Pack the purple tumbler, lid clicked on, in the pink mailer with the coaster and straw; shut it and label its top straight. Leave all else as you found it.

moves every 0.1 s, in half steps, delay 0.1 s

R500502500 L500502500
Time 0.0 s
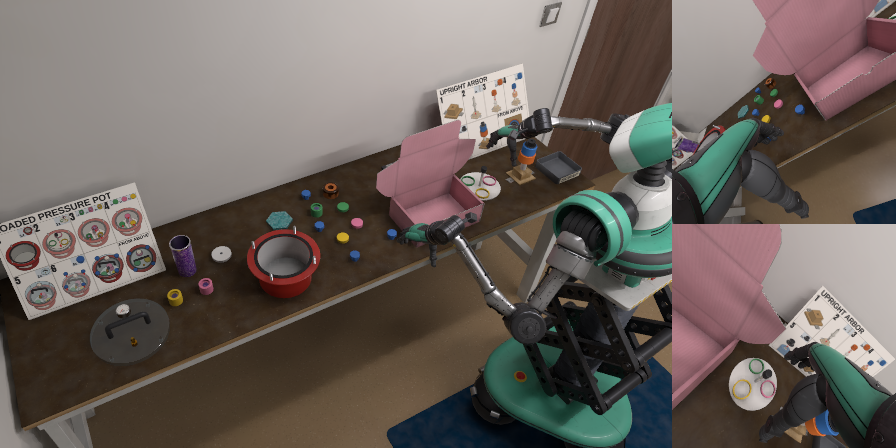C546 R650811636500600500445500584096t515488623i521606624m504606625r487607622l472604602e743787637 L571824534500600499555499417096t515512623i521394624m504394625r487393622l472396602e635825470

R500494500e504472502 L500494500
R502476499e511432505 L502478499e498478501
R502456499501500502500e514400500 L502462499501500502500e498462501
R503454498e514398495 L502456499e499454498
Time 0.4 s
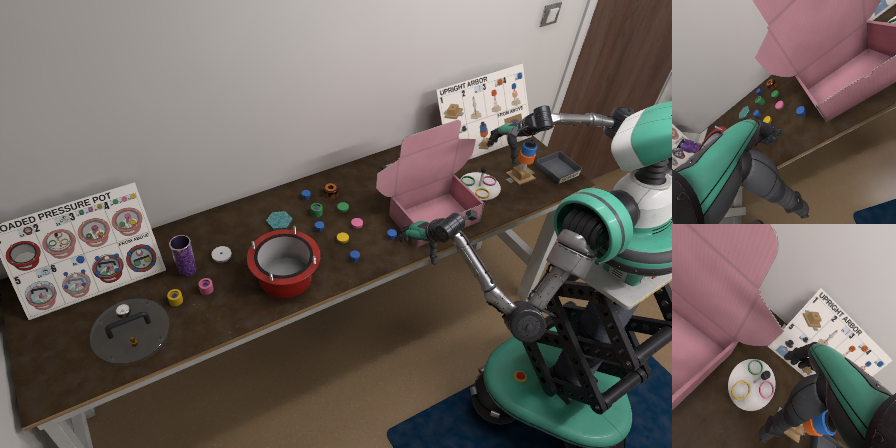C546 R650806636500600500445500584096t515488623i521606624m504606625r487607622l472604602e745775637 L571819535500600499555500417096t515512623i521394624m504394625r487393622l472396602e634821470

R502460499e512408492 L501460497e499452498
R501476502e507428493 L500474500e499462498
R498494504e504456495 L498492501499500498500e498480501
Re502482499
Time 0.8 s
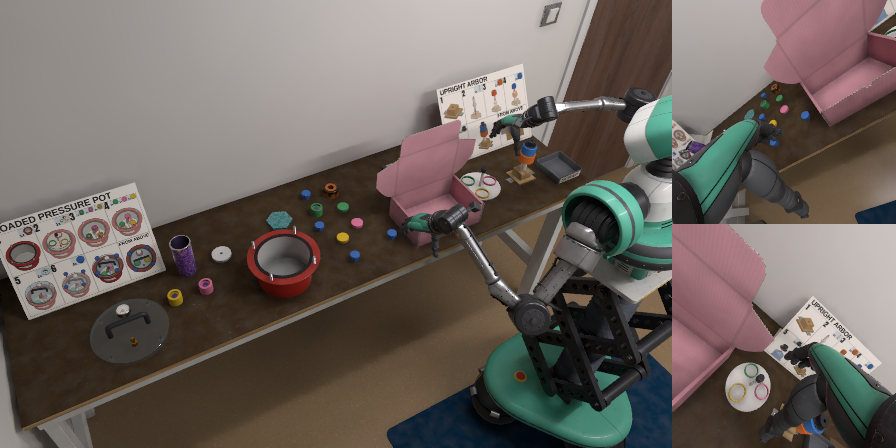C546 R650800635500600500445500584096t515488623i521606624m504606625r487607622l472604602e747760636 L571813534500600499555500417096t515512623i521394624m504394625r487393622l472396602e635813470

hold
hold
R502500499500500500500
hold
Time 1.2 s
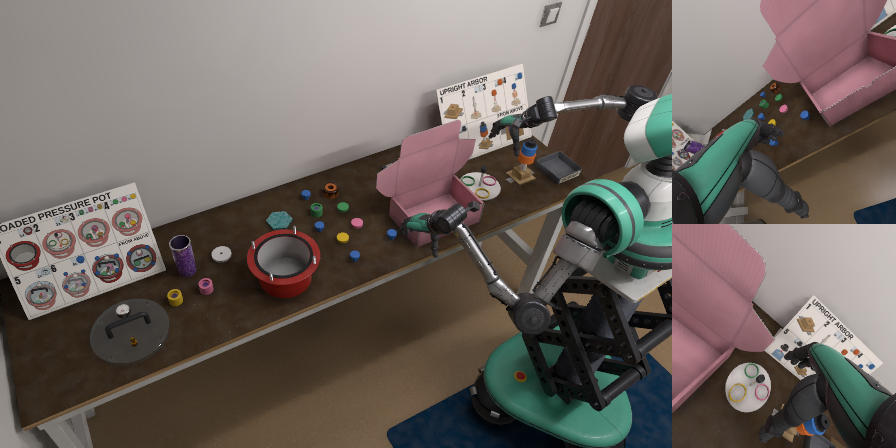C546 R650801636500600500445500584096t515488623i521606624m504606625r487607622l472604602e747760636 L571813534500600499555499417096t515512623i521394624m504394625r487393622l472396602e635814470

R501502497497500499500
R500510493492502503500
R501518484483502507500
R502526474472504509500e518512505
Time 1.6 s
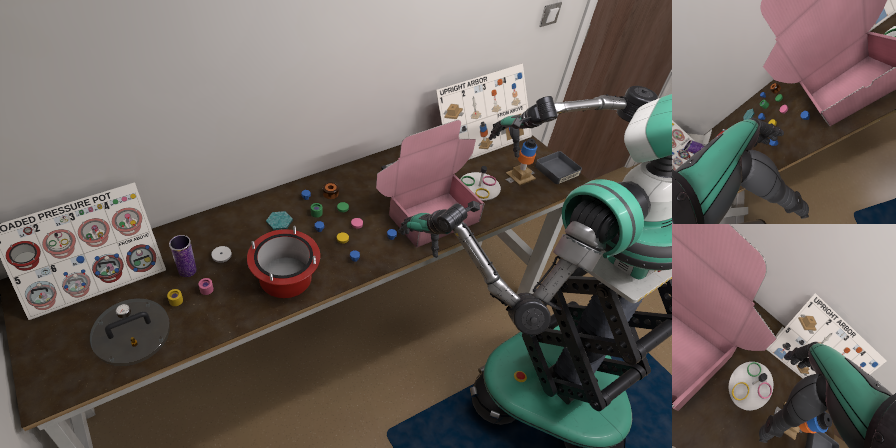C546 R650802634498600494446504584096t515488623i521606624m504606625r487607622l472604602e748761636 L571813534500600499555499417096t515512623i521394624m504394625r487393622l472396602e635814470

R503530466463506513500e522514504
R505532458452510516500e531522506
R505528451443514520500e539530504
R506526445433520522500e544534504
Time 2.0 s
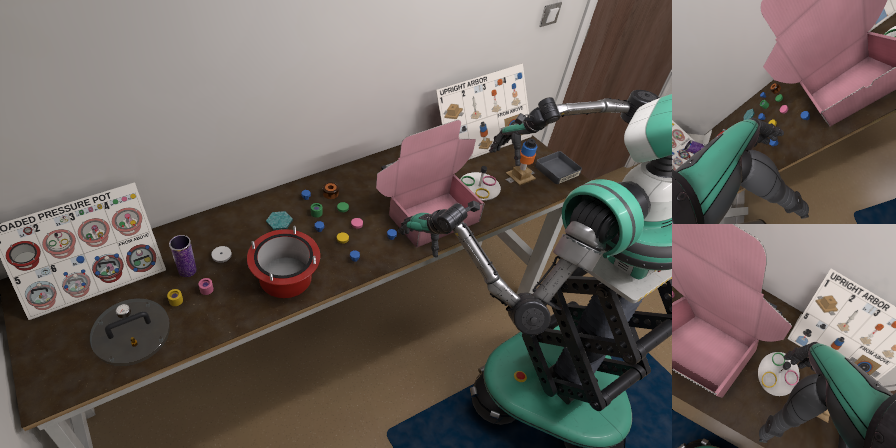C546 R650808624486592462450526583096t515488623i521606624m504606625r487607622l472604602e754766637 L571813534500600499555499417096t515512623i521394624m504394625r487393622l472396602e635814470

R506514442424524523500e552534501
R509504443417530523500e558538499
R509488450409538523500e563538496
R511474463401546522500e569540491
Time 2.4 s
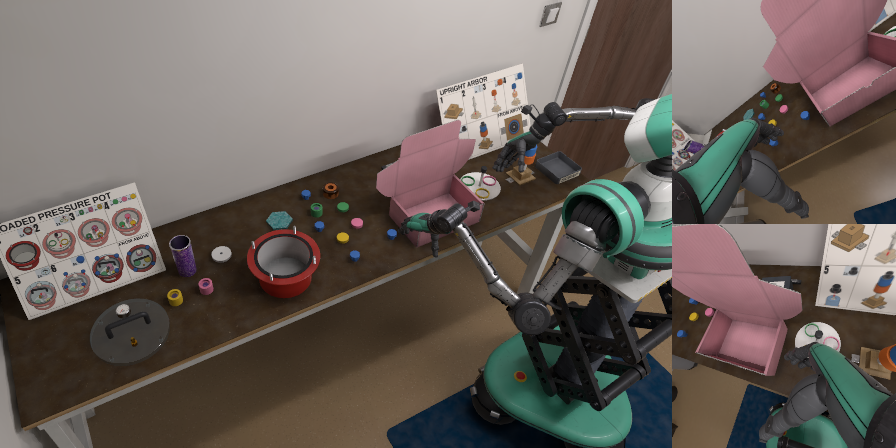C546 R650807610460553425460564566096t515488623i521606624m504606625r487607622l472604602e765774637 L571813534500600499555499417096t515512623i521394624m504394625r487393622l472396602e635814470

R513460484393552520500e573536486
R516454509388558516500e580532482
R522452539384566514500e581528476
R529458567379570510500e584524471
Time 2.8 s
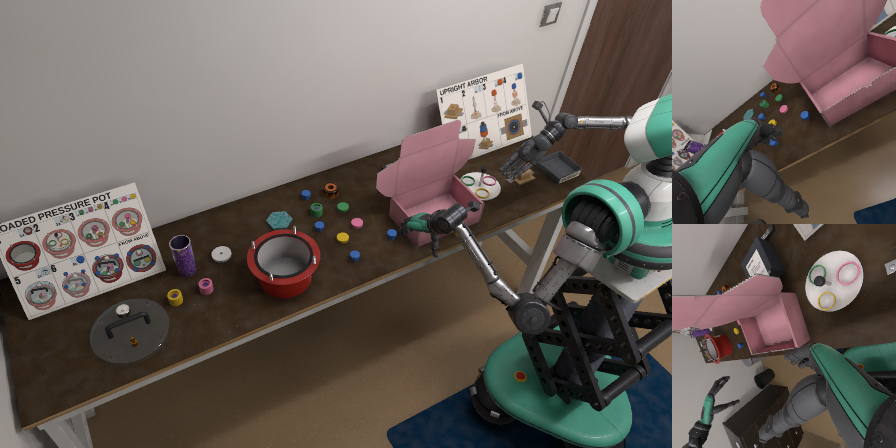C546 R652795612425485435468593516096t515488623i521606624m504606625r487607622l472604602e781781633 L571813534500600499555499417096t515512623i521394624m504394625r487393622l472396602e635814470

R543474594376574507500e586516466
R556496617374578504500e584508464
R572522630375580501500e582498461
R590548635376584500500
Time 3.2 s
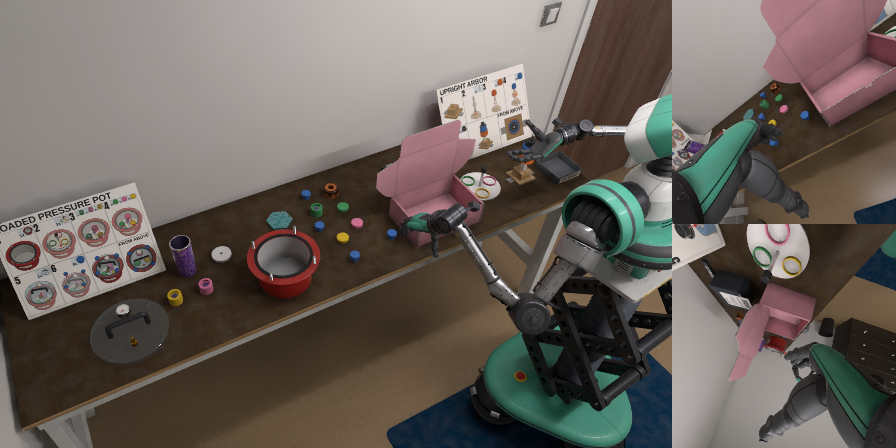C546 R662792638410458514457578455096t515488623i521606624m504606625r487607622l472604602e798783626 L571813534500600499555499417096t515512623i521394624m504394625r487393622l472396602e635814470

R603560633379588500500
R603554626378588509500
R597534613378590520500
R592524595381592528500
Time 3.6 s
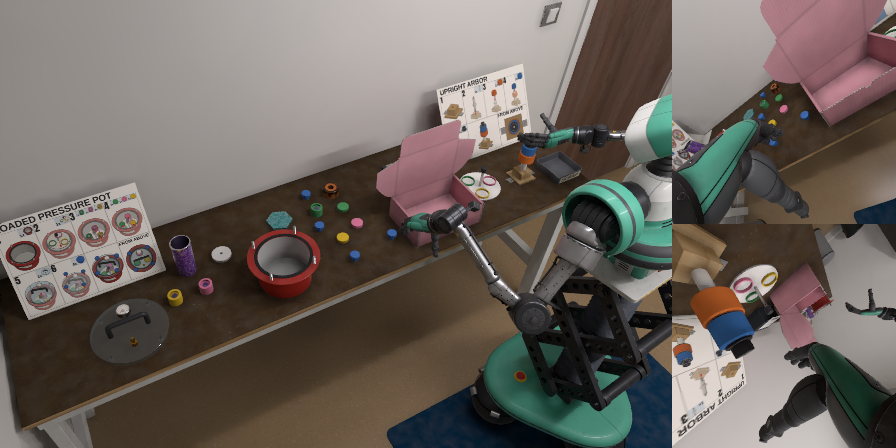C546 R687804669453510587414517451096t515488623i521606624m504606625r487607622l472604602e810779620 L571813534500600499555499417096t515512623i521394624m504394625r487393622l472396602e635814470

R591526569385590530500e520470494
R590530543393588532500
R581526519404586534500
R566516501414580534500
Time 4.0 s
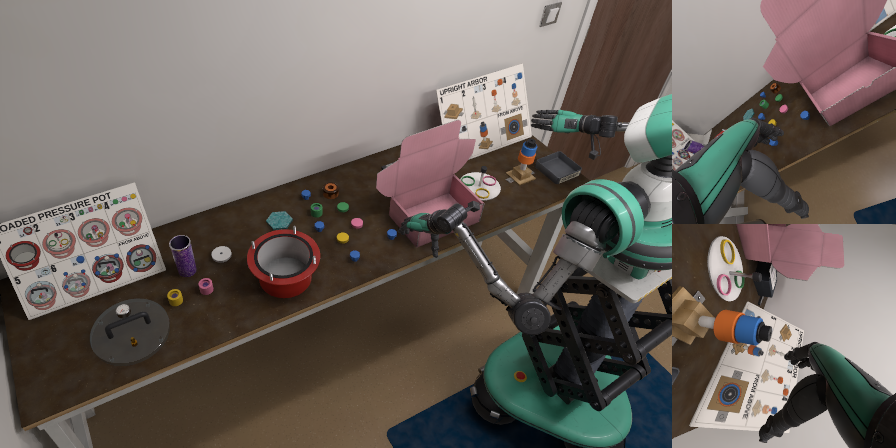C546 R705811677493564577402482506096t515488623i521606624m504606625r487607622l472604602e813775618 L571813534500600499555499417096t515512623i521394624m504394625r487393622l472396602e635814470

R552504491426572534500
R539496483435566530500
R533492477444562524500
R528490474451556521500
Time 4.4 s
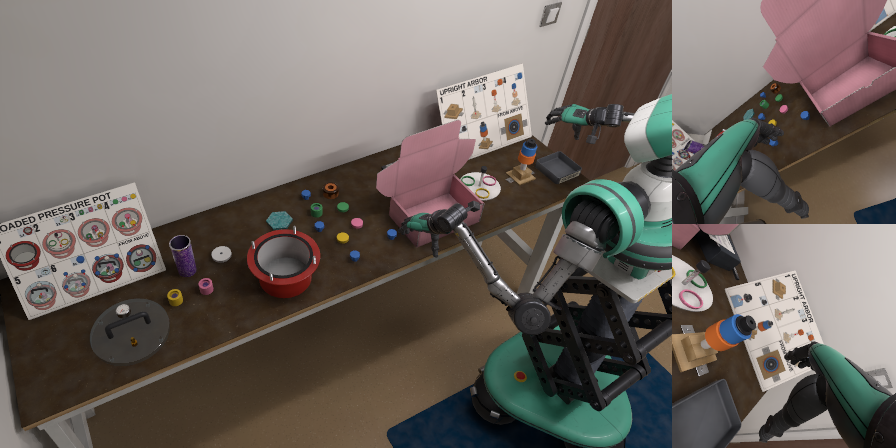C546 R715812672505593537424480561096t515488623i521606624m504606625r487607622l472604602e814773618 L571813534500600499555499417096t515512623i521394624m504394625r487393622l472396602e635814470

R524490471459550518500
R520492472464542515500e498488504
R517492476469536512500
R514492481476530507500
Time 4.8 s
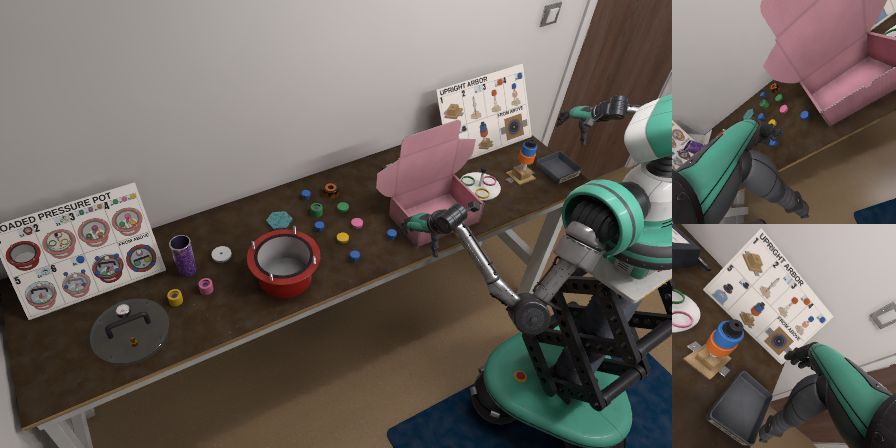C546 R719810666502599510449492586096t515488623i521606624m504606625r487607622l472604602e814771618 L571813534500600499555499417096t515512623i521394624m504394625r487393622l472396602e634814470

R510496483482522505500
R507498488488514503500
hold
R501500497497502499500
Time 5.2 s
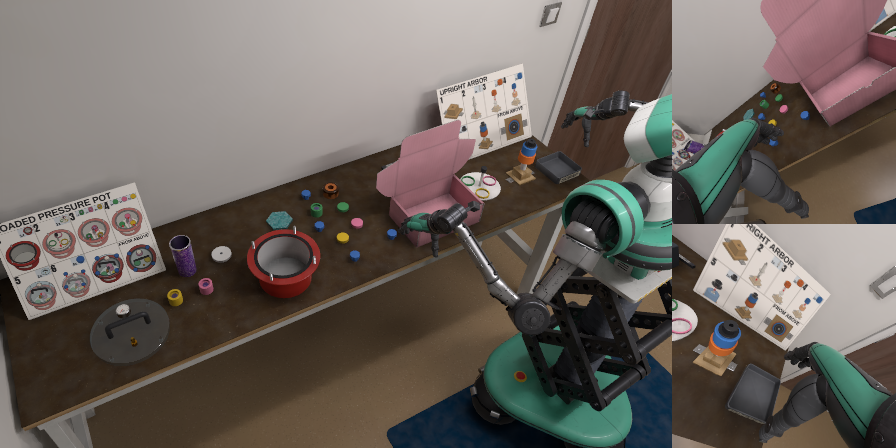C546 R721810663500600500460500592096t515488623i521606624m504606625r487607622l472604602e814770618 L571813534500600499555499417096t515512623i521394624m504394625r487393622l472396602e634814470

hold
hold
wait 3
R500504500
hold
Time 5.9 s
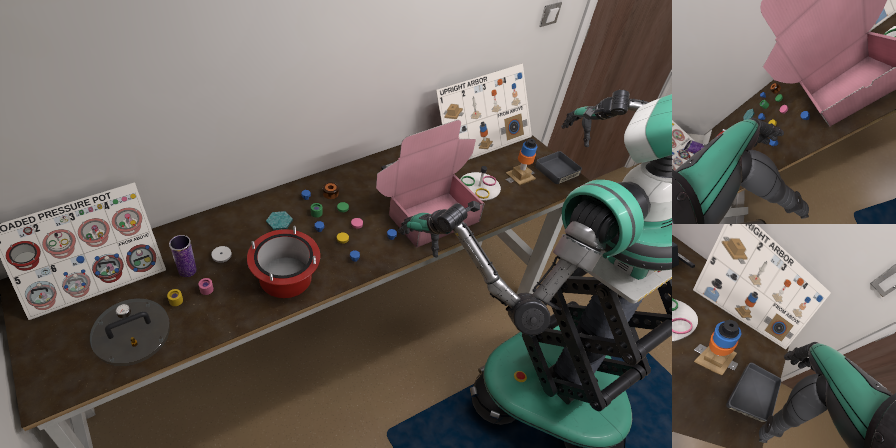C546 R721809662500600500460500592096t515488623i521606624m504606625r487607622l472604602e814770619 L571813534500600499555499417096t515512623i521394624m504394625r487393622l472396602e634814470

hold
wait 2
B500503500
B500507500
B501512500
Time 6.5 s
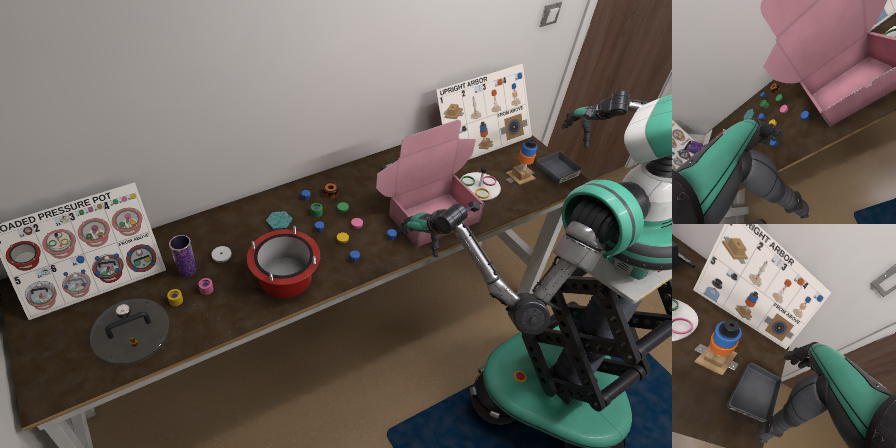C546 R720810662500600500460500592096t515488623i521606624m504606625r487607622l472604602e813770618 L570813534500600499555499417096t515512623i521394624m504394625r487393622l472396602e633814469

B501516500
R497502499 L497504499 B501520500
B502524500
B502529500
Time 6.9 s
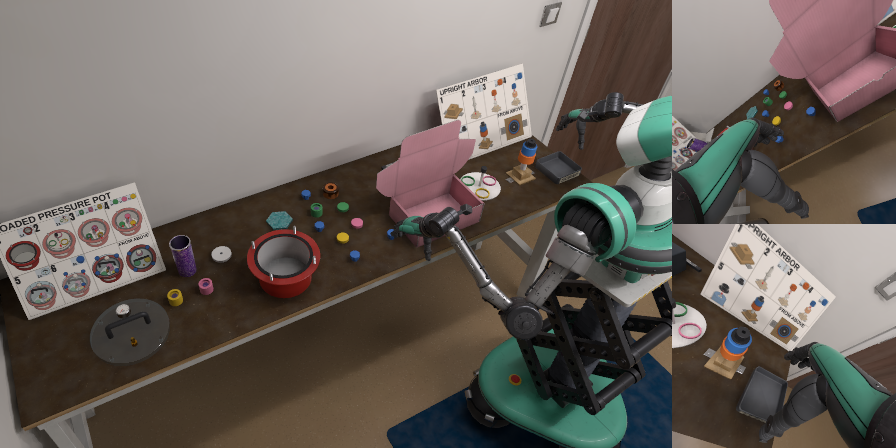C546 R712810657500600500460500592096t515488623i521606624m504606625r487607622l472604602e806770614 L562813529500600499555499417096t515512623i521394624m504394625r487393622l472396602e626814465

B502533500
B502537500
B503540500
B503544500
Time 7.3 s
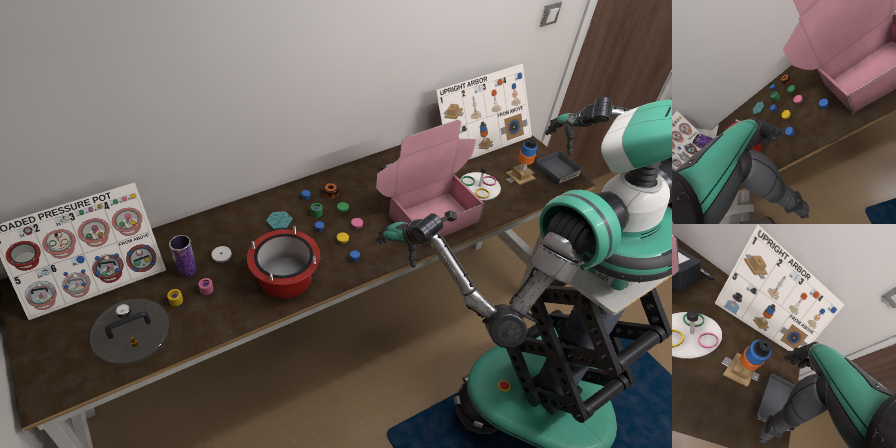C546 R698810649500600500460500592096t515488623i521606624m504606625r487607622l472604602e792770606 L548813521500600499555499417096t515512623i521394624m504394625r487393622l472396602e613814458

B503547500
B503551499
B503554499
B504557500
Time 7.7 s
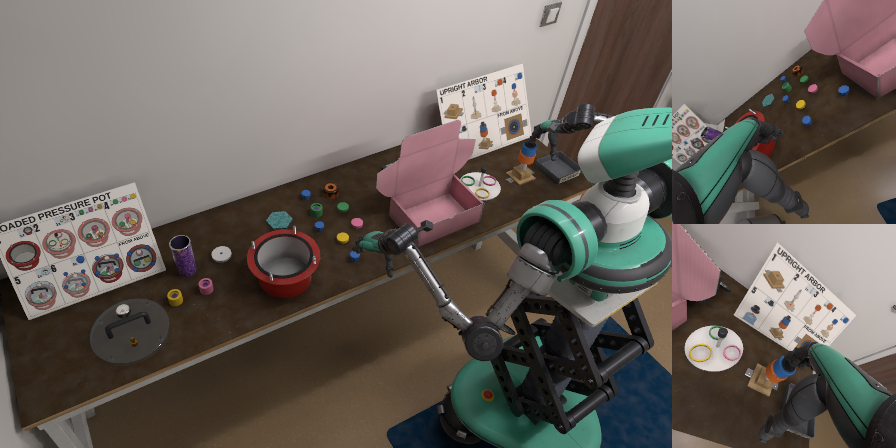C546 R682810640500600500460500592096t515488623i521606624m504606625r487607622l472604602e774770596 L531813512500600499555499416096t515512623i521394624m504394625r487393622l472396602e595814448

B504558500
B504560500
B504563500
B504565500
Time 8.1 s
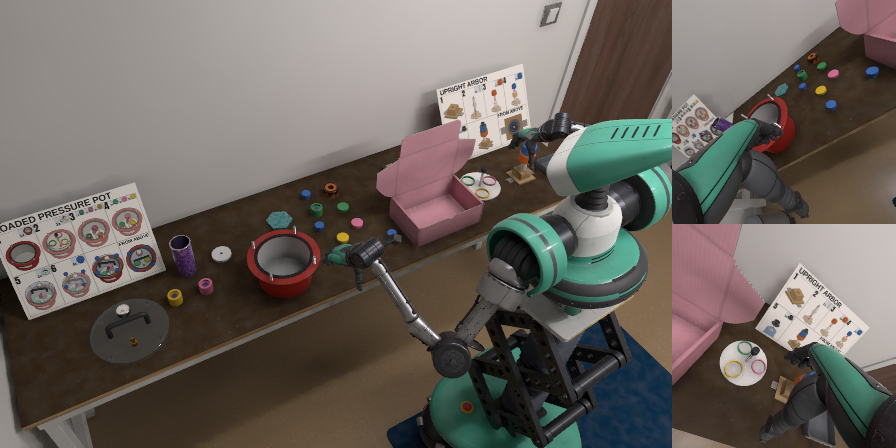C546 R659810628500600500460500592096t515488623i521606624m504606625r487607622l472604602e752770584 L509813500500600499555499416096t515512623i521394624m504394625r487393622l472396602e572814435

B504566499
B504567500
B504567500
B504567500
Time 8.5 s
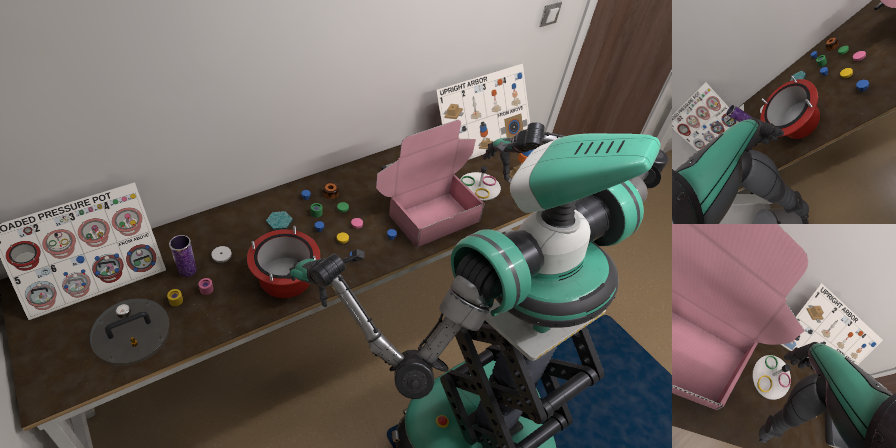C546 R635810614500600500460500592096t515488623i521606624m504606625r487607622l472604602e728770570 L484813486500600499555499416096t515512623i521394624m504394625r487393622l472396602e548814421

B505568499
B505568500
B504568500
B504567500
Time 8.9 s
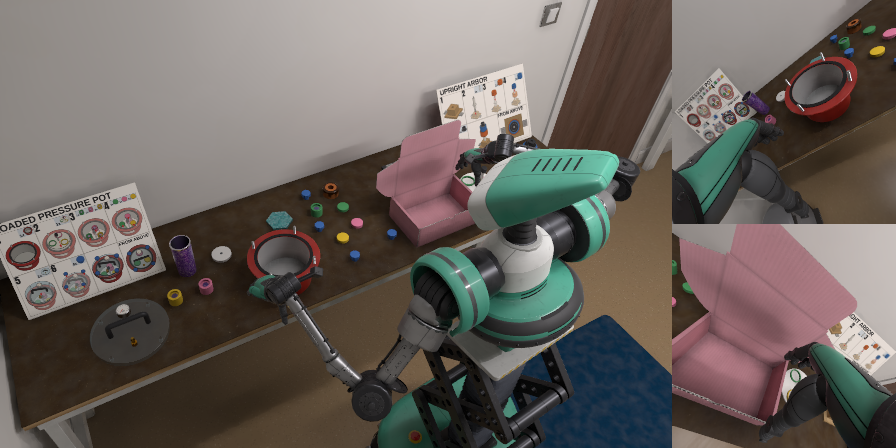C546 R607810600501600500460501592096t515488623i521606624m504606625r487607622l472604602e704769555 L457815472501600499555499416096t515512623i521394624m504394625r487393622l472396602e523814407

B504566499
B504563499
B504562500
B504560500
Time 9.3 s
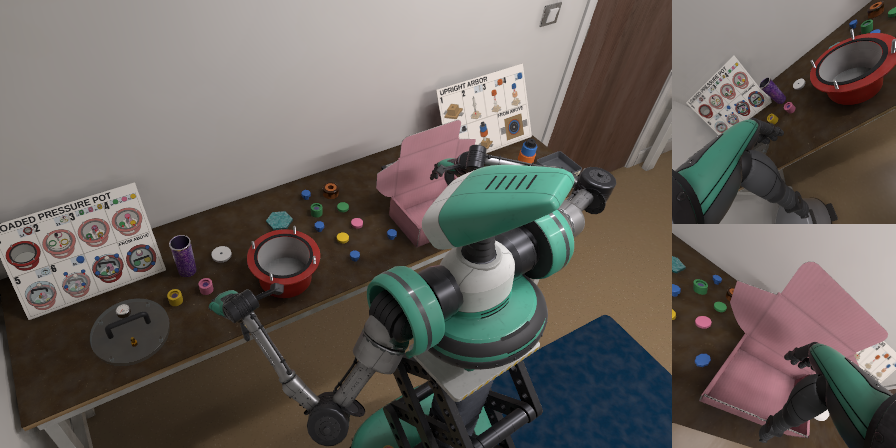C546 R587810586500600500460500592096t515488623i521606624m504606625r487607622l472604602e682768540 L437813459500600499555500416096t515512623i521394624m504394625r487393622l472396602e500814394

B504559500
B504557500
B503554500
B502549501
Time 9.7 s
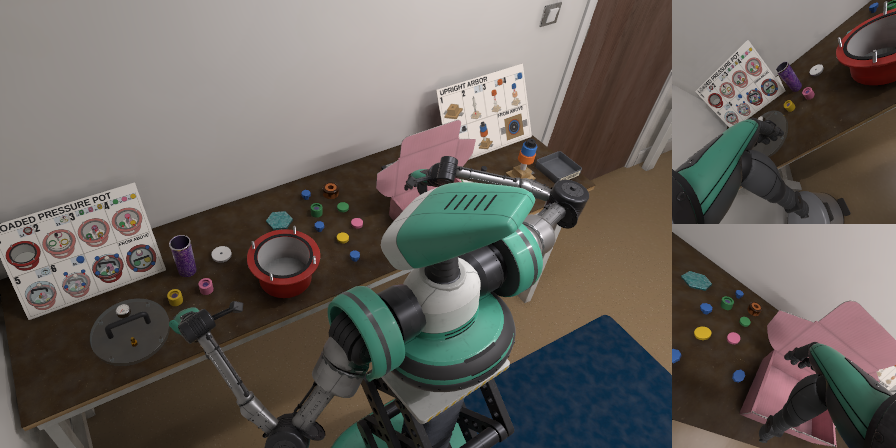C546 R565808570499600501461499592096t515488623i521606624m504606625r487607622l472604602e660769529 L414812443500600500555501416096t515512623i521394624m504394625r487393622l472396602e478813383

B503547500
B504544500
B503541499
B502536500
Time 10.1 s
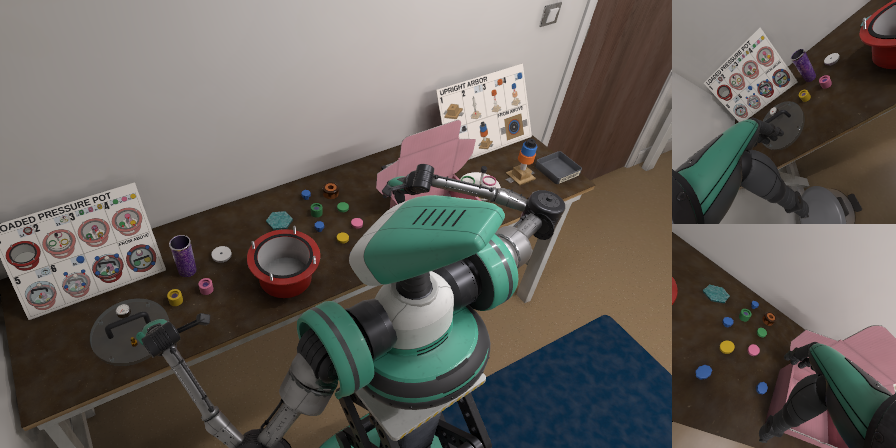C546 R549810566500600500461501592096t515488623i521606624m504606625r487607622l472604602e643770521 L398814438500600499555499416096t515512623i521394624m504394625r487393622l472396602e461813374

B501533500
B501528500
B502524499
B502519499
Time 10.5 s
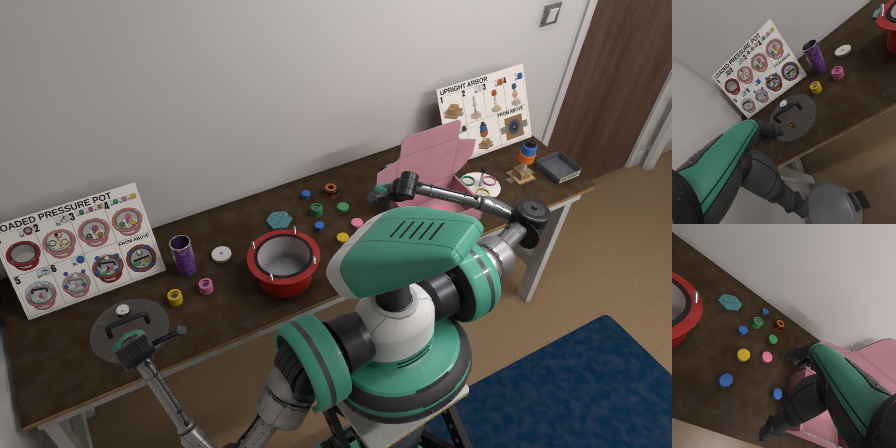C546 R539810560500600500460500592096t515488623i521606624m504606625r487607622l472604602e632770514 L388813432500600499555499416096t515512623i521394624m504394625r487393622l472396602e450813367

B502514499
B500511500
B500507500
hold
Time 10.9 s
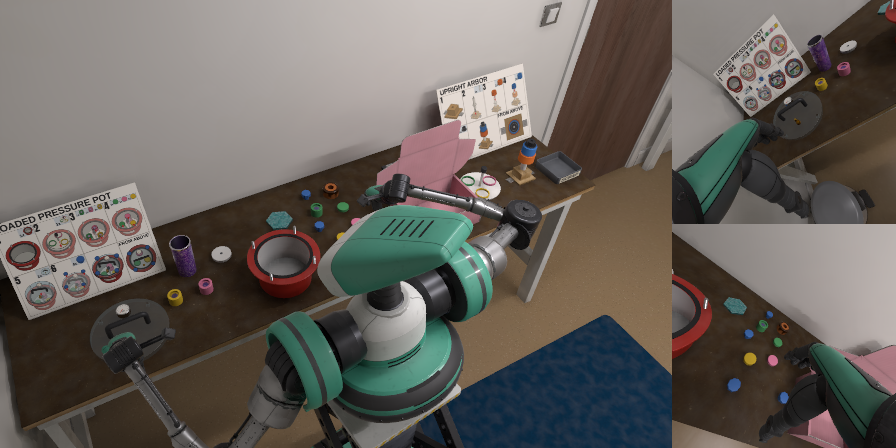C546 R534809556500600500461500592096t515488623i521606624m504606625r487607622l472604602e627770513 L383814429500600500555500416096t515512623i521394624m504394625r487393622l472396602e447813365

hold
hold
hold
hold
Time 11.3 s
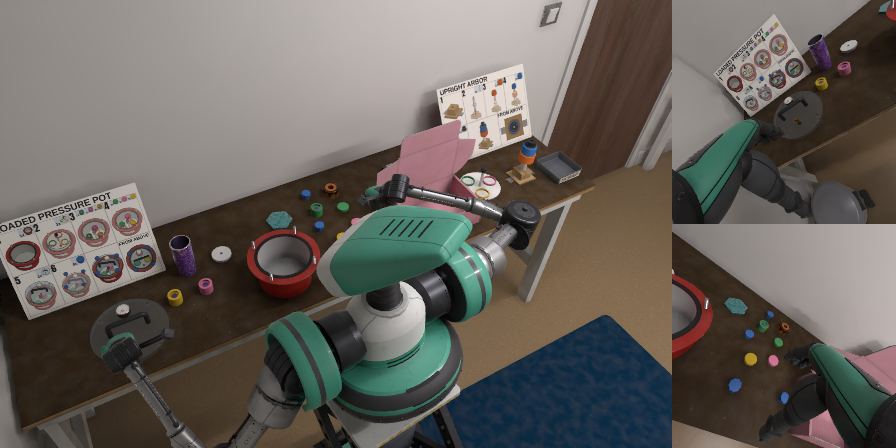C546 R535810557500600500461500592096t515488623i521606624m504606625r487607622l472604602e627770513 L384814430500600499555499416096t515512623i521394624m504394625r487393622l472396602e446813365

hold
hold
hold
hold
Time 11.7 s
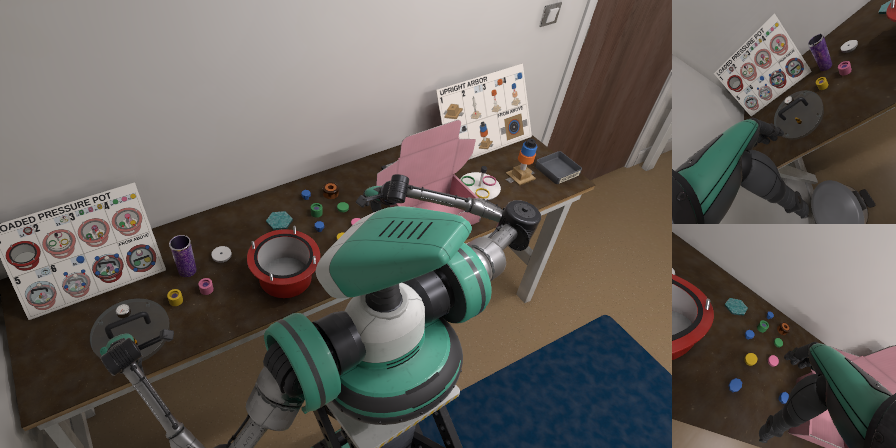C546 R534810557500600500461500592096t515488623i521606624m504606625r487607622l472604602e627770513 L383814430500600499555499416096t515512623i521394624m504394625r487393622l472396602e446813365

hold
hold
E488500
E463501
E428501
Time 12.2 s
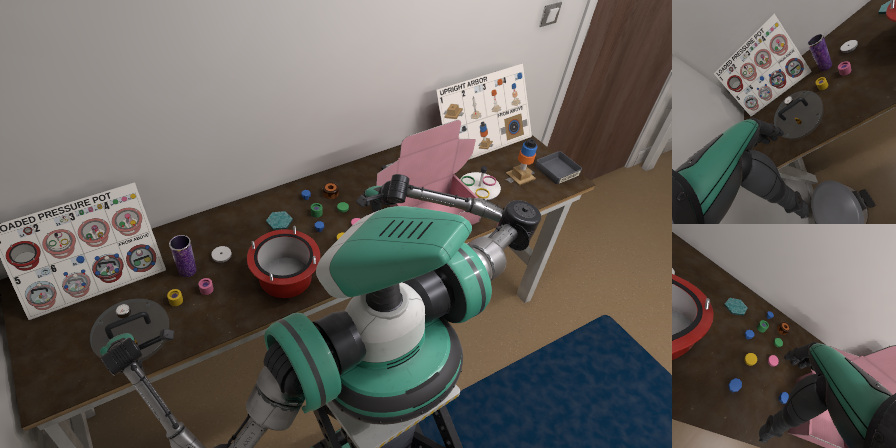C546 R534810557500600500461500592096t515488623i521606624m504606625r487607622l472604602e627770513 L383814430500600499555499416096t515512623i521394624m504394625r487393622l472396602e446813365

E396502
E375502
E371502
E385502
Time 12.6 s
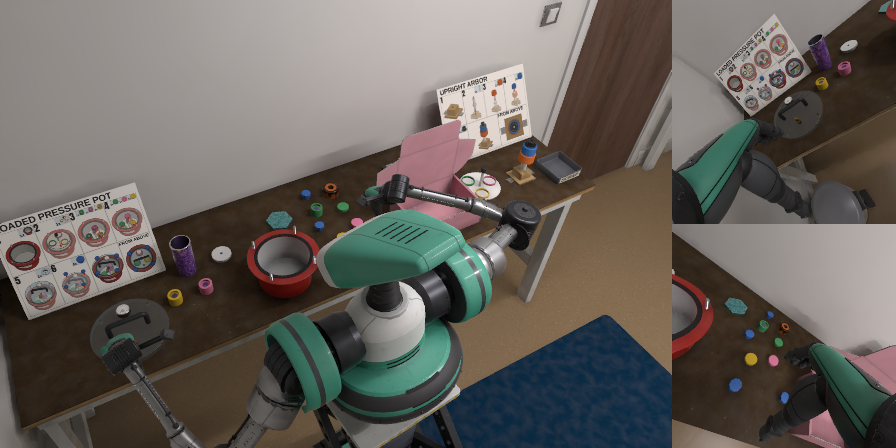C546 R534810557500600500461500592096t515488623i521606624m504606625r487607622l472604602e627770513 L383814430500600499555499416096t515512623i521394624m504394625r487393622l472396602e446813365

E414501
hold
hold
hold
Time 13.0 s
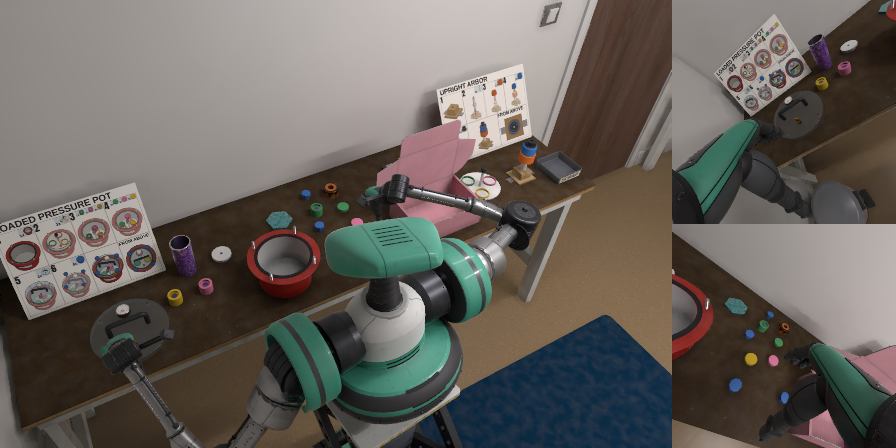C546 R534810557500600500461500592096t515488623i521606624m504606625r487607622l472604602e627770513 L383814430500600499555499416096t515512623i521394624m504394625r487393622l472396602e446813365

hold
hold
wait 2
B501501501
B507503503
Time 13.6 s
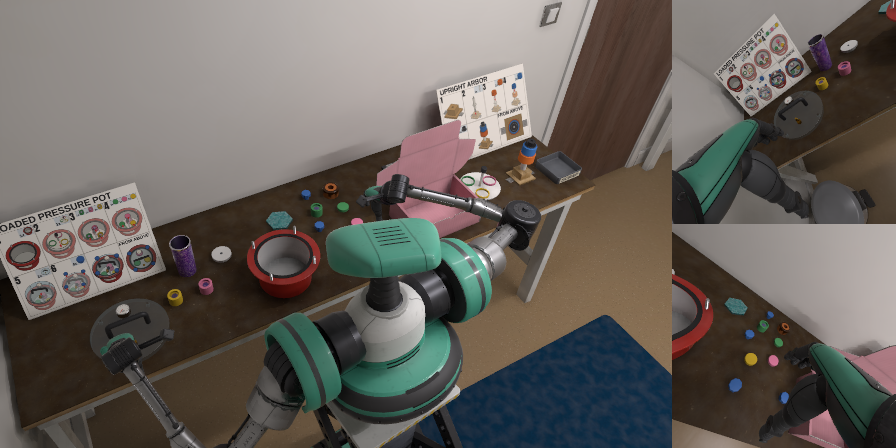C546 R534810557500600500460500592096t515488623i521606624m504606625r487607622l472604602e627770513 L383813430500600499555499416096t515512623i521394624m504394625r487393622l472396602e446813365

B516506506
B526509510
B533512513
B537514515
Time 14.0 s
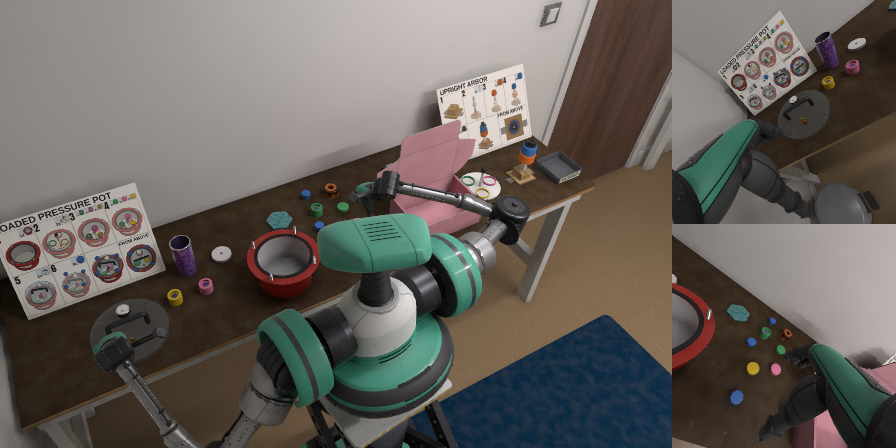C546 R523810563500600500458500591096t515488623i521606624m504606625r487607622l472604602e616770521 L375813432500600499557500418096t515512623i521394624m504394625r487393622l472396602e440814369

B539515516
B538515516
B535513515
B530511512
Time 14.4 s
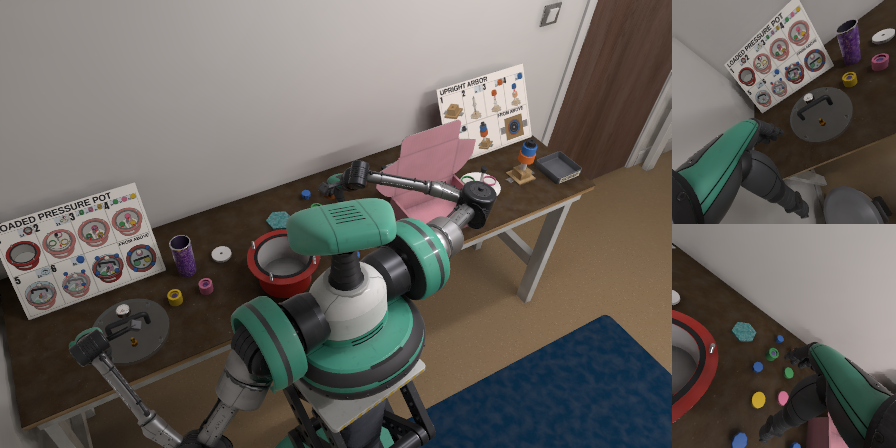C546 R502810572500600500454500589096t515488623i521606624m504606625r487607622l472604602e598770535 L361814434500600499560499420096t515512623i521394624m504394625r487393622l472396602e428813374

B522508509
B512505505
hold
hold
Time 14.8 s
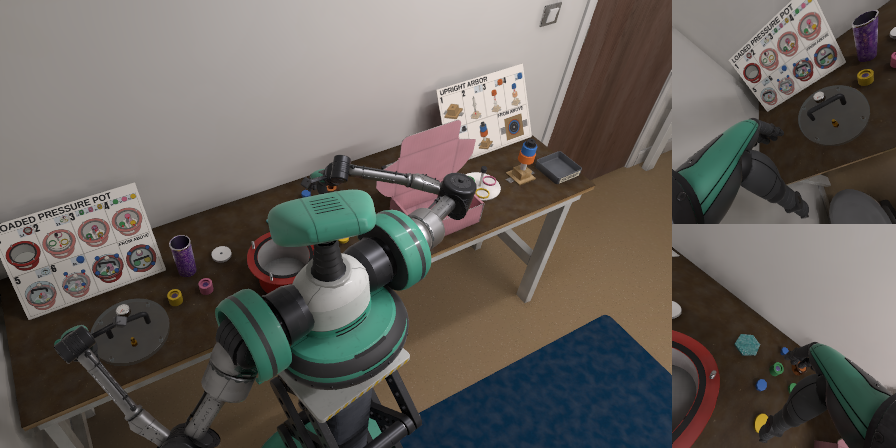C546 R494810576500600499452501588096t515488623i521606624m504606625r487607622l472604602e590770540 L355814435500600499562499421096t515512623i521394624m504394625r487393622l472396602e424813376

hold
hold
hold
hold
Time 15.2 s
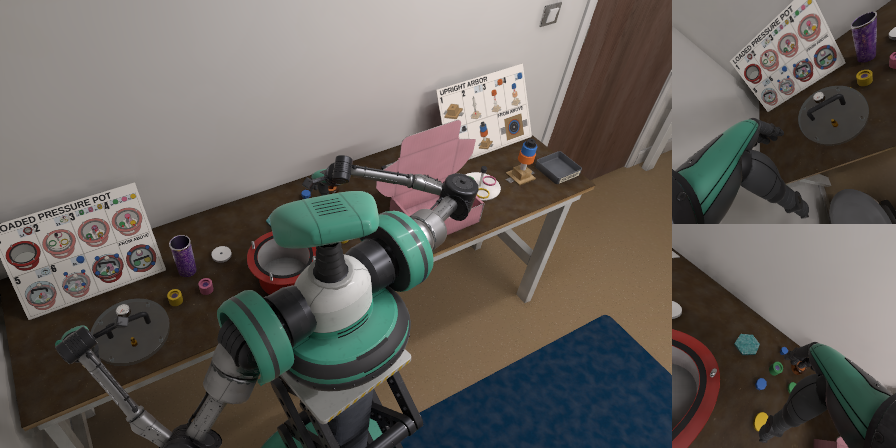C546 R494810575500600500452500588096t515488623i521606624m504606625r487607622l472604602e591770539 L355814435500600499562499421096t515512623i521394624m504394625r487393622l472396602e424813376

hold
hold
hold
Ri501500500r500492501l500498501
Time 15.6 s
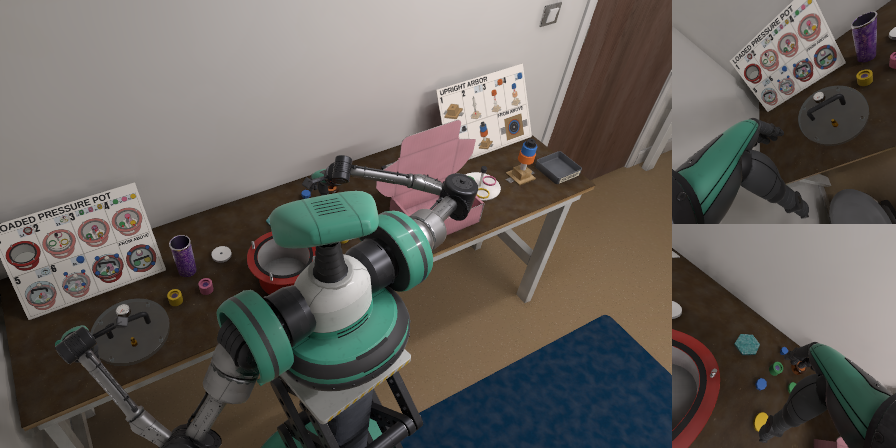C546 R495810575500600500452500588096t515488623i521606624m504606625r487607622l472604602e591770539 L356813435500600499562499421096t515512623i521394624m504394625r487393622l472396602e424813376

Ri502500500m501500500r500462496l502480507
Ri502500500m502500500r502438471l505449498
Rm502500500r502448450l507439471
Rr503476452l505461452
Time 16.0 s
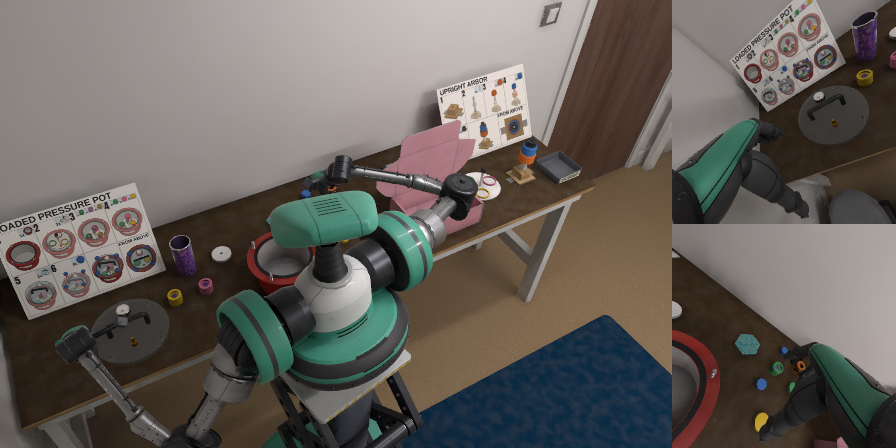C546 R494810575500600500453500588096t515488623i523606624m506606625r489544592l477550598e591770539 L356814435500600499562499421096t515512623i521394624m504394625r487393622l472396602e424813376

Rl502488463
Rl500501484
hold
R490508506500494500500l500500498
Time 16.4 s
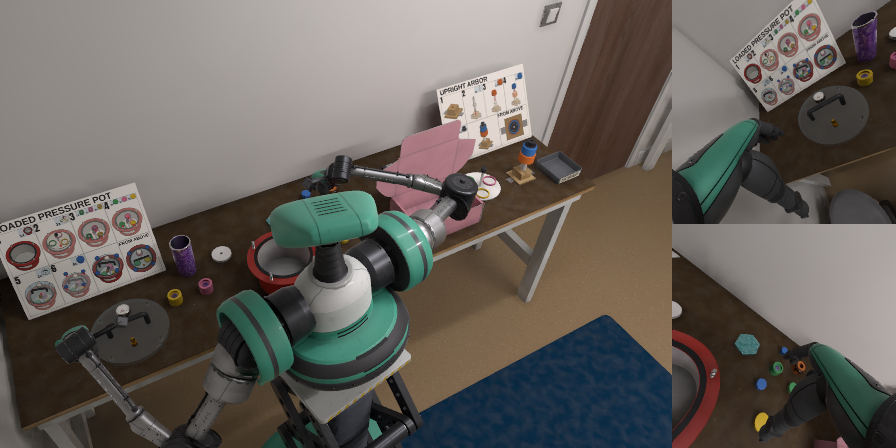C546 R494810575500600500452500588096t515488623i523606624m506606625r490540566l478539561e591770539 L356814435500600499562499421096t515512623i521394624m504394625r487393622l472396602e424813376

R475522519500486500500
R455538532500476500500
R440550543500468500500
R432556549500464500500
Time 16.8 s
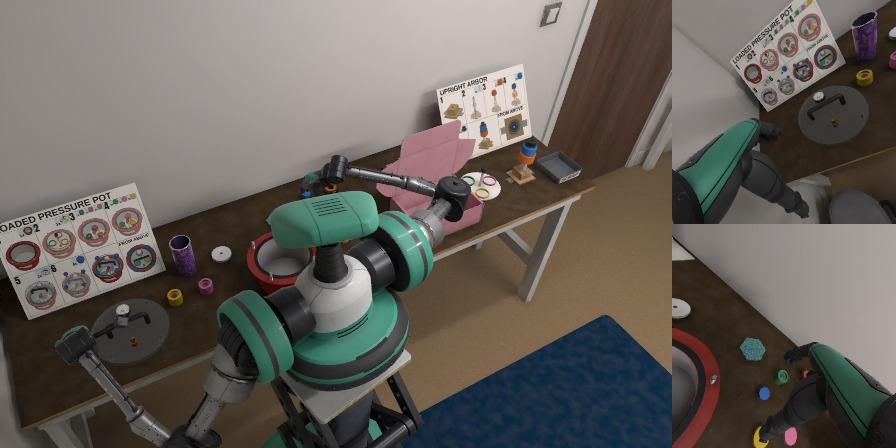C546 R486817581500600499439501579096t515488623i523606624m506606625r490540566l478539560e584777543 L356814435500600499562499421096t515512623i521394624m504394625r487393622l472396602e424813376

R430558551502464500500
R428556550501464502500
R428558550501462502500
R430556549502462500500
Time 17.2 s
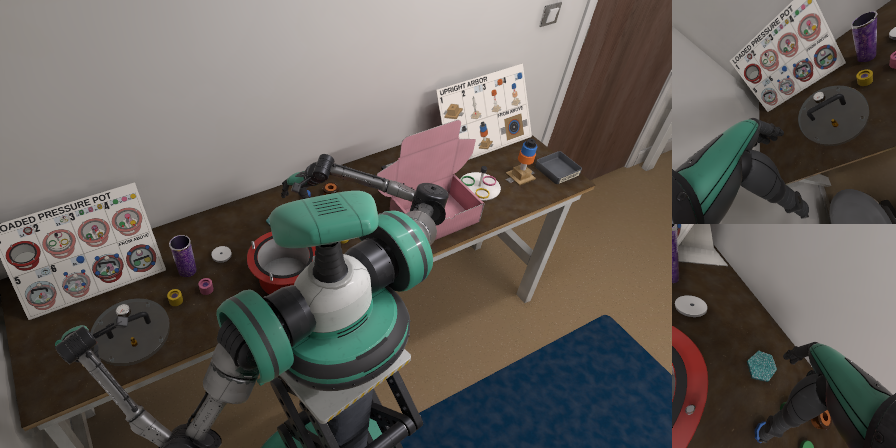C546 R471830592501600499420501560096t515488623i523606624m506606625r490540566l478539560e569786547 L356814435500600499562499421096t515512623i521394624m504394625r487393622l472396602e424813376

R433554547502464500500
R441546541501470502500
R455536532503478503500
R474520521503486503500
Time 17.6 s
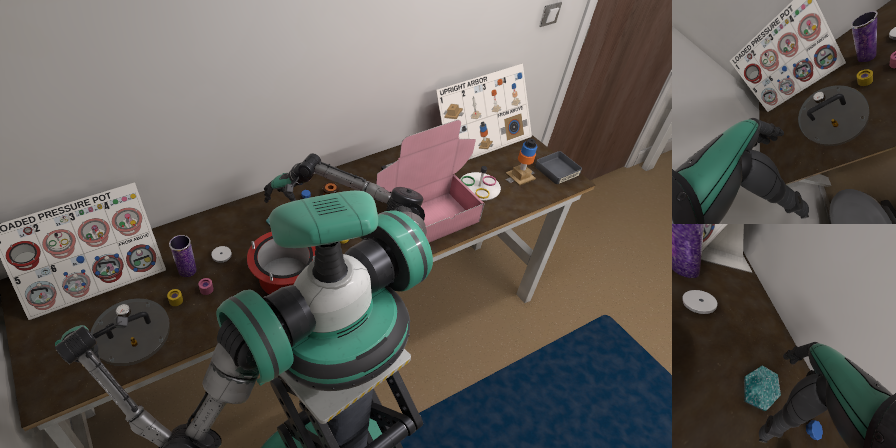C546 R459840600501600499409501541096t515488623i523606624m506606625r490540566l478539560e553791548 L355814435500600499562499421096t515512623i521394624m504394625r487393622l472396602e424813376

R490508508502494500500
hold
hold
hold
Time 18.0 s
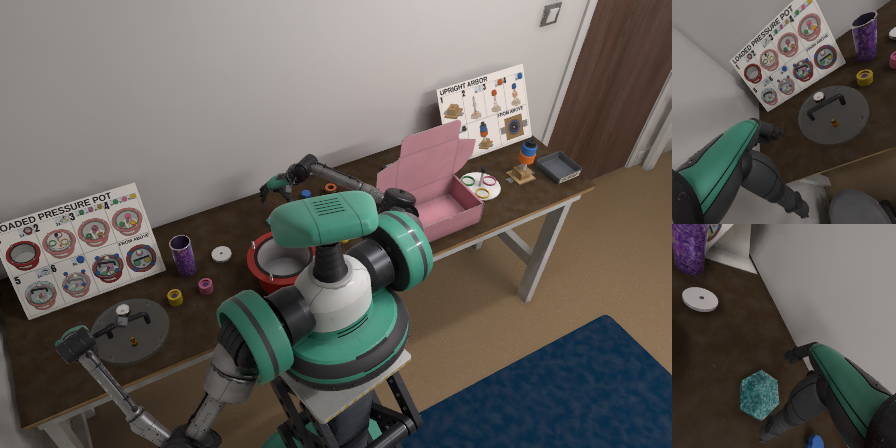C546 R458841601500600500408500539096t515488623i523606624m506606625r490540566l478539560e551791548 L356814435500600499562499421096t515512623i521394624m504394625r487393622l472396602e424813376

hold
hold
R500496502
hold
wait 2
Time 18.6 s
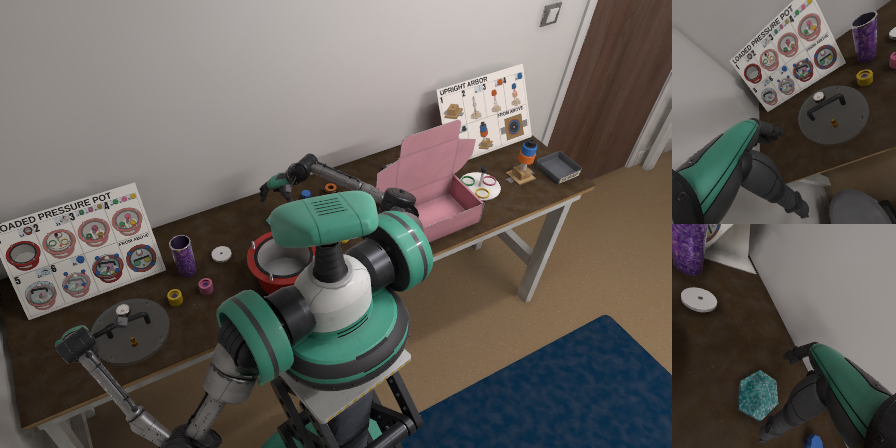C546 R457840601500600500408500539096t515488623i523606624m506606625r490540566l478539560e551791548 L356814435500600499562499421096t515512623i521394624m504394625r487393622l472396602e424813376

R500516500500498500500
R502532500
R502542500500498502500
R500544500e497510495
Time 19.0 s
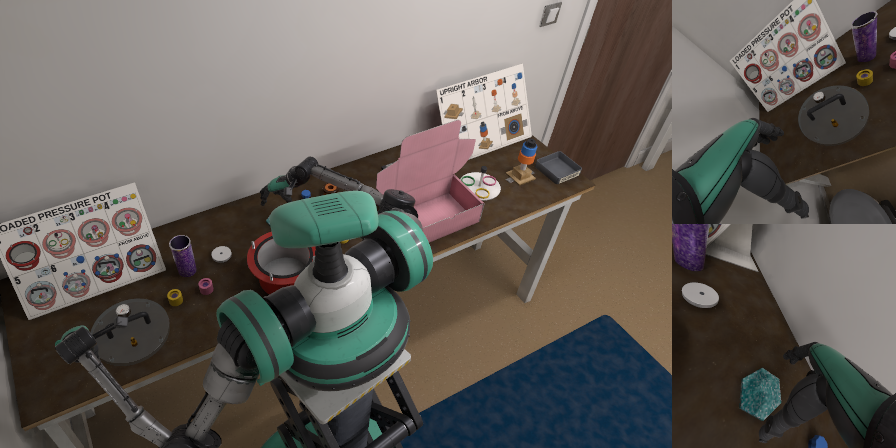C546 R458846601500600500407500538096t515488623i523606624m506606625r490540566l478539560e550793548 L356814435500600499562499421096t515512623i521394624m504394625r487393622l472396602e424813376

R500546500
R500544500
R500540498
R500534498
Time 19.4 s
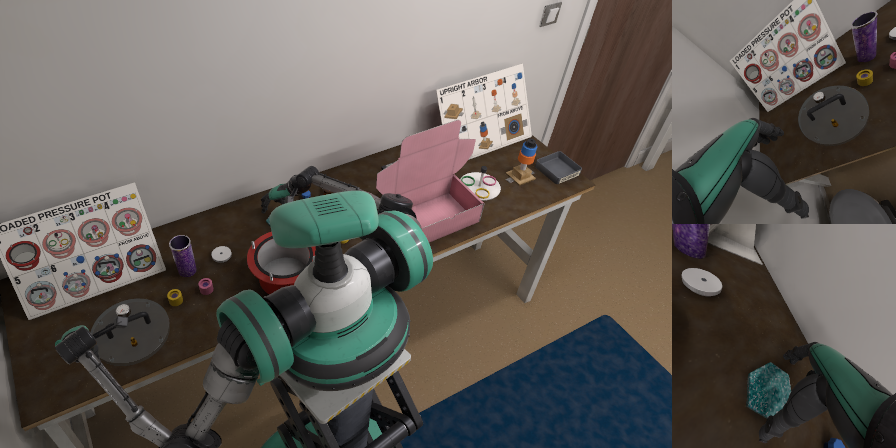C546 R458855601500600500407500537096t515488623i523606624m506606625r490540566l478539560e549796546 L355814435500600499562499421096t515512623i521394624m504394625r487393622l472396602e424813376

R500518500
R500506500
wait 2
R500502500
R502506500
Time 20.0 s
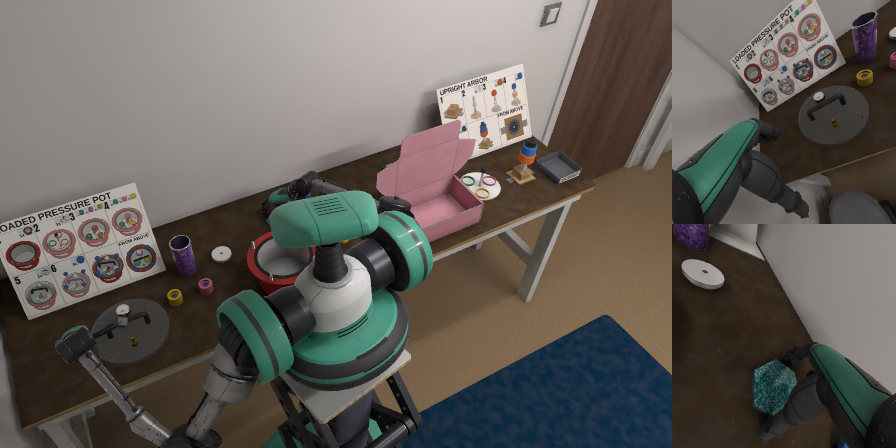C546 R457858601499600500407500537096t515488623i523606624m506606625r490540566l478539560e548797546 L356814435500600499562499421096t515512623i521394624m504394625r487393622l472396602e424813376

R502510500
R500510500
R500510500500500498500
R500500500500500500500
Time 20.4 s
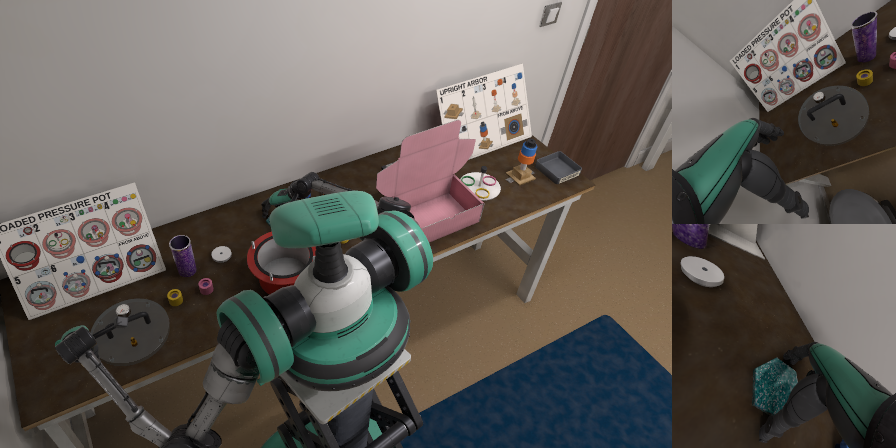C546 R458859602499600500407499538096t515488623i523606624m506606625r490540566l478539560e548797546 L356813435500600499562499421096t515512623i521394624m504394625r487393622l472396602e424813376

hold
R500498500499500498500
R500498500
hold
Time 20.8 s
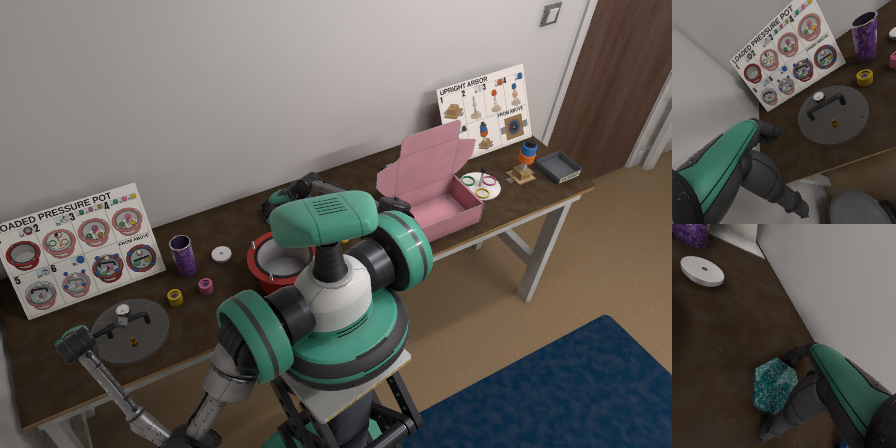C546 R458859602500600500407500537096t515488623i523606624m506607625r490540566l478539560e548797546 L356814435500600499562499421096t515512623i521394624m504394625r487393622l472396602e424813376

hold
Rt500504501i500493501m500496500
Rt500505501i500492501m500495500
Rt500504501i501493500m500495500
Rt500507500i501495500m500494500
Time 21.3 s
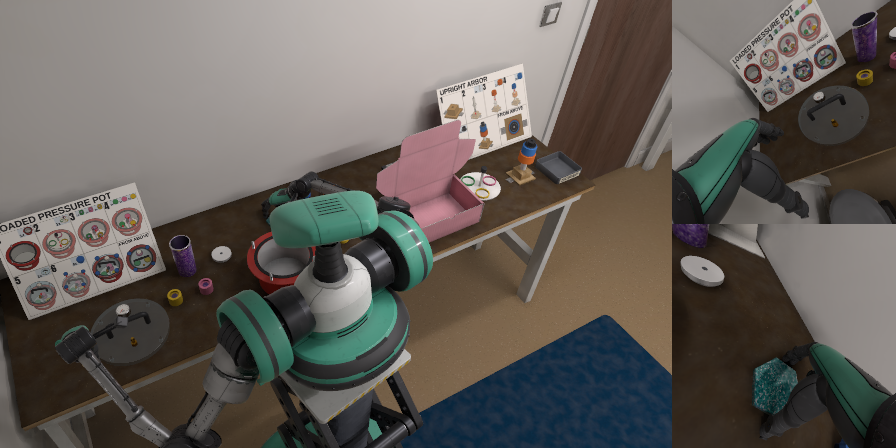C546 R458859602500600500407500537094t515492624i523598625m506603625r490540566l478539560e548797546 L356814435500600499562499421096t515512623i521394624m504394625r487393622l472396602e424813376

Rt500506500i500495500m500494500
Rt500505500i500494500m500494500
Rt500506500i500494500m500494500
Rt500506500i500499500m500494500
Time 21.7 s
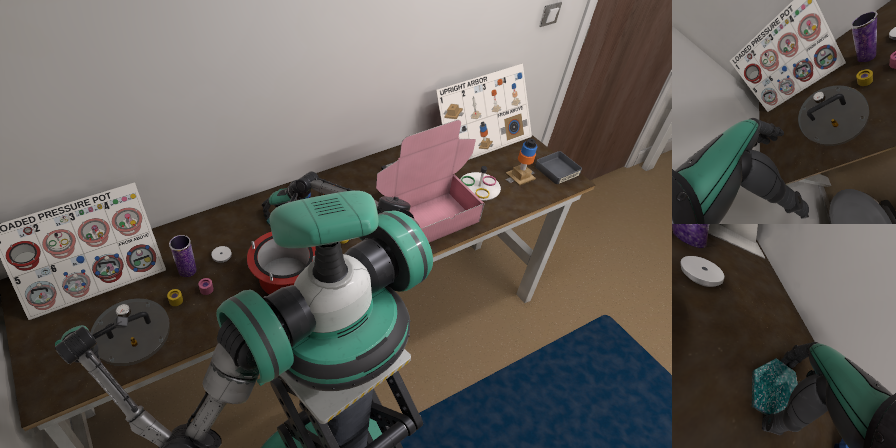C546 R458859602500600500407500537081t515498624i524592625m506597625r490540566l478539560e548797546 L356814435500600499562499421096t515512623i521394624m504394625r487393622l472396602e424813376

Rt500501500m500494500
Rm500494500
Rt500504501i500497501m500499501
Rt500514501i500494501m500497501r500501498l501501498
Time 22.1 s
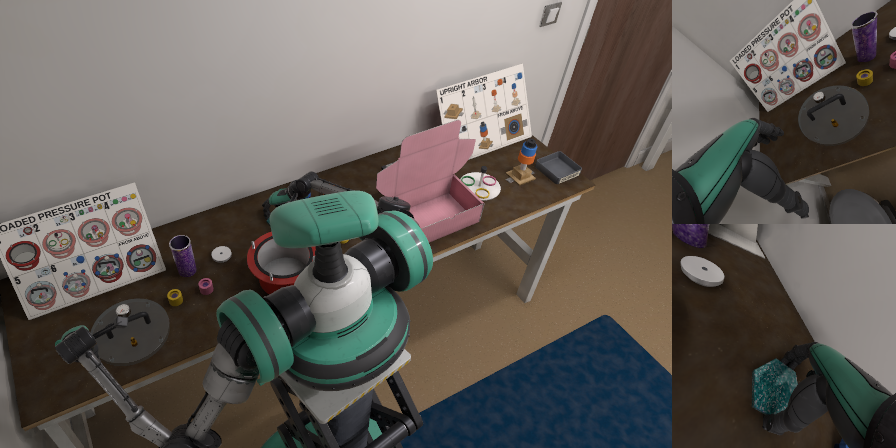C546 R458859602500600500407500537078t515499624i524592625m506592625r490540566l478539560e548797546 L356814435500600499562499421096t515512623i521394624m504394625r487393622l472396602e424813376

Rt500522500i499490500m500494500r500500497
R500500500t501525499i499488500m500490499r500500497l501500497
Rt501523499r500500497l501500497
Rr500500497
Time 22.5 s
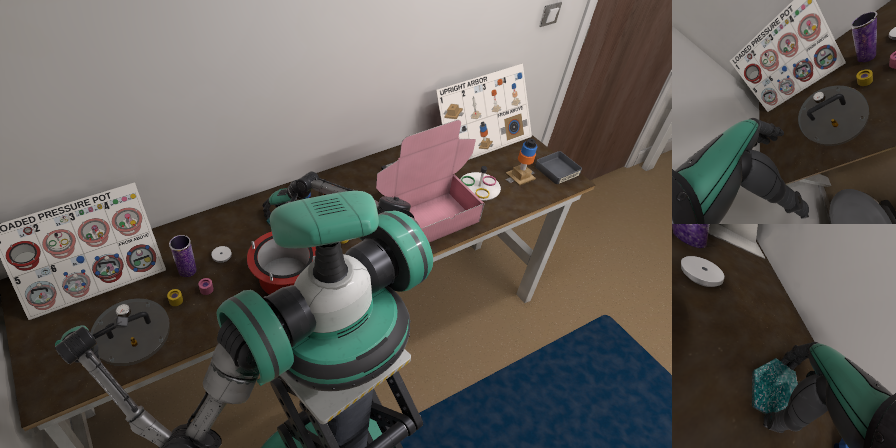C546 R458859602500600500407500538075t515502624i524592625m506592625r490540563l479539556e548797546 L356814435500600499562499421096t515512623i521394624m504394625r487393622l472396602e424813376

Rr500500497l500500498
Rr500500497l500500498
hold
Rr500501497l500501498
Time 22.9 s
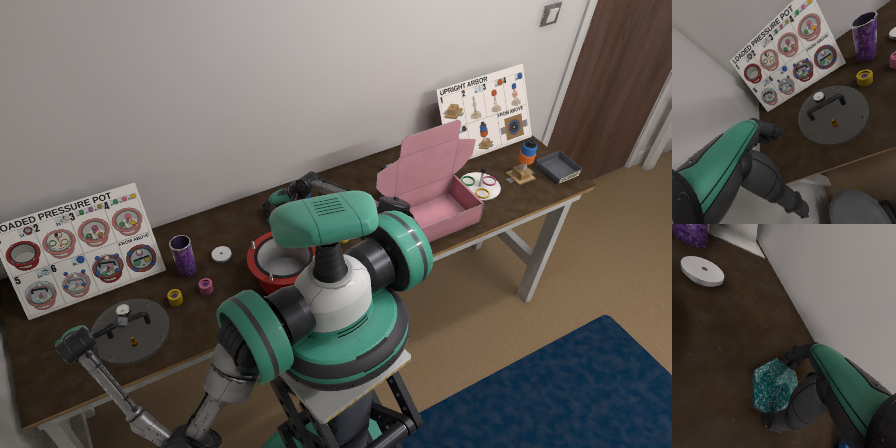C546 R458859602500600500407500538075t515502624i524592625m506592625r491540559l479540554e548797546 L356814435500600499562499421096t515512623i521394624m504394625r487393622l472396602e424813376

hold
R500492500
R500472500t502522499r499501499l500501499
R500450500
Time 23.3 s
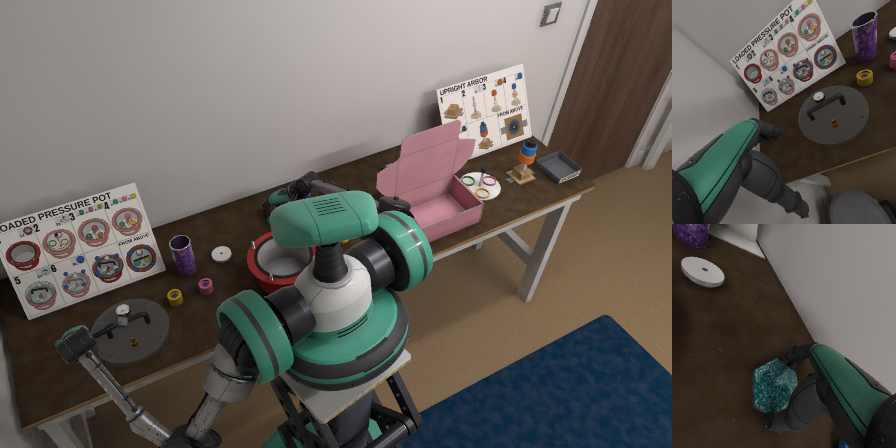C546 R458855602500600500407500538075t515502624i524592625m506592625r490541557l479541552e548796546 L355814435500600499562499421096t515512623i521394624m504394625r487393622l472396602e424813376

R500434500
R500424498r500501499l500501499
R508422494500504500500
R517422488500510500500
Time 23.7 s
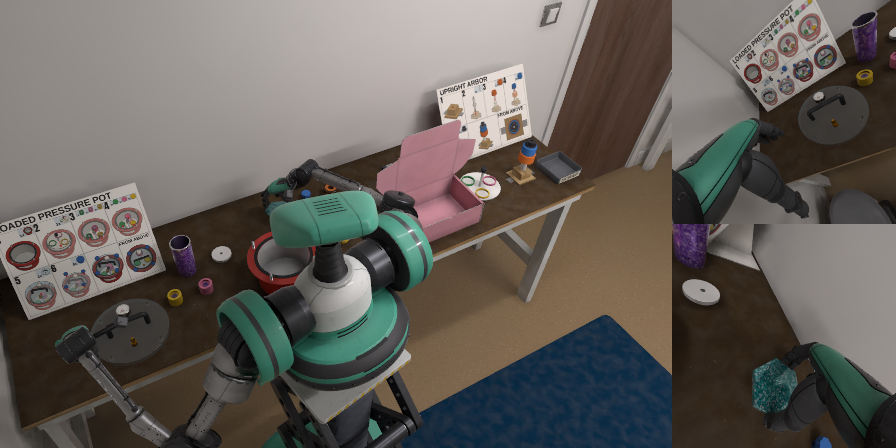C546 R458842601500600500408500539075t516502624i524592625m506592625r490542556l478542551e552792548 L355814435500600499562499421096t515512623i521394624m504394625r487393622l472396602e424813376

R537430474500520500500
R553440461498528500500
R562448456498532500500
R565450454498534500500
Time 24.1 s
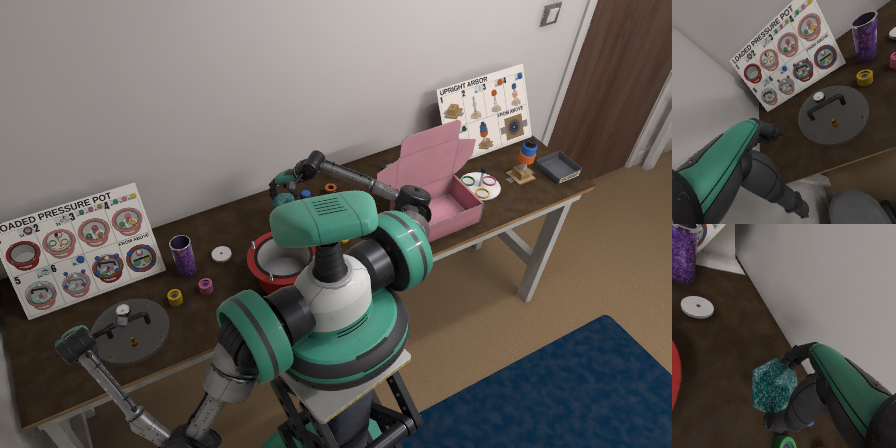C546 R470827593500600501418499557075t516502624i524592625m506592625r490542556l478542551e566787547 L356814435500600499562499421096t515512623i521394624m504394625r487393622l472396602e424813376

R565454452498536500500e571464487
R565454452498536500500
R565454452498534500500
R565454454498534500500
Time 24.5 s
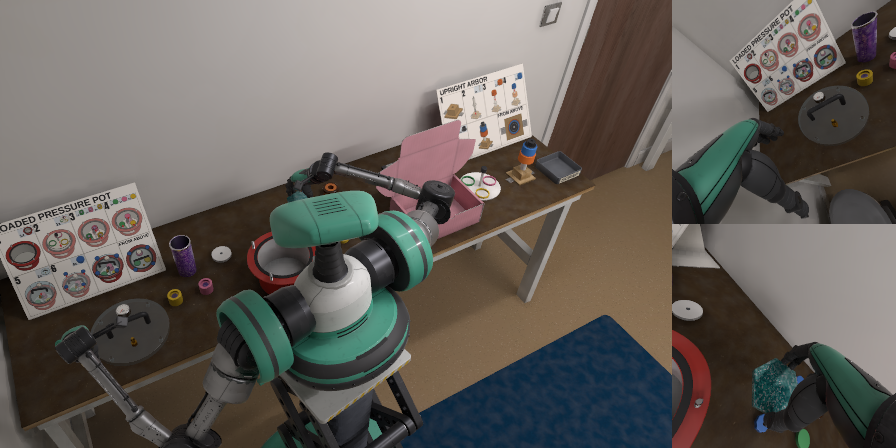C546 R481819584499600501433499574075t516502624i524592625m506592625r490542556l478542551e581779544 L355814435500600499562499421096t515512623i521394624m504394625r487393622l472396602e424813376

R562456456499534498500
R555460460499530498500
R543468469498522500500
R529480480498516500500
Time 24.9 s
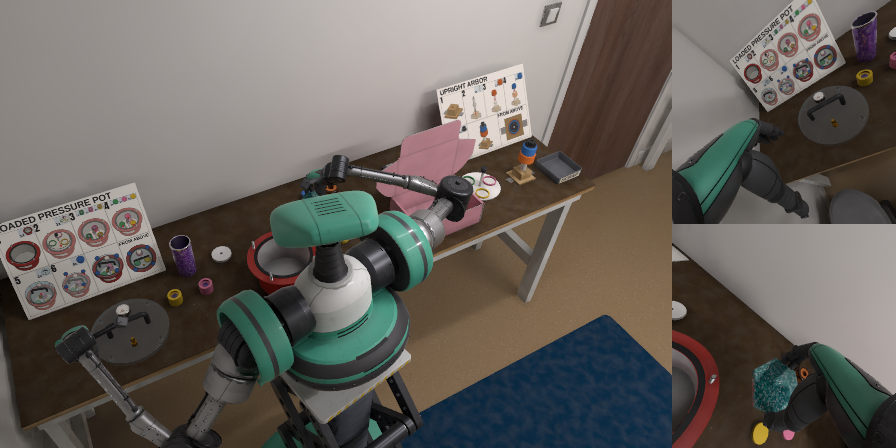C546 R493810576499600501450499587075t516502624i524592625m506592625r490542556l478542551e590772540 L356814435500600499562499421096t515512623i521394624m504394625r487393622l472396602e424813376

R515490491
hold
hold
R500500500
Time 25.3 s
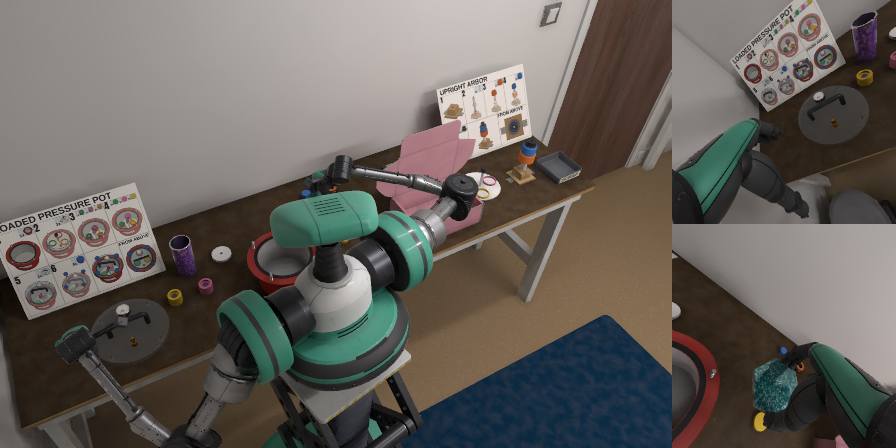C546 R495809575500600500453500588075t516502624i524592625m506592625r490542556l478542551e591771539 L356814435500600499562499421096t515512623i521394624m504394625r487393622l472396602e424813376

B498498499
Rt500522499r500501500 B493492497
B487485495
B481478493
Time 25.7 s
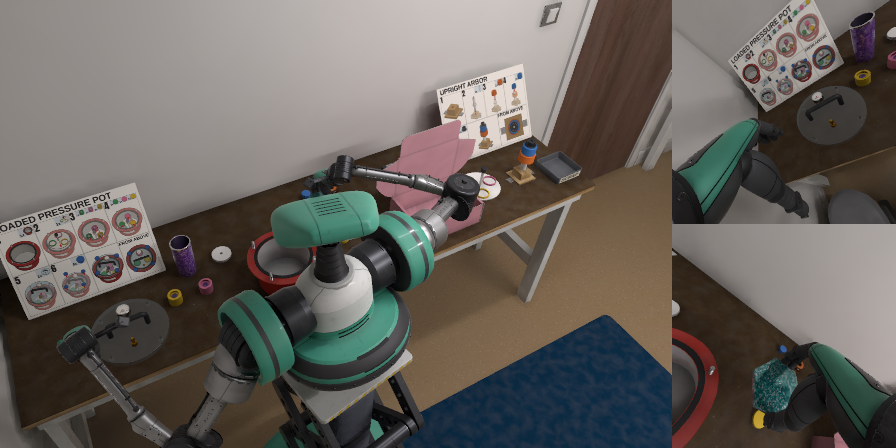C546 R499809575501600500454500589075t515502624i524592625m506592625r490543556l478542551e596771538 L359814436501600499561499421096t515512623i521394624m504394625r487393622l472396602e428813377

B476472490
B471467488
B468464488
B466463487
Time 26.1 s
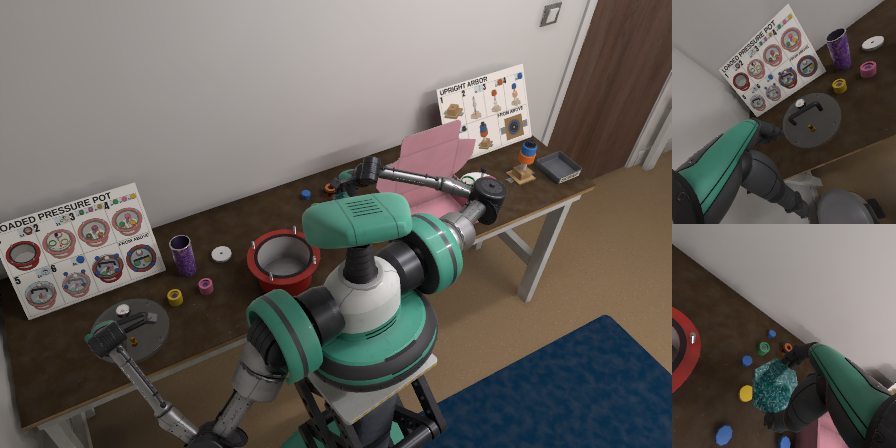C546 R522809574500600500457500590075t515502624i524592625m506592625r490543556l478542551e616771535 L377814440500600499559499419096t515512623i521394624m504394625r487393622l472396602e443813378

B466462486
B466462485
B468463487
B472468489
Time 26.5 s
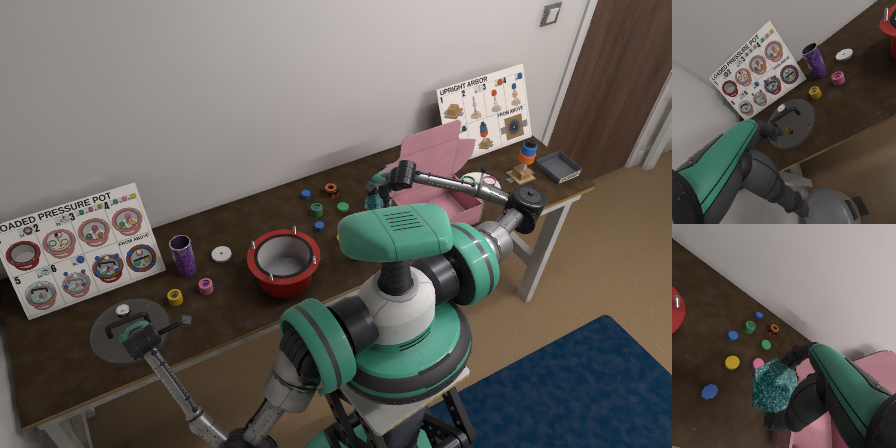C546 R547808569500600501460499592075t515502624i524592625m506592625r490543556l478542551e641770528 L397814441500600500556500417096t515512623i521394624m504394625r487393622l472396602e461813379

B478472491
B483479493
B488488496
B494495498
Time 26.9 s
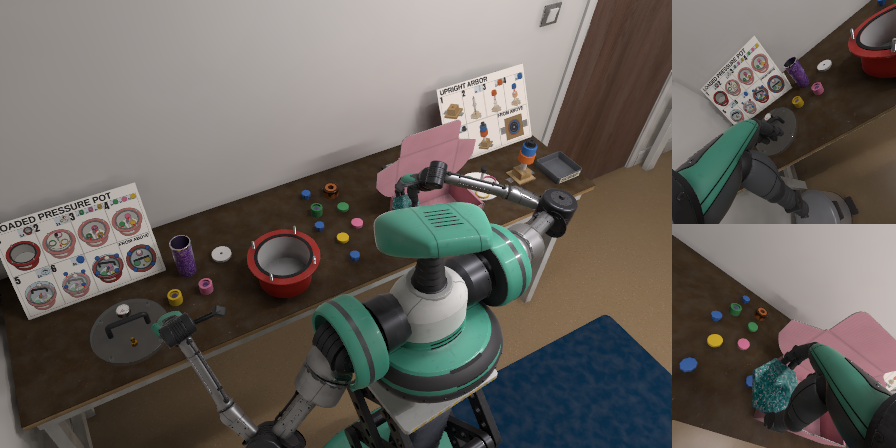C546 R563809570500600500462500593075t515502624i524592625m506592625r490543556l478542551e655770525 L411813445500600499554500416096t515512623i521394624m504394625r487393622l472396602e472813380

B498496500
B500489499
B500479498
B500470496
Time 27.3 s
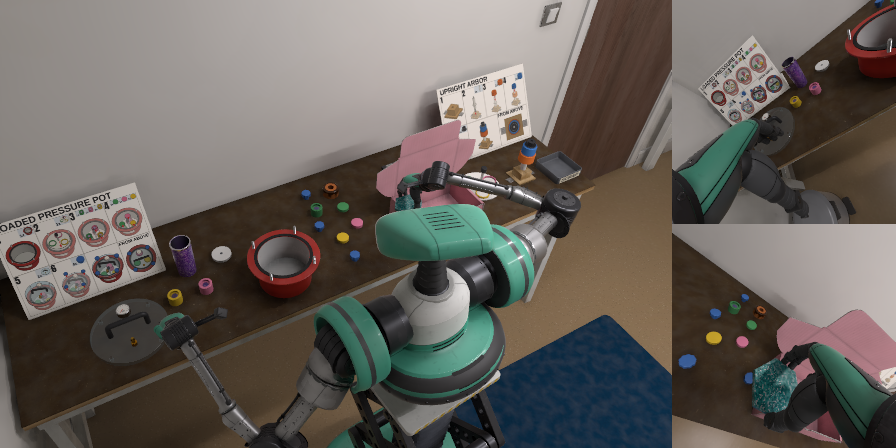C546 R568809573500600500463500593075t515502624i524592625m506592625r490543556l478542551e660770526 L415814448500600500553499415096t515512623i521394624m504394625r487393622l472396602e476813383

B499463495
B498456494
Rt502522499 B498450494
B499444495
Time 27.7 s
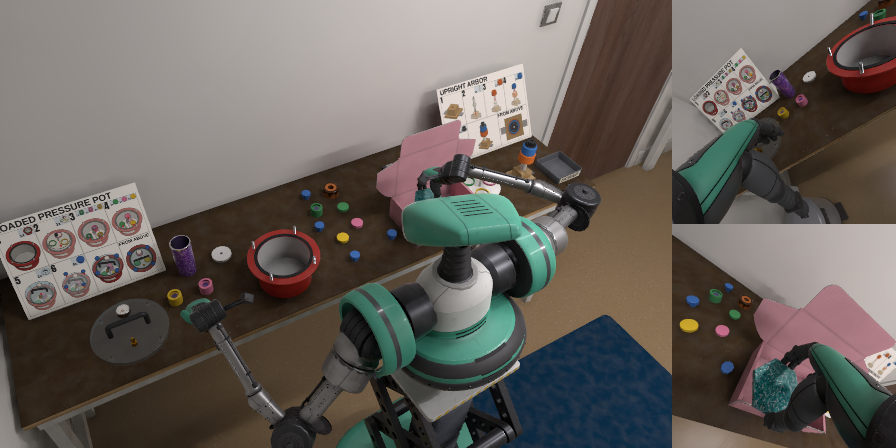C546 R584809582500600500465500594075t515502624i524592625m506592625r490543556l478542551e678769532 L429813460500600499552499414096t515512623i521394624m504394625r487393622l472396602e490813393

B500440495
B498440492
B497440492
B497442492
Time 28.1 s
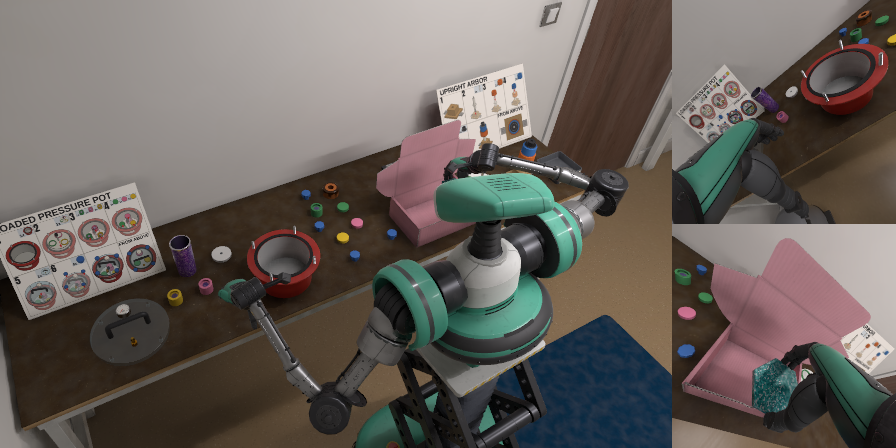C546 R610809593500600500466500594075t516502624i524592625m506592625r490543556l478542551e702768542 L453813474500600499550500414096t515512623i521394624m504394625r487393622l472396602e513814406

B498445493
B499449493
B499454494
B499460495
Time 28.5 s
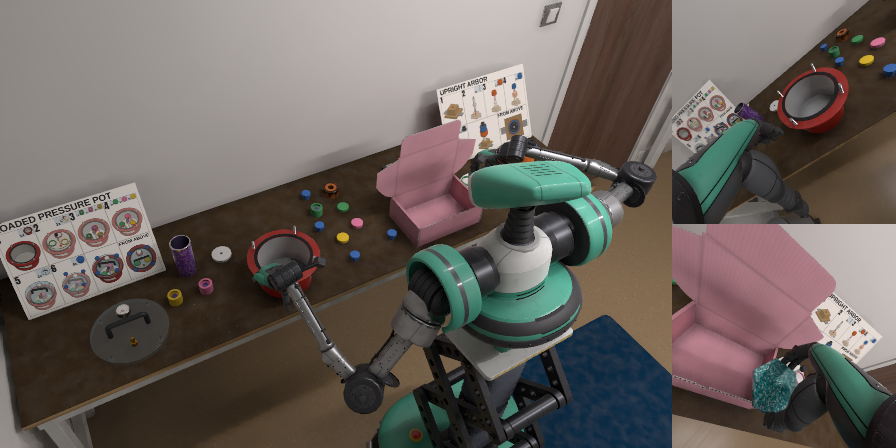C546 R631809604500600500468500595075t516502624i524592625m506592625r490543556l478542551e722768551 L472812488499600499549499413096t515512623i521394624m504394625r487393622l472396602e530814418

B498465495
B499476497
B500487498
hold
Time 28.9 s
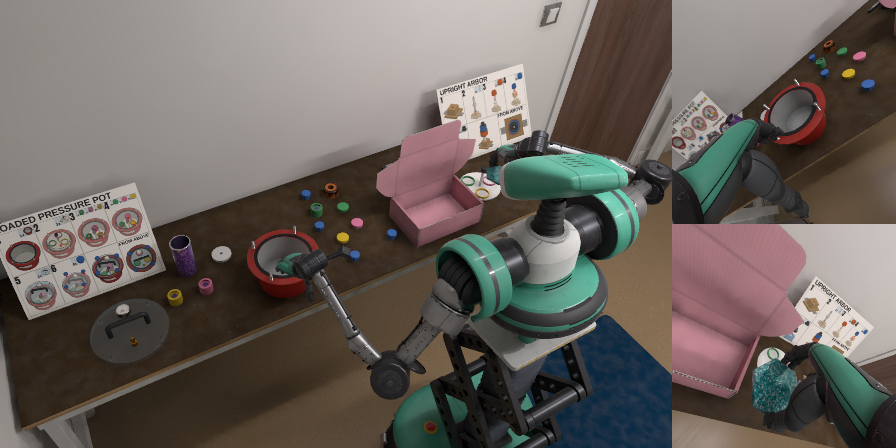C546 R643809609500600500469500595075t516502624i524592625m506592625r490543556l478542551e731771557 L482813494500600499548499412096t515512623i521394624m504394625r487393622l472396602e539814424

hold
hold
hold
hold
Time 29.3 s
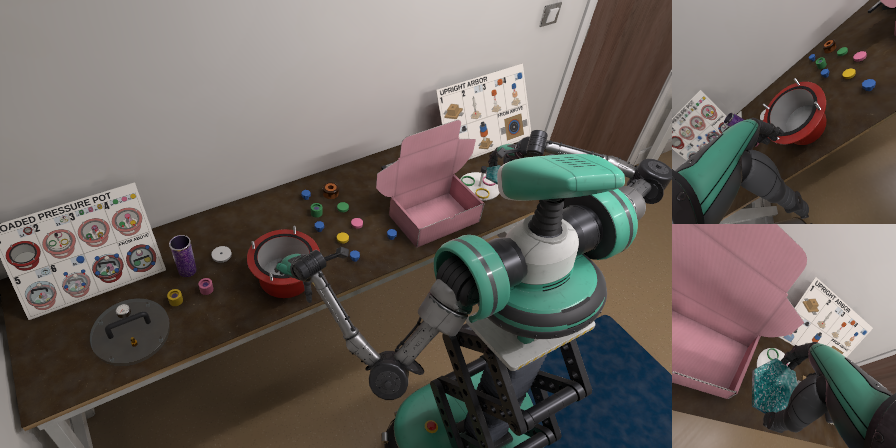C546 R642809608500600500469500595075t516502624i524592625m506592625r490543556l478542551e731771557 L482813494500600499548499412096t515512623i521394624m504394625r487393622l472396602e539814424

hold
hold
hold
hold
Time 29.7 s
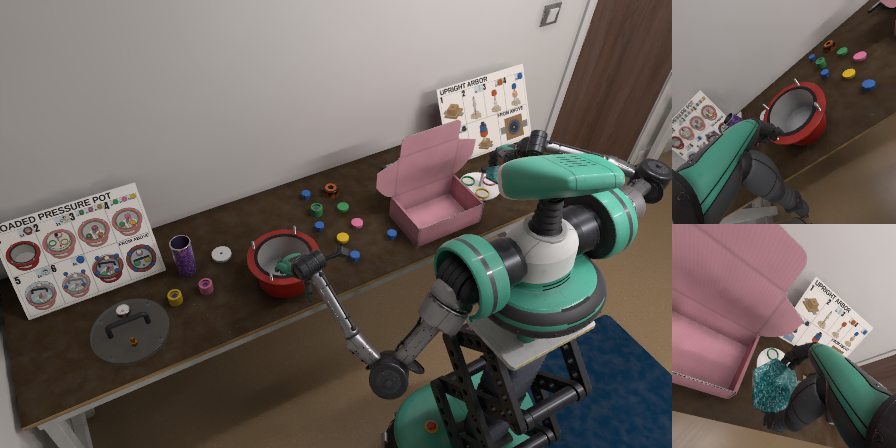C546 R642809608500600500469500595075t516502624i524592625m506592625r490543556l478542551e731771557 L481813494500600499548499412096t515512623i521394624m504394625r487393622l472396602e539814424

hold
R488506497500490500500
R474512494500480500500
R461518491500470500500
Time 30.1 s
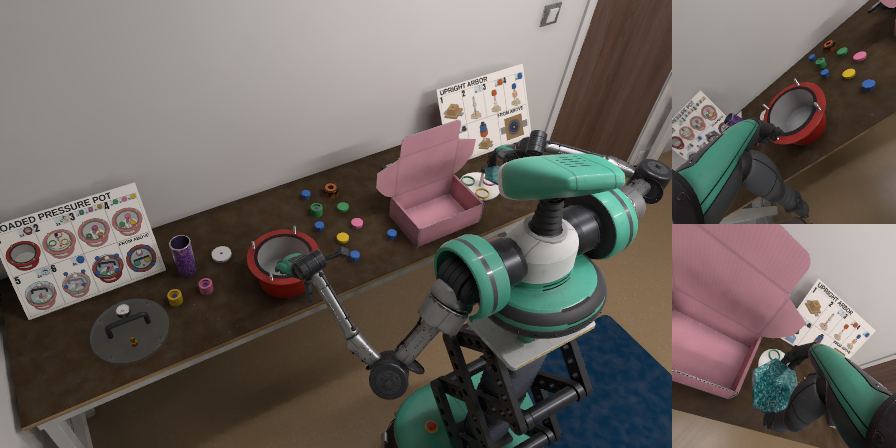C546 R640810608500600500462500593075t516502624i524592625m506592625r490543556l478542551e730772557 L482813494500600499548499412096t515512623i521394624m504394625r487393622l472396602e539814424

R455520489500466500500
R453520489500464500500
R453520489500464500500
R451520489500462502500
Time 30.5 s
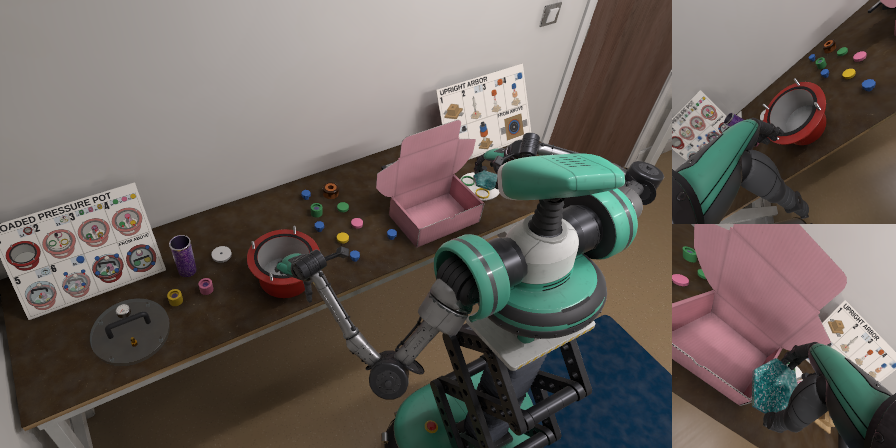C546 R630814605501600500440501580075t516502624i524592625m506592625r490543556l478542551e726776560 L481813494500600499548499412096t515512623i521394624m504394625r487393622l472396602e539814424

R451520489502462502500t500522499
R453520489502464500500
R453520489500464500500
R453520489500462500500
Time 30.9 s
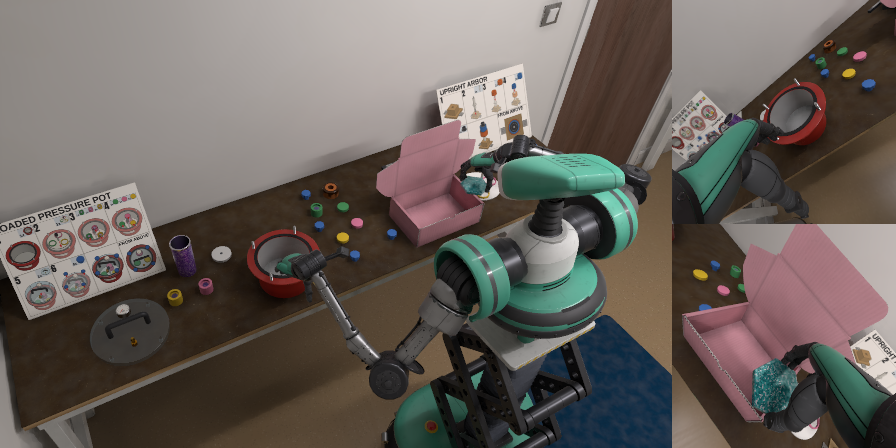C546 R620818603500600500421500561075t515502624i524592625m506592625r490543556l478542551e720782564 L481813494500600499548499412096t515512623i521394624m504394625r487393622l472396602e539814424

R453520491500462500500
R453518489500464502500
R453520489500464502500
R453520489500464500500
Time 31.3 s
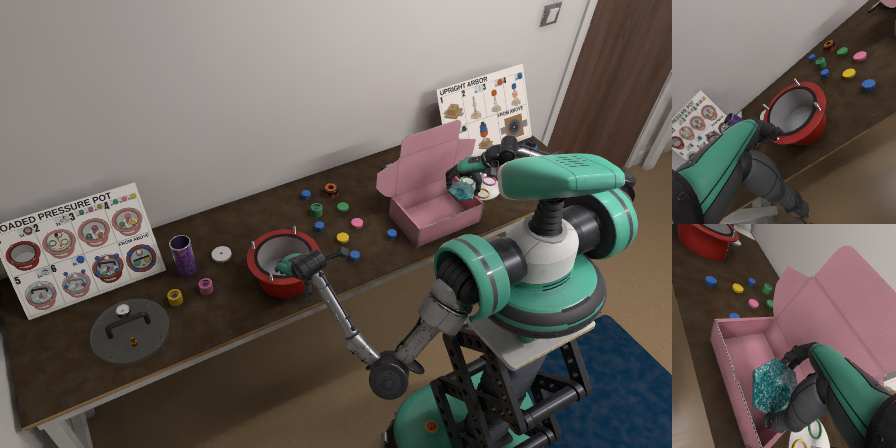C546 R610822600500600500407500537075t515502624i524592625m506592625r490543556l478542551e712786567 L481813494500600499548499412096t515512623i521394624m504394625r487393622l472396602e539814424

R453520489500464500500
R453518489500464500500
R457518489500466502500
R465516492500472502500
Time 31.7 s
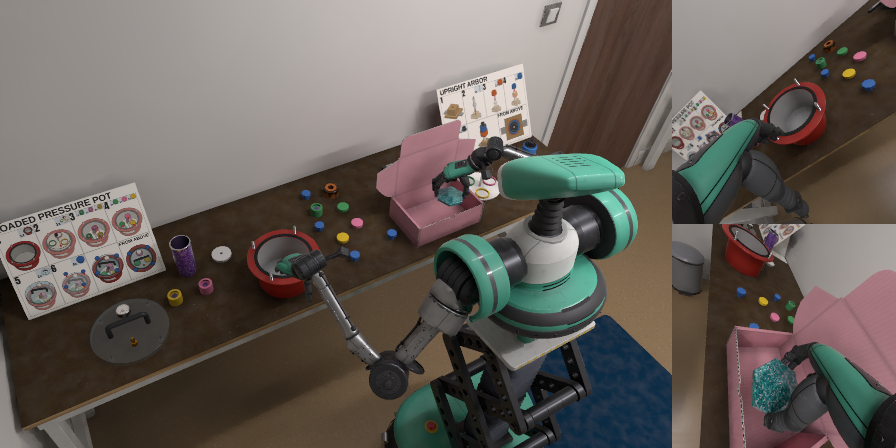C546 R600825598500600500401500512075t515502624i524592625m506592625r490543556l478542551e702790570 L481813494500600499548499412096t515512623i521394624m504394625r487393622l472396602e539814424

R476512494502480500500
R488506497
R496502498
hold
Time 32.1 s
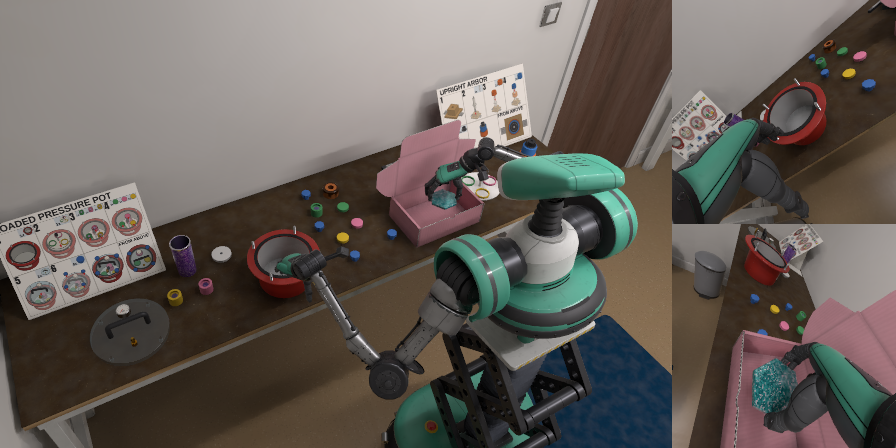C546 R597827597500600500400500503075t515502624i524592625m506592625r490543556l478542551e699791571 L481813494500600499548499412096t515512623i521394624m504394625r487393622l472396602e539814424

Rt502522500
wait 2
R500502500
R500504500
hold
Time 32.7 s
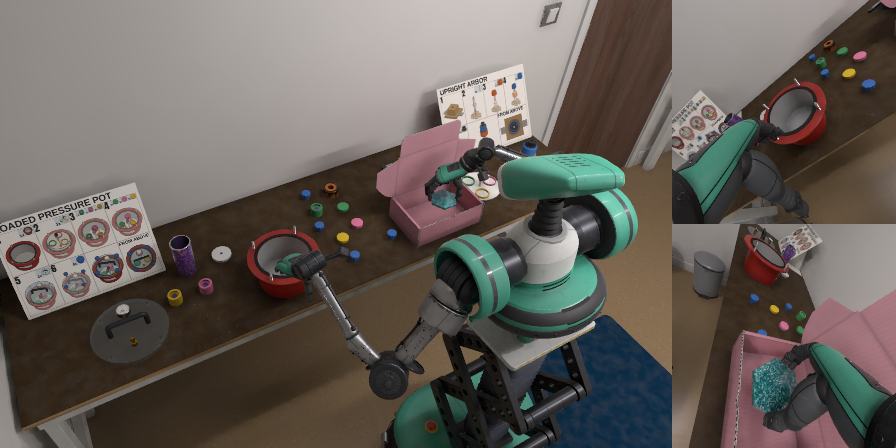C546 R597827597500600500400500503075t515502624i524592625m506592625r490543556l478542551e699791571 L481813494500600499548499412096t515512623i521394624m504394625r487393622l472396602e539814424

hold
hold
R496526500e500500500
R494552500498500500500
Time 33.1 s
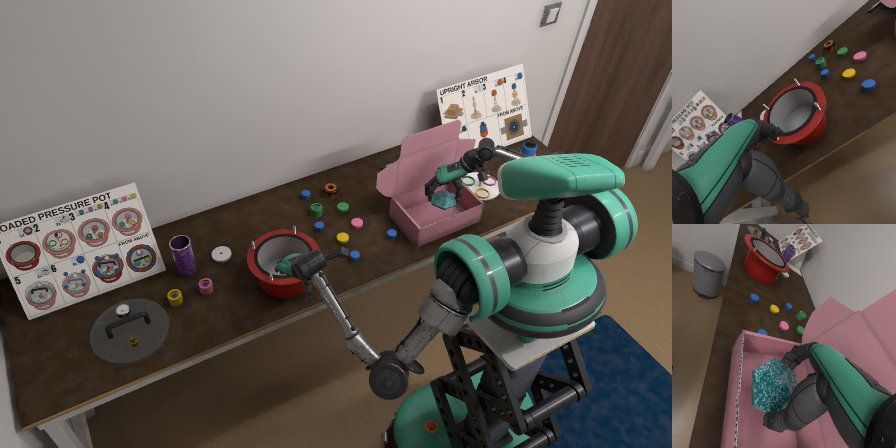C546 R596829597500600501400500503075t515502624i524592625m506592625r490543556l478542551e699792571 L481813494500600499548499412096t515512623i521394624m504394625r487393622l472396602e539814424

R494578502
R494592502
R496594500
R500582500
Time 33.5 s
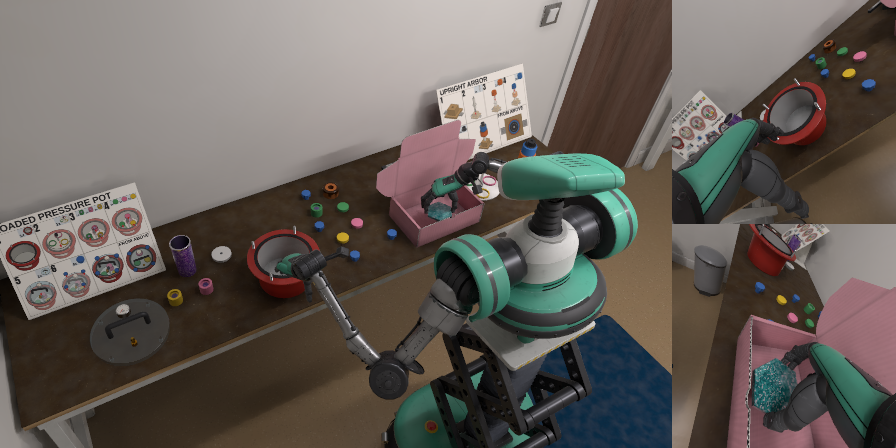C546 R595848597500600499400500503075t516502624i524592625m506592625r490543556l478542551e697797568 L481813494500600499548499412096t515512623i521394624m504394625r487393622l472396602e539814424

R502564500
R500546498
R500524500
R500510500
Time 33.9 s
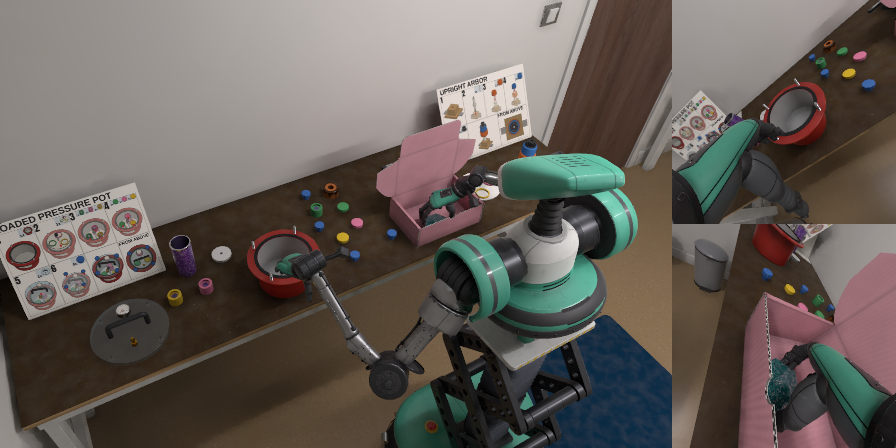C546 R595856597500600499400500503075t516502624i524592625m506592625r490543556l478542551e696801566 L481813494500600499548499412096t515512623i521394624m504394625r487393622l472396602e539814424

R500502500
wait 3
R500502500
R500508500
R500512500
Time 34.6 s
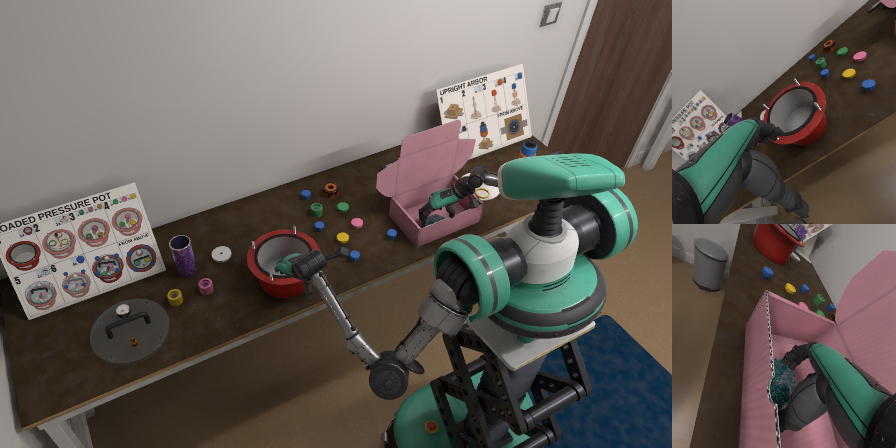C546 R595857597500600500400500503075t516502624i524592625m506592625r490543556l478542551e696801566 L481813494500600499548499412096t515512623i521394624m504394625r487393622l472396602e539814424

R500512500
R500512500
R500514500t500523499
R500500500
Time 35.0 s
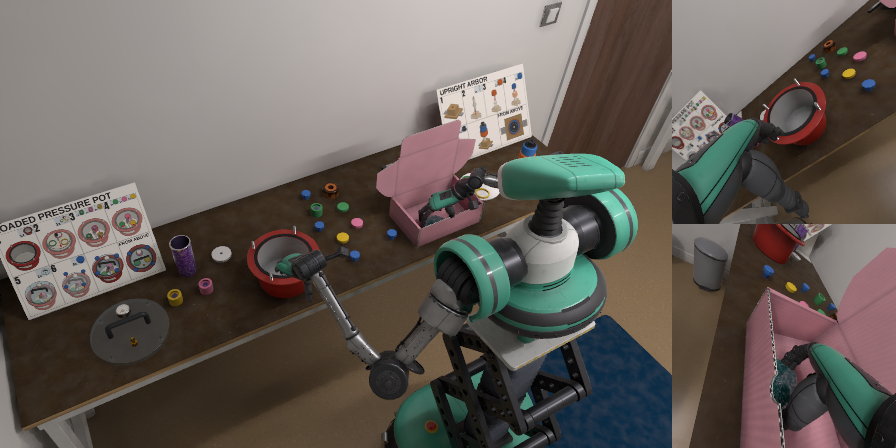C546 R595858597500600500400500503075t516502624i524591625m506591625r490543556l478542551e695801566 L482813494500600499548499412096t515512623i521394624m504394625r487393622l472396602e539814424

hold
hold
hold
hold
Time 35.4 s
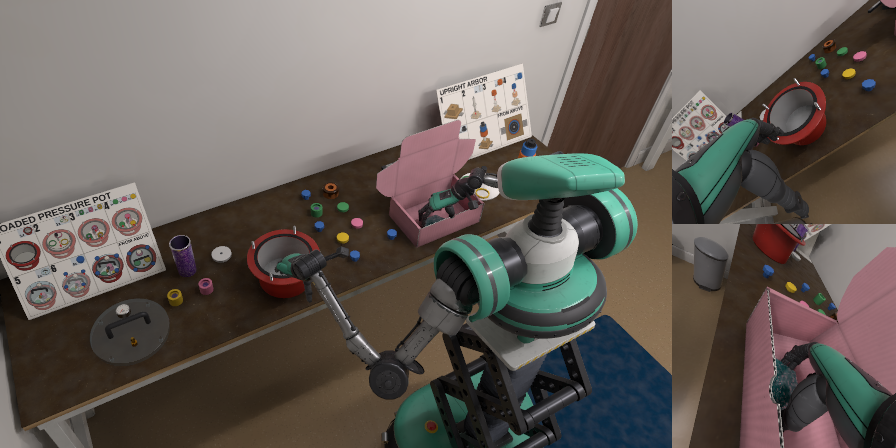C546 R595858597500600500400500503075t515502624i524591625m506592625r490543556l478542551e695801566 L481813494500600499548499412096t515512623i521394624m504394625r487393622l472396602e539814424

hold
R500502500t501511501i500494501m500495500
Rt501500500i500499500m500499500
Rt500499500i500501500m500501500
Rt500499500i500502500m500502500
Rt499499500i500502500m500503500
Rt500498500i500503500m500503500
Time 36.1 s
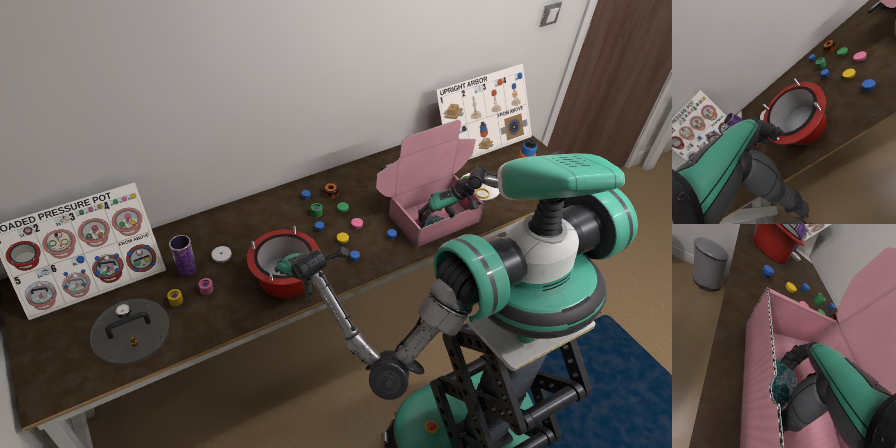C546 R595858597500600500400500503080t515499624i524594625m506594625r490543556l478542551e695801566 L481813494500600499548499412096t515512623i521394624m504394625r487393622l472396602e539814424

Rt500494500i500507500m500506500r500499502l501498502
Rr500498506l500499503
Rr500499505l501498506
Rr500499503l500499504
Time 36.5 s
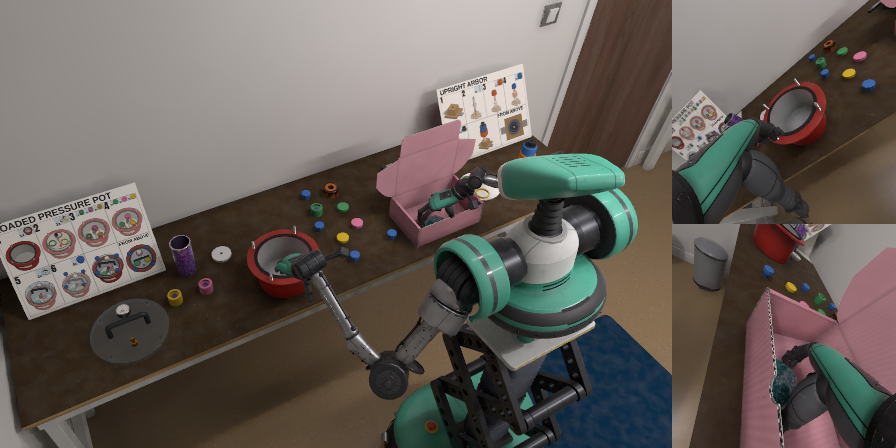C546 R595858597500600500400500503092t515493624i524601625m506600625r490541561l478540555e695801566 L481813494500600499548499412096t515512623i521394624m504394625r487393622l472396602e539814424

Rm500501500r500500502
Rr500500502l500500502
Rr500500502
Rr500500502l500500502
R502488500r500500502
R502462500
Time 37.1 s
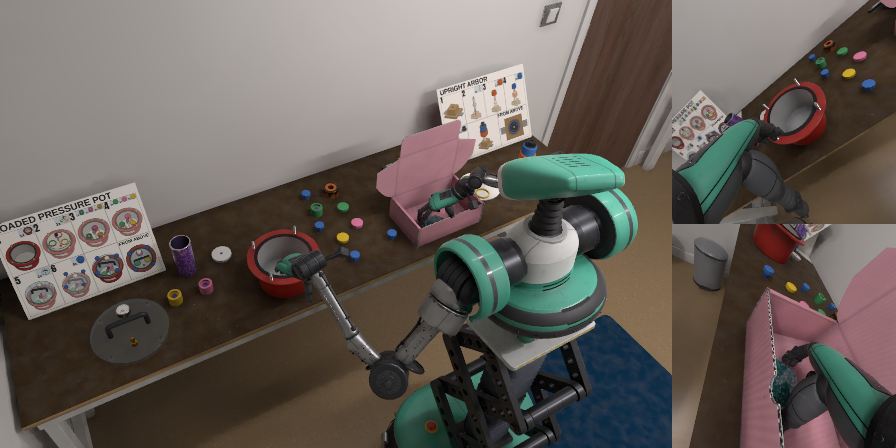C546 R595858597500600499400500503093t515493624i524601625m506600625r490541564l478540559e696801566 L481813494500600499548499412096t515512623i521394624m504394625r487393622l472396602e539814424

R500432500500506500500r500499501l501499501
R500408498502516500500
R504402494500528500500
R509410487498542498500
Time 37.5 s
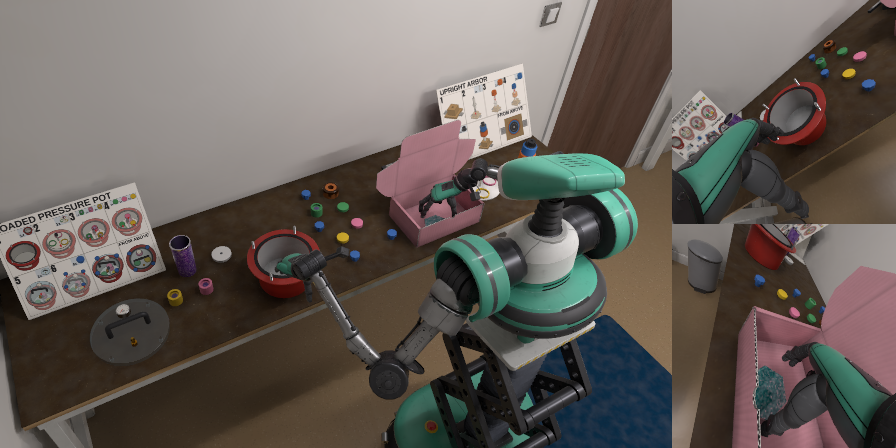C546 R595842597500600501401500511093t515493624i524601625m506600625r490540566l479539560e699796568 L481813494500600499548499412096t515512623i521394624m504394625r487393622l472396602e539814424

R514440477494552494500
R520470471493556491500
R522494465493560489500
R525502464493560489500
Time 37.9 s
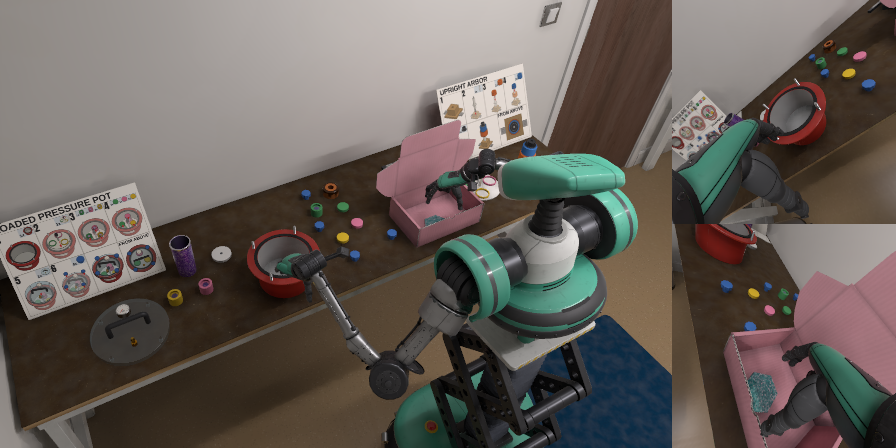C546 R599831592504600496412505546093t515493624i524601625m506600625r490540566l479539560e702794568 L481813494500600499548499412096t515512623i521394624m504394625r487393622l472396602e539814424

R525504464491560489500
R525506464491560489500
R522522465493554491500e486510499
R520546469494540494500
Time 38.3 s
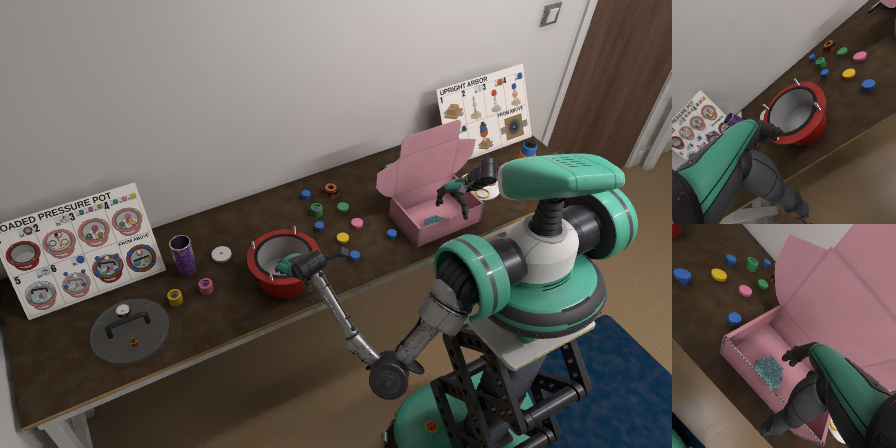C546 R604831585507599488440513579093t515493624i524601625m506600625r490540566l479539560e700797567 L481813494500600499548499412096t515512623i521394624m504394625r487393622l472396602e539814424

R516560475496522494500
R509558483498508496500
R505540490
R502520496
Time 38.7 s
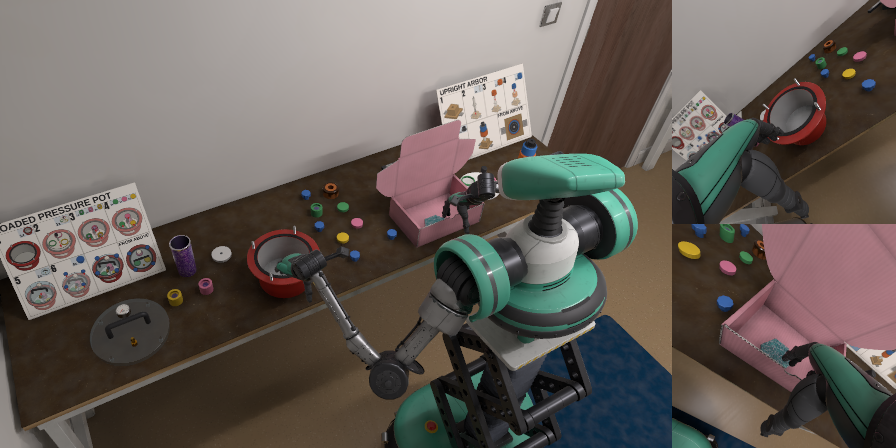C546 R607842580508599485453517587093t515493624i524601625m506600625r490540566l479539560e701800565 L481813494500600499548499412096t515512623i521394624m504394625r487393622l472396602e539814424

R502508498500500500500
hold
R500502500
R502502494
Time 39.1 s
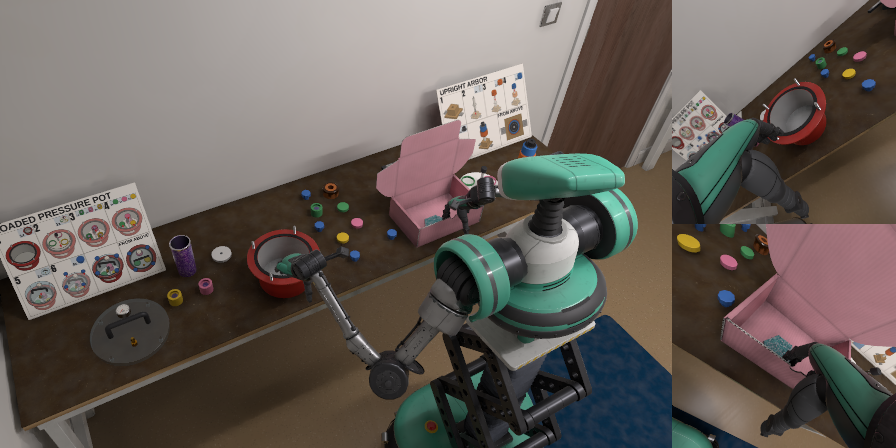C546 R607843580508599485453517587093t515493624i524601625m506600625r490540566l479539560e701801565 L481813494500600499548499412096t515512623i521394624m504394625r487393622l472396602e539814424

R507500486
R512502479
R514502475
R512502475498500500500
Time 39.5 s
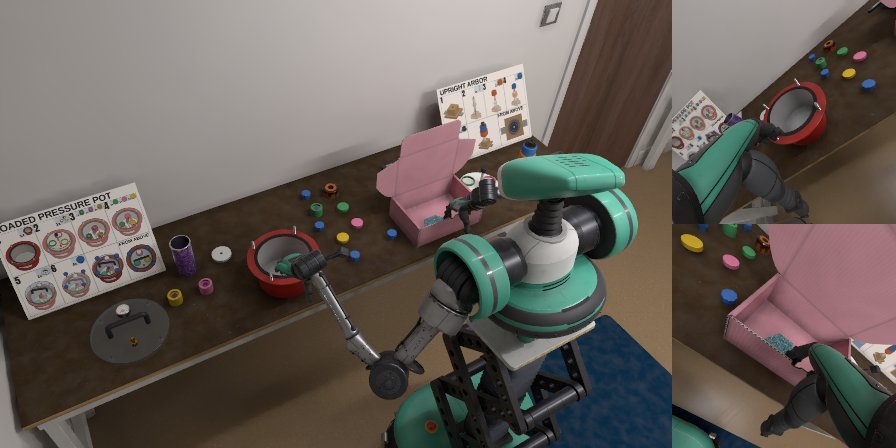C546 R609843577508599486453516587093t515493624i524601625m506601625r490540566l479539560e703801564 L481813494500600499548499412096t515512623i521394624m504394625r487393622l472396602e539814424

R512502475i499499500
R512502475
R514502475i499498500
R514500475m500499500
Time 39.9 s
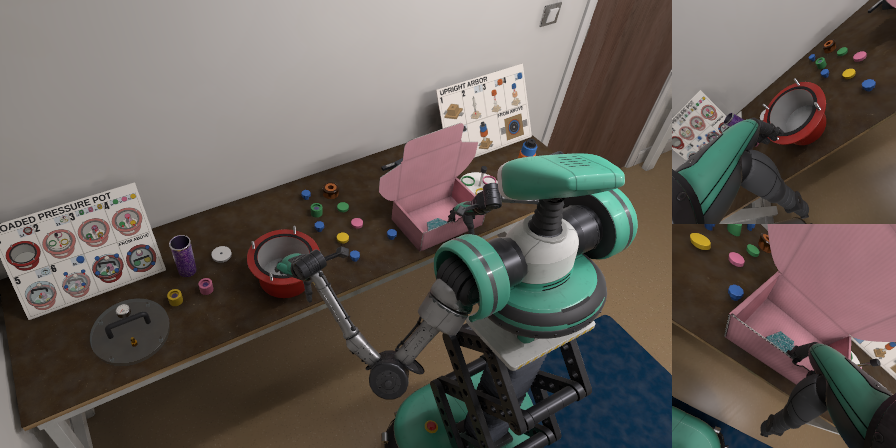C546 R612843571508599485453517586093t515493624i523601625m506601625r490540566l479539560e705801563 L481813494500600499548499412096t515512623i521394624m504394625r487393622l472396602e539814424

R512500477
R509502483
Ri501500500
hold
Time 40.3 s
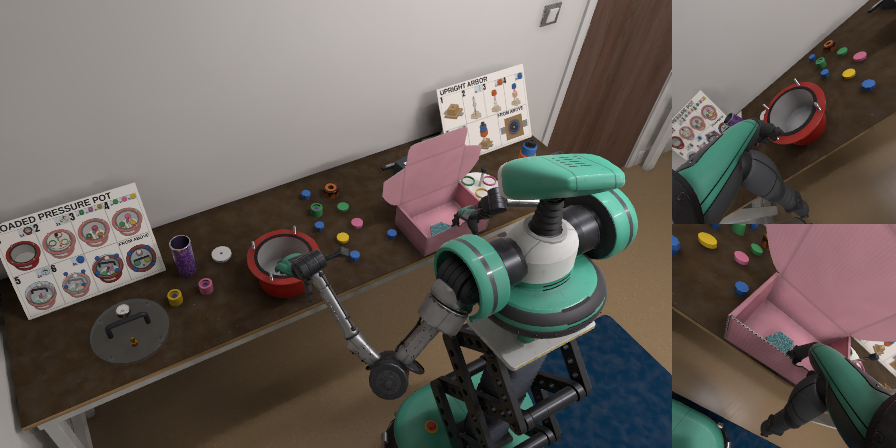C546 R614842567508599485453517586092t515493624i523600625m506600625r490540566l479539560e707801562 L481813494500600499548499412096t515512623i521394624m504394625r487393622l472396602e539814424

hold
R496478506
R495452512500502498500
R505426516500504498500e490474523
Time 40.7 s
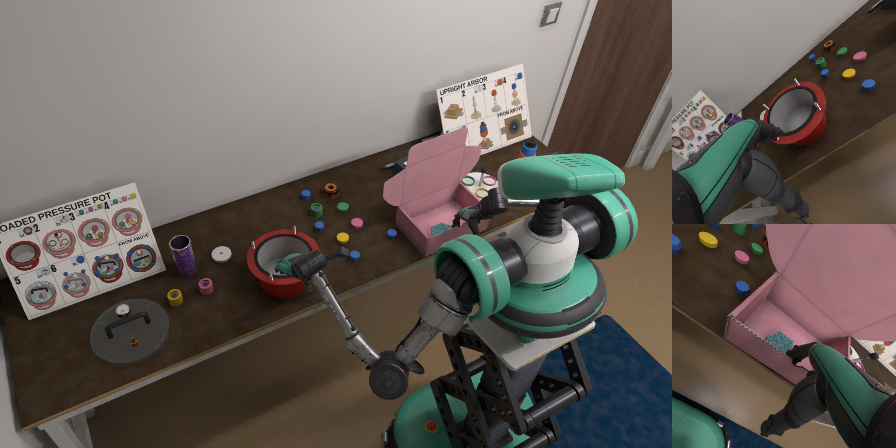C546 R613839568508599485453517586092t515493624i524600625m506600625r490540566l479539560e705800563 L482813494500600499548499412096t515512623i521394624m504394625r487393622l472396602e539814424

R521418521502508500500e505464520
R546428537504514500500e533456510
R566448553506518500500
R576460561506520502500
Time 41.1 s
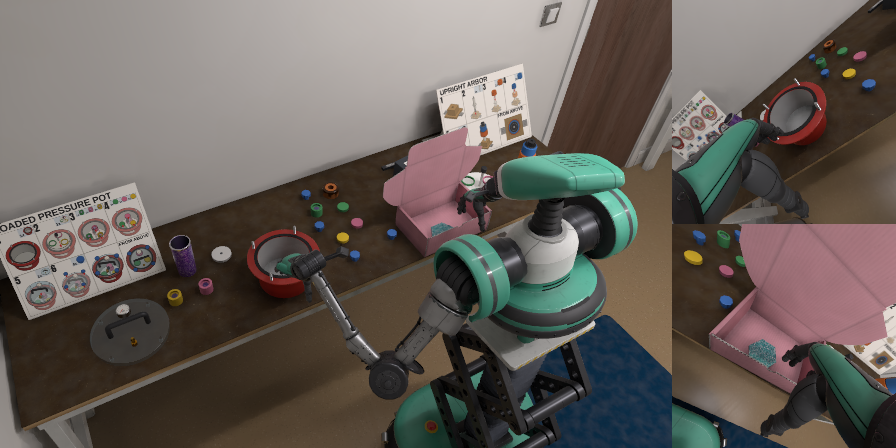C546 R620824574507599486460515590092t515493624i524600625m506600625r490540566l479539560e712791565 L481813494500600499548499412096t515512623i521394624m504394625r487393622l472396602e539814424

R578462564506520502500
R578462564506522500500
R576462563508522501500
R576462563508522501500
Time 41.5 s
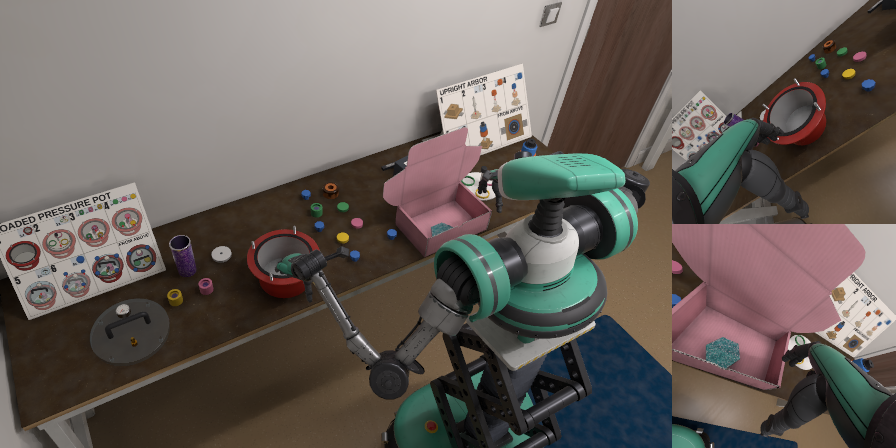C546 R638814590504600491476510596092t515493624i524600625m506600625r490540566l479539560e726779559 L481813494500600499548499412096t515512623i521394624m504394625r487393622l472396602e539814424

R578462564508522501500
R578462564506522502500
R576462563506522502500
R574462561508520501500
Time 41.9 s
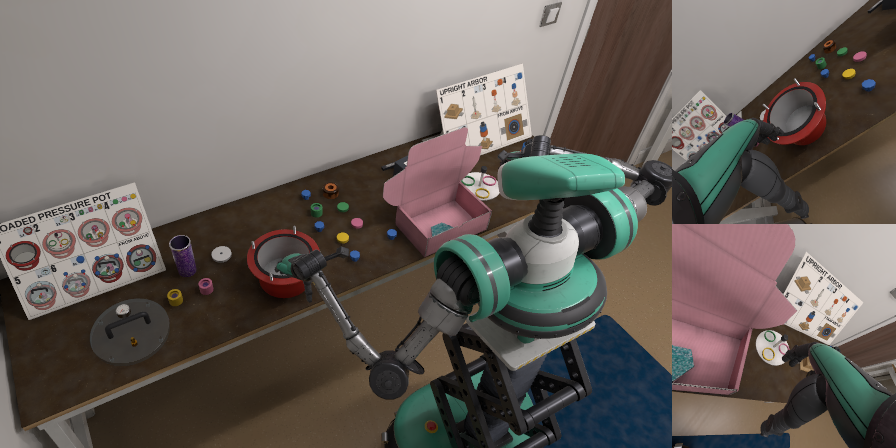C546 R652807602501600495489506599092t515493624i524600625m506600625r490540566l479539560e736765552 L481813494500600499548499412096t515512623i521394624m504394625r487393622l472396602e539814424

R568466557508520501500
R555474544506516500500
R538482531504512500500
R519490515
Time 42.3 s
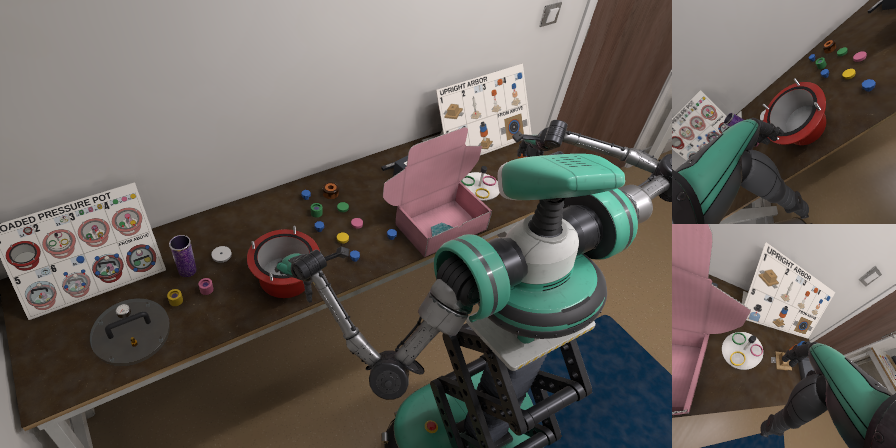C546 R664800613500600499502501600092t515493624i524600625m506600625r490540566l479539560e739757547 L481813494500600499548499412096t515512623i521394624m504394625r487393622l472396602e539814424

R508498507
hold
hold
hold
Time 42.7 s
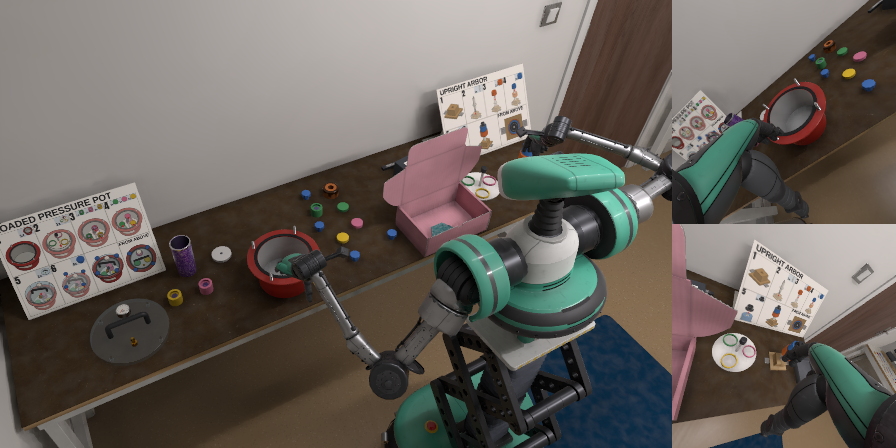C546 R666799614501600499504501600092t515493624i524600625m506600625r490540566l479539560e739757547 L481813494500600499548499412096t515512623i521394624m504394625r487393622l472396602e539814424

B501495506
B502487515
R502504502 B504477526
B506468536
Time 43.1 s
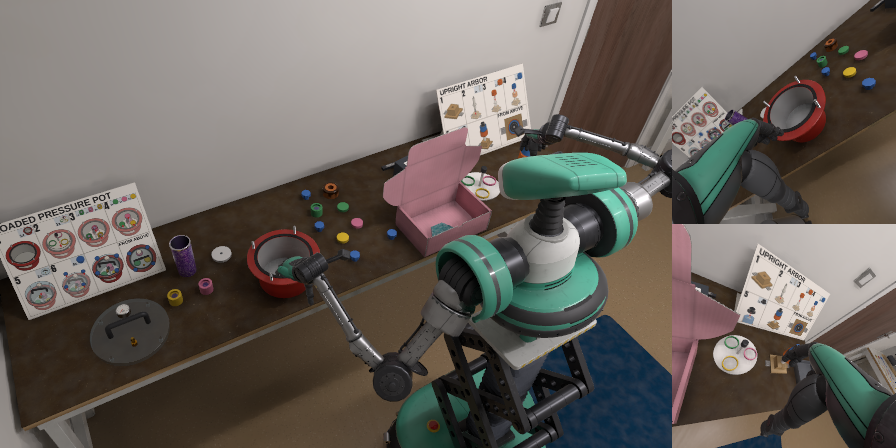C546 R663799618501600500500500600092t515493624i524600625m506600625r490540566l479539560e740757554 L484814490500600499551499414096t515512623i521394624m504394625r487393622l472396602e545814424

B508459547
B509452556
B511446563
B512441568
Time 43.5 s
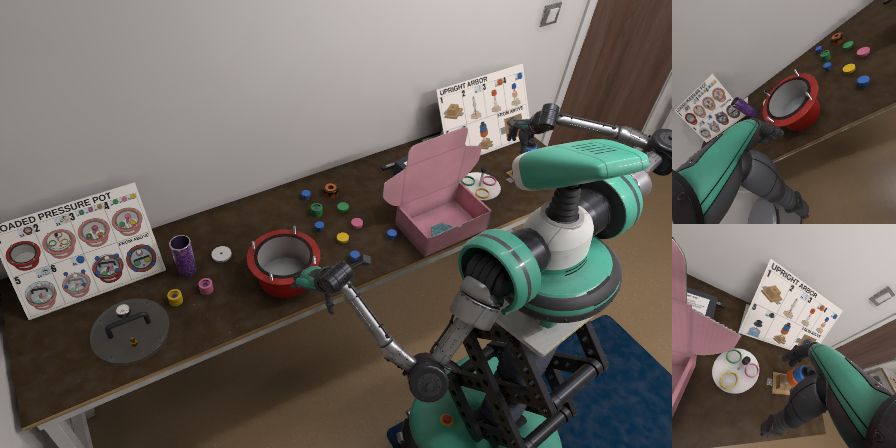C546 R656799634501600500484500599092t515493624i524600625m506600625r490540566l479539560e741757583 L499813480500600499564499423096t515512623i521394624m504394625r487393622l472396602e569814424

B514437572
B514435574
B514435575
B514437573
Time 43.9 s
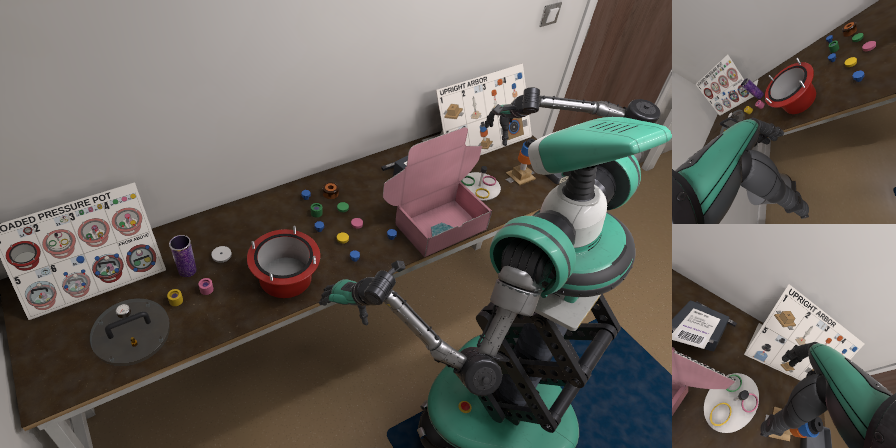C546 R641799654501600500463501593092t515493624i524600625m506600625r490540566l479539560e735757622 L521813470500600499579499438096t515512623i521394624m504394625r487393622l472396602e601814430

B513440570
B511443565
B510449559
B509457551
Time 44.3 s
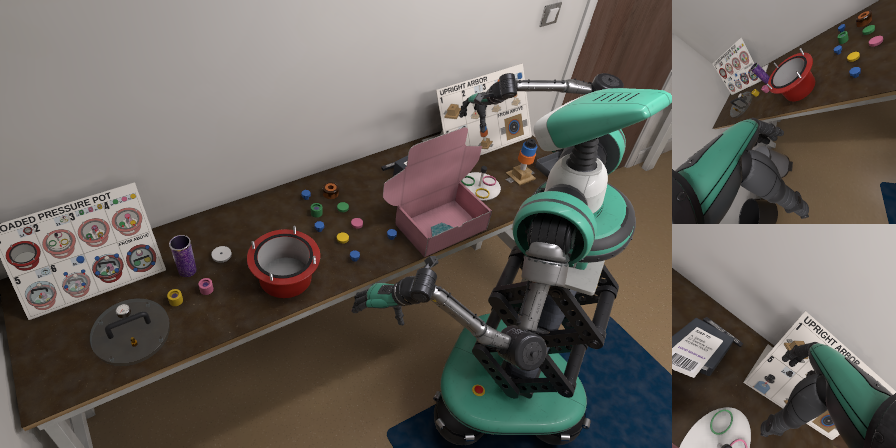C546 R625800671501600499446501584092t515493624i524600625m506600625r490540566l479539560e723757655 L541813467500600499589499455096t515512623i521394624m504394625r487393622l472396602e629814441

B507465542
B505472532
B503481520
B501491509
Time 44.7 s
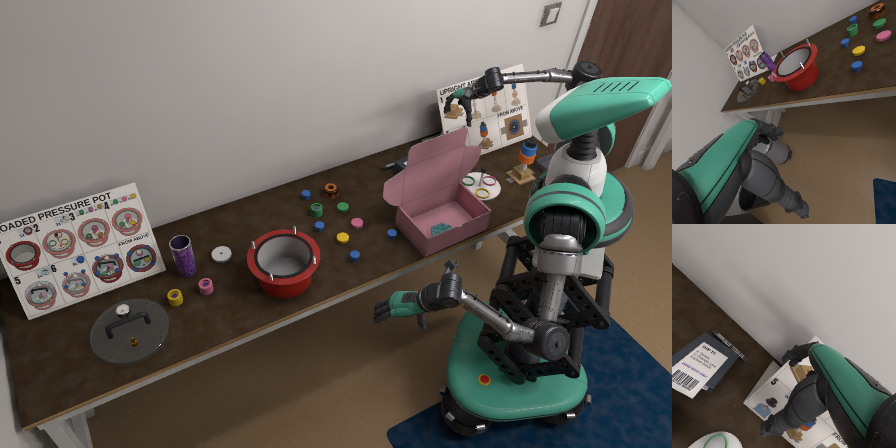C546 R615800676501600500438501579092t515493624i524600625m506600625r490540566l479539560e714757671 L551813465500600499593499464096t515512623i521394624m504394625r487393622l472396602e641814448

hold
hold
hold
hold
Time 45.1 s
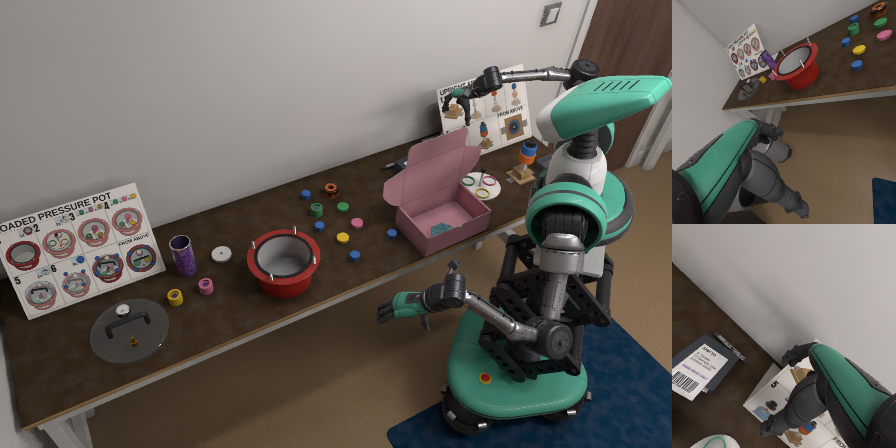C546 R614799675501600500438500578092t515493624i524600625m506600625r490540566l479539560e714757671 L552813463500600500593499464096t515512623i521394624m504394625r487393622l472396602e642814449

hold
hold
hold
hold
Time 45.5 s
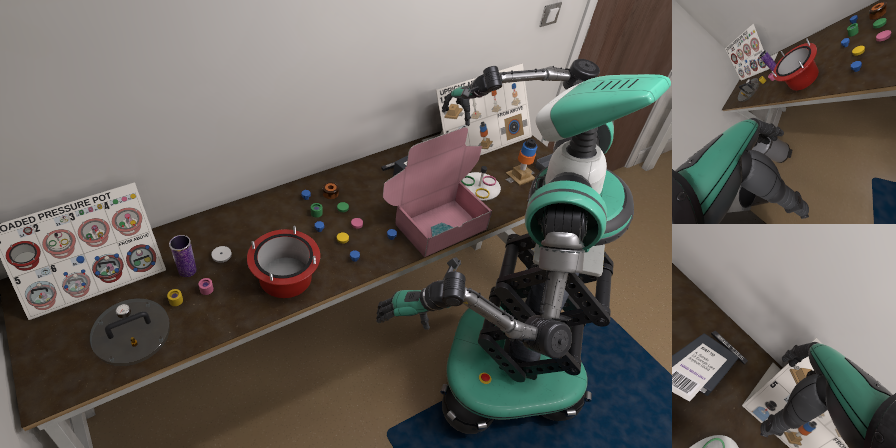C546 R614799676501600500438501578092t515493624i524600625m506600625r490540566l479539560e714757671 L552813464500600499593499464096t515512623i521394624m504394625r487393622l472396602e642814449

hold
hold
R487506499500502500500t500506500i500494500m500495500
R470510499500504500500t500511500i500488500m500489500
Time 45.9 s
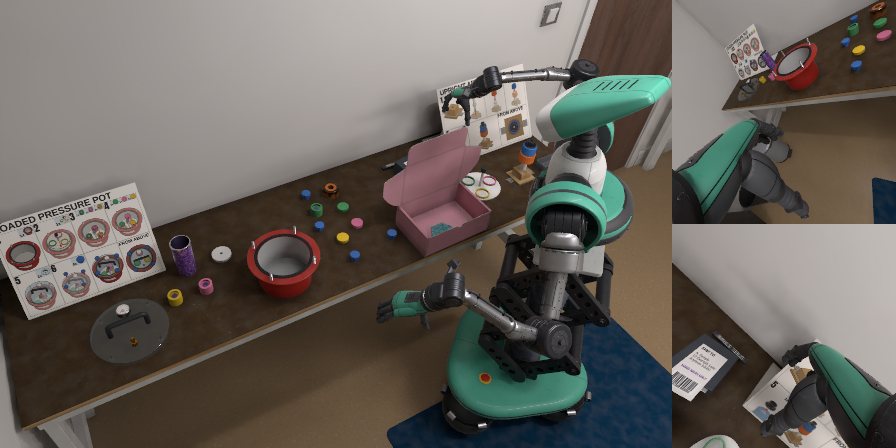C546 R614800676501600500438500579089t515495624i524598625m506599625r490540566l479539560e713759672 L552813464500600499593499464096t515512623i521394624m504394625r487393622l472396602e642814449

R450518499499506499500t500512500i500487500m500488500
R436522502499506499500t500511500i500487500m500488500
R429528501499508499500t500512500i500487500m500488500
R429528501499508499500t500512500i500488500m500488500
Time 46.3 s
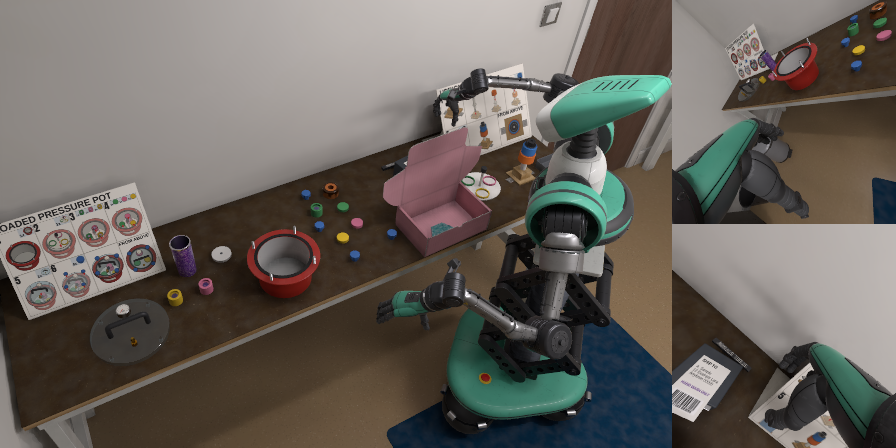C546 R601804677502600498442502582057t515510625i524580625m506583625r490540566l479539560e696776673 L552813464500600499593499464096t515512623i521394624m504394625r487393622l472396602e642814449

R428526499500508500500t500510500i500489500m500488500
R428524499500508500500t500510500i500495500m500495500
R429526501500508500500t500504500i500496500m500495500
R431530502499508501500t500503500m500497500
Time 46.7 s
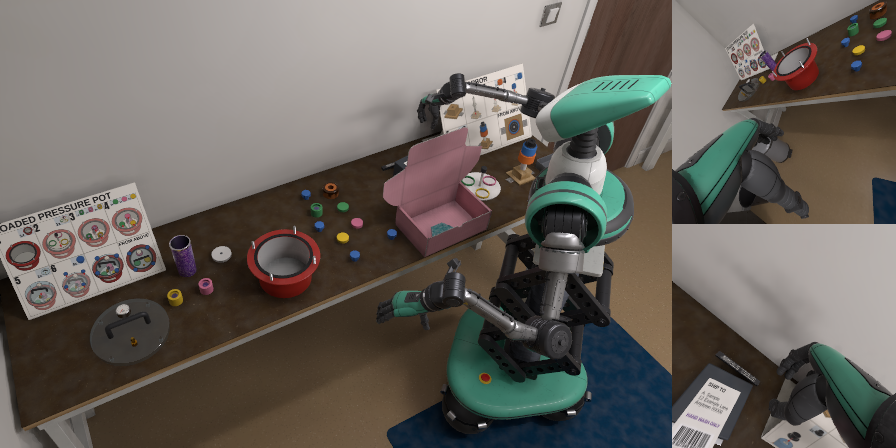C546 R586809677503600497447504585035t515522625i524570625m506572625r490540566l479539560e679785669 L552813464500600499593499464096t515512623i521394624m504394625r487393622l472396602e642814449

R434536502499508501500t500502500m500498500
R438542501500506500500t501512498i499494499m500495499r500500498l500501498
R446550501500504500500t500503500i500499500m500499500r499500500l500501500
R453558502501504501500t500499500i500502500r500500501e467512482
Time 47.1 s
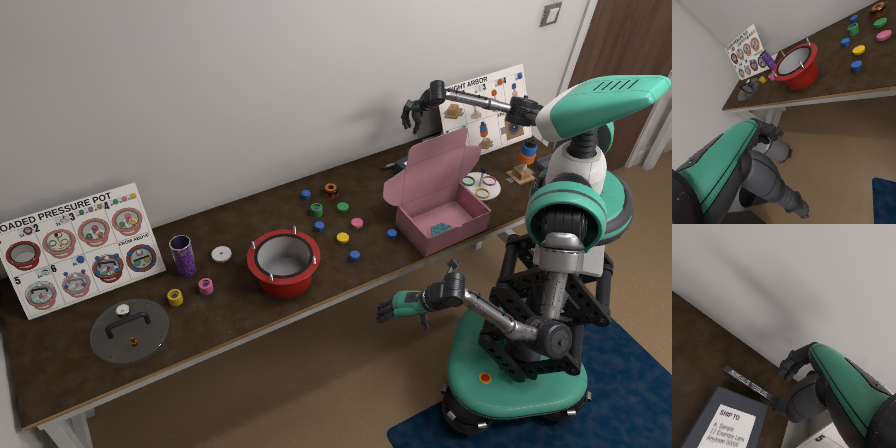C546 R573818678504600495451506587023t516529624i524566625m506568625r490540565l479539559e667789664 L552813464500600499593499464096t515512623i521394624m504394625r487393622l472396602e642814449

R460564500l500500501e476512485
R467568502
R475564500
R480556500
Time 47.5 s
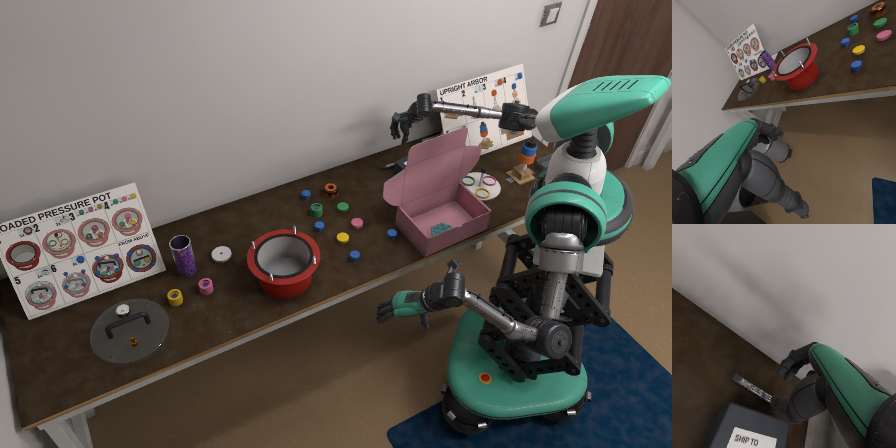C546 R565832678503600496452505587030t515525624i524569625m506569625r490540566l479539560e661792660 L552813464500600499593499464096t515512623i521394624m504394625r487393622l472396602e642814449

R486542500
R492528500
R494514497
R500504497
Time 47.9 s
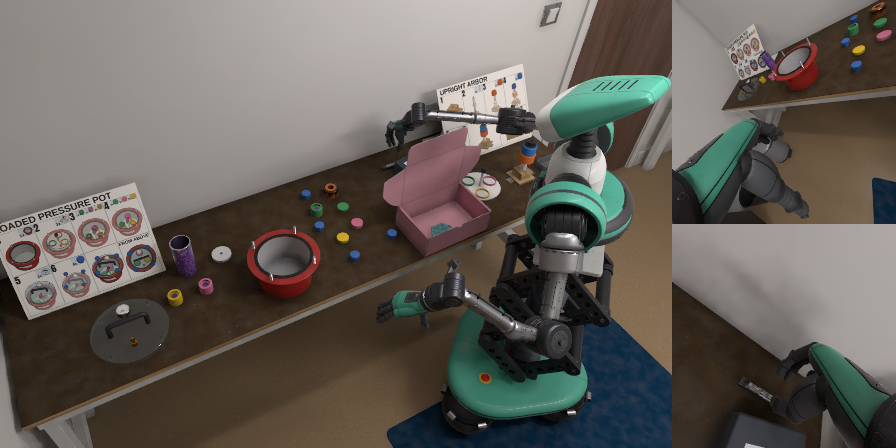C546 R563838678503600496452505587030t515525624i524569625m506569625r490540566l479539560e660794658 L552813464500600499593499464096t515512623i521394624m504394625r487393622l472396602e642814449

hold
hold
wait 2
R503500494
R503498494
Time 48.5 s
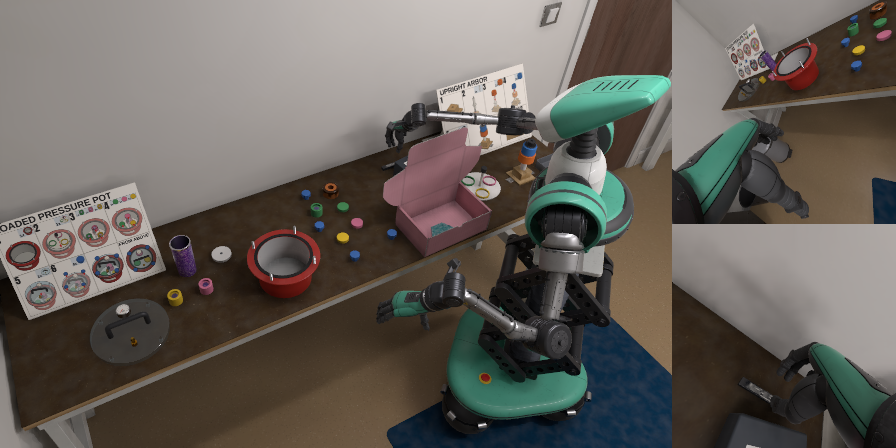C546 R563838679502600496452505587030t515525624i524569625m506569625r490540566l479539560e660794658 L552813464500600499593499464096t515512623i521394624m504394625r487393622l472396602e642814449

hold
hold
hold
R503518503496500499500
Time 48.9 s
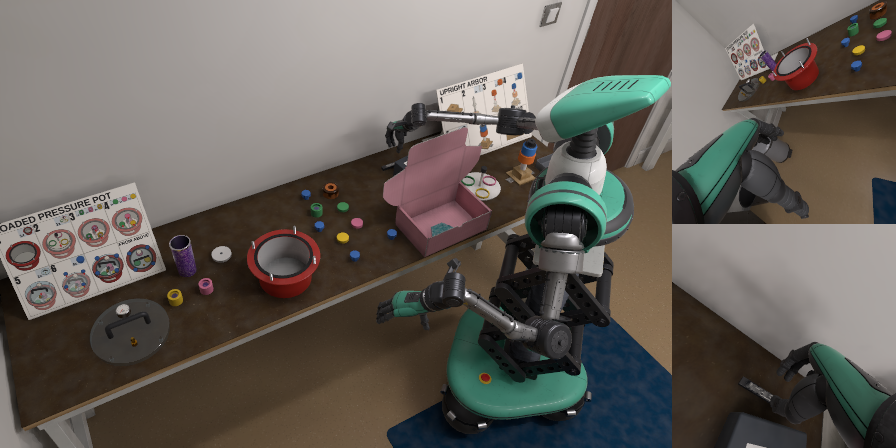C546 R563838678502600496452505587030t515525624i524569625m506569625r490540566l479539560e660794658 L552813464500600499593499464096t515512623i521394624m504394625r487393622l472396602e642814449

R504538510493500496500
R506548511493500496500
R504546507494498497500
R504544501
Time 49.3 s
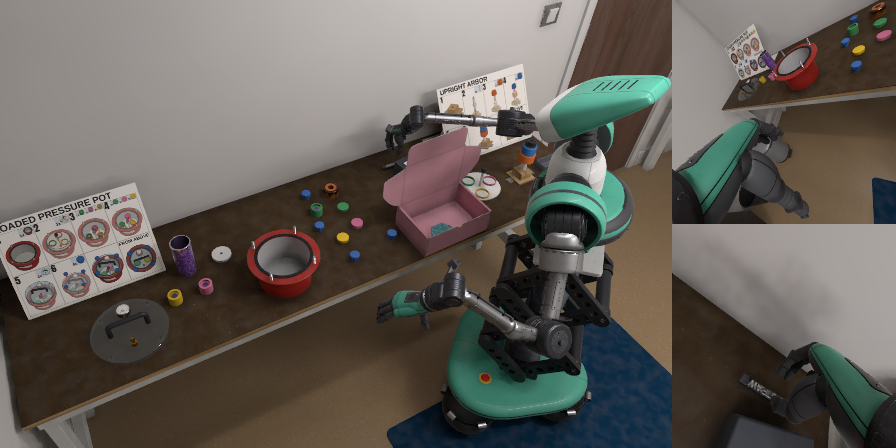C546 R564848681506599490451511587030t515525624i524569625m506569625r490540566l479539560e659796657 L552813464500600499593499464096t515512623i521394624m504394625r487393622l472396602e642814449

R503540497
R504534493
R506528491
R506524491
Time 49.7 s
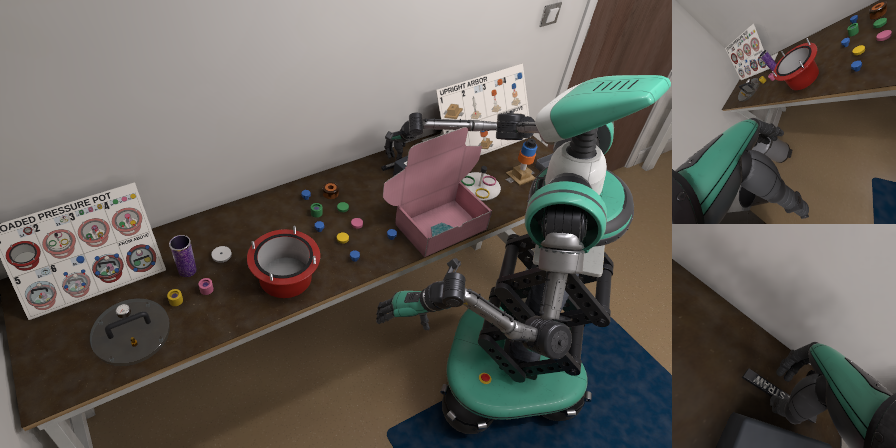C546 R564854680505599491451511587030t515525624i524569625m506569625r490540566l479539560e660798656 L552813464500600499593499464096t515512623i521394624m504394625r487393622l472396602e642814449

R504520493
R503512494
hold
R501500496
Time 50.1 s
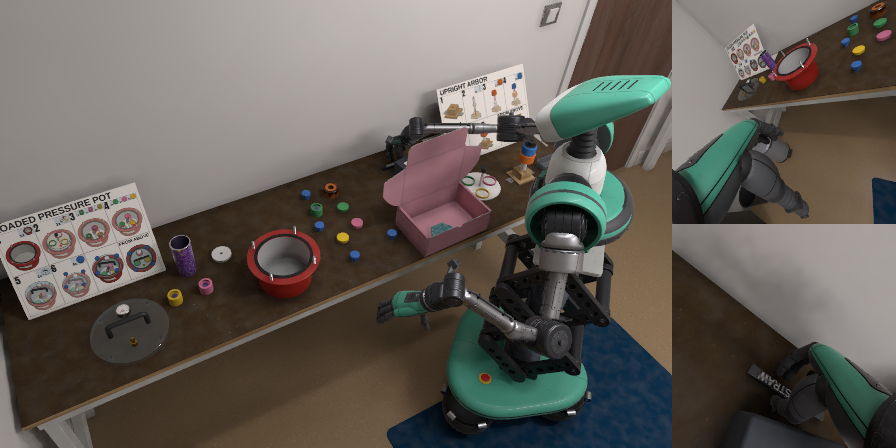C546 R564857679505599491451511587030t515525624i524569625m506569625r490540566l479539560e660799655 L552813464500600499593499464096t515512623i521394624m504394625r487393622l472396602e642814449

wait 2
R503504497
R503508497
R503512497
R500512497
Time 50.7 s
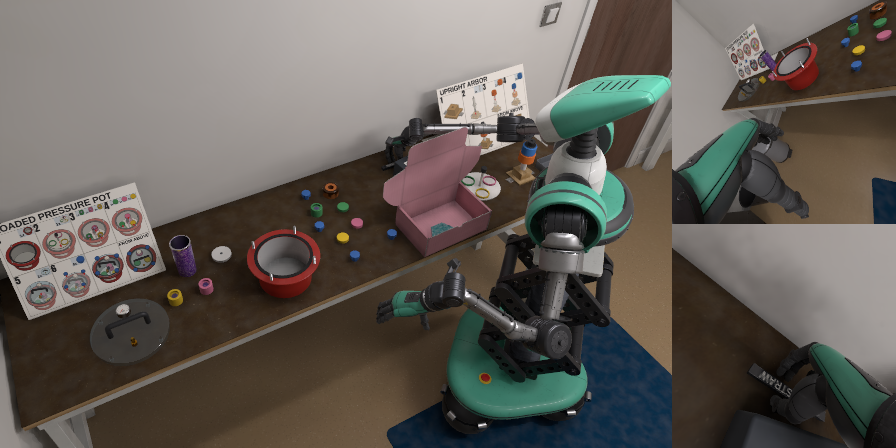C546 R564858680505599491451511587029t515525624i524569625m506569625r490540566l479539560e660800655 L552813464500600499593499464096t515512623i521394624m504394625r487393622l472396602e642814449

R503500497
Ri500501501
hold
hold
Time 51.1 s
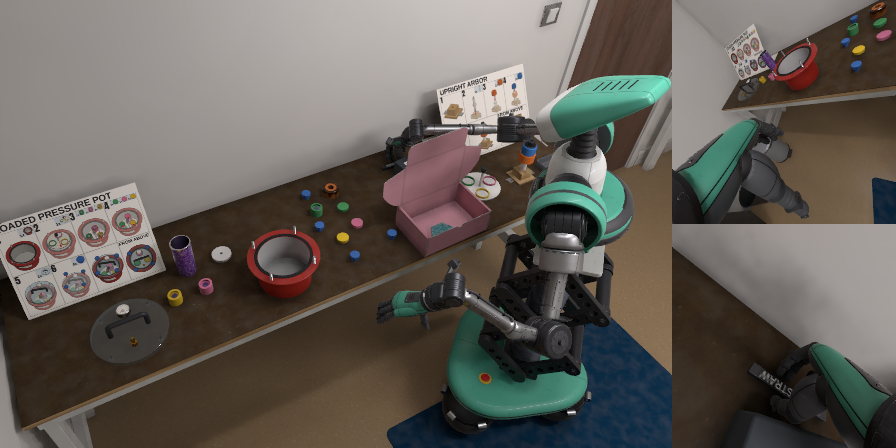C546 R564858680505599491451511587030t515525624i524569625m506569625r490540566l479539560e660800655 L552813464500600499593499464096t515512623i521394624m504394625r487393622l472396602e642814449

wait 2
R500500497i500499500
R499502499506502503500t500505500i500495500m500495500
R499502499509502506500i500495500
R501502499510500507500i500495500m500495500
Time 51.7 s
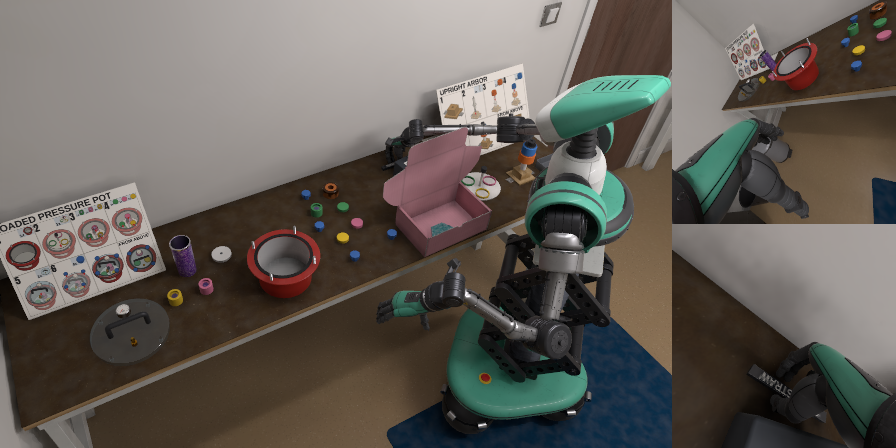C546 R564858680503600494452507587022t515528624i524565626m506565625r490540566l479539560e660800655 L552813464500600499593499464096t515512623i521394624m504394625r487393622l472396602e642814449

R501502499510500504500t500504500i500494500m500495500
R501500499506500503500i500494500m500495500
Rt500504500i500494500m500495500
R501500499t500499500i500499500m500495500
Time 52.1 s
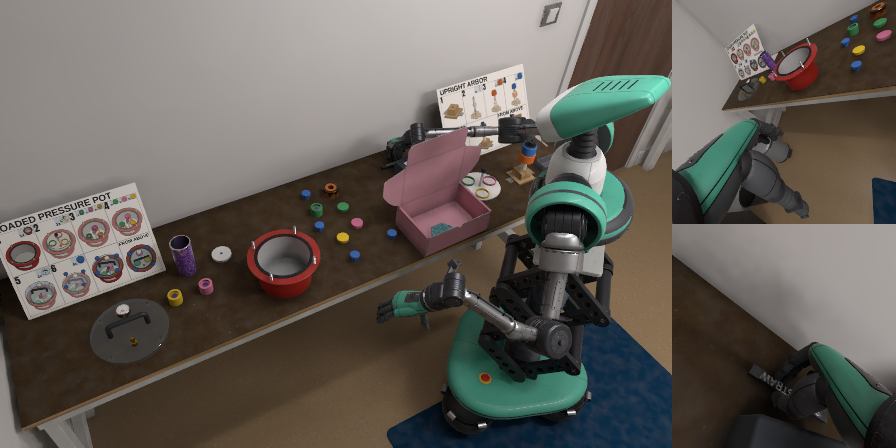C546 R564858680501600498452502587014t515531625i524559626m506559626r490540566l479539560e662801655 L552813464500600499593499464096t515512623i521394624m504394625r487393622l472396602e642814449

Rt500501500i500498499m500499500
Rt500507498i499496498m500498498r500500499l500500499
Rt501513496i499493498m500497498r500500497l500500497
Rt501516495i499492498m500494497l501500497
Rr500500497
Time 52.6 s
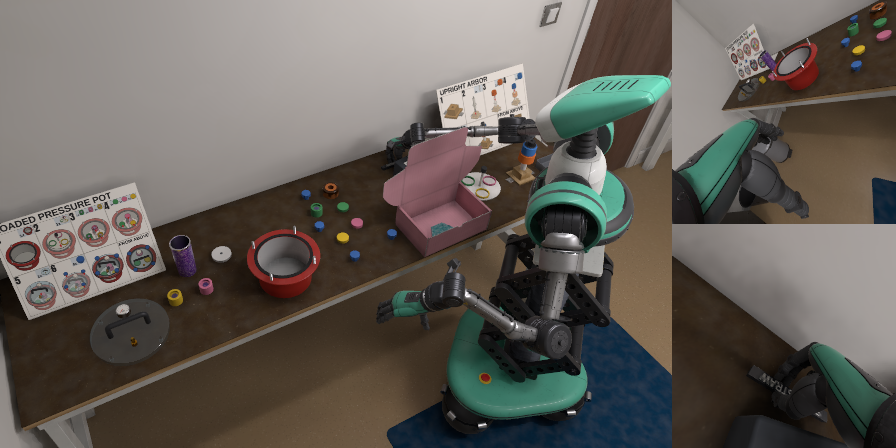C546 R564859680501600498452502587012t515532624i524558626m506559625r490540564l478539558e661801655 L552813464500600499593499464096t515512623i521394624m504394625r487393622l472396602e642814449

R503496497r500500497l501501498
R500480500r500500497l500500498
R499458504t502514496r500500497l500500498
R500426503r500500497l500500498
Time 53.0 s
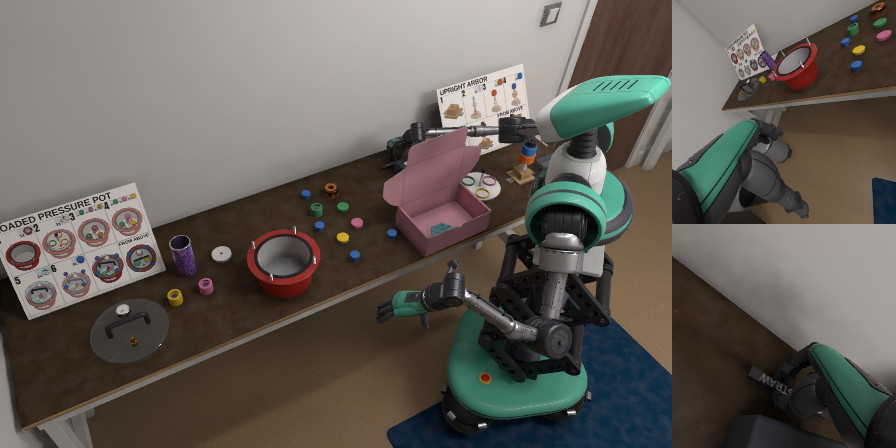C546 R563856681501600498452502587011t515532624i524558626m507559625r491540561l479540555e661800656 L552813464500600499593499464096t515512623i521394624m504394625r487393622l472396602e642814449

R501404499
R507392493r500501498l500501498
R518392490e507466524
R532396487e519466527
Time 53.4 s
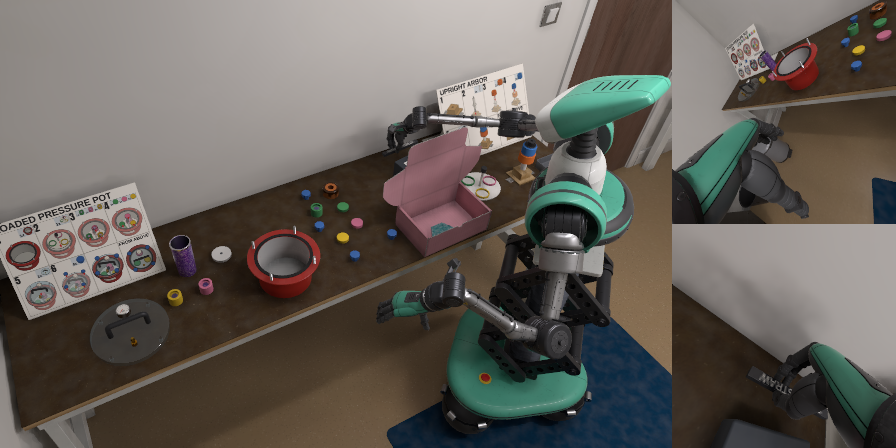C546 R564836681500600498452502587011t515532624i524558626m507559625r491540558l479540553e662794660 L552813464500600499593499464096t515512623i521394624m504394625r487393622l472396602e642814449

R545402485i498492497r499501499l500501499e529470528
R561412484501498499500
R573422482501496499500
R586438484500492500500t503514496r500501499l500500499
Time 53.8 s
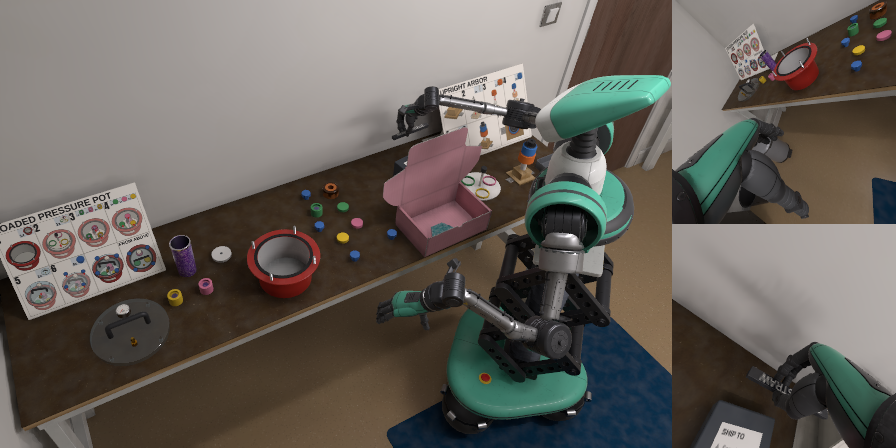C546 R576814678500600499450501587011t515532624i524558626m507559625r490541557l478542552e671788666 L552813464501600499593499464096t515512623i521394624m504394625r487393622l472396602e642814449

R596452485500490500500
R605460488501488499500
R605464488501488499500e615440526
R602466488499488499500
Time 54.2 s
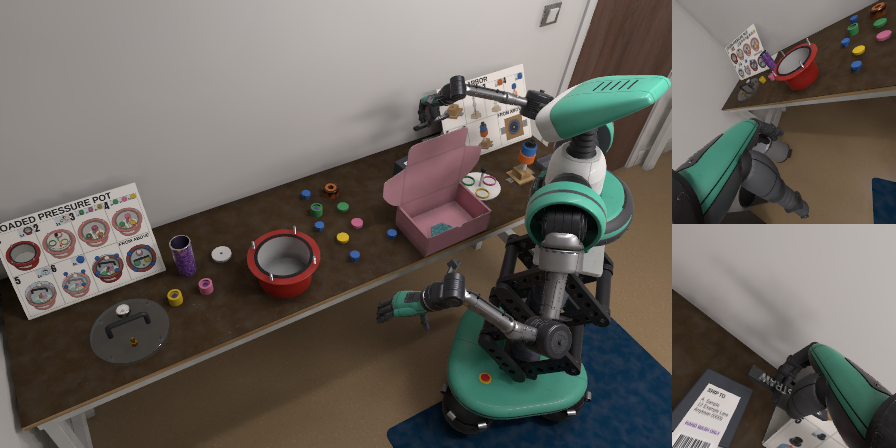C546 R597805677499600501444499583011t516532624i524558626m507559625r490542556l478542551e692780672 L552813464501600499593499464096t515512623i521394624m504394625r487393622l472396602e642814449

R595468486499488499500
R575474486501490499500 L501502496
R554482488501492499500
R528490491499496499500
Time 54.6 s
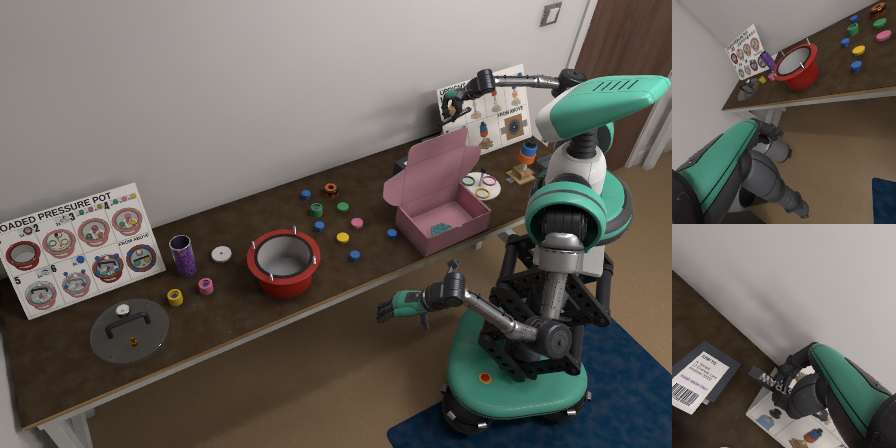C546 R612800675499600502438498579011t516532624i524558626m507559625r490542556l478542551e712760672 L552813464500600499593499464096t515512623i521394624m504394625r487393622l472396602e642814448

hold
hold
hold
hold
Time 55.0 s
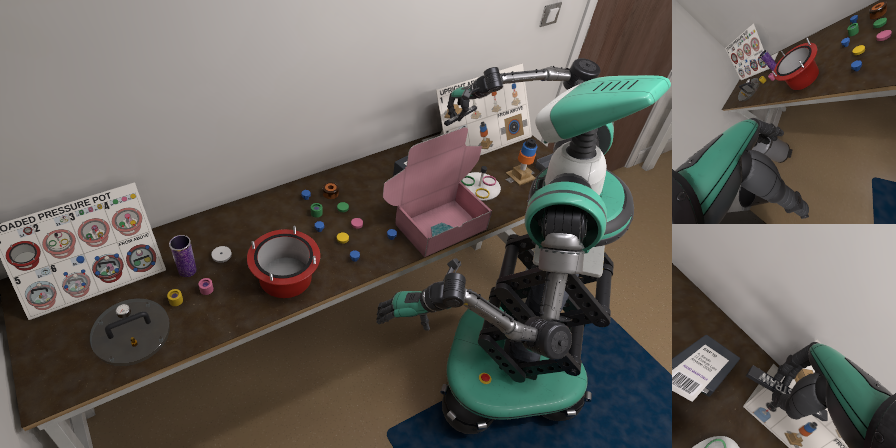C546 R614799675500600501438499578011t516532624i524558626m507559625r490542556l478542551e714757671 L552813464501600499593499464096t515512623i521394624m504394625r487393622l472396602e642814448

hold
hold
hold
hold
R500502494 B500502498
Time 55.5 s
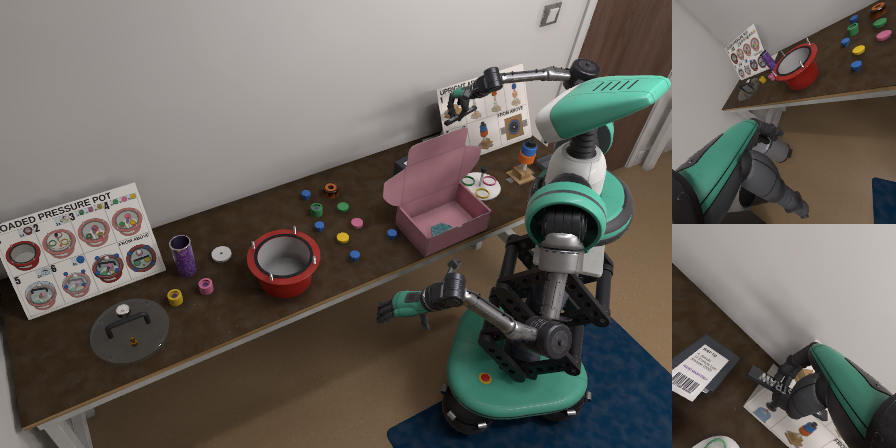C546 R614799675500600501438500578011t516532624i524558626m507559625r490542556l478542551e714757671 L552813464500600499593499464096t515512623i521394624m504394625r487393622l472396602e642814448

B499507491
B498515482
B497524472
R498496490 B496532463
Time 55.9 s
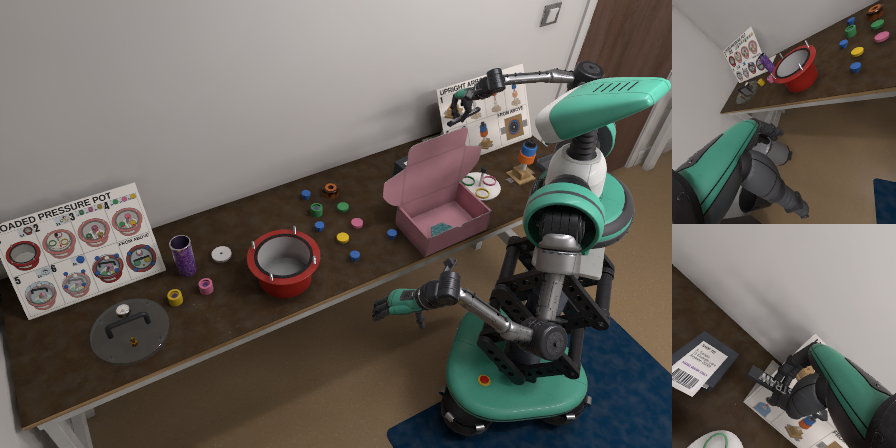C546 R619800673500600500441500581011t516532624i524558626m507559625r490542556l478542551e718757664 L547813466500600499591499460096t515512623i521394624m504394625r487393622l472396602e636814445

B495539455
B495544448
B495549442
B495553437
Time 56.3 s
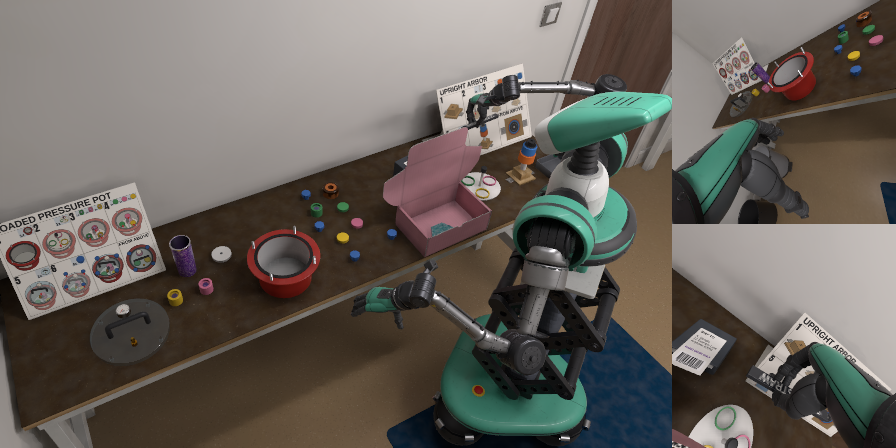C546 R633799663500600501454500589011t516532624i524558626m507559625r490542556l478542551e730757640 L531813468500600499584499447096t515512623i521394624m504394625r487393622l472396602e616814435

B495556434
B495557432
B492559430
B493557434
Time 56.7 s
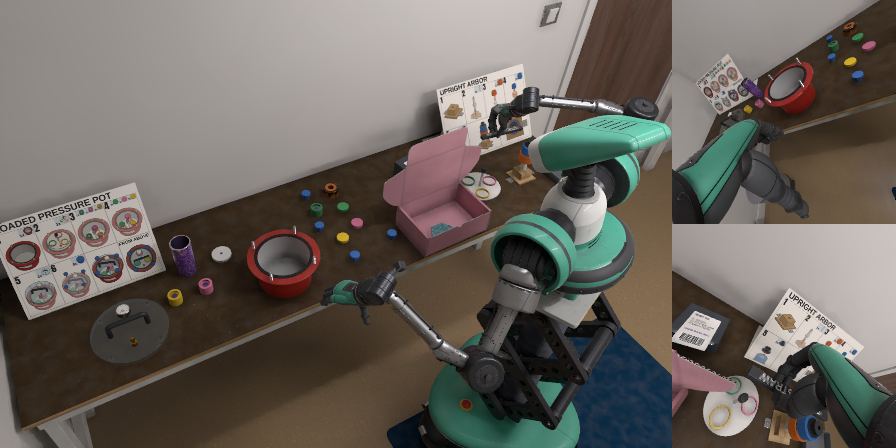C546 R648798645501600501472499596011t516532624i524558626m507559625r490542556l478542551e740757606 L511814474500600500572500431096t515512623i521394624m504394625r487393622l472396602e588814427

B495553438
B496548442
B497544448
B496538456
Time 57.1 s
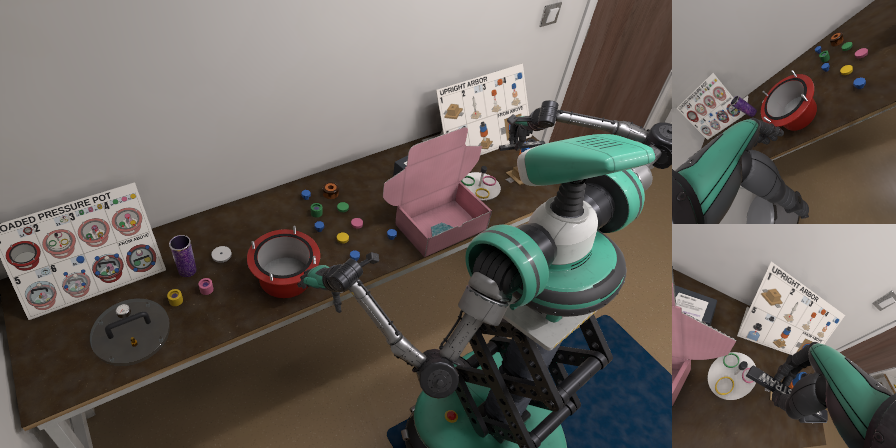C546 R660799631500600500489500599011t516532624i524558626m507559625r490542556l478542551e743757575 L496813486500600499559499420096t515512623i521394624m504394625r487393622l472396602e562814425

B497531464
B497523472
B498516482
B499507492
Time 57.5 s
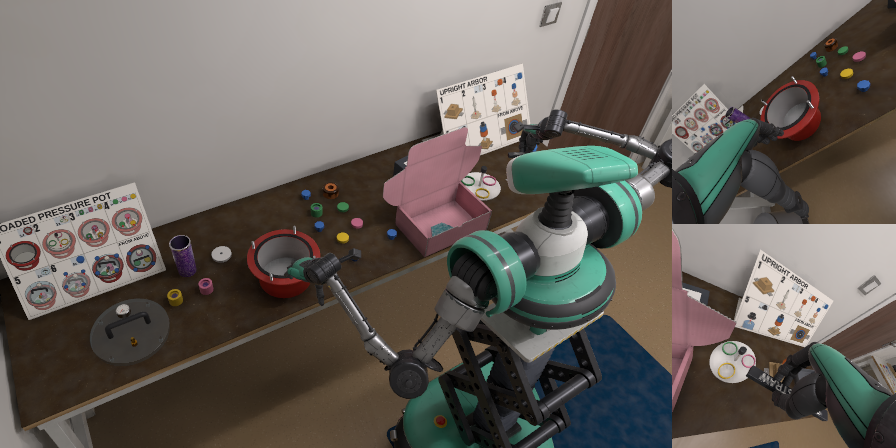C546 R665799622501600501498499600011t516532624i524558626m507559625r490542556l478542551e743757559 L488813492500600499552499415096t515512623i521394624m504394625r487393622l472396602e550814426

hold
hold
hold
hold
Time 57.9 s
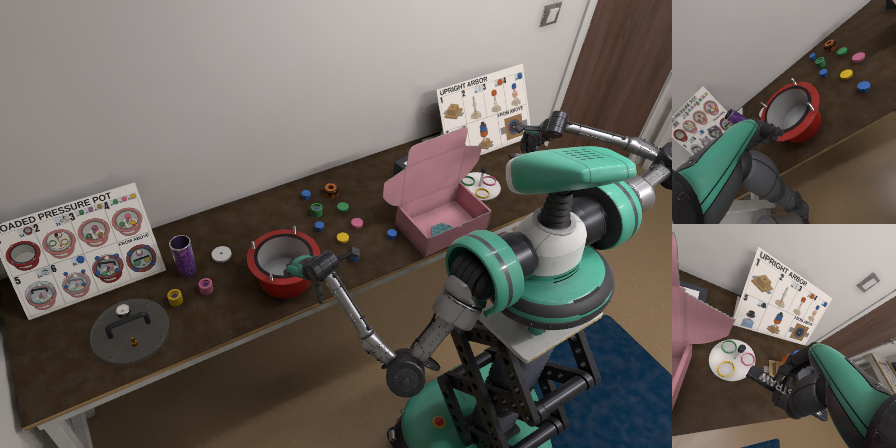C546 R665799622500600500498500600011t516532624i524558626m507559625r490542556l478542551e743757559 L488813493500600499552499415096t515512623i521394624m504394625r487393622l472396602e549814426

hold
R477510491502496500500
R452520482502492500500
R427530473502486500500
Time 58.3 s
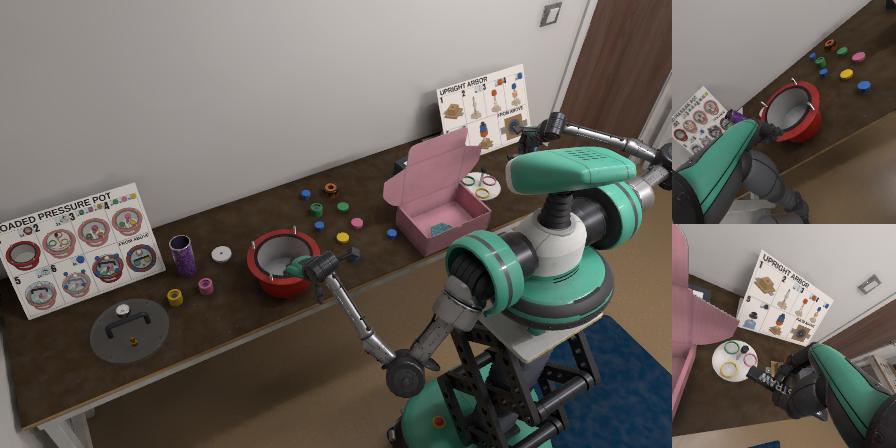C546 R660801620500600501495499600011t516532624i524558626m507559625r490542556l478542551e740763562 L488813492500600499552499415096t515512623i521394624m504394625r487393622l472396602e549814426

R411534467504484500500
R404536462506484501500
R404534462506482501500
R404534462504482502500
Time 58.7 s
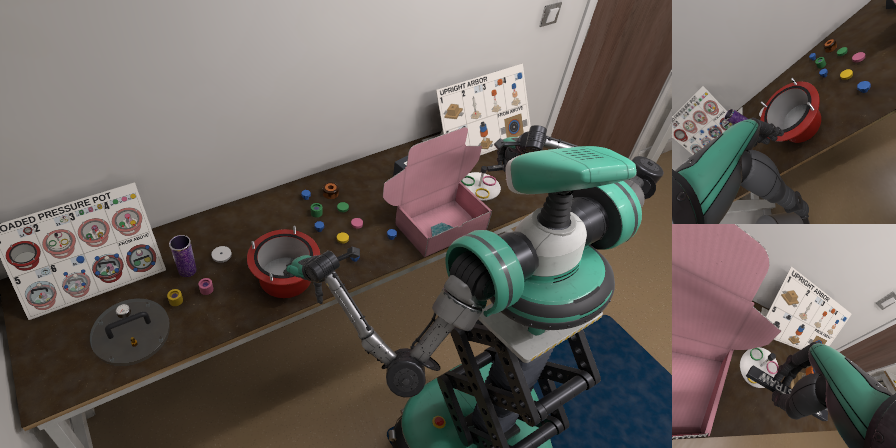C546 R641807613499600505483495598011t516532624i524558626m507559625r490542556l478542551e728782571 L488813492500600499552499415096t515512623i521394624m504394625r487393622l472396602e549814426

R406536464504482502500
R406536464504484500500e424548525
R404536464506484501500
R404534462506482503500
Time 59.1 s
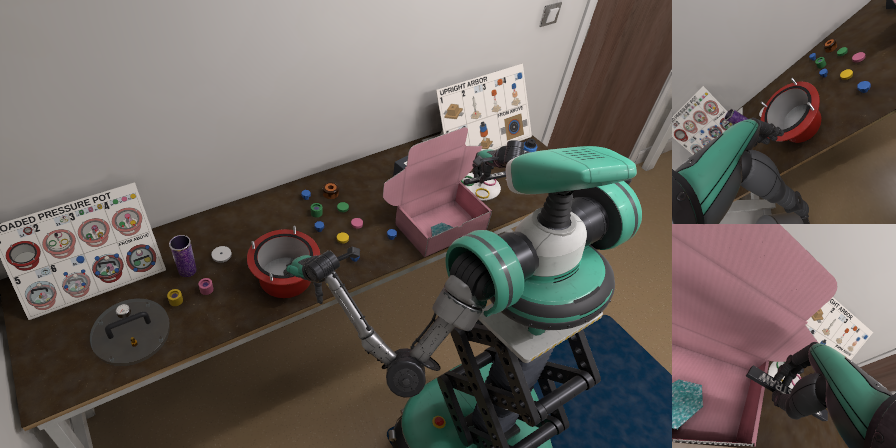C546 R621814605498600507471492595011t516532624i524558626m507558625r490542556l478542551e711794576 L488813492500600499552499415096t515512623i521394624m504394625r487393622l472396602e549814426

R406536462504482502500
R406534464504482502500
R406536464506482503500
R408534464506484503500e429520503
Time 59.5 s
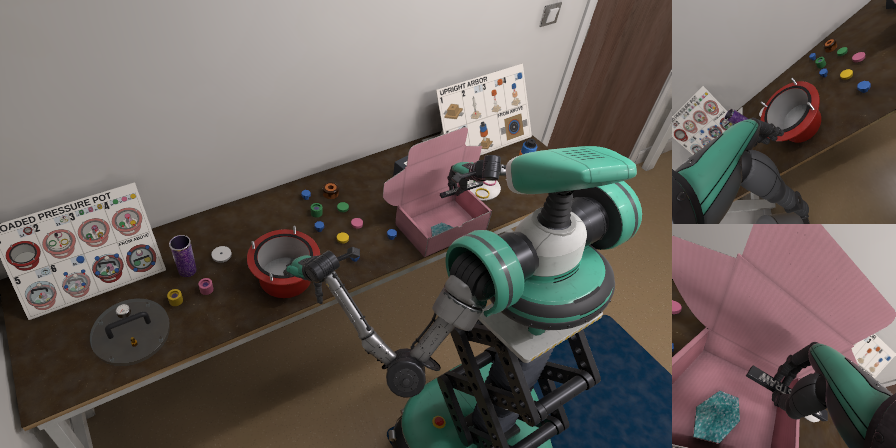C546 R601821597496599510459489591011t516532624i524558626m507558625r490542556l478542551e695801576 L488813492500600499552499415096t515512623i521394624m504394625r487393622l472396602e549814426

R416532465504484502500
R433526474504488502500
R454518482502492502500
R477510491
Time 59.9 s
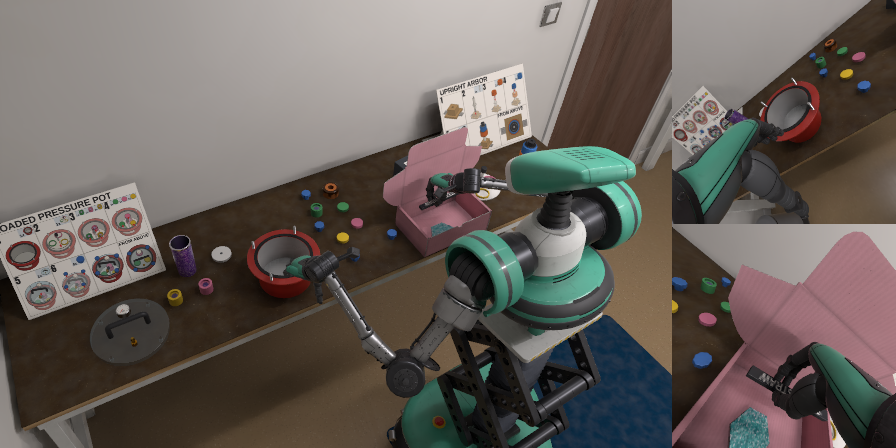C546 R586826591494599512451487586011t516532624i524558626m507558625r490542556l478542551e684804576 L488813492500600499552499415096t515512623i521394624m504394625r487393622l472396602e549814426

R492504497500498500500
hold
R502502500
hold
Rt504514495r500501500
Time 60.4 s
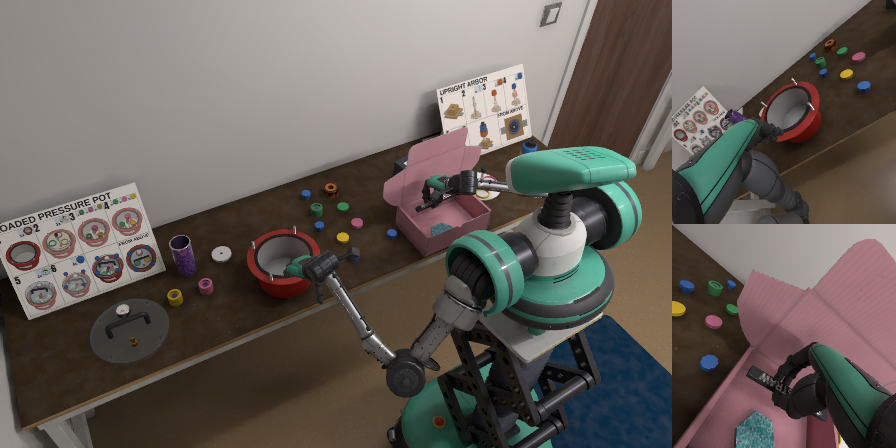C546 R585827591494599512451487586011t516532624i524558626m507558625r490542556l478542551e683804576 L488813492500600499552499415096t515512623i521394624m504394625r487393622l472396602e549814426

R502502502
R503504504
hold
Rt501514496m499494498
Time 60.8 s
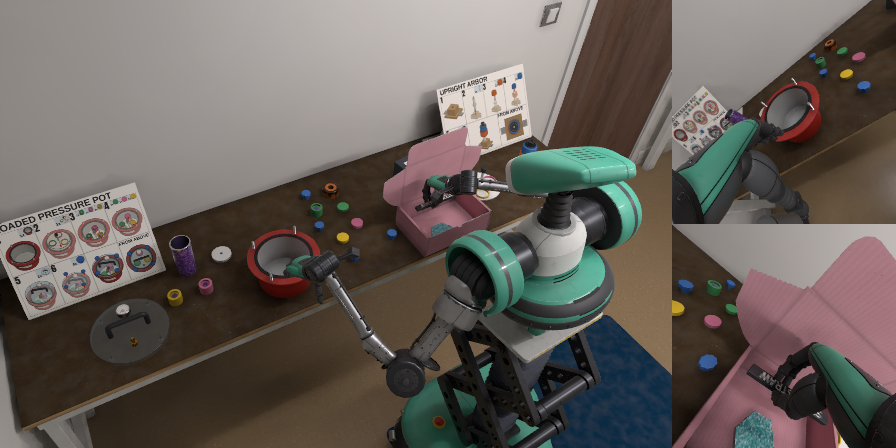C546 R585827592494599512451487586011t517532624i524558626m507558625r490543556l478542551e683804576 L488813492500600499552499415096t515512623i521394624m504394625r487393622l472396602e549814426

hold
R500502500
R500504500
R497522508
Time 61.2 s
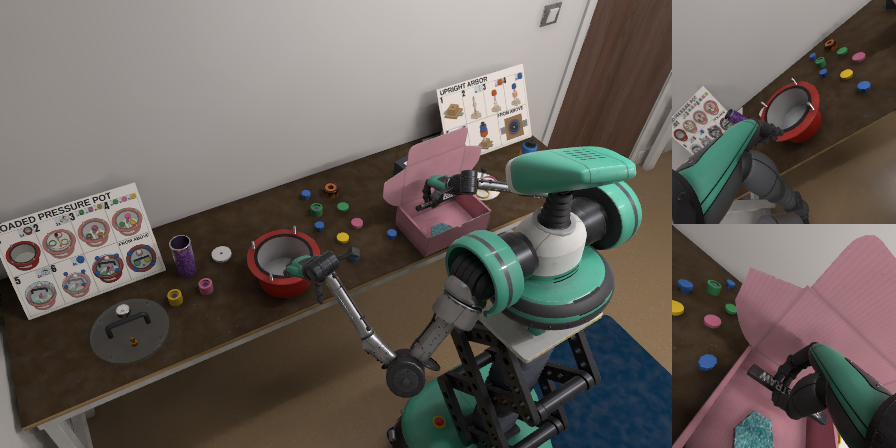C546 R585827592494599512451487586011t516532624i524558626m506558625r490543556l478542551e683804576 L488813492500600499552499415096t515512623i521394624m504394625r487393622l472396602e549814426

R492546513502500502500
R490574513
R493592509e508518485
R497594506e506518485
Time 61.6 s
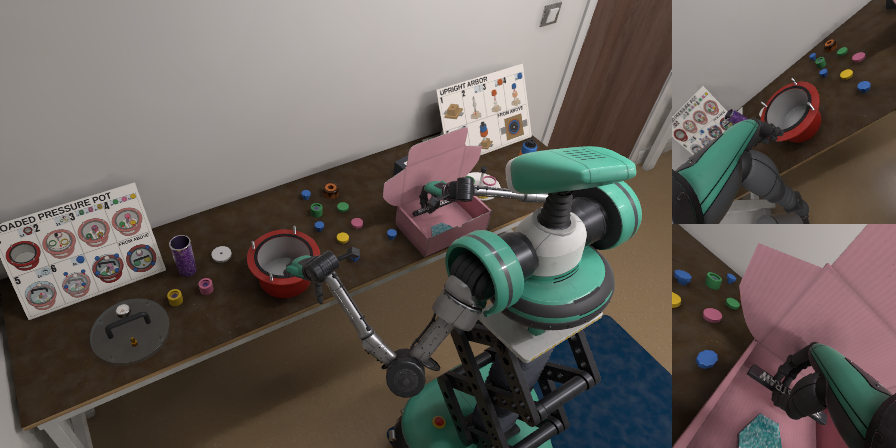C546 R584841594493599512451486586011t516532624i524558626m506558625r490543556l478542551e685808573 L488813492500600499552499415096t515512623i521394624m504394625r487393622l472396602e549814426

R500584502e506518485
R500568500e502514486
R500550500e501510490
R500528500e500504496
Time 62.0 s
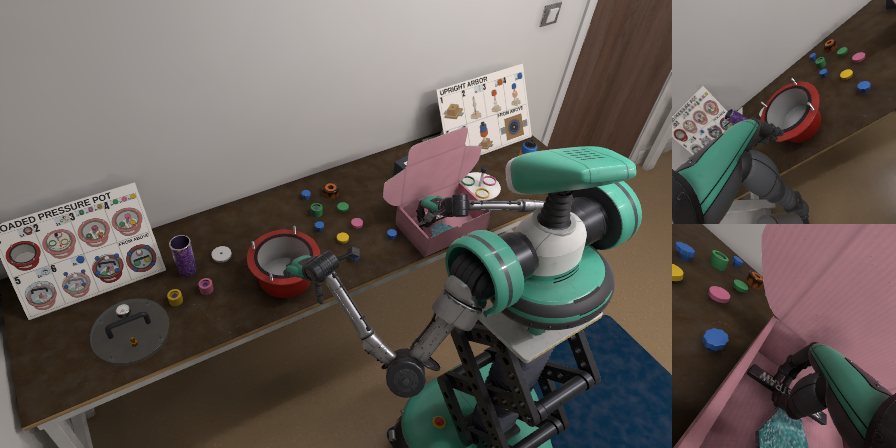C546 R583855595493599512451486586011t516532624i524558626m506558625r490543556l478542551e685811570 L488813492500600499552499415096t515512623i521394624m504394625r487393622l472396602e549814426

hold
hold
hold
R502502500
R502508500
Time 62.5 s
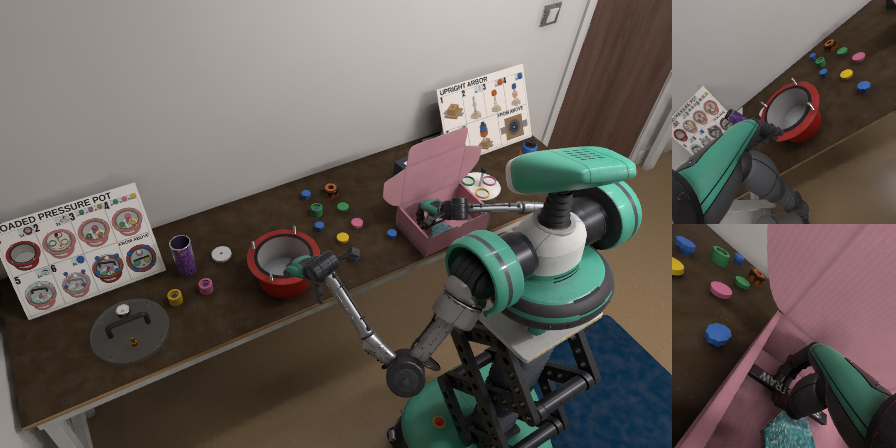C546 R584856594493599512451485586011t516532624i524558626m506558625r490543556l478542551e686811570 L488813492500600499552499415096t515512623i521394624m504394625r487393622l472396602e549814426

R500512500
R500512500500502500500t500514496
R500502500500500500500
hold
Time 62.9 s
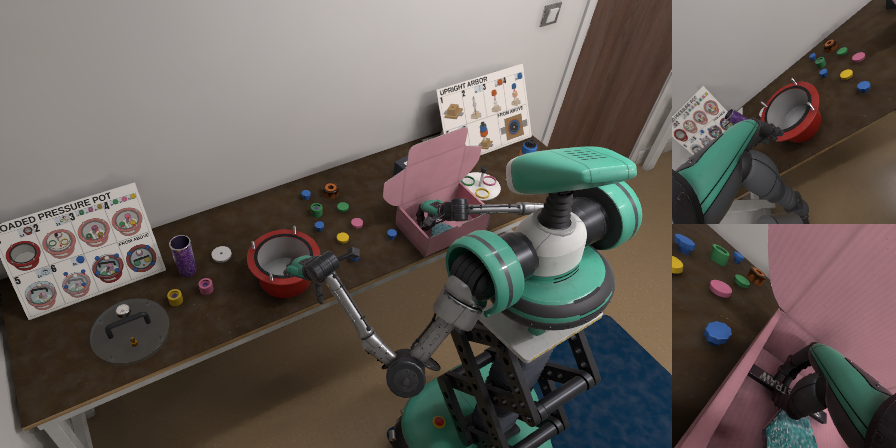C546 R584857594493599512451486586011t516532624i524558626m506558625r490543556l478542551e686812570 L488813492500600499552499415096t515512623i521394624m504394625r487393622l472396602e549814426

R500502502500500500500
hold
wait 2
Rt501512497i499493498m500495498
Rt501505499i500497499m500498499
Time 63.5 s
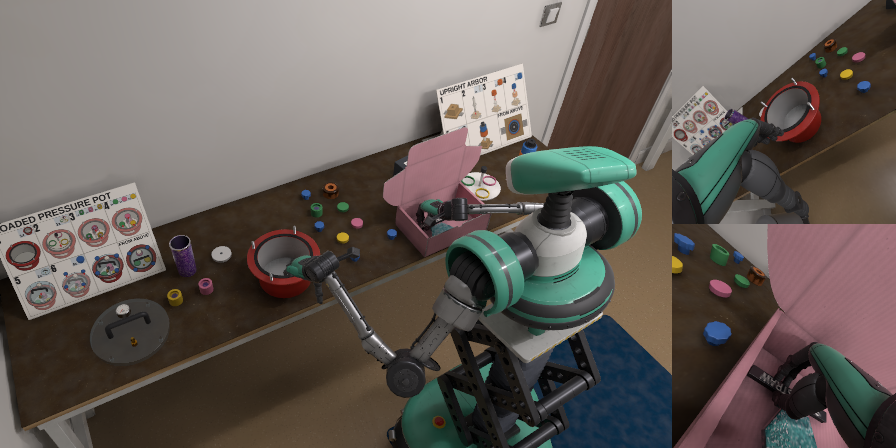C546 R584857594493599512451486586011t515532624i524558626m506558625r490543556l478542551e686812570 L488813492500600499552499415096t515512623i521394624m504394625r487393622l472396602e549814426

Rt500499500i500501500m500501500
Rt500499500
Rt500498500i499502500m500501500
Rt500497500i500502500m500502500
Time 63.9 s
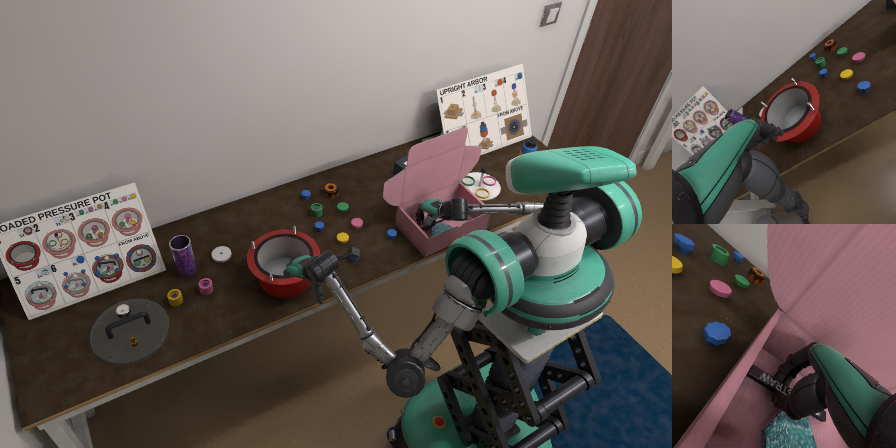C546 R584857594493599512451486586015t515531624i524560626m506560626r490543556l478542551e686812570 L488813492500600499552499415096t515512623i521394624m504394625r487393622l472396602e549814426

Rt500495500i500505500m500505500
Rt500492500i500507499m500507499r500500503l500499501
Rt500492500r500499504l501498505
Rt500493501i500503500r500498507
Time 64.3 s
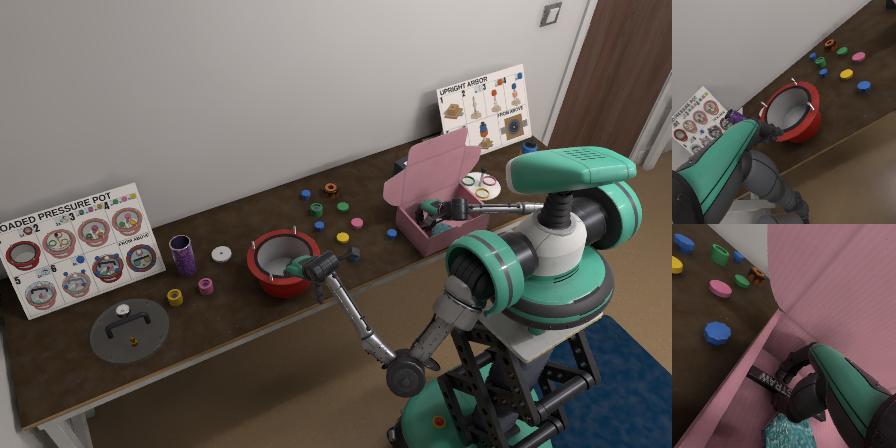C546 R584857594493599512451486586026t515525624i524567625m507567625r490542559l478540553e686812570 L488813492500600499552499415096t515512623i521394624m504394625r487393622l472396602e549814426

hold
Rr500500503l500500504
Rt499496501r500500502l500500504
Rr500500502l500499502
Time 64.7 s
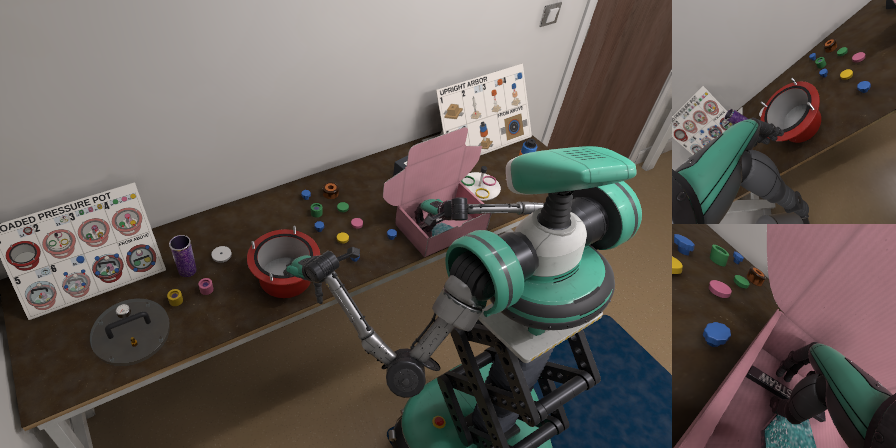C546 R584857594493599512451486586029t515524624i524568626m507568625r490541564l479539558e685812570 L488813492500600499552499415096t515512623i521394624m504394625r487393622l472396602e549814426

R500502498t499496500l500500501
R500484498r500499501
R500458500
R500426502t500503500
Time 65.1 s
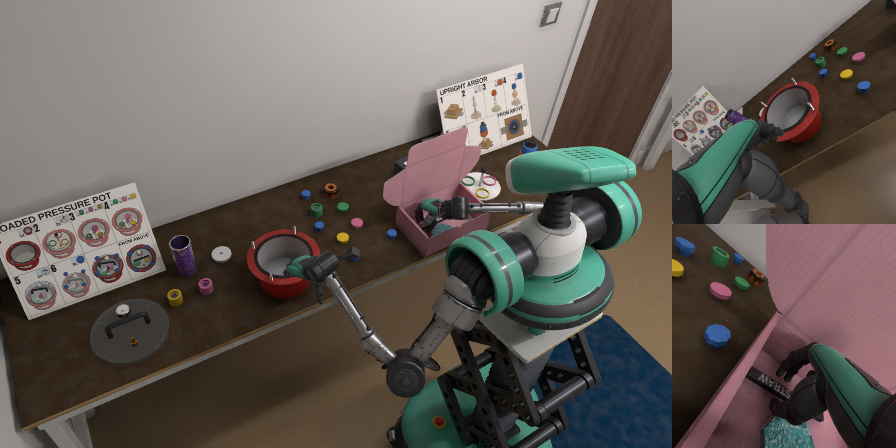C546 R584851594493599512451486586033t515520624i524568626m507568625r490540566l478539559e685811570 L488813492500600499552499415096t515512623i521394624m504394625r487393622l472396602e549814426

R502406500t500506500
R510396501e495466528
R522398503498502498500
R551418508494502497500
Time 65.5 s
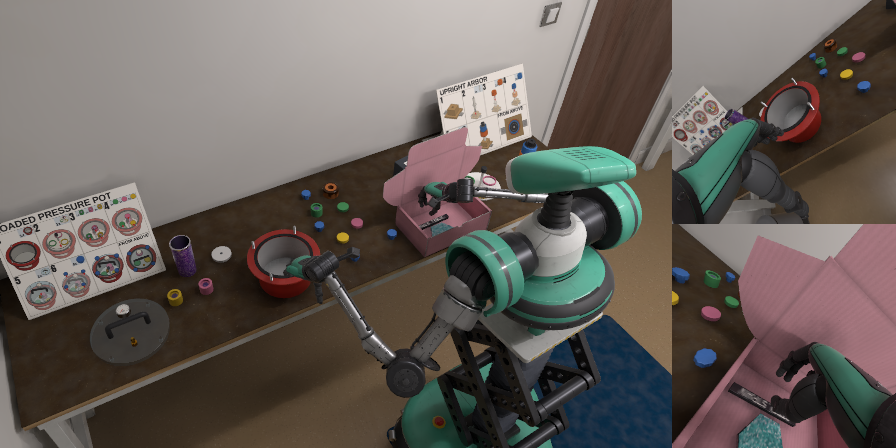C546 R586832595493599512452486586027t515526624i524568626m507568625r490540566l478539559e685805575 L488813492500600499552499415096t515512623i521394624m504394625r487393622l472396602e549814426

R583446512493502495500
R603466515493504495500
R609472515493504495500e597462500
R609474515491504495500
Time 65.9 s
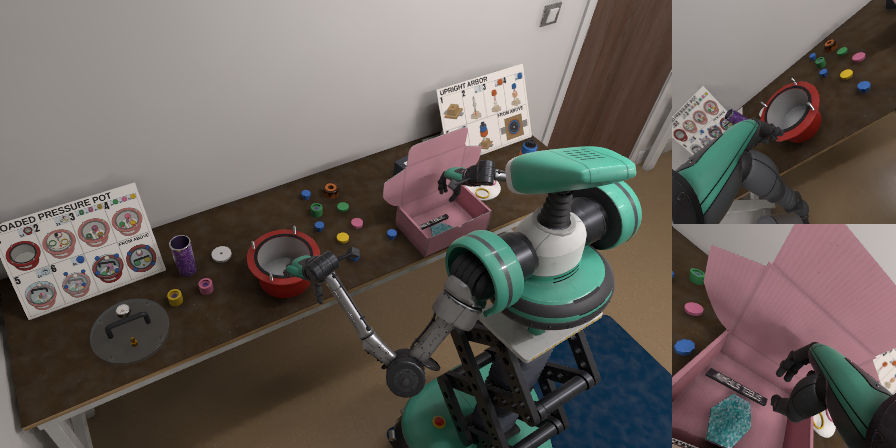C546 R605822597496600508453491588027t515526624i524568626m507568625r490540566l478539559e702799576 L488813492500600499552499415096t515512623i521394624m504394625r487393622l472396602e549814426

R609474515491504495500
R607476515491504495500
R603476515493504495500
R583480510495502495500
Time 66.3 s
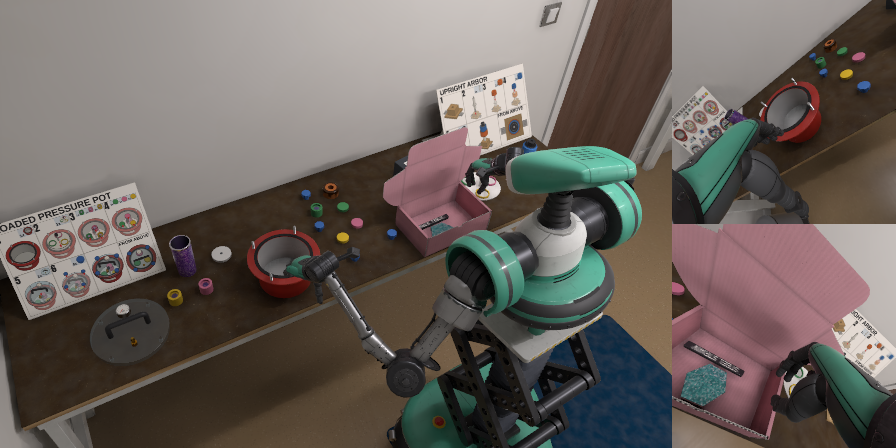C546 R627816600499600502455497589027t515526624i524568626m507568625r490540566l478539559e723787572 L488813492500600499552499415096t515512623i521394624m504394625r487393622l472396602e549814426

R562486508494502497500
R534494504
R512500503
hold
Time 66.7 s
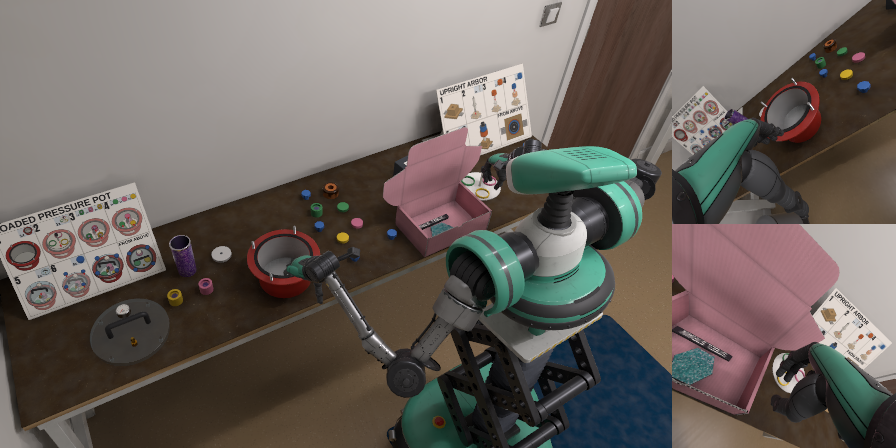C546 R636814601500600500456500590027t515526624i524568626m507568625r490540566l478539559e731779568 L488813492500600499552499415096t515512623i521394624m504394625r487393622l472396602e549814426

hold
hold
B500503500
B500510500
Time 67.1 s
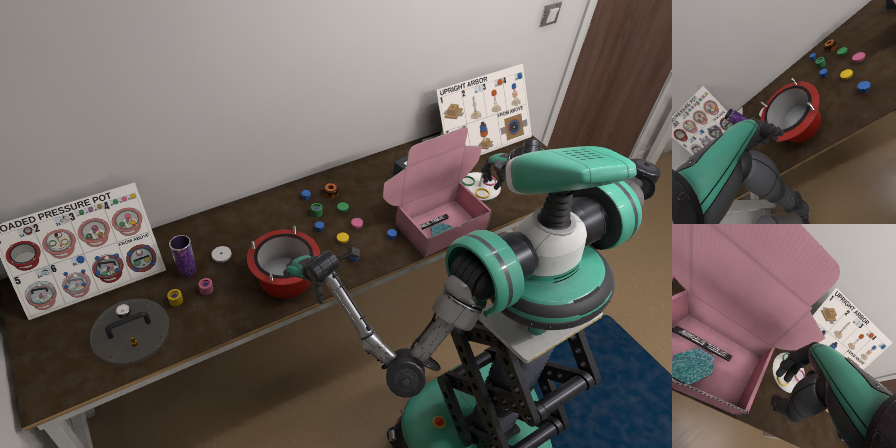C546 R636814601500600500456500590027t515526624i524568626m507568625r490540566l478539559e731780568 L488813492500600499552499415096t515512623i521394624m504394625r487393622l472396602e549814426

B501519499
B501528499
B501536499
B502543499
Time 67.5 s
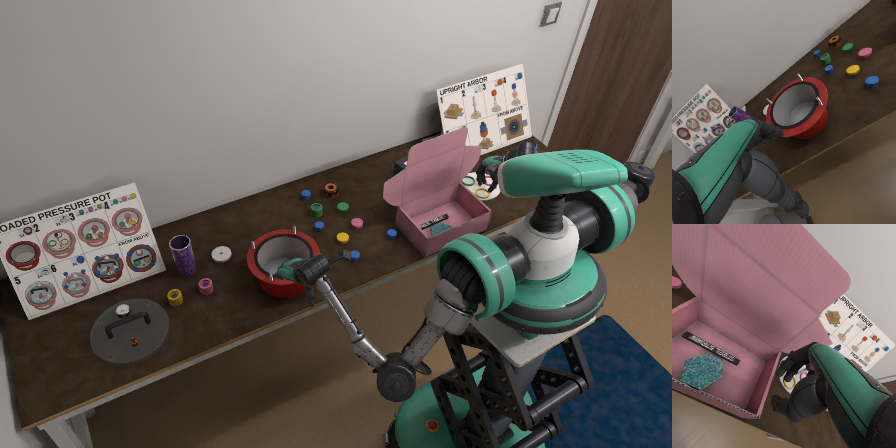C546 R626814596500600500456500590027t515526624i524568626m507568625r490540566l478539559e721780563 L478813487500600499552499415096t515512623i521394624m504394625r487393622l472396602e539814421

B502548498
B502553498
B502557498
B503559498
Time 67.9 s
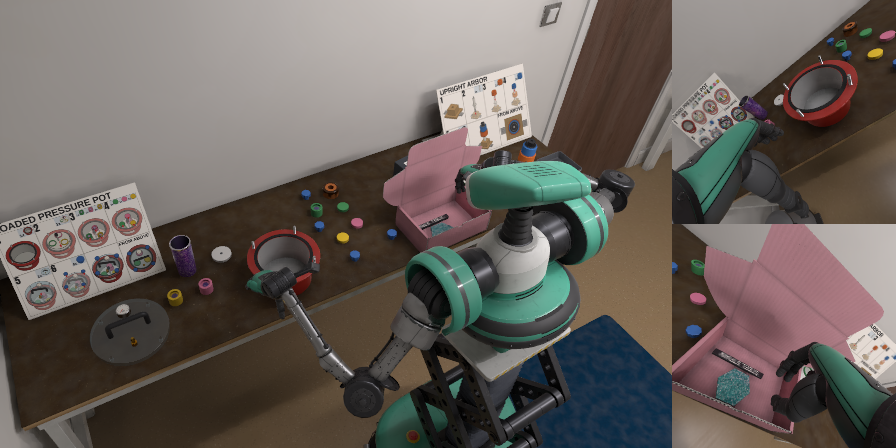C546 R605814586501600500457501590027t515526624i524568626m507568625r490540566l478539559e704778551 L456815478501600499552499414096t515512623i521394624m504394625r487393622l472396602e520814410

B502560498
B501559498
B501558499
B502555499
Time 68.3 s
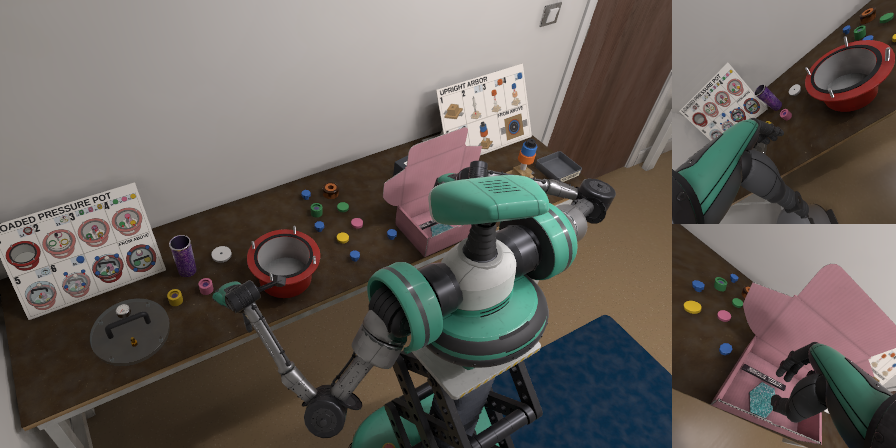C546 R586814573500600500457500590027t515526624i524568626m507568625r490540566l478539559e684776538 L438813466500600499551500414096t515512623i521394624m504394625r487393622l472396602e499814399

B503551499
B502545499
R514504503 B501538499
B500530500
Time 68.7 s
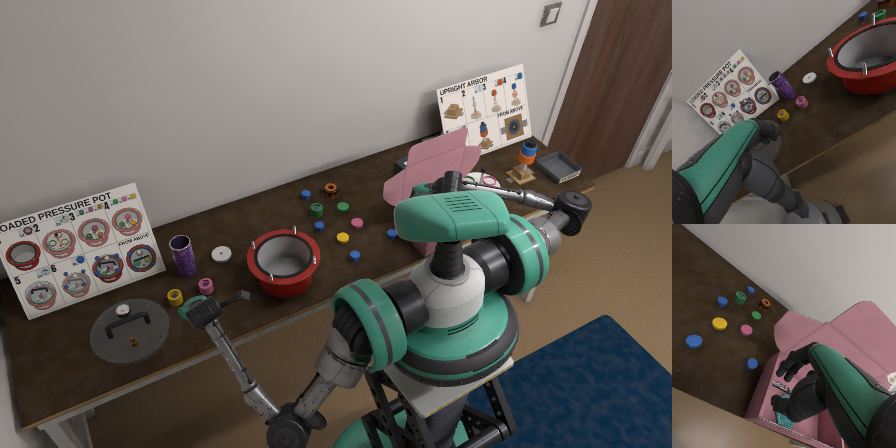C546 R570813562500600501458499591027t515526624i524568626m507568625r490540566l478539559e667777529 L421813455500600500551500414096t515512623i521394624m504394625r487393622l472396602e480814390

B501523499
B502514499
B502507499
B504509499
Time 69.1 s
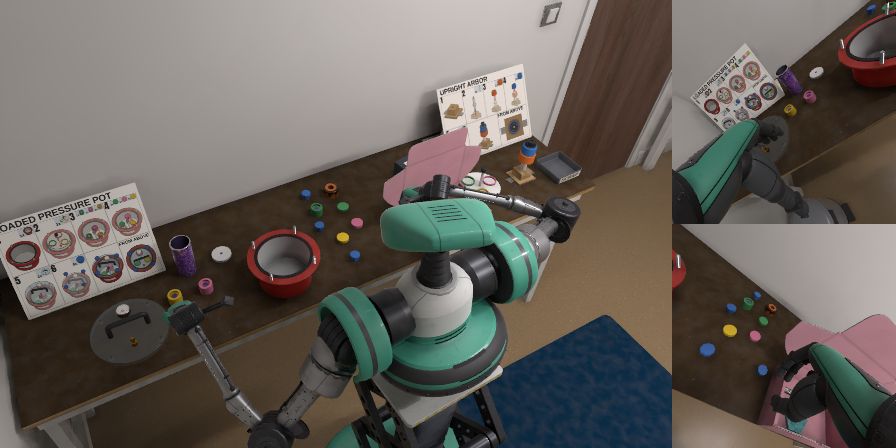C546 R563814562501600500458500591027t515526624i524568626m507568625r490540566l478539559e660778526 L413814455500600499551499414096t515512623i521394624m504394625r487393622l472396602e473813388

B508520498
B514533496
B520544495
B524551495
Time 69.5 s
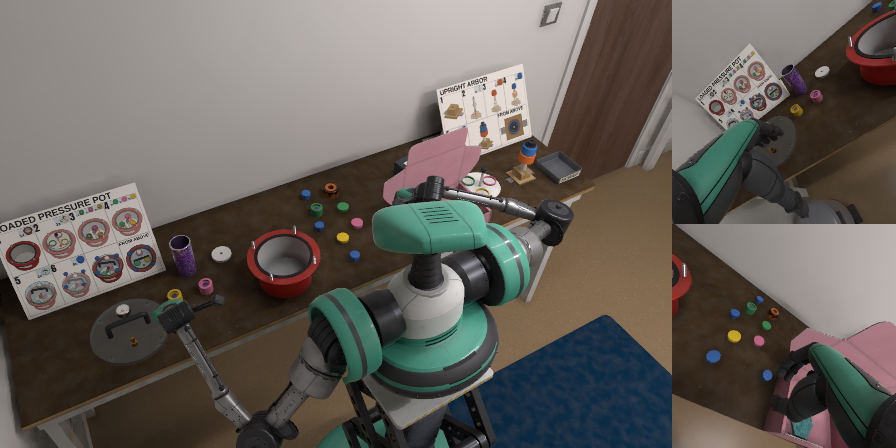C546 R549814559500600500459500591027t515526624i524568626m507568625r490540566l478539559e647778524 L398813454500600499550500413096t515512623i521394624m504394625r487393622l472396602e459813387

B526556494
B525557493
B524555494
B523548494
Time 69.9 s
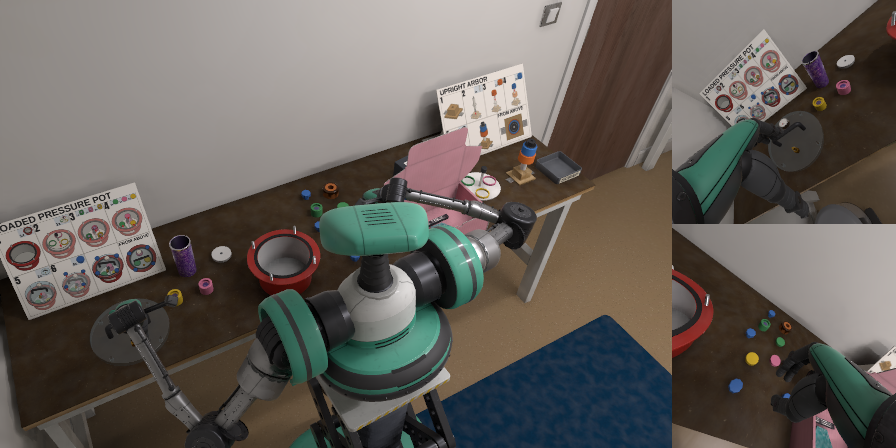C546 R529815558500600500461500592027t515526624i524568626m507568625r490540566l478539559e623779520 L376813456500600499548499412096t515512623i521394624m504394625r487393622l472396602e433813386

B520541495
B514531497
B507519499
hold
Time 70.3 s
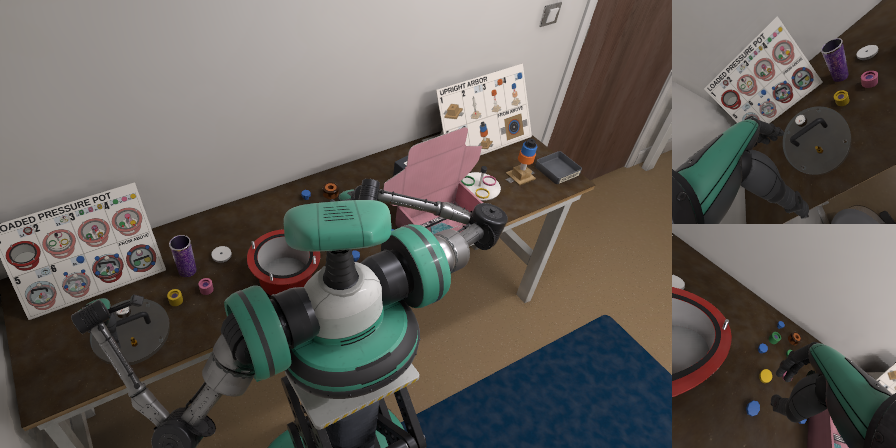C546 R513814556501600500461500592027t515526624i524568626m507568625r490540566l478539559e608780519 L360815455501600500547499412096t515512623i521394624m504394625r487393622l472396602e419814386

hold
hold
hold
hold
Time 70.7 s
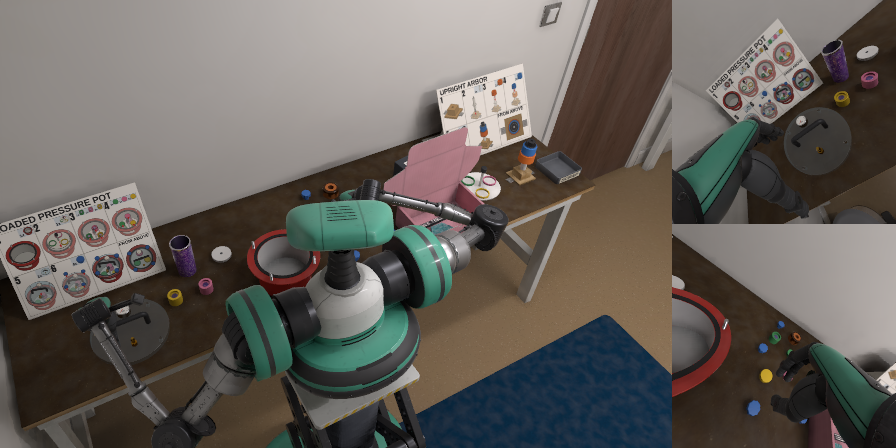C546 R515814557500600500461500592027t515526624i524568626m507568625r490540566l478539559e608780518 L362813456500600499547499412096t515512623i521394624m504394625r487393622l472396602e418814386

R496498498
hold
hold
hold
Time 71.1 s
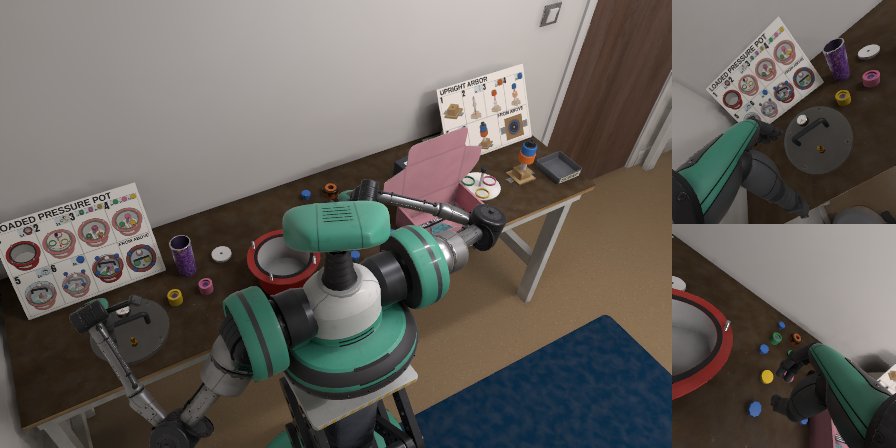C546 R515814557500600500461500592027t515526624i524568626m507568625r490540566l478539559e608780518 L361813456500600499547499412096t515512623i521394624m504394625r487393622l472396602e418814386

hold
hold
Lr500501500
Li501500500m501500500r500518501l500505503
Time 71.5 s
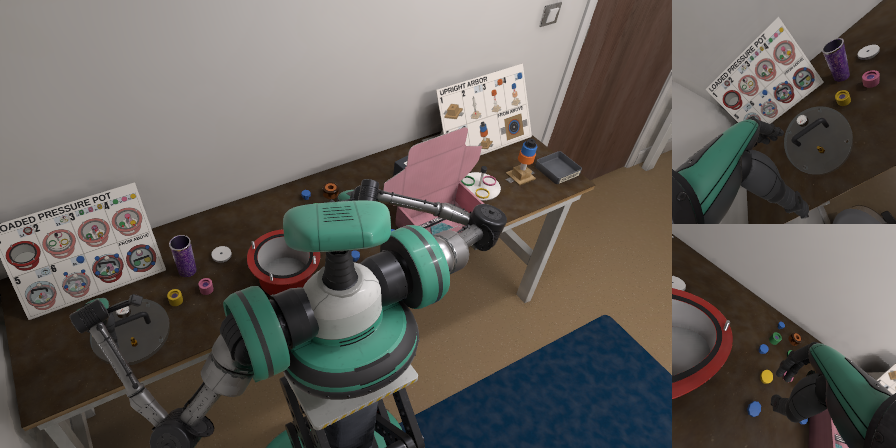C546 R515814557500600500461500592027t515526624i524568626m507568625r490540566l478539559e608780518 L361814456500600499547499412096t515512623i521394624m504394625r487395622l472396602e418814386

Li502500500r501547490l503533506
Li502500500m502500500r502562461l507560489
Lr502542450l507556459
Lr501515459l502527455
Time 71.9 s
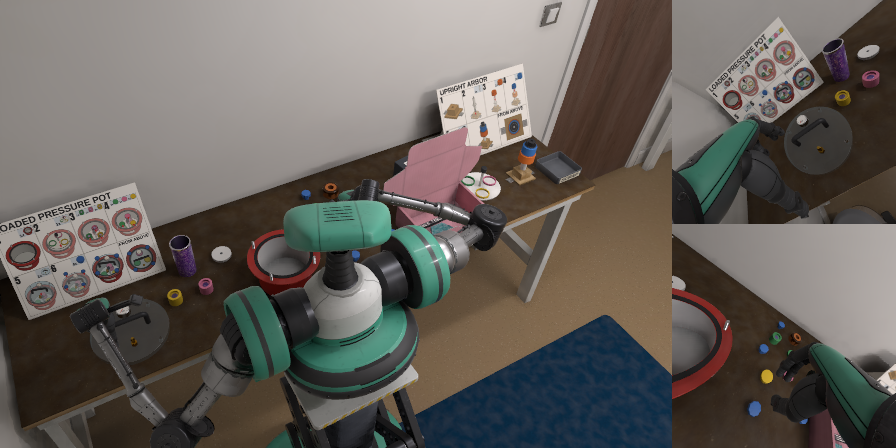C546 R515814557500600500461500592027t515526624i524568626m507568625r490540566l478539559e608780518 L361814456500600499547499412096t515512623i523394624m506394625r489458585l478458589e418814386

Lr501502482l501504474
hold
L502500502t500498501i500505501m500502500r500500498l501499496
L517506519500502500500t500495501i500507501m500505500
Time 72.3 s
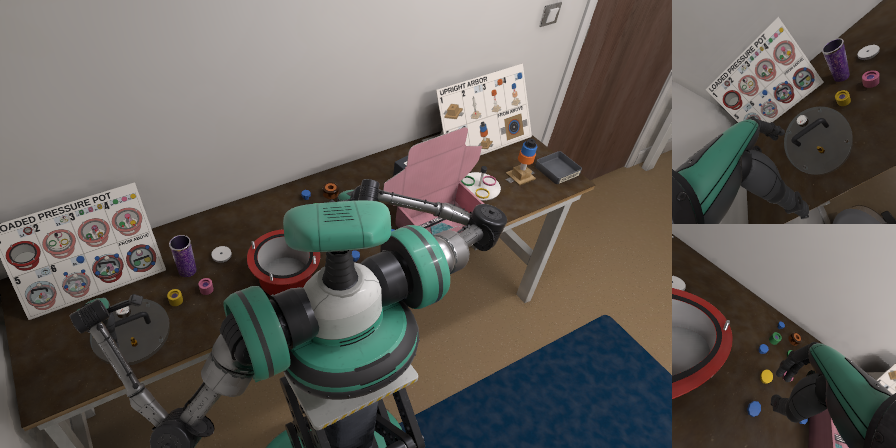C546 R515814557500600500461500592027t515526624i524568626m507568625r490540566l478539559e608780518 L361814456500600499547499412096t515512623i523396625m506394625r490460567l479461562e418814386

L534512538500506500500t500496501m500505500l500500497
L552518560500510500500t500495501m500505500
L565524574500512500500t500493501i500503500m500502500r500500499
L571526583500512500500t500498500i501500500m500501500r501500500
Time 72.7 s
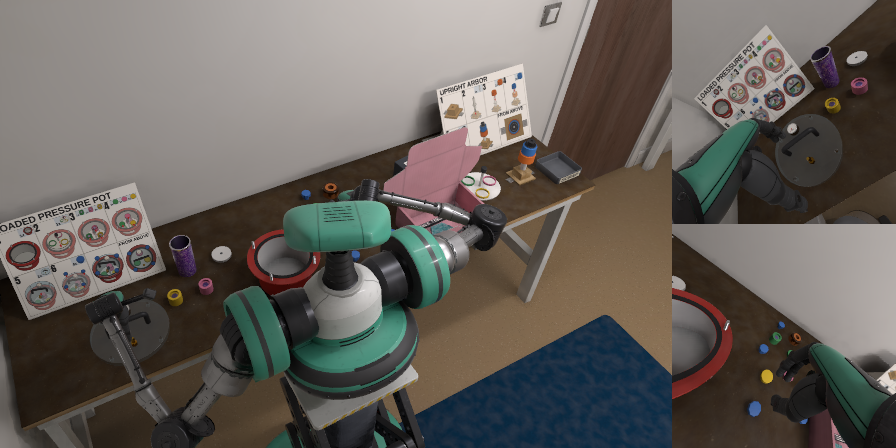C546 R515814557500600500461500592027t515526624i524568626m507568625r490540566l478539559e608780518 L371817467500600499542499409089t515505625i523402625m506400625r490460566l478461560e419815388

L571526583502512500500m500501500
L571526581502514500500t500502500
L571526581502514498500r499500500
L571526583502512498500
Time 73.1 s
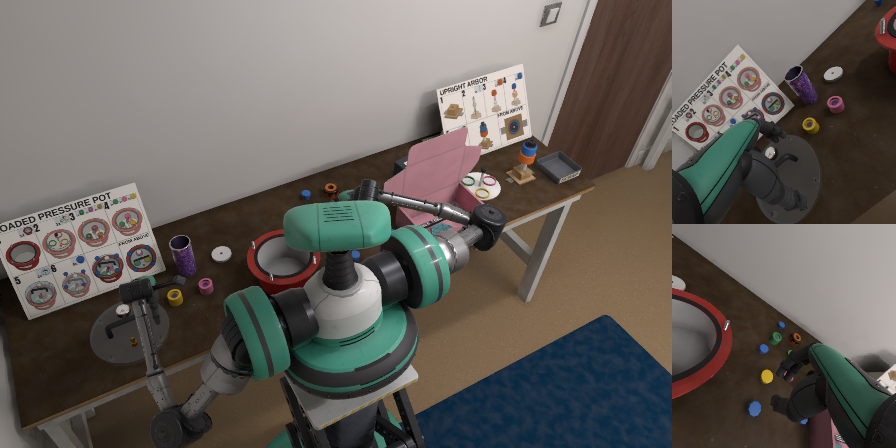C546 R515814557500600500461500592027t515526624i524568626m507568625r490540566l478539559e608780518 L386823485500600499533499406089t515505625i524402625m506401625r490460566l479461560e416816393

L571526583500512500500
L571526583500514500500
L571526581502514500500e502518560
L571526581502512498500
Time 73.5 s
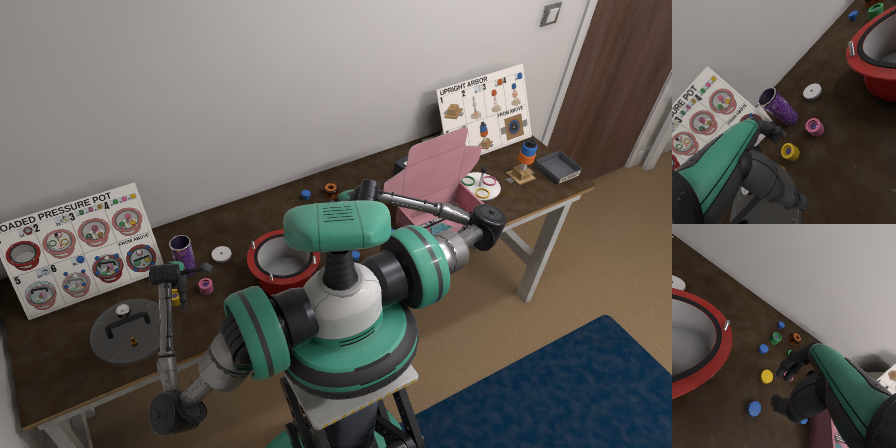C546 R515814557500600500461500592027t515526624i524568626m507568625r490540566l478539559e608780518 L400829502500600499524499403089t515505625i524402625m506401625r490460566l479461560e414818404

L571526583502512498500
L564526586502514500500
L558524592502514500500
L543520599502514500500
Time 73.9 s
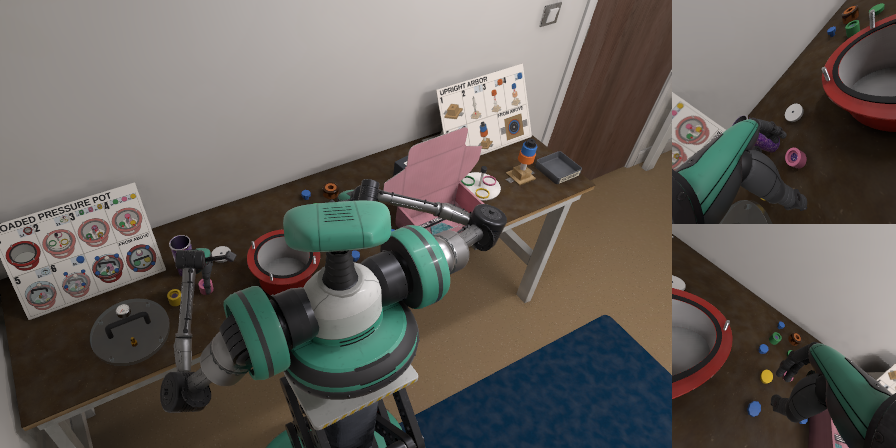C546 R515814557500600500461500592027t515526624i524568626m507568625r490540566l478539559e608780519 L414834520500600499514499401089t515505625i524402625m506401625r490460566l479461560e416821420

L529518604502514500500
L511514609502514500500
L497512610502512500500
L487508609502512498500
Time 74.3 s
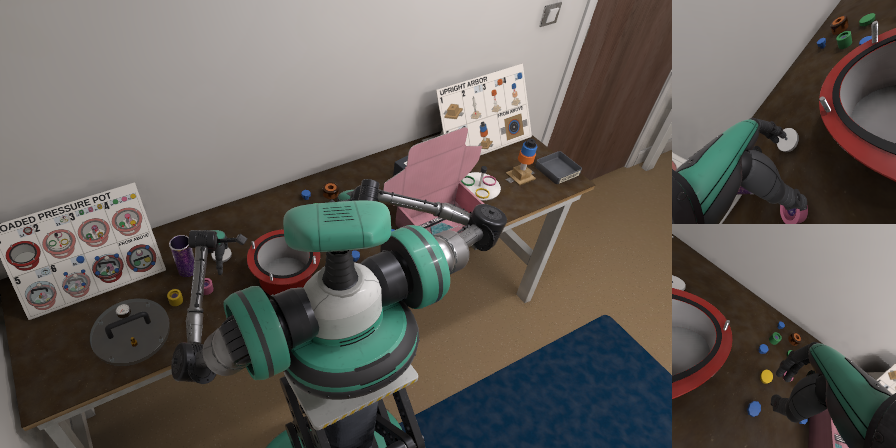C546 R515814557500600500461500592027t515526624i524568626m507568625r490540566l478539559e608780519 L417838546500600499503499400089t515505625i524402625m506401625r490460566l479461560e419818440

L481506603504512500500
L482504583504510500500
L488502557502506500500
L494500532
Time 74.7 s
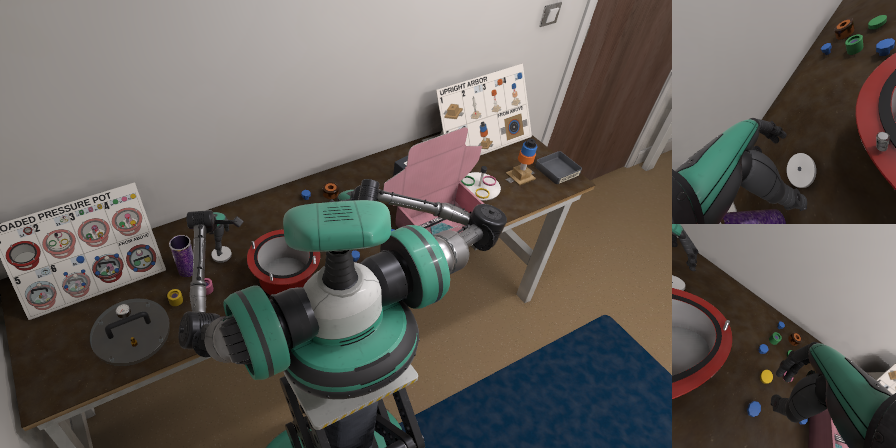C546 R515814557500600500461500592027t515526624i524568626m507568625r490540566l478539559e608780518 L414839560500600499497499400089t515505625i524402625m506401625r490460566l479461560e421810456

hold
L498500500502500500500
hold
L498500500
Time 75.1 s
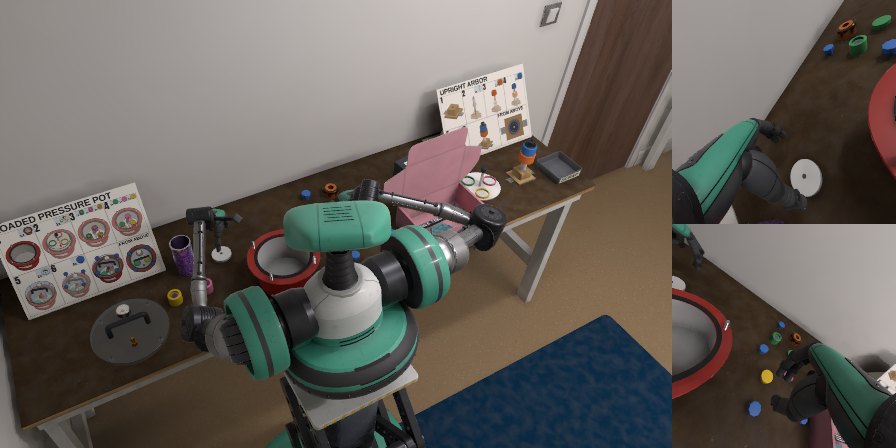C546 R515814557500600500461500592027t515526624i524568626m507568625r490540566l478539559e608780518 L414839562500600500497500400089t515505625i524402625m506401625r490460566l479461560e421809457

L492506499502492500500
L484512497502482500500
L482530493500482500500
L486546495500488500500
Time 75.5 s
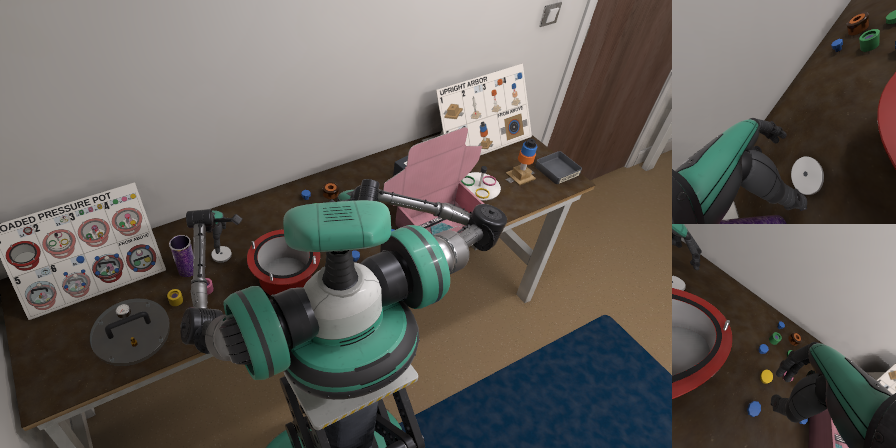C546 R515814557500600500461500592027t515526624i524568626m507568625r490540566l478539559e608780518 L411842561500600501506501400089t515505625i524402625m506401625r490460566l479461560e421811455

L494558498500494500500
L500556502
L500552500
L500544500
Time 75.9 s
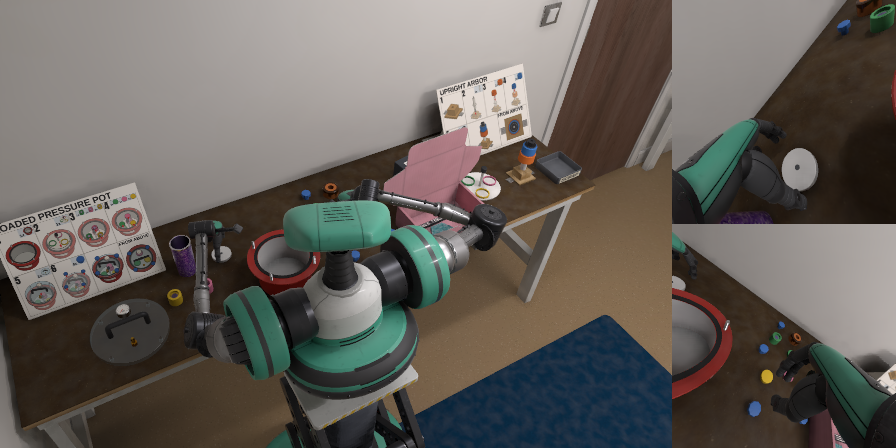C546 R515814557500600500461500592027t515526624i524568626m507568625r490540566l478539559e608780518 L410855561500600500508500400089t515505625i524402625m506401625r490460566l479461560e424813454

L500526500
hold
hold
hold
L500504498
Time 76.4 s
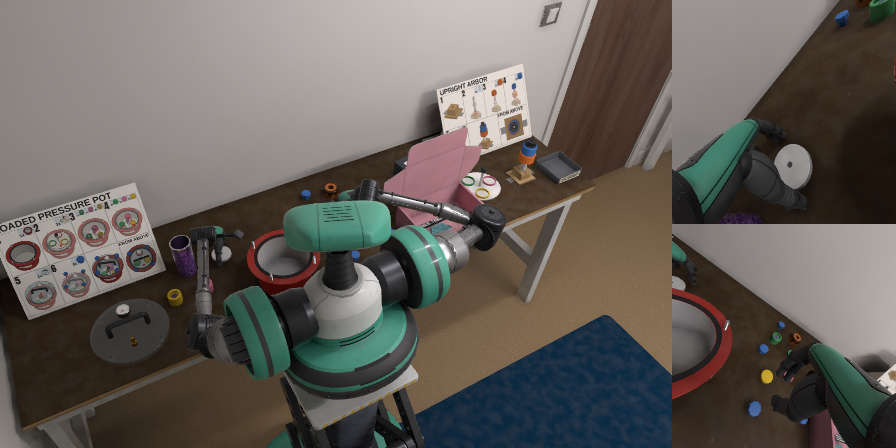C546 R515814557500600500461500592027t515526624i524568626m507568625r490540566l478539559e608780518 L411857561500600501508501400089t515505625i524402625m506401625r490460566l479461560e424814454

L500508498500498500500
L500510500
L500510500
L500500500
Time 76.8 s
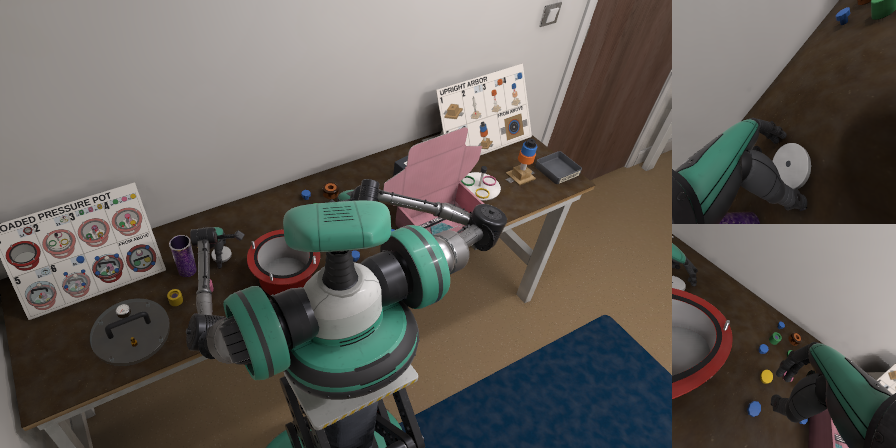C546 R515814557500600500461500592027t515526624i524568626m507568625r490540566l478539559e608780518 L410859561500600501509501400089t515505625i524402625m506402625r490460566l479461560e425814454

hold
Lt500499499
hold
hold
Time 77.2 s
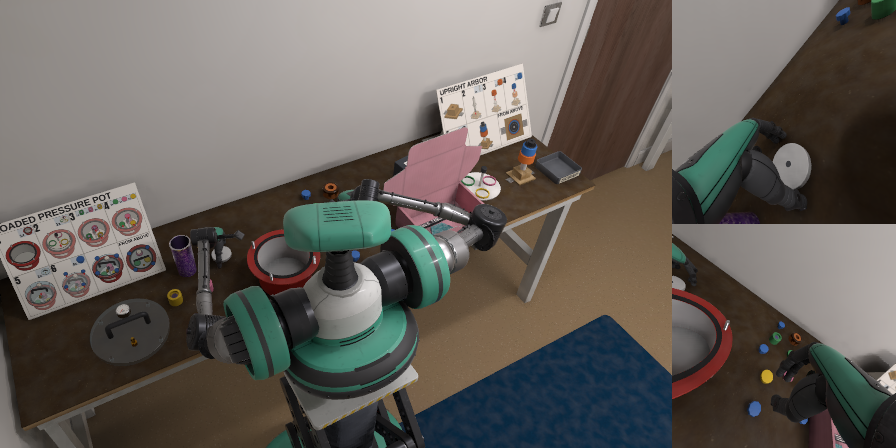C546 R515814557500600500461500592027t515526624i524568626m507568625r490540566l478539559e608780518 L410858561500600501509501400088t515504624i524402625m506401625r490460566l479461560e425814454

hold
L500496500t500496500i500502500m500502500
L500492500t500492500i500505500m500505500
Li500505500m500505500
Lt500493500i500505500m500505500
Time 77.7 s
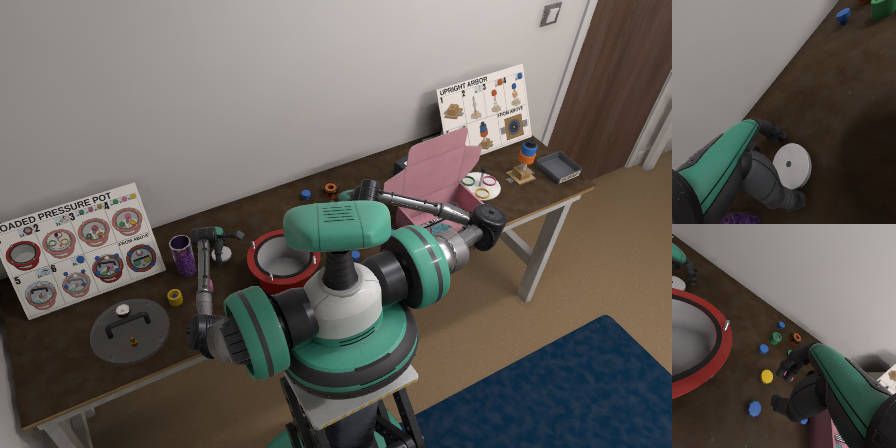C546 R515814557500600500461500592027t515526624i524568626m507568625r490540566l478539559e608780518 L410858561500600500509500400078t515498624i524405625m506405625r490460566l479461560e424814454

Lt500493500i500505500m500505500
Lt500493500i500505500m500505500
Lt500494500i500505500m500505500
Lt500494500i500505500m500505500
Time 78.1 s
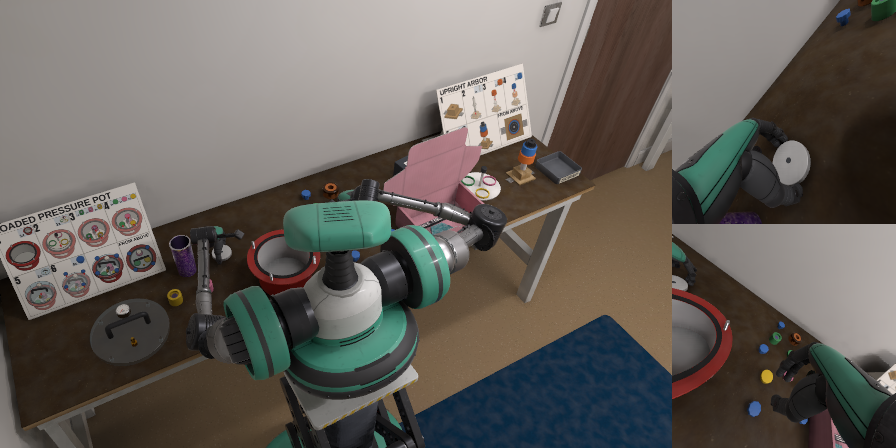C546 R515814557500600500461500592027t515526624i524568626m507568625r490540566l478539559e608780518 L410858561500600500509500400064t515491624i524412625m506411625r490460566l479461560e424814454

Li500505500m500505500
Lt500501500i499500500m500505500
Lm500505500
Lt500495500i500502500m500501500
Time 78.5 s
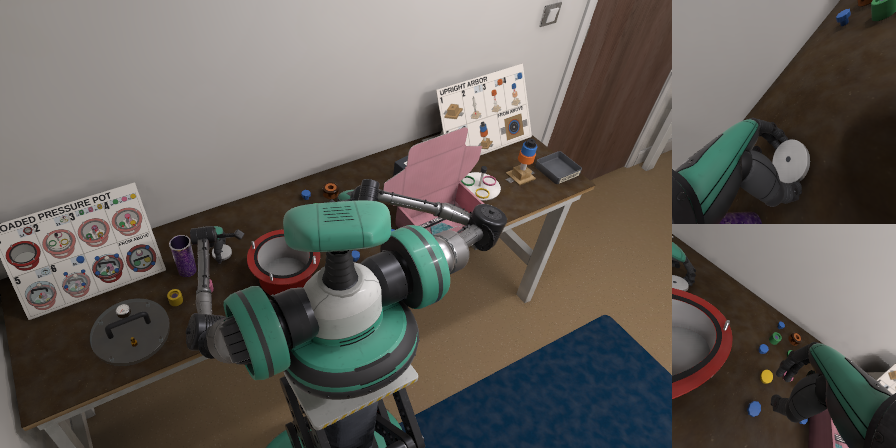C546 R515814557500600500461500592027t515526624i524568626m507568625r490540566l478539559e608780518 L410858561500600501509500400060t515491624i523413625m506417625r490460566l479461560e424814454

Lt500485499i500507500m500504499r500500498l500499498
Lt501477498i500511500m500507499r500500497l501500497
Lt501477497i499512499m500510498l501499497
Li499513499m500511498r500500497l501499497
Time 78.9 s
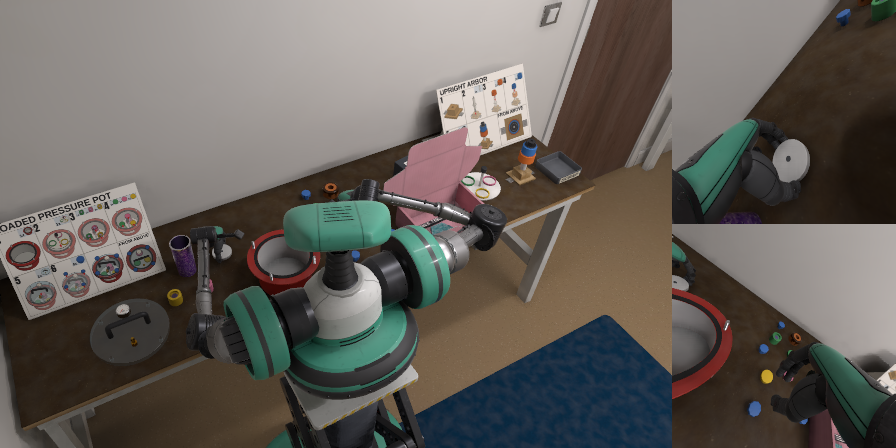C546 R515814557500600500461500592027t515526624i524568626m507568625r490540566l478539559e608780518 L410857561500600501509500400056t515487624i524414625m506416625r490460563l479461557e424814454

Lr500500497 E502500
Lt502478496r500500497l500500498 E518500
Lr500499497l500500498 E546498
E581497
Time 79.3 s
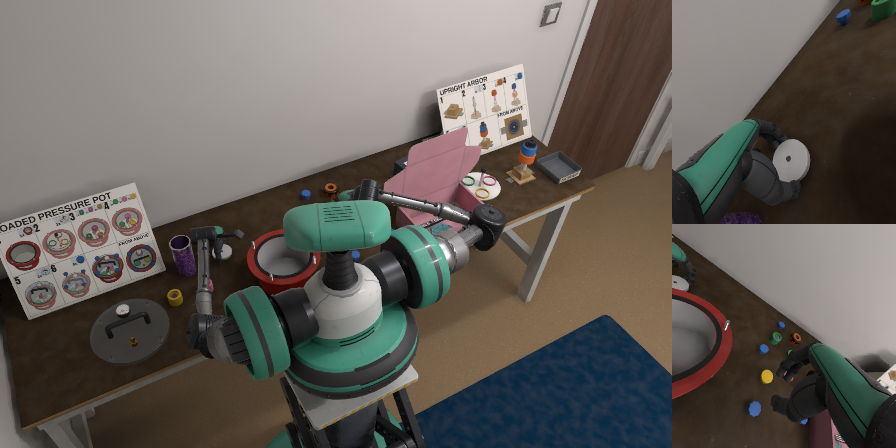C546 R515814557500600500461500592027t515526624i524568626m507568625r490540566l478539559e608780518 L410857561500600500509500400056t515487624i524414625m506417625r490460560l479460554e424814454

Lr500499497l500499498 E610495
E626495
E625495
Lt503478496i498513499r500499499l500499499 E607495
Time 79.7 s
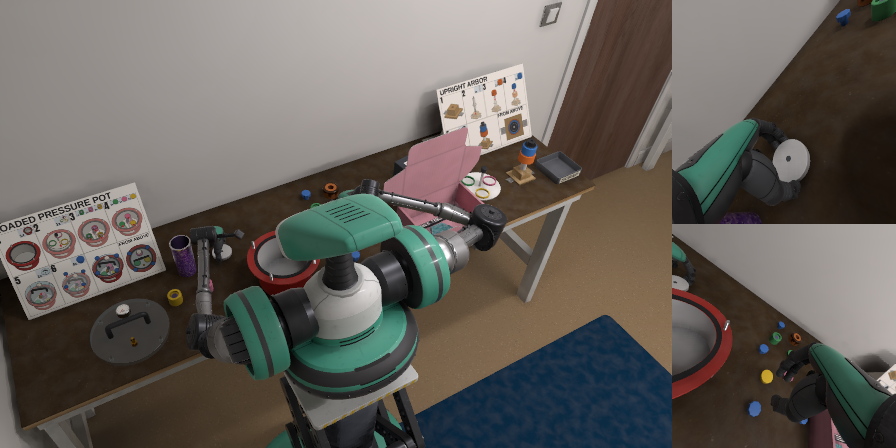C546 R515814557500600500461500592027t515526624i524568626m507568625r490540566l478539559e608780518 L410857561500600500509500400056t515487624i524414625m506417625r490459557l478459552e424814454

E574497
hold
Lr500499499
hold
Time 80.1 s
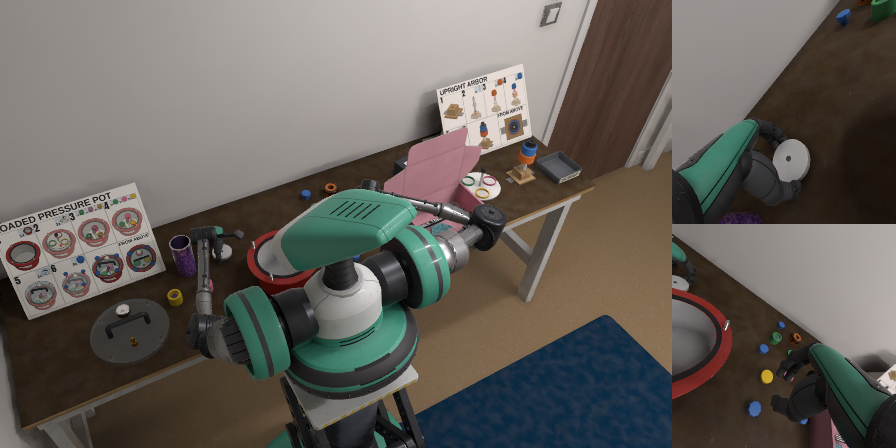C546 R515814557500600500461500592027t515526624i524568626m507568625r490540566l478539559e608780518 L410857561500600500509500400056t516487624i524414625m506417625r490458556l478458551e424814454

hold
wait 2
L502494499
L502474499
L500450500
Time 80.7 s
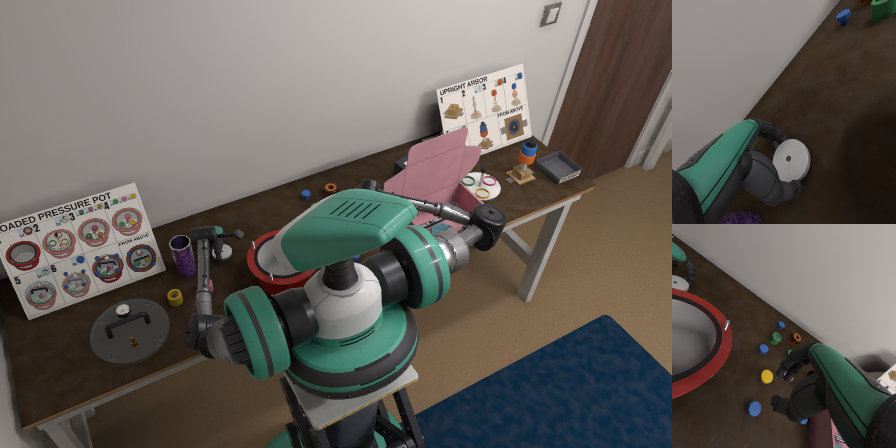C546 R515814557500600500461500592027t515526624i524568626m507568625r490540566l478539559e608780518 L411857561500600500509500400056t516487624i524414625m506417625r490457556l478458551e424814454

L500432500
L500422500
L500414500
L500410500
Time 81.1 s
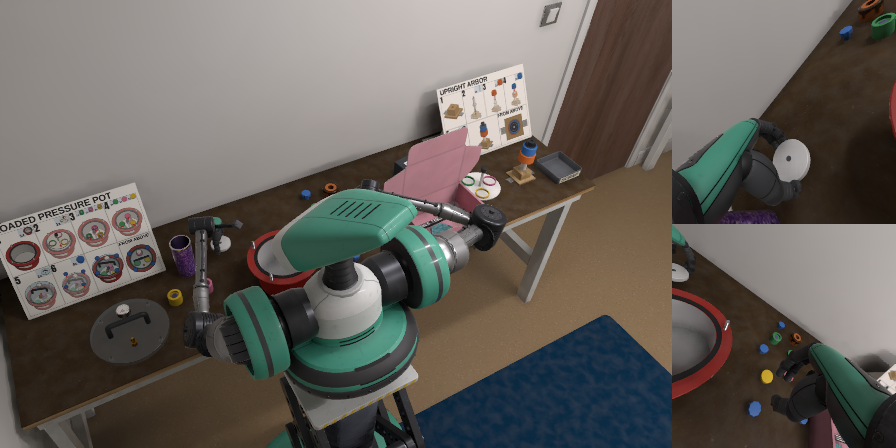C546 R515814557500600500461500592027t515526624i524568626m507568625r490540566l478539559e608780518 L411842561500600501509501400056t516487624i524414625m506417625r490457556l478458551e421811455

L500402500
L500398500
L504396502t501478496
L501402502
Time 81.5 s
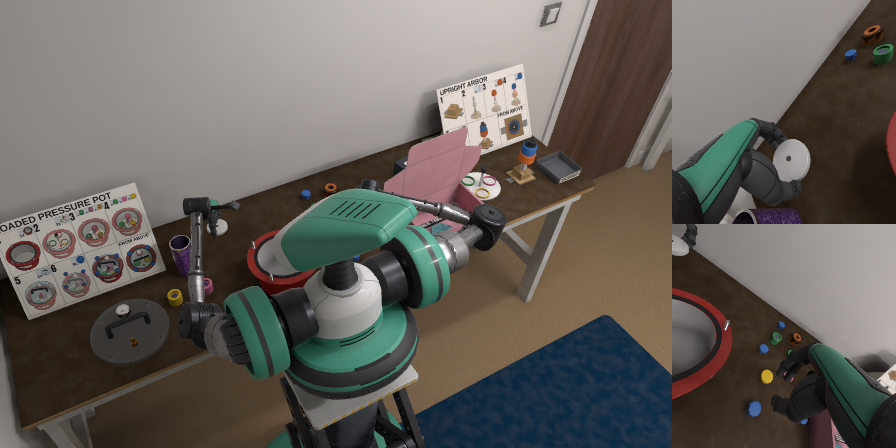C546 R515814557500600500461500592027t515526624i524568626m507568625r490540566l478539559e608780518 L410822561500600501509501400056t516487624i524414625m506417625r490457556l478458551e419804460

L466434484498496501500
L425470464498492501500
L403492451499488498500
L402494449499488498500
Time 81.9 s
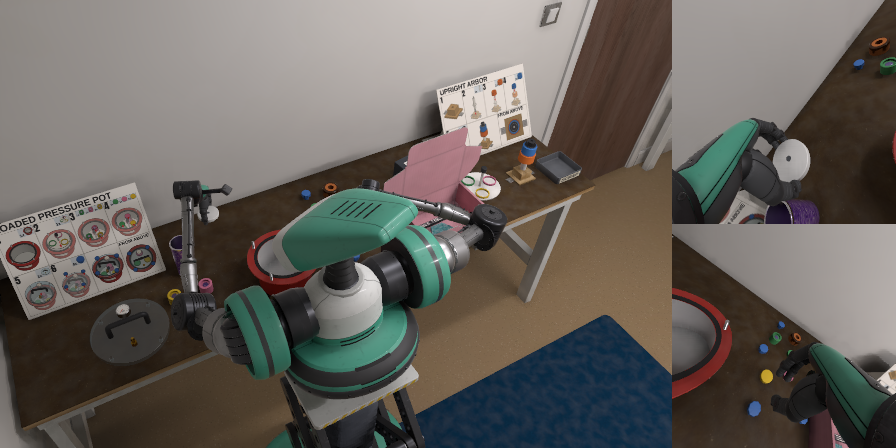C546 R515814557500600500461500592027t515526624i524568626m507568625r490540566l478539559e608780518 L401810557499600500513500401056t516487624i524414625m506417625r490457556l478458551e413801458

L406492451500490500500
L413492456500492500500
L431494464500492500500
L450496474498494501500
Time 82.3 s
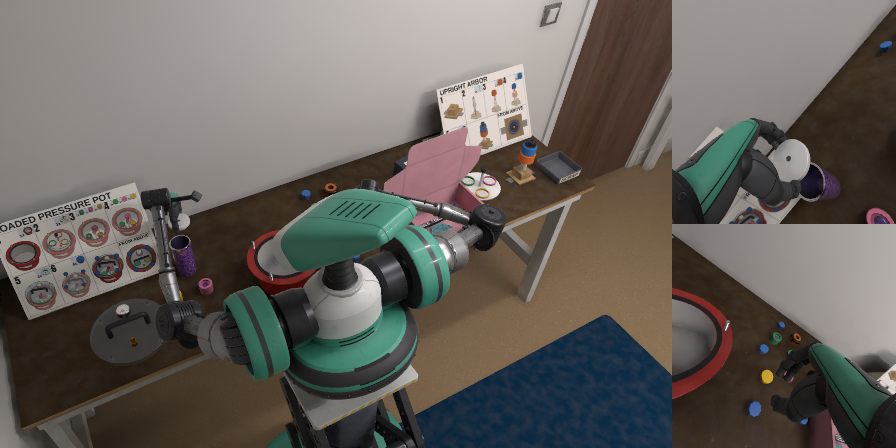C546 R515814557500600500461500592027t515526624i524568626m507568625r490540566l478539559e608780518 L382809547500600500520500402056t516487624i524414625m506417625r490457556l478458551e407799452

L474496488
L492498496
hold
hold
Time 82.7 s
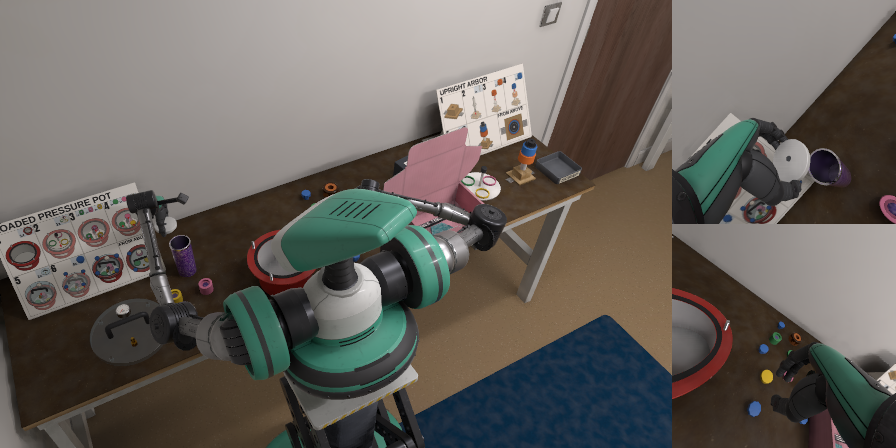C546 R515814557500600500461500592027t515526624i524568626m507568625r490540566l478539559e608780518 L377809544500600500522500403056t516487624i524414625m506417625r490457556l478458551e406799451

L520516496
L538532492t500478496m501510498
L538546492
L527548495
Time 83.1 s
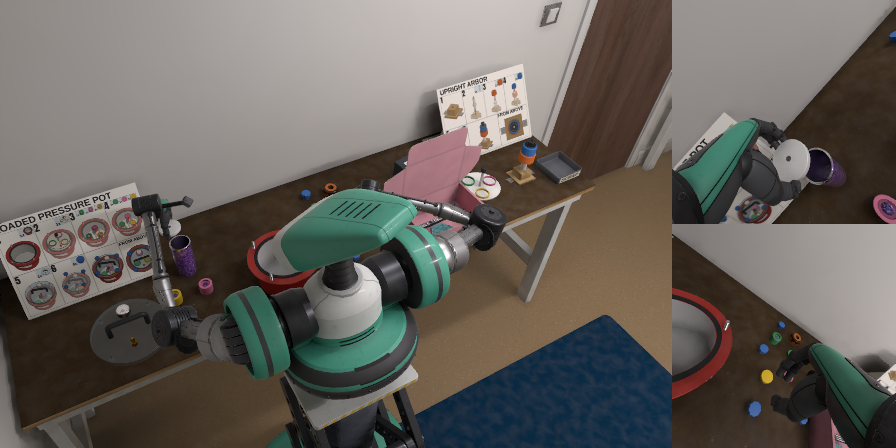C546 R515814557500600500461500592027t515526624i524568626m507568625r490540566l478539559e608780518 L382813543499600500522500403056t515487624i524415625m506417625r490457556l478458551e408804448

L516544497
L507534499
L500524500
L500516500
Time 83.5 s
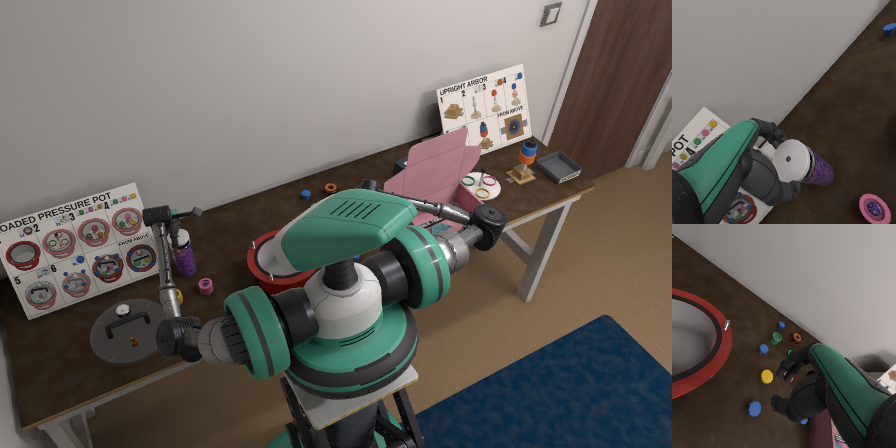C546 R515814557500600500461500592027t515526624i524568626m507568625r490540566l478539559e608780518 L385822543500600500522500403056t514487624i524415625m506417625r490457556l478458551e410807445

hold
Lt503478496
hold
hold
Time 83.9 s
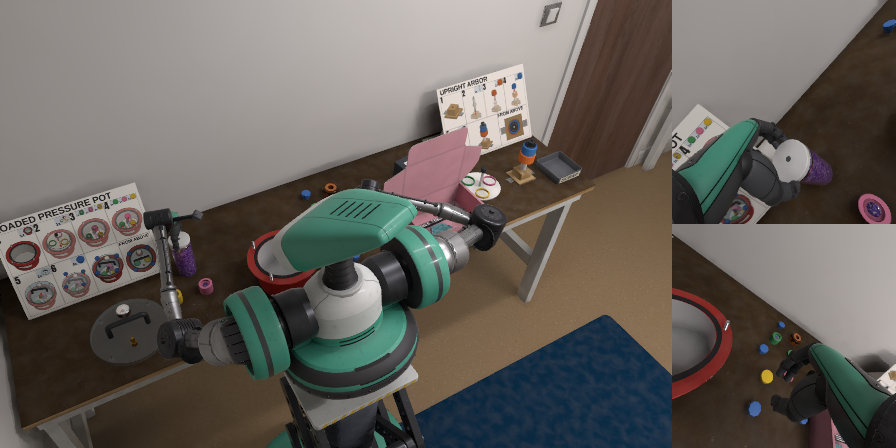C546 R515814557500600500461500592027t515526624i524568626m507568625r490540566l478539559e608780518 L385823543500600499522500403056t515487624i524415625m506417625r490457556l478458551e410808445

L499502498
L500504500
L500504500
L500504500
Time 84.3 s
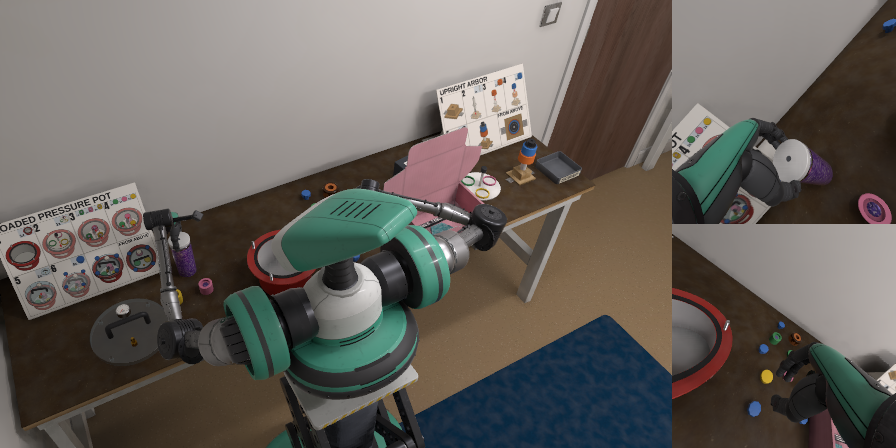C546 R515814557500600500461500592027t515526624i524568626m507568625r490540566l478539559e608780518 L385824543500600500522500403056t515487624i524415625m506417625r490457556l478458551e410808445

L500506500
L500506500
L502504499
hold
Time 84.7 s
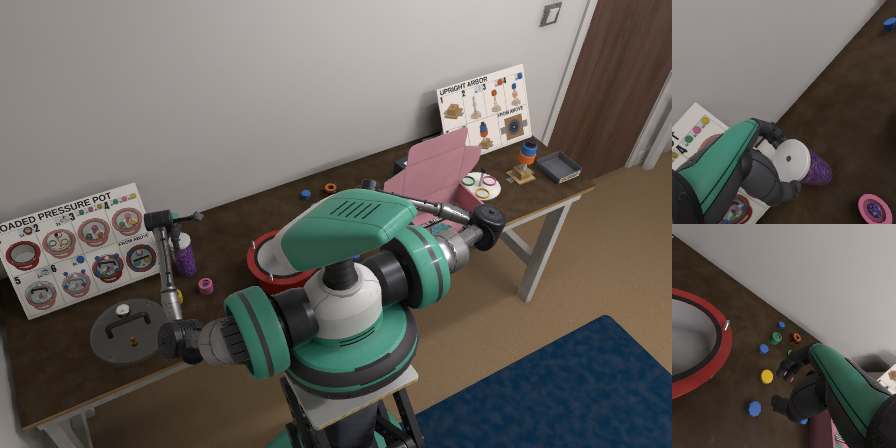C546 R515814557500600500461500592027t515526624i524568626m507568625r490540566l478539559e608780518 L385825543500600500522500403056t515487624i524415625m506417625r490457556l478458551e410808445

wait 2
L500500500
L500504500
L500506500
L500506500
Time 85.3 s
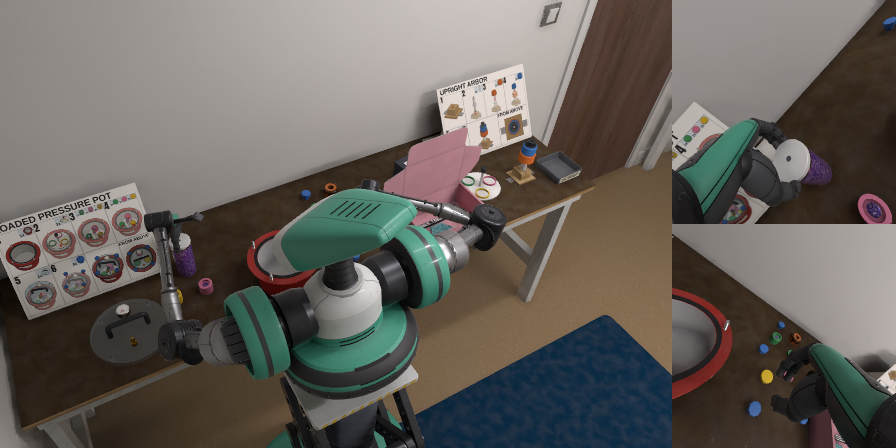C546 R515814557500600500461500592027t515526624i524568626m507568625r490540566l478539559e608780518 L385825543500600500522500403056t515487624i524415625m506417625r490457556l478458551e411808445

L500506497
hold
hold
hold
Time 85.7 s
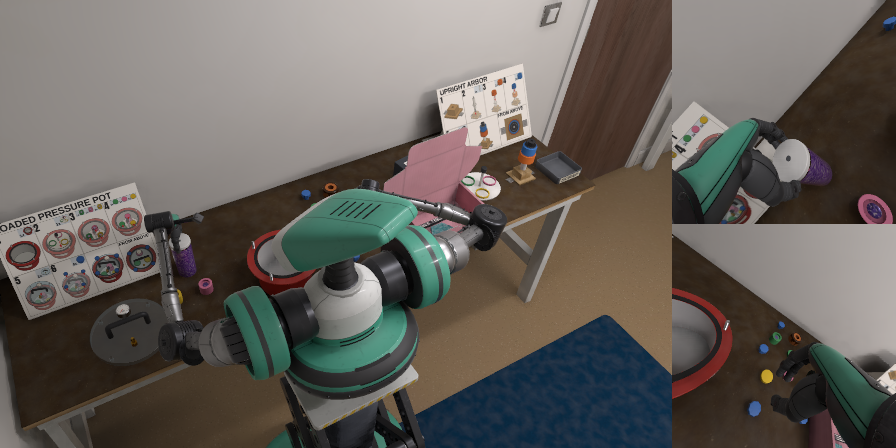C546 R515814557500600500461500592027t515526624i524568626m507568625r490540566l478539559e608780518 L385826543499600500522501403059t515489624i524414625m506416625r490457556l478458551e411809444

L500502500500500500500t501489499i499507500m500505499
L500504500t500501500i500501500m500501500
Li500499500m500499500
L500504497499500498500t500501500i500498500m500498500
Lt500501500i500498500m500498500
Lt500502500i500498500m500498500
Lt500507500i500494500m500494500r500500503l501502502
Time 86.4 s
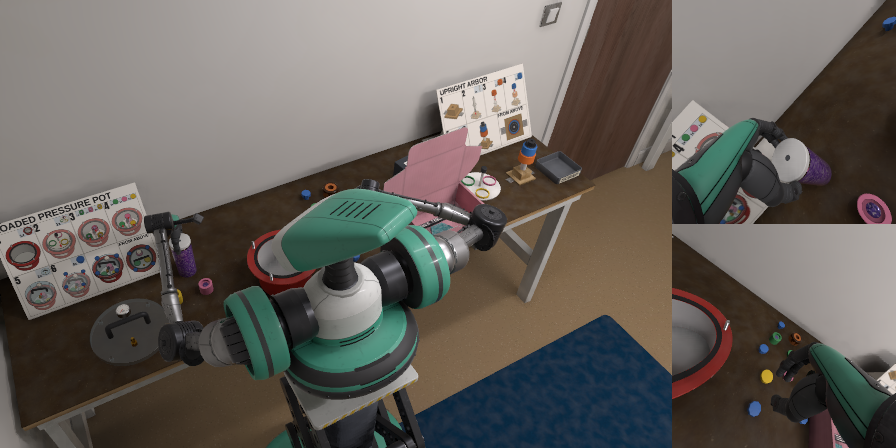C546 R515814557500600500461500592027t515526624i524568626m507568625r490540566l478539559e608780518 L385826543500600500522500403063t515490624i524411625m506414625r490457556l478458551e411809444

Li500495500r500501504l500501503
Li500498500m500497500r500502507l501502505
Li500502500m500501500l500501504
L500492500i500504500r500499503l500500502
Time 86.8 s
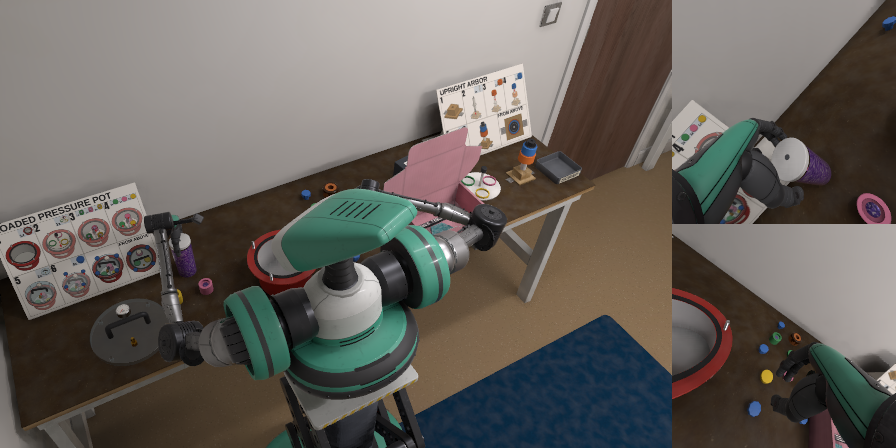C546 R515814557500600500461500592027t515526624i524568626m507568625r490540566l478539559e608780518 L385826543500600500522500403073t515496624i524407625m506409625r490459563l478460556e411809444

L500482500r500500502l500500502
L500472500507500502500r500500502
L502470499517500504500r500501502
L502474499528500505500l500500501
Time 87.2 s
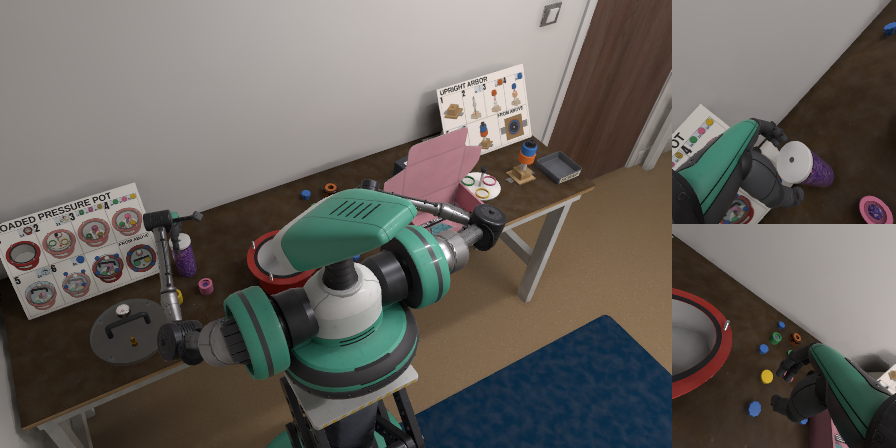C546 R515814557500600500461500592027t515526624i524568626m507568625r490540566l478539559e608780518 L385821543499600505522505403071t515496624i524410625m506410625r490459565l478460558e410809443

L503476500534500506500
L503482500528500505500
Ll501500501
hold
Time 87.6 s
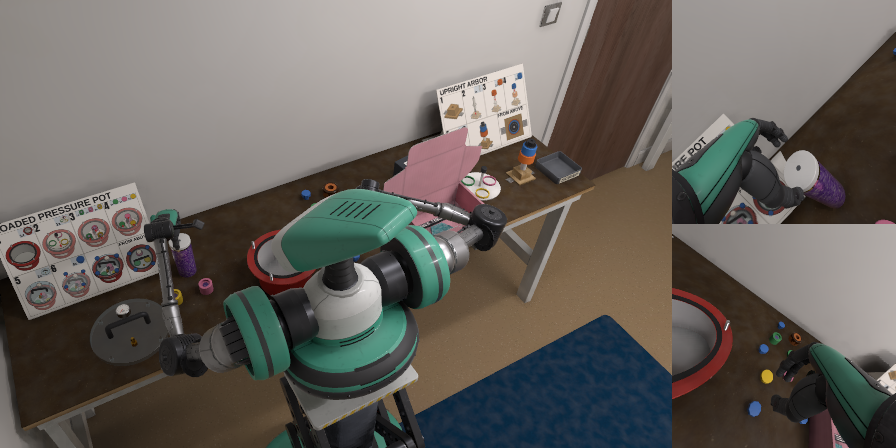C546 R515814557500600500461500592027t515526624i524568626m507568625r490540566l478539559e608780518 L385818544495597523522524405071t515496624i524410625m506410625r490460566l479460559e412813437

hold
Lt504497501i500497500
Lt531480500i500488498m500489501r500501507l500501501
Lt552454487i502465488m500469498r498493532l499500516
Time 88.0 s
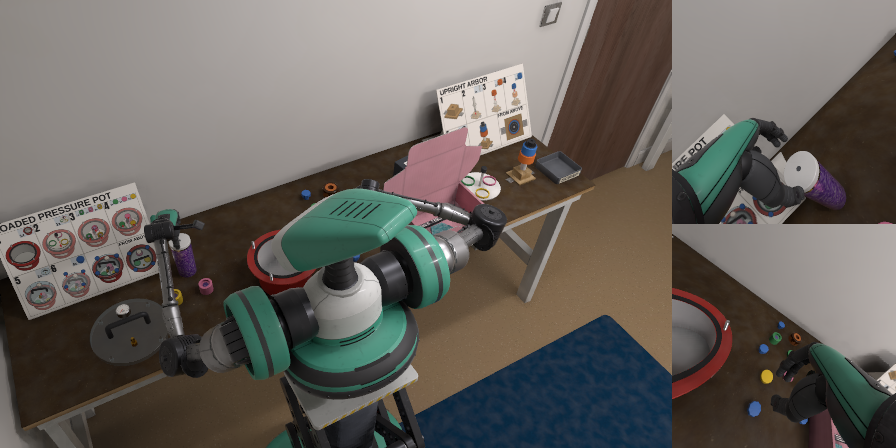C546 R515814557500600500461500592027t515526624i524568626m507568625r490540566l478539559e608780518 L385818544495597523522523405070t526491625i524406625m506407626r490460568l479461560e412813437

Lt549433468i502455477m499454490r493453553l492480539
Lt516426455i502465477m498457481r491408532l482436536
Lt488443462i501482485m498470480r494411500l482423510
Lt480470481i501493492r500449481l489445488
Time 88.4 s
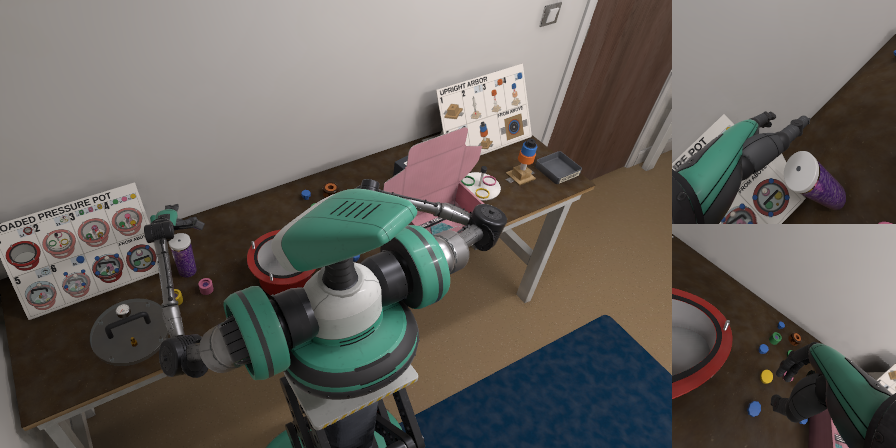C546 R515814557500600500461500592027t515526624i524568626m507568625r490540566l478539559e608780518 L385818544495597523522523405036t570407580i527359600m505354609r481376615l462403603e412813437

Lt488492497i499501501m500496496l498480488
Lt496506506i493522519m499522515r501506503l500497497
Lt495520512i490554530m499569520r502545517l502521511
Lt486533511i493580522m501597486r505586497l510557508
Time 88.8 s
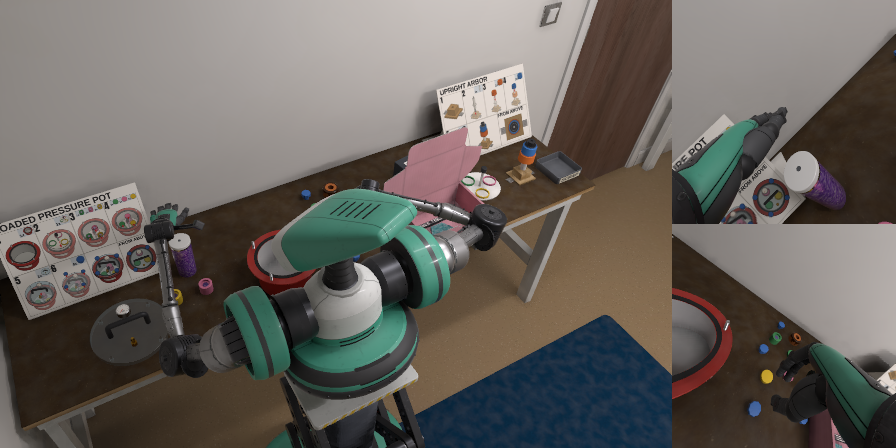C546 R515814557500600500461500592027t515526624i524568626m507568625r490540566l478539559e608780518 L385818544495597523522523405010t556406583i520382618m503380623r483378614l461389595e412813437

Lt473542502i497569507m503577457r507583459l516573479
Lt472538496m503534457r506546447l513551461
Lt481522494l509518464
Lt490511496m500502493
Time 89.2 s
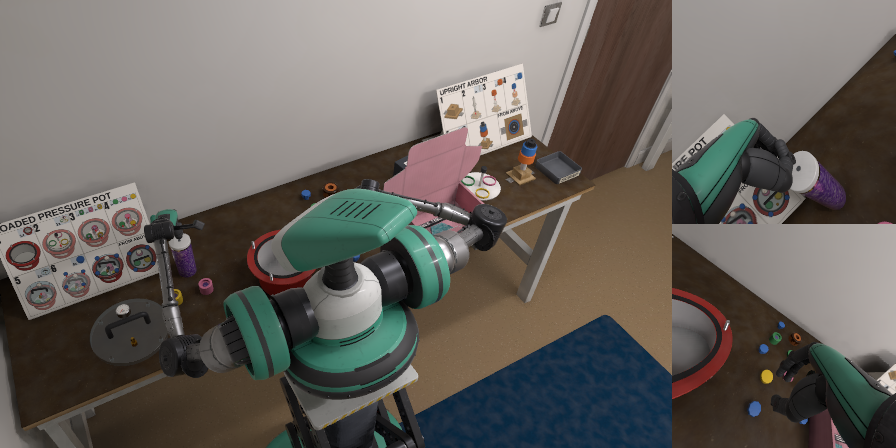C546 R515814557500600500461500592027t515526624i524568626m507568625r490540566l478539559e608780518 L385818544495597523522524405000t524453584i517449625m506456578r490460568l477461563e412813437

Lt496503496i500503499m500500495l501500494
L502504499t498502498r500500499
L500510497t499502498
L497516497t499501499
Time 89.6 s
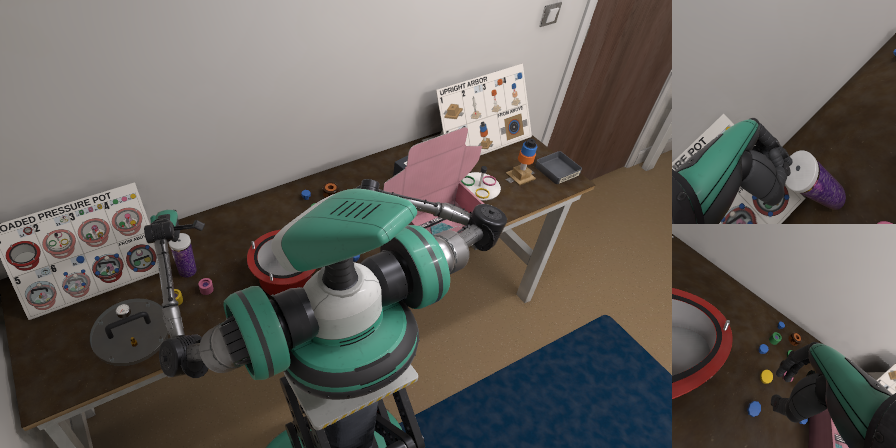C546 R515814557500600500461500592027t515526624i524568626m507568625r490540566l478539559e608780518 L385819544495597523522524405000t522455581i517452625m506456574r490460566l478461560e412814437

L497518497
L497514497
L499506498
hold
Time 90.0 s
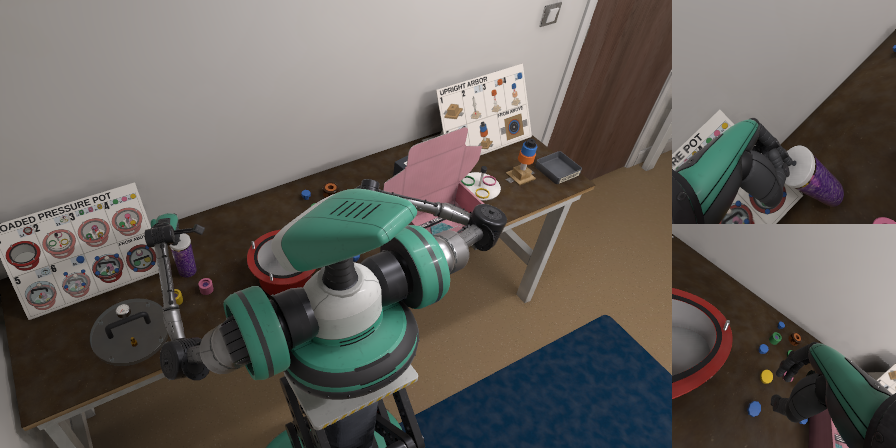C546 R515814557500600500461500592027t515526624i524568626m507568625r490540566l478539559e608780518 L385822543495597523522523405000t521456580i517452625m506456574r490460566l478461560e413815435

hold
L500502500
L500508500
L500514500
L500514500
L502518499500500500500i500502500
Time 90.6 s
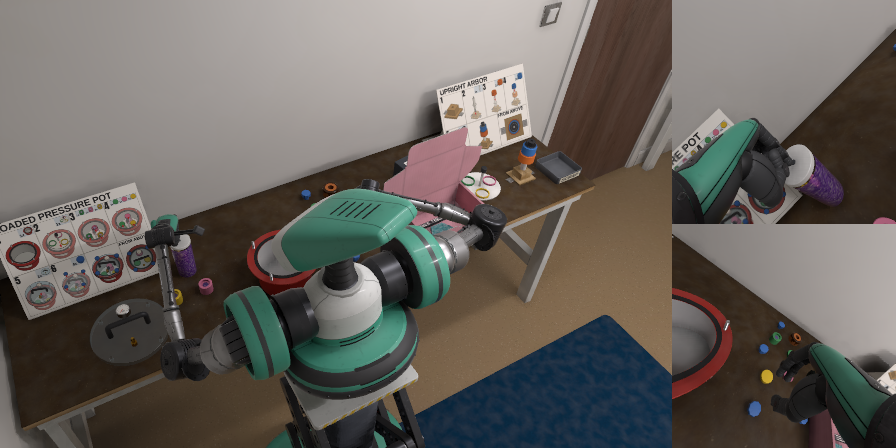C546 R515814557500600500461500592027t515526624i524568626m507568625r490540566l478539559e608780518 L384822543495597524522524405000t521456580i517452624m506456574r490460566l478461560e413815435

L500524500
L500528500i500501500
L500530500i500499500
hold
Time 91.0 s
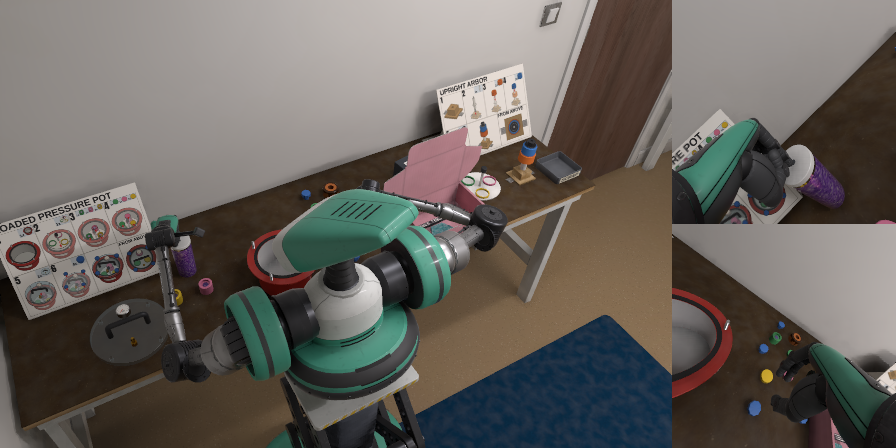C546 R515814556500600500461500592027t515526624i524568626m507568625r490540566l478539559e608780518 L384823543494596526522526406000t521456580i517453624m506456574r490460566l478461560e413815434

hold
hold
L498494501i500501500
L502480499
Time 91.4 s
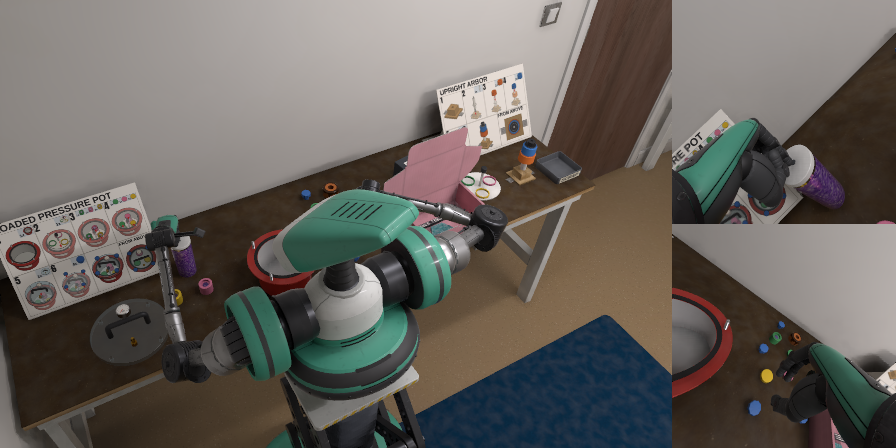C546 R515814556500600500461500592027t515526624i524568626m507568625r490540566l478539559e608780518 L385823543494597525522526406000t521456580i517452624m506456574r490460566l478461560e413815435

L507452484i500501500
L515436462502496499500
L515442456512484490500
L510468463522470479500
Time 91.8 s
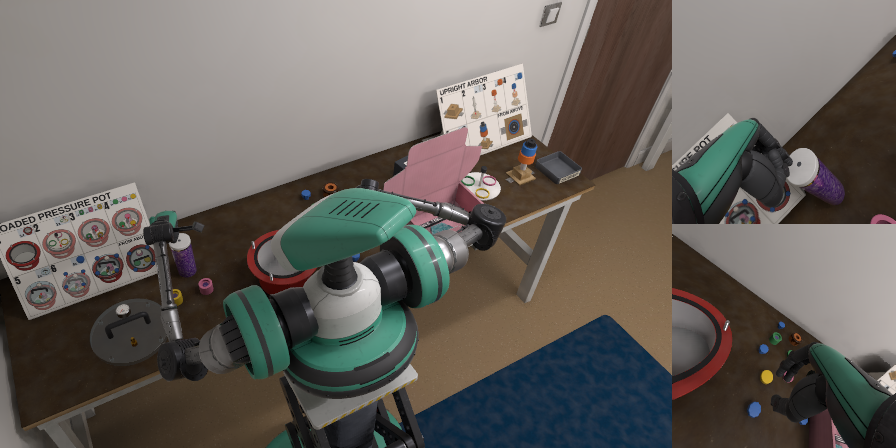C546 R515814557500600500461500592027t515526624i524568626m507568625r490540566l478539559e608780519 L386813539495597525524526406000t521456580i517452625m506456574r490460566l478461560e412815432

L505490478526460475500
L501498489528458474500
L501502492529458473500
L502502490531458474500
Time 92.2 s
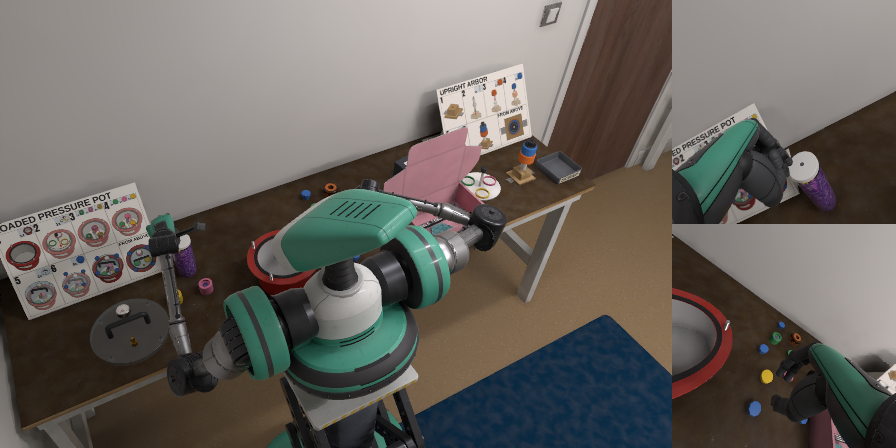C546 R515814557500600500461500592027t515526624i524568626m507568625r490540566l478539559e608780518 L387810535502590544554536424000t521456580i517452625m506456574r490460566l478461560e422823427

L504502492529458476500
L502504493529456476500e570530499
L502504493531456474500e548520486
L504504492531458474500e528512477
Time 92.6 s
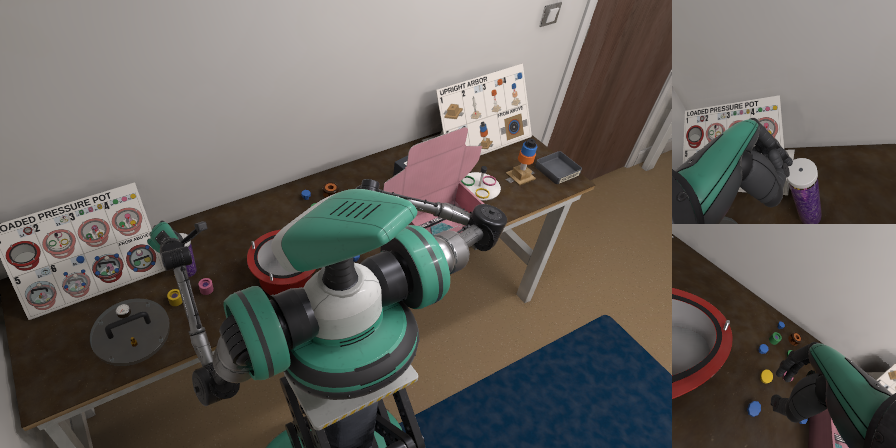C546 R515814557500600500461500592027t515526624i524568626m507568625r490540566l478539559e608780518 L388810534501578563581537453000t521456580i517452625m506456574r490460566l478461560e435830426

L504504492528458474500e520508480
L505506493528458474500e518508487
L506504495531458474500e516506491
L506506495531458474500e513504497
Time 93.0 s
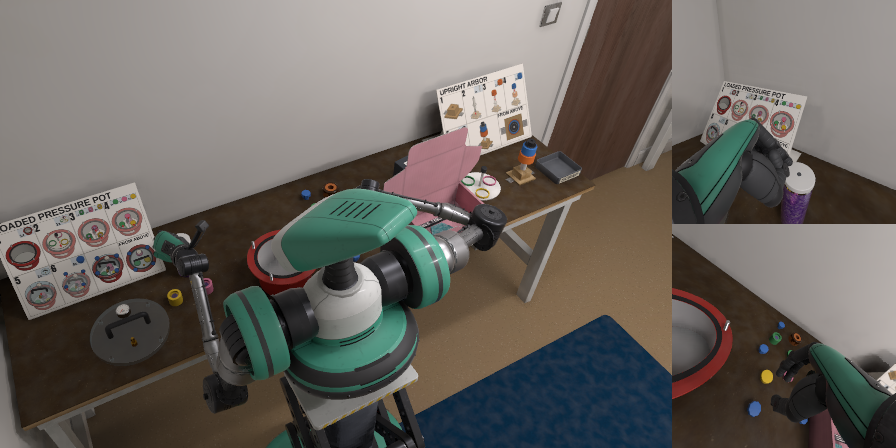C546 R515814557500600500461500592027t515526624i524568626m507568625r490540566l478539559e608780518 L388810532491561579597525492000t521456580i517452625m506456574r490460566l478461560e439832422

L505508493529456473500e510502499
L507522489529458473500e505500496
L510548481526464478500e513504478
L511576473520472483500e523508462
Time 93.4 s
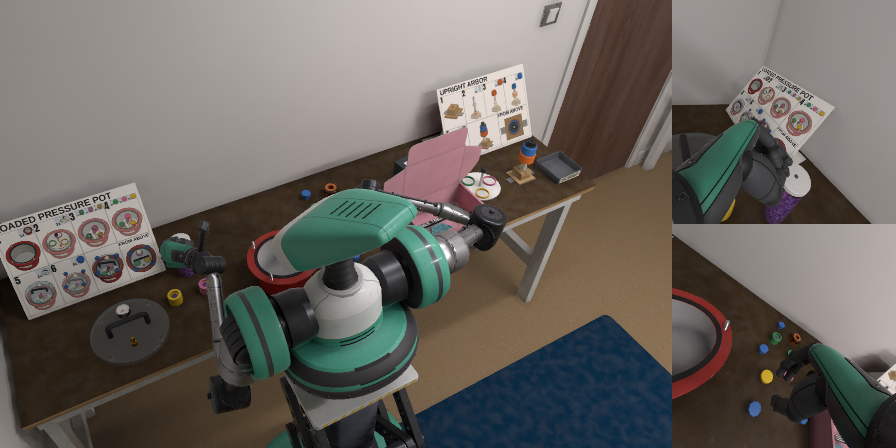C546 R515814557500600500461500592027t515526624i524568626m507568625r490540566l478539559e608779518 L389813531478547585597508521000t521456580i517452625m506456574r490460566l478461560e441832420

L513590468512484490500e526506450
L511588470e523504449
L508572475e518500459
L506550482499500498500e512500474
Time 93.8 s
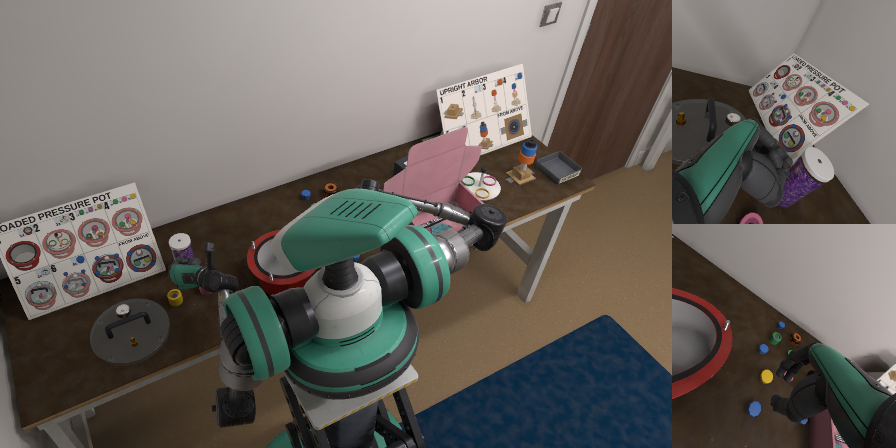C546 R515814557500600500461500592027t515526624i524568626m507568625r490540566l478539559e608780518 L391831525472543586595500531000t521456580i517452625m506456574r490460566l478461560e446833410

L504524492
L500510497
hold
hold
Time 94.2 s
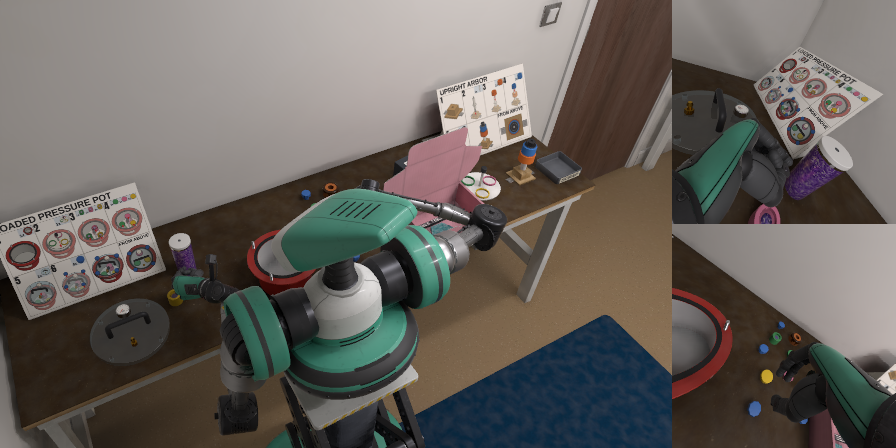C546 R515814557500600500461500592027t515526624i524568626m507568625r490540566l478539559e608780518 L392836523472543586595500531000t521456580i517452625m506456574r490460566l478461560e447833408

Li500499500
Lt500500508i499491502m500501504r500500501
Lt498507528i499475505m499497521r500502513l500502505
Lt496530542i501454503m498475542r498488540l500499526
Lt495549533i504451498m498452543r497458552l496475546
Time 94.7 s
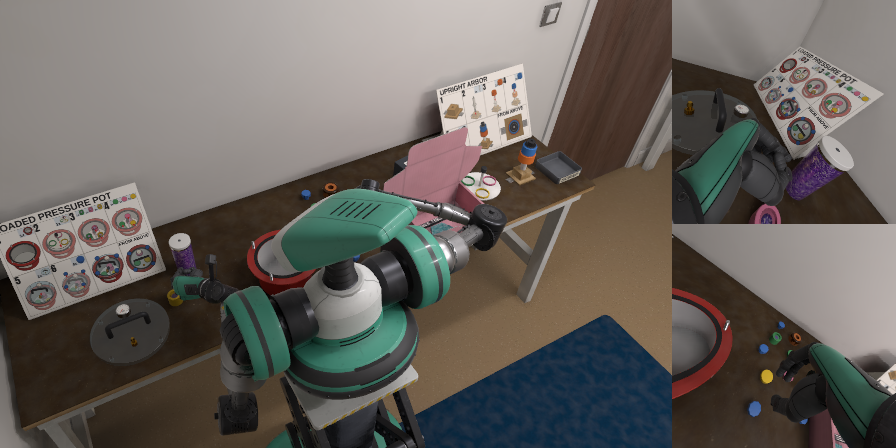C546 R515814557500600500461500592027t515526624i524568626m507568625r490540566l478539559e608780518 L392836523472543586595500531009t519464609i516428629m505451599r490461585l479464570e447833409

Lt496547514m499444526r497433537l492441537
Lt498527501i503485496m500468509r500452514l493441515
Lt500512498m500483500r500475499l498462496
Lt500504499m500493499r500491498l501485494
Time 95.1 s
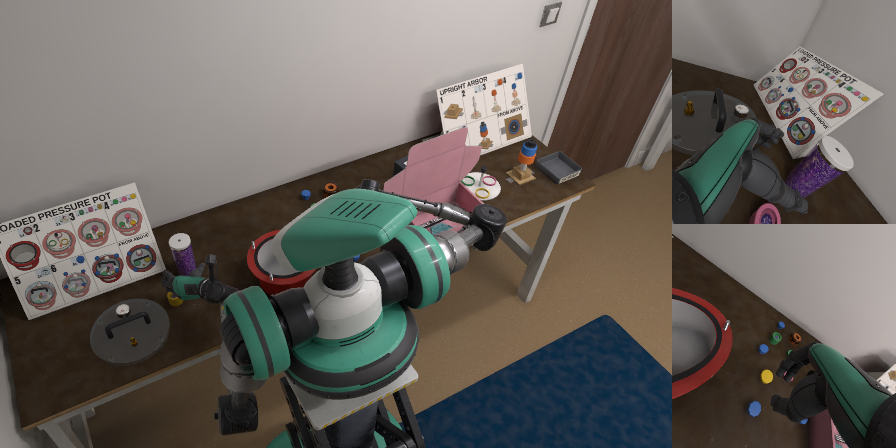C546 R515814557500600500461500592027t515526624i524568626m507568625r490540566l478539559e608780518 L392836523472543586595500531096t515511624i521398625m504399626r488399623l470402606e447833409

hold
L499498511501500502500l501497498
L497496531504500502500
L494500549504500502500e482500541
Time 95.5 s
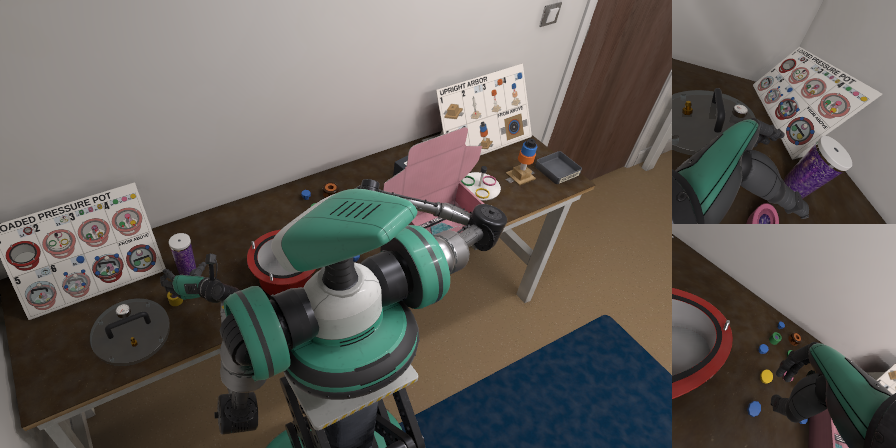C546 R515814556500600500461500592027t515526624i524568626m507568625r490540566l478539559e608780518 L391835526472542586595500531096t515512623i521398625m504394625r487393621l472396602e447833411

L488512554e464494544
L483520554e468492546
L481524552e483494548
L485522547e492496546
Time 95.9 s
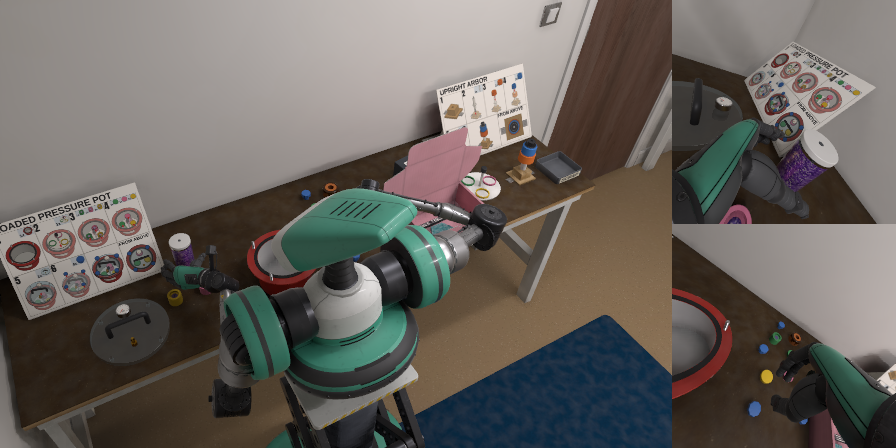C546 R515814557500600500461500592027t515526624i524568626m507568625r490540566l478539559e608779518 L388839537472541587595500531096t515512623i521398625m504394625r487393621l472396602e441832421

L488518539e487494537
L493512526e484492524
L496504511
L498500501
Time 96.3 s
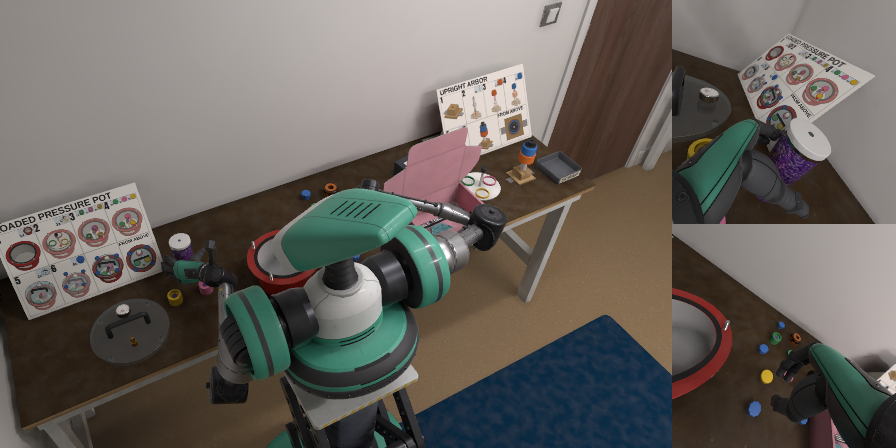C546 R515814557500600500461500592027t515526624i524568626m507568625r490540566l478539559e608779518 L387842543472541587595501531096t515512623i521398625m504394625r487393621l472396602e439831427

hold
hold
L500500500t500495501i500503500m500506500r500506500l500504502
Lt500489501i500509500m500512500r500512500l500508504
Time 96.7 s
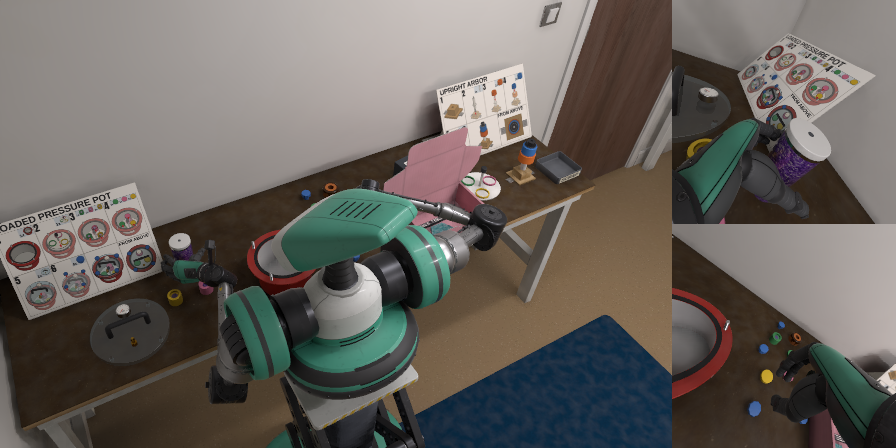C546 R515814557500600500461500592027t515526624i524568626m507568625r490540566l478539559e608780518 L387842543472541587595500531096t515511623i521400626m504396625r487395621l472397603e439831427

Lt500488501m500512500r500512500l500507504
Lt500487500i500505498m500512500r500512500l500506503
Lt500488500i500507499m500512500r500513500l501508503
Lt500487500i500511500m500512500r500512500l501508503
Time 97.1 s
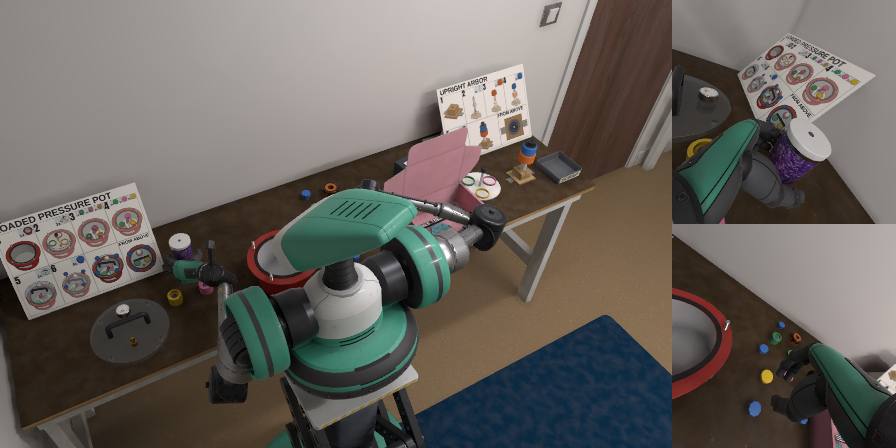C546 R515814557500600500461500592027t515526624i524568626m507568625r490540566l478539559e608780518 L387842543472541587595500531064t515492624i521412625m504414625r487414621l472408608e439831427

Lt500488500i500512500m500512500r500512500l500510502
Lt500489500i500512500m500501500r500512500l500513501
Lt500495500i500501500m500501500r500501500l500507500
Lt501480497i500506499m500503499r500501500
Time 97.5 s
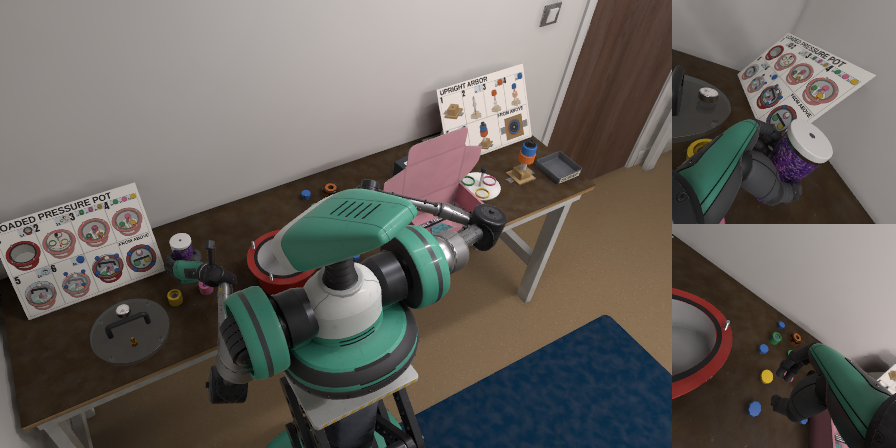C546 R515814557500600500461500592027t515526624i524568626m507568625r490540566l478539559e608780518 L387842543472541587595500531057t515490625i521419626m504418625r487421622l473421610e439831427

Lt502468493i500512498m500508498r501503499
Lt502466492i500516498m500509498
Lt501466492i500520497m500512498l500501500
Ll500503500
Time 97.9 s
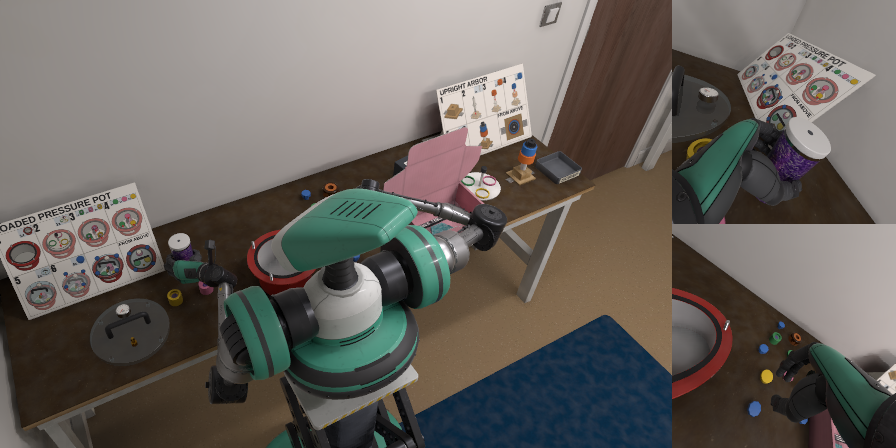C546 R515814557500600500461500592027t515526624i524568626m507568625r490540566l478539559e608780518 L387842543472541587595500531054t516487624i521417625m504418625r487420621l473420610e439831427

hold
hold
L500474500
L500446497
L504418486
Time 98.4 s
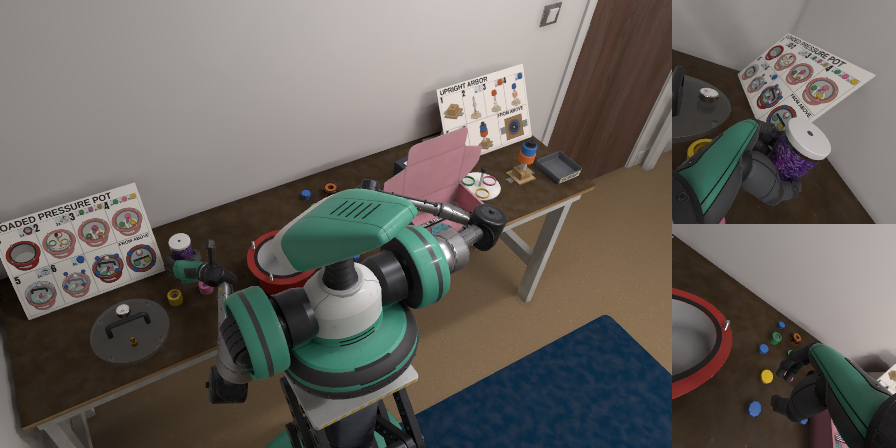C546 R515814557500600500461500592027t515526624i524568626m507568625r490540566l478539559e608780518 L387838543472541587595500531054t516487624i521418625m504418625r488420621l472423610e439831427

L508408475500502500500e483496489
L509406467492512499500
L504414465483522501500
L503426469479530502500
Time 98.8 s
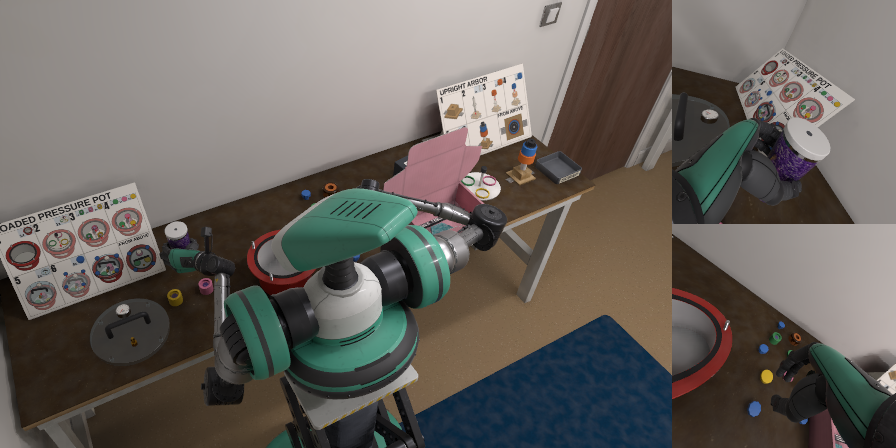C546 R515814557500600500461500592027t515526624i524568626m507568625r490540566l478539559e608780518 L388820538476545586597501526054t516487624i521418625m504418625r488420621l472423610e433829423

L502436475477532501500
L503440476476532499500e437470488
L502440477476532499500e437466493
L502442477477532501500e441464498
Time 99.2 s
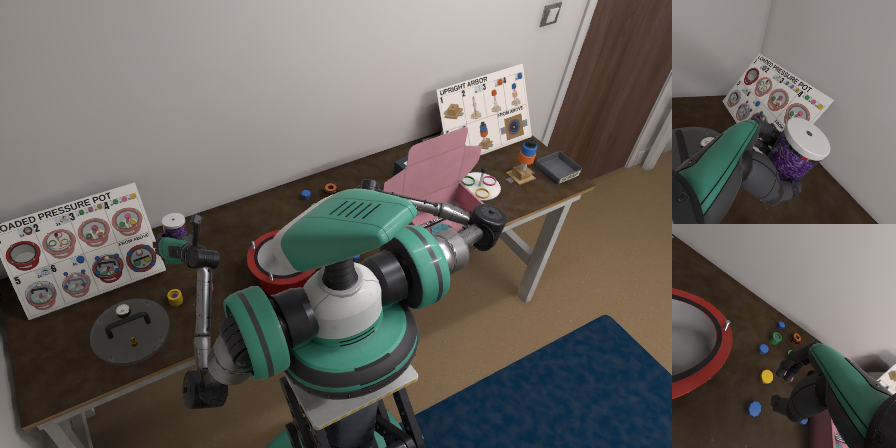C546 R515814557500600500461500592027t515526624i524568626m507568625r490540566l478539559e608780518 L389806532498560580600503501054t516487624i521418625m504418625r488420621l472423610e421824421

L502442477477532501500t500466492m501512498e446462504
L502444477477530501500e450460508
L500444479479528500500
L501456483482524500500
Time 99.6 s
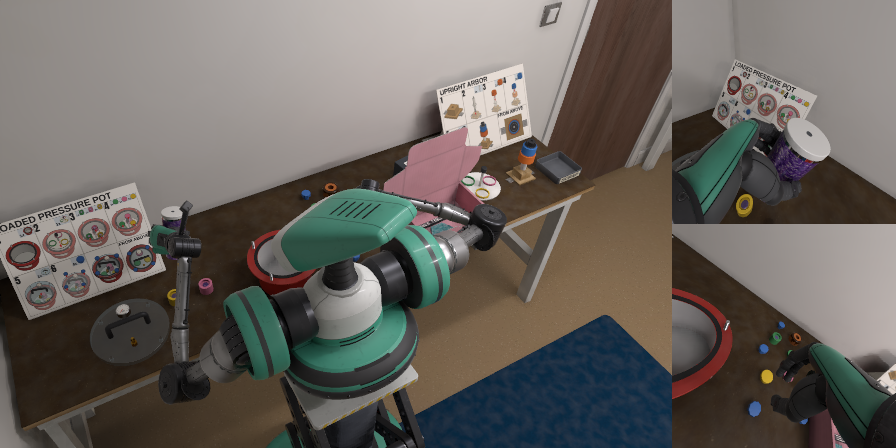C546 R515814557500600500461500592027t515526624i524568626m507568625r490540566l478539559e608779518 L390797527512571569598502481054t515487624i521418625m504418625r488420621l472423610e411816422

L501468489487518500500
L499482493
L499492496497502500500
hold
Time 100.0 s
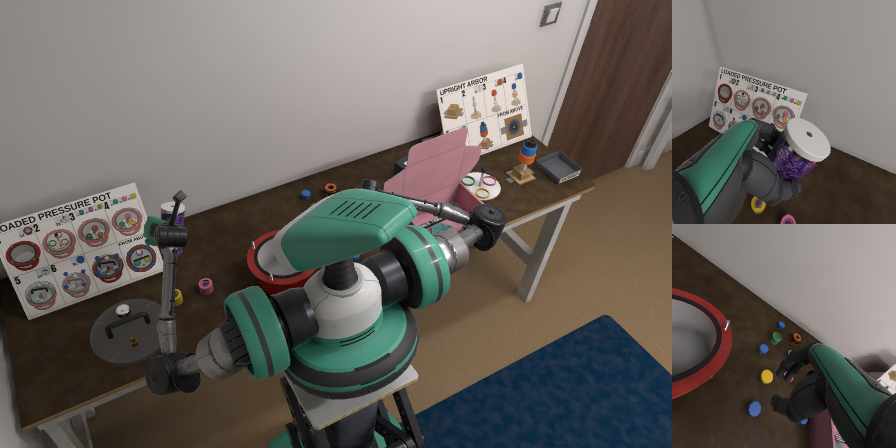C546 R515814557500600500461500592027t515526624i524568626m507568625r490540566l478539559e608780518 L391791525519576562596500471054t515487624i521418625m504418625r488420621l472423610e407812424

hold
hold
B499498500
B498494500
B497490500
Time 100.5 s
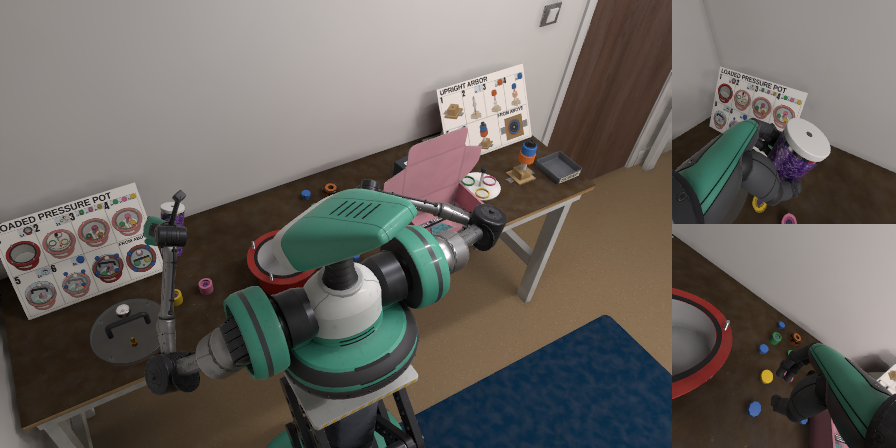C546 R515814557500600500461500592027t515526624i524568626m507568625r490540566l478539559e609780519 L391792525519577561596500471054t515487624i521418625m504418625r488420621l472423610e408812424

B496486501
B495481501
B493477501
B492474501
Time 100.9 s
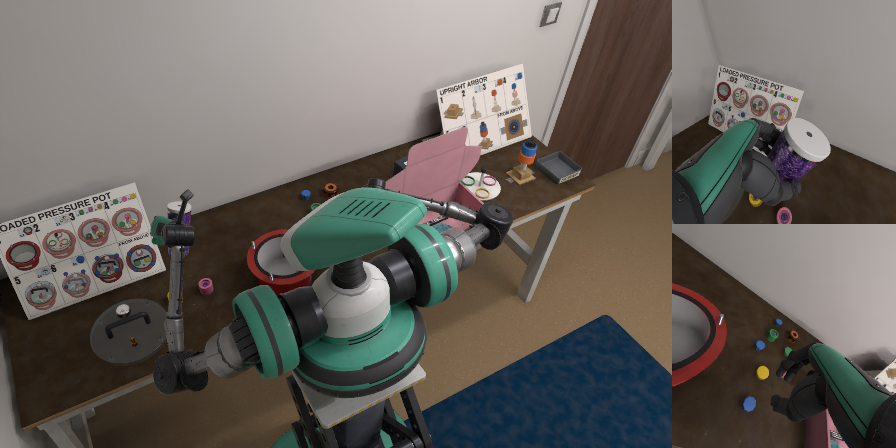C546 R523814558500600500461500592027t515526624i524568626m507568625r490540566l478539559e616780520 L399792526519577562596500471054t515487624i521418625m504418625r488420621l472423610e416812426

B491470501
B490466501
B489462501
B487458500
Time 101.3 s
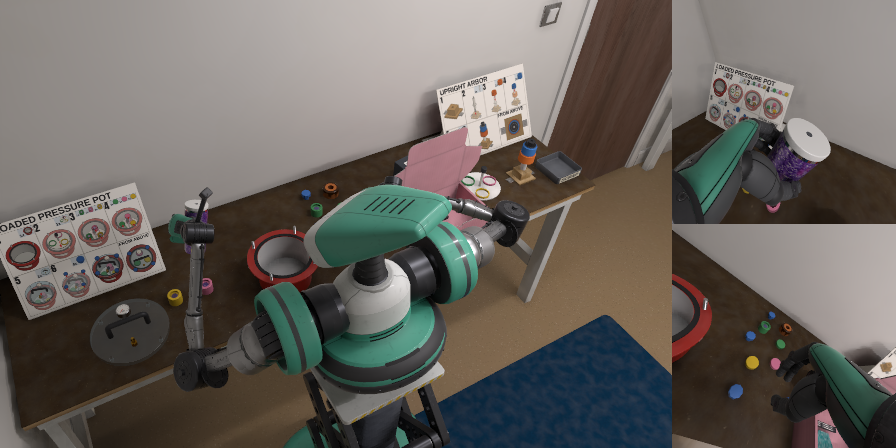C546 R534814560500600500461500592027t515526624i524568626m507568625r490540566l478539559e630779524 L410791527518576562596500471054t515487624i521418625m504418625r488420621l472423610e430812428

B486455500
B486453501
B486451502
L502502509 B486449502
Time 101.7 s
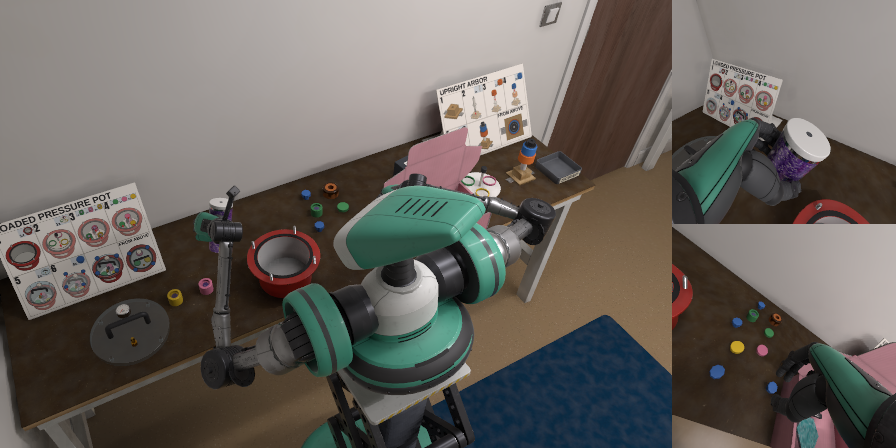C546 R554814565500600500461500592027t515526624i524568626m507568625r490540566l478539559e651778527 L431791532518577562596500471054t515487624i521418625m504418625r488420621l472423610e450812434

B485449502
Lt502466492i499519498 B484447502
B483446502
B483444502
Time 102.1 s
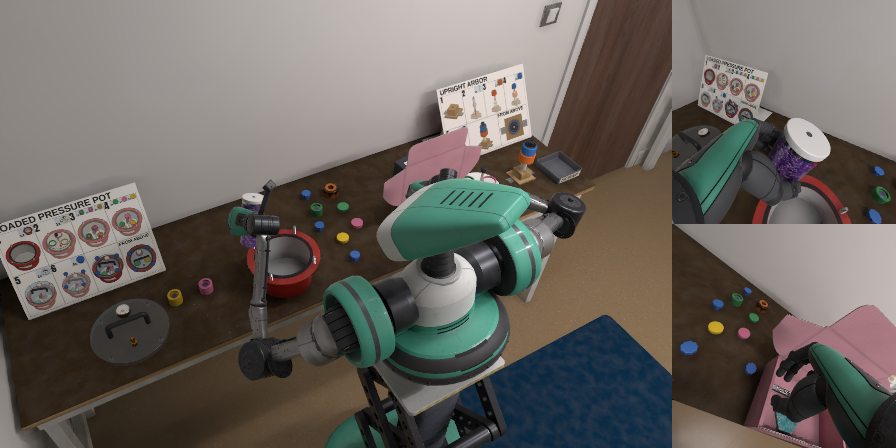C546 R575813569500600500460500592027t515526624i524568626m507568625r490540566l478539559e674778532 L452791536518576562596500472054t515487624i521418625m504418625r488420621l472423610e473812439

B484443504
B484441504
B482443501
B482444501
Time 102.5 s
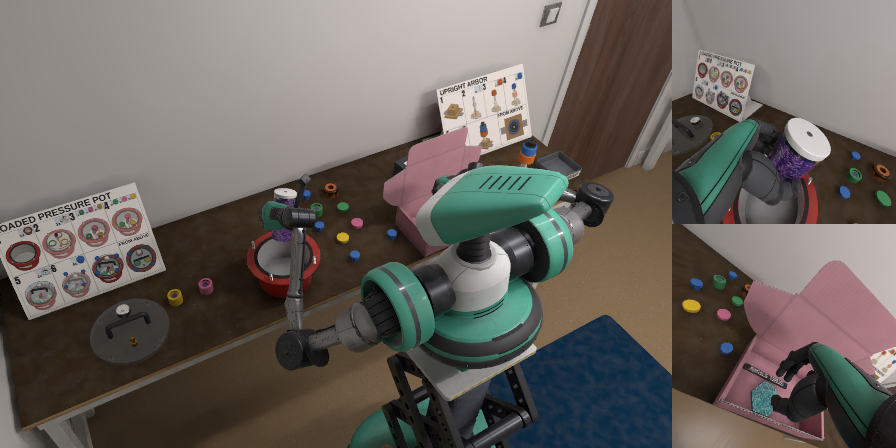C546 R598814576501600499459501591027t515526624i524568626m507568625r490540566l478539559e699776538 L475792542518577562596500473054t515487624i521418626m504418625r488420621l472423610e497812442

B483445501
B484446502
B485448502
B485450501
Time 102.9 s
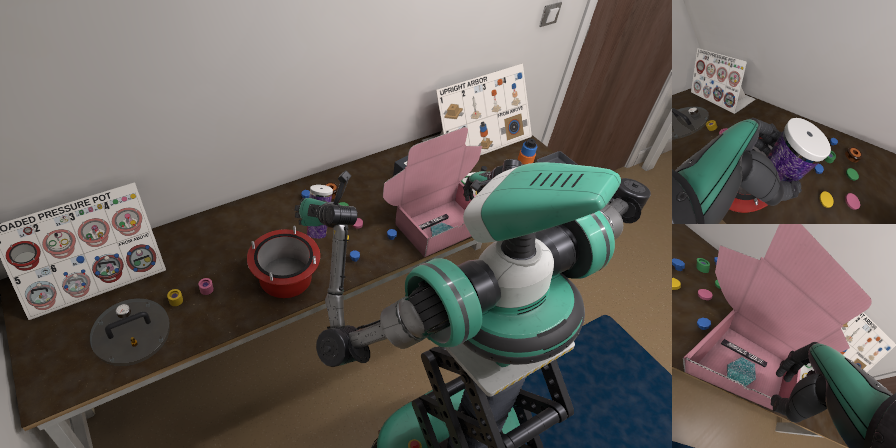C546 R621814580500600500459500591027t515526624i524568626m507568625r490540566l478539559e721776543 L499792546517577562596500473054t515487624i521418626m504418625r488420621l472423610e520812446

B485449500
B485450501
B487456502
B488460501
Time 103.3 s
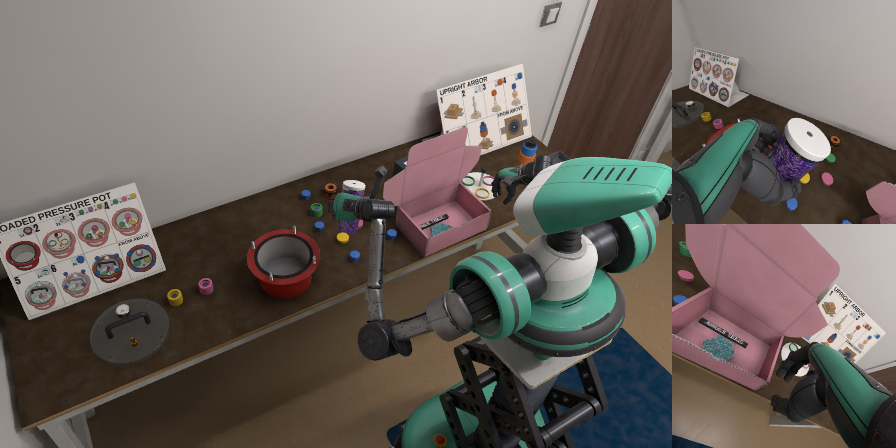C546 R644814585499600500459500591027t515526624i524568626m507568625r490540566l478539559e739780550 L521791550517577562596500473054t515487624i521418626m504418625r488420621l472423610e542812450

B489463501
B490466502
B491469501
B491473501
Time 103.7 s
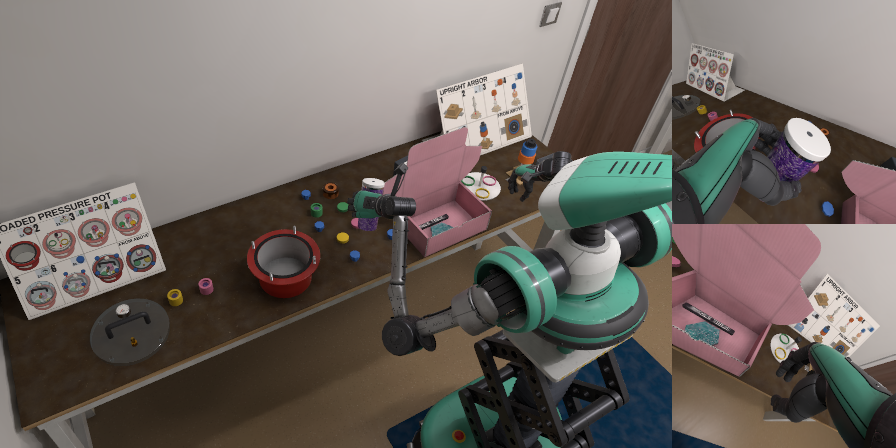C546 R658814589500600500458500591027t515526624i524568626m507568625r490540566l478539559e754780554 L535791553517577562597500474054t515487624i521418626m504418625r488420621l472423610e556812453

B493477501
B494481501
B496485500
B497489500
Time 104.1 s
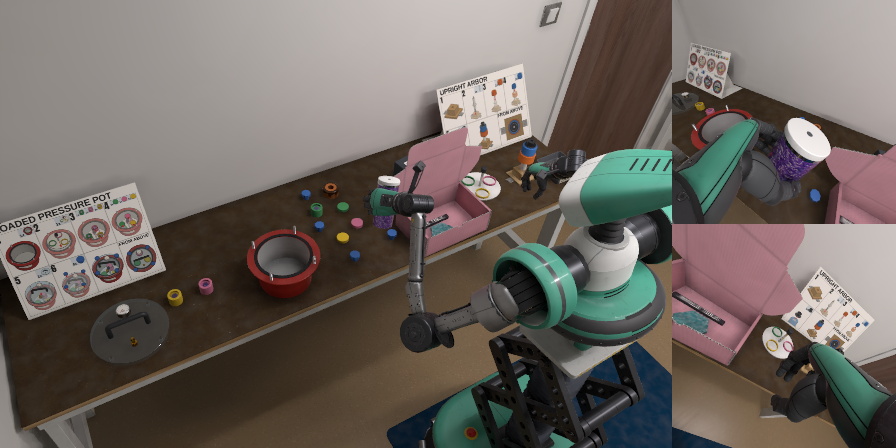C546 R667814591500600500458500591027t515526624i524568626m507568625r490540566l478539559e762780556 L544791555517577562597500474054t515487624i521418626m504418625r488420621l472423610e565812455

B498493500
hold
hold
hold
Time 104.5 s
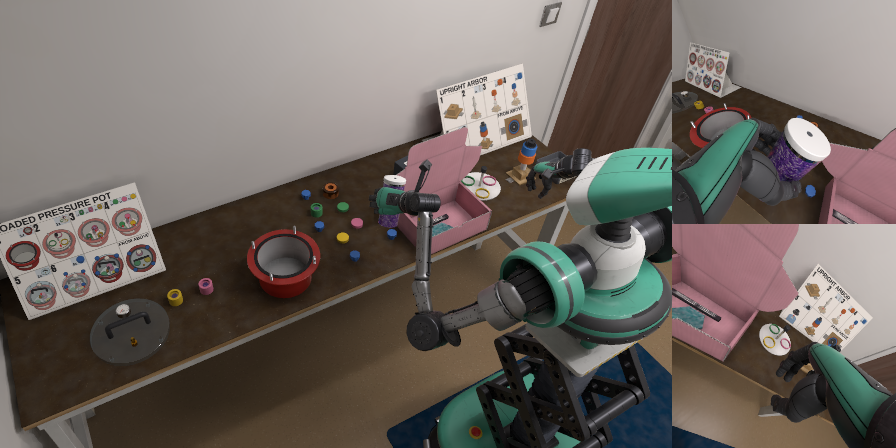C546 R670814591500600500458500591027t515526624i524568626m507568625r490540566l478539559e764780556 L547791556517577562597500474054t515487624i521418626m504418625r488420621l472423610e567812455

hold
hold
L504502502498500501500
L515508509494506505500
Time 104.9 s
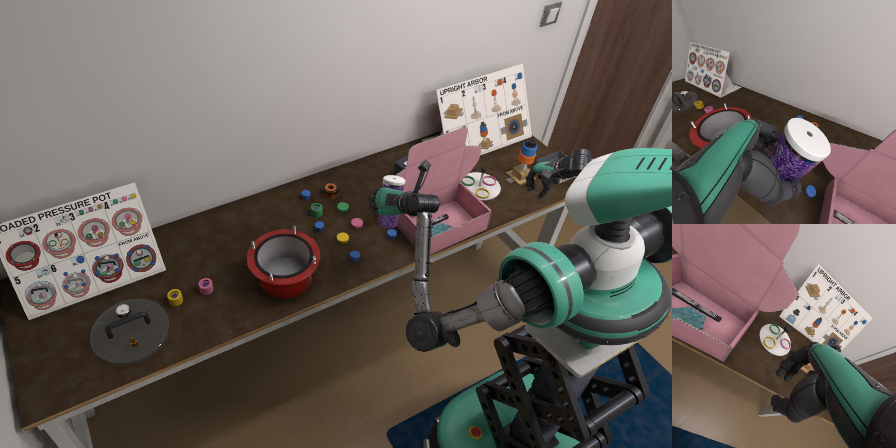C546 R670814591500600500458500591027t515526624i524568626m507568625r490540566l478539559e764780556 L547791556516577562597500474054t515487624i521418626m504418625r488420621l472423610e567812455

L526516517487510510500
L539522528481514515500
L550526535476518519500
L555528538475520520500
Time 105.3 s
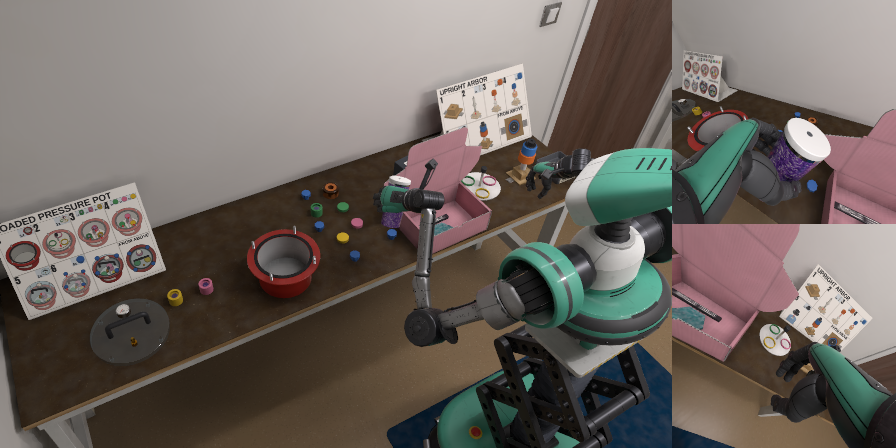C546 R669814591500600500458500591027t515526624i524568626m507568625r490540566l478539559e764780556 L553795560515584552594505466054t515487624i521418626m504418625r488420621l472423610e565810461

L555530538476520521500
L554530536478520520500
L554530536476520519500
L555528538475520520500
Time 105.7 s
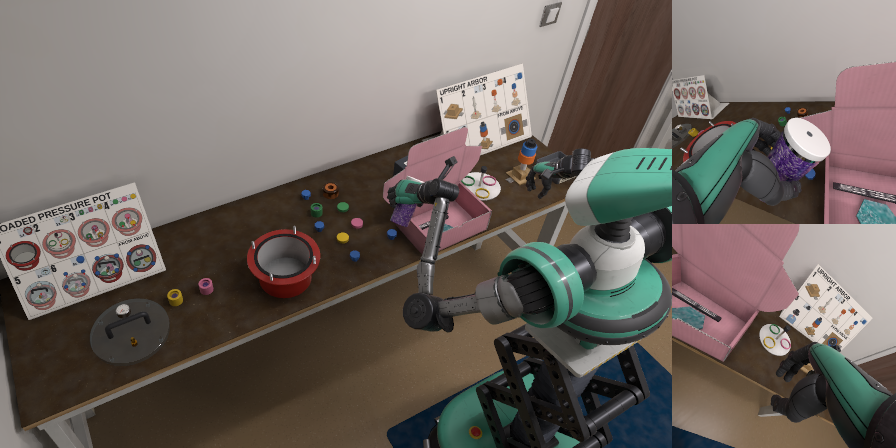C546 R669814591500600500458500591027t515526624i524568626m507568625r490540566l478539559e764780556 L564801567508593535587511452054t515487625i521418626m504418625r488420621l472423610e566808470

L557530537475520520500
L557530537475520520500
L557530537476522519500
L557530537476522519500
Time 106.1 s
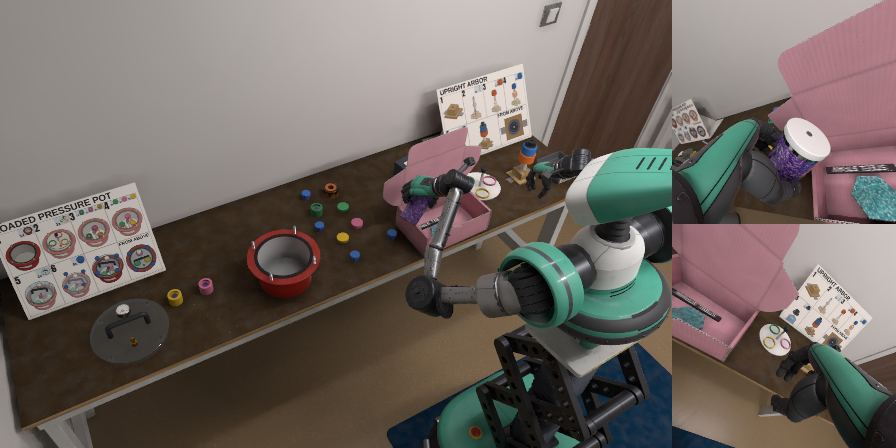C546 R669814591500600500458500591027t515526624i524568626m507568625r490540566l478539559e764780556 L576808575498599516577512437054t515487625i521418626m504418625r488420621l472423610e570805482

L554530536478520520500
L555530538476520521500e526476556
L557532537475520520500e529474556
L557532537476520519500
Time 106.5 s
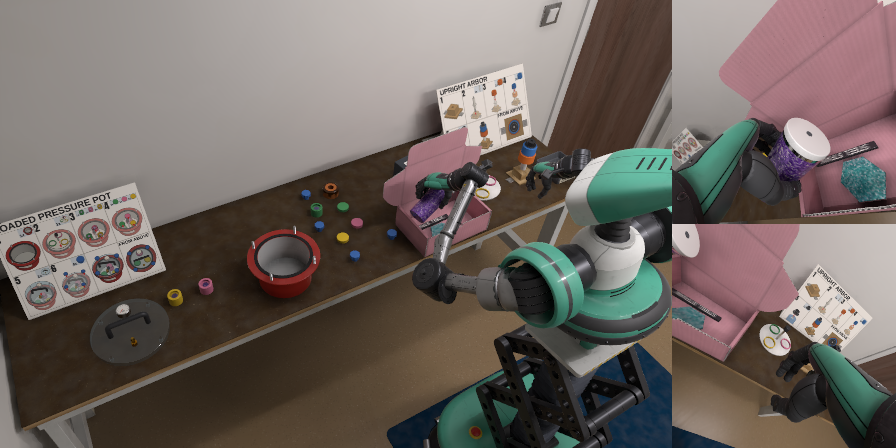C546 R669814591500600500458500591027t515526624i524568626m507568625r490540566l478539559e764780556 L587814582484599499565510425054t516487625i521418626m504418625r488420621l472423610e576801494

L556532535476520519500
L556530535478518520500
L552530533479518519500
L541524526483516514500
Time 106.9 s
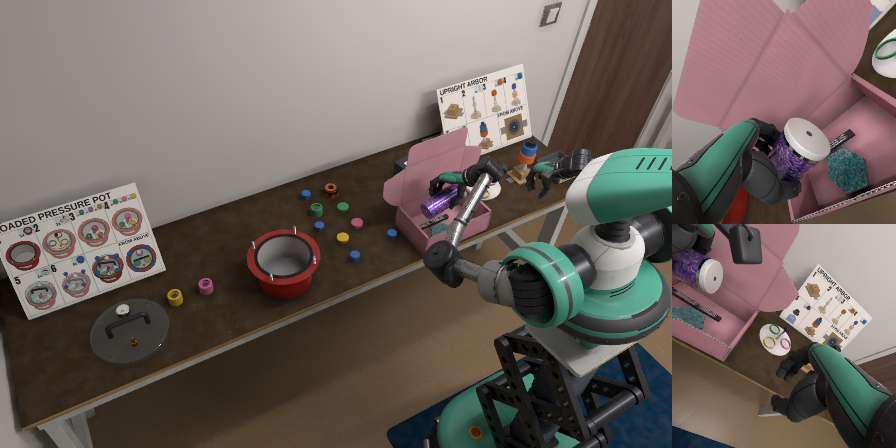C546 R669814591500600500458500591027t515526624i524568626m507568625r490540566l478539559e764780556 L598821589469594485553504415054t516487625i521418626m504418625r488420621l472423610e585797504

L529518518487510510500
L515508509
L506504501498502501500
L500500500
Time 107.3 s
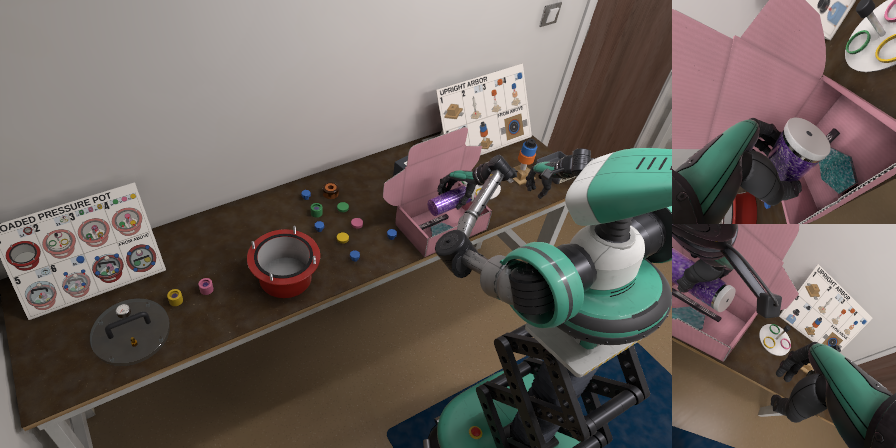C546 R669814592500600500458500591027t515526624i524568626m507568625r490540566l478539559e764780556 L603823592463591480548500412054t516487625i521418626m504418625r488420621l472423610e590795508

hold
L500500500
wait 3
L499502498
hold
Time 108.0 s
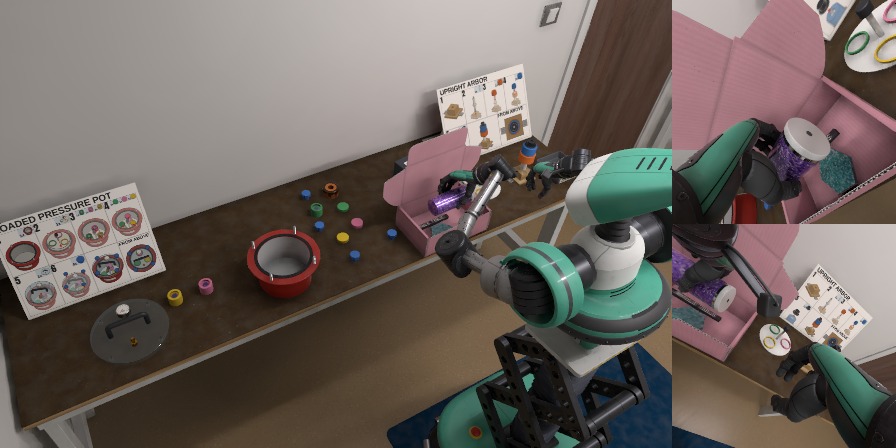C546 R669814591500600500458500591027t515526624i524568626m507568625r490540566l478539559e764780556 L603824592463591480547500412054t516487625i521418626m504418625r488420621l472423610e589795508

L502502499
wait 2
L489518509502500499500
L481538518503498498500
L483564514503498498500
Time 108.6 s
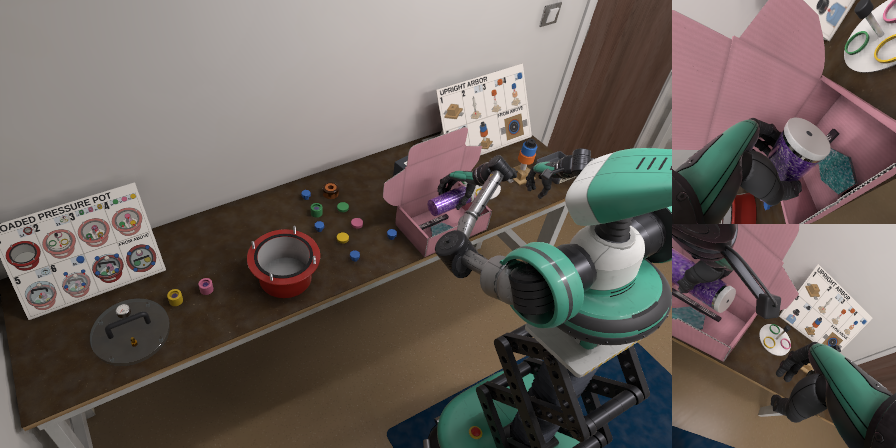C546 R670814591500600500458500591027t515526624i524568626m507568625r490540566l478539559e764780556 L601827594464591480548500412054t516487625i521418626m504418625r488420621l472423610e590796507

L493580508
L497584502502500499500
L500572500e507516492
L502556499e503510495
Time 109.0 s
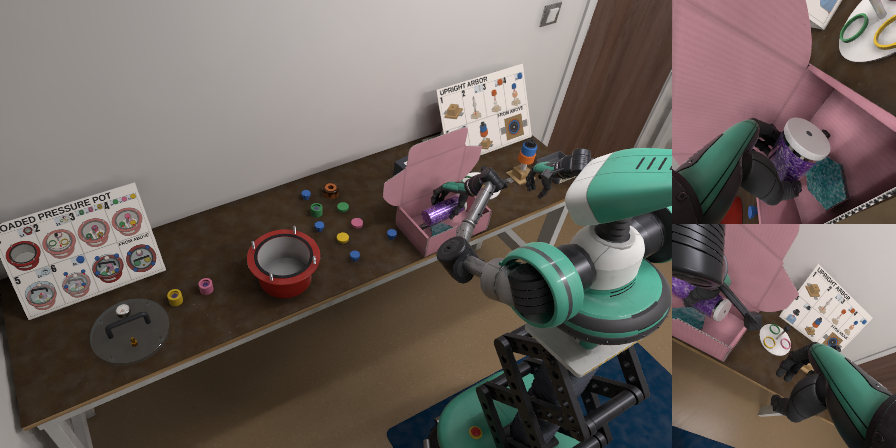C546 R669814591500600500458500591027t515526624i524568626m507568625r490540566l478539559e764780556 L599842595465592481548500412054t516487625i521418626m504418625r488420621l472423610e592801505

L500540500
L500524500
hold
hold
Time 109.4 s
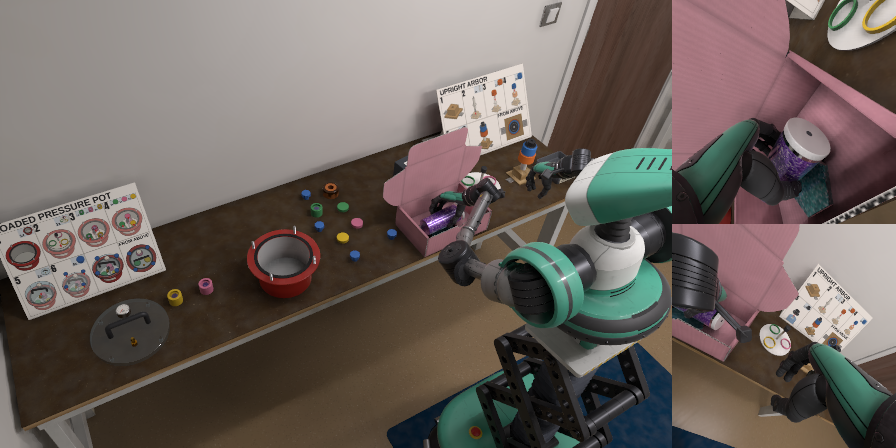C546 R669814591500600500458500591027t515526624i524568626m507568625r490540566l478539559e764780556 L599849595465592481548500412054t516487625i521418626m504418625r488420621l472423610e592802504

hold
L500502500
L500506500
L502510499
L502512499
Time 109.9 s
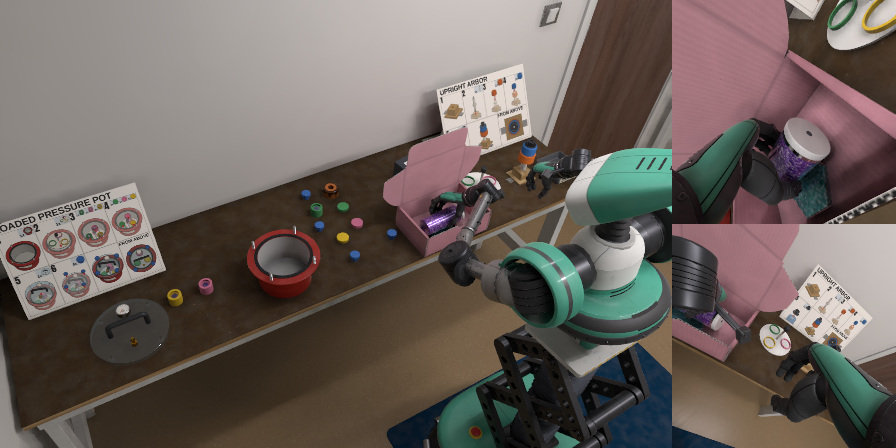C546 R669814591500600500458500591027t515526624i524568626m507568625r490540566l478539559e764780556 L599850595465592481548500412054t516487625i521418626m504418625r488420621l472423610e593803504

L502512499
L500500500
hold
hold
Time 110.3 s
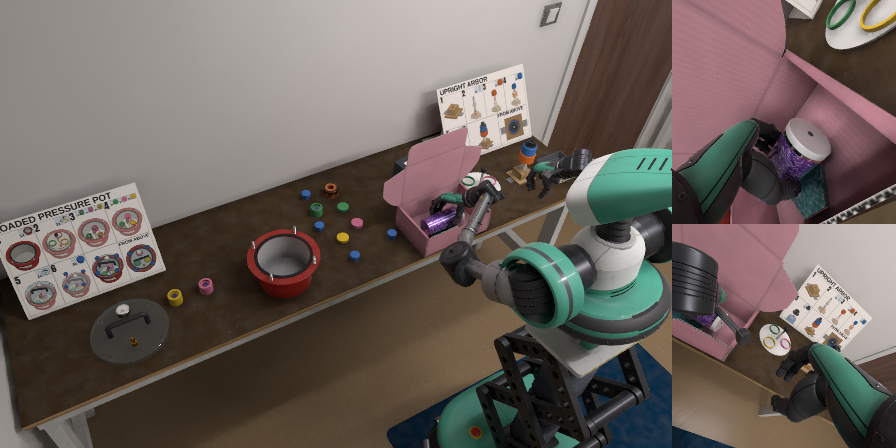C546 R670814591500600500458500591027t515526624i524568626m507568625r490540566l478539559e764780556 L600850595465592481548501412054t516487625i521418626m504418625r488420621l472423610e593803504

hold
hold
hold
Lt500476496i499513499m501508499r500503500
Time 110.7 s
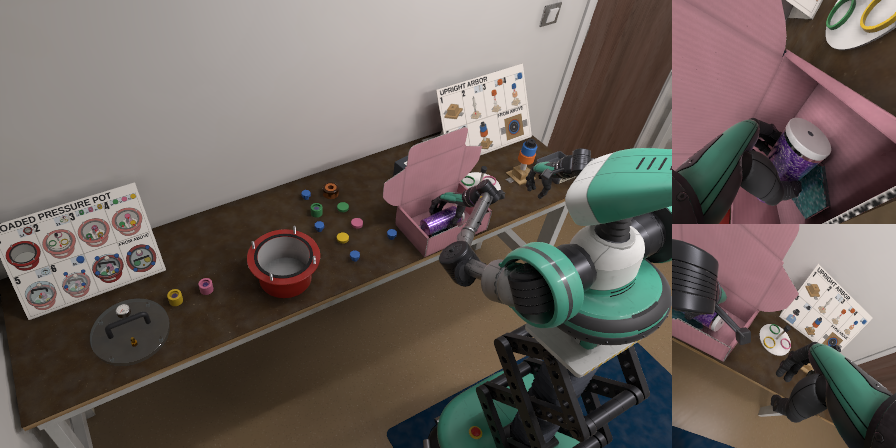C546 R670814591500600500458500591027t515526624i524568626m507568625r490540566l478539559e764780556 L600850595465592481548500412054t516487625i521418626m504418625r488420621l472423610e593803504

Lt500493500i500504500m500502500r500501500
Lt500501500i500499500m500499500r500499500l500499500
Lt500501500i500499500m500499500r500498500l500498500
Lt500501500i500498500m500498500r500498500l500497500
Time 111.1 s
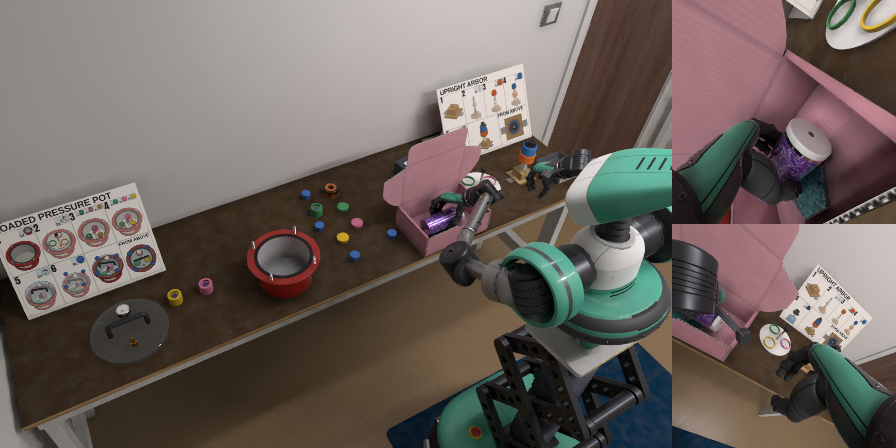C546 R669814591500600500458500591027t515526624i524568626m507568625r490540566l478539559e764780556 L600850595465592481548500412058t516490625i521417626m504417626r488419621l472422610e593803504

Lt500501500i500498500m500498500r500497500l500497500
Lt500507500i500494500m500494500r500494500l500492500
Lt500510500i500490500m500490500r500490500l500488498
Li500492500m500492500l500490498
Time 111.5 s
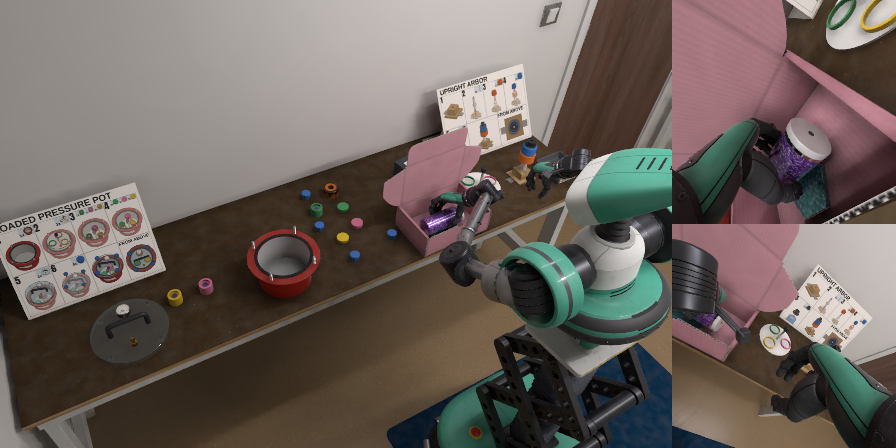C546 R669814591500600500458500591027t515526624i524568626m507568625r490540566l478539559e764780556 L600850595465592481548500412067t516494625i521411626m504412626r487414621l472415610e593803504

Lt499503499i500498499m500498499
hold
Lm500501500r500499500l500499500
hold
hold
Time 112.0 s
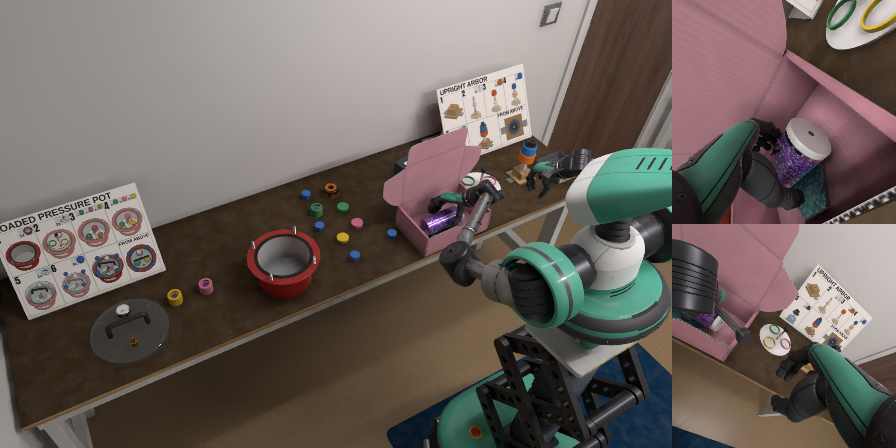C546 R669814591500600500458500591027t515526624i524568626m507568625r490540566l478539559e764780556 L600850595465592481548500412076t515499624i521407625m504408625r487407621l472406608e593803504

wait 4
L502500499
hold
L500496500
L500478500
L500454500
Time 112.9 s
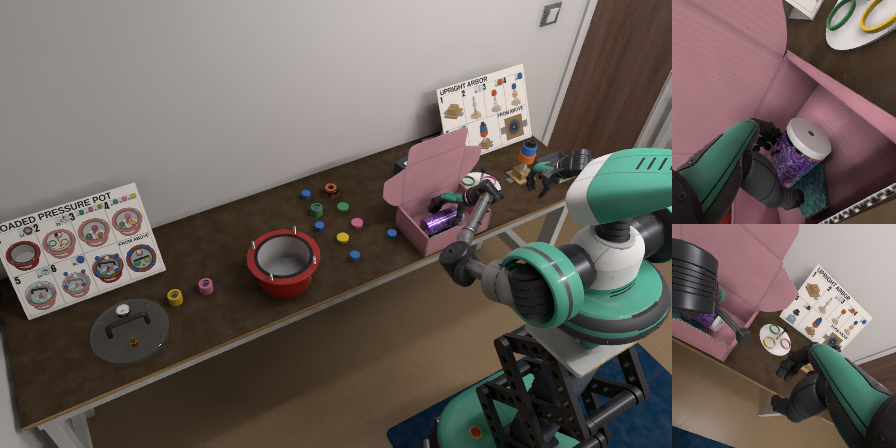C546 R669814591500600500458500591027t515526624i524568626m507568625r490540566l478539559e764780556 L600849595465592481548500412076t515499624i521407625m504408625r487407621l472406608e592802505

L499426498
L493410495
L479412473502498496500
L460428450504496492500
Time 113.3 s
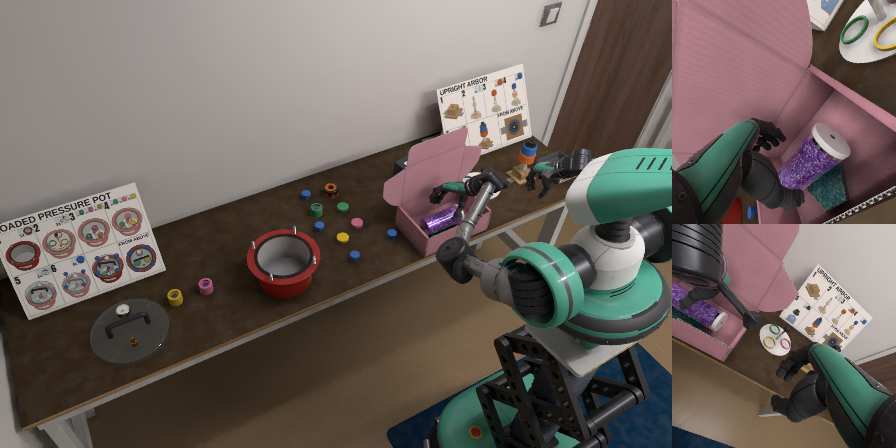C546 R670814591500600500458500591027t515526624i524568626m507568625r490540566l478539559e764780556 L599833594465592482548501412076t515499624i521407625m504408625r487407621l472406608e588799505

L444450429506492488500e427506446
L437466417507492487500e424510430
L432476411507492487500
L432478411507492487500
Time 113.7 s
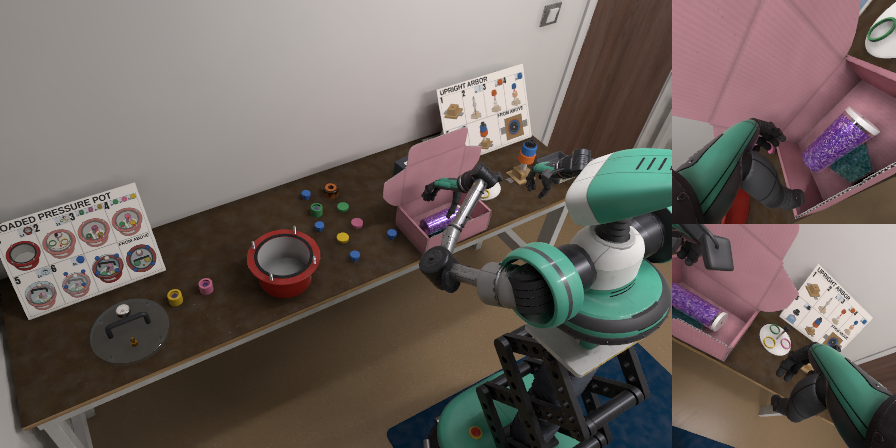C546 R669814591500600500458500591027t515526624i524568626m507568625r490540566l478539559e764780556 L586821577475596487553502415076t515499624i521407625m504408625r487407621l472406608e573801490

L432480411507492487500
L432478411507492487500
L432478411507492487500
L432478411506492485500
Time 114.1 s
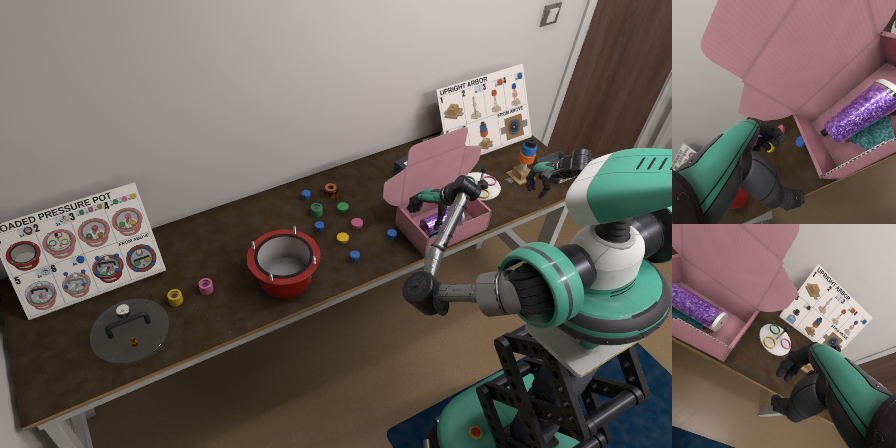C546 R669814591500600500458500591027t515526624i524568626m507568625r490540566l478539559e764780556 L574817561483598491557502418076t515499624i521407625m504408625r487407621l472406608e562803470

L432478411506490485500e460478394
L432480411507490487500
L435480414507492487500
L440480420507494487500
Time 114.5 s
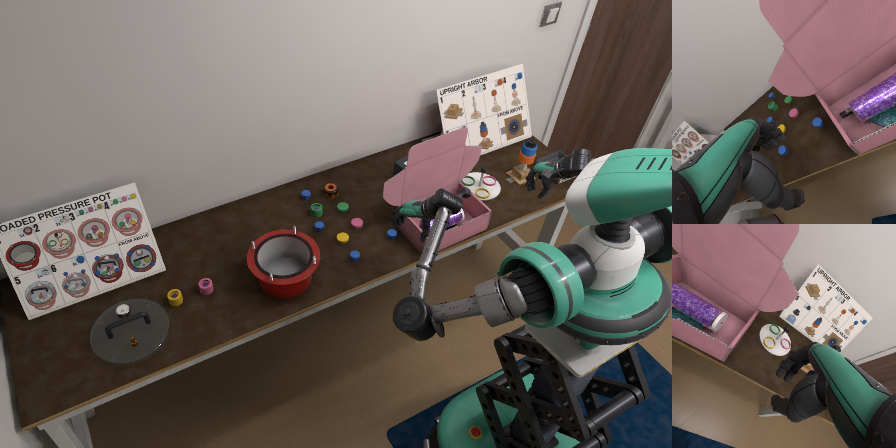C546 R669814591500600500458500591027t515526624i524568626m507568625r490540566l478539559e764780556 L561812542493600497562501421076t515499624i521407625m504408625r487407621l472406608e555797446

L452484439505494491500
L468490459502496493500
L484496480502498496500
hold
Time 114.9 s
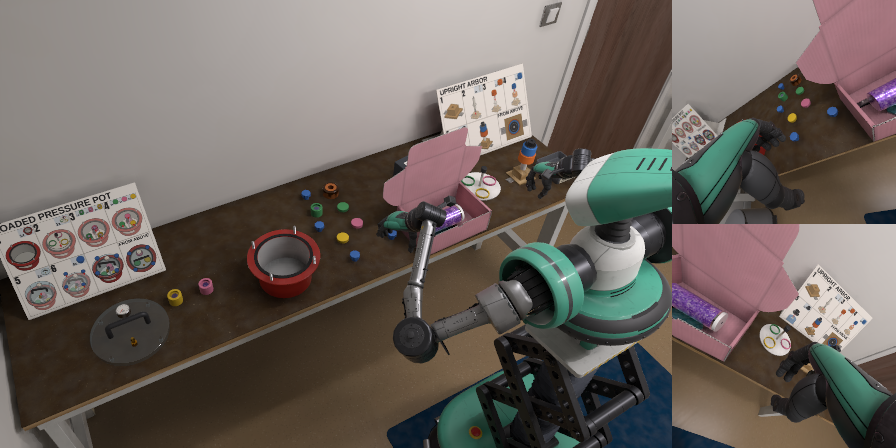C546 R669814591500600500458500591027t515526624i524568626m507568625r490540566l478539559e764780556 L552809531500600500564500423076t515499624i521407625m504408625r487407621l472406608e554791432

hold
R497498500t500499500i500501500
R480482500503498500500t500497500i500503500m500503500
R460462504504498502500
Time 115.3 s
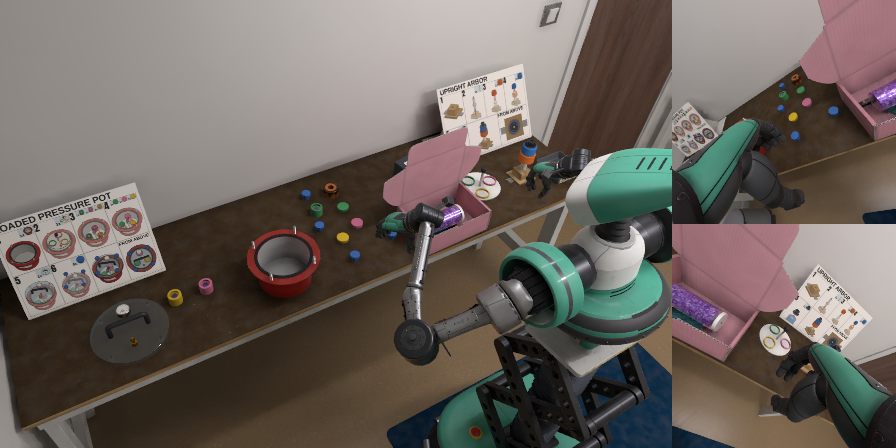C546 R669813591500600500458500591027t515526624i524568626m507568625r490540566l478539559e762781558 L552808531500600501564500423076t515499624i521407625m504408625r487407621l472406608e554790432

R439442507505498503500
R428428508508496504500
R422424508508496504500
R421422506508496504500
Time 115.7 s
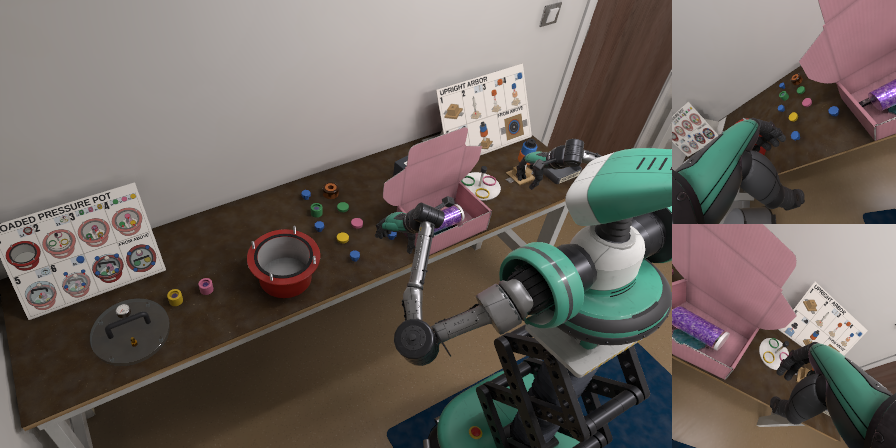C546 R656800593498600505456495590032t515523624i524570626m507571625r490540566l478539559e744787567 L552809531500600501564500424076t515499624i521407625m504408625r487407621l472406608e554790432

R421422506508496504500
R422422508508496504500
R422424508508496504500
R422424508509496505500
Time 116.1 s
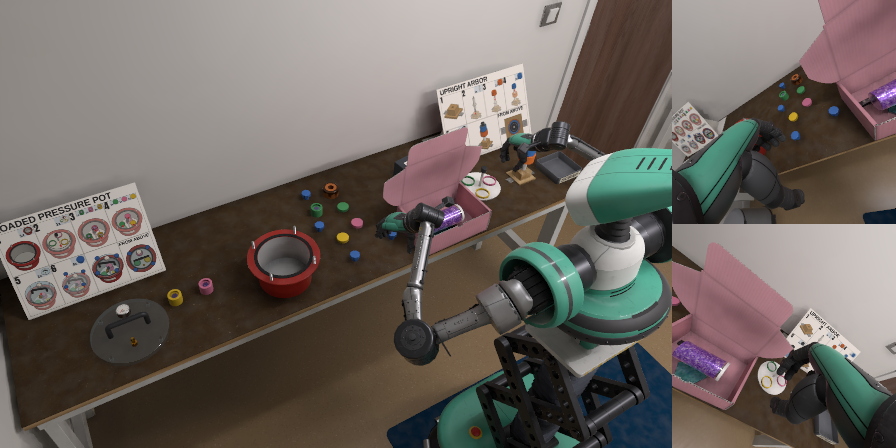C546 R639783595495599509454489588032t515523624i524570626m507571625r490540566l478539559e723783575 L552809531500600501564500424076t515499624i521407625m504408625r487407621l472406608e554790432

R423422512509496505500e417448517
R424426516507496505500e420442512
R422432531501498502500
R418446544496498498500
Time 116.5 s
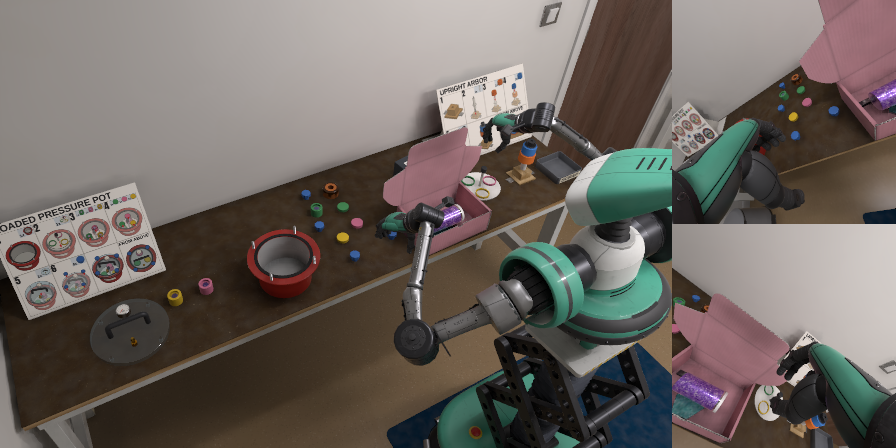C546 R623767598492599514452484586032t515523624i524570626m507571625r490540566l478539559e705772577 L552809531500600501564500423076t515499624i521407625m504408625r487407621l472406608e554791432

R412466559488500494500 L500502500
R408490564483500491500
R410514560484500492500e417430471
R418530557489500496500e427444466
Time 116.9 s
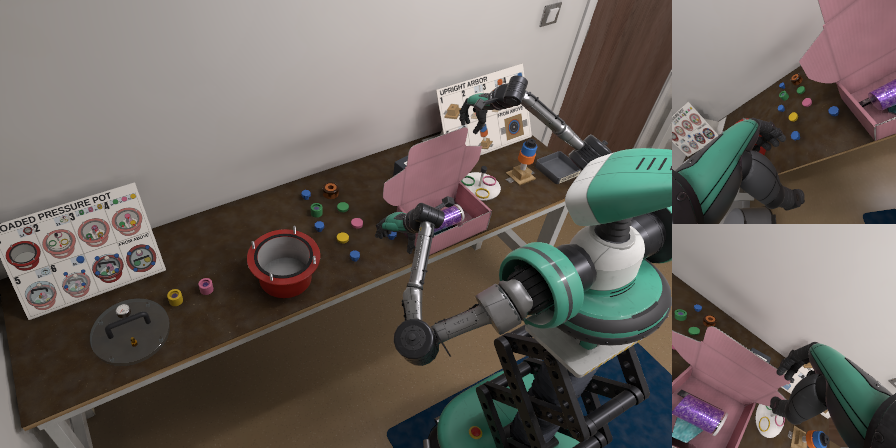C546 R604761610499600503451496587033t515523624i524571626m507571625r490540566l478539559e685759572 L552809531500600501564500424076t515499624i521407625m504408625r487407621l472406608e554791432

R440532547e444468470
R461532531
R482522516501500502500
R495510507
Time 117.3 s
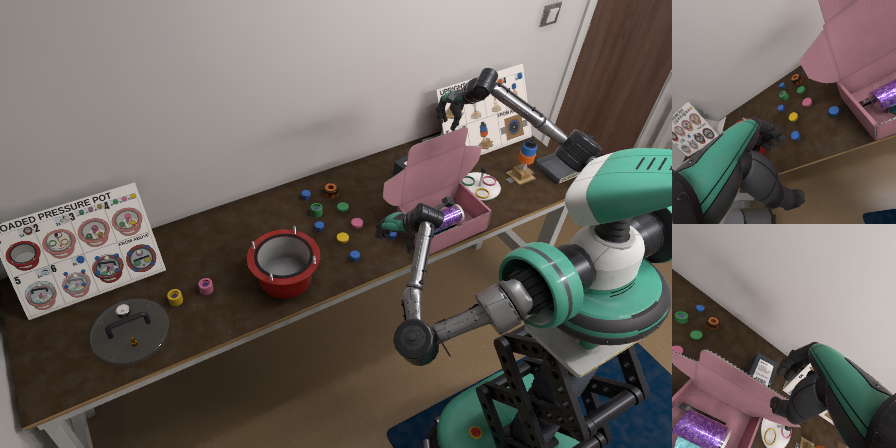C546 R592767617501600500451501587033t515523624i524571626m507571625r490540566l478539559e676754567 L552809531500600501564500424076t515499624i521407625m504408625r487407621l472406608e554791432

hold
hold
R507524499
R513544500501500502500
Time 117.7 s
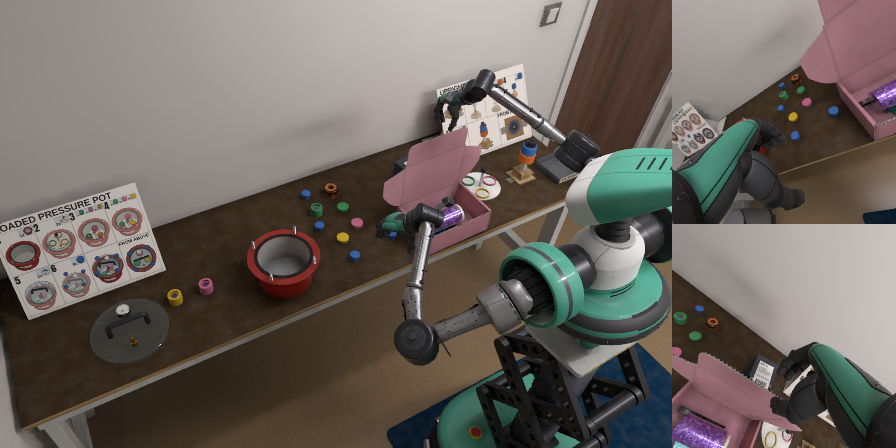C546 R592767618500600500450500587033t515523624i524571626m507571625r490540566l478539559e677755568 L552809531500600501564500423076t515499624i521407625m504408625r487407621l472406608e554790432

R511556501
R507554502
R502554499
R500550497
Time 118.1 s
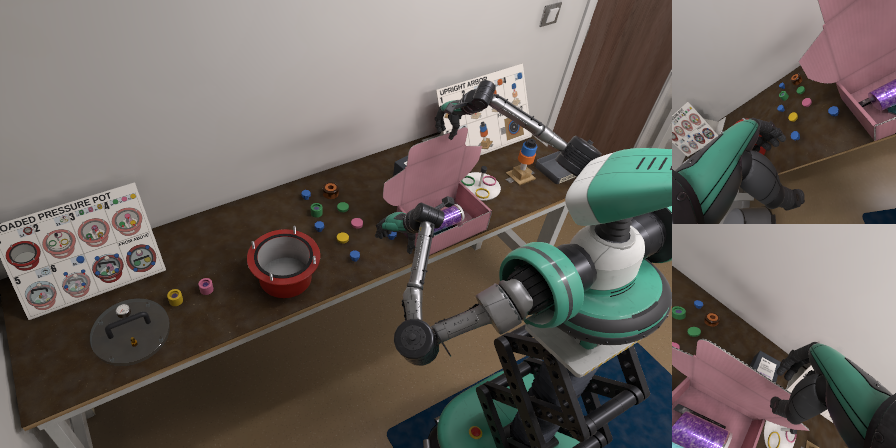C546 R594780618500600500450499587033t515523624i524571626m507571625r490540566l478539559e681764571 L552809531500600501564500423076t515499624i521407625m504408625r487407621l472406608e554791432

R500544500
R501538502
R500524500
hold
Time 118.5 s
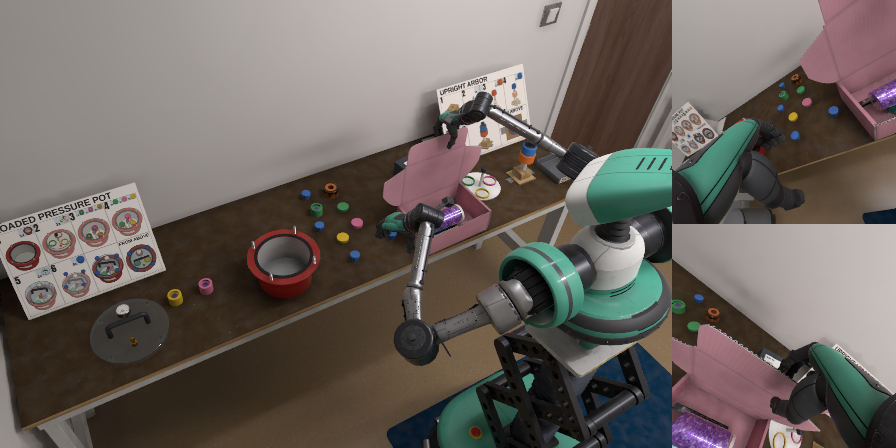C546 R594785618499600501450499587033t515523624i524571626m507571625r490540563l478539559e683767571 L552808531500600501564500423076t515499624i521407625m504408625r487407621l472406608e554790432

hold
Rr499500504
Rt500504500i500496500m500498500
Rt500506500i500494500m500496500r500500503
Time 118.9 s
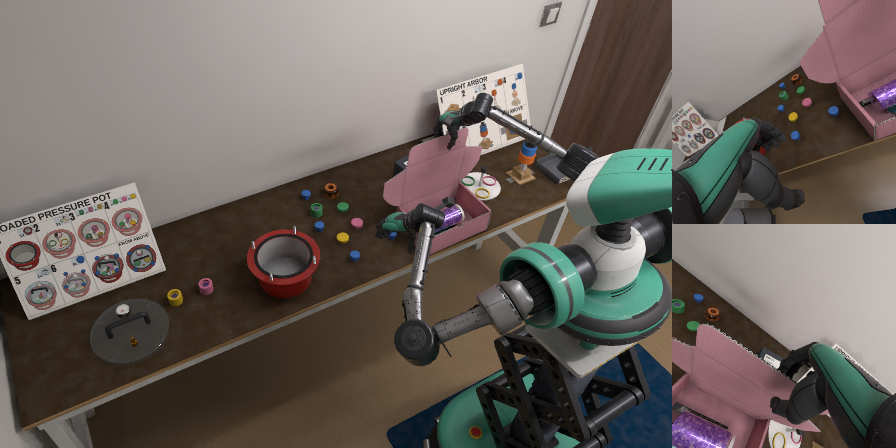C546 R594785618500600501450499587032t515523624i524570626m507571625r490540563l478539559e682767571 L552809531500600501564500423076t515499624i521407625m504408625r487407621l472406608e554791432

Ri500494500m500496500
Rt500505500i500494500m500496500
Rt500504500i500494500m500496500
Rt500504500i500494500m500496500
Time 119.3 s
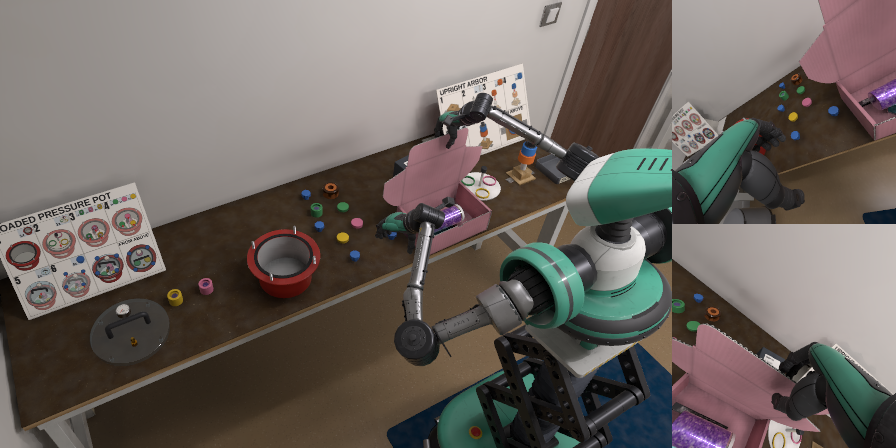C546 R594785618500600501450499587019t515530624i524562626m507566625r490540563l478539559e682767571 L552808531500600501564500423076t515499624i521407625m504408625r487407621l472406608e554791432

Rt500504500i500494499m500496500
Rt500504500i500493499m500496500
Rt500504500i500494500m500496500
Rt500505500m500495500
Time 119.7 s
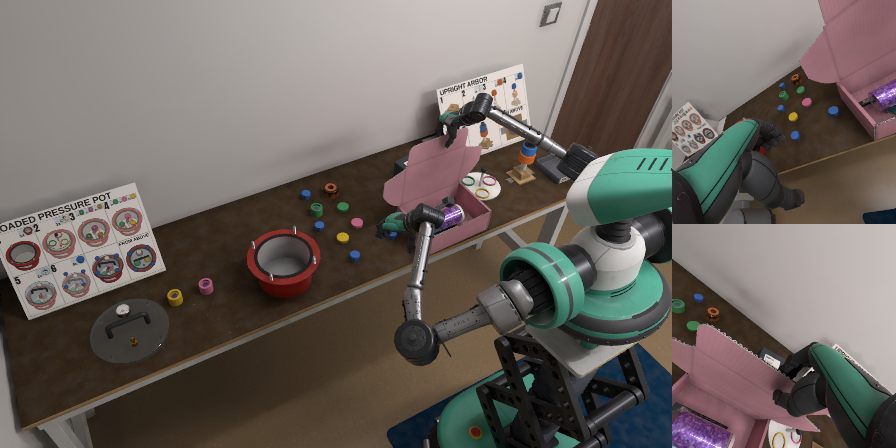C546 R594785618500600501450499587006t515536624i524554626m507560625r490540563l478539559e682767571 L552808531500600501564500423076t515499624i521407625m504408625r487407621l472406608e554791432

Rt500505500i499500500m500495500
Rt500505500m500495500
Rt500500499m500495500
Rt500502499i500499499m500497500
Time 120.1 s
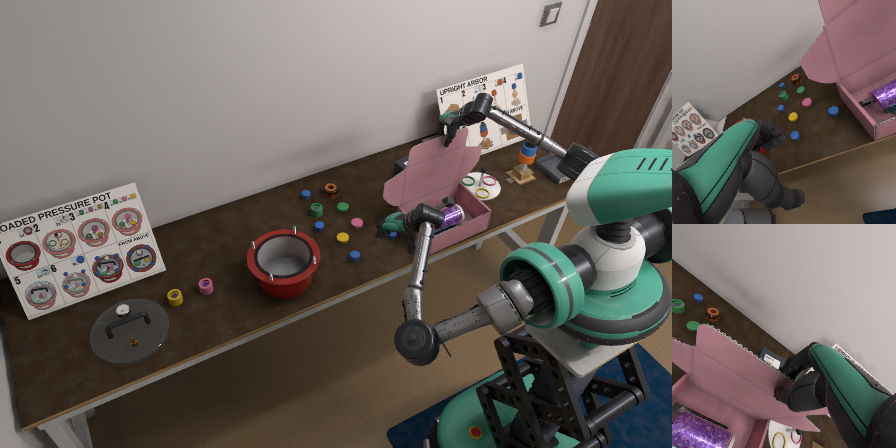C546 R594785618500600501450499587001t515539625i524554626m507555625r490540563l478539559e682767571 L552808531500600501564500423076t515499624i521407625m504408625r487407621l472406608e554791432

Rt501513496i499493498m499496498r500500502l501500499
Rt503524491i498489496m499492495r500501499l501500497
Rt504530486i497486494m499489493r500501498
Rr500501497l501500497
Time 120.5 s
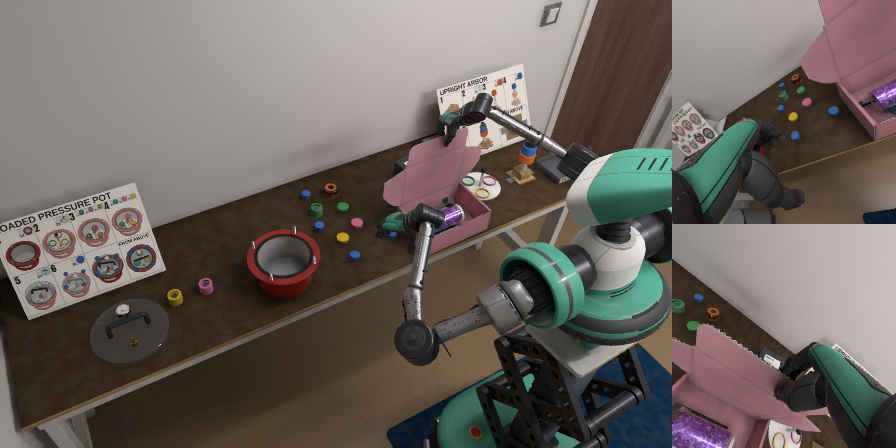C546 R594785618500600501450499587000t515540624i524552625m507553624r490541561l479539557e682767571 L552808531500600501564500423076t515499624i521407625m504408625r487407621l472406608e554791432

hold
Rr500501497l501501498
Rt503528487l500500498
hold
R499514498501500502500r499501498l500500498
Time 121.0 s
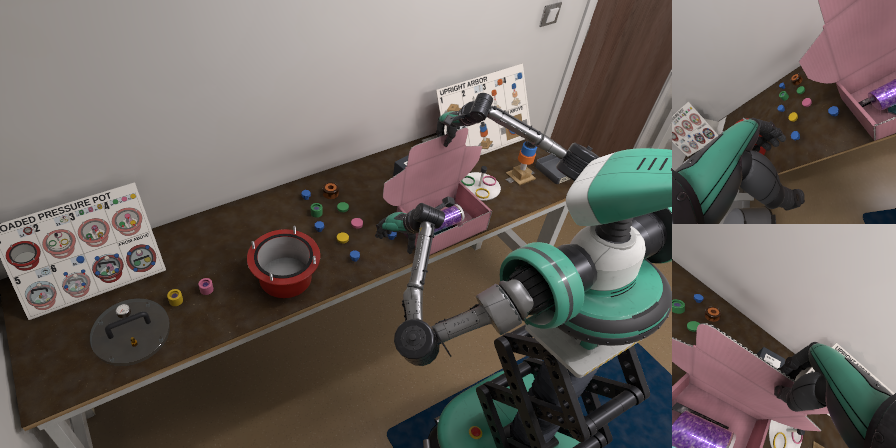C546 R594786618499600501451499587000t515541624i525553625m507553624r490542558l479540553e683768571 L552808531500600501564500423076t515499624i521407625m504408625r487407621l472406608e554791432

R501516494509500505500
R505518491519500511500e540526515
R506520488527500515500r500501499l500501499e548532516
R506522485530500515500e550536512
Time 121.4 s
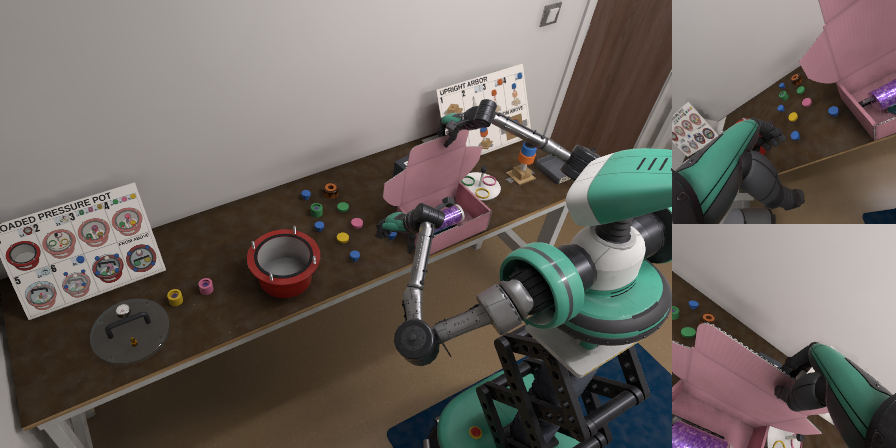C546 R595786617492599514452484586000t515541624i525552625m507553624r490543556l478540552e690772573 L552808531500600501564500423076t515499624i521407625m504408625r487407621l472406608e554791432

R506526485531500517500
R506528485531500517500
R506530485531500517500
R508532484531500517500
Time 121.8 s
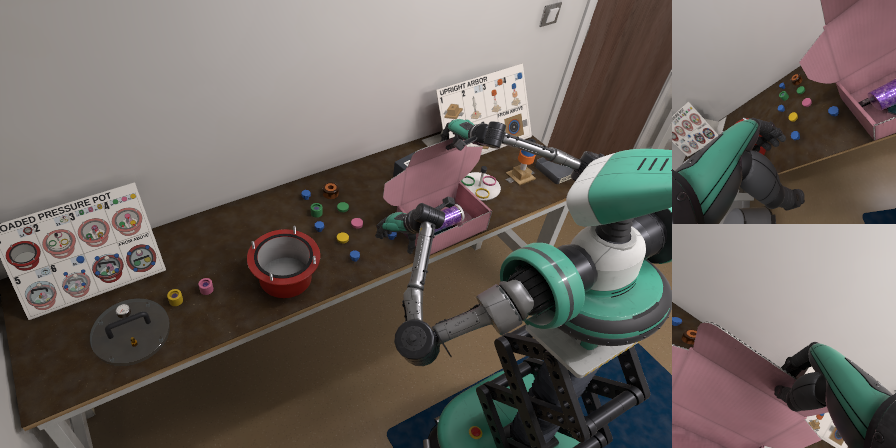C546 R596786614480591536455458579000t515541624i525552625m507553624r490544556l478541552e699779575 L552808530500600501564501423076t515499624i521407625m504408625r487407621l472406608e554791432

R508534481529500518500
R508534481530500519500
R508536481532500518500e533532494
R508536484531500517500e529528492
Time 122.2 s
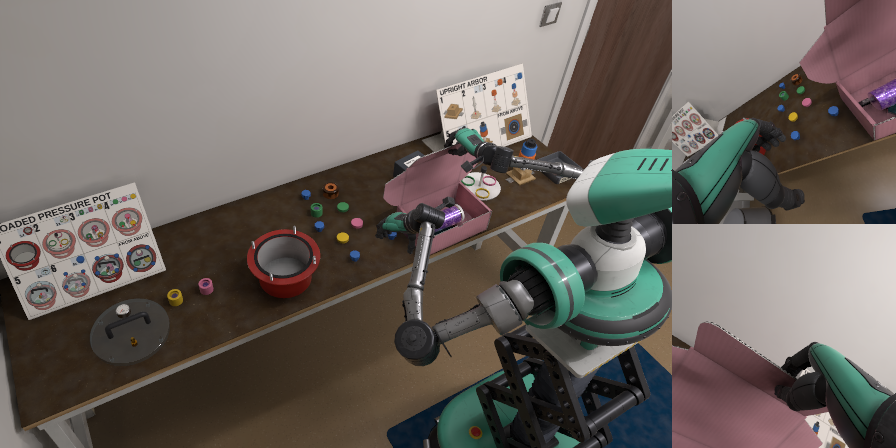C546 R599788609467574559464433565000t515542624i525553625m507554625r490544556l478541551e707786574 L552808531500600501564500423076t515499624i521407625m504408625r487407621l472406608e554791432

R506536485531500517500e525530490
R505536486531500517500
R503538488531500517500
R503538490531500517500
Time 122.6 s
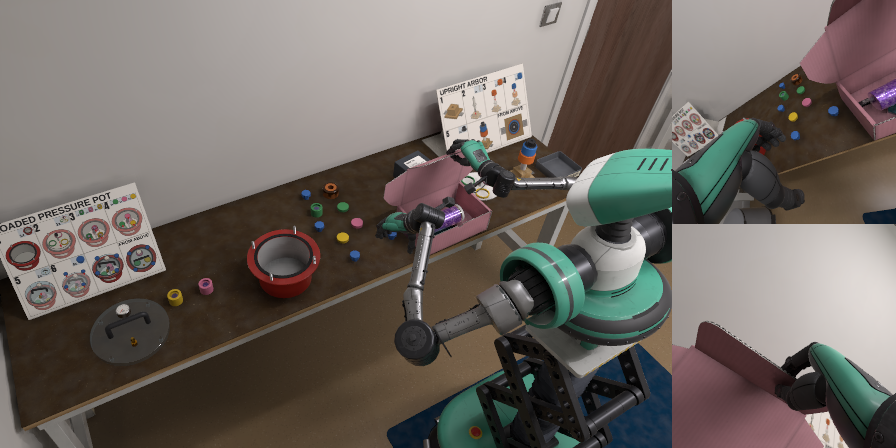C546 R600791607460557572473418549000t515543624i525554626m507555625r490544556l478541551e711792572 L552808531500600501564500423076t515499624i521407625m504408625r487407621l472406608e554791432

R501538492532500518500
R501538494532498518500t503525488i495484493m498486493l500501499
R499538498531498517500e497520490
R497538500531500517500e488516491
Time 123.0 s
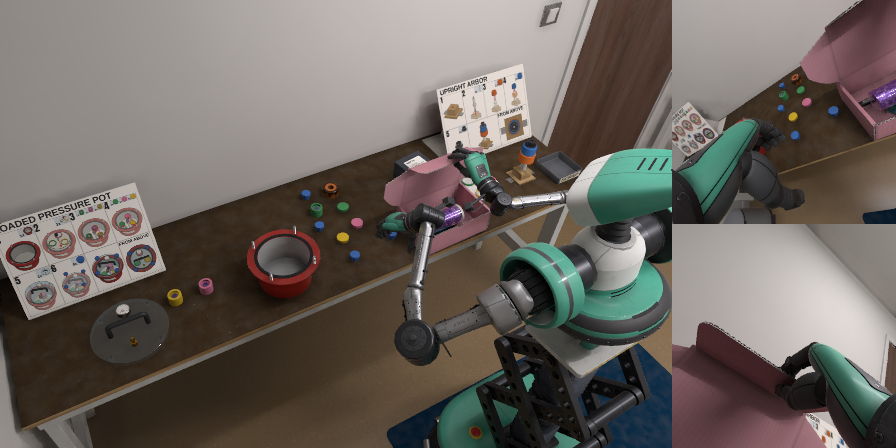C546 R601794606453532582485405528000t516542624i526554626m509555625r490544556l478542551e712798569 L552808531500600501564501423076t515499624i521407625m504408625r487407621l472406608e554791432

R494538499531500517500e481516489
R494538502531500517500
R492536503530500515500
R494534505528500513500
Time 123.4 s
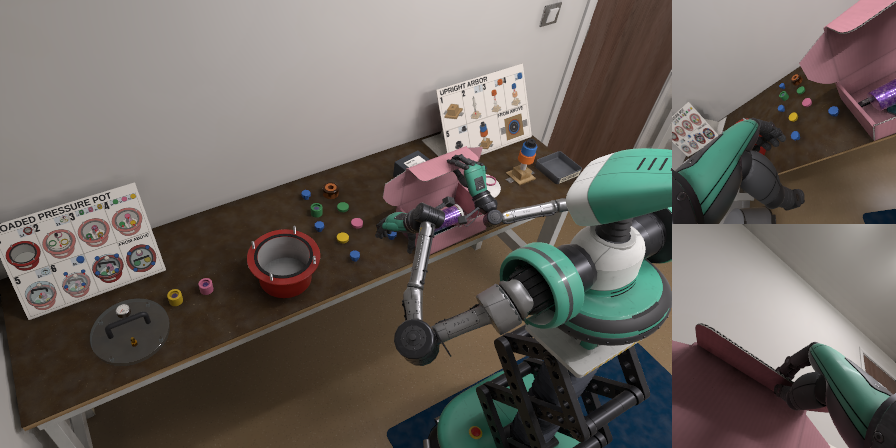C546 R601799606451506587498400506000t516542624i527554626m509554625r490544556l478542551e708802566 L552808531500600501564501424076t515499624i521407625m504408625r487407621l472406608e554791432

R494530505523500510500
R494524505515500506500
hold
hold
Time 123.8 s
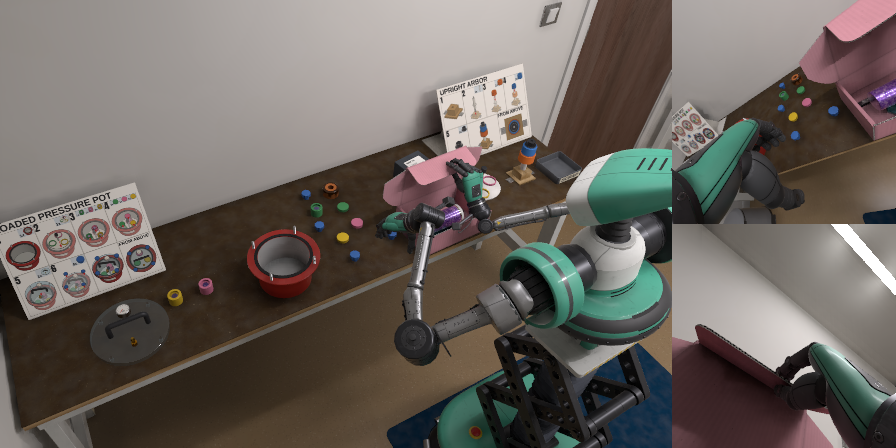C546 R600801606451492587505400494000t516542624i527554626m509555625r490544556l478542551e703803564 L552808531500600501564500423076t515499624i521407625m504408625r487407621l472406608e554791432

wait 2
Lt500502501i501497501m500498500r500504500
Lt500507500i501493500m501494500r500523495l502514503
Lt500511499i502492500m502490500r501546474l506542495
Lt500510499i502491499m502489500r502543455l507553470
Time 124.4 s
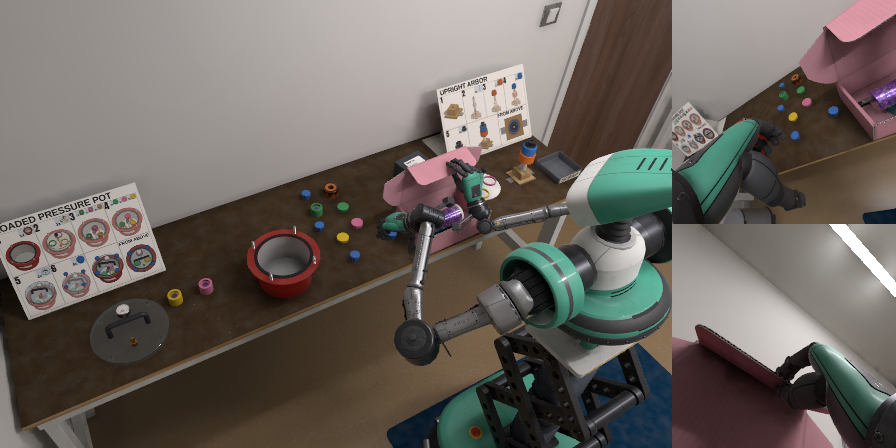C546 R600801606451492587505400494000t516542624i527554626m509555625r490544556l478542551e703803564 L552808531500600501564500423090t515506624i522400625m505401626r490435613l475427610e554791432

Lm501492500r500525457l504535452
Lr500506475l500510464
Lr501501490l499499482
Lr501500495l500499495
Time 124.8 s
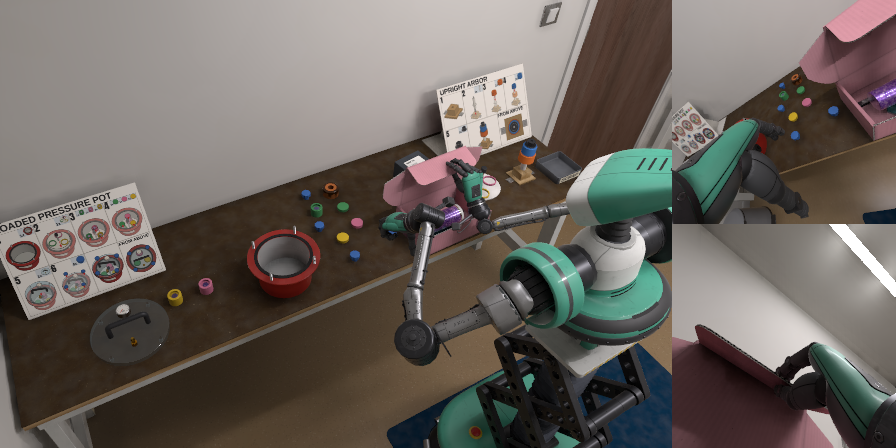C546 R600801606451492587505400494000t516542624i527554626m509555625r490544556l478542551e703803564 L552808531500600501564500423096t515512623i524394624m506394626r489460568l478461562e554791432

R498504501500500500500 Lr501500498
Lr500500498l501500498
Lr500500499
hold
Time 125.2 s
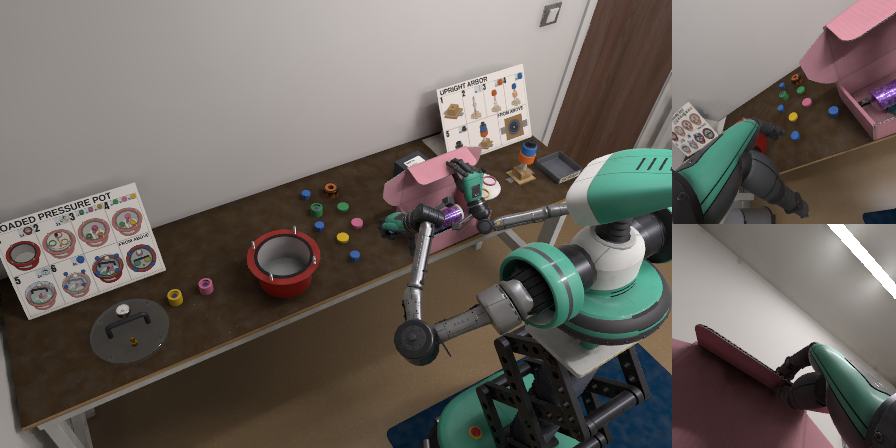C546 R600800606451492587505400493000t516542624i527554626m509554625r490544556l478542551e703803564 L552808531500600501564500423096t515512623i524394624m506394626r490460566l478461560e554791432

R500502500500500500500
hold
R498504501t503527487i494486494
hold
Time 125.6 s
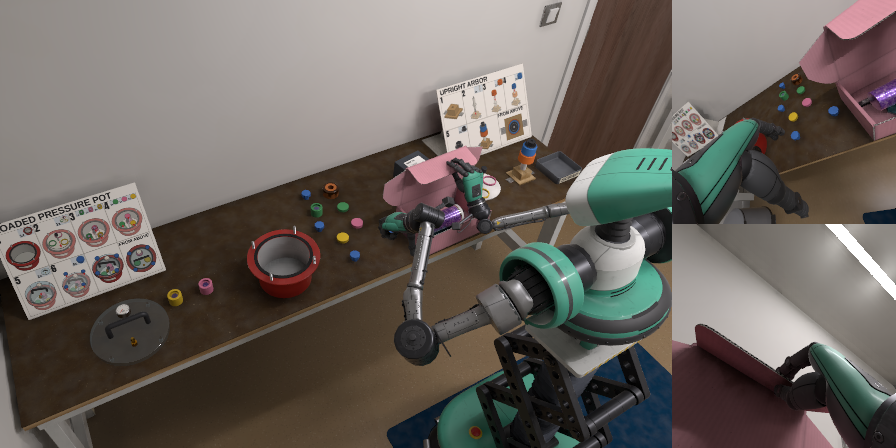C546 R600800606451491587506400493000t516542624i525554626m509554625r490544556l478542551e703803564 L552808531500600501564500423096t515512623i524395624m506394626r490460566l479461560e554791432

Rt502522490i495488495m496489494 Lt500494502i500502501m500502500
R498510501498500497500t501508497i499495498m498496498 L498504507500500497500t500488501i500508501m500508500
R497516502t500499500i501500500m501500500 L494504515502502496500t500486501i500511501m500512500
R497516502498500497500t501499500i501501500m502501500 L490504526505502493500t500489500i500512500m500511500
Rt500498500i501501499m501501499 L486506534507502489500t500490500i500511500m500511500
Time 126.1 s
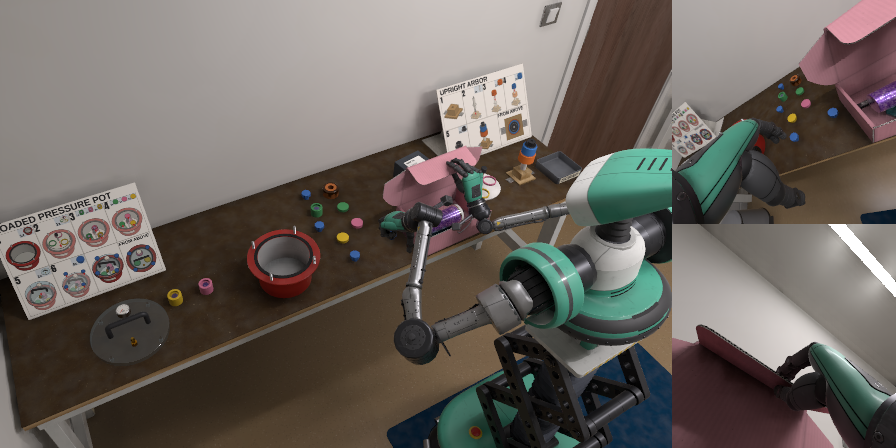C546 R600801606451493587504400494002t516540624i526557626m509557626r490544556l478542551e703803564 L551809534503600502564500423076t515497625i524407626m506405626r490460566l479461560e554792434

Rt500497500i500501499m500501499 L484506541509504488500t500489500i500511500m500511500
R500506497t500494500i500503499m500503499r500499501l500500501 L482506545510504487500t500488500i500511500m500512500
R510502480t500490500i499508499m500508499r500498503l501498504 L480506546510504487500t500490500i500511500m500512500
R520498461t499485500i499513499m499514499r500496505l501497504 L479506547510504487500t500491500i500511500m500512500
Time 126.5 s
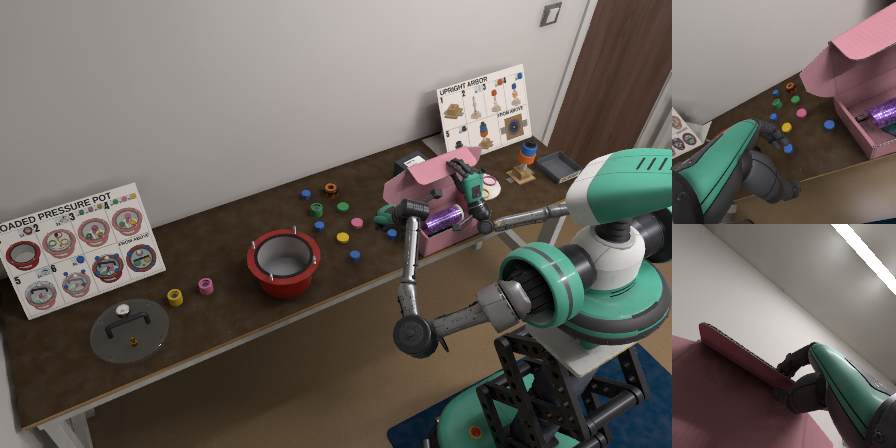C546 R601802605451493587504400495014t516534624i527563626m510563625r490542557l478541552e705804564 L548809543513599508561499421048t515484625i524421626m506420626r490460566l479461560e555796441

R533494448498500497500i497513498m496514499r500498506l500499504 L480506546510504487500t500495499i500504499m500504499
R544490445493502495500i496510499m496510500l500500502 L483506546512504486500t500501500i500502500m500502500
R562484466477502487500m496503500r500500502l501500502e578484512 L483504546512504486500t500501500i500501500m500501500
R581478493460500478500i498500500m499497501r500500502l501500502e605466517 L483506546510504487500t501488498i499507499m500507498r500500499l500499499
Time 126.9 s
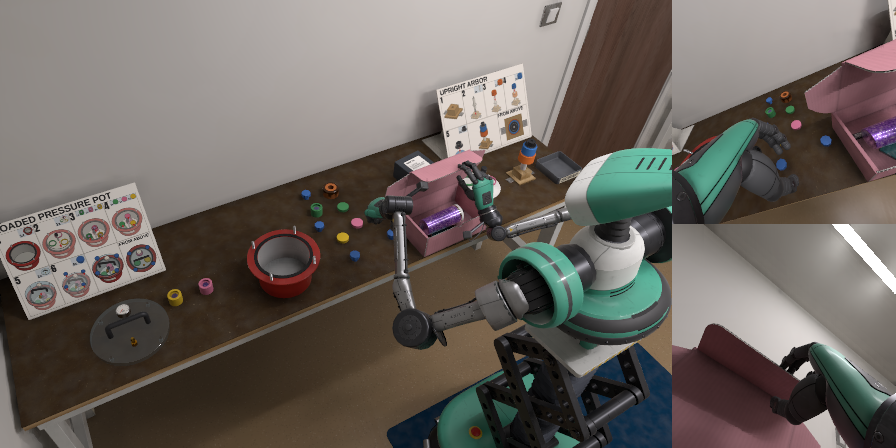C546 R610800595451503587499400503040t515523624i523578624m505578624r490540563l478539556e716804565 L544810553524596514559498419039t515481625i524427625m506426626r490460566l479461560e556799449

R590476511451500473500i500497501m501495501r500500502e618450514 L481506548510502487500t500498500i500502500m500502500r500501500l500499500
R588478515448500470500i501495501m501495500r500500502l500500502e610442508 L481506548510502487500t500493499i500504500m500503500r500500499
R583476519447498471500i501495501m501497500r500500502e604430503 L480504546510504487500t499504501i501498501m500499501r500500501
R581480525445496472500i501497500e599420496 L482508545510504487500
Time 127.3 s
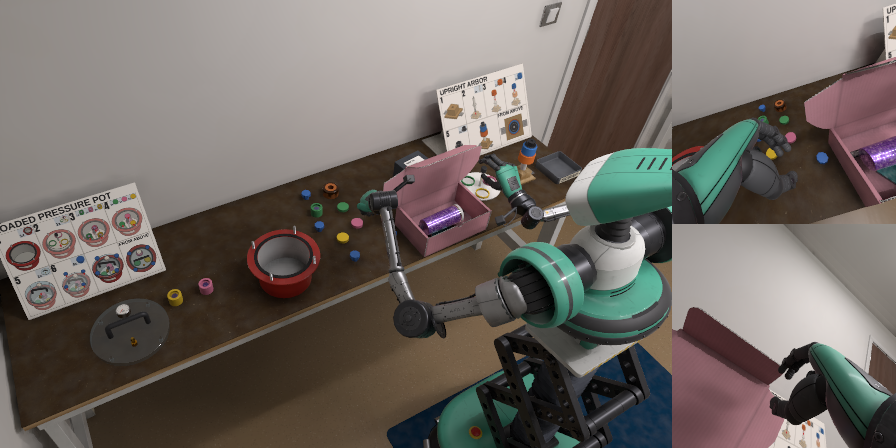C546 R629796598456544578478410539035t515522624i523573625m506572625r490540565l478539559e740792567 L541811563534592520556497417028t515474624i523431625m506430625r490460566l478460560e558800458

R575484538445496475500l500500501e591414490 L480504546512504486500i500498500
R569492550443494479500e580414483 L483504546512504486500t500502500
R563498567440490489500 L489496547510502487500
R554504582438488495500 L493492546510502487500
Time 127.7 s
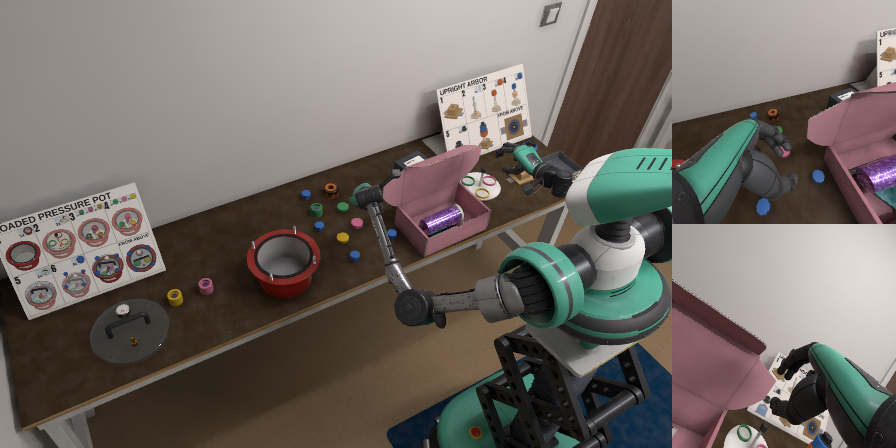C546 R644795608462577551463437568034t515523624i524572625m507571625r490540566l478539559e757775563 L538811573544586525553498415034t515478625i524429625m506429625r490460566l478460560e559800467

R542510599438488503500l501500500 L499480544511502489500
R531516611442486510500 L504476540510504490500
R520520614443486514500 L506474533507502489500
R512520613447488516500 L507476528505502491500
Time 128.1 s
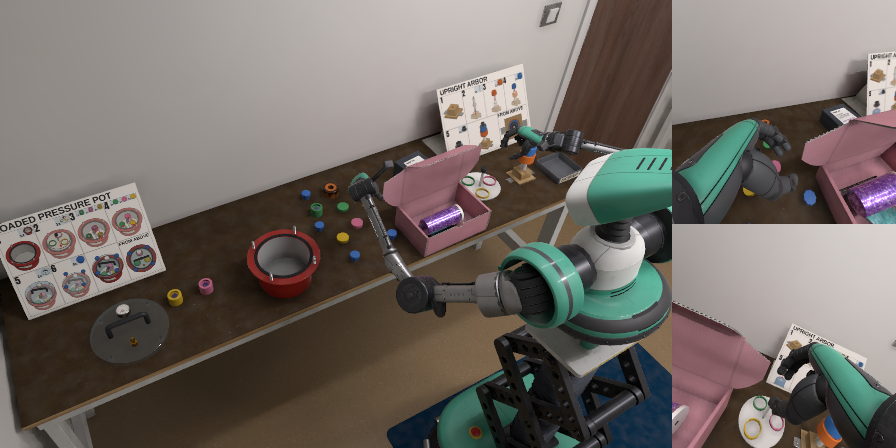C546 R650798628455589510458469585034t515523624i524572625m507571625r490540566l479539559e759770563 L538806582551581529551499414034t515478624i524429625m506429625r490460566l478460560e561797476

R483518595447488516500e422524546 L507478522505502493500
R452518571447488516500 L508480519505502496500
R435518541454488513500 L505486513502500496500
R442512523469492509500 L503490510502500496500
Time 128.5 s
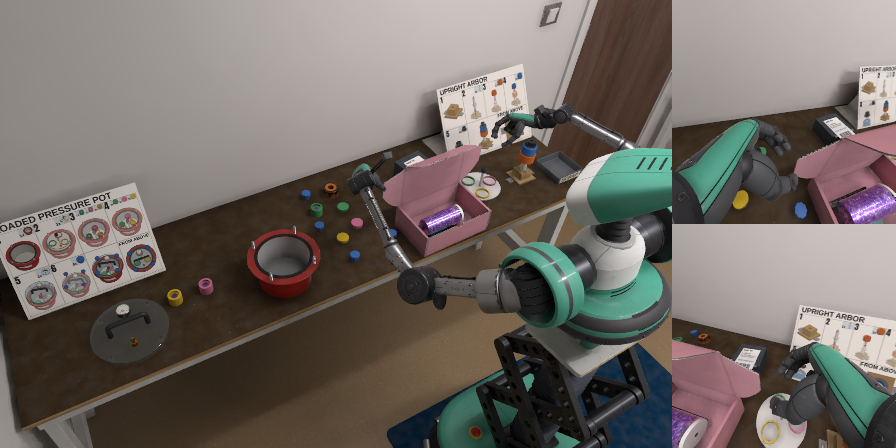C546 R643800642446580475452495588034t515523624i524572625m507571625r490540566l479539559e740774573 L540801586555578531550499413034t515478624i524429625m506429625r490460566l478460560e561795480

R465508507482496504500
R487506500
L502500499
hold
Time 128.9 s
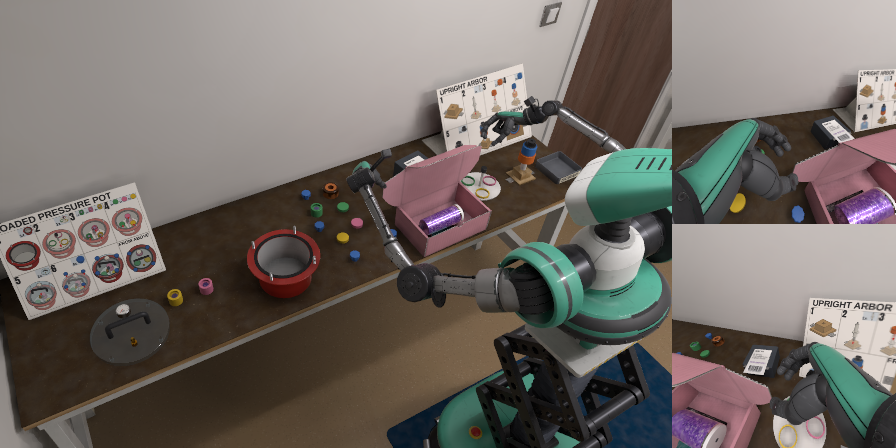C546 R638801643445577467450501587034t515523624i524572625m507571625r490540566l479539559e733775575 L540800587556577531550499413034t515478624i524429625m506429625r490460566l478460560e561795481

hold
hold
hold
R497502500
hold
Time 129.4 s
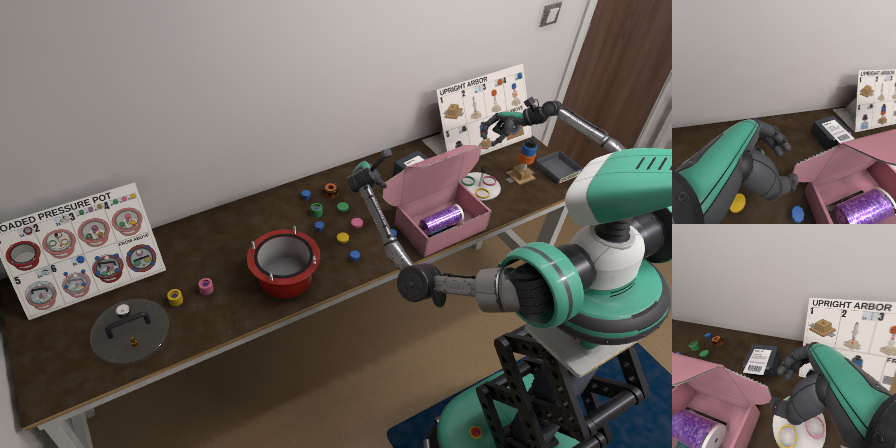C546 R638801643445577468451501587034t515523624i524572625m507571625r490540566l479539559e733775575 L540800587556577531550499413034t515478624i524429625m506429625r490460566l478460560e561795481

hold
hold
R488516491501500502500 L504518505
R476530486 L509536508502500499500
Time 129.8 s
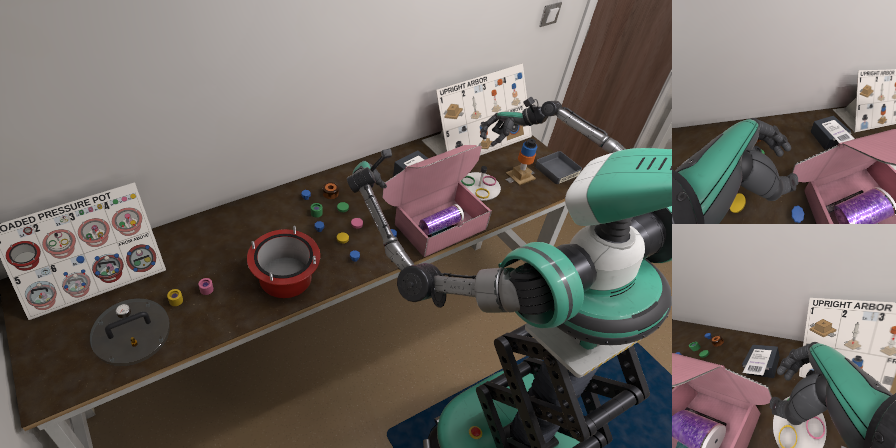C546 R637802643445577468451501587034t515523624i524572625m507571625r490540566l479539559e733776575 L540801587556577532550500413034t515478624i524429625m506429625r490460566l478460560e562795481

R470542481501498502500 L518546514
R468544482 L524544514
R472542484 L527538515
R477534487 L523532513
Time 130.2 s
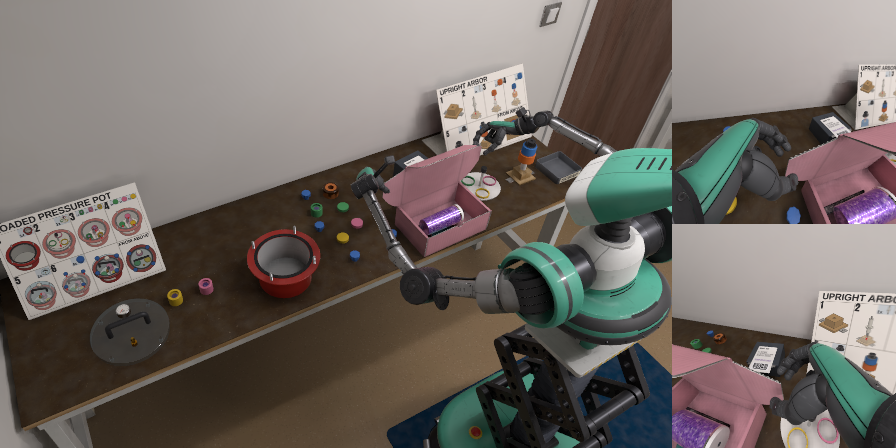C546 R631810639445577468450500586034t515523624i524572625m507571625r490540566l479539559e731780574 L545810590556576532550500413034t515478624i524429625m506429625r490460566l478460560e564799481

R487520493 L513518507
hold
hold
hold
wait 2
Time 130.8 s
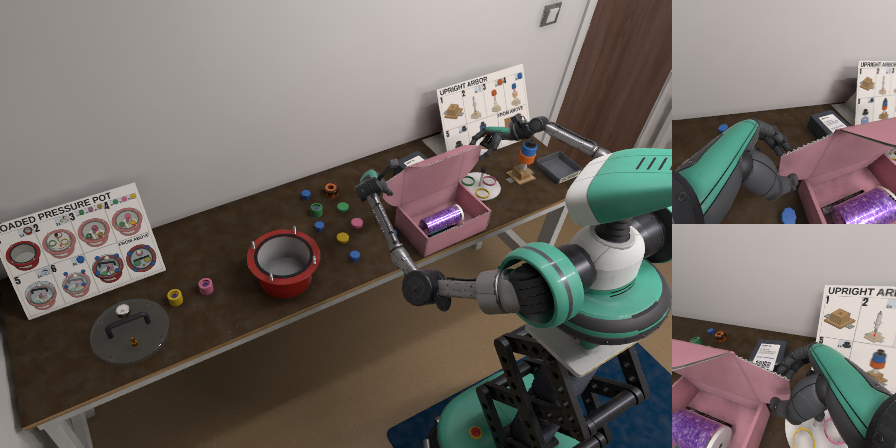C546 R629812638445577468450500586034t515523624i524572625m507571625r490540566l479539559e730781574 L546812591556576532550500413034t515478624i524429625m506429625r490460566l478460560e565800481

R502500499
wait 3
Rt500504500i500496500m500495500 Lt500494500i500505500m500505500
hold
Rt500504500i500496500m500495500 Lt500495500i500505500m500505500
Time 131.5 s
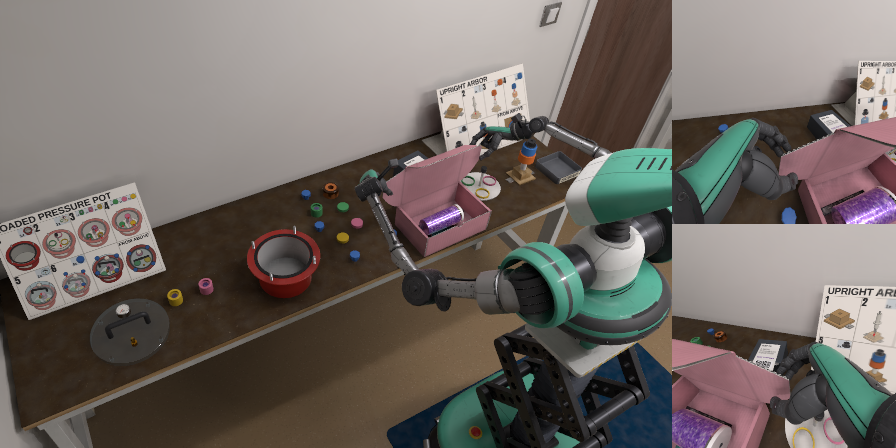C546 R629812638445577468450500587027t515526624i524568625m507567625r490540566l479539559e730780574 L546812591556576532550500413025t515473624i524433625m506433625r490460566l478460560e565800481

Rt500504500i500496500m500495500 Lt500495500i500505500m500505500
Rt500504500i500496500m500495500 Lt500496500i500505500m500505500
Rt500504500i500496500m500495500 Lt500496500i500505500m500505500
Rt500504500i500496500m500495500 Lt500495500i500506500m500505500
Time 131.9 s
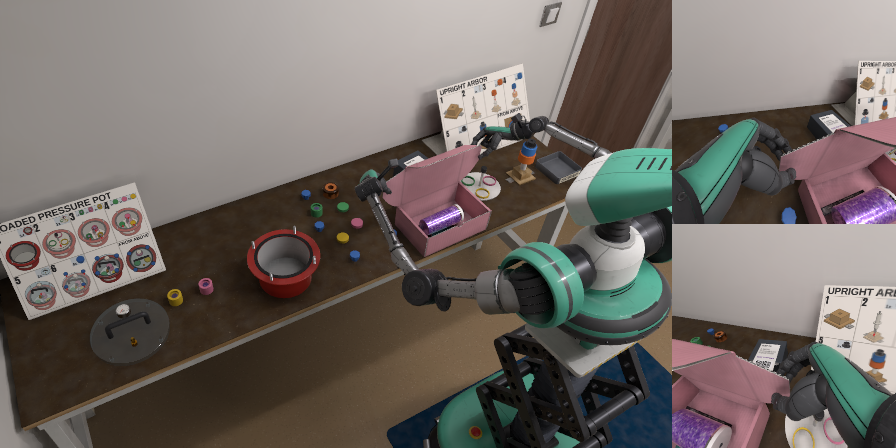C546 R629812638445577468450500587018t515530624i524564625m507562625r490540566l479539559e730780574 L546812591556576532550500413015t515469624i524439626m506439625r490460566l478460560e565800481

Rt500504500i500496500m500495500 Lt500495500i500506500m500505500
Rt500504500i500496500m500495500 Lt500495500i500506500m500505500
Rt500504500i500496500m500495500 Lt500495500i500506500m500505500
Rt500504500i500496500m500495500 Lt500495500i500505500m500505500
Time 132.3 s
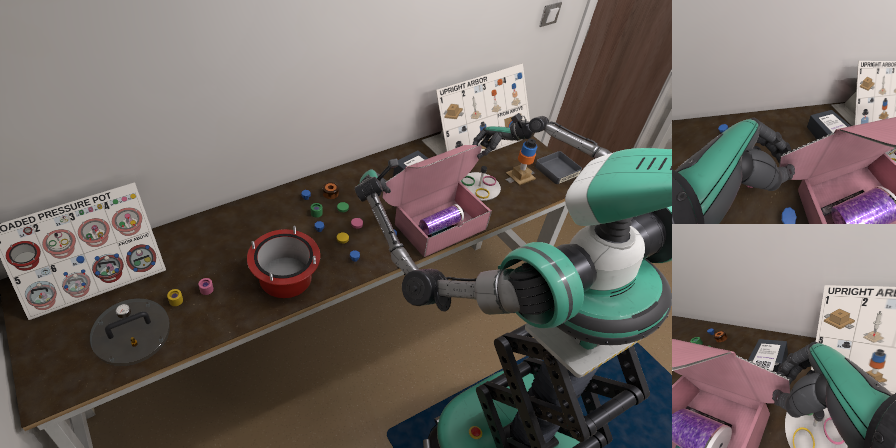C546 R629812638445577468450500586007t515535624i524559625m507555626r490540566l479539559e730780574 L546812591556576532550500413002t515463625i524446626m506445626r490460566l478460560e565800481

Rt500504500i500496500m500495500 Lm500505500
Rt500504500i500496500 Lt500495498i499503498m500501498r500500499
Rt499500500i500495500m500500499 Lt501491496i499504497m500502497r500500497l501500498
Rt500499500i500495500 Lt501487495i498505497m500504497
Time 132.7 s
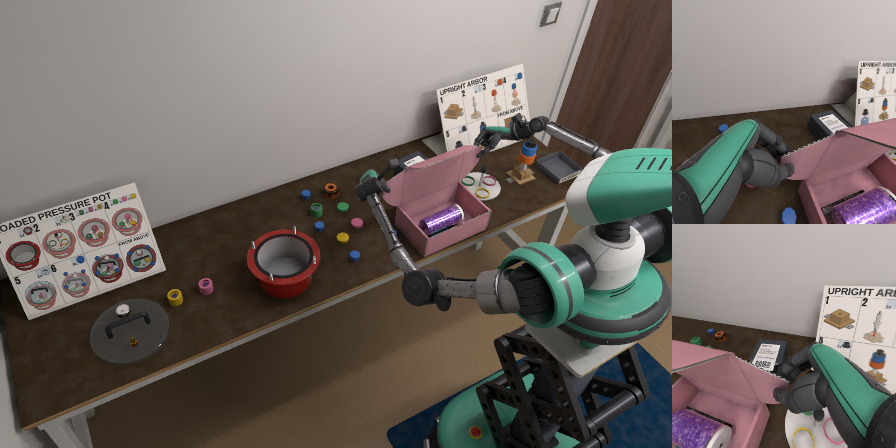C546 R629812638444577468450500586001t515537625i524554625m507553626r490540566l479539559e730780574 L547812591556576532550500413000t515462624i524447625m506447625r490460565l479460559e565800481

Rt500505498i500500499m499496498 L500502500t501489496r500500497l501500497
Rt501510497i499499498m499493498r500500498l500500498 Lr500500497
Rt501514496i499497498m499493498r500500497 Li499506498r500500497l500500498
Rr500500497l501500497 Lr500500497l500500498
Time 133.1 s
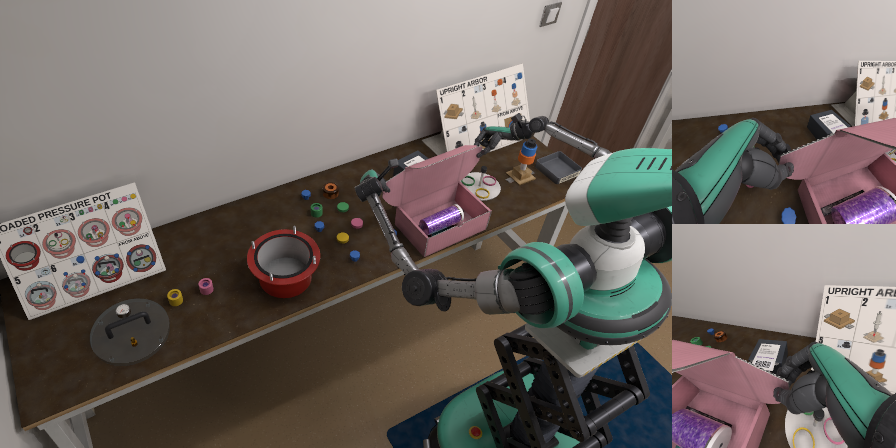C546 R629812638445577468450500586000t515538624i524553624m506552626r490540564l479539558e730780574 L547812591556576532550500413000t515461624i523447625m507447625r490460561l479460556e565800481

Rt501512496m500493496r500500497
Rr500500497l501500498 Lr500499497l500499498
Ri499497499r500500497l500500498
Lr500499498l500499498
R502502496500506500500r500500497l500500498 L502502496500494500500
R504502489498516501500 L507502487498484501500r499499498l500499498
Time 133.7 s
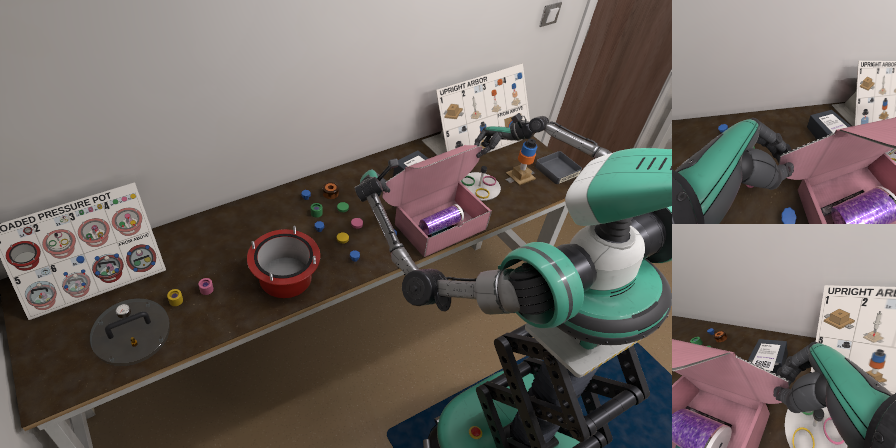C546 R629812638444577468450500587000t516539624i524553625m507552625r490540560l479539554e731780574 L547812591556576532550500413000t515461624i524447625m507447625r490459558l478459553e565801480

R507502479497526500500m498492496r500501498l500501498 L514502479497474500500
R509502473496532498500 L520504477498468497500
R508504468494536499500e538480493 L521504478498464497500r500498499
R505504468493538501500r500501499l500501499 L524504479496464495500
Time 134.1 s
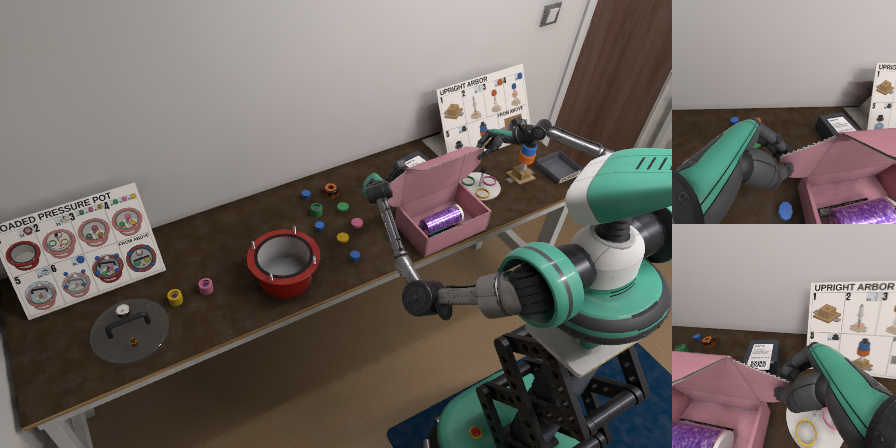C546 R631812634440577478468502595000t515539624i523552625m506552626r490541558l479540552e739778572 L549812588549577542566498425000t514461624i524448625m507446625r490458556l478458551e566807472

R502504468491538502500 L528504481497464492500
R500504467491536502500 L530506484498464491500
R496504465491536502500i499499499r499501499l500501499 L533506487498464491500t504490497m499507497
R494504467491538502500 L533506490498464491500
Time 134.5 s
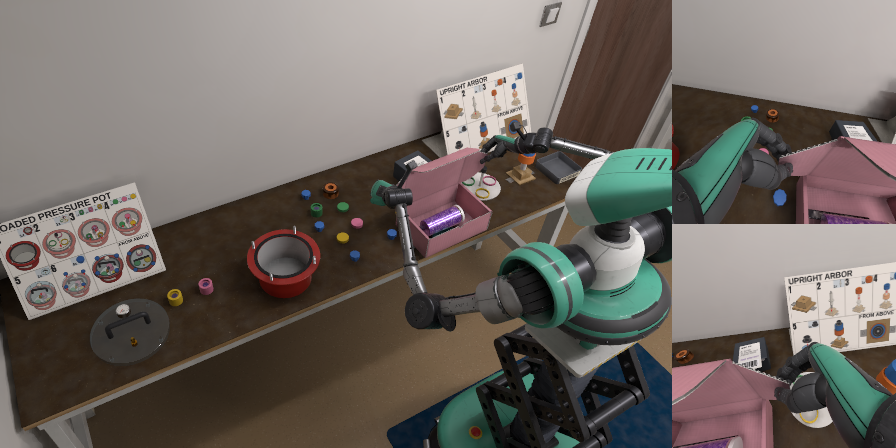C546 R632813629435575491495507600000t514539624i523552625m506553626r490541557l478541551e742778571 L553812584539575553584494446000t514460624i524448625m507446625r490457555l478458551e569812468

R491506469491538505500 L532506493497464490500e519514508
R491506472491536505500 L532508495497464490500
R488506471491536505500 L533508500499464488500
R486506473491536505500 L533508500499464488500m500504498
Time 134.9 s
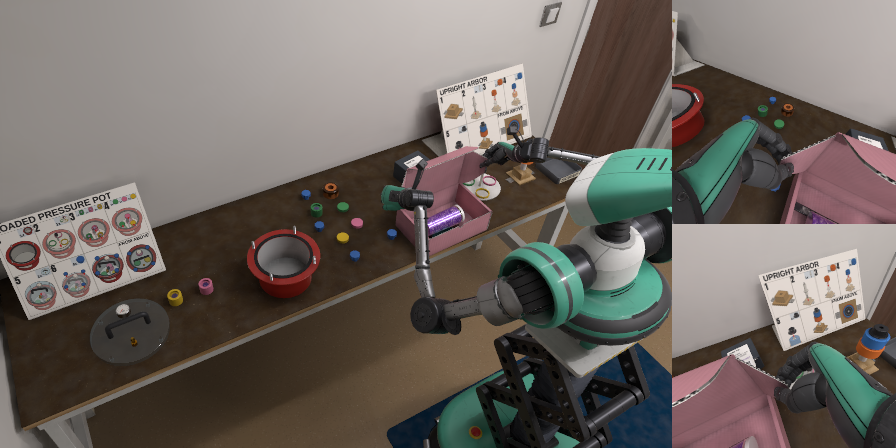C546 R631813623432573505521513597000t515539624i523553624m506552625r490542556l478542551e740781571 L558812582528574561595488471000t515461624i524448625m506447625r490457555l478458551e574815469

R483506475489536506500e463508511 L532508502499464488500
R483506478489538506500 L531508504500464490500
R483504478489538506500 L531508507501464489500
R478504479489536506500 L530506509500466487500
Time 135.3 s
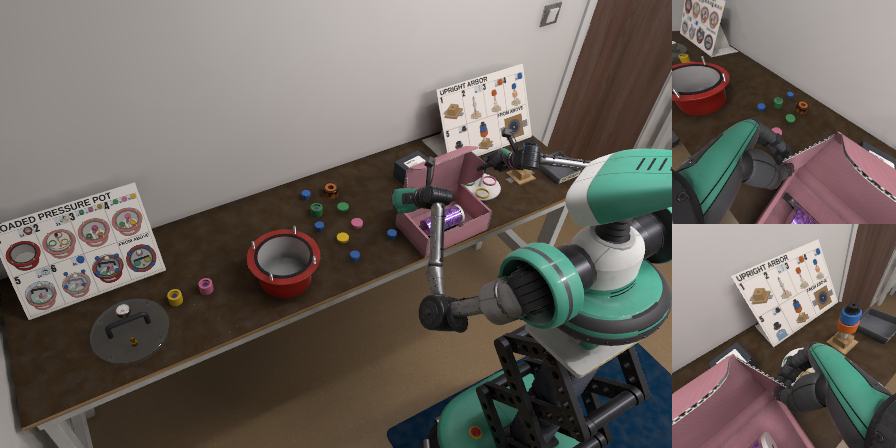C546 R629813619432571519546520587000t515538624i523553624m506552625r490542556l478542551e732783573 L563812582516571568598481496000t515461624i524448625m507447624r490457555l478458551e580818475

R477504480492536506500 L528506513499464488500
R475504481492536506500 L530506515500464490500e525490544
R477506480495536507500 L528508513502464493500e518490536
R478510479498536507500 L527512509505466496500e523496530
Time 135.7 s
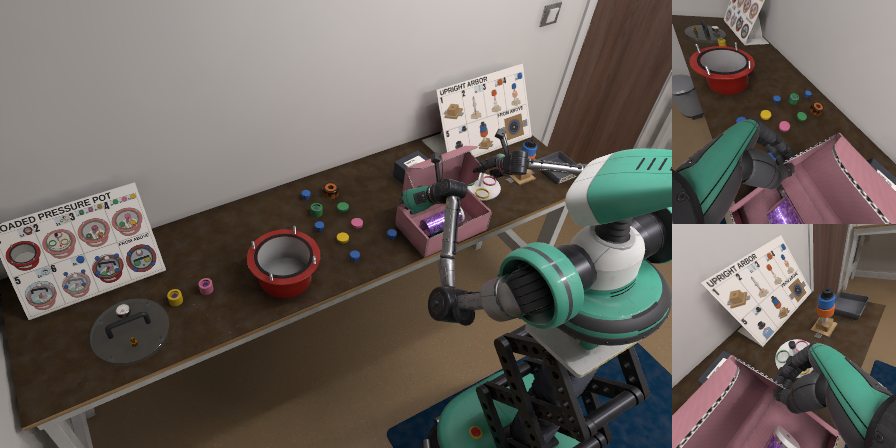C546 R625813616436569534566526570000t515538624i523553624m506553626r490542556l478542551e720786574 L568812584503569572594474522000t515462624i524447625m507446625r490457555l478458551e586818483

R487518474506526511500t501512496m499489495r500501499 L529520498511474501500
R498530468514512514500 L526532485518488506500
R511538466520502515500e526538482 L523540474523498510500
R517542469524496514500i500499500e539548475 L518544471525506513500
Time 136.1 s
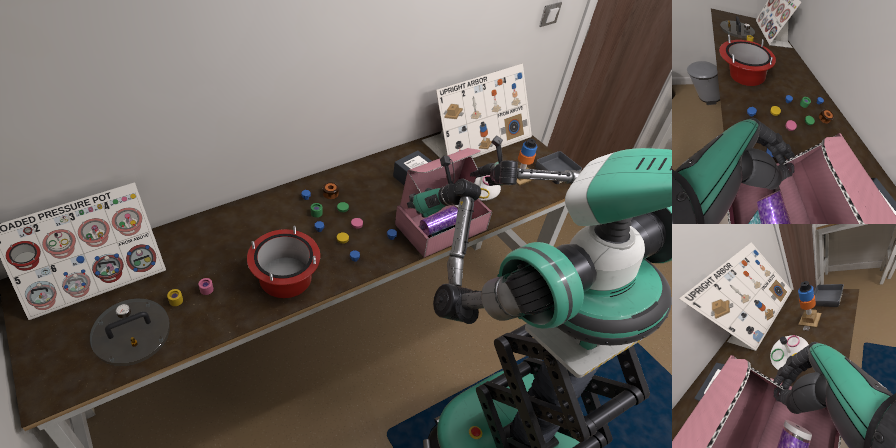C546 R624816611437561549574527561000t515538624i523553624m506553626r490543556l478542550e719792572 L572815582489561578590473534000t515462624i524447625m507446625r490457555l478458551e589822477

R517544474524490511500e546548471 L513546472522510516500
R518548478525486509500e552542469 L510548474520514515500
R516542485522484506500e549530472 L507544479515516516500
R514534492517484505500e541520478 L502536486510516513500
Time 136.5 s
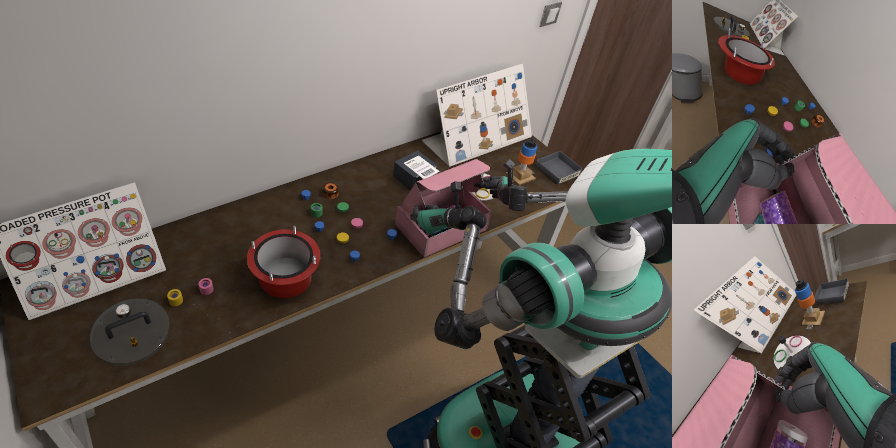C546 R629823605429545555567519571001t514538624i523554625m506553626r490543556l478542550e728800566 L575823575488544589596481522000t515461624i524447625m507446625r490457555l478458551e587826461

R506524495510488503500e529510485 L501526492505512509500
hold
R497508500499496498500
hold
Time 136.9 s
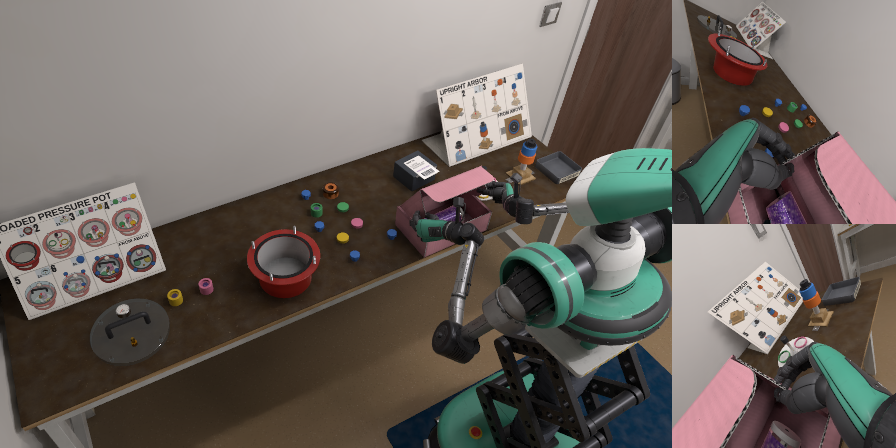C546 R630825605426541554564516575001t514538624i523554625m506554626r490543556l478542550e732802564 L575825574490541591597485517000t515461624i524447625m507446625r490457555l478458551e585826456

hold
Rt502508498m499491496
Rt500502499i500499500m500497499
Rt500499500i500501500m500501500e503508495
Rt500499500i500502500m500502500
Rt500499500i500503500m500502500
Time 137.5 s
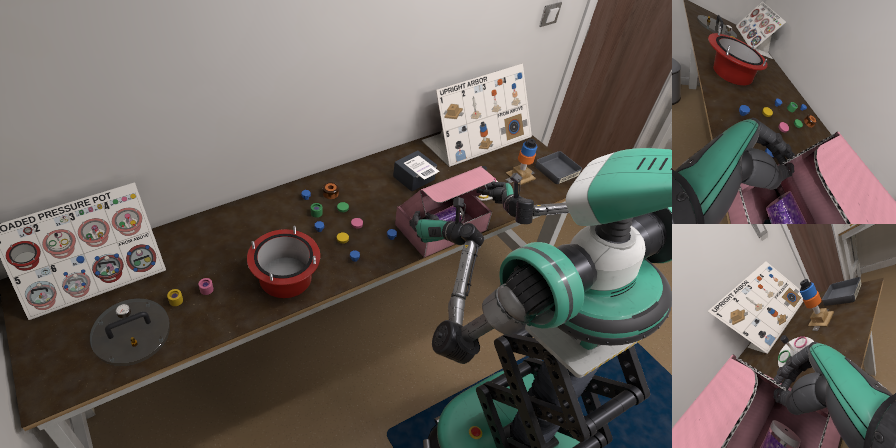C546 R630825605426542553563516576004t514536625i523554625m506555626r490543556l478542550e732803563 L575825574490541591597485517000t515461624i524447625m507446625r490457555l478458551e585826456

Rt500498500i500503500m500502500
Rt500494500i500507500m500508500r500499502l500499501
Rt500491500i500511500m500514499r500499504l500499503
Rt501493500m500514499r500498507l501498506 Lt503488496i499505498m499506497
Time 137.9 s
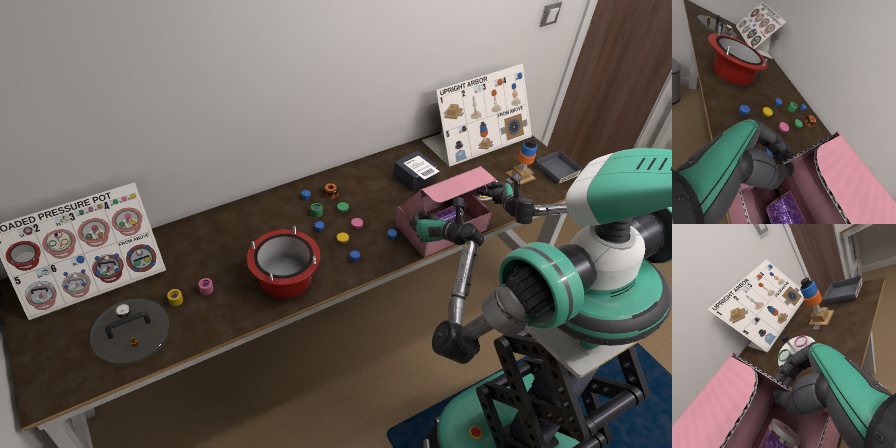C546 R630825604426542552563517576014t514532625i523561625m506561626r490542557l478542551e732803563 L575825574490541591597485517000t515461624i524447625m507446625r490457555l478458551e585826456

Ri500504501m500506500l501499504
Rm500499500r500500502
Rr500500502l500500502
R503502498r500500502
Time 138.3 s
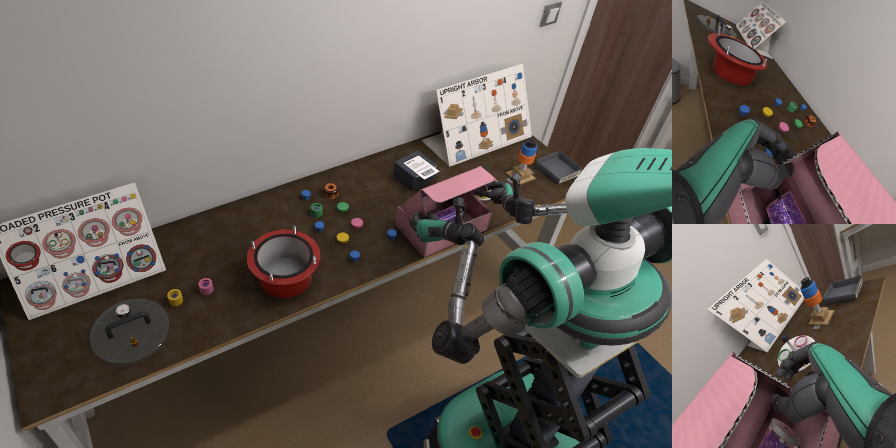C546 R629826605426542552563517576027t515527625i523567626m506569625r490541562l478540556e732803563 L575825574490541591597484517000t515461624i524447625m507446625r490457555l478458551e585826456

R512496483m500499500r500499503e513510490
R520490467500498500500r500500502l500500501e520518480
R527484456499498498500l500500501e525524473
R532480457r500500501e530524467
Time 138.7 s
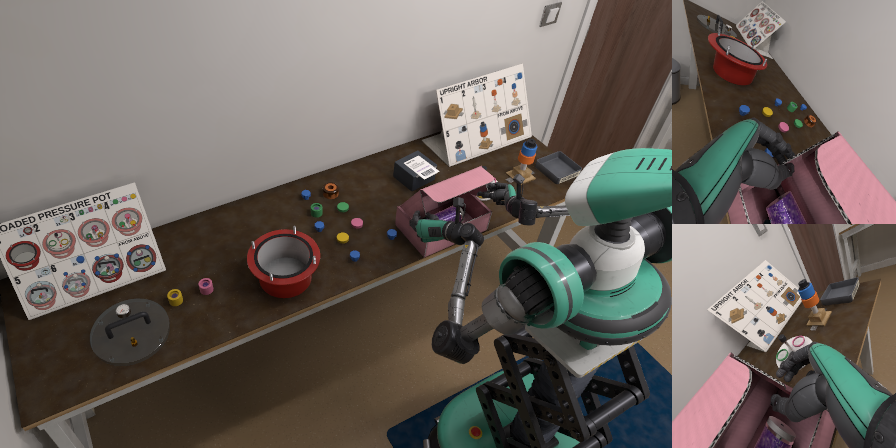C546 R633823599426543551562517576026t515526625i523567626m506568625r490540566l478540558e736806560 L575825574490541591597484517000t516461624i524447625m507446625r490457555l478458551e585826456

R547480476e546516464
R562478497500496497500l501499501e564498468
R566474519506488488500i501501500e576470481
R558468531511480479500
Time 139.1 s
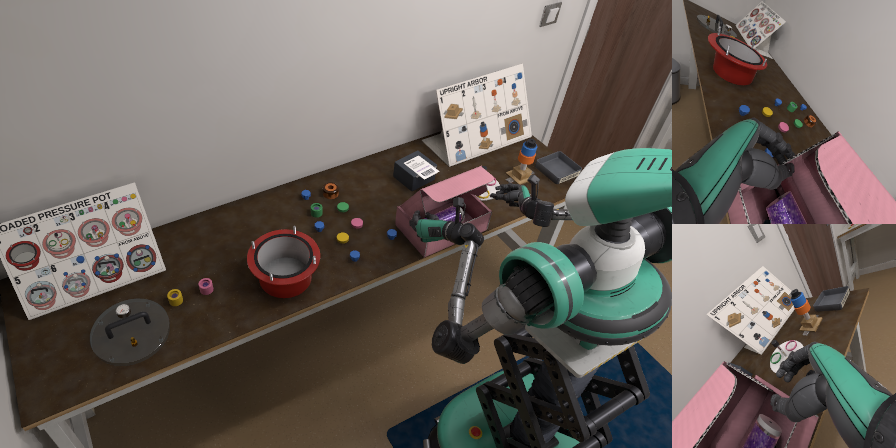C546 R643819596425544550561516578026t515526625i523567626m506568625r490540566l479539559e748806553 L575825574490541591597484517000t516461624i524447625m507446625r490457555l478458551e585826456

R531466524515472468500
R507468509516466462500
R497468502518462461500
R495468504519462460500
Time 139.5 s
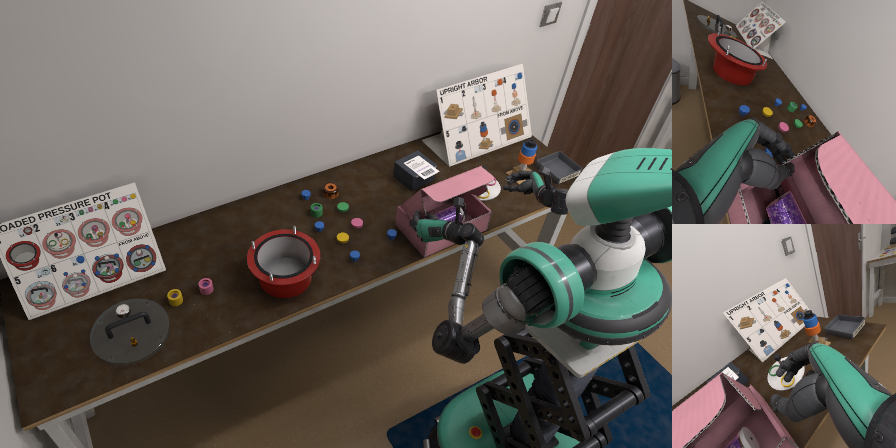C546 R649812599428557539544494590026t515526625i524568626m506568625r490540566l479539559e757793556 L575825574490541591597484517000t516461624i524447625m507446625r490457555l478458551e585826456

R496470501519464460500
R496470501516464459500
R494470502516462459500
R493468501519462460500
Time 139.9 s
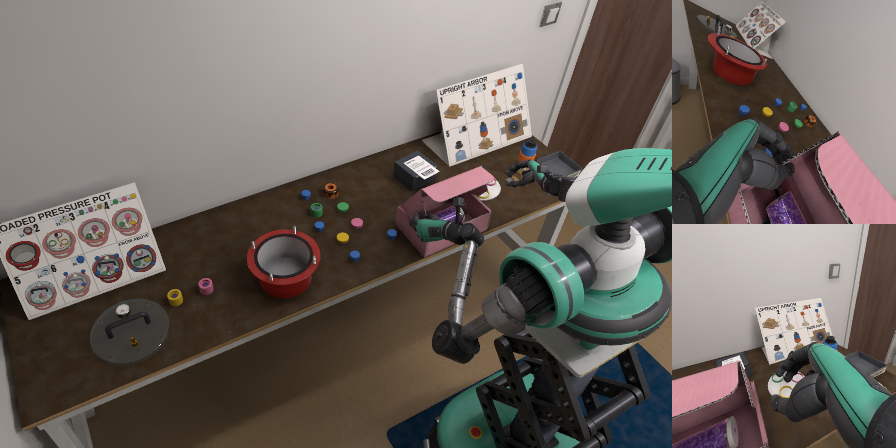C546 R648806599438573529513473595026t515526625i524568626m506568625r490540566l479539559e760785558 L575825574490541591597485517000t516461624i524447625m507446625r490457555l478458551e585826456

R493470501519464460500
R494470499518464461500
R493470501516462459500
R493470501518462458500
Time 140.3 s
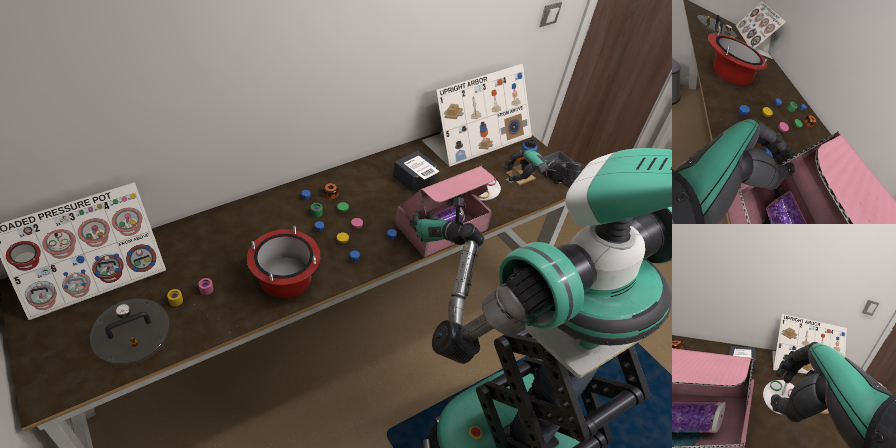C546 R647799599454585525478462590026t515526625i524568626m506568625r490540566l479539559e760779560 L575825574490541591597485517000t516461624i524447625m507446625r490457555l478458551e585826456

R492470499518464461500
R493474498516468465500
R496480498513474472500e488482514
R497488500510482480500
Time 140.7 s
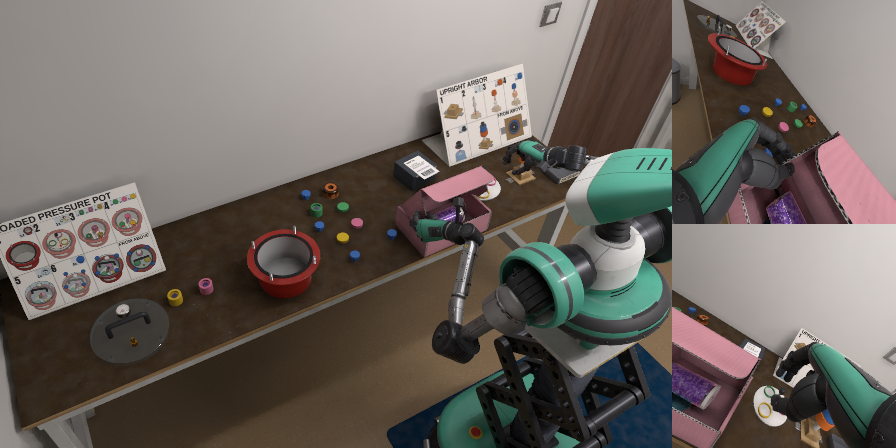C546 R646793599473593527444463574026t515526625i524568626m506568625r490540566l479539559e757776563 L575825574490541591597485517000t516461624i524447625m507446625r490457555l478458551e585826456

R498496501505490491500
hold
hold
hold
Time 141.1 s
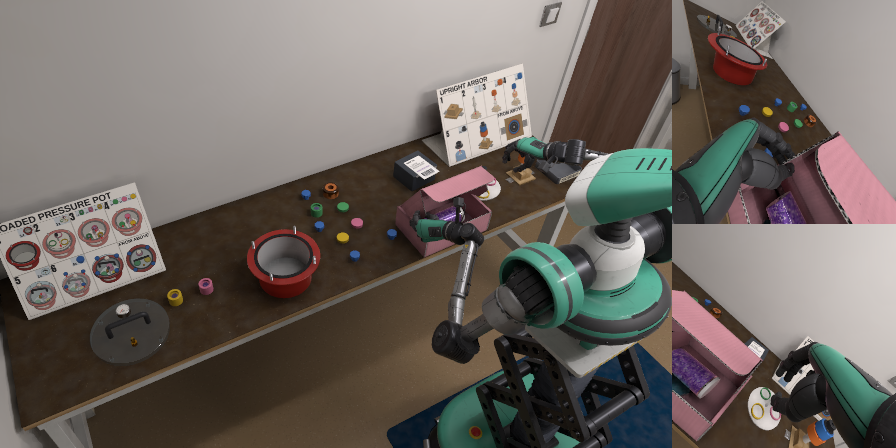C546 R646792599476593528439463570026t515526625i524568626m506568625r490540566l479539559e757775564 L575825574490541591597484517000t516461624i524447625m507446625r490457555l478458551e585826456

R500502500t500498500i500502500
Rt500490502i500512502m500507502r500500503l500499502
Rt500476502i498524502m499519503r499503528l502496514
Rt500469499i497532498m498529501r497531552l499512540
Rt500473496i497522497m498530498r497559548l494545545
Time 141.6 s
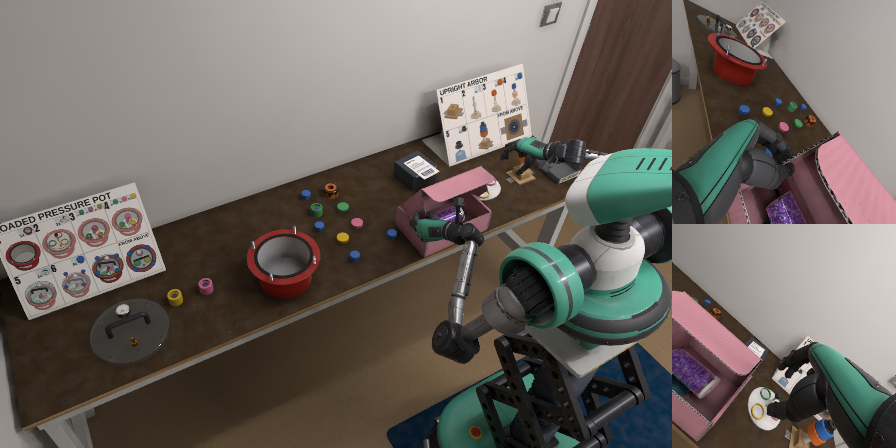C546 R646792599476593528439463570071t515504627i523593628m505587628r489545599l480536580e757775564 L575825574490541591597484517000t516461624i524447625m507446625r490457555l478458551e585826456

Ri499513497m499519498r499556524l491565524
Rm499509498r500534503l494547503
Ri500502499r500516498l499521495
Rl501507497
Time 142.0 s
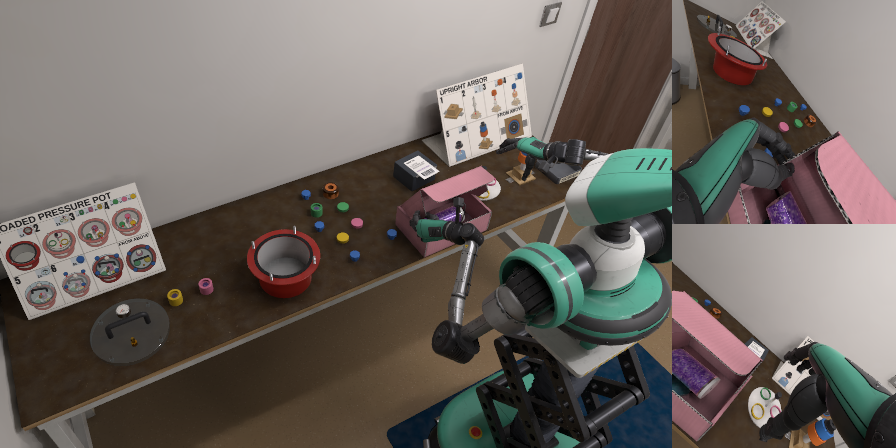C546 R646792599476593528439463570096t515488623i521604625m504606625r487603623l472599605e757775564 L575825574490541591597484517000t516461624i524447625m507446625r490457555l478458551e585826456

Rl500505498
R492502499499502498500t500509501i500498500m500496500r500497500l500499500
R468498495495504497500t500515502i500493500m500490500r500490500l500493503
R440496491491508495500t500516501i500492499m500488500r500489500l500490505
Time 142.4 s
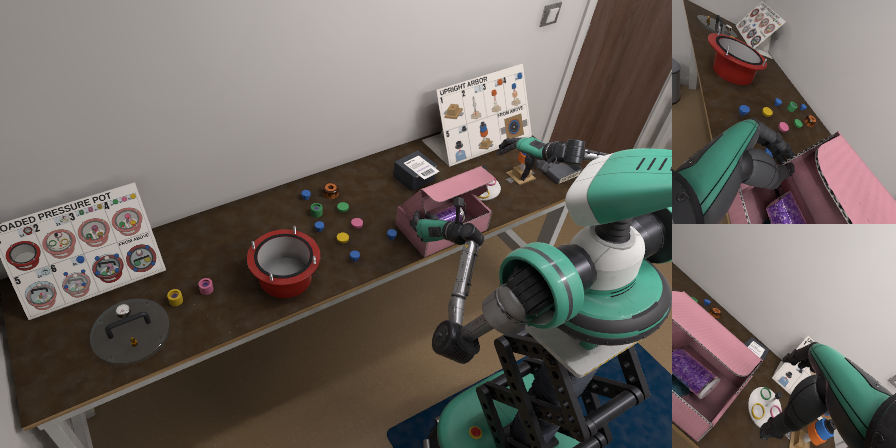C546 R642791598478594526440466573083t515499624i521596627m504599625r487600622l473595607e753777566 L575825574490541591597485517000t516461624i524447625m507446625r490457555l478458551e585826456

R412492488489510493500t500513500i500493499m500488500r500489500l500489503
R394492484488512491500t500512500i500492499m500488500r500489500l500488502
R388488484487512490500t500513500i500488500m500488500r500489500l500489500e347496539
R390490482487514490500t500513500i500488500m500488500r500489500l500489500e353480524
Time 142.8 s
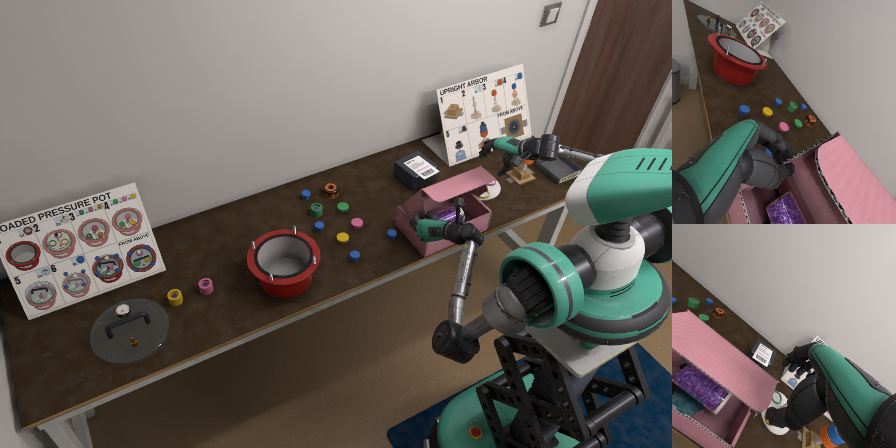C546 R624790595485597519444476579057t515513624i521586625m504585625r487587622l473581609e724780576 L575825574490541591597484517000t516461624i524447625m507446625r490457555l478458551e585826456

R392490483488514491500t500510500i500488500m500488500r500488500l500489500
R401500484489512493500t500509500i500488500m500488500r500488500l500495500
R427524488492508493500t500507500i500488500m500489500r500488500l500496500
R456546496495504497500t500502500i500498500m500499500r500493500
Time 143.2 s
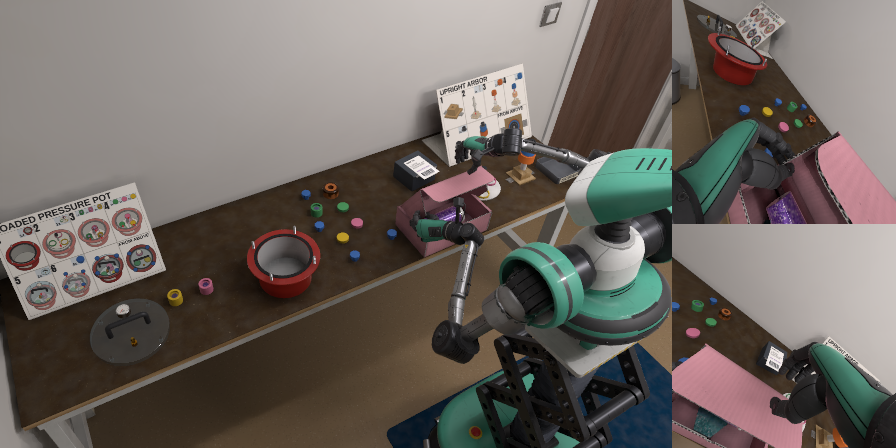C546 R604790591493599512450486585030t515525624i521570625m504570625r487572622l473572609e699777575 L575825574490541591597484517000t516461624i524447625m507446625r490457555l478458551e586826456

R482556504t500499500i500499500m500499500r500498500l500499500
R495554507t500500499i500499500m500499500r500498500l500498500
R496546508t501506498i500495499m500496499
R495538509500500500500t500502500i500497500m500497500
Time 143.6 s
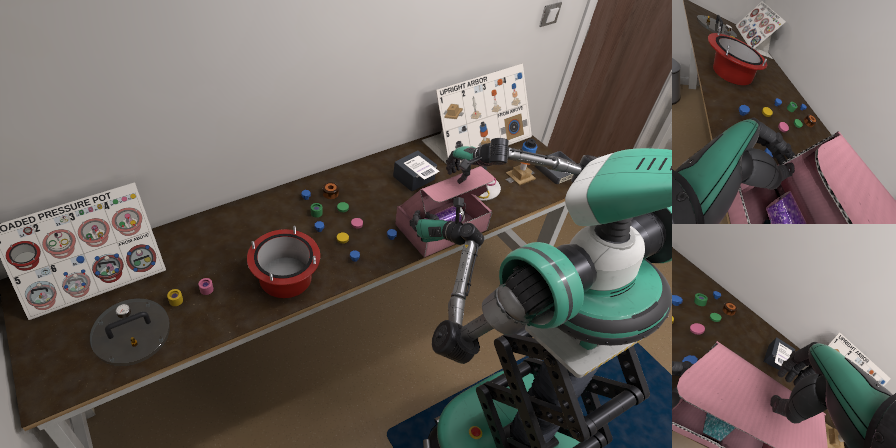C546 R601800592493599511451487586026t515526624i521567625m504568625r487568622l472570609e698781574 L575825574490541591597485517000t516461624i524447625m507446625r490457555l478458551e585826456

R494536512499500498500t500502500i500499500m501500500
R492536516t501507499i500497500m500499500
R492536516497500500500t501513497i500494498m500497499e499502498
R492538516t501512497m500497499r500494500l500495500
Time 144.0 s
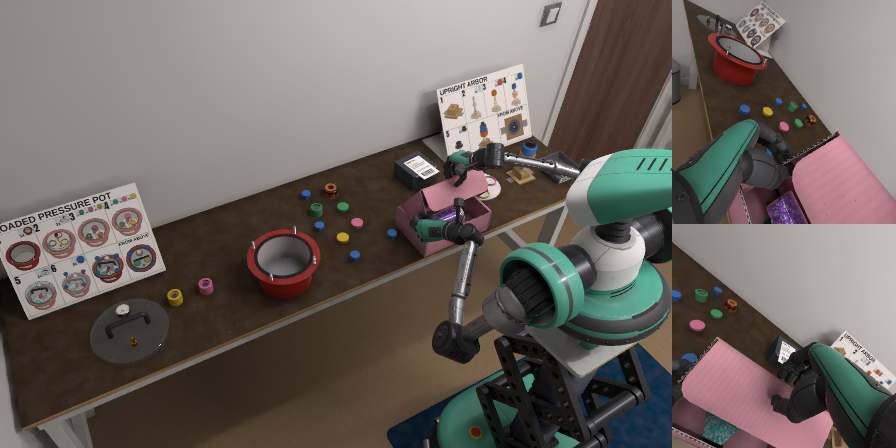C546 R600806594494599510450488586022t514528624i521564625m504566625r487567622l472569609e698783573 L575825574490541591597485517000t516461624i524447625m507446625r490457555l478458551e586826456

R494538518499502498500t501499501i500503501m500501501r500500499l500499500
R494540518t501497501i500506502m500502501l500501500
R495530514499500498500t501501500i500501500m500501500r500497500l500497500 L500506503499502498500
Rt501509498i500497499
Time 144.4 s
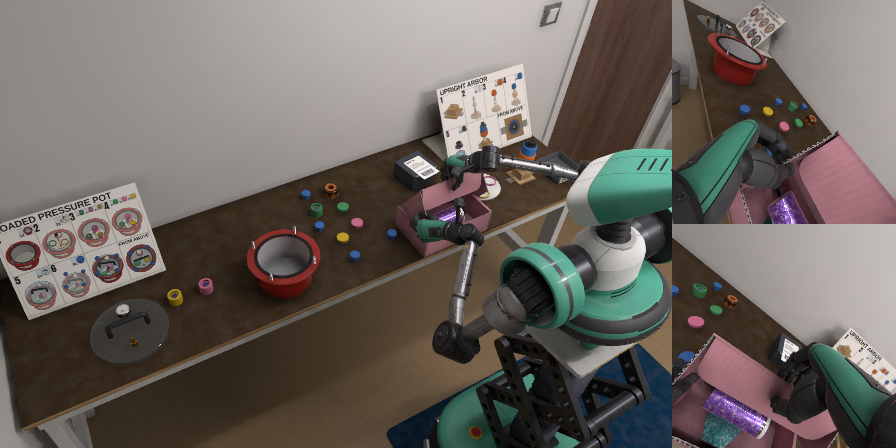C546 R598811596495599509451490586029t515523625i521567625m504566625r487566621l472567609e697784573 L575825574491541591597485517000t516461624i524447625m507446625r490457555l478458551e586826456

Rt501513498m500499500
Ri500497500m500499500 Lt501488496i498504499m499505498
Rt501512498i500496500m500498500r501497499
Rt501512497i500496499
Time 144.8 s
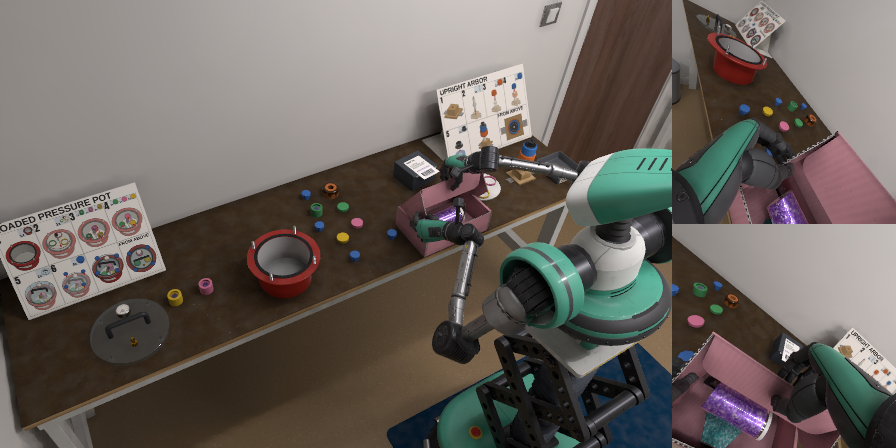C546 R598811597495599509450490586024t515526624i521565625m504565625r487563622l472563609e697784573 L575825574491541591597484517000t515461624i524446626m506446625r490457555l478458551e585826456

Rt500508498i500497499
Rt500505499i500499500m500499500r500499499
Rt500503499i500501500m500501500 Li499505498
Rt499503499 Lt501494498i500502499m500503499
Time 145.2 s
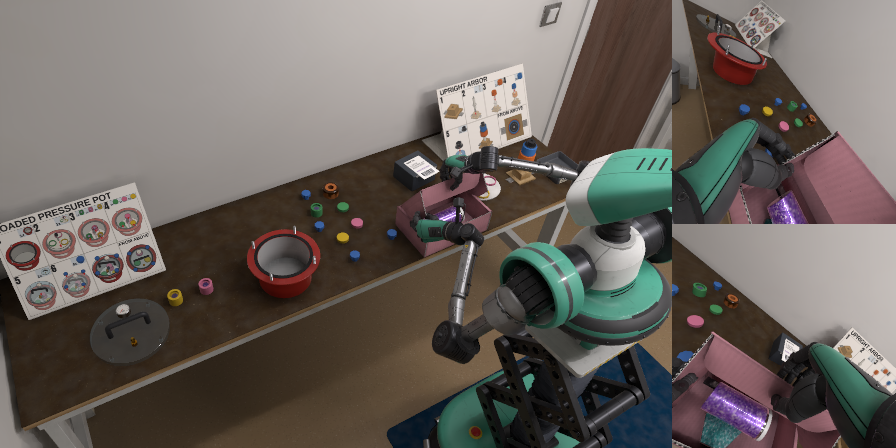C546 R598811597495599509450489586024t515526624i521565625m504565625r488563621l472563609e697784573 L575825574491541591597484517000t515461624i524446626m506446625r490457555l478458551e585826456

Rt500503499r500501500 Lt500501500i500499500m500499500
Rt500505499
Rt500510498i500497499m500499500 Lt500501500i499498500m500498500
Rt501514497i500495499m500498500r500499500 Lt500502500i500498500m500498500
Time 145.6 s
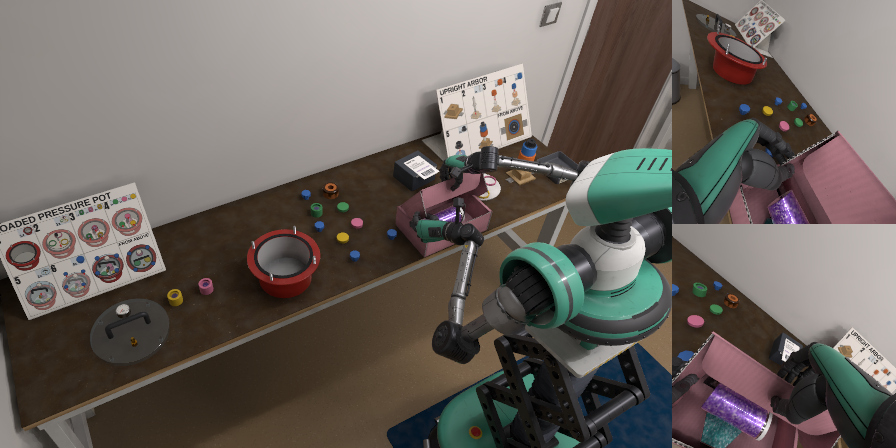C546 R599811597495599509450490586026t515525624i521566625m504566625r488564621l472563609e697784573 L575826574491542590597484517004t515463624i524445626m506444625r490457555l478458551e585826456

L498502501t500503500i500497500m500497500
Rm500497499r500498500 Lt500509500i500490500m500492500r500501502l500500502
Rt500510498l500499500 Lm500491500r500502506l501502505
Rt499507499i499498500m500498500 Lm500494500r500501504l500501503
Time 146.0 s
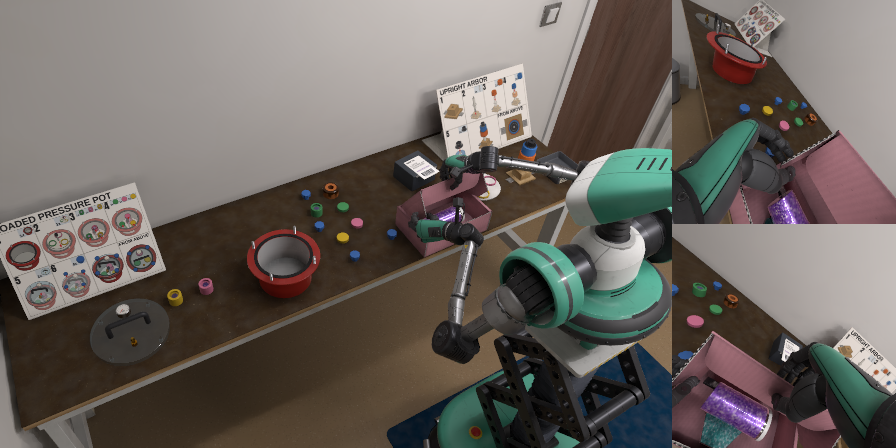C546 R598811597495599509450489586021t515529624i521565625m504565625r488563622l472563609e697784573 L575826574491542590597484517019t515470624i524436626m506436625r490458558l478459553e585826456

Rt499504499i499499500m500499500 Lr500501506l501502505
Rt499503499 Lt500501500r500501505
Rt500502499i501500500m500500501
Rt500502499 L505500493r500500502l500500502
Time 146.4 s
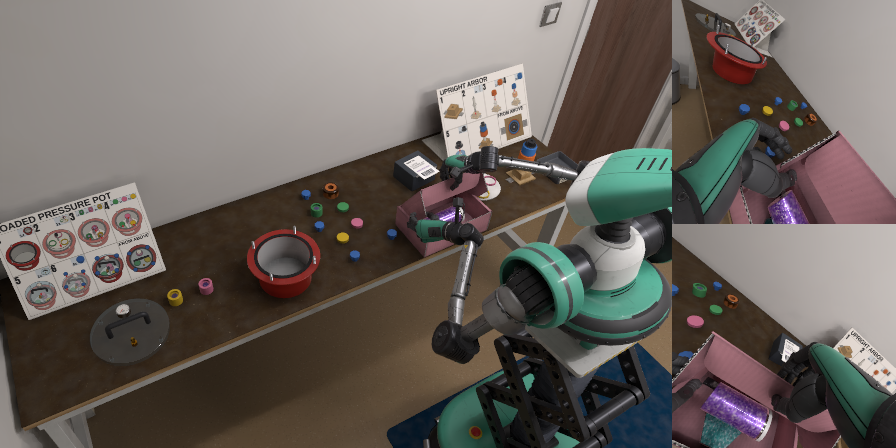C546 R598811597495599509450489586025t514526624i521565625m504565625r488563622l472562609e697784573 L575825574491542590597484517024t515472624i524434626m506434625r490460565l479461558e585826456

Rt500502500 L511494481
R501508502i499500500 L517490469499502498500r500500501
Rt500505499m500500499 L522484460e493498475
L520482454
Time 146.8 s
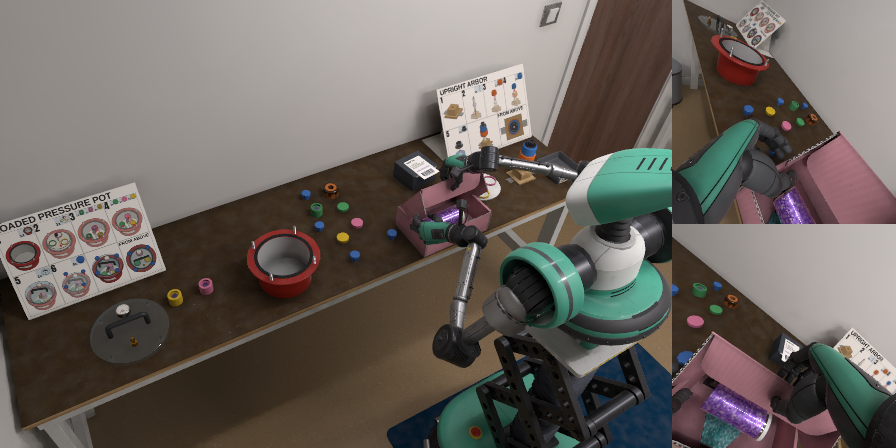C546 R598811597495599509450489586026t515525624i521566625m504566626r488563622l472562609e697784573 L578823568493542590597483516024t515472624i524434626m506434625r490459566l479461560e585826451

Rt500505499r500499500 L512480450
Rt500507499i500498500m500499500 L487482451497500500500
Rt500512498i500496499m500497500 L459486454e466476450
Rt500513497i500495499m500497499r500498499 L446488464500500500500
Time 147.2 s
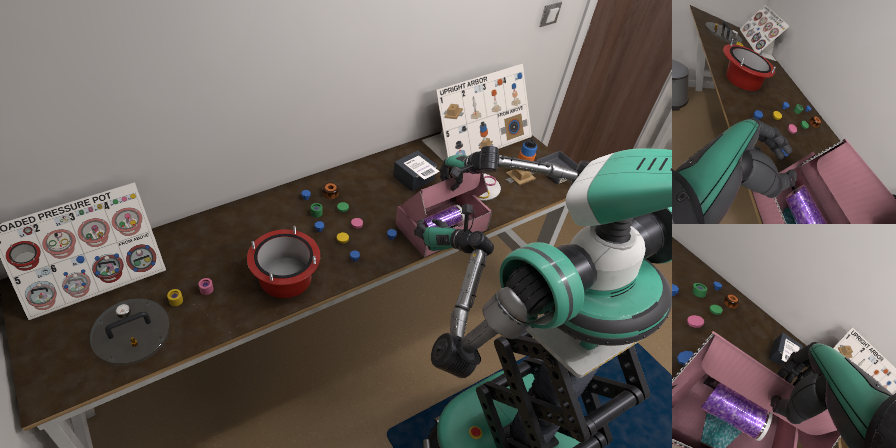C546 R598811597495599509450489586025t515526624i521566625m504566625r487564622l472562609e697784573 L576819557493543590597484516024t515472624i524434626m506434625r490460566l479461560e581824442

Rt500511498i500496499 L455490475
Rt500507498i500498499r500499500 L473496485
Rt500504499i500499500m500499500
Rt500502499i500500501 L499502498
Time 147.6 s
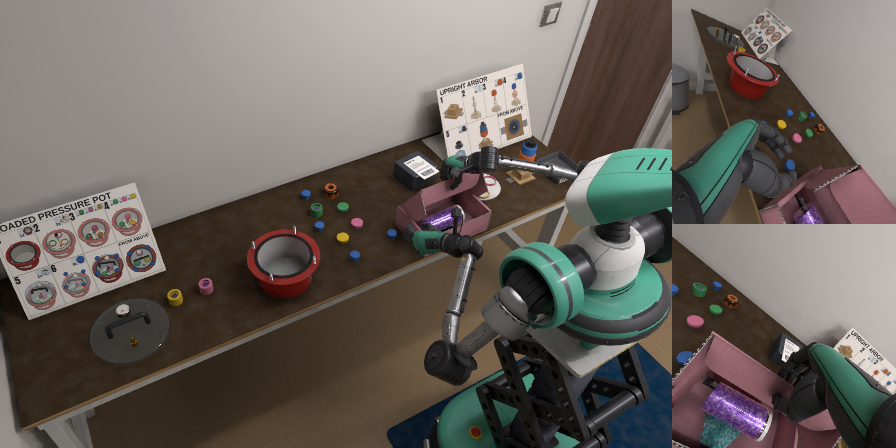C546 R598811597495599509450489586022t515528624i521565625m504565625r487563622l472562609e697784573 L569817553493543590597483516024t515472624i524434626m506434625r490460566l479461560e578820437

Rt500502500m500500501
Rt500502500
Ri500500499
L500504503
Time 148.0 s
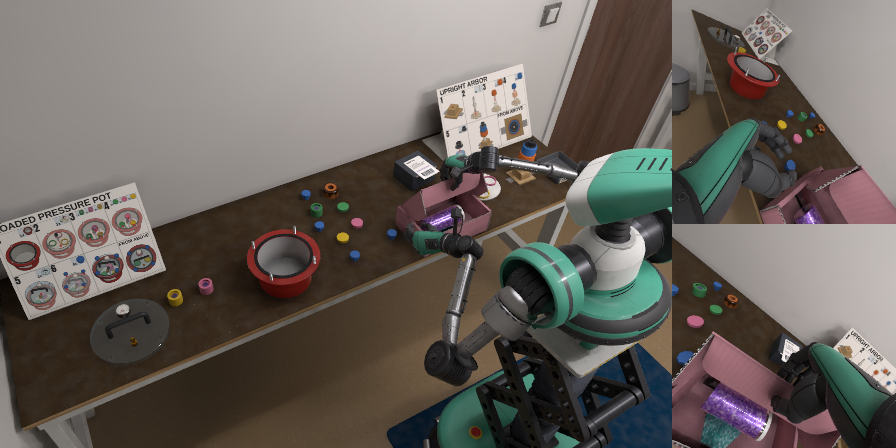C546 R598811597495599509450489586026t515525624i521566626m504566626r487563622l472562609e697784573 L570817553493543590597483516024t515472624i524434626m506434625r490460566l479461560e578820437

Rt500503500
L500504503
Rt500504499
Rm500500499
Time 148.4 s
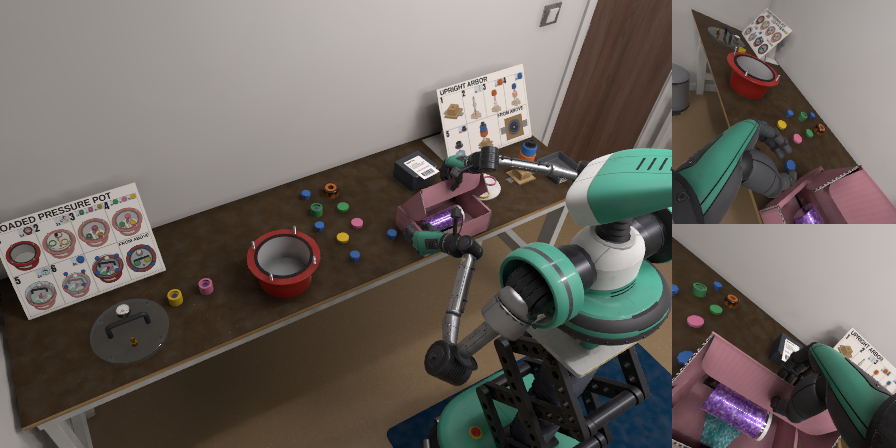C546 R598811597495599509450490586027t515524624i521566625m504566625r487563622l472562609e697784573 L570817554493543590597483516024t515472624i524434626m506434625r490460566l479461560e578821437

Rt500504499
R501508502t500507499i500498500 L497502500498502501500
R503510498502500503500t501511498i500496500m500498500 L493500495492508503500
R505514493507500505500t501515497i500494499m500497500 L490498490485514507500
R508520491509500505500t501513497m500496499r500498499 L486496486479520512500
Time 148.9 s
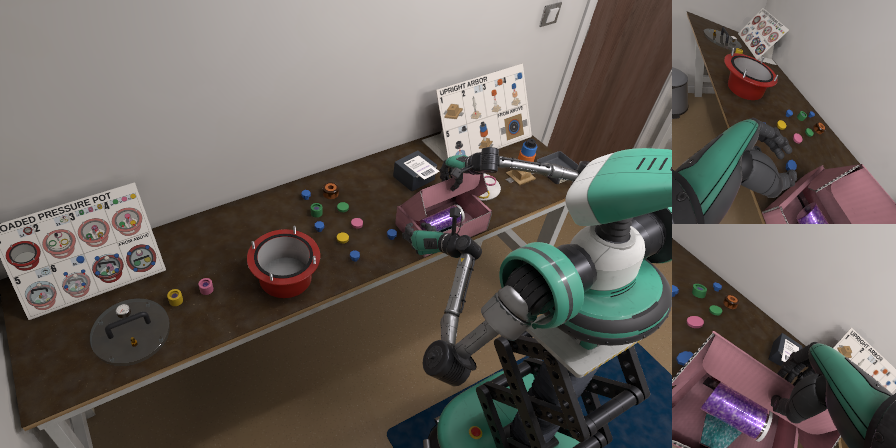C546 R599812596492599513451485586022t515528624i521565625m504566625r487563622l472562609e699785573 L568817552497549587599488510024t515472624i524434626m506434625r490460566l479461560e575818435

R509524488512500506500t500508498i500496499 L485492484476524514500
R512526486513502507500t500504499i500498500m500498500r500499500 L482492484476524514500e450446481
R512526486515502509500t500503499i500499500m500499500r500501500 L482492484474524513500
R512528486516500508500t500502500i500500499 L482492484474526513500
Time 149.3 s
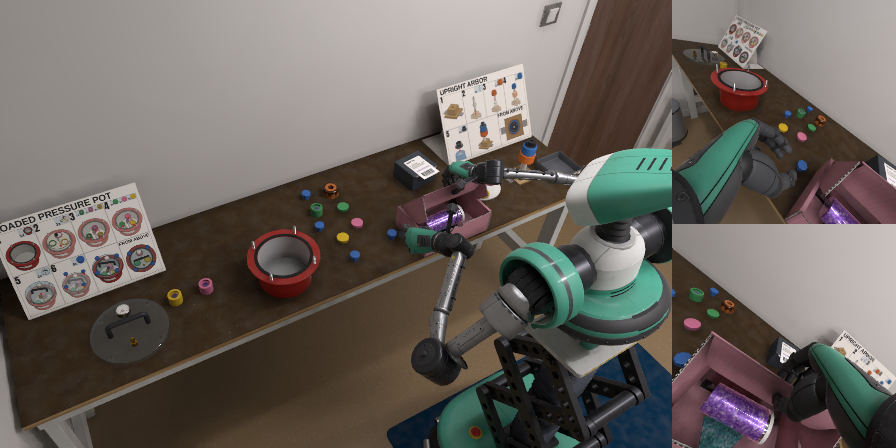C546 R600814593487597522452475584022t515528624i521565625m504565625r487563621l472562609e703789572 L565815548505562578600497496024t515472624i524434626m506434625r490460566l479461560e566808431

R510528487516500508500t500502500i500501500 L483494485473526514500
R511528489515500509500t500502500m501500500r500501501 L483494485474526515500
R510528490515500509500 L483494485476524514500
R510530490515500509500t500502499 L483494485474524513500
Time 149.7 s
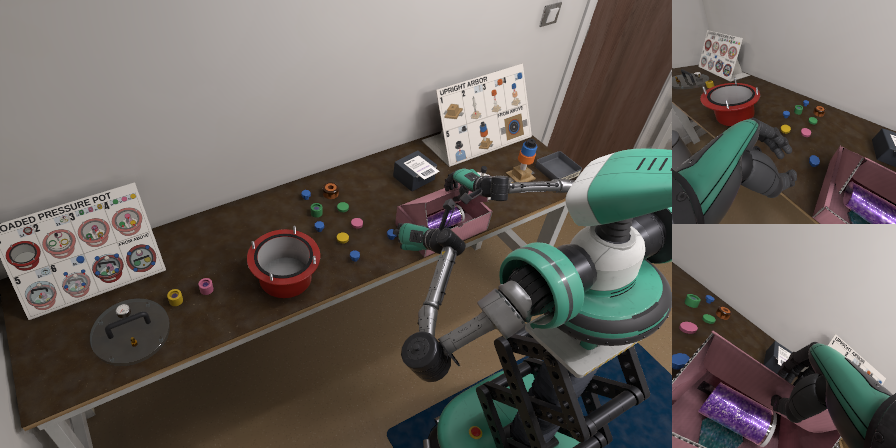C546 R602818591481592533454462580025t515526624i521566625m505565625r487565622l472562609e707792571 L562814544511577563597505477024t515472624i524434626m506434625r490460566l479461560e559797428

R510530490515502509500t500502500m499500501r500499500e515510496 L483494485473524514500
R508532491515502509500 L483494485473526514500
R508530491516500508500t500506499i500497499m500499500r500498499 L485494487476526514500
R509530493516500508500 L486494486476524514500
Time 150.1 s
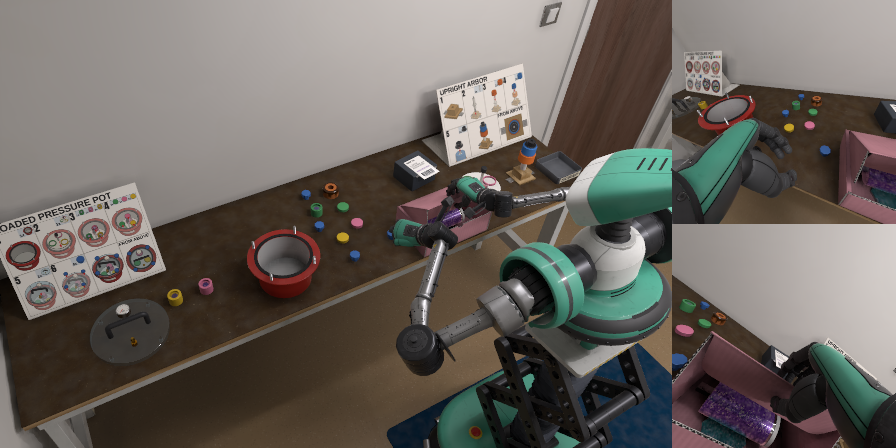C546 R603822588475587543457450575027t515524625i521566625m504567626r487565622l472562609e710795570 L559813540513588545591508459024t515472624i524434626m506434625r490460566l479461560e555787426

R508530491515500509500t500506499i500498500 L486494486474524513500
R507530492515500509500t500505499r500499500 L485494484474526513500
R507530492515500509500 L485494484473526514500
R507528492516500508500 L486496486474524515500
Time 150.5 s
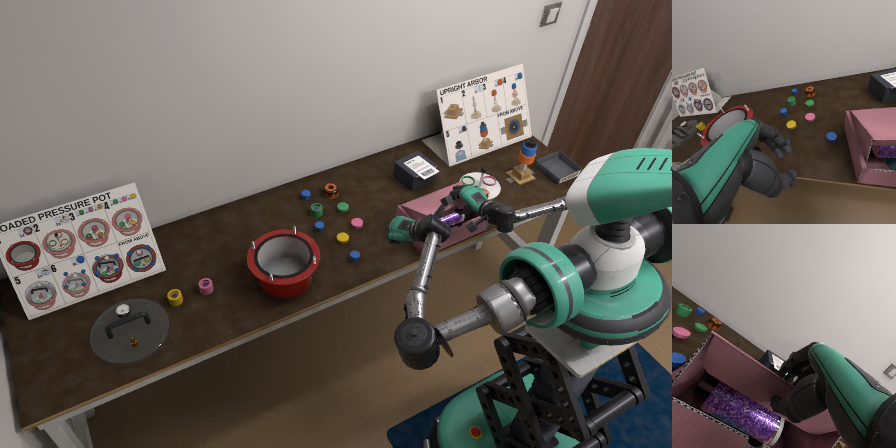C546 R604826586469579552460439569027t515525625i521567626m504567625r487565622l472562609e712799568 L556811536510596525581507441024t515472624i524434626m506434625r490460566l479461560e552781427

R506530495516500508500t500504499 L487496487476524514500
R505526496513502507500i500498499 L486496486474524513500
R505524496511502507500 L487496487476522511500
R503520498508500507500 L490498490482518509500
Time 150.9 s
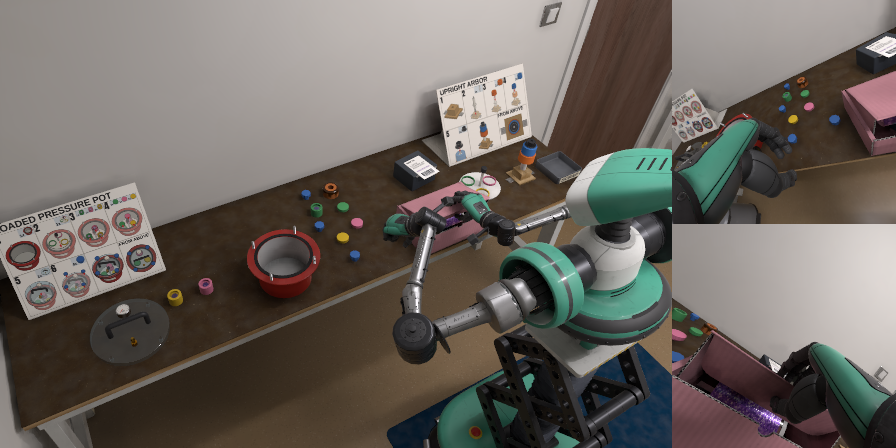C546 R605831585465571561465430562028t515524625i521567625m504567626r487565622l472562609e712802566 L553810532502600505568502426024t515472624i524434626m506434625r490460566l479461560e551780429

R503516498505500503500t500509498i500496499m500497499 L492500493488514507500
Rt500513497i499495499r501498499 L496502495494508505500
Rt500513497i499494499m500496499
R501506502500500500500m500495499
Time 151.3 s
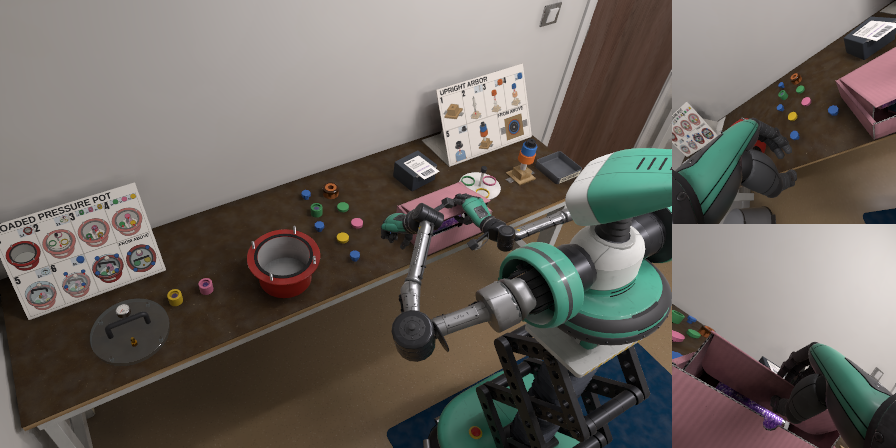C546 R605832585464570562465428560026t515526624i521567625m504567625r488565622l472562609e712803565 L552810531500600500564500423024t515472624i524434626m506434625r490460566l479461560e551780430

Ri500494499
Rt500509498i500495499m500496499
Rt500507499i500497499r500499500
Rt499505499m500497499
Rt499504499i500498499
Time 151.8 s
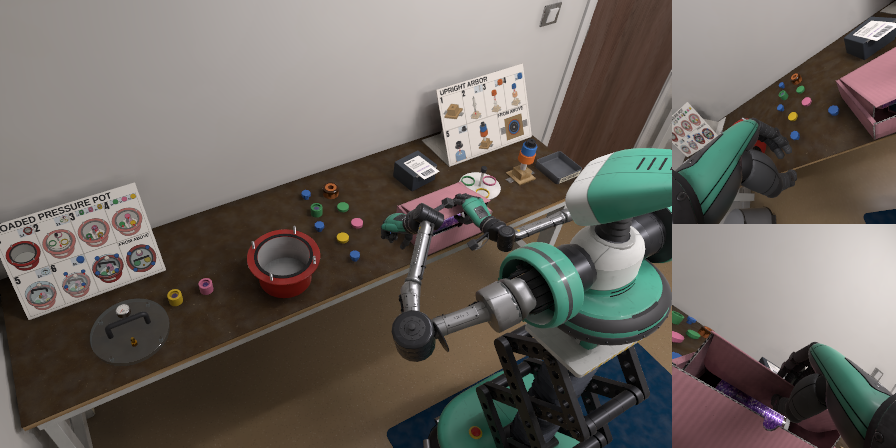C546 R605832585464569563466428560025t515527624i521566625m504567626r488565622l472562609e712803565 L552810531500600501564501423024t515472624i524434626m506434625r490460566l479461560e551780429

Rt500503499i500498500m500498499r500499500 L502500499
Ri500498500
Rt500505499i500497499m500497499
Rt500509498i500495499r500498499
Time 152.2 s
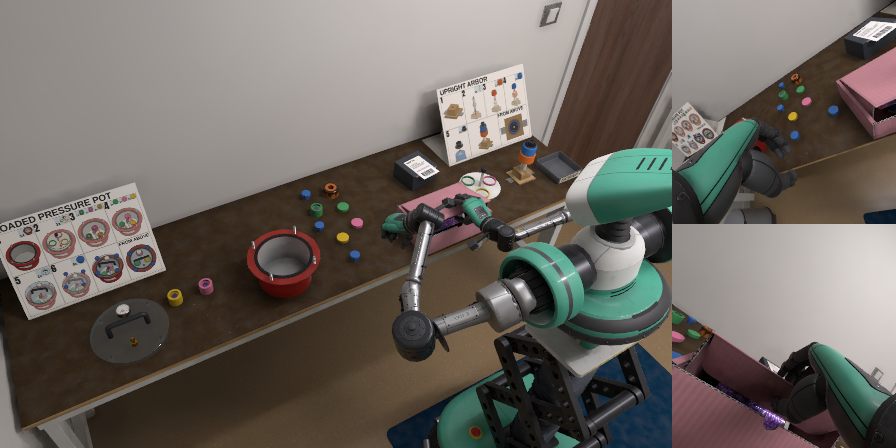C546 R605832585464569562466428560028t515525624i521567625m504567625r488565622l472562609e712803565 L552810531500600501564501423024t515472624i524434626m506434625r490460566l479461560e551779429

Rt500510498m500496499
R501504502493500495500t500505500i500498500m500498500r500499500
R503502500485500491500t500499500i500501500m500501500r500500501e500486510
R504500499476500486500t500498500i500501500r500501500l500501500
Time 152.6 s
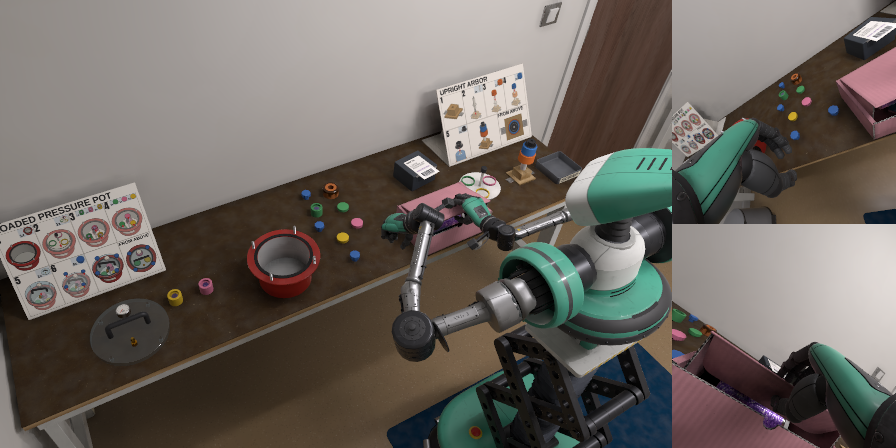C546 R606832585466573559463432563030t515523625i521568626m504568626r488566622l472562609e712802566 L552810531500600501564501423024t515472624i524434626m506434625r490460566l479461560e551779429

R503498498469500483500t500499500i500502500m500502500r500502500l500502500
R503498498465500482500t500501499i500501499r500502499l500503500
R505500496464500480500t500501499i500502499m500501499r500503500l500504500
R505506496466500479500t500496499i499508500m500507499r500512499l500511500e489482511
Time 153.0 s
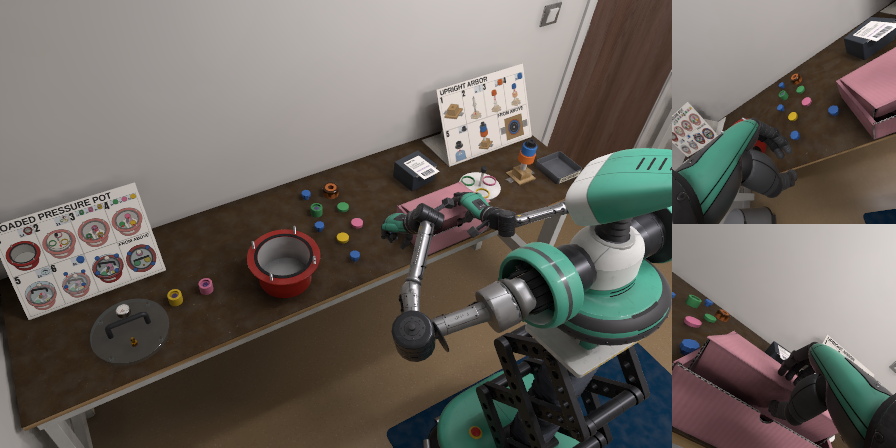C546 R607831583477589540456454577040t515518625i522572625m504574626r487569622l472566609e712800568 L552810531500600501564501423024t515472624i524434626m506434625r490460566l479461560e551779429

R503512498467500480500t500490499i499514499m500511498r500515500l499518500
R502516499468502482500t500484499i499520499m500517498r500516500l500522499
R500520497469502483500t500489500i500514500m500516499r500511500l501515499
R503524495475500487500t500495500i500504500m500511499
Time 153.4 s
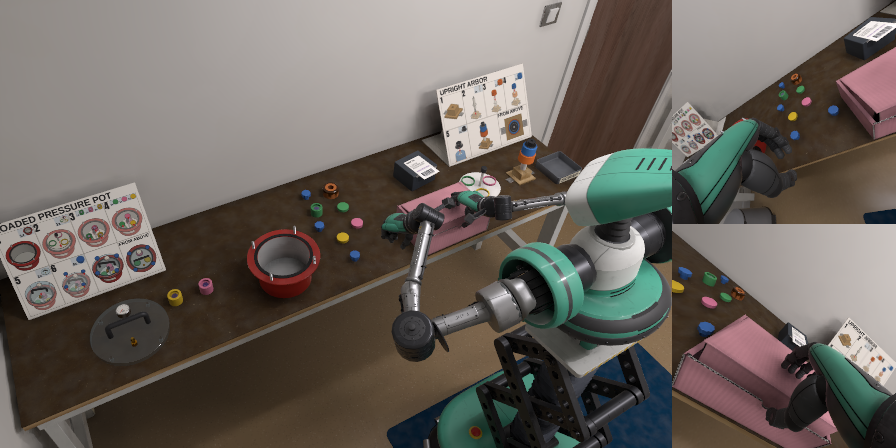C546 R608834582490598519452478585074t515504624i521592625m504592624r487588622l472590609e709798569 L552810531500600501564501423024t515472624i524434626m506434625r490460566l479461560e551780429

R504528492484500492500t500501500i500497500m500505500l501502500
R505524493492500496500m500501501
Ri500494501m500498501
Ri501494501m500495501
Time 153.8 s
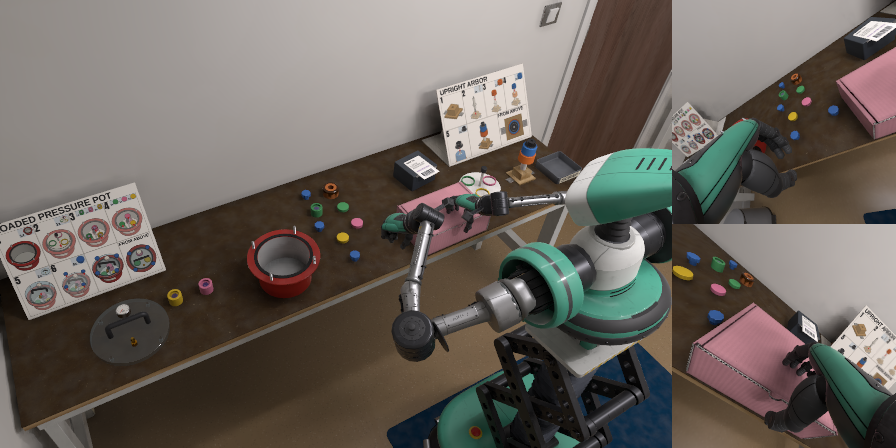C546 R608838580493599512451487586075t515504624i521592625m504596624r487590622l473590609e709798568 L552810531500600501564501423024t515472624i524434626m506434625r490460566l479461560e551780429

Ri501494501m500493501
Rm499493502
R499508498m499494501
R499510498m500494500
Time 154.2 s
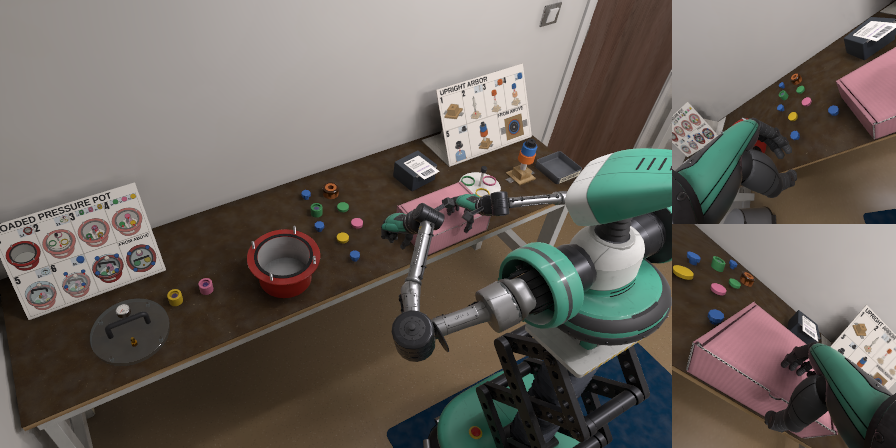C546 R608838580493599512451487586070t515504624i522587626m504592626r487590622l473590609e709799568 L552810531500600501564501423024t515472624i524434626m506434625r490460566l479461560e551780429

R500512500i499502500m500495500
R502512499m500495500
R502514499i499503500
hold
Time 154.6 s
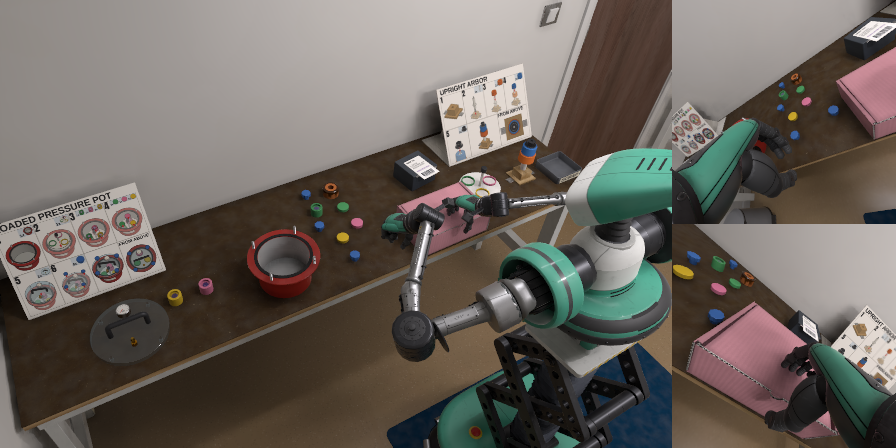C546 R608839580493599512451486586070t515505624i521589626m504590625r487590622l473590609e709799568 L552810531500600501564501423024t515472624i524434626m506434625r490460566l479461560e551780429

R502516499i500501500
Rm501495501
R502516499
hold
R500516497
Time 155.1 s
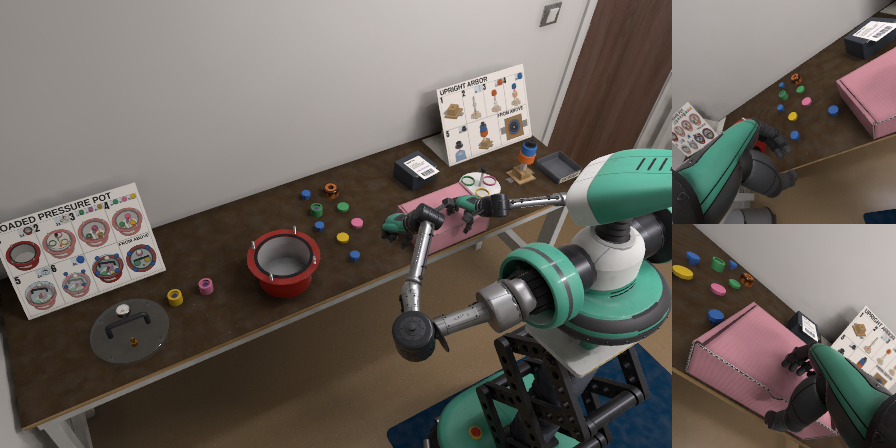C546 R608839580492599513451485586070t515505624i521589626m504590625r487590622l473590609e709799568 L552810531500600501564501423024t515472624i524434626m506434625r490460566l479461560e551780429

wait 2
R500486500t500506501i500498500m500494501r500496500l500497500
R500468503t500511501i500492500m500490501r500491500l500491500
R496448521501498502500t500513500i500490500m500488500r500488500l499490500
R495446542505496503500t500510500i500490500m500487500r500488500l499493499 L500502500
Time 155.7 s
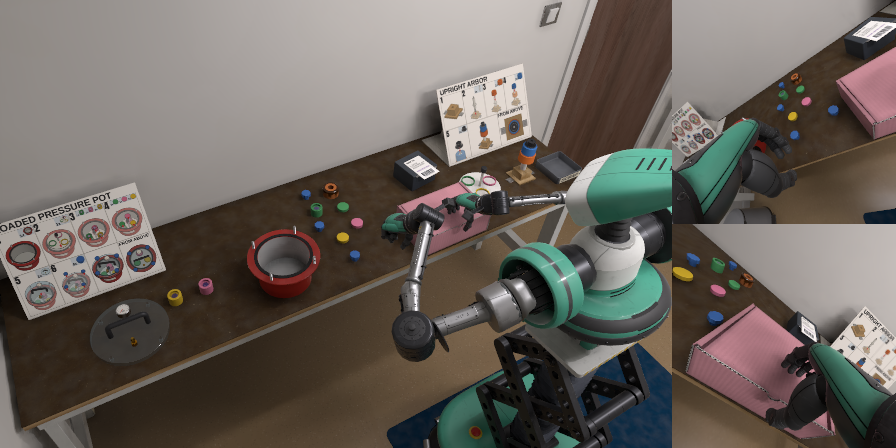C546 R608834581493599512451486586056t515512625i521584626m504582626r487583622l473582610e709797569 L552810531500600500564500423024t515472624i524434626m506434625r490460566l479461560e551780429

R493464572509494505500t500509500i500489500m500494500r500490500l499492499
R492488593512494509500t500502500i500495500m500495500l500496500e514478512
R490500604513494510500t500503500i500494500l500496500e516480510
R490500607513492510500t500503499i500497499m500497499
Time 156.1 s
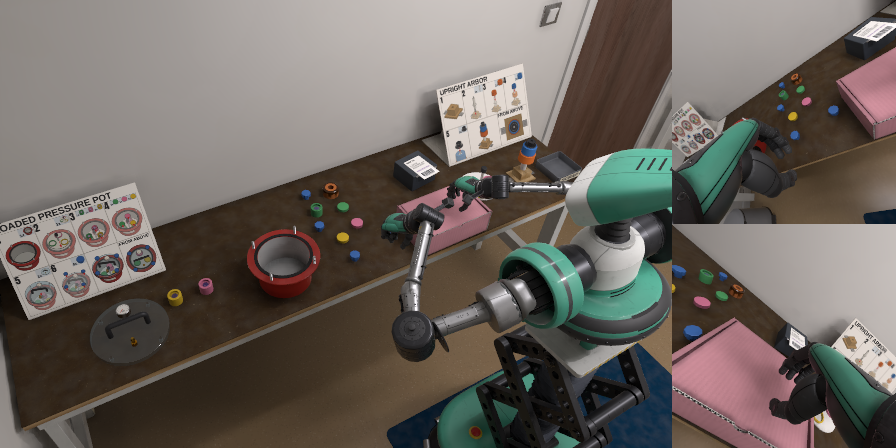C546 R606828597488598518448478583037t515521625i521573626m504572626r487572622l472574609e711793571 L552810531500600501564501423024t515472624i524434626m506434625r490460566l479461560e551780429

R490500607515492509500t501511498i500493499m500496499
R490500604516494510500t500502500i500498500m500499500
R489502600516494510500t500498500i500501500m500501500
R493502595513494510500
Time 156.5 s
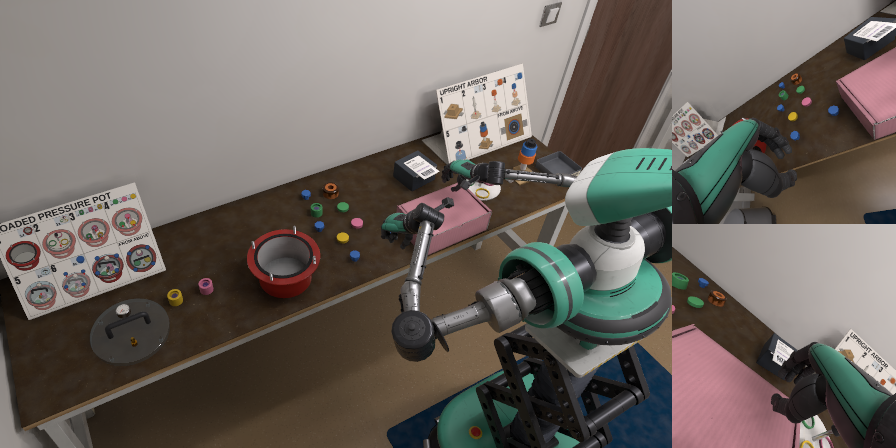C546 R603828622480594528445466577029t515526624i521569625m504570625r487571622l472573609e710791572 L552810531500600501564501423024t515472624i524434626m506434625r490460566l479461560e551780429

R495502575511494507500t500498500e491488505
R495500552508496507500e491488505
R495500527
hold
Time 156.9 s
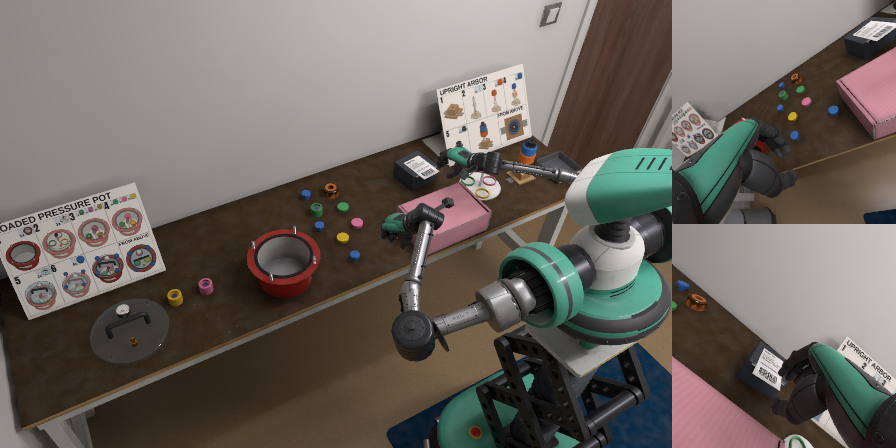C546 R602827634476592531445461573032t515524624i521570625m504571625r487571622l472573609e708790573 L552810531500600500564501423024t515472624i524434626m506434625r490460566l479461560e551780429

R500502500503500500500
hold
hold
hold
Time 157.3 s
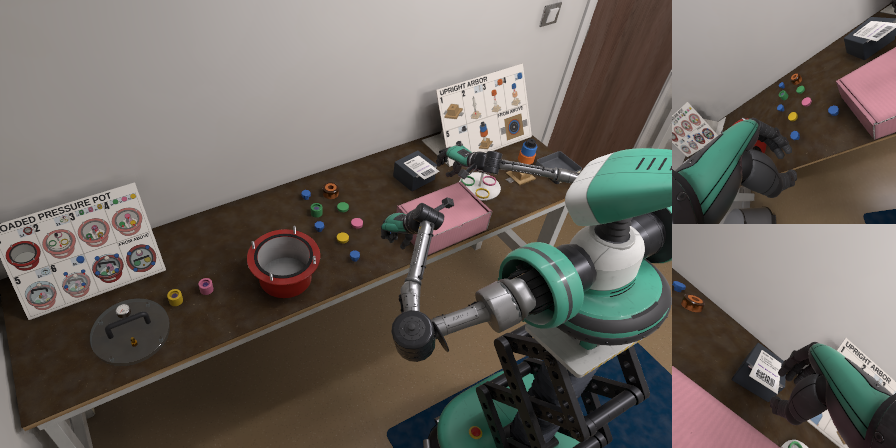C546 R602827634476591532445459573032t515524624i521570625m504571625r487571622l472573609e708790573 L552810531500600501564501423024t515472624i524434626m506434625r490460566l479461560e551780429

Rt500496502i501505502m500502501r500499499
Rt500485502i501516503m500511502r501487493l501495499
Rt500475501i502527501m501523502r502473477l504479490
Rt500471497i502527497m502528500r502472458l507466469
Rt500479497i502518496m502524498r503485455l505475459
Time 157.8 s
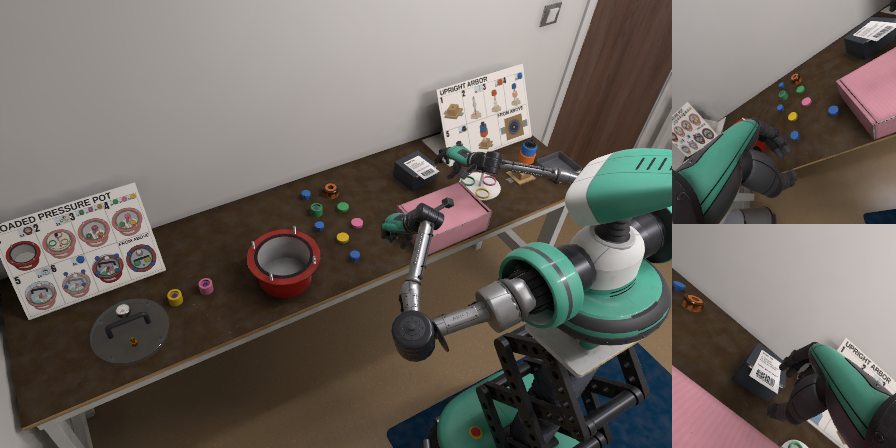C546 R602827634476591532445459573072t515504626i522594628m505588628r488548605l475556603e708790573 L552810531500600501564501423024t515472624i524434626m506434625r490460566l479461560e551780429

Rr501496474l502490464
Rr500500492l500499484
Rr500500498
Rt500506501i500498500m500497500r500501496l501501497
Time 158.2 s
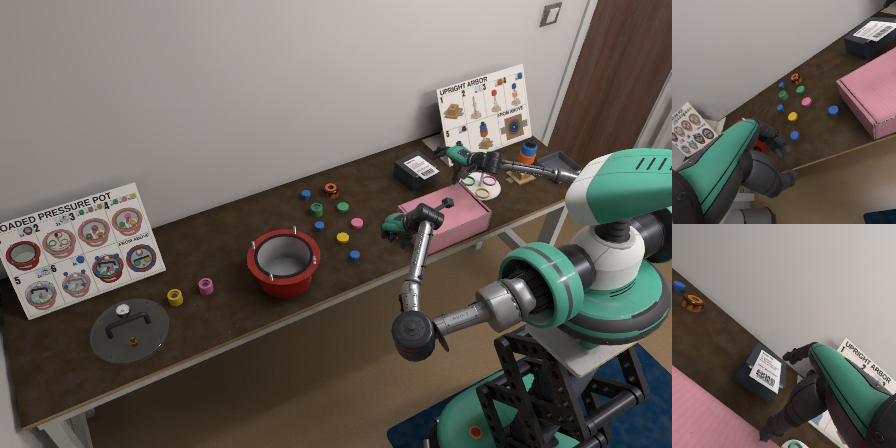C546 R602827634476591532445459573096t515488623i524603625m506606625r490539570l478538562e708790573 L552810531500600501564501423024t515472624i524434626m506434625r490460566l479461560e551780429

R498504501501500502500t500512501i500493500m500491500
R497506505t500515501i500490500m500488500l500501498
R495508507502500503500t500512500m500488500
R495506507t500512500i500491499m500488500
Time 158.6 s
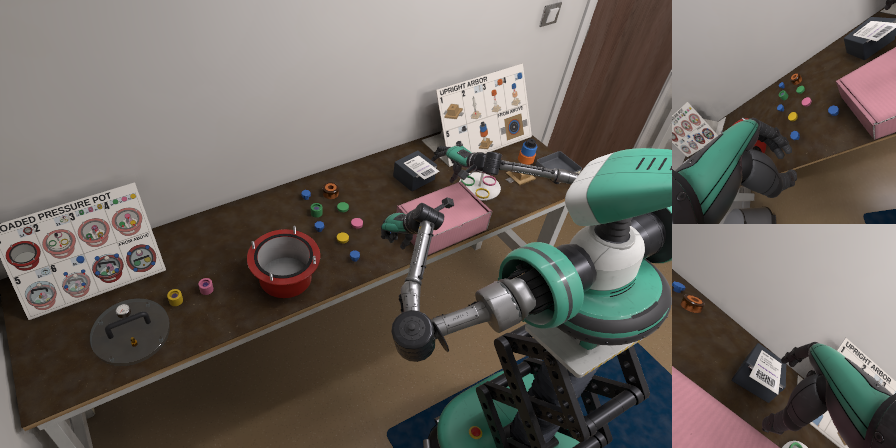C546 R601828635475591533445459572078t515502625i523593626m506596625r490540566l479539559e708790572 L552810531500600501564501423024t515472624i524434626m506434625r490460566l479461560e551780429

R497506505504500502500t500513500i500489500m500488500
R497506505504500502500t500513500i500489500m500488500
R497508505502500503500t500511500i500488500m500488500
R495506507502500503500t500508500i500488500m500488500
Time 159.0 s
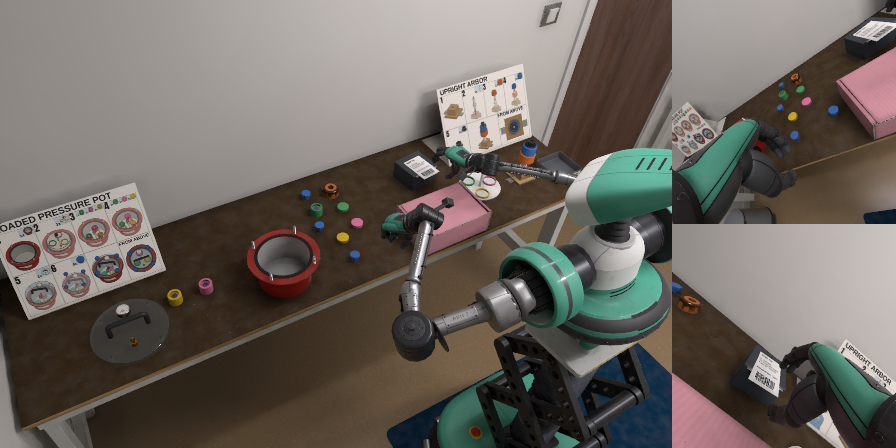C546 R601829636473590535446456571048t515517625i523581626m506580625r490540566l479539559e707791572 L552810531500600501564501423024t515472624i524434626m506434625r490460566l479461560e551780429

R495506507t500502500i500498500m500498500
R495506504504500502500t501513497i500494499m500493498r500500498l500500498
R497506505t500501500i500497500m500497500r499500500l501500500
R497506505502500503500t501508498i500493499m500494499r500500499l501500500
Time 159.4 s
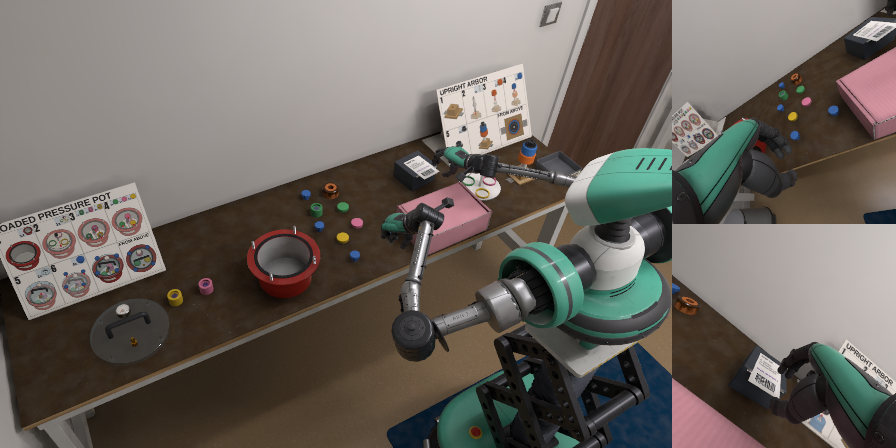C546 R599830637472589537446454570029t515528623i523571625m506571624r490540565l478539558e706792571 L552810531500600500564501423024t515472624i524434626m506434625r490460566l479461560e551780429

R495506507502500503500t500495501i501500500m500500501r500500501l500500501
R495508507504500502500i500501500r500500501
R495508507504500502500
R493514508505500503500m500501500
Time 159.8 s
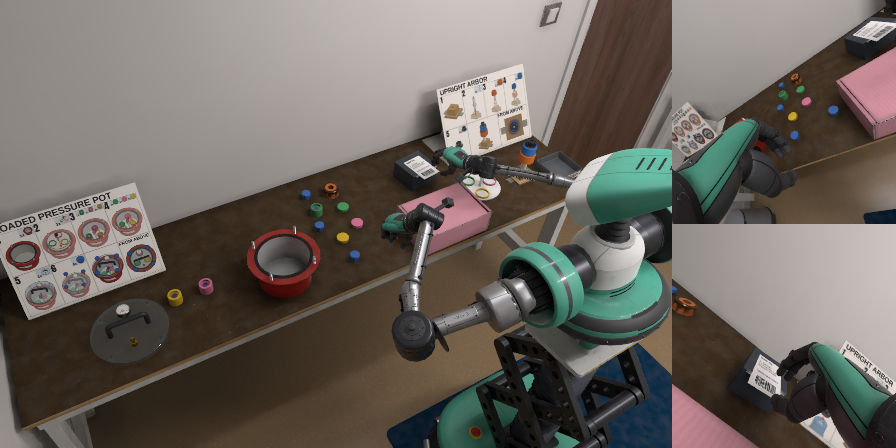C546 R598831639470587539447451569031t515524624i524570625m506570625r490540566l478539559e704793570 L552810531500600500564501423024t515472624i524434626m506434625r490460566l479461560e551780429

R490536516510500510500
R486556521514500512500
R482556522512500509500
R480540523507500505500
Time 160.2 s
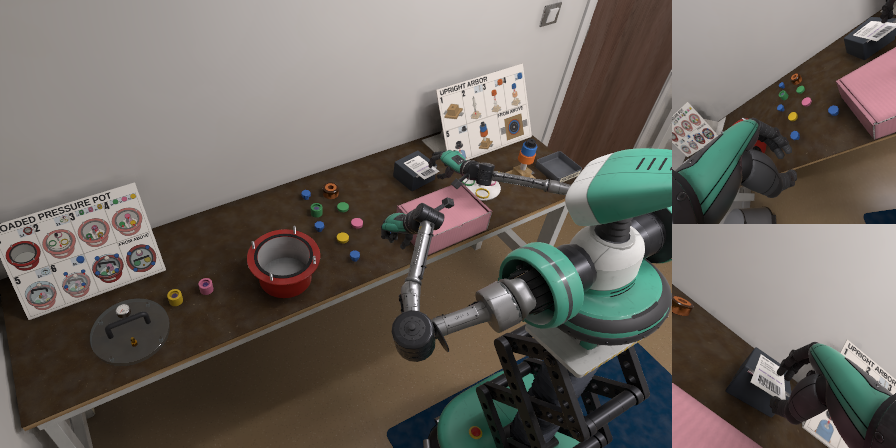C546 R596838642465583545450444566032t515523624i523570625m506570625r490540566l478539559e698799566 L552810531500600500564501423024t515472624i524434626m506434625r490460566l479461560e551780429

R482522522
R485512520
R490504513
hold
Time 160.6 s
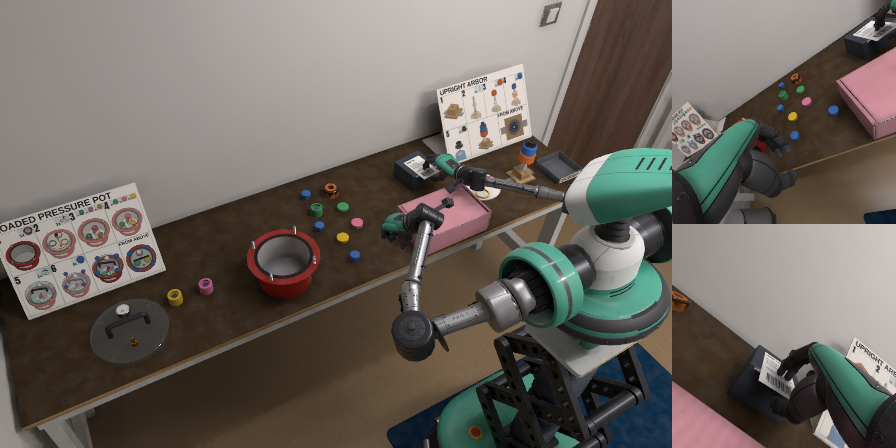C546 R592842647464581546451442565032t515523624i523570625m506570625r490540566l478539559e690798564 L552810531500600501564501423024t515472624i524434626m506434625r490460566l479461560e551780430

hold
hold
R502500499503502500500t500505500i500496500m500495500
R502498499
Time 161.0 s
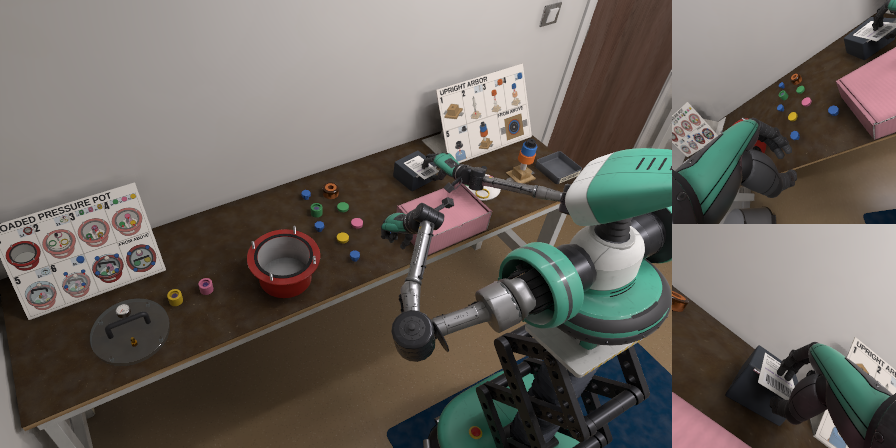C546 R592842647464581547451441565030t515524624i523569625m506569625r490540566l478539559e690799563 L552810531500600501564501423024t515472624i524434626m506434625r490460566l479461560e551780429

R503496498t500505500i500496500m500495500
Rt500504500i500496500m500495500
R503498498t500504500i500496500
R503498498t500502500i500499500m500499500
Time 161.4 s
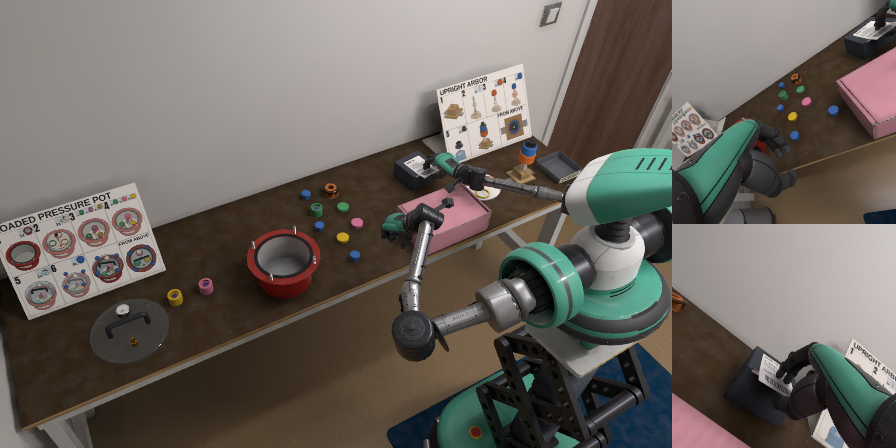C546 R593841647464581547452441564017t515531624i523563625m506562625r490540566l478539559e692799564 L552810531500600500564501423024t515472624i524434626m506434625r490460566l479461560e551780429

R502498499t501512497i499495499m500494498r500500498l501500499
Rt500502500i500499500m500498500r500501500l501500500
Rt500509497i500495499m500495498r500500499l500500499
Rt499495502i501501501m500503501r500500501l500500501
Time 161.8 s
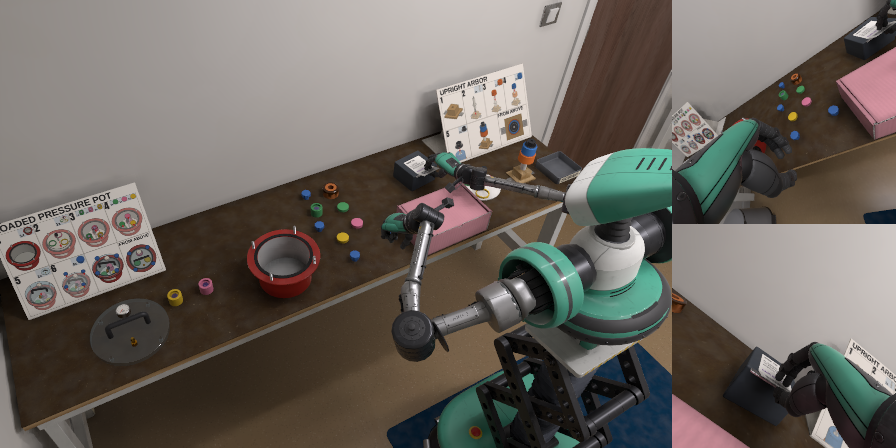C546 R593841646464581547452441564007t516537623i523560625m506559624r490541565l479539559e692799564 L552810531500600500564501423024t515472624i524434626m506434625r490460566l479461560e551780429

Rt499498502i501500501m500499501
R500500500t500499501i500497500m500497501
R502498499t500505500i500494500
R502498499t500506500i500495500m500495500
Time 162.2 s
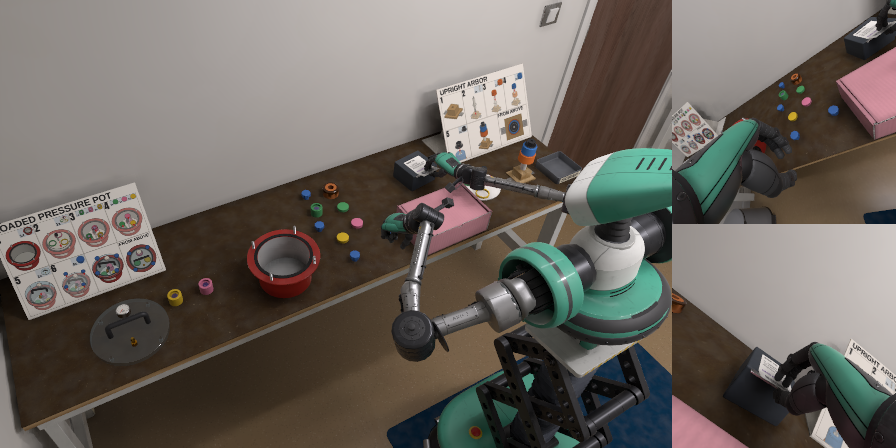C546 R593840646464581547452441564005t515537624i524557625m506556625r490540566l479539560e693799564 L552810531500600500564501423024t515472624i524434626m506434625r490460566l479461560e551780429

R500498497i500495500m500495500
R500498497t500501500i500497500m500499500
R500500497t501505498i499497499m500498498r500500499l500500499
R502498496t501508497i499497498m500496497r500500497l501500497
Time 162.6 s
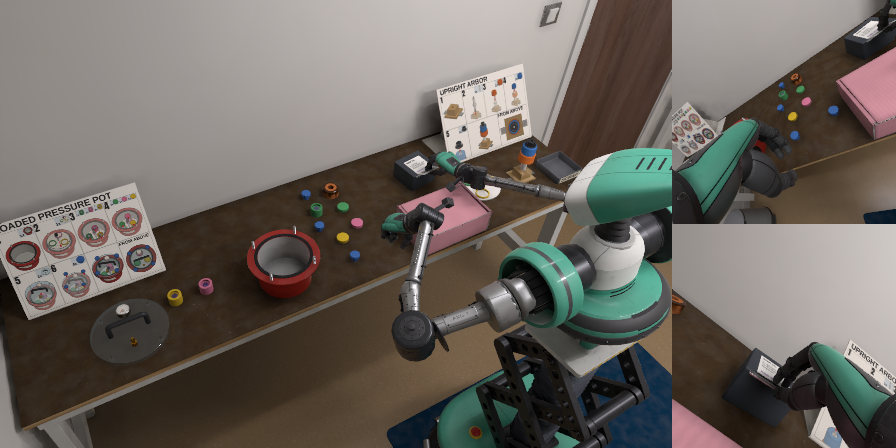C546 R593839646464581547452441564001t515539625i524555626m506555626r490540566l479539560e693799565 L552810531500600500564500423024t515472624i524434626m506434625r490460566l479461560e551780430

Rt501507497
R502498496t501507498i499494498m499494498r500500497l501500497
Rt501505499r500500497
Rr500500497l500500498
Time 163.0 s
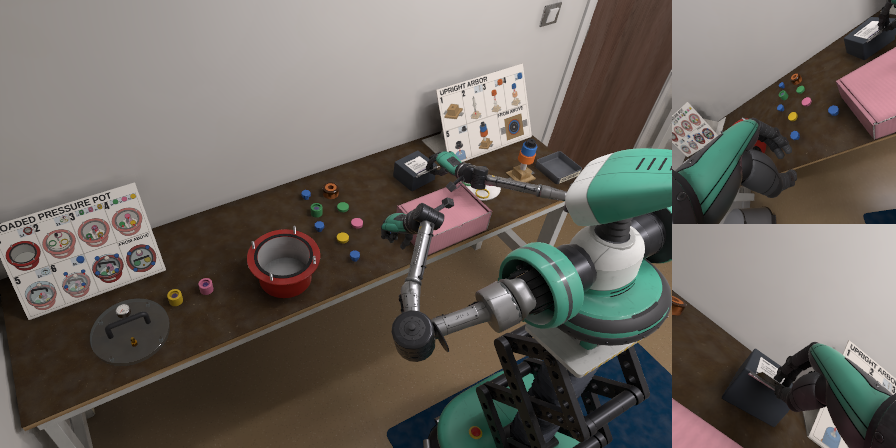C546 R593838645464581547452441564000t515541624i524554625m506554625r490540562l479539556e694799565 L552810531500600501564501423024t515472624i524434626m506434625r490460566l479461560e551780429

Rt501506498i499496499m500496498r500500497l500500498
Rt501507498l500501498 Li500499500
Lt515494500i501487501m500495502r500501501
R500504500r500501499l500501499 Lt539477492i503463497m500472505r500502515l500501506
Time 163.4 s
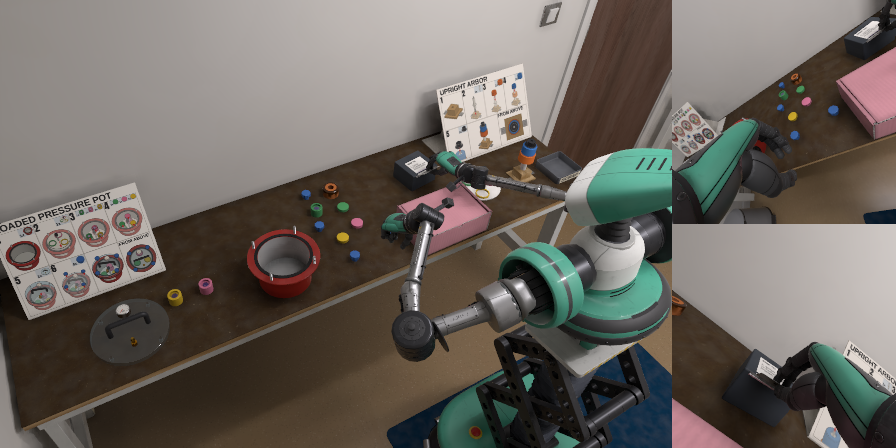C546 R593839645464581547452441564000t515541624i524553626m506553625r490540559l479540553e694799565 L552810531500600501564501423027t525469625i524425627m506430627r490460567l479461560e551780429

Re502492506 Lt549458477i503441484m500440496r496477547l497492530
Lt534446462i501445476m498428479r493425547l487458543
Rm500497499r499501499l500501499 Lt502445457i500465478m498451478r493397510l478424522
Lt488464471i500486488m498479485l483432497
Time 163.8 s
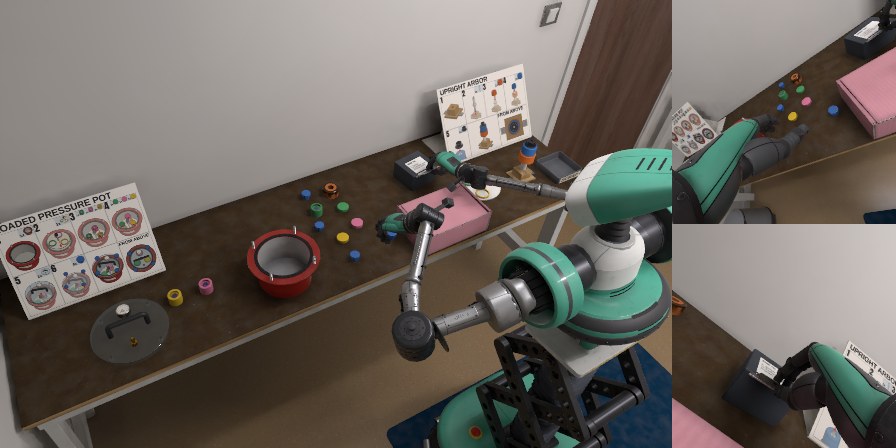C546 R593839645464581547452441564000t515541624i524553626m506553625r490541558l479541553e694798565 L552810531500600501564501423038t570413587i526365605m505357612r483389619l464419606e551780430

Lt491485488i500493493m500491492r500475487l493468488
Lt497500501i497506506m500502502r500498499l499491493
Lt498514510i491538525m499540519r501523514l500504503
Lt489528513i491572527m500589506r504572510l507538512
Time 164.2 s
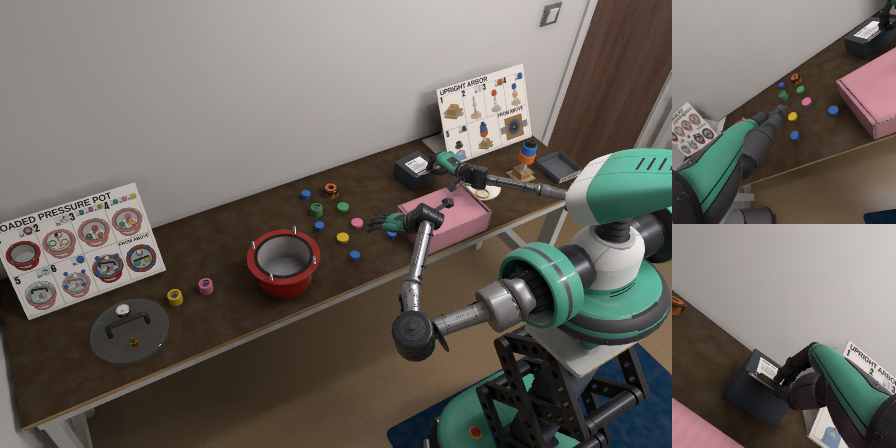C546 R593839645464581547452441564000t515541624i524553626m506553625r490542558l478541552e694798565 L552810531500600501564501423020t558402580i522372612m504364617r483367608l458385593e551780429

Lt478539508i496579514m502592467r507592474l517571493
Lt468543495i499550501m502557449r505565452l517564465
Lt477530493i500520497m502517464r503524459l504533459
Ll505507475
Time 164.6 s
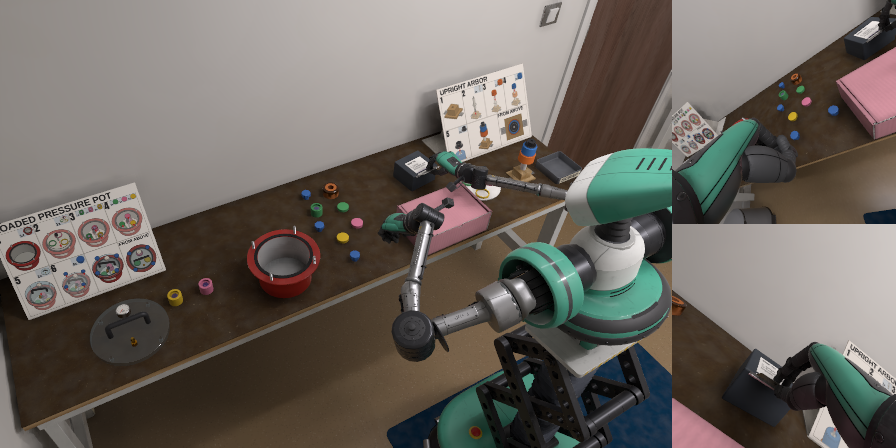C546 R593839645464581547452441564000t515541624i524553626m506553625r490542558l478541552e694798565 L552810531500600501564501423000t528450583i517447626m506456578r490459574l474461569e551780429

Li500504499r500501493l503500492
R500502500 L501502502t498502499i500504499m500500499r500500495l502500497
R500494500 L505504513500510500500
R502484499 L511504527503520500500t499501499
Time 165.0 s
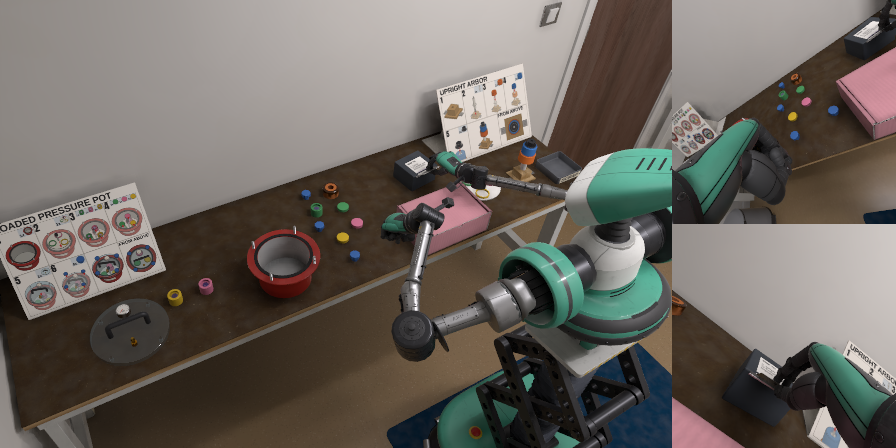C546 R593838645464581547452441565000t515541624i524553626m507553625r490542558l478541552e695798566 L552810533500600501560501420000t523455581i517451625m506456575r490460566l478461560e551781430

R503470495 L516506540507528499500t498501499
R504462492 L520506548507534499500
R505454491 L522506551507536499500t499500500
R507450489 L521506552507536499500
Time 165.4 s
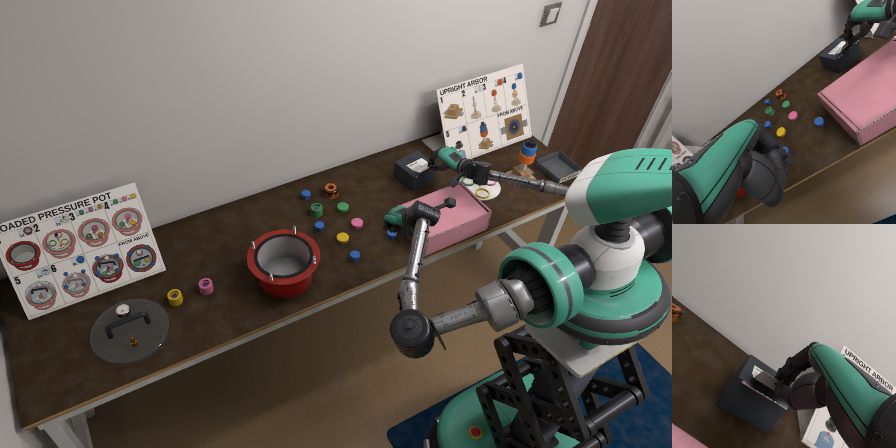C546 R594830644464581547452441564000t515542624i524553626m507553625r490542558l478541552e699796568 L556811542501600504543504410000t521456580i517452625m506456575r490460566l478461560e551786436

R513446485 L519506554509536498500
R516440478e539476520 L521506552509536498500
R519436472e540474519 L521506552508536501500
R520438467503500500500e540478515 L521506552508536501500
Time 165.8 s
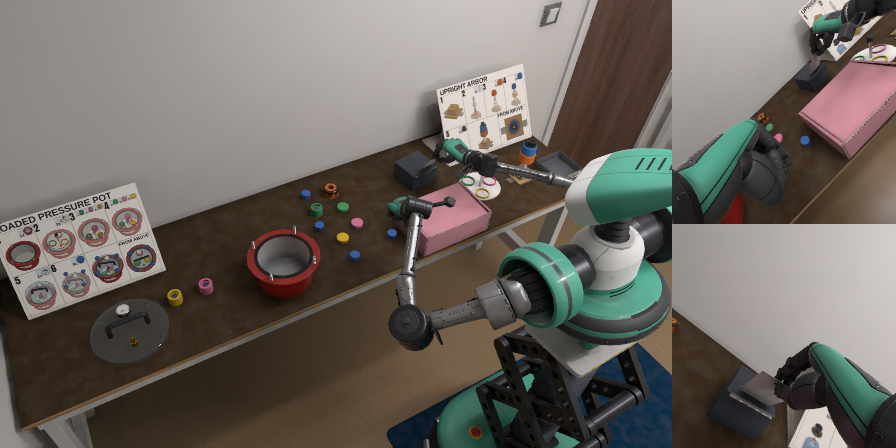C546 R597818640464580548452441564000t515542624i524553626m507553625r490542558l478541552e707792571 L560812553503600509517508402000t521456580i517452625m506456575r490460566l478461560e552792445

R520448454505500503500 L520506551509536498500
R517462441509502505500 L520506551509536498500
R511484430513504507500 L518506552507536499500
R508500425519506511500 L519506554508536501500
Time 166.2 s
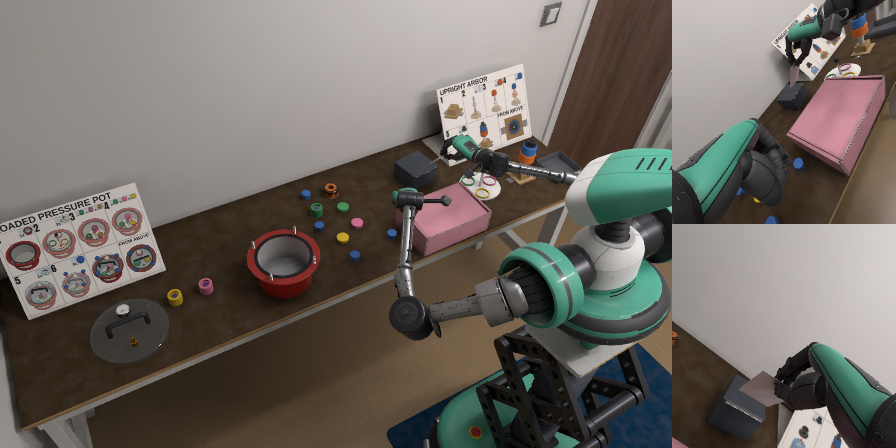C546 R601809628462576553455435561000t515542624i524553626m507553625r490542558l478541552e714794571 L565813565507599512491513401000t521456580i517452625m506456575r490460566l478461560e554795455

R506510424520506512500 L519506554510536500500
R505514422521506514500e510538477 L518506552509536498500
R504516421521506514500 L518506552507536499500
R503516419521506514500 L521506552507538499500
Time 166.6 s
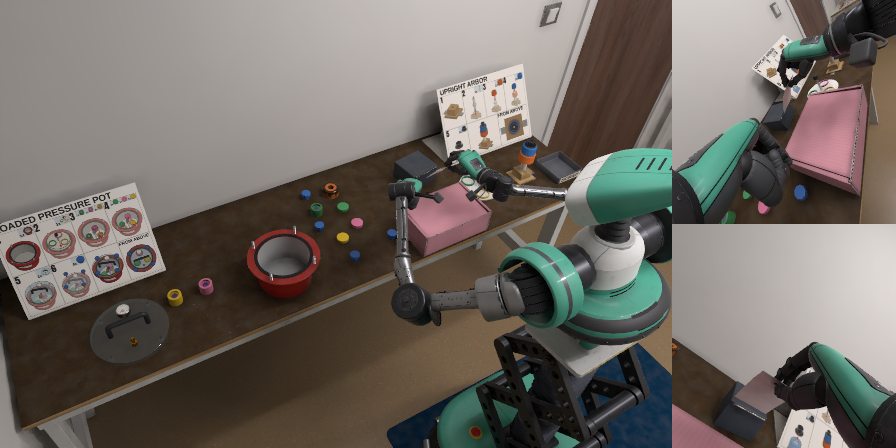C546 R602810613458563565464423552000t515542624i524553626m507553625r490542558l478541552e717803566 L569814576511598515465518408000t521456580i517452625m506456575r490460566l478461560e557797468

R503518419521506514500 L521506552508536501500
R504516424520506515500e492534473 L518506552508536501500
R503514429517506512500e490528477 L518506552507536499500
R501512440516506510500e488524479 L517506550507534499500
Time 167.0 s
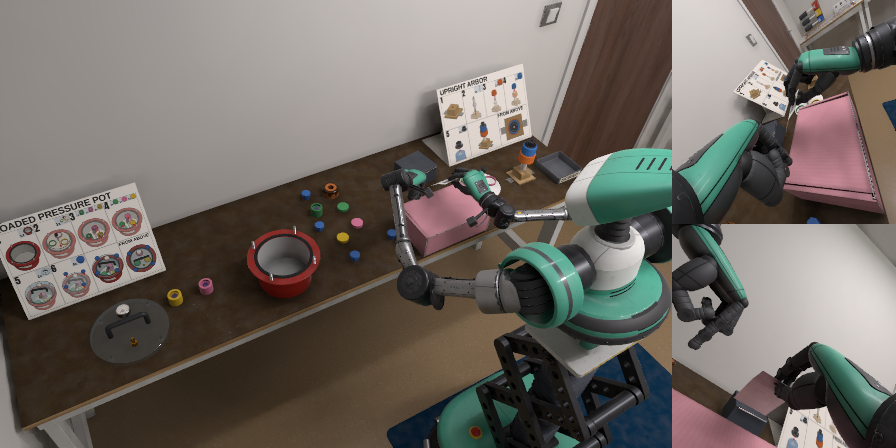C546 R603812596456548576475413541000t515542624i524553626m507553625r490542558l478541552e716810560 L573815589517597516439523424000t521456580i517452625m506456575r490460566l478461560e563795483

R501512453513504507500e489518483 L514504540507526499500
R501508466509502505500 L511504527506518501500
L505504513503510500500
R499502493
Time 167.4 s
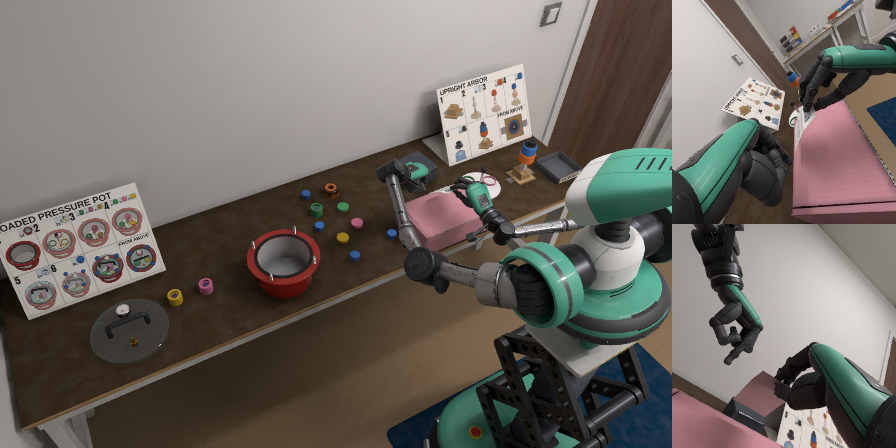C546 R603813590456543579478410537000t515542624i524553626m507553625r490542558l478541552e715813557 L575815594519597517431525432000t521456580i517452625m506456575r490460566l478461560e567791492

R499502498501500502500
hold
Ri499497499m499496498r500501499
hold
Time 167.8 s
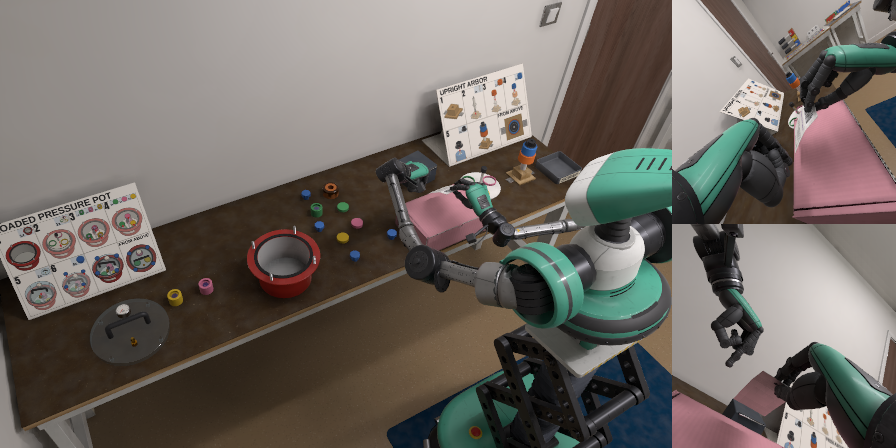C546 R603813590455542579479409536000t515542624i524553626m506553625r490542557l478541552e715813557 L575815594519597517431526432000t521456580i517452625m506456575r490460566l478461560e567791492

hold
R494522512499502498500 L508508507
R486540521 L517514515
R488552517 L527524525501500502500
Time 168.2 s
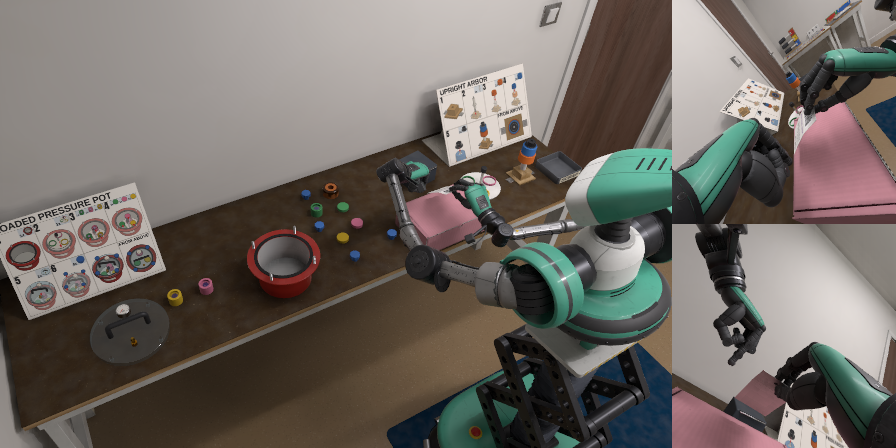C546 R602817592456543579479410537000t515542624i524554626m506553625r490542557l478541552e713814557 L577816595519597517431526432000t521456580i517452625m506456575r490460566l478461560e568792494

R495554507 L532528531
R503552495 L532528531
R507544487e499508493 L528524529
R509540483e499506493 L522520521
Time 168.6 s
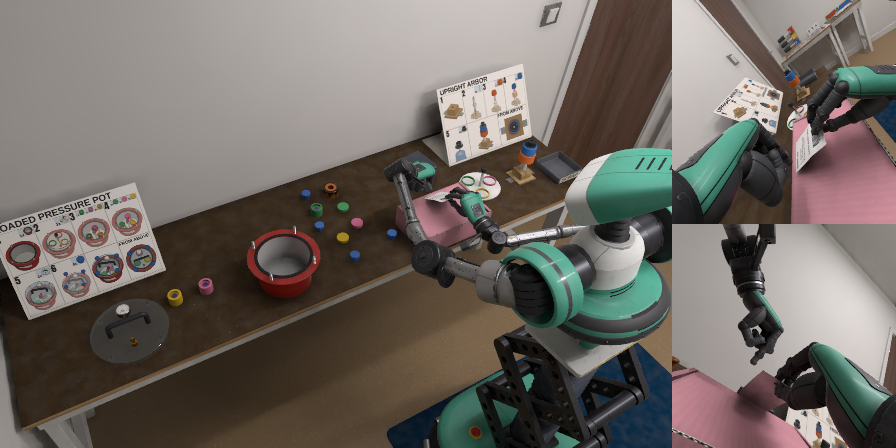C546 R602827592456543579479410537000t515542624i524554626m506553625r490542557l478541552e713816554 L583822601518597518431525432000t521456580i517452625m506456575r490460566l478461560e573792498

R508536484e501506492 L515514513
R504522489 L508508507
R502510496
hold
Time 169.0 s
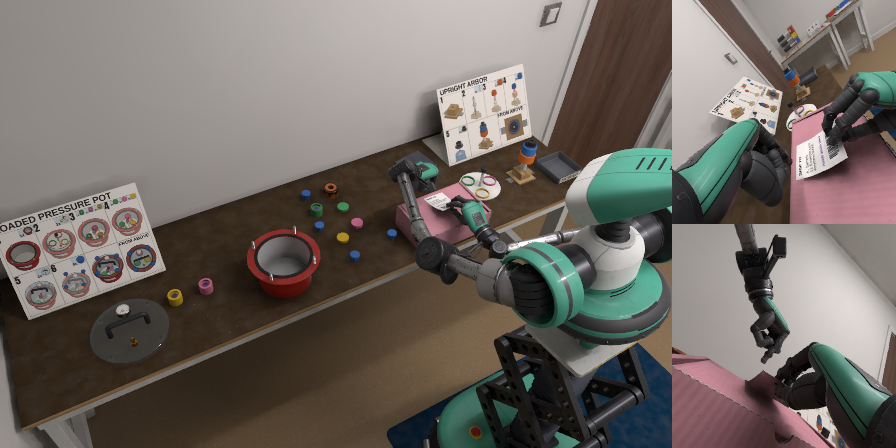C546 R603831590456543579479410537000t515542624i524554626m506553625r490542557l478541552e713817553 L585824603518597518431525432000t521456580i517452625m506456575r490460566l478461560e575791500

hold
R506502488
R511502479500496500500
R509502483
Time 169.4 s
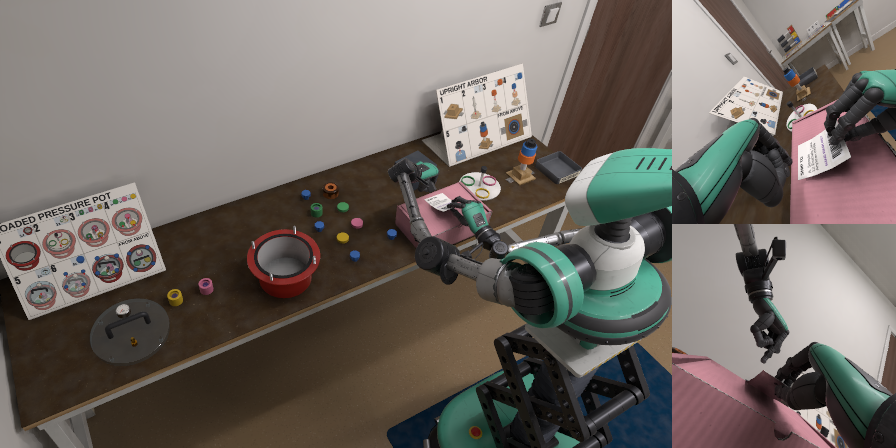C546 R604831587456543579478410537000t515542624i524554626m506553625r490542557l478541552e714817553 L585824603518597518431525432000t521456580i517452625m506456575r490460566l478461560e575792500

hold
hold
R500502500
Rt500505498 L501504502500502500500
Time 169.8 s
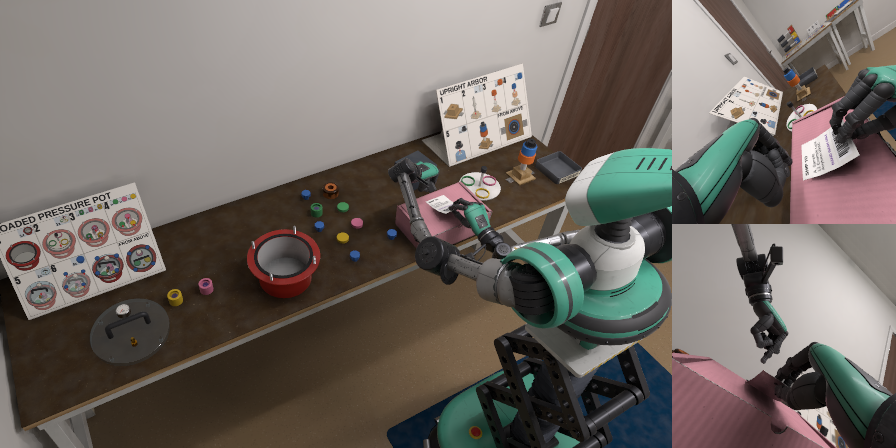C546 R605831587455543578478410537000t515542624i524554626m506553625r490542557l478541552e715817553 L585824603518597518431525432000t521456580i517452625m506456575r490460566l478461560e575792500

R502504499 L520518510
R502508499 L538532519502502499500
R502510499 L538546519
R502508499 L530548515501502502500
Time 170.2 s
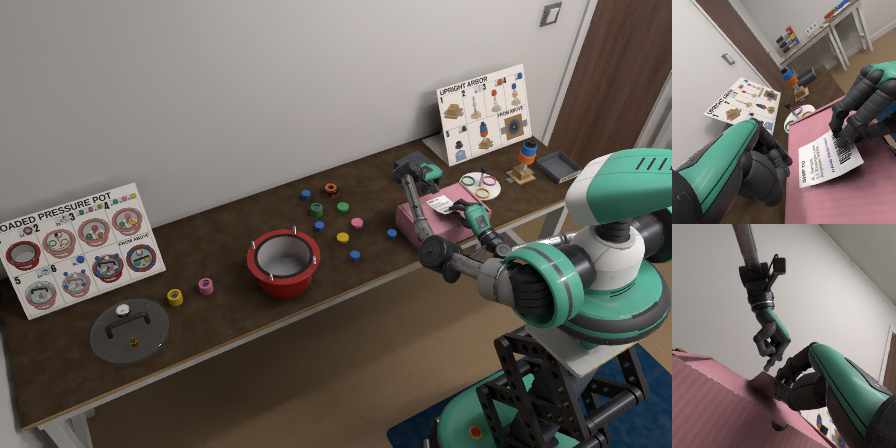C546 R605832586455543578478410537000t515541624i523553626m506553625r490542557l478541552e715818552 L591829606519597518430526433000t521456580i517452625m506456575r490460566l478461560e579793503

R500508497 L516542508
R499508498 L505534503
L500520500
hold
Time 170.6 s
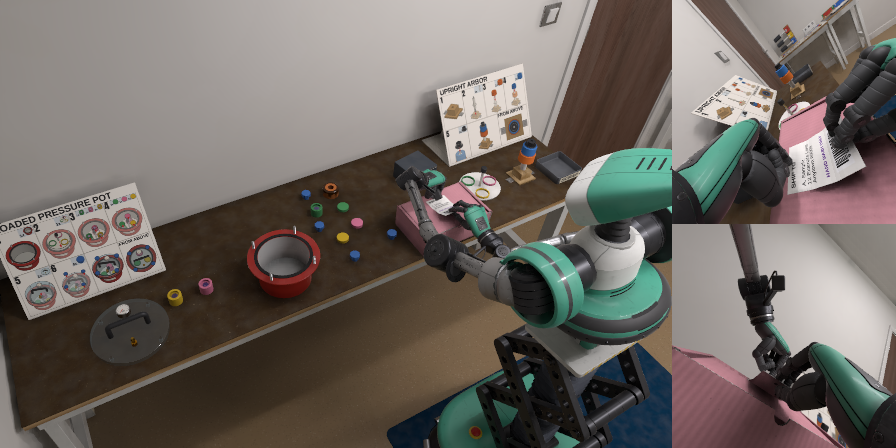C546 R605833586455543578478410537000t515541624i523553626m506553625r490542557l478541552e715818552 L593836607518597518429526434000t521456580i517452625m506456575r490460566l478461560e582794504

hold
L500504500
L500508500
L500512500
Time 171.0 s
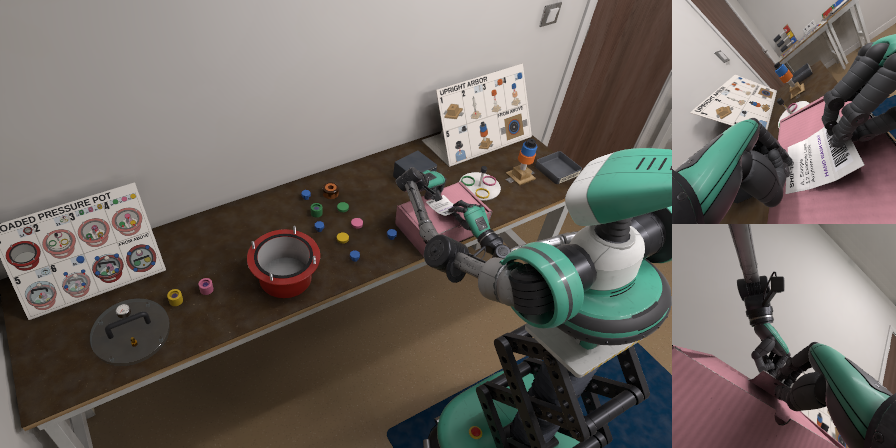C546 R605833586455543578478410537000t515541624i523553626m506553625r490542557l478541552e715818552 L593836607518597518429526434000t521456580i517452625m506456575r490460566l478461560e582794504

L500516500
L500520500
hold
L499520498
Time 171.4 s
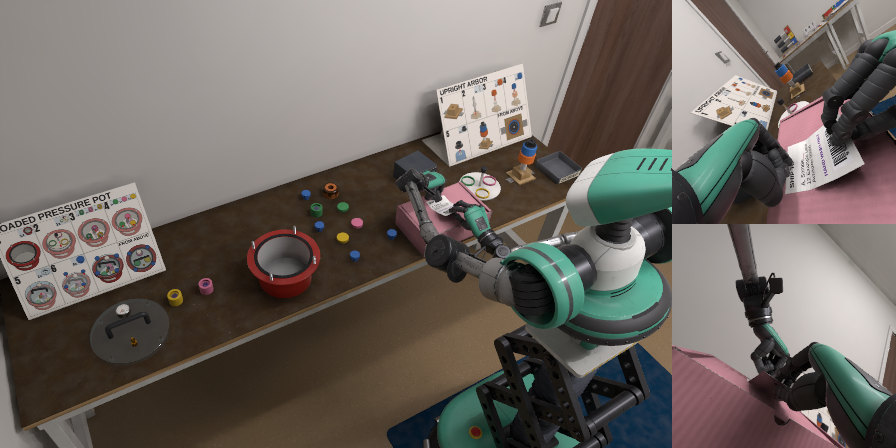C546 R605833586455543578478410537000t515541624i523553626m506553625r490542557l478541552e715818552 L593837607519596519429527434000t521456580i517452624m506456575r490460566l478461560e582794504

hold
L499522498
hold
hold
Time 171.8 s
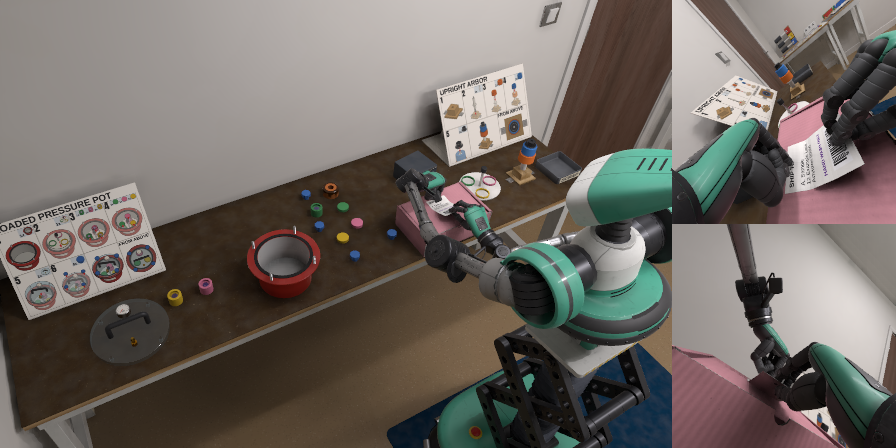C546 R605833586455543578478410537000t515541624i523553626m506553625r490542557l478541552e715818552 L593837607519596519429527434000t521456580i517452625m506456575r490460566l478461560e582794504

R500502503492500496500t500503499i500498499m500499499
R498500507480500490500t500499500i500499500m500499500
R497498510470500485500i500501500m500501500
R496498511469500483500t500498500i500502500m500502500e502488516
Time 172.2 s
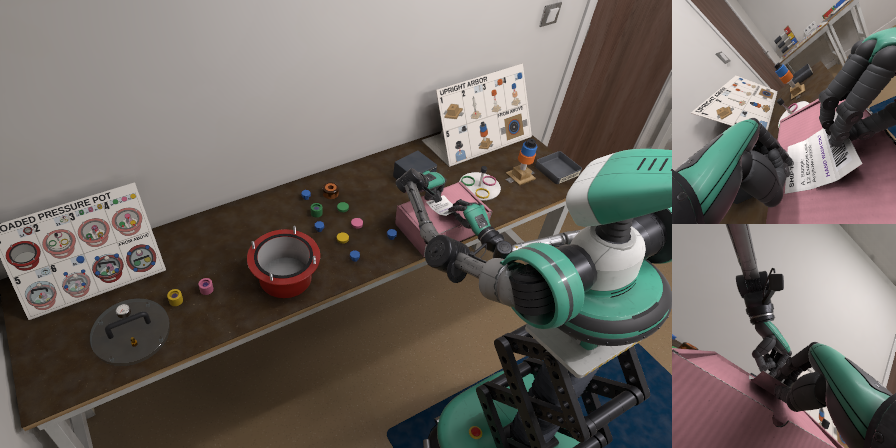C546 R605833587459557571472418550000t515540624i524554626m506553625r490542557l478541552e716817553 L593837607519596519430527434000t521456580i517452625m506456575r490460566l478461560e582794504

R494498512468500482500t500498500i500503500m500503500
R494498512468500482500t500497500i500504500m500503500
R493498511466500483500t500491500i500508500m500507500r500500502l500499502
R493498511466500483500t500490500i500506500r500500504
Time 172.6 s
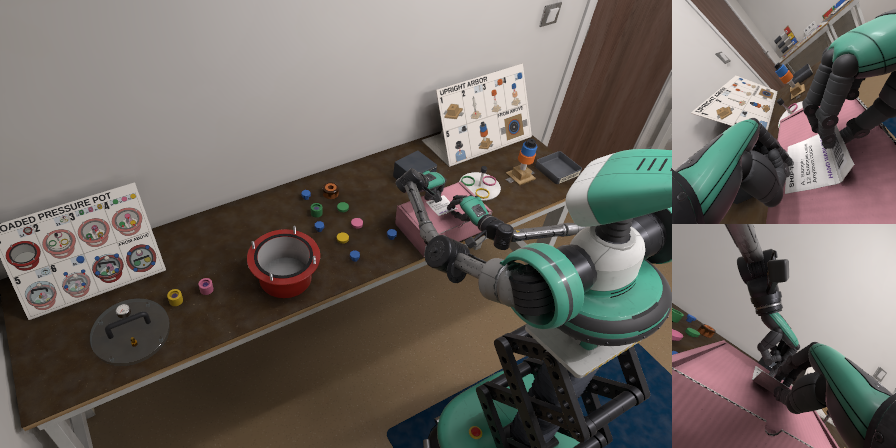C546 R604833588466574558463433565007t515536624i524558625m506558625r490542558l478541552e715815555 L593837607519596519429527434000t521456580i517452625m506456575r490460566l478461560e582794504

R494500512468500482500t500491500r500499503l501497503
R494500512468500482500t500494500r500500502l501498503
R493500511469500483500r500498504l501499503e478480517
R496500508469500483500t499499500e478478517
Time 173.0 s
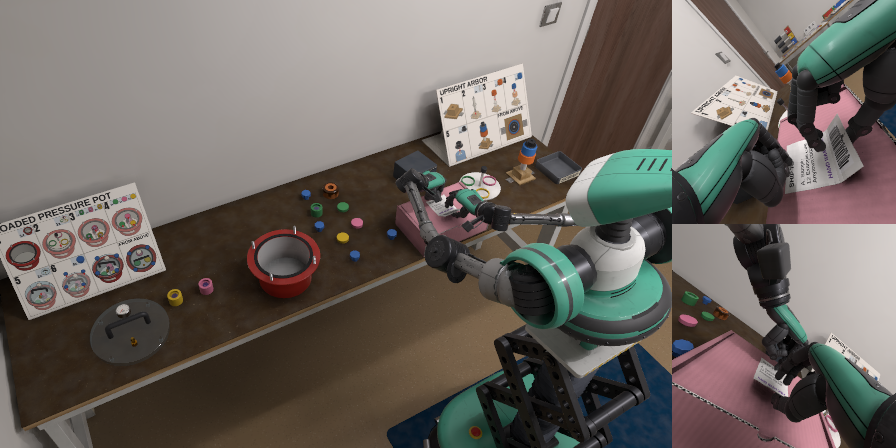C546 R603833589476589539456455578020t515527624i524562626m506562625r490541562l479538556e711812558 L593837607519596519429527434000t521456580i517452625m506456575r490460566l478461560e582794504

R498500504476500489500r500499503l500500502
R502500496488500494500t499501500r500500502
R505502491496500498500t500501501r500500502l500500501
R500504503500500500500t500502501l500501501
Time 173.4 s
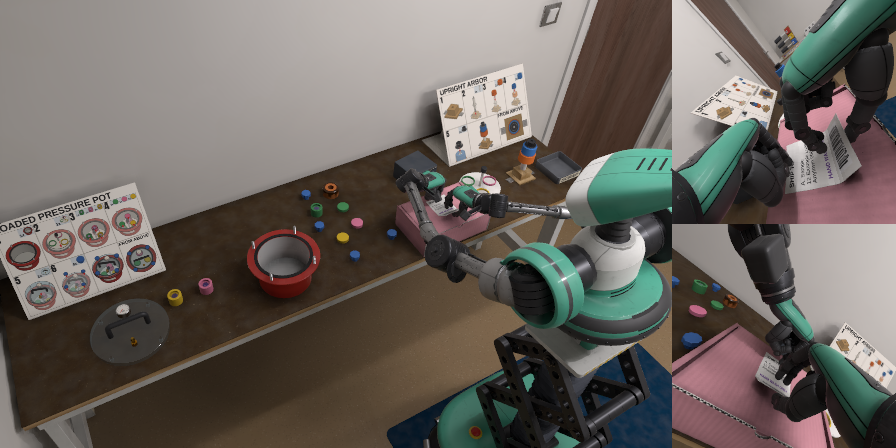C546 R604833588481594529454466582019t515528624i524562626m506562625r490540565l478538558e709811559 L593837607519596519429527434000t521456580i517452625m506456575r490460566l478461560e582794504

Rt500503500
R496504508
hold
hold
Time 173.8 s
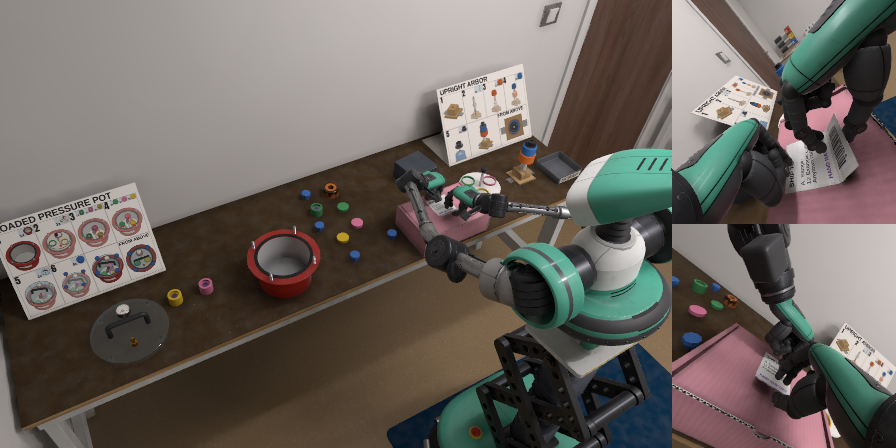C546 R603833589481594529454466582016t515531624i524562626m506562625r490540566l478539559e709811559 L593837607519596519429527434000t521456580i517452625m506456575r490460566l478461560e582794504

hold
R498504501
R499504498
R502504496
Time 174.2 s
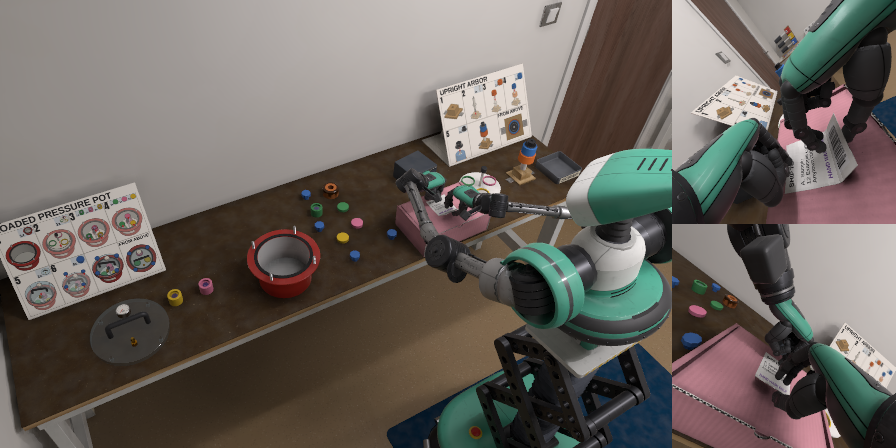C546 R603833589481594529454466582016t515531624i524562626m506562625r490540566l478539559e709811559 L593837607519596519429527434000t521456580i517452625m506456575r490460566l478461560e582794504

R505504493
R507504492
R504504492
R504504492499500498500
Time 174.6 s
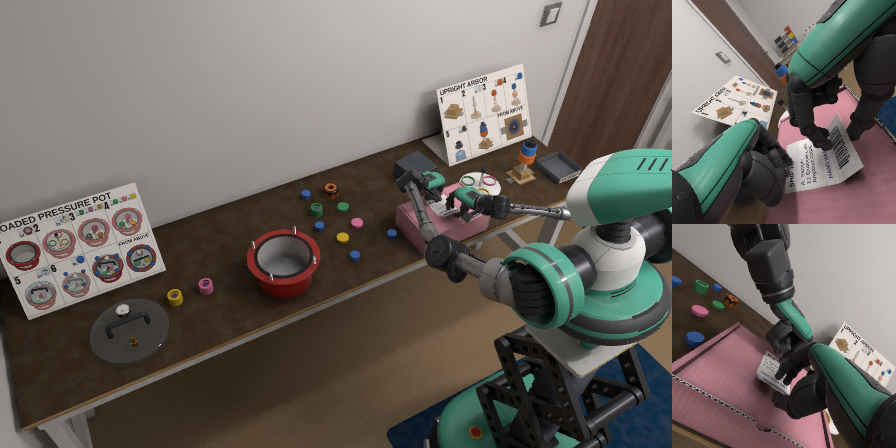C546 R605833587481594529454465582016t515531624i524562626m506562625r490540566l478539559e710811559 L593837607519596519429527434000t521456580i517452625m506456575r490460566l478461560e582794504

R504502492
R504504492
R504504492
R505504493
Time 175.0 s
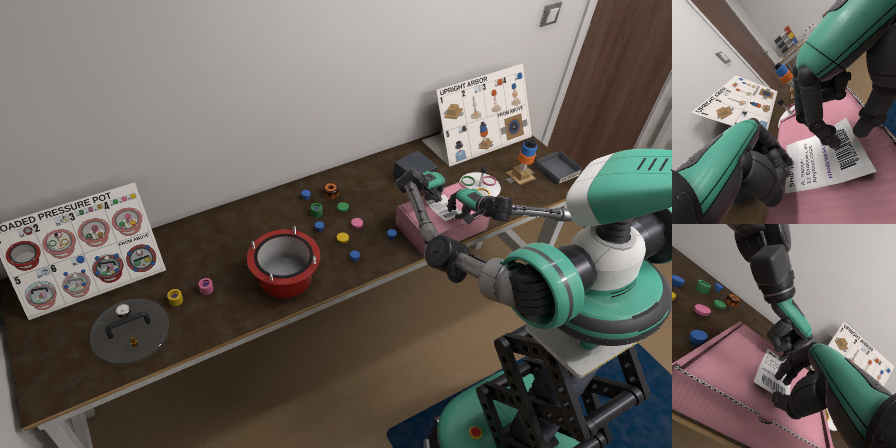C546 R606833584482594529454466582016t515531624i524562626m506562625r490540566l478539559e710812558 L593837607519596519429527434000t521456580i517452625m506456575r490460566l478461560e582794504

R502504496
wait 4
Li500501500
R498504504
R498506504
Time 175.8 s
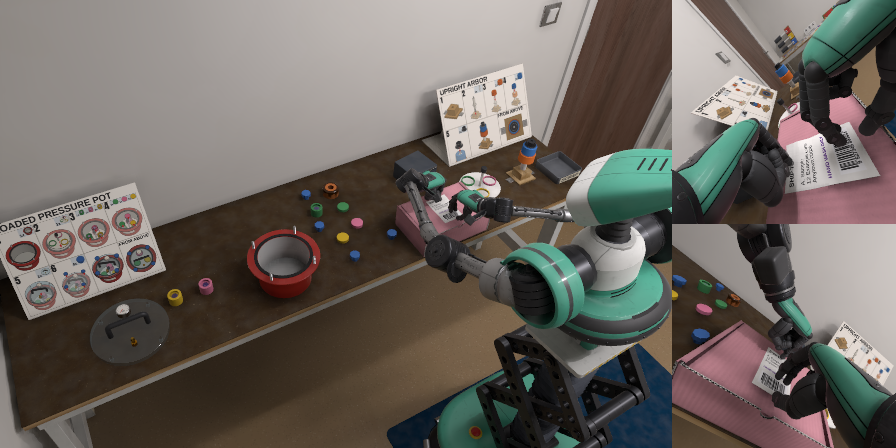C546 R606833584482594529454466582016t515531624i524562626m506562625r490540566l478539559e711812558 L593837607519596519429527434000t521456580i517452624m506456575r490460566l478461560e582794504

hold
Li500499500
hold
Li500498501
R510504490505500503500
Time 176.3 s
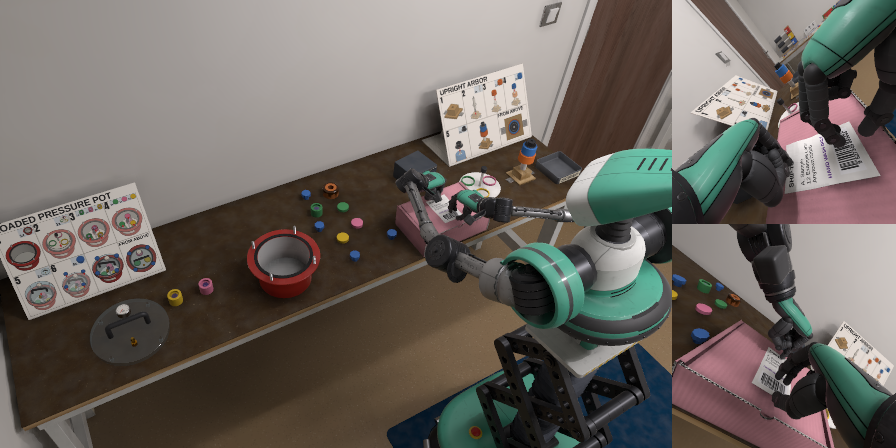C546 R606833584482594529454466582016t515531624i524562626m506562625r490540566l478539559e711812558 L593837607519596519429527434000t521456580i517453624m506456575r490460566l478461560e582794504

R523502471513500507500
R541504452520502510500e544512488 Li500499500
R553504441527502512500e553514484
R550518443530502515500e554516478
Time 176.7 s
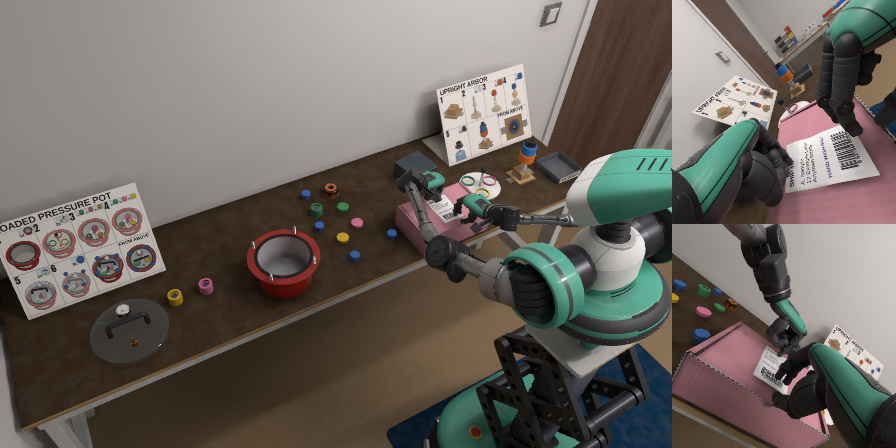C546 R612832577477589539457455578016t515531624i524562626m506562625r490540566l478539559e719815555 L593837607519596519430527434000t521456580i517452624m506456575r490460566l478461560e582794504

R538538455530502515500 Li499498501
R521560476528500513500
R506578495525500513500
R496570508519500511500
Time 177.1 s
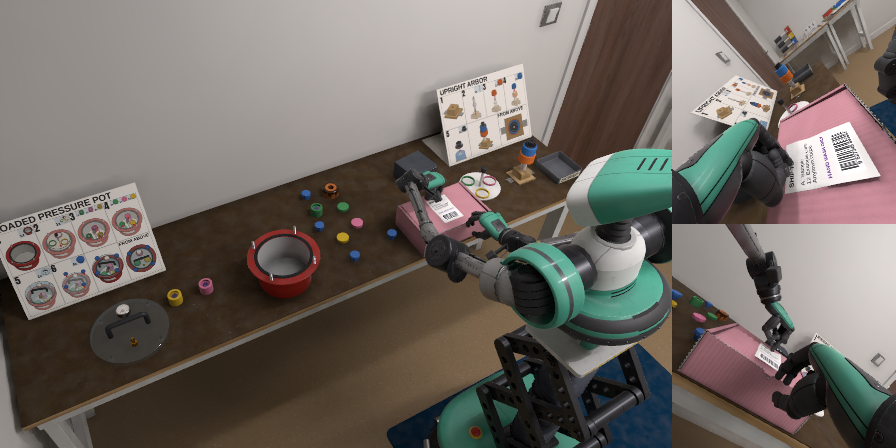C546 R619840570468576557463435566016t515531624i524562626m506562625r490540566l478539559e726818550 L593837607519596519430527434000t521456580i517452625m506456575r490460566l478461560e582794504

R491546515509500505500
R493524513504500502500
hold
hold
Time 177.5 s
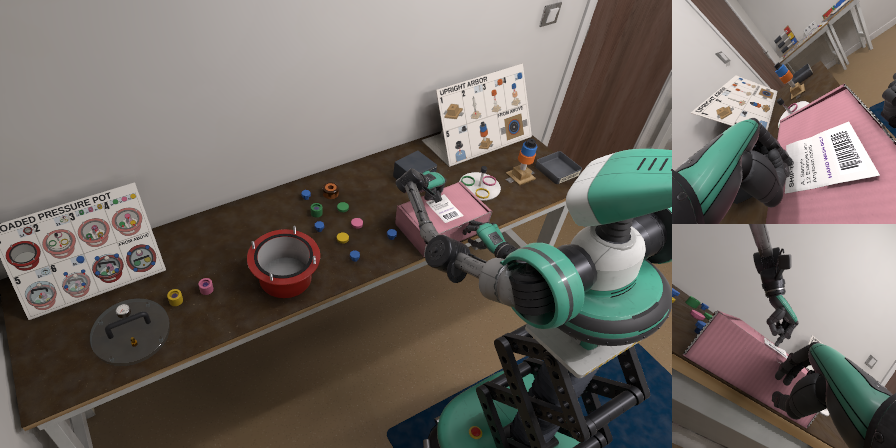C546 R618848572465570562466429562016t515531624i524562626m506562625r490540566l478539559e725820548 L593837607519596519429527434000t521456580i517452625m506456575r490460566l478461560e582794504

Li500499500
hold
L504520492i500498500
L509518483i499497501
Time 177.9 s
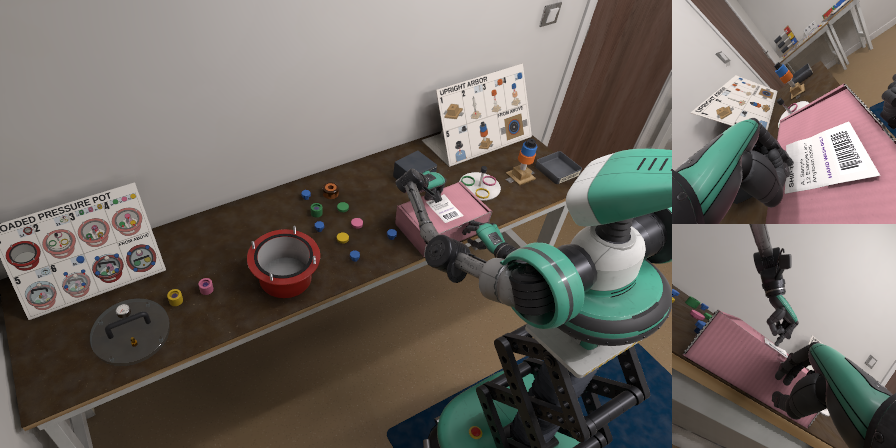C546 R618848572465570562466429562016t515531624i524562626m506562625r490540566l478539559e725820548 L593837607519596519430527434000t521456580i517453624m506456575r490460566l478461560e582795503

L513518475497500500500
L513516472
L515516470i500500499
L516516472i500502499
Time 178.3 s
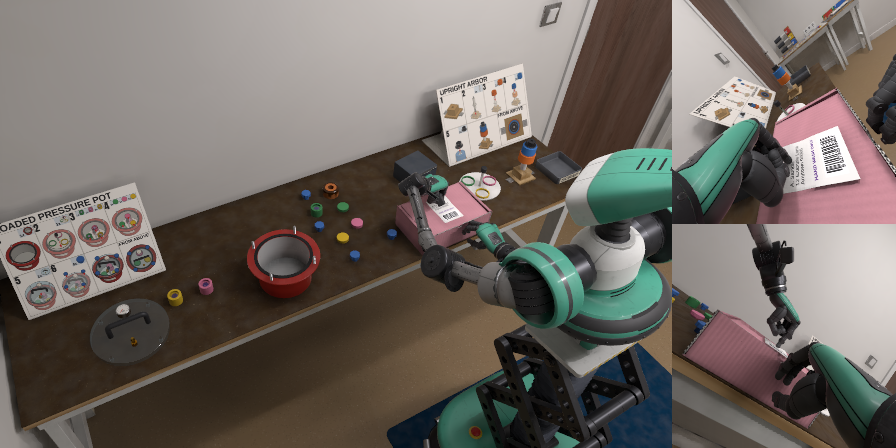C546 R618848572465570562466429562016t515531624i524562626m506562625r490540566l478539559e725820548 L596837602519596519430527434000t521456580i517449625m506456575r490460566l478461560e579800497

L515514473
L513514472i500501499
L513516472i500500499
L513516472i500499500
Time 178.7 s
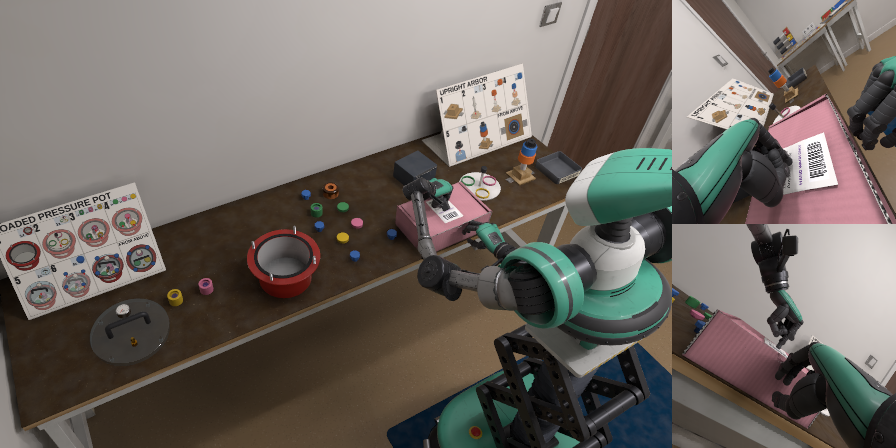C546 R618848572465570562466429562016t515531624i524562626m506562625r490540566l478539559e725820548 L599837597519596519430527434000t521456580i517452624m506456575r490460566l478461560e577804492

L513516472i500498500
L515514473
L515514473i499497500
L516514472i499496501
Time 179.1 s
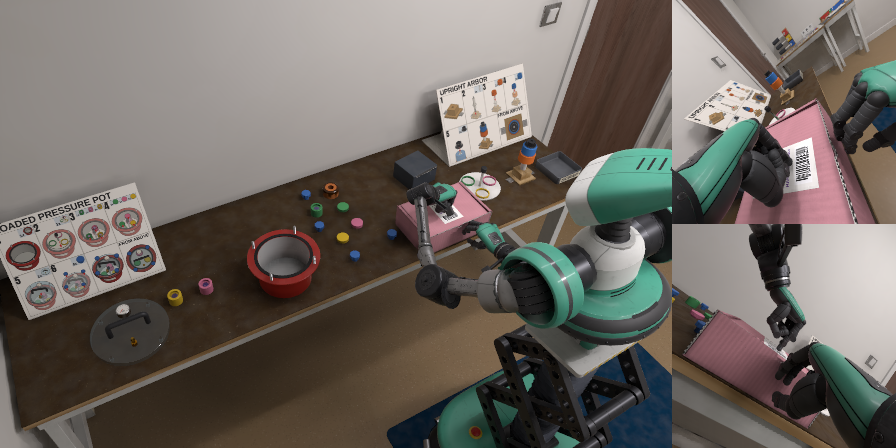C546 R618848572465571562466429562016t515531624i524562626m506562625r490540566l478539559e725820548 L601837592519596519430527434000t521456580i517452624m506456575r490460566l478461560e575807487

L513514472
L515514473i499496501
L511514481
Li499496500
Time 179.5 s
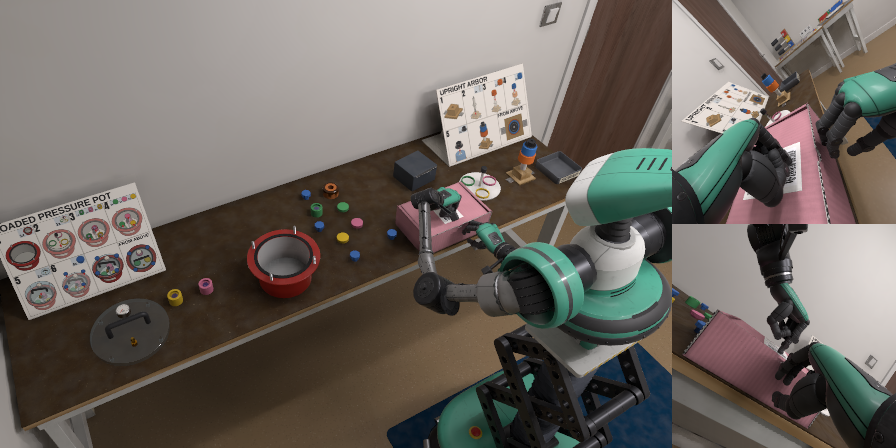C546 R618848572465570562466429562016t515531624i524562626m506562625r490540566l478539559e725820548 L604838588519596519430527434000t521456580i517450625m506456575r490460566l478461560e574809482

hold
hold
R496502498e495496507 L503488498
R491502495 L499464496
R488502491 L486448486497490500500i500498500
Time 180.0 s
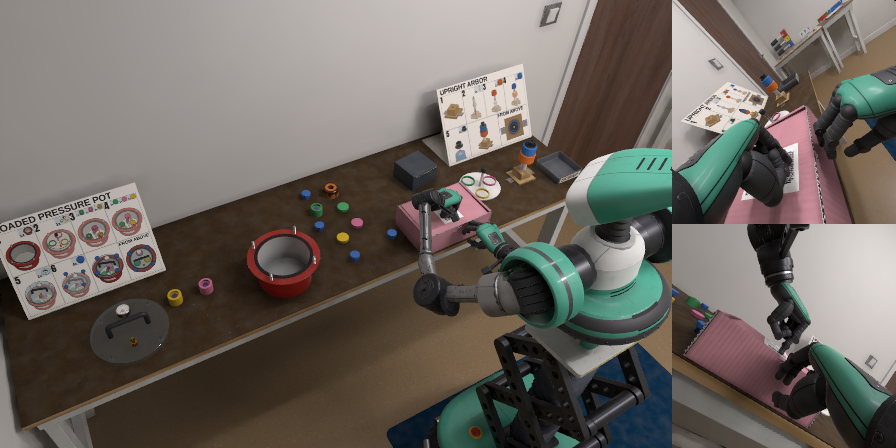C546 R617848572465570562466429562016t515531624i524562626m506562625r490540566l478539559e724820549 L604836587519596518430526434000t521456580i517450625m506456575r490460566l478461560e573808482

R490504490 L472454468494476499500i500501500
R490504490 L464468457493468501500i500501500
R490502490 L459478454493466501500
R489502493 L457486452493464501500
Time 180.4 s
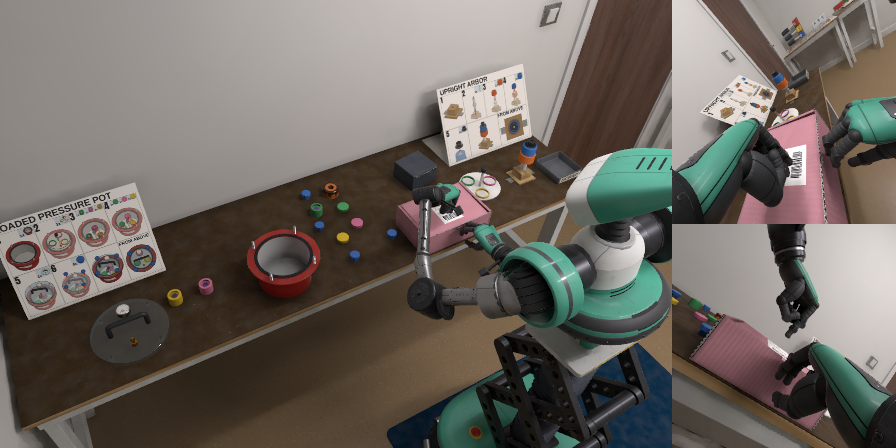C546 R615848570465570562466429562016t515531624i524562626m506562625r490540566l478539559e722821548 L598827580515597518442524422000t521456580i517452625m506456575r490460566l478461560e567807472

R491502495 L457486455493464501500
R490502500 L459486454491464502500
R491502505 L457486452490464500500
R492504509 L457488452492464499500
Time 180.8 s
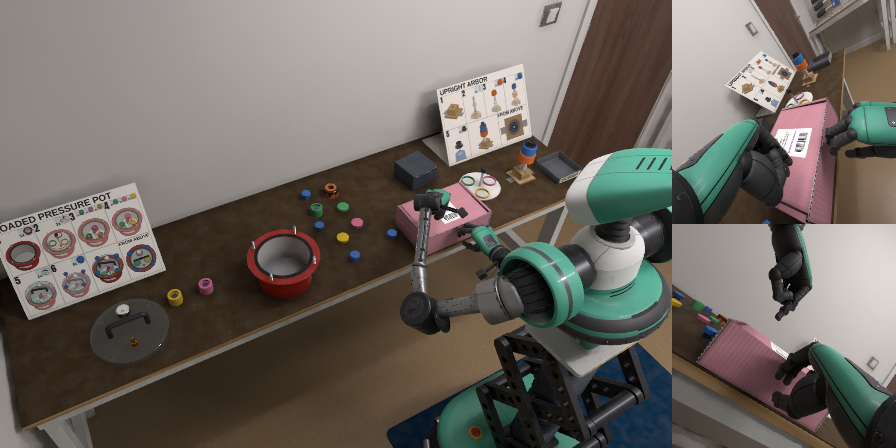C546 R612848569465571562466429562016t515531624i524562626m506562625r490540566l478539559e720821547 L588823571510598516465519408000t521456580i517452625m506456575r490460566l478461560e562806461

R493502511 L457488455493464501500
R494502512 L457486455491464502500
R495502514m501502500 L457486455490464500500
R494502512 L457486455490464500500
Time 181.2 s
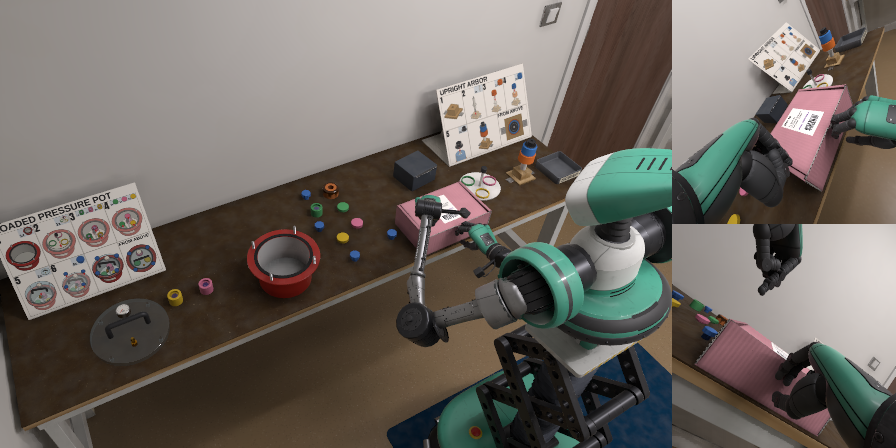C546 R611848571465570562466429562016t515531624i524562626m506561625r490540566l478539559e719821548 L579820561506599513491514401000t521456580i517452625m506456575r490460566l478461560e559803451

R494502512m501502501 L456488453493464501500
R494502512m500502501 L457486452493464501500
R494502512m500502501 L457486452491464502500
R493502511m500502501 L457486455491464502500
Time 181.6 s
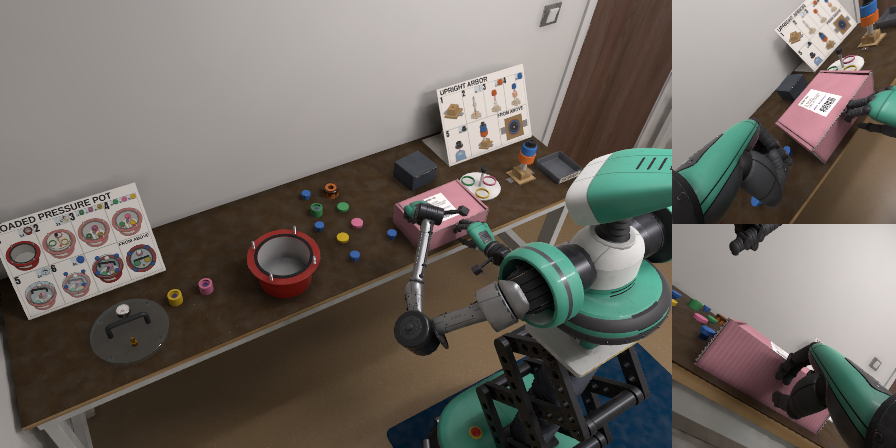C546 R610848574465571562466429562016t515531624i524562626m507562625r490540566l478539559e718820548 L570816550503600509517509402000t521456580i517452625m506456575r490460566l478461560e556798442

R493502511 L457488455490464500500
R494502512 L456488453490464500500
R494502512 L456486453491464502500
R494502512 L457488455491464502500
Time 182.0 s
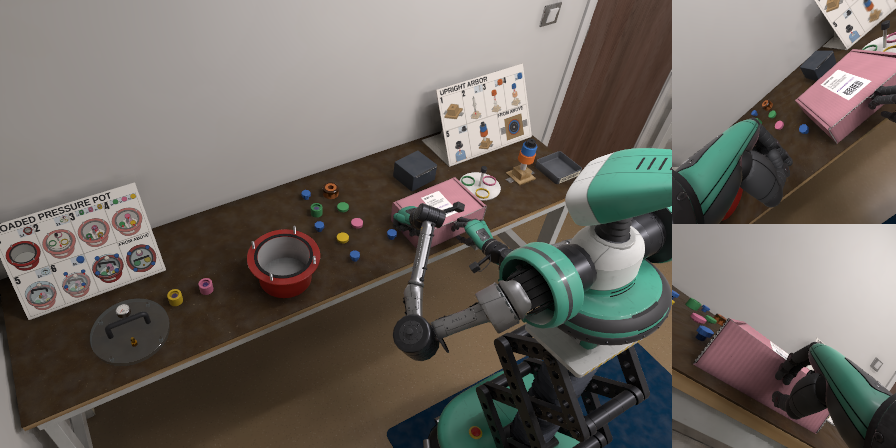C546 R609848576465570562466429562016t515531624i524562626m507562626r490540566l478539559e717820549 L560813540501600504543503410000t521456580i517452625m506456575r490460566l478461560e554793436

R494502512e493492511 L459488458493466501500
R493502513 L467490468493472501500
R494502512 L477494477494482499500
L487498487496490501500
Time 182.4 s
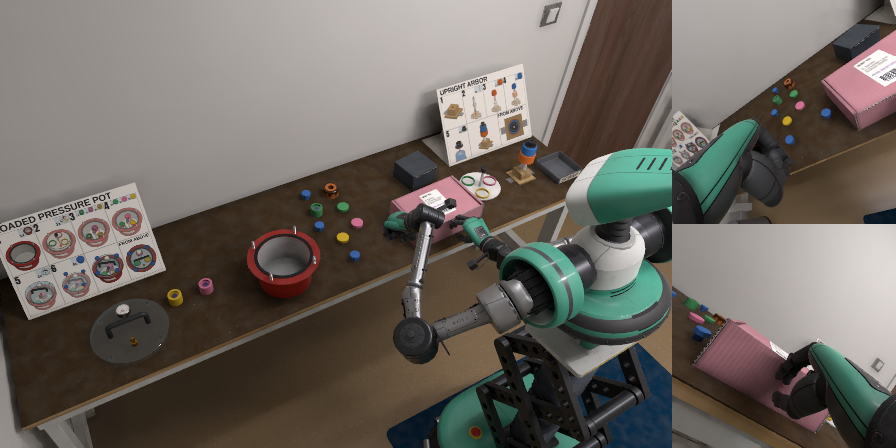C546 R607848579465570562466429562016t515531624i524562626m507562626r490540566l478539559e716819550 L553810532500600500562500421000t521456580i517452625m506456575r490460566l478461560e553789433

R500502503m500502500
hold
hold
hold
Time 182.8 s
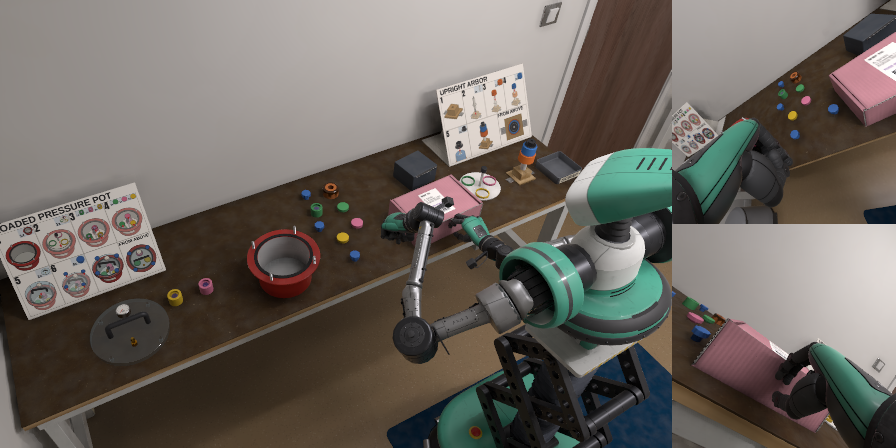C546 R607848579465570562466429562016t515531624i524562626m506563625r490540566l478539559e716819550 L552810531500600499564499423000t521456580i517452625m506456575r490460566l478461560e553789433

hold
Rm499501500
R502502499
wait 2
Rm501499500
hold
R505498493t500494500i500506500m501505500
R512490480t500488500i500512500m500511500
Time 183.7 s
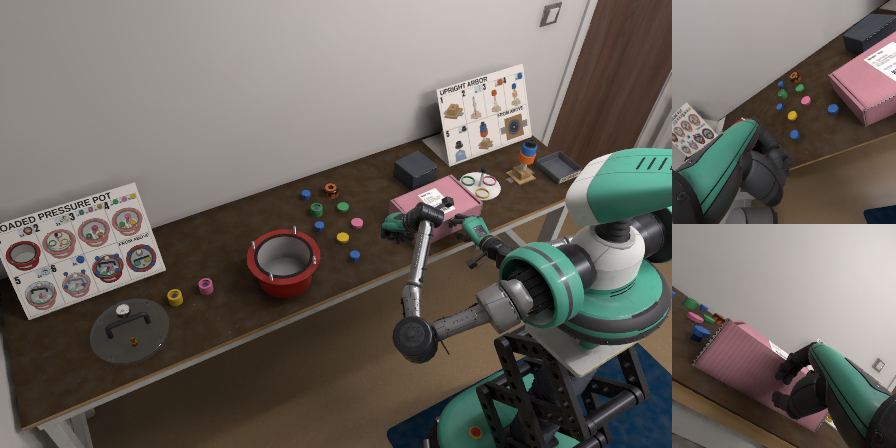C546 R608848579465571562466429562019t515530624i524564626m507564625r490540566l478539559e716819550 L552810531500600498564499423000t521456580i517452625m506456575r490460566l478461560e553789433

R526466477t500484500i500516500m500516500
R539434485t500484500i500516500m500516500
R552414502496500498500t500489500e549472527
R564414513491502495500e556462532
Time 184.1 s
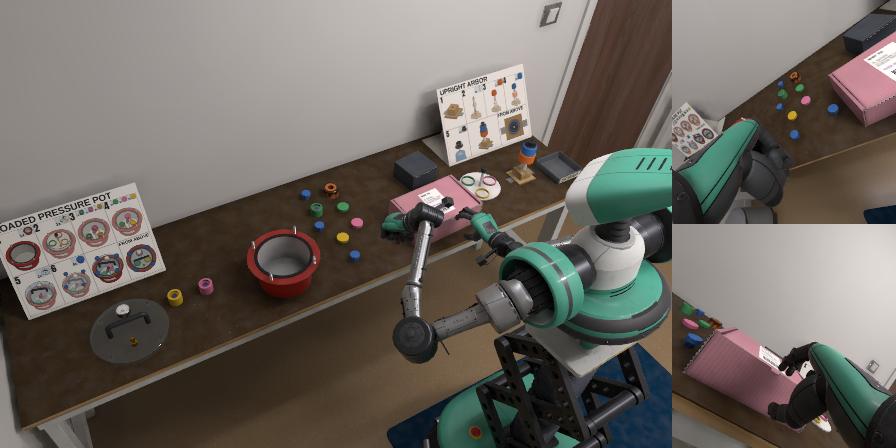C546 R615835576465571561466430563056t515511624i524583626m507583625r490540566l478539559e724817552 L552810531500600499564499423000t521456580i517452625m506456575r490460566l478461560e553789433

R575428528483504491500e565456531
R586448539475506487500e574448526
R593460547469508486500e577440524
R594464548468508485500e577432521
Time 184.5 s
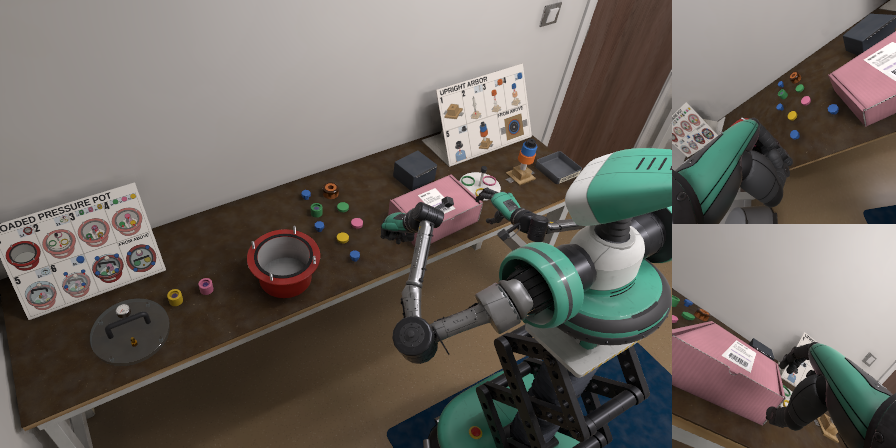C546 R633823583474583549463444574060t515509624i524584626m507584625r490540566l478539559e739806558 L552810531500600499564499423000t521456580i517452625m506456575r490460566l478461560e553789433

R595468550466508483500
R595468550465508484500
R595468550465506484500
R595470547465506484500
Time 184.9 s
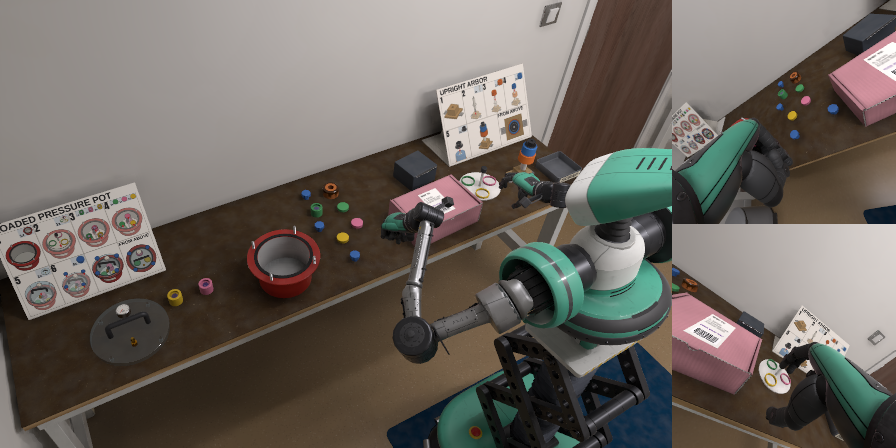C546 R653817593486595528462469587060t515509624i524584626m507584625r490540566l478539559e755790559 L552810531500600499564499423000t521456580i517452625m506456575r490460566l478461560e553789433

R594470548466508483500
R590470546468508485500
R578474541472506487500
R559482530477504490500
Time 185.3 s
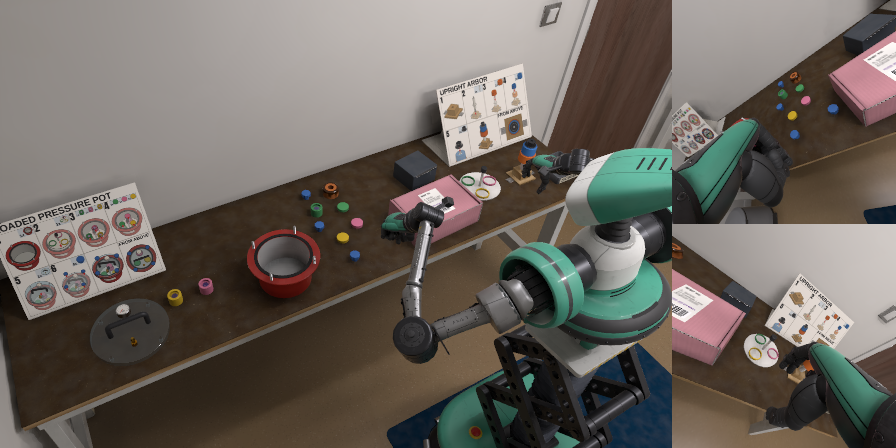C546 R672811602497600506464493593060t515509624i524584626m507584625r490540566l478539559e766775556 L552810531500600499564499423000t521456580i517452625m506456575r490460566l478461560e553789433

R536490517485502494500
R516496508
hold
hold
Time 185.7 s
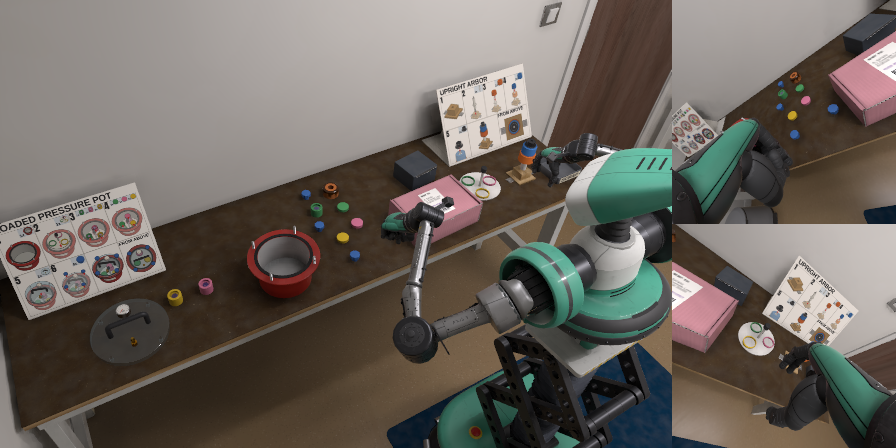C546 R677809604500600500465500594060t515509624i524584626m507584625r490540566l478539559e767772555 L552810531500600498564499423000t521456580i517452625m506456575r490460566l478461560e553789433

R499504498
hold
hold
R500504500
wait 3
R500502497
hold
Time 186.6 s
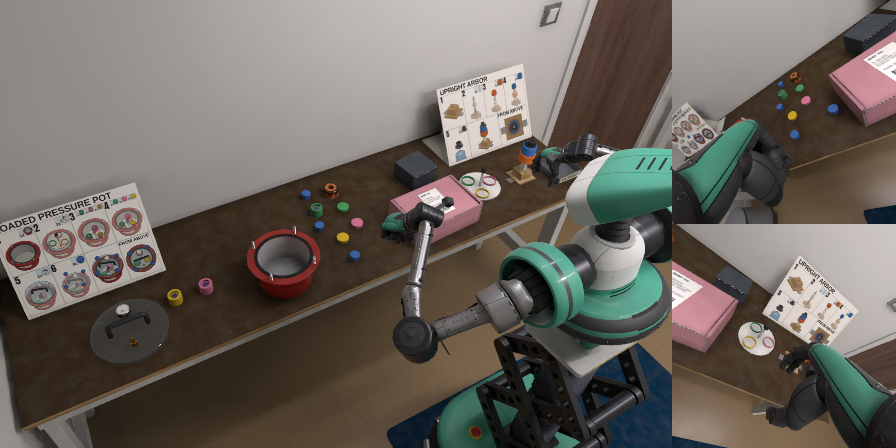C546 R677809604500600500465500594060t515509624i524584626m507584625r490540566l478539559e767773555 L552810531500600498564499423000t521456580i517452625m506456575r490460566l478461560e553789433

hold
hold
hold
hold
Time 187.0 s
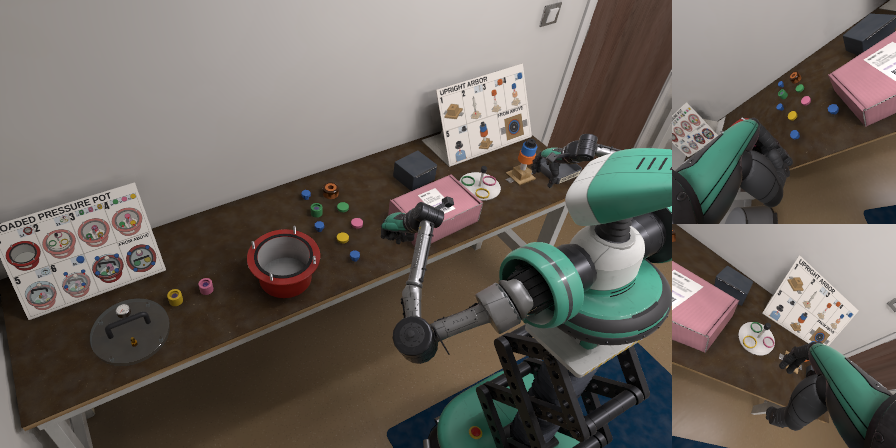C546 R677809604500600500465500594060t515509624i524584626m507584625r490540566l478539559e767772555 L552810531500600498564499423000t521456580i517452625m506456575r490460566l478461560e553789433

hold
hold
hold
hold
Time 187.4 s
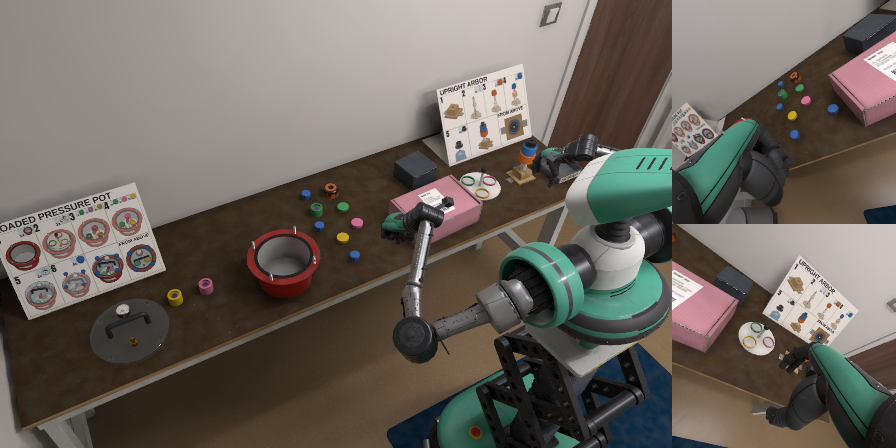C546 R677809604500600500465500594060t515509624i524584626m507584625r490540566l478539559e767772555 L552810531500600498564499423000t521456580i517452625m506456575r490460566l478461560e553789433

done
